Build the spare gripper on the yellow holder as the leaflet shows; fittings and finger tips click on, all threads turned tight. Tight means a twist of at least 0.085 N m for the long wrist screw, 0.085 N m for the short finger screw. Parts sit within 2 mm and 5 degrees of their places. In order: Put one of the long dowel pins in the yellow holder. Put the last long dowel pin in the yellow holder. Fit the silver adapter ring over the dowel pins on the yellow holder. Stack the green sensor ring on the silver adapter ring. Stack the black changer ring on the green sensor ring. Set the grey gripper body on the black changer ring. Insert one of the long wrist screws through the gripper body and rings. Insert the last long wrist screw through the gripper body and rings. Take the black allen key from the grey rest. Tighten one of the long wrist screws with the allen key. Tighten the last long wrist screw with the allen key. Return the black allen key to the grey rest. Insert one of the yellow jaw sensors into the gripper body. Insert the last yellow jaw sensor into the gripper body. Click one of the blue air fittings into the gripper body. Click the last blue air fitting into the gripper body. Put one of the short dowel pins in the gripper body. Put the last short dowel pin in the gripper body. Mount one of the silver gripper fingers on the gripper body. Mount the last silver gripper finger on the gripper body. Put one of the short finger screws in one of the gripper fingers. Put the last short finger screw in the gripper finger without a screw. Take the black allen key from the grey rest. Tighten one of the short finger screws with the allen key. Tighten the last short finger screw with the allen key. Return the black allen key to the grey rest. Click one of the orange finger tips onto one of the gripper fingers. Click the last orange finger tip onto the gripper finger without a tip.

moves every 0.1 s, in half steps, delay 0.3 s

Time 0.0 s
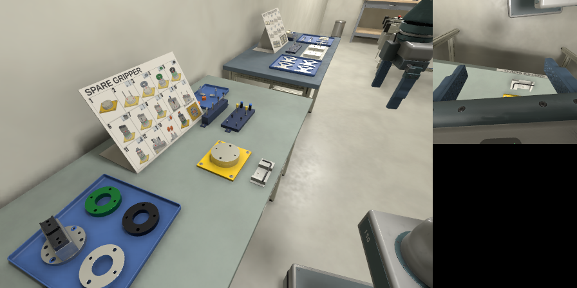C540 R603565374500600500476500403110e659505306

hold
B504500497
B514500489
B529499477
B543499466
B554498458
B560497454
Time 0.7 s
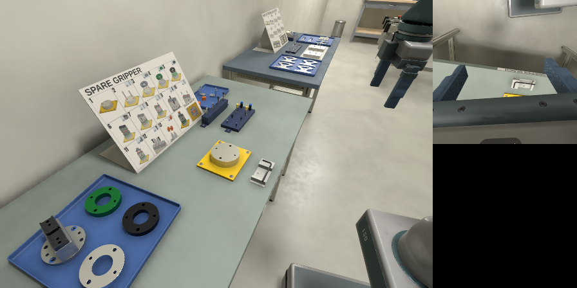C540 R601565376500600500473500404110e654505307

R501500502 B564497449
B563497452
B559498456
B551498461
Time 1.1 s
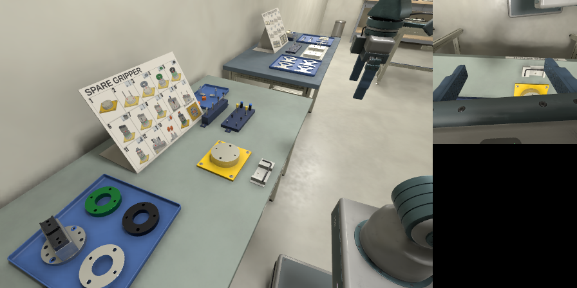C540 R587565391500600500459500409110e633505312

B540499470
B526499480
hold
R501500497
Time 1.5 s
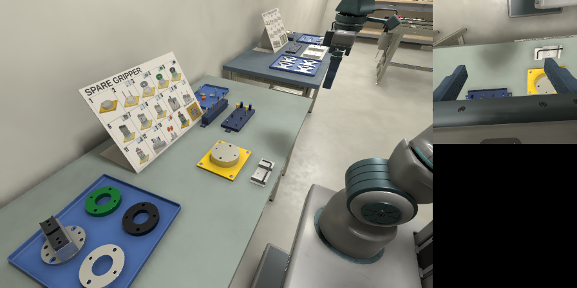C540 R578565401500600500450500413110e614505320

hold
hold
R498500501
hold
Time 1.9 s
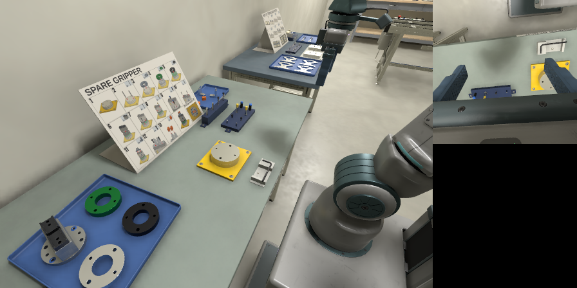C540 R577565403500600500449500414110e611505321

hold
hold
R473512515500500500460
R446526530500500500460
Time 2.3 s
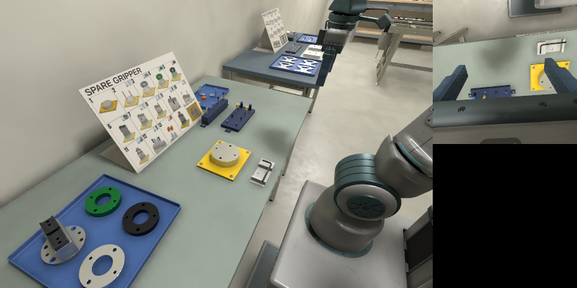C540 R577565403500600500449500414110e611505321

R422538544500500500460
R413540549500498500460
R409542552500498500460
R406544553500500500487
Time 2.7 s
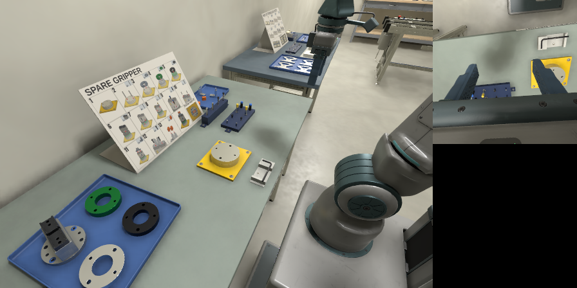C540 R568570408500600500449500414068e602502327

R406544553
R408544552503498501500
R408544552
R406542553
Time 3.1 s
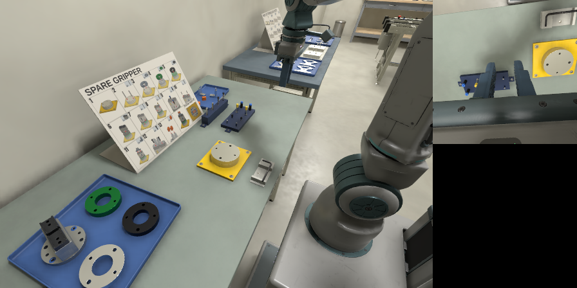C540 R549579418501600499450500414026e577501337

R406542553
R408544552
R408544552
R405544551
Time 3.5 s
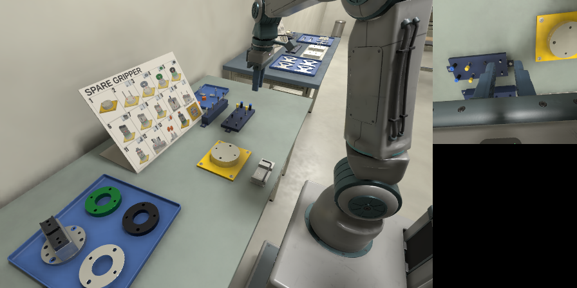C540 R530588429501600500451500413026e554506347

R406544553e422558552
R408544552500498500500e428562552
R411542549e439564551
R418538545e450560547
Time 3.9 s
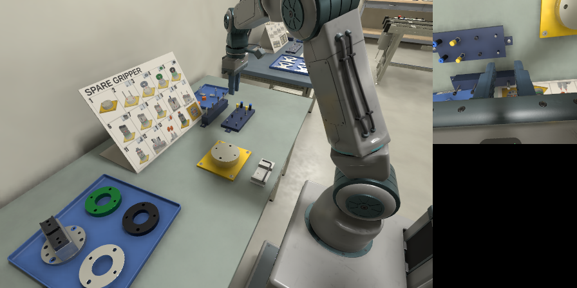C540 R511597439501600500451500413026e537517358

R438528534e463548537
R457518524e479534526
R475510514e488522516
R482508510
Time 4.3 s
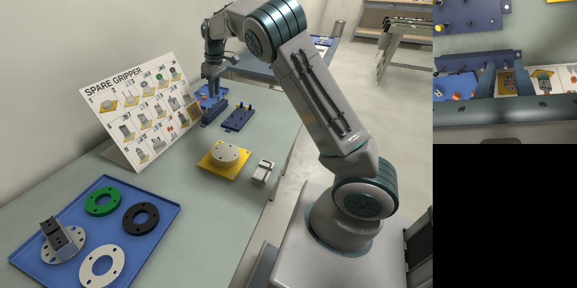C540 R495605448501600500451500413026e526529368

R492504507501500502500
R497502503
hold
hold
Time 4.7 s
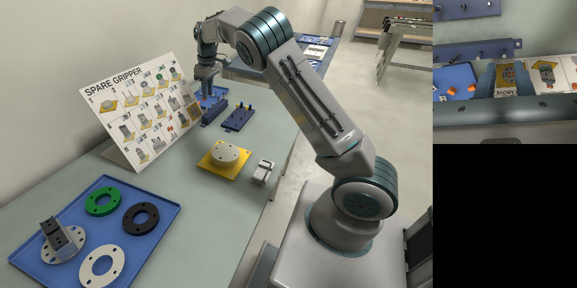C540 R490607451500600500451500413026e524533371

R498522501
R499542503
R497556503
R497554503
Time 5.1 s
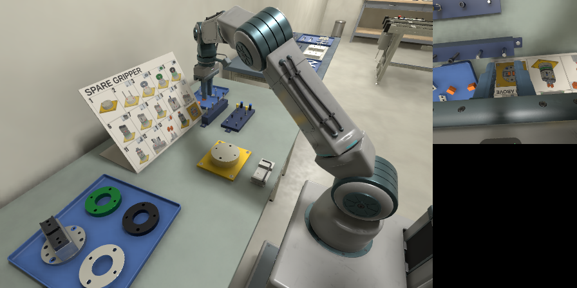C540 R490608451500600500451500413026e524533371

R498550501
R498544501
R500538500
R500532500
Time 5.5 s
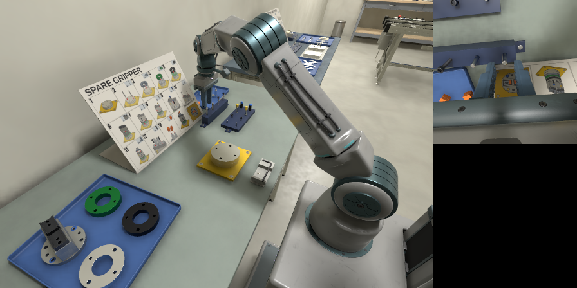C540 R490619451500600500451500413026e522537373

R500520500
hold
hold
R500498500500498500474
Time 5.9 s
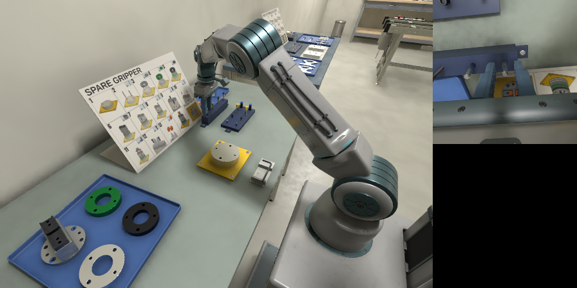C540 R490626451500600500451500413026e521539374

hold
hold
hold
hold
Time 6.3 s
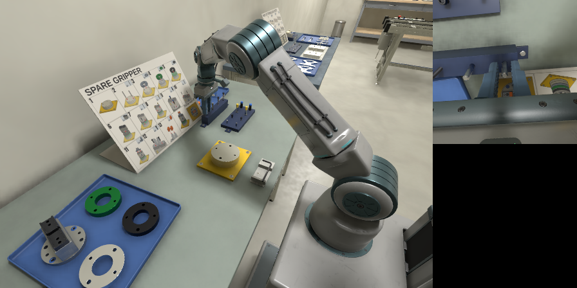C540 R490626451500600500452500412007e521539374

hold
R502466499
R501432497e508480485
R503400495
R506400486
R521426454
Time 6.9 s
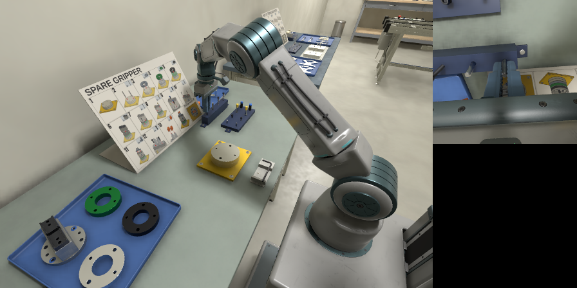C540 R490619451500600500452500412007e522536373

R535466420
R541498397
R544510394
R544516394
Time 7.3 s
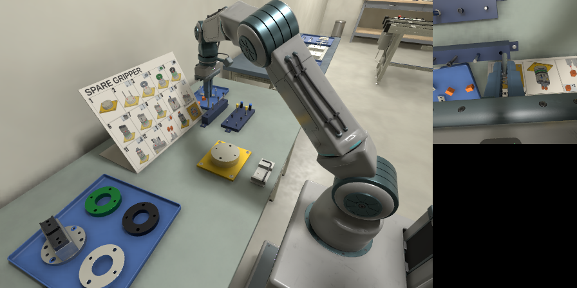C540 R493604443500600500452500412007e527526363

R546516393e552450427
R543516392
R543516396
R537520413
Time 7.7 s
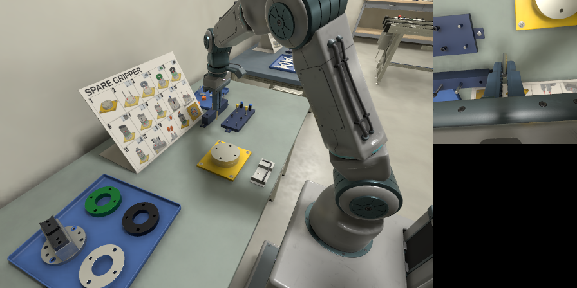C540 R503607421500600500452500412007e537513347

R528524435
R516526464
R506522486
R501516497
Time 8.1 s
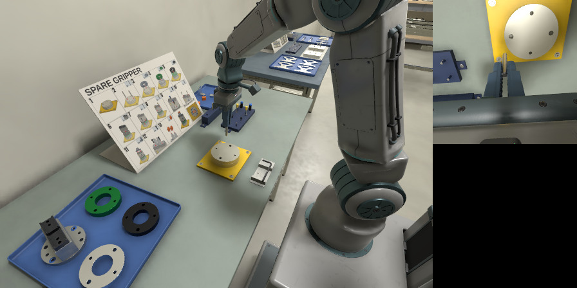C540 R510611402500600500452500412007e549506338

R498510501
hold
hold
hold
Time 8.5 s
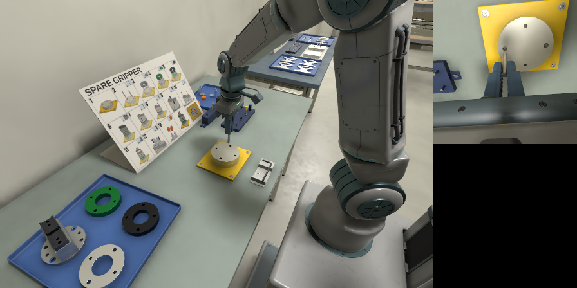C540 R511615401500600500452500412007e549507338

R505502496
R511502494
R511502494
R505500496
R501504497
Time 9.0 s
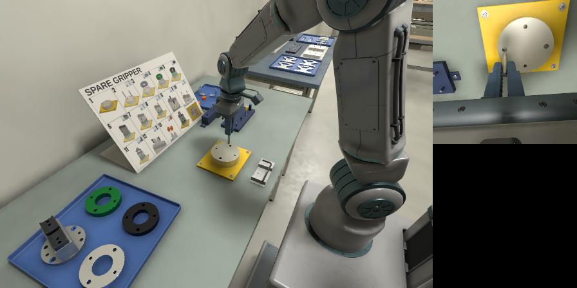C540 R512615400500600500452500412007e549506338

R502508499
R500512500
R500512500
hold
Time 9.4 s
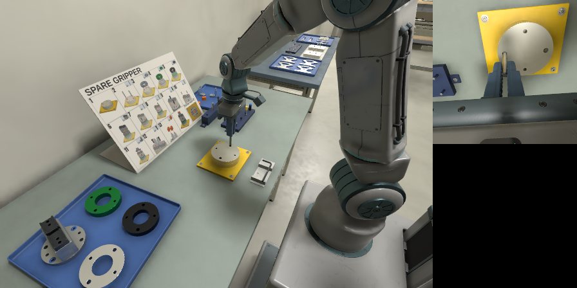C540 R513616399500600500452500412007e550506338

hold
hold
R500506500
R500512500
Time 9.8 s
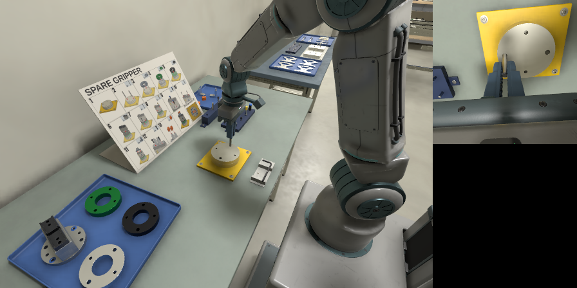C540 R513618399500600500452500412007e549507338

R500514500
R501512502
hold
R500502500
hold
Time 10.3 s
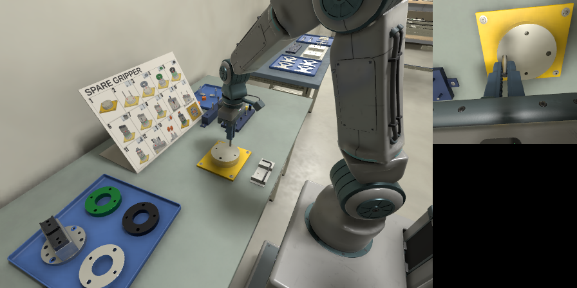C540 R513620399500600500452500412007e547507339

hold
R500504500500500500514
hold
hold
hold
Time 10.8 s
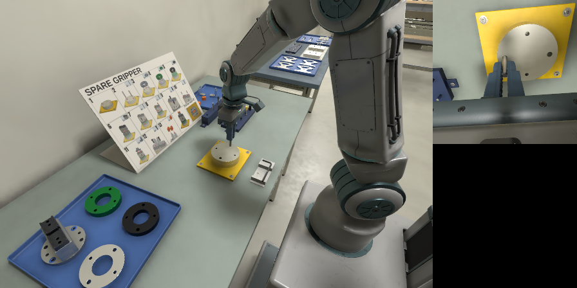C540 R513620400500600500452500412012e547507339

R500480500
R500448500
R499416504
R497400516
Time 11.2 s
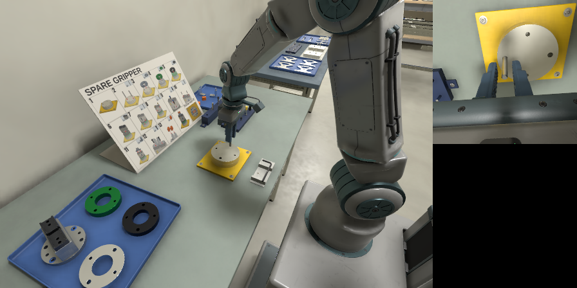C540 R513620400500600500452500412021e548507339

R489420543500500500505
R479466580e441522525
R471506606
R467524615
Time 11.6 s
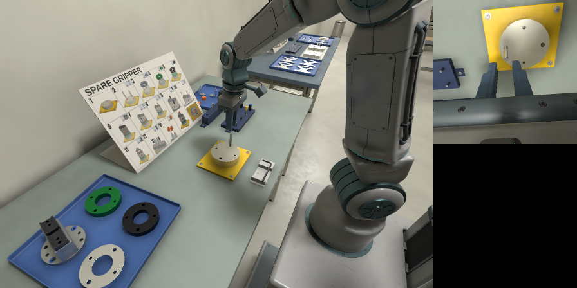C540 R512603402500600500452500412021e556504337

R471524614
R473524613
R469526615
R469526615
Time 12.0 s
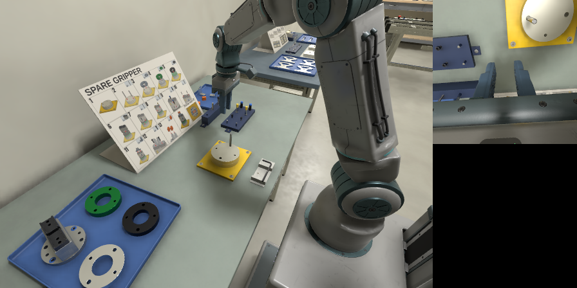C540 R506604423500600500452500412026e537514350

R472526610
R475524600
R479518580
R486512555
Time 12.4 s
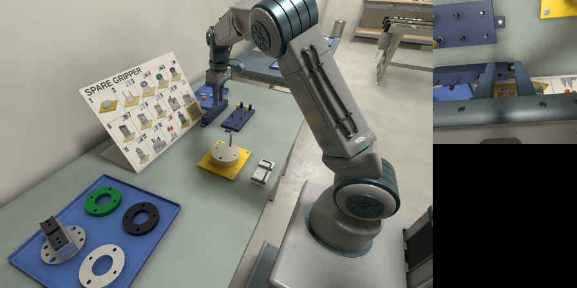C540 R500609446500600499452500412026e527528368

R491506532
R493504519
R495502510
hold
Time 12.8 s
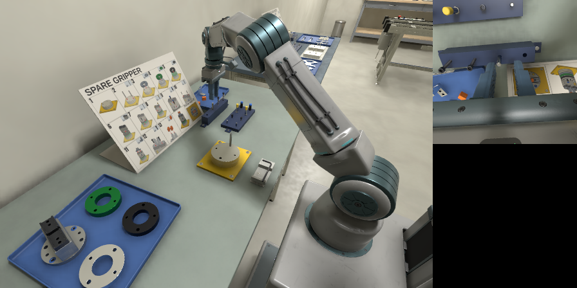C540 R496612460500600500452500412026e525538379

hold
hold
R503520501
R501540502e485516500
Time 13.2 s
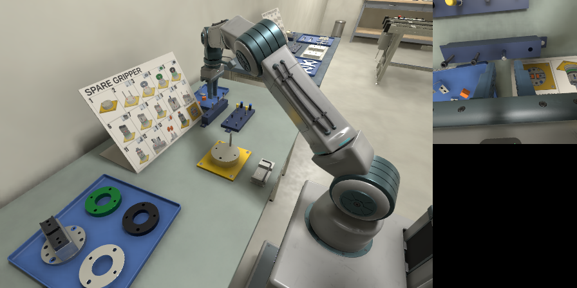C540 R496613462500600500452500412026e525540380

R501550502e484518503
R498544501
R502538499
R500532500
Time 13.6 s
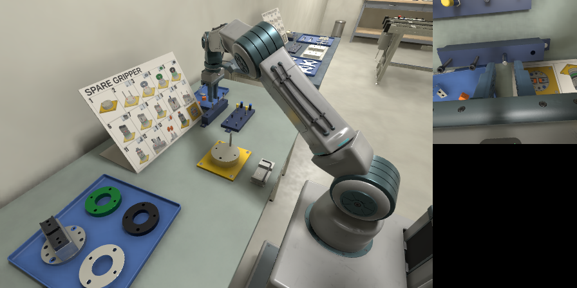C540 R496619462500600500452500412026e523542381

R500520500
R500506500
hold
R500498500500500500474
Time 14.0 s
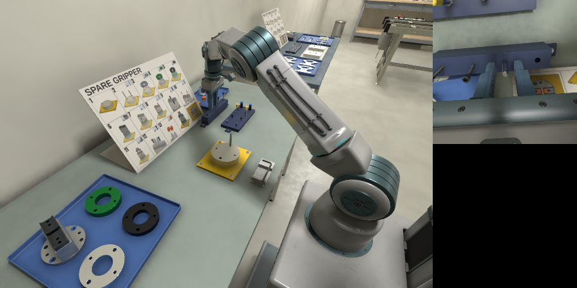C540 R496626462500600500452500412026e522544382

hold
hold
R500500500
hold
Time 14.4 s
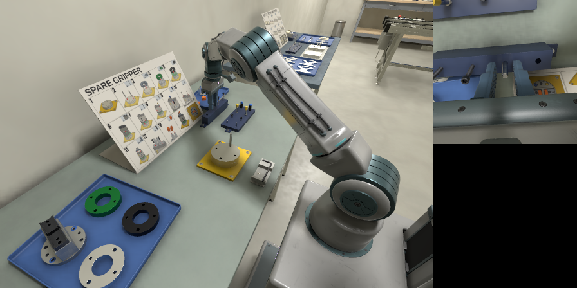C540 R496625462500600500452500412007e522544382

hold
R500466500
R499432498
R501400496
R501398485
R505426450
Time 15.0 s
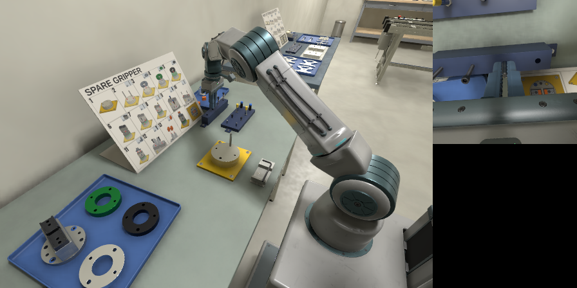C540 R496621462500600500452500412007e524541381

R508464412e506434418
R509494388
R507504384
R510510386
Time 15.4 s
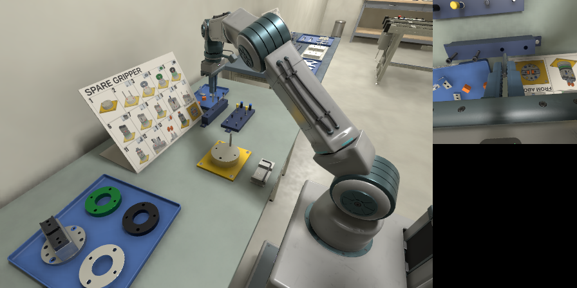C540 R496605456499600500452500412007e527531371

R512510385
R512510385
R510510386
R509510384
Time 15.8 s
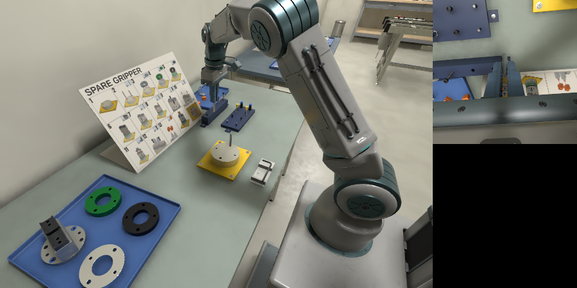C540 R498605432499600500452500412007e532518353

R509510384
R510508386e558470444
R509510390
R508516405
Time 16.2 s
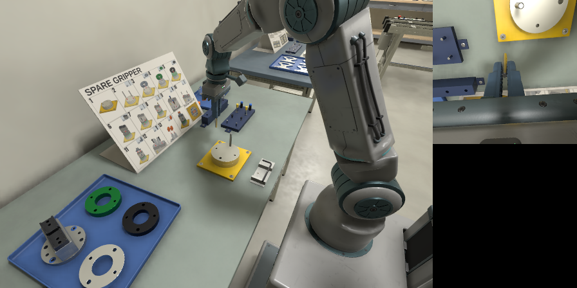C540 R500607408500600500452500412007e543509339

R507520429
R502524461
R500522485
R499516498
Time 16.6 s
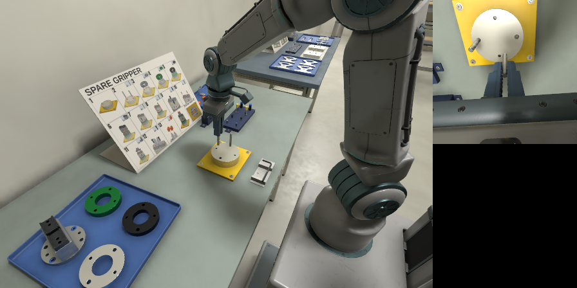C540 R502610387500600501452500412007e553505332

R500510500
hold
hold
hold
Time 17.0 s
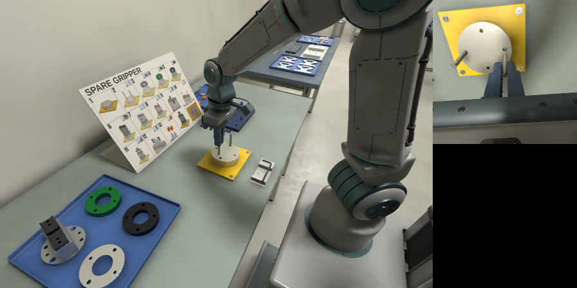C540 R503614384500600500452500412007e552505331

R504502499
R507504496
R509504495
R507502496
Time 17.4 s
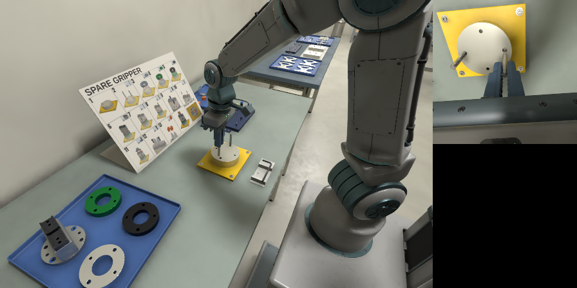C540 R503615384500600500452500412007e552505331

R502504499
R500508500
R500512500
R500512500
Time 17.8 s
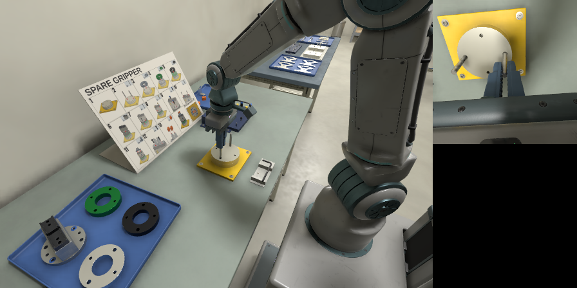C540 R504615383500600500452500412007e553505331

hold
hold
hold
R500506500
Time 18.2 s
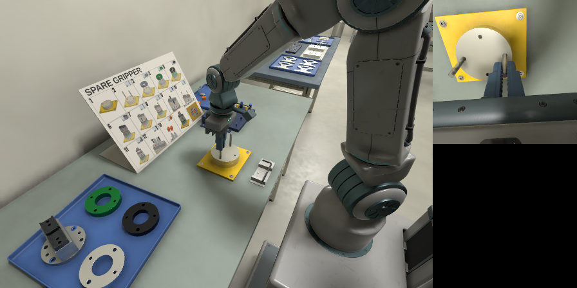C540 R504618383500600500452500412007e551505331

R500512500
R500514500
R502512499
R500508500
R500504500
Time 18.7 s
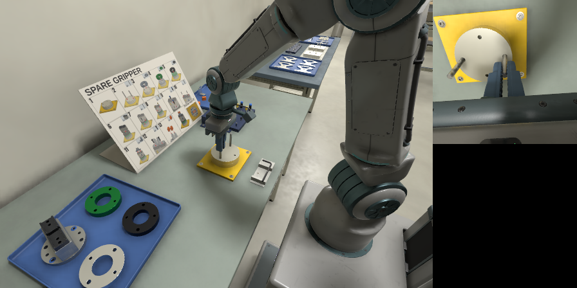C540 R504619383500600500452500412007e550506332

hold
hold
R500504500500500500514
hold
hold
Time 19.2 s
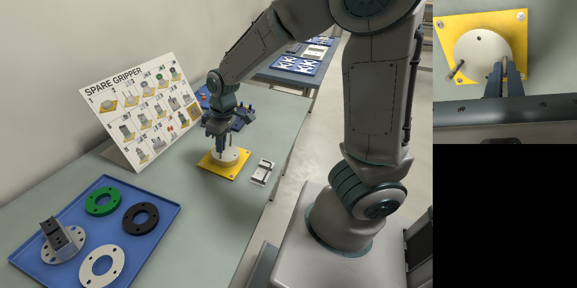C540 R504620383500600500452500412007e549506332

hold
R500482500
R500454500
R497424497
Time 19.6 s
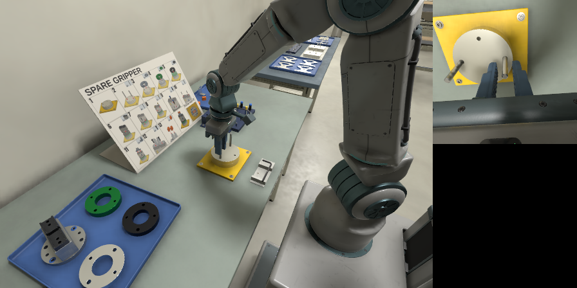C540 R504621383500600500452500412021e549506332

R493406490
R476422470500500500540
R453462444500500500540
R435498422499500498540
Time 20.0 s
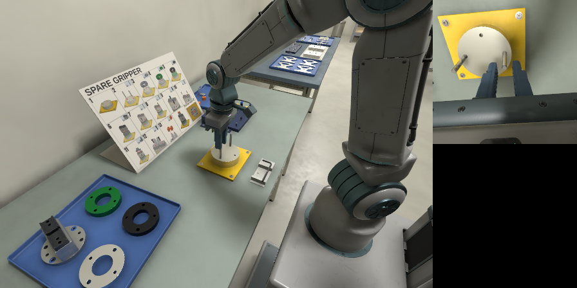C540 R504610383500600500452500412021e559503331

R429514414499500498540e461508470
R429516414500500500538
R429516415
R432518417
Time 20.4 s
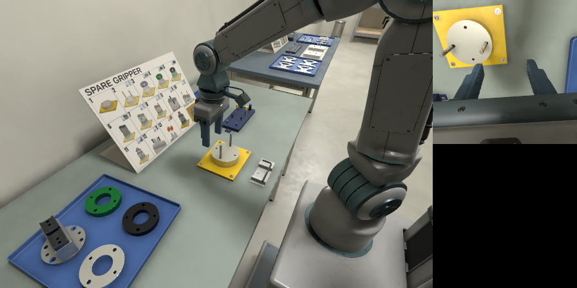C540 R494603371500600500452500412087e558503328

R432518417
R431516415
R431516415
R431518415e450528455
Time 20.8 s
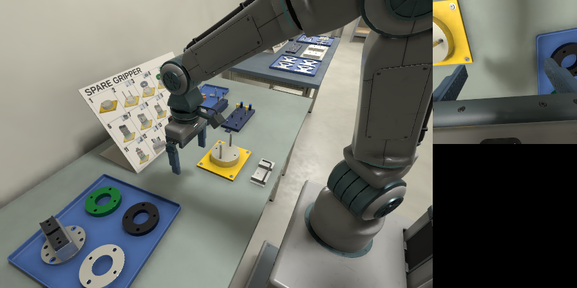C540 R479606353500600501452501412110e549506321

R430518417
R429516415
R432516417
R432516417
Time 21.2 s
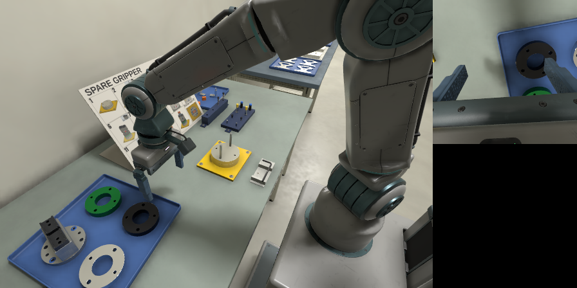C540 R465610336500600500452501412110e539512312

R431516415
R432516419
R438516425
R450512440e465540469
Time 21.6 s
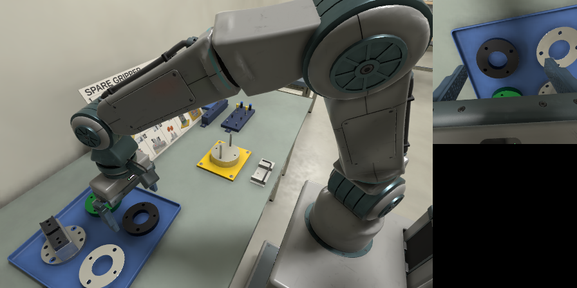C540 R451613318500600500452501412110e529519305

R466508458
R479504473
R486502483
R491502490
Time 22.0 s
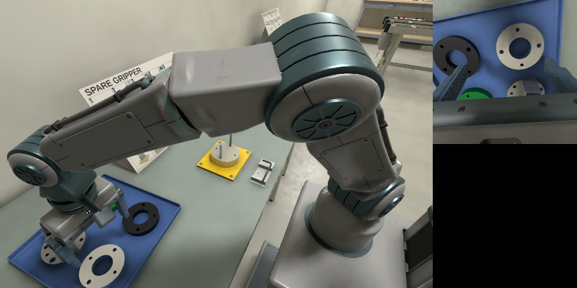C540 R439616304500600500452501412110e521528299

hold
hold
hold
hold
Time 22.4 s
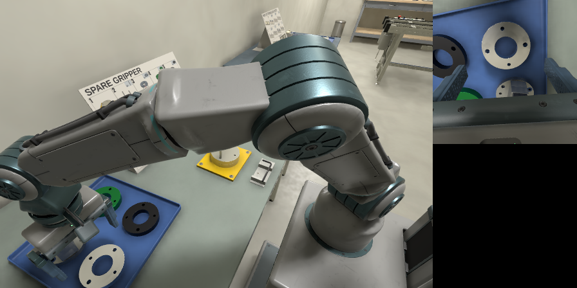C540 R437617301500600500452500412110e520529298

R504528499500498500494
R505556496
R506576494
R505574494
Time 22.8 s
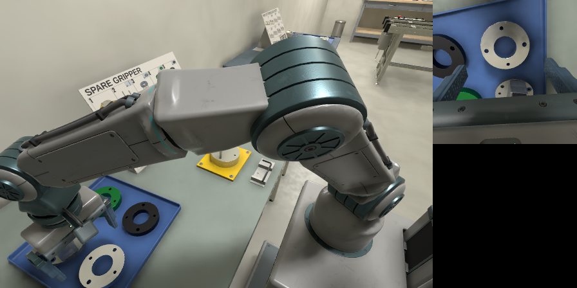C540 R437617301500600500452500412110e520530298

R504564499
R503550501
R500528500
hold
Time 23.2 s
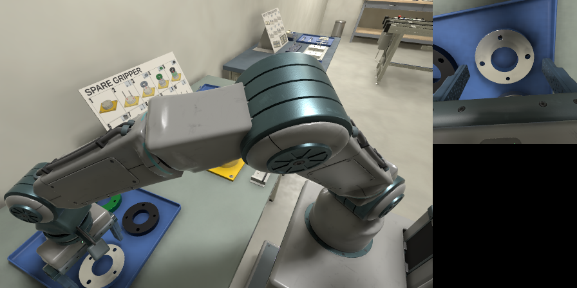C540 R438632300500600500453500412104e516534296

hold
hold
R501500502500500500460
R501500502500500500460
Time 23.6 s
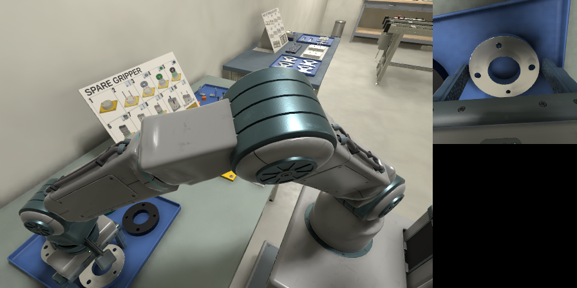C540 R438637300500600500453500412104e515535296

R501500502500500500460
R500500500500500500490
R502482499500500500490
R502448499500500500490
R509424514e530464509
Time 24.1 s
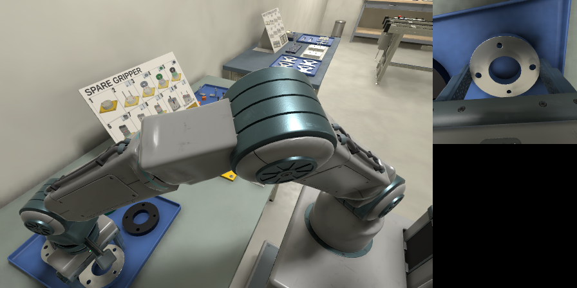C540 R438637300500600500453500412092e515535296

R525420540e540454519
R544440566e543448530
R558460584500502500500e544448539
R563478593500504500500e540452542
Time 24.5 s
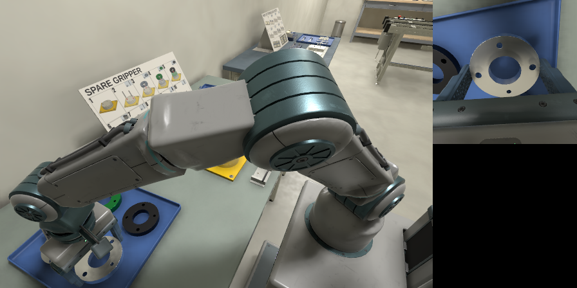C540 R440625303500600500453500412092e520529298

R564484597e539458542
R564484597499502498500e539462542
R567482598499502498500e539466542
R566484596500504500500
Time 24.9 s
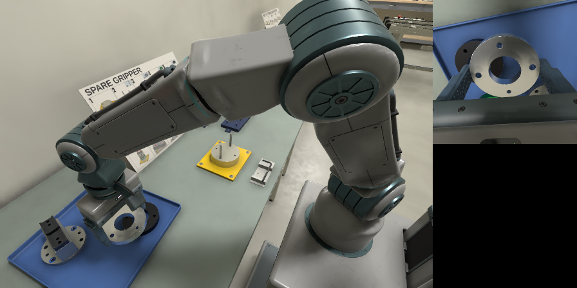C540 R452619321500600500451500413092e529519306

R564484597
R564484597502504499500
R564482597
R566484596
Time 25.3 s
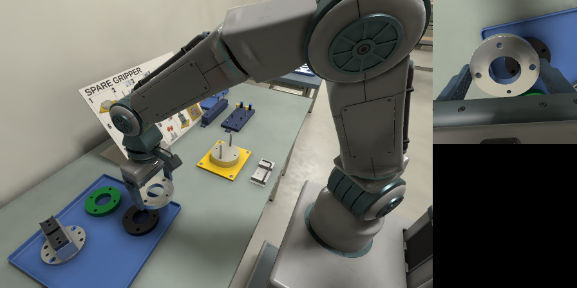C540 R465616341499600500450499414092e537512315

R566484596500502500500
R564484597500504500500
R564486597
R564490597499504498500e511494528
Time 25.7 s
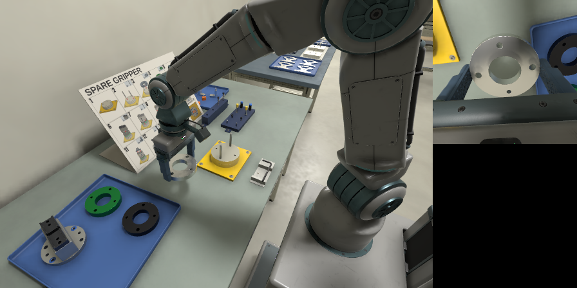C540 R479613361500600500448500414092e544508324

R566494596e504498526
R560498590
R552500578502502499500
R540500559
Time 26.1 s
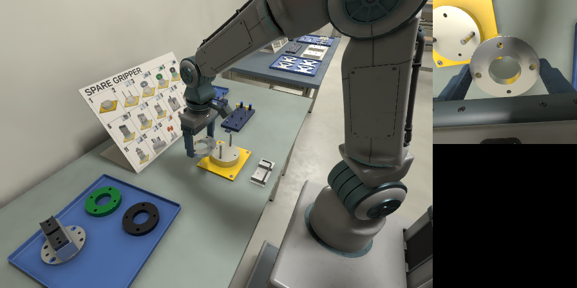C540 R492610381500600499446500416092e547507330

R527500538
R515500520
R508498512
hold
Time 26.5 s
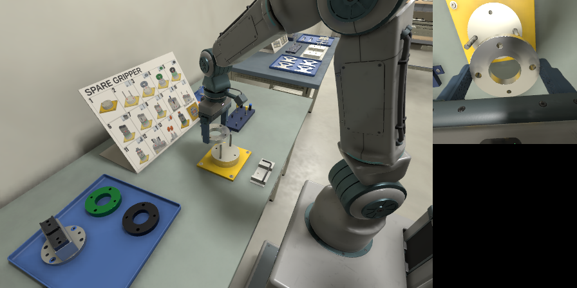C540 R501611394500600500445500416092e547507335

R501498502
hold
hold
hold
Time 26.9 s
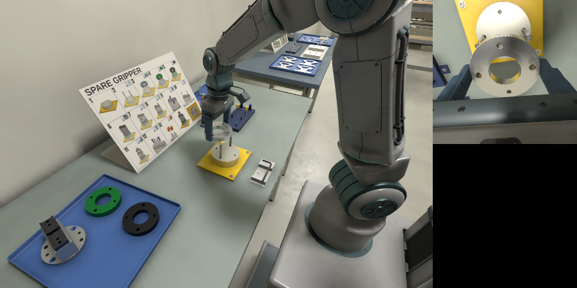C540 R501611396500600500445500416092e547507335

R511502494500502500500
R521504487
R526504483
R524504484
R519504488500502500500
R516502491
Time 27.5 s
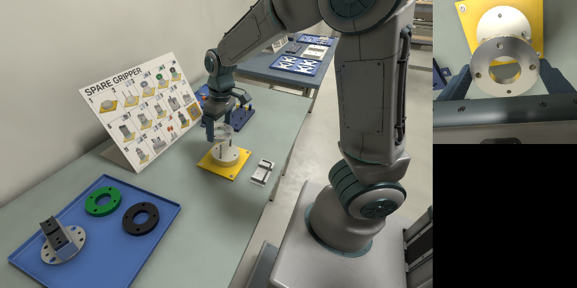C540 R504611394500600500445501417092e550506335

R509500495
R507502496
R503504497
R502508499
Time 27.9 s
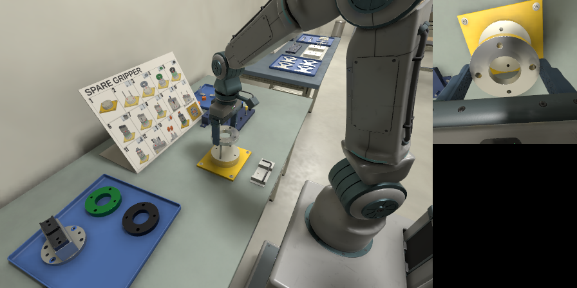C540 R508612392500600500444501417092e554505334

R500512500
R498514501
R500508500
hold
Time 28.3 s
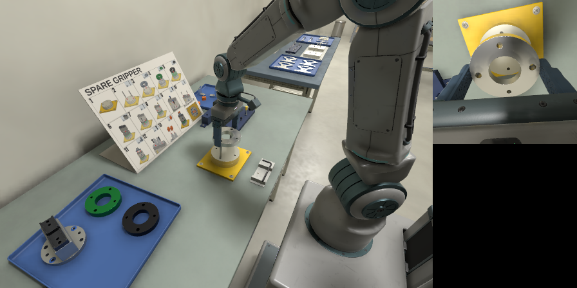C540 R509614391500600500444500417092e553505334

hold
hold
R500520500
R500540500
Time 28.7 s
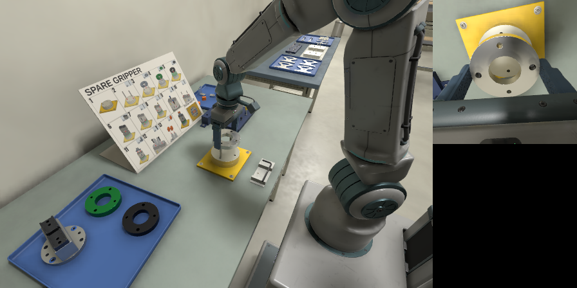C540 R509615391500600500444501417092e552505334

R500550500
R500546500
R500536500
R500526500
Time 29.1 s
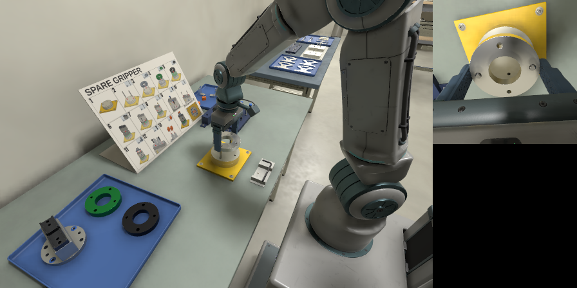C540 R508622391500600500444501417092e547507336

R500512500
Re495502497
hold
hold
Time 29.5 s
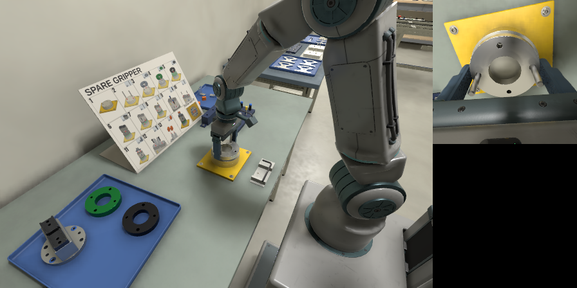C540 R509628391500600500444501417093e543509337

hold
R500502500500500500513
hold
hold
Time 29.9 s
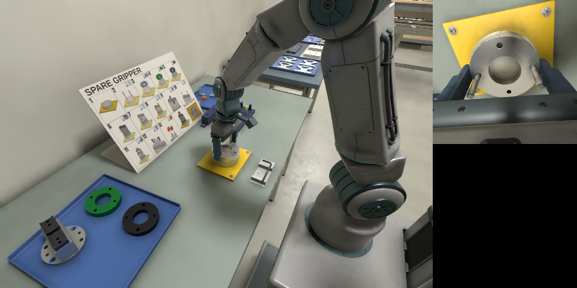C540 R508628391500600500444501417092e543509337

hold
R502494499
R500468500
R500436500
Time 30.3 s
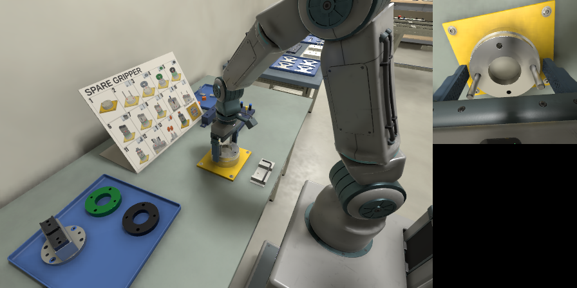C540 R508628391500600500444501417105e542509337

R500408500501496502500
R497396499498490501503
R478406490498486501500
R455428477500484500500
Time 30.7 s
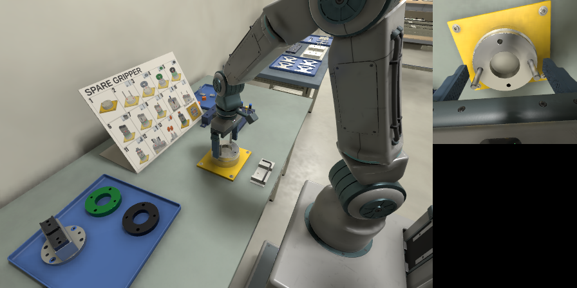C540 R508619391500600501444501417105e551505334

R427468462499484498500
R410500453499484498500e445516480
R400522448500484500500e428522477
R399524446500484500500
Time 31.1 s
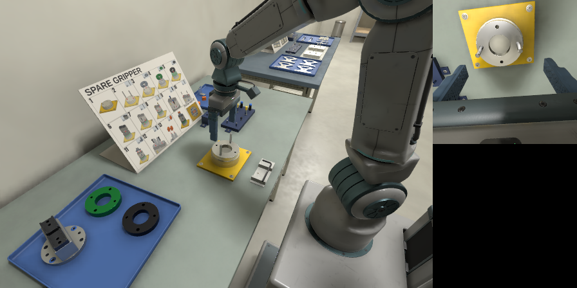C540 R502602388499600500453500412108e557503333

R404522449500486500500
R403524451500486500500
R402524449501486502500
R402522449501484502500
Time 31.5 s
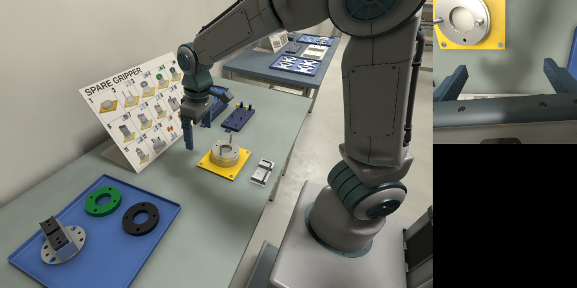C540 R483605378501600500463500407108e543508328

R402522449499484503500
R402524449498486501500
R402524449500486500500
R402522449500484500500e435554481
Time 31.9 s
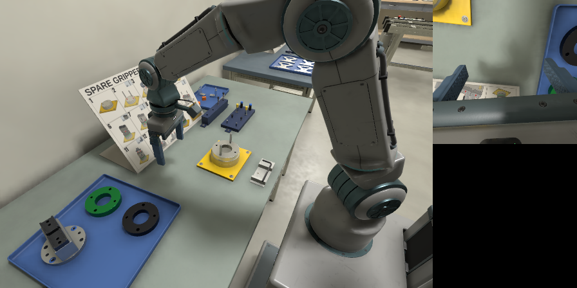C540 R463610367500600501473501404108e529516325

R401522447501484502500
R403524451501486502500
R410522453501486502500
R420520458498488501500
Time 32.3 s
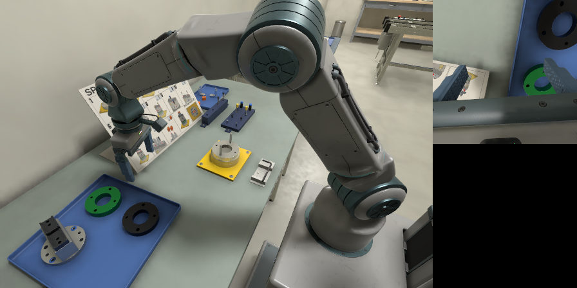C540 R442615356501600500483500401108e515527322

R440514469498492501500
R460510481501494502500
R475504489501496502500
R485502492
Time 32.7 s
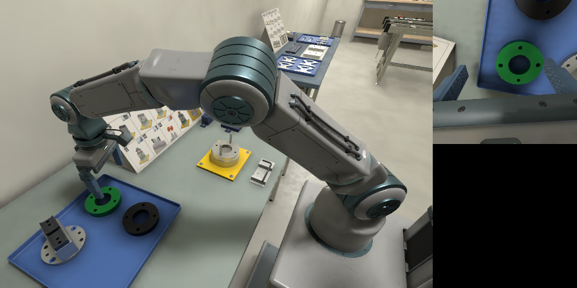C540 R425619347501600500492500400108e505539322

R492502496
hold
hold
hold
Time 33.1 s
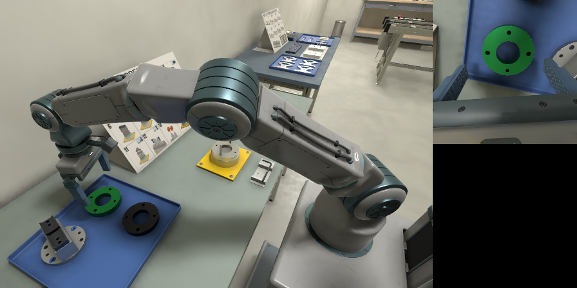C540 R420621345500600500495500400108e502542322

R501522497500498500496
R503546495
R505562494
R505562494
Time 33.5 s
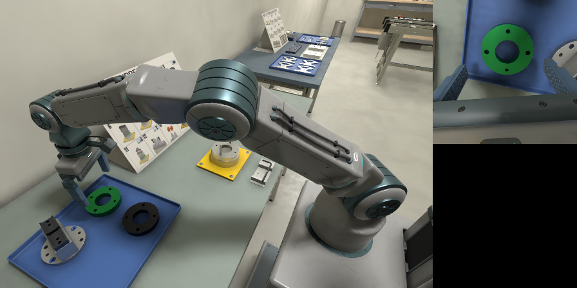C540 R420622344500600500495500400104e502543322

R503552497
R501540497
R500522500
hold
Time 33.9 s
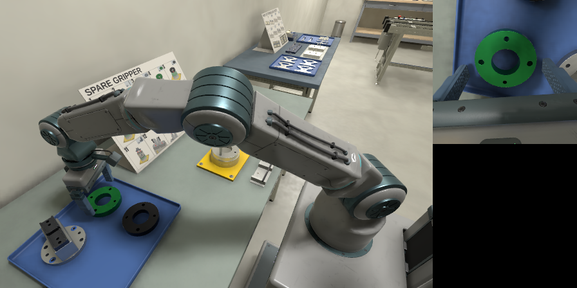C540 R421633343500600500495500400104e500546321

hold
hold
R500500500500500500460
R500500500500500500460
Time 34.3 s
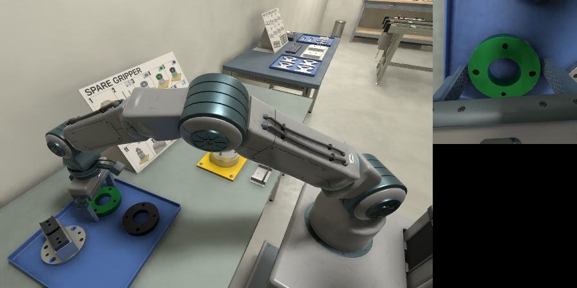C540 R421637343500600500495500400104e500547321

R500500500500500500460
R500500500500500500490
R500482500500500500490
R500452500500500500490e511484494
R511426507e522468495
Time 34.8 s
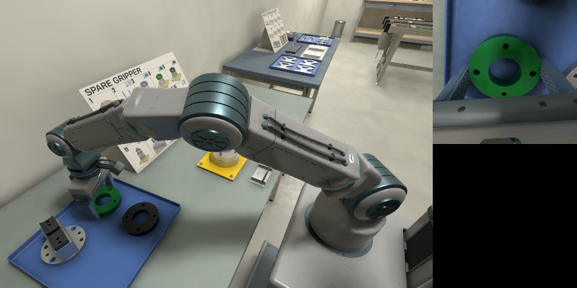C540 R421637343500600500495500400093e500547321

R531416519500502500500
R555430535500506500500
R576454549500510500500
R590476558500512500500
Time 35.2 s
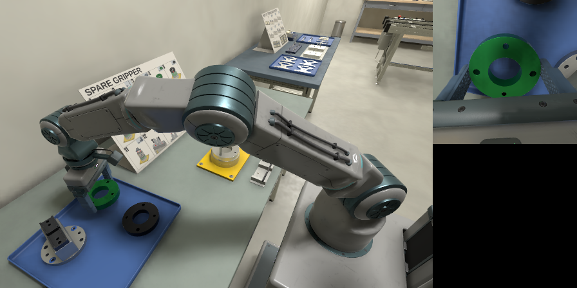C540 R423625345500600500495500400093e504541320

R595482560500512500500
R597482560499512498500
R597482560499512498500
R595484560500512500500e552456513
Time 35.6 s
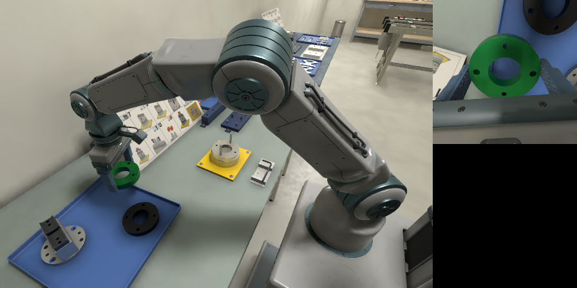C540 R440618356499600500487500401093e516527323

R594482558500510500500
R594482558501510497500
R593482561501512497500
R592484559500512500500
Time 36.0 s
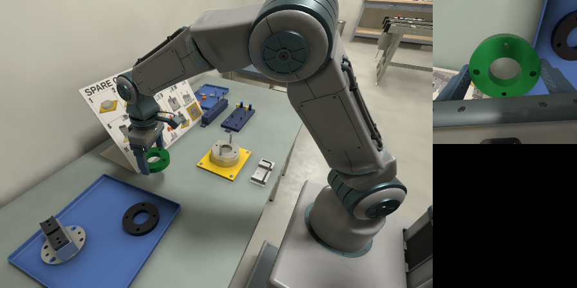C540 R459615368499600500479499402093e527517326

R594484558500512500500
R595486560500512500500
R595488560499512498500
R584494553499510498500
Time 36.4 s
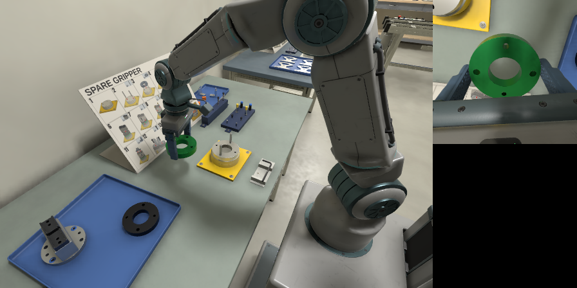C540 R481612382500600500470500404093e538511331

R570498543500508500500
R550500532500506500500
R534498521
R518498511
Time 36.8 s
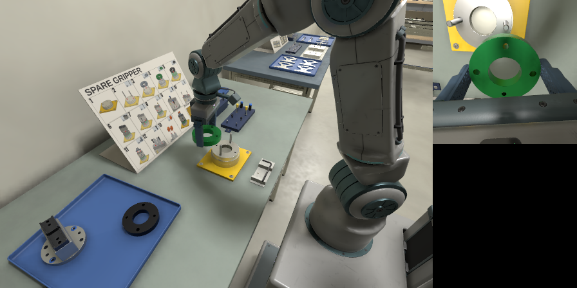C540 R496611391500600500465500406093e547507335

R510500505
hold
R501498502
hold
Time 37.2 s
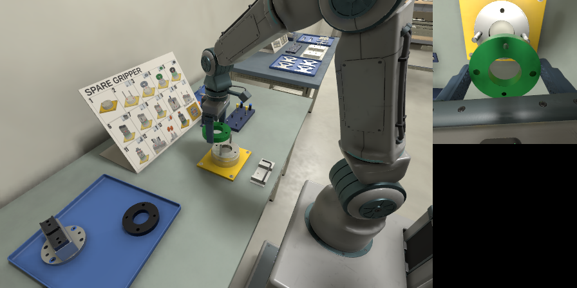C540 R501611394500600500463500407093e548506336

R500498500
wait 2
R511500496500502500500
R524504490
R530504488
R528504489
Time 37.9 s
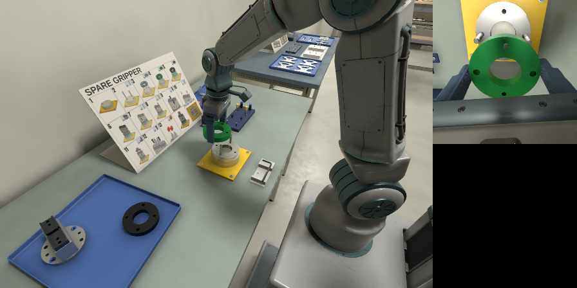C540 R501611394500600500463500407093e549506336

R520504491499500498500
R517502493
R510500497
R508500498
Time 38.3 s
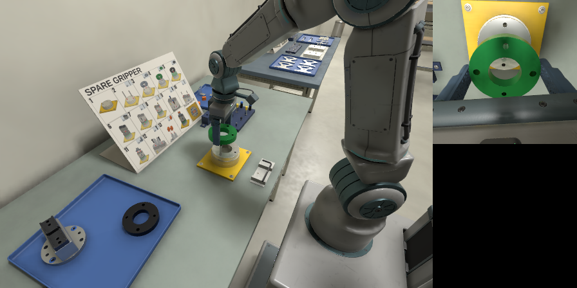C540 R507612392500600500462500407093e553505335

R504504499e494502494
R502508499
R500512500
R500514500
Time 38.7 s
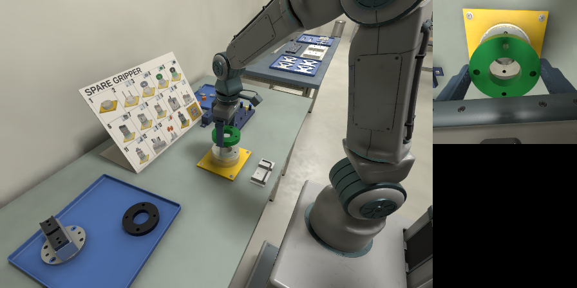C540 R509613391501600499462500407093e554504335

hold
hold
R500498500
hold
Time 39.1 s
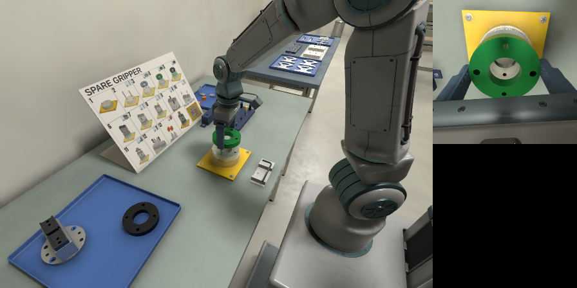C540 R509615391501600499462500407093e552505335

R500502500
R500514500
R500528500
R500534500
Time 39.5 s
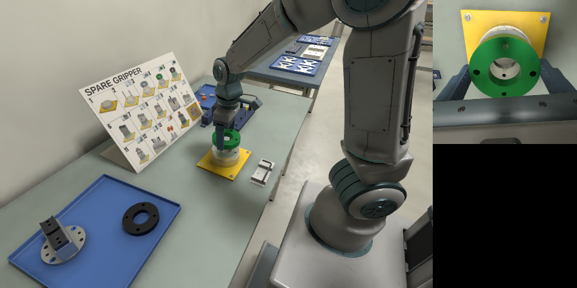C540 R508616391501600499462500407093e552505335

R500532500
R500524500
R500518500
hold
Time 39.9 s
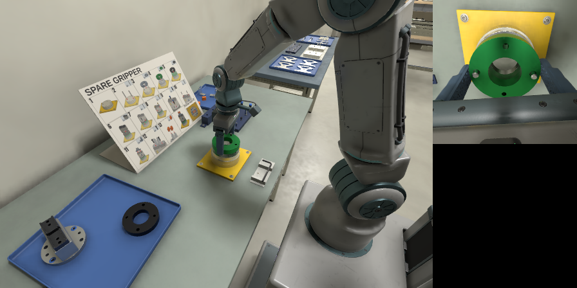C540 R508622391501600499462500407093e547507336

hold
hold
R500502500500500500512
hold
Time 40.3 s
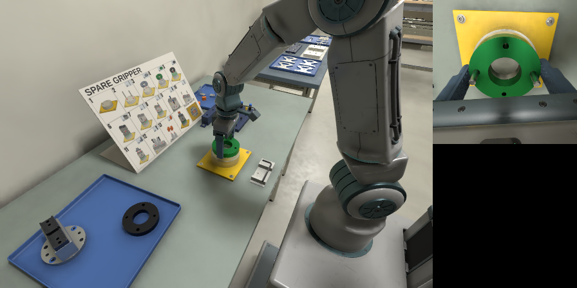C540 R508624391501600500462500407093e545508337

hold
hold
R502494499
R500466500
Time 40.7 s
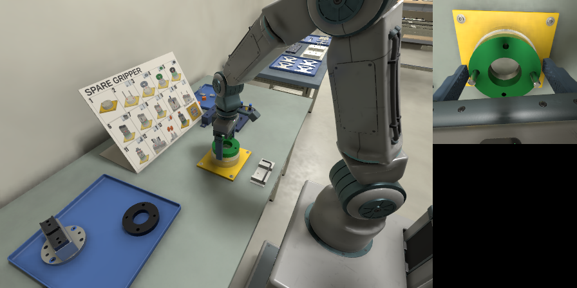C540 R508625391501600500462500407105e545508337

R500434500
R499404498
R493398492500498500500
R469426468500494500500
R443466440500490500505
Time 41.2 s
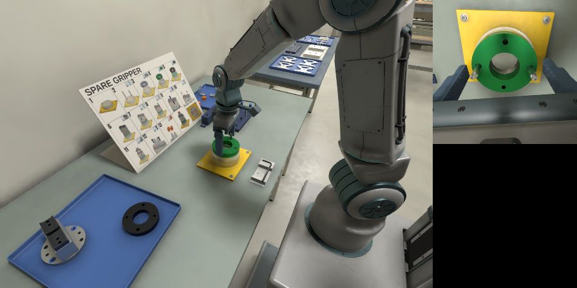C540 R508616391501600500462500407105e554504335

R425502423500486500500
R421518416500486500500
R421528416500486500500
R421530416500486500500e449516470
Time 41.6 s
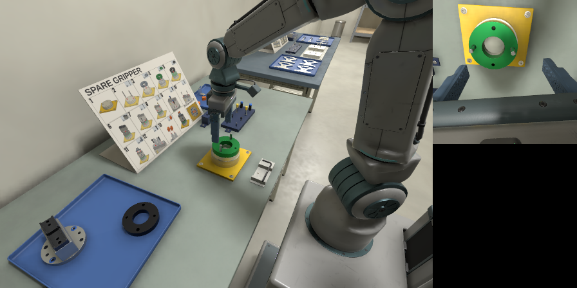C540 R501603383500600500467500406105e559503332

R422528420500486500500e446518469
R422528420498486501500e446520469
R422528420499486503500e447522471
R422528418501484502500e448526468
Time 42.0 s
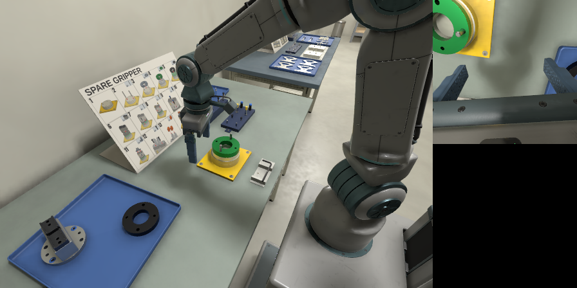C540 R483609364501600501478501402110e549506326

R423528417500484500500e447530466
R423528417498486501500
R428526424499488503500
R435522433501488502500
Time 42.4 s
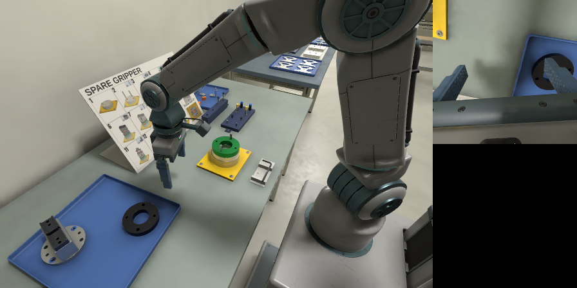C540 R469614349501600501487501401110e537512320

R453516450501492502500
R469512468500494500500
R484506482
R490502488
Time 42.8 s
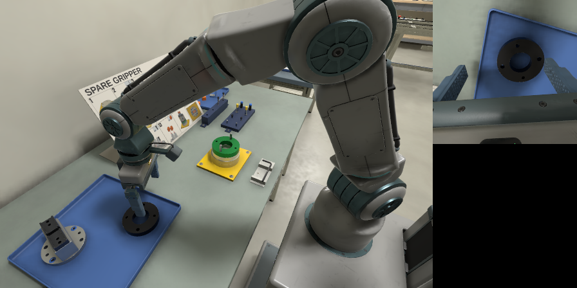C540 R455619334500600500496500400110e528518314

R496502493
hold
hold
hold
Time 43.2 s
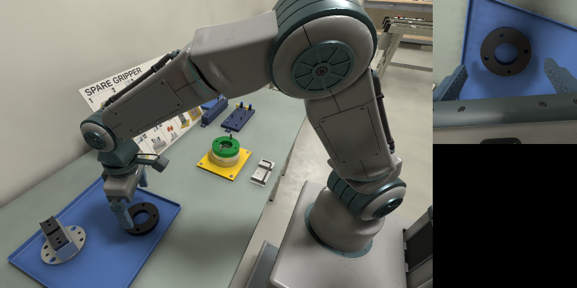C540 R451621330500600500498500400110e526519313

R501522502500498500494
R499546503
R498562501
R498560501
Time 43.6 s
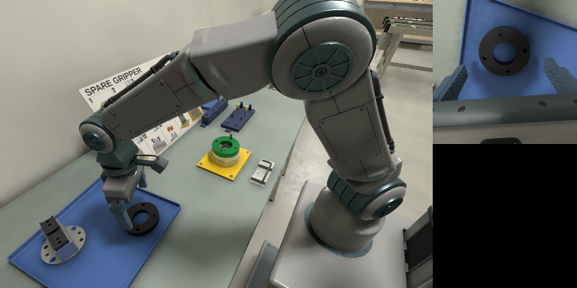C540 R451622330500600500498500400104e526520313

R500552500
R501540502
R501522502
hold
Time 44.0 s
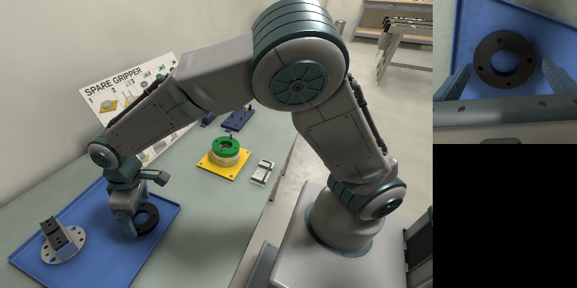C540 R451634330501600500499500400104e520524313

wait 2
R500500500500500500460
R500500500500500500460
R500500500500500500460
R500500500498500501490
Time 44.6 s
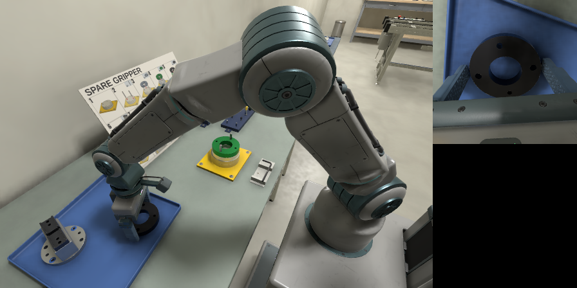C540 R451637330500600500499500400104e519525313

R500482500498500501490e508492493
R500452500500500500490e521482493
R507426508501504502500
R524416528500508500500
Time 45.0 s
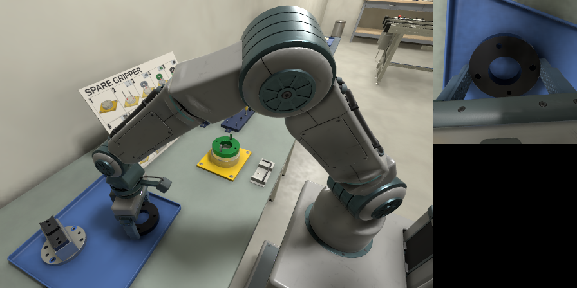C540 R451637330500600500498500400092e519525313

R542428552500512500500
R556452570500518500500
R564472583500522500500
R568478588499522498500
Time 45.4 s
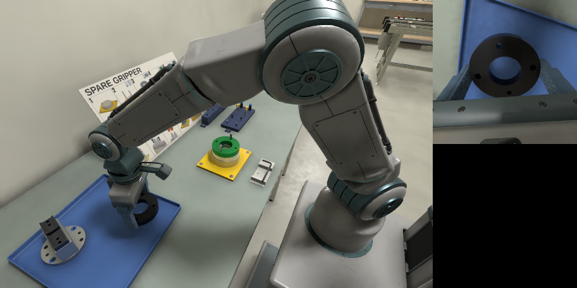C540 R455621335500600500494500400092e528517315

R568478588499520498500
R567478586500520500500e535480525
R567480586502522499500
R567480586502522499500
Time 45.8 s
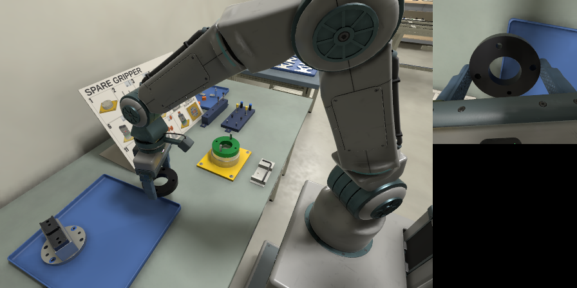C540 R467617350500600500480500402092e537511322

R567480586499522498500
R568482588499522498500
R568488588500522500500
R568494588502522499500
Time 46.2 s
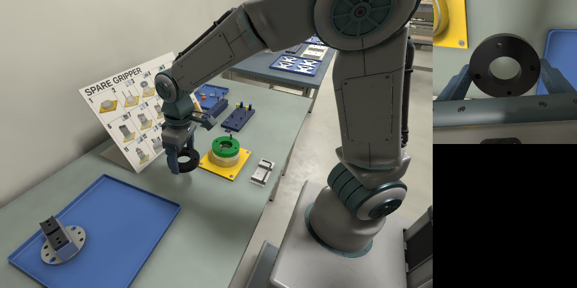C540 R480613368500600500466500406092e544508327

R563498579500520500500
R550500564500516500500
R537500545500510500500
R524498530502506499500
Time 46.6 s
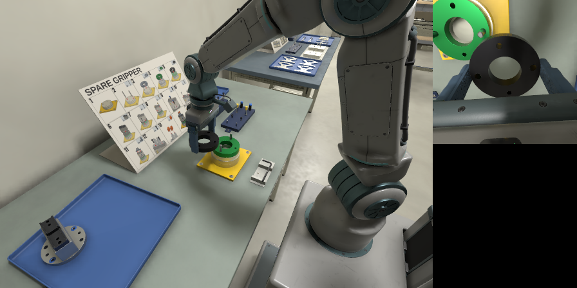C540 R494611386500600500451500413092e547507333

R514498519501504497500
R507498510
R504500505500502500500
hold
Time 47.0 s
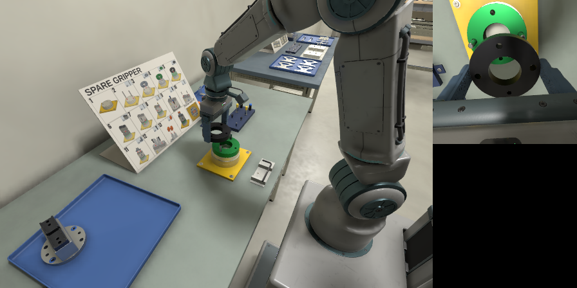C540 R501611395500600500445500416092e547507336

hold
hold
R510500493
R520504485
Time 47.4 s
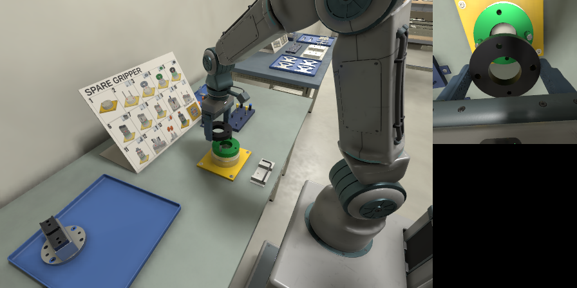C540 R502611396500600500444500417092e547507336

R526506481
R524504484
R519504488
R514502491
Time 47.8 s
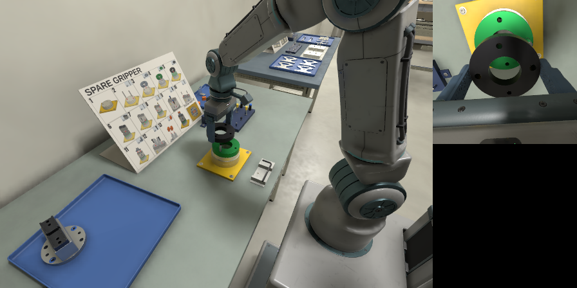C540 R505612394500600500445500417092e551506335

R509500495
R507500496497500499500
R504504499
R500510500e486504496
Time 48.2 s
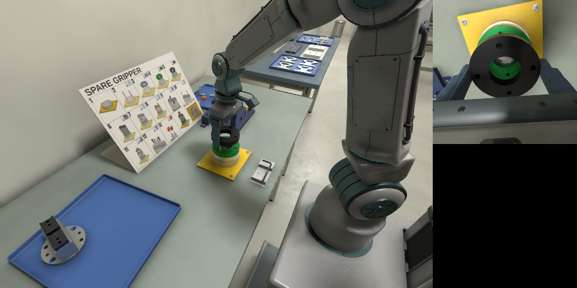C540 R508613392500600500445500417092e554505335

R500514500
R499512498
R500506500
R501502502
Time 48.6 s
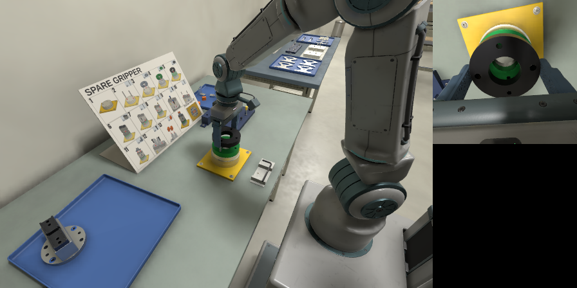C540 R508615391501600499445500417092e552505334

hold
hold
R499510498
R499522498
R500524500
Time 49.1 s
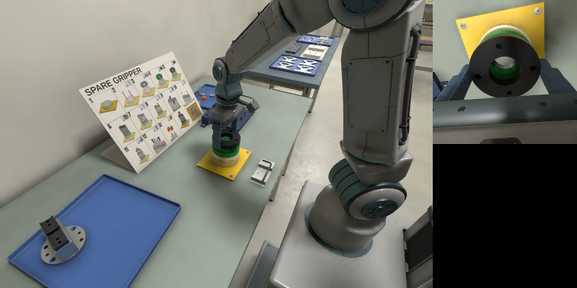C540 R508616392501600499445500417092e551506335

R500516500
hold
hold
R500502500500500500513
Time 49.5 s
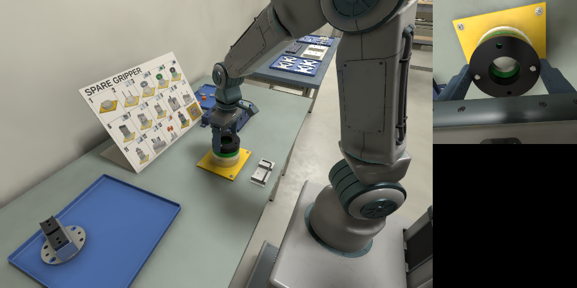C540 R508620391501600499445500417092e548507335

hold
hold
hold
R502494499
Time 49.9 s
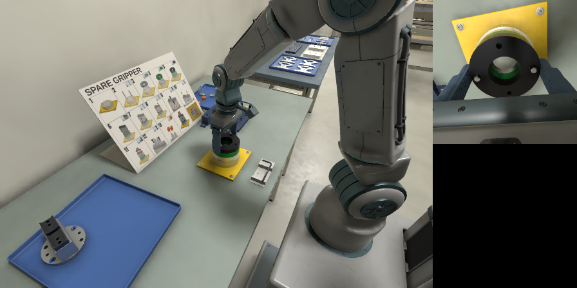C540 R508620391501600500444501417105e548507335

R502466499
R499434498
R489410493
R476410483500500500461
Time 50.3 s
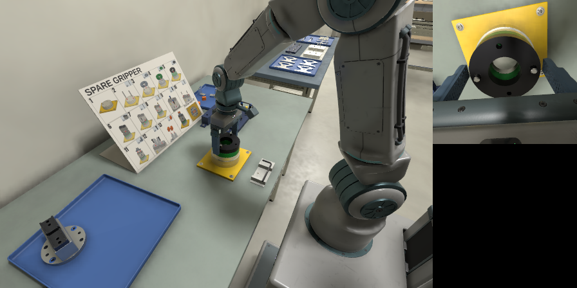C540 R508619391501600500444500417105e550506335

R449444459500502500500
R424482440500504500500
R410508428
R407514427500502500500
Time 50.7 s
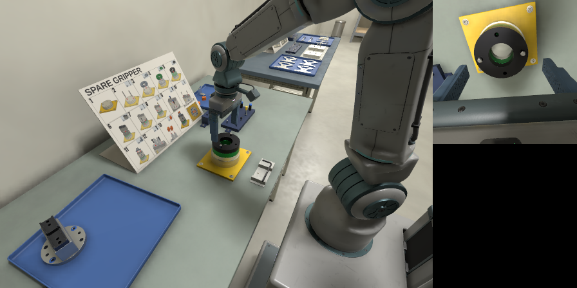C540 R505602389500600500444500417085e559503333

R409512426498504501500e444518469
R410512428498504501500e441522466
R408514428501504502500
R411514430501504502500
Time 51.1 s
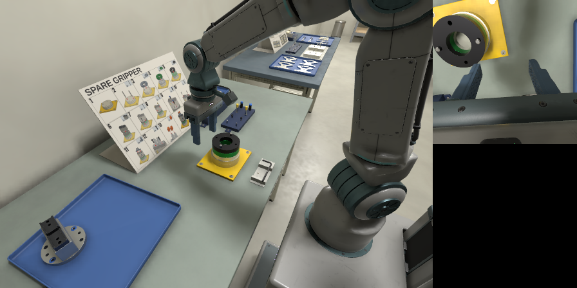C540 R487603374501600500442501418066e550506328

R410512428
R410512428500504500500
R410512428
R411512430500504500500
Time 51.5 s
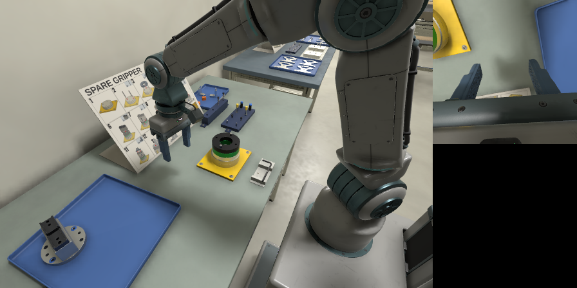C540 R469606360501600500440500420066e538511321

R411512430
R408514428499504503500e441550466
R410514428
R410512428501504502500
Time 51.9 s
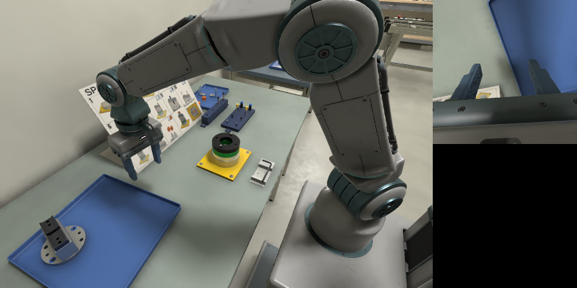C540 R450608345501600500438501422066e525520315

R411512430
R411512430501504502500
R414512433
R419512437
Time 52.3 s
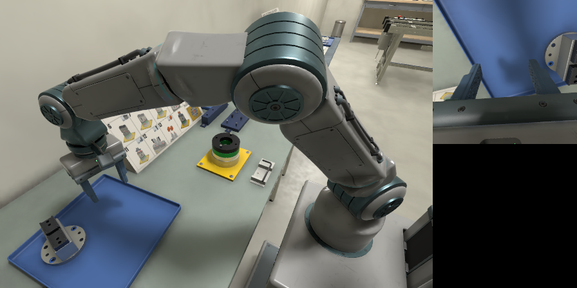C540 R432611330501600500436501423066e513532310

R439510452498502501500
R458506467
R475502481
R483502486
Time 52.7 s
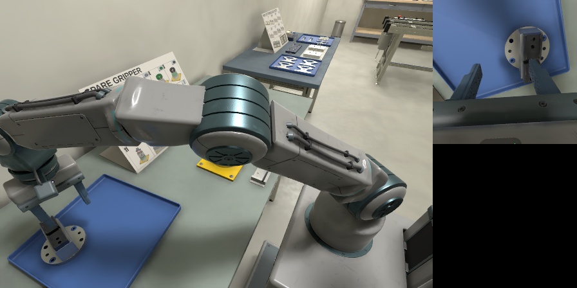C540 R415613316500600501435501424066e501548309

R489502493
hold
R500498500
hold
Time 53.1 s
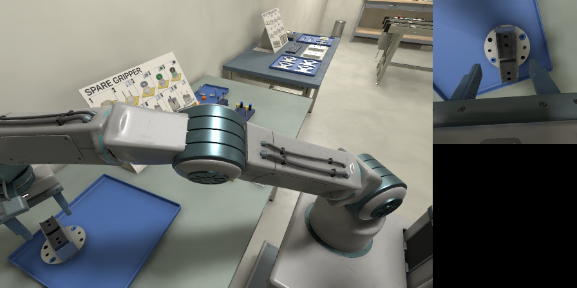C540 R410614312500600500434500425066e497554310

hold
hold
R501522502500500500486
R500544500
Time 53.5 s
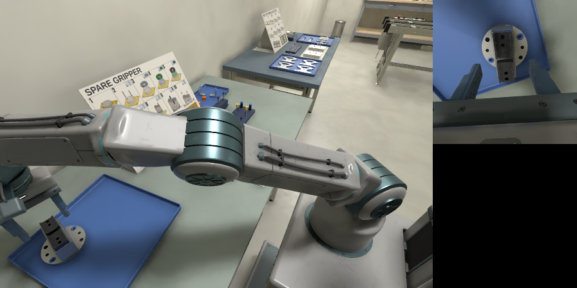C540 R409614312500600500434500425066e497554310

R500558500
R500554500
R500548500
R500540500
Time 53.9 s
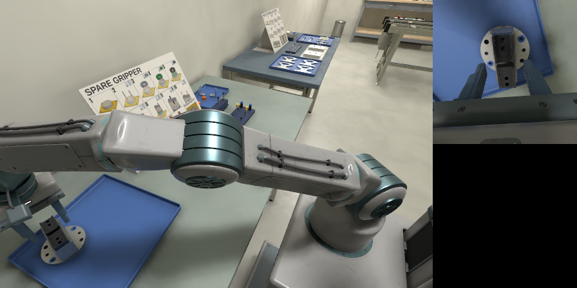C540 R409621312500600500434500425052e497555309

R500524500
hold
R500500500
hold
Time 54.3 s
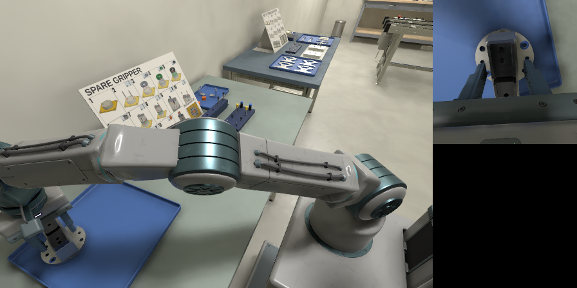C540 R409630312500600500434500425052e496557308

hold
hold
R500500500500498500460
R500500500500498500460
R500500500500500500460
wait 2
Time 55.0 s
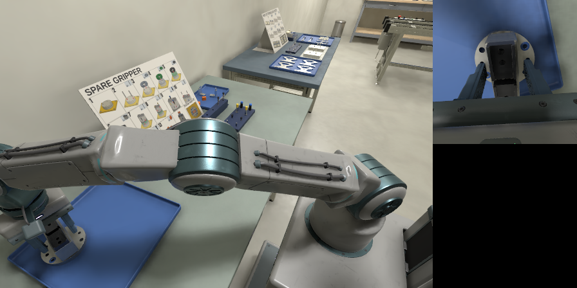C540 R409630312500600500435500424052e496558308

R500500500500500500460
R500500500
hold
R500480500
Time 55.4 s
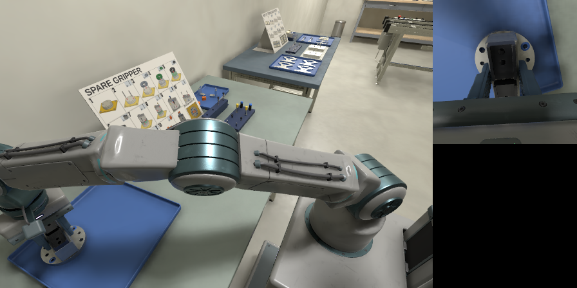C540 R409630312500600500434500425036e496558308

R501448502e506490498
R515424514501506502500e520460496
R542420533501516502500
R568438554500526500500
R584460568500532500500
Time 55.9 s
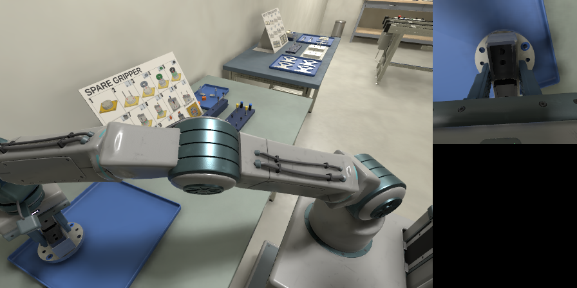C540 R410622313500600500433500425036e498554308

R592478572499534498500
R593482573499534498500
R591482576500534500500
R593482575500536500500
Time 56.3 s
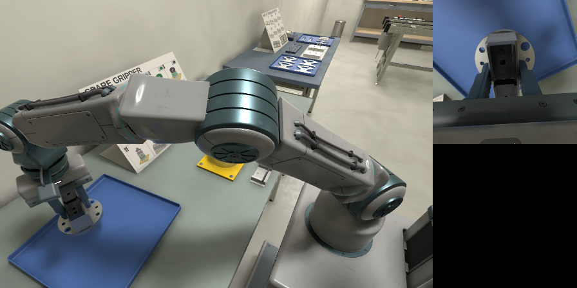C540 R426613325500600500419500441036e510536308

R593480575500536500500e556450510
R593482573499536498500
R591482574501536497500
R593482573501536497500
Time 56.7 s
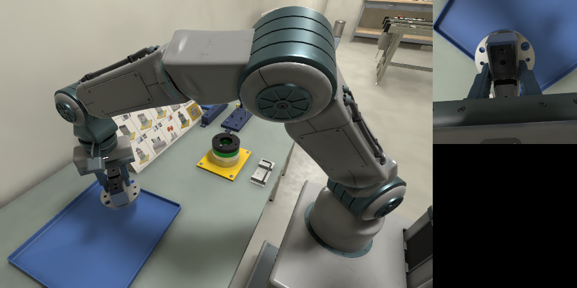C540 R445610341499600500407499463036e522523310

R593482573500534500500
R593482575500534500500
R591482576500536500500
R591482574500536500500e543474522
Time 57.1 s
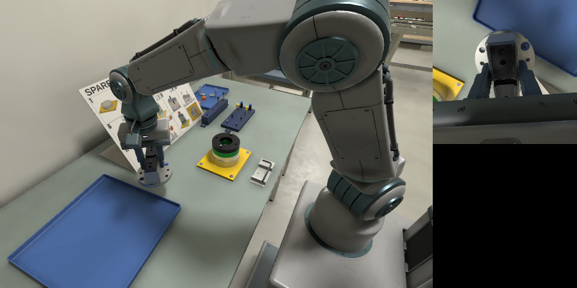C540 R466607358500600500400500490036e533515314

R591484574500536500500
R591486574500534500500
R593490575499536498500
R593492575499536498500
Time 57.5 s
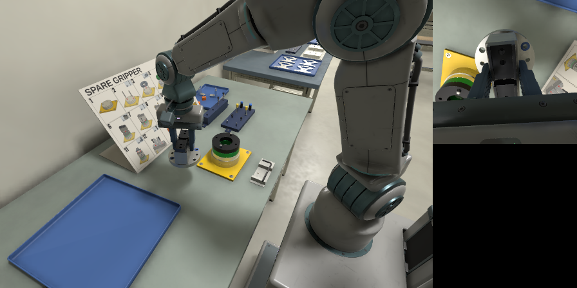C540 R482605371499600500401499513036e543509319

R585496570500532500500
R574498561500528500500
R557498547502522499500
R537498530502514499500
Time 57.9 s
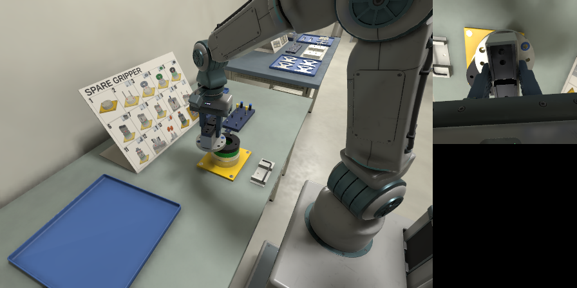C540 R500604386500600499407500537036e550505325

R522496516500508500500
R511496509
R506498505500502500500
R501498502
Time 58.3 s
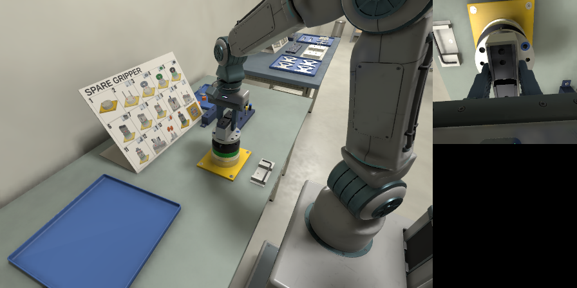C540 R510604394499600499412500548036e552505328

hold
hold
hold
R498500492
R494504487501500497500
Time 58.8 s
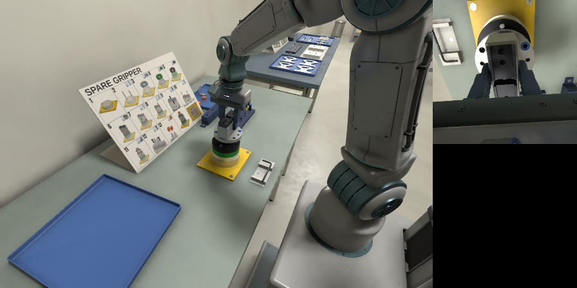C540 R510604394499600500412500548036e552505328

R494504487
R495502491
R498500494
R499500496
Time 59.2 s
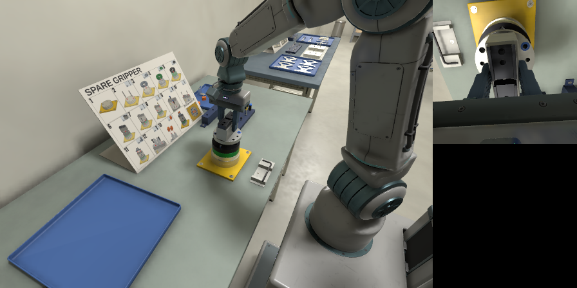C540 R509605392501600500412500548036e552505327

R499504498
R500506500
R500508500
R500508500e487504493
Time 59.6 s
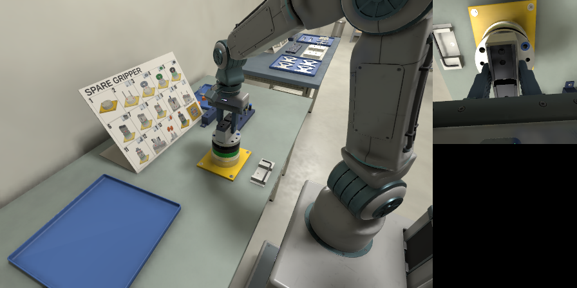C540 R508606391501600500412500548036e551505327

Re492504494
R500500500
R500498500502500499500
hold
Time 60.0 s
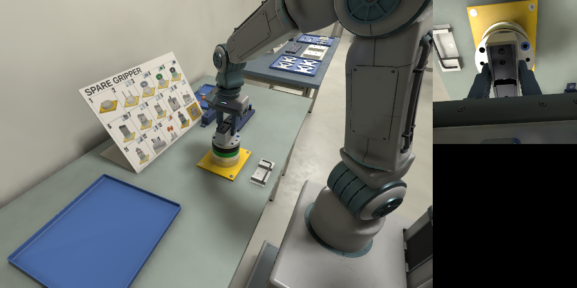C540 R508608391501600500412500548036e549506326

hold
R502500499
R502504499
hold
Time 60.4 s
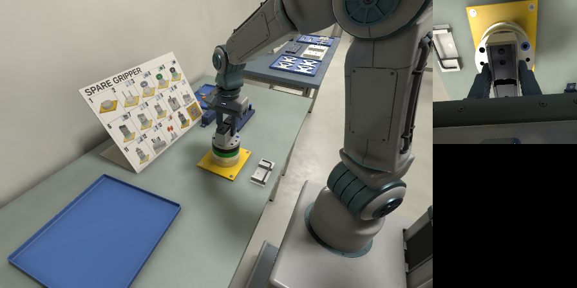C540 R508608391501600501412500548036e549506326

hold
R500504500500500500511
hold
hold
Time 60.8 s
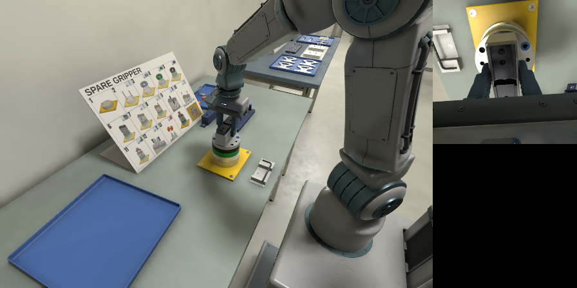C540 R509608391500600501412500548036e549506326

hold
R500494500
R500466500
R500432500
R501404504
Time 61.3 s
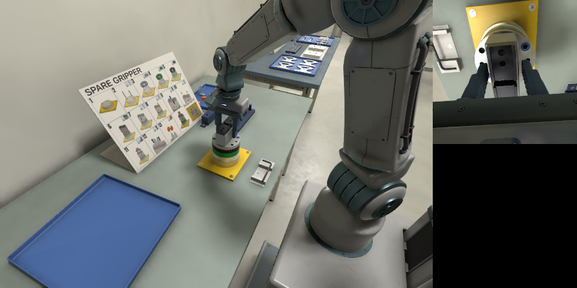C540 R509609391500600501412500548047e549506326

R502400512500494500500
R497428543500476500500
R493466578500458500481
R490504602499446498500
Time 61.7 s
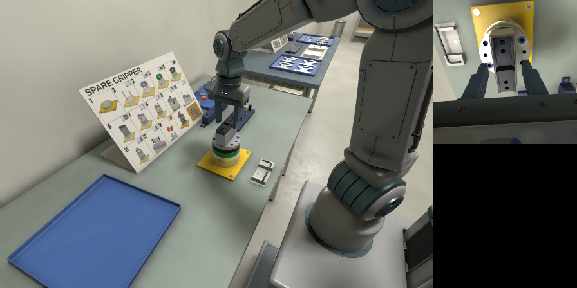C540 R508594392500600501412500548047e561503328

R491526610499442498500
R493536611500440500500
R491538612501438502500
R491538612501438502500
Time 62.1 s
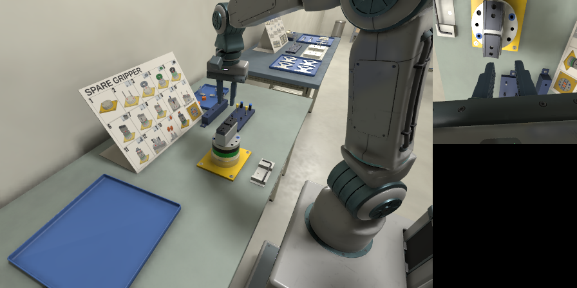C540 R507589408500600501402500519028e545508334

R493538611500438500500
R491538610502438499500
R491536612503438501500
R491536610501440502500e478564597
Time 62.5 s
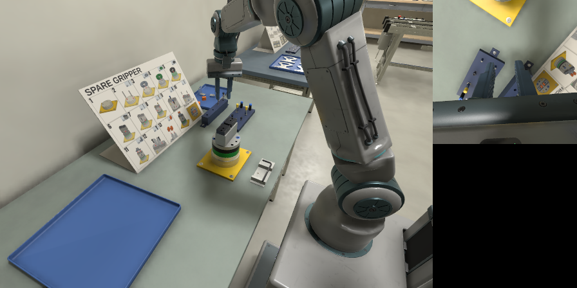C540 R505596430500600500403500476028e533517353

R491536610500440500500
R491536604502442499500
R492532595503448501500
R495522571503460501500
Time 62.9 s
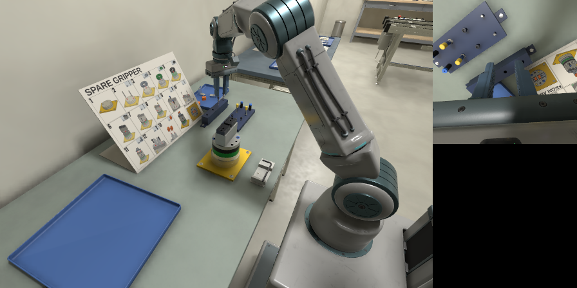C540 R504604453500600499422500438028e529531373

R494514546500474500500
R496508527502484499500
R497506516503490501500
R499502509
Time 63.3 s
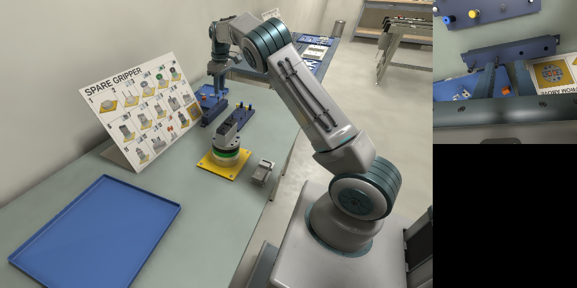C540 R502610470500600500447500415028e530543388

R499500503
hold
R500500500
R502502499
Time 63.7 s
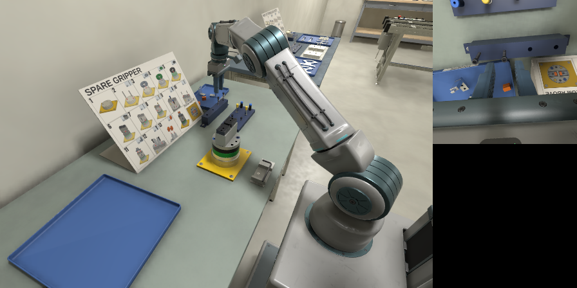C540 R502611473500600500452500412028e531544390

R500520500
R498540501
R498548501
R501540502
R500522500
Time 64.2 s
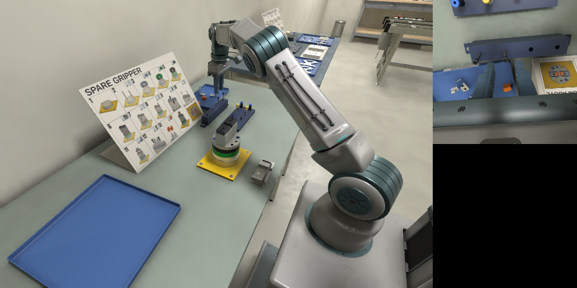C540 R502614473500600500452500412028e530545390

R500508500
hold
R500500500500500500472
hold
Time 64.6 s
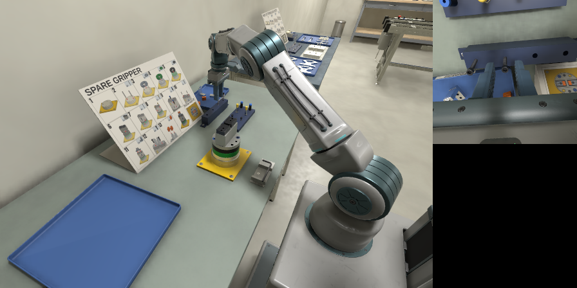C540 R502620473500600500452500412028e529547391

hold
hold
hold
hold
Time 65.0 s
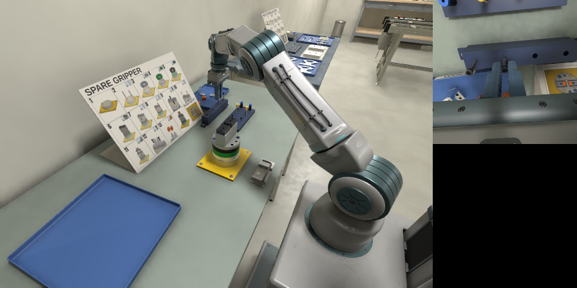C540 R502621473500600500452500412008e529547391

R500466500
R501430497
R503400495
R503398484
R507412456e505448456
R511432421
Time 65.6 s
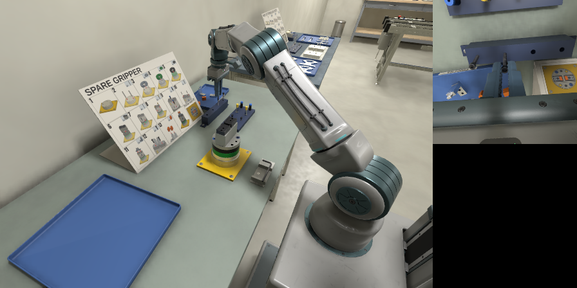C540 R502611473500600501452500412008e531543390

R514448397
R516458392
R518464391497500499500
R518464391
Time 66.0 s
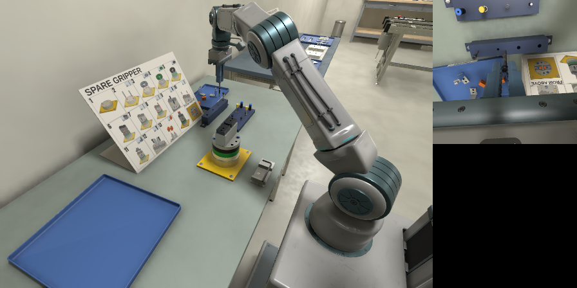C540 R503595462499600501452500412008e533529376

R518464391
R516464392
R516462392
R516462392
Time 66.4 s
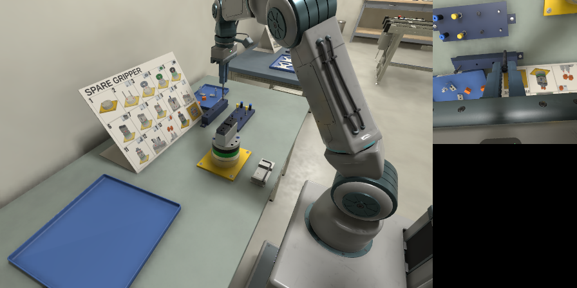C540 R507587440500600500452500412008e541514357

R516462392
R516464390
R516464390
R516468392
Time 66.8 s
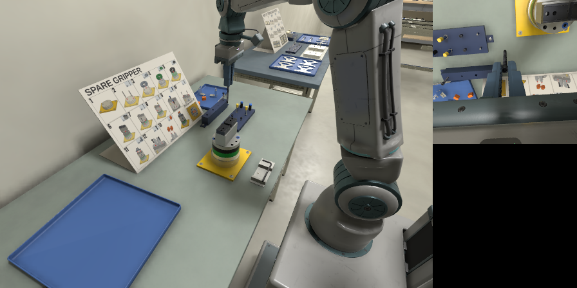C540 R510579418500600501452500412008e557504341

R516488398
R513514410
R507546441
R502570474
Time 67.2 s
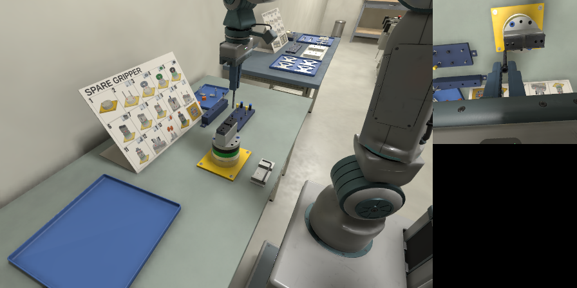C540 R514573395500600501452500412008e578500334

R498578494
R500570500
R500550500
R498532501
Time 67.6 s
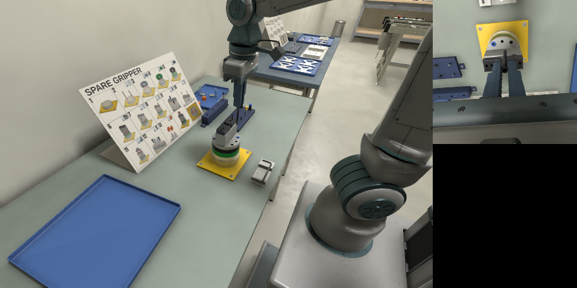C540 R515583385500600500452500412008e581500333

R500516500
R500510500
hold
hold
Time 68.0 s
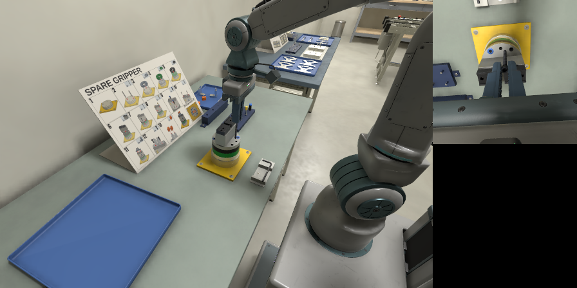C540 R515593385500600500452500412008e578500333

hold
R504504507
R506508511
R506508511
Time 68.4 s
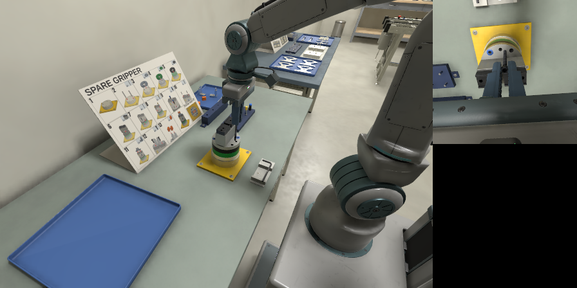C540 R515594385500600500452500412008e578500333

R504506507
R503506503
R501510502
R500512500
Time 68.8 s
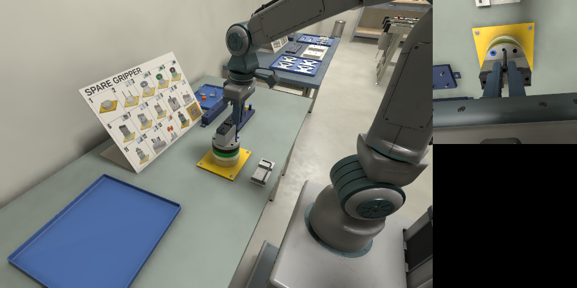C540 R516595387500600500452500412008e577501334

R500514500
hold
R500504500
hold
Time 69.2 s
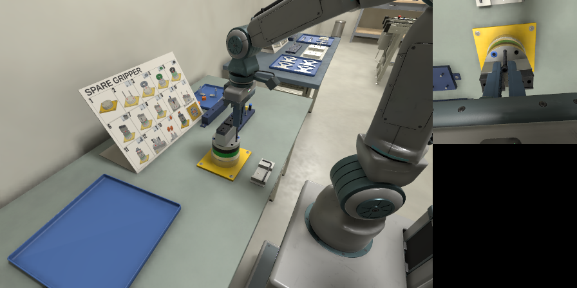C540 R516598387500600500452500412008e576501334

hold
R500524500
R500548500
R500562500
R500558500
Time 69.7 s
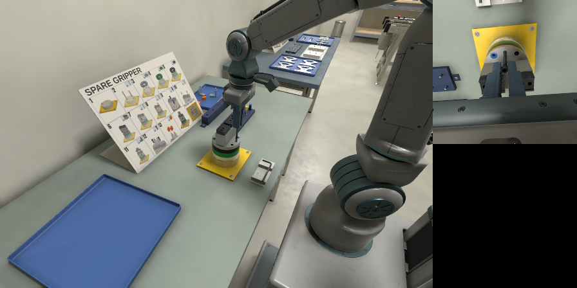C540 R516599387500600500452500412008e574501334

R500546500
R500532500
R500516500
hold
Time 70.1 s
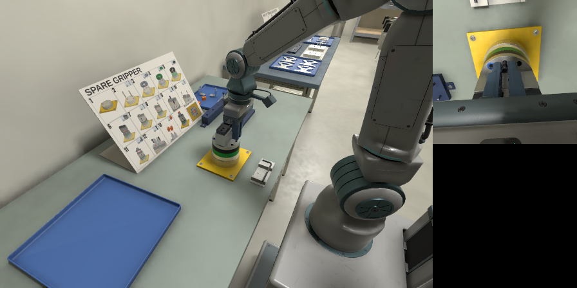C540 R516612387500600500452500412008e567502336

R502504499
hold
R502504499500500500514
hold
hold
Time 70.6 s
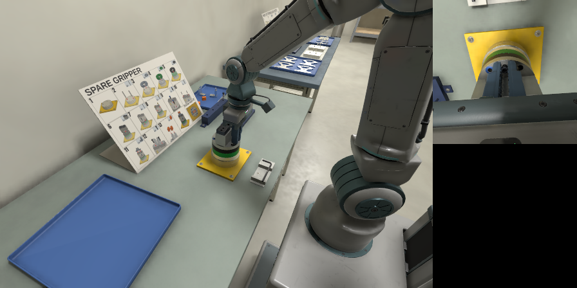C540 R516613387500600500452500412008e566502336

R500502500
R500496500
R500470500
R500436500
R500406500
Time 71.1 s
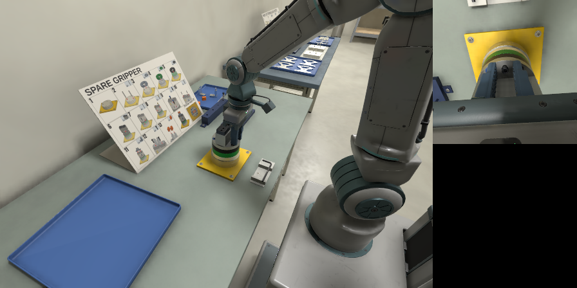C540 R516613387500600500452500412022e566502336

R501396504499500498506
R500400519
R496416541
R493458571500500500500
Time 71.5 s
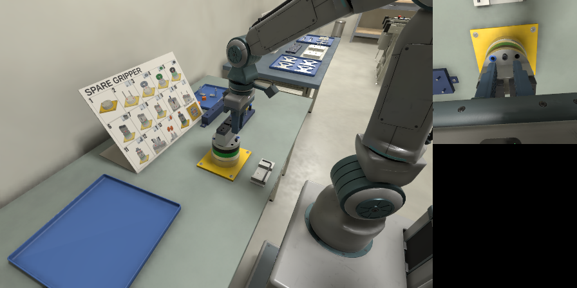C540 R516596387500600500452500412029e576501334

R491500597
R491526610e393518532
R489532611
R490532608
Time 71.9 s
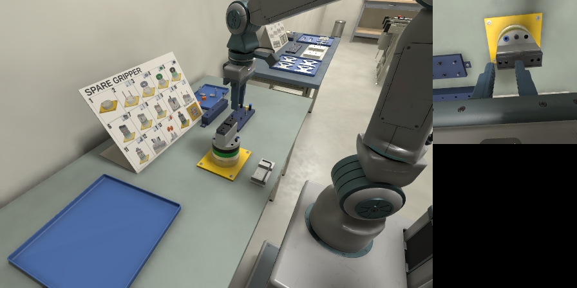C540 R515586400500600500452500412028e570501336

R493532609
R493532611
R491532610
R491534610
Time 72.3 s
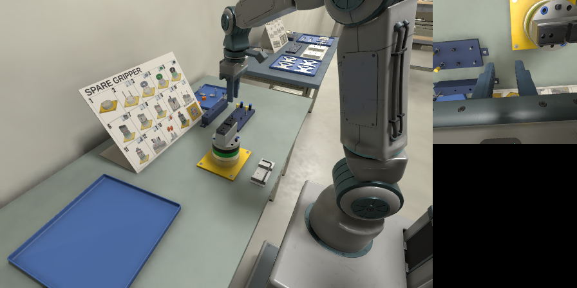C540 R513593422501600500452500412028e549508347

R491534610
R491532610
R491532610
R491532610
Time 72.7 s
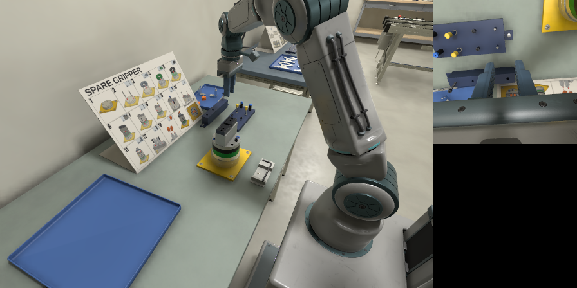C540 R511600448501600499452500412028e537519364

R490532608
R492530601
R493528590
R494520567
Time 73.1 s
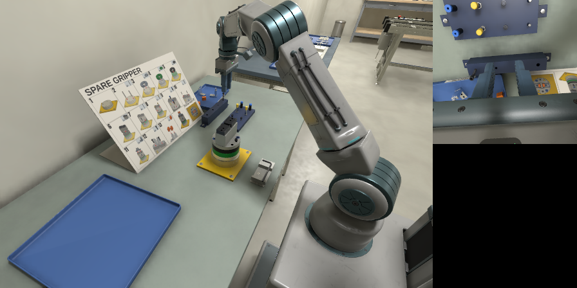C540 R509606467501600500452500412028e533535384

R496514545
R496508527
R497506518
hold
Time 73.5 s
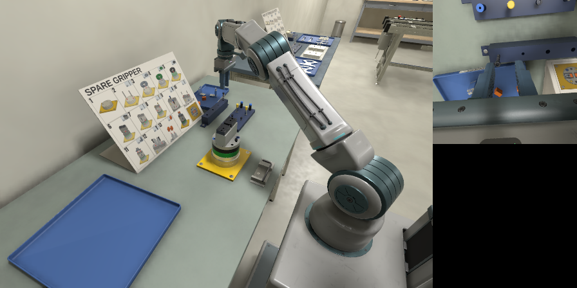C540 R508610482500600500452500412028e535551398

hold
hold
hold
R501522502
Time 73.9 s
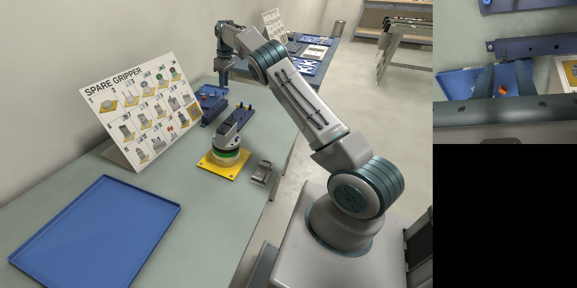C540 R508611484500600500452500412028e536554401

R501542502
R499550503
R498538501
R500522500
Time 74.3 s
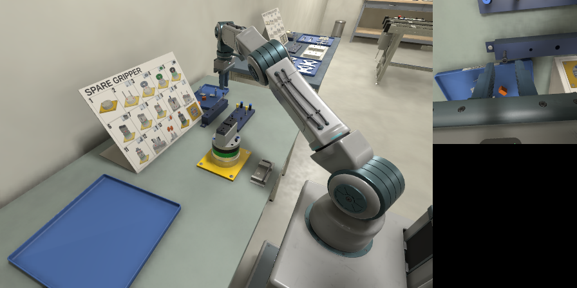C540 R508615484500600500452500412028e536555401

hold
hold
R500500500500500500472
hold
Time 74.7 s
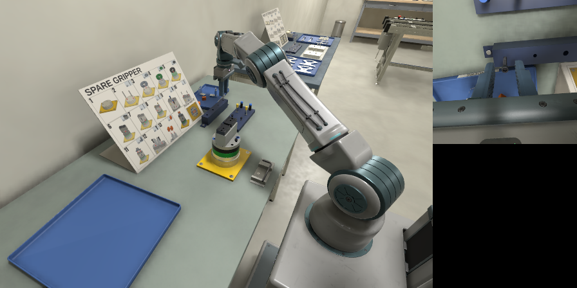C540 R508620484500600500452500412028e535556401

hold
hold
hold
hold
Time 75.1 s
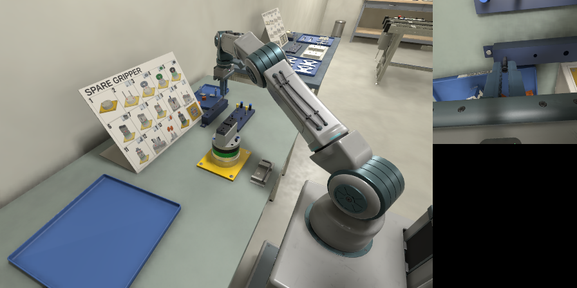C540 R508620484500600500452500412008e535556401

R499466498e499496496
R499432498
R500400494
R502398487
R497416457
R491444425
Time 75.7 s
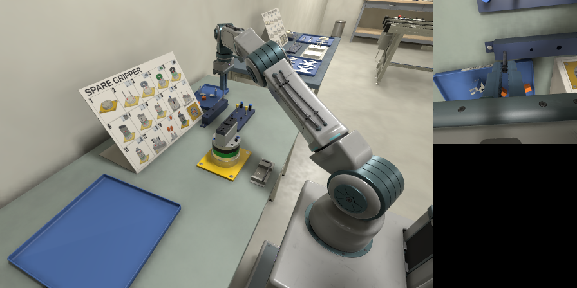C540 R508609484500600500452500412008e536554401

R489464399
R490474390
R491478385e493414391
R489478386e503426396
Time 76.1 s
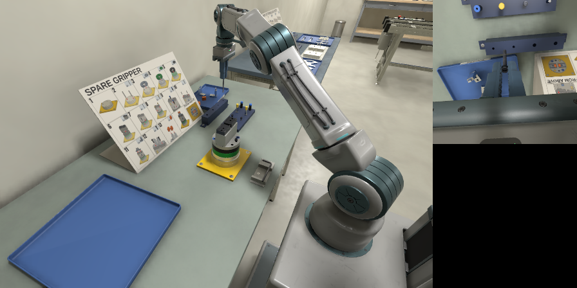C540 R506596471500600500452500412008e534538387

R490478388e513434403
R490478388e523440409
R490478388
R489478386
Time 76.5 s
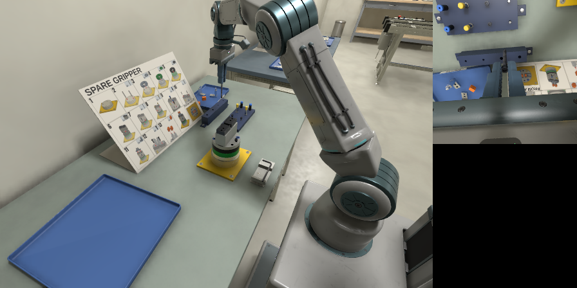C540 R504591448500600501452500412008e535521365

R490478388
R490478388
R490480388
R490480388
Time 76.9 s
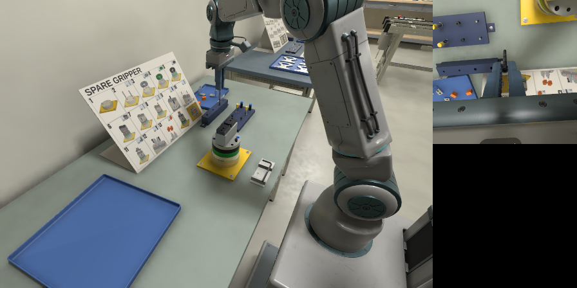C540 R502587424500600501452501412008e543511348

R491488404
R493498425
R494510454
R498516480
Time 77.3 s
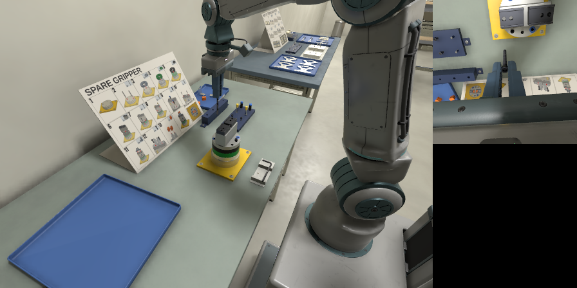C540 R500583402500600501452501412008e557504337

R499518496
R499512503
R500506500
hold
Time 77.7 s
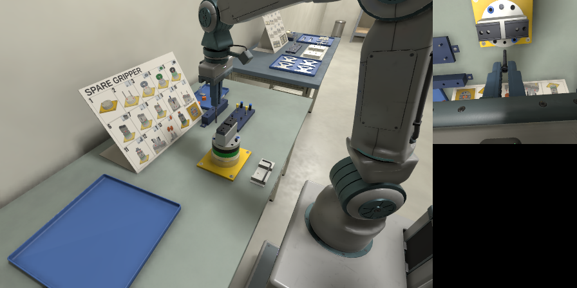C540 R500586396500600500452500412008e559503336

hold
hold
R504520499
R506540498499500503500
R504544499
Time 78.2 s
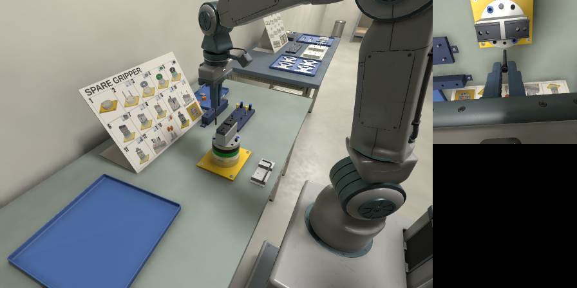C540 R499587396500600500452500412008e559503336

R502530499
R502516499
R500510500
R500508500
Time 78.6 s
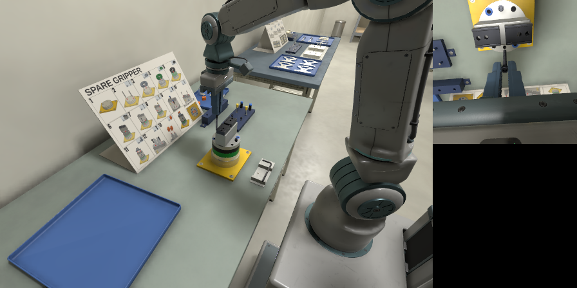C540 R500593396499600499452499412008e557504336

R500510500
R500512500
R500514500
R500510500
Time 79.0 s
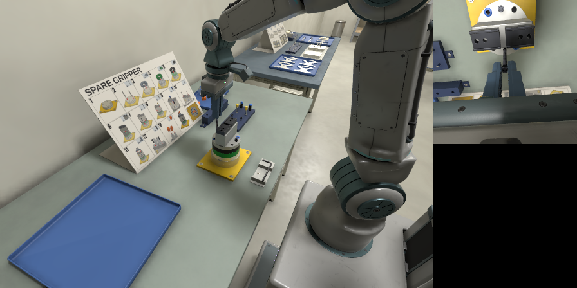C540 R500596396499600500452499412008e557504336

hold
R500500500
hold
R500504500
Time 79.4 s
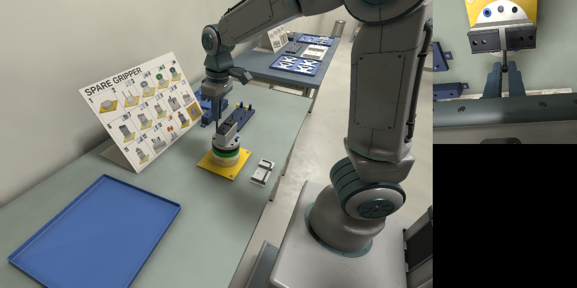C540 R500598396499600500452499412008e556504337

R500524500
R500546500
R500560500e466510500
R500560500
R500546500
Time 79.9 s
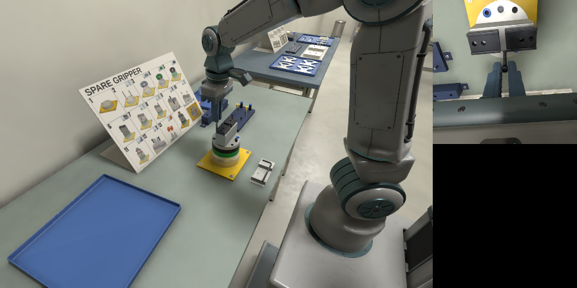C540 R500603396499600499452499412008e554505337

R500532500
R500516500
R500506500
hold
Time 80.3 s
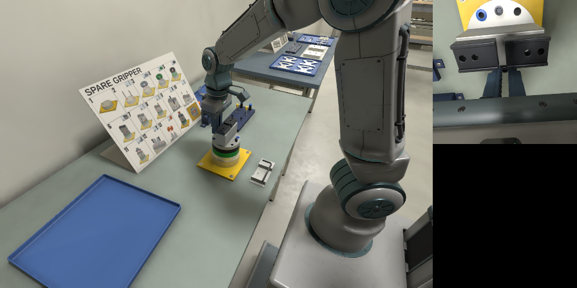C540 R500612396499600500452499412008e548507338

hold
R500504500500500500514
hold
hold
hold
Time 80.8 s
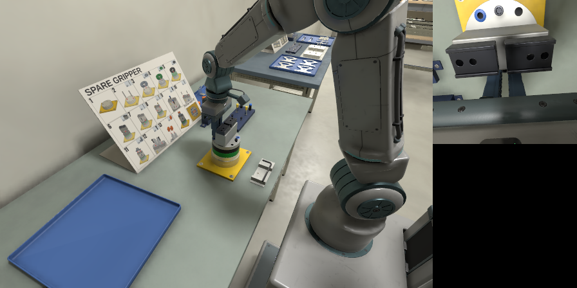C540 R500613396499600500452499412011e547507338

R500482500
R500450500
R504416499496512493500
R507392496488532481500
R518394490478552471518
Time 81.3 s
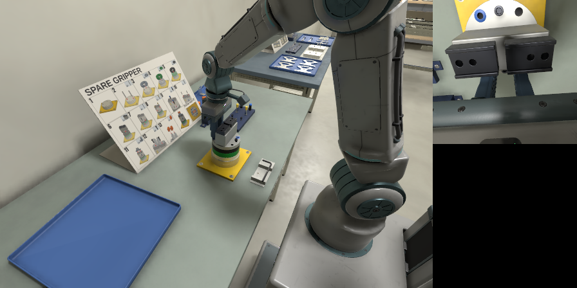C540 R500611396499600500452499412022e550506337

R541408483471566467500
R570446476465570469500
R589496470460568473500
R599536467458564480500
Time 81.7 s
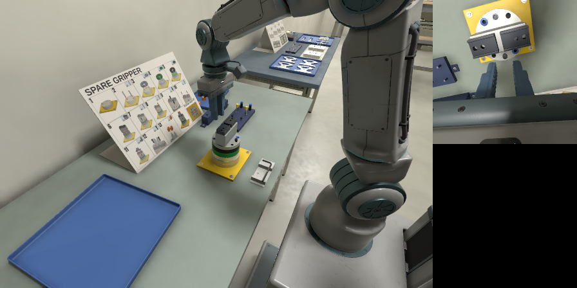C540 R503591394511599488431499427040e550506337

R600552464457564484500e492508528
R594556466458564488500e486512534
R585562469458562492500e475518548
R574572475458562499500
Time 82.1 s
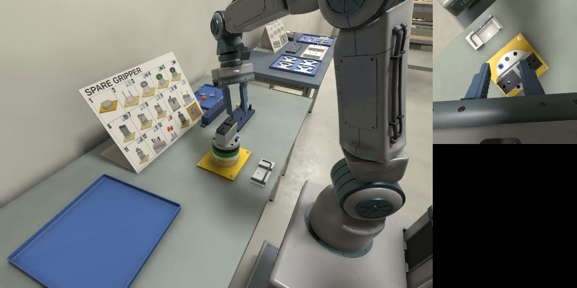C540 R521591388514589456406499467040e550507342

R560584479457562503500
R545584484460558506500
R536574489467550508500
R527554492478538509500
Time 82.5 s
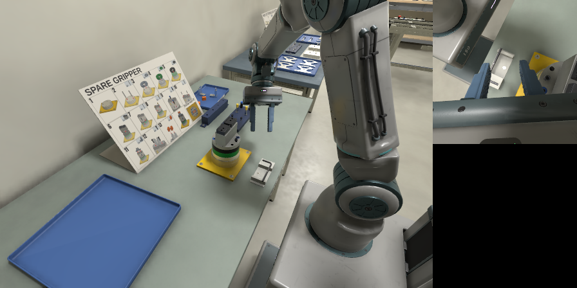C540 R538605382491570430401499512040e543513356

R519536494487524506500
R510522497493514504500
R506512498496506501500
R502506499498504501500
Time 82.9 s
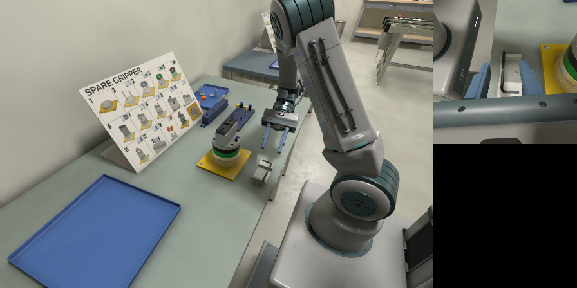C540 R545619380461552424411500545040e540523373

hold
hold
hold
R496518489500500500484
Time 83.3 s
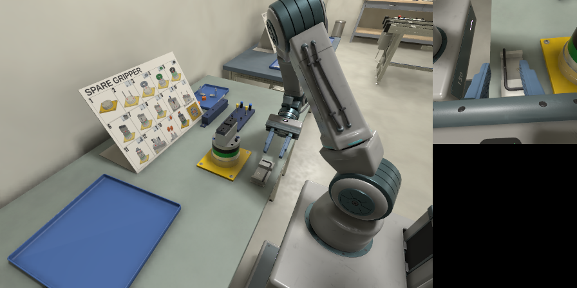C540 R546621379458550424412500548040e540524376

R491536478e478522511
R490546474
R490544480
R493538485
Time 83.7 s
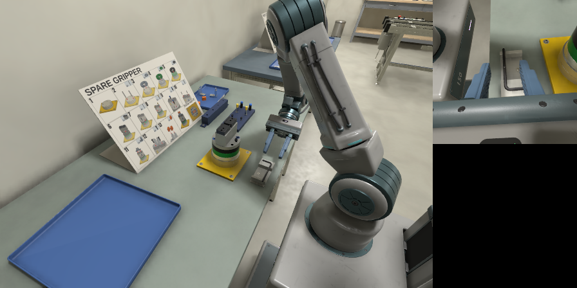C540 R545623378458550424412500548025e538526377

R495530491
R498516494
hold
hold
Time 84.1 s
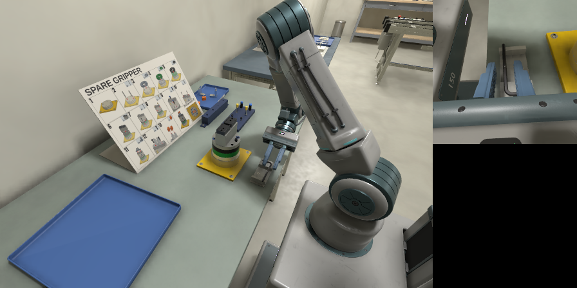C540 R543632374458550424412500548024e534531380

R500500500500500500476
hold
hold
hold
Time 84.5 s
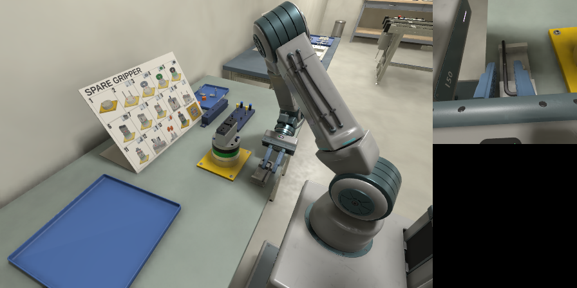C540 R543633374458550424412500548019e534532380

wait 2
R501466502
R501432502503500497500
R503408501518500490500
R501404502532498481500e572390356
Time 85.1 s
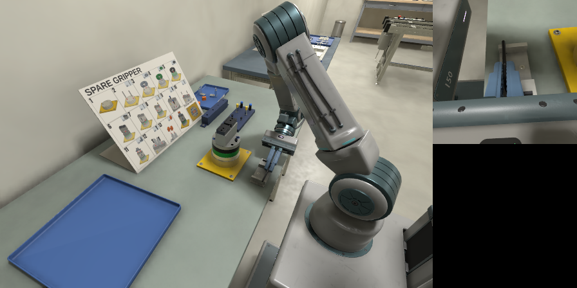C540 R543633374458550424412500548005e535530379

R495412506540498479500e593398345
R490426509540498479500
R485434513538500480500
R476438516537500478500
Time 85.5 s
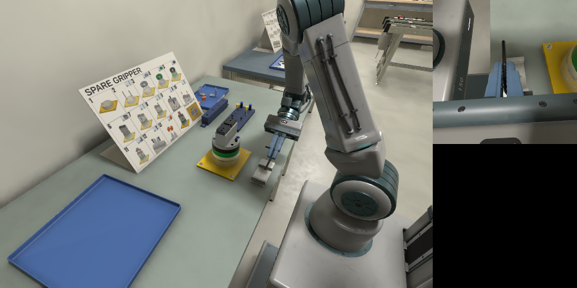C540 R543614375464565433412500548005e549509353

R464440520539500477500e675482457
R452438526543500476500e633498477
R441430533550502474500e579504483
R431424534556502472500
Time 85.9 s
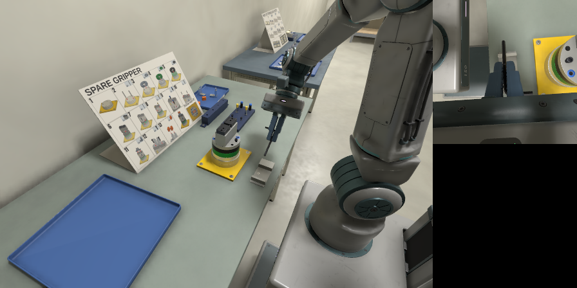C540 R539601377476585454412501547005e582501336

R422426537560500471500
R416432539559500469500
R410438539559500469500
R408450540557500469500
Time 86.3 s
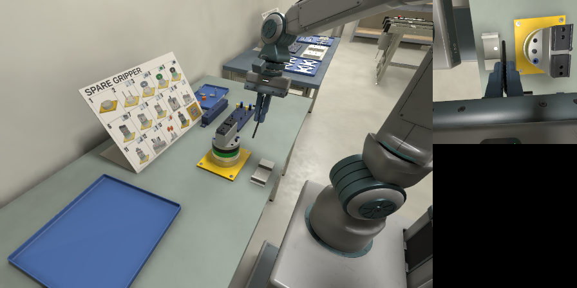C540 R527586384494599488412500547005e591501333

R413478538554500470500
R425512534545502475500
R455548523527500485500
R484574509511500494500
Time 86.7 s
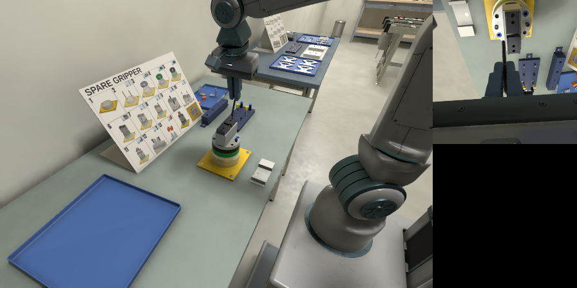C540 R508574392515595529412500547005e572501332

R503580503
R503572501
R502552499
R502534499
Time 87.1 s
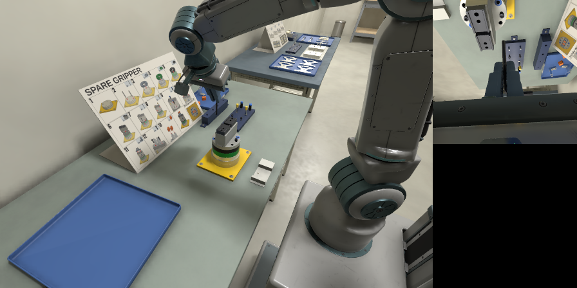C540 R500585395524587544412500547005e559503332

R502518499
R500510500
hold
hold
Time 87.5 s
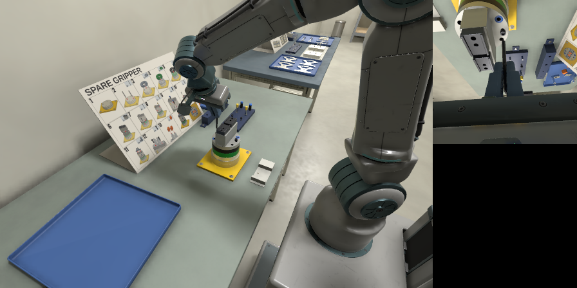C540 R500595395524587544412500547005e556504332

hold
R500504500500498500500
R500506500502494499500
R500506500
R500504500500496500500
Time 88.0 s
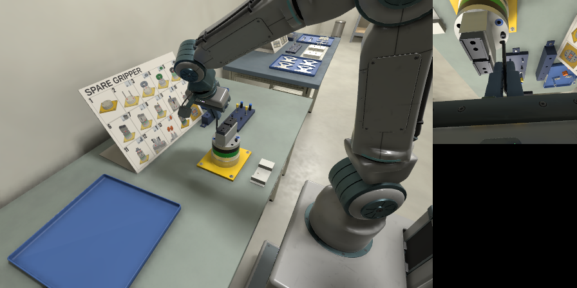C540 R500595395523587544412500547005e555504332

R501508502
R501510502
R500512500
R500512500
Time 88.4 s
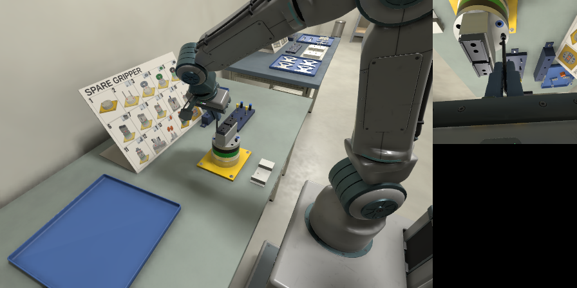C540 R500597395522587545410500544005e556504332

R500510500
hold
hold
R501504502500538500500
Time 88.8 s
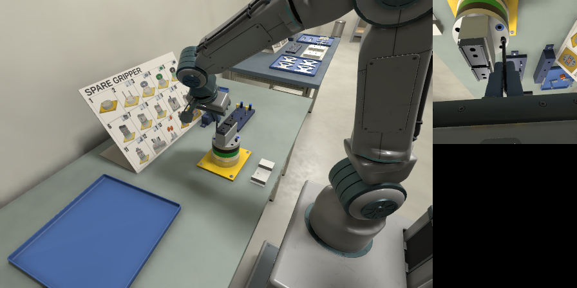C540 R500599395522587545410500544005e555504332

R500502500500572500500
R498502501499560498500e439522500
R498502501500524500511
R500502500
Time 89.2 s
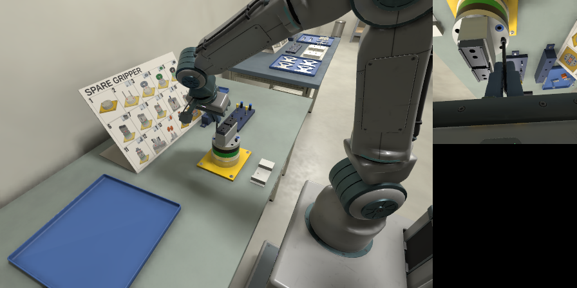C540 R500599395532587538424500564005e548506333

hold
hold
R500496500
R495486497497490503500
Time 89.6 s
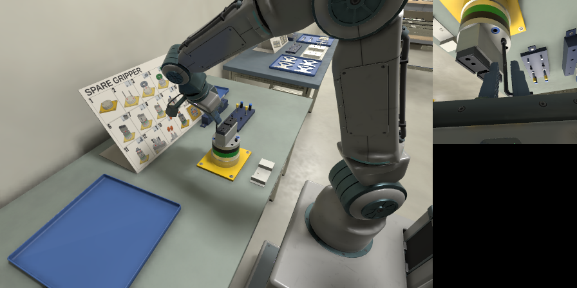C540 R500599395537586535431500572016e544508332

R490478495492476507540
R491482499483454514540
R495492504474436517540
R500498506469424516521
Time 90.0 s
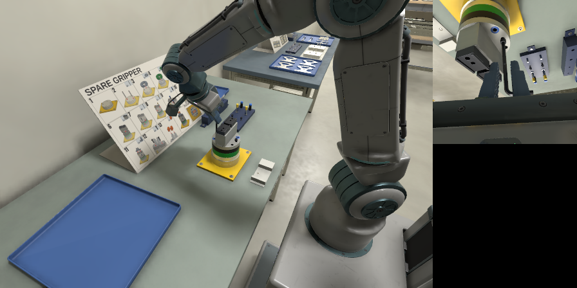C540 R499597395534587535428500569016e548506332

R501500504466422513500
R503500503464422507500
R503500503465426503500
R505500503471436501500
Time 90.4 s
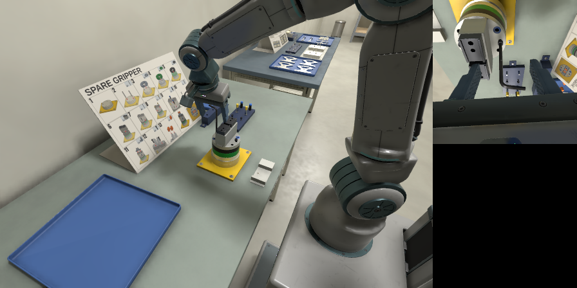C540 R499596396509596528404501530070e561503335

R504500501477450499500
R504498501484466497500
R503500501491478497500
R502500499495488497500
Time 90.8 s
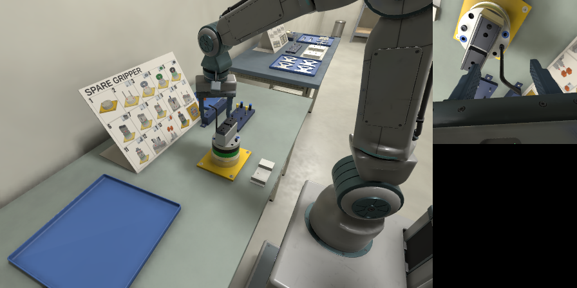C540 R499596396499600507402500482070e561503338

R502500499497492499500
hold
hold
R500500500500500500460
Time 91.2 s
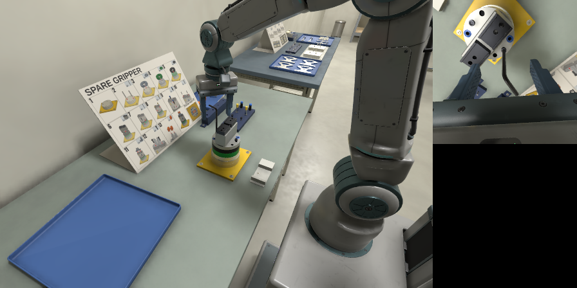C540 R500596396500600500405500468070e559504340

R500500500500500500460
R500500500500500500460
R500500500500500500469
hold
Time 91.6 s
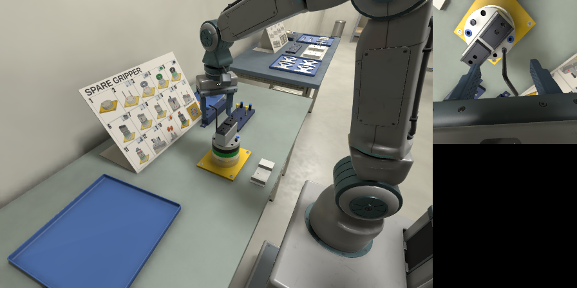C540 R500596396500600500406500466046e559504340

hold
R500500500500508500500
R501500502500544500500
R503500501501584502500
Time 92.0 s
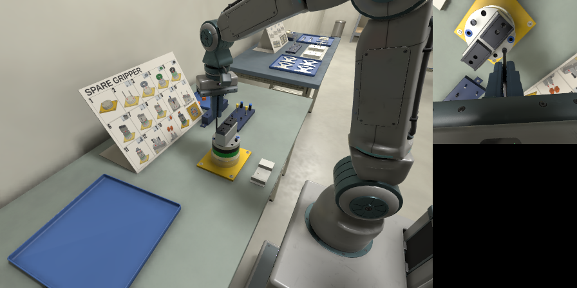C540 R500596396500600500406500466005e559504340

R502500499503606501500
R502502499502610499500
R502502499500612500500
R502502499500612500500
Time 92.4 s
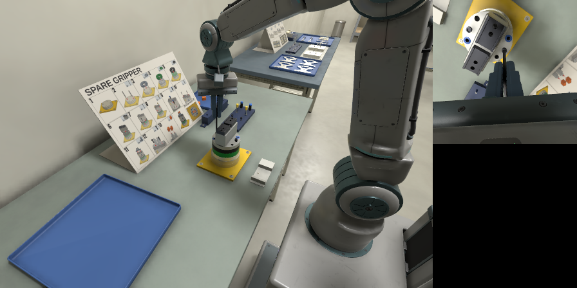C540 R500596396500600501401500515005e559504339

R501502497502612499500
R501502497500610500500
R501502497500610500500
R501502497500612500500
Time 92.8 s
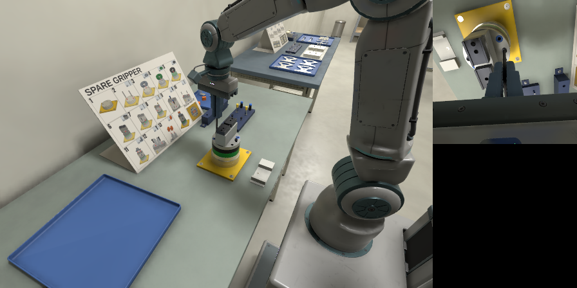C540 R501596396501600501433500574005e558504338

R499502498500612500500
R499502498500604500500
R500502500498566501500
R500502500500528500540
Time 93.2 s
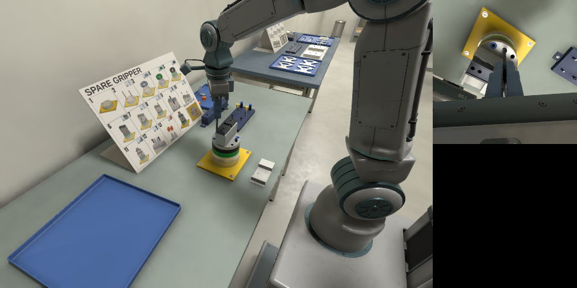C540 R501596396502600500506500600005e557504337

R500502500500506500540
R499500498500500500540
R500498500500498500540
R500500500500498500538
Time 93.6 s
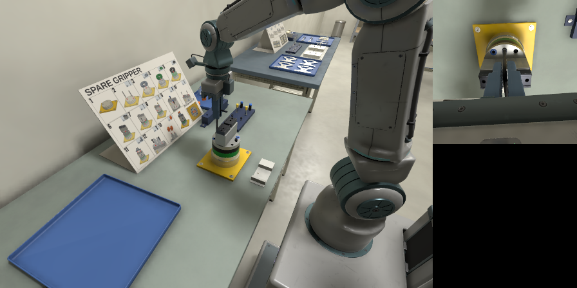C540 R501596396502600500545500590037e556504337

R500500500
R502500499500492500500
R503500501500450500500
R503500503500406500500
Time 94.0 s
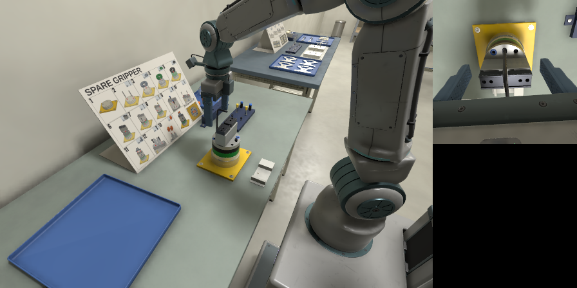C540 R501596395502600499544500590100e556504337

R501500504500380500500
R501498504500376500500
R499500503500374500500
R497500503498374501500
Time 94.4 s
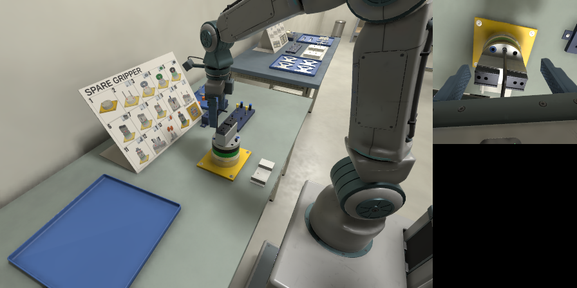C540 R501596396502600500502500600100e557504337

R497500503498374501500
R497500503500374500500
R498500501500374500500
R497500499500376500500
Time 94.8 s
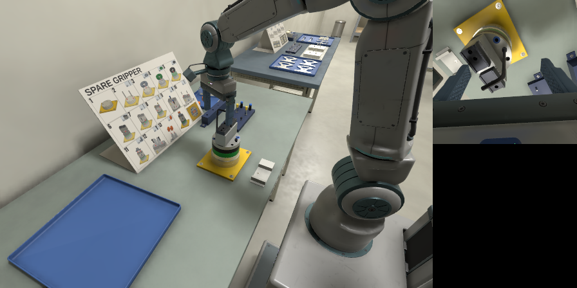C540 R501596396501600501423500564100e559504339

R497500499500376500500
R497500497500374500500
R497500497500374500500
R497500497499374498500
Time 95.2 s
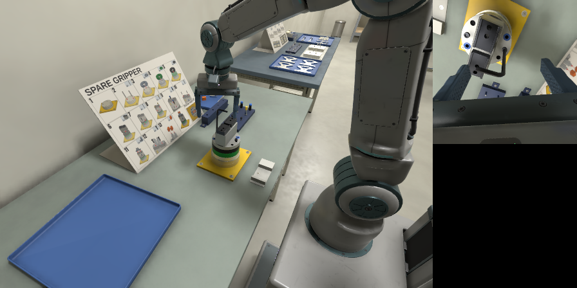C540 R500596396500600501402500481100e560503340

R499498496499374498500
R499498496499374498500
R501500497500376500500
R501500497500376500500
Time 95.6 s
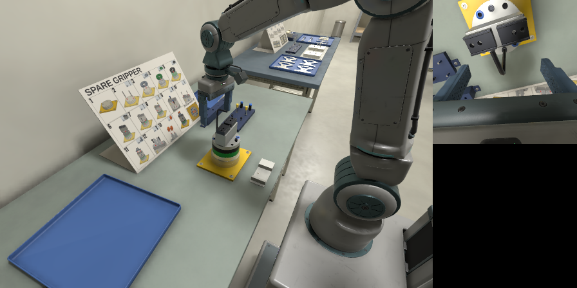C540 R500596396500600501454500411100e561503341

R503500497500374500500
R504500499500374500500
R504500499500374500500
R504500499500374500500
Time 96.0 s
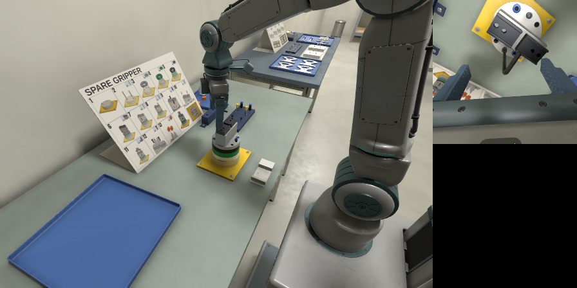C540 R500596395500600500540500408100e562503342

R504500501500376500500
R503500501502376499460
R503500501502374499460
R503500501500382500460
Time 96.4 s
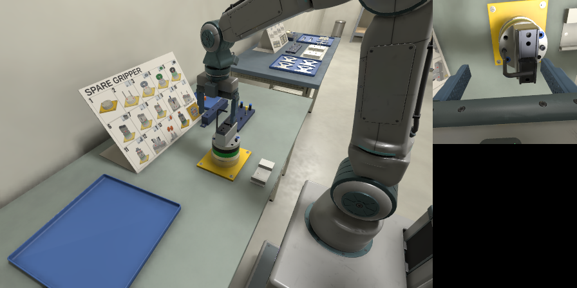C540 R501596395500600499596500474100e563503342

R503500501500424500486
R501500502500470500500
hold
hold
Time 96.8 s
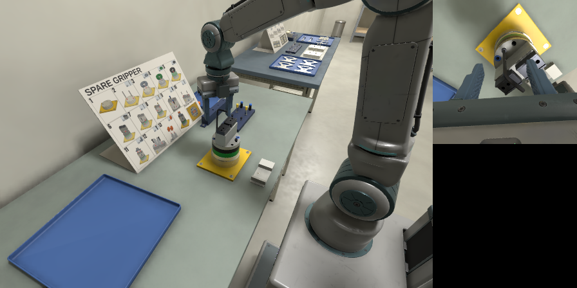C540 R501596395500600500584500554059e564503343

hold
hold
R500500500500500500460
R500500500500500500460
R500500500500500500460
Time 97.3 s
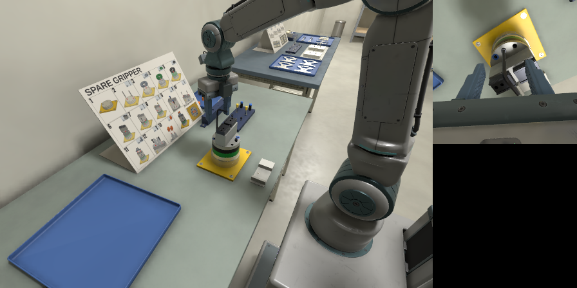C540 R501596395500600500581500559056e564503343

R500500500500500500484
hold
hold
R500500500500526500500
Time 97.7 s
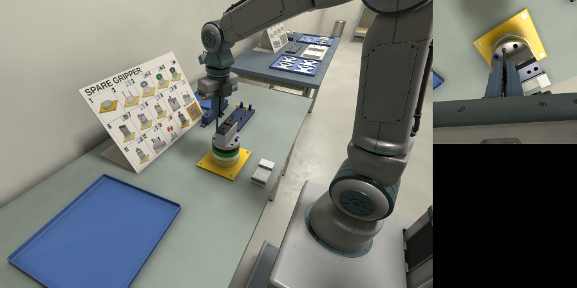C540 R501596395500600500581500559005e564503343

R500500500500574500500
R498500501497610499500e489502493
R498500501497624499500
R496500501499626498500
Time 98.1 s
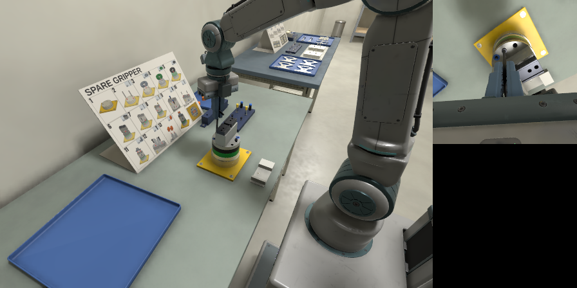C540 R501596395500600500596500529005e563503343

R496502501500626500500
R496502501500626500500
R499502503501626502500
R499502503501624502500
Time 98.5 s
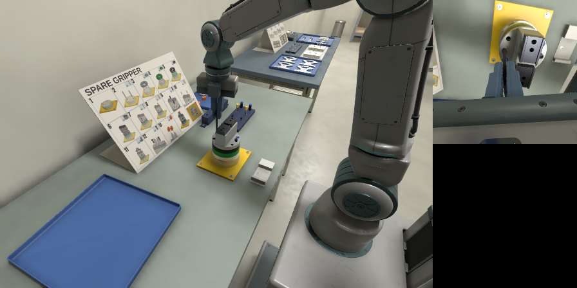C540 R500596395500600499589500454005e562504342

R499502503501624502500
R499502503500626500500
R499502503500626500500
R501502502500626500500
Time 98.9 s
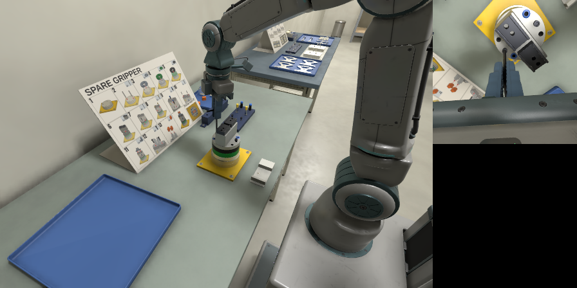C540 R500596396498600500520500402005e561503341

R501502502500626500500
R501502502500626500500
R501502502501626502500
R501502502501626502500
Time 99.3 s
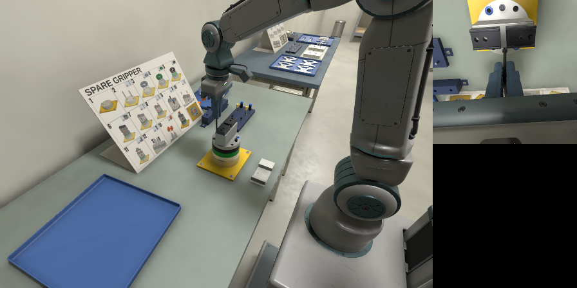C540 R500596396499600501436500423005e561503340

R503502501500626500500
R503502501500626500500
R502502499500626500500
R502502499500626500500
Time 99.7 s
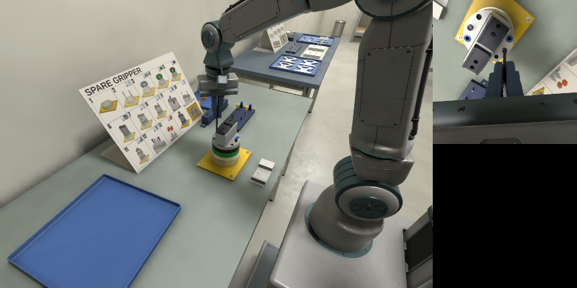C540 R500596396500600501400500502004e560504339

R502502499500626500500
R502502499500624500500e484502490
R500502500500624500500
R499502498499626498500
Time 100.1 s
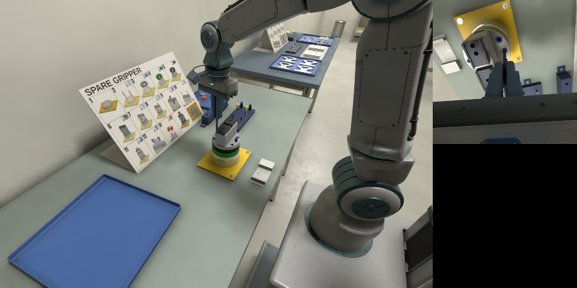C540 R501596396501600501439500579004e559504338

R499502498499626498500
R499502498500600500500
R500502500500552500500
R500502500500514500540
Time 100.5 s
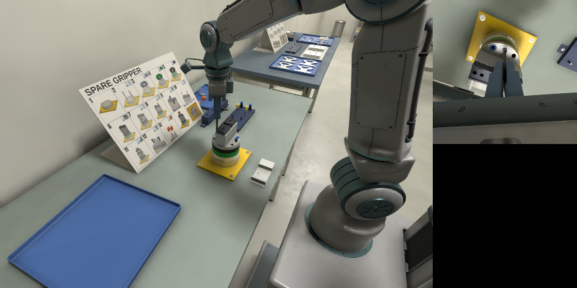C540 R501596396502600499522500597004e556504336

R500500500500500500540
R500500500500500500540
R500500500500500500540
R500500500500500500540
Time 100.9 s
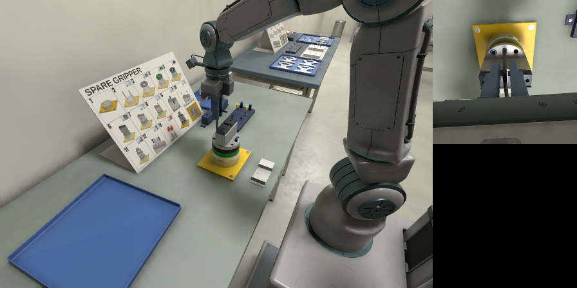C540 R501596396502600499544500590043e555504336

R500500500500498500518
hold
R500500500500500500500
R500500500500474500500
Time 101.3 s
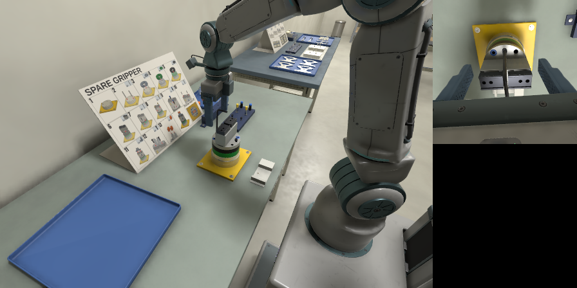C540 R501596395502600499544500590100e555504336

R503500501500426500500
R505500503500390500500
R503500503500376500500
R499500503501374502500
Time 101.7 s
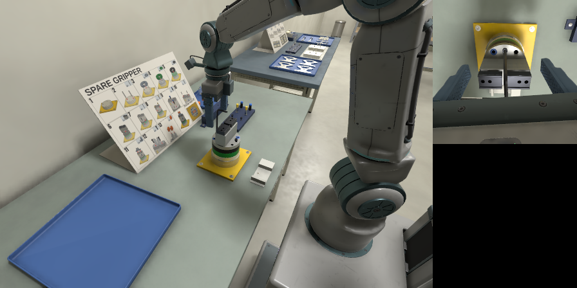C540 R501596396502600499523500597100e556504336

R497500503501374502500
R497498503500374500500
R497498503500374500500
R496500501500376500500
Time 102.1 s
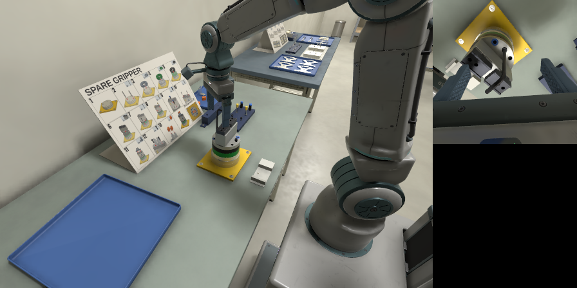C540 R501596396501600501439500579100e558504338

R498500501500376500500
R497500499499374498500
R497500499499374498500
R497500497500374500500
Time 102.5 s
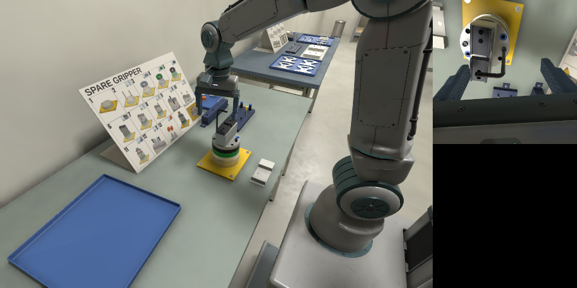C540 R500596396500600501400500503100e559504339

R497500497500374500500
R499500496500374500500
R499500496499376498500
R501500497499376498500
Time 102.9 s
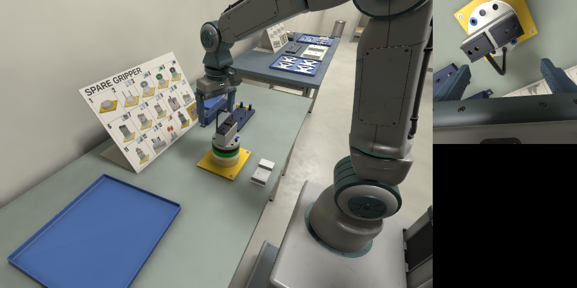C540 R500596396499600501444500417100e560503340

R501500497500374500500
R501500497500374500500
R503498497500374500500
R503498497502374499500
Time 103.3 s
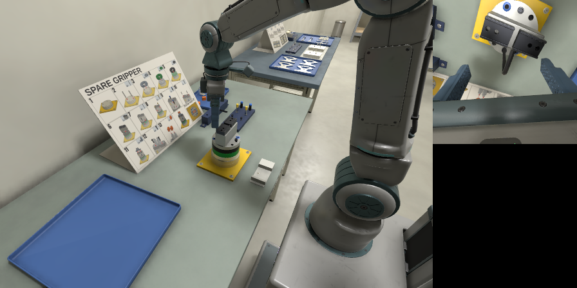C540 R500596395499600500519500402100e561503341

R504500499502376499500
R504500501500376500500
R503500501500374500500
R503500503500374500460
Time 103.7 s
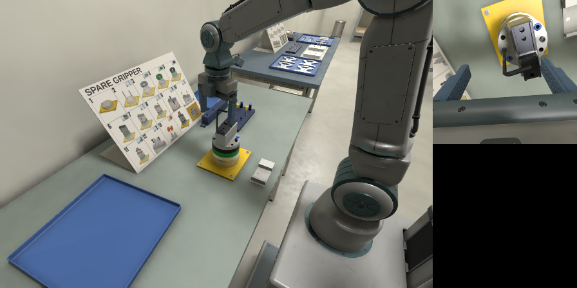C540 R500596395500600500588500453100e562503342

R503500503500374500460
R503500501500402500467
R500500500500448500500
hold
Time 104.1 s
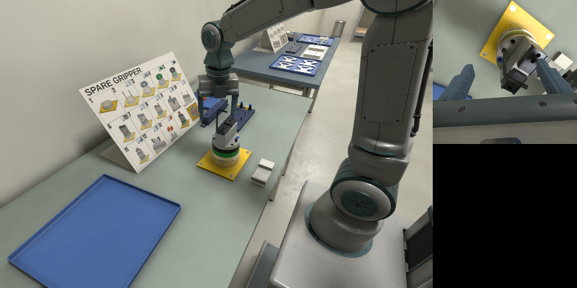C540 R501596395500600500592500539060e563503343

R500500500
hold
hold
hold
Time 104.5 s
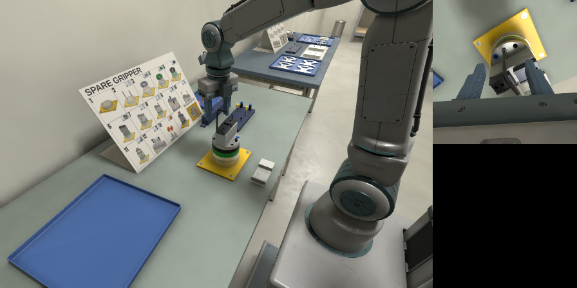C540 R501596395500600500581500559056e563503343

R500500500500500500460
R500500500500500500460
R500500500500500500460
R500500500500500500477
hold
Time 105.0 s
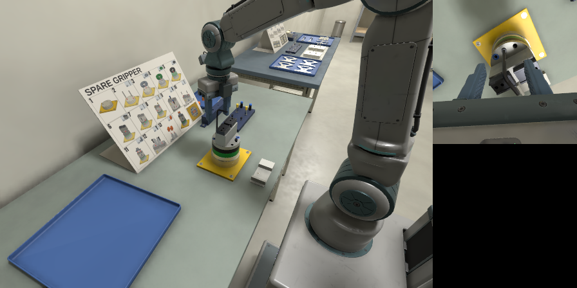C540 R501596395500600500581500559023e563503343

hold
R501500502500528500500
R498500501500574500500
R498500501500610500500
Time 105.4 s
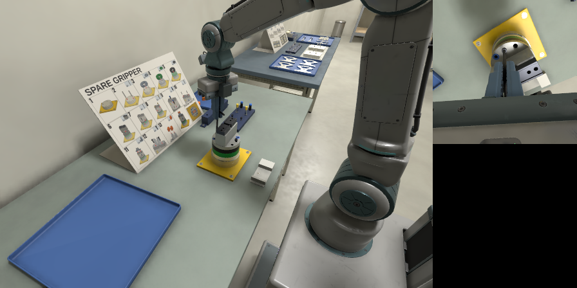C540 R501596395500600500581500559005e563503343

R498500501500624500500
R496502501498626501500
R497502503498626501500
R497502503498626501500
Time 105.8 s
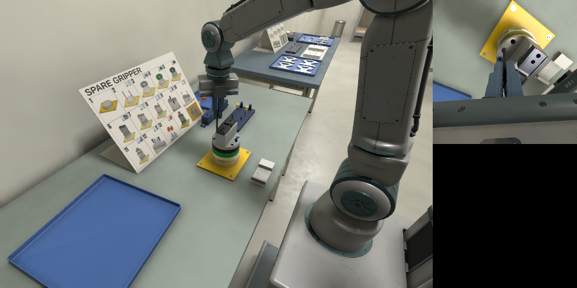C540 R501596395500600499600500496005e563503343

R499502503500626500500
R498502501500624500500
R499502503500624500500
R499502503500626500500
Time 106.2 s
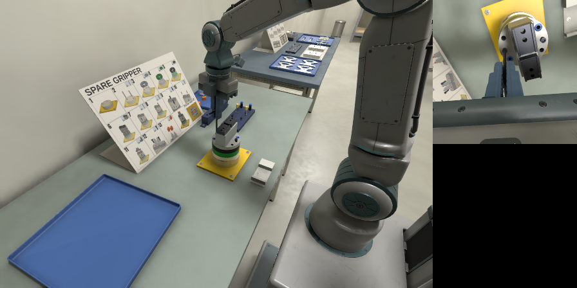C540 R500596395498600499560500420005e562503342

R499502503500626500500
R501502502500626500500e492500488
R501502502500626500500
R501502502502626499500
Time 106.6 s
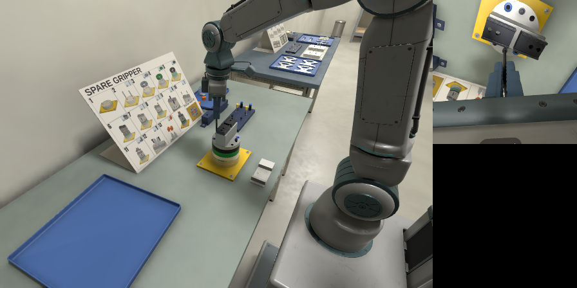C540 R500596396498600500475500403005e561503341

R501502502500626500500
R501502502500626500500
R503502501500626500500
R502502499502626499500
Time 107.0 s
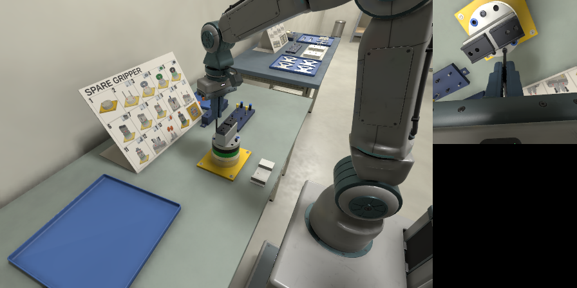C540 R500596396499600501409500458004e560503339

R502502499502624499500
R502502499500624500500
R502502499500626500500
R502502499500626500500
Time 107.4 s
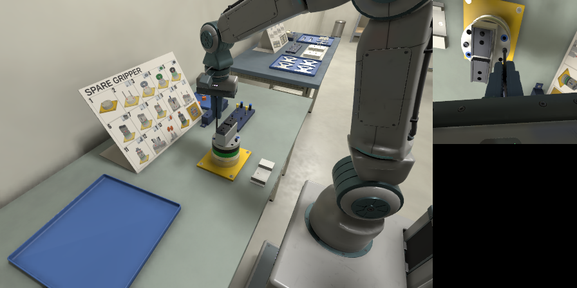C540 R500596396501600502410500544004e559504338

R502502499500626500500
R500502500500626500500
R499502498500626500500
R499502498500600500500
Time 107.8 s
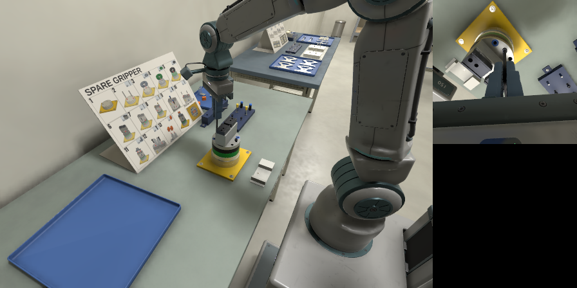C540 R501596396502600500478500598004e557504338

R500502500500552500500
R500502500500514500540
R500502500500500500540
R500502500500498500540
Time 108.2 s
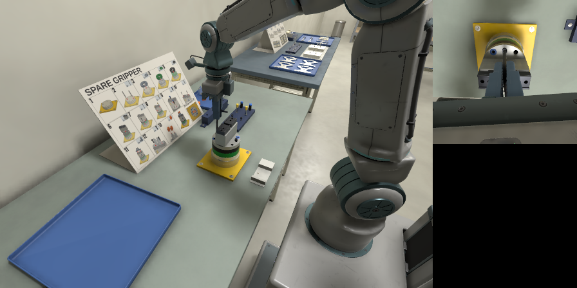C540 R501596396501600499544500590004e556504337

R500500500500500500540
R500498500500500500540
R500498500500500500524
hold
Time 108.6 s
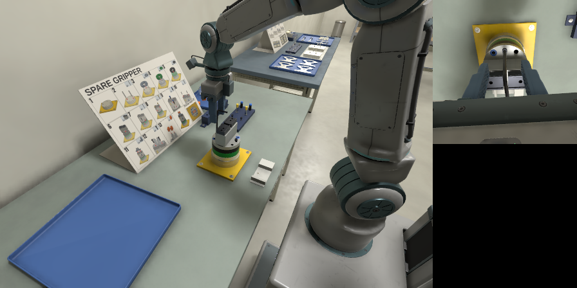C540 R501597395501600499544500590076e556504337

hold
R501500502500472500500
R503500501500426500500
R503500503500390500500
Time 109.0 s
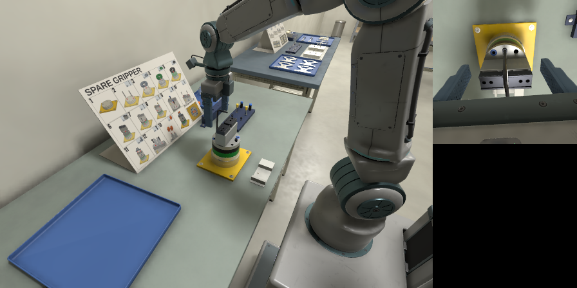C540 R501596395502600499544500590100e556504337

R503500501500376500500
R499500503500374500500
R499500503500374500500
R497500503500374500500
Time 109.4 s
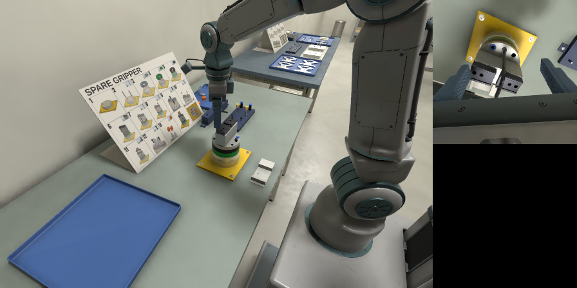C540 R501596396502600500479500598100e557504338

R497500503500374500500
R496500501498376501500
R496500499498376501500
R497500499500374500500
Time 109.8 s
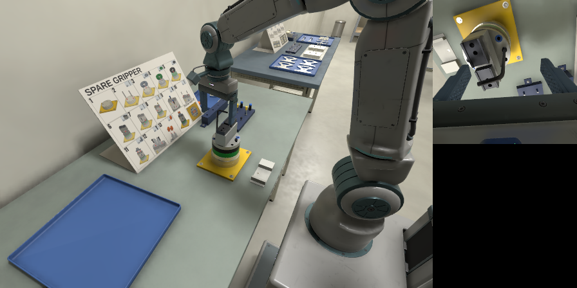C540 R501596396501600502411500545100e559504339

R497498499500374500500
R497498499500374500500
R497500499500374500500
R499500496499374498500
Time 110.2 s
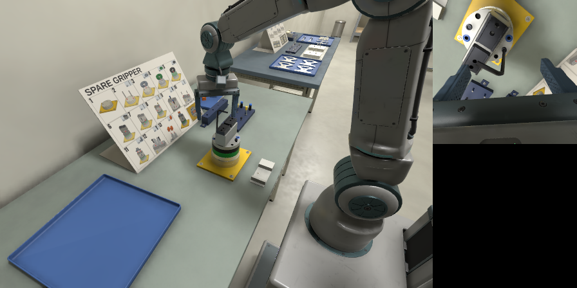C540 R500596396500600501409500459100e560504340

R499500496499376498500
R501500496500376500500
R501500497500374500500
R503500497500374500500
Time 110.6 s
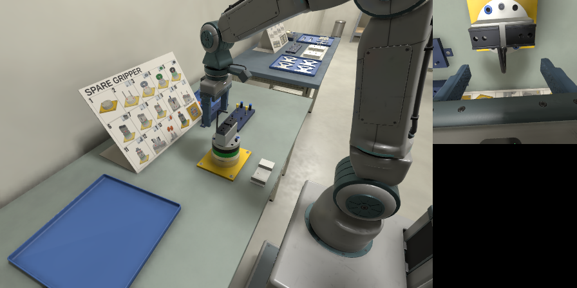C540 R500596396499600500474500403100e561504341

R501500497500374500500
R503500497502374499500
R504500499502374499500
R504500501500376500500
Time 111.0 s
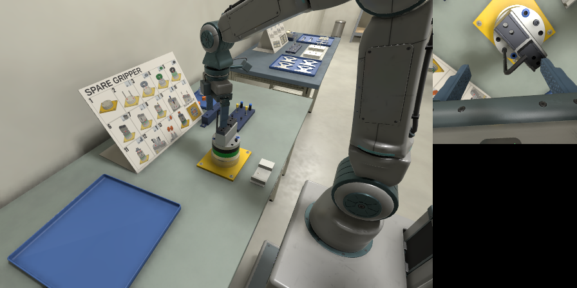C540 R500596395499600499559500419100e562503342

R504500501500376500500
R505498503500374500460
R503498501502374499460
R501500502500402500474
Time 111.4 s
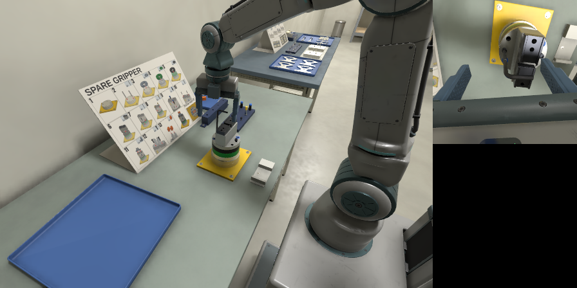C540 R501596395500600500600500495100e563503343

R501500502500448500500
hold
R500500500
hold
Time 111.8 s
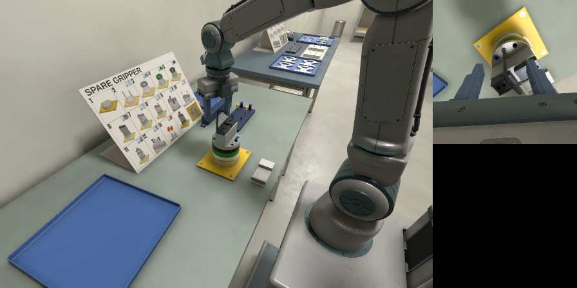C540 R501596395500600500581500558060e563503343

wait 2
R500500500500500500460
R500500500500500500460
R500500500500500500474
hold
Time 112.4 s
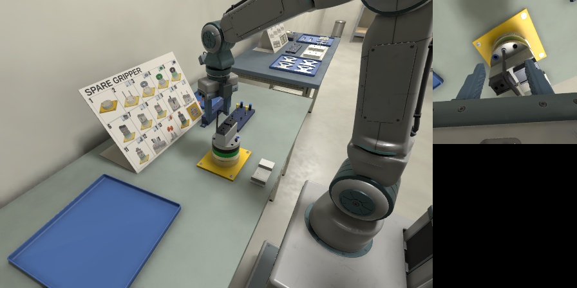C540 R501596395500600500581500559041e563503343

hold
hold
R500500500500528500500
R500500500497574499500
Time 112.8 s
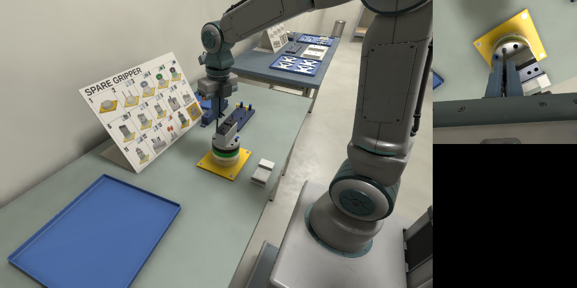C540 R501596395500600500581500559005e564503343

R498500501497610499500
R498502501497624499500
R498502501498626501500
R499502503498626501500e491500492
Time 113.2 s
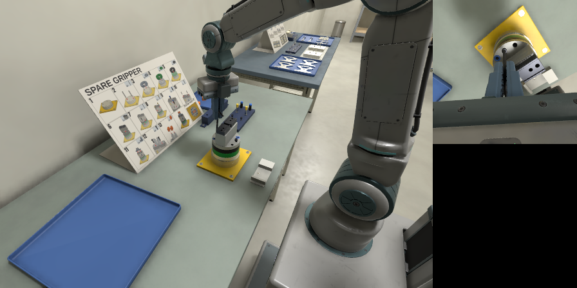C540 R501596395500600499596501529005e563503343

R497502503498624501500
R498502501498624501500
R498502501500626500500
R498502501500626500500
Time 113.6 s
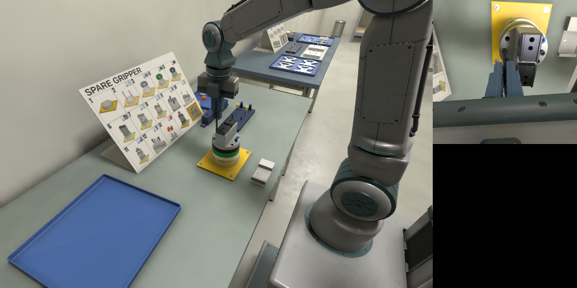C540 R501596395498600498583500444005e562503342

R498502501500626500500
R498502501501626502500
R498502501501626502500
R498502501500626500500
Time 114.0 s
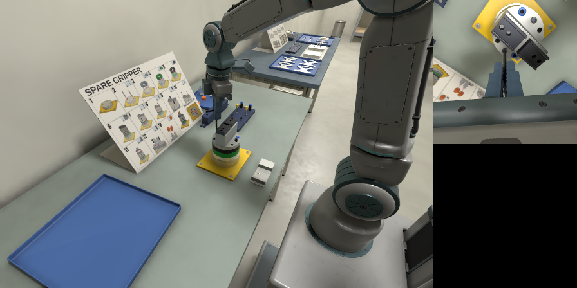C540 R500596396498600500498500400005e562503341

R501502502500626500500
R501502502501624502500
R501502502501624502500
R501502502500626500500
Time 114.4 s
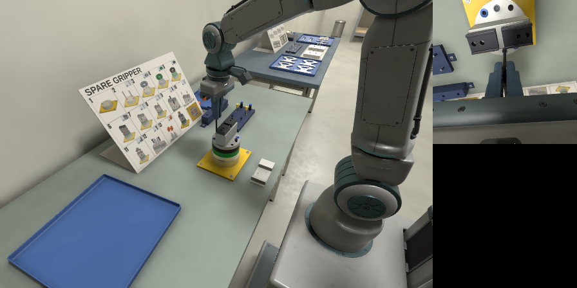C540 R500596396499600502428500431004e561503340

R501502502500626500500
R501502502500626500500
R502502499500626500500
R500502500500626500500
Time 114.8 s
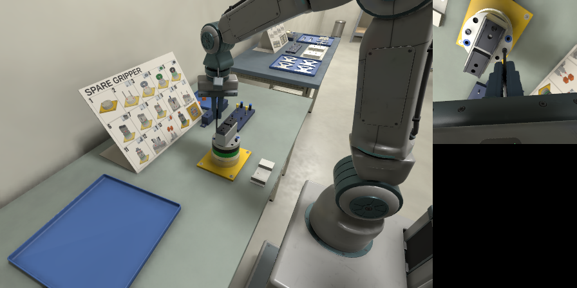C540 R500596396501600503401500512004e559503339

R500502500502626499500
R500502500500626500500
R500502500500626500500e484504490
R500502500500626500500
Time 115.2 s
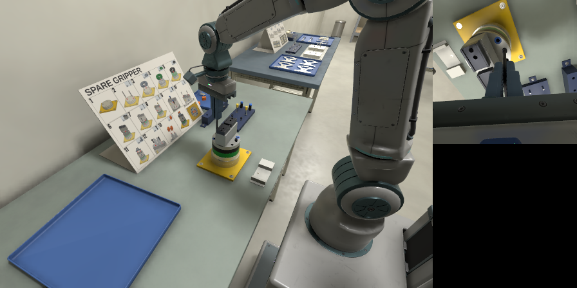C540 R500596396502600501447500585004e557504338

R499502498502598499500
R500502500500552500500
R500502500500516500540
R500502500500502500540
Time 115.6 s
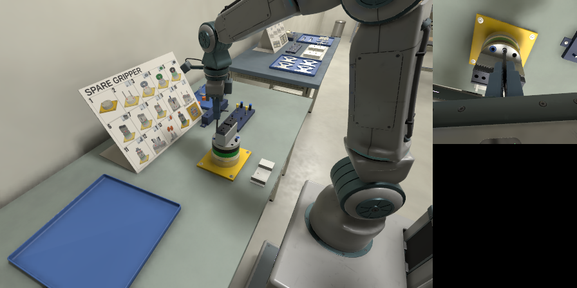C540 R501596396503600499532500595004e555505337

R500500500500498500540
R500498500500498500540
R500500500500500500540
R500500500500500500540
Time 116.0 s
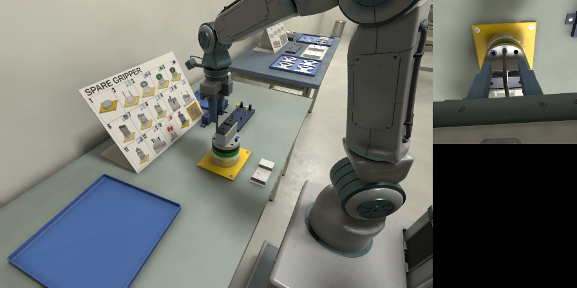C540 R500597396503600499544500590044e554505337

R500500500500500500540
R500500500500500500540
R500500500500500500517
hold
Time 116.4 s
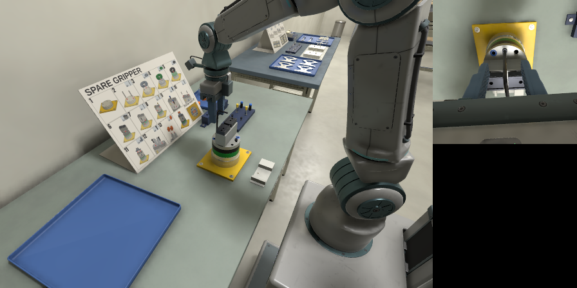C540 R501597396503600499544500590068e554505337

hold
hold
R502500499500474500500
R504500501500426500500
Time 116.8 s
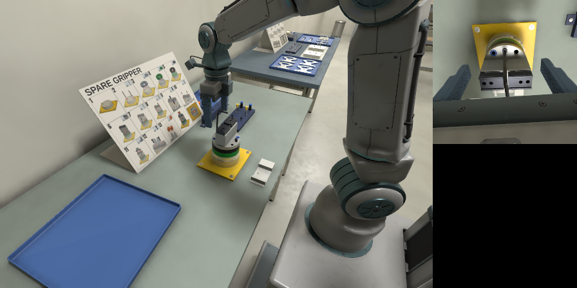C540 R500597396503600499544500590100e554505337

R507500502501388502500
R503500503501376502500
R499500504500374500500
R497500503500374500500
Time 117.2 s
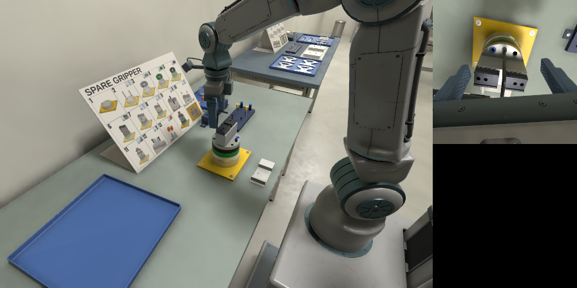C540 R501597396503600500501500600100e556504337

R497500503500374500500
R498498501500376500500
R496500501498376501500
R496500501498374501500
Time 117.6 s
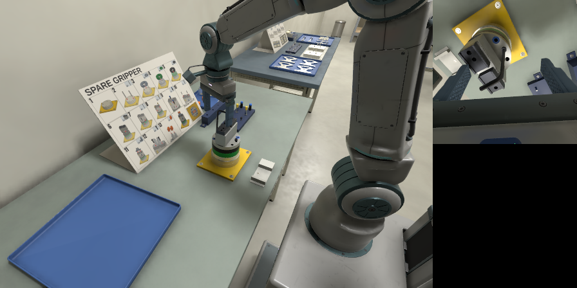C540 R501597396501600502423500564100e558504338

R496500499500374500500
R495500497500374500500
R497500497499374498500
R497500499499376498500
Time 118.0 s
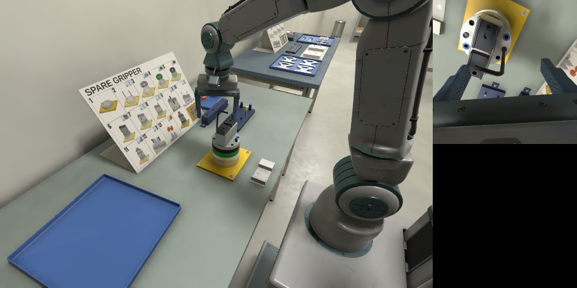C540 R500597397499600502402500480100e560503340

R499500496500376500500
R501500496500374500500
R501500496500374500500
R501500497501374497500
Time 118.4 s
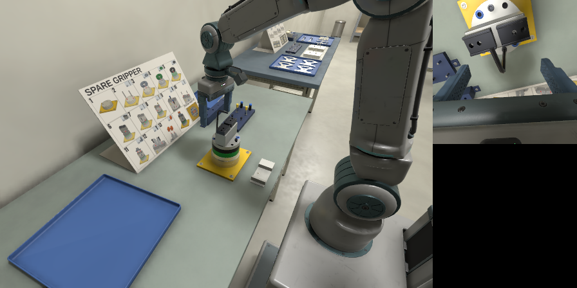C540 R499597396499600500464500407100e560504341

R501498497501374497500
R503498497500374500500
R504500499500376500500
R504500501500376500500
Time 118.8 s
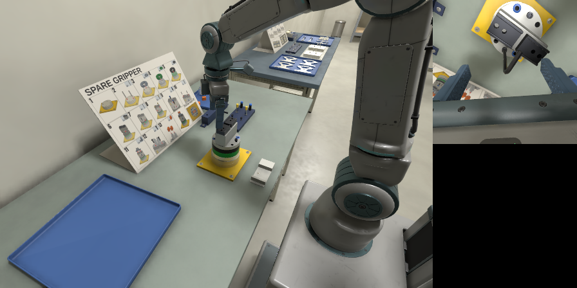C540 R500597395500600500540500408100e561503342

R504500499502374499500
R504500501502374499500
R504500501500374500460
R503500503500374500460
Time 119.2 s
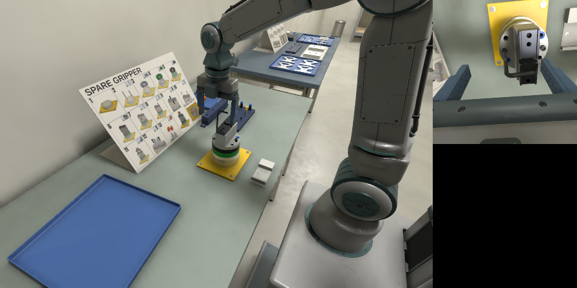C540 R500596395500600500596500473100e562503342

R501500502500402500474
R501500502500450500500
R500500500500486500500
hold
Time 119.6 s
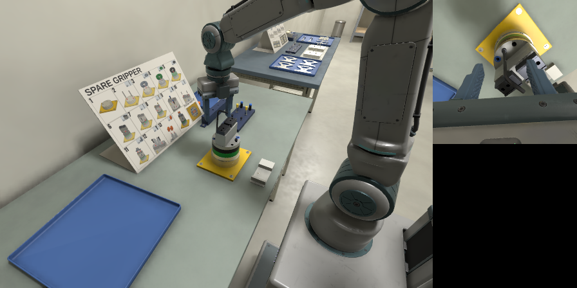C540 R501596395500600500585500553057e563503343

hold
R500500500500500500500
hold
hold
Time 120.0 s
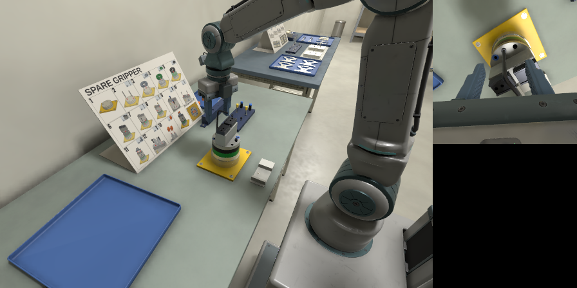C540 R501597395500600500581500559057e563503343

R501500497503500503500
R503500495504500507460
R503498495504500507460
R502498499501500504460
R499500503500500500476
hold
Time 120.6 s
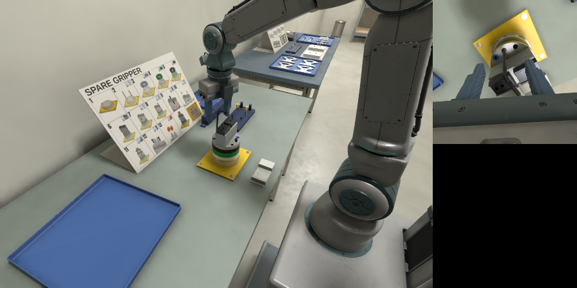C540 R501596395497600502581501559039e565503341

R500500500500500500500
R500500500500508500500
R498502501500546500500
R498502501497586499500
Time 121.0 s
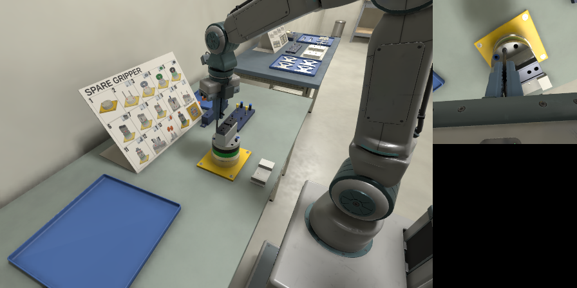C540 R501596395497600502581501559004e565503342

R496502501497608499500
R494502502497614497500
R494502502497616497500
R495502504496616499500
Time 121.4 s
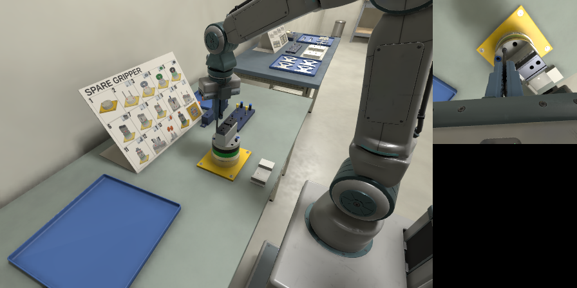C540 R501596395498600502597502522004e564503342

R497502503498614501500
R496502501500614500500
R497502503502614499500
R499502503501614502500
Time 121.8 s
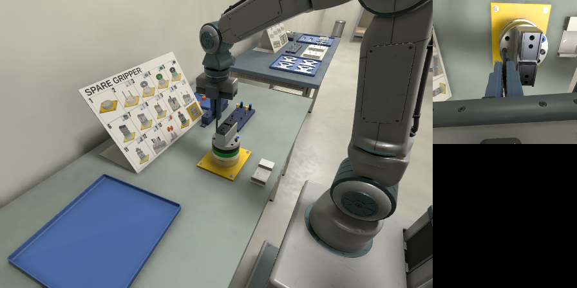C540 R500596395500600500583500444004e562503343

R499502504501614502500
R499502503500614500500e489502491
R499502504500614500500
R501502502500614500500
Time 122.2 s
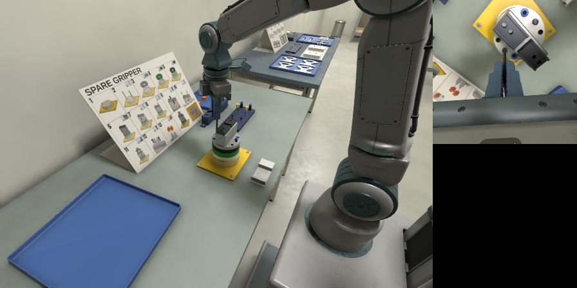C540 R500596396500600500507500400004e561504342

R501502504501616502500
R501502504500614500500
R501502502500602500500
R501502502502586499500
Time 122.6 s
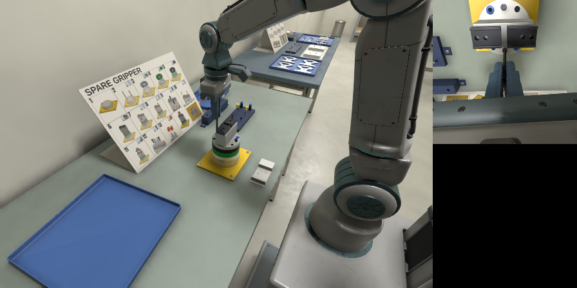C540 R500596396500600500432500426005e559504341

R502502499502566499500
R500502500501548502500
R500502500501526502500
hold
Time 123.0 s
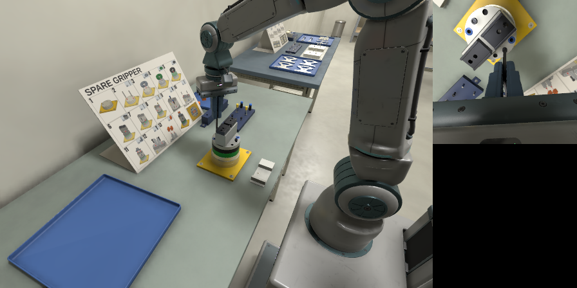C540 R500596396501600500403501474005e559504340

R500502500500504500500
hold
hold
R500502500500550500500
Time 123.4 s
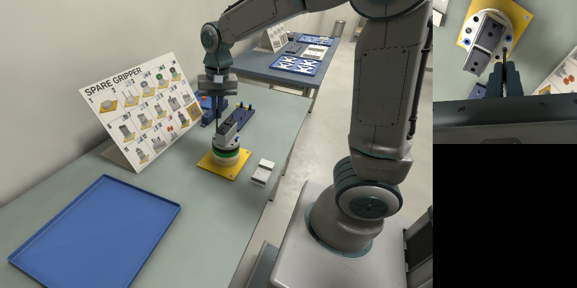C540 R500596396500600500401500489005e559504340

R502502499500590500500
R502502499500574500500
R500502500501532502500
hold
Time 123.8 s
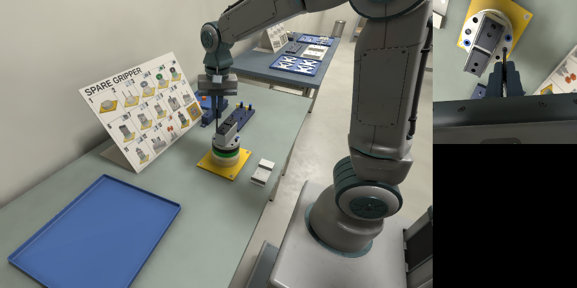C540 R501596397501600500401501511005e558504340

R500502500
R500502500501498502500
R498502501501466502500
R498502501499438503500
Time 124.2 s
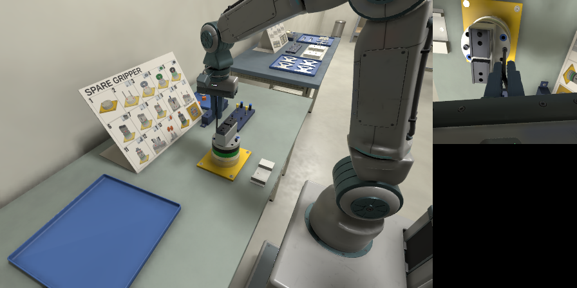C540 R501596396501600500405501532006e558504339

R498502501498450501500
R498502501500478500500
hold
R500502500
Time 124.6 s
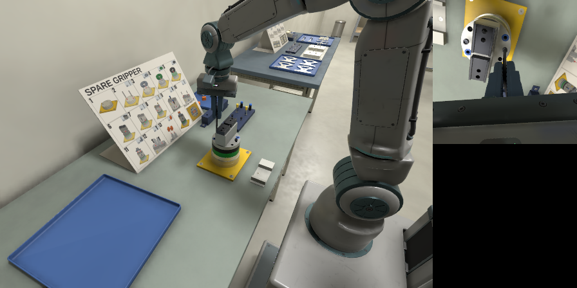C540 R500597396500600500400500505005e559504340

R500500500
R500496500
R500488500
R500468500
R502446499
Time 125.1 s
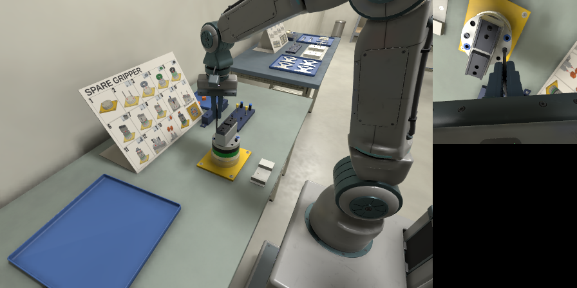C540 R500596396500600500400500501004e559504340

R507426496500498500500
R514414491
R534418481500496500500
R555436470
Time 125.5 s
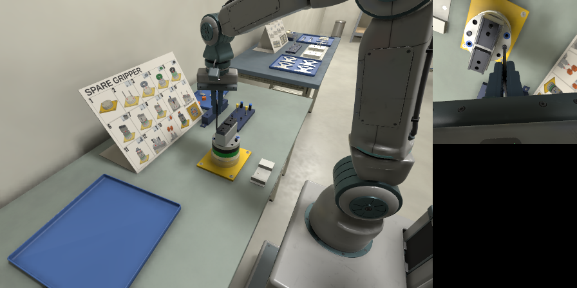C540 R501589396500600500400500501004e563503338

R568488464500496500500
R564540465
R541566477497498499500
R520562490
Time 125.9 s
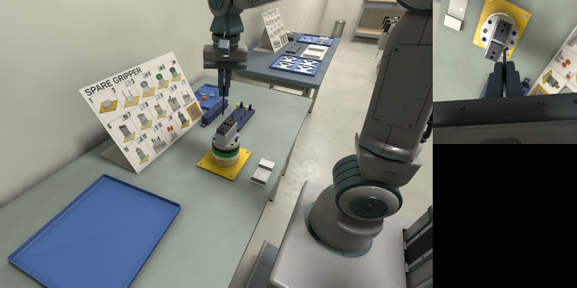C540 R509574392499600501400499499004e576501333

R506546498
R500530500
R500516500
R500510500
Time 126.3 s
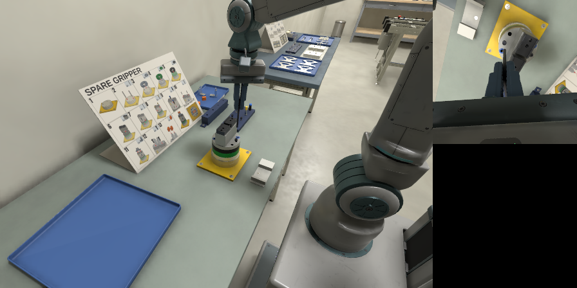C540 R516586388500600500400500498004e579500332

hold
hold
hold
R498510501502498499500
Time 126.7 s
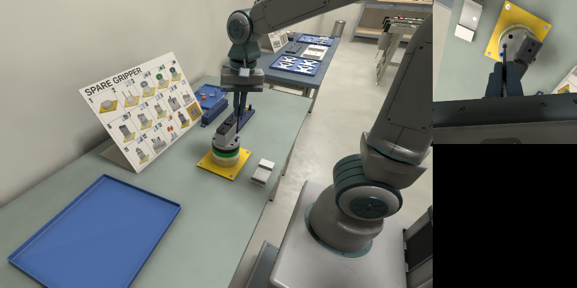C540 R516589388500600500400500498004e578500333

R498518501
R500520500
R501514502
R501508502
R500506500
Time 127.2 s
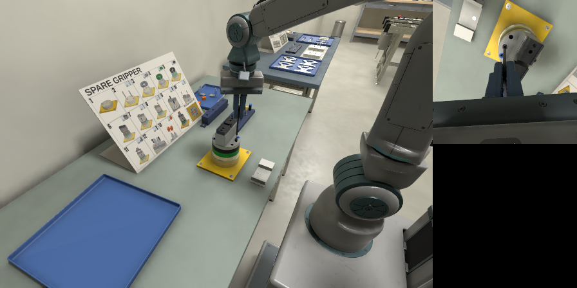C540 R516592388500600500400500497004e577501333

R500508500
R500510500
R500512500
R500512500
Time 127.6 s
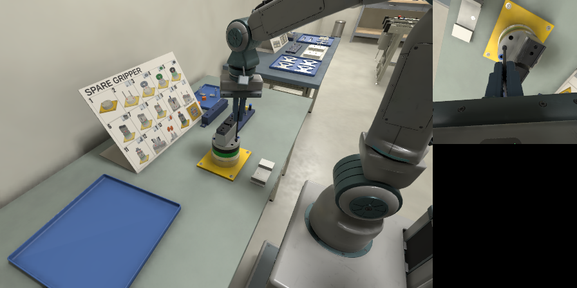C540 R516594388500600500400500497004e577501333

R500510500
hold
hold
R502504499500546500500
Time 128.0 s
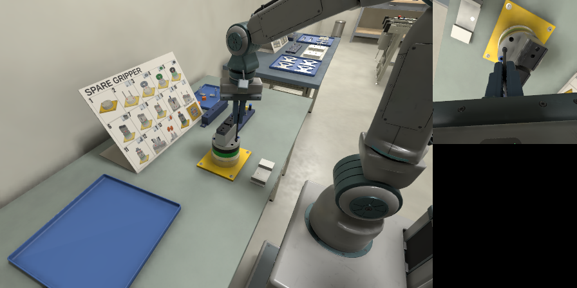C540 R516595388500600500400500497004e576501334

R502504499500592500500
R502504499500618500500
R502504499500620500500
R501502497500620500500
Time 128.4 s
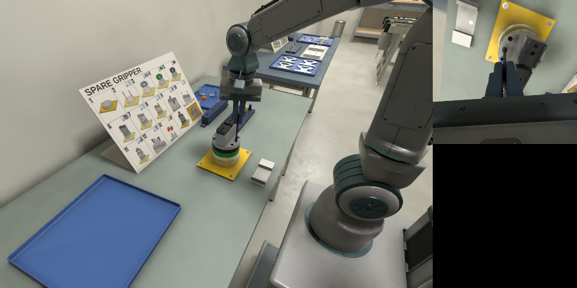C540 R516595388500600500404500527004e576501334

R501502497500620500500
R501502497500620500500
R501502496500620500500
R499502496500618500500
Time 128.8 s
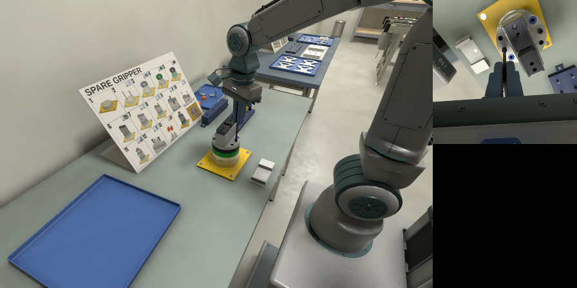C540 R517595387501600500456500590004e576501334

R499502496500610500500
R499502498500572500500
R499502498500530500540
R500502500500506500540
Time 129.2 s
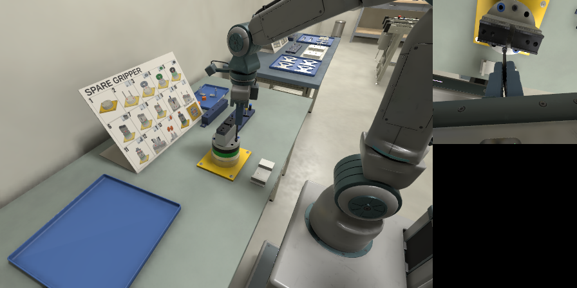C540 R517596387501600500536500593004e576501333

R498500501500500500540
R500498500501500502540
R500500500500500500535
R500500500500500500500
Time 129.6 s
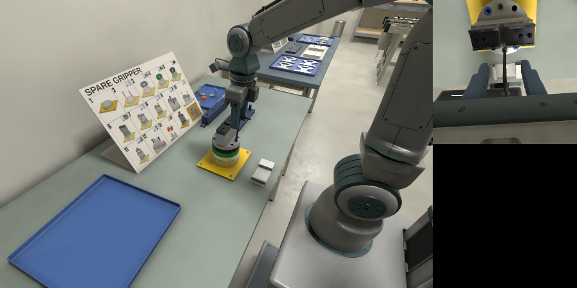C540 R517596387501600500548500588065e576501333

R498500501500492500500
R501500502500450500500
R501500504500404500500
R501500504500380500500
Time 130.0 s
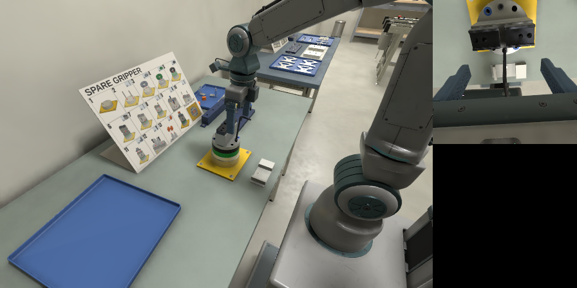C540 R517596387500600500546500589100e577501333

R499500503500376500500
R499500503500374500500
R497500503500374500500
R499500503500374500500
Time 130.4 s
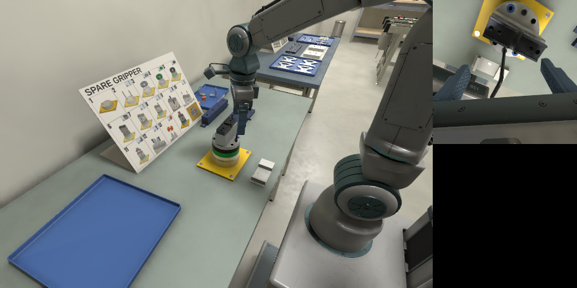C540 R517596387500600500473500596100e576501333

R499500503500374500500
R498500501500374500500
R496500499500374500500
R496500499500376500500
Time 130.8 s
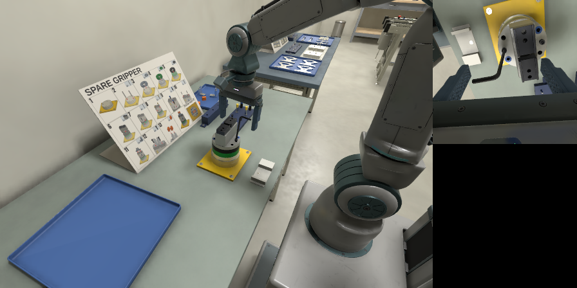C540 R516596388500600500408500539100e576501334

R497500499500376500500
R497500499500374500500
R499498496500374500500
R499498496500374500500
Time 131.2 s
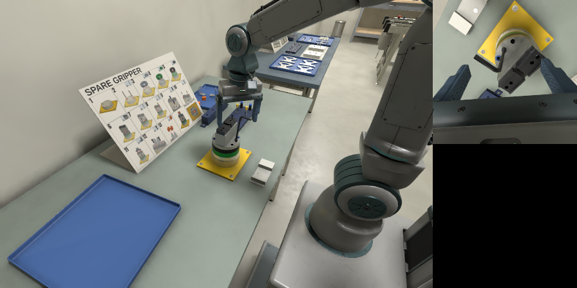C540 R516596388500600500412500453100e576501334

R501500496500374500500
R501500497500374500500
R501500497502374499500
R501500497502374499500
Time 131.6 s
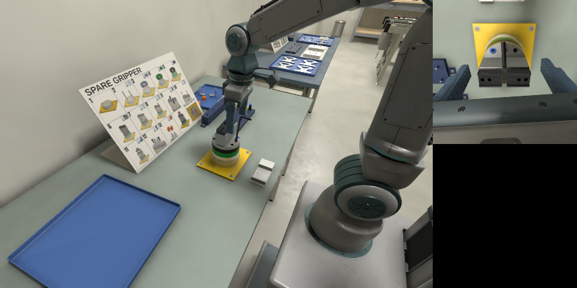C540 R515596387499600500481500402100e576501334

R503500497500374500500
R504500499500376500500
R504500499500376500500
R502500499502374499500
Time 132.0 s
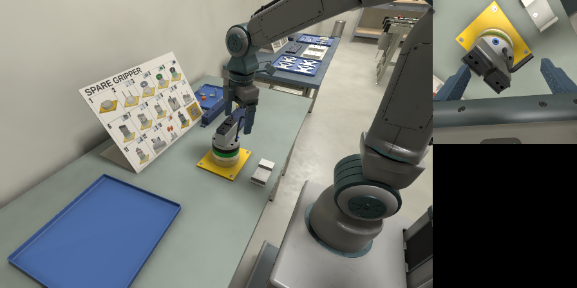C540 R516596386500600500565500424100e576501333

R503500501500374500460
R503500503500374500460
R503500503500382500461
R501500502500424500500
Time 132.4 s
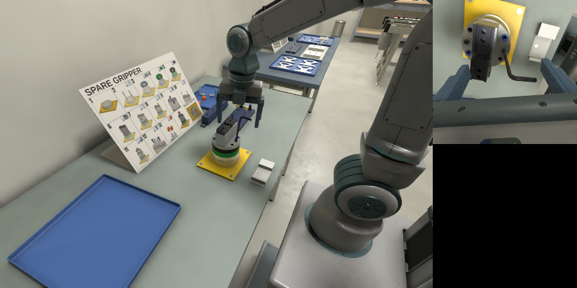C540 R516596386500600500600500503095e577501333

R500500500500470500500
hold
hold
hold
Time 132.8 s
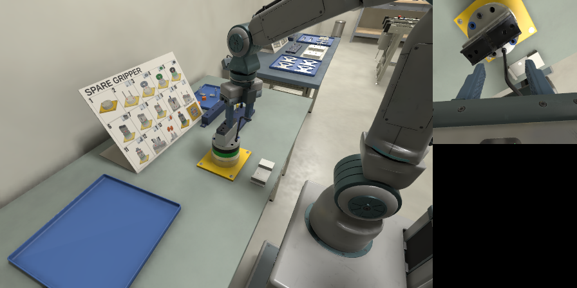C540 R517596387500600500583500555056e577501333

hold
R505500496507500508500
R508500491512500517460e556498486
R508498491511500515460
R503500497504500507461
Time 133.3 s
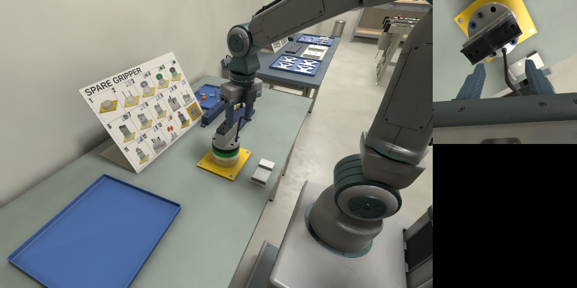C540 R517596387498600501583501555056e578500333

R499502503500500500500
hold
hold
R499502498499508498500
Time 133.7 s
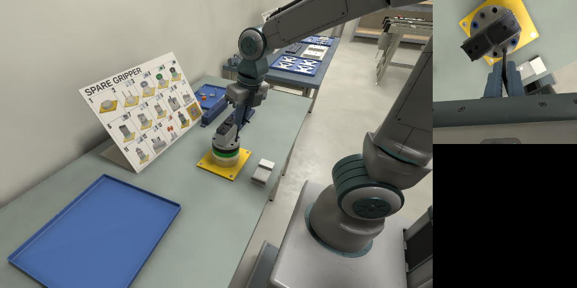C540 R518595386491599506583504555004e585500331

R497502499497548497500
R496502501494594495500
R495502504490620495500
R495502506491628497500
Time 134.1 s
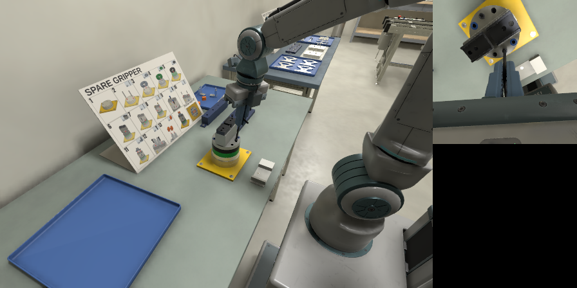C540 R518596386493600506589503545005e584500331

R494502506491628499500
R493502504494626500500
R495502504496626499500
R495502504498626501500
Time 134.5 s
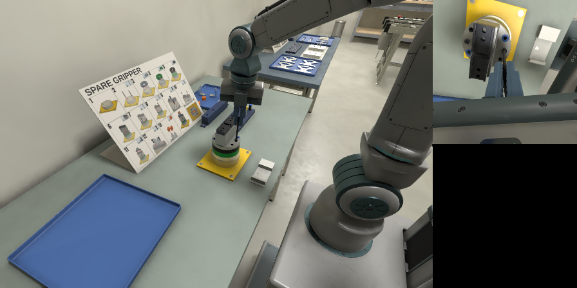C540 R516596386500600502587501451005e578500333

R497502503499628503500
R499502504501628502500
R499502504501626502500
R499502504500626500500
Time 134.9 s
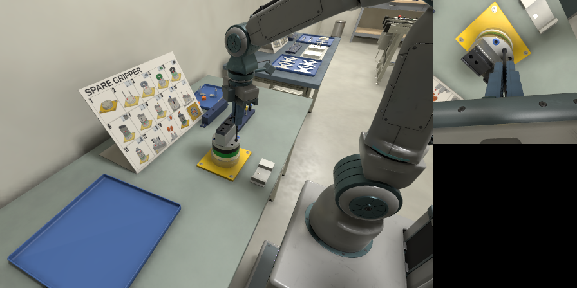C540 R516596387500600500527500404004e576501334

R499502504500626500500
R501502504500626500500
R503502503501626502500
R503502503501628502500
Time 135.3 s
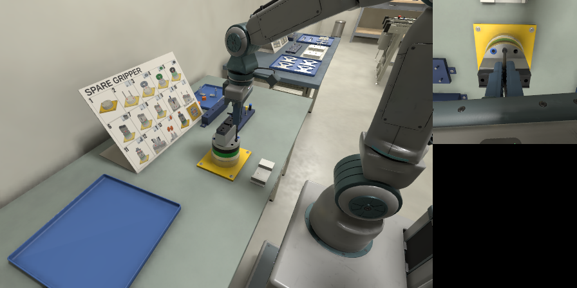C540 R516596387501600500442500418004e575501334

R503502501502628499500
R503502501502626499500
R503502501500626500500
R504502501501626502500
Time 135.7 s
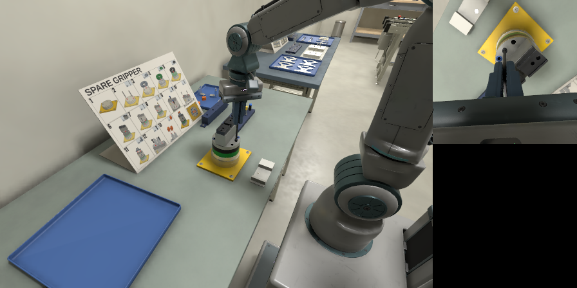C540 R516596388500600500400500494004e576501334

R502502499500626500500
R502502499500626500500
R501502497500626500500
R501502497500626500500
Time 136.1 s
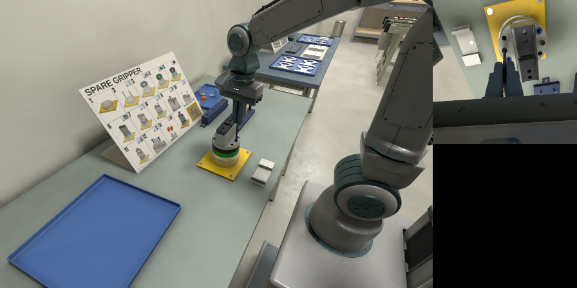C540 R517596387500600500433500574004e576501333

R501502497500626500500
R499502498500618500500
R499502498500576500500
R499502498500530500540
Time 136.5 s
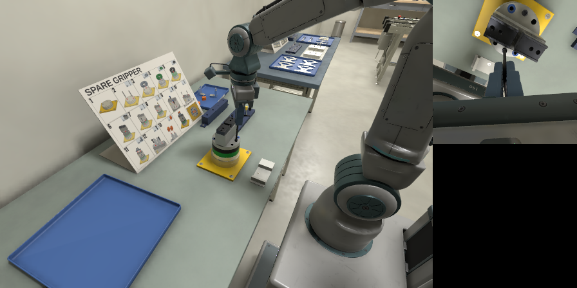C540 R517596387500600500515500599004e577500333

R500502500500506500540
R500502500500500500540
R500500500500498500540
R500500500500498500540
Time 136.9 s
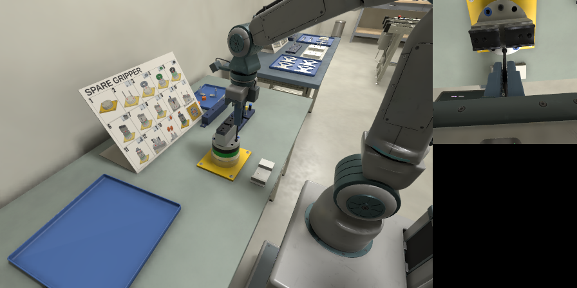C540 R517596387500600500548500588037e577501333

R500500500500500500524
hold
hold
R500498500500492500500
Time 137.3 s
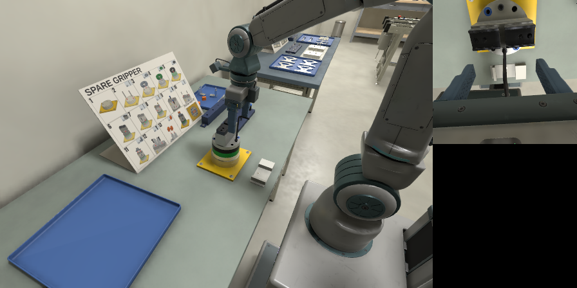C540 R517596387500600500548500588100e577500333

R501500502500450500500
R501500502500404500500
R501500504500380500500
R499500504500376500500
R499500503500374500500
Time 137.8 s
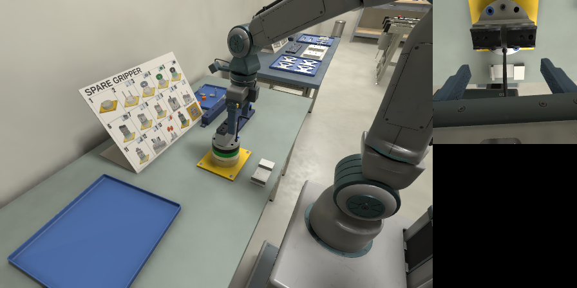C540 R517596387500600500527500596100e577500333

R497500503500374500500
R497500503500374500500
R497500503500374500500
R498500501500374500500
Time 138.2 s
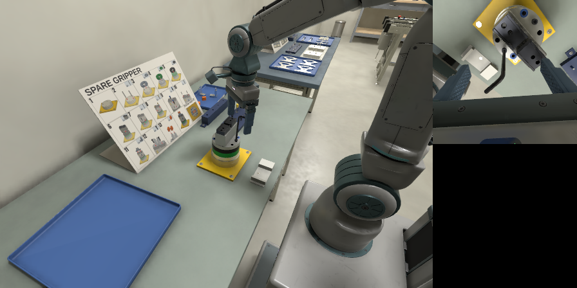C540 R517596387500600500442500582100e576501333

R497500499500374500500
R497500499502374499500
R497500497502376499500
R497498497500376500500
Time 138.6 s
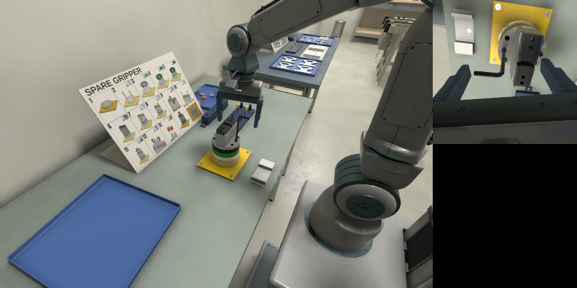C540 R516596388500600500400500506100e575501334

R497500497499374498500
R499500498500374500500
R501500496500374500500
R501498497500374500500
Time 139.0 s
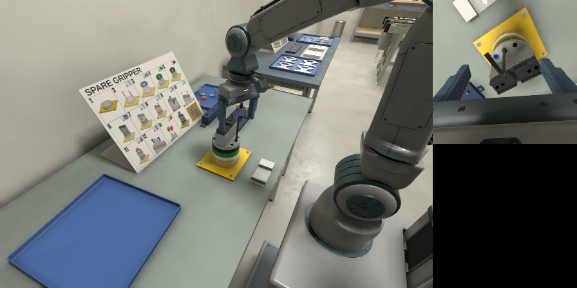C540 R515596387500600500441500419100e575501334

R501500497500374500500
R501500497500376500500
R503500497500376500500
R504500499500374500500
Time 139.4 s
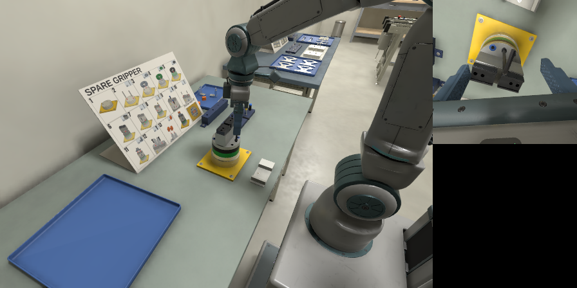C540 R515596387500600500515500401100e576501333

R504500501500374500500
R504500501500374500500
R503500501500374500460
R501500502501374502460
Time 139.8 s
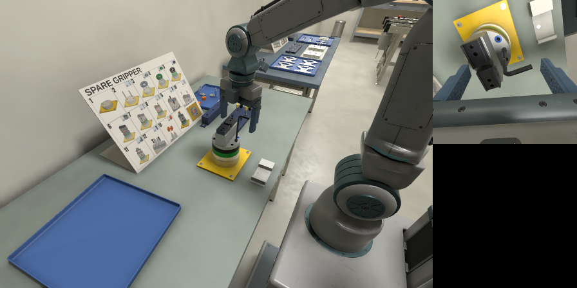C540 R516596386500600500586500449100e576501333

R501500504501384502465
R503500501500424500500
hold
R500500500500494500500
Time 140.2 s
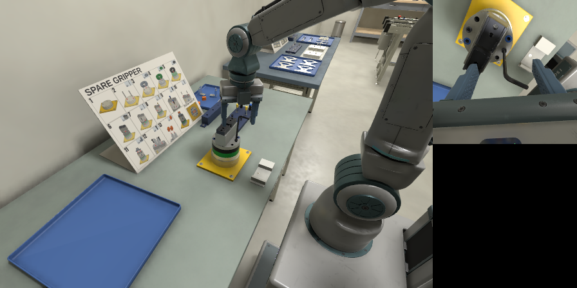C540 R517596387500600500594500535058e577500333

hold
hold
hold
R500498500500502500460
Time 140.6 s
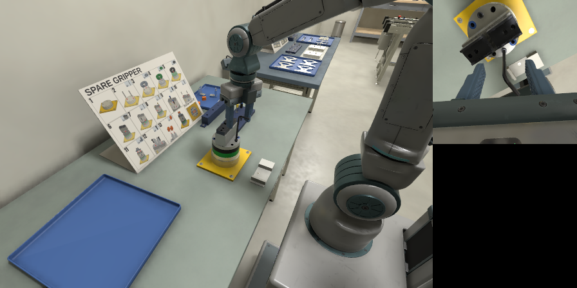C540 R517596387500600500583500556057e577501333

R500498500500500500460
R500500500500500500460
R500500500500500500480
hold
hold
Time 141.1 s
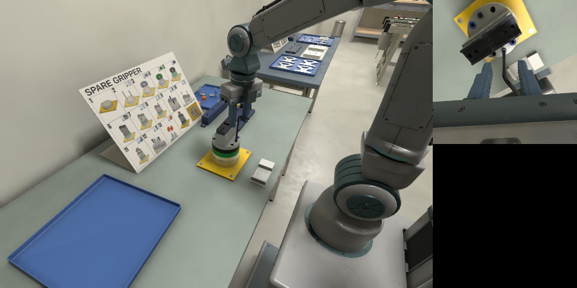C540 R517596387500600500583500556011e577500333

R500500500500526500500
R500502500499574498500
R498502501497610499500
R498502501497624499500
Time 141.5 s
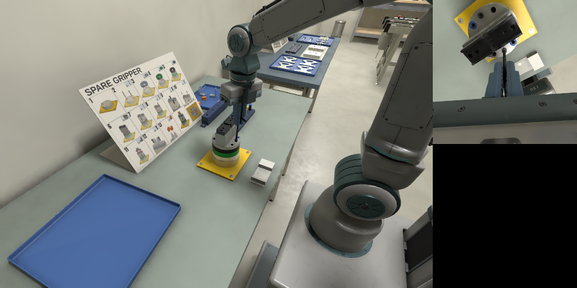C540 R517596387500600500584500554005e577500333

R498502501498626501500
R498502501498626501500
R498502501498626501500
R498502501500626500500
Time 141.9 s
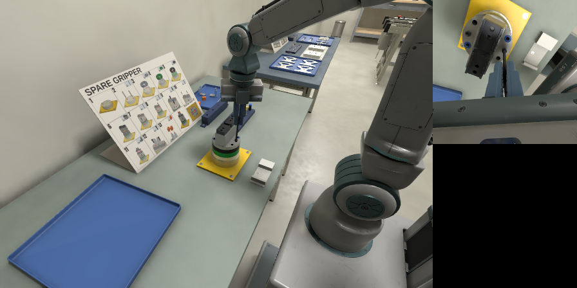C540 R516596387500600498598500481005e576501333

R498502501500626500500
R499502503500626500500
R499502503498626501500
R499502503500626500500
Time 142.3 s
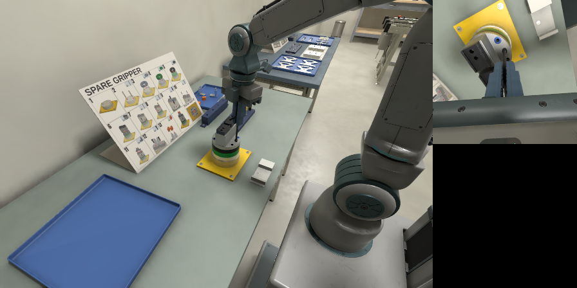C540 R516596387498600499547500412005e577500333

R501502502500626500500
R501502502500624500500
R501502502501624502500
R501502502500626500500
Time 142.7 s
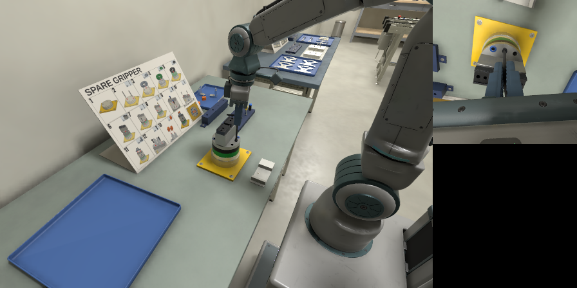C540 R516596387498600501461500408004e577500333

R501502502500626500500
R501502502500626500500
R502502499502626499500
R502502499502626499500
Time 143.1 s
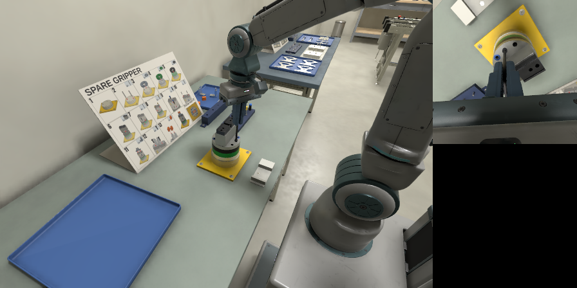C540 R516596387500600502401500483004e576500333

R502502499500626500500
R502502499500626500500
R500502500500626500500
R500502500500626500500
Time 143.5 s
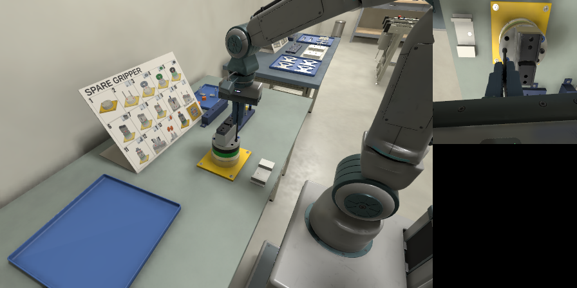C540 R516596387501600502418500557004e576501333

R500502500500626500500
R500502500500626500500
R500502500500598500500
R500502500500552500500
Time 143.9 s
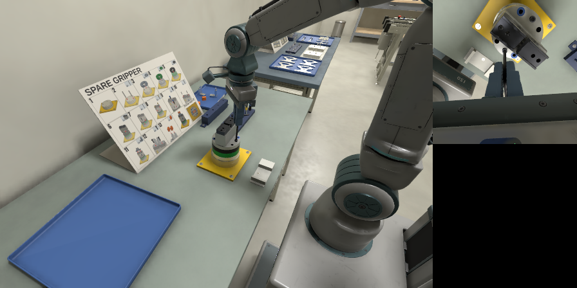C540 R516596387502600500493500600004e575501334

R500502500500516500540
R500502500500502500540
R500502500500498500540
R500500500500498500540
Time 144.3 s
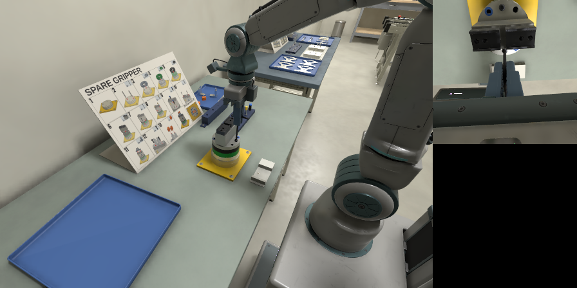C540 R516596387502600499548500588004e575501334

R500500500500500500540
R500500500500500500521
hold
hold
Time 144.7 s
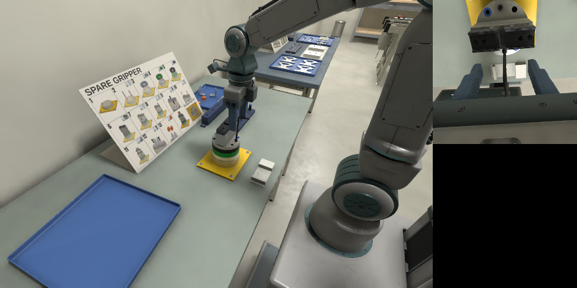C540 R516596387502600499548500588089e575501334

R502500499500472500500
R504500501501426502500
R504500501501390502500
R503498503500376500500
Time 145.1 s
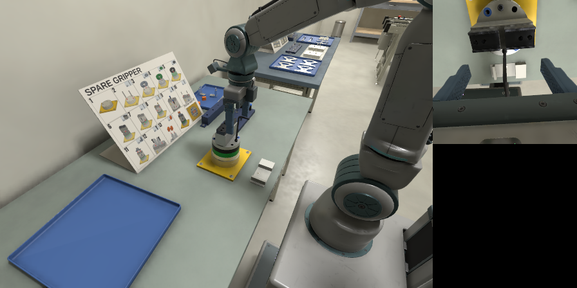C540 R516596387502600499547500588100e575501334

R499500504500374500500
R497500505500374500500
R497500503500374500500
R496498501500374500500
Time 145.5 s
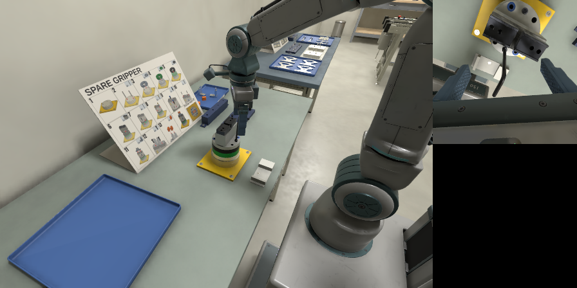C540 R517596387502600500472500596100e576501334

R496500501500376500500
R497500499498376501500
R497500499498374501500
R496500499500374500500
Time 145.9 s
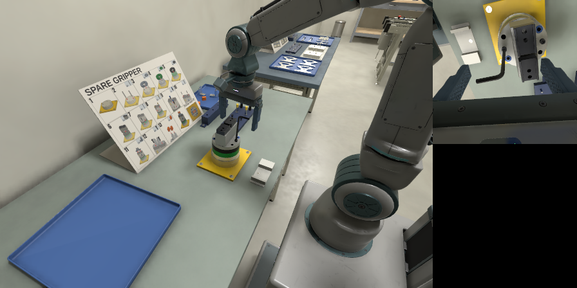C540 R516596388501600502408500539100e576501333

R497500499500374500500
R497500497500374500500
R499500496500374500500
R499500496500374500500
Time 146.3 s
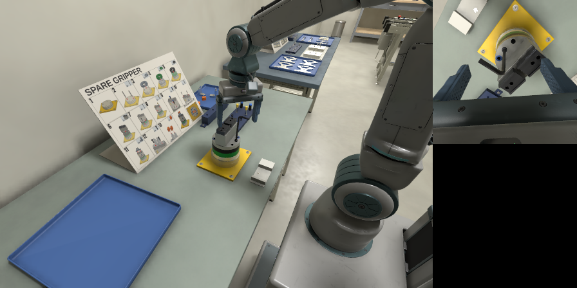C540 R516596388499600501412500453100e576501333

R501500496499376498500
R501500497501376497500
R501500497502374499500
R503500497500374500500
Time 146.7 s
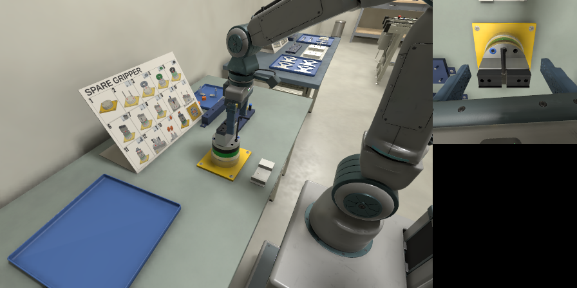C540 R515596387499600500482500402100e576501333

R504500499500374500500
R504500499500374500500
R504498499500374500500
R504498501502376499500
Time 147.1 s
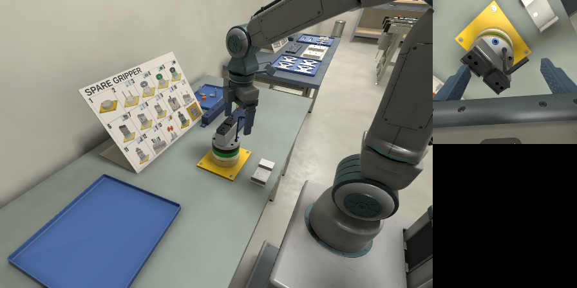C540 R516596386500600500573500432100e576501333

R503500503502376499460
R503500503500374500460
R501500502500400500464
R501500502500448500500
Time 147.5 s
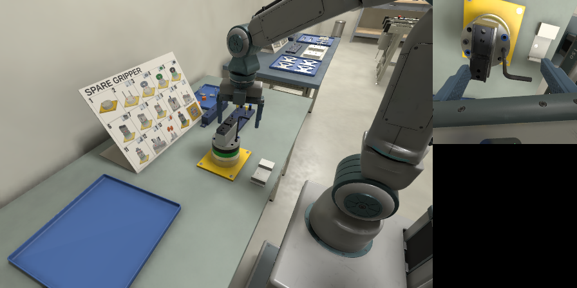C540 R517596386500600500600500502100e577500333

hold
hold
R500500500
hold
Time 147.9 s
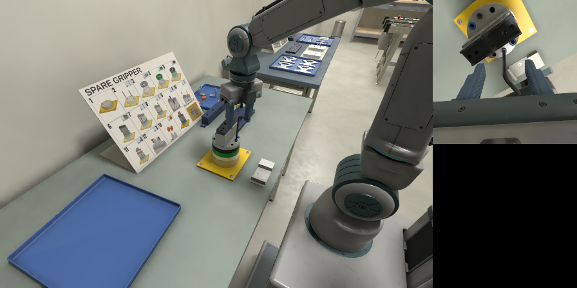C540 R517596387500600500583500556056e576501333

hold
R500500500500500500460
R500500500500500500460
R500500500500500500460
R500500500500500500480
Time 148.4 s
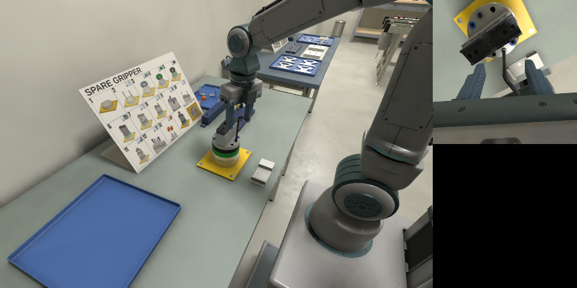C540 R517596387500600500583500555035e576501333

hold
hold
R500500500500526500500
R500500500500574500500
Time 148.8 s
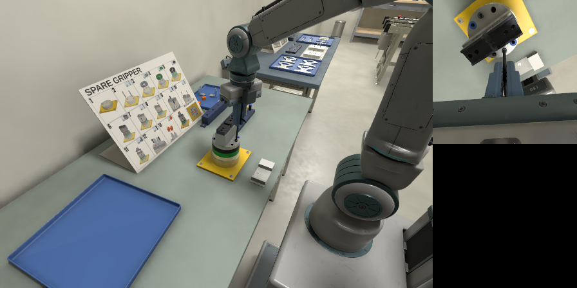C540 R517596387500600500583500556005e576500333

R498500501497610499500
R498502501497624499500
R498502501498626501500
R498502501498626501500
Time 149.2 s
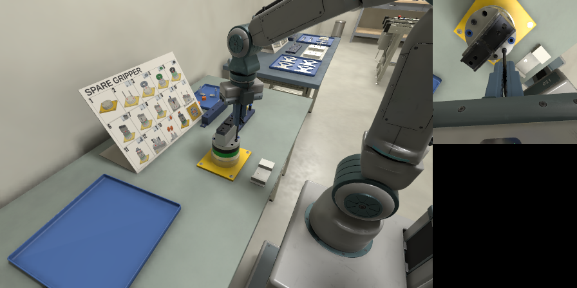C540 R517596387500600499599500515005e576501333

R498502501498626501500
R498502501498626501500
R498502501500626500500
R498502501500626500500
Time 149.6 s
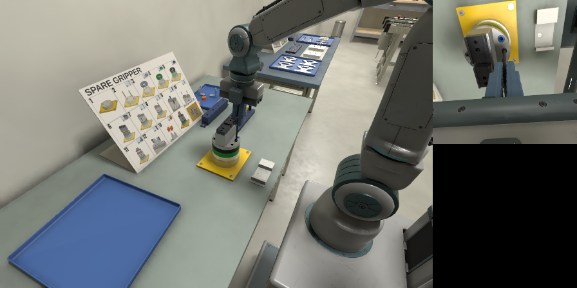C540 R516596387498600498573500432005e576501333

R499502503500624500500
R501502502500624500500
R501502502500626500500
R501502502500626500500
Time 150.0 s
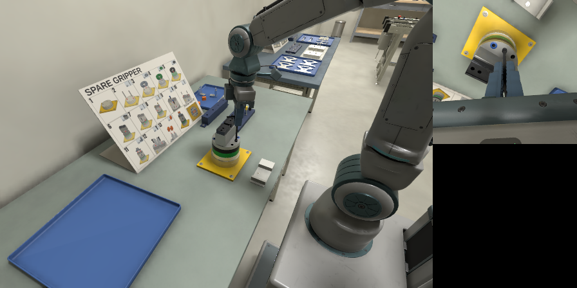C540 R516596387498600500494500400005e577500333

R501502502500626500500
R501502502500626500500
R501502502500626500500
R502502499500626500500
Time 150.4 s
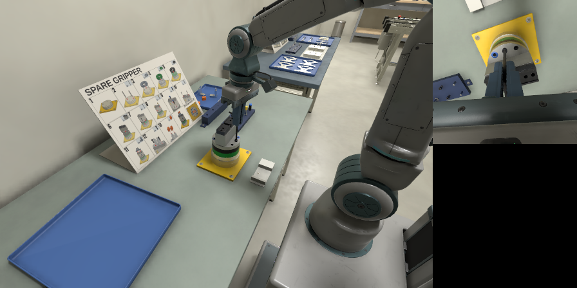C540 R516596387499600502418500442004e577500333

R502502499500626500500
R502502499500626500500
R502502499500626500500
R502502499500626500500
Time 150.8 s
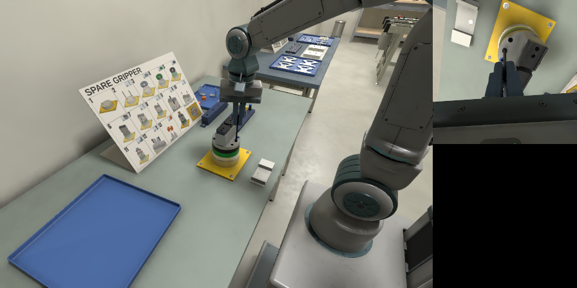C540 R516596387501600502404500527004e576501333

R500502500500626500500
R500502500500626500500
R499502498500626500500
R499502498500624500500
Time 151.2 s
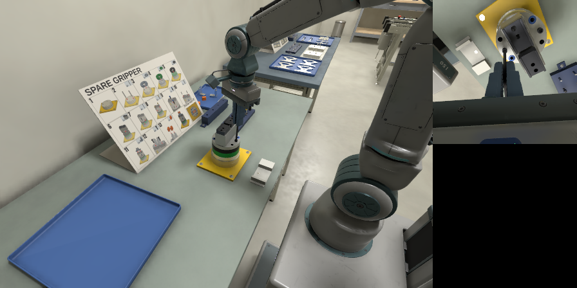C540 R516596387502600501461500592004e575501334

R499502498500598500500
R500502500500552500500
R500502500500516500540
R500502500500502500540
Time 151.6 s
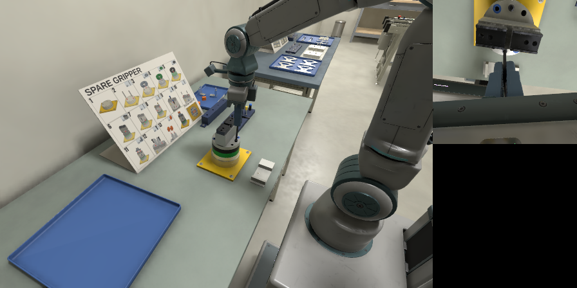C540 R516596387502600499546500589004e575501334

R500500500500498500540
R500500500500498500540
R500500500500500500540
R500500500500500500520
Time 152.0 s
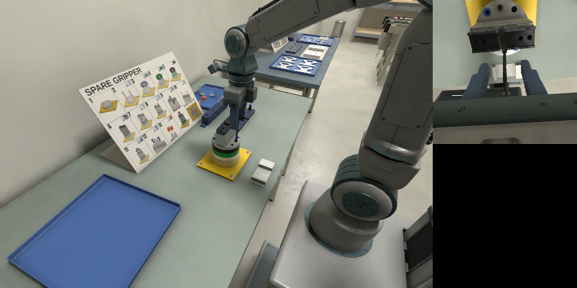C540 R516597387502600499548500588050e575501334

hold
hold
R502500499500474500500
R504500501500426500500
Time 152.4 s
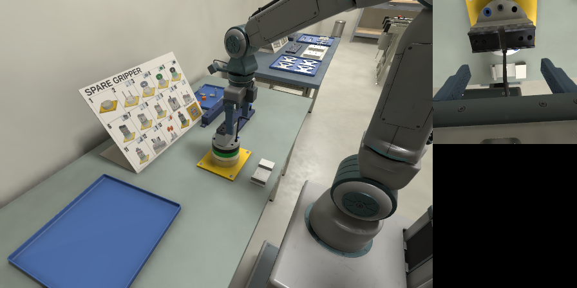C540 R516597387502600499548500588100e575501334

R504500501500388500500
R501500504500376500500
R499500504500374500500
R497500505500374500500
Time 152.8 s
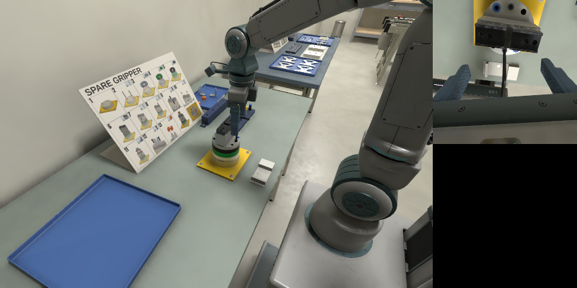C540 R517597387502600500505500600100e575501334

R497498503498374501500
R496498501498376501500
R496500501500376500500
R498500501500374500500
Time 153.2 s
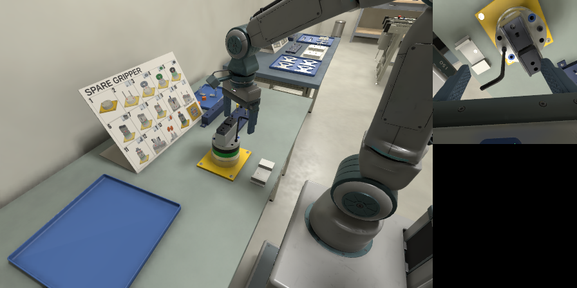C540 R517596388501600502426500567100e575501333

R497500499500374500500
R496500499500374500500
R497500497500374500500
R497500497499374498500
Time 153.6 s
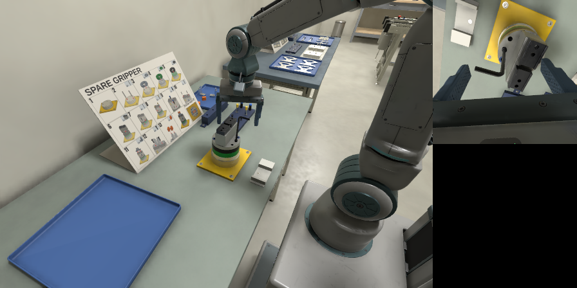C540 R516596388500600502401500484100e576501333

R499500496499376498500
R499500498499376498500
R501500497500374500500
R501500497500374500500
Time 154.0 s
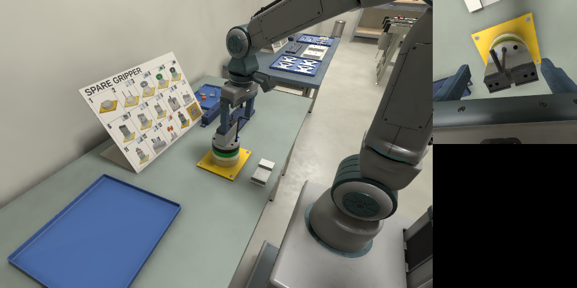C540 R515596387499600501450500413100e576501333

R501500496500374500500
R501500497500374500500
R504500499502374499500
R506500498502374499500
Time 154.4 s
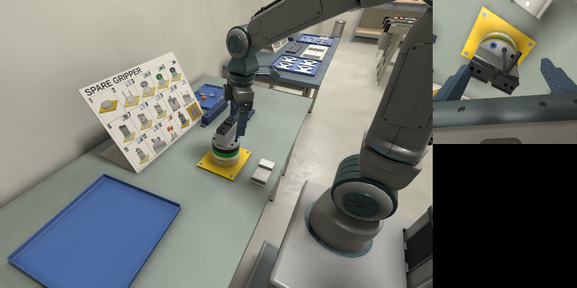C540 R516596387499600500536500407100e576501333

R504500499502374499500
R503500501500376500500
R503500501500376500460
R503500501500374500460
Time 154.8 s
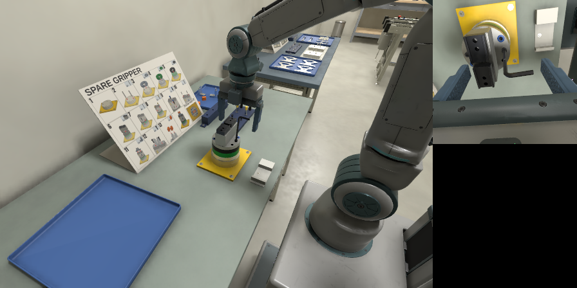C540 R516596386500600500595500470100e576501333

R503498501502400499467
R501498502502448499500
hold
hold
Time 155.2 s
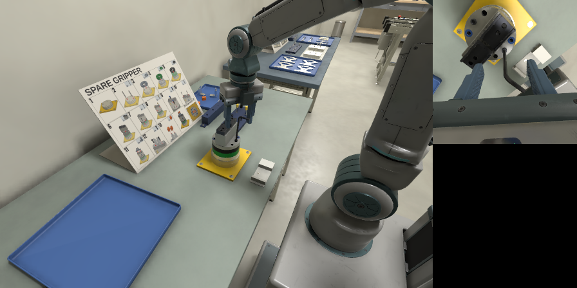C540 R517596387500600500584500554056e576500333

hold
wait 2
R500500500500500500460
R502500499500500500460
R502500499500500500460
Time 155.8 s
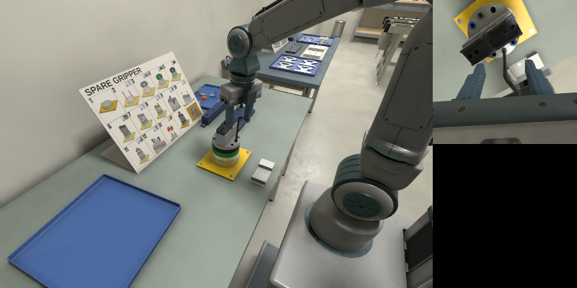C540 R517596387500600500583500555056e576500333

R500500500500500500477
hold
hold
R501502502498526501500
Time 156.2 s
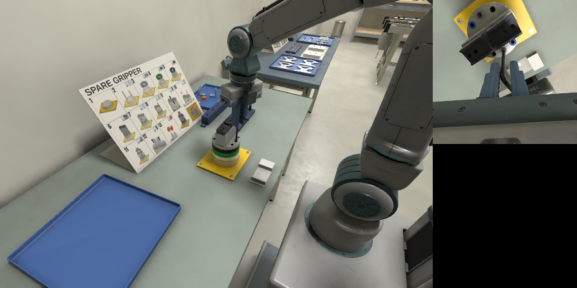C540 R517596387500600500583500555005e577500333

R500502500497572499500
R498502501497606499500
R498502501497618499500
R498502501498620501500
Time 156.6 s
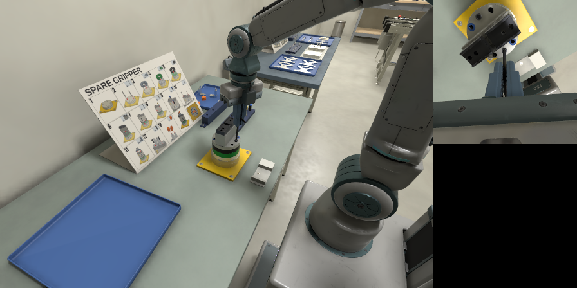C540 R517596387500600499593501536005e576501333

R498502501498622501500
R498502501498622501500
R499502503498622501500
R499502503500620500500
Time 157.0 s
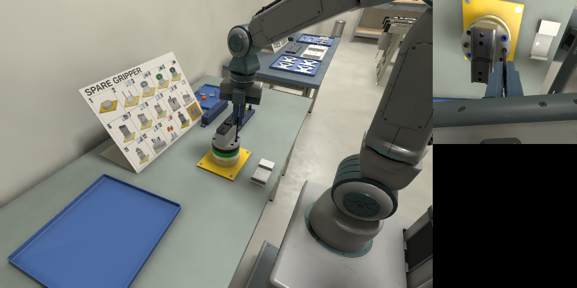C540 R516596387499600498589500454005e576501333

R498502501500620500500
R501502502500622500500
R501502502500622500500
R501502502500622500500
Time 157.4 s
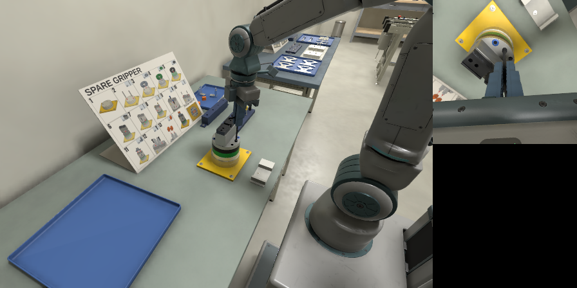C540 R516596387497600500523500403005e576500333

R501502502500620500500
R501502502500620500500
R500502500500622500500
R500502500500622500500
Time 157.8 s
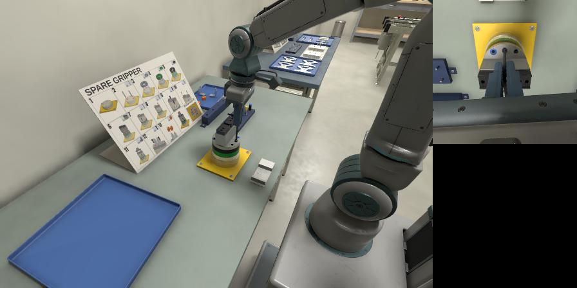C540 R516596387498600502441500419005e577500333

R502502499500620500500
R502502499500620500500
R502502499500622500500
R500502500500614500500
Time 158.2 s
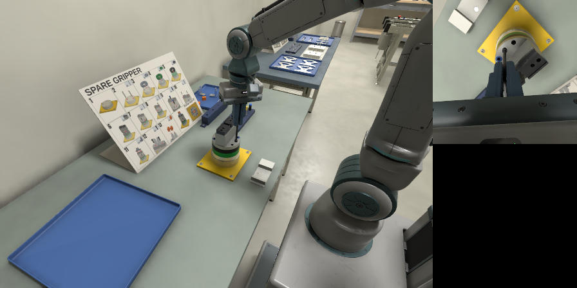C540 R516596387500600503400500491005e576500333

R500502500500598500500
R500502500500578500500
R500502500501558502500
R500502500501538502500
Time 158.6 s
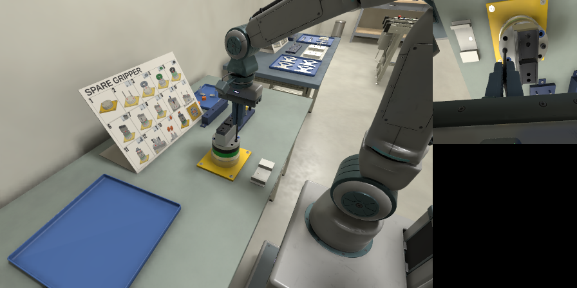C540 R516596387502600502423500564005e575501333

hold
hold
hold
R501502502501502502540
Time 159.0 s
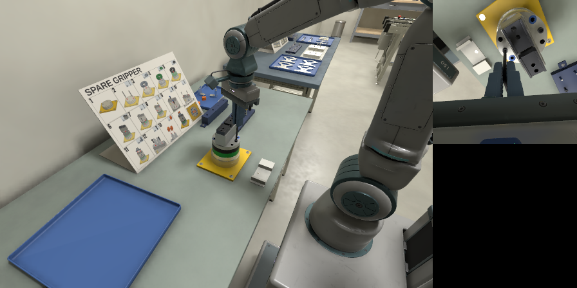C540 R516596387503600501444501583005e575501334

R501502502501502502540
R500502500501502502540
R500500500501502502540
R500500500500500500540
R500500500500500500523
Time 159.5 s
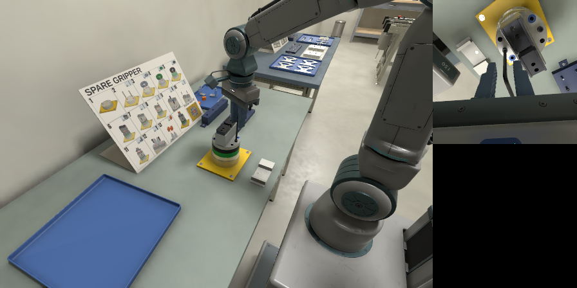C540 R516597387503600501444500583046e575501334

hold
hold
R501500502503512495500
R500500506505532490500
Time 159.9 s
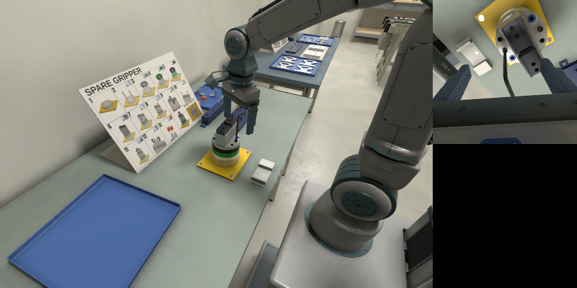C540 R516597387502600501445500583100e575501333

R498500507509554481500
R498500507509570474500
R498500507505576471500
R497498505503578470500
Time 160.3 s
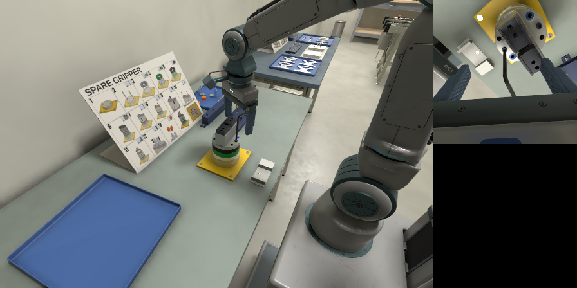C540 R516597388507600503458500591100e572501335

R499498503499580469500
R496498501495580470500
R496500499492574473500
R496498499489560478500
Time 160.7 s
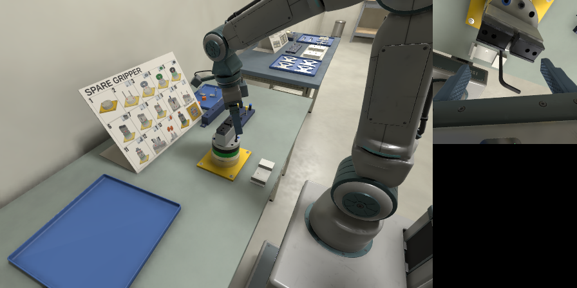C540 R516596389528596497510500599100e561504342

R497498497491544486500e458518513
R497498499493530492500e461512496
R497500497496518495500
R498500501497512497500e479506494
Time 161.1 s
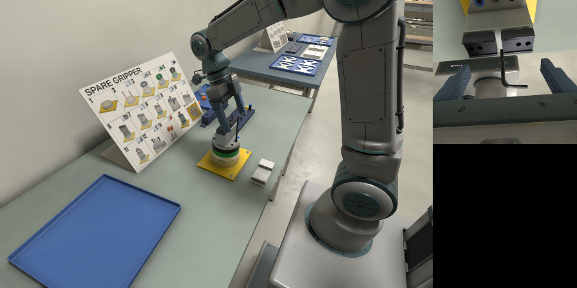C540 R515596389538588473558500581100e551508349

hold
hold
hold
hold
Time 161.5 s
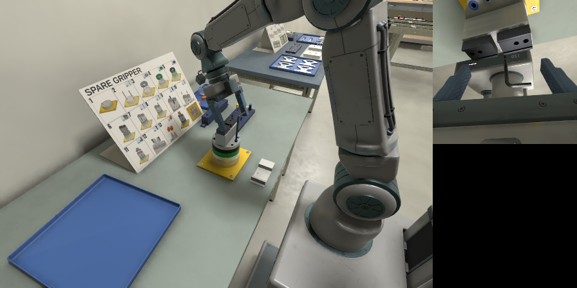C540 R515596389537587467566500575100e546509347

R502502499500502500460
R503504497500502500460
R504502499500500500460
R502500499500500500460
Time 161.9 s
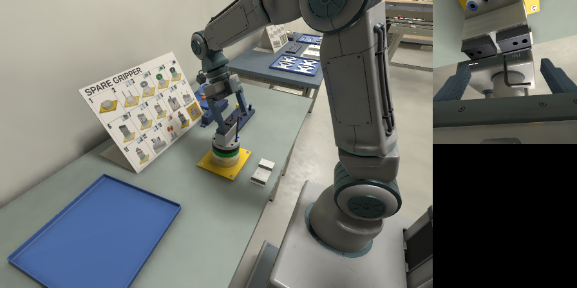C540 R515596389537587467566500575100e546509347

R500500500500500500470
R500502500
R503508497
R505514494
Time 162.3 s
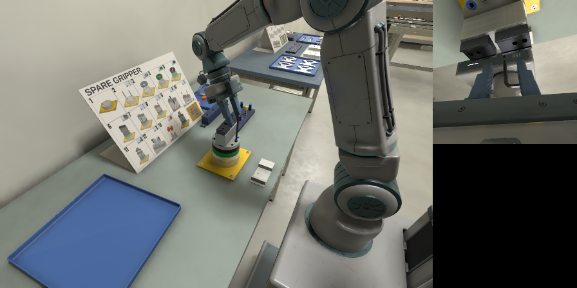C540 R515596388537587467567500574018e546509347

R506514494
R507514496
hold
hold
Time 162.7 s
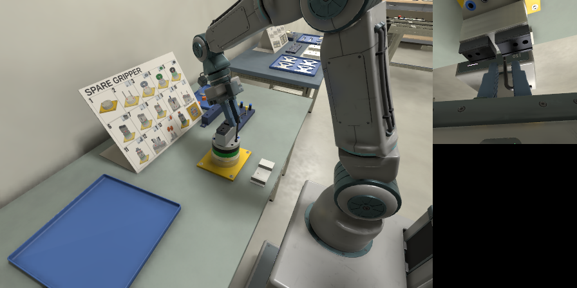C540 R516598388537587467567500575018e546509347

R500500500
R500500500500500500482
hold
hold
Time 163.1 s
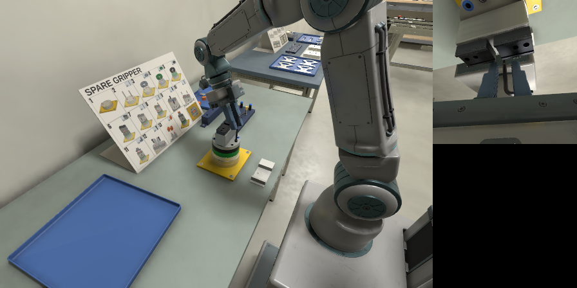C540 R517600387537587467567500575018e546509347

R500500500
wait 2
R500468500
R500434500503496501500e521488481
R499410504511478515500e553474462
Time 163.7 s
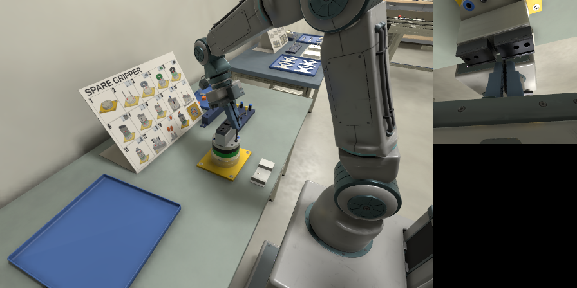C540 R516600387537587467567500575005e546509347

R498406507520458529500
R502408508525442545500
R509424503525434553500
R528466495520432557500
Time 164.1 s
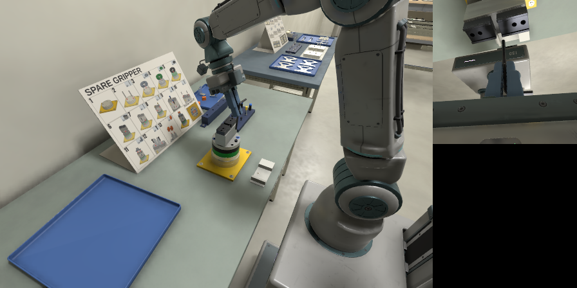C540 R516581388529594482551501586005e557504340

R544510486512432559500
R546546481505432561500
R541566478497430562500
R537574478489432558500e582516508
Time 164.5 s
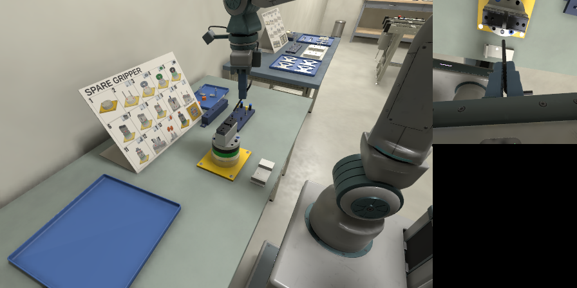C540 R521576387498600499510501600005e587500330

R535570476486436555500
R527552481485450540500
R519534486489468525500
R512522490490478516500
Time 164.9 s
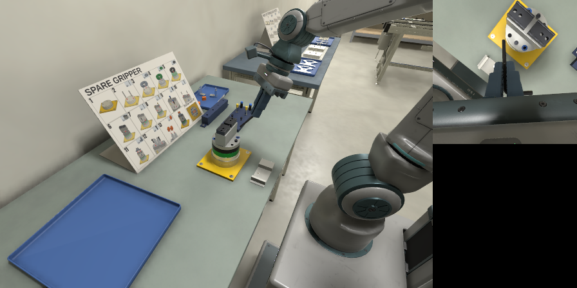C540 R529590382460590483463501593005e606503330

R512520492492480513500
R513518494491482511500e457492516
R512520492491482511500e444490514
R512520492492482513500e442492521
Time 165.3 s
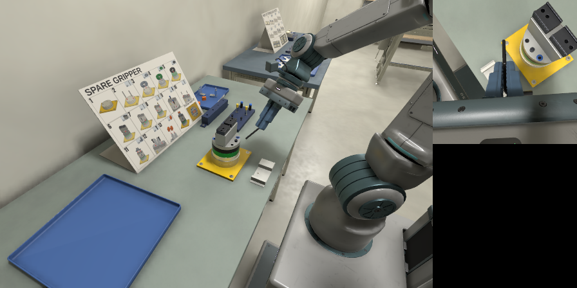C540 R533596380452582468446501584005e603503336

R512518492492482513500e456496527
R512516492491482511500e499506542
R514518491488482510500e547518563
R517522493488482510500e577530578
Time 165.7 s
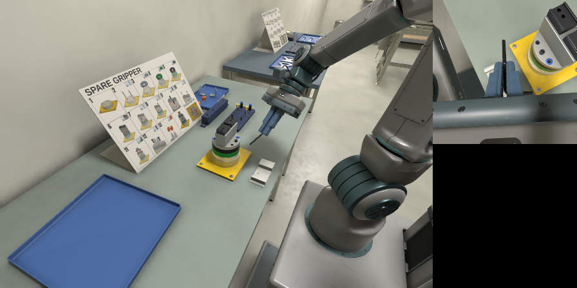C540 R535600378450575457435500576005e593502340

R515522495488482510500e575536579
R513522494488482510500e562538570
R514520491488482510500e548538565
R514520491488482510500e541540563
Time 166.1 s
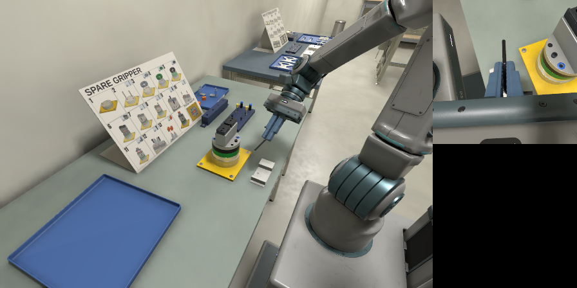C540 R538604377451567445426501567005e605507354

R516534491487480511500e541552577
R520560490483476512500e543578604
R518580490485478511500e534588609
R511584494491488505500e520576588
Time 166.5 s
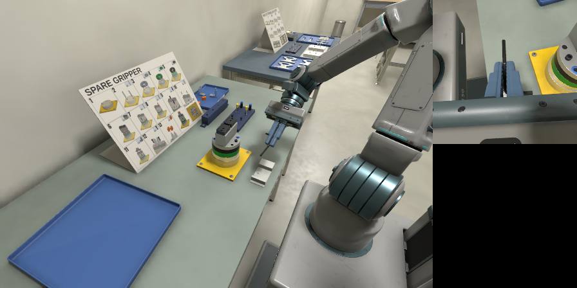C540 R541609375454558433418500557005e615516369

R501576496498496501500e507556563
R499564498e502544546
R500550500
R500536500
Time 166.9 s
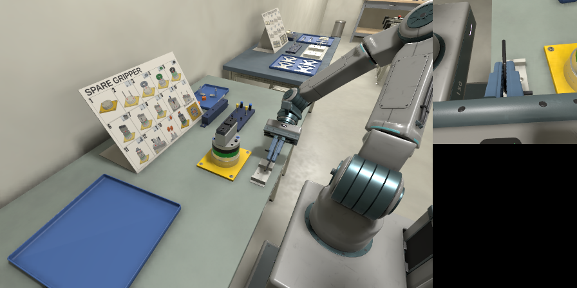C540 R543625374459550424412500548005e620532388

R500520500
R501508502
hold
hold
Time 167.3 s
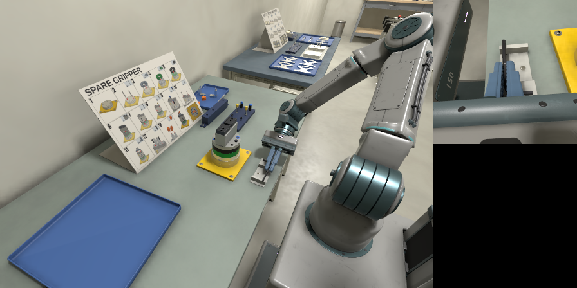C540 R543633374459550424412500548005e620538393

R501504502502500499517
hold
hold
hold
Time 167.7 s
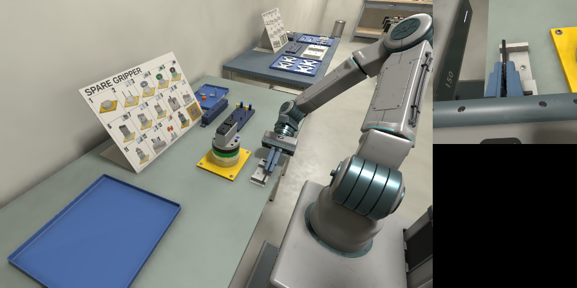C540 R543633374459551424412500548019e620538393

R500482500
R500450500
R499430517506490498500
R499434549517472493500
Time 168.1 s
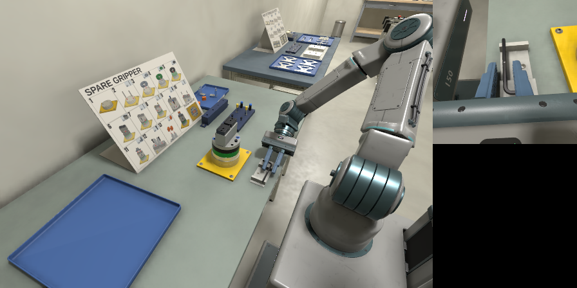C540 R543632374459551424412500548022e620537392

R497452583526456490507
R495472604534444489500
R495484615539438492500e424498530
R493490622542436495500e428504531
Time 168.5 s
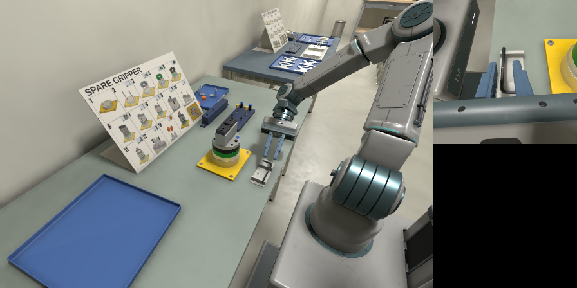C540 R543620383474560425405499532029e613528387

R491490624544436501500e440508528
R492490626544434505500e453510523
R490488627541436510500e464512520
R486488628540436515500e476512516
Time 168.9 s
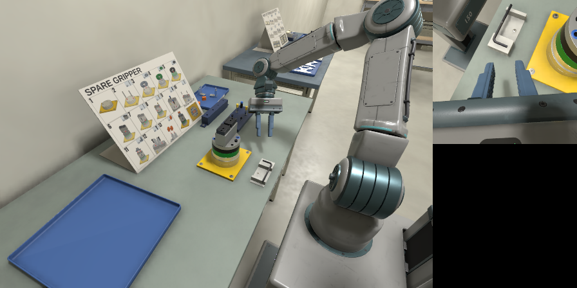C540 R542617407506580441401499489029e599528393

R484488629540436519500
R482486627537436524500
R480486622534438527500
R479488614529442526500
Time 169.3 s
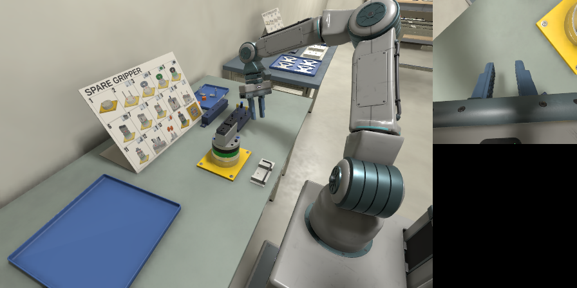C540 R539614432517594471415499447029e594531397

R483490591522454522500
R486492563514468517500
R491494538508480512500
R495496523507488508500
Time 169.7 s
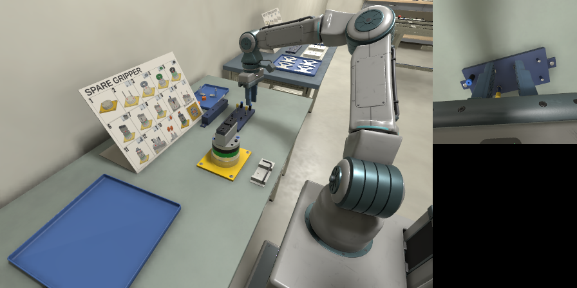C540 R535612455506600495443500418029e597536401

R498500513504492505500
hold
R501500502
hold
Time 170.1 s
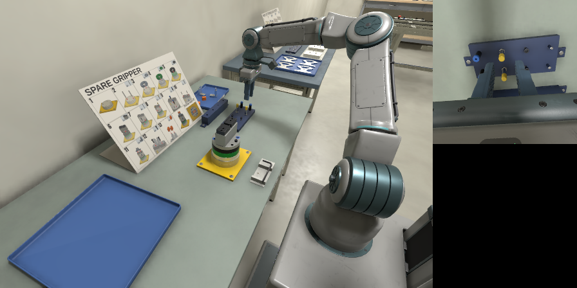C540 R533611460500600500452500412029e598539402

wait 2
R499524503
R497546505
R498558507
R497554505
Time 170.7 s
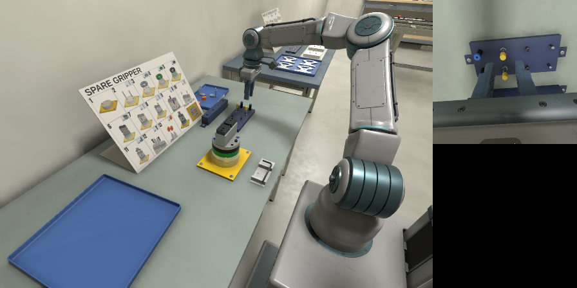C540 R533611461500600500452500412029e598539403

R499548503
R498538501
R500522500
hold
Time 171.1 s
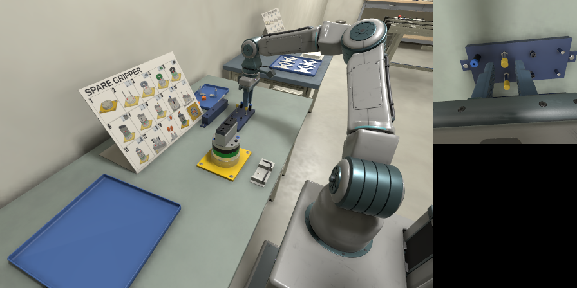C540 R533622462500600500452500412029e598544406

hold
R500500500500500500471
hold
hold
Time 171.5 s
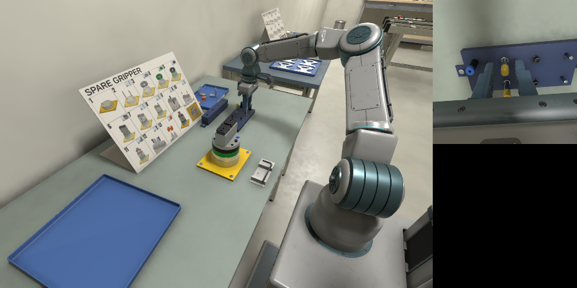C540 R533626462500600500452500412029e598545407

hold
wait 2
R499466496
R496434489
R489420459
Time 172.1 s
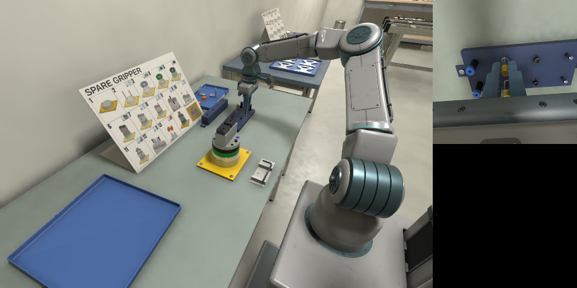C540 R533626462500600500452500412010e598545407

R482430430e501438451
R478436410
R476440403
R477442400
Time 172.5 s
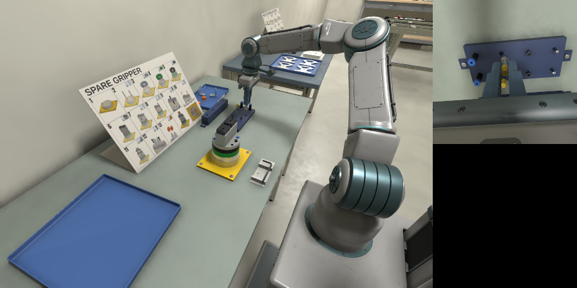C540 R532615457500600500452500412010e599536400

R476444403
R476442403
R476442403
R477442402
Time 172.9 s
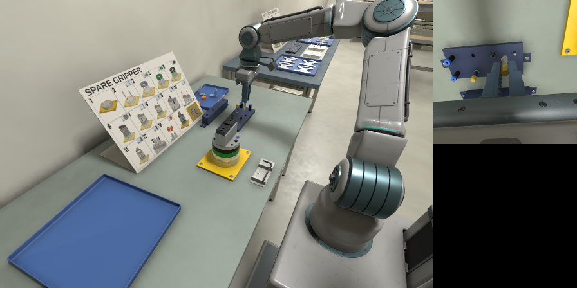C540 R527602437500600501452501412010e599524388

R477442400
R475442401
R475444401
R476446403e498472440
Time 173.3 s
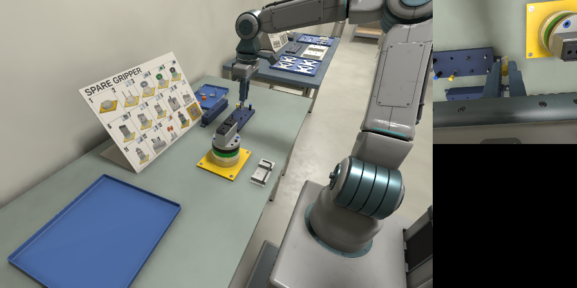C540 R522591417500600500452500412010e598514374

R476454403e501478451
R479486412e500486466
R481526428e496492480
R489558459
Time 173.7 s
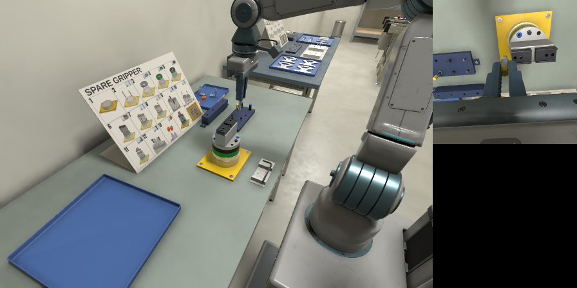C540 R517580397500600500452501412010e598508361

R495574485
R499576498
R500568500
R500550500e488502510
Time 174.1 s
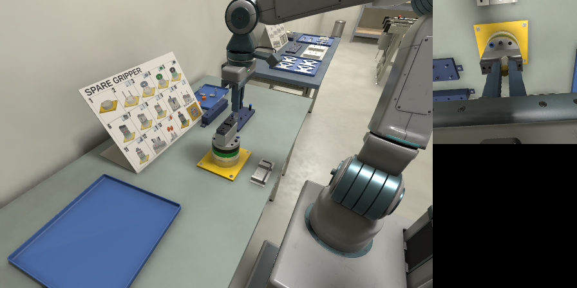C540 R514586384501600500452500412010e595506359

R500532500e493502511
R500518500e496502508
R500510500
hold
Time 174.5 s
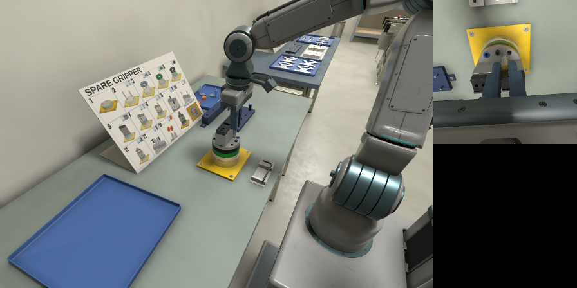C540 R514599384500600500452500412010e592507360

hold
R500500500
hold
hold
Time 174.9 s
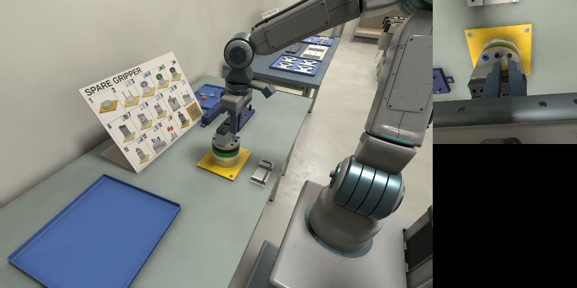C540 R514601384500600500452500412010e591507361

R496502495
R493506492
R493506490
R494504494
R497506497
R500508500
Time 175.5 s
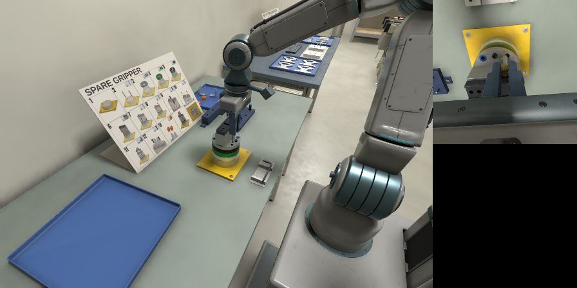C540 R513602383500600500452500412010e590507361

R500510500
R500510500
R500508500
hold
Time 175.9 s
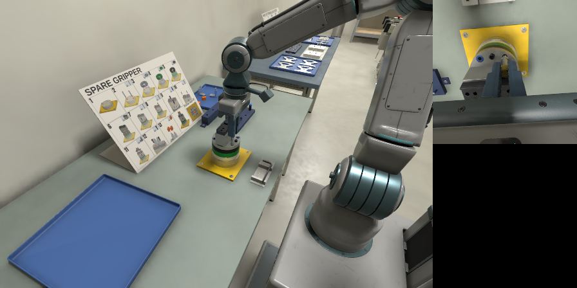C540 R513603383500600500452500412010e589507361

hold
R500500500
R500502500
R500508500
R500514500
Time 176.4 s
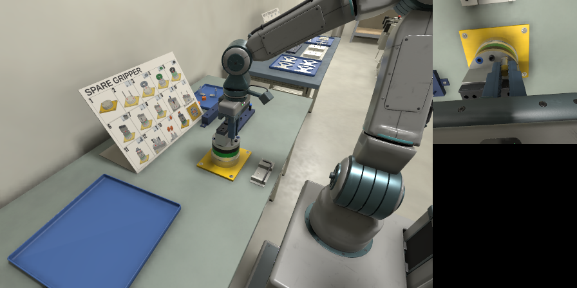C540 R513604383500600500452500412010e589507361

R500512500
hold
hold
R500504500500500500513
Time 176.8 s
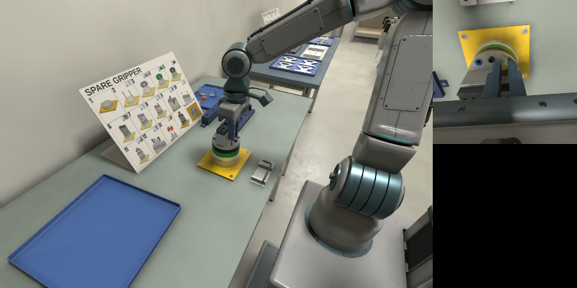C540 R513606383500600500452500412010e588507362

hold
hold
hold
R500482500
R500454500
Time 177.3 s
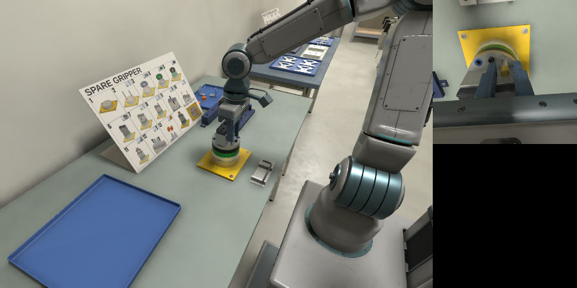C540 R513606383500600500452500412023e588507362

R501424502
R501404504e530496482
R503414524e523502499
R508448558e510508518
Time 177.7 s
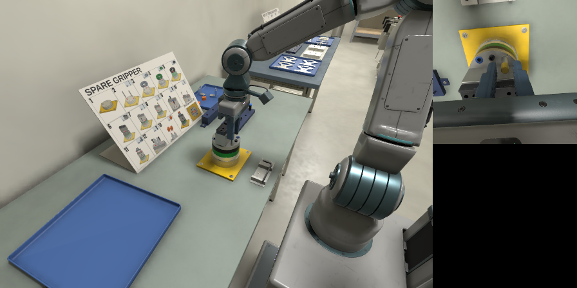C540 R513600383500600500452500412023e591506359

R511488587499500498507e497514537
R512518599e494522554
R513536601
R514542603
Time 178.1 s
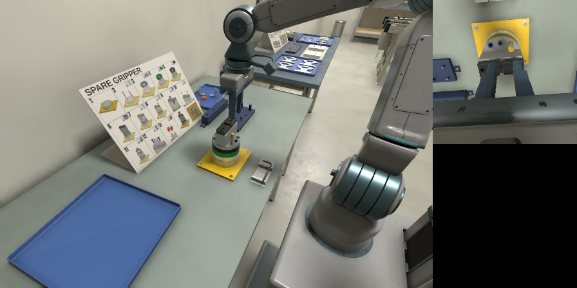C540 R514586390500600500452500412023e594507361

R514542603
R514540603
R513540601
R513542601
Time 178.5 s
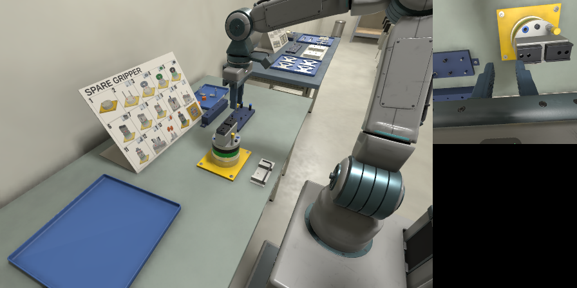C540 R516593411501600499452500412030e593514376

R513542601
R512542603
R512540603
R513542601
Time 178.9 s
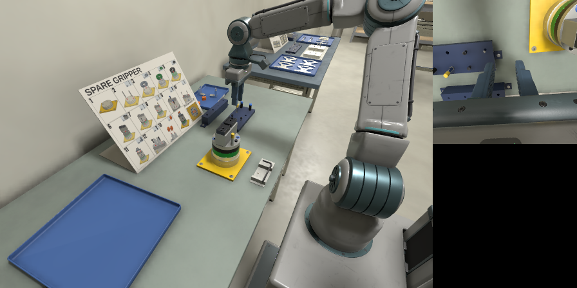C540 R519601432501600499452500412030e593524390

R513538594
R511534587
R507528569
R506520546
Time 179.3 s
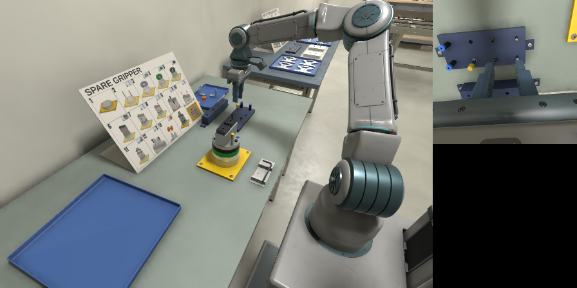C540 R522609453500600499452500412030e590536402

R503510529
R502506518
R501504510
R501502504
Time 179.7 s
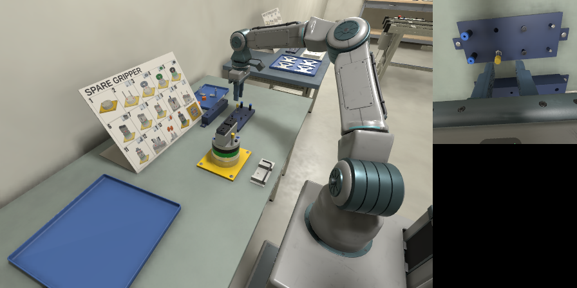C540 R523614465500600500452500412030e588543407

hold
hold
R500518500
R500534500
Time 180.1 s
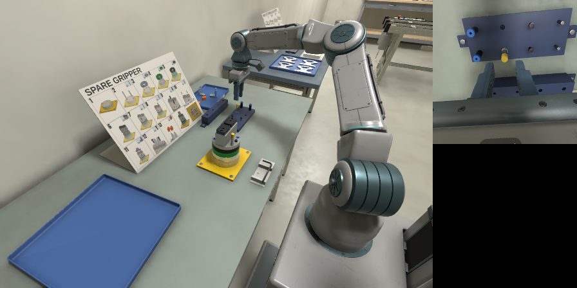C540 R523615467500600500452500412030e587544408

R500542500
R500538500
R500534500
R500528500
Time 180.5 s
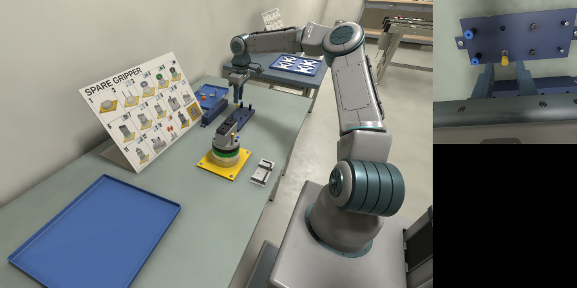C540 R523621467500600500452500412030e588546409

R500516500
hold
hold
R499500498500500500470
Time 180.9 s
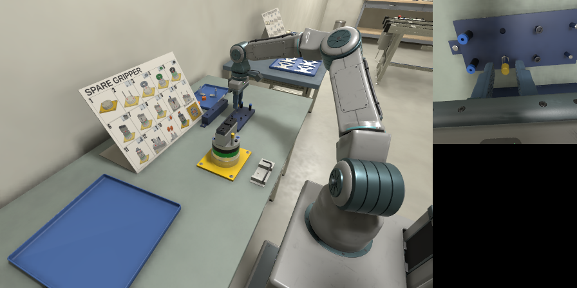C540 R523626467500600500452500412030e588549410

hold
hold
hold
hold
hold
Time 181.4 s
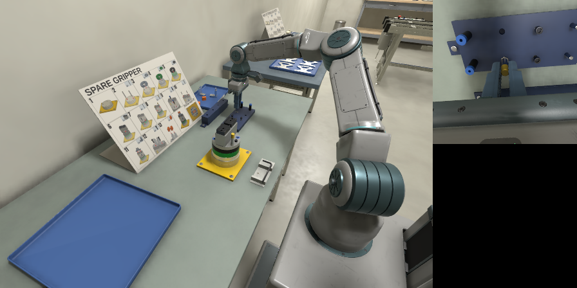C540 R523626467500600500452500412010e588549410

R499466498e496480489
R497432490
R487418460
R480430429
R473440408
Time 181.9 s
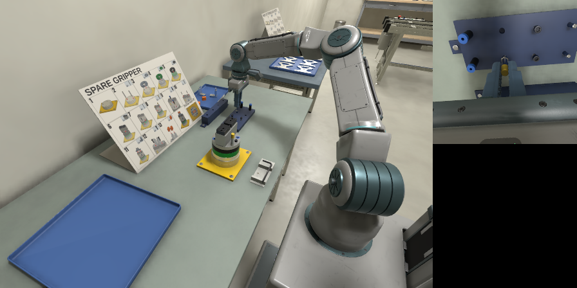C540 R523620467500600500452500412010e587545408

R468446399
R467450397
R467452397
R469450396e495446443
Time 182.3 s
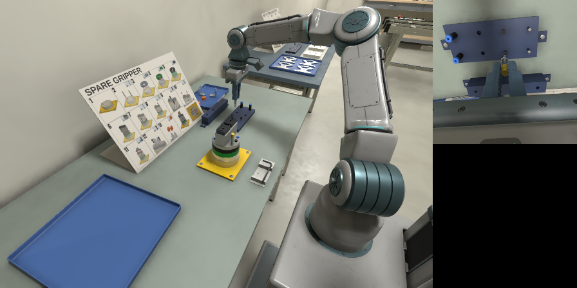C540 R518607449500600501452501412010e589533399

R469450395498500501500e492448442
R467450395e492452442
R467452397e490458442
R467452397
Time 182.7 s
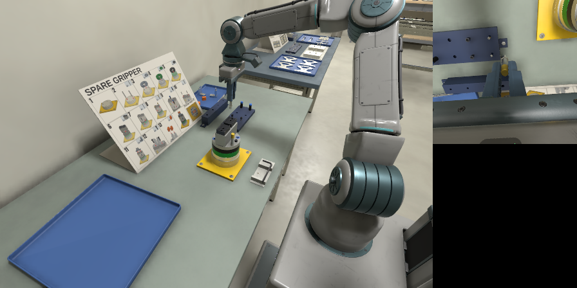C540 R512597428500600501452501412010e588522388

R469458401
R475486422
R484516450
R493530477
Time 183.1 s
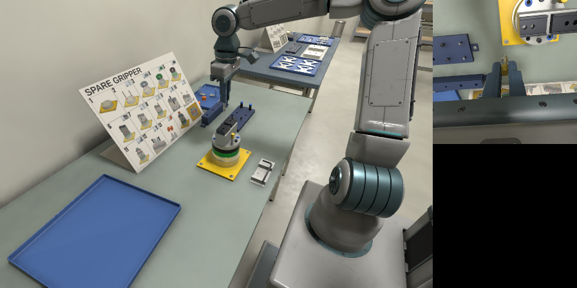C540 R505588407500600501452501412010e586513375

R498528492
R500518500
R501512502
hold
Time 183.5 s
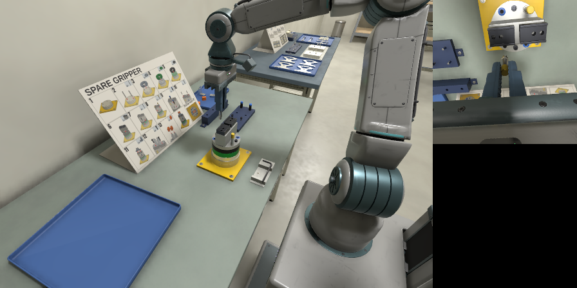C540 R503592400500600500452500412010e585512374

hold
hold
R502520499
R503540497
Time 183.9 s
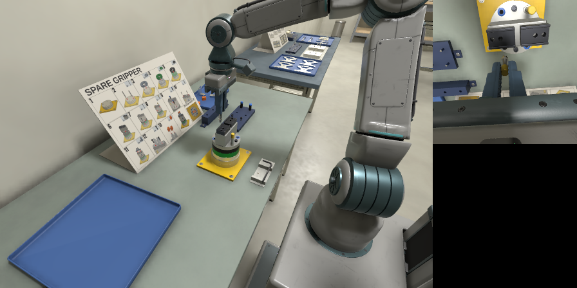C540 R503593400500600500452500412010e585513375

R505544496
R503530497
R502516499
R500510500
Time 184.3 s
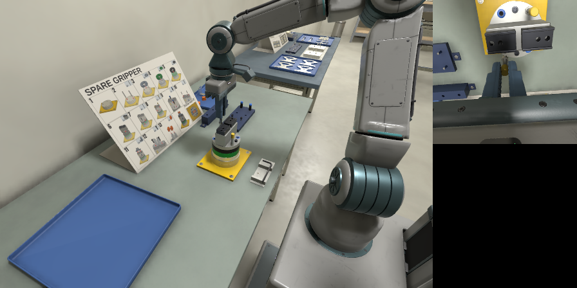C540 R504600400500600500452500412010e584514376

R500508500
R500508500
R500510500
R500512500
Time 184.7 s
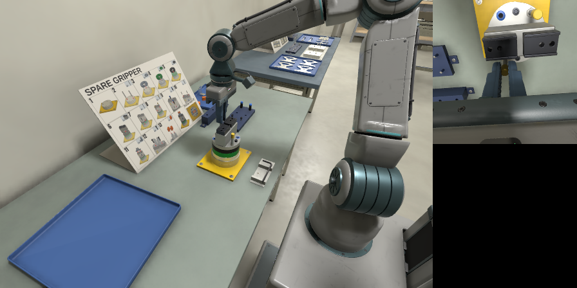C540 R504602400500600500452500412010e584514377

R500508500
hold
hold
R500508500
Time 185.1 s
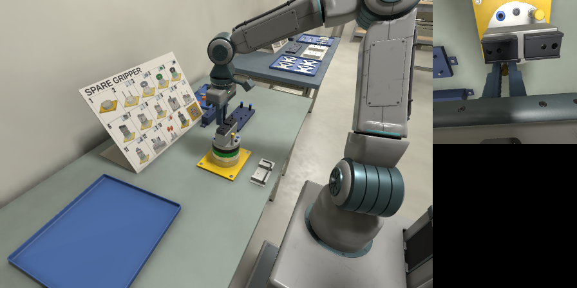C540 R504604400500600500452500412010e584515378

R500514500
R500512500
hold
hold
R500506500498500501513
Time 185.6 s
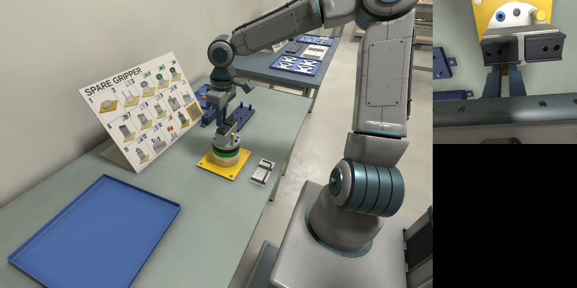C540 R504606400500600500452500412010e583515379

hold
hold
hold
R500480500
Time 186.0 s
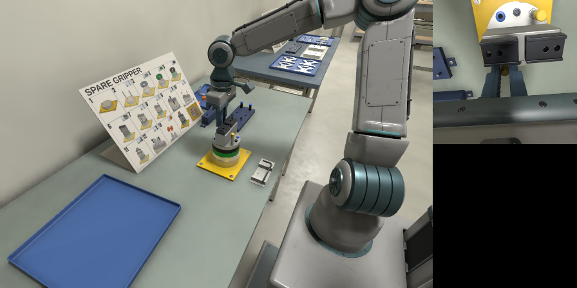C540 R504606400500600499452499412023e583516379

R500448500
R501418504
R505400509
R514418531500500500508
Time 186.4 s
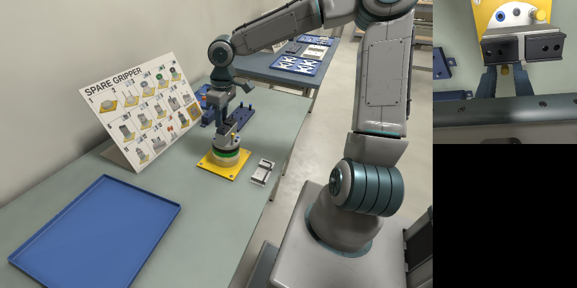C540 R504602400500600499452499412023e584515378

R531464564
R544510591
R548536600
R550544598
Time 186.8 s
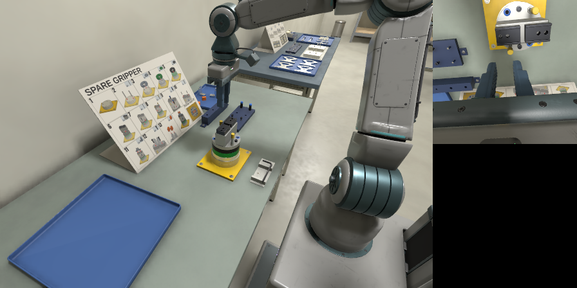C540 R507587406500600500452500412031e588513375

R547548594
R547548596
R545548595
R547548594502500499500e510540545
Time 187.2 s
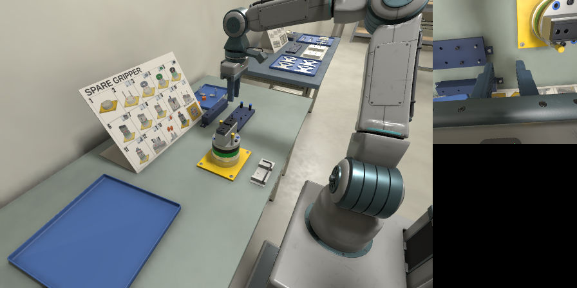C540 R517595426500600499452499412031e593520385

R547548594
R547548596
R547548596
R544546591
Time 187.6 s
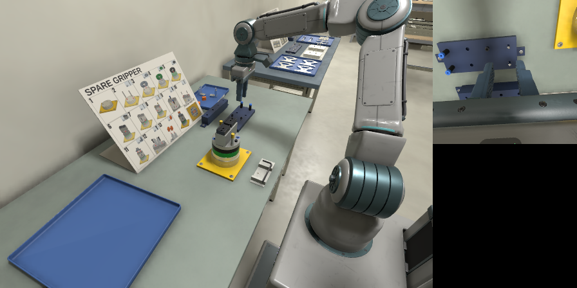C540 R526605446500600499452499412031e595529395

R539542584
R532534568
R524524549
R513512529
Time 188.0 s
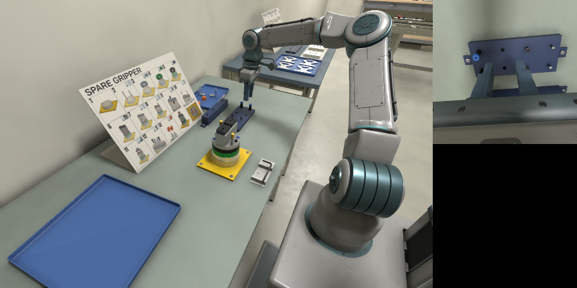C540 R535614465500600499452499412031e597541404

R507508517
R505504509
hold
hold
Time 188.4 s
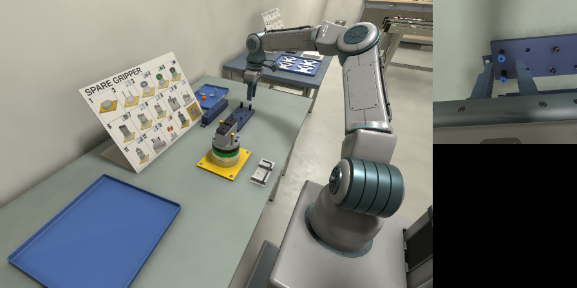C540 R539618473500600500452500412031e597546408

R500500500
hold
R500510500
R500526500
R500538500
R500540500
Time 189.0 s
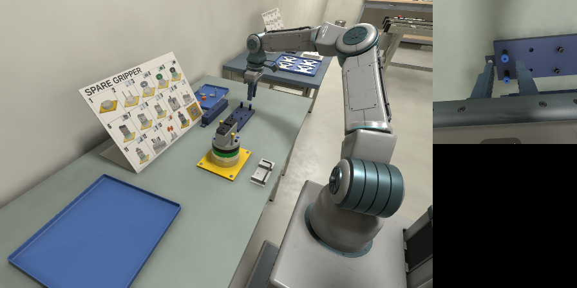C540 R539618473500600500452500412031e597546408

R499534498
R499530498
R500522500
hold
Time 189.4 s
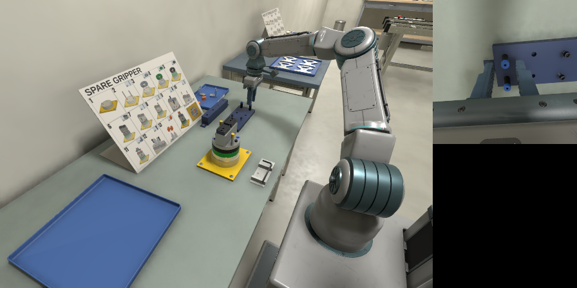C540 R539625473500600500452500412031e597549409

hold
R500498500500500500469
hold
hold
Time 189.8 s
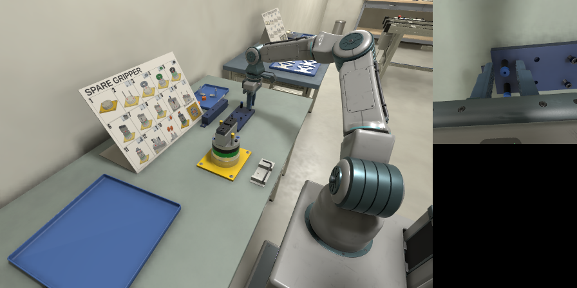C540 R539629473500600500452500412031e597550410

hold
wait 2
R499468498
R498438492
R491420465e500446466
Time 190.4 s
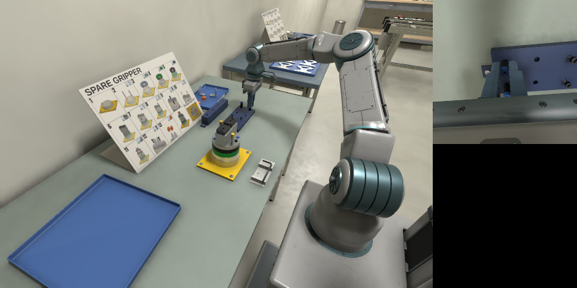C540 R539629473500600500452500412011e597550410

R482428436
R478436417
R475444407
R476448405
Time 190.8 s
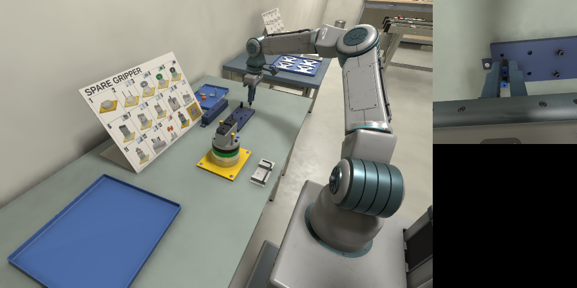C540 R538617469500600500452500412011e598541404

R473446402
R474446403
R474448403
R474448403
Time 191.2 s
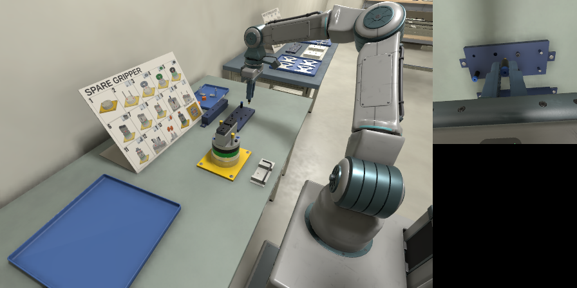C540 R533606450500600500452500412011e600528393

R474448403
R474448403
R474448403
R474446403
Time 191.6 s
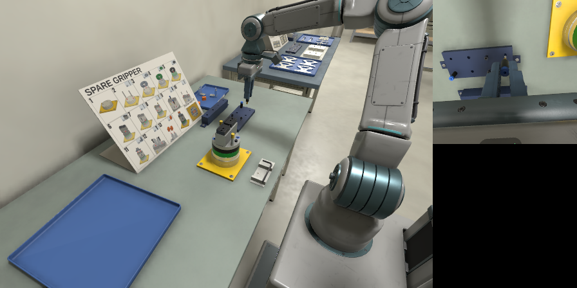C540 R528595430500600500452500412011e599518380

R474446403
R473452402
R474464403
R479502421
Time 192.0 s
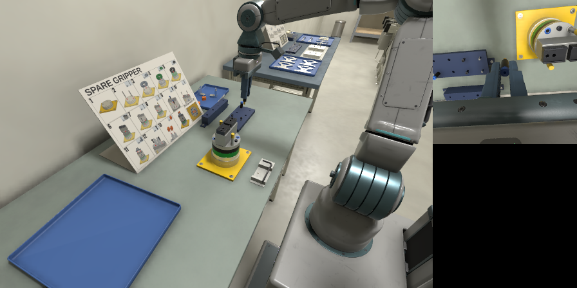C540 R522584410500600500452500412011e597509365

R485544446
R492572473
R494578489
R499574498
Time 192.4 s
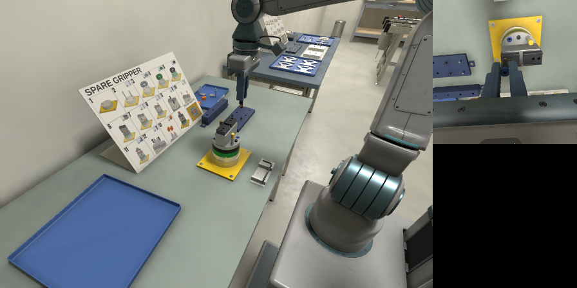C540 R518583391501600500452500412011e596505356

R501564502
R501546502
R500530500
R500516500
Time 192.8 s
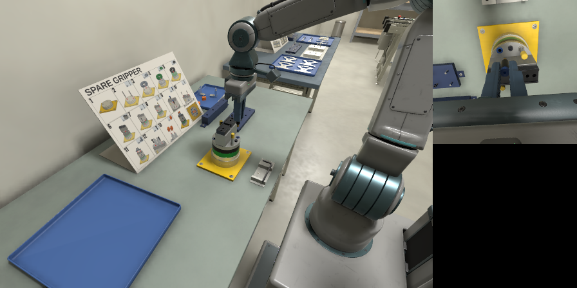C540 R517597390500600499452500412011e591506358

R500510500
hold
hold
hold
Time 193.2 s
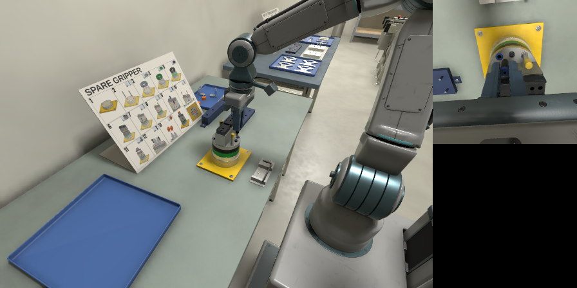C540 R517603390500600500452500412011e590506359

R504504507503500501500
R506508513
R506508513
R502506508
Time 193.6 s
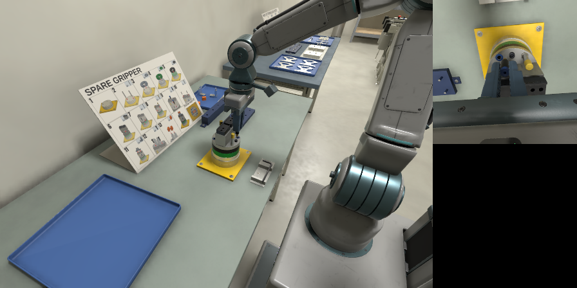C540 R518604391500600500452500412011e590506359

R501506504
R500508500
R500510500
R500512500
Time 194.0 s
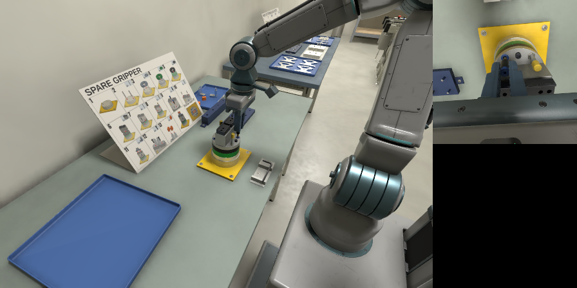C540 R518605392500600501452500412011e590506360

hold
R500506500
hold
hold
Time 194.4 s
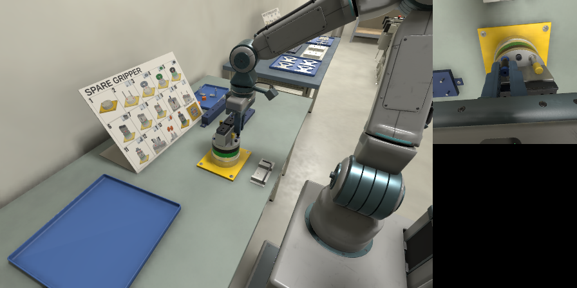C540 R518607392500600500452500412011e590507362

R500508500
R500518500
R500522500
R502524499
hold
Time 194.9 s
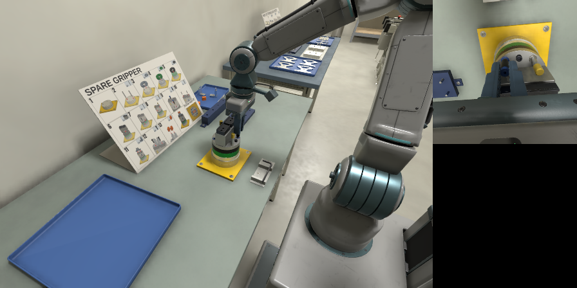C540 R518608392499600501452500412011e590507363

R500522500
hold
hold
R500506500
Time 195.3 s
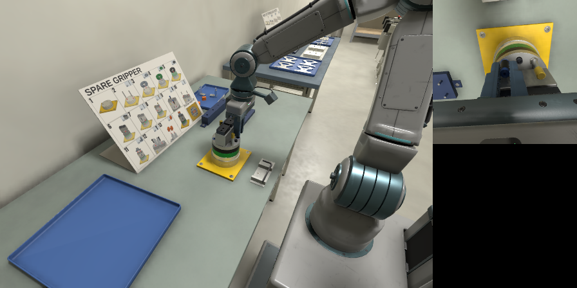C540 R518609392499600501452500412012e589507363

R500496500
hold
R500494500
hold
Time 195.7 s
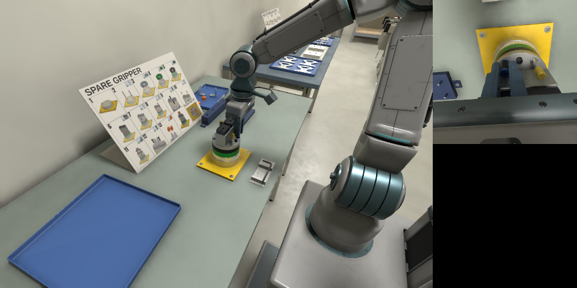C540 R518609392499600501452500412011e590507363

hold
R500494500500500500513
hold
hold
hold
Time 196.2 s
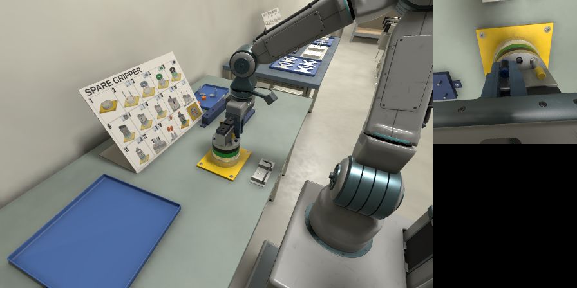C540 R518609392499600501452500412011e590507363

R502484499
R502454499
R501424502
R502404506e522492470
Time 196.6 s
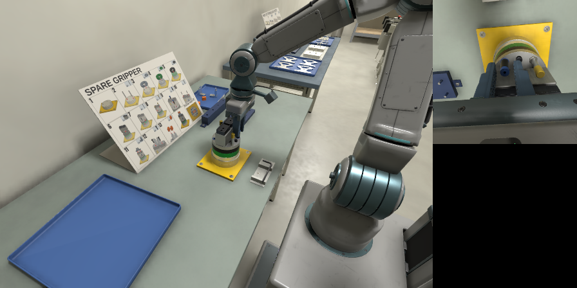C540 R518607392499600501452500412024e590507362

R505418528
R509454562
R512494591499500498506
R513522601
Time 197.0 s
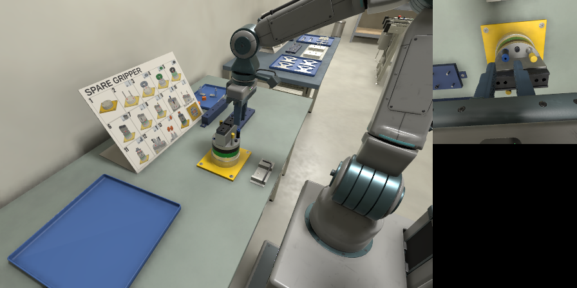C540 R518592393499600501452500412024e594505356

R516536602
R514542603
R514542603
R514542603
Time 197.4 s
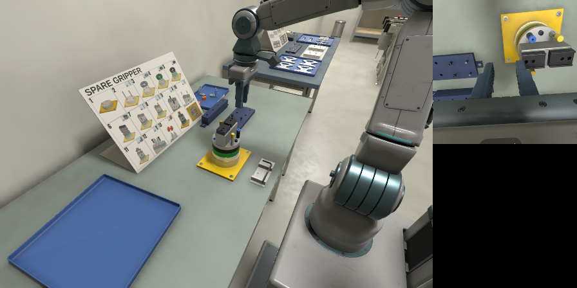C540 R521591411500600500452500412030e594510369

R514542603500498500500
R514542603
R514542603
R516542602
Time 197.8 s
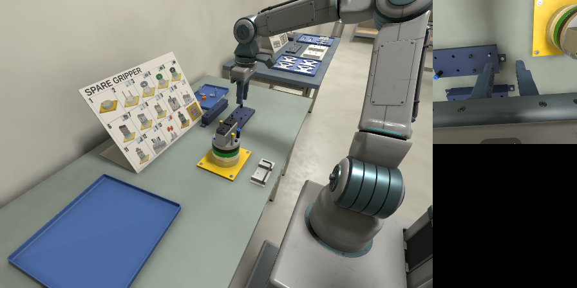C540 R523600432500600500452500412030e594521386

R514542603
R514542603
R512538597
R511536587
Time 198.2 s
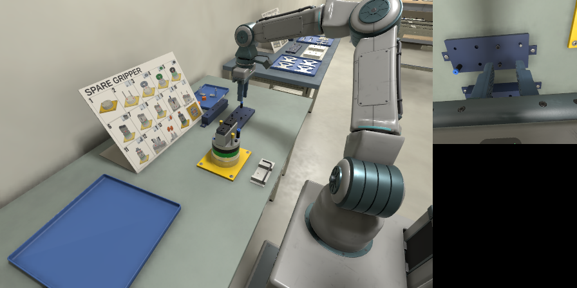C540 R526608453500600499453500412030e592534399

R509528568
R507520548
R503510530
R502506518
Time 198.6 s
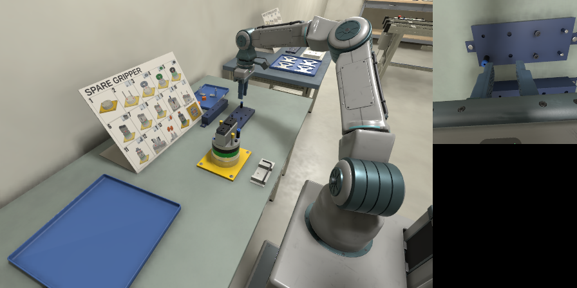C540 R529616472500600499453499412030e588546409

R502504512
hold
hold
hold
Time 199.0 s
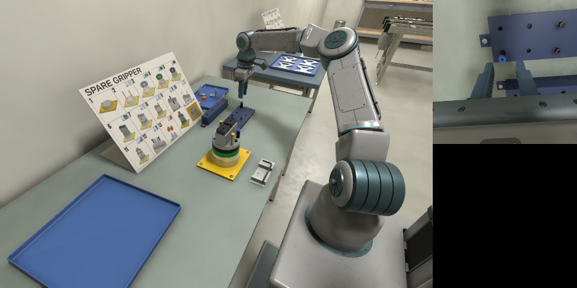C540 R529618478500600500453500412030e586549411

hold
R500518500
R500534500
R500542500
R498538501
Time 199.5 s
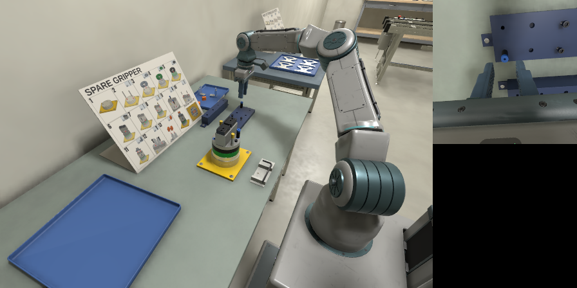C540 R529618478500600500453500412030e586550411

R499534498
R500528500
R500514500e496500499
hold
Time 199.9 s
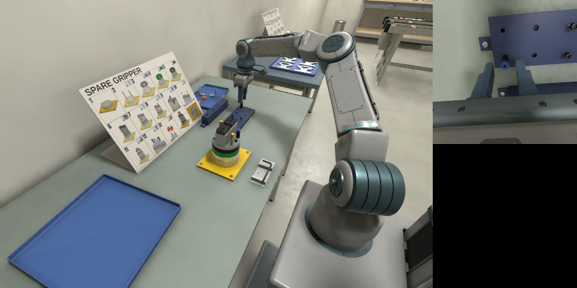C540 R529626478500600500453500412030e587553413

hold
R500500500500500500470
hold
hold
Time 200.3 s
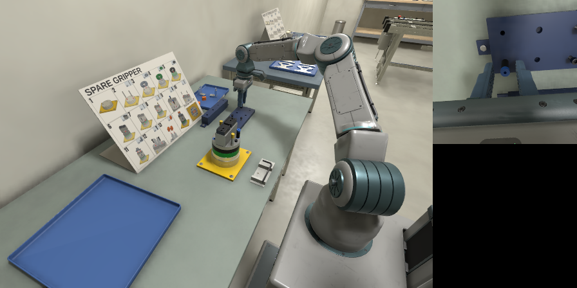C540 R529629478500600500453500412030e586553413

hold
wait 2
R499466498
R497434490
R485422461
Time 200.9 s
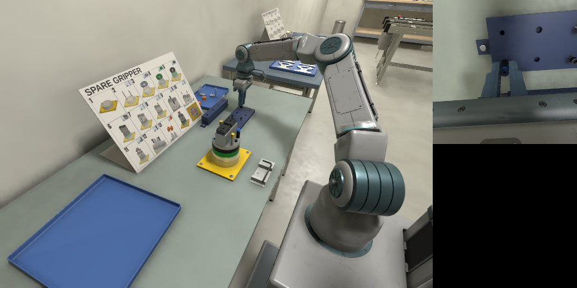C540 R529629478500600500453500412011e586553413

R475438428
R466450406
R464456398
R461460397
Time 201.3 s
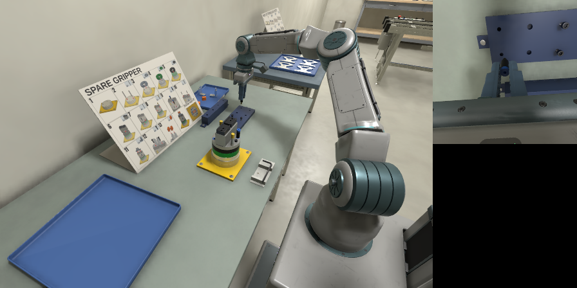C540 R527618473500600500453500412011e587544408

R461462397e497440451
R463462396
R463462396
R463462396
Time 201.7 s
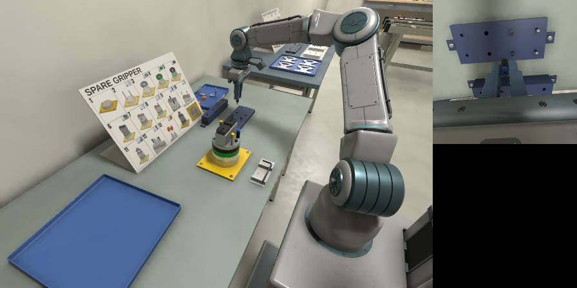C540 R520609453500600501453501412011e588532398

R461460397
R461460397
R463462396
R463462396e482462443
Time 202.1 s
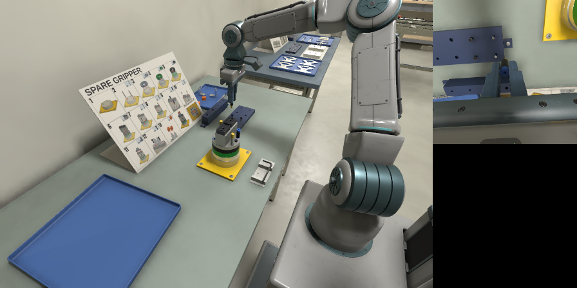C540 R512601431500600501453501412011e587521387

R463462396e479464442
R461464397e480468443
R463474403
R472500425
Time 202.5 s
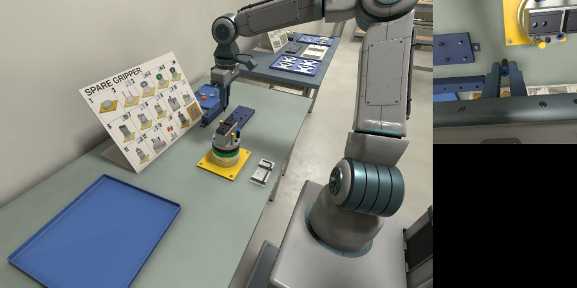C540 R505593410500600501453500412011e584513376

R483524453
R494534481
R498528494
R500518500
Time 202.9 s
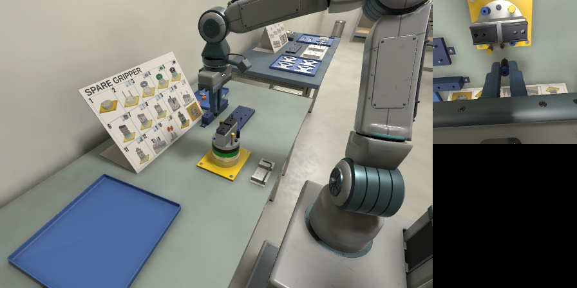C540 R498590392500600500453501412011e580510369

R500510500
hold
hold
hold
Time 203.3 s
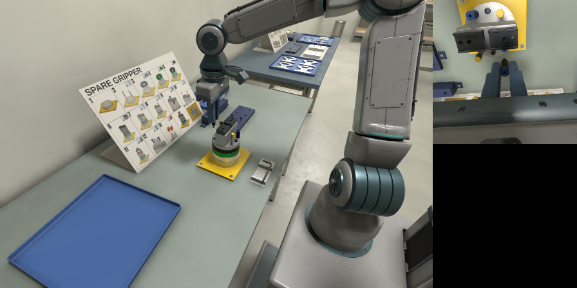C540 R498596391500600500453500412011e579510371

R502522499
R506542498
R506542498
R504528501501500502500
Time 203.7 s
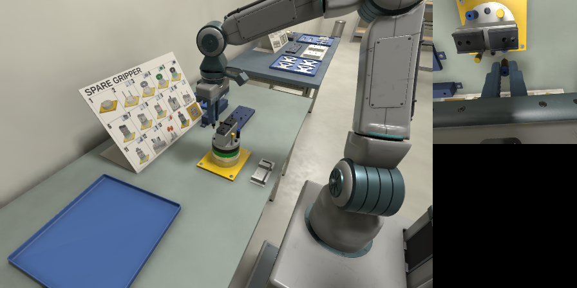C540 R498597390500600500453500412011e579511371

R502516499
R502512499
R500508500
R498508501
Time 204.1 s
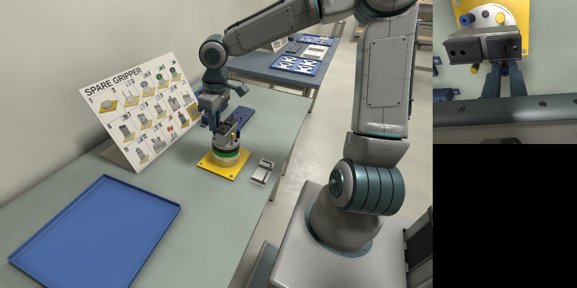C540 R499604390499600500453500412011e579512373

R500510500
R500512500
R500508500
hold
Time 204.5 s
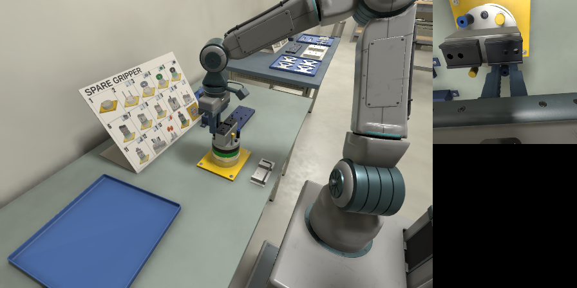C540 R499606390499600500453500412011e578512374

hold
R500508500
R500518500
R500522500
R502524499
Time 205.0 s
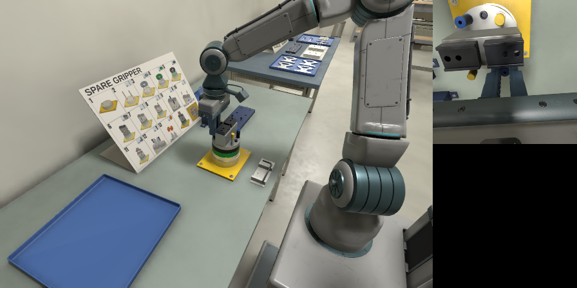C540 R499607390499600500453500412011e578513375

hold
R500522500
hold
hold
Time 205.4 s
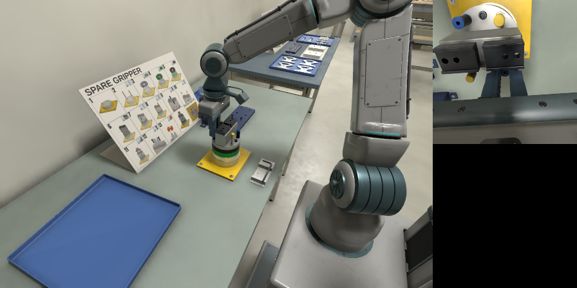C540 R499609390499600501453500412012e578513376

R500514500
R500508500
R500500500
R500496500
R500494500
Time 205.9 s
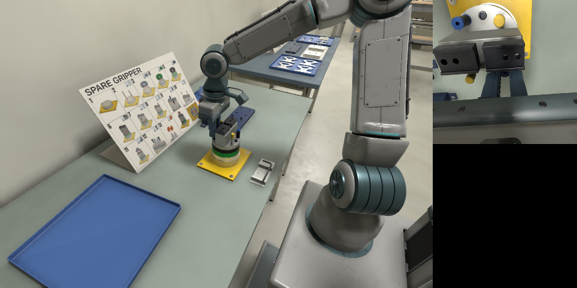C540 R499609390499600500453500412011e578513375

hold
hold
R500494500500500500513
hold
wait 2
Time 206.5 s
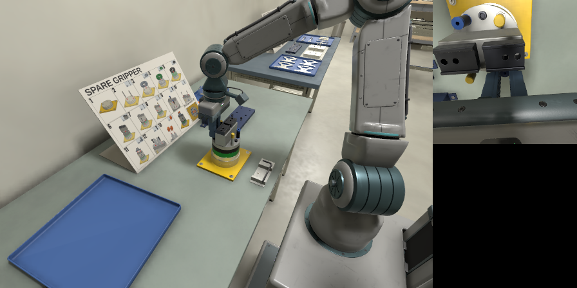C540 R499609390499600500453500412011e578513375

R500486500
R502456499
R503424501
R504404505e516478459
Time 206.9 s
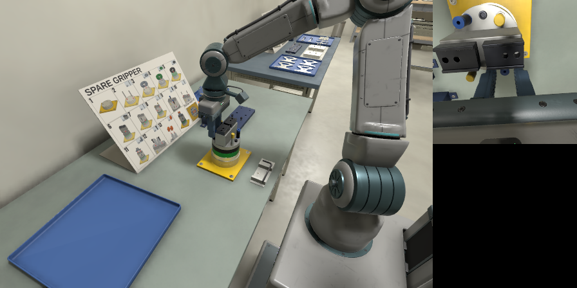C540 R499608390499600500453500412024e578513375

R510420526e515486474
R525458559e518502503
R537502585
R544530591
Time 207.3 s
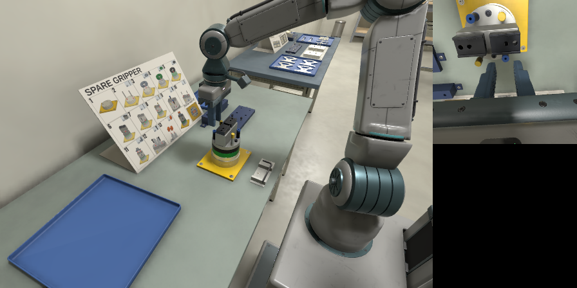C540 R499592391499600501453500412024e582509368

R540548586
R537558583
R536566581499500498500
R535570577
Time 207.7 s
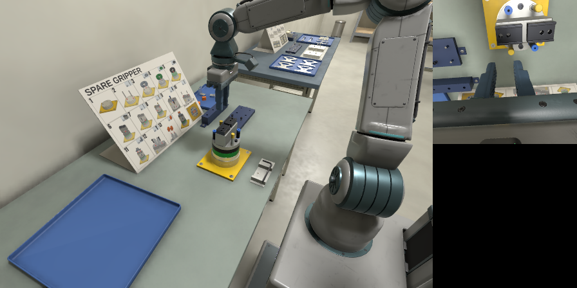C540 R506593407499600500453500412024e586514376

R534572575
R534572573502502499500
R532566568
R526554555
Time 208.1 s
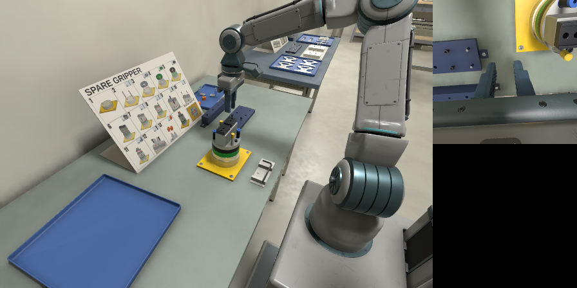C540 R514607424500600499453499412024e589522388

R519540540
R513526527
R507516517
R503508510
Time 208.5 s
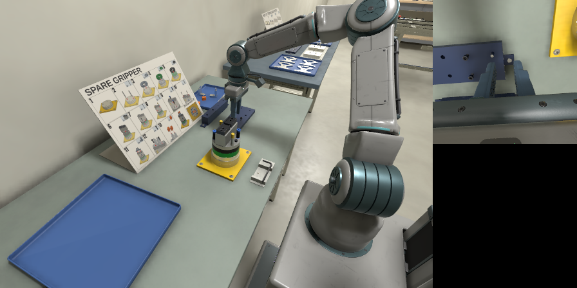C540 R519619437500600500452500412024e591530396

hold
hold
R500500500
hold
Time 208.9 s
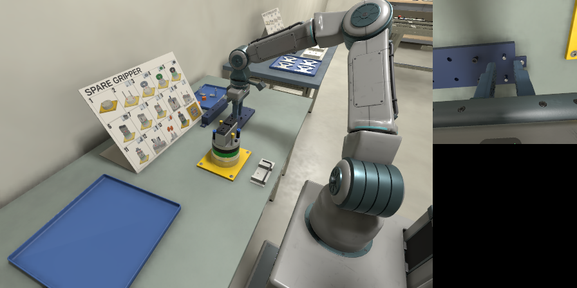C540 R521622440500600500452500412024e591531397

hold
R500524500
R502546499e493512513
R502552499
R499540498
R499522498
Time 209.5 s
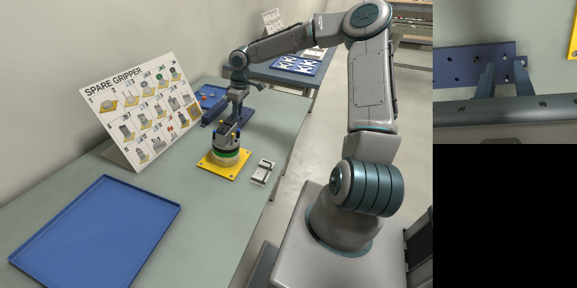C540 R521625440500600500452500412024e590533399

hold
hold
R500500500500500500476
hold
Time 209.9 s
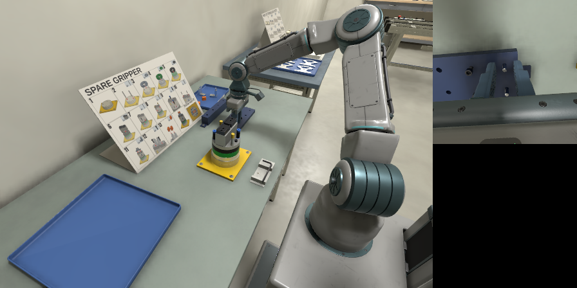C540 R521632440500600500452500412024e590535401

R500500500
hold
hold
hold
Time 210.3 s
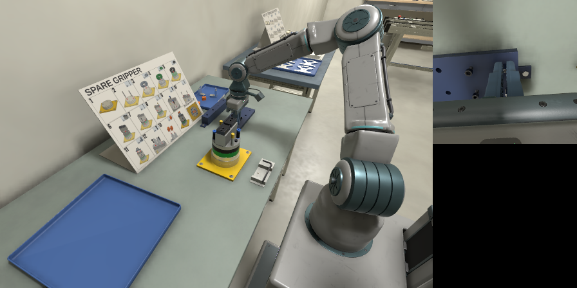C540 R521632440500600500452500412005e590535401

R499466498
R498432492
R492412469
R486412444
R481414426
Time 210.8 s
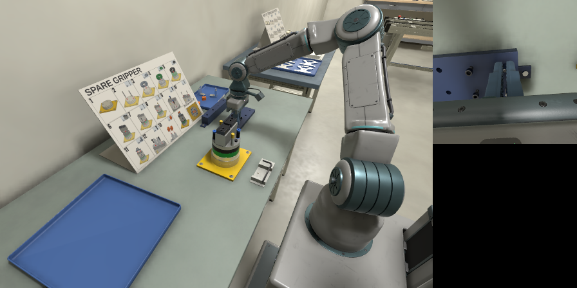C540 R521626439500600500452500412005e590532398

R480418418
R480420418e495446430
R480422416
R477422415
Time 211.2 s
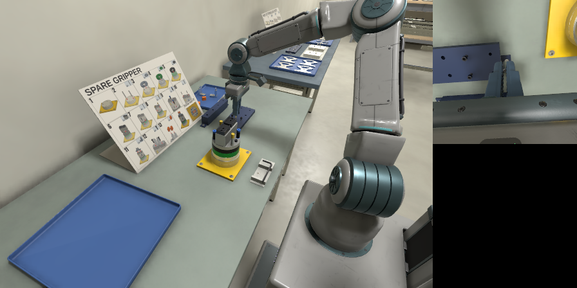C540 R518610428500600501452501412005e591521386

R478428417
R481452426
R485482440
R491506465
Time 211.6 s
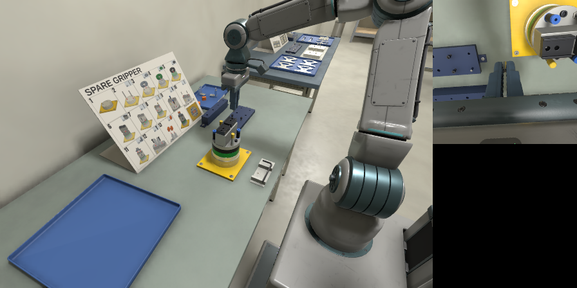C540 R514594411500600501452501412005e590511371

R496516487
R499516498
R500512500
hold
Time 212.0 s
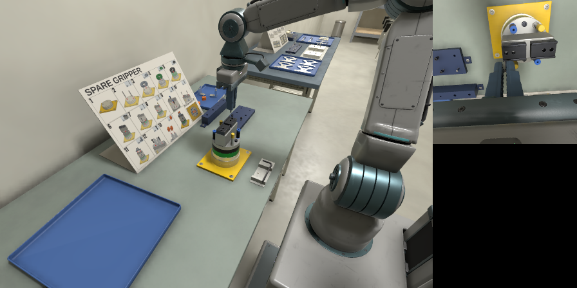C540 R511591400500600500452500412005e589509366

hold
hold
R504502499
R507504496
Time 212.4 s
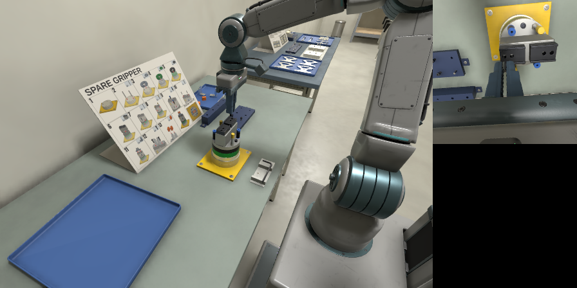C540 R511593400500600500452500412005e589509367

R509504495
R505502496
R502504499
R500508500
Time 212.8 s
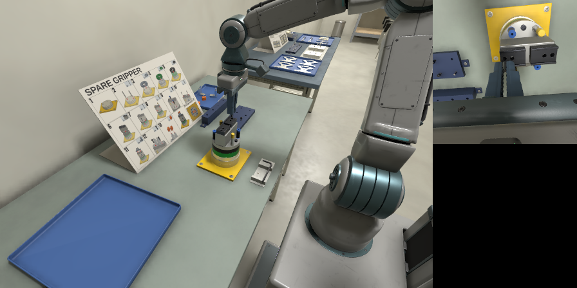C540 R512594399500600500452500412005e589508366

R500512500
R502512499
hold
R500504500
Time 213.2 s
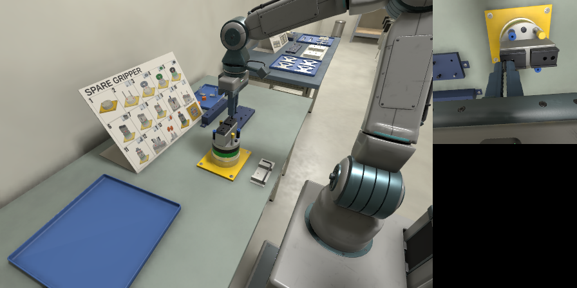C540 R513595399500600500452500412005e589509366

hold
hold
R500508500
R500516500
R500514500
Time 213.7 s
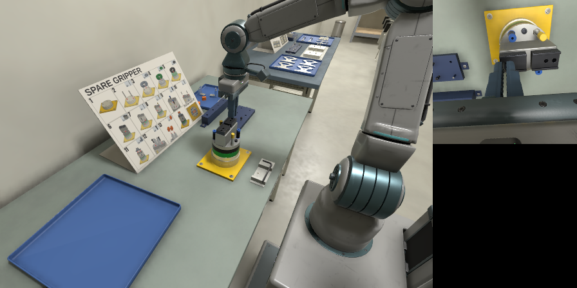C540 R513596399500600500452500412005e589509367

hold
R500504500
hold
R500504500500500500514
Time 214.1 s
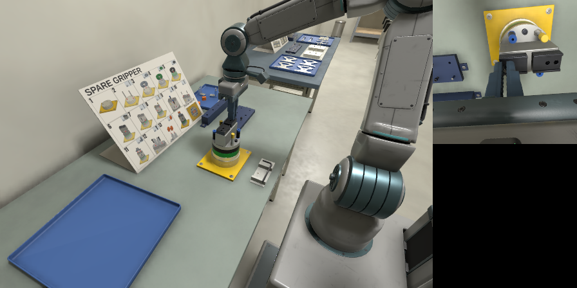C540 R513598399500600500452500412005e589509368

hold
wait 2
R500494500
R501466502
R501440508
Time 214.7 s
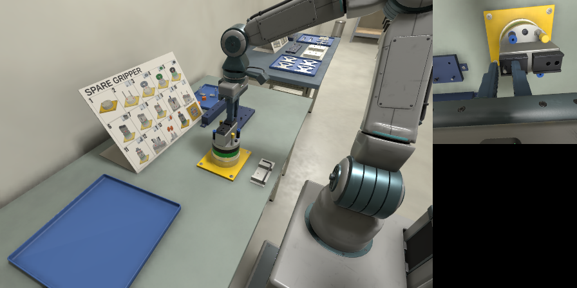C540 R513599399500600500452500412019e589509368

R499446538
R498478572500500500505
R497526591
R497560591
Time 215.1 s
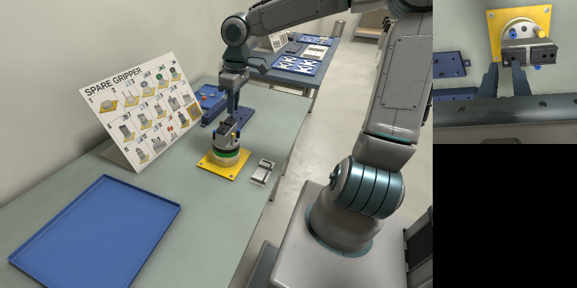C540 R513590402500600500452500412019e590509366

R498578587
R498582587
R498582587
R497580583
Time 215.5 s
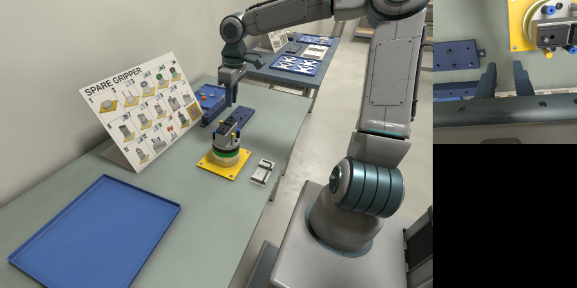C540 R512599420500600500453500412024e588517382

R497574576
R500564565
R501546548
R499528530
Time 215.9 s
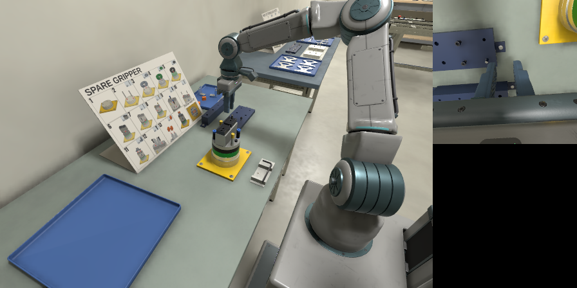C540 R512615437500600500453500412024e585530397

R499514517
R499508511
hold
hold
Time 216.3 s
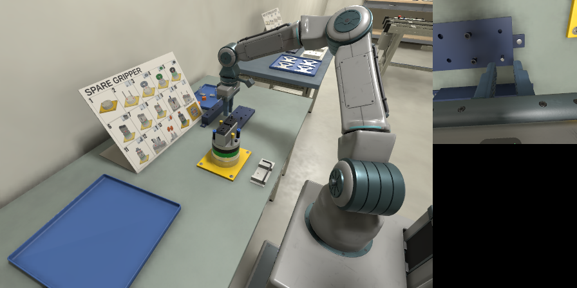C540 R511622445500600500452500412024e584536402

hold
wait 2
R500524500e492504502
R500546500
R499552498
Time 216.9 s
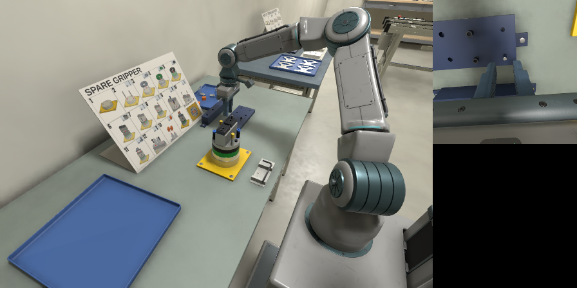C540 R511622445500600500452500412024e584536402

R500540500
R500522500
hold
hold
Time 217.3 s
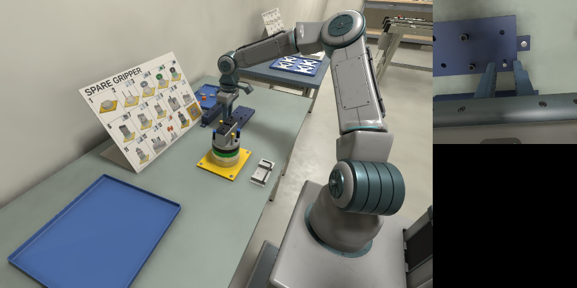C540 R511630445500600500453500412024e582539404

R500500500500500500476
R500500500
hold
hold
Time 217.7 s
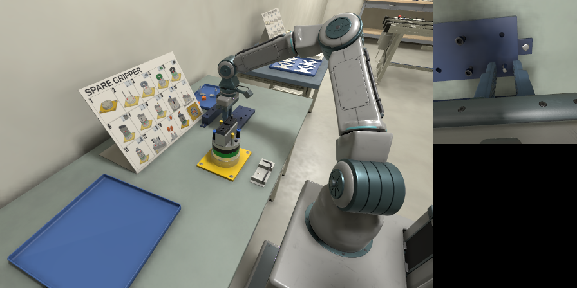C540 R511632445500600500452500412024e582540405

hold
hold
R499468498
R500438494
R497418470
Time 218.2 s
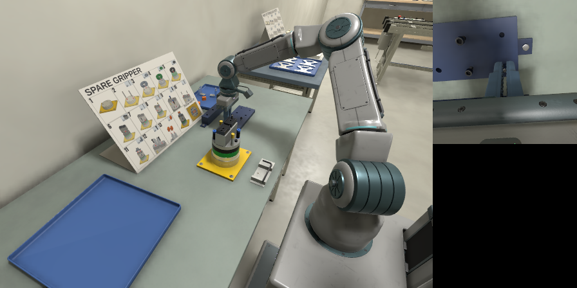C540 R511632445500600500452500412005e582540405

R491418446
R487422426
R488428416
R487434412
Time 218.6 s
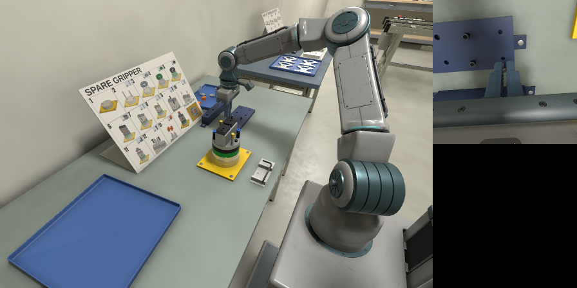C540 R510618440500600500453500412005e584532398

R487436412e499446437
R487436412
R486436410
R485442406
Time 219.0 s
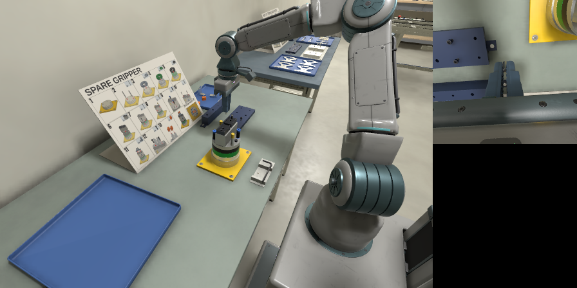C540 R508606424500600501453501412005e585520386

R484450402
R484464398
R485478400
R488494416
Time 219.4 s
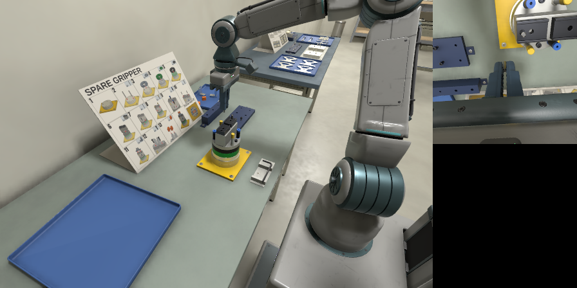C540 R505593405500600501452501412005e585511372

R489506440
R494516468
R498518488
R499514498
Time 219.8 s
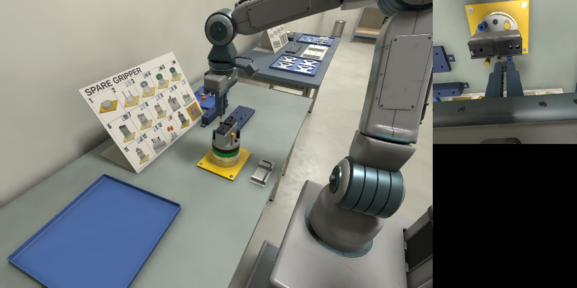C540 R503590387500600501453501412005e583506361

R501510502
hold
hold
hold
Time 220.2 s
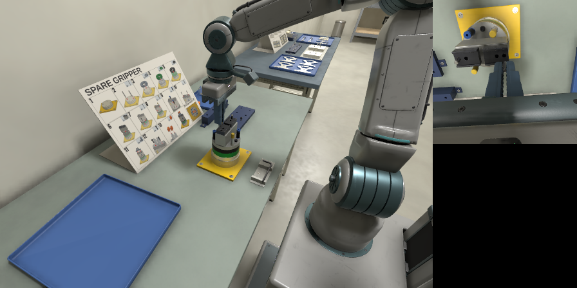C540 R502593384500600500453500412005e583506362

R503500497
R509504495
R509504495
R506502498
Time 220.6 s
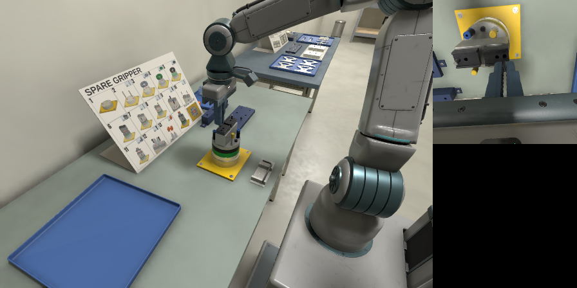C540 R502593384500600500453500412005e583506362

R502504499
R502508499
R500512500
R500512500
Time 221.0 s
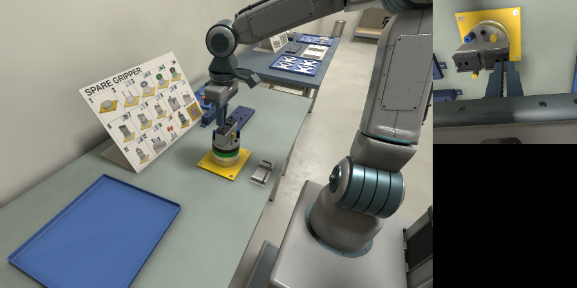C540 R504594383500600500453500412005e584506361

hold
hold
R500500500
hold
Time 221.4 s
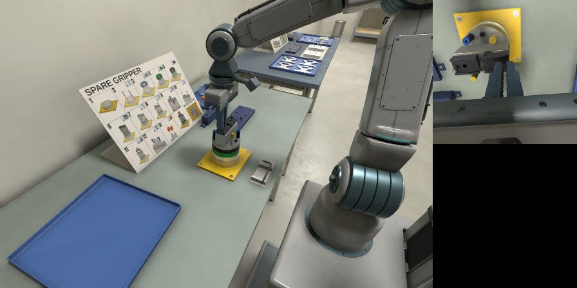C540 R504596383500600500453500412005e583506362

R500502500
R500510500
R500516500
R500514500
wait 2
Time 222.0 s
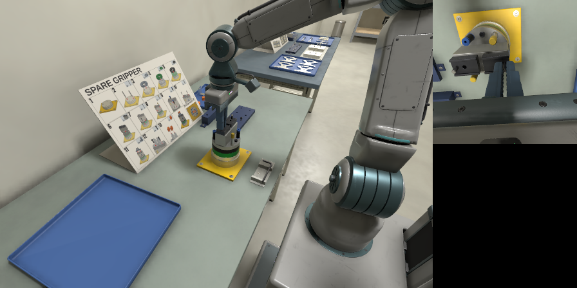C540 R504598383500600500452500412005e583507362

R500504500500500500514
hold
hold
hold
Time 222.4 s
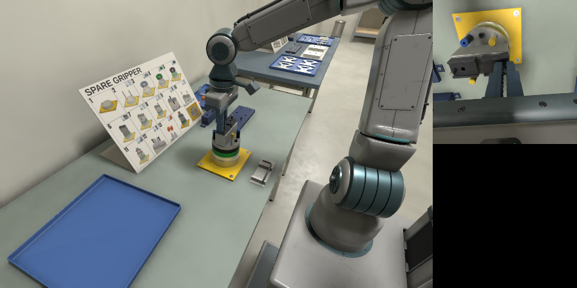C540 R504598383500600500453500412011e583507363

R500490500
R500466500
R500450500
R502450499
R500466500
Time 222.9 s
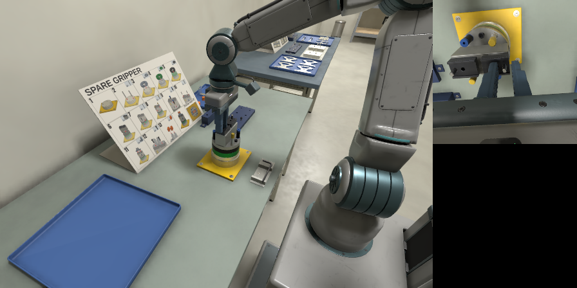C540 R504597383500600500453500412019e584506361

R500484500
hold
hold
B500500501
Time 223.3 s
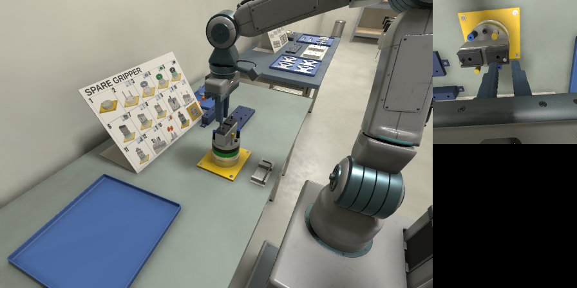C540 R504588383500600500453500412019e585505358

B500500504
B499500510
B498500517
B498500525
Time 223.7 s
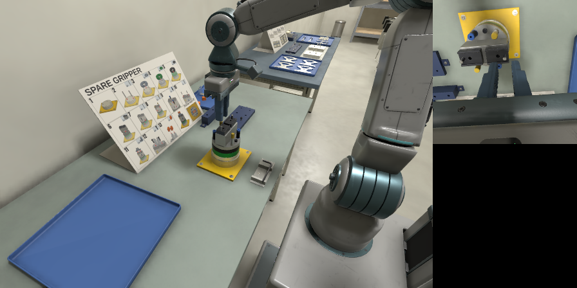C540 R504588383500600500453500412019e585505358

B498500531
B497500538
R499500498 B496500544
B496500549
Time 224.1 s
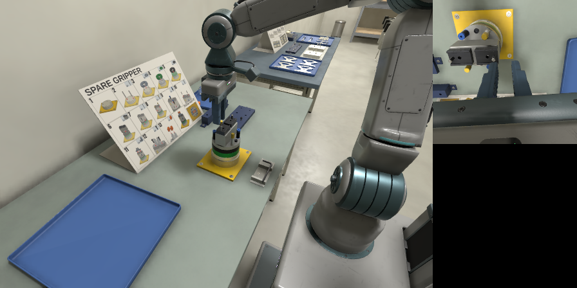C540 R500588375500600500460500408019e583505357

B496500555
B496500561
B495500567
B495500571
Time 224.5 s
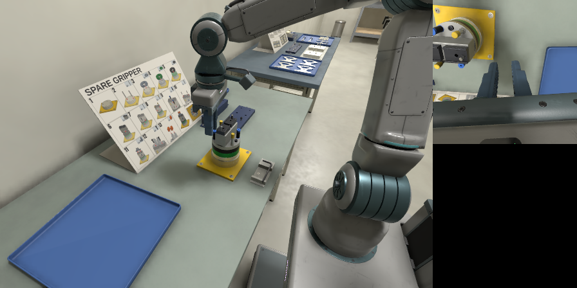C540 R495588362500600500471500404019e580505354

B494499575
R499500498 B494499579
B494499582
B494499584
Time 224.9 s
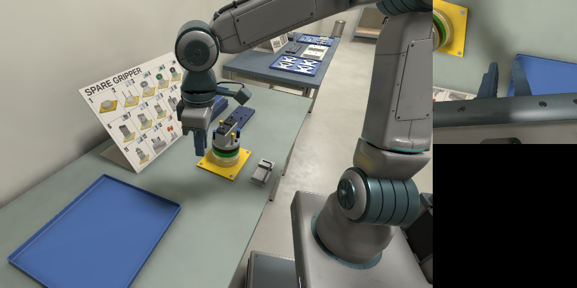C540 R491588340500600500491500400019e575505350

B494499586
B494499588
B493499589
B493499590
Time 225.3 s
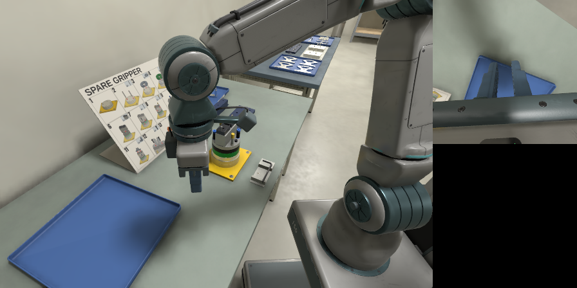C540 R492588314500600500515500401019e571505343

B493499589
B494499588
B494499587
B494499586
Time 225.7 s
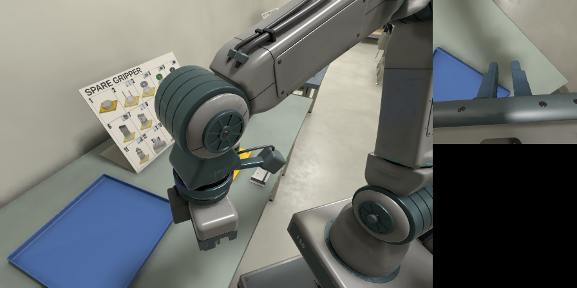C540 R501588283500600500543500410019e569505335

B494499583
B494499580
B495499576
B495499573
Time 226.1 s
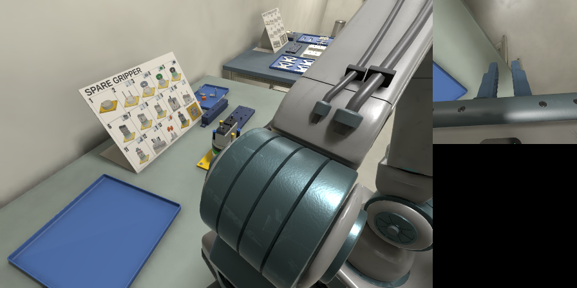C540 R513588263500600500561500421019e569505327

B495499568
B496499563
B496499557
R498500501 B497499552
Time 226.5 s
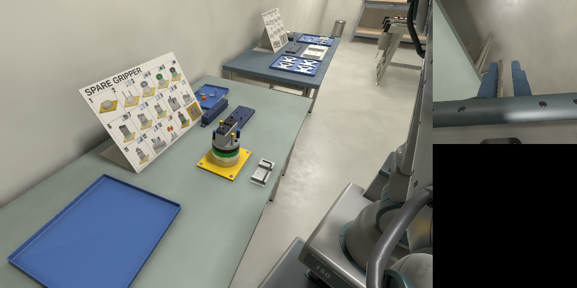C540 R529588246500600500576500435019e570505320

B497499547
B497499540
R498500501 B498499534
B498499526
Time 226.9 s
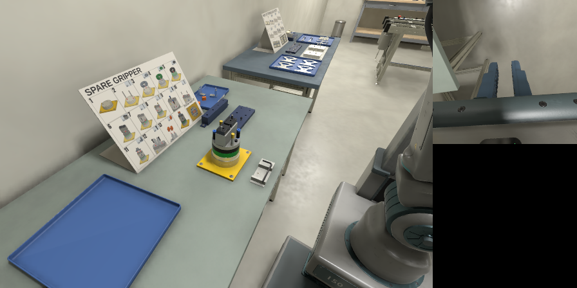C540 R543588236500600500585500448019e572505316

B499499519
B499499512
R498500501 B500499505
B494499502
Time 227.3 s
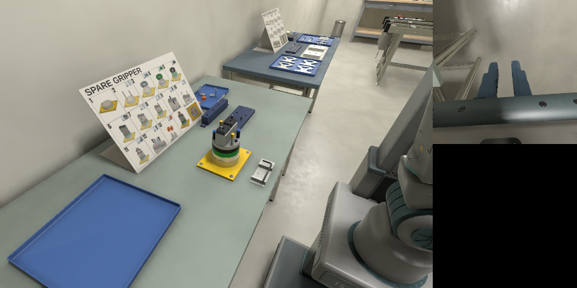C540 R550588232500600500589500455019e573505314

B484499501
B470499498
B458499491
B448500488
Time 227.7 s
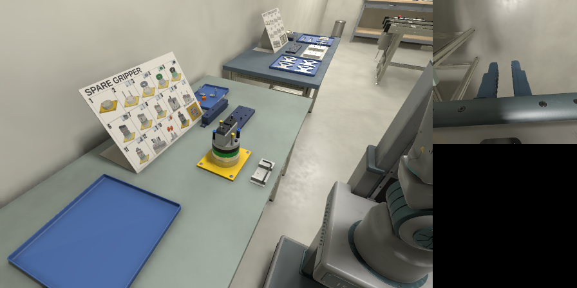C540 R553589233500600500590500457019e575505315

B440501488
B435501488
B432501491
B431502492
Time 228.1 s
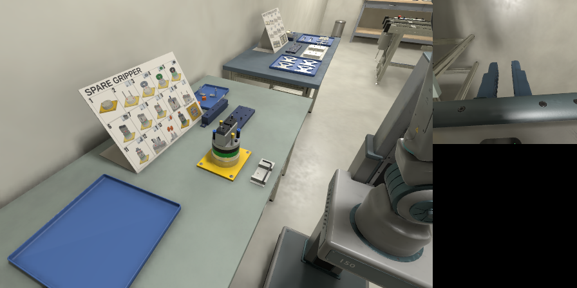C540 R564588254500600500590500457019e584505333

B433502493
B439502494
B447502497
B456502498
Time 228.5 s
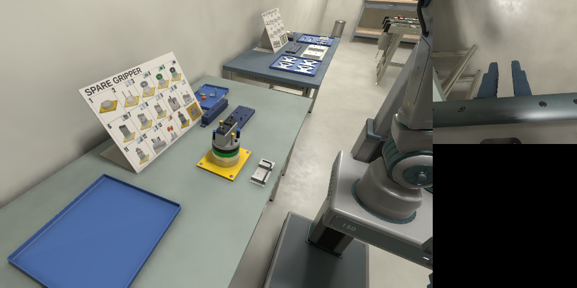C540 R575588276500600500590500456019e597505358

B466502499
B479502501
hold
B499502499
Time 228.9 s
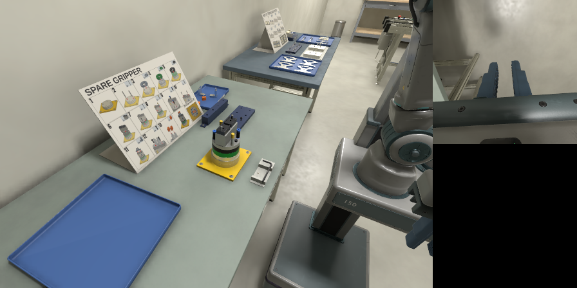C540 R584588293500600500590500455019e606505375

B502502492
B502502483
B503502474
B504502466
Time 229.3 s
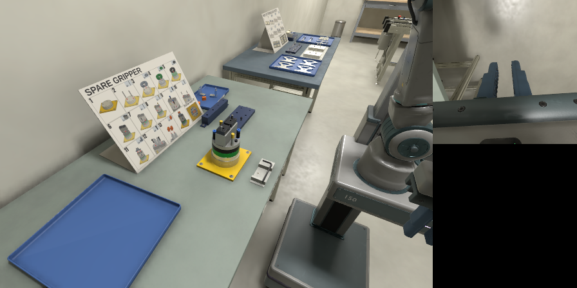C540 R584588295500600500589500455019e607505377

B505502459
R498500501 B506502453
R498500501500502500500 B507501447
B507501440
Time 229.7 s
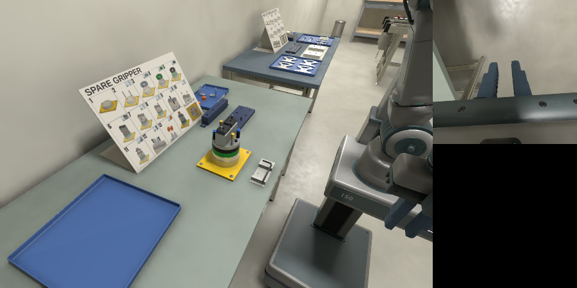C540 R575588300500600500585500447019e605505379

R500500500 B508501433
B509501428
B510501424
R498500501 B510501418
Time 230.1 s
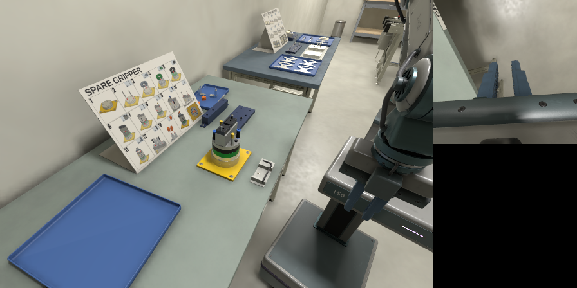C540 R561588309500600500575500434019e603505383

B510501414
B511501410
B512501408
B512501405
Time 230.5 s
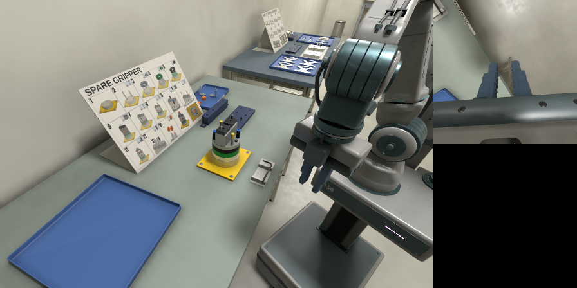C540 R544588326500600500559500420019e601505389

B512501403
R501500502 B512501402
B512500402
B512500401
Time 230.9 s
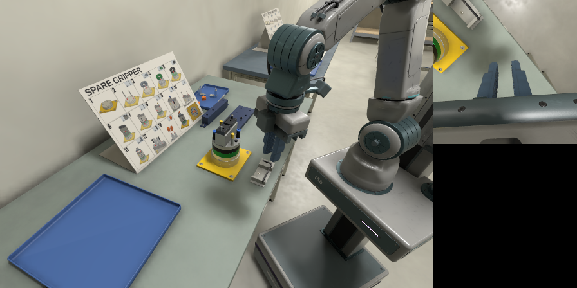C540 R529588349500600500538500408019e600505396

B512500403
B512501405
B512501408
B512501410
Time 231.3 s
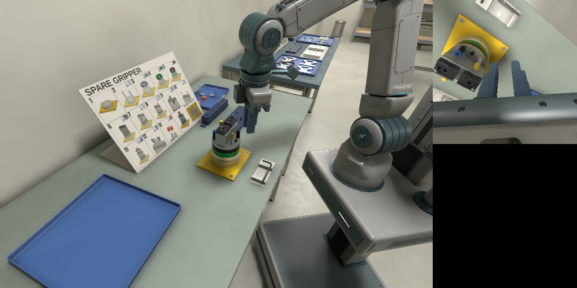C540 R521588376500600500513500401019e601505404

B512501414
B511501418
B510501424
B510501429
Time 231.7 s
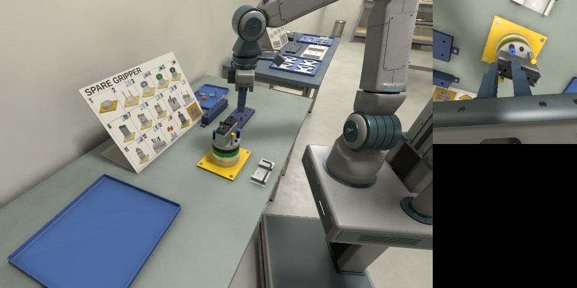C540 R519588402500600500490500401019e604505410

R499500498 B510501436
B509501442
B507502449
B506502456
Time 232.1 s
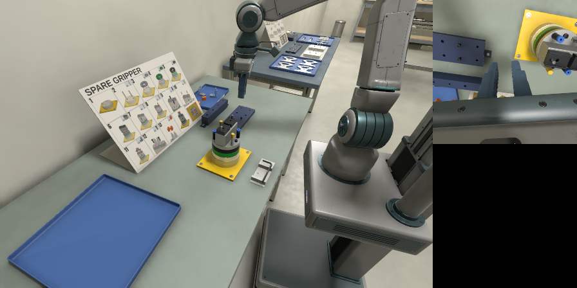C540 R522588423500600500471500404019e607505415

B505502464
R499500498 B505502472
B504502480
B502502488
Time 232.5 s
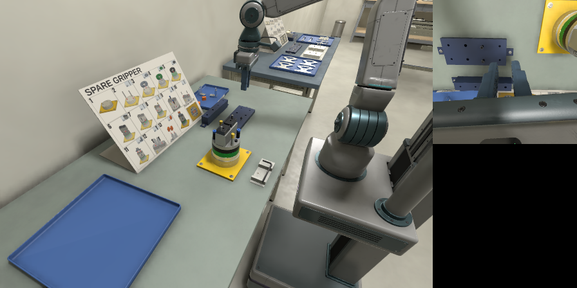C540 R526588436500600500460500409019e609505417

R499500498
hold
hold
hold
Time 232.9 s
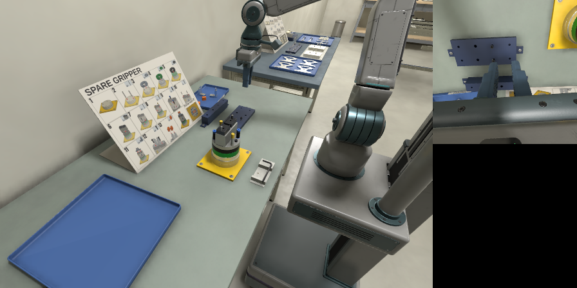C540 R528588440500600500455500410019e610505418

hold
hold
hold
hold
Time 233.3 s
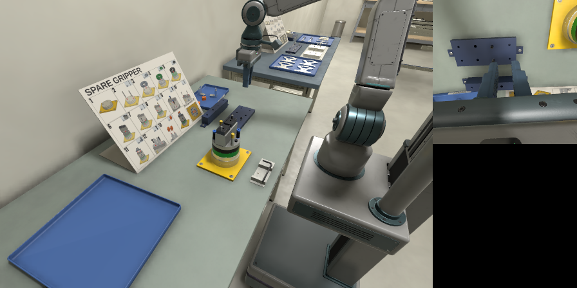C540 R528588439500600500456500410019e610505418

R483510526500502500529 B500500500
R465522555
R449534577500502500500
R446538586501504502500
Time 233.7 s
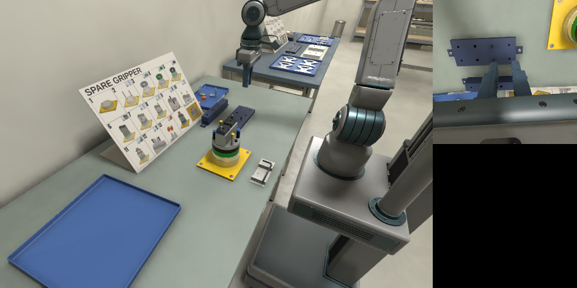C540 R527589441500600501456500410019e609506420

R442540590
R441540592503504501500
R442540594503504501500
R442538594503504501500
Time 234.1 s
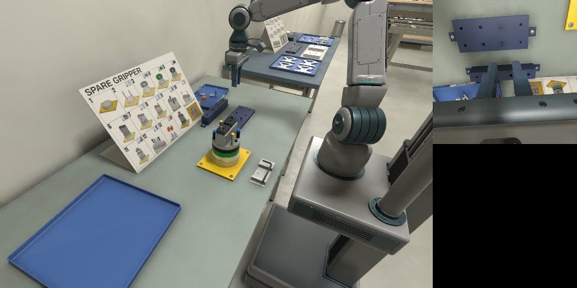C540 R516596457500600500454500411048e599515438

R442538594503504501500
R441540592503504501500
R441540592503504503500
R442538594
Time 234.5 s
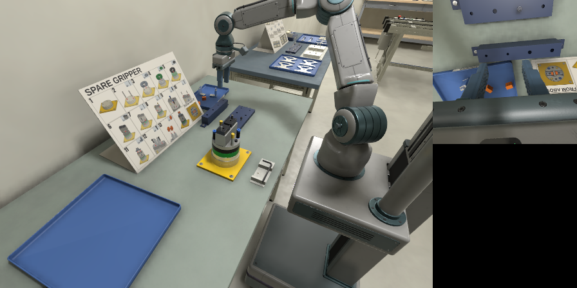C540 R504604476500600501451500413048e587528452

R442536594503504501500e432590538
R441536592501504502500
R444538589501504502500
R448534581503504503500
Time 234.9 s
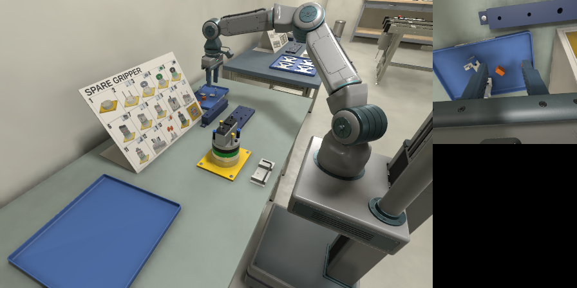C540 R492612495499600502449501414048e574545461

R461524563
R474514544
R486508528
R491506518
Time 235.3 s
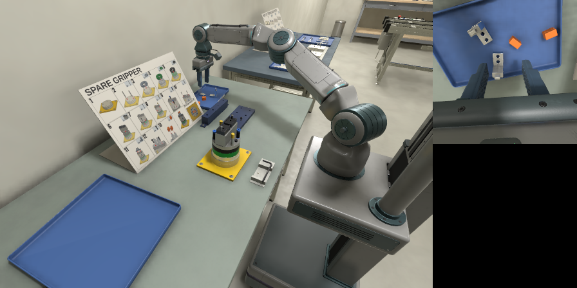C540 R481619511498600502447500415048e557564462

hold
R499500504
hold
hold
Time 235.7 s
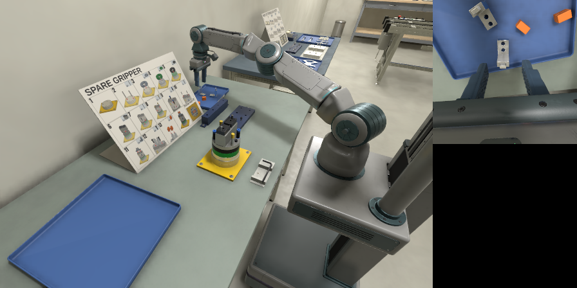C540 R479620515498600502447501415048e549571459

R497522503503508503486
R496546508504514505500
R498556507503512503500
R499548503
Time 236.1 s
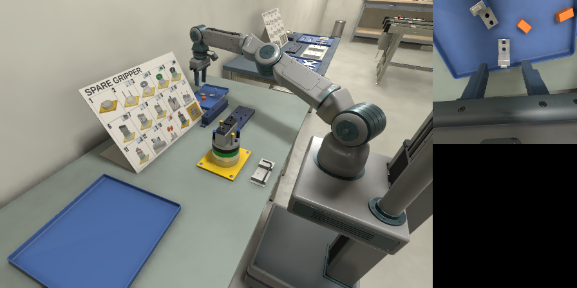C540 R479622515497600503445501416036e550571460

R499528498
R500510500501500502500
hold
hold
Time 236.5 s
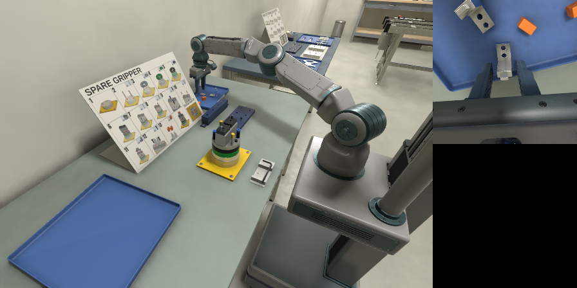C540 R479631516496600505441501419034e553572462

R500500500500500500466
hold
hold
hold
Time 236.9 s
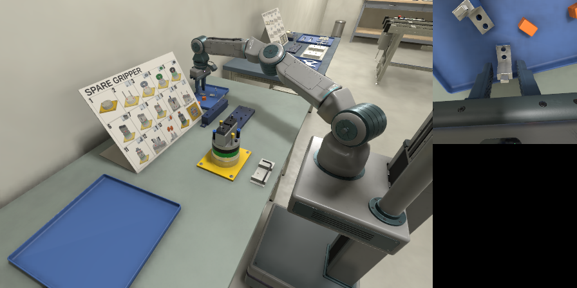C540 R478631516495600505441501419019e554572463

R500494500
R499468498
R501436491500502500500
R507426462500512500500
R516434432500524500500
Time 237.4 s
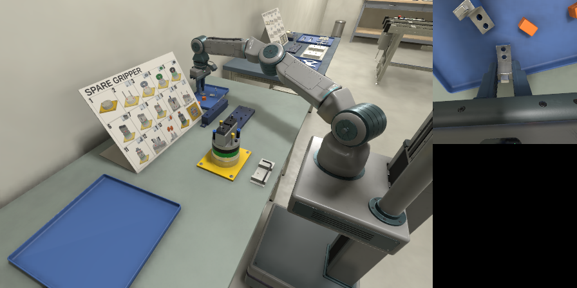C540 R478627516495600505441501419019e554571462

R523450409500530500500e573410504
R526460395498534501500
R524468390498536501500
R526470389498536501500
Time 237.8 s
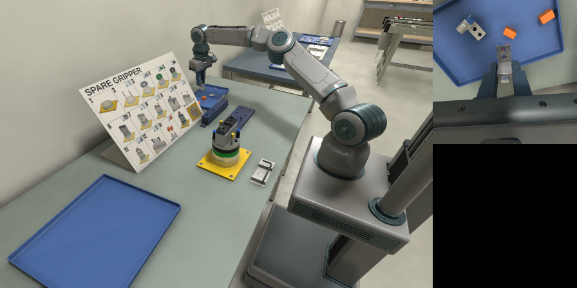C540 R481616504496600507430502428019e563556462

R526470389498536501500
R524470392497536499500
R524468390497536499500
R524468390498536501500
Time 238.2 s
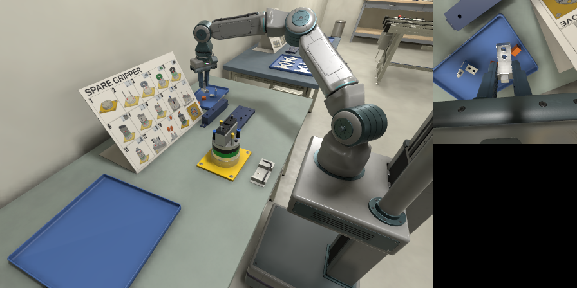C540 R486610481497600507415501448019e573540457

R524468390500536500500e521434439
R524468390500536500500e517438434
R524468390500536500500
R524468390498536501500
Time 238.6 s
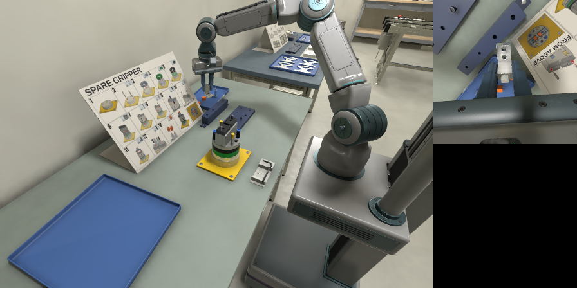C540 R491603459498600507404501471019e578526446

R524470392498534501500
R522470390498534501500
R524468390500536500500
R524468392499536498500
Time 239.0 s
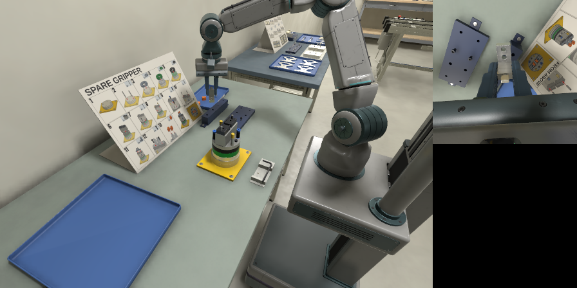C540 R496597436500600507400500496019e582516433

R524468392499534498500
R522470392500534500500e516472426
R523470394500534500500e517474428
R521472401498532501500
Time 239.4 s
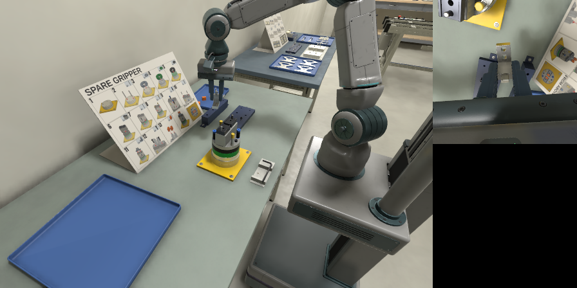C540 R501591414502600507402500521019e585508419

R516480426498524501500e511490467
R511486450500518500500e505498490
R507490468500512500500e501500497
R504494480500508500500
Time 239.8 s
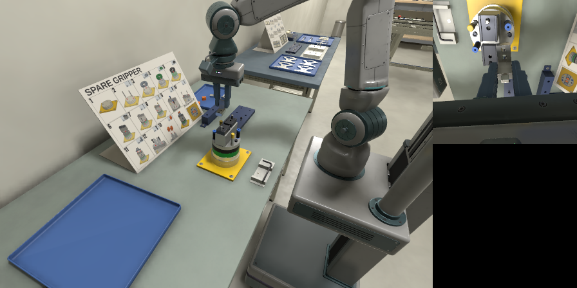C540 R506586394503600506409500542019e588504406

R503496489
hold
R500500500
hold
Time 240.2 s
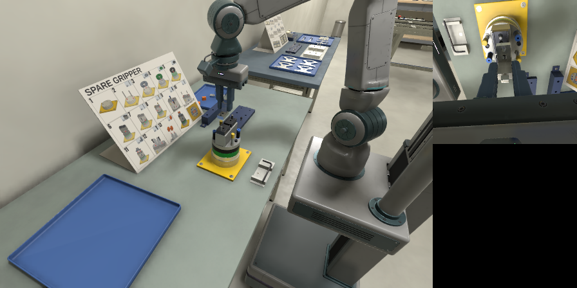C540 R507584389503600506412500548019e588504405

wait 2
R501510496498500501500
R502522493
R502522493
R499516498499500503500
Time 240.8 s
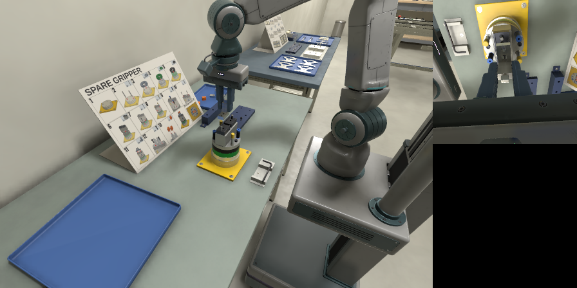C540 R507585389503600506412500548019e588504406

R500510500
R500506500
R500506500
R500510500
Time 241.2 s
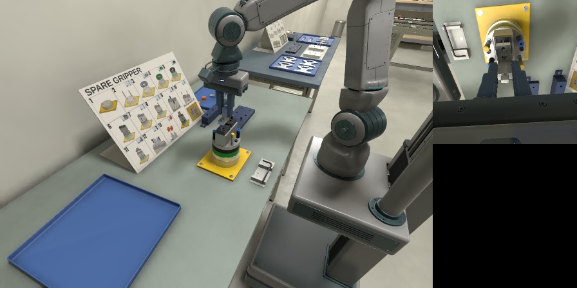C540 R507589388502600505412499548019e587504406

R500514500
R500516500
R502518499
R502518499
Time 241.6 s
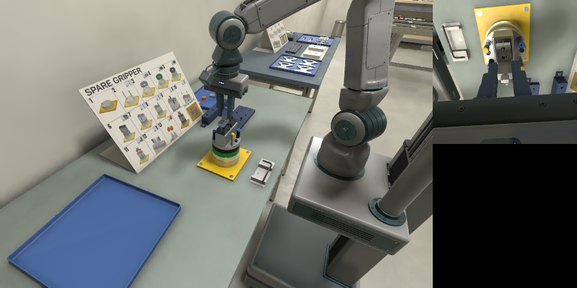C540 R507591388502600505412499548019e587505407

R500512500
hold
hold
R500502500500500500512
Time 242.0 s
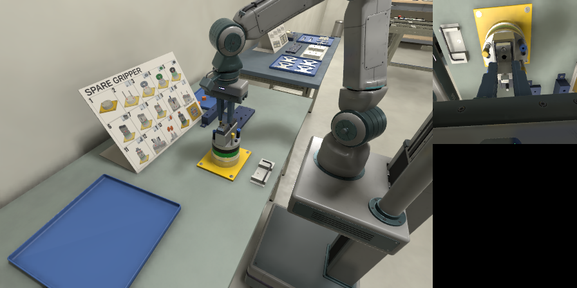C540 R507594388502600505412499548019e585505408

hold
hold
hold
R501482502
R501452502
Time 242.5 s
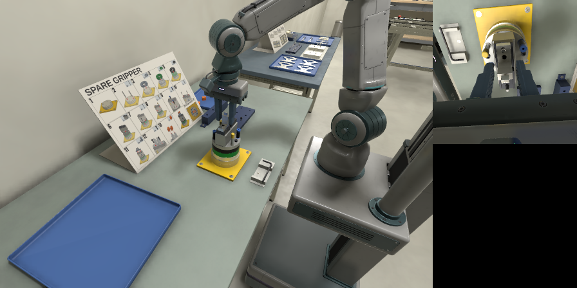C540 R507594388502600505412499547031e585505409

R499422503
R500402506e529486466
R499418530500508500517e524490476
R498458566500518500500e511498501
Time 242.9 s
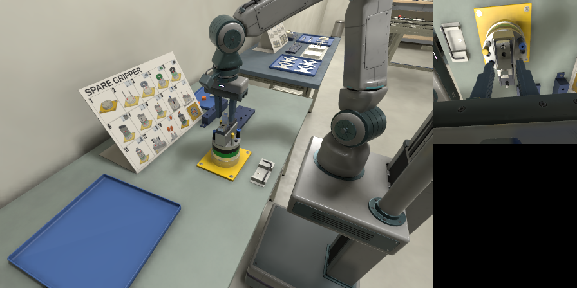C540 R507588388502600505412499548031e589504406

R495502596497526499500e500506525
R492528607497528499500
R493538605500528500500
R493542605501528502500
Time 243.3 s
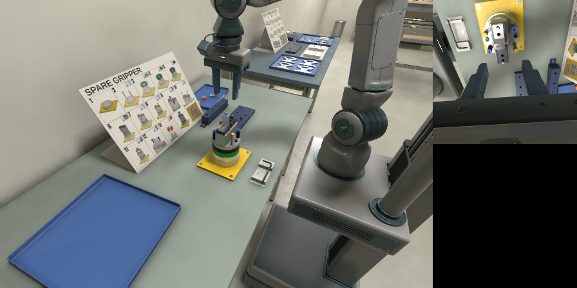C540 R507575397502600505416499554048e592503405

R493542605501530502500
R493542603500530500500
R495540602500528500500e485520551
R495542602501528502500e484522549
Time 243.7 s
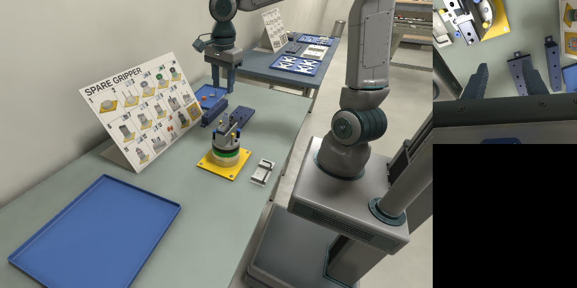C540 R505583418503600503429500570048e589506415

R493540603501528502500e488530561
R493542603499528503500e489538573
R493542605499528503500
R495542602501528502500
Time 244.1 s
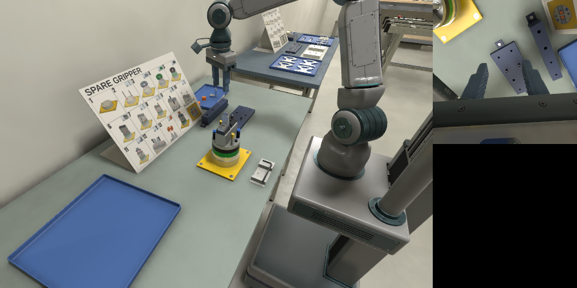C540 R504591440503600502445500583048e586512427

R494540600502528499500
R493542603501530502500e487552565
R493542603501530502500e487556565
R493542605501528502500
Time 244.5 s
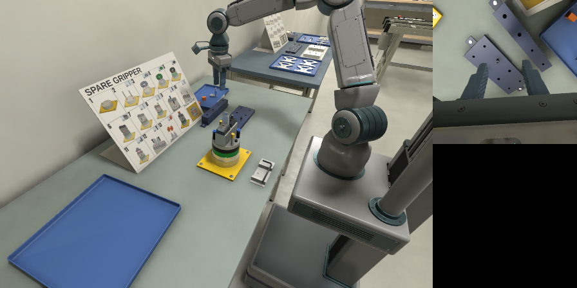C540 R502600461502600501463500593048e583520440

R492540601501528502500e481560554
R493542603501528502500e485568557
R495540602501528502500
R493538597503526501500e478568545
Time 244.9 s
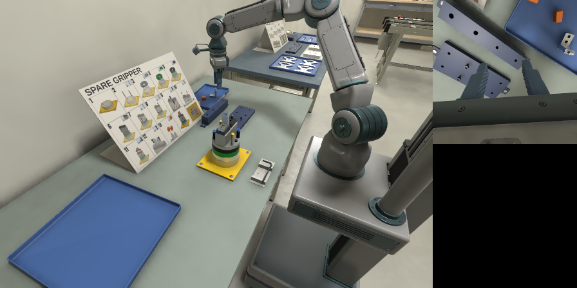C540 R501608482502600500483500598048e580532453

R493532578503522501500e482564537
R495524556501516502500
R497514537501510502500
R498508521502506499500
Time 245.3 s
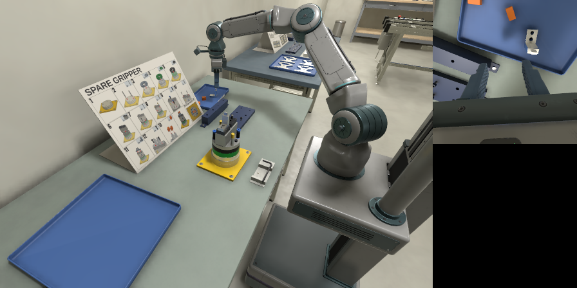C540 R499616503501600500502500600048e576546463

R500506515
R500502506500502500500
hold
hold
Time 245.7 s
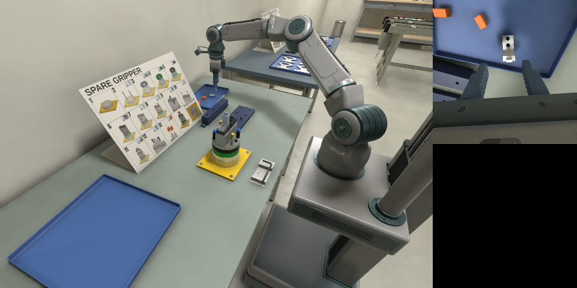C540 R499619510500600500509500600048e573551464

hold
R497516503500502500486
R495534504500504500500
R496546501
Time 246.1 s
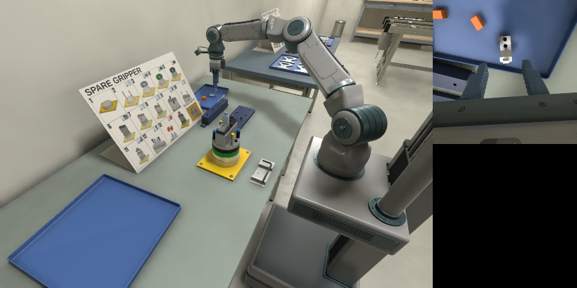C540 R499619510500600500510500600048e573551465

R500544500
R500536500
R500530500
R500518500
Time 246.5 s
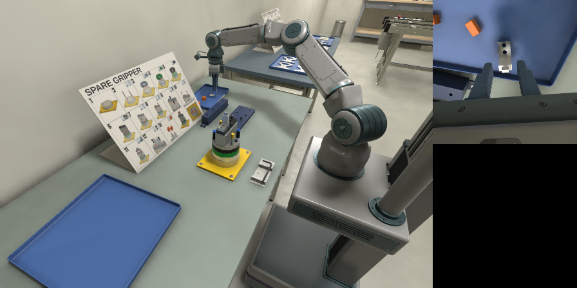C540 R498627511500600500511500599034e573554466

hold
R500500500
hold
R500500500500500500466
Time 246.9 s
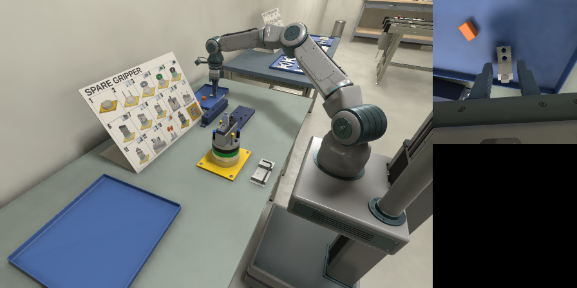C540 R498631511500600500512500599034e572556467

hold
hold
hold
R500494500
R499466498
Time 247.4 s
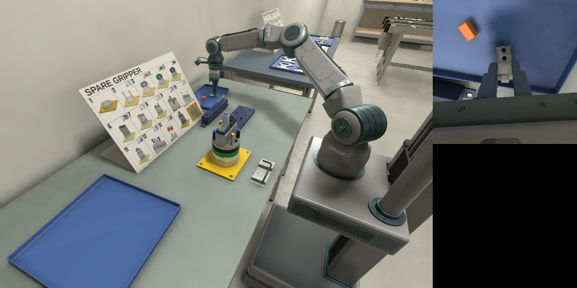C540 R498631511500600500512500599019e572556467

R500436494500494500500
R504422472500470500500
R506428446500442500500
R507444424500420500500
R509456415500410500500
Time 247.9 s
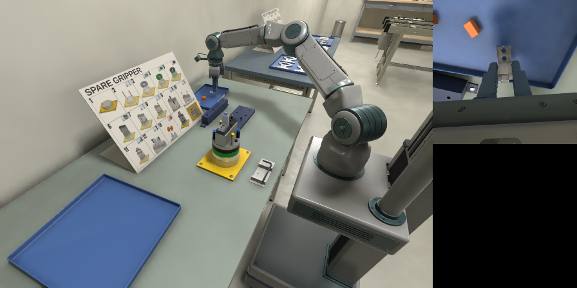C540 R498623510500600500508500600019e574551465

R508464413498406501500
R508464412497406499500
R507466410497406499500
R508466412498406501500
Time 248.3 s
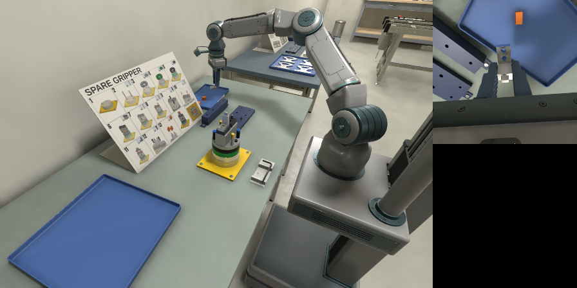C540 R500612495500600501453499588019e582541461

R510466411498406501500
R510464411497406499500
R508464412499406498500
R508464412498406501500
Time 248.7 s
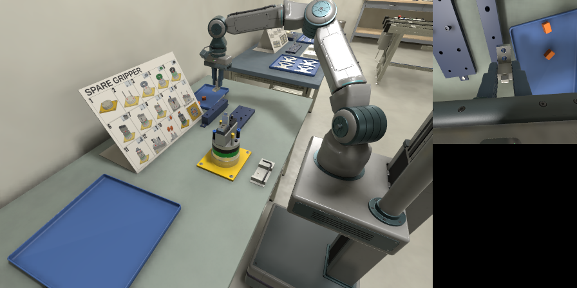C540 R502605476500600500408499540019e588535459

R510464413498408501500
R510466411497408499500
R508466412499406498500e499504504
R508466412500406500500e494510508
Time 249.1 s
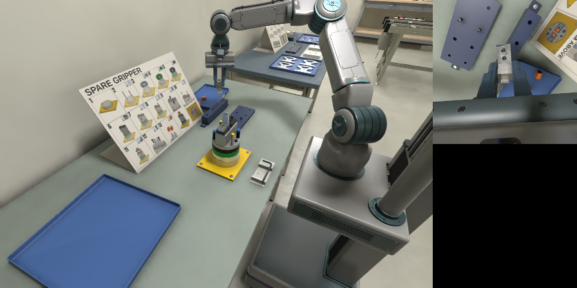C540 R503598458500600500403500474019e592533457

R508464413498406501500e490512507
R508466412497406499500e481512506
R508466412499406498500e474512504
R508466412500406500500e468514504
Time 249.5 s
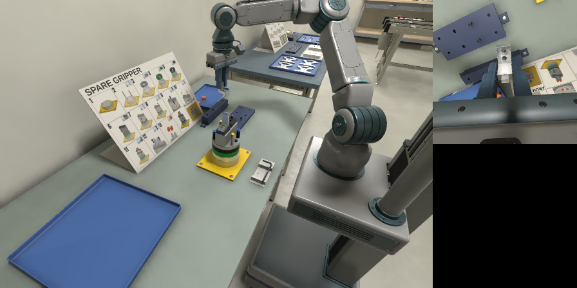C540 R506590438500600500447500415019e592534458

R508464412500406500500e463514501
R508464412497406499500e455514497
R508466412499406498500e456504487
R508466412500406500500e463490476
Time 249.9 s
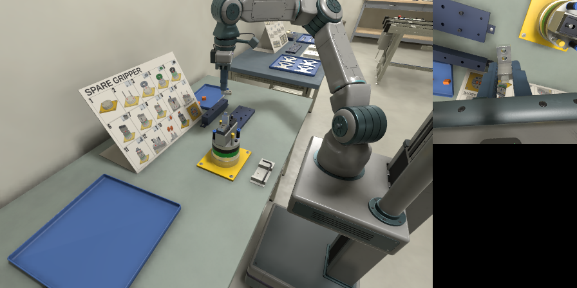C540 R507583422500600500504500400019e585536459

R510470411500408500500e470474465
R509482415498414501500e469480468
R507516441498440501500e471502488
R502546472500470500500e479520507
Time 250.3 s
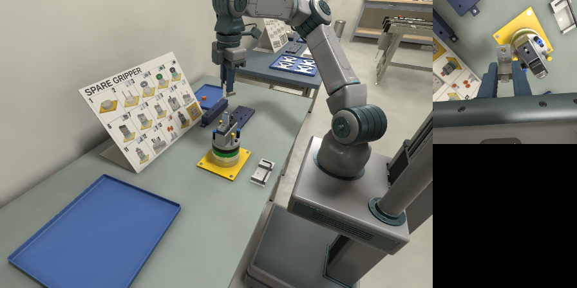C540 R509576404500600501565501424019e577535454

R500548494499490498500
R499532498
R502516499
R501508502
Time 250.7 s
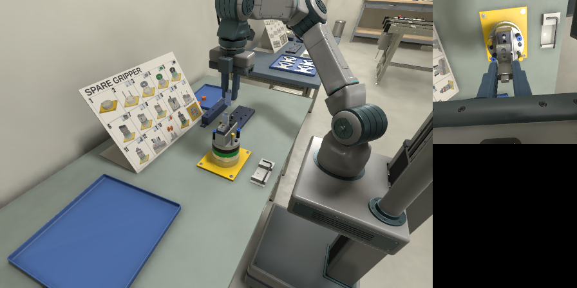C540 R510581393500600501588500453019e573536454

R501504502
hold
R500500500
hold
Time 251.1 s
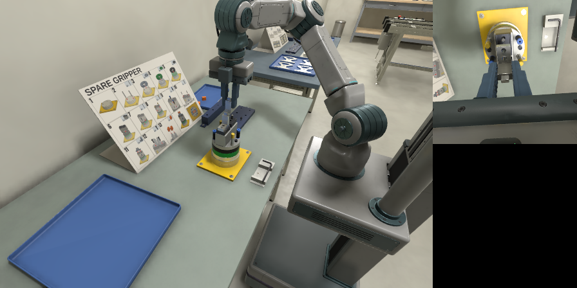C540 R510584393501600500588500453019e573537454

hold
R501512504501502502500
R504524505
R504524505501502502500
R503516501
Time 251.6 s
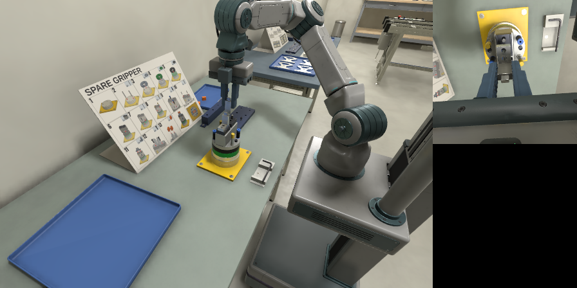C540 R510585393500600500588500452019e573537454

R500510500
R500508500
R500508500
R500510500
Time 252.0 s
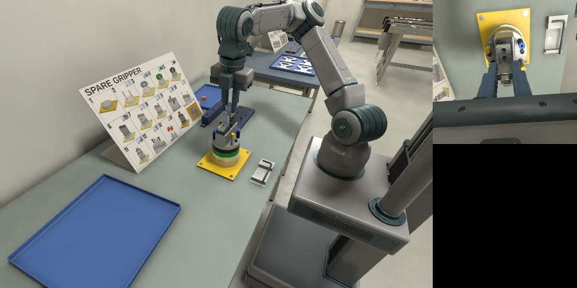C540 R511589394499600501587501452019e574538456

R500512500
R500516500
R500518500e494512506
R501518502
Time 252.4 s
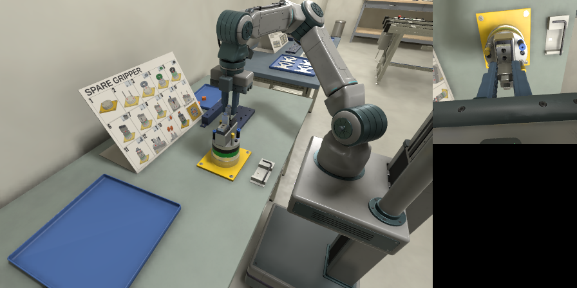C540 R510591394499600500587501452019e574538456

R500512500
hold
hold
R500492500
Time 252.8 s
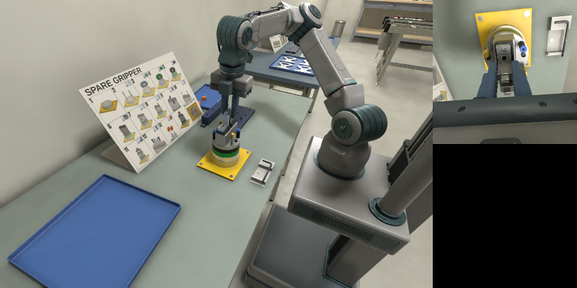C540 R510593394498600500587502452019e573540457

R500476500
R499462498496500499500
R499460498492498501500
R499468498492498501500
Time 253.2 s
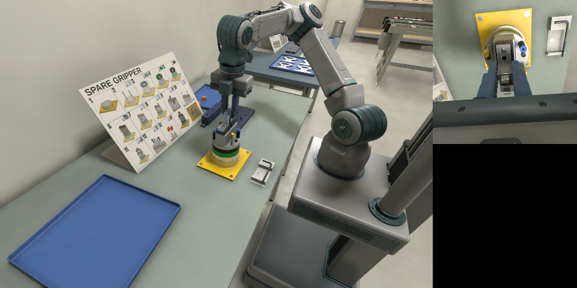C540 R510591394499600500587501452019e573539456

R499478498494500500500e500506506
R499486498496500501500
R497492499
hold
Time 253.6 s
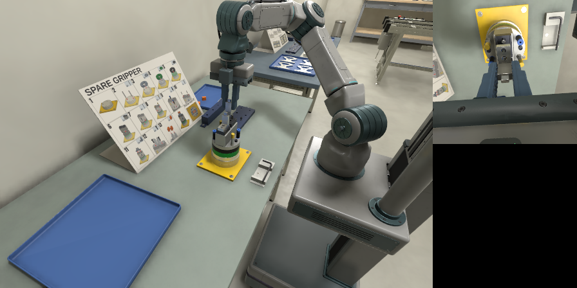C540 R510585394499600495588499452019e574539457

hold
hold
R503512503500498500500
R506524506
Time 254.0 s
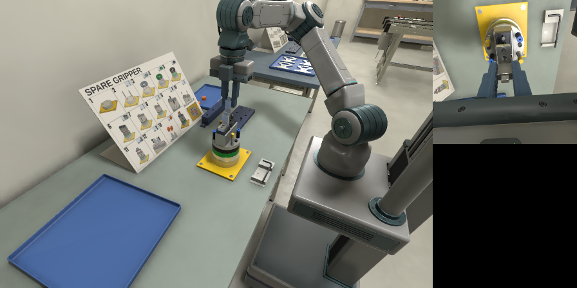C540 R510584393499600495588499452019e574539457

R506524506501498497500
R503516503
R499510498500498500500
R500508500
R501508502
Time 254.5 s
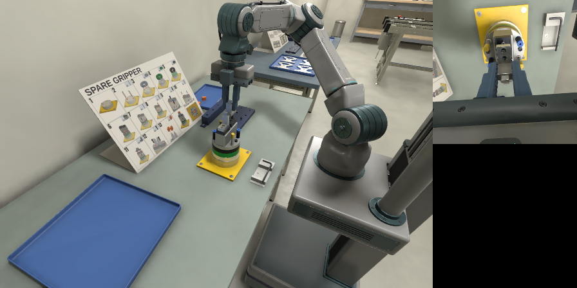C540 R511587395500600495589498453019e574540458

R500510500
R499512498
R500516500
R500518500
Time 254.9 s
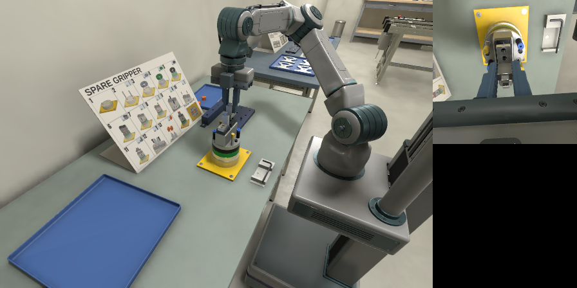C540 R511590394499600495589498454019e575541459

R500518500e495510506
Re495510504
R500504500
hold
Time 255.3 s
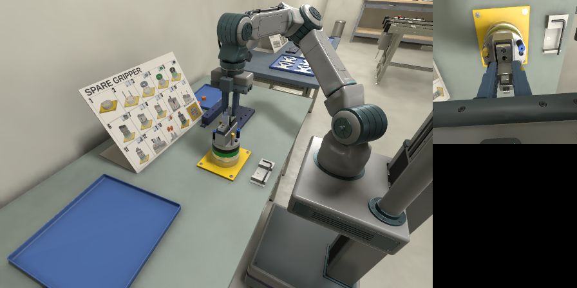C540 R511593394499600495589498454019e574542459

hold
hold
R500502500500500500512
hold
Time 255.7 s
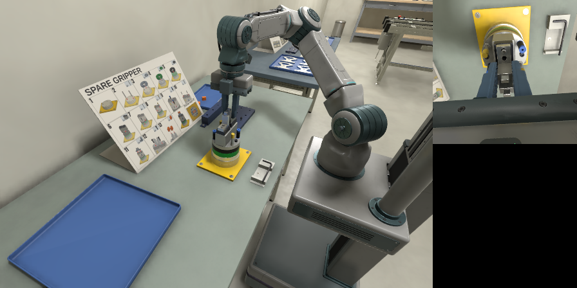C540 R511594394499600495589498454019e574543459

hold
hold
R502494499
R500466500
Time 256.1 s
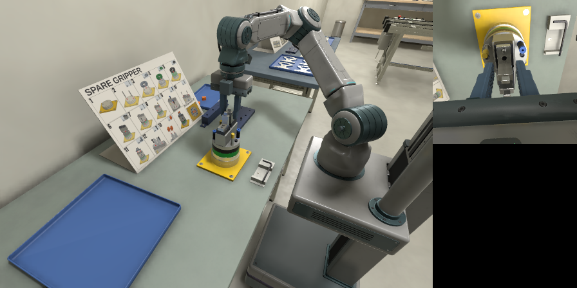C540 R511594394499600495589499454031e574543459

R501434502
R502408508500504500500e513468481
R506406519500512500497e520470485
R515450548502536499500e547478502
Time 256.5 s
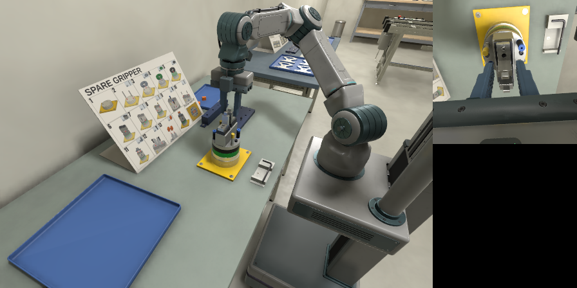C540 R511587394499600495589498454031e575540458

R525506578502558499500e573488519
R529550592501570497500e584498526
R526566590501572497500e579502523
R527574584503570497500e572502517
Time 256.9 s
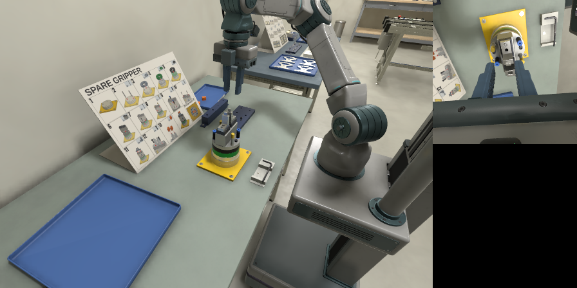C540 R514577403498600496576499435028e584536458

R527574584504570499500e567502512
R527574586502570499500
R527574584501570497500
R527574584501570497500e547500502
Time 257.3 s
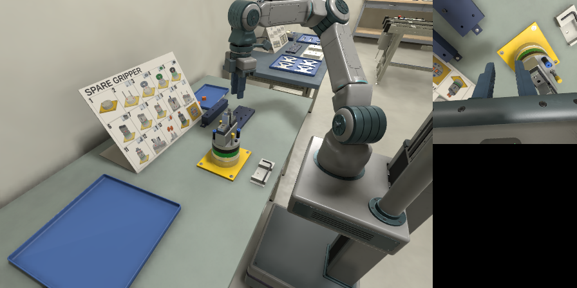C540 R519591421498600498535499406028e599536462

R526572582501568497500e539502502
R524566576501564497500e532504502
R522558564501556497500e524504503
R516542545502540499500
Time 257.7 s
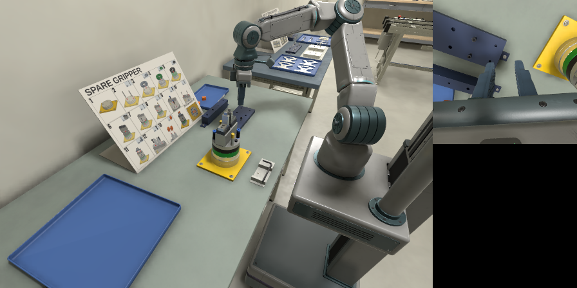C540 R524607439499600499485499401028e609536463

R510526531500526500500
R504514518500514500500
R501510510500508500500
R501504504
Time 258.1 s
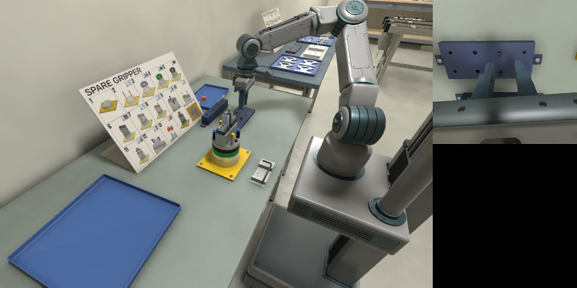C540 R528616449500600500456500410028e613537463

hold
hold
R500500500
R500504500
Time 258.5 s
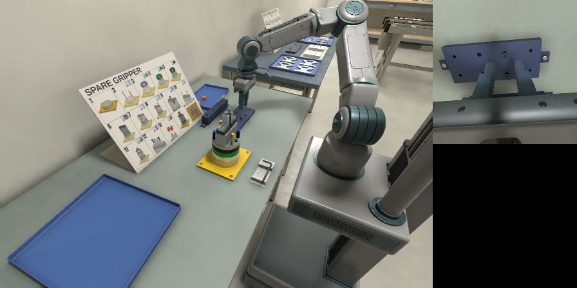C540 R528617450500600500453500412028e613537463

R502522499
R502540499
R502552499
R501552497
R501546497
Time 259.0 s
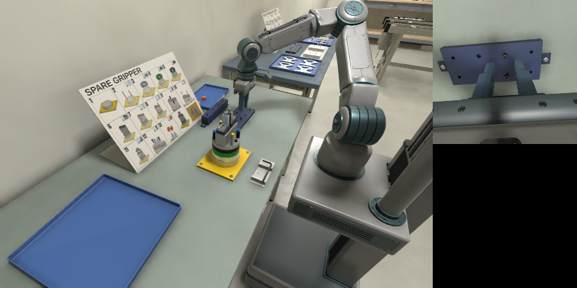C540 R528621450500600500453500412028e612539464

R500536500e491516511
R500520500e494512508
Re499506503
hold
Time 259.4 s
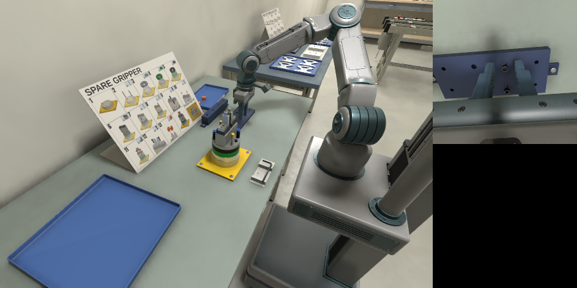C540 R528631450500600500453500412028e610542467

R500500500500502500472
hold
hold
hold
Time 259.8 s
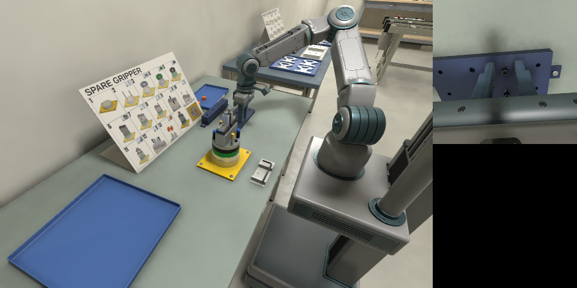C540 R528632450500600500452500412023e610543467

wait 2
R500468500500498500500
R499436496500494500500
R495414478500480500500e511472482
R487412458500464500500e500480485
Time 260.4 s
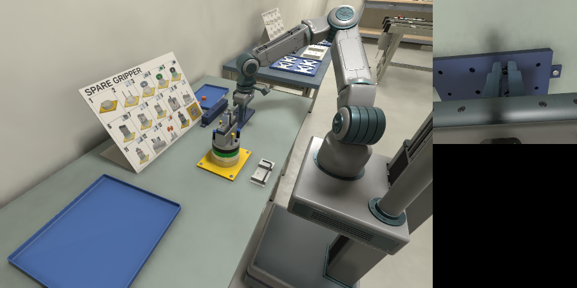C540 R528630450500600500452500412008e610542466

R481414441500448500500e486486490
R478420429500440500500e474490491
R476424426500434500500e465494494
R476426424499434498500e459496496
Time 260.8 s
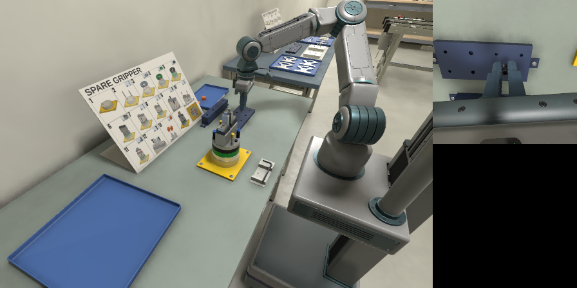C540 R526612443500600500474500404008e611537463

R476424424499434498500e452496494
R476424424500434500500e448496494
R478426423500434500500e444496490
R476426424500434500500e439494486
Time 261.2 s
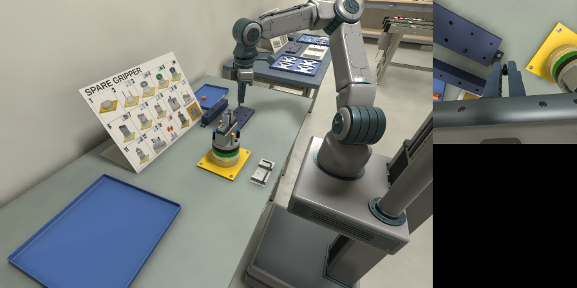C540 R521596427500600500520500402008e603535462

R476426424500434500500e435494481
R476428424500436500500e431494476
R478444425499438498500e430498476
R478470431499442498500e445488471
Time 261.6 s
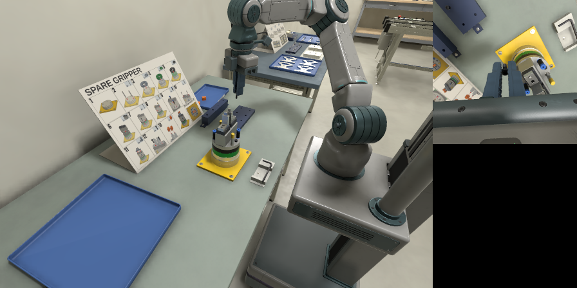C540 R517581412500600501563501422008e591534459

R485516454498462501500e476486478
R494556481
R500572500498498501500
R499564503
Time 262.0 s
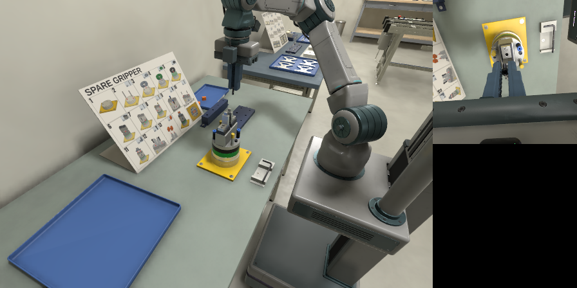C540 R513575398500600500587500452008e580532453

R500544500500500500500
R502528499
R501516502
R501510502
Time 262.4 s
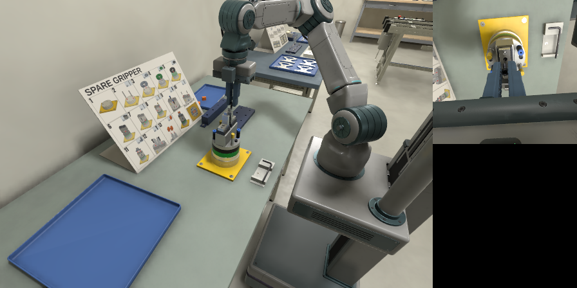C540 R513588398500600500588500453008e580535455

R500504500
hold
hold
R499502498
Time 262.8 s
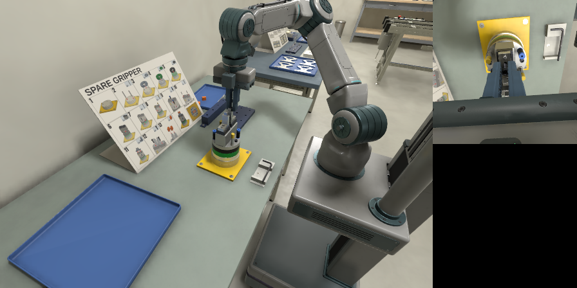C540 R513590398500600500588500452008e580535456

R499504498e492506502
R499504496499500498500
hold
R499504498
R500508500
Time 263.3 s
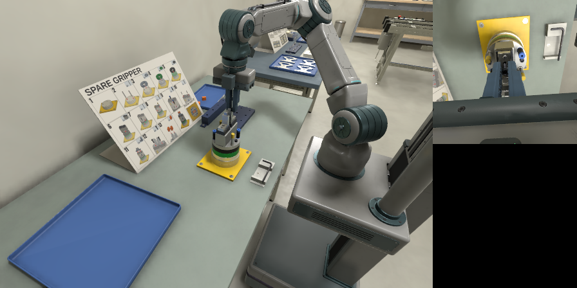C540 R512590398501600500588499452008e578536456

R500512500
R500512500
hold
R500502500
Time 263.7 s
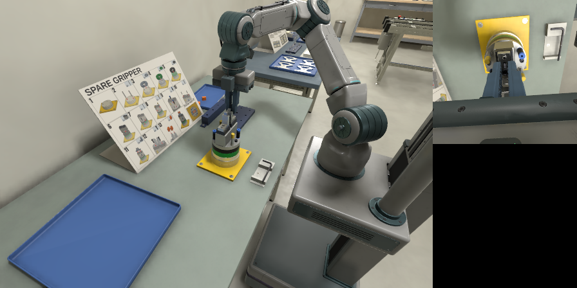C540 R512592397501600500588499452008e578536456

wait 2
R500514500
R500524500
R500520500
hold
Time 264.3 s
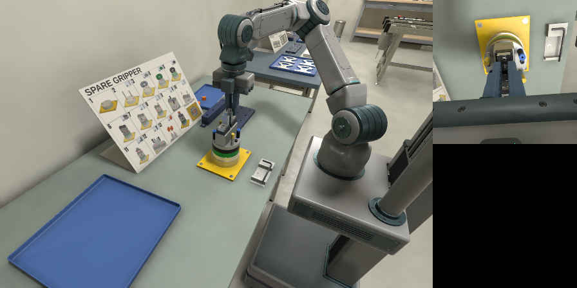C540 R512594397501600500588499452008e578537456

hold
R500502500500500500512
hold
hold
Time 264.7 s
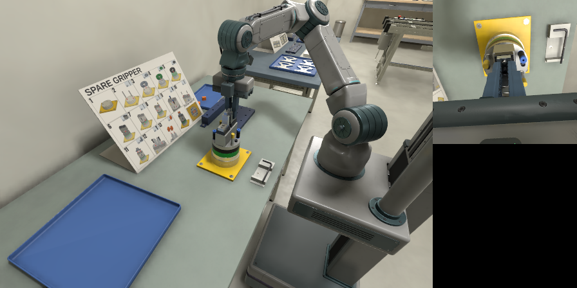C540 R512596397501600500588499452008e578537457

hold
R500484500
R500454500e504490492
R500422500e508480487
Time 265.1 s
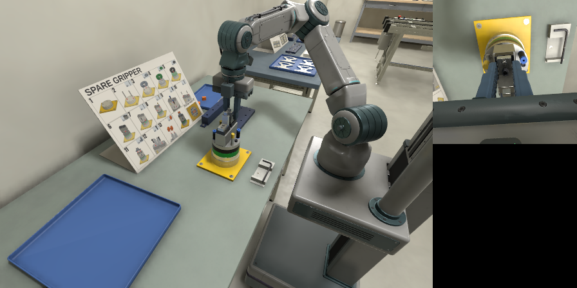C540 R512596397501600500588499452020e578537457

R501402502e510472480
R504412520500512500500e522472483
R507442548500530500500e539480496
R508490573500548500508e551490509
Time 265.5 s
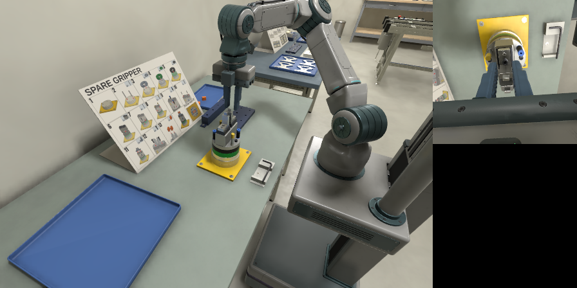C540 R512582397501600500588499452020e579533454

R509536581500558500500e554500517
R509568581502564499500e552506519
R508576579502564499500
R510576579500564500500
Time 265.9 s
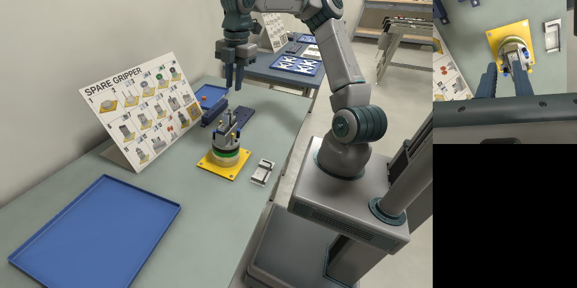C540 R514579410500600499570499429028e589531455

R510576579500564500500
R511576580500564500500e533508513
R508576579503564501500e525510513
R508576579503564501500
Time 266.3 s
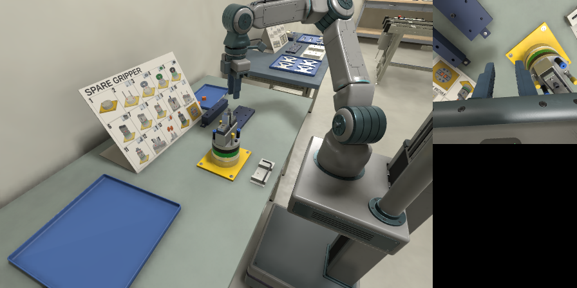C540 R516594426501600499531499405028e598532458

R510576579502562499500
R509572575500558500500
R507564567501552502500
R506548551503542501500
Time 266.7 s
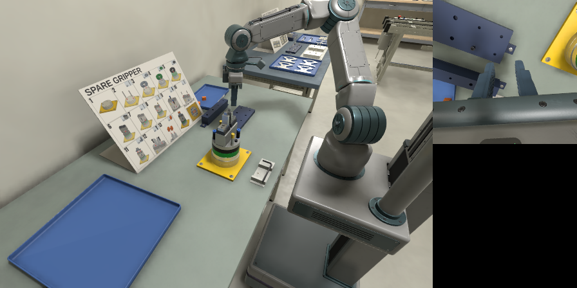C540 R517610442500600500486500401028e602534460

R504532532502528499500
R502520520500518500500
R502512512500510500500
R502506508500506500500
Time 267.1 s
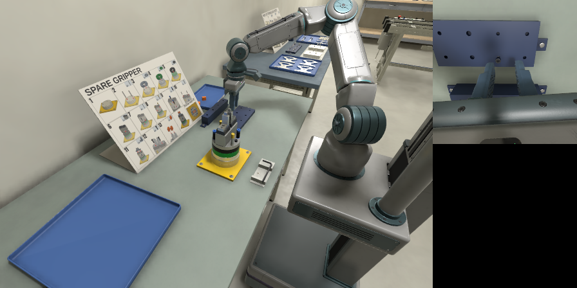C540 R519621454500600500457500410028e602536462

hold
hold
hold
R500522500
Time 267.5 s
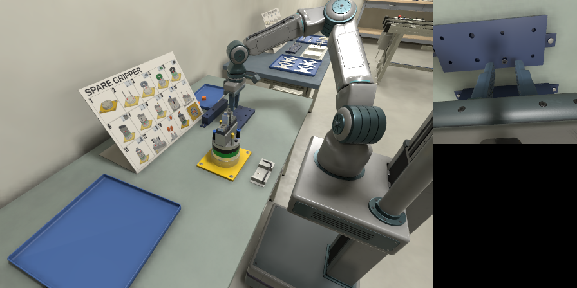C540 R519623455500600500452500412028e602536462

R500542500
R498548501e488524516
R500536500e492520513
R500522500
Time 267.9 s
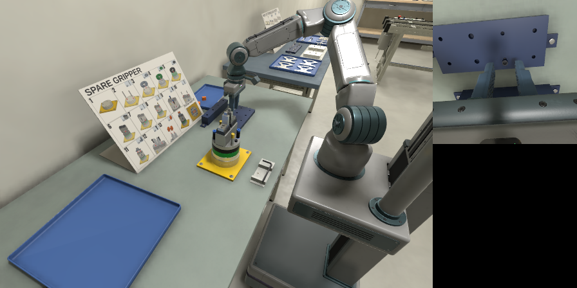C540 R519628455500600500452500412028e601538463

hold
hold
R500498500500500500472
hold
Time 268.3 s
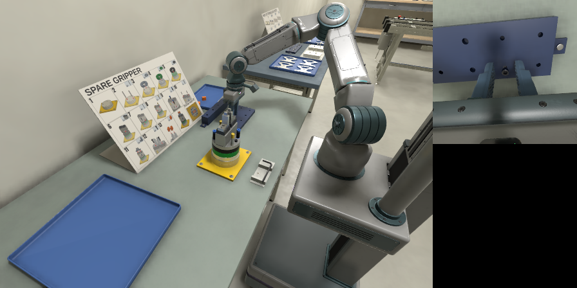C540 R519632455500600500452500412028e600541465

hold
hold
hold
hold
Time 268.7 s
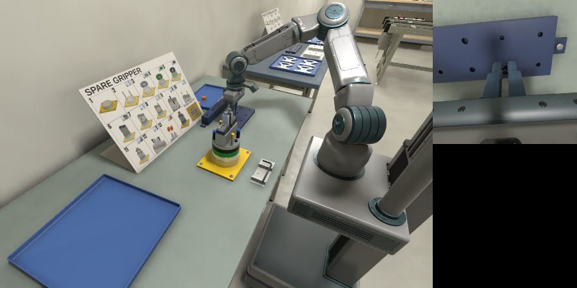C540 R519632455500600500452500412008e600540465

R499468498
R500436494500504500500
R495414472500520500500
R489414447500536500500
R485420425502546499500
R484426417500552500500
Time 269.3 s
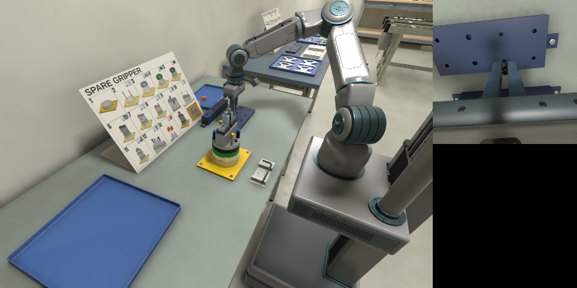C540 R518621453500600500447500415008e602535461

R483430413500556500500e485444433
R482430411498558501500
R482430411500556500500
R483430413500556500500
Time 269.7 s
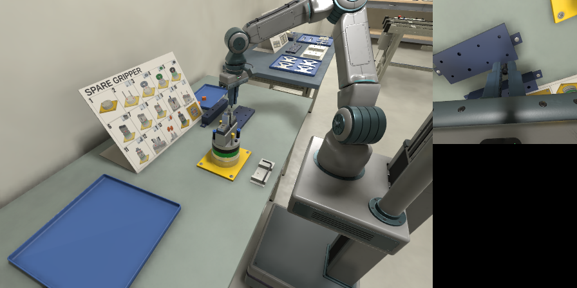C540 R515605437500600500421500439008e599522447

R482430411500556500500
R483430413498556501500
R483430413498556501500
R483432413500558500500e488472422
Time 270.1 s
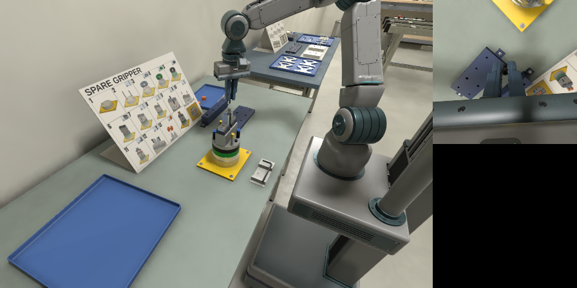C540 R512591419500600501403500475008e597511430

R482432411500558500500
R482436411500556500500
R482458411498554501500
R484488415500548500500
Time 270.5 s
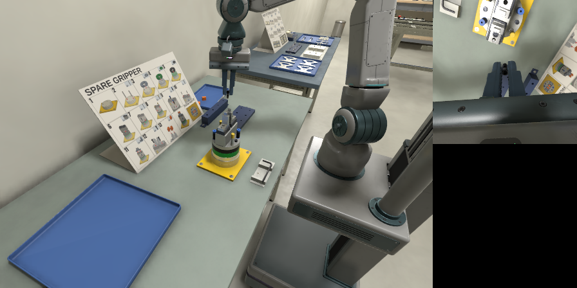C540 R508577401500600501401500516008e595505413

R489530445499530498500
R494564475500514500500
R499576498498504501500
R500568500
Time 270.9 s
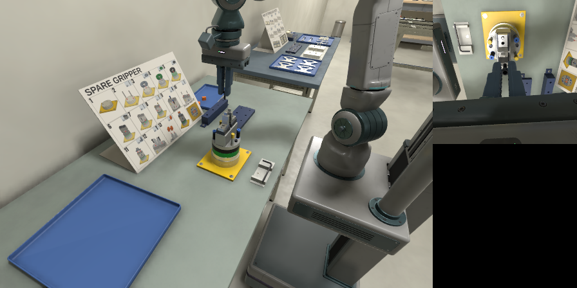C540 R505573384500600501411500546008e590504406

R500548500
R500532500
R501516502
R501510502
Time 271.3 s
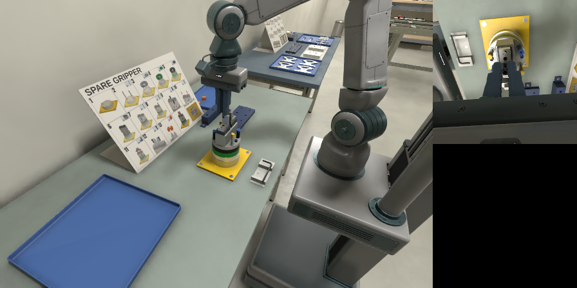C540 R505587384500600500412500548008e586505410

hold
hold
hold
R500502500501500502500
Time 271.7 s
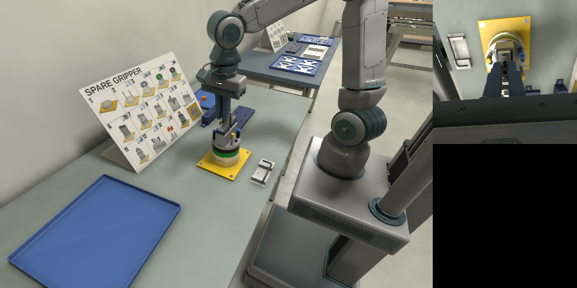C540 R505590384500600500412500548008e585506411

R501504502
R503504503501500502500
hold
R501504502
R500508500
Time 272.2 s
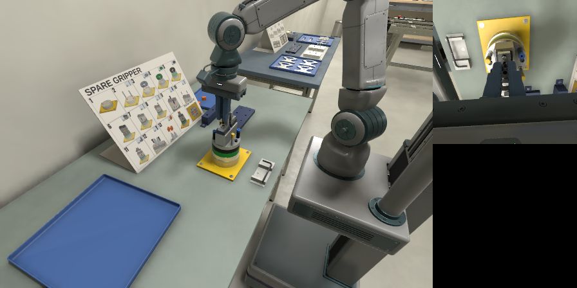C540 R505590384499600500412499548008e586505410

R500512500
R502512499
R500508500
hold
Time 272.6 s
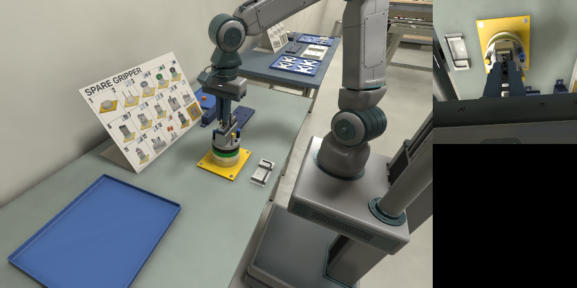C540 R505592384499600500412499548008e585506410

hold
hold
R500512500
R500524500
R500520500
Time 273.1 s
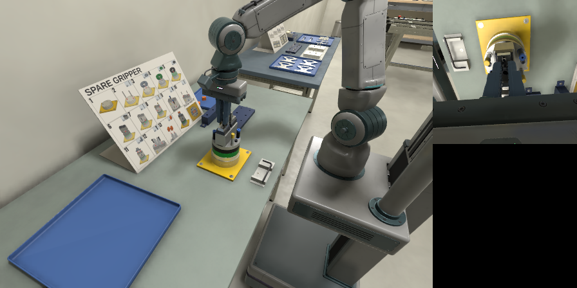C540 R505593384499600500412499548008e585506411

R500508500
R500502500499500503500
hold
hold
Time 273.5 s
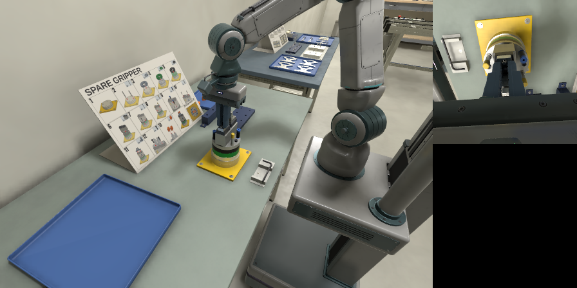C540 R505596385499600500412499548008e584506412

R500502500500500500512
hold
hold
hold
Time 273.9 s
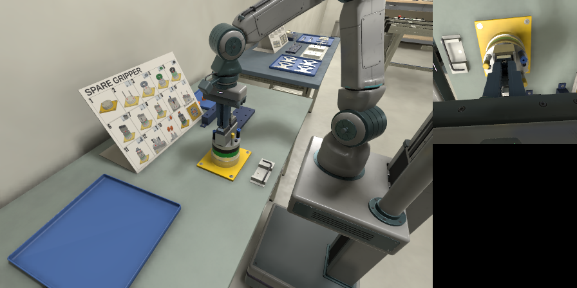C540 R505596385498600500412499548010e584506412

R500496500
R500478500
R500454500
R500436500
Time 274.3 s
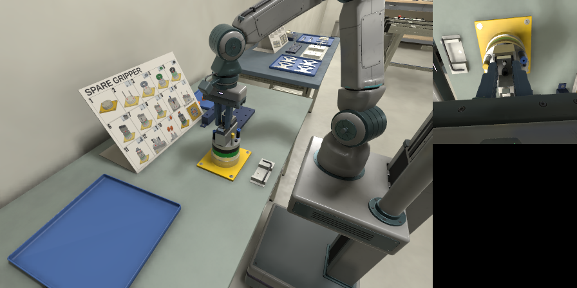C540 R505596384498600500412499548020e584506412

R500430500
R500442500
R500458500
R500478500
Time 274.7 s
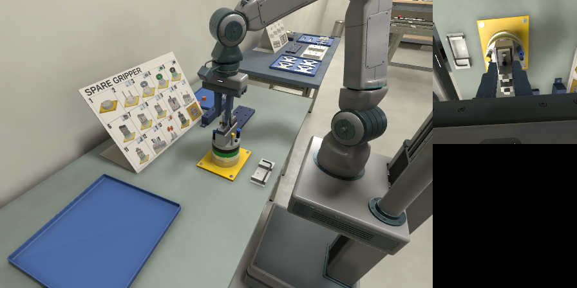C540 R505585384498600500412498548020e588504408

hold
hold
hold
B499500504
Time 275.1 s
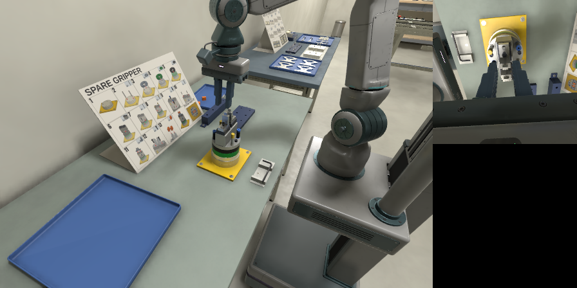C540 R505579384498600500412499548020e590504407

B495500514
B488500531
B482499548
R503498495 B477499561
B474498569
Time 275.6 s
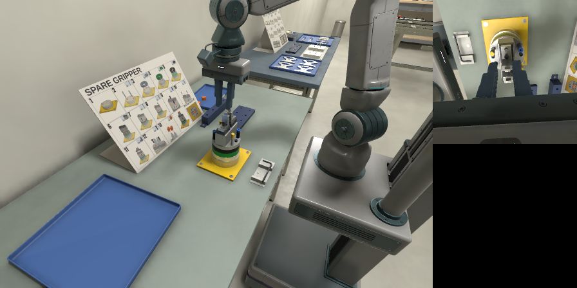C540 R507579380499600500411499545020e591504405

B472498573
B472498575
B474498571
B476498564
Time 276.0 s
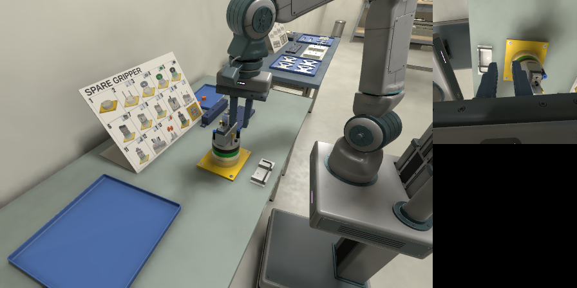C540 R519579353499600500404499527020e596504395

B480499553
B485499538
B491499523
R497502503
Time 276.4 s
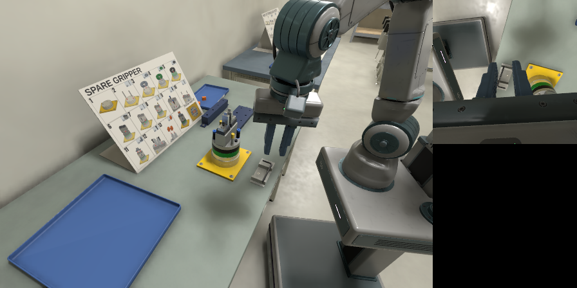C540 R535579331499600500400499509020e603504386

hold
hold
hold
hold
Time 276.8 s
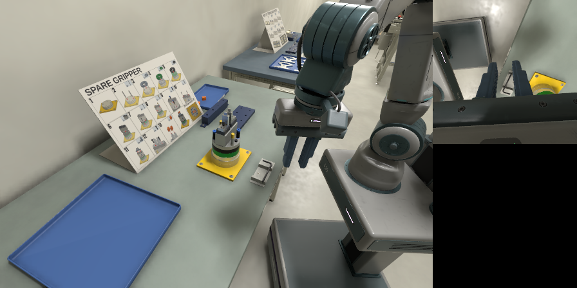C540 R539579327499600499400499504020e605504384

hold
R504514518490504501520
R508528533480508502500e561486487
R509534543477510501500e562486491
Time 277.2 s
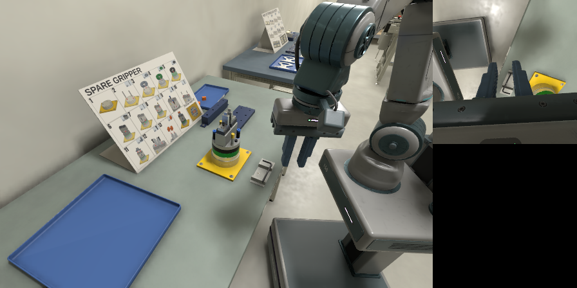C540 R539579327499600499400499505020e605504384

R508534537478510503500e534496523
R503532537478510503500e513506561
R506528538478510503500e507512575
R508534544476510503500e508518592
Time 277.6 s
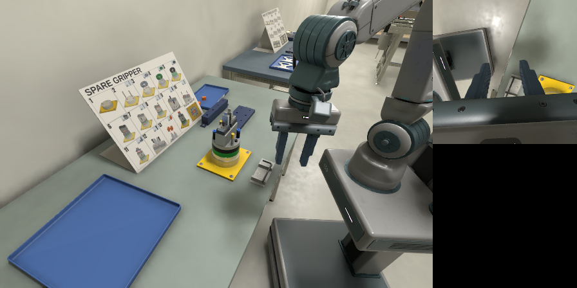C540 R540586334497599485401499511040e615502385

R510548558468514504500
R512558572460518506500
R512560576457518509500
R511558574457518511500e535572642
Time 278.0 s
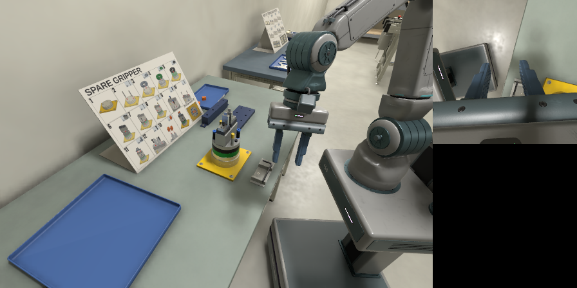C540 R542593343493594468402499519040e617505403

R512558576460518513500e541588642
R512558576461518515500e550604637
R510556577461518515500e559622628
R508552573462518514500e565630612
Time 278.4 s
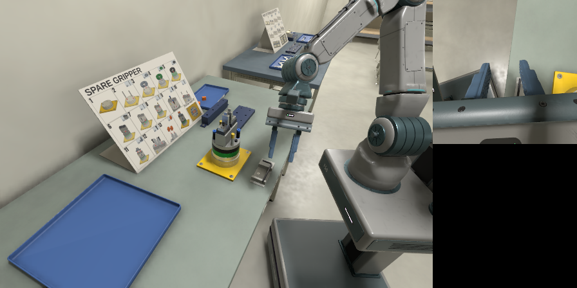C540 R544605359480580443405500532040e624520432

R508546565469516514500e568626588
R507536548476512512500e557604560
R505526534483508507500
R501516523491506505500
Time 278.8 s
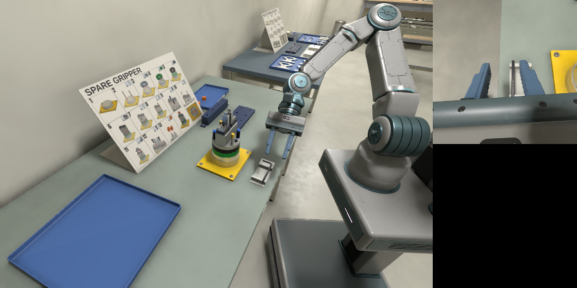C540 R546616374465559427410500544040e637546456

R500510515495504504500
R502506508
hold
R500502500500500500500
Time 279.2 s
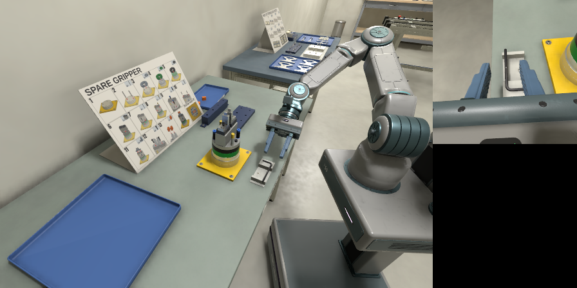C540 R546620379459551424412500548040e643558461

hold
hold
R494516487500500500484
R488536475500502500500
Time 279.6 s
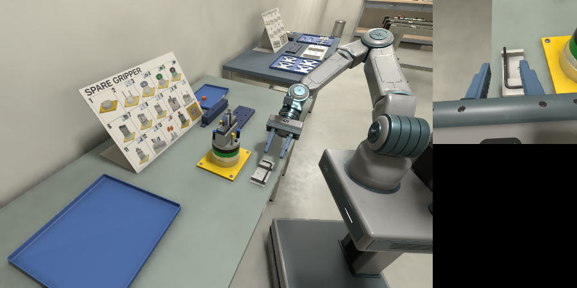C540 R546621380459550424412500548040e644559462

R487546471
R490542476
R493536483
R494530489
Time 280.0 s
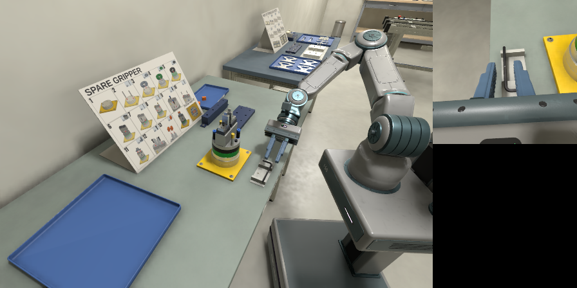C540 R544626376458550424413500548024e637561463

R497518497
hold
hold
R500500500500500500476
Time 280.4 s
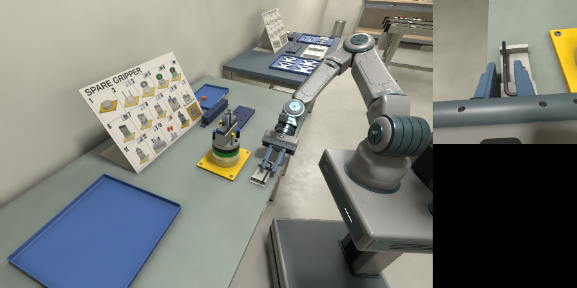C540 R543632373458550424413500548024e631564465

hold
hold
hold
hold
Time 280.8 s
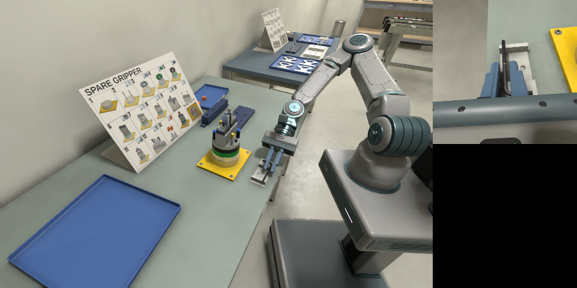C540 R543633373458550424413500549005e631564465

hold
R500468500
R500436500502500499500
R503410503516494491500e518394450
R502404506531488484500e506352418
R495400506545482477500e487330385
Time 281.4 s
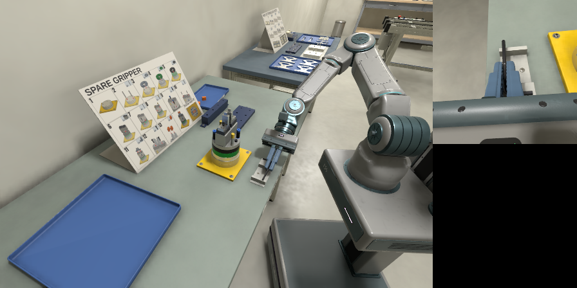C540 R543626373458551425413500549005e634559463

R487402506553478475500e472342366
R470406512557478476500e453366360
R456410514558478477500e438396364
R446414515561478481500e427420370
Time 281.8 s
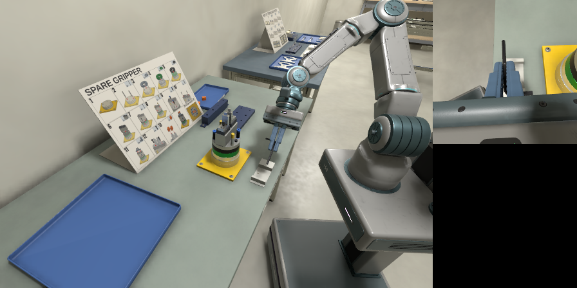C540 R543607375474575439408500539005e632527441

R440414517562478483500
R439414519560478485500
R440412521559478488500e421484424
R438410522562478491500e419500448
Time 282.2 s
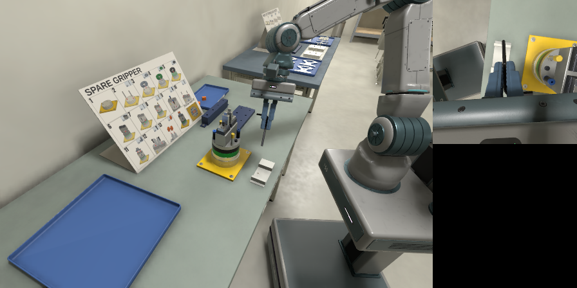C540 R533589378494596474403500524005e619510415

R434410525563480493500e410512461
R424420524566478496500e398524469
R417438524566478498500
R430490516550484499500
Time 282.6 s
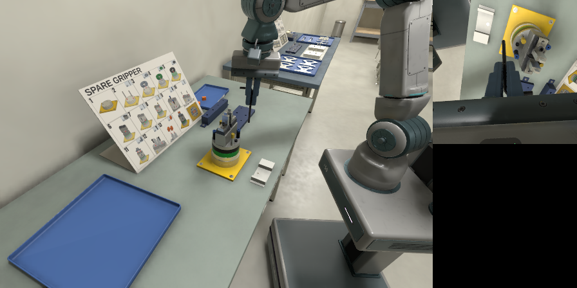C540 R520570382502599515400500509005e602508402

R452542509532490500500
R477568507515494500500
R491566505
R498548501
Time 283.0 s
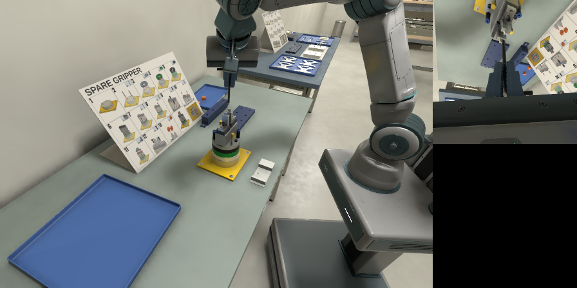C540 R507567385499588548400500498005e585514398

R500532500
R500518500
R500510500
hold
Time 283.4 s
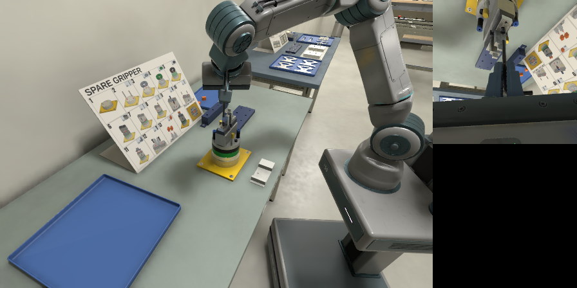C540 R506577385499587550400500497005e583516400

R500502500
hold
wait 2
R502502499
R502504499503500501500
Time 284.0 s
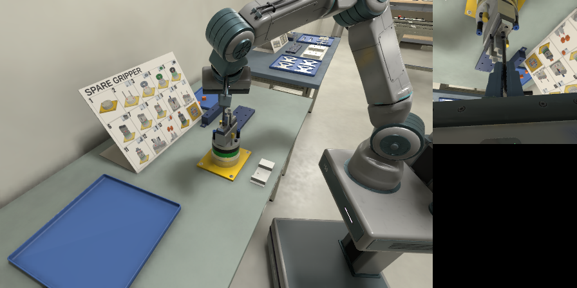C540 R506579385499587550400500497005e582517400

hold
R500502500
R500506500
R500512500
R500514500
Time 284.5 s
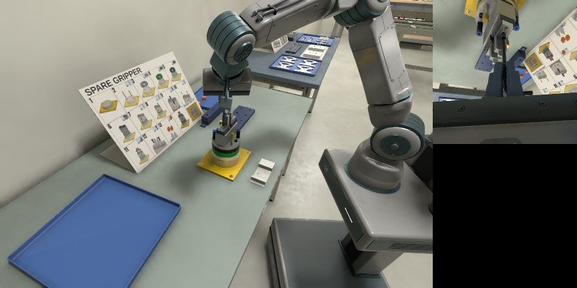C540 R506579385498586550400500497005e582517400

R500512500
R500508500
hold
hold
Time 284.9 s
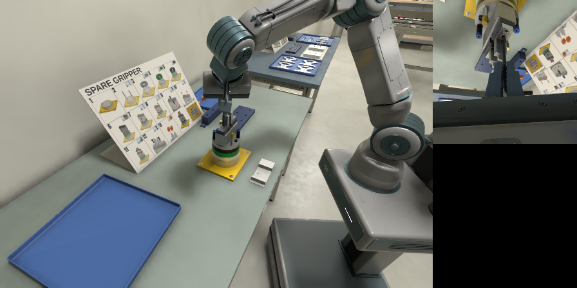C540 R506582385498586551400500497005e582517400

R500502500497538499500
R500502500497570499500
R498502501501558497500
R500502500502524499511
hold
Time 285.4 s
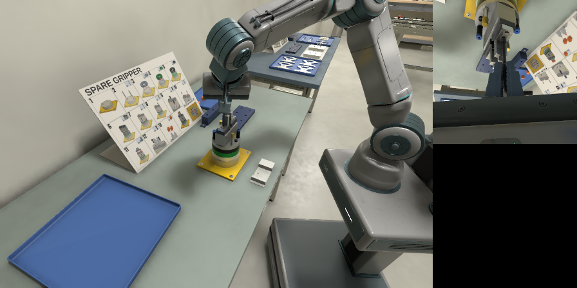C540 R506582385511587549402501521005e576520399

hold
hold
R499496498498498501500
R496488493494490502500
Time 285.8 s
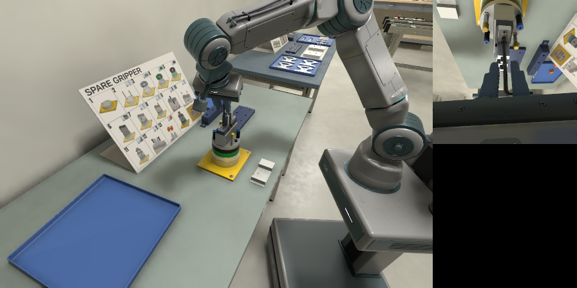C540 R506582385516586548405501531016e574522398

R493478490489476504540
R494482494478454505540
R494490502470436503534
R496498508464426499500
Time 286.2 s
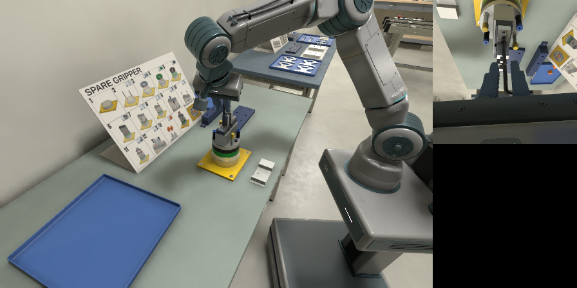C540 R505581384513588546404501526021e576521399

R498500507465422494500
R499502504465422490500
R503500503467426487500
R503500503472438486500
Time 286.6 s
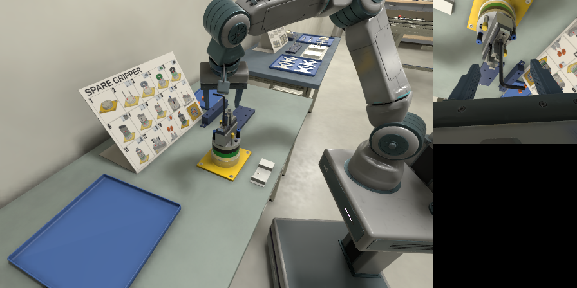C540 R504579385495596529402501481070e586518410

R503500503481452487500
R503500501489466491500
R503500501494478494500
R503500501496488495500
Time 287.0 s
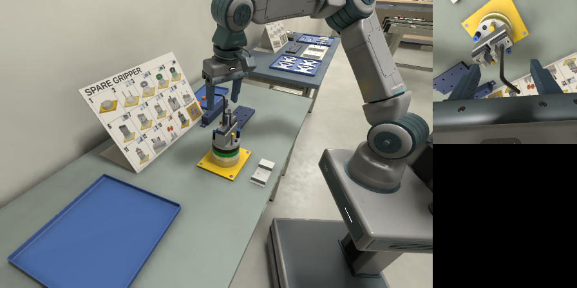C540 R505579385495600505422500437070e586525422

R502500499497494497500
hold
hold
hold
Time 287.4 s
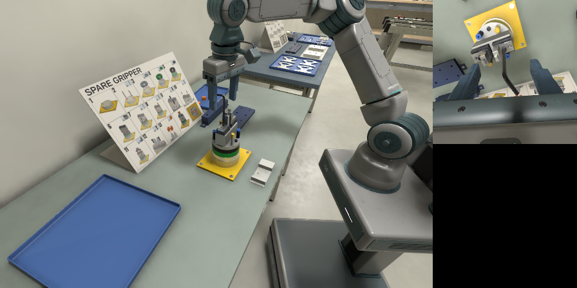C540 R505579386500600500432500426070e584527424

hold
R500500500500500500460
R500500500500500500460
R500500500500500500460
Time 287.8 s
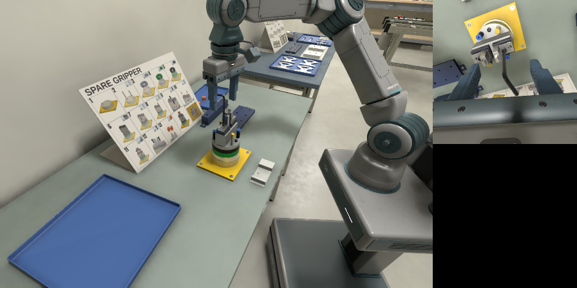C540 R505579386500600500433500426070e585527424

R500500500500500500470
hold
hold
R500500500500522500500
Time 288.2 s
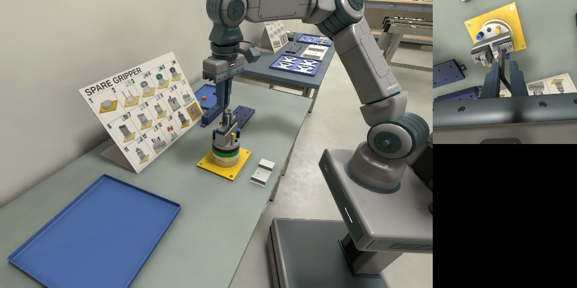C540 R505579386500600500433500426005e585527424

R500502500502562499500
R503502501503592501500
R503502501503604501500
R503502501503604501500
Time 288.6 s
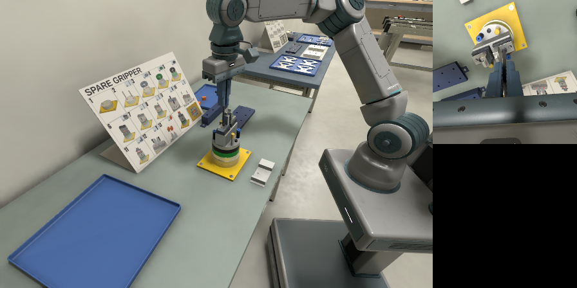C540 R505579386500600500420500440005e585526422

R502502499502604499500
R502502499502604499500
R504502499502606499500
R504502499500606500500
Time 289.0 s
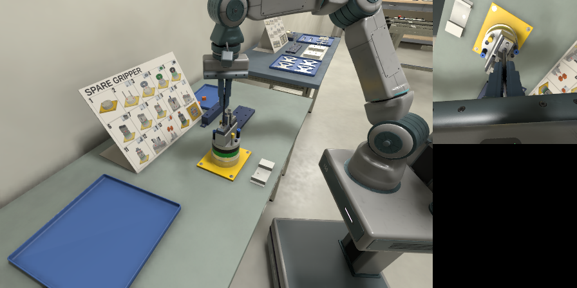C540 R506579386500600501400500509005e589519414

R502502499500606500500
R502502499502590499500
R502502499502562499500
R502502499502542499500e503490476
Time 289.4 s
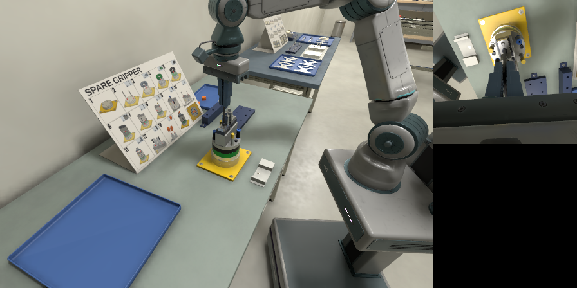C540 R506579386500600500434500575005e591514407

R502504499499534498500e504482453
R501504497499534498500e504476425
R502502499500530500500e506480425
R502502499500518500500
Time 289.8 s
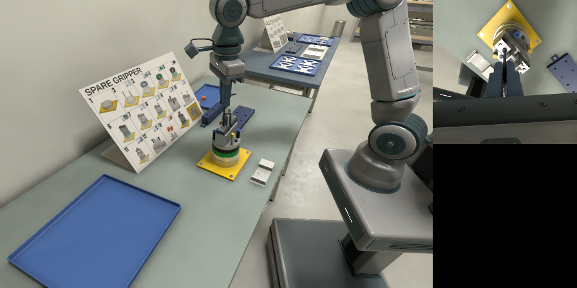C540 R506579385501600500466500594005e592512401

R501500502e500496481
R501500502499500498540
R500500500501500497540
R500500500502500499540
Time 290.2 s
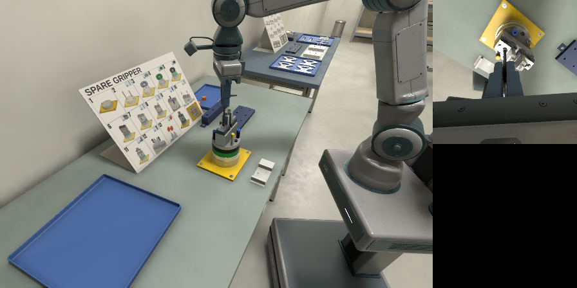C540 R506579386501600500480501598005e593509391

R500500500500500500540
R502500499500500500540
R500500500500500500516
hold
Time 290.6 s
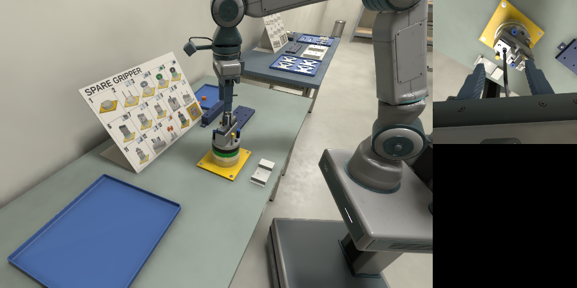C540 R506579385501600500480500598084e593509390

R500500500
R501500502500476500500e500504515
R501502502500430500500e499512549
R499502504500392500500e495522577
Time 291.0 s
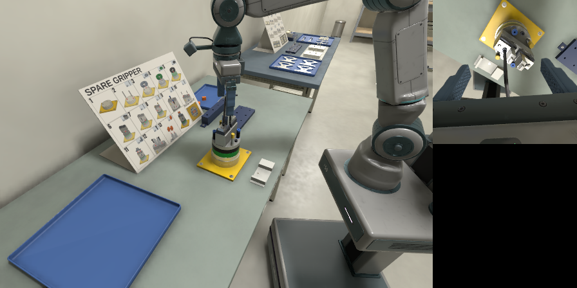C540 R506579385501600500480500598100e593509390

R498498507498378501500
R497498503498376501500
R497498499498374501500
R497500499500374500500
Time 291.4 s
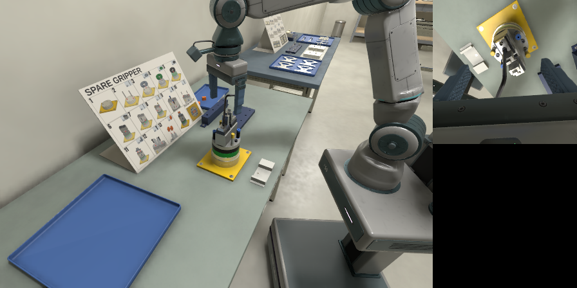C540 R506579386501600501425500566100e592512402

R496500501500376500500
R495502497500376500500
R497500497499374498500
R499500496499374498500
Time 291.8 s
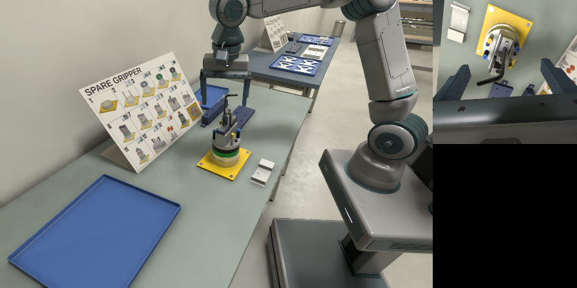C540 R506579386499600501401500483100e590516411

R499500498497376499500
R499502496498376501500e486528534
R499500496500374500500
R501500496500374500500
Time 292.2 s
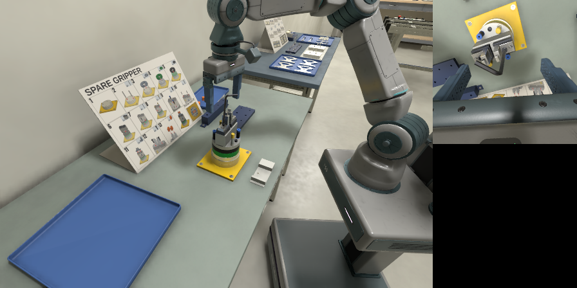C540 R505579386500600500451500413100e587523420

R501500497500376500500
R502502499500376500500
R503500497500374500500
R503500497500374500500
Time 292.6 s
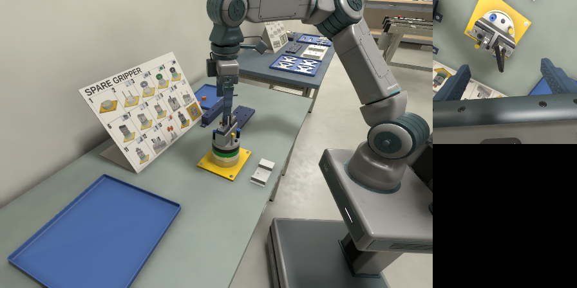C540 R505579385499600499537500407100e583530426

R504500499500374500500e474548525
R504500501500376500500e479538519
R503500501500376500500e488522510
R503500501500374500500e501500502
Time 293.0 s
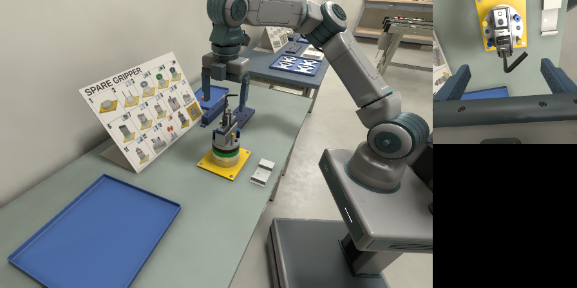C540 R506579385500600499598500482100e579539432

R504500501500374500500e504496499
R503500503500376500460e501502504
R501500504500376500460e501504504
R499500504500396500464
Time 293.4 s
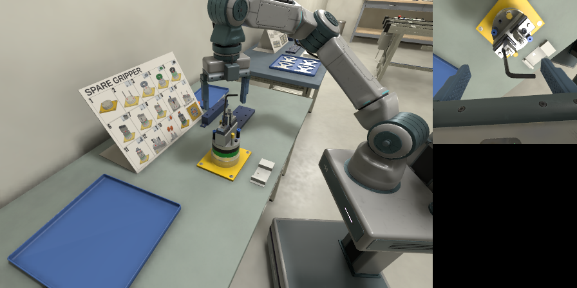C540 R507579385500600500583500556100e578541433

R499500503501442502500e501502502
R500500500
hold
hold
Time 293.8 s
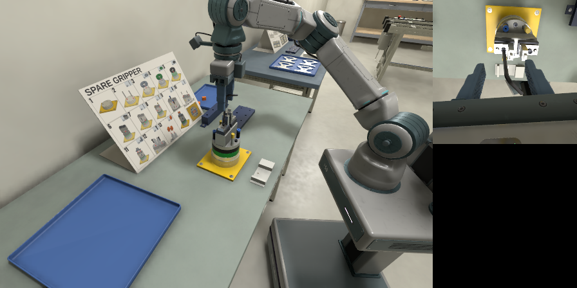C540 R507579386500600500528500596056e577542434

hold
hold
R503500501495500506500
R505500503493502511460
R508500504494502508460
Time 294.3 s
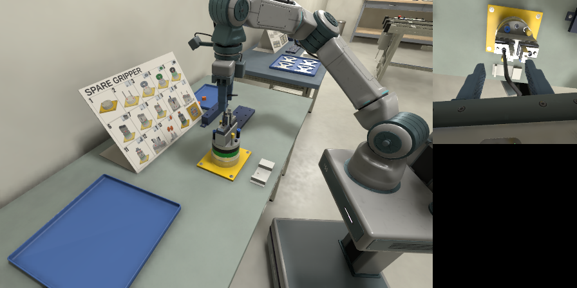C540 R507579386500600500528500596056e578542434

R504500501497500503460
hold
hold
hold
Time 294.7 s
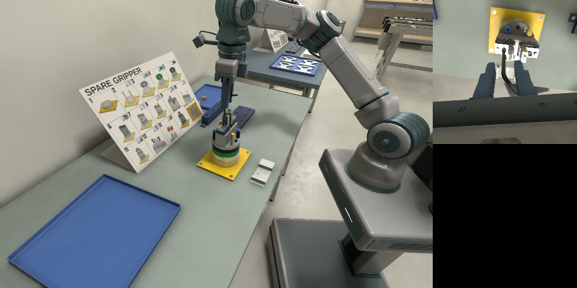C540 R508579386495600497529505596016e581542437

R498500501500508500500
R497500499501550497500
R495500497503596495500
R495500497505620494500
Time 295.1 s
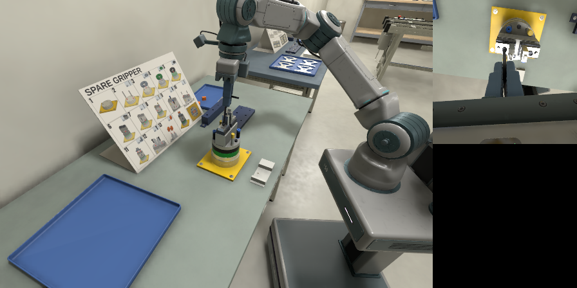C540 R508579386495600496529505596005e581542437

R495502497503624495500
R494502500500626494500e509460462
R494502502500626494500
R494502502501626496500
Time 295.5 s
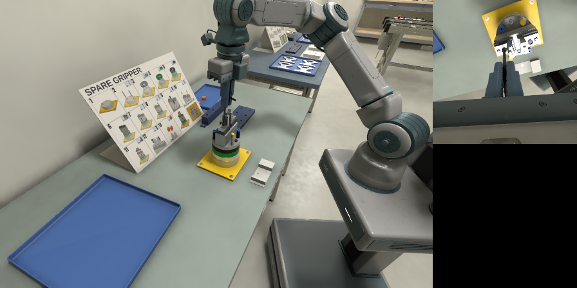C540 R507579385497600500581503558005e583533430

R496502501502626499500
R499502503502626499500
R499502503502626499500
R499502503502624499500
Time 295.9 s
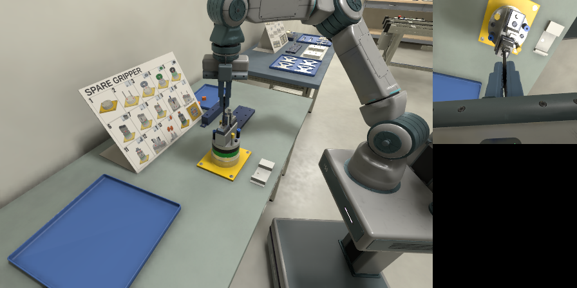C540 R506579385500600499596500473005e586525422

R499502503502624499500
R499502504502626499500
R499502504501626497500
R501502504502626499500e509476457
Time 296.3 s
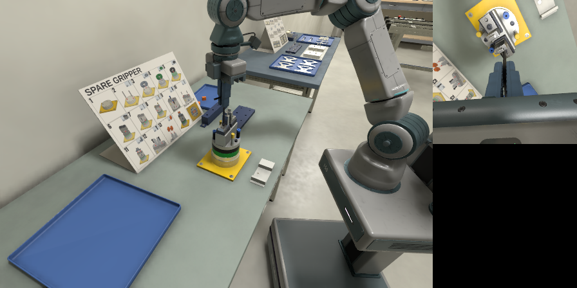C540 R505579385500600499540500408004e589518414

R501502504502624499500
R503502503502624499500
R503502503502626499500e505494484
R503502503502626499500e503498495
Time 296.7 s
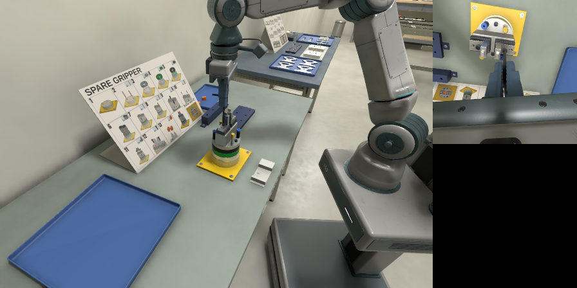C540 R505579386500600499444499417005e591514406

R503502503502626499500e503500501
R503502503502624499500e502498499
R504502501502624499500e503498497
R504500499502626499500e501498497
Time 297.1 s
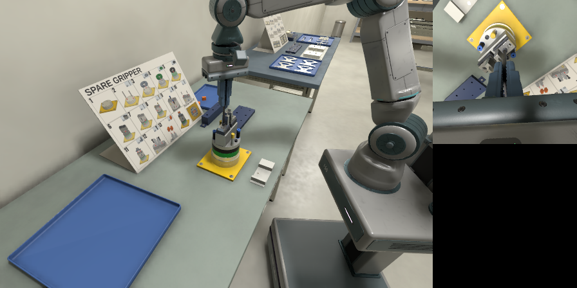C540 R506579386500600499402500481004e592513403

R504500499501620497500
R503500501499590498500
R502500499500556500500
R502500499502536499500
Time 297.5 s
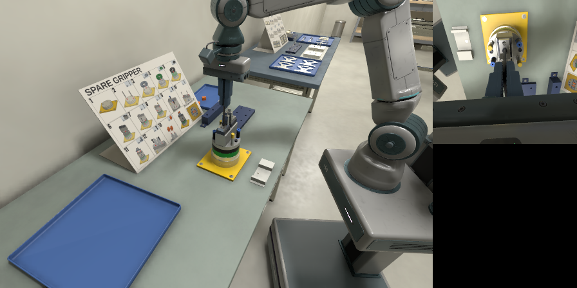C540 R506579386500600500430500572005e593512402

R502500499502532499500
R502500499502532499500e501496483
R502502499500534500500e500490468
R502502499501534497500e500486446
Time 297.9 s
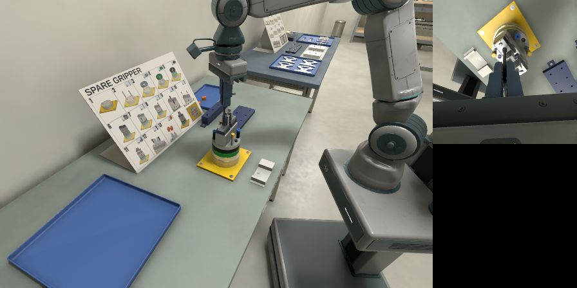C540 R507579386500600500455500589004e593511400

R500502500501526497500e500486446
R500500500502512499500
R500500500500502500540
R501500502500500500540
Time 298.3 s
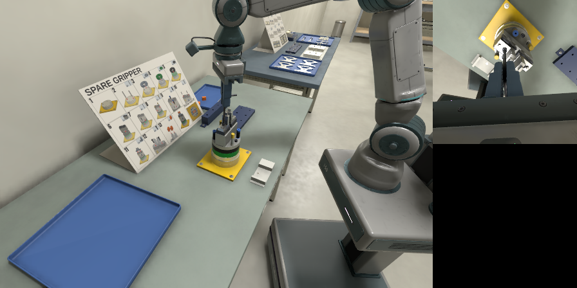C540 R507579386500600499477501597005e594509391

R500500500500500500540
R500500500500500500540
R500500500500500500540
R500500500500500500517
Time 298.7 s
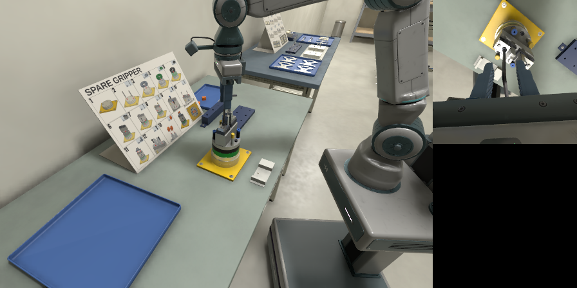C540 R507579386500600500480500598044e594508391

hold
hold
R500500500500474500500e499504515
R499502503500426500500e495514550
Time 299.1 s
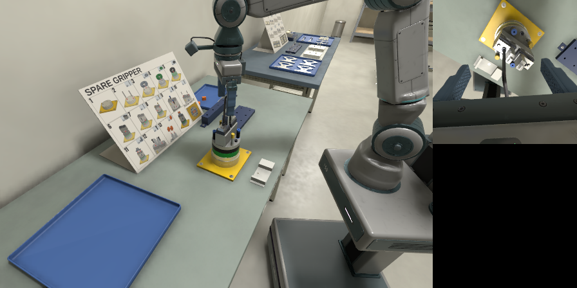C540 R507579386500600500480500598100e594508391

R497500505500390500500e493524578
R497498505498376501500
R496498501498374501500
R497500499500374500500
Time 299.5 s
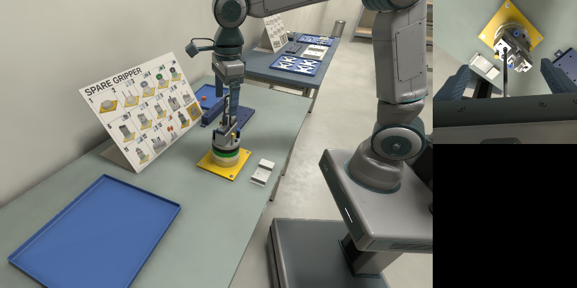C540 R507579386500600500440500580100e593511399

R496500501500376500500
R498500501499376498500
R497500499499374498500
R497502497500374500500
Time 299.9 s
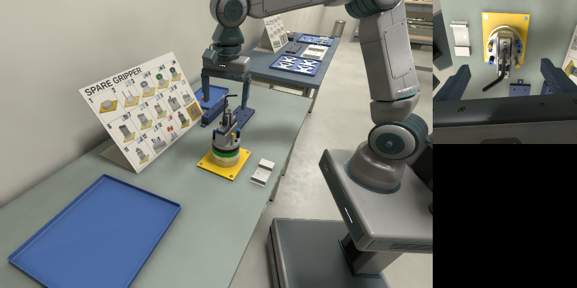C540 R506579386500600500401500515100e591515409

R497500497498376501500
R499500498500376500500
R499500496500374500500e484526528
R501502496500374500500
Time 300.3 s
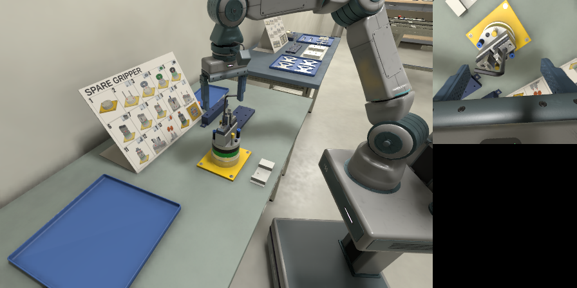C540 R505579386500600500426500432100e588522418

R501500496499374498500
R501502497499376498500
R501500497500376500500
R503500497500376500500
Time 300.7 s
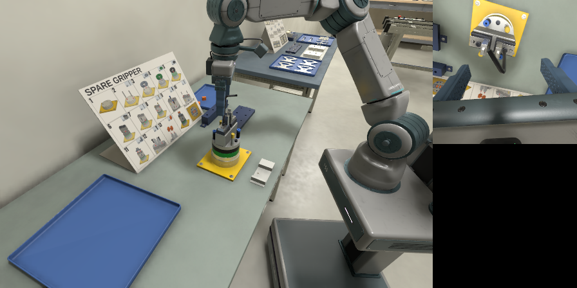C540 R505579385499600500506500400100e584528425

R504500499500374500500
R503502501500374500500e477548526
R504500501500374500500e483536520
R504500501500376500500e491520511
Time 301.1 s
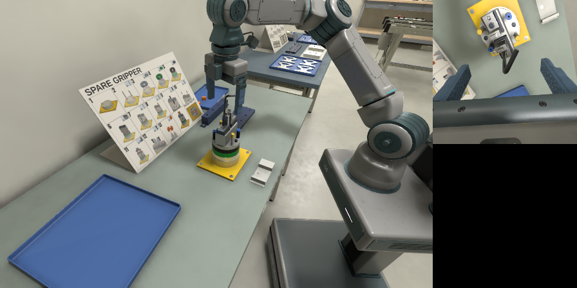C540 R506579385500600500581500442100e580536431

R502498499500376500500e501502502
R503500503500374500500e504496501
R501500504499374498460e501502504
R501500504499374498460e501502504
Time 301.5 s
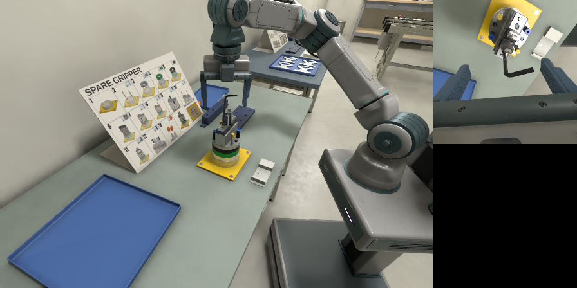C540 R507579385500600500596500527100e577541433

R499500503498402501474
R501498502498448501500
hold
hold
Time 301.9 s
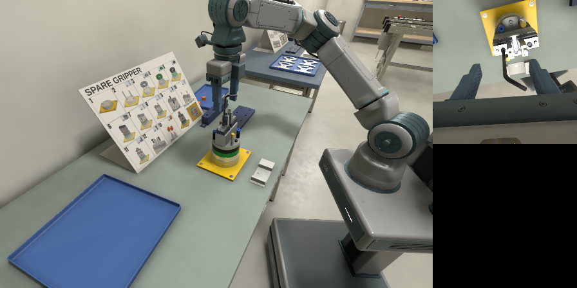C540 R507579386500600500540500591060e577542434

hold
hold
hold
R502500499499502504500
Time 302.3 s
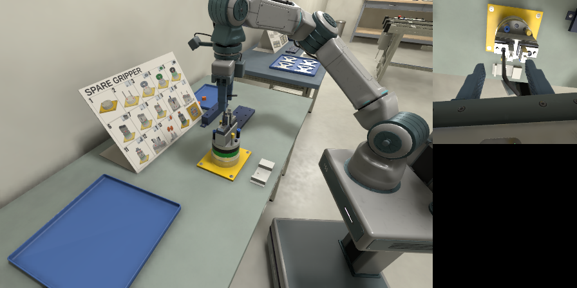C540 R507579386500600499528500596057e577543434

R506500498499502509460
R506500498498500507460
R501500497499500503460
R499502498500500500482
hold
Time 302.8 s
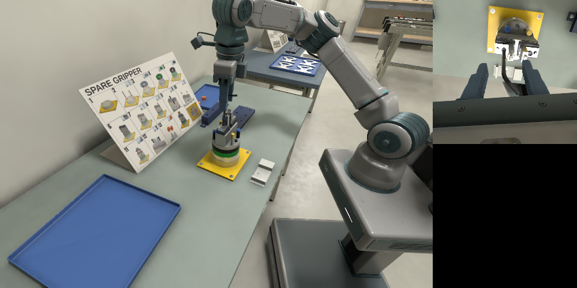C540 R508579386496600499529502596018e579542436

hold
R500500500500508500500
R498500501499550498500
R497502499501594496500
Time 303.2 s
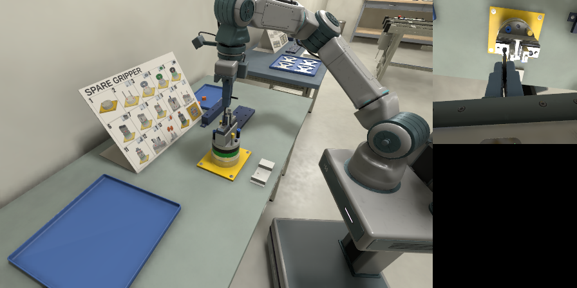C540 R507579385496600499529502596005e579542436

R496502499501620496500
R496502499501626496500
R496502499501626496500
R496502499501626496500
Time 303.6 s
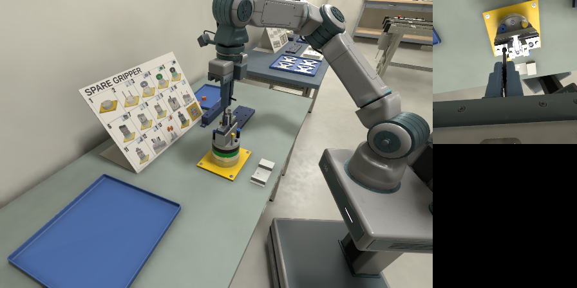C540 R507579385498600500582502558005e582536432

R496502501501626497500
R497502503502626499500
R497502505502626499500
R499502504502626499500
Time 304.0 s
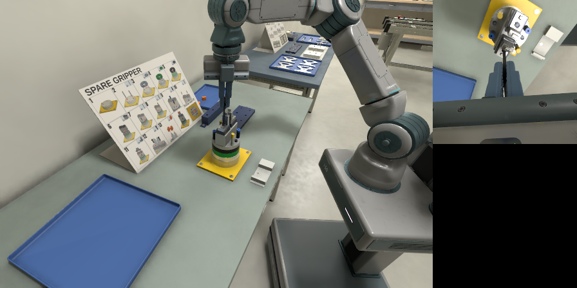C540 R506579385500600499599500483005e585527424

R499502504502624499500
R499502504502624499500
R499502504501626497500
R499502504501626497500
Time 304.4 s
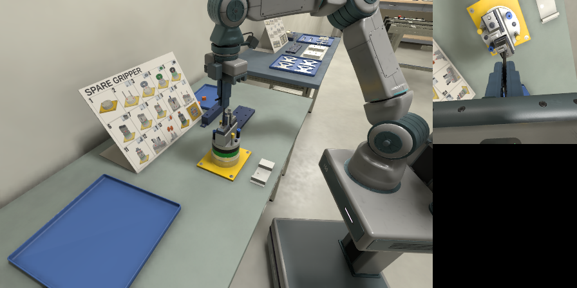C540 R505579385499600499549500413005e589520416

R501502504502626499500e511478455
R503502503502624499500
R503502503502624499500
R503502503501624497500e504492486
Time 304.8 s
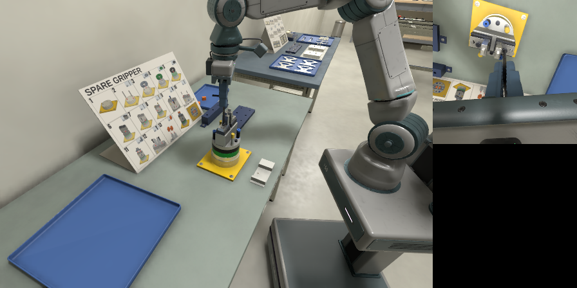C540 R505579386500600499463499407005e591515407

R503502503502626499500e502498499
R505502503502626499500e501500504
R505502503502626499500e501500504
R504502501501626497500
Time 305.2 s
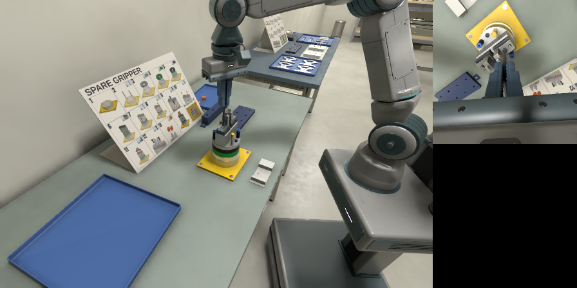C540 R506579386500600500405500470004e592513403

R504502501501626497500e500498494
R504502499502620499500
R502502499502590499500
R502502499500558500500
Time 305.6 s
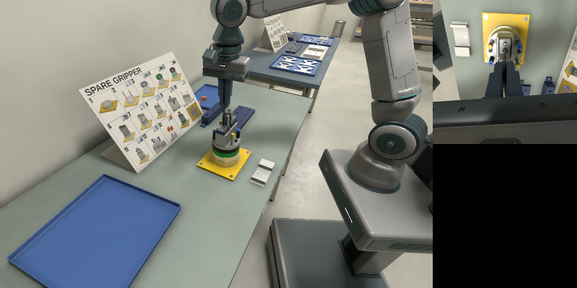C540 R506579386500600500417500556005e593512403

R502502499499538498500
R502502499500534500500
R502502499501534497500e500494479
R502502499501536497500e499488458
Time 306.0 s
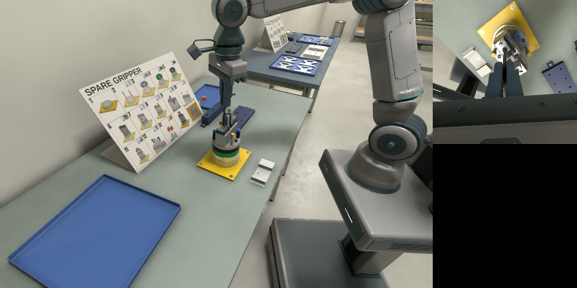C540 R507579386499600499454500589004e593511400

R500502500501532497500e502486441
R500502500502520499500
R500502500502508499540
R501502502500502500540
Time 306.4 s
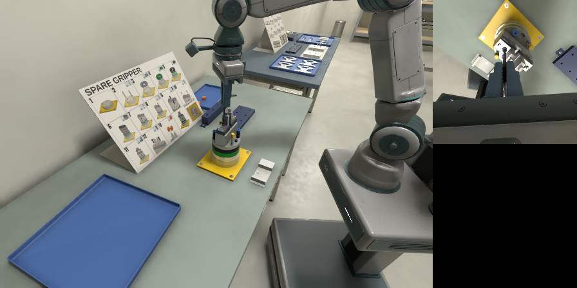C540 R507579386500600499477501597005e594509393

R501500502500500500540
R500498500500498500540
R499498498500498500540
R500500500500500500518
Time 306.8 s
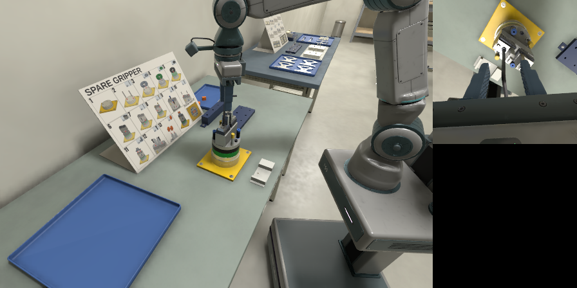C540 R507580386500600500481500598053e594509391

hold
R500500500
R500500500500492500500
R498502501500450500500e496506527
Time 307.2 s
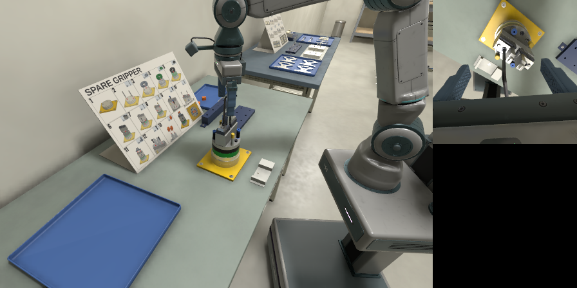C540 R507579386500600500481500598100e594509391

R498502501500404500500e493518565
R497500505498380501500e491524576
R497498505498376501500
R498498501500376500500
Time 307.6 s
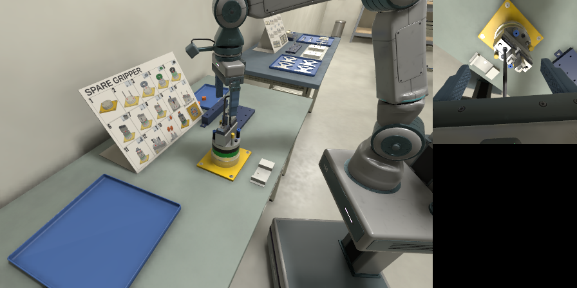C540 R507580385500600500449500586100e593510397

R497500499500374500500
R496500501499374498500
R496500501499376498500
R497500497500376500500
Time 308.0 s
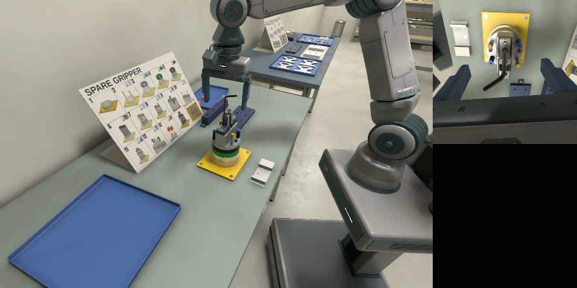C540 R506579386500600500400500504100e592515408

R499502496498374501500
R499502496499374498500
R497502497499376498500e481530531
R499500496500376500500
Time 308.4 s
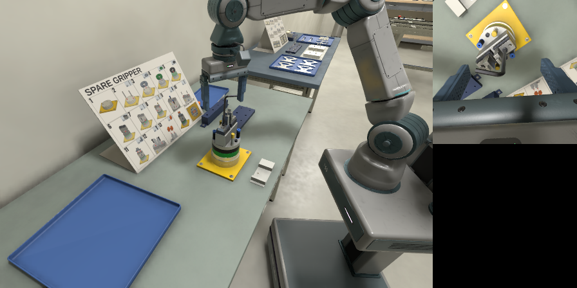C540 R506579386500600500426500433100e588521417

R501500497500374500500
R501500497500374500500
R501500497499376498500
R503500497499376498500
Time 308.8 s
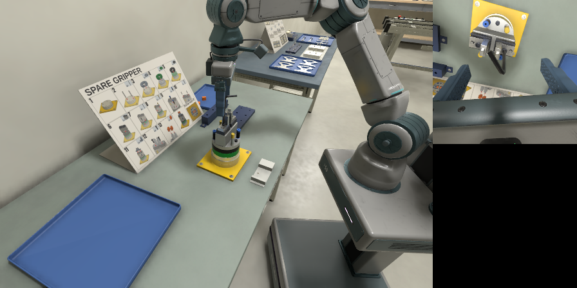C540 R505579385500600500506500400100e585527424

R503500497500374500500
R504502499498374501500
R504500501500374500500
R503500503500376500500e487526512
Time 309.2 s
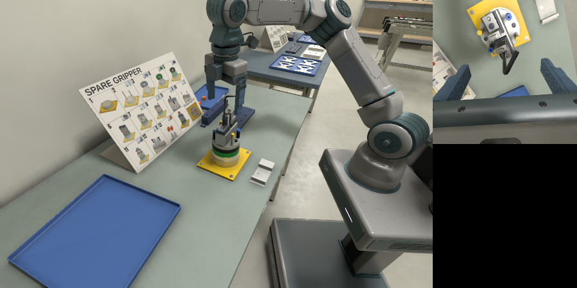C540 R506579385500600500581500442100e580536430

R503500501500376500500e497508503
R503500501500376500500e499504503
R503500501500374500460e501500502
R501500502499374498460e499502503
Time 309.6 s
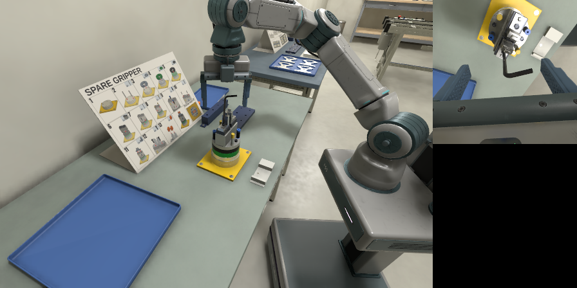C540 R506579385500600500596500526100e578541433

R501500504500382500464e501502502
R501500502500424500500
R501500502500470500500
hold
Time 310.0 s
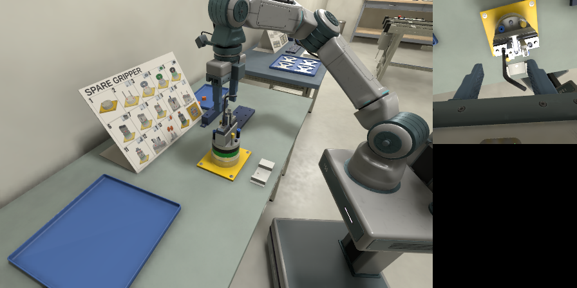C540 R507579385500600500542500591056e578542434

hold
hold
hold
R500500500500500500460
R500500500500500500460
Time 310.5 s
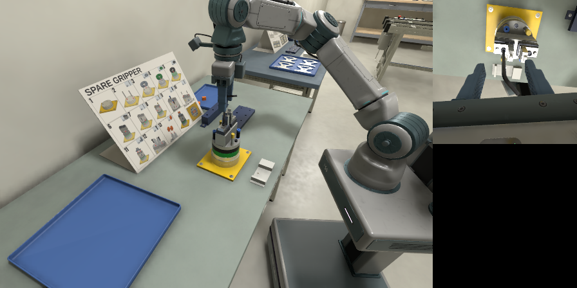C540 R507579386500600500529500596056e577542434

R500500500500500500460
hold
R501500502500500500500
hold
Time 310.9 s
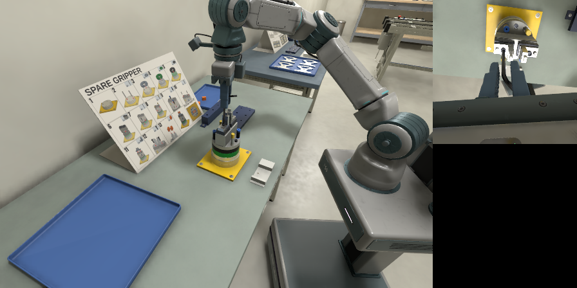C540 R507579385500600500529500596005e577542434

R501500502500526500500
R501500502499574498500
R500500500501612497500
R498502501501626497500
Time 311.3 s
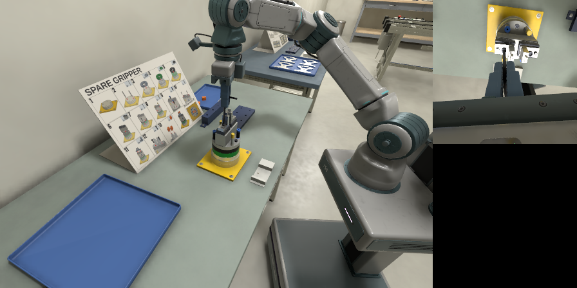C540 R507579385500600499535501594005e578542434

R498502501501626497500
R499502503501626497500
R499502503501628497500
R499502503502628499500
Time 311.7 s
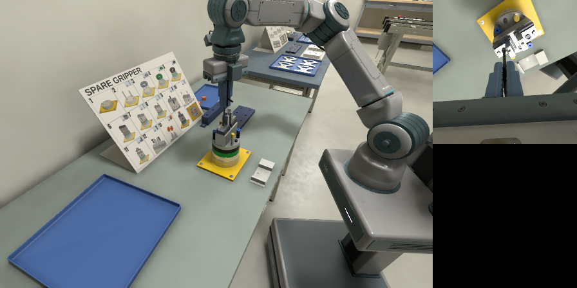C540 R506579385500600498592501538005e583533429

R501502502502628499500
R501502502502626499500
R500502500501626497500
R500502500501626497500
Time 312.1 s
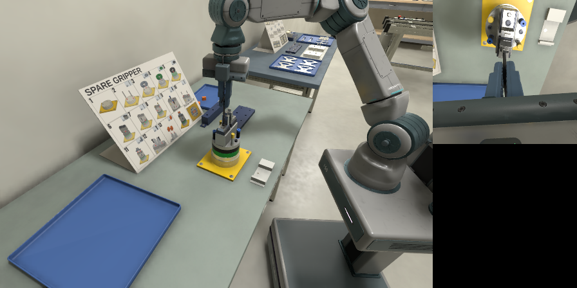C540 R506579385498600498588500452005e588524422

R501502502502626499500
R501502502502626499500
R501502502502626499500
R501502502501626497500
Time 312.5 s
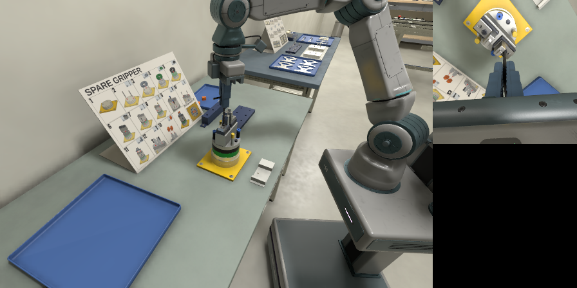C540 R506579385498600499517500402005e591517412

R501502502502626499500
R501502502502624499500
R501502504502624499500e499496490
R503502503502626499500e495502506
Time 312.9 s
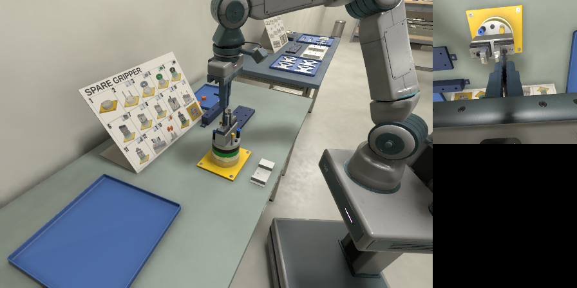C540 R506579385498600501434500425004e592513404

R503500503500626500500e495504506
R503500501502626499500e494504502
R503502501502626499500e493504504
R503502501501626497500
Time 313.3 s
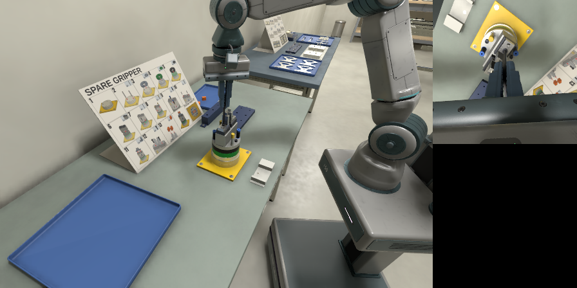C540 R506579385500600501400500504005e592513403

R503502503499608498500
R503500501502576499500
R502500499502550499500
R500500500502540499500
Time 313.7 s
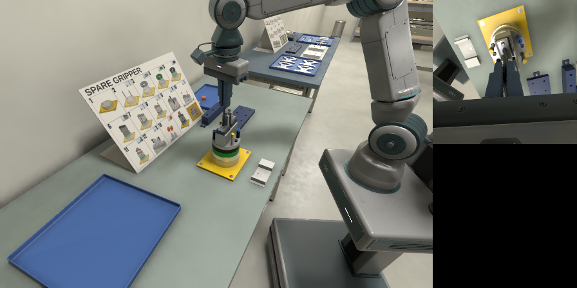C540 R506580386501600501437501578005e591512402

R500502500499538498500e499494477
R502502499499538498500e502484447
R503500501500532500500e508482439
R503500503500518500500
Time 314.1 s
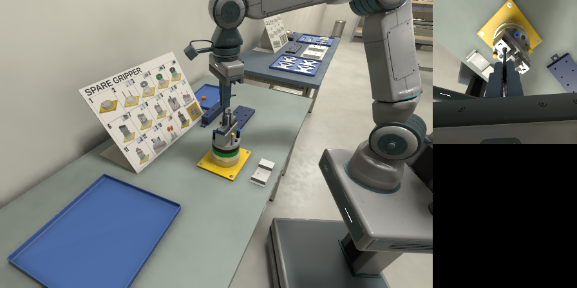C540 R506580386502600500466501594004e592511399

R501500504500506500540
R501500504502500499540
R500500500502500499540
R501498497500500500540
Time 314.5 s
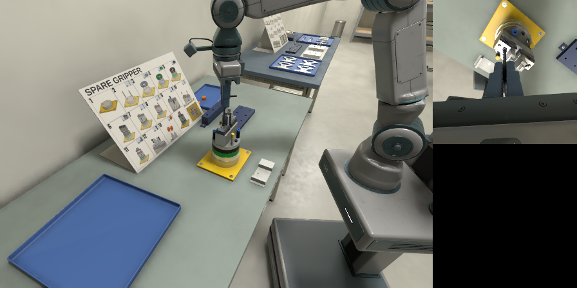C540 R507580386502600499480501598022e593509391

R500500500500500500540
R500500500500498500515
R499500498502486499500
R499500498502444499500e496510535
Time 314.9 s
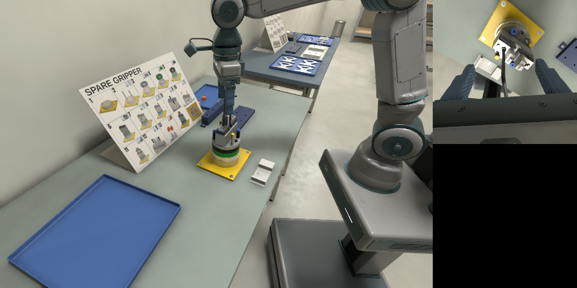C540 R507580386502600500481501598099e593509391

R501502502500400500500e495520571
R500500506498378501500
R499498504498376501500
R497498497500376500500
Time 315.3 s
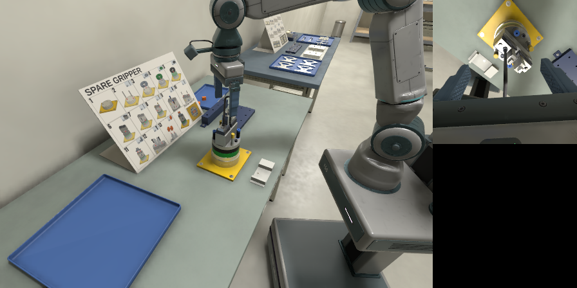C540 R507580386502600502446500584100e592511398

R496500499499374498500
R494502502497374499500
R496500499497374499500
R497500499498376501500
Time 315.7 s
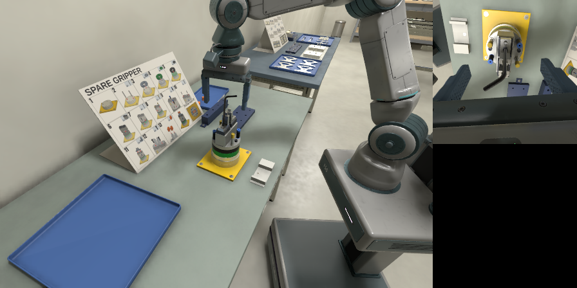C540 R506579386500600502401500511100e591515407

R497500499500376500500
R499502496500374500500
R498500494499374498500
R501500496499376498500e481532533
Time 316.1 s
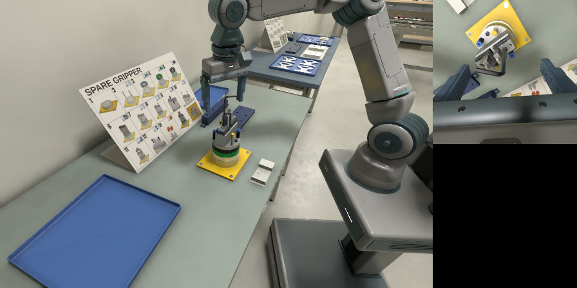C540 R505579386499600501428500430100e589520417

R501500497499376498500
R503502497500374500500
R501502497500374500500
R501500497500374500500
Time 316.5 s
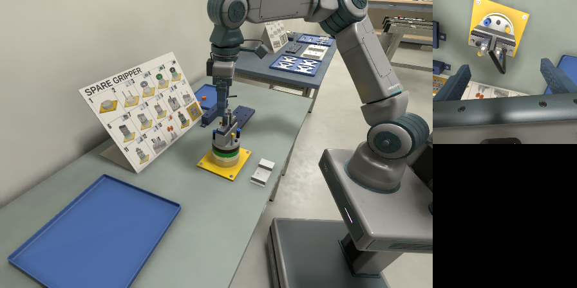C540 R506579385499600500510500400100e585527424

R503500497499376498500
R504500499499376498500e472548526
R503500501500374500500
R503500501500374500500e489524512
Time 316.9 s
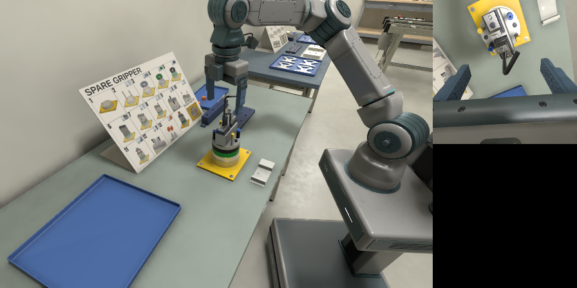C540 R506579385500600499584500445100e580536431

R504500501500374500500e502500499
R504500501500376500500e504494499
R503500503500376500460e501502502
R499500504500374500460e501502504
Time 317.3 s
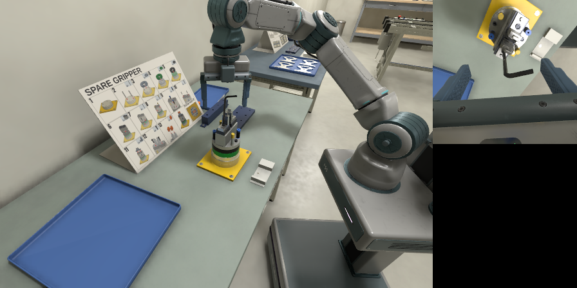C540 R507579385500600499595500531100e577542433

R501500504500388500474e501504504
R501500502500434500500
R500500500500476500500
hold
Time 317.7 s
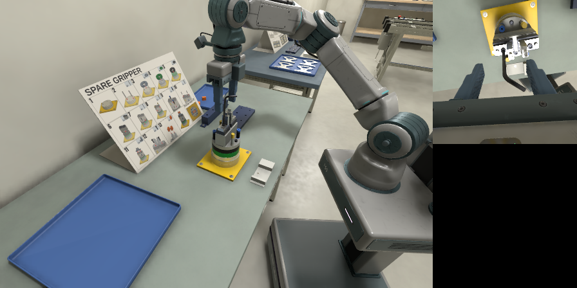C540 R507579385500600500539500592056e578542434

hold
hold
hold
R500500500500500500460
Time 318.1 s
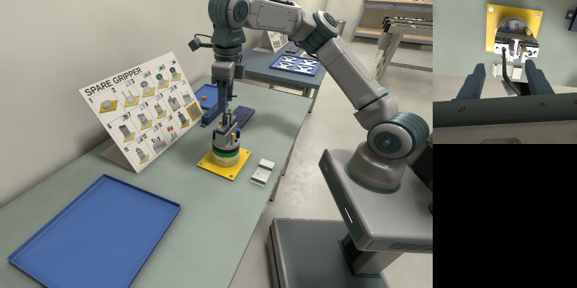C540 R507579385500600500529500596056e577542434

R500500500500500500460
R500500500500500500460
R500500500500500500480
hold
hold
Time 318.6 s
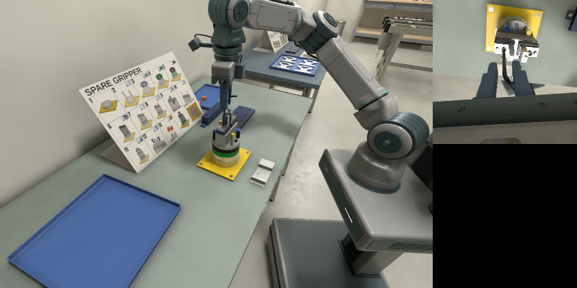C540 R507579385500600500529500596011e577542434

R501500502500514500500
R501500502500558500500
R499502503499598498500
R499502503501616497500
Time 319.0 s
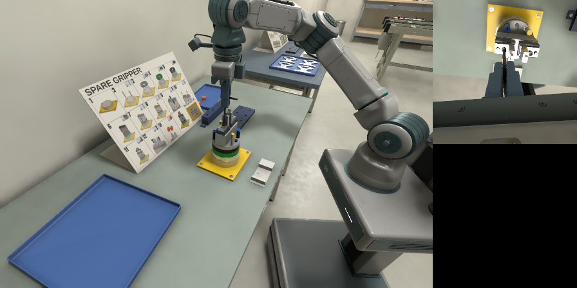C540 R507579385500600500532500595005e577542434

R498502501501618497500
R498502501502620499500
R499502503501620497500
R499502503501620497500
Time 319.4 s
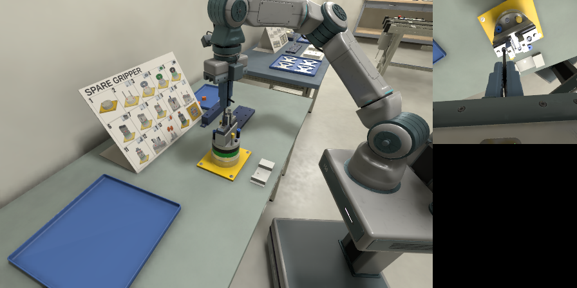C540 R506579385500600498588501548005e582534430

R499502503501620497500
R501502502502620499500
R501502502502620499500
R501502502502618499500
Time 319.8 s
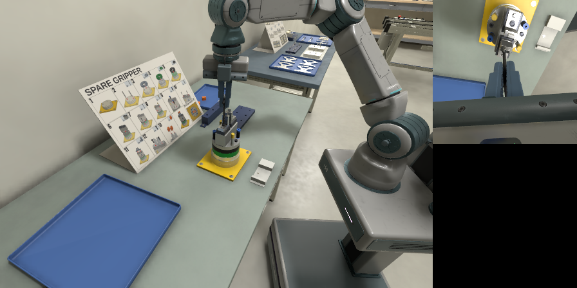C540 R506579385499600497594500466005e587526423

R501502502501618497500
R501502502501618497500
R501502502501620497500
R501502502502620499500
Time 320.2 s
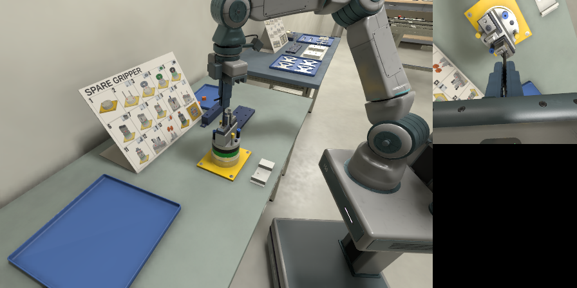C540 R506580385497600499537500407005e591518415

R501502502502614499500
R501502502502600499500
R501502502500582500500e503488470
R501502502500562500500
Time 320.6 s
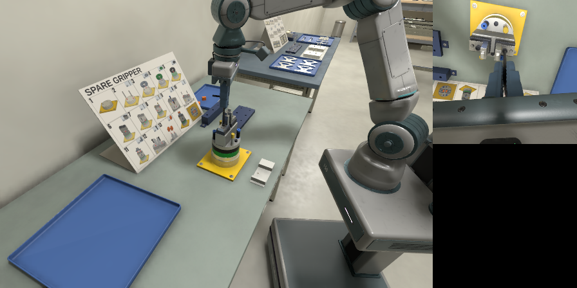C540 R506580385498600501457500410005e592514406

R501502502500544500500
R499502503500524500500e499502504
R499502503498510501500
hold
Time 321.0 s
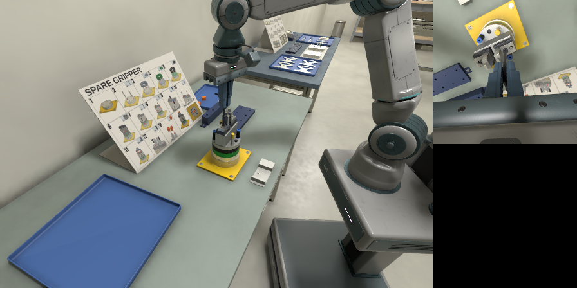C540 R506580385499600503421501438006e593512402

hold
R499502503498464501500
R499500503498434501500
R499500503498446501500
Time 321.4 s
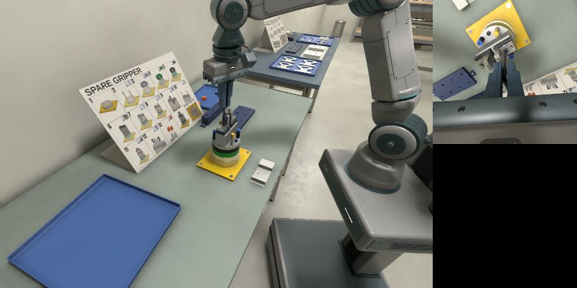C540 R506580385499600502419501441006e592512403

R499500503500476500500
R500500500
hold
R500500500502498499500
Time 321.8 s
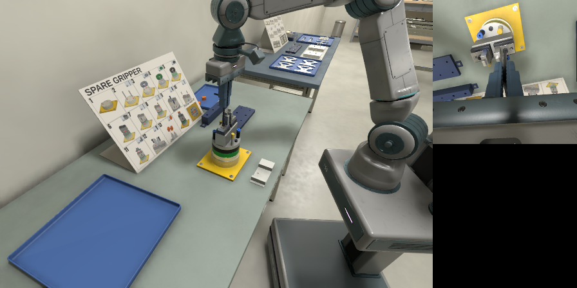C540 R506580386498600501441499419005e592514406

R500500500500486500500
R501500502500476500500
R501500502500480500500
hold
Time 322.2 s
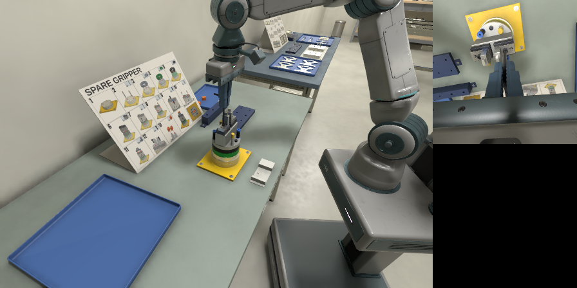C540 R506580385498600501445500417005e592514407

hold
R500500500500486500500e501498497
R500500500500476500500
R500500500502480499500
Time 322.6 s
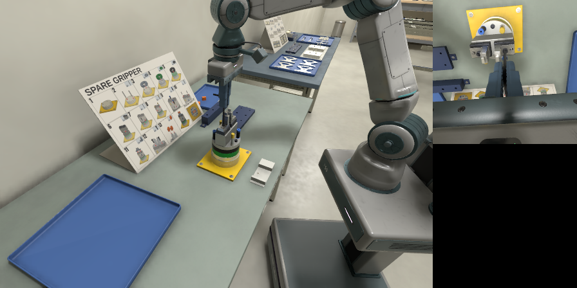C540 R506580386498600501452500412005e592514408

hold
hold
R503500501500498500500
hold
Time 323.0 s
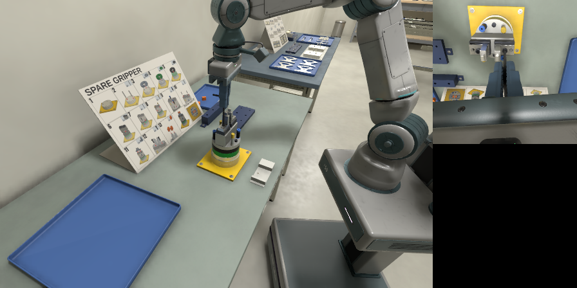C540 R506580385498600501463500407005e592514408

hold
R501500502501486497500
R501500502499474498500
R501500502499478498500
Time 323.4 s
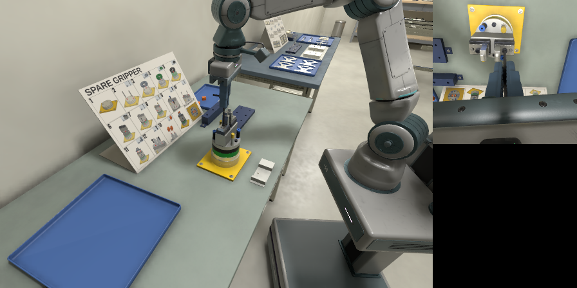C540 R506580385497600501463500407005e592514408

hold
hold
R501496502
R501488504
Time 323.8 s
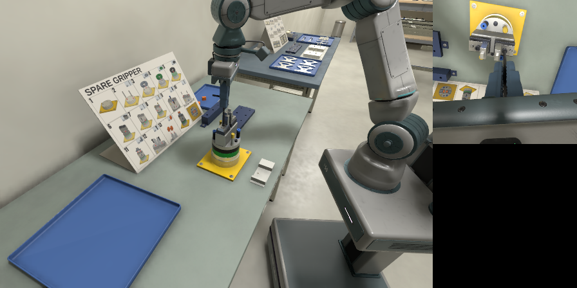C540 R506580385498600500475499403005e592515409

R501468502
R503444501
R501420502503494503500
R503414503503488503500
R504438511500478500500
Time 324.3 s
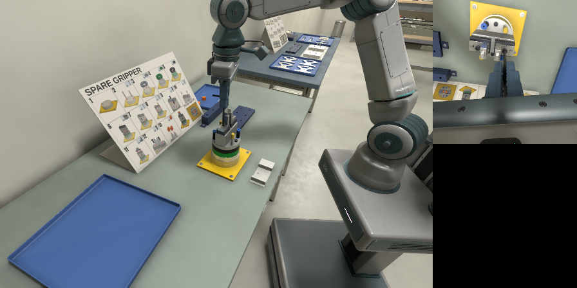C540 R506579385500600499475499403005e592515409

R510450526499472498500
R525484545500468500500
R528522554500466500500e537496524
R520546544500476500500
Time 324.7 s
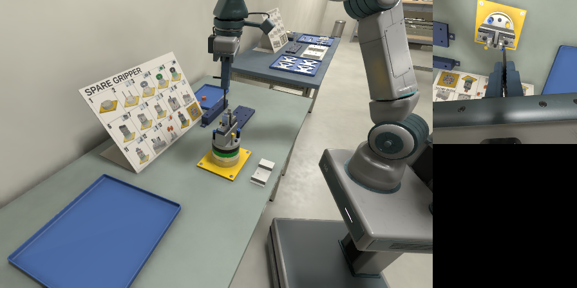C540 R506563387498600500486500401005e593514409

R511544522500488500500
R503534503
R502522499
R500514500
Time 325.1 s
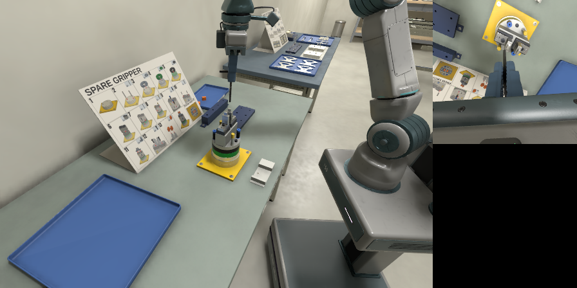C540 R511567396498600500505500400005e599514413

R500508500
hold
hold
hold
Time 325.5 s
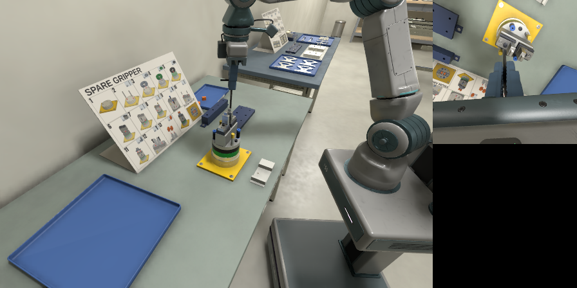C540 R511572396498600500506500400005e599514414

hold
R501510502498496501500
R503518501498492501500
R503520501498492501500
R502514499500494500500
R500508500500496500500
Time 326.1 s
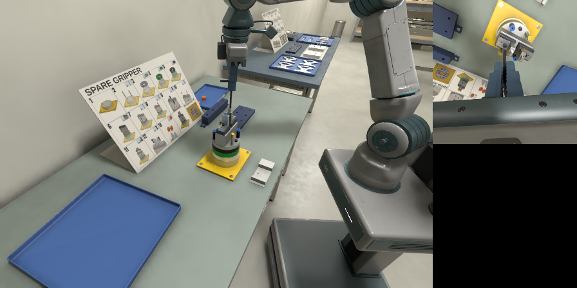C540 R511574397497600499508499400005e599515415

R500506500
R500508500
R499512498
R500514500
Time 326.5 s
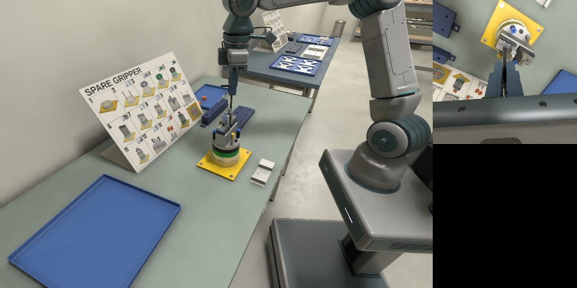C540 R512576397497600499511499401005e599515416

R500514500
R500516500
hold
hold
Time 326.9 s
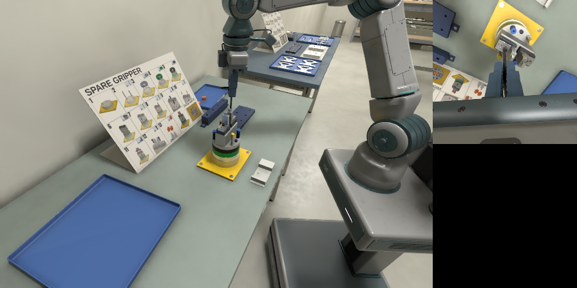C540 R512577397497600499511500401005e599515416

R500500500499498498500
R500484500
R501472502499496498500
R502470499
R500480500500498500500
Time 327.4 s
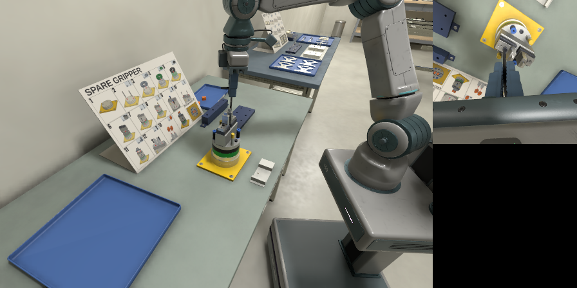C540 R512577396497600499512500401005e599515416

R500490500500498500500
hold
R500498500
hold
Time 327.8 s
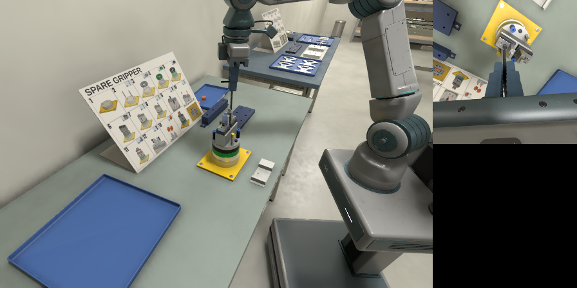C540 R512572396498600499514499401005e599515415

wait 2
R501510502
R503518501499500503500
R502520499
R502514499
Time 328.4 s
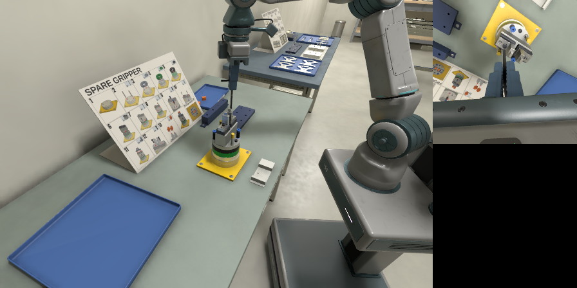C540 R512573397498600499515499401005e599515416

R500510500
R500506500
R500508500
R500510500
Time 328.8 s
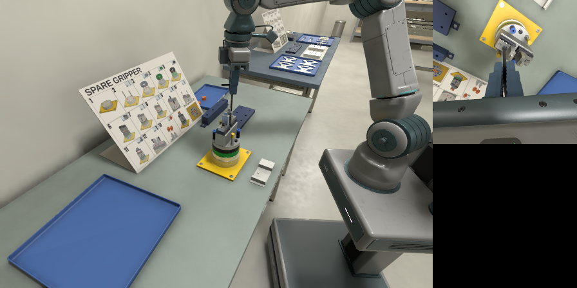C540 R512575397497600498515499401005e600515416

R500514500
R500512500
R500512500
hold
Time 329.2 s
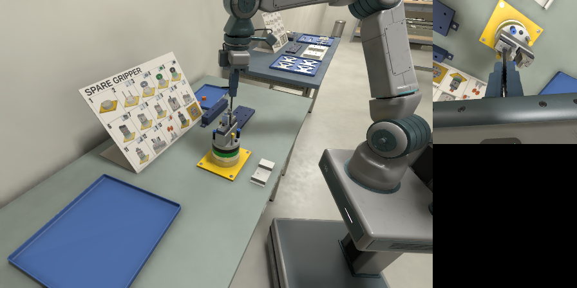C540 R512577397497600498515499401005e600515417

hold
R500504500500542500500
R500504500502586499500
R500504500502610499500
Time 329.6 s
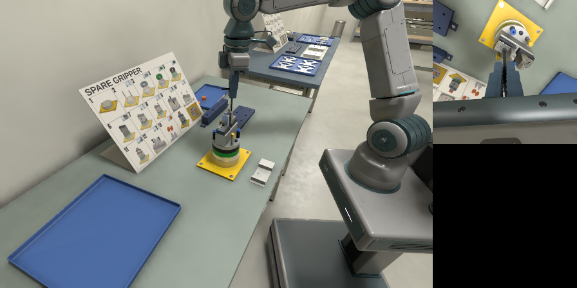C540 R512578396497600498515499401005e600515417

R498502501502612499500e503478449
R499502503500612500500
R498502501500610500500
R498502501500612500500
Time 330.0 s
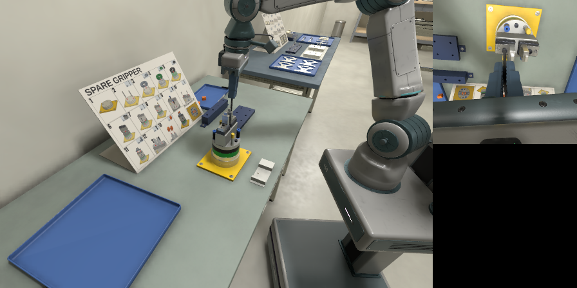C540 R512578396496600501450499414005e601511409

R498502501502612499500
R498502501502614499500e494498487
R498502501503614501500e494502500
R499502503501614502500e492504509
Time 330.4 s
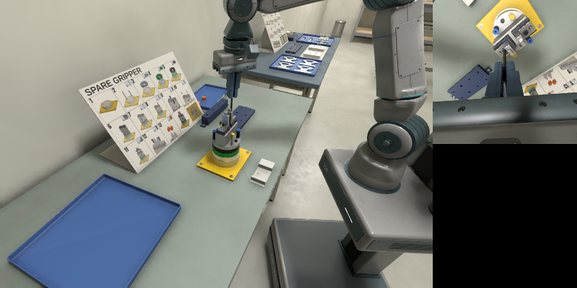C540 R512578396498600503403499475005e600509402

R499502503500612500500
R499502503500612500500
R498502501503608501500e496500493
R498502501503582501500
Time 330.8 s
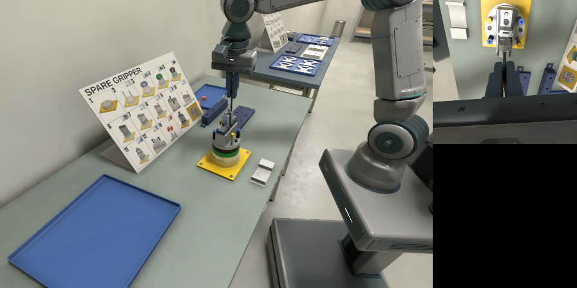C540 R512578396501600503415499552005e598510403

R499502503500554500500
R499502503500536500500
R499502503503532501500
R498502501503532501500e500494481
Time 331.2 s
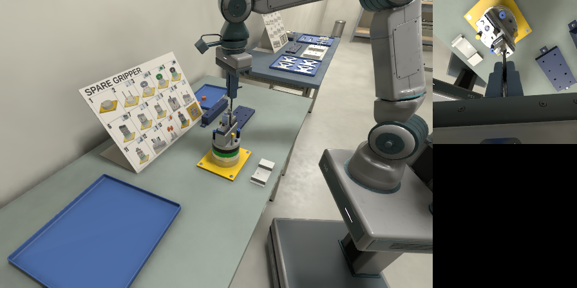C540 R512578396503600502458500591005e597510402

R498502501502532499500e499490463
R498502501500530500500e498488446
R500502500501518502500
R501502502503506501540
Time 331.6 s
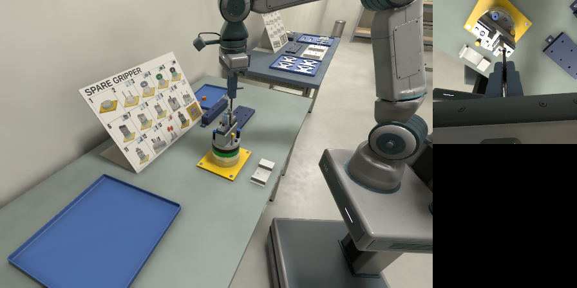C540 R512578396504600501483500599005e597509398

R499502503503500501540
R498500501500500500540
R499498498500500500540
R500498500500500500540
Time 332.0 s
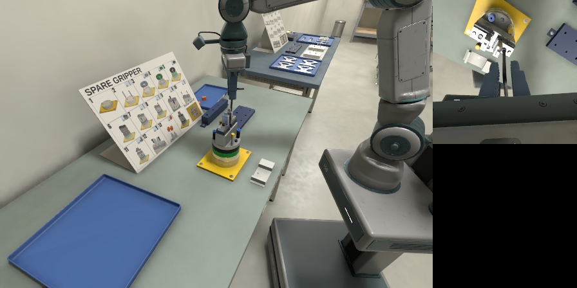C540 R511579397503600502488499599045e597508393

R500500500500500500516
R503500501500488500500
R505502503498446501500e509504529
R506500505498402501500e513508553
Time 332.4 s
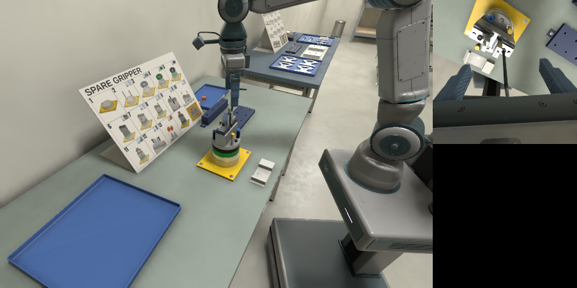C540 R511578397503600502489499599100e597508393

R502498508498380501500
R499498504498376501500
R497502499498376501500
R496502501498376501500e502512533
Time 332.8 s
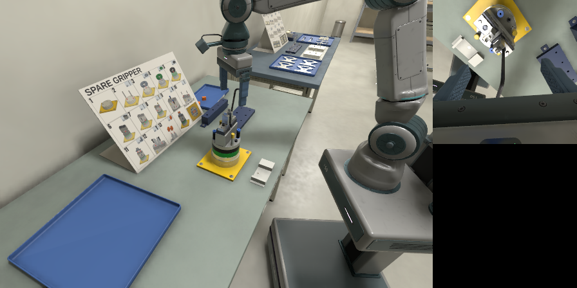C540 R512578398502600503437499577100e598509401

R496500501500374500500
R496500499500374500500
R497500497499376498500
R497502499497376499500
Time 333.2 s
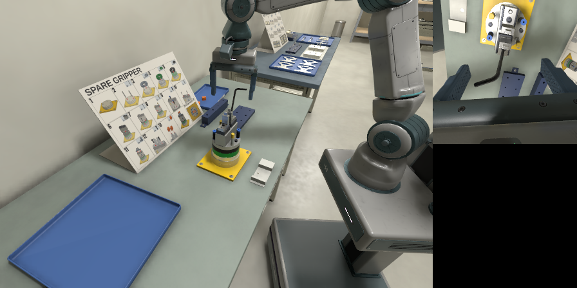C540 R511578398499600503400499499100e599511408

R497500497497376499500e490528547
R499500496499376498500
R498500494500376500500
R501502496500376500500e486534542
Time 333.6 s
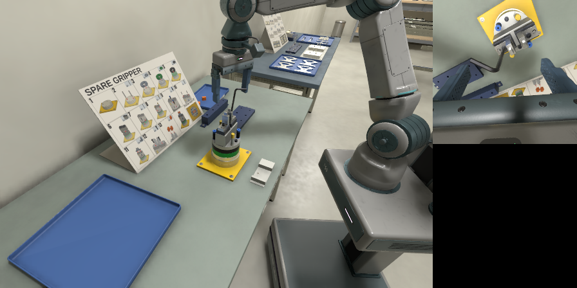C540 R511578397498600500437499422100e598517418

R501502497499376498500
R503502495499374498500
R501502497500374500500
R504500499500376500500
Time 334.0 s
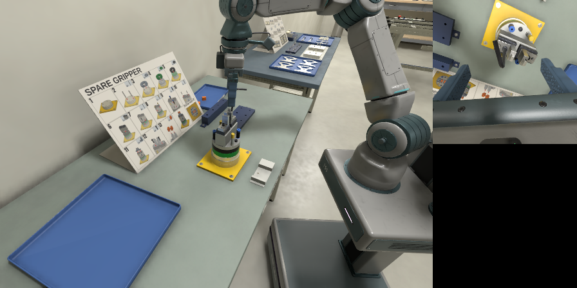C540 R511578396499600499520500402100e595524427

R504500499502376499500
R504502499502376499500
R504502501500376500500e474550531
R504500501500376500500e479542526
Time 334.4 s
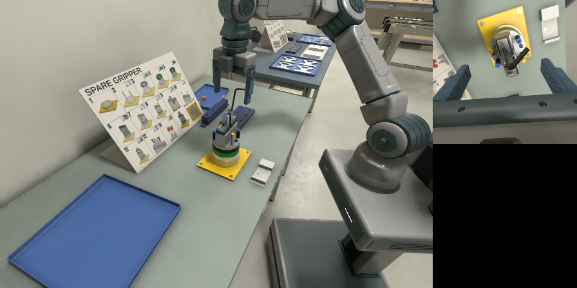C540 R512578396500600499589500454100e590533435

R501500502500374500500e487524512
R501500502500374500460e499504503
R501500504500376500460e503498501
R501500504500388500467e501500502
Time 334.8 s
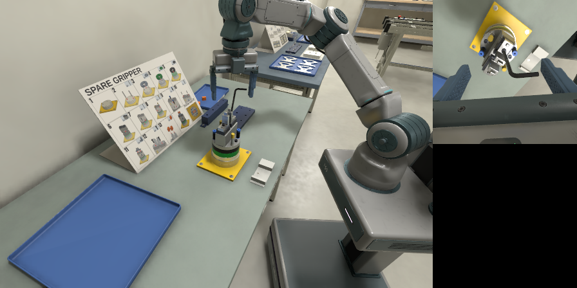C540 R512579396500600500592500540100e586541440

R501500502500430500500
R500500500500472500500
hold
hold
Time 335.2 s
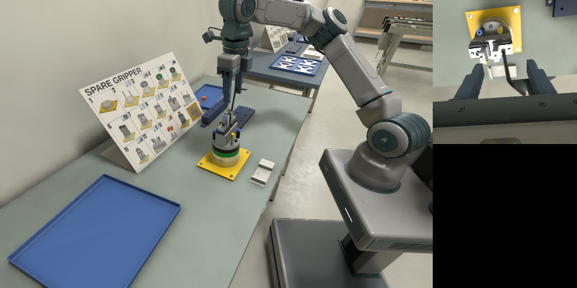C540 R512579397500600500541500591056e586541440

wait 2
R508500499495500512500
R513502500493500523460
R513500502495502518460
R505500503498502507460
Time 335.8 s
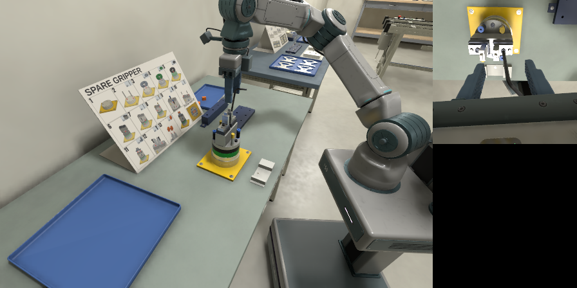C540 R512579397500600500539500592056e588542441

R497500499
hold
hold
R500502500500508500500
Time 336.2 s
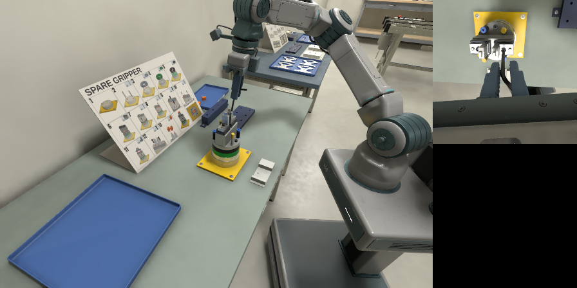C540 R514579397489599497539507592005e593542445

R497502499501548496500
R495502497501594491500
R491502499501620489500
R492502501499626490500e498450448
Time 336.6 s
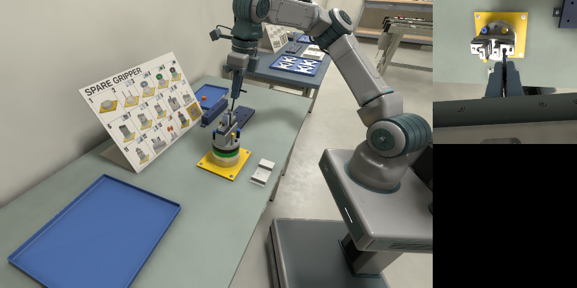C540 R514579397489599497544508590005e593540443

R492502502497628490500e498458453
R492502501497628490500e498462454
R494502500498626494500
R494502502499626498500
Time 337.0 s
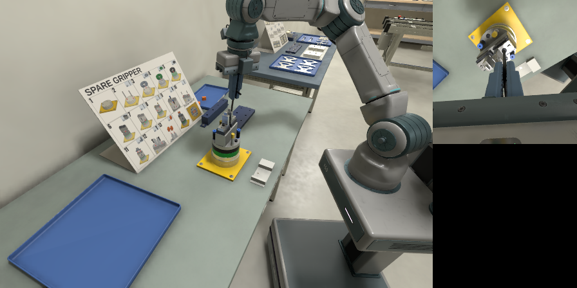C540 R513579396496600501596503529005e593530433

R496502501501626502500
R496502501503626501500
R497502503502624499500
R497502503502624499500
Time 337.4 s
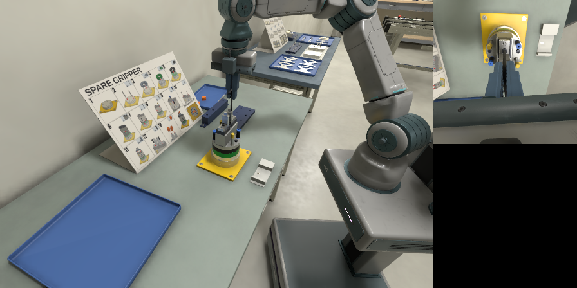C540 R512579396500600499582499442005e595522424

R499502504502626499500
R499502504503626501500
R499502504503626501500e510474451
R501502504502624499500
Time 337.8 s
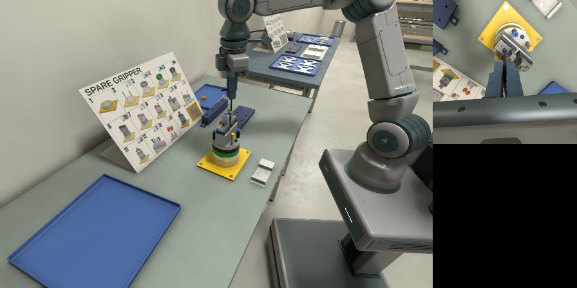C540 R511579396500600499507499400005e597515414

R501502504502624499500
R501502504502626499500
R503502503503626501500e504492480
R503502501502626499500e504496492
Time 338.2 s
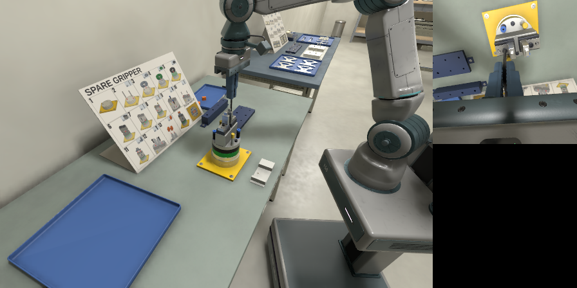C540 R511579397500600499427500432005e598511406

R503502501502626499500e504498499
R503502501502626499500e502498499
R504502501502624499500e503498497
R504502501502618499500
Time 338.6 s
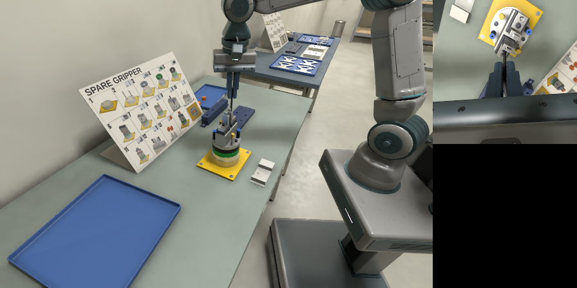C540 R512579397500600499401500514004e599510403

R503502501502588499500
R500502500502554499500
R500502500502534499500
R500502500502530499500
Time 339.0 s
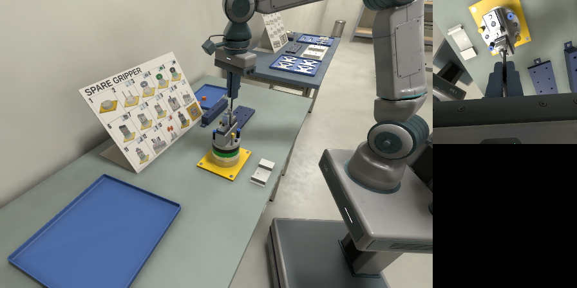C540 R512579397500600499445500584005e600509401

R500502500502530499500
R500502500500530500500e498496482
R500502500500530500500e499492469
R500502500502528499500e495490451
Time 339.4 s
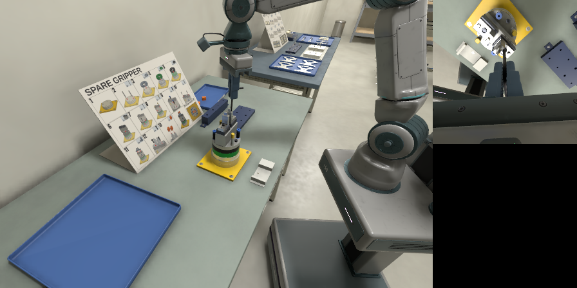C540 R512579397500600500469500595004e600509400

R500502500502520499500e497492457
R500502500502508499540
R500502500500500500540
R501502502500500500540
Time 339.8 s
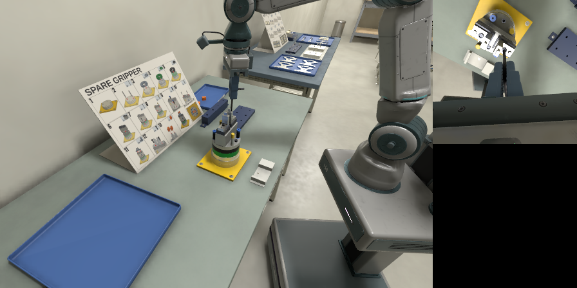C540 R513579397500600500491500600004e599507392

R500500500500500500540
R500498500500500500540
R499498498500498500524
hold
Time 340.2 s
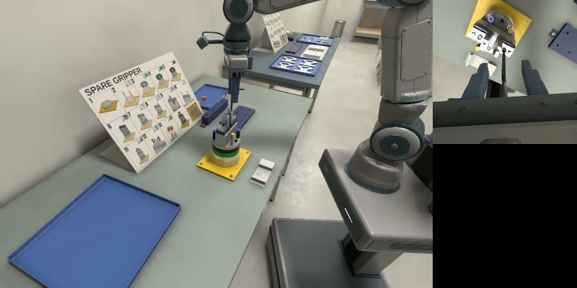C540 R513579397500600500492500600061e599507392

R500500500
R500500500500498500500
R499502503500460500500e499504523
R499502503500412500500e500512559
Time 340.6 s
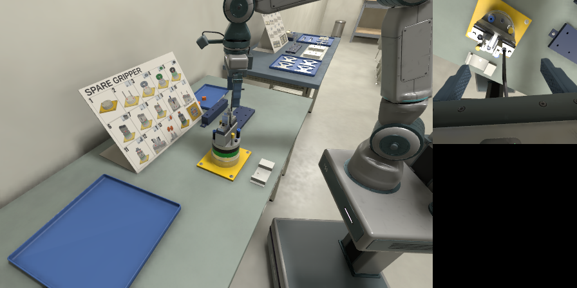C540 R513579397500600500491500600100e599507392

R500500506500384500500e501518575
R499498504500376500500
R498498501500374500500
R496500499500374500500
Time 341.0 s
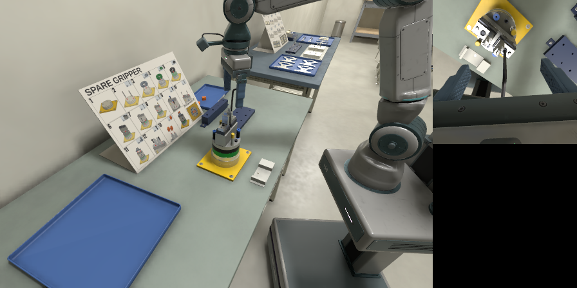C540 R512579397500600500453500588100e599509401

R496500501497376499500
R496500499497376499500e491524543
R497500499500374500500
R497502497500374500500
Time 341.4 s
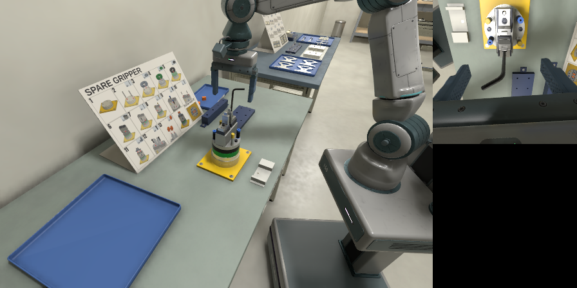C540 R512579397500600501402500519100e599513411

R499502498500376500500
R497502499499376498500
R499500496499374498500e485532538
R498500494500374500500
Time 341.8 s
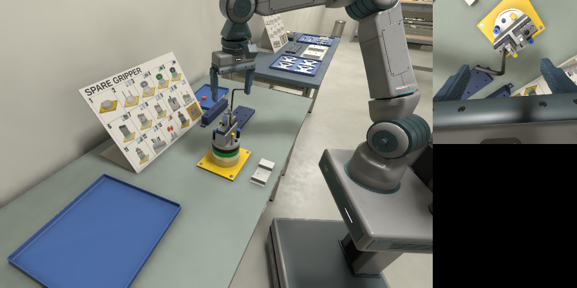C540 R511579397500600500423500436100e596518420

R501500496500376500500
R503500497500376500500
R501500497499374498500
R503500497499374498500
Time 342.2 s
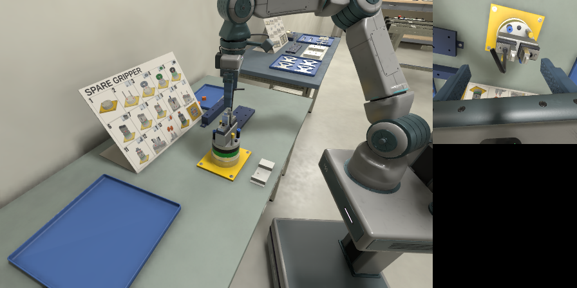C540 R511579396500600500502500400100e593526428

R504500499500374500500e476550537
R504502499500376500500
R502502499500376500500
R502500499500376500500e488526514
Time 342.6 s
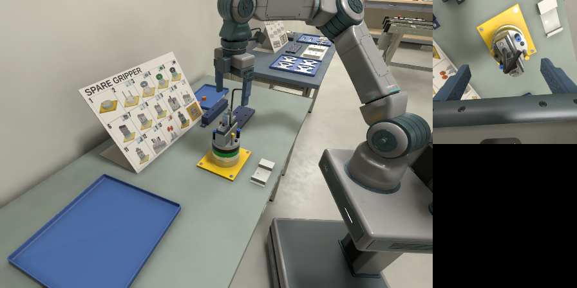C540 R512579396500600500579500439100e589535436

R503500503499374498500e499506504
R503500503499374498460e501502504
R501500502500374500460e501502504
R501500504498378501460e500508506
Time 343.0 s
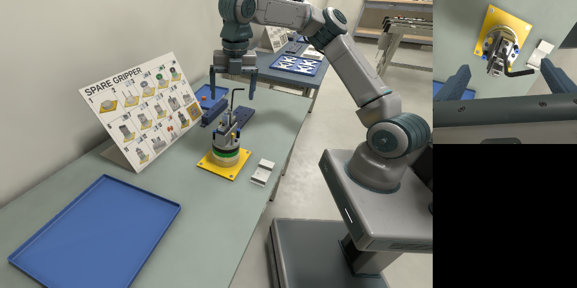C540 R512579396500600500597500522100e586541440

R503498503500416500500
R501498502500462500500
R499500498500492500480
hold
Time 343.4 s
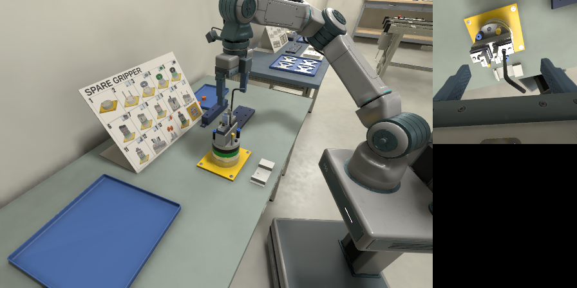C540 R513579397500600500546500589092e586542441

hold
hold
R500500500500500500460
R500500500500500500460
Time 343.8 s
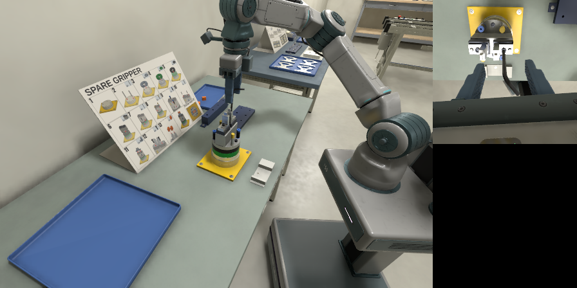C540 R513579397500600500539500592056e586542441

R500500500500500500474
hold
hold
R501500502
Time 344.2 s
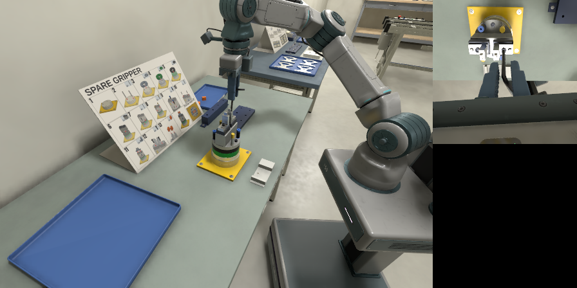C540 R512579396500600500539500592005e586542441

R501500502500518500500
R501500502499564498500
R499502503499606498500
R498502501501624497500
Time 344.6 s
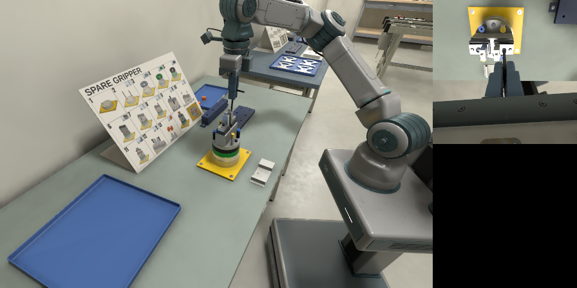C540 R512579396500600500543501590005e586542441

R498502501501626497500
R498502501501626497500e523454466
R498502501502626499500
R498502501502626499500
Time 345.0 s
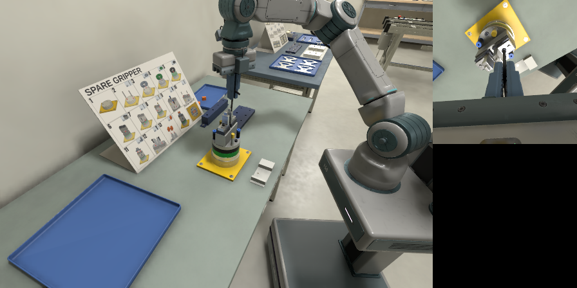C540 R512579396500600498595500532005e591533435

R498502501502626499500
R498502501502624499500
R499502503502624499500
R499502503502626499500
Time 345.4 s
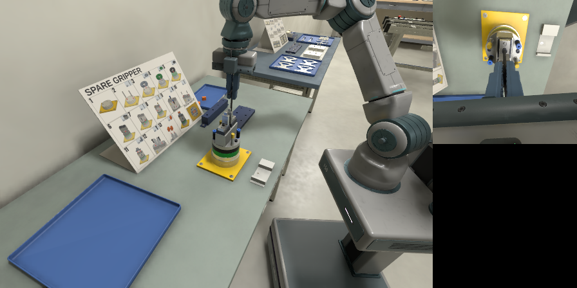C540 R512579396499600498584500446005e595523427

R501502502502626499500
R501502502502626499500
R501502502502624499500
R501502502502626499500
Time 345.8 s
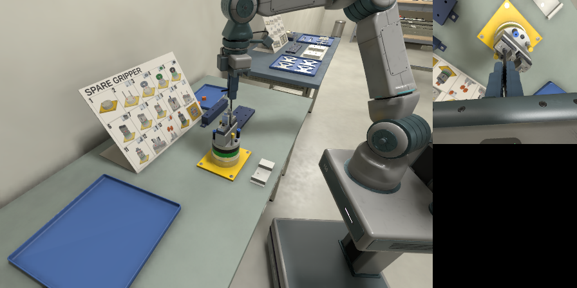C540 R512579396498600499511499401005e599515416

R501502502502626499500
R501502502502626499500e499484456
R501502502502624499500
R501502502502624499500e495496485
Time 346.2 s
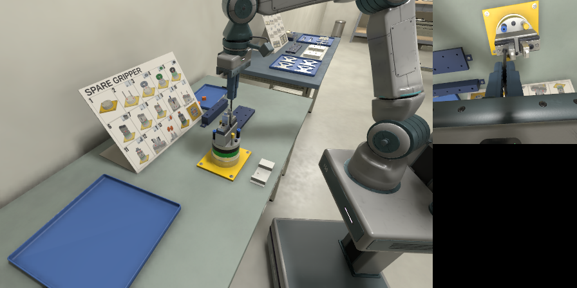C540 R512579396498600501429500429004e600511407

R501502502502626499500e494502502
R501502502500626500500e494504508
R501502502502626499500
R503502501502626499500
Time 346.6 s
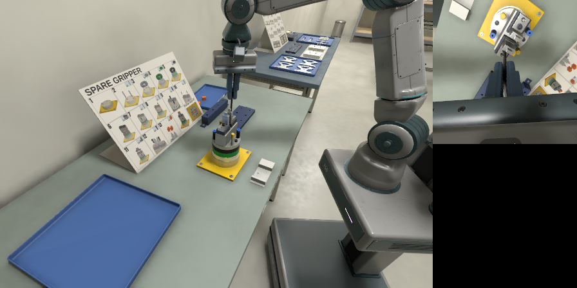C540 R512579397500600502401500510005e599510403

R502502499502612499500
R500502500502582499500e499494477
R500502500502554499500
R500502500502542499500
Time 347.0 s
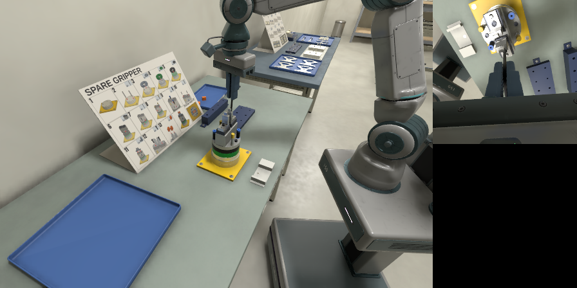C540 R512579397502600501443500582005e598509401

R500502500500540500500
R500502500500540500500e499496477
R501502502500534500500e499492458
R501500502500520500500
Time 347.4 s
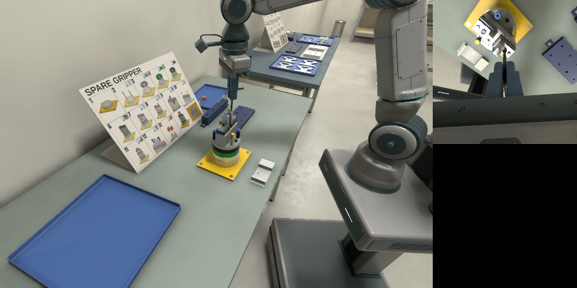C540 R512579397502600500475500597004e598509398

R501500502500506500540
R501500502500500500540
R501500502502500499540
R500500500502500499540
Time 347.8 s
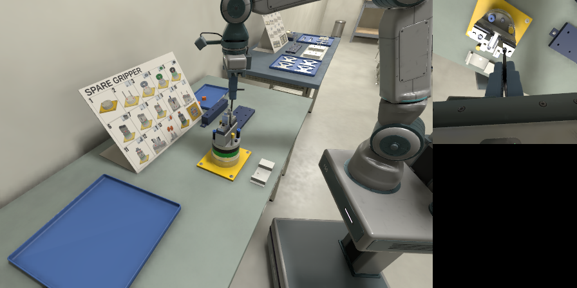C540 R512579397502600499491501600019e598508393

R500500500500500500540
R500500500500498500535
hold
hold
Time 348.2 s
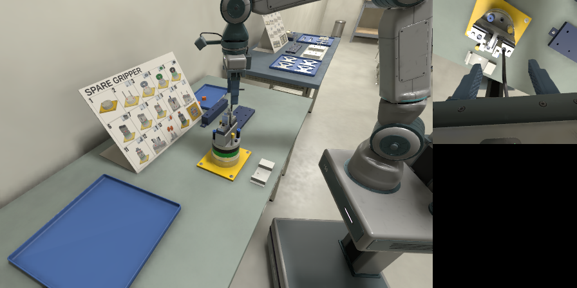C540 R512579397502600500491501600085e598508393

R499500498500488500500
R502502499500444500500e504506532
R503502501500400500500e507514567
R502500508500378500500
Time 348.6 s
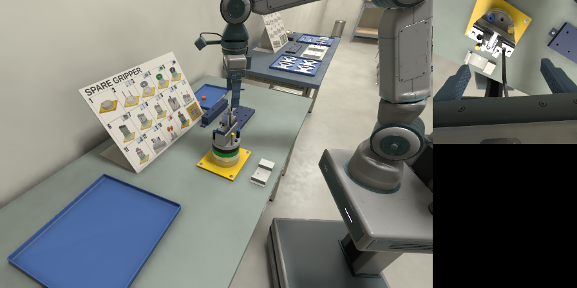C540 R512579397502600500488500599100e598508393

R497498505498374501500
R496498499498374501500
R496500501498376501500
R497500503498376501500
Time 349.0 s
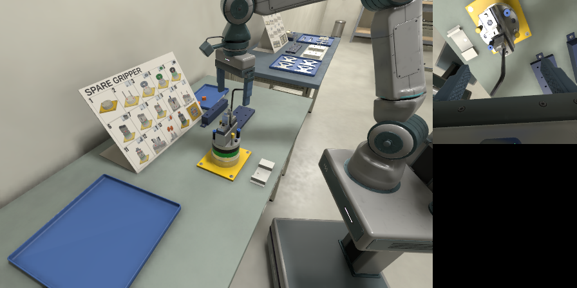C540 R512579397501600502421500562100e599510404

R496500499500374500500
R495500497500374500500
R497500497499376498500
R499500496499376498500
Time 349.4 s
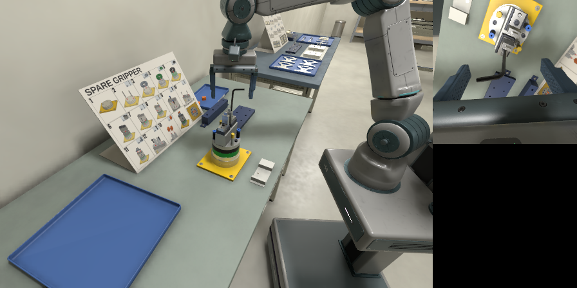C540 R511579397499600502403500478100e598514414

R499500496499374498500
R499502496497374499500e487532538
R499502496497376499500
R501500496500376500500
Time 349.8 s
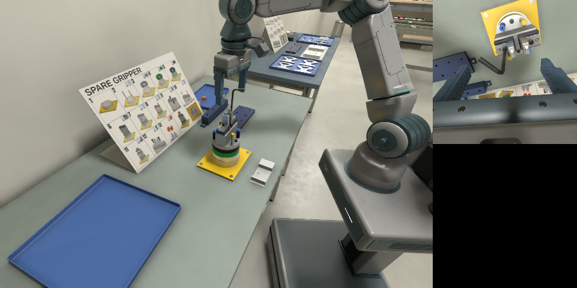C540 R511579397499600501456500410100e595521424

R503500497500374500500
R504500499500374500500e476550543
R503500497500374500500
R501502497500376500500
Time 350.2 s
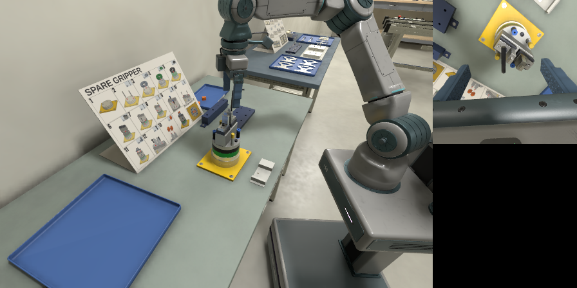C540 R511579396499600500542500409100e592529432

R504502499500376500500
R504500501502374499500e483534518
R503500501502374499500e488522510
R503500501500374500500e495508504
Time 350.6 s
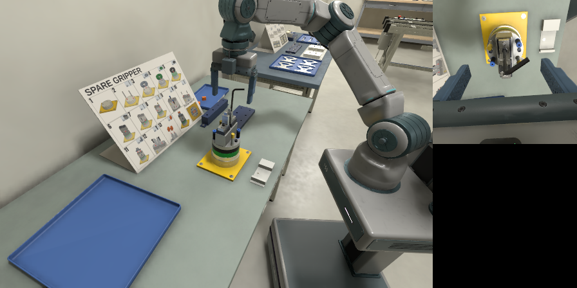C540 R512579396499600499599500487100e588539439

R503500501499376498460e499506504
R503498503500376500460e503500501
R501500502500390500460
R501500502500434500489
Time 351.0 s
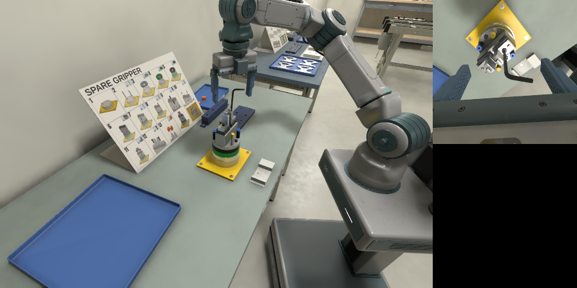C540 R513579396500600500573500569083e586542440

R499500503500476500500
hold
hold
hold
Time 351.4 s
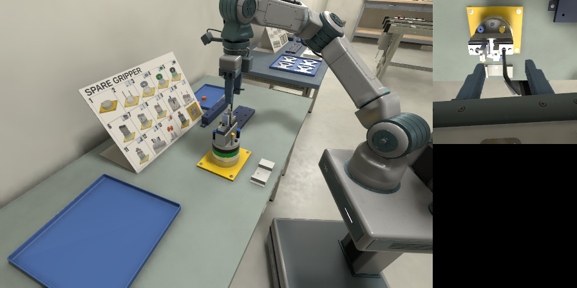C540 R512579397500600500539500592056e585544441

hold
R504500499497500505500
R506500498497500511460
R506500498499500509460
R502500499501500504461
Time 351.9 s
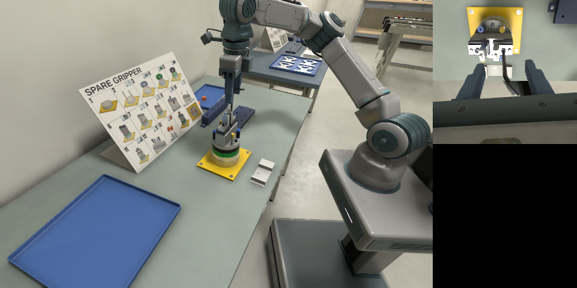C540 R513579396499600500539501592056e586544442

R499500498500500500500
hold
hold
R500500500500508500500
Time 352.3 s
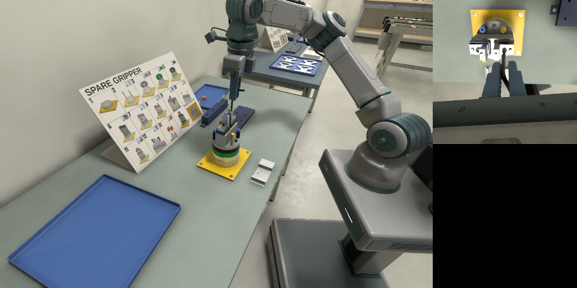C540 R513579396495600500539502592005e588544443

R497502499499550498500
R497502499501594496500
R496502499500620494500
R496502499501624496500
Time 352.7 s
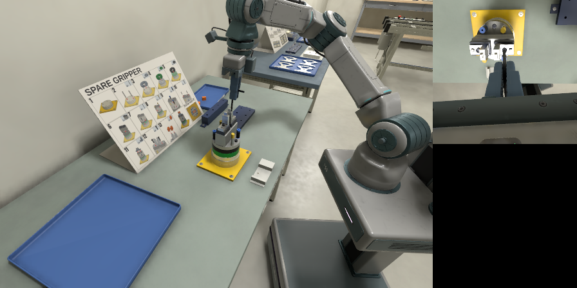C540 R513579396495600499551503586005e589542442

R494502500499626496500
R494502500499626496500
R494502502499626498500
R496502501502626499500
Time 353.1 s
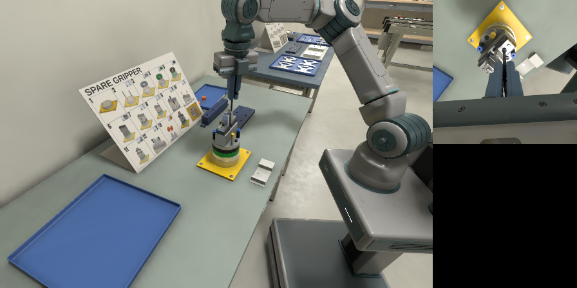C540 R512579396499600500599501517005e592531434

R497502503502626499500
R497502503502624499500
R499502504502624499500
R499502504502626499500
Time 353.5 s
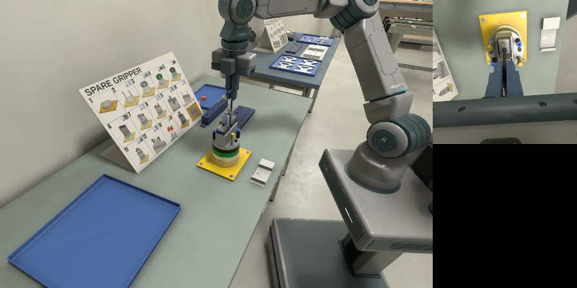C540 R511579396500600500575500434004e595522424

R499502504502626499500
R501502504502626499500
R501502504502624499500
R501502504502624499500
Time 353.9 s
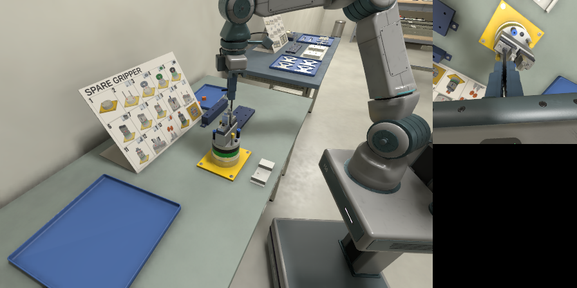C540 R511579396500600499495499400004e597515415

R503502503502626499500
R503502503502626499500e504482459
R503502501502624499500e504488473
R503502501502624499500e501496491
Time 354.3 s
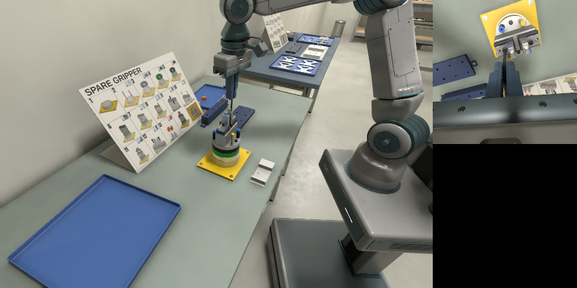C540 R511579397500600500419500441004e598511407

R503502501502626499500
R504502501500626500500e503498497
R504502499502626499500
R502502499502620499500
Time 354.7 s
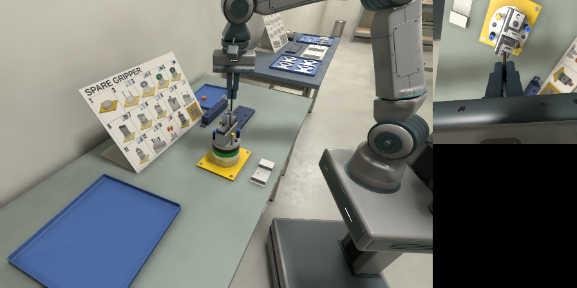C540 R512579397500600500407500536004e599510403

R501502497502588499500
R500502500502554499500
R500502500500536500500
R500502500500534500500
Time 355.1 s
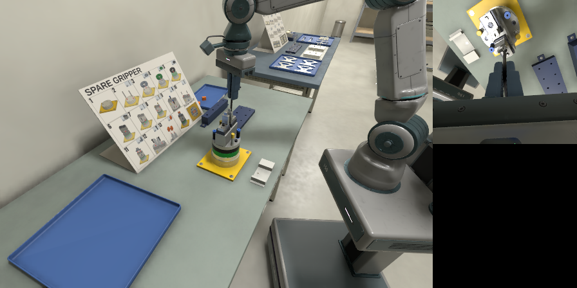C540 R512579397500600500451500587004e599509400

R500502500502532499500e500496485
R500502500502532499500
R500502500502532499500e497494465
R500502500500526500500e499492456
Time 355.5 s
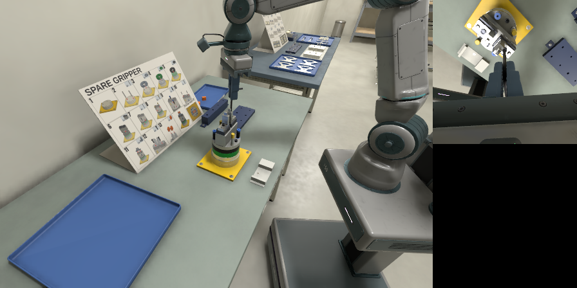C540 R513579397500600500474500597004e600508398

hold
R500500500500504500540
R501500502500500500540
R500500500500498500540
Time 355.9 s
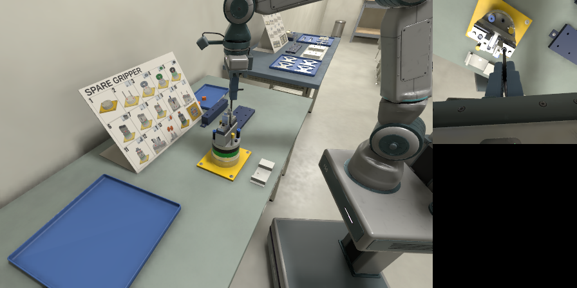C540 R513579396500600500492500600004e599507392

R499500498500498500540
R500500500500500500540
R500500500500500500540
R500500500500500500540
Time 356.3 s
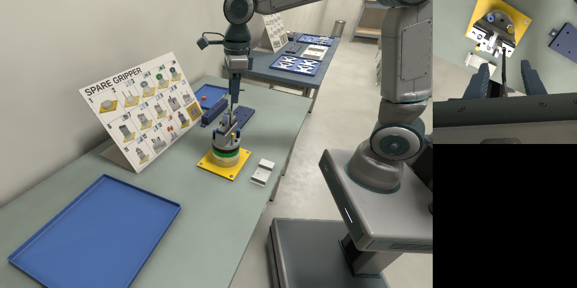C540 R513579397500600500491500600044e599507392

R500500500500500500517
hold
hold
R500500500500478500500
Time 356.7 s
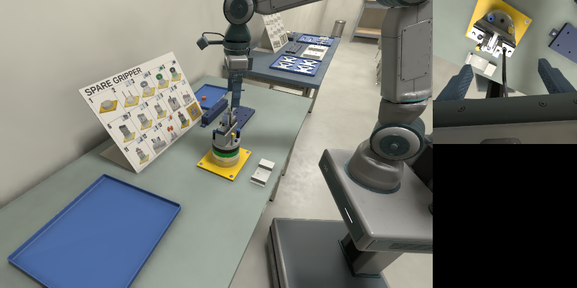C540 R513580397500600500492500600100e599507392

R498502501500432500500e501508542
R499502503500392500500e500518573
R498498507500376500500
R497498503500374500500
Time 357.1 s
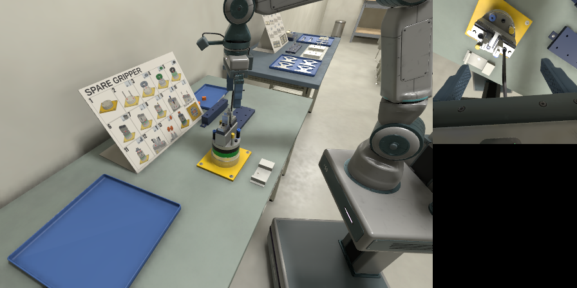C540 R512580396500600500462500592100e599507395

R497498497500374500500
R496500501498376501500
R497500503497376499500
R496502499499376498500
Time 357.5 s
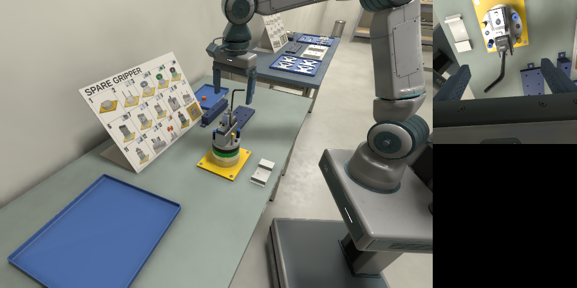C540 R512579397500600501408500538100e599511407

R497502497500374500500
R499500498500374500500
R499500498500374500500
R497500497500376500500e485530538
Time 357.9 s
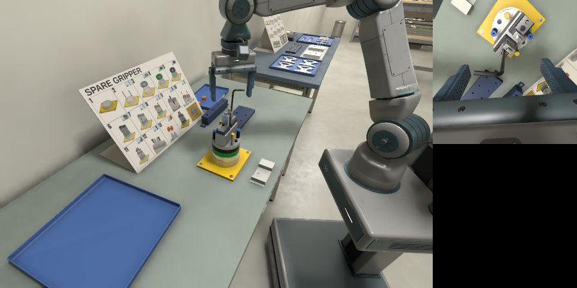C540 R511580397500600500412500453100e597517417

R499500496499376498500
R501500496499376498500
R501502496499374498500
R501502497500374500500
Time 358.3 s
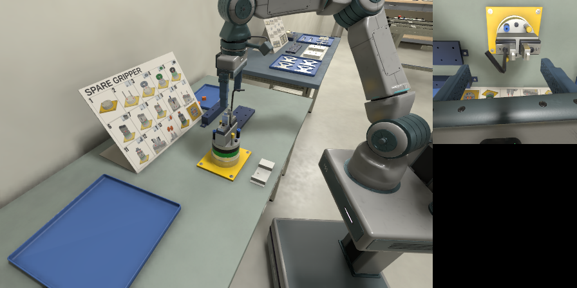C540 R511579397500600500481500402100e594523426

R503500497500374500500
R504500499500376500500
R504500499499376498500
R504500499499374498500e476550531
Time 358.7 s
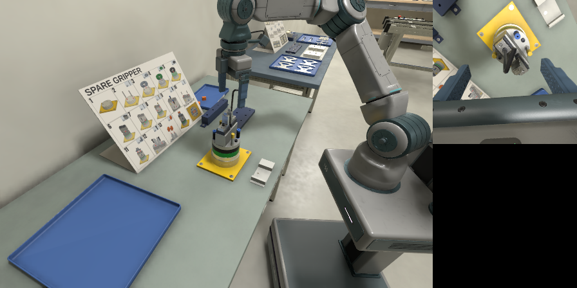C540 R511579396500600500565500424100e590532434

R502500499498374501500e485534519
R503502501498376501500e492522513
R503500503500376500500e497508505
R503500501500374500460e501500502
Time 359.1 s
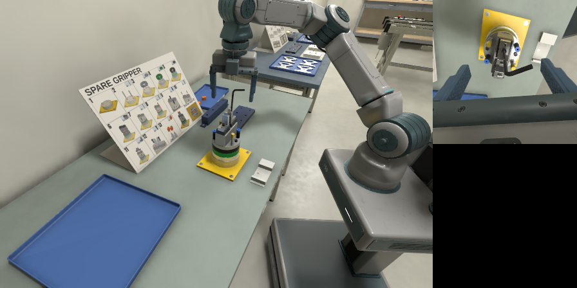C540 R512579396500600500600500503100e586541440

R501500504500374500460e503500501
R501498502500396500477e506494498
R501500502500444500500
hold
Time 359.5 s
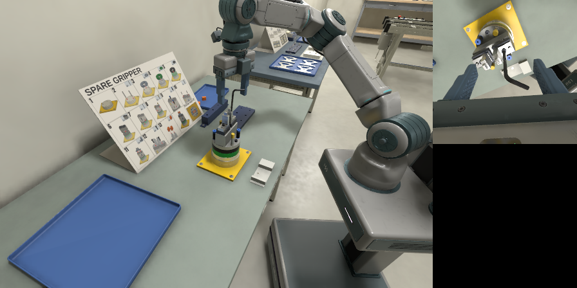C540 R513579396500600500561500579060e586542441

R500500500
R500500500500500500500
hold
hold
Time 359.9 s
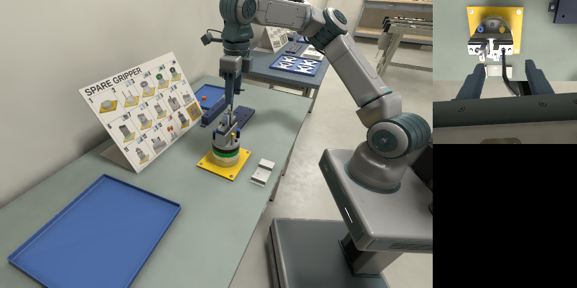C540 R513579397500600500540500592056e587541440

hold
R502500499499500504500
R503500497498500507460
R504498499497500505460
R500498500499500503460
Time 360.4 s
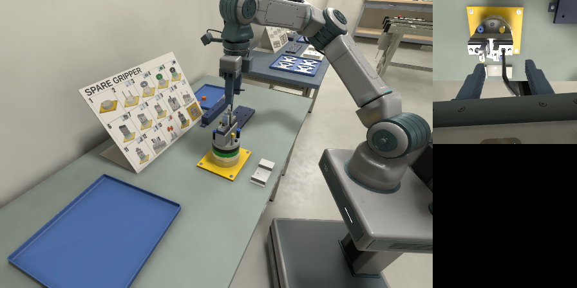C540 R513580397499600500539500592056e587541441

R500500500500500500484
hold
hold
R500500500500508500500
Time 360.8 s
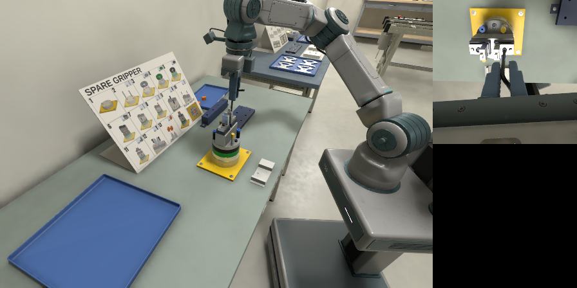C540 R513579396496600499539502592005e589541442

R500502500501544497500
R497502499501584497500
R497502499501608496500
R496502499501612496500
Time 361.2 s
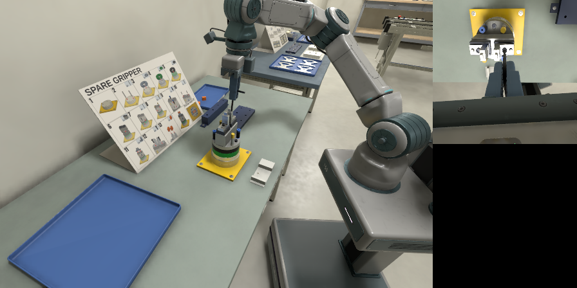C540 R513579396497600499550502587005e589540441

R496502499499612496500
R496502499499612498500
R496502501500612500500
R496502501502610499500
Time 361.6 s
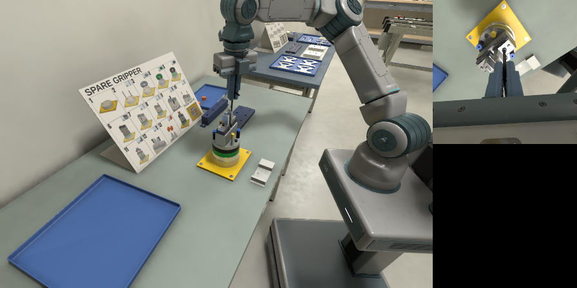C540 R512579396500600500596500527005e592530433

R496502501502610499500
R497502503502612499500
R499502503502612499500
R499502504502612499500
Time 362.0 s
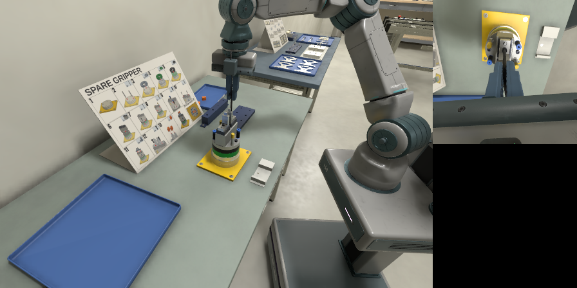C540 R511579396500600500587500451005e595522425

R499502504502610499500
R499502504502612499500
R501502504502612499500
R501502504502610499500
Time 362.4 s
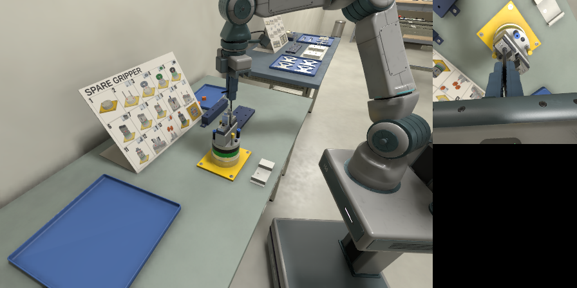C540 R511579396500600500526500403005e597516416

R501502504500598500500
R501502504499584498500
R501502502500566500500e500490475
R501502502500548500500
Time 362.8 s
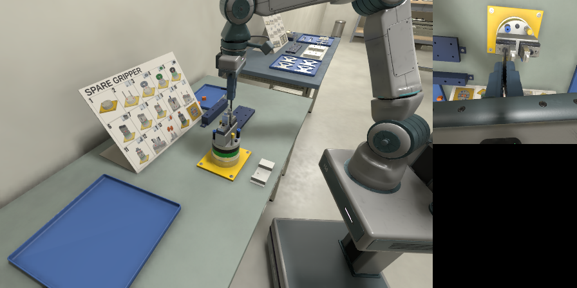C540 R511579397500600500453500412005e598512409

R500502500500526500500
R498502501500512500500
hold
hold
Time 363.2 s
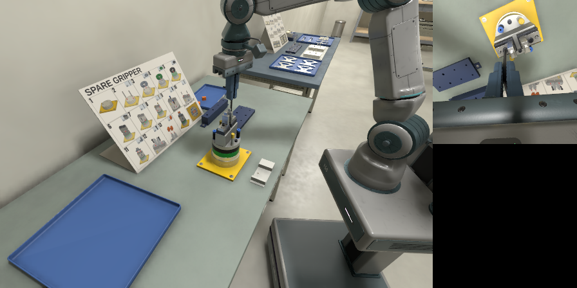C540 R511580397500600500426500433005e599511405

R498502501498500501540
R500502500500500500540
R500502500500500500540
R500498500500500500540
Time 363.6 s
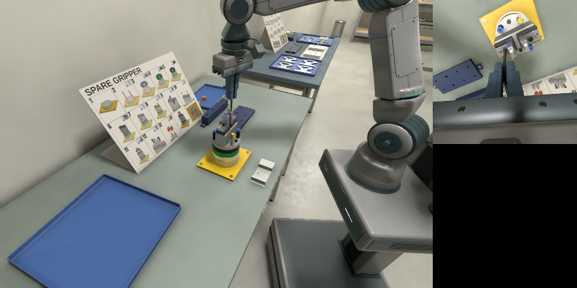C540 R511580397500600500425500434026e598511405

R500498500498500501540
R500500500500500500522
hold
hold
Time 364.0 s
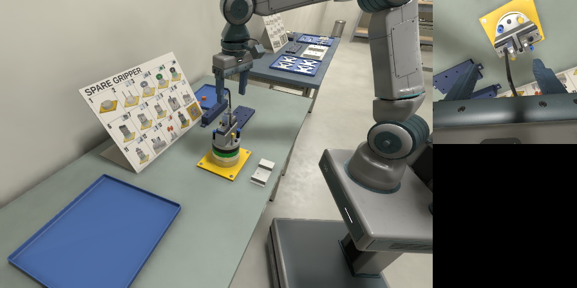C540 R511580397500600500425500434087e598511405

R498500501501504502500
R496500499506524506500
R495500497514546510500
R494498495523564512500e503490470
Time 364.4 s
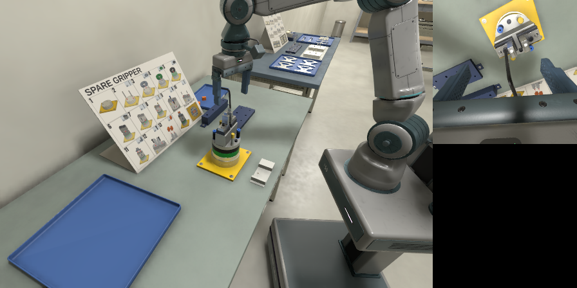C540 R511580397500600501424500435100e598511405

R495498497528576510500e490498482
R493500498532582507500e470510497
R495500497532582502500e452520507
R499498496533582498500e435532512
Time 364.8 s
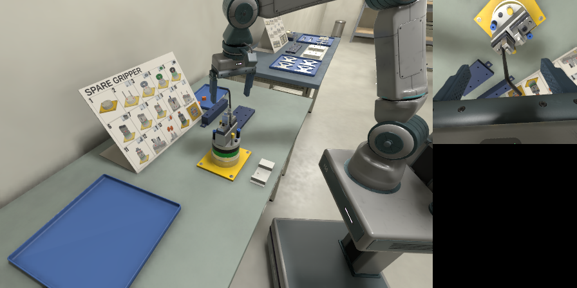C540 R510580397496599516404501471100e599509400

R501498496532580496500e428538504
R503498495527572493500e427542502
R504498492522560491500
R503500497515542493500
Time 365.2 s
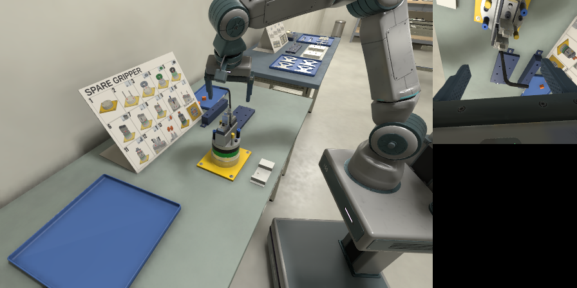C540 R510579396514592537406500535100e587515402

R501500497509526495500
R504498499505514496500
R502500499503508497500
R500500500502504499500
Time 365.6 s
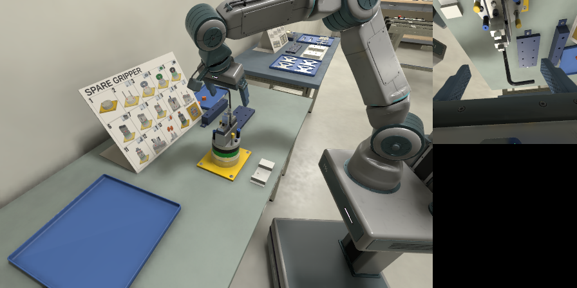C540 R510579395529587539419500559100e577520400

R500500500
hold
hold
R499502503500492500460
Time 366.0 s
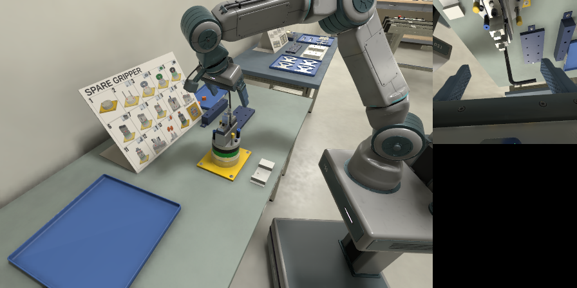C540 R510579395531587540421500561100e576521400

R497506505500486500460
R497504505500488500460
R499502503500494500460
R500500500500498500463
hold
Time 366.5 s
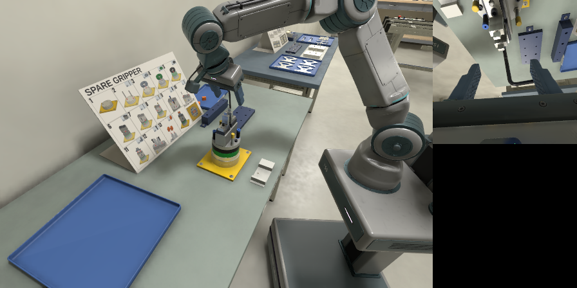C540 R510580396528586542418500557060e576521400

R503506501
R504514505
R507516508
R505514509
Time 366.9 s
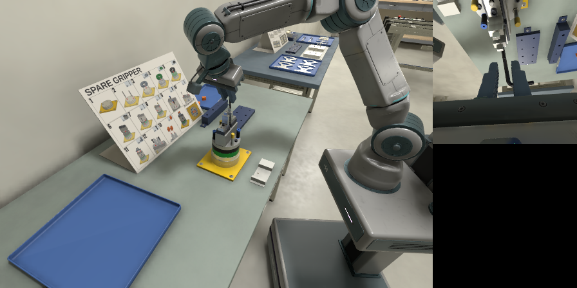C540 R510580396527586542417500555018e577521400

R504508505
hold
hold
R499500498500500500482
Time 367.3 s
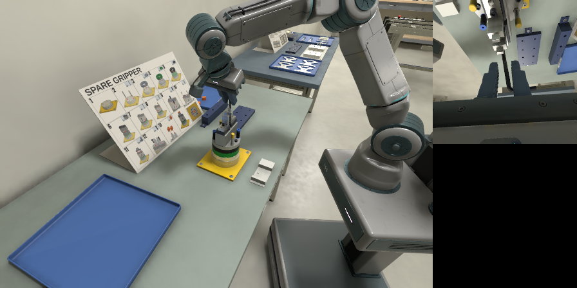C540 R511583397528586542417500555018e577520402

hold
hold
hold
hold
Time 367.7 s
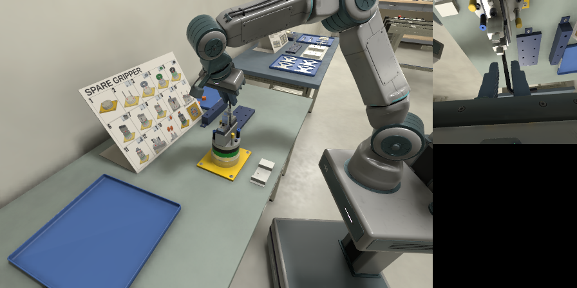C540 R512583397528586542417500555005e577521401

R497500503
R497500503501500502500
hold
hold
R497468503
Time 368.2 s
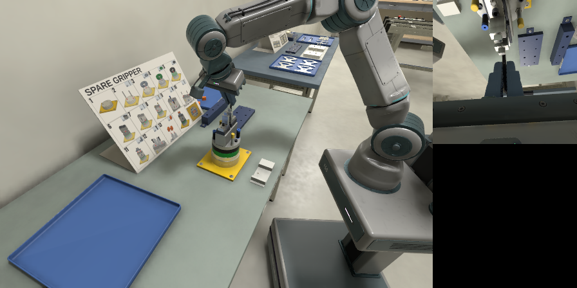C540 R512583397529586541417501556005e577521402

R497434503
R498404501
R505400496497500503500
R529426485479498513500
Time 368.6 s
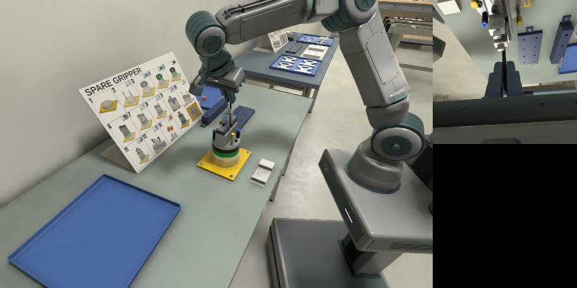C540 R511577397528587542417500556005e578520401

R554466472460496525500
R568522462446496536500e653426474
R561566455439496538500e659428431
R551590456435496540500e637446404
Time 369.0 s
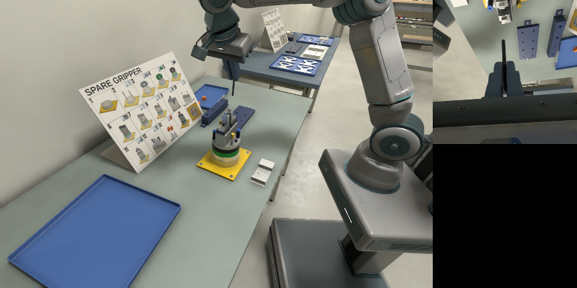C540 R518563393516595525416500554005e590513400

R544594461436496541500
R544596467436496541500
R542594466435496540500
R540590468435496540500
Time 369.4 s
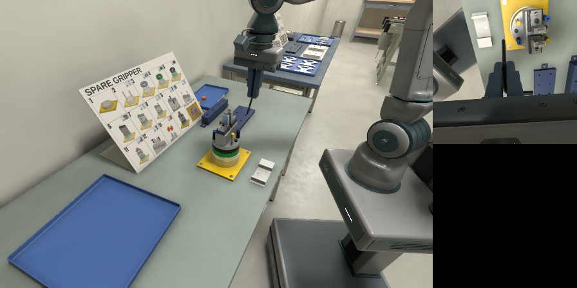C540 R528578385493599487414500551005e617501384

R542586472437496539500
R542582474442498535500e491514616
R539578477445498532500e487534666
R532578481457498524500e483556686
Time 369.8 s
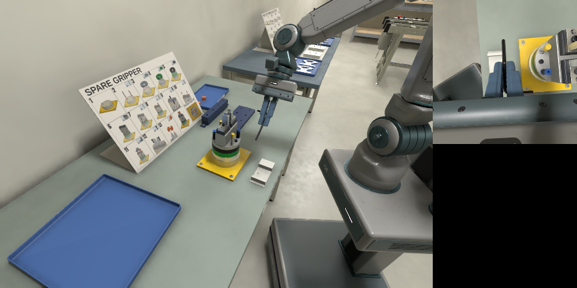C540 R536597379469578446412499548005e621501382

R524582488469498516500e479574679
R514584491484498509500e481586657
R505584496e483590631
R502572499e482576596
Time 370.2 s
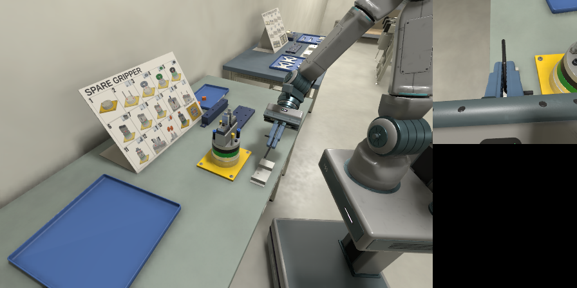C540 R543613375458551425412498547005e618511418

R500562500
R499546498
R500532500
R500516500
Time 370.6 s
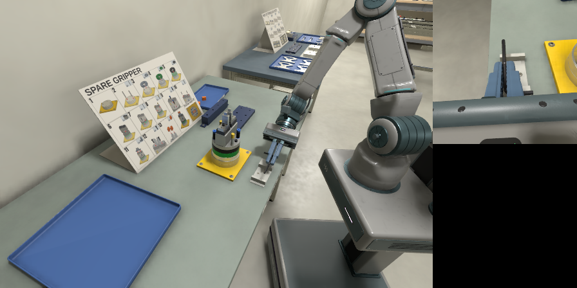C540 R543628374458548423412498547005e614528440

hold
R500502500
hold
hold
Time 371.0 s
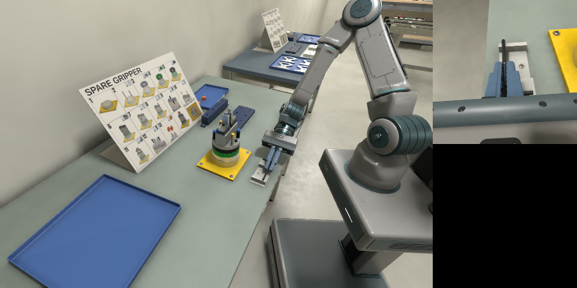C540 R543633374458548423412498547005e612532444

R501478502
R501446502
R502416499511492494500e529400392
R504404501525480488500e532384349
R501402502543470482500e530392323
R495402506554466479500e518416312
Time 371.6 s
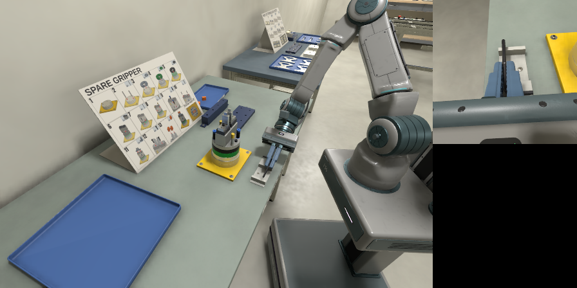C540 R544626375458549423412498547005e616521433

R480406510560462479500e503444329
R464408513562462483500e489472380
R451410518562462489500
R443410520563462493500
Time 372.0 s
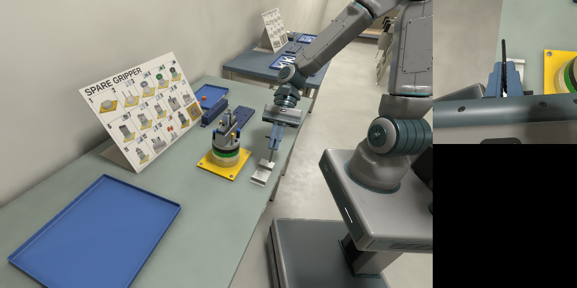C540 R543606376481575437404498527005e620503396

R437410520565462498500
R433410521564462503500
R433408521563462507500
R431408520562462510500e458508499
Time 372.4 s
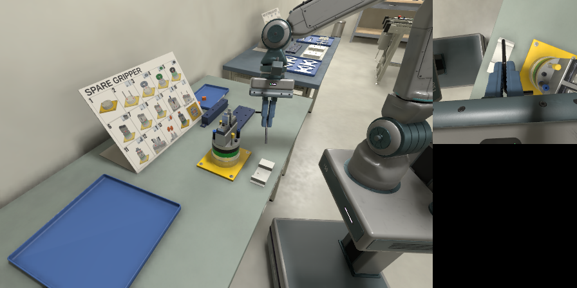C540 R533587379499596474400499499005e616502389

R421418521562462516500
R410436520563460520500
R421482517550468518500
R450538507529480512500
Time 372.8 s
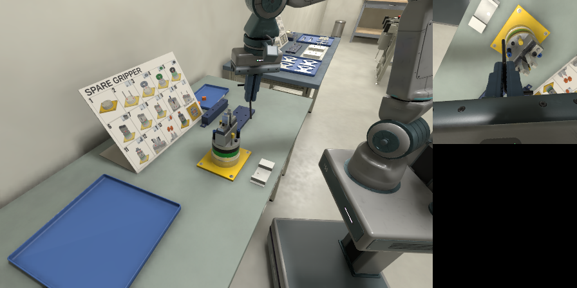C540 R519568383495598517404500472005e607504390

R478570505513492507500
R495576504
R500560500500498500500
R502540499
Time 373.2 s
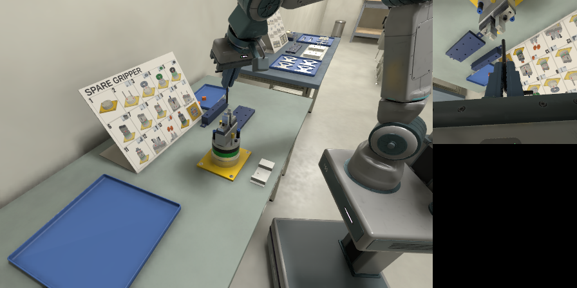C540 R506568385479588542411501455005e600506391

R502522499
R500514500e492506513
Re492506513
hold
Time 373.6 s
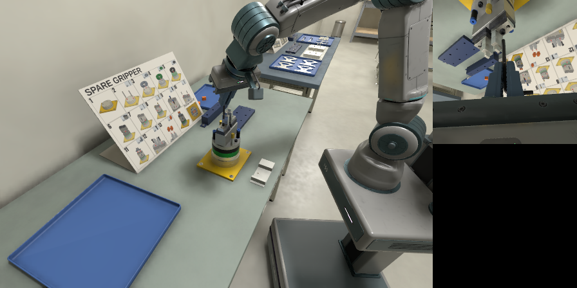C540 R506578386478588543411501454005e598507393

hold
hold
hold
R501502502500486500500
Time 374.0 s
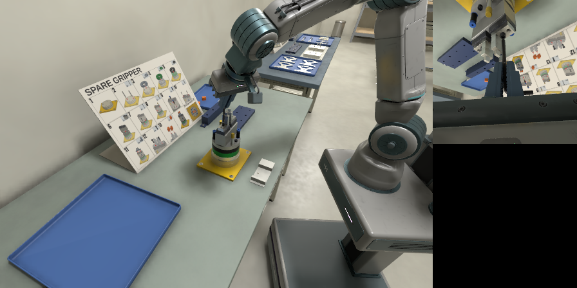C540 R505580386478588543411500454005e597508395

R501504502500472500500
R503502501500470500500
R500502500498480501500
R498502501498488501500
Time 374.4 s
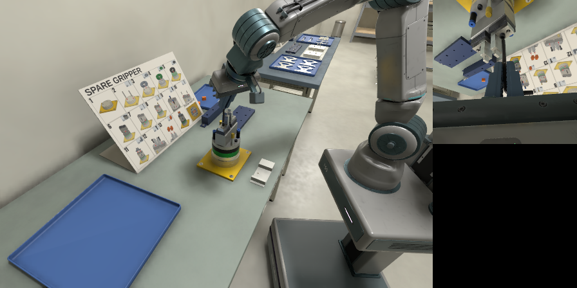C540 R505580386475588541416501446005e599507395

R501502502500492500500
R502506499
R499510498
R498512501
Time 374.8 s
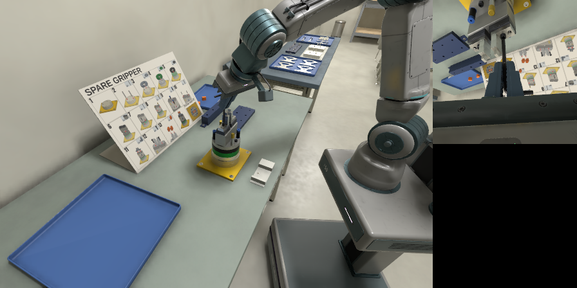C540 R505581386470588537422500437005e602506395

R500512500
R502508499
hold
hold
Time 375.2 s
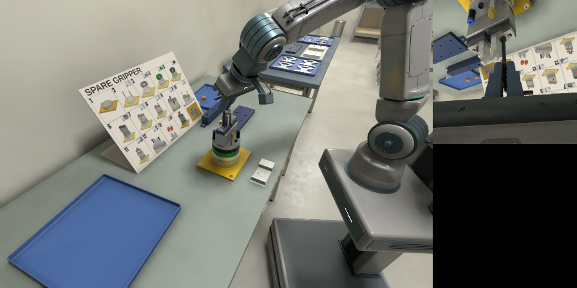C540 R505583386470588537423500436005e602507396

R502504499
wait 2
R500504500499520496500
R499504503499536496500
R499502503499530498500
R501502502500512500511
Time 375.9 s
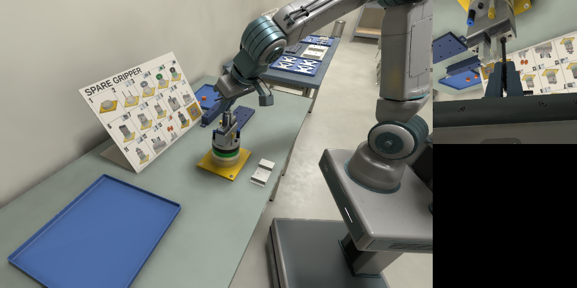C540 R505583386473588540418501443005e600507396

hold
hold
hold
R500498500498498501500
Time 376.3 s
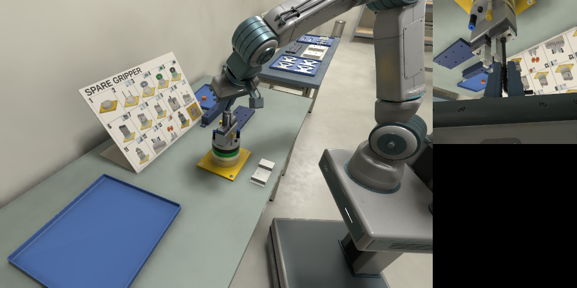C540 R505583386477588542413501451016e596509396

R500488494495486497500
R503478489490470495540
R501482489483446486540e531496524
R496492493481424481540e519510553
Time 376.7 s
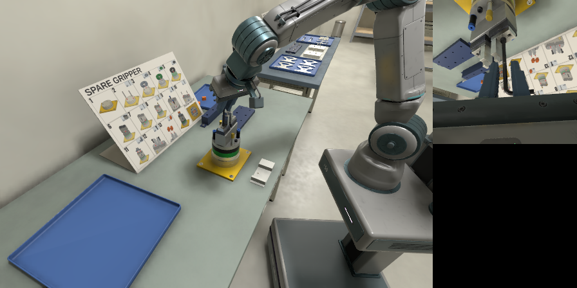C540 R505582386476589540415501448016e597508396

R493500498479412475518
R496502499483410472500
R499502503488410470500
R499502503492412469500
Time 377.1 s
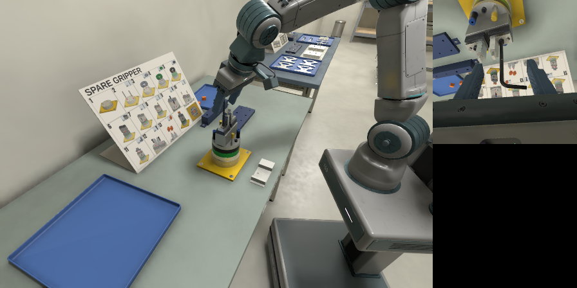C540 R505580384474595517449501414070e601510406

R499502504497422471500
R500502506501434477500
R501502504503452482500
R501502502503470489500
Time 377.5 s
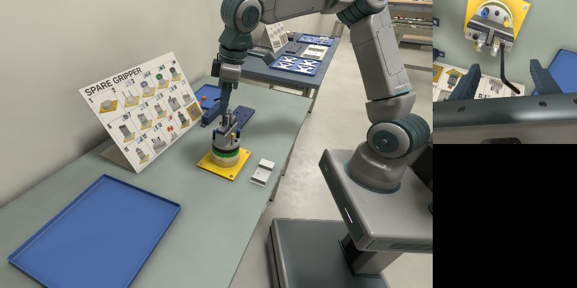C540 R505580385491600499508500400070e591522421

R501502502502484493500
R501498502501492497500
hold
R500500500500498500500
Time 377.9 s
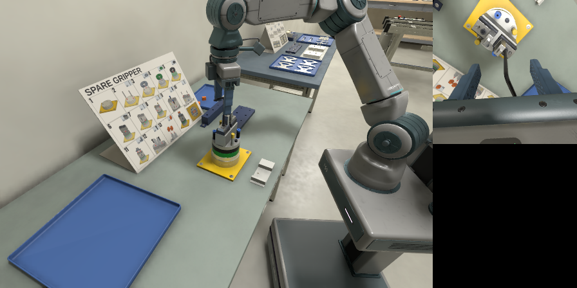C540 R505580385500600500533500405070e585526423

hold
hold
R501498497500500500460
R503494497500500500460
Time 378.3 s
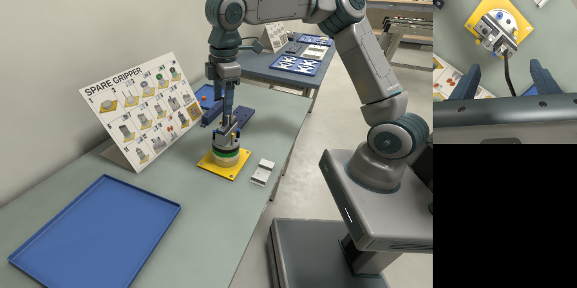C540 R505580386500600500535500406070e584527423

R503494497500500500460
R502498499500502500470
R500500500
R500500500500500500500
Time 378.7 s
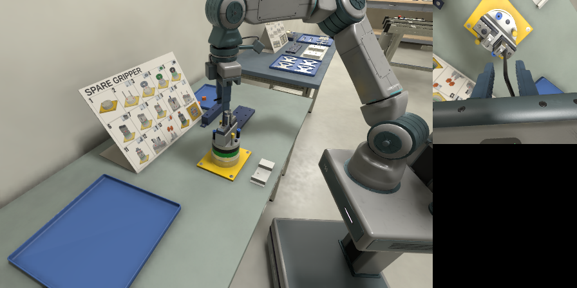C540 R505580385500600500535500406019e585526423

hold
R500500500500506500500
R502502499499534503500
R503502501499556504500
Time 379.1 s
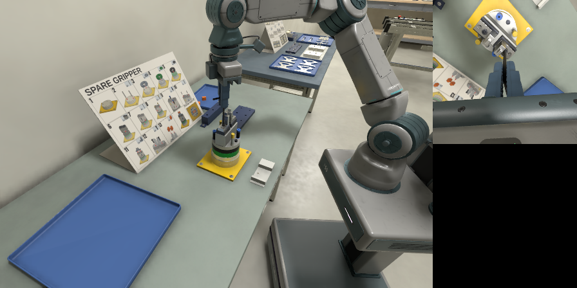C540 R505579385500600500535500406005e585526422

R503502501499546504500
R502502499499522503500
hold
R500502500
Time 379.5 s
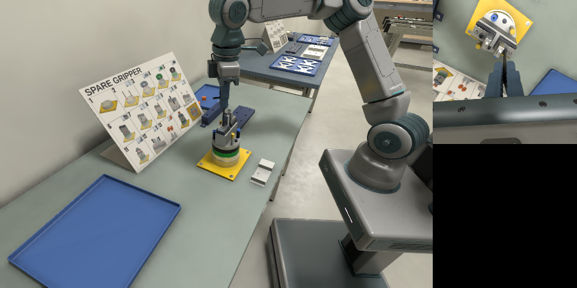C540 R506579385497600501510501401006e588523420

R500502500499496498500
R500502500499468498500
R499502498497442499500
R500502500497452499500
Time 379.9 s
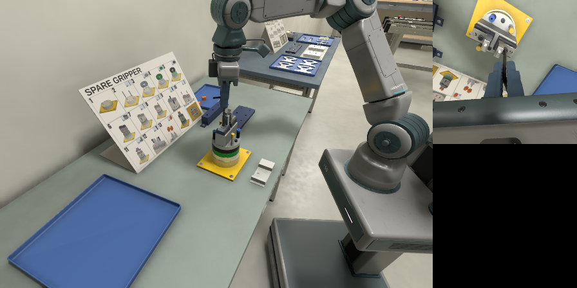C540 R506579385497600501509501400006e588523420

hold
R500500500500494500500
hold
hold
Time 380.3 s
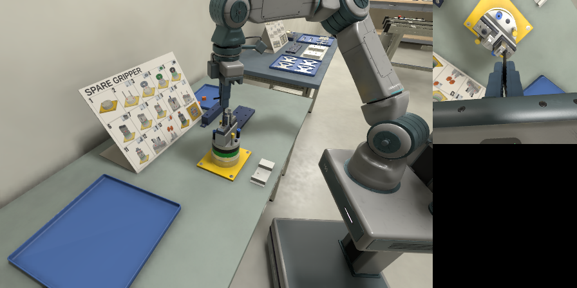C540 R506580385498600499536500407005e587526423

R500496500
R500488500
R500468500
R500450500
R499438498500498500500
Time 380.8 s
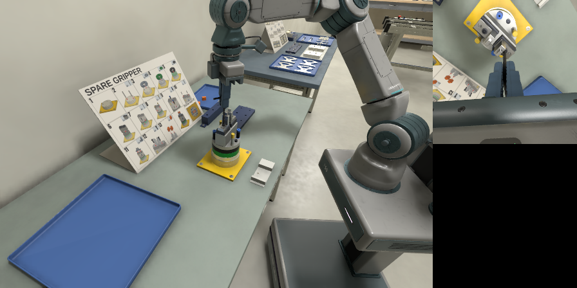C540 R506579385498600499537500407005e587526423

R503436501
R509438514500496500500
R519448532500494500500
R526488548500492500500
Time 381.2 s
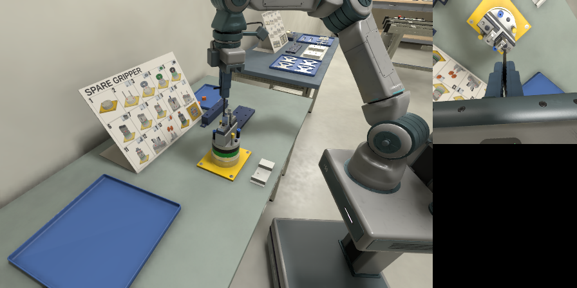C540 R506569385498600499538500408005e587523420

R530530555500494500500
R523552541500496500500
R512550519
R501538502
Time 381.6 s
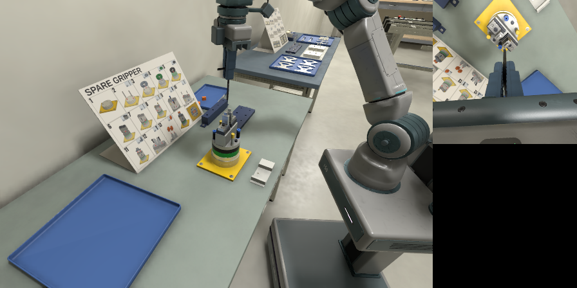C540 R509562392497600499542500409005e593522424

R498524501
R500514500
R500508500
hold
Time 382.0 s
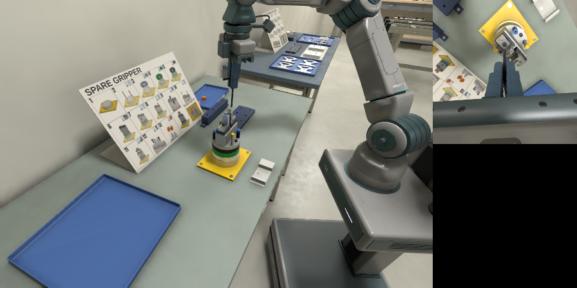C540 R512572396497600499543500410005e595524427

hold
hold
R502510499500498500500e497508509
R502520499
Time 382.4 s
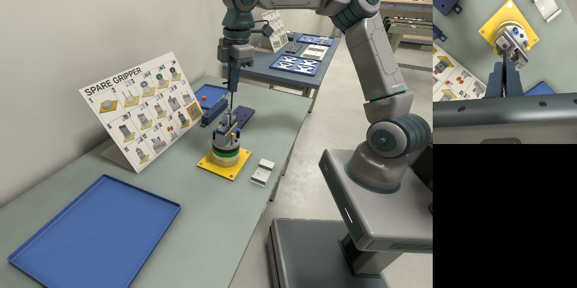C540 R512573396497600499543500410005e595524428

R503520501500498500500
R501512502
R500508500
R500508500
R500508500
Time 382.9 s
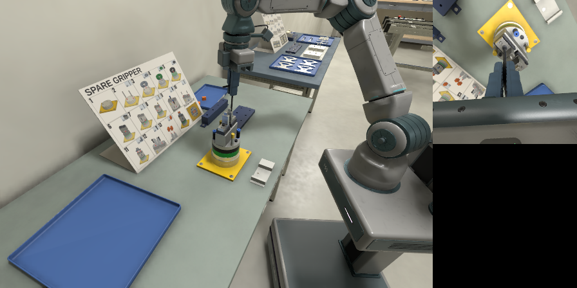C540 R512576396497600499544500410005e595525429

R500510500
R500512500
R502512499
R502508499
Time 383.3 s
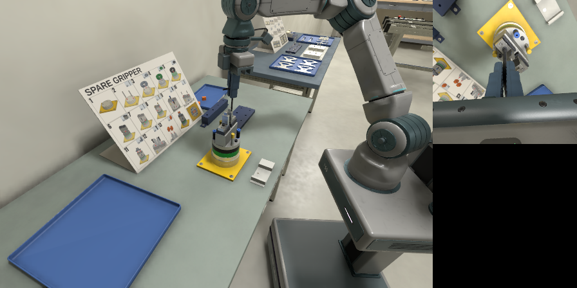C540 R512578396497600499544500410005e595526430

hold
hold
R500502500500546500500
R501502502500586500500
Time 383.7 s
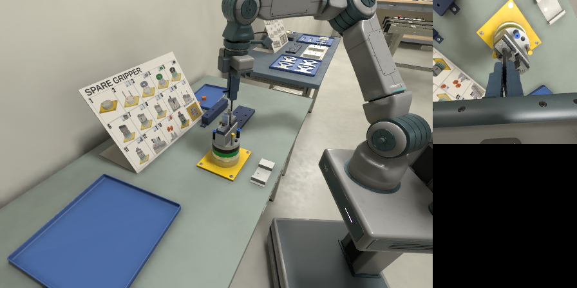C540 R512580396497600499544501410004e595526430

R500502500502570499500
R500502500500530500500
R502502499497508499500
R502502499
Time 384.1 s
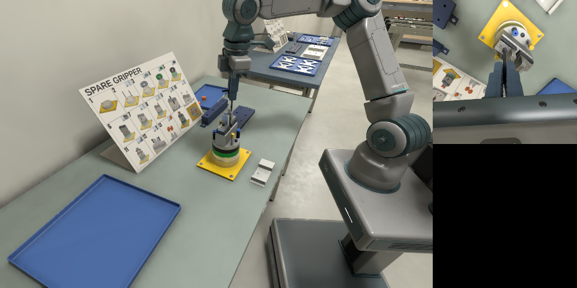C540 R512580396496600501510501401006e597521425

hold
R502502499499502498540
R502502499499502498540
R500500500498502501540
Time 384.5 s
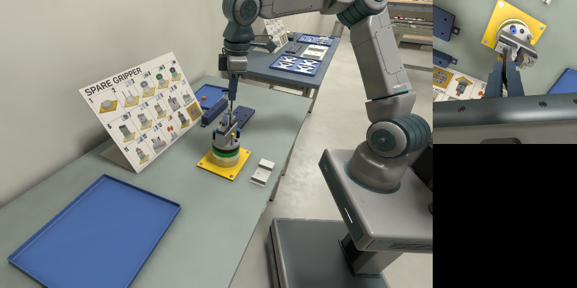C540 R512580396496600501505501400006e597521425

R500498500498502501540
R500498500500502500540
hold
R499500498501502502500
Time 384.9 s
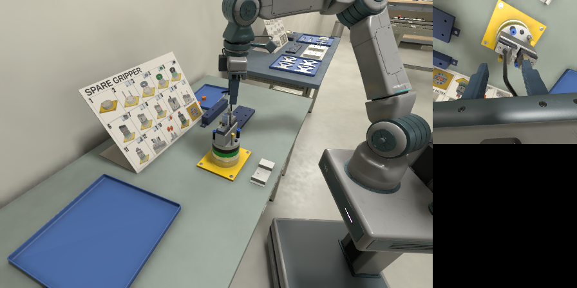C540 R512580396496600500504501400074e597521425

R499500498501520508500
R499500496501542516500
R498500492505562523500
R498498492508572527500
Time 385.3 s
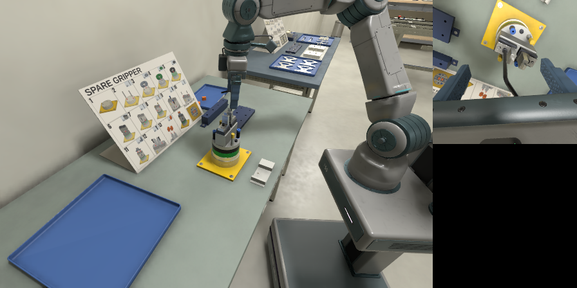C540 R512580396494600501499501400100e599520424

R498498492511578528500
R501498497515578527500
R503498497521578525500
R503496497521574521500
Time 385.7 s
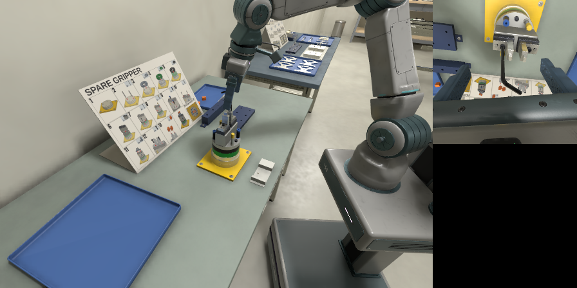C540 R511580395481598510458501409100e607510411

R504496499520564517500
R504496501516552512500
R504498501513536507500
R502498499509522503500
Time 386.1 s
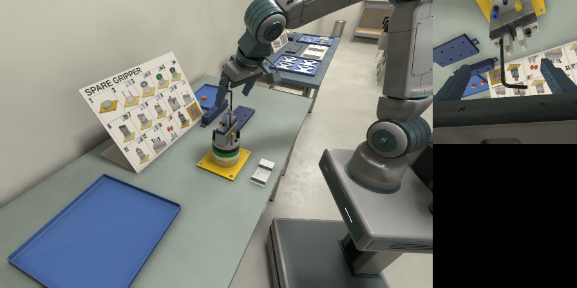C540 R512579394478591534417501444100e607505395

R503500501505512503500
R502500499503508501500
hold
hold
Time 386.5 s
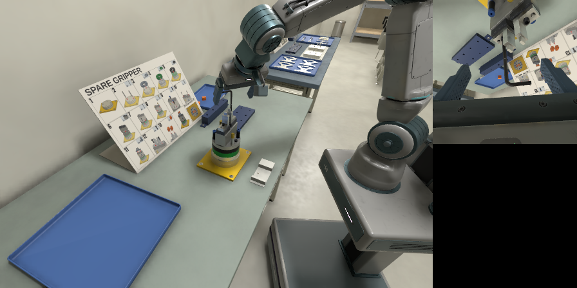C540 R512579394483587546406500465100e603506393

hold
hold
hold
R499502503500488500460
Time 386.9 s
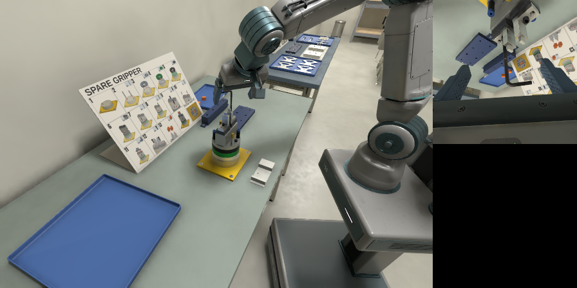C540 R513579394484587547406500467100e603506393

R499504503500476500460
R501504502500480500460
R500502500500492500460
R500502500500498500467
R500502500
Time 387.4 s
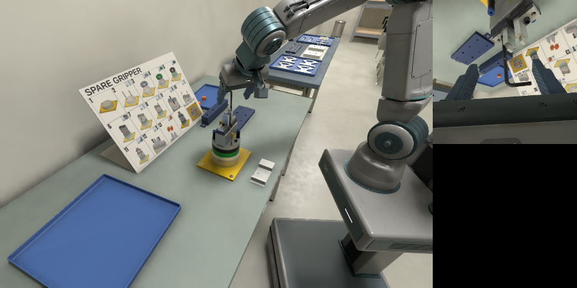C540 R512579395479586546410500457051e606505393

R499506504
R496512508
R494516508
R495514506
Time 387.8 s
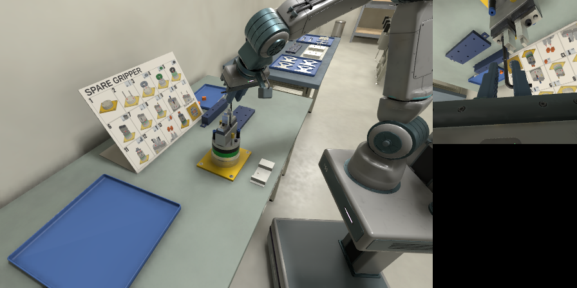C540 R512580395478586545410500456018e606505393

hold
R501502502
R501500502
R501500502500500500482
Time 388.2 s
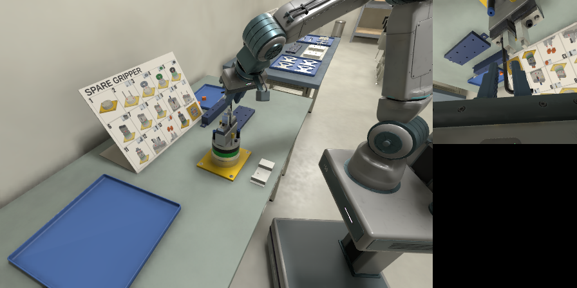C540 R511583396478587545410500456018e604506395

hold
R500500500
hold
hold
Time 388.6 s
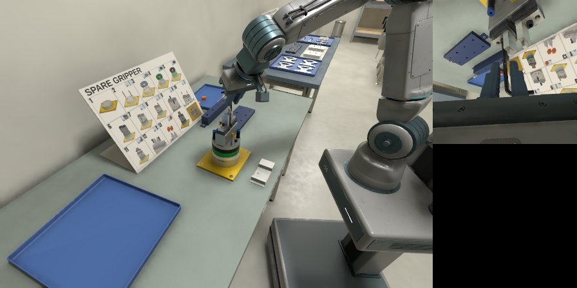C540 R512583396478587545410500456005e605506395

hold
R500468500
R500436500
R501408497
R508404498495504497500e524490476
R533430485478516490500
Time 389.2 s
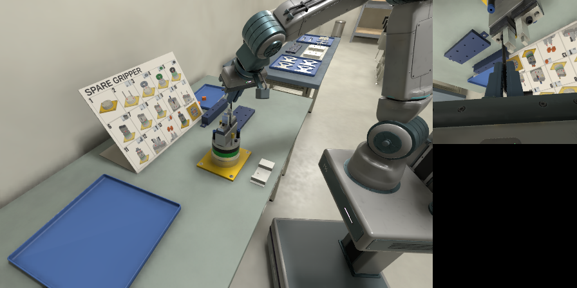C540 R512577396478587545410500456005e607505393

R561470468457528484500
R570528461439538479500
R564572459429544481500
R555596462426546484500e516502531
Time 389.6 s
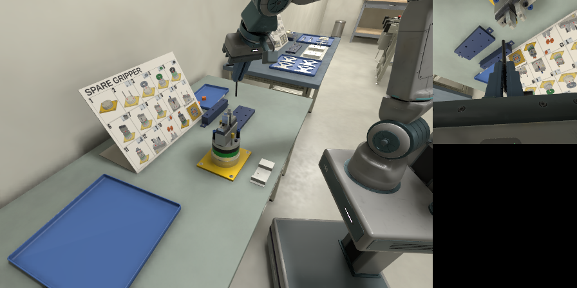C540 R518563393487593534406499465005e612503389

R552598460426546490500e524502528
R547596458424544499500
R545594463424546505500
R542592466426546511500
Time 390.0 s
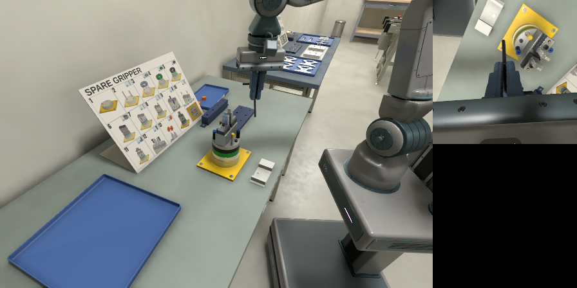C540 R530579385501599486400500495005e615503394

R540590466427546515500
R535588470431544520500
R532586475438540522500e548600678
R526586481455530518500e532618666
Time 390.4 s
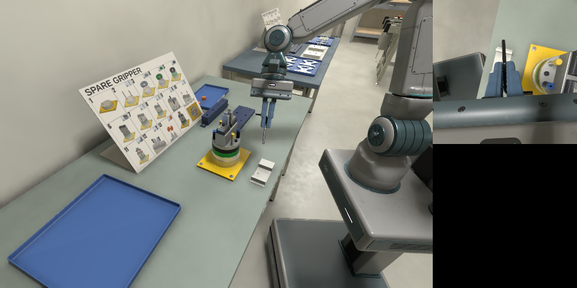C540 R538598377483579441404499527005e624507410

R519586488475520512500e512622639
R510586493489508506500
R505582496
R501570497
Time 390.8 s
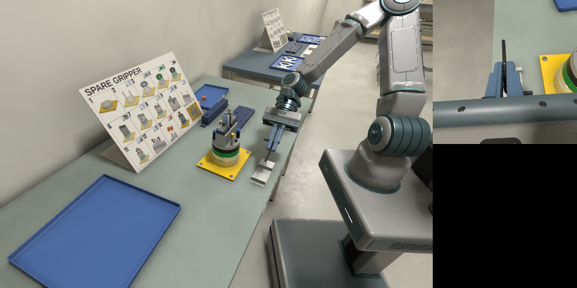C540 R543615374460552425412500547005e630530444

R502556499
R502540499
R500526500
R500514500
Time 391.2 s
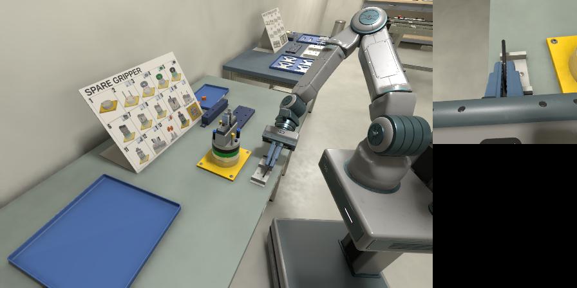C540 R543630373459550424412500548005e625544455

hold
hold
R501506502499502498517
hold
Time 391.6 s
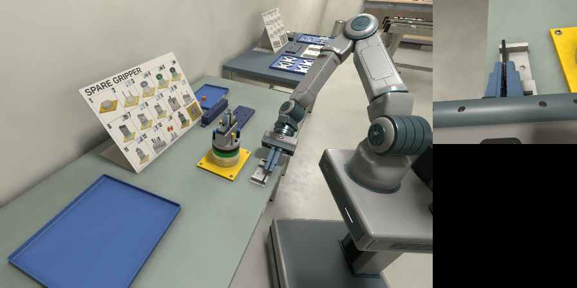C540 R543633373459550424412500548005e623547457

hold
hold
R500496500
R498468501
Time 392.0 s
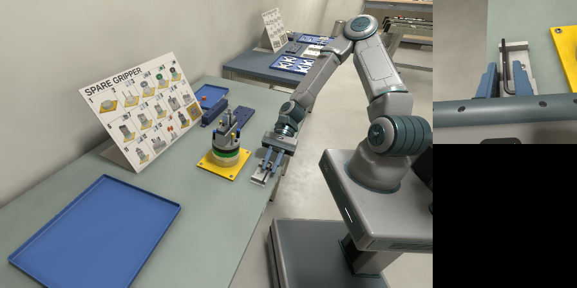C540 R543633373458550424412500548022e624548457

R497434505502498499500
R494412521511492494500e524386417
R491410543522484489518e511368383
R483422566533474485500e487376368
R479436586541468483500e468406380
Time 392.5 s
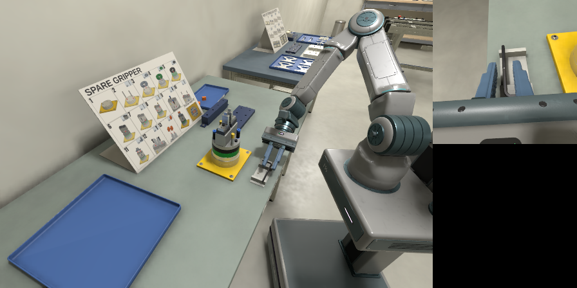C540 R543625374459552425412500548022e627535448

R476452602545468484500e455442411
R472464612548468485500
R470480618549466489500
R467492622548466491500
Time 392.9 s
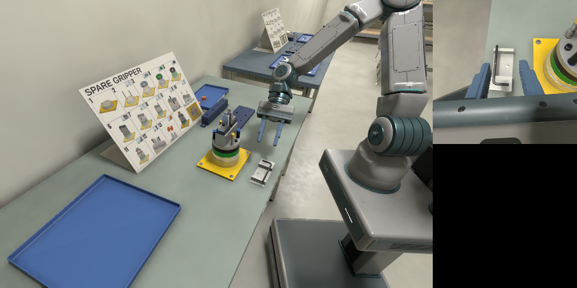C540 R539609392481575437404500529040e622515425

R466500624549468495500
R464500625549468497500
R464500625550468499500
R463498621547468502500e469520516
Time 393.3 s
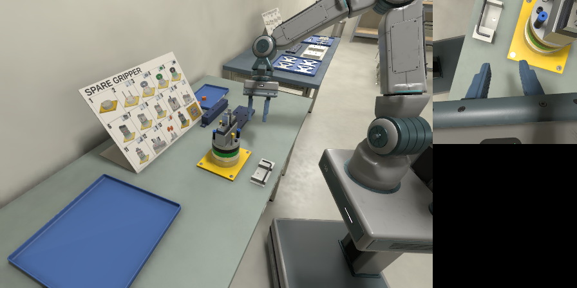C540 R533606413496591459400500508040e612515423

R469498600539474504500e480516517
R477498574528482504500
R488500542518490503500
hold
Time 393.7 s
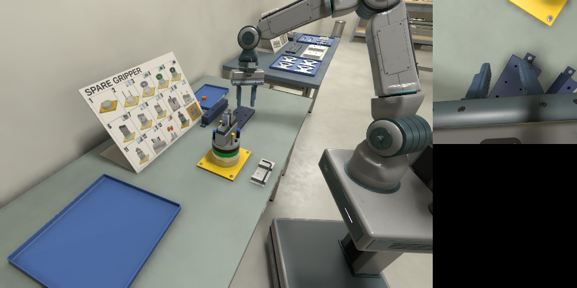C540 R526605437502599490401500486040e606519426

hold
hold
B501500498
B510500489
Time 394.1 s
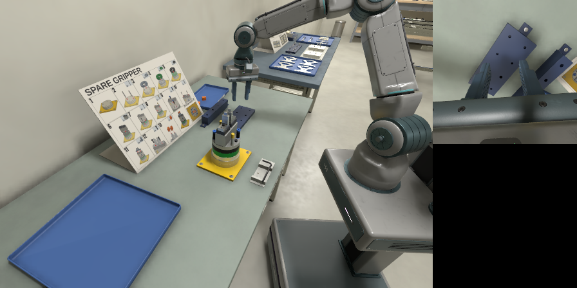C540 R523605444500600500402500480040e605519426

B525499474
R497502503 B539499463
R497502503 B544499464
B539500470
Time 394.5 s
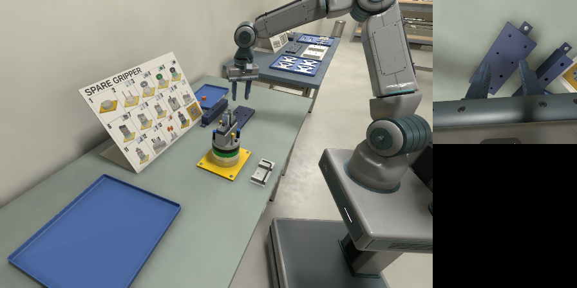C540 R524605448500600501401500483040e604519428

B524500481
R501500497
R503498495
R501498497
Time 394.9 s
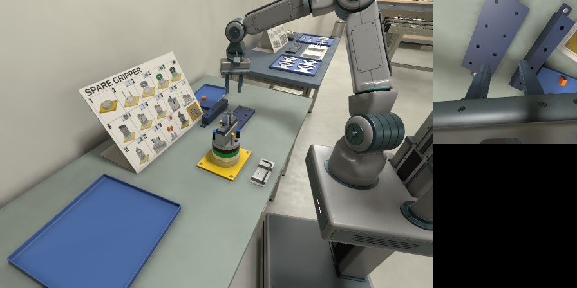C540 R516605464500600500400500495040e594519434

hold
hold
hold
hold
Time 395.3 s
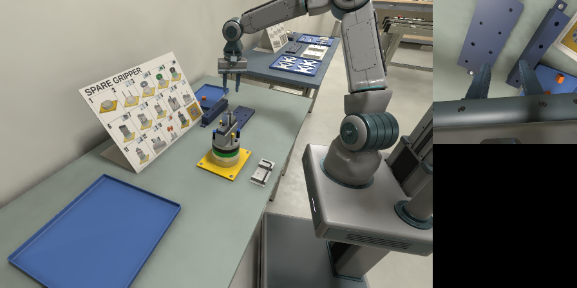C540 R515605462500600500400500494040e593519433

hold
hold
hold
R482512523500496500508
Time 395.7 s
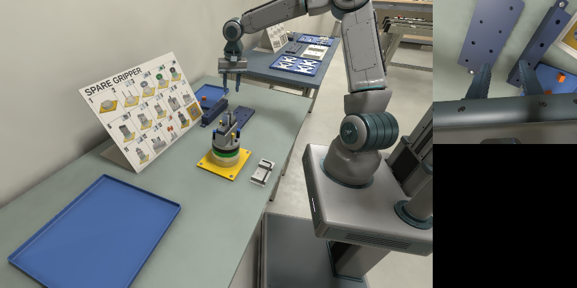C540 R515605463500600500400500494040e594519434

R462524546500492500500
R446538568500488500500e459572570
R440540576500486500500e453582571
R439542578500484500500
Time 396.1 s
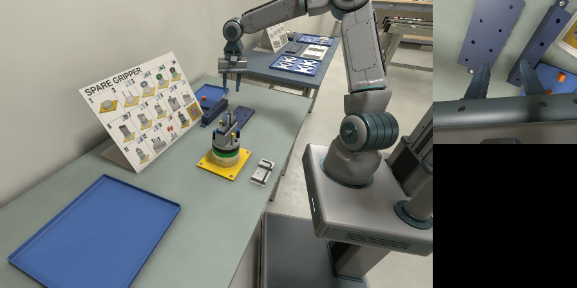C540 R513606466500600501400500493048e591523438

R435542579500484500500e437592552
R435542579503486501500e433602546
R437542581503486501500
R443538571501486502500
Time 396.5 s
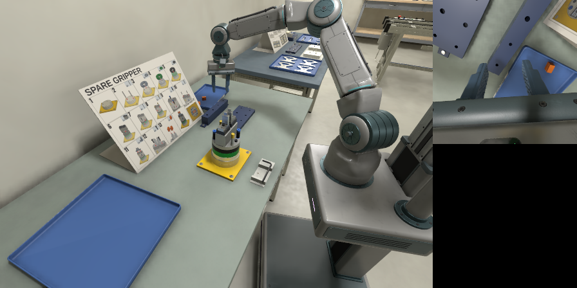C540 R501614481501600500402500483048e579541451

R451532557500488500500
R465522542502492499500
R477512528
R488506514503498501500
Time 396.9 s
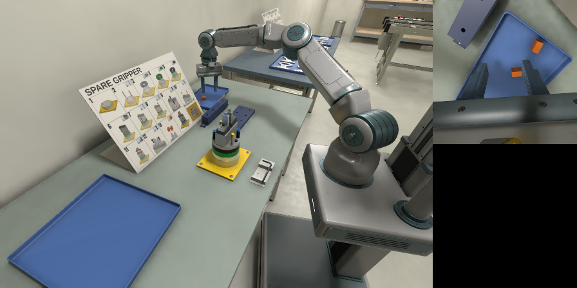C540 R489622496500600499404500473048e564560455

R492502509501498502500
R495502506
hold
hold
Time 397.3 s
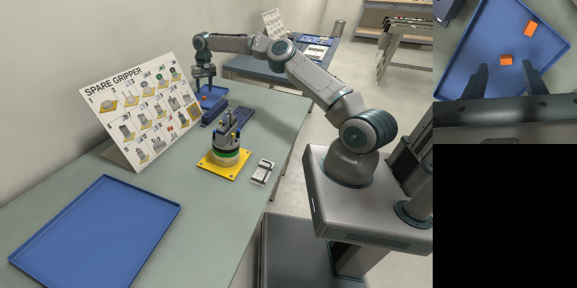C540 R484625501500600500405500470048e558567454

hold
R500522500500500500486
R500544500500502500500
R500552500
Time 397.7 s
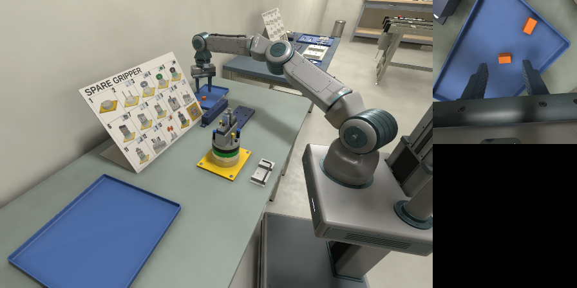C540 R484625502500600500405500470048e558567453

R500542500
R500524500
hold
hold
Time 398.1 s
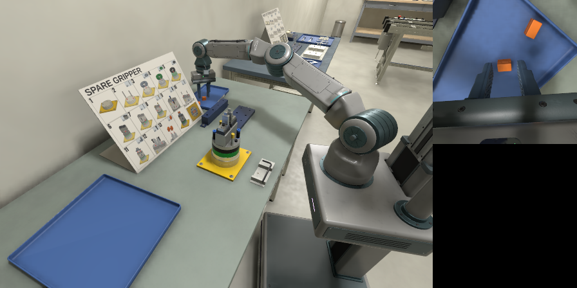C540 R484634502500600500404500471034e558570455

hold
R500500500500500500466
hold
hold
hold
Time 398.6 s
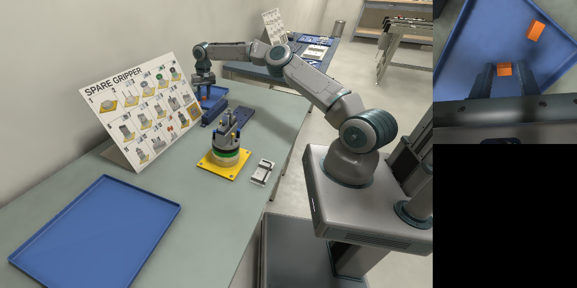C540 R484635502500600500404500471025e558571455

R500482500
R500452500
R503426484502502499500
R508418460502508499500
R514426433500514500500
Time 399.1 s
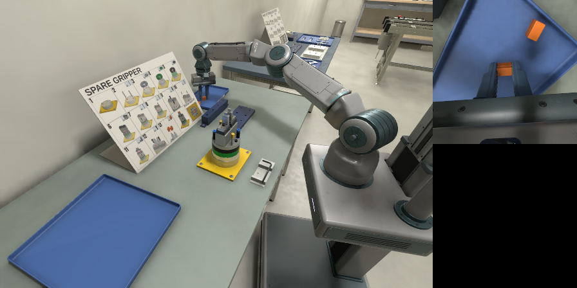C540 R484633502500600500404500471019e558570455

R520442410498518501500
R522454398497520499500e552408477
R524458396499522498500
R521458395500522500500
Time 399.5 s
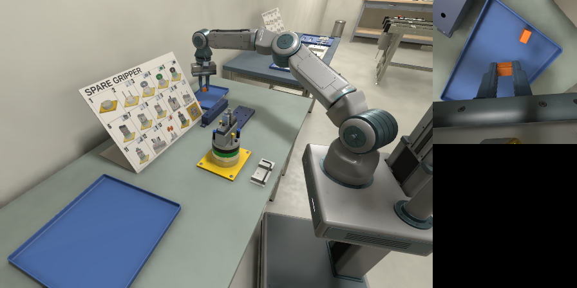C540 R486618492500600501403500477019e567554453

R522460397498522501500
R522458397498522501500
R519458395498520501500
R519458395498520501500
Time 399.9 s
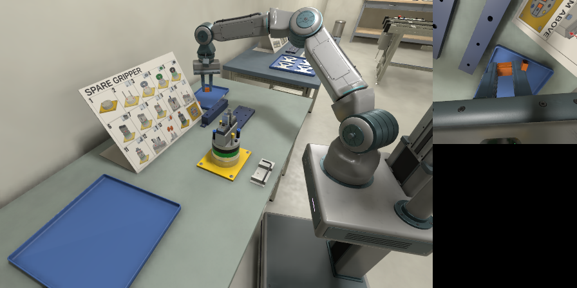C540 R490609471500600501400500492019e575537446

R522458397499522498500
R522458397499522498500
R521458395500520500500
R521458395498520501500e524450431
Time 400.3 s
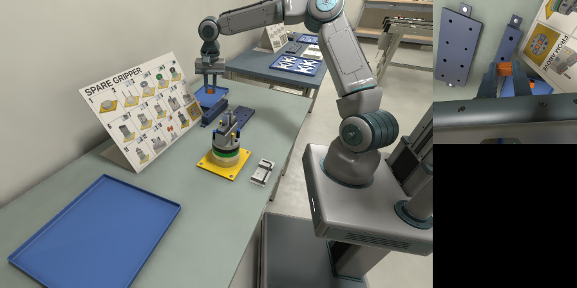C540 R495601450500600501400500507019e581524436

R522458397498520501500
R519458395500520500500
R520458397500522500500
R522460397497522499500
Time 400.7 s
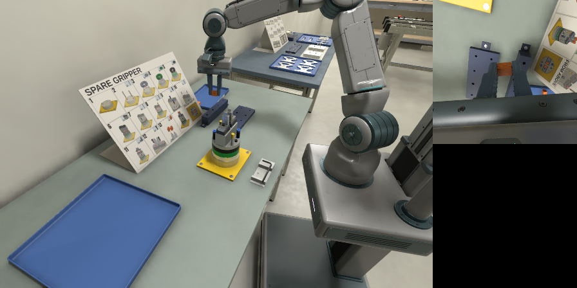C540 R500593428500600501403500522019e586514422

R523464394497520499500
R520472404500518500500
R516482419500516500500
R513490441500512500500
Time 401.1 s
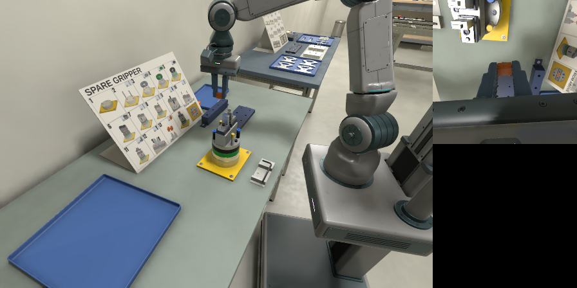C540 R504584407500600500407500537019e591507408

R507496462498508501500
R503498478
R503498489500502500500
R503498495
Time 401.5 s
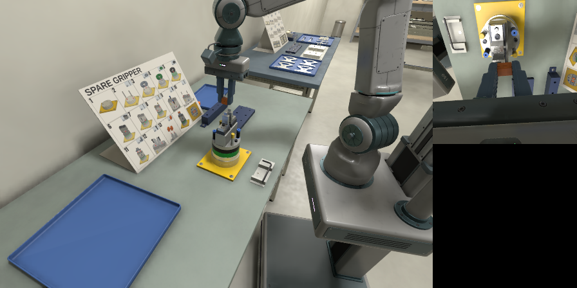C540 R507581391500600501411500546019e593504399

hold
hold
hold
R497508497e496500499
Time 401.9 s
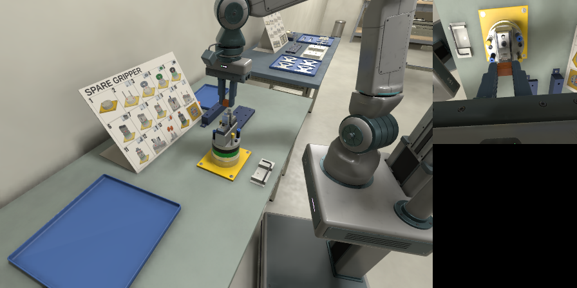C540 R508581389500600500412500547019e594503398

R496516493e492502502
R496518493e491502505
R497512497498500501500
R497506499
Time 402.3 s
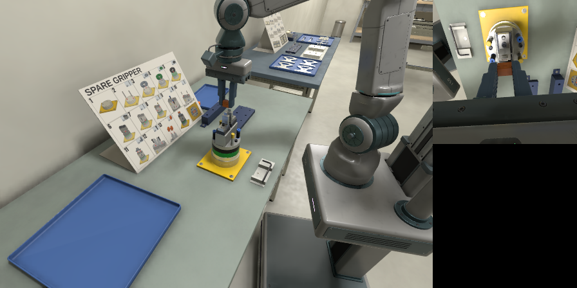C540 R507582388500600500412500548019e593504398

R500504500
R501504502
R501506502
R501506504
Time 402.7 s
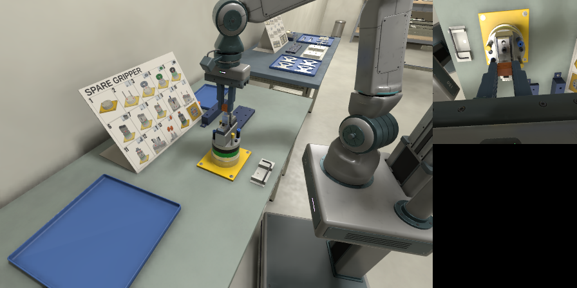C540 R507584388500600500412500548019e592504399

R503506503
R503506501
hold
R498504501
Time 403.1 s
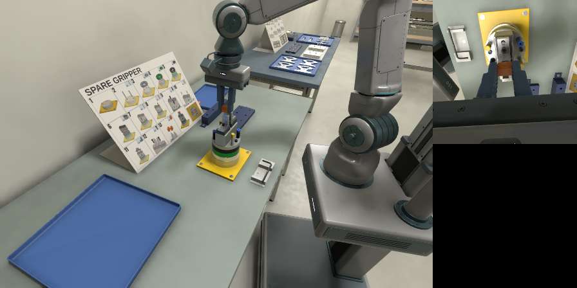C540 R507586388500600500412500548019e592504399

R500504500
R499504498
hold
hold
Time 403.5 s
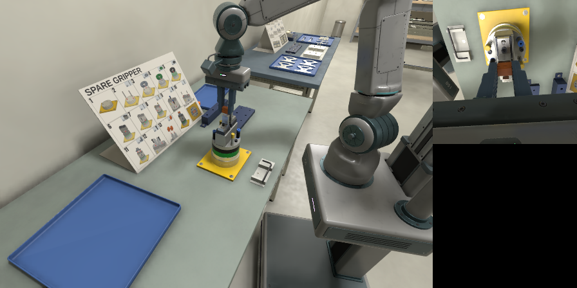C540 R507587388500600500412500547019e592504400

R500508500
R500516500
R500520500
R500518500
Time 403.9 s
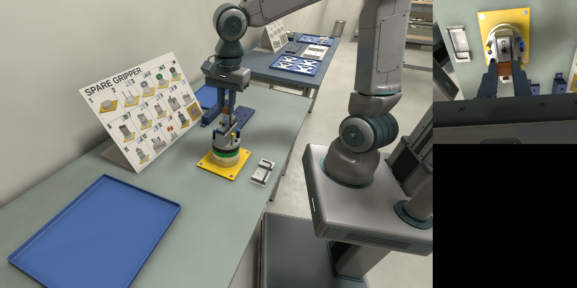C540 R507587388500600500412500548019e591504400

R499518498
hold
hold
R499506498
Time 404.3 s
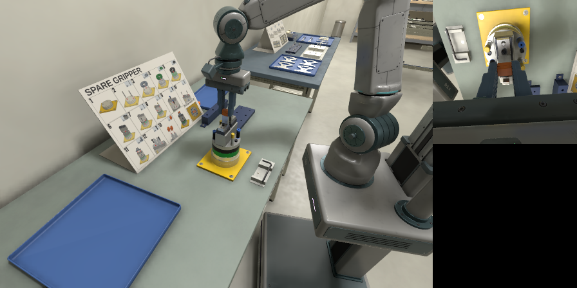C540 R507588388500600500412500548019e591504401

R499498498
R499496498
hold
hold
R499496498500500500512
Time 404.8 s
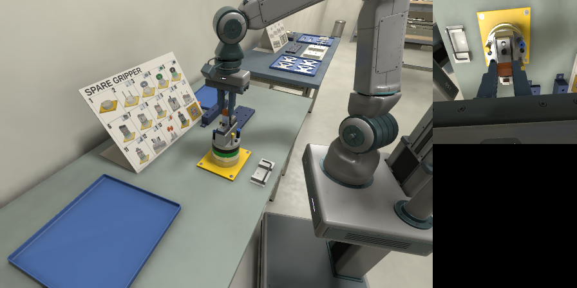C540 R507588388500600500412500548019e591504401

hold
hold
hold
R501482502
R501450502
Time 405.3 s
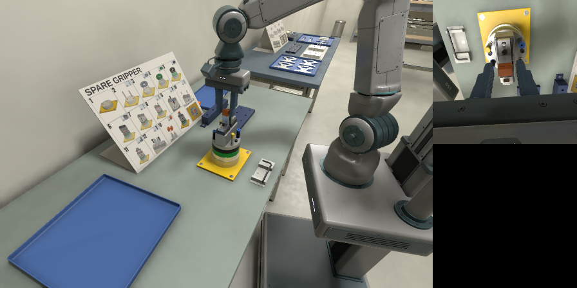C540 R507588388500600500412500548031e591504400

R501436523500482500500
R504452560500450500500e518500509
R507476596500424500500
R510494612500412500500
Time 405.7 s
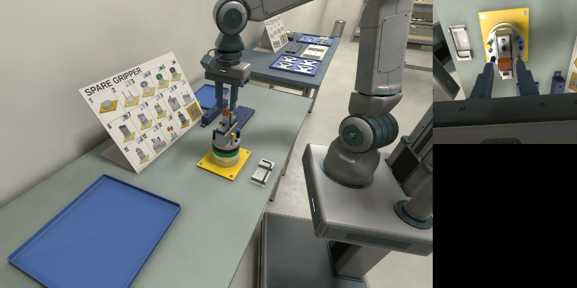C540 R507580389500600500410500544031e593503399

R508506613502406499500
R507518609504404499500
R505528601504404501500
R504536597505406503500
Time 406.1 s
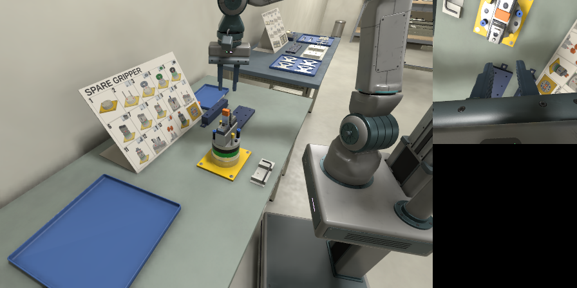C540 R509577410500600500401500487031e596506410

R502540594506406505500
R502544592506406506500
R501544588504406507500
R501544588502404508500
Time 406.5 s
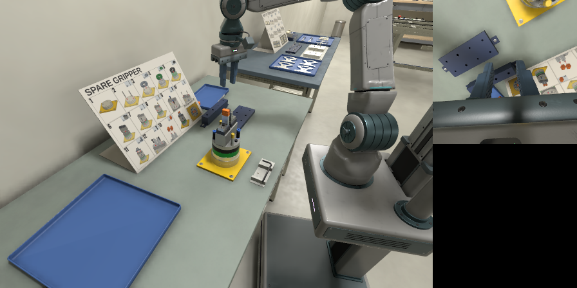C540 R510584431497600503431500428031e599515429

R501544588502404508500
R503546587501406508500
R500546586501406508500
R498546587498406507500
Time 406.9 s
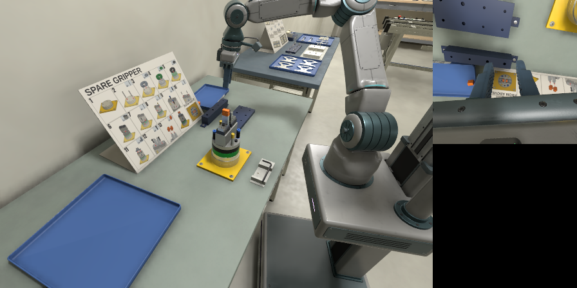C540 R510593449490600500492500400031e603529447

R487548586496406508500
R472554582496410508500
R450558575496420508500
R431558562495434506500
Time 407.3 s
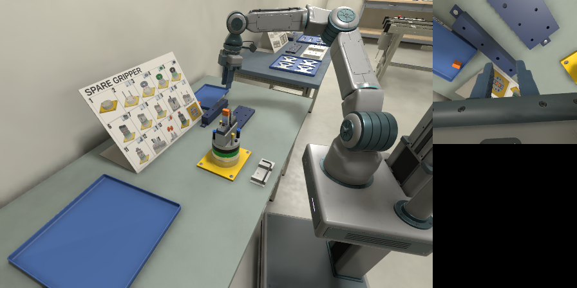C540 R509602467488599491555499417031e604548461

R420558551495446504500
R411558545494454502500e371552478
R417552541494460502500e368540460
R425542534497466503500e371540451
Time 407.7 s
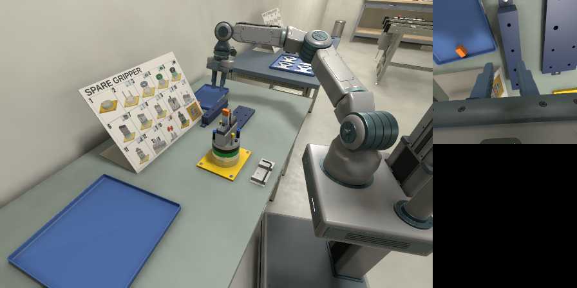C540 R497614481490598481588500453031e586565466

R443530526499474503500
R461518517501484502500
R477510507501490502500
R487502504
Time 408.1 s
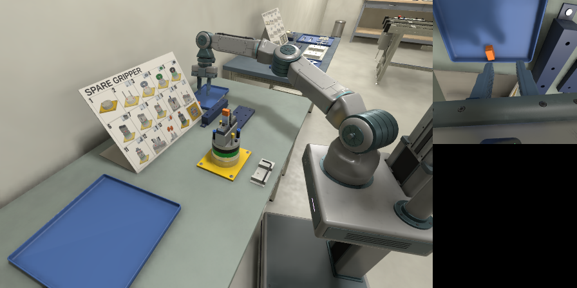C540 R482623488495597475597499476031e560575457

R492502502
hold
hold
hold
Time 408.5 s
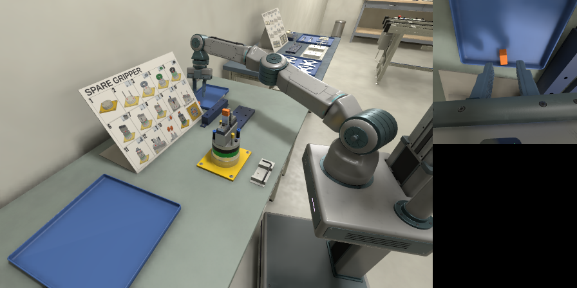C540 R479625489495597475598500480031e552578453

hold
R499520496500498500491
R498542494
R499548492
R499536492
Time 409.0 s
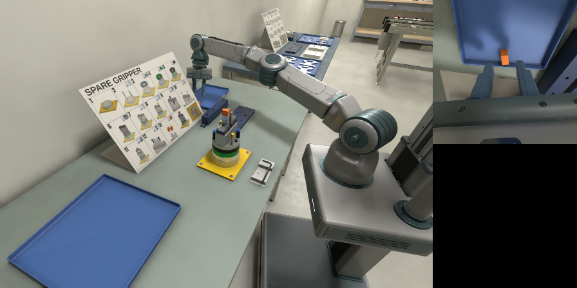C540 R478626489495597475598500481022e552579453

R500520494
hold
hold
hold
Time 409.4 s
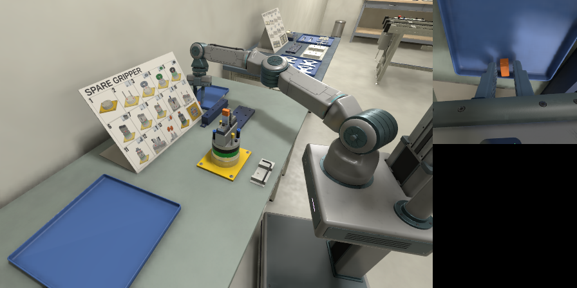C540 R478634488495597475598500481022e556581456

hold
R500500500500500500478
hold
hold
hold
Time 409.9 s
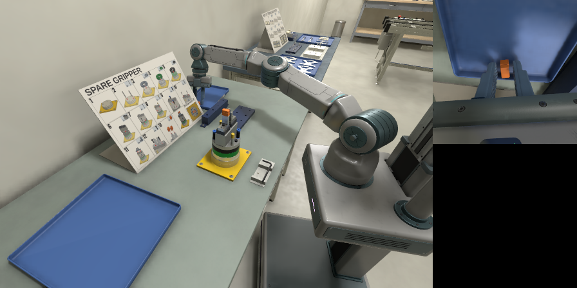C540 R478634488495597475598500481011e556581456

R501498502
R509494514
R519490527
R532492542
R538496549
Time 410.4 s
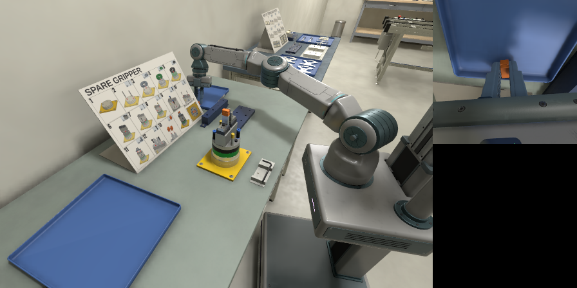C540 R479634489495597475598500481011e555581456

R532506542
R521510527
R508510512
hold
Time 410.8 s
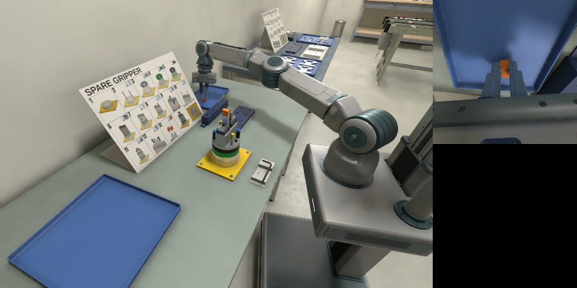C540 R485633498495597475598500481011e556583456

hold
R499500498
hold
hold
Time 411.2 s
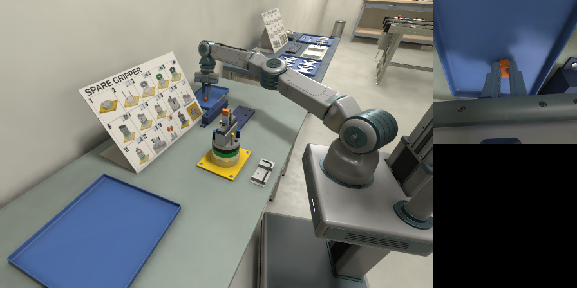C540 R487634499495597475598500481011e555584456

R500500500500500500527
hold
hold
hold
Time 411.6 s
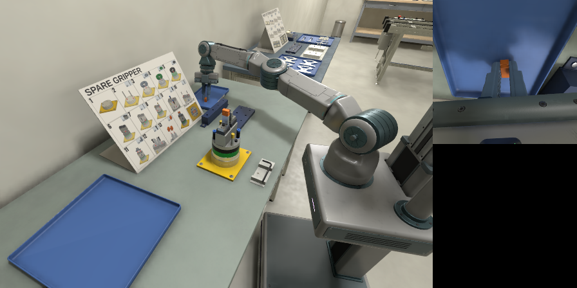C540 R486634499495597475598500481026e555583456

R500500500500504500500
R498500501504524499500
R498500501508546498500
R500500500511568496500
R498500501513580494500
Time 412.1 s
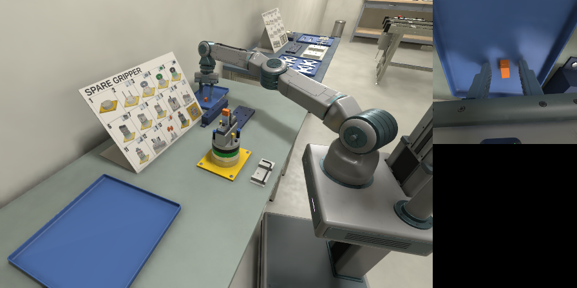C540 R486634499495597475598500479038e558583457

R498500501512586492500
R498500501510586491500
R501500502509586489500
R503500501507586487500
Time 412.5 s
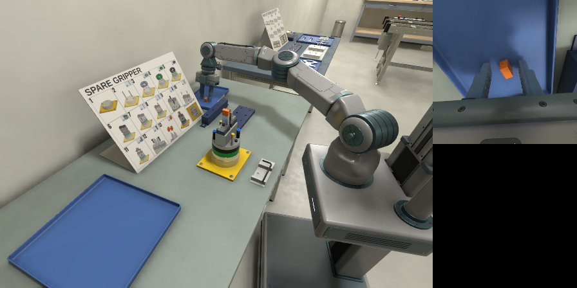C540 R486634499489599487576500435038e569576463

R501500497504586486500
R503502497502582487500
R501500497501566489500
R502498499499546492500
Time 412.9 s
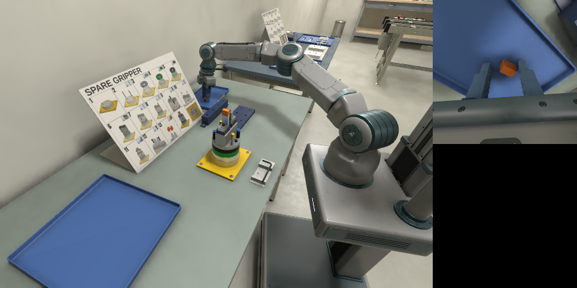C540 R486635499493600498525500403038e569571461

R502500499501526496500
hold
hold
hold
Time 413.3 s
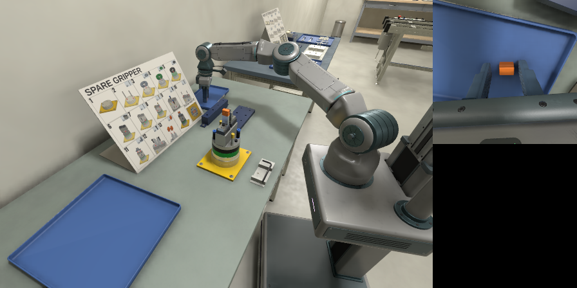C540 R487635499500600500483500401038e565570459

R500500500500498500462
hold
hold
R500500500
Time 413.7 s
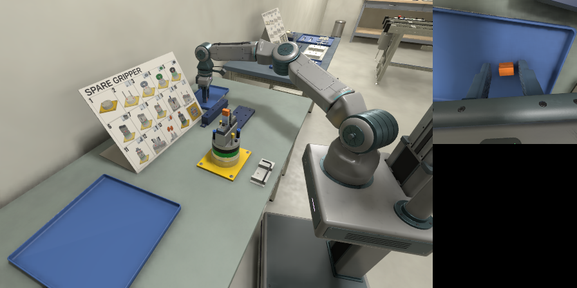C540 R487635499500600501481501402038e565570459

R500494500
R499466498
R501434491498498501500
R507420464500488500500
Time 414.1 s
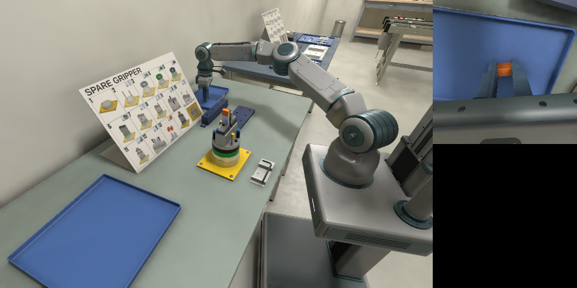C540 R487635499500600501482501402019e565570459

R515426434500478500500
R520438410500470500500e550424493
R522446398497466499500e549430489
R522454392497462499500e546436485
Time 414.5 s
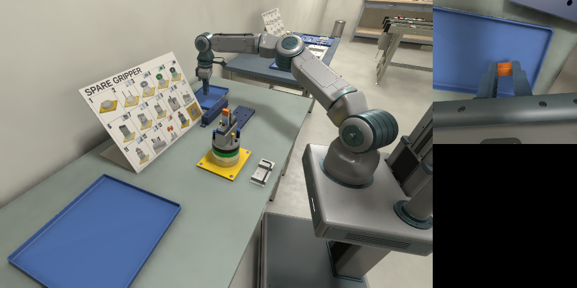C540 R488621492500600501490501401019e570560458

R522454392497462499500
R522454392498464501500
R522454392498464501500
R522456392499464498500
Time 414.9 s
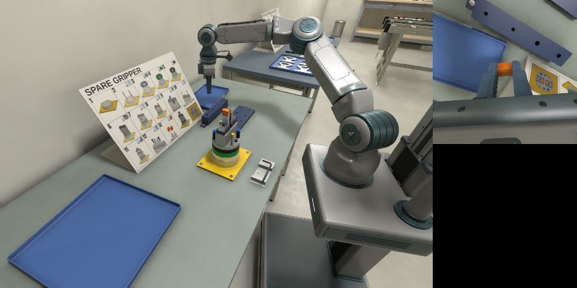C540 R493611471500600501515501401019e579547455

R522454392499462498500
R521454393497462499500
R523454394498464501500
R523456394498464501500
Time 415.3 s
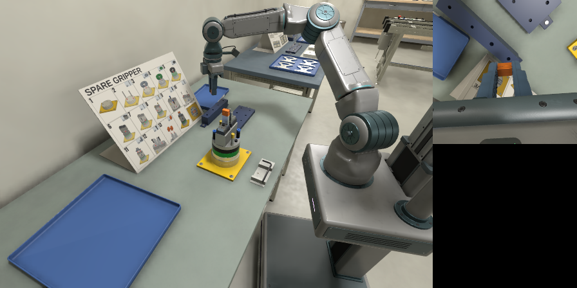C540 R497601449500600501540501408019e585537450

R522454392498464501500
R521454393499462498500
R521454393499464498500
R521456393497464499500e495482478
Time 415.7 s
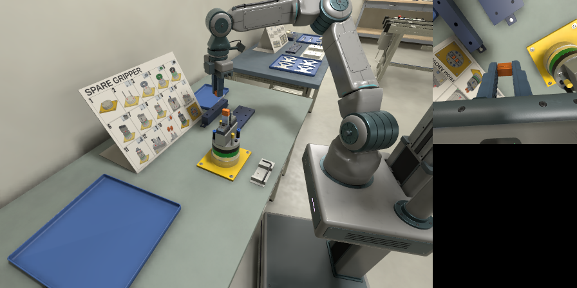C540 R502592427499600501562501421019e589530445

R522456397498464501500e491486480
R519466408498468501500e490488482
R518476423499474498500e488488483
R510488446499482498500e488494489
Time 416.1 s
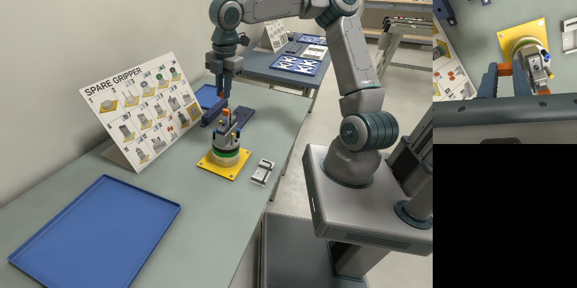C540 R507583406500600500580500440019e588525440

R507496468500490500500
R503502484
R502504493500498500500
R499504498
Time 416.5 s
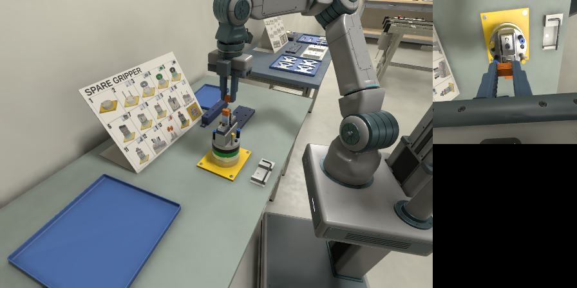C540 R509580394500600500588500452019e586524437

hold
hold
R503508503
R504516507
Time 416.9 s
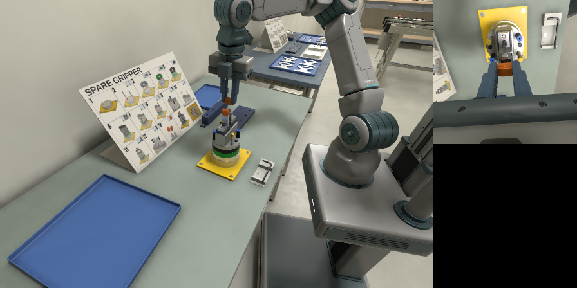C540 R510581393500600500588500453019e586524437

R504516507
R504512505500498500500
R503508503
hold
R500504500
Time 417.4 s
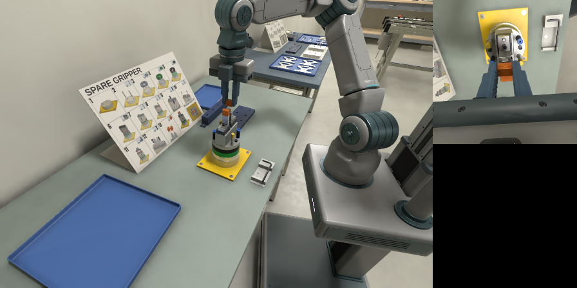C540 R510583394500600500588500453019e587524438

R499506498
R499508498
R499506498
R499504498
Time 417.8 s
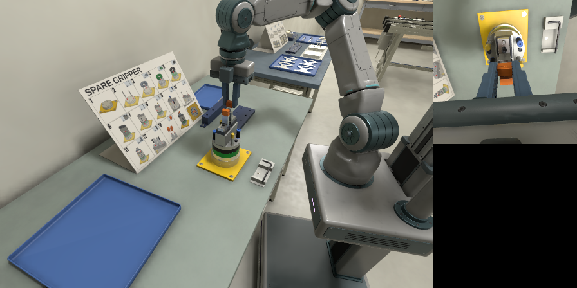C540 R511584394500600500588500453019e587524438

R499504498
R500506500
R500506500
hold
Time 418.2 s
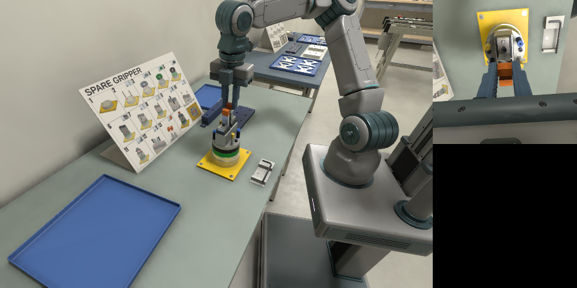C540 R510585394500600500588500453019e586525438

hold
hold
R500508500
R500514500
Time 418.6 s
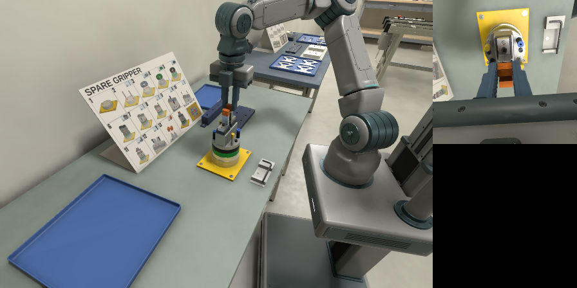C540 R510586394500600500588500453019e586525438

R500518500
R500518500
R500520500
hold
hold
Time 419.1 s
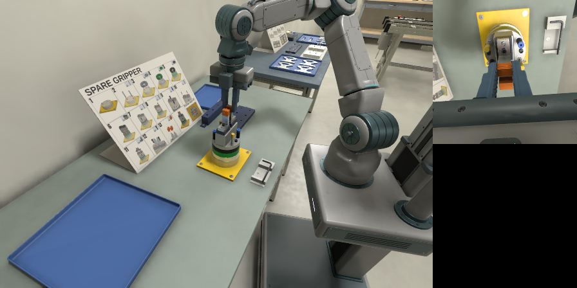C540 R510588394500600501588501453019e586525439

R500512500
R500506500
R500500500
R500496500
R500494500
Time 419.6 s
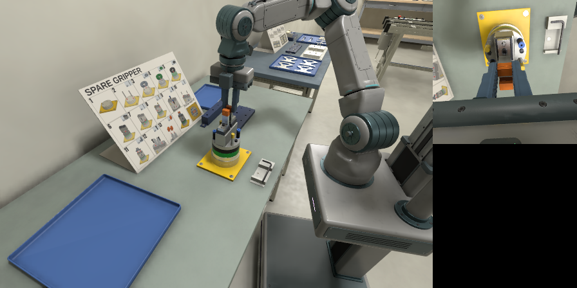C540 R510588394500600501588501453019e586525439

hold
hold
R500494500500500500512
hold
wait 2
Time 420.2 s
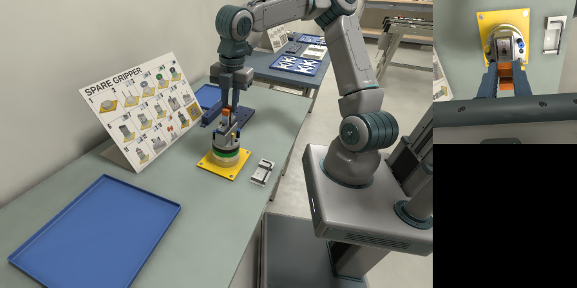C540 R510588394500600501588500453019e586525439

R502484499
R504450499e507494496
R516422491e517486488
R538412480e533476483
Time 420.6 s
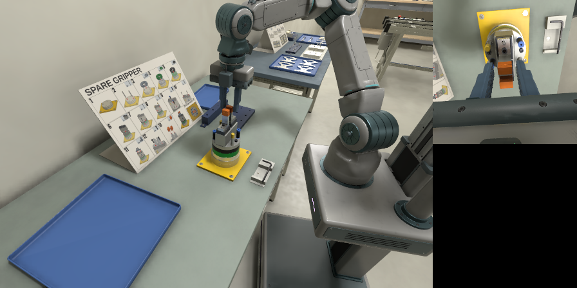C540 R510587394500600501588500453031e587524438

R552422471500500500529e540474481
R550446472
R536472480
hold
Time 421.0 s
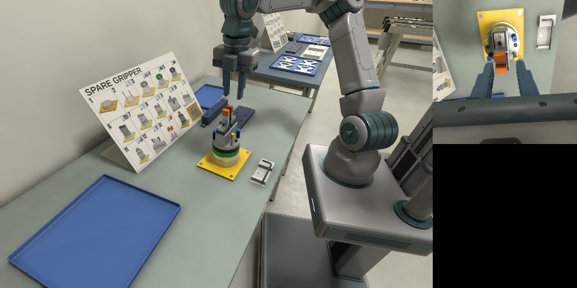C540 R515571391500600500588501453031e592520435

hold
R500500500
hold
hold
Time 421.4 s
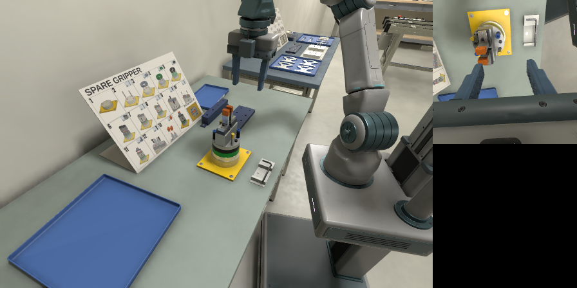C540 R522566388500600500588501453060e596519434

hold
hold
hold
hold
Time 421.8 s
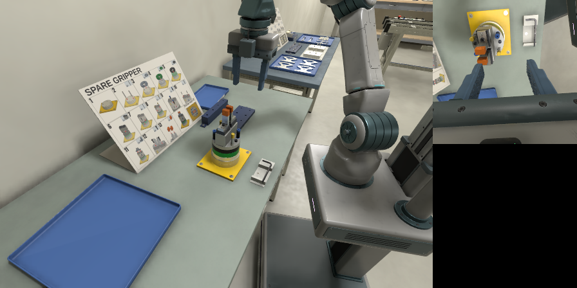C540 R522566388500600500588500453060e596519434

hold
hold
hold
hold
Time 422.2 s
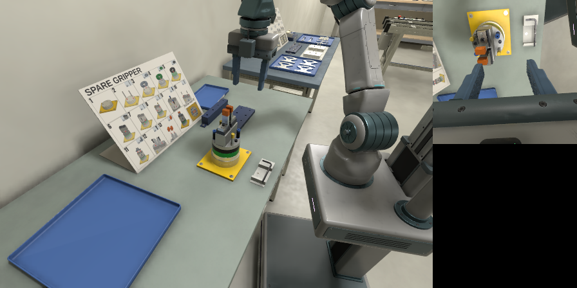C540 R521566388500600500588500453060e596519434

hold
hold
hold
hold
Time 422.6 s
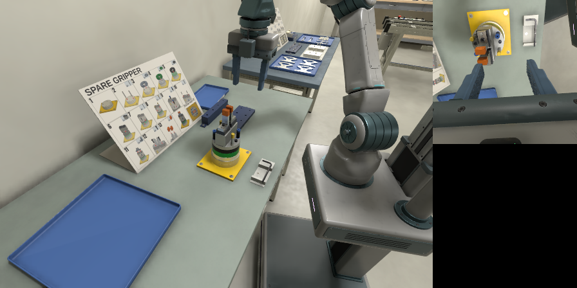C540 R521566388500600500588500453060e596519434

done
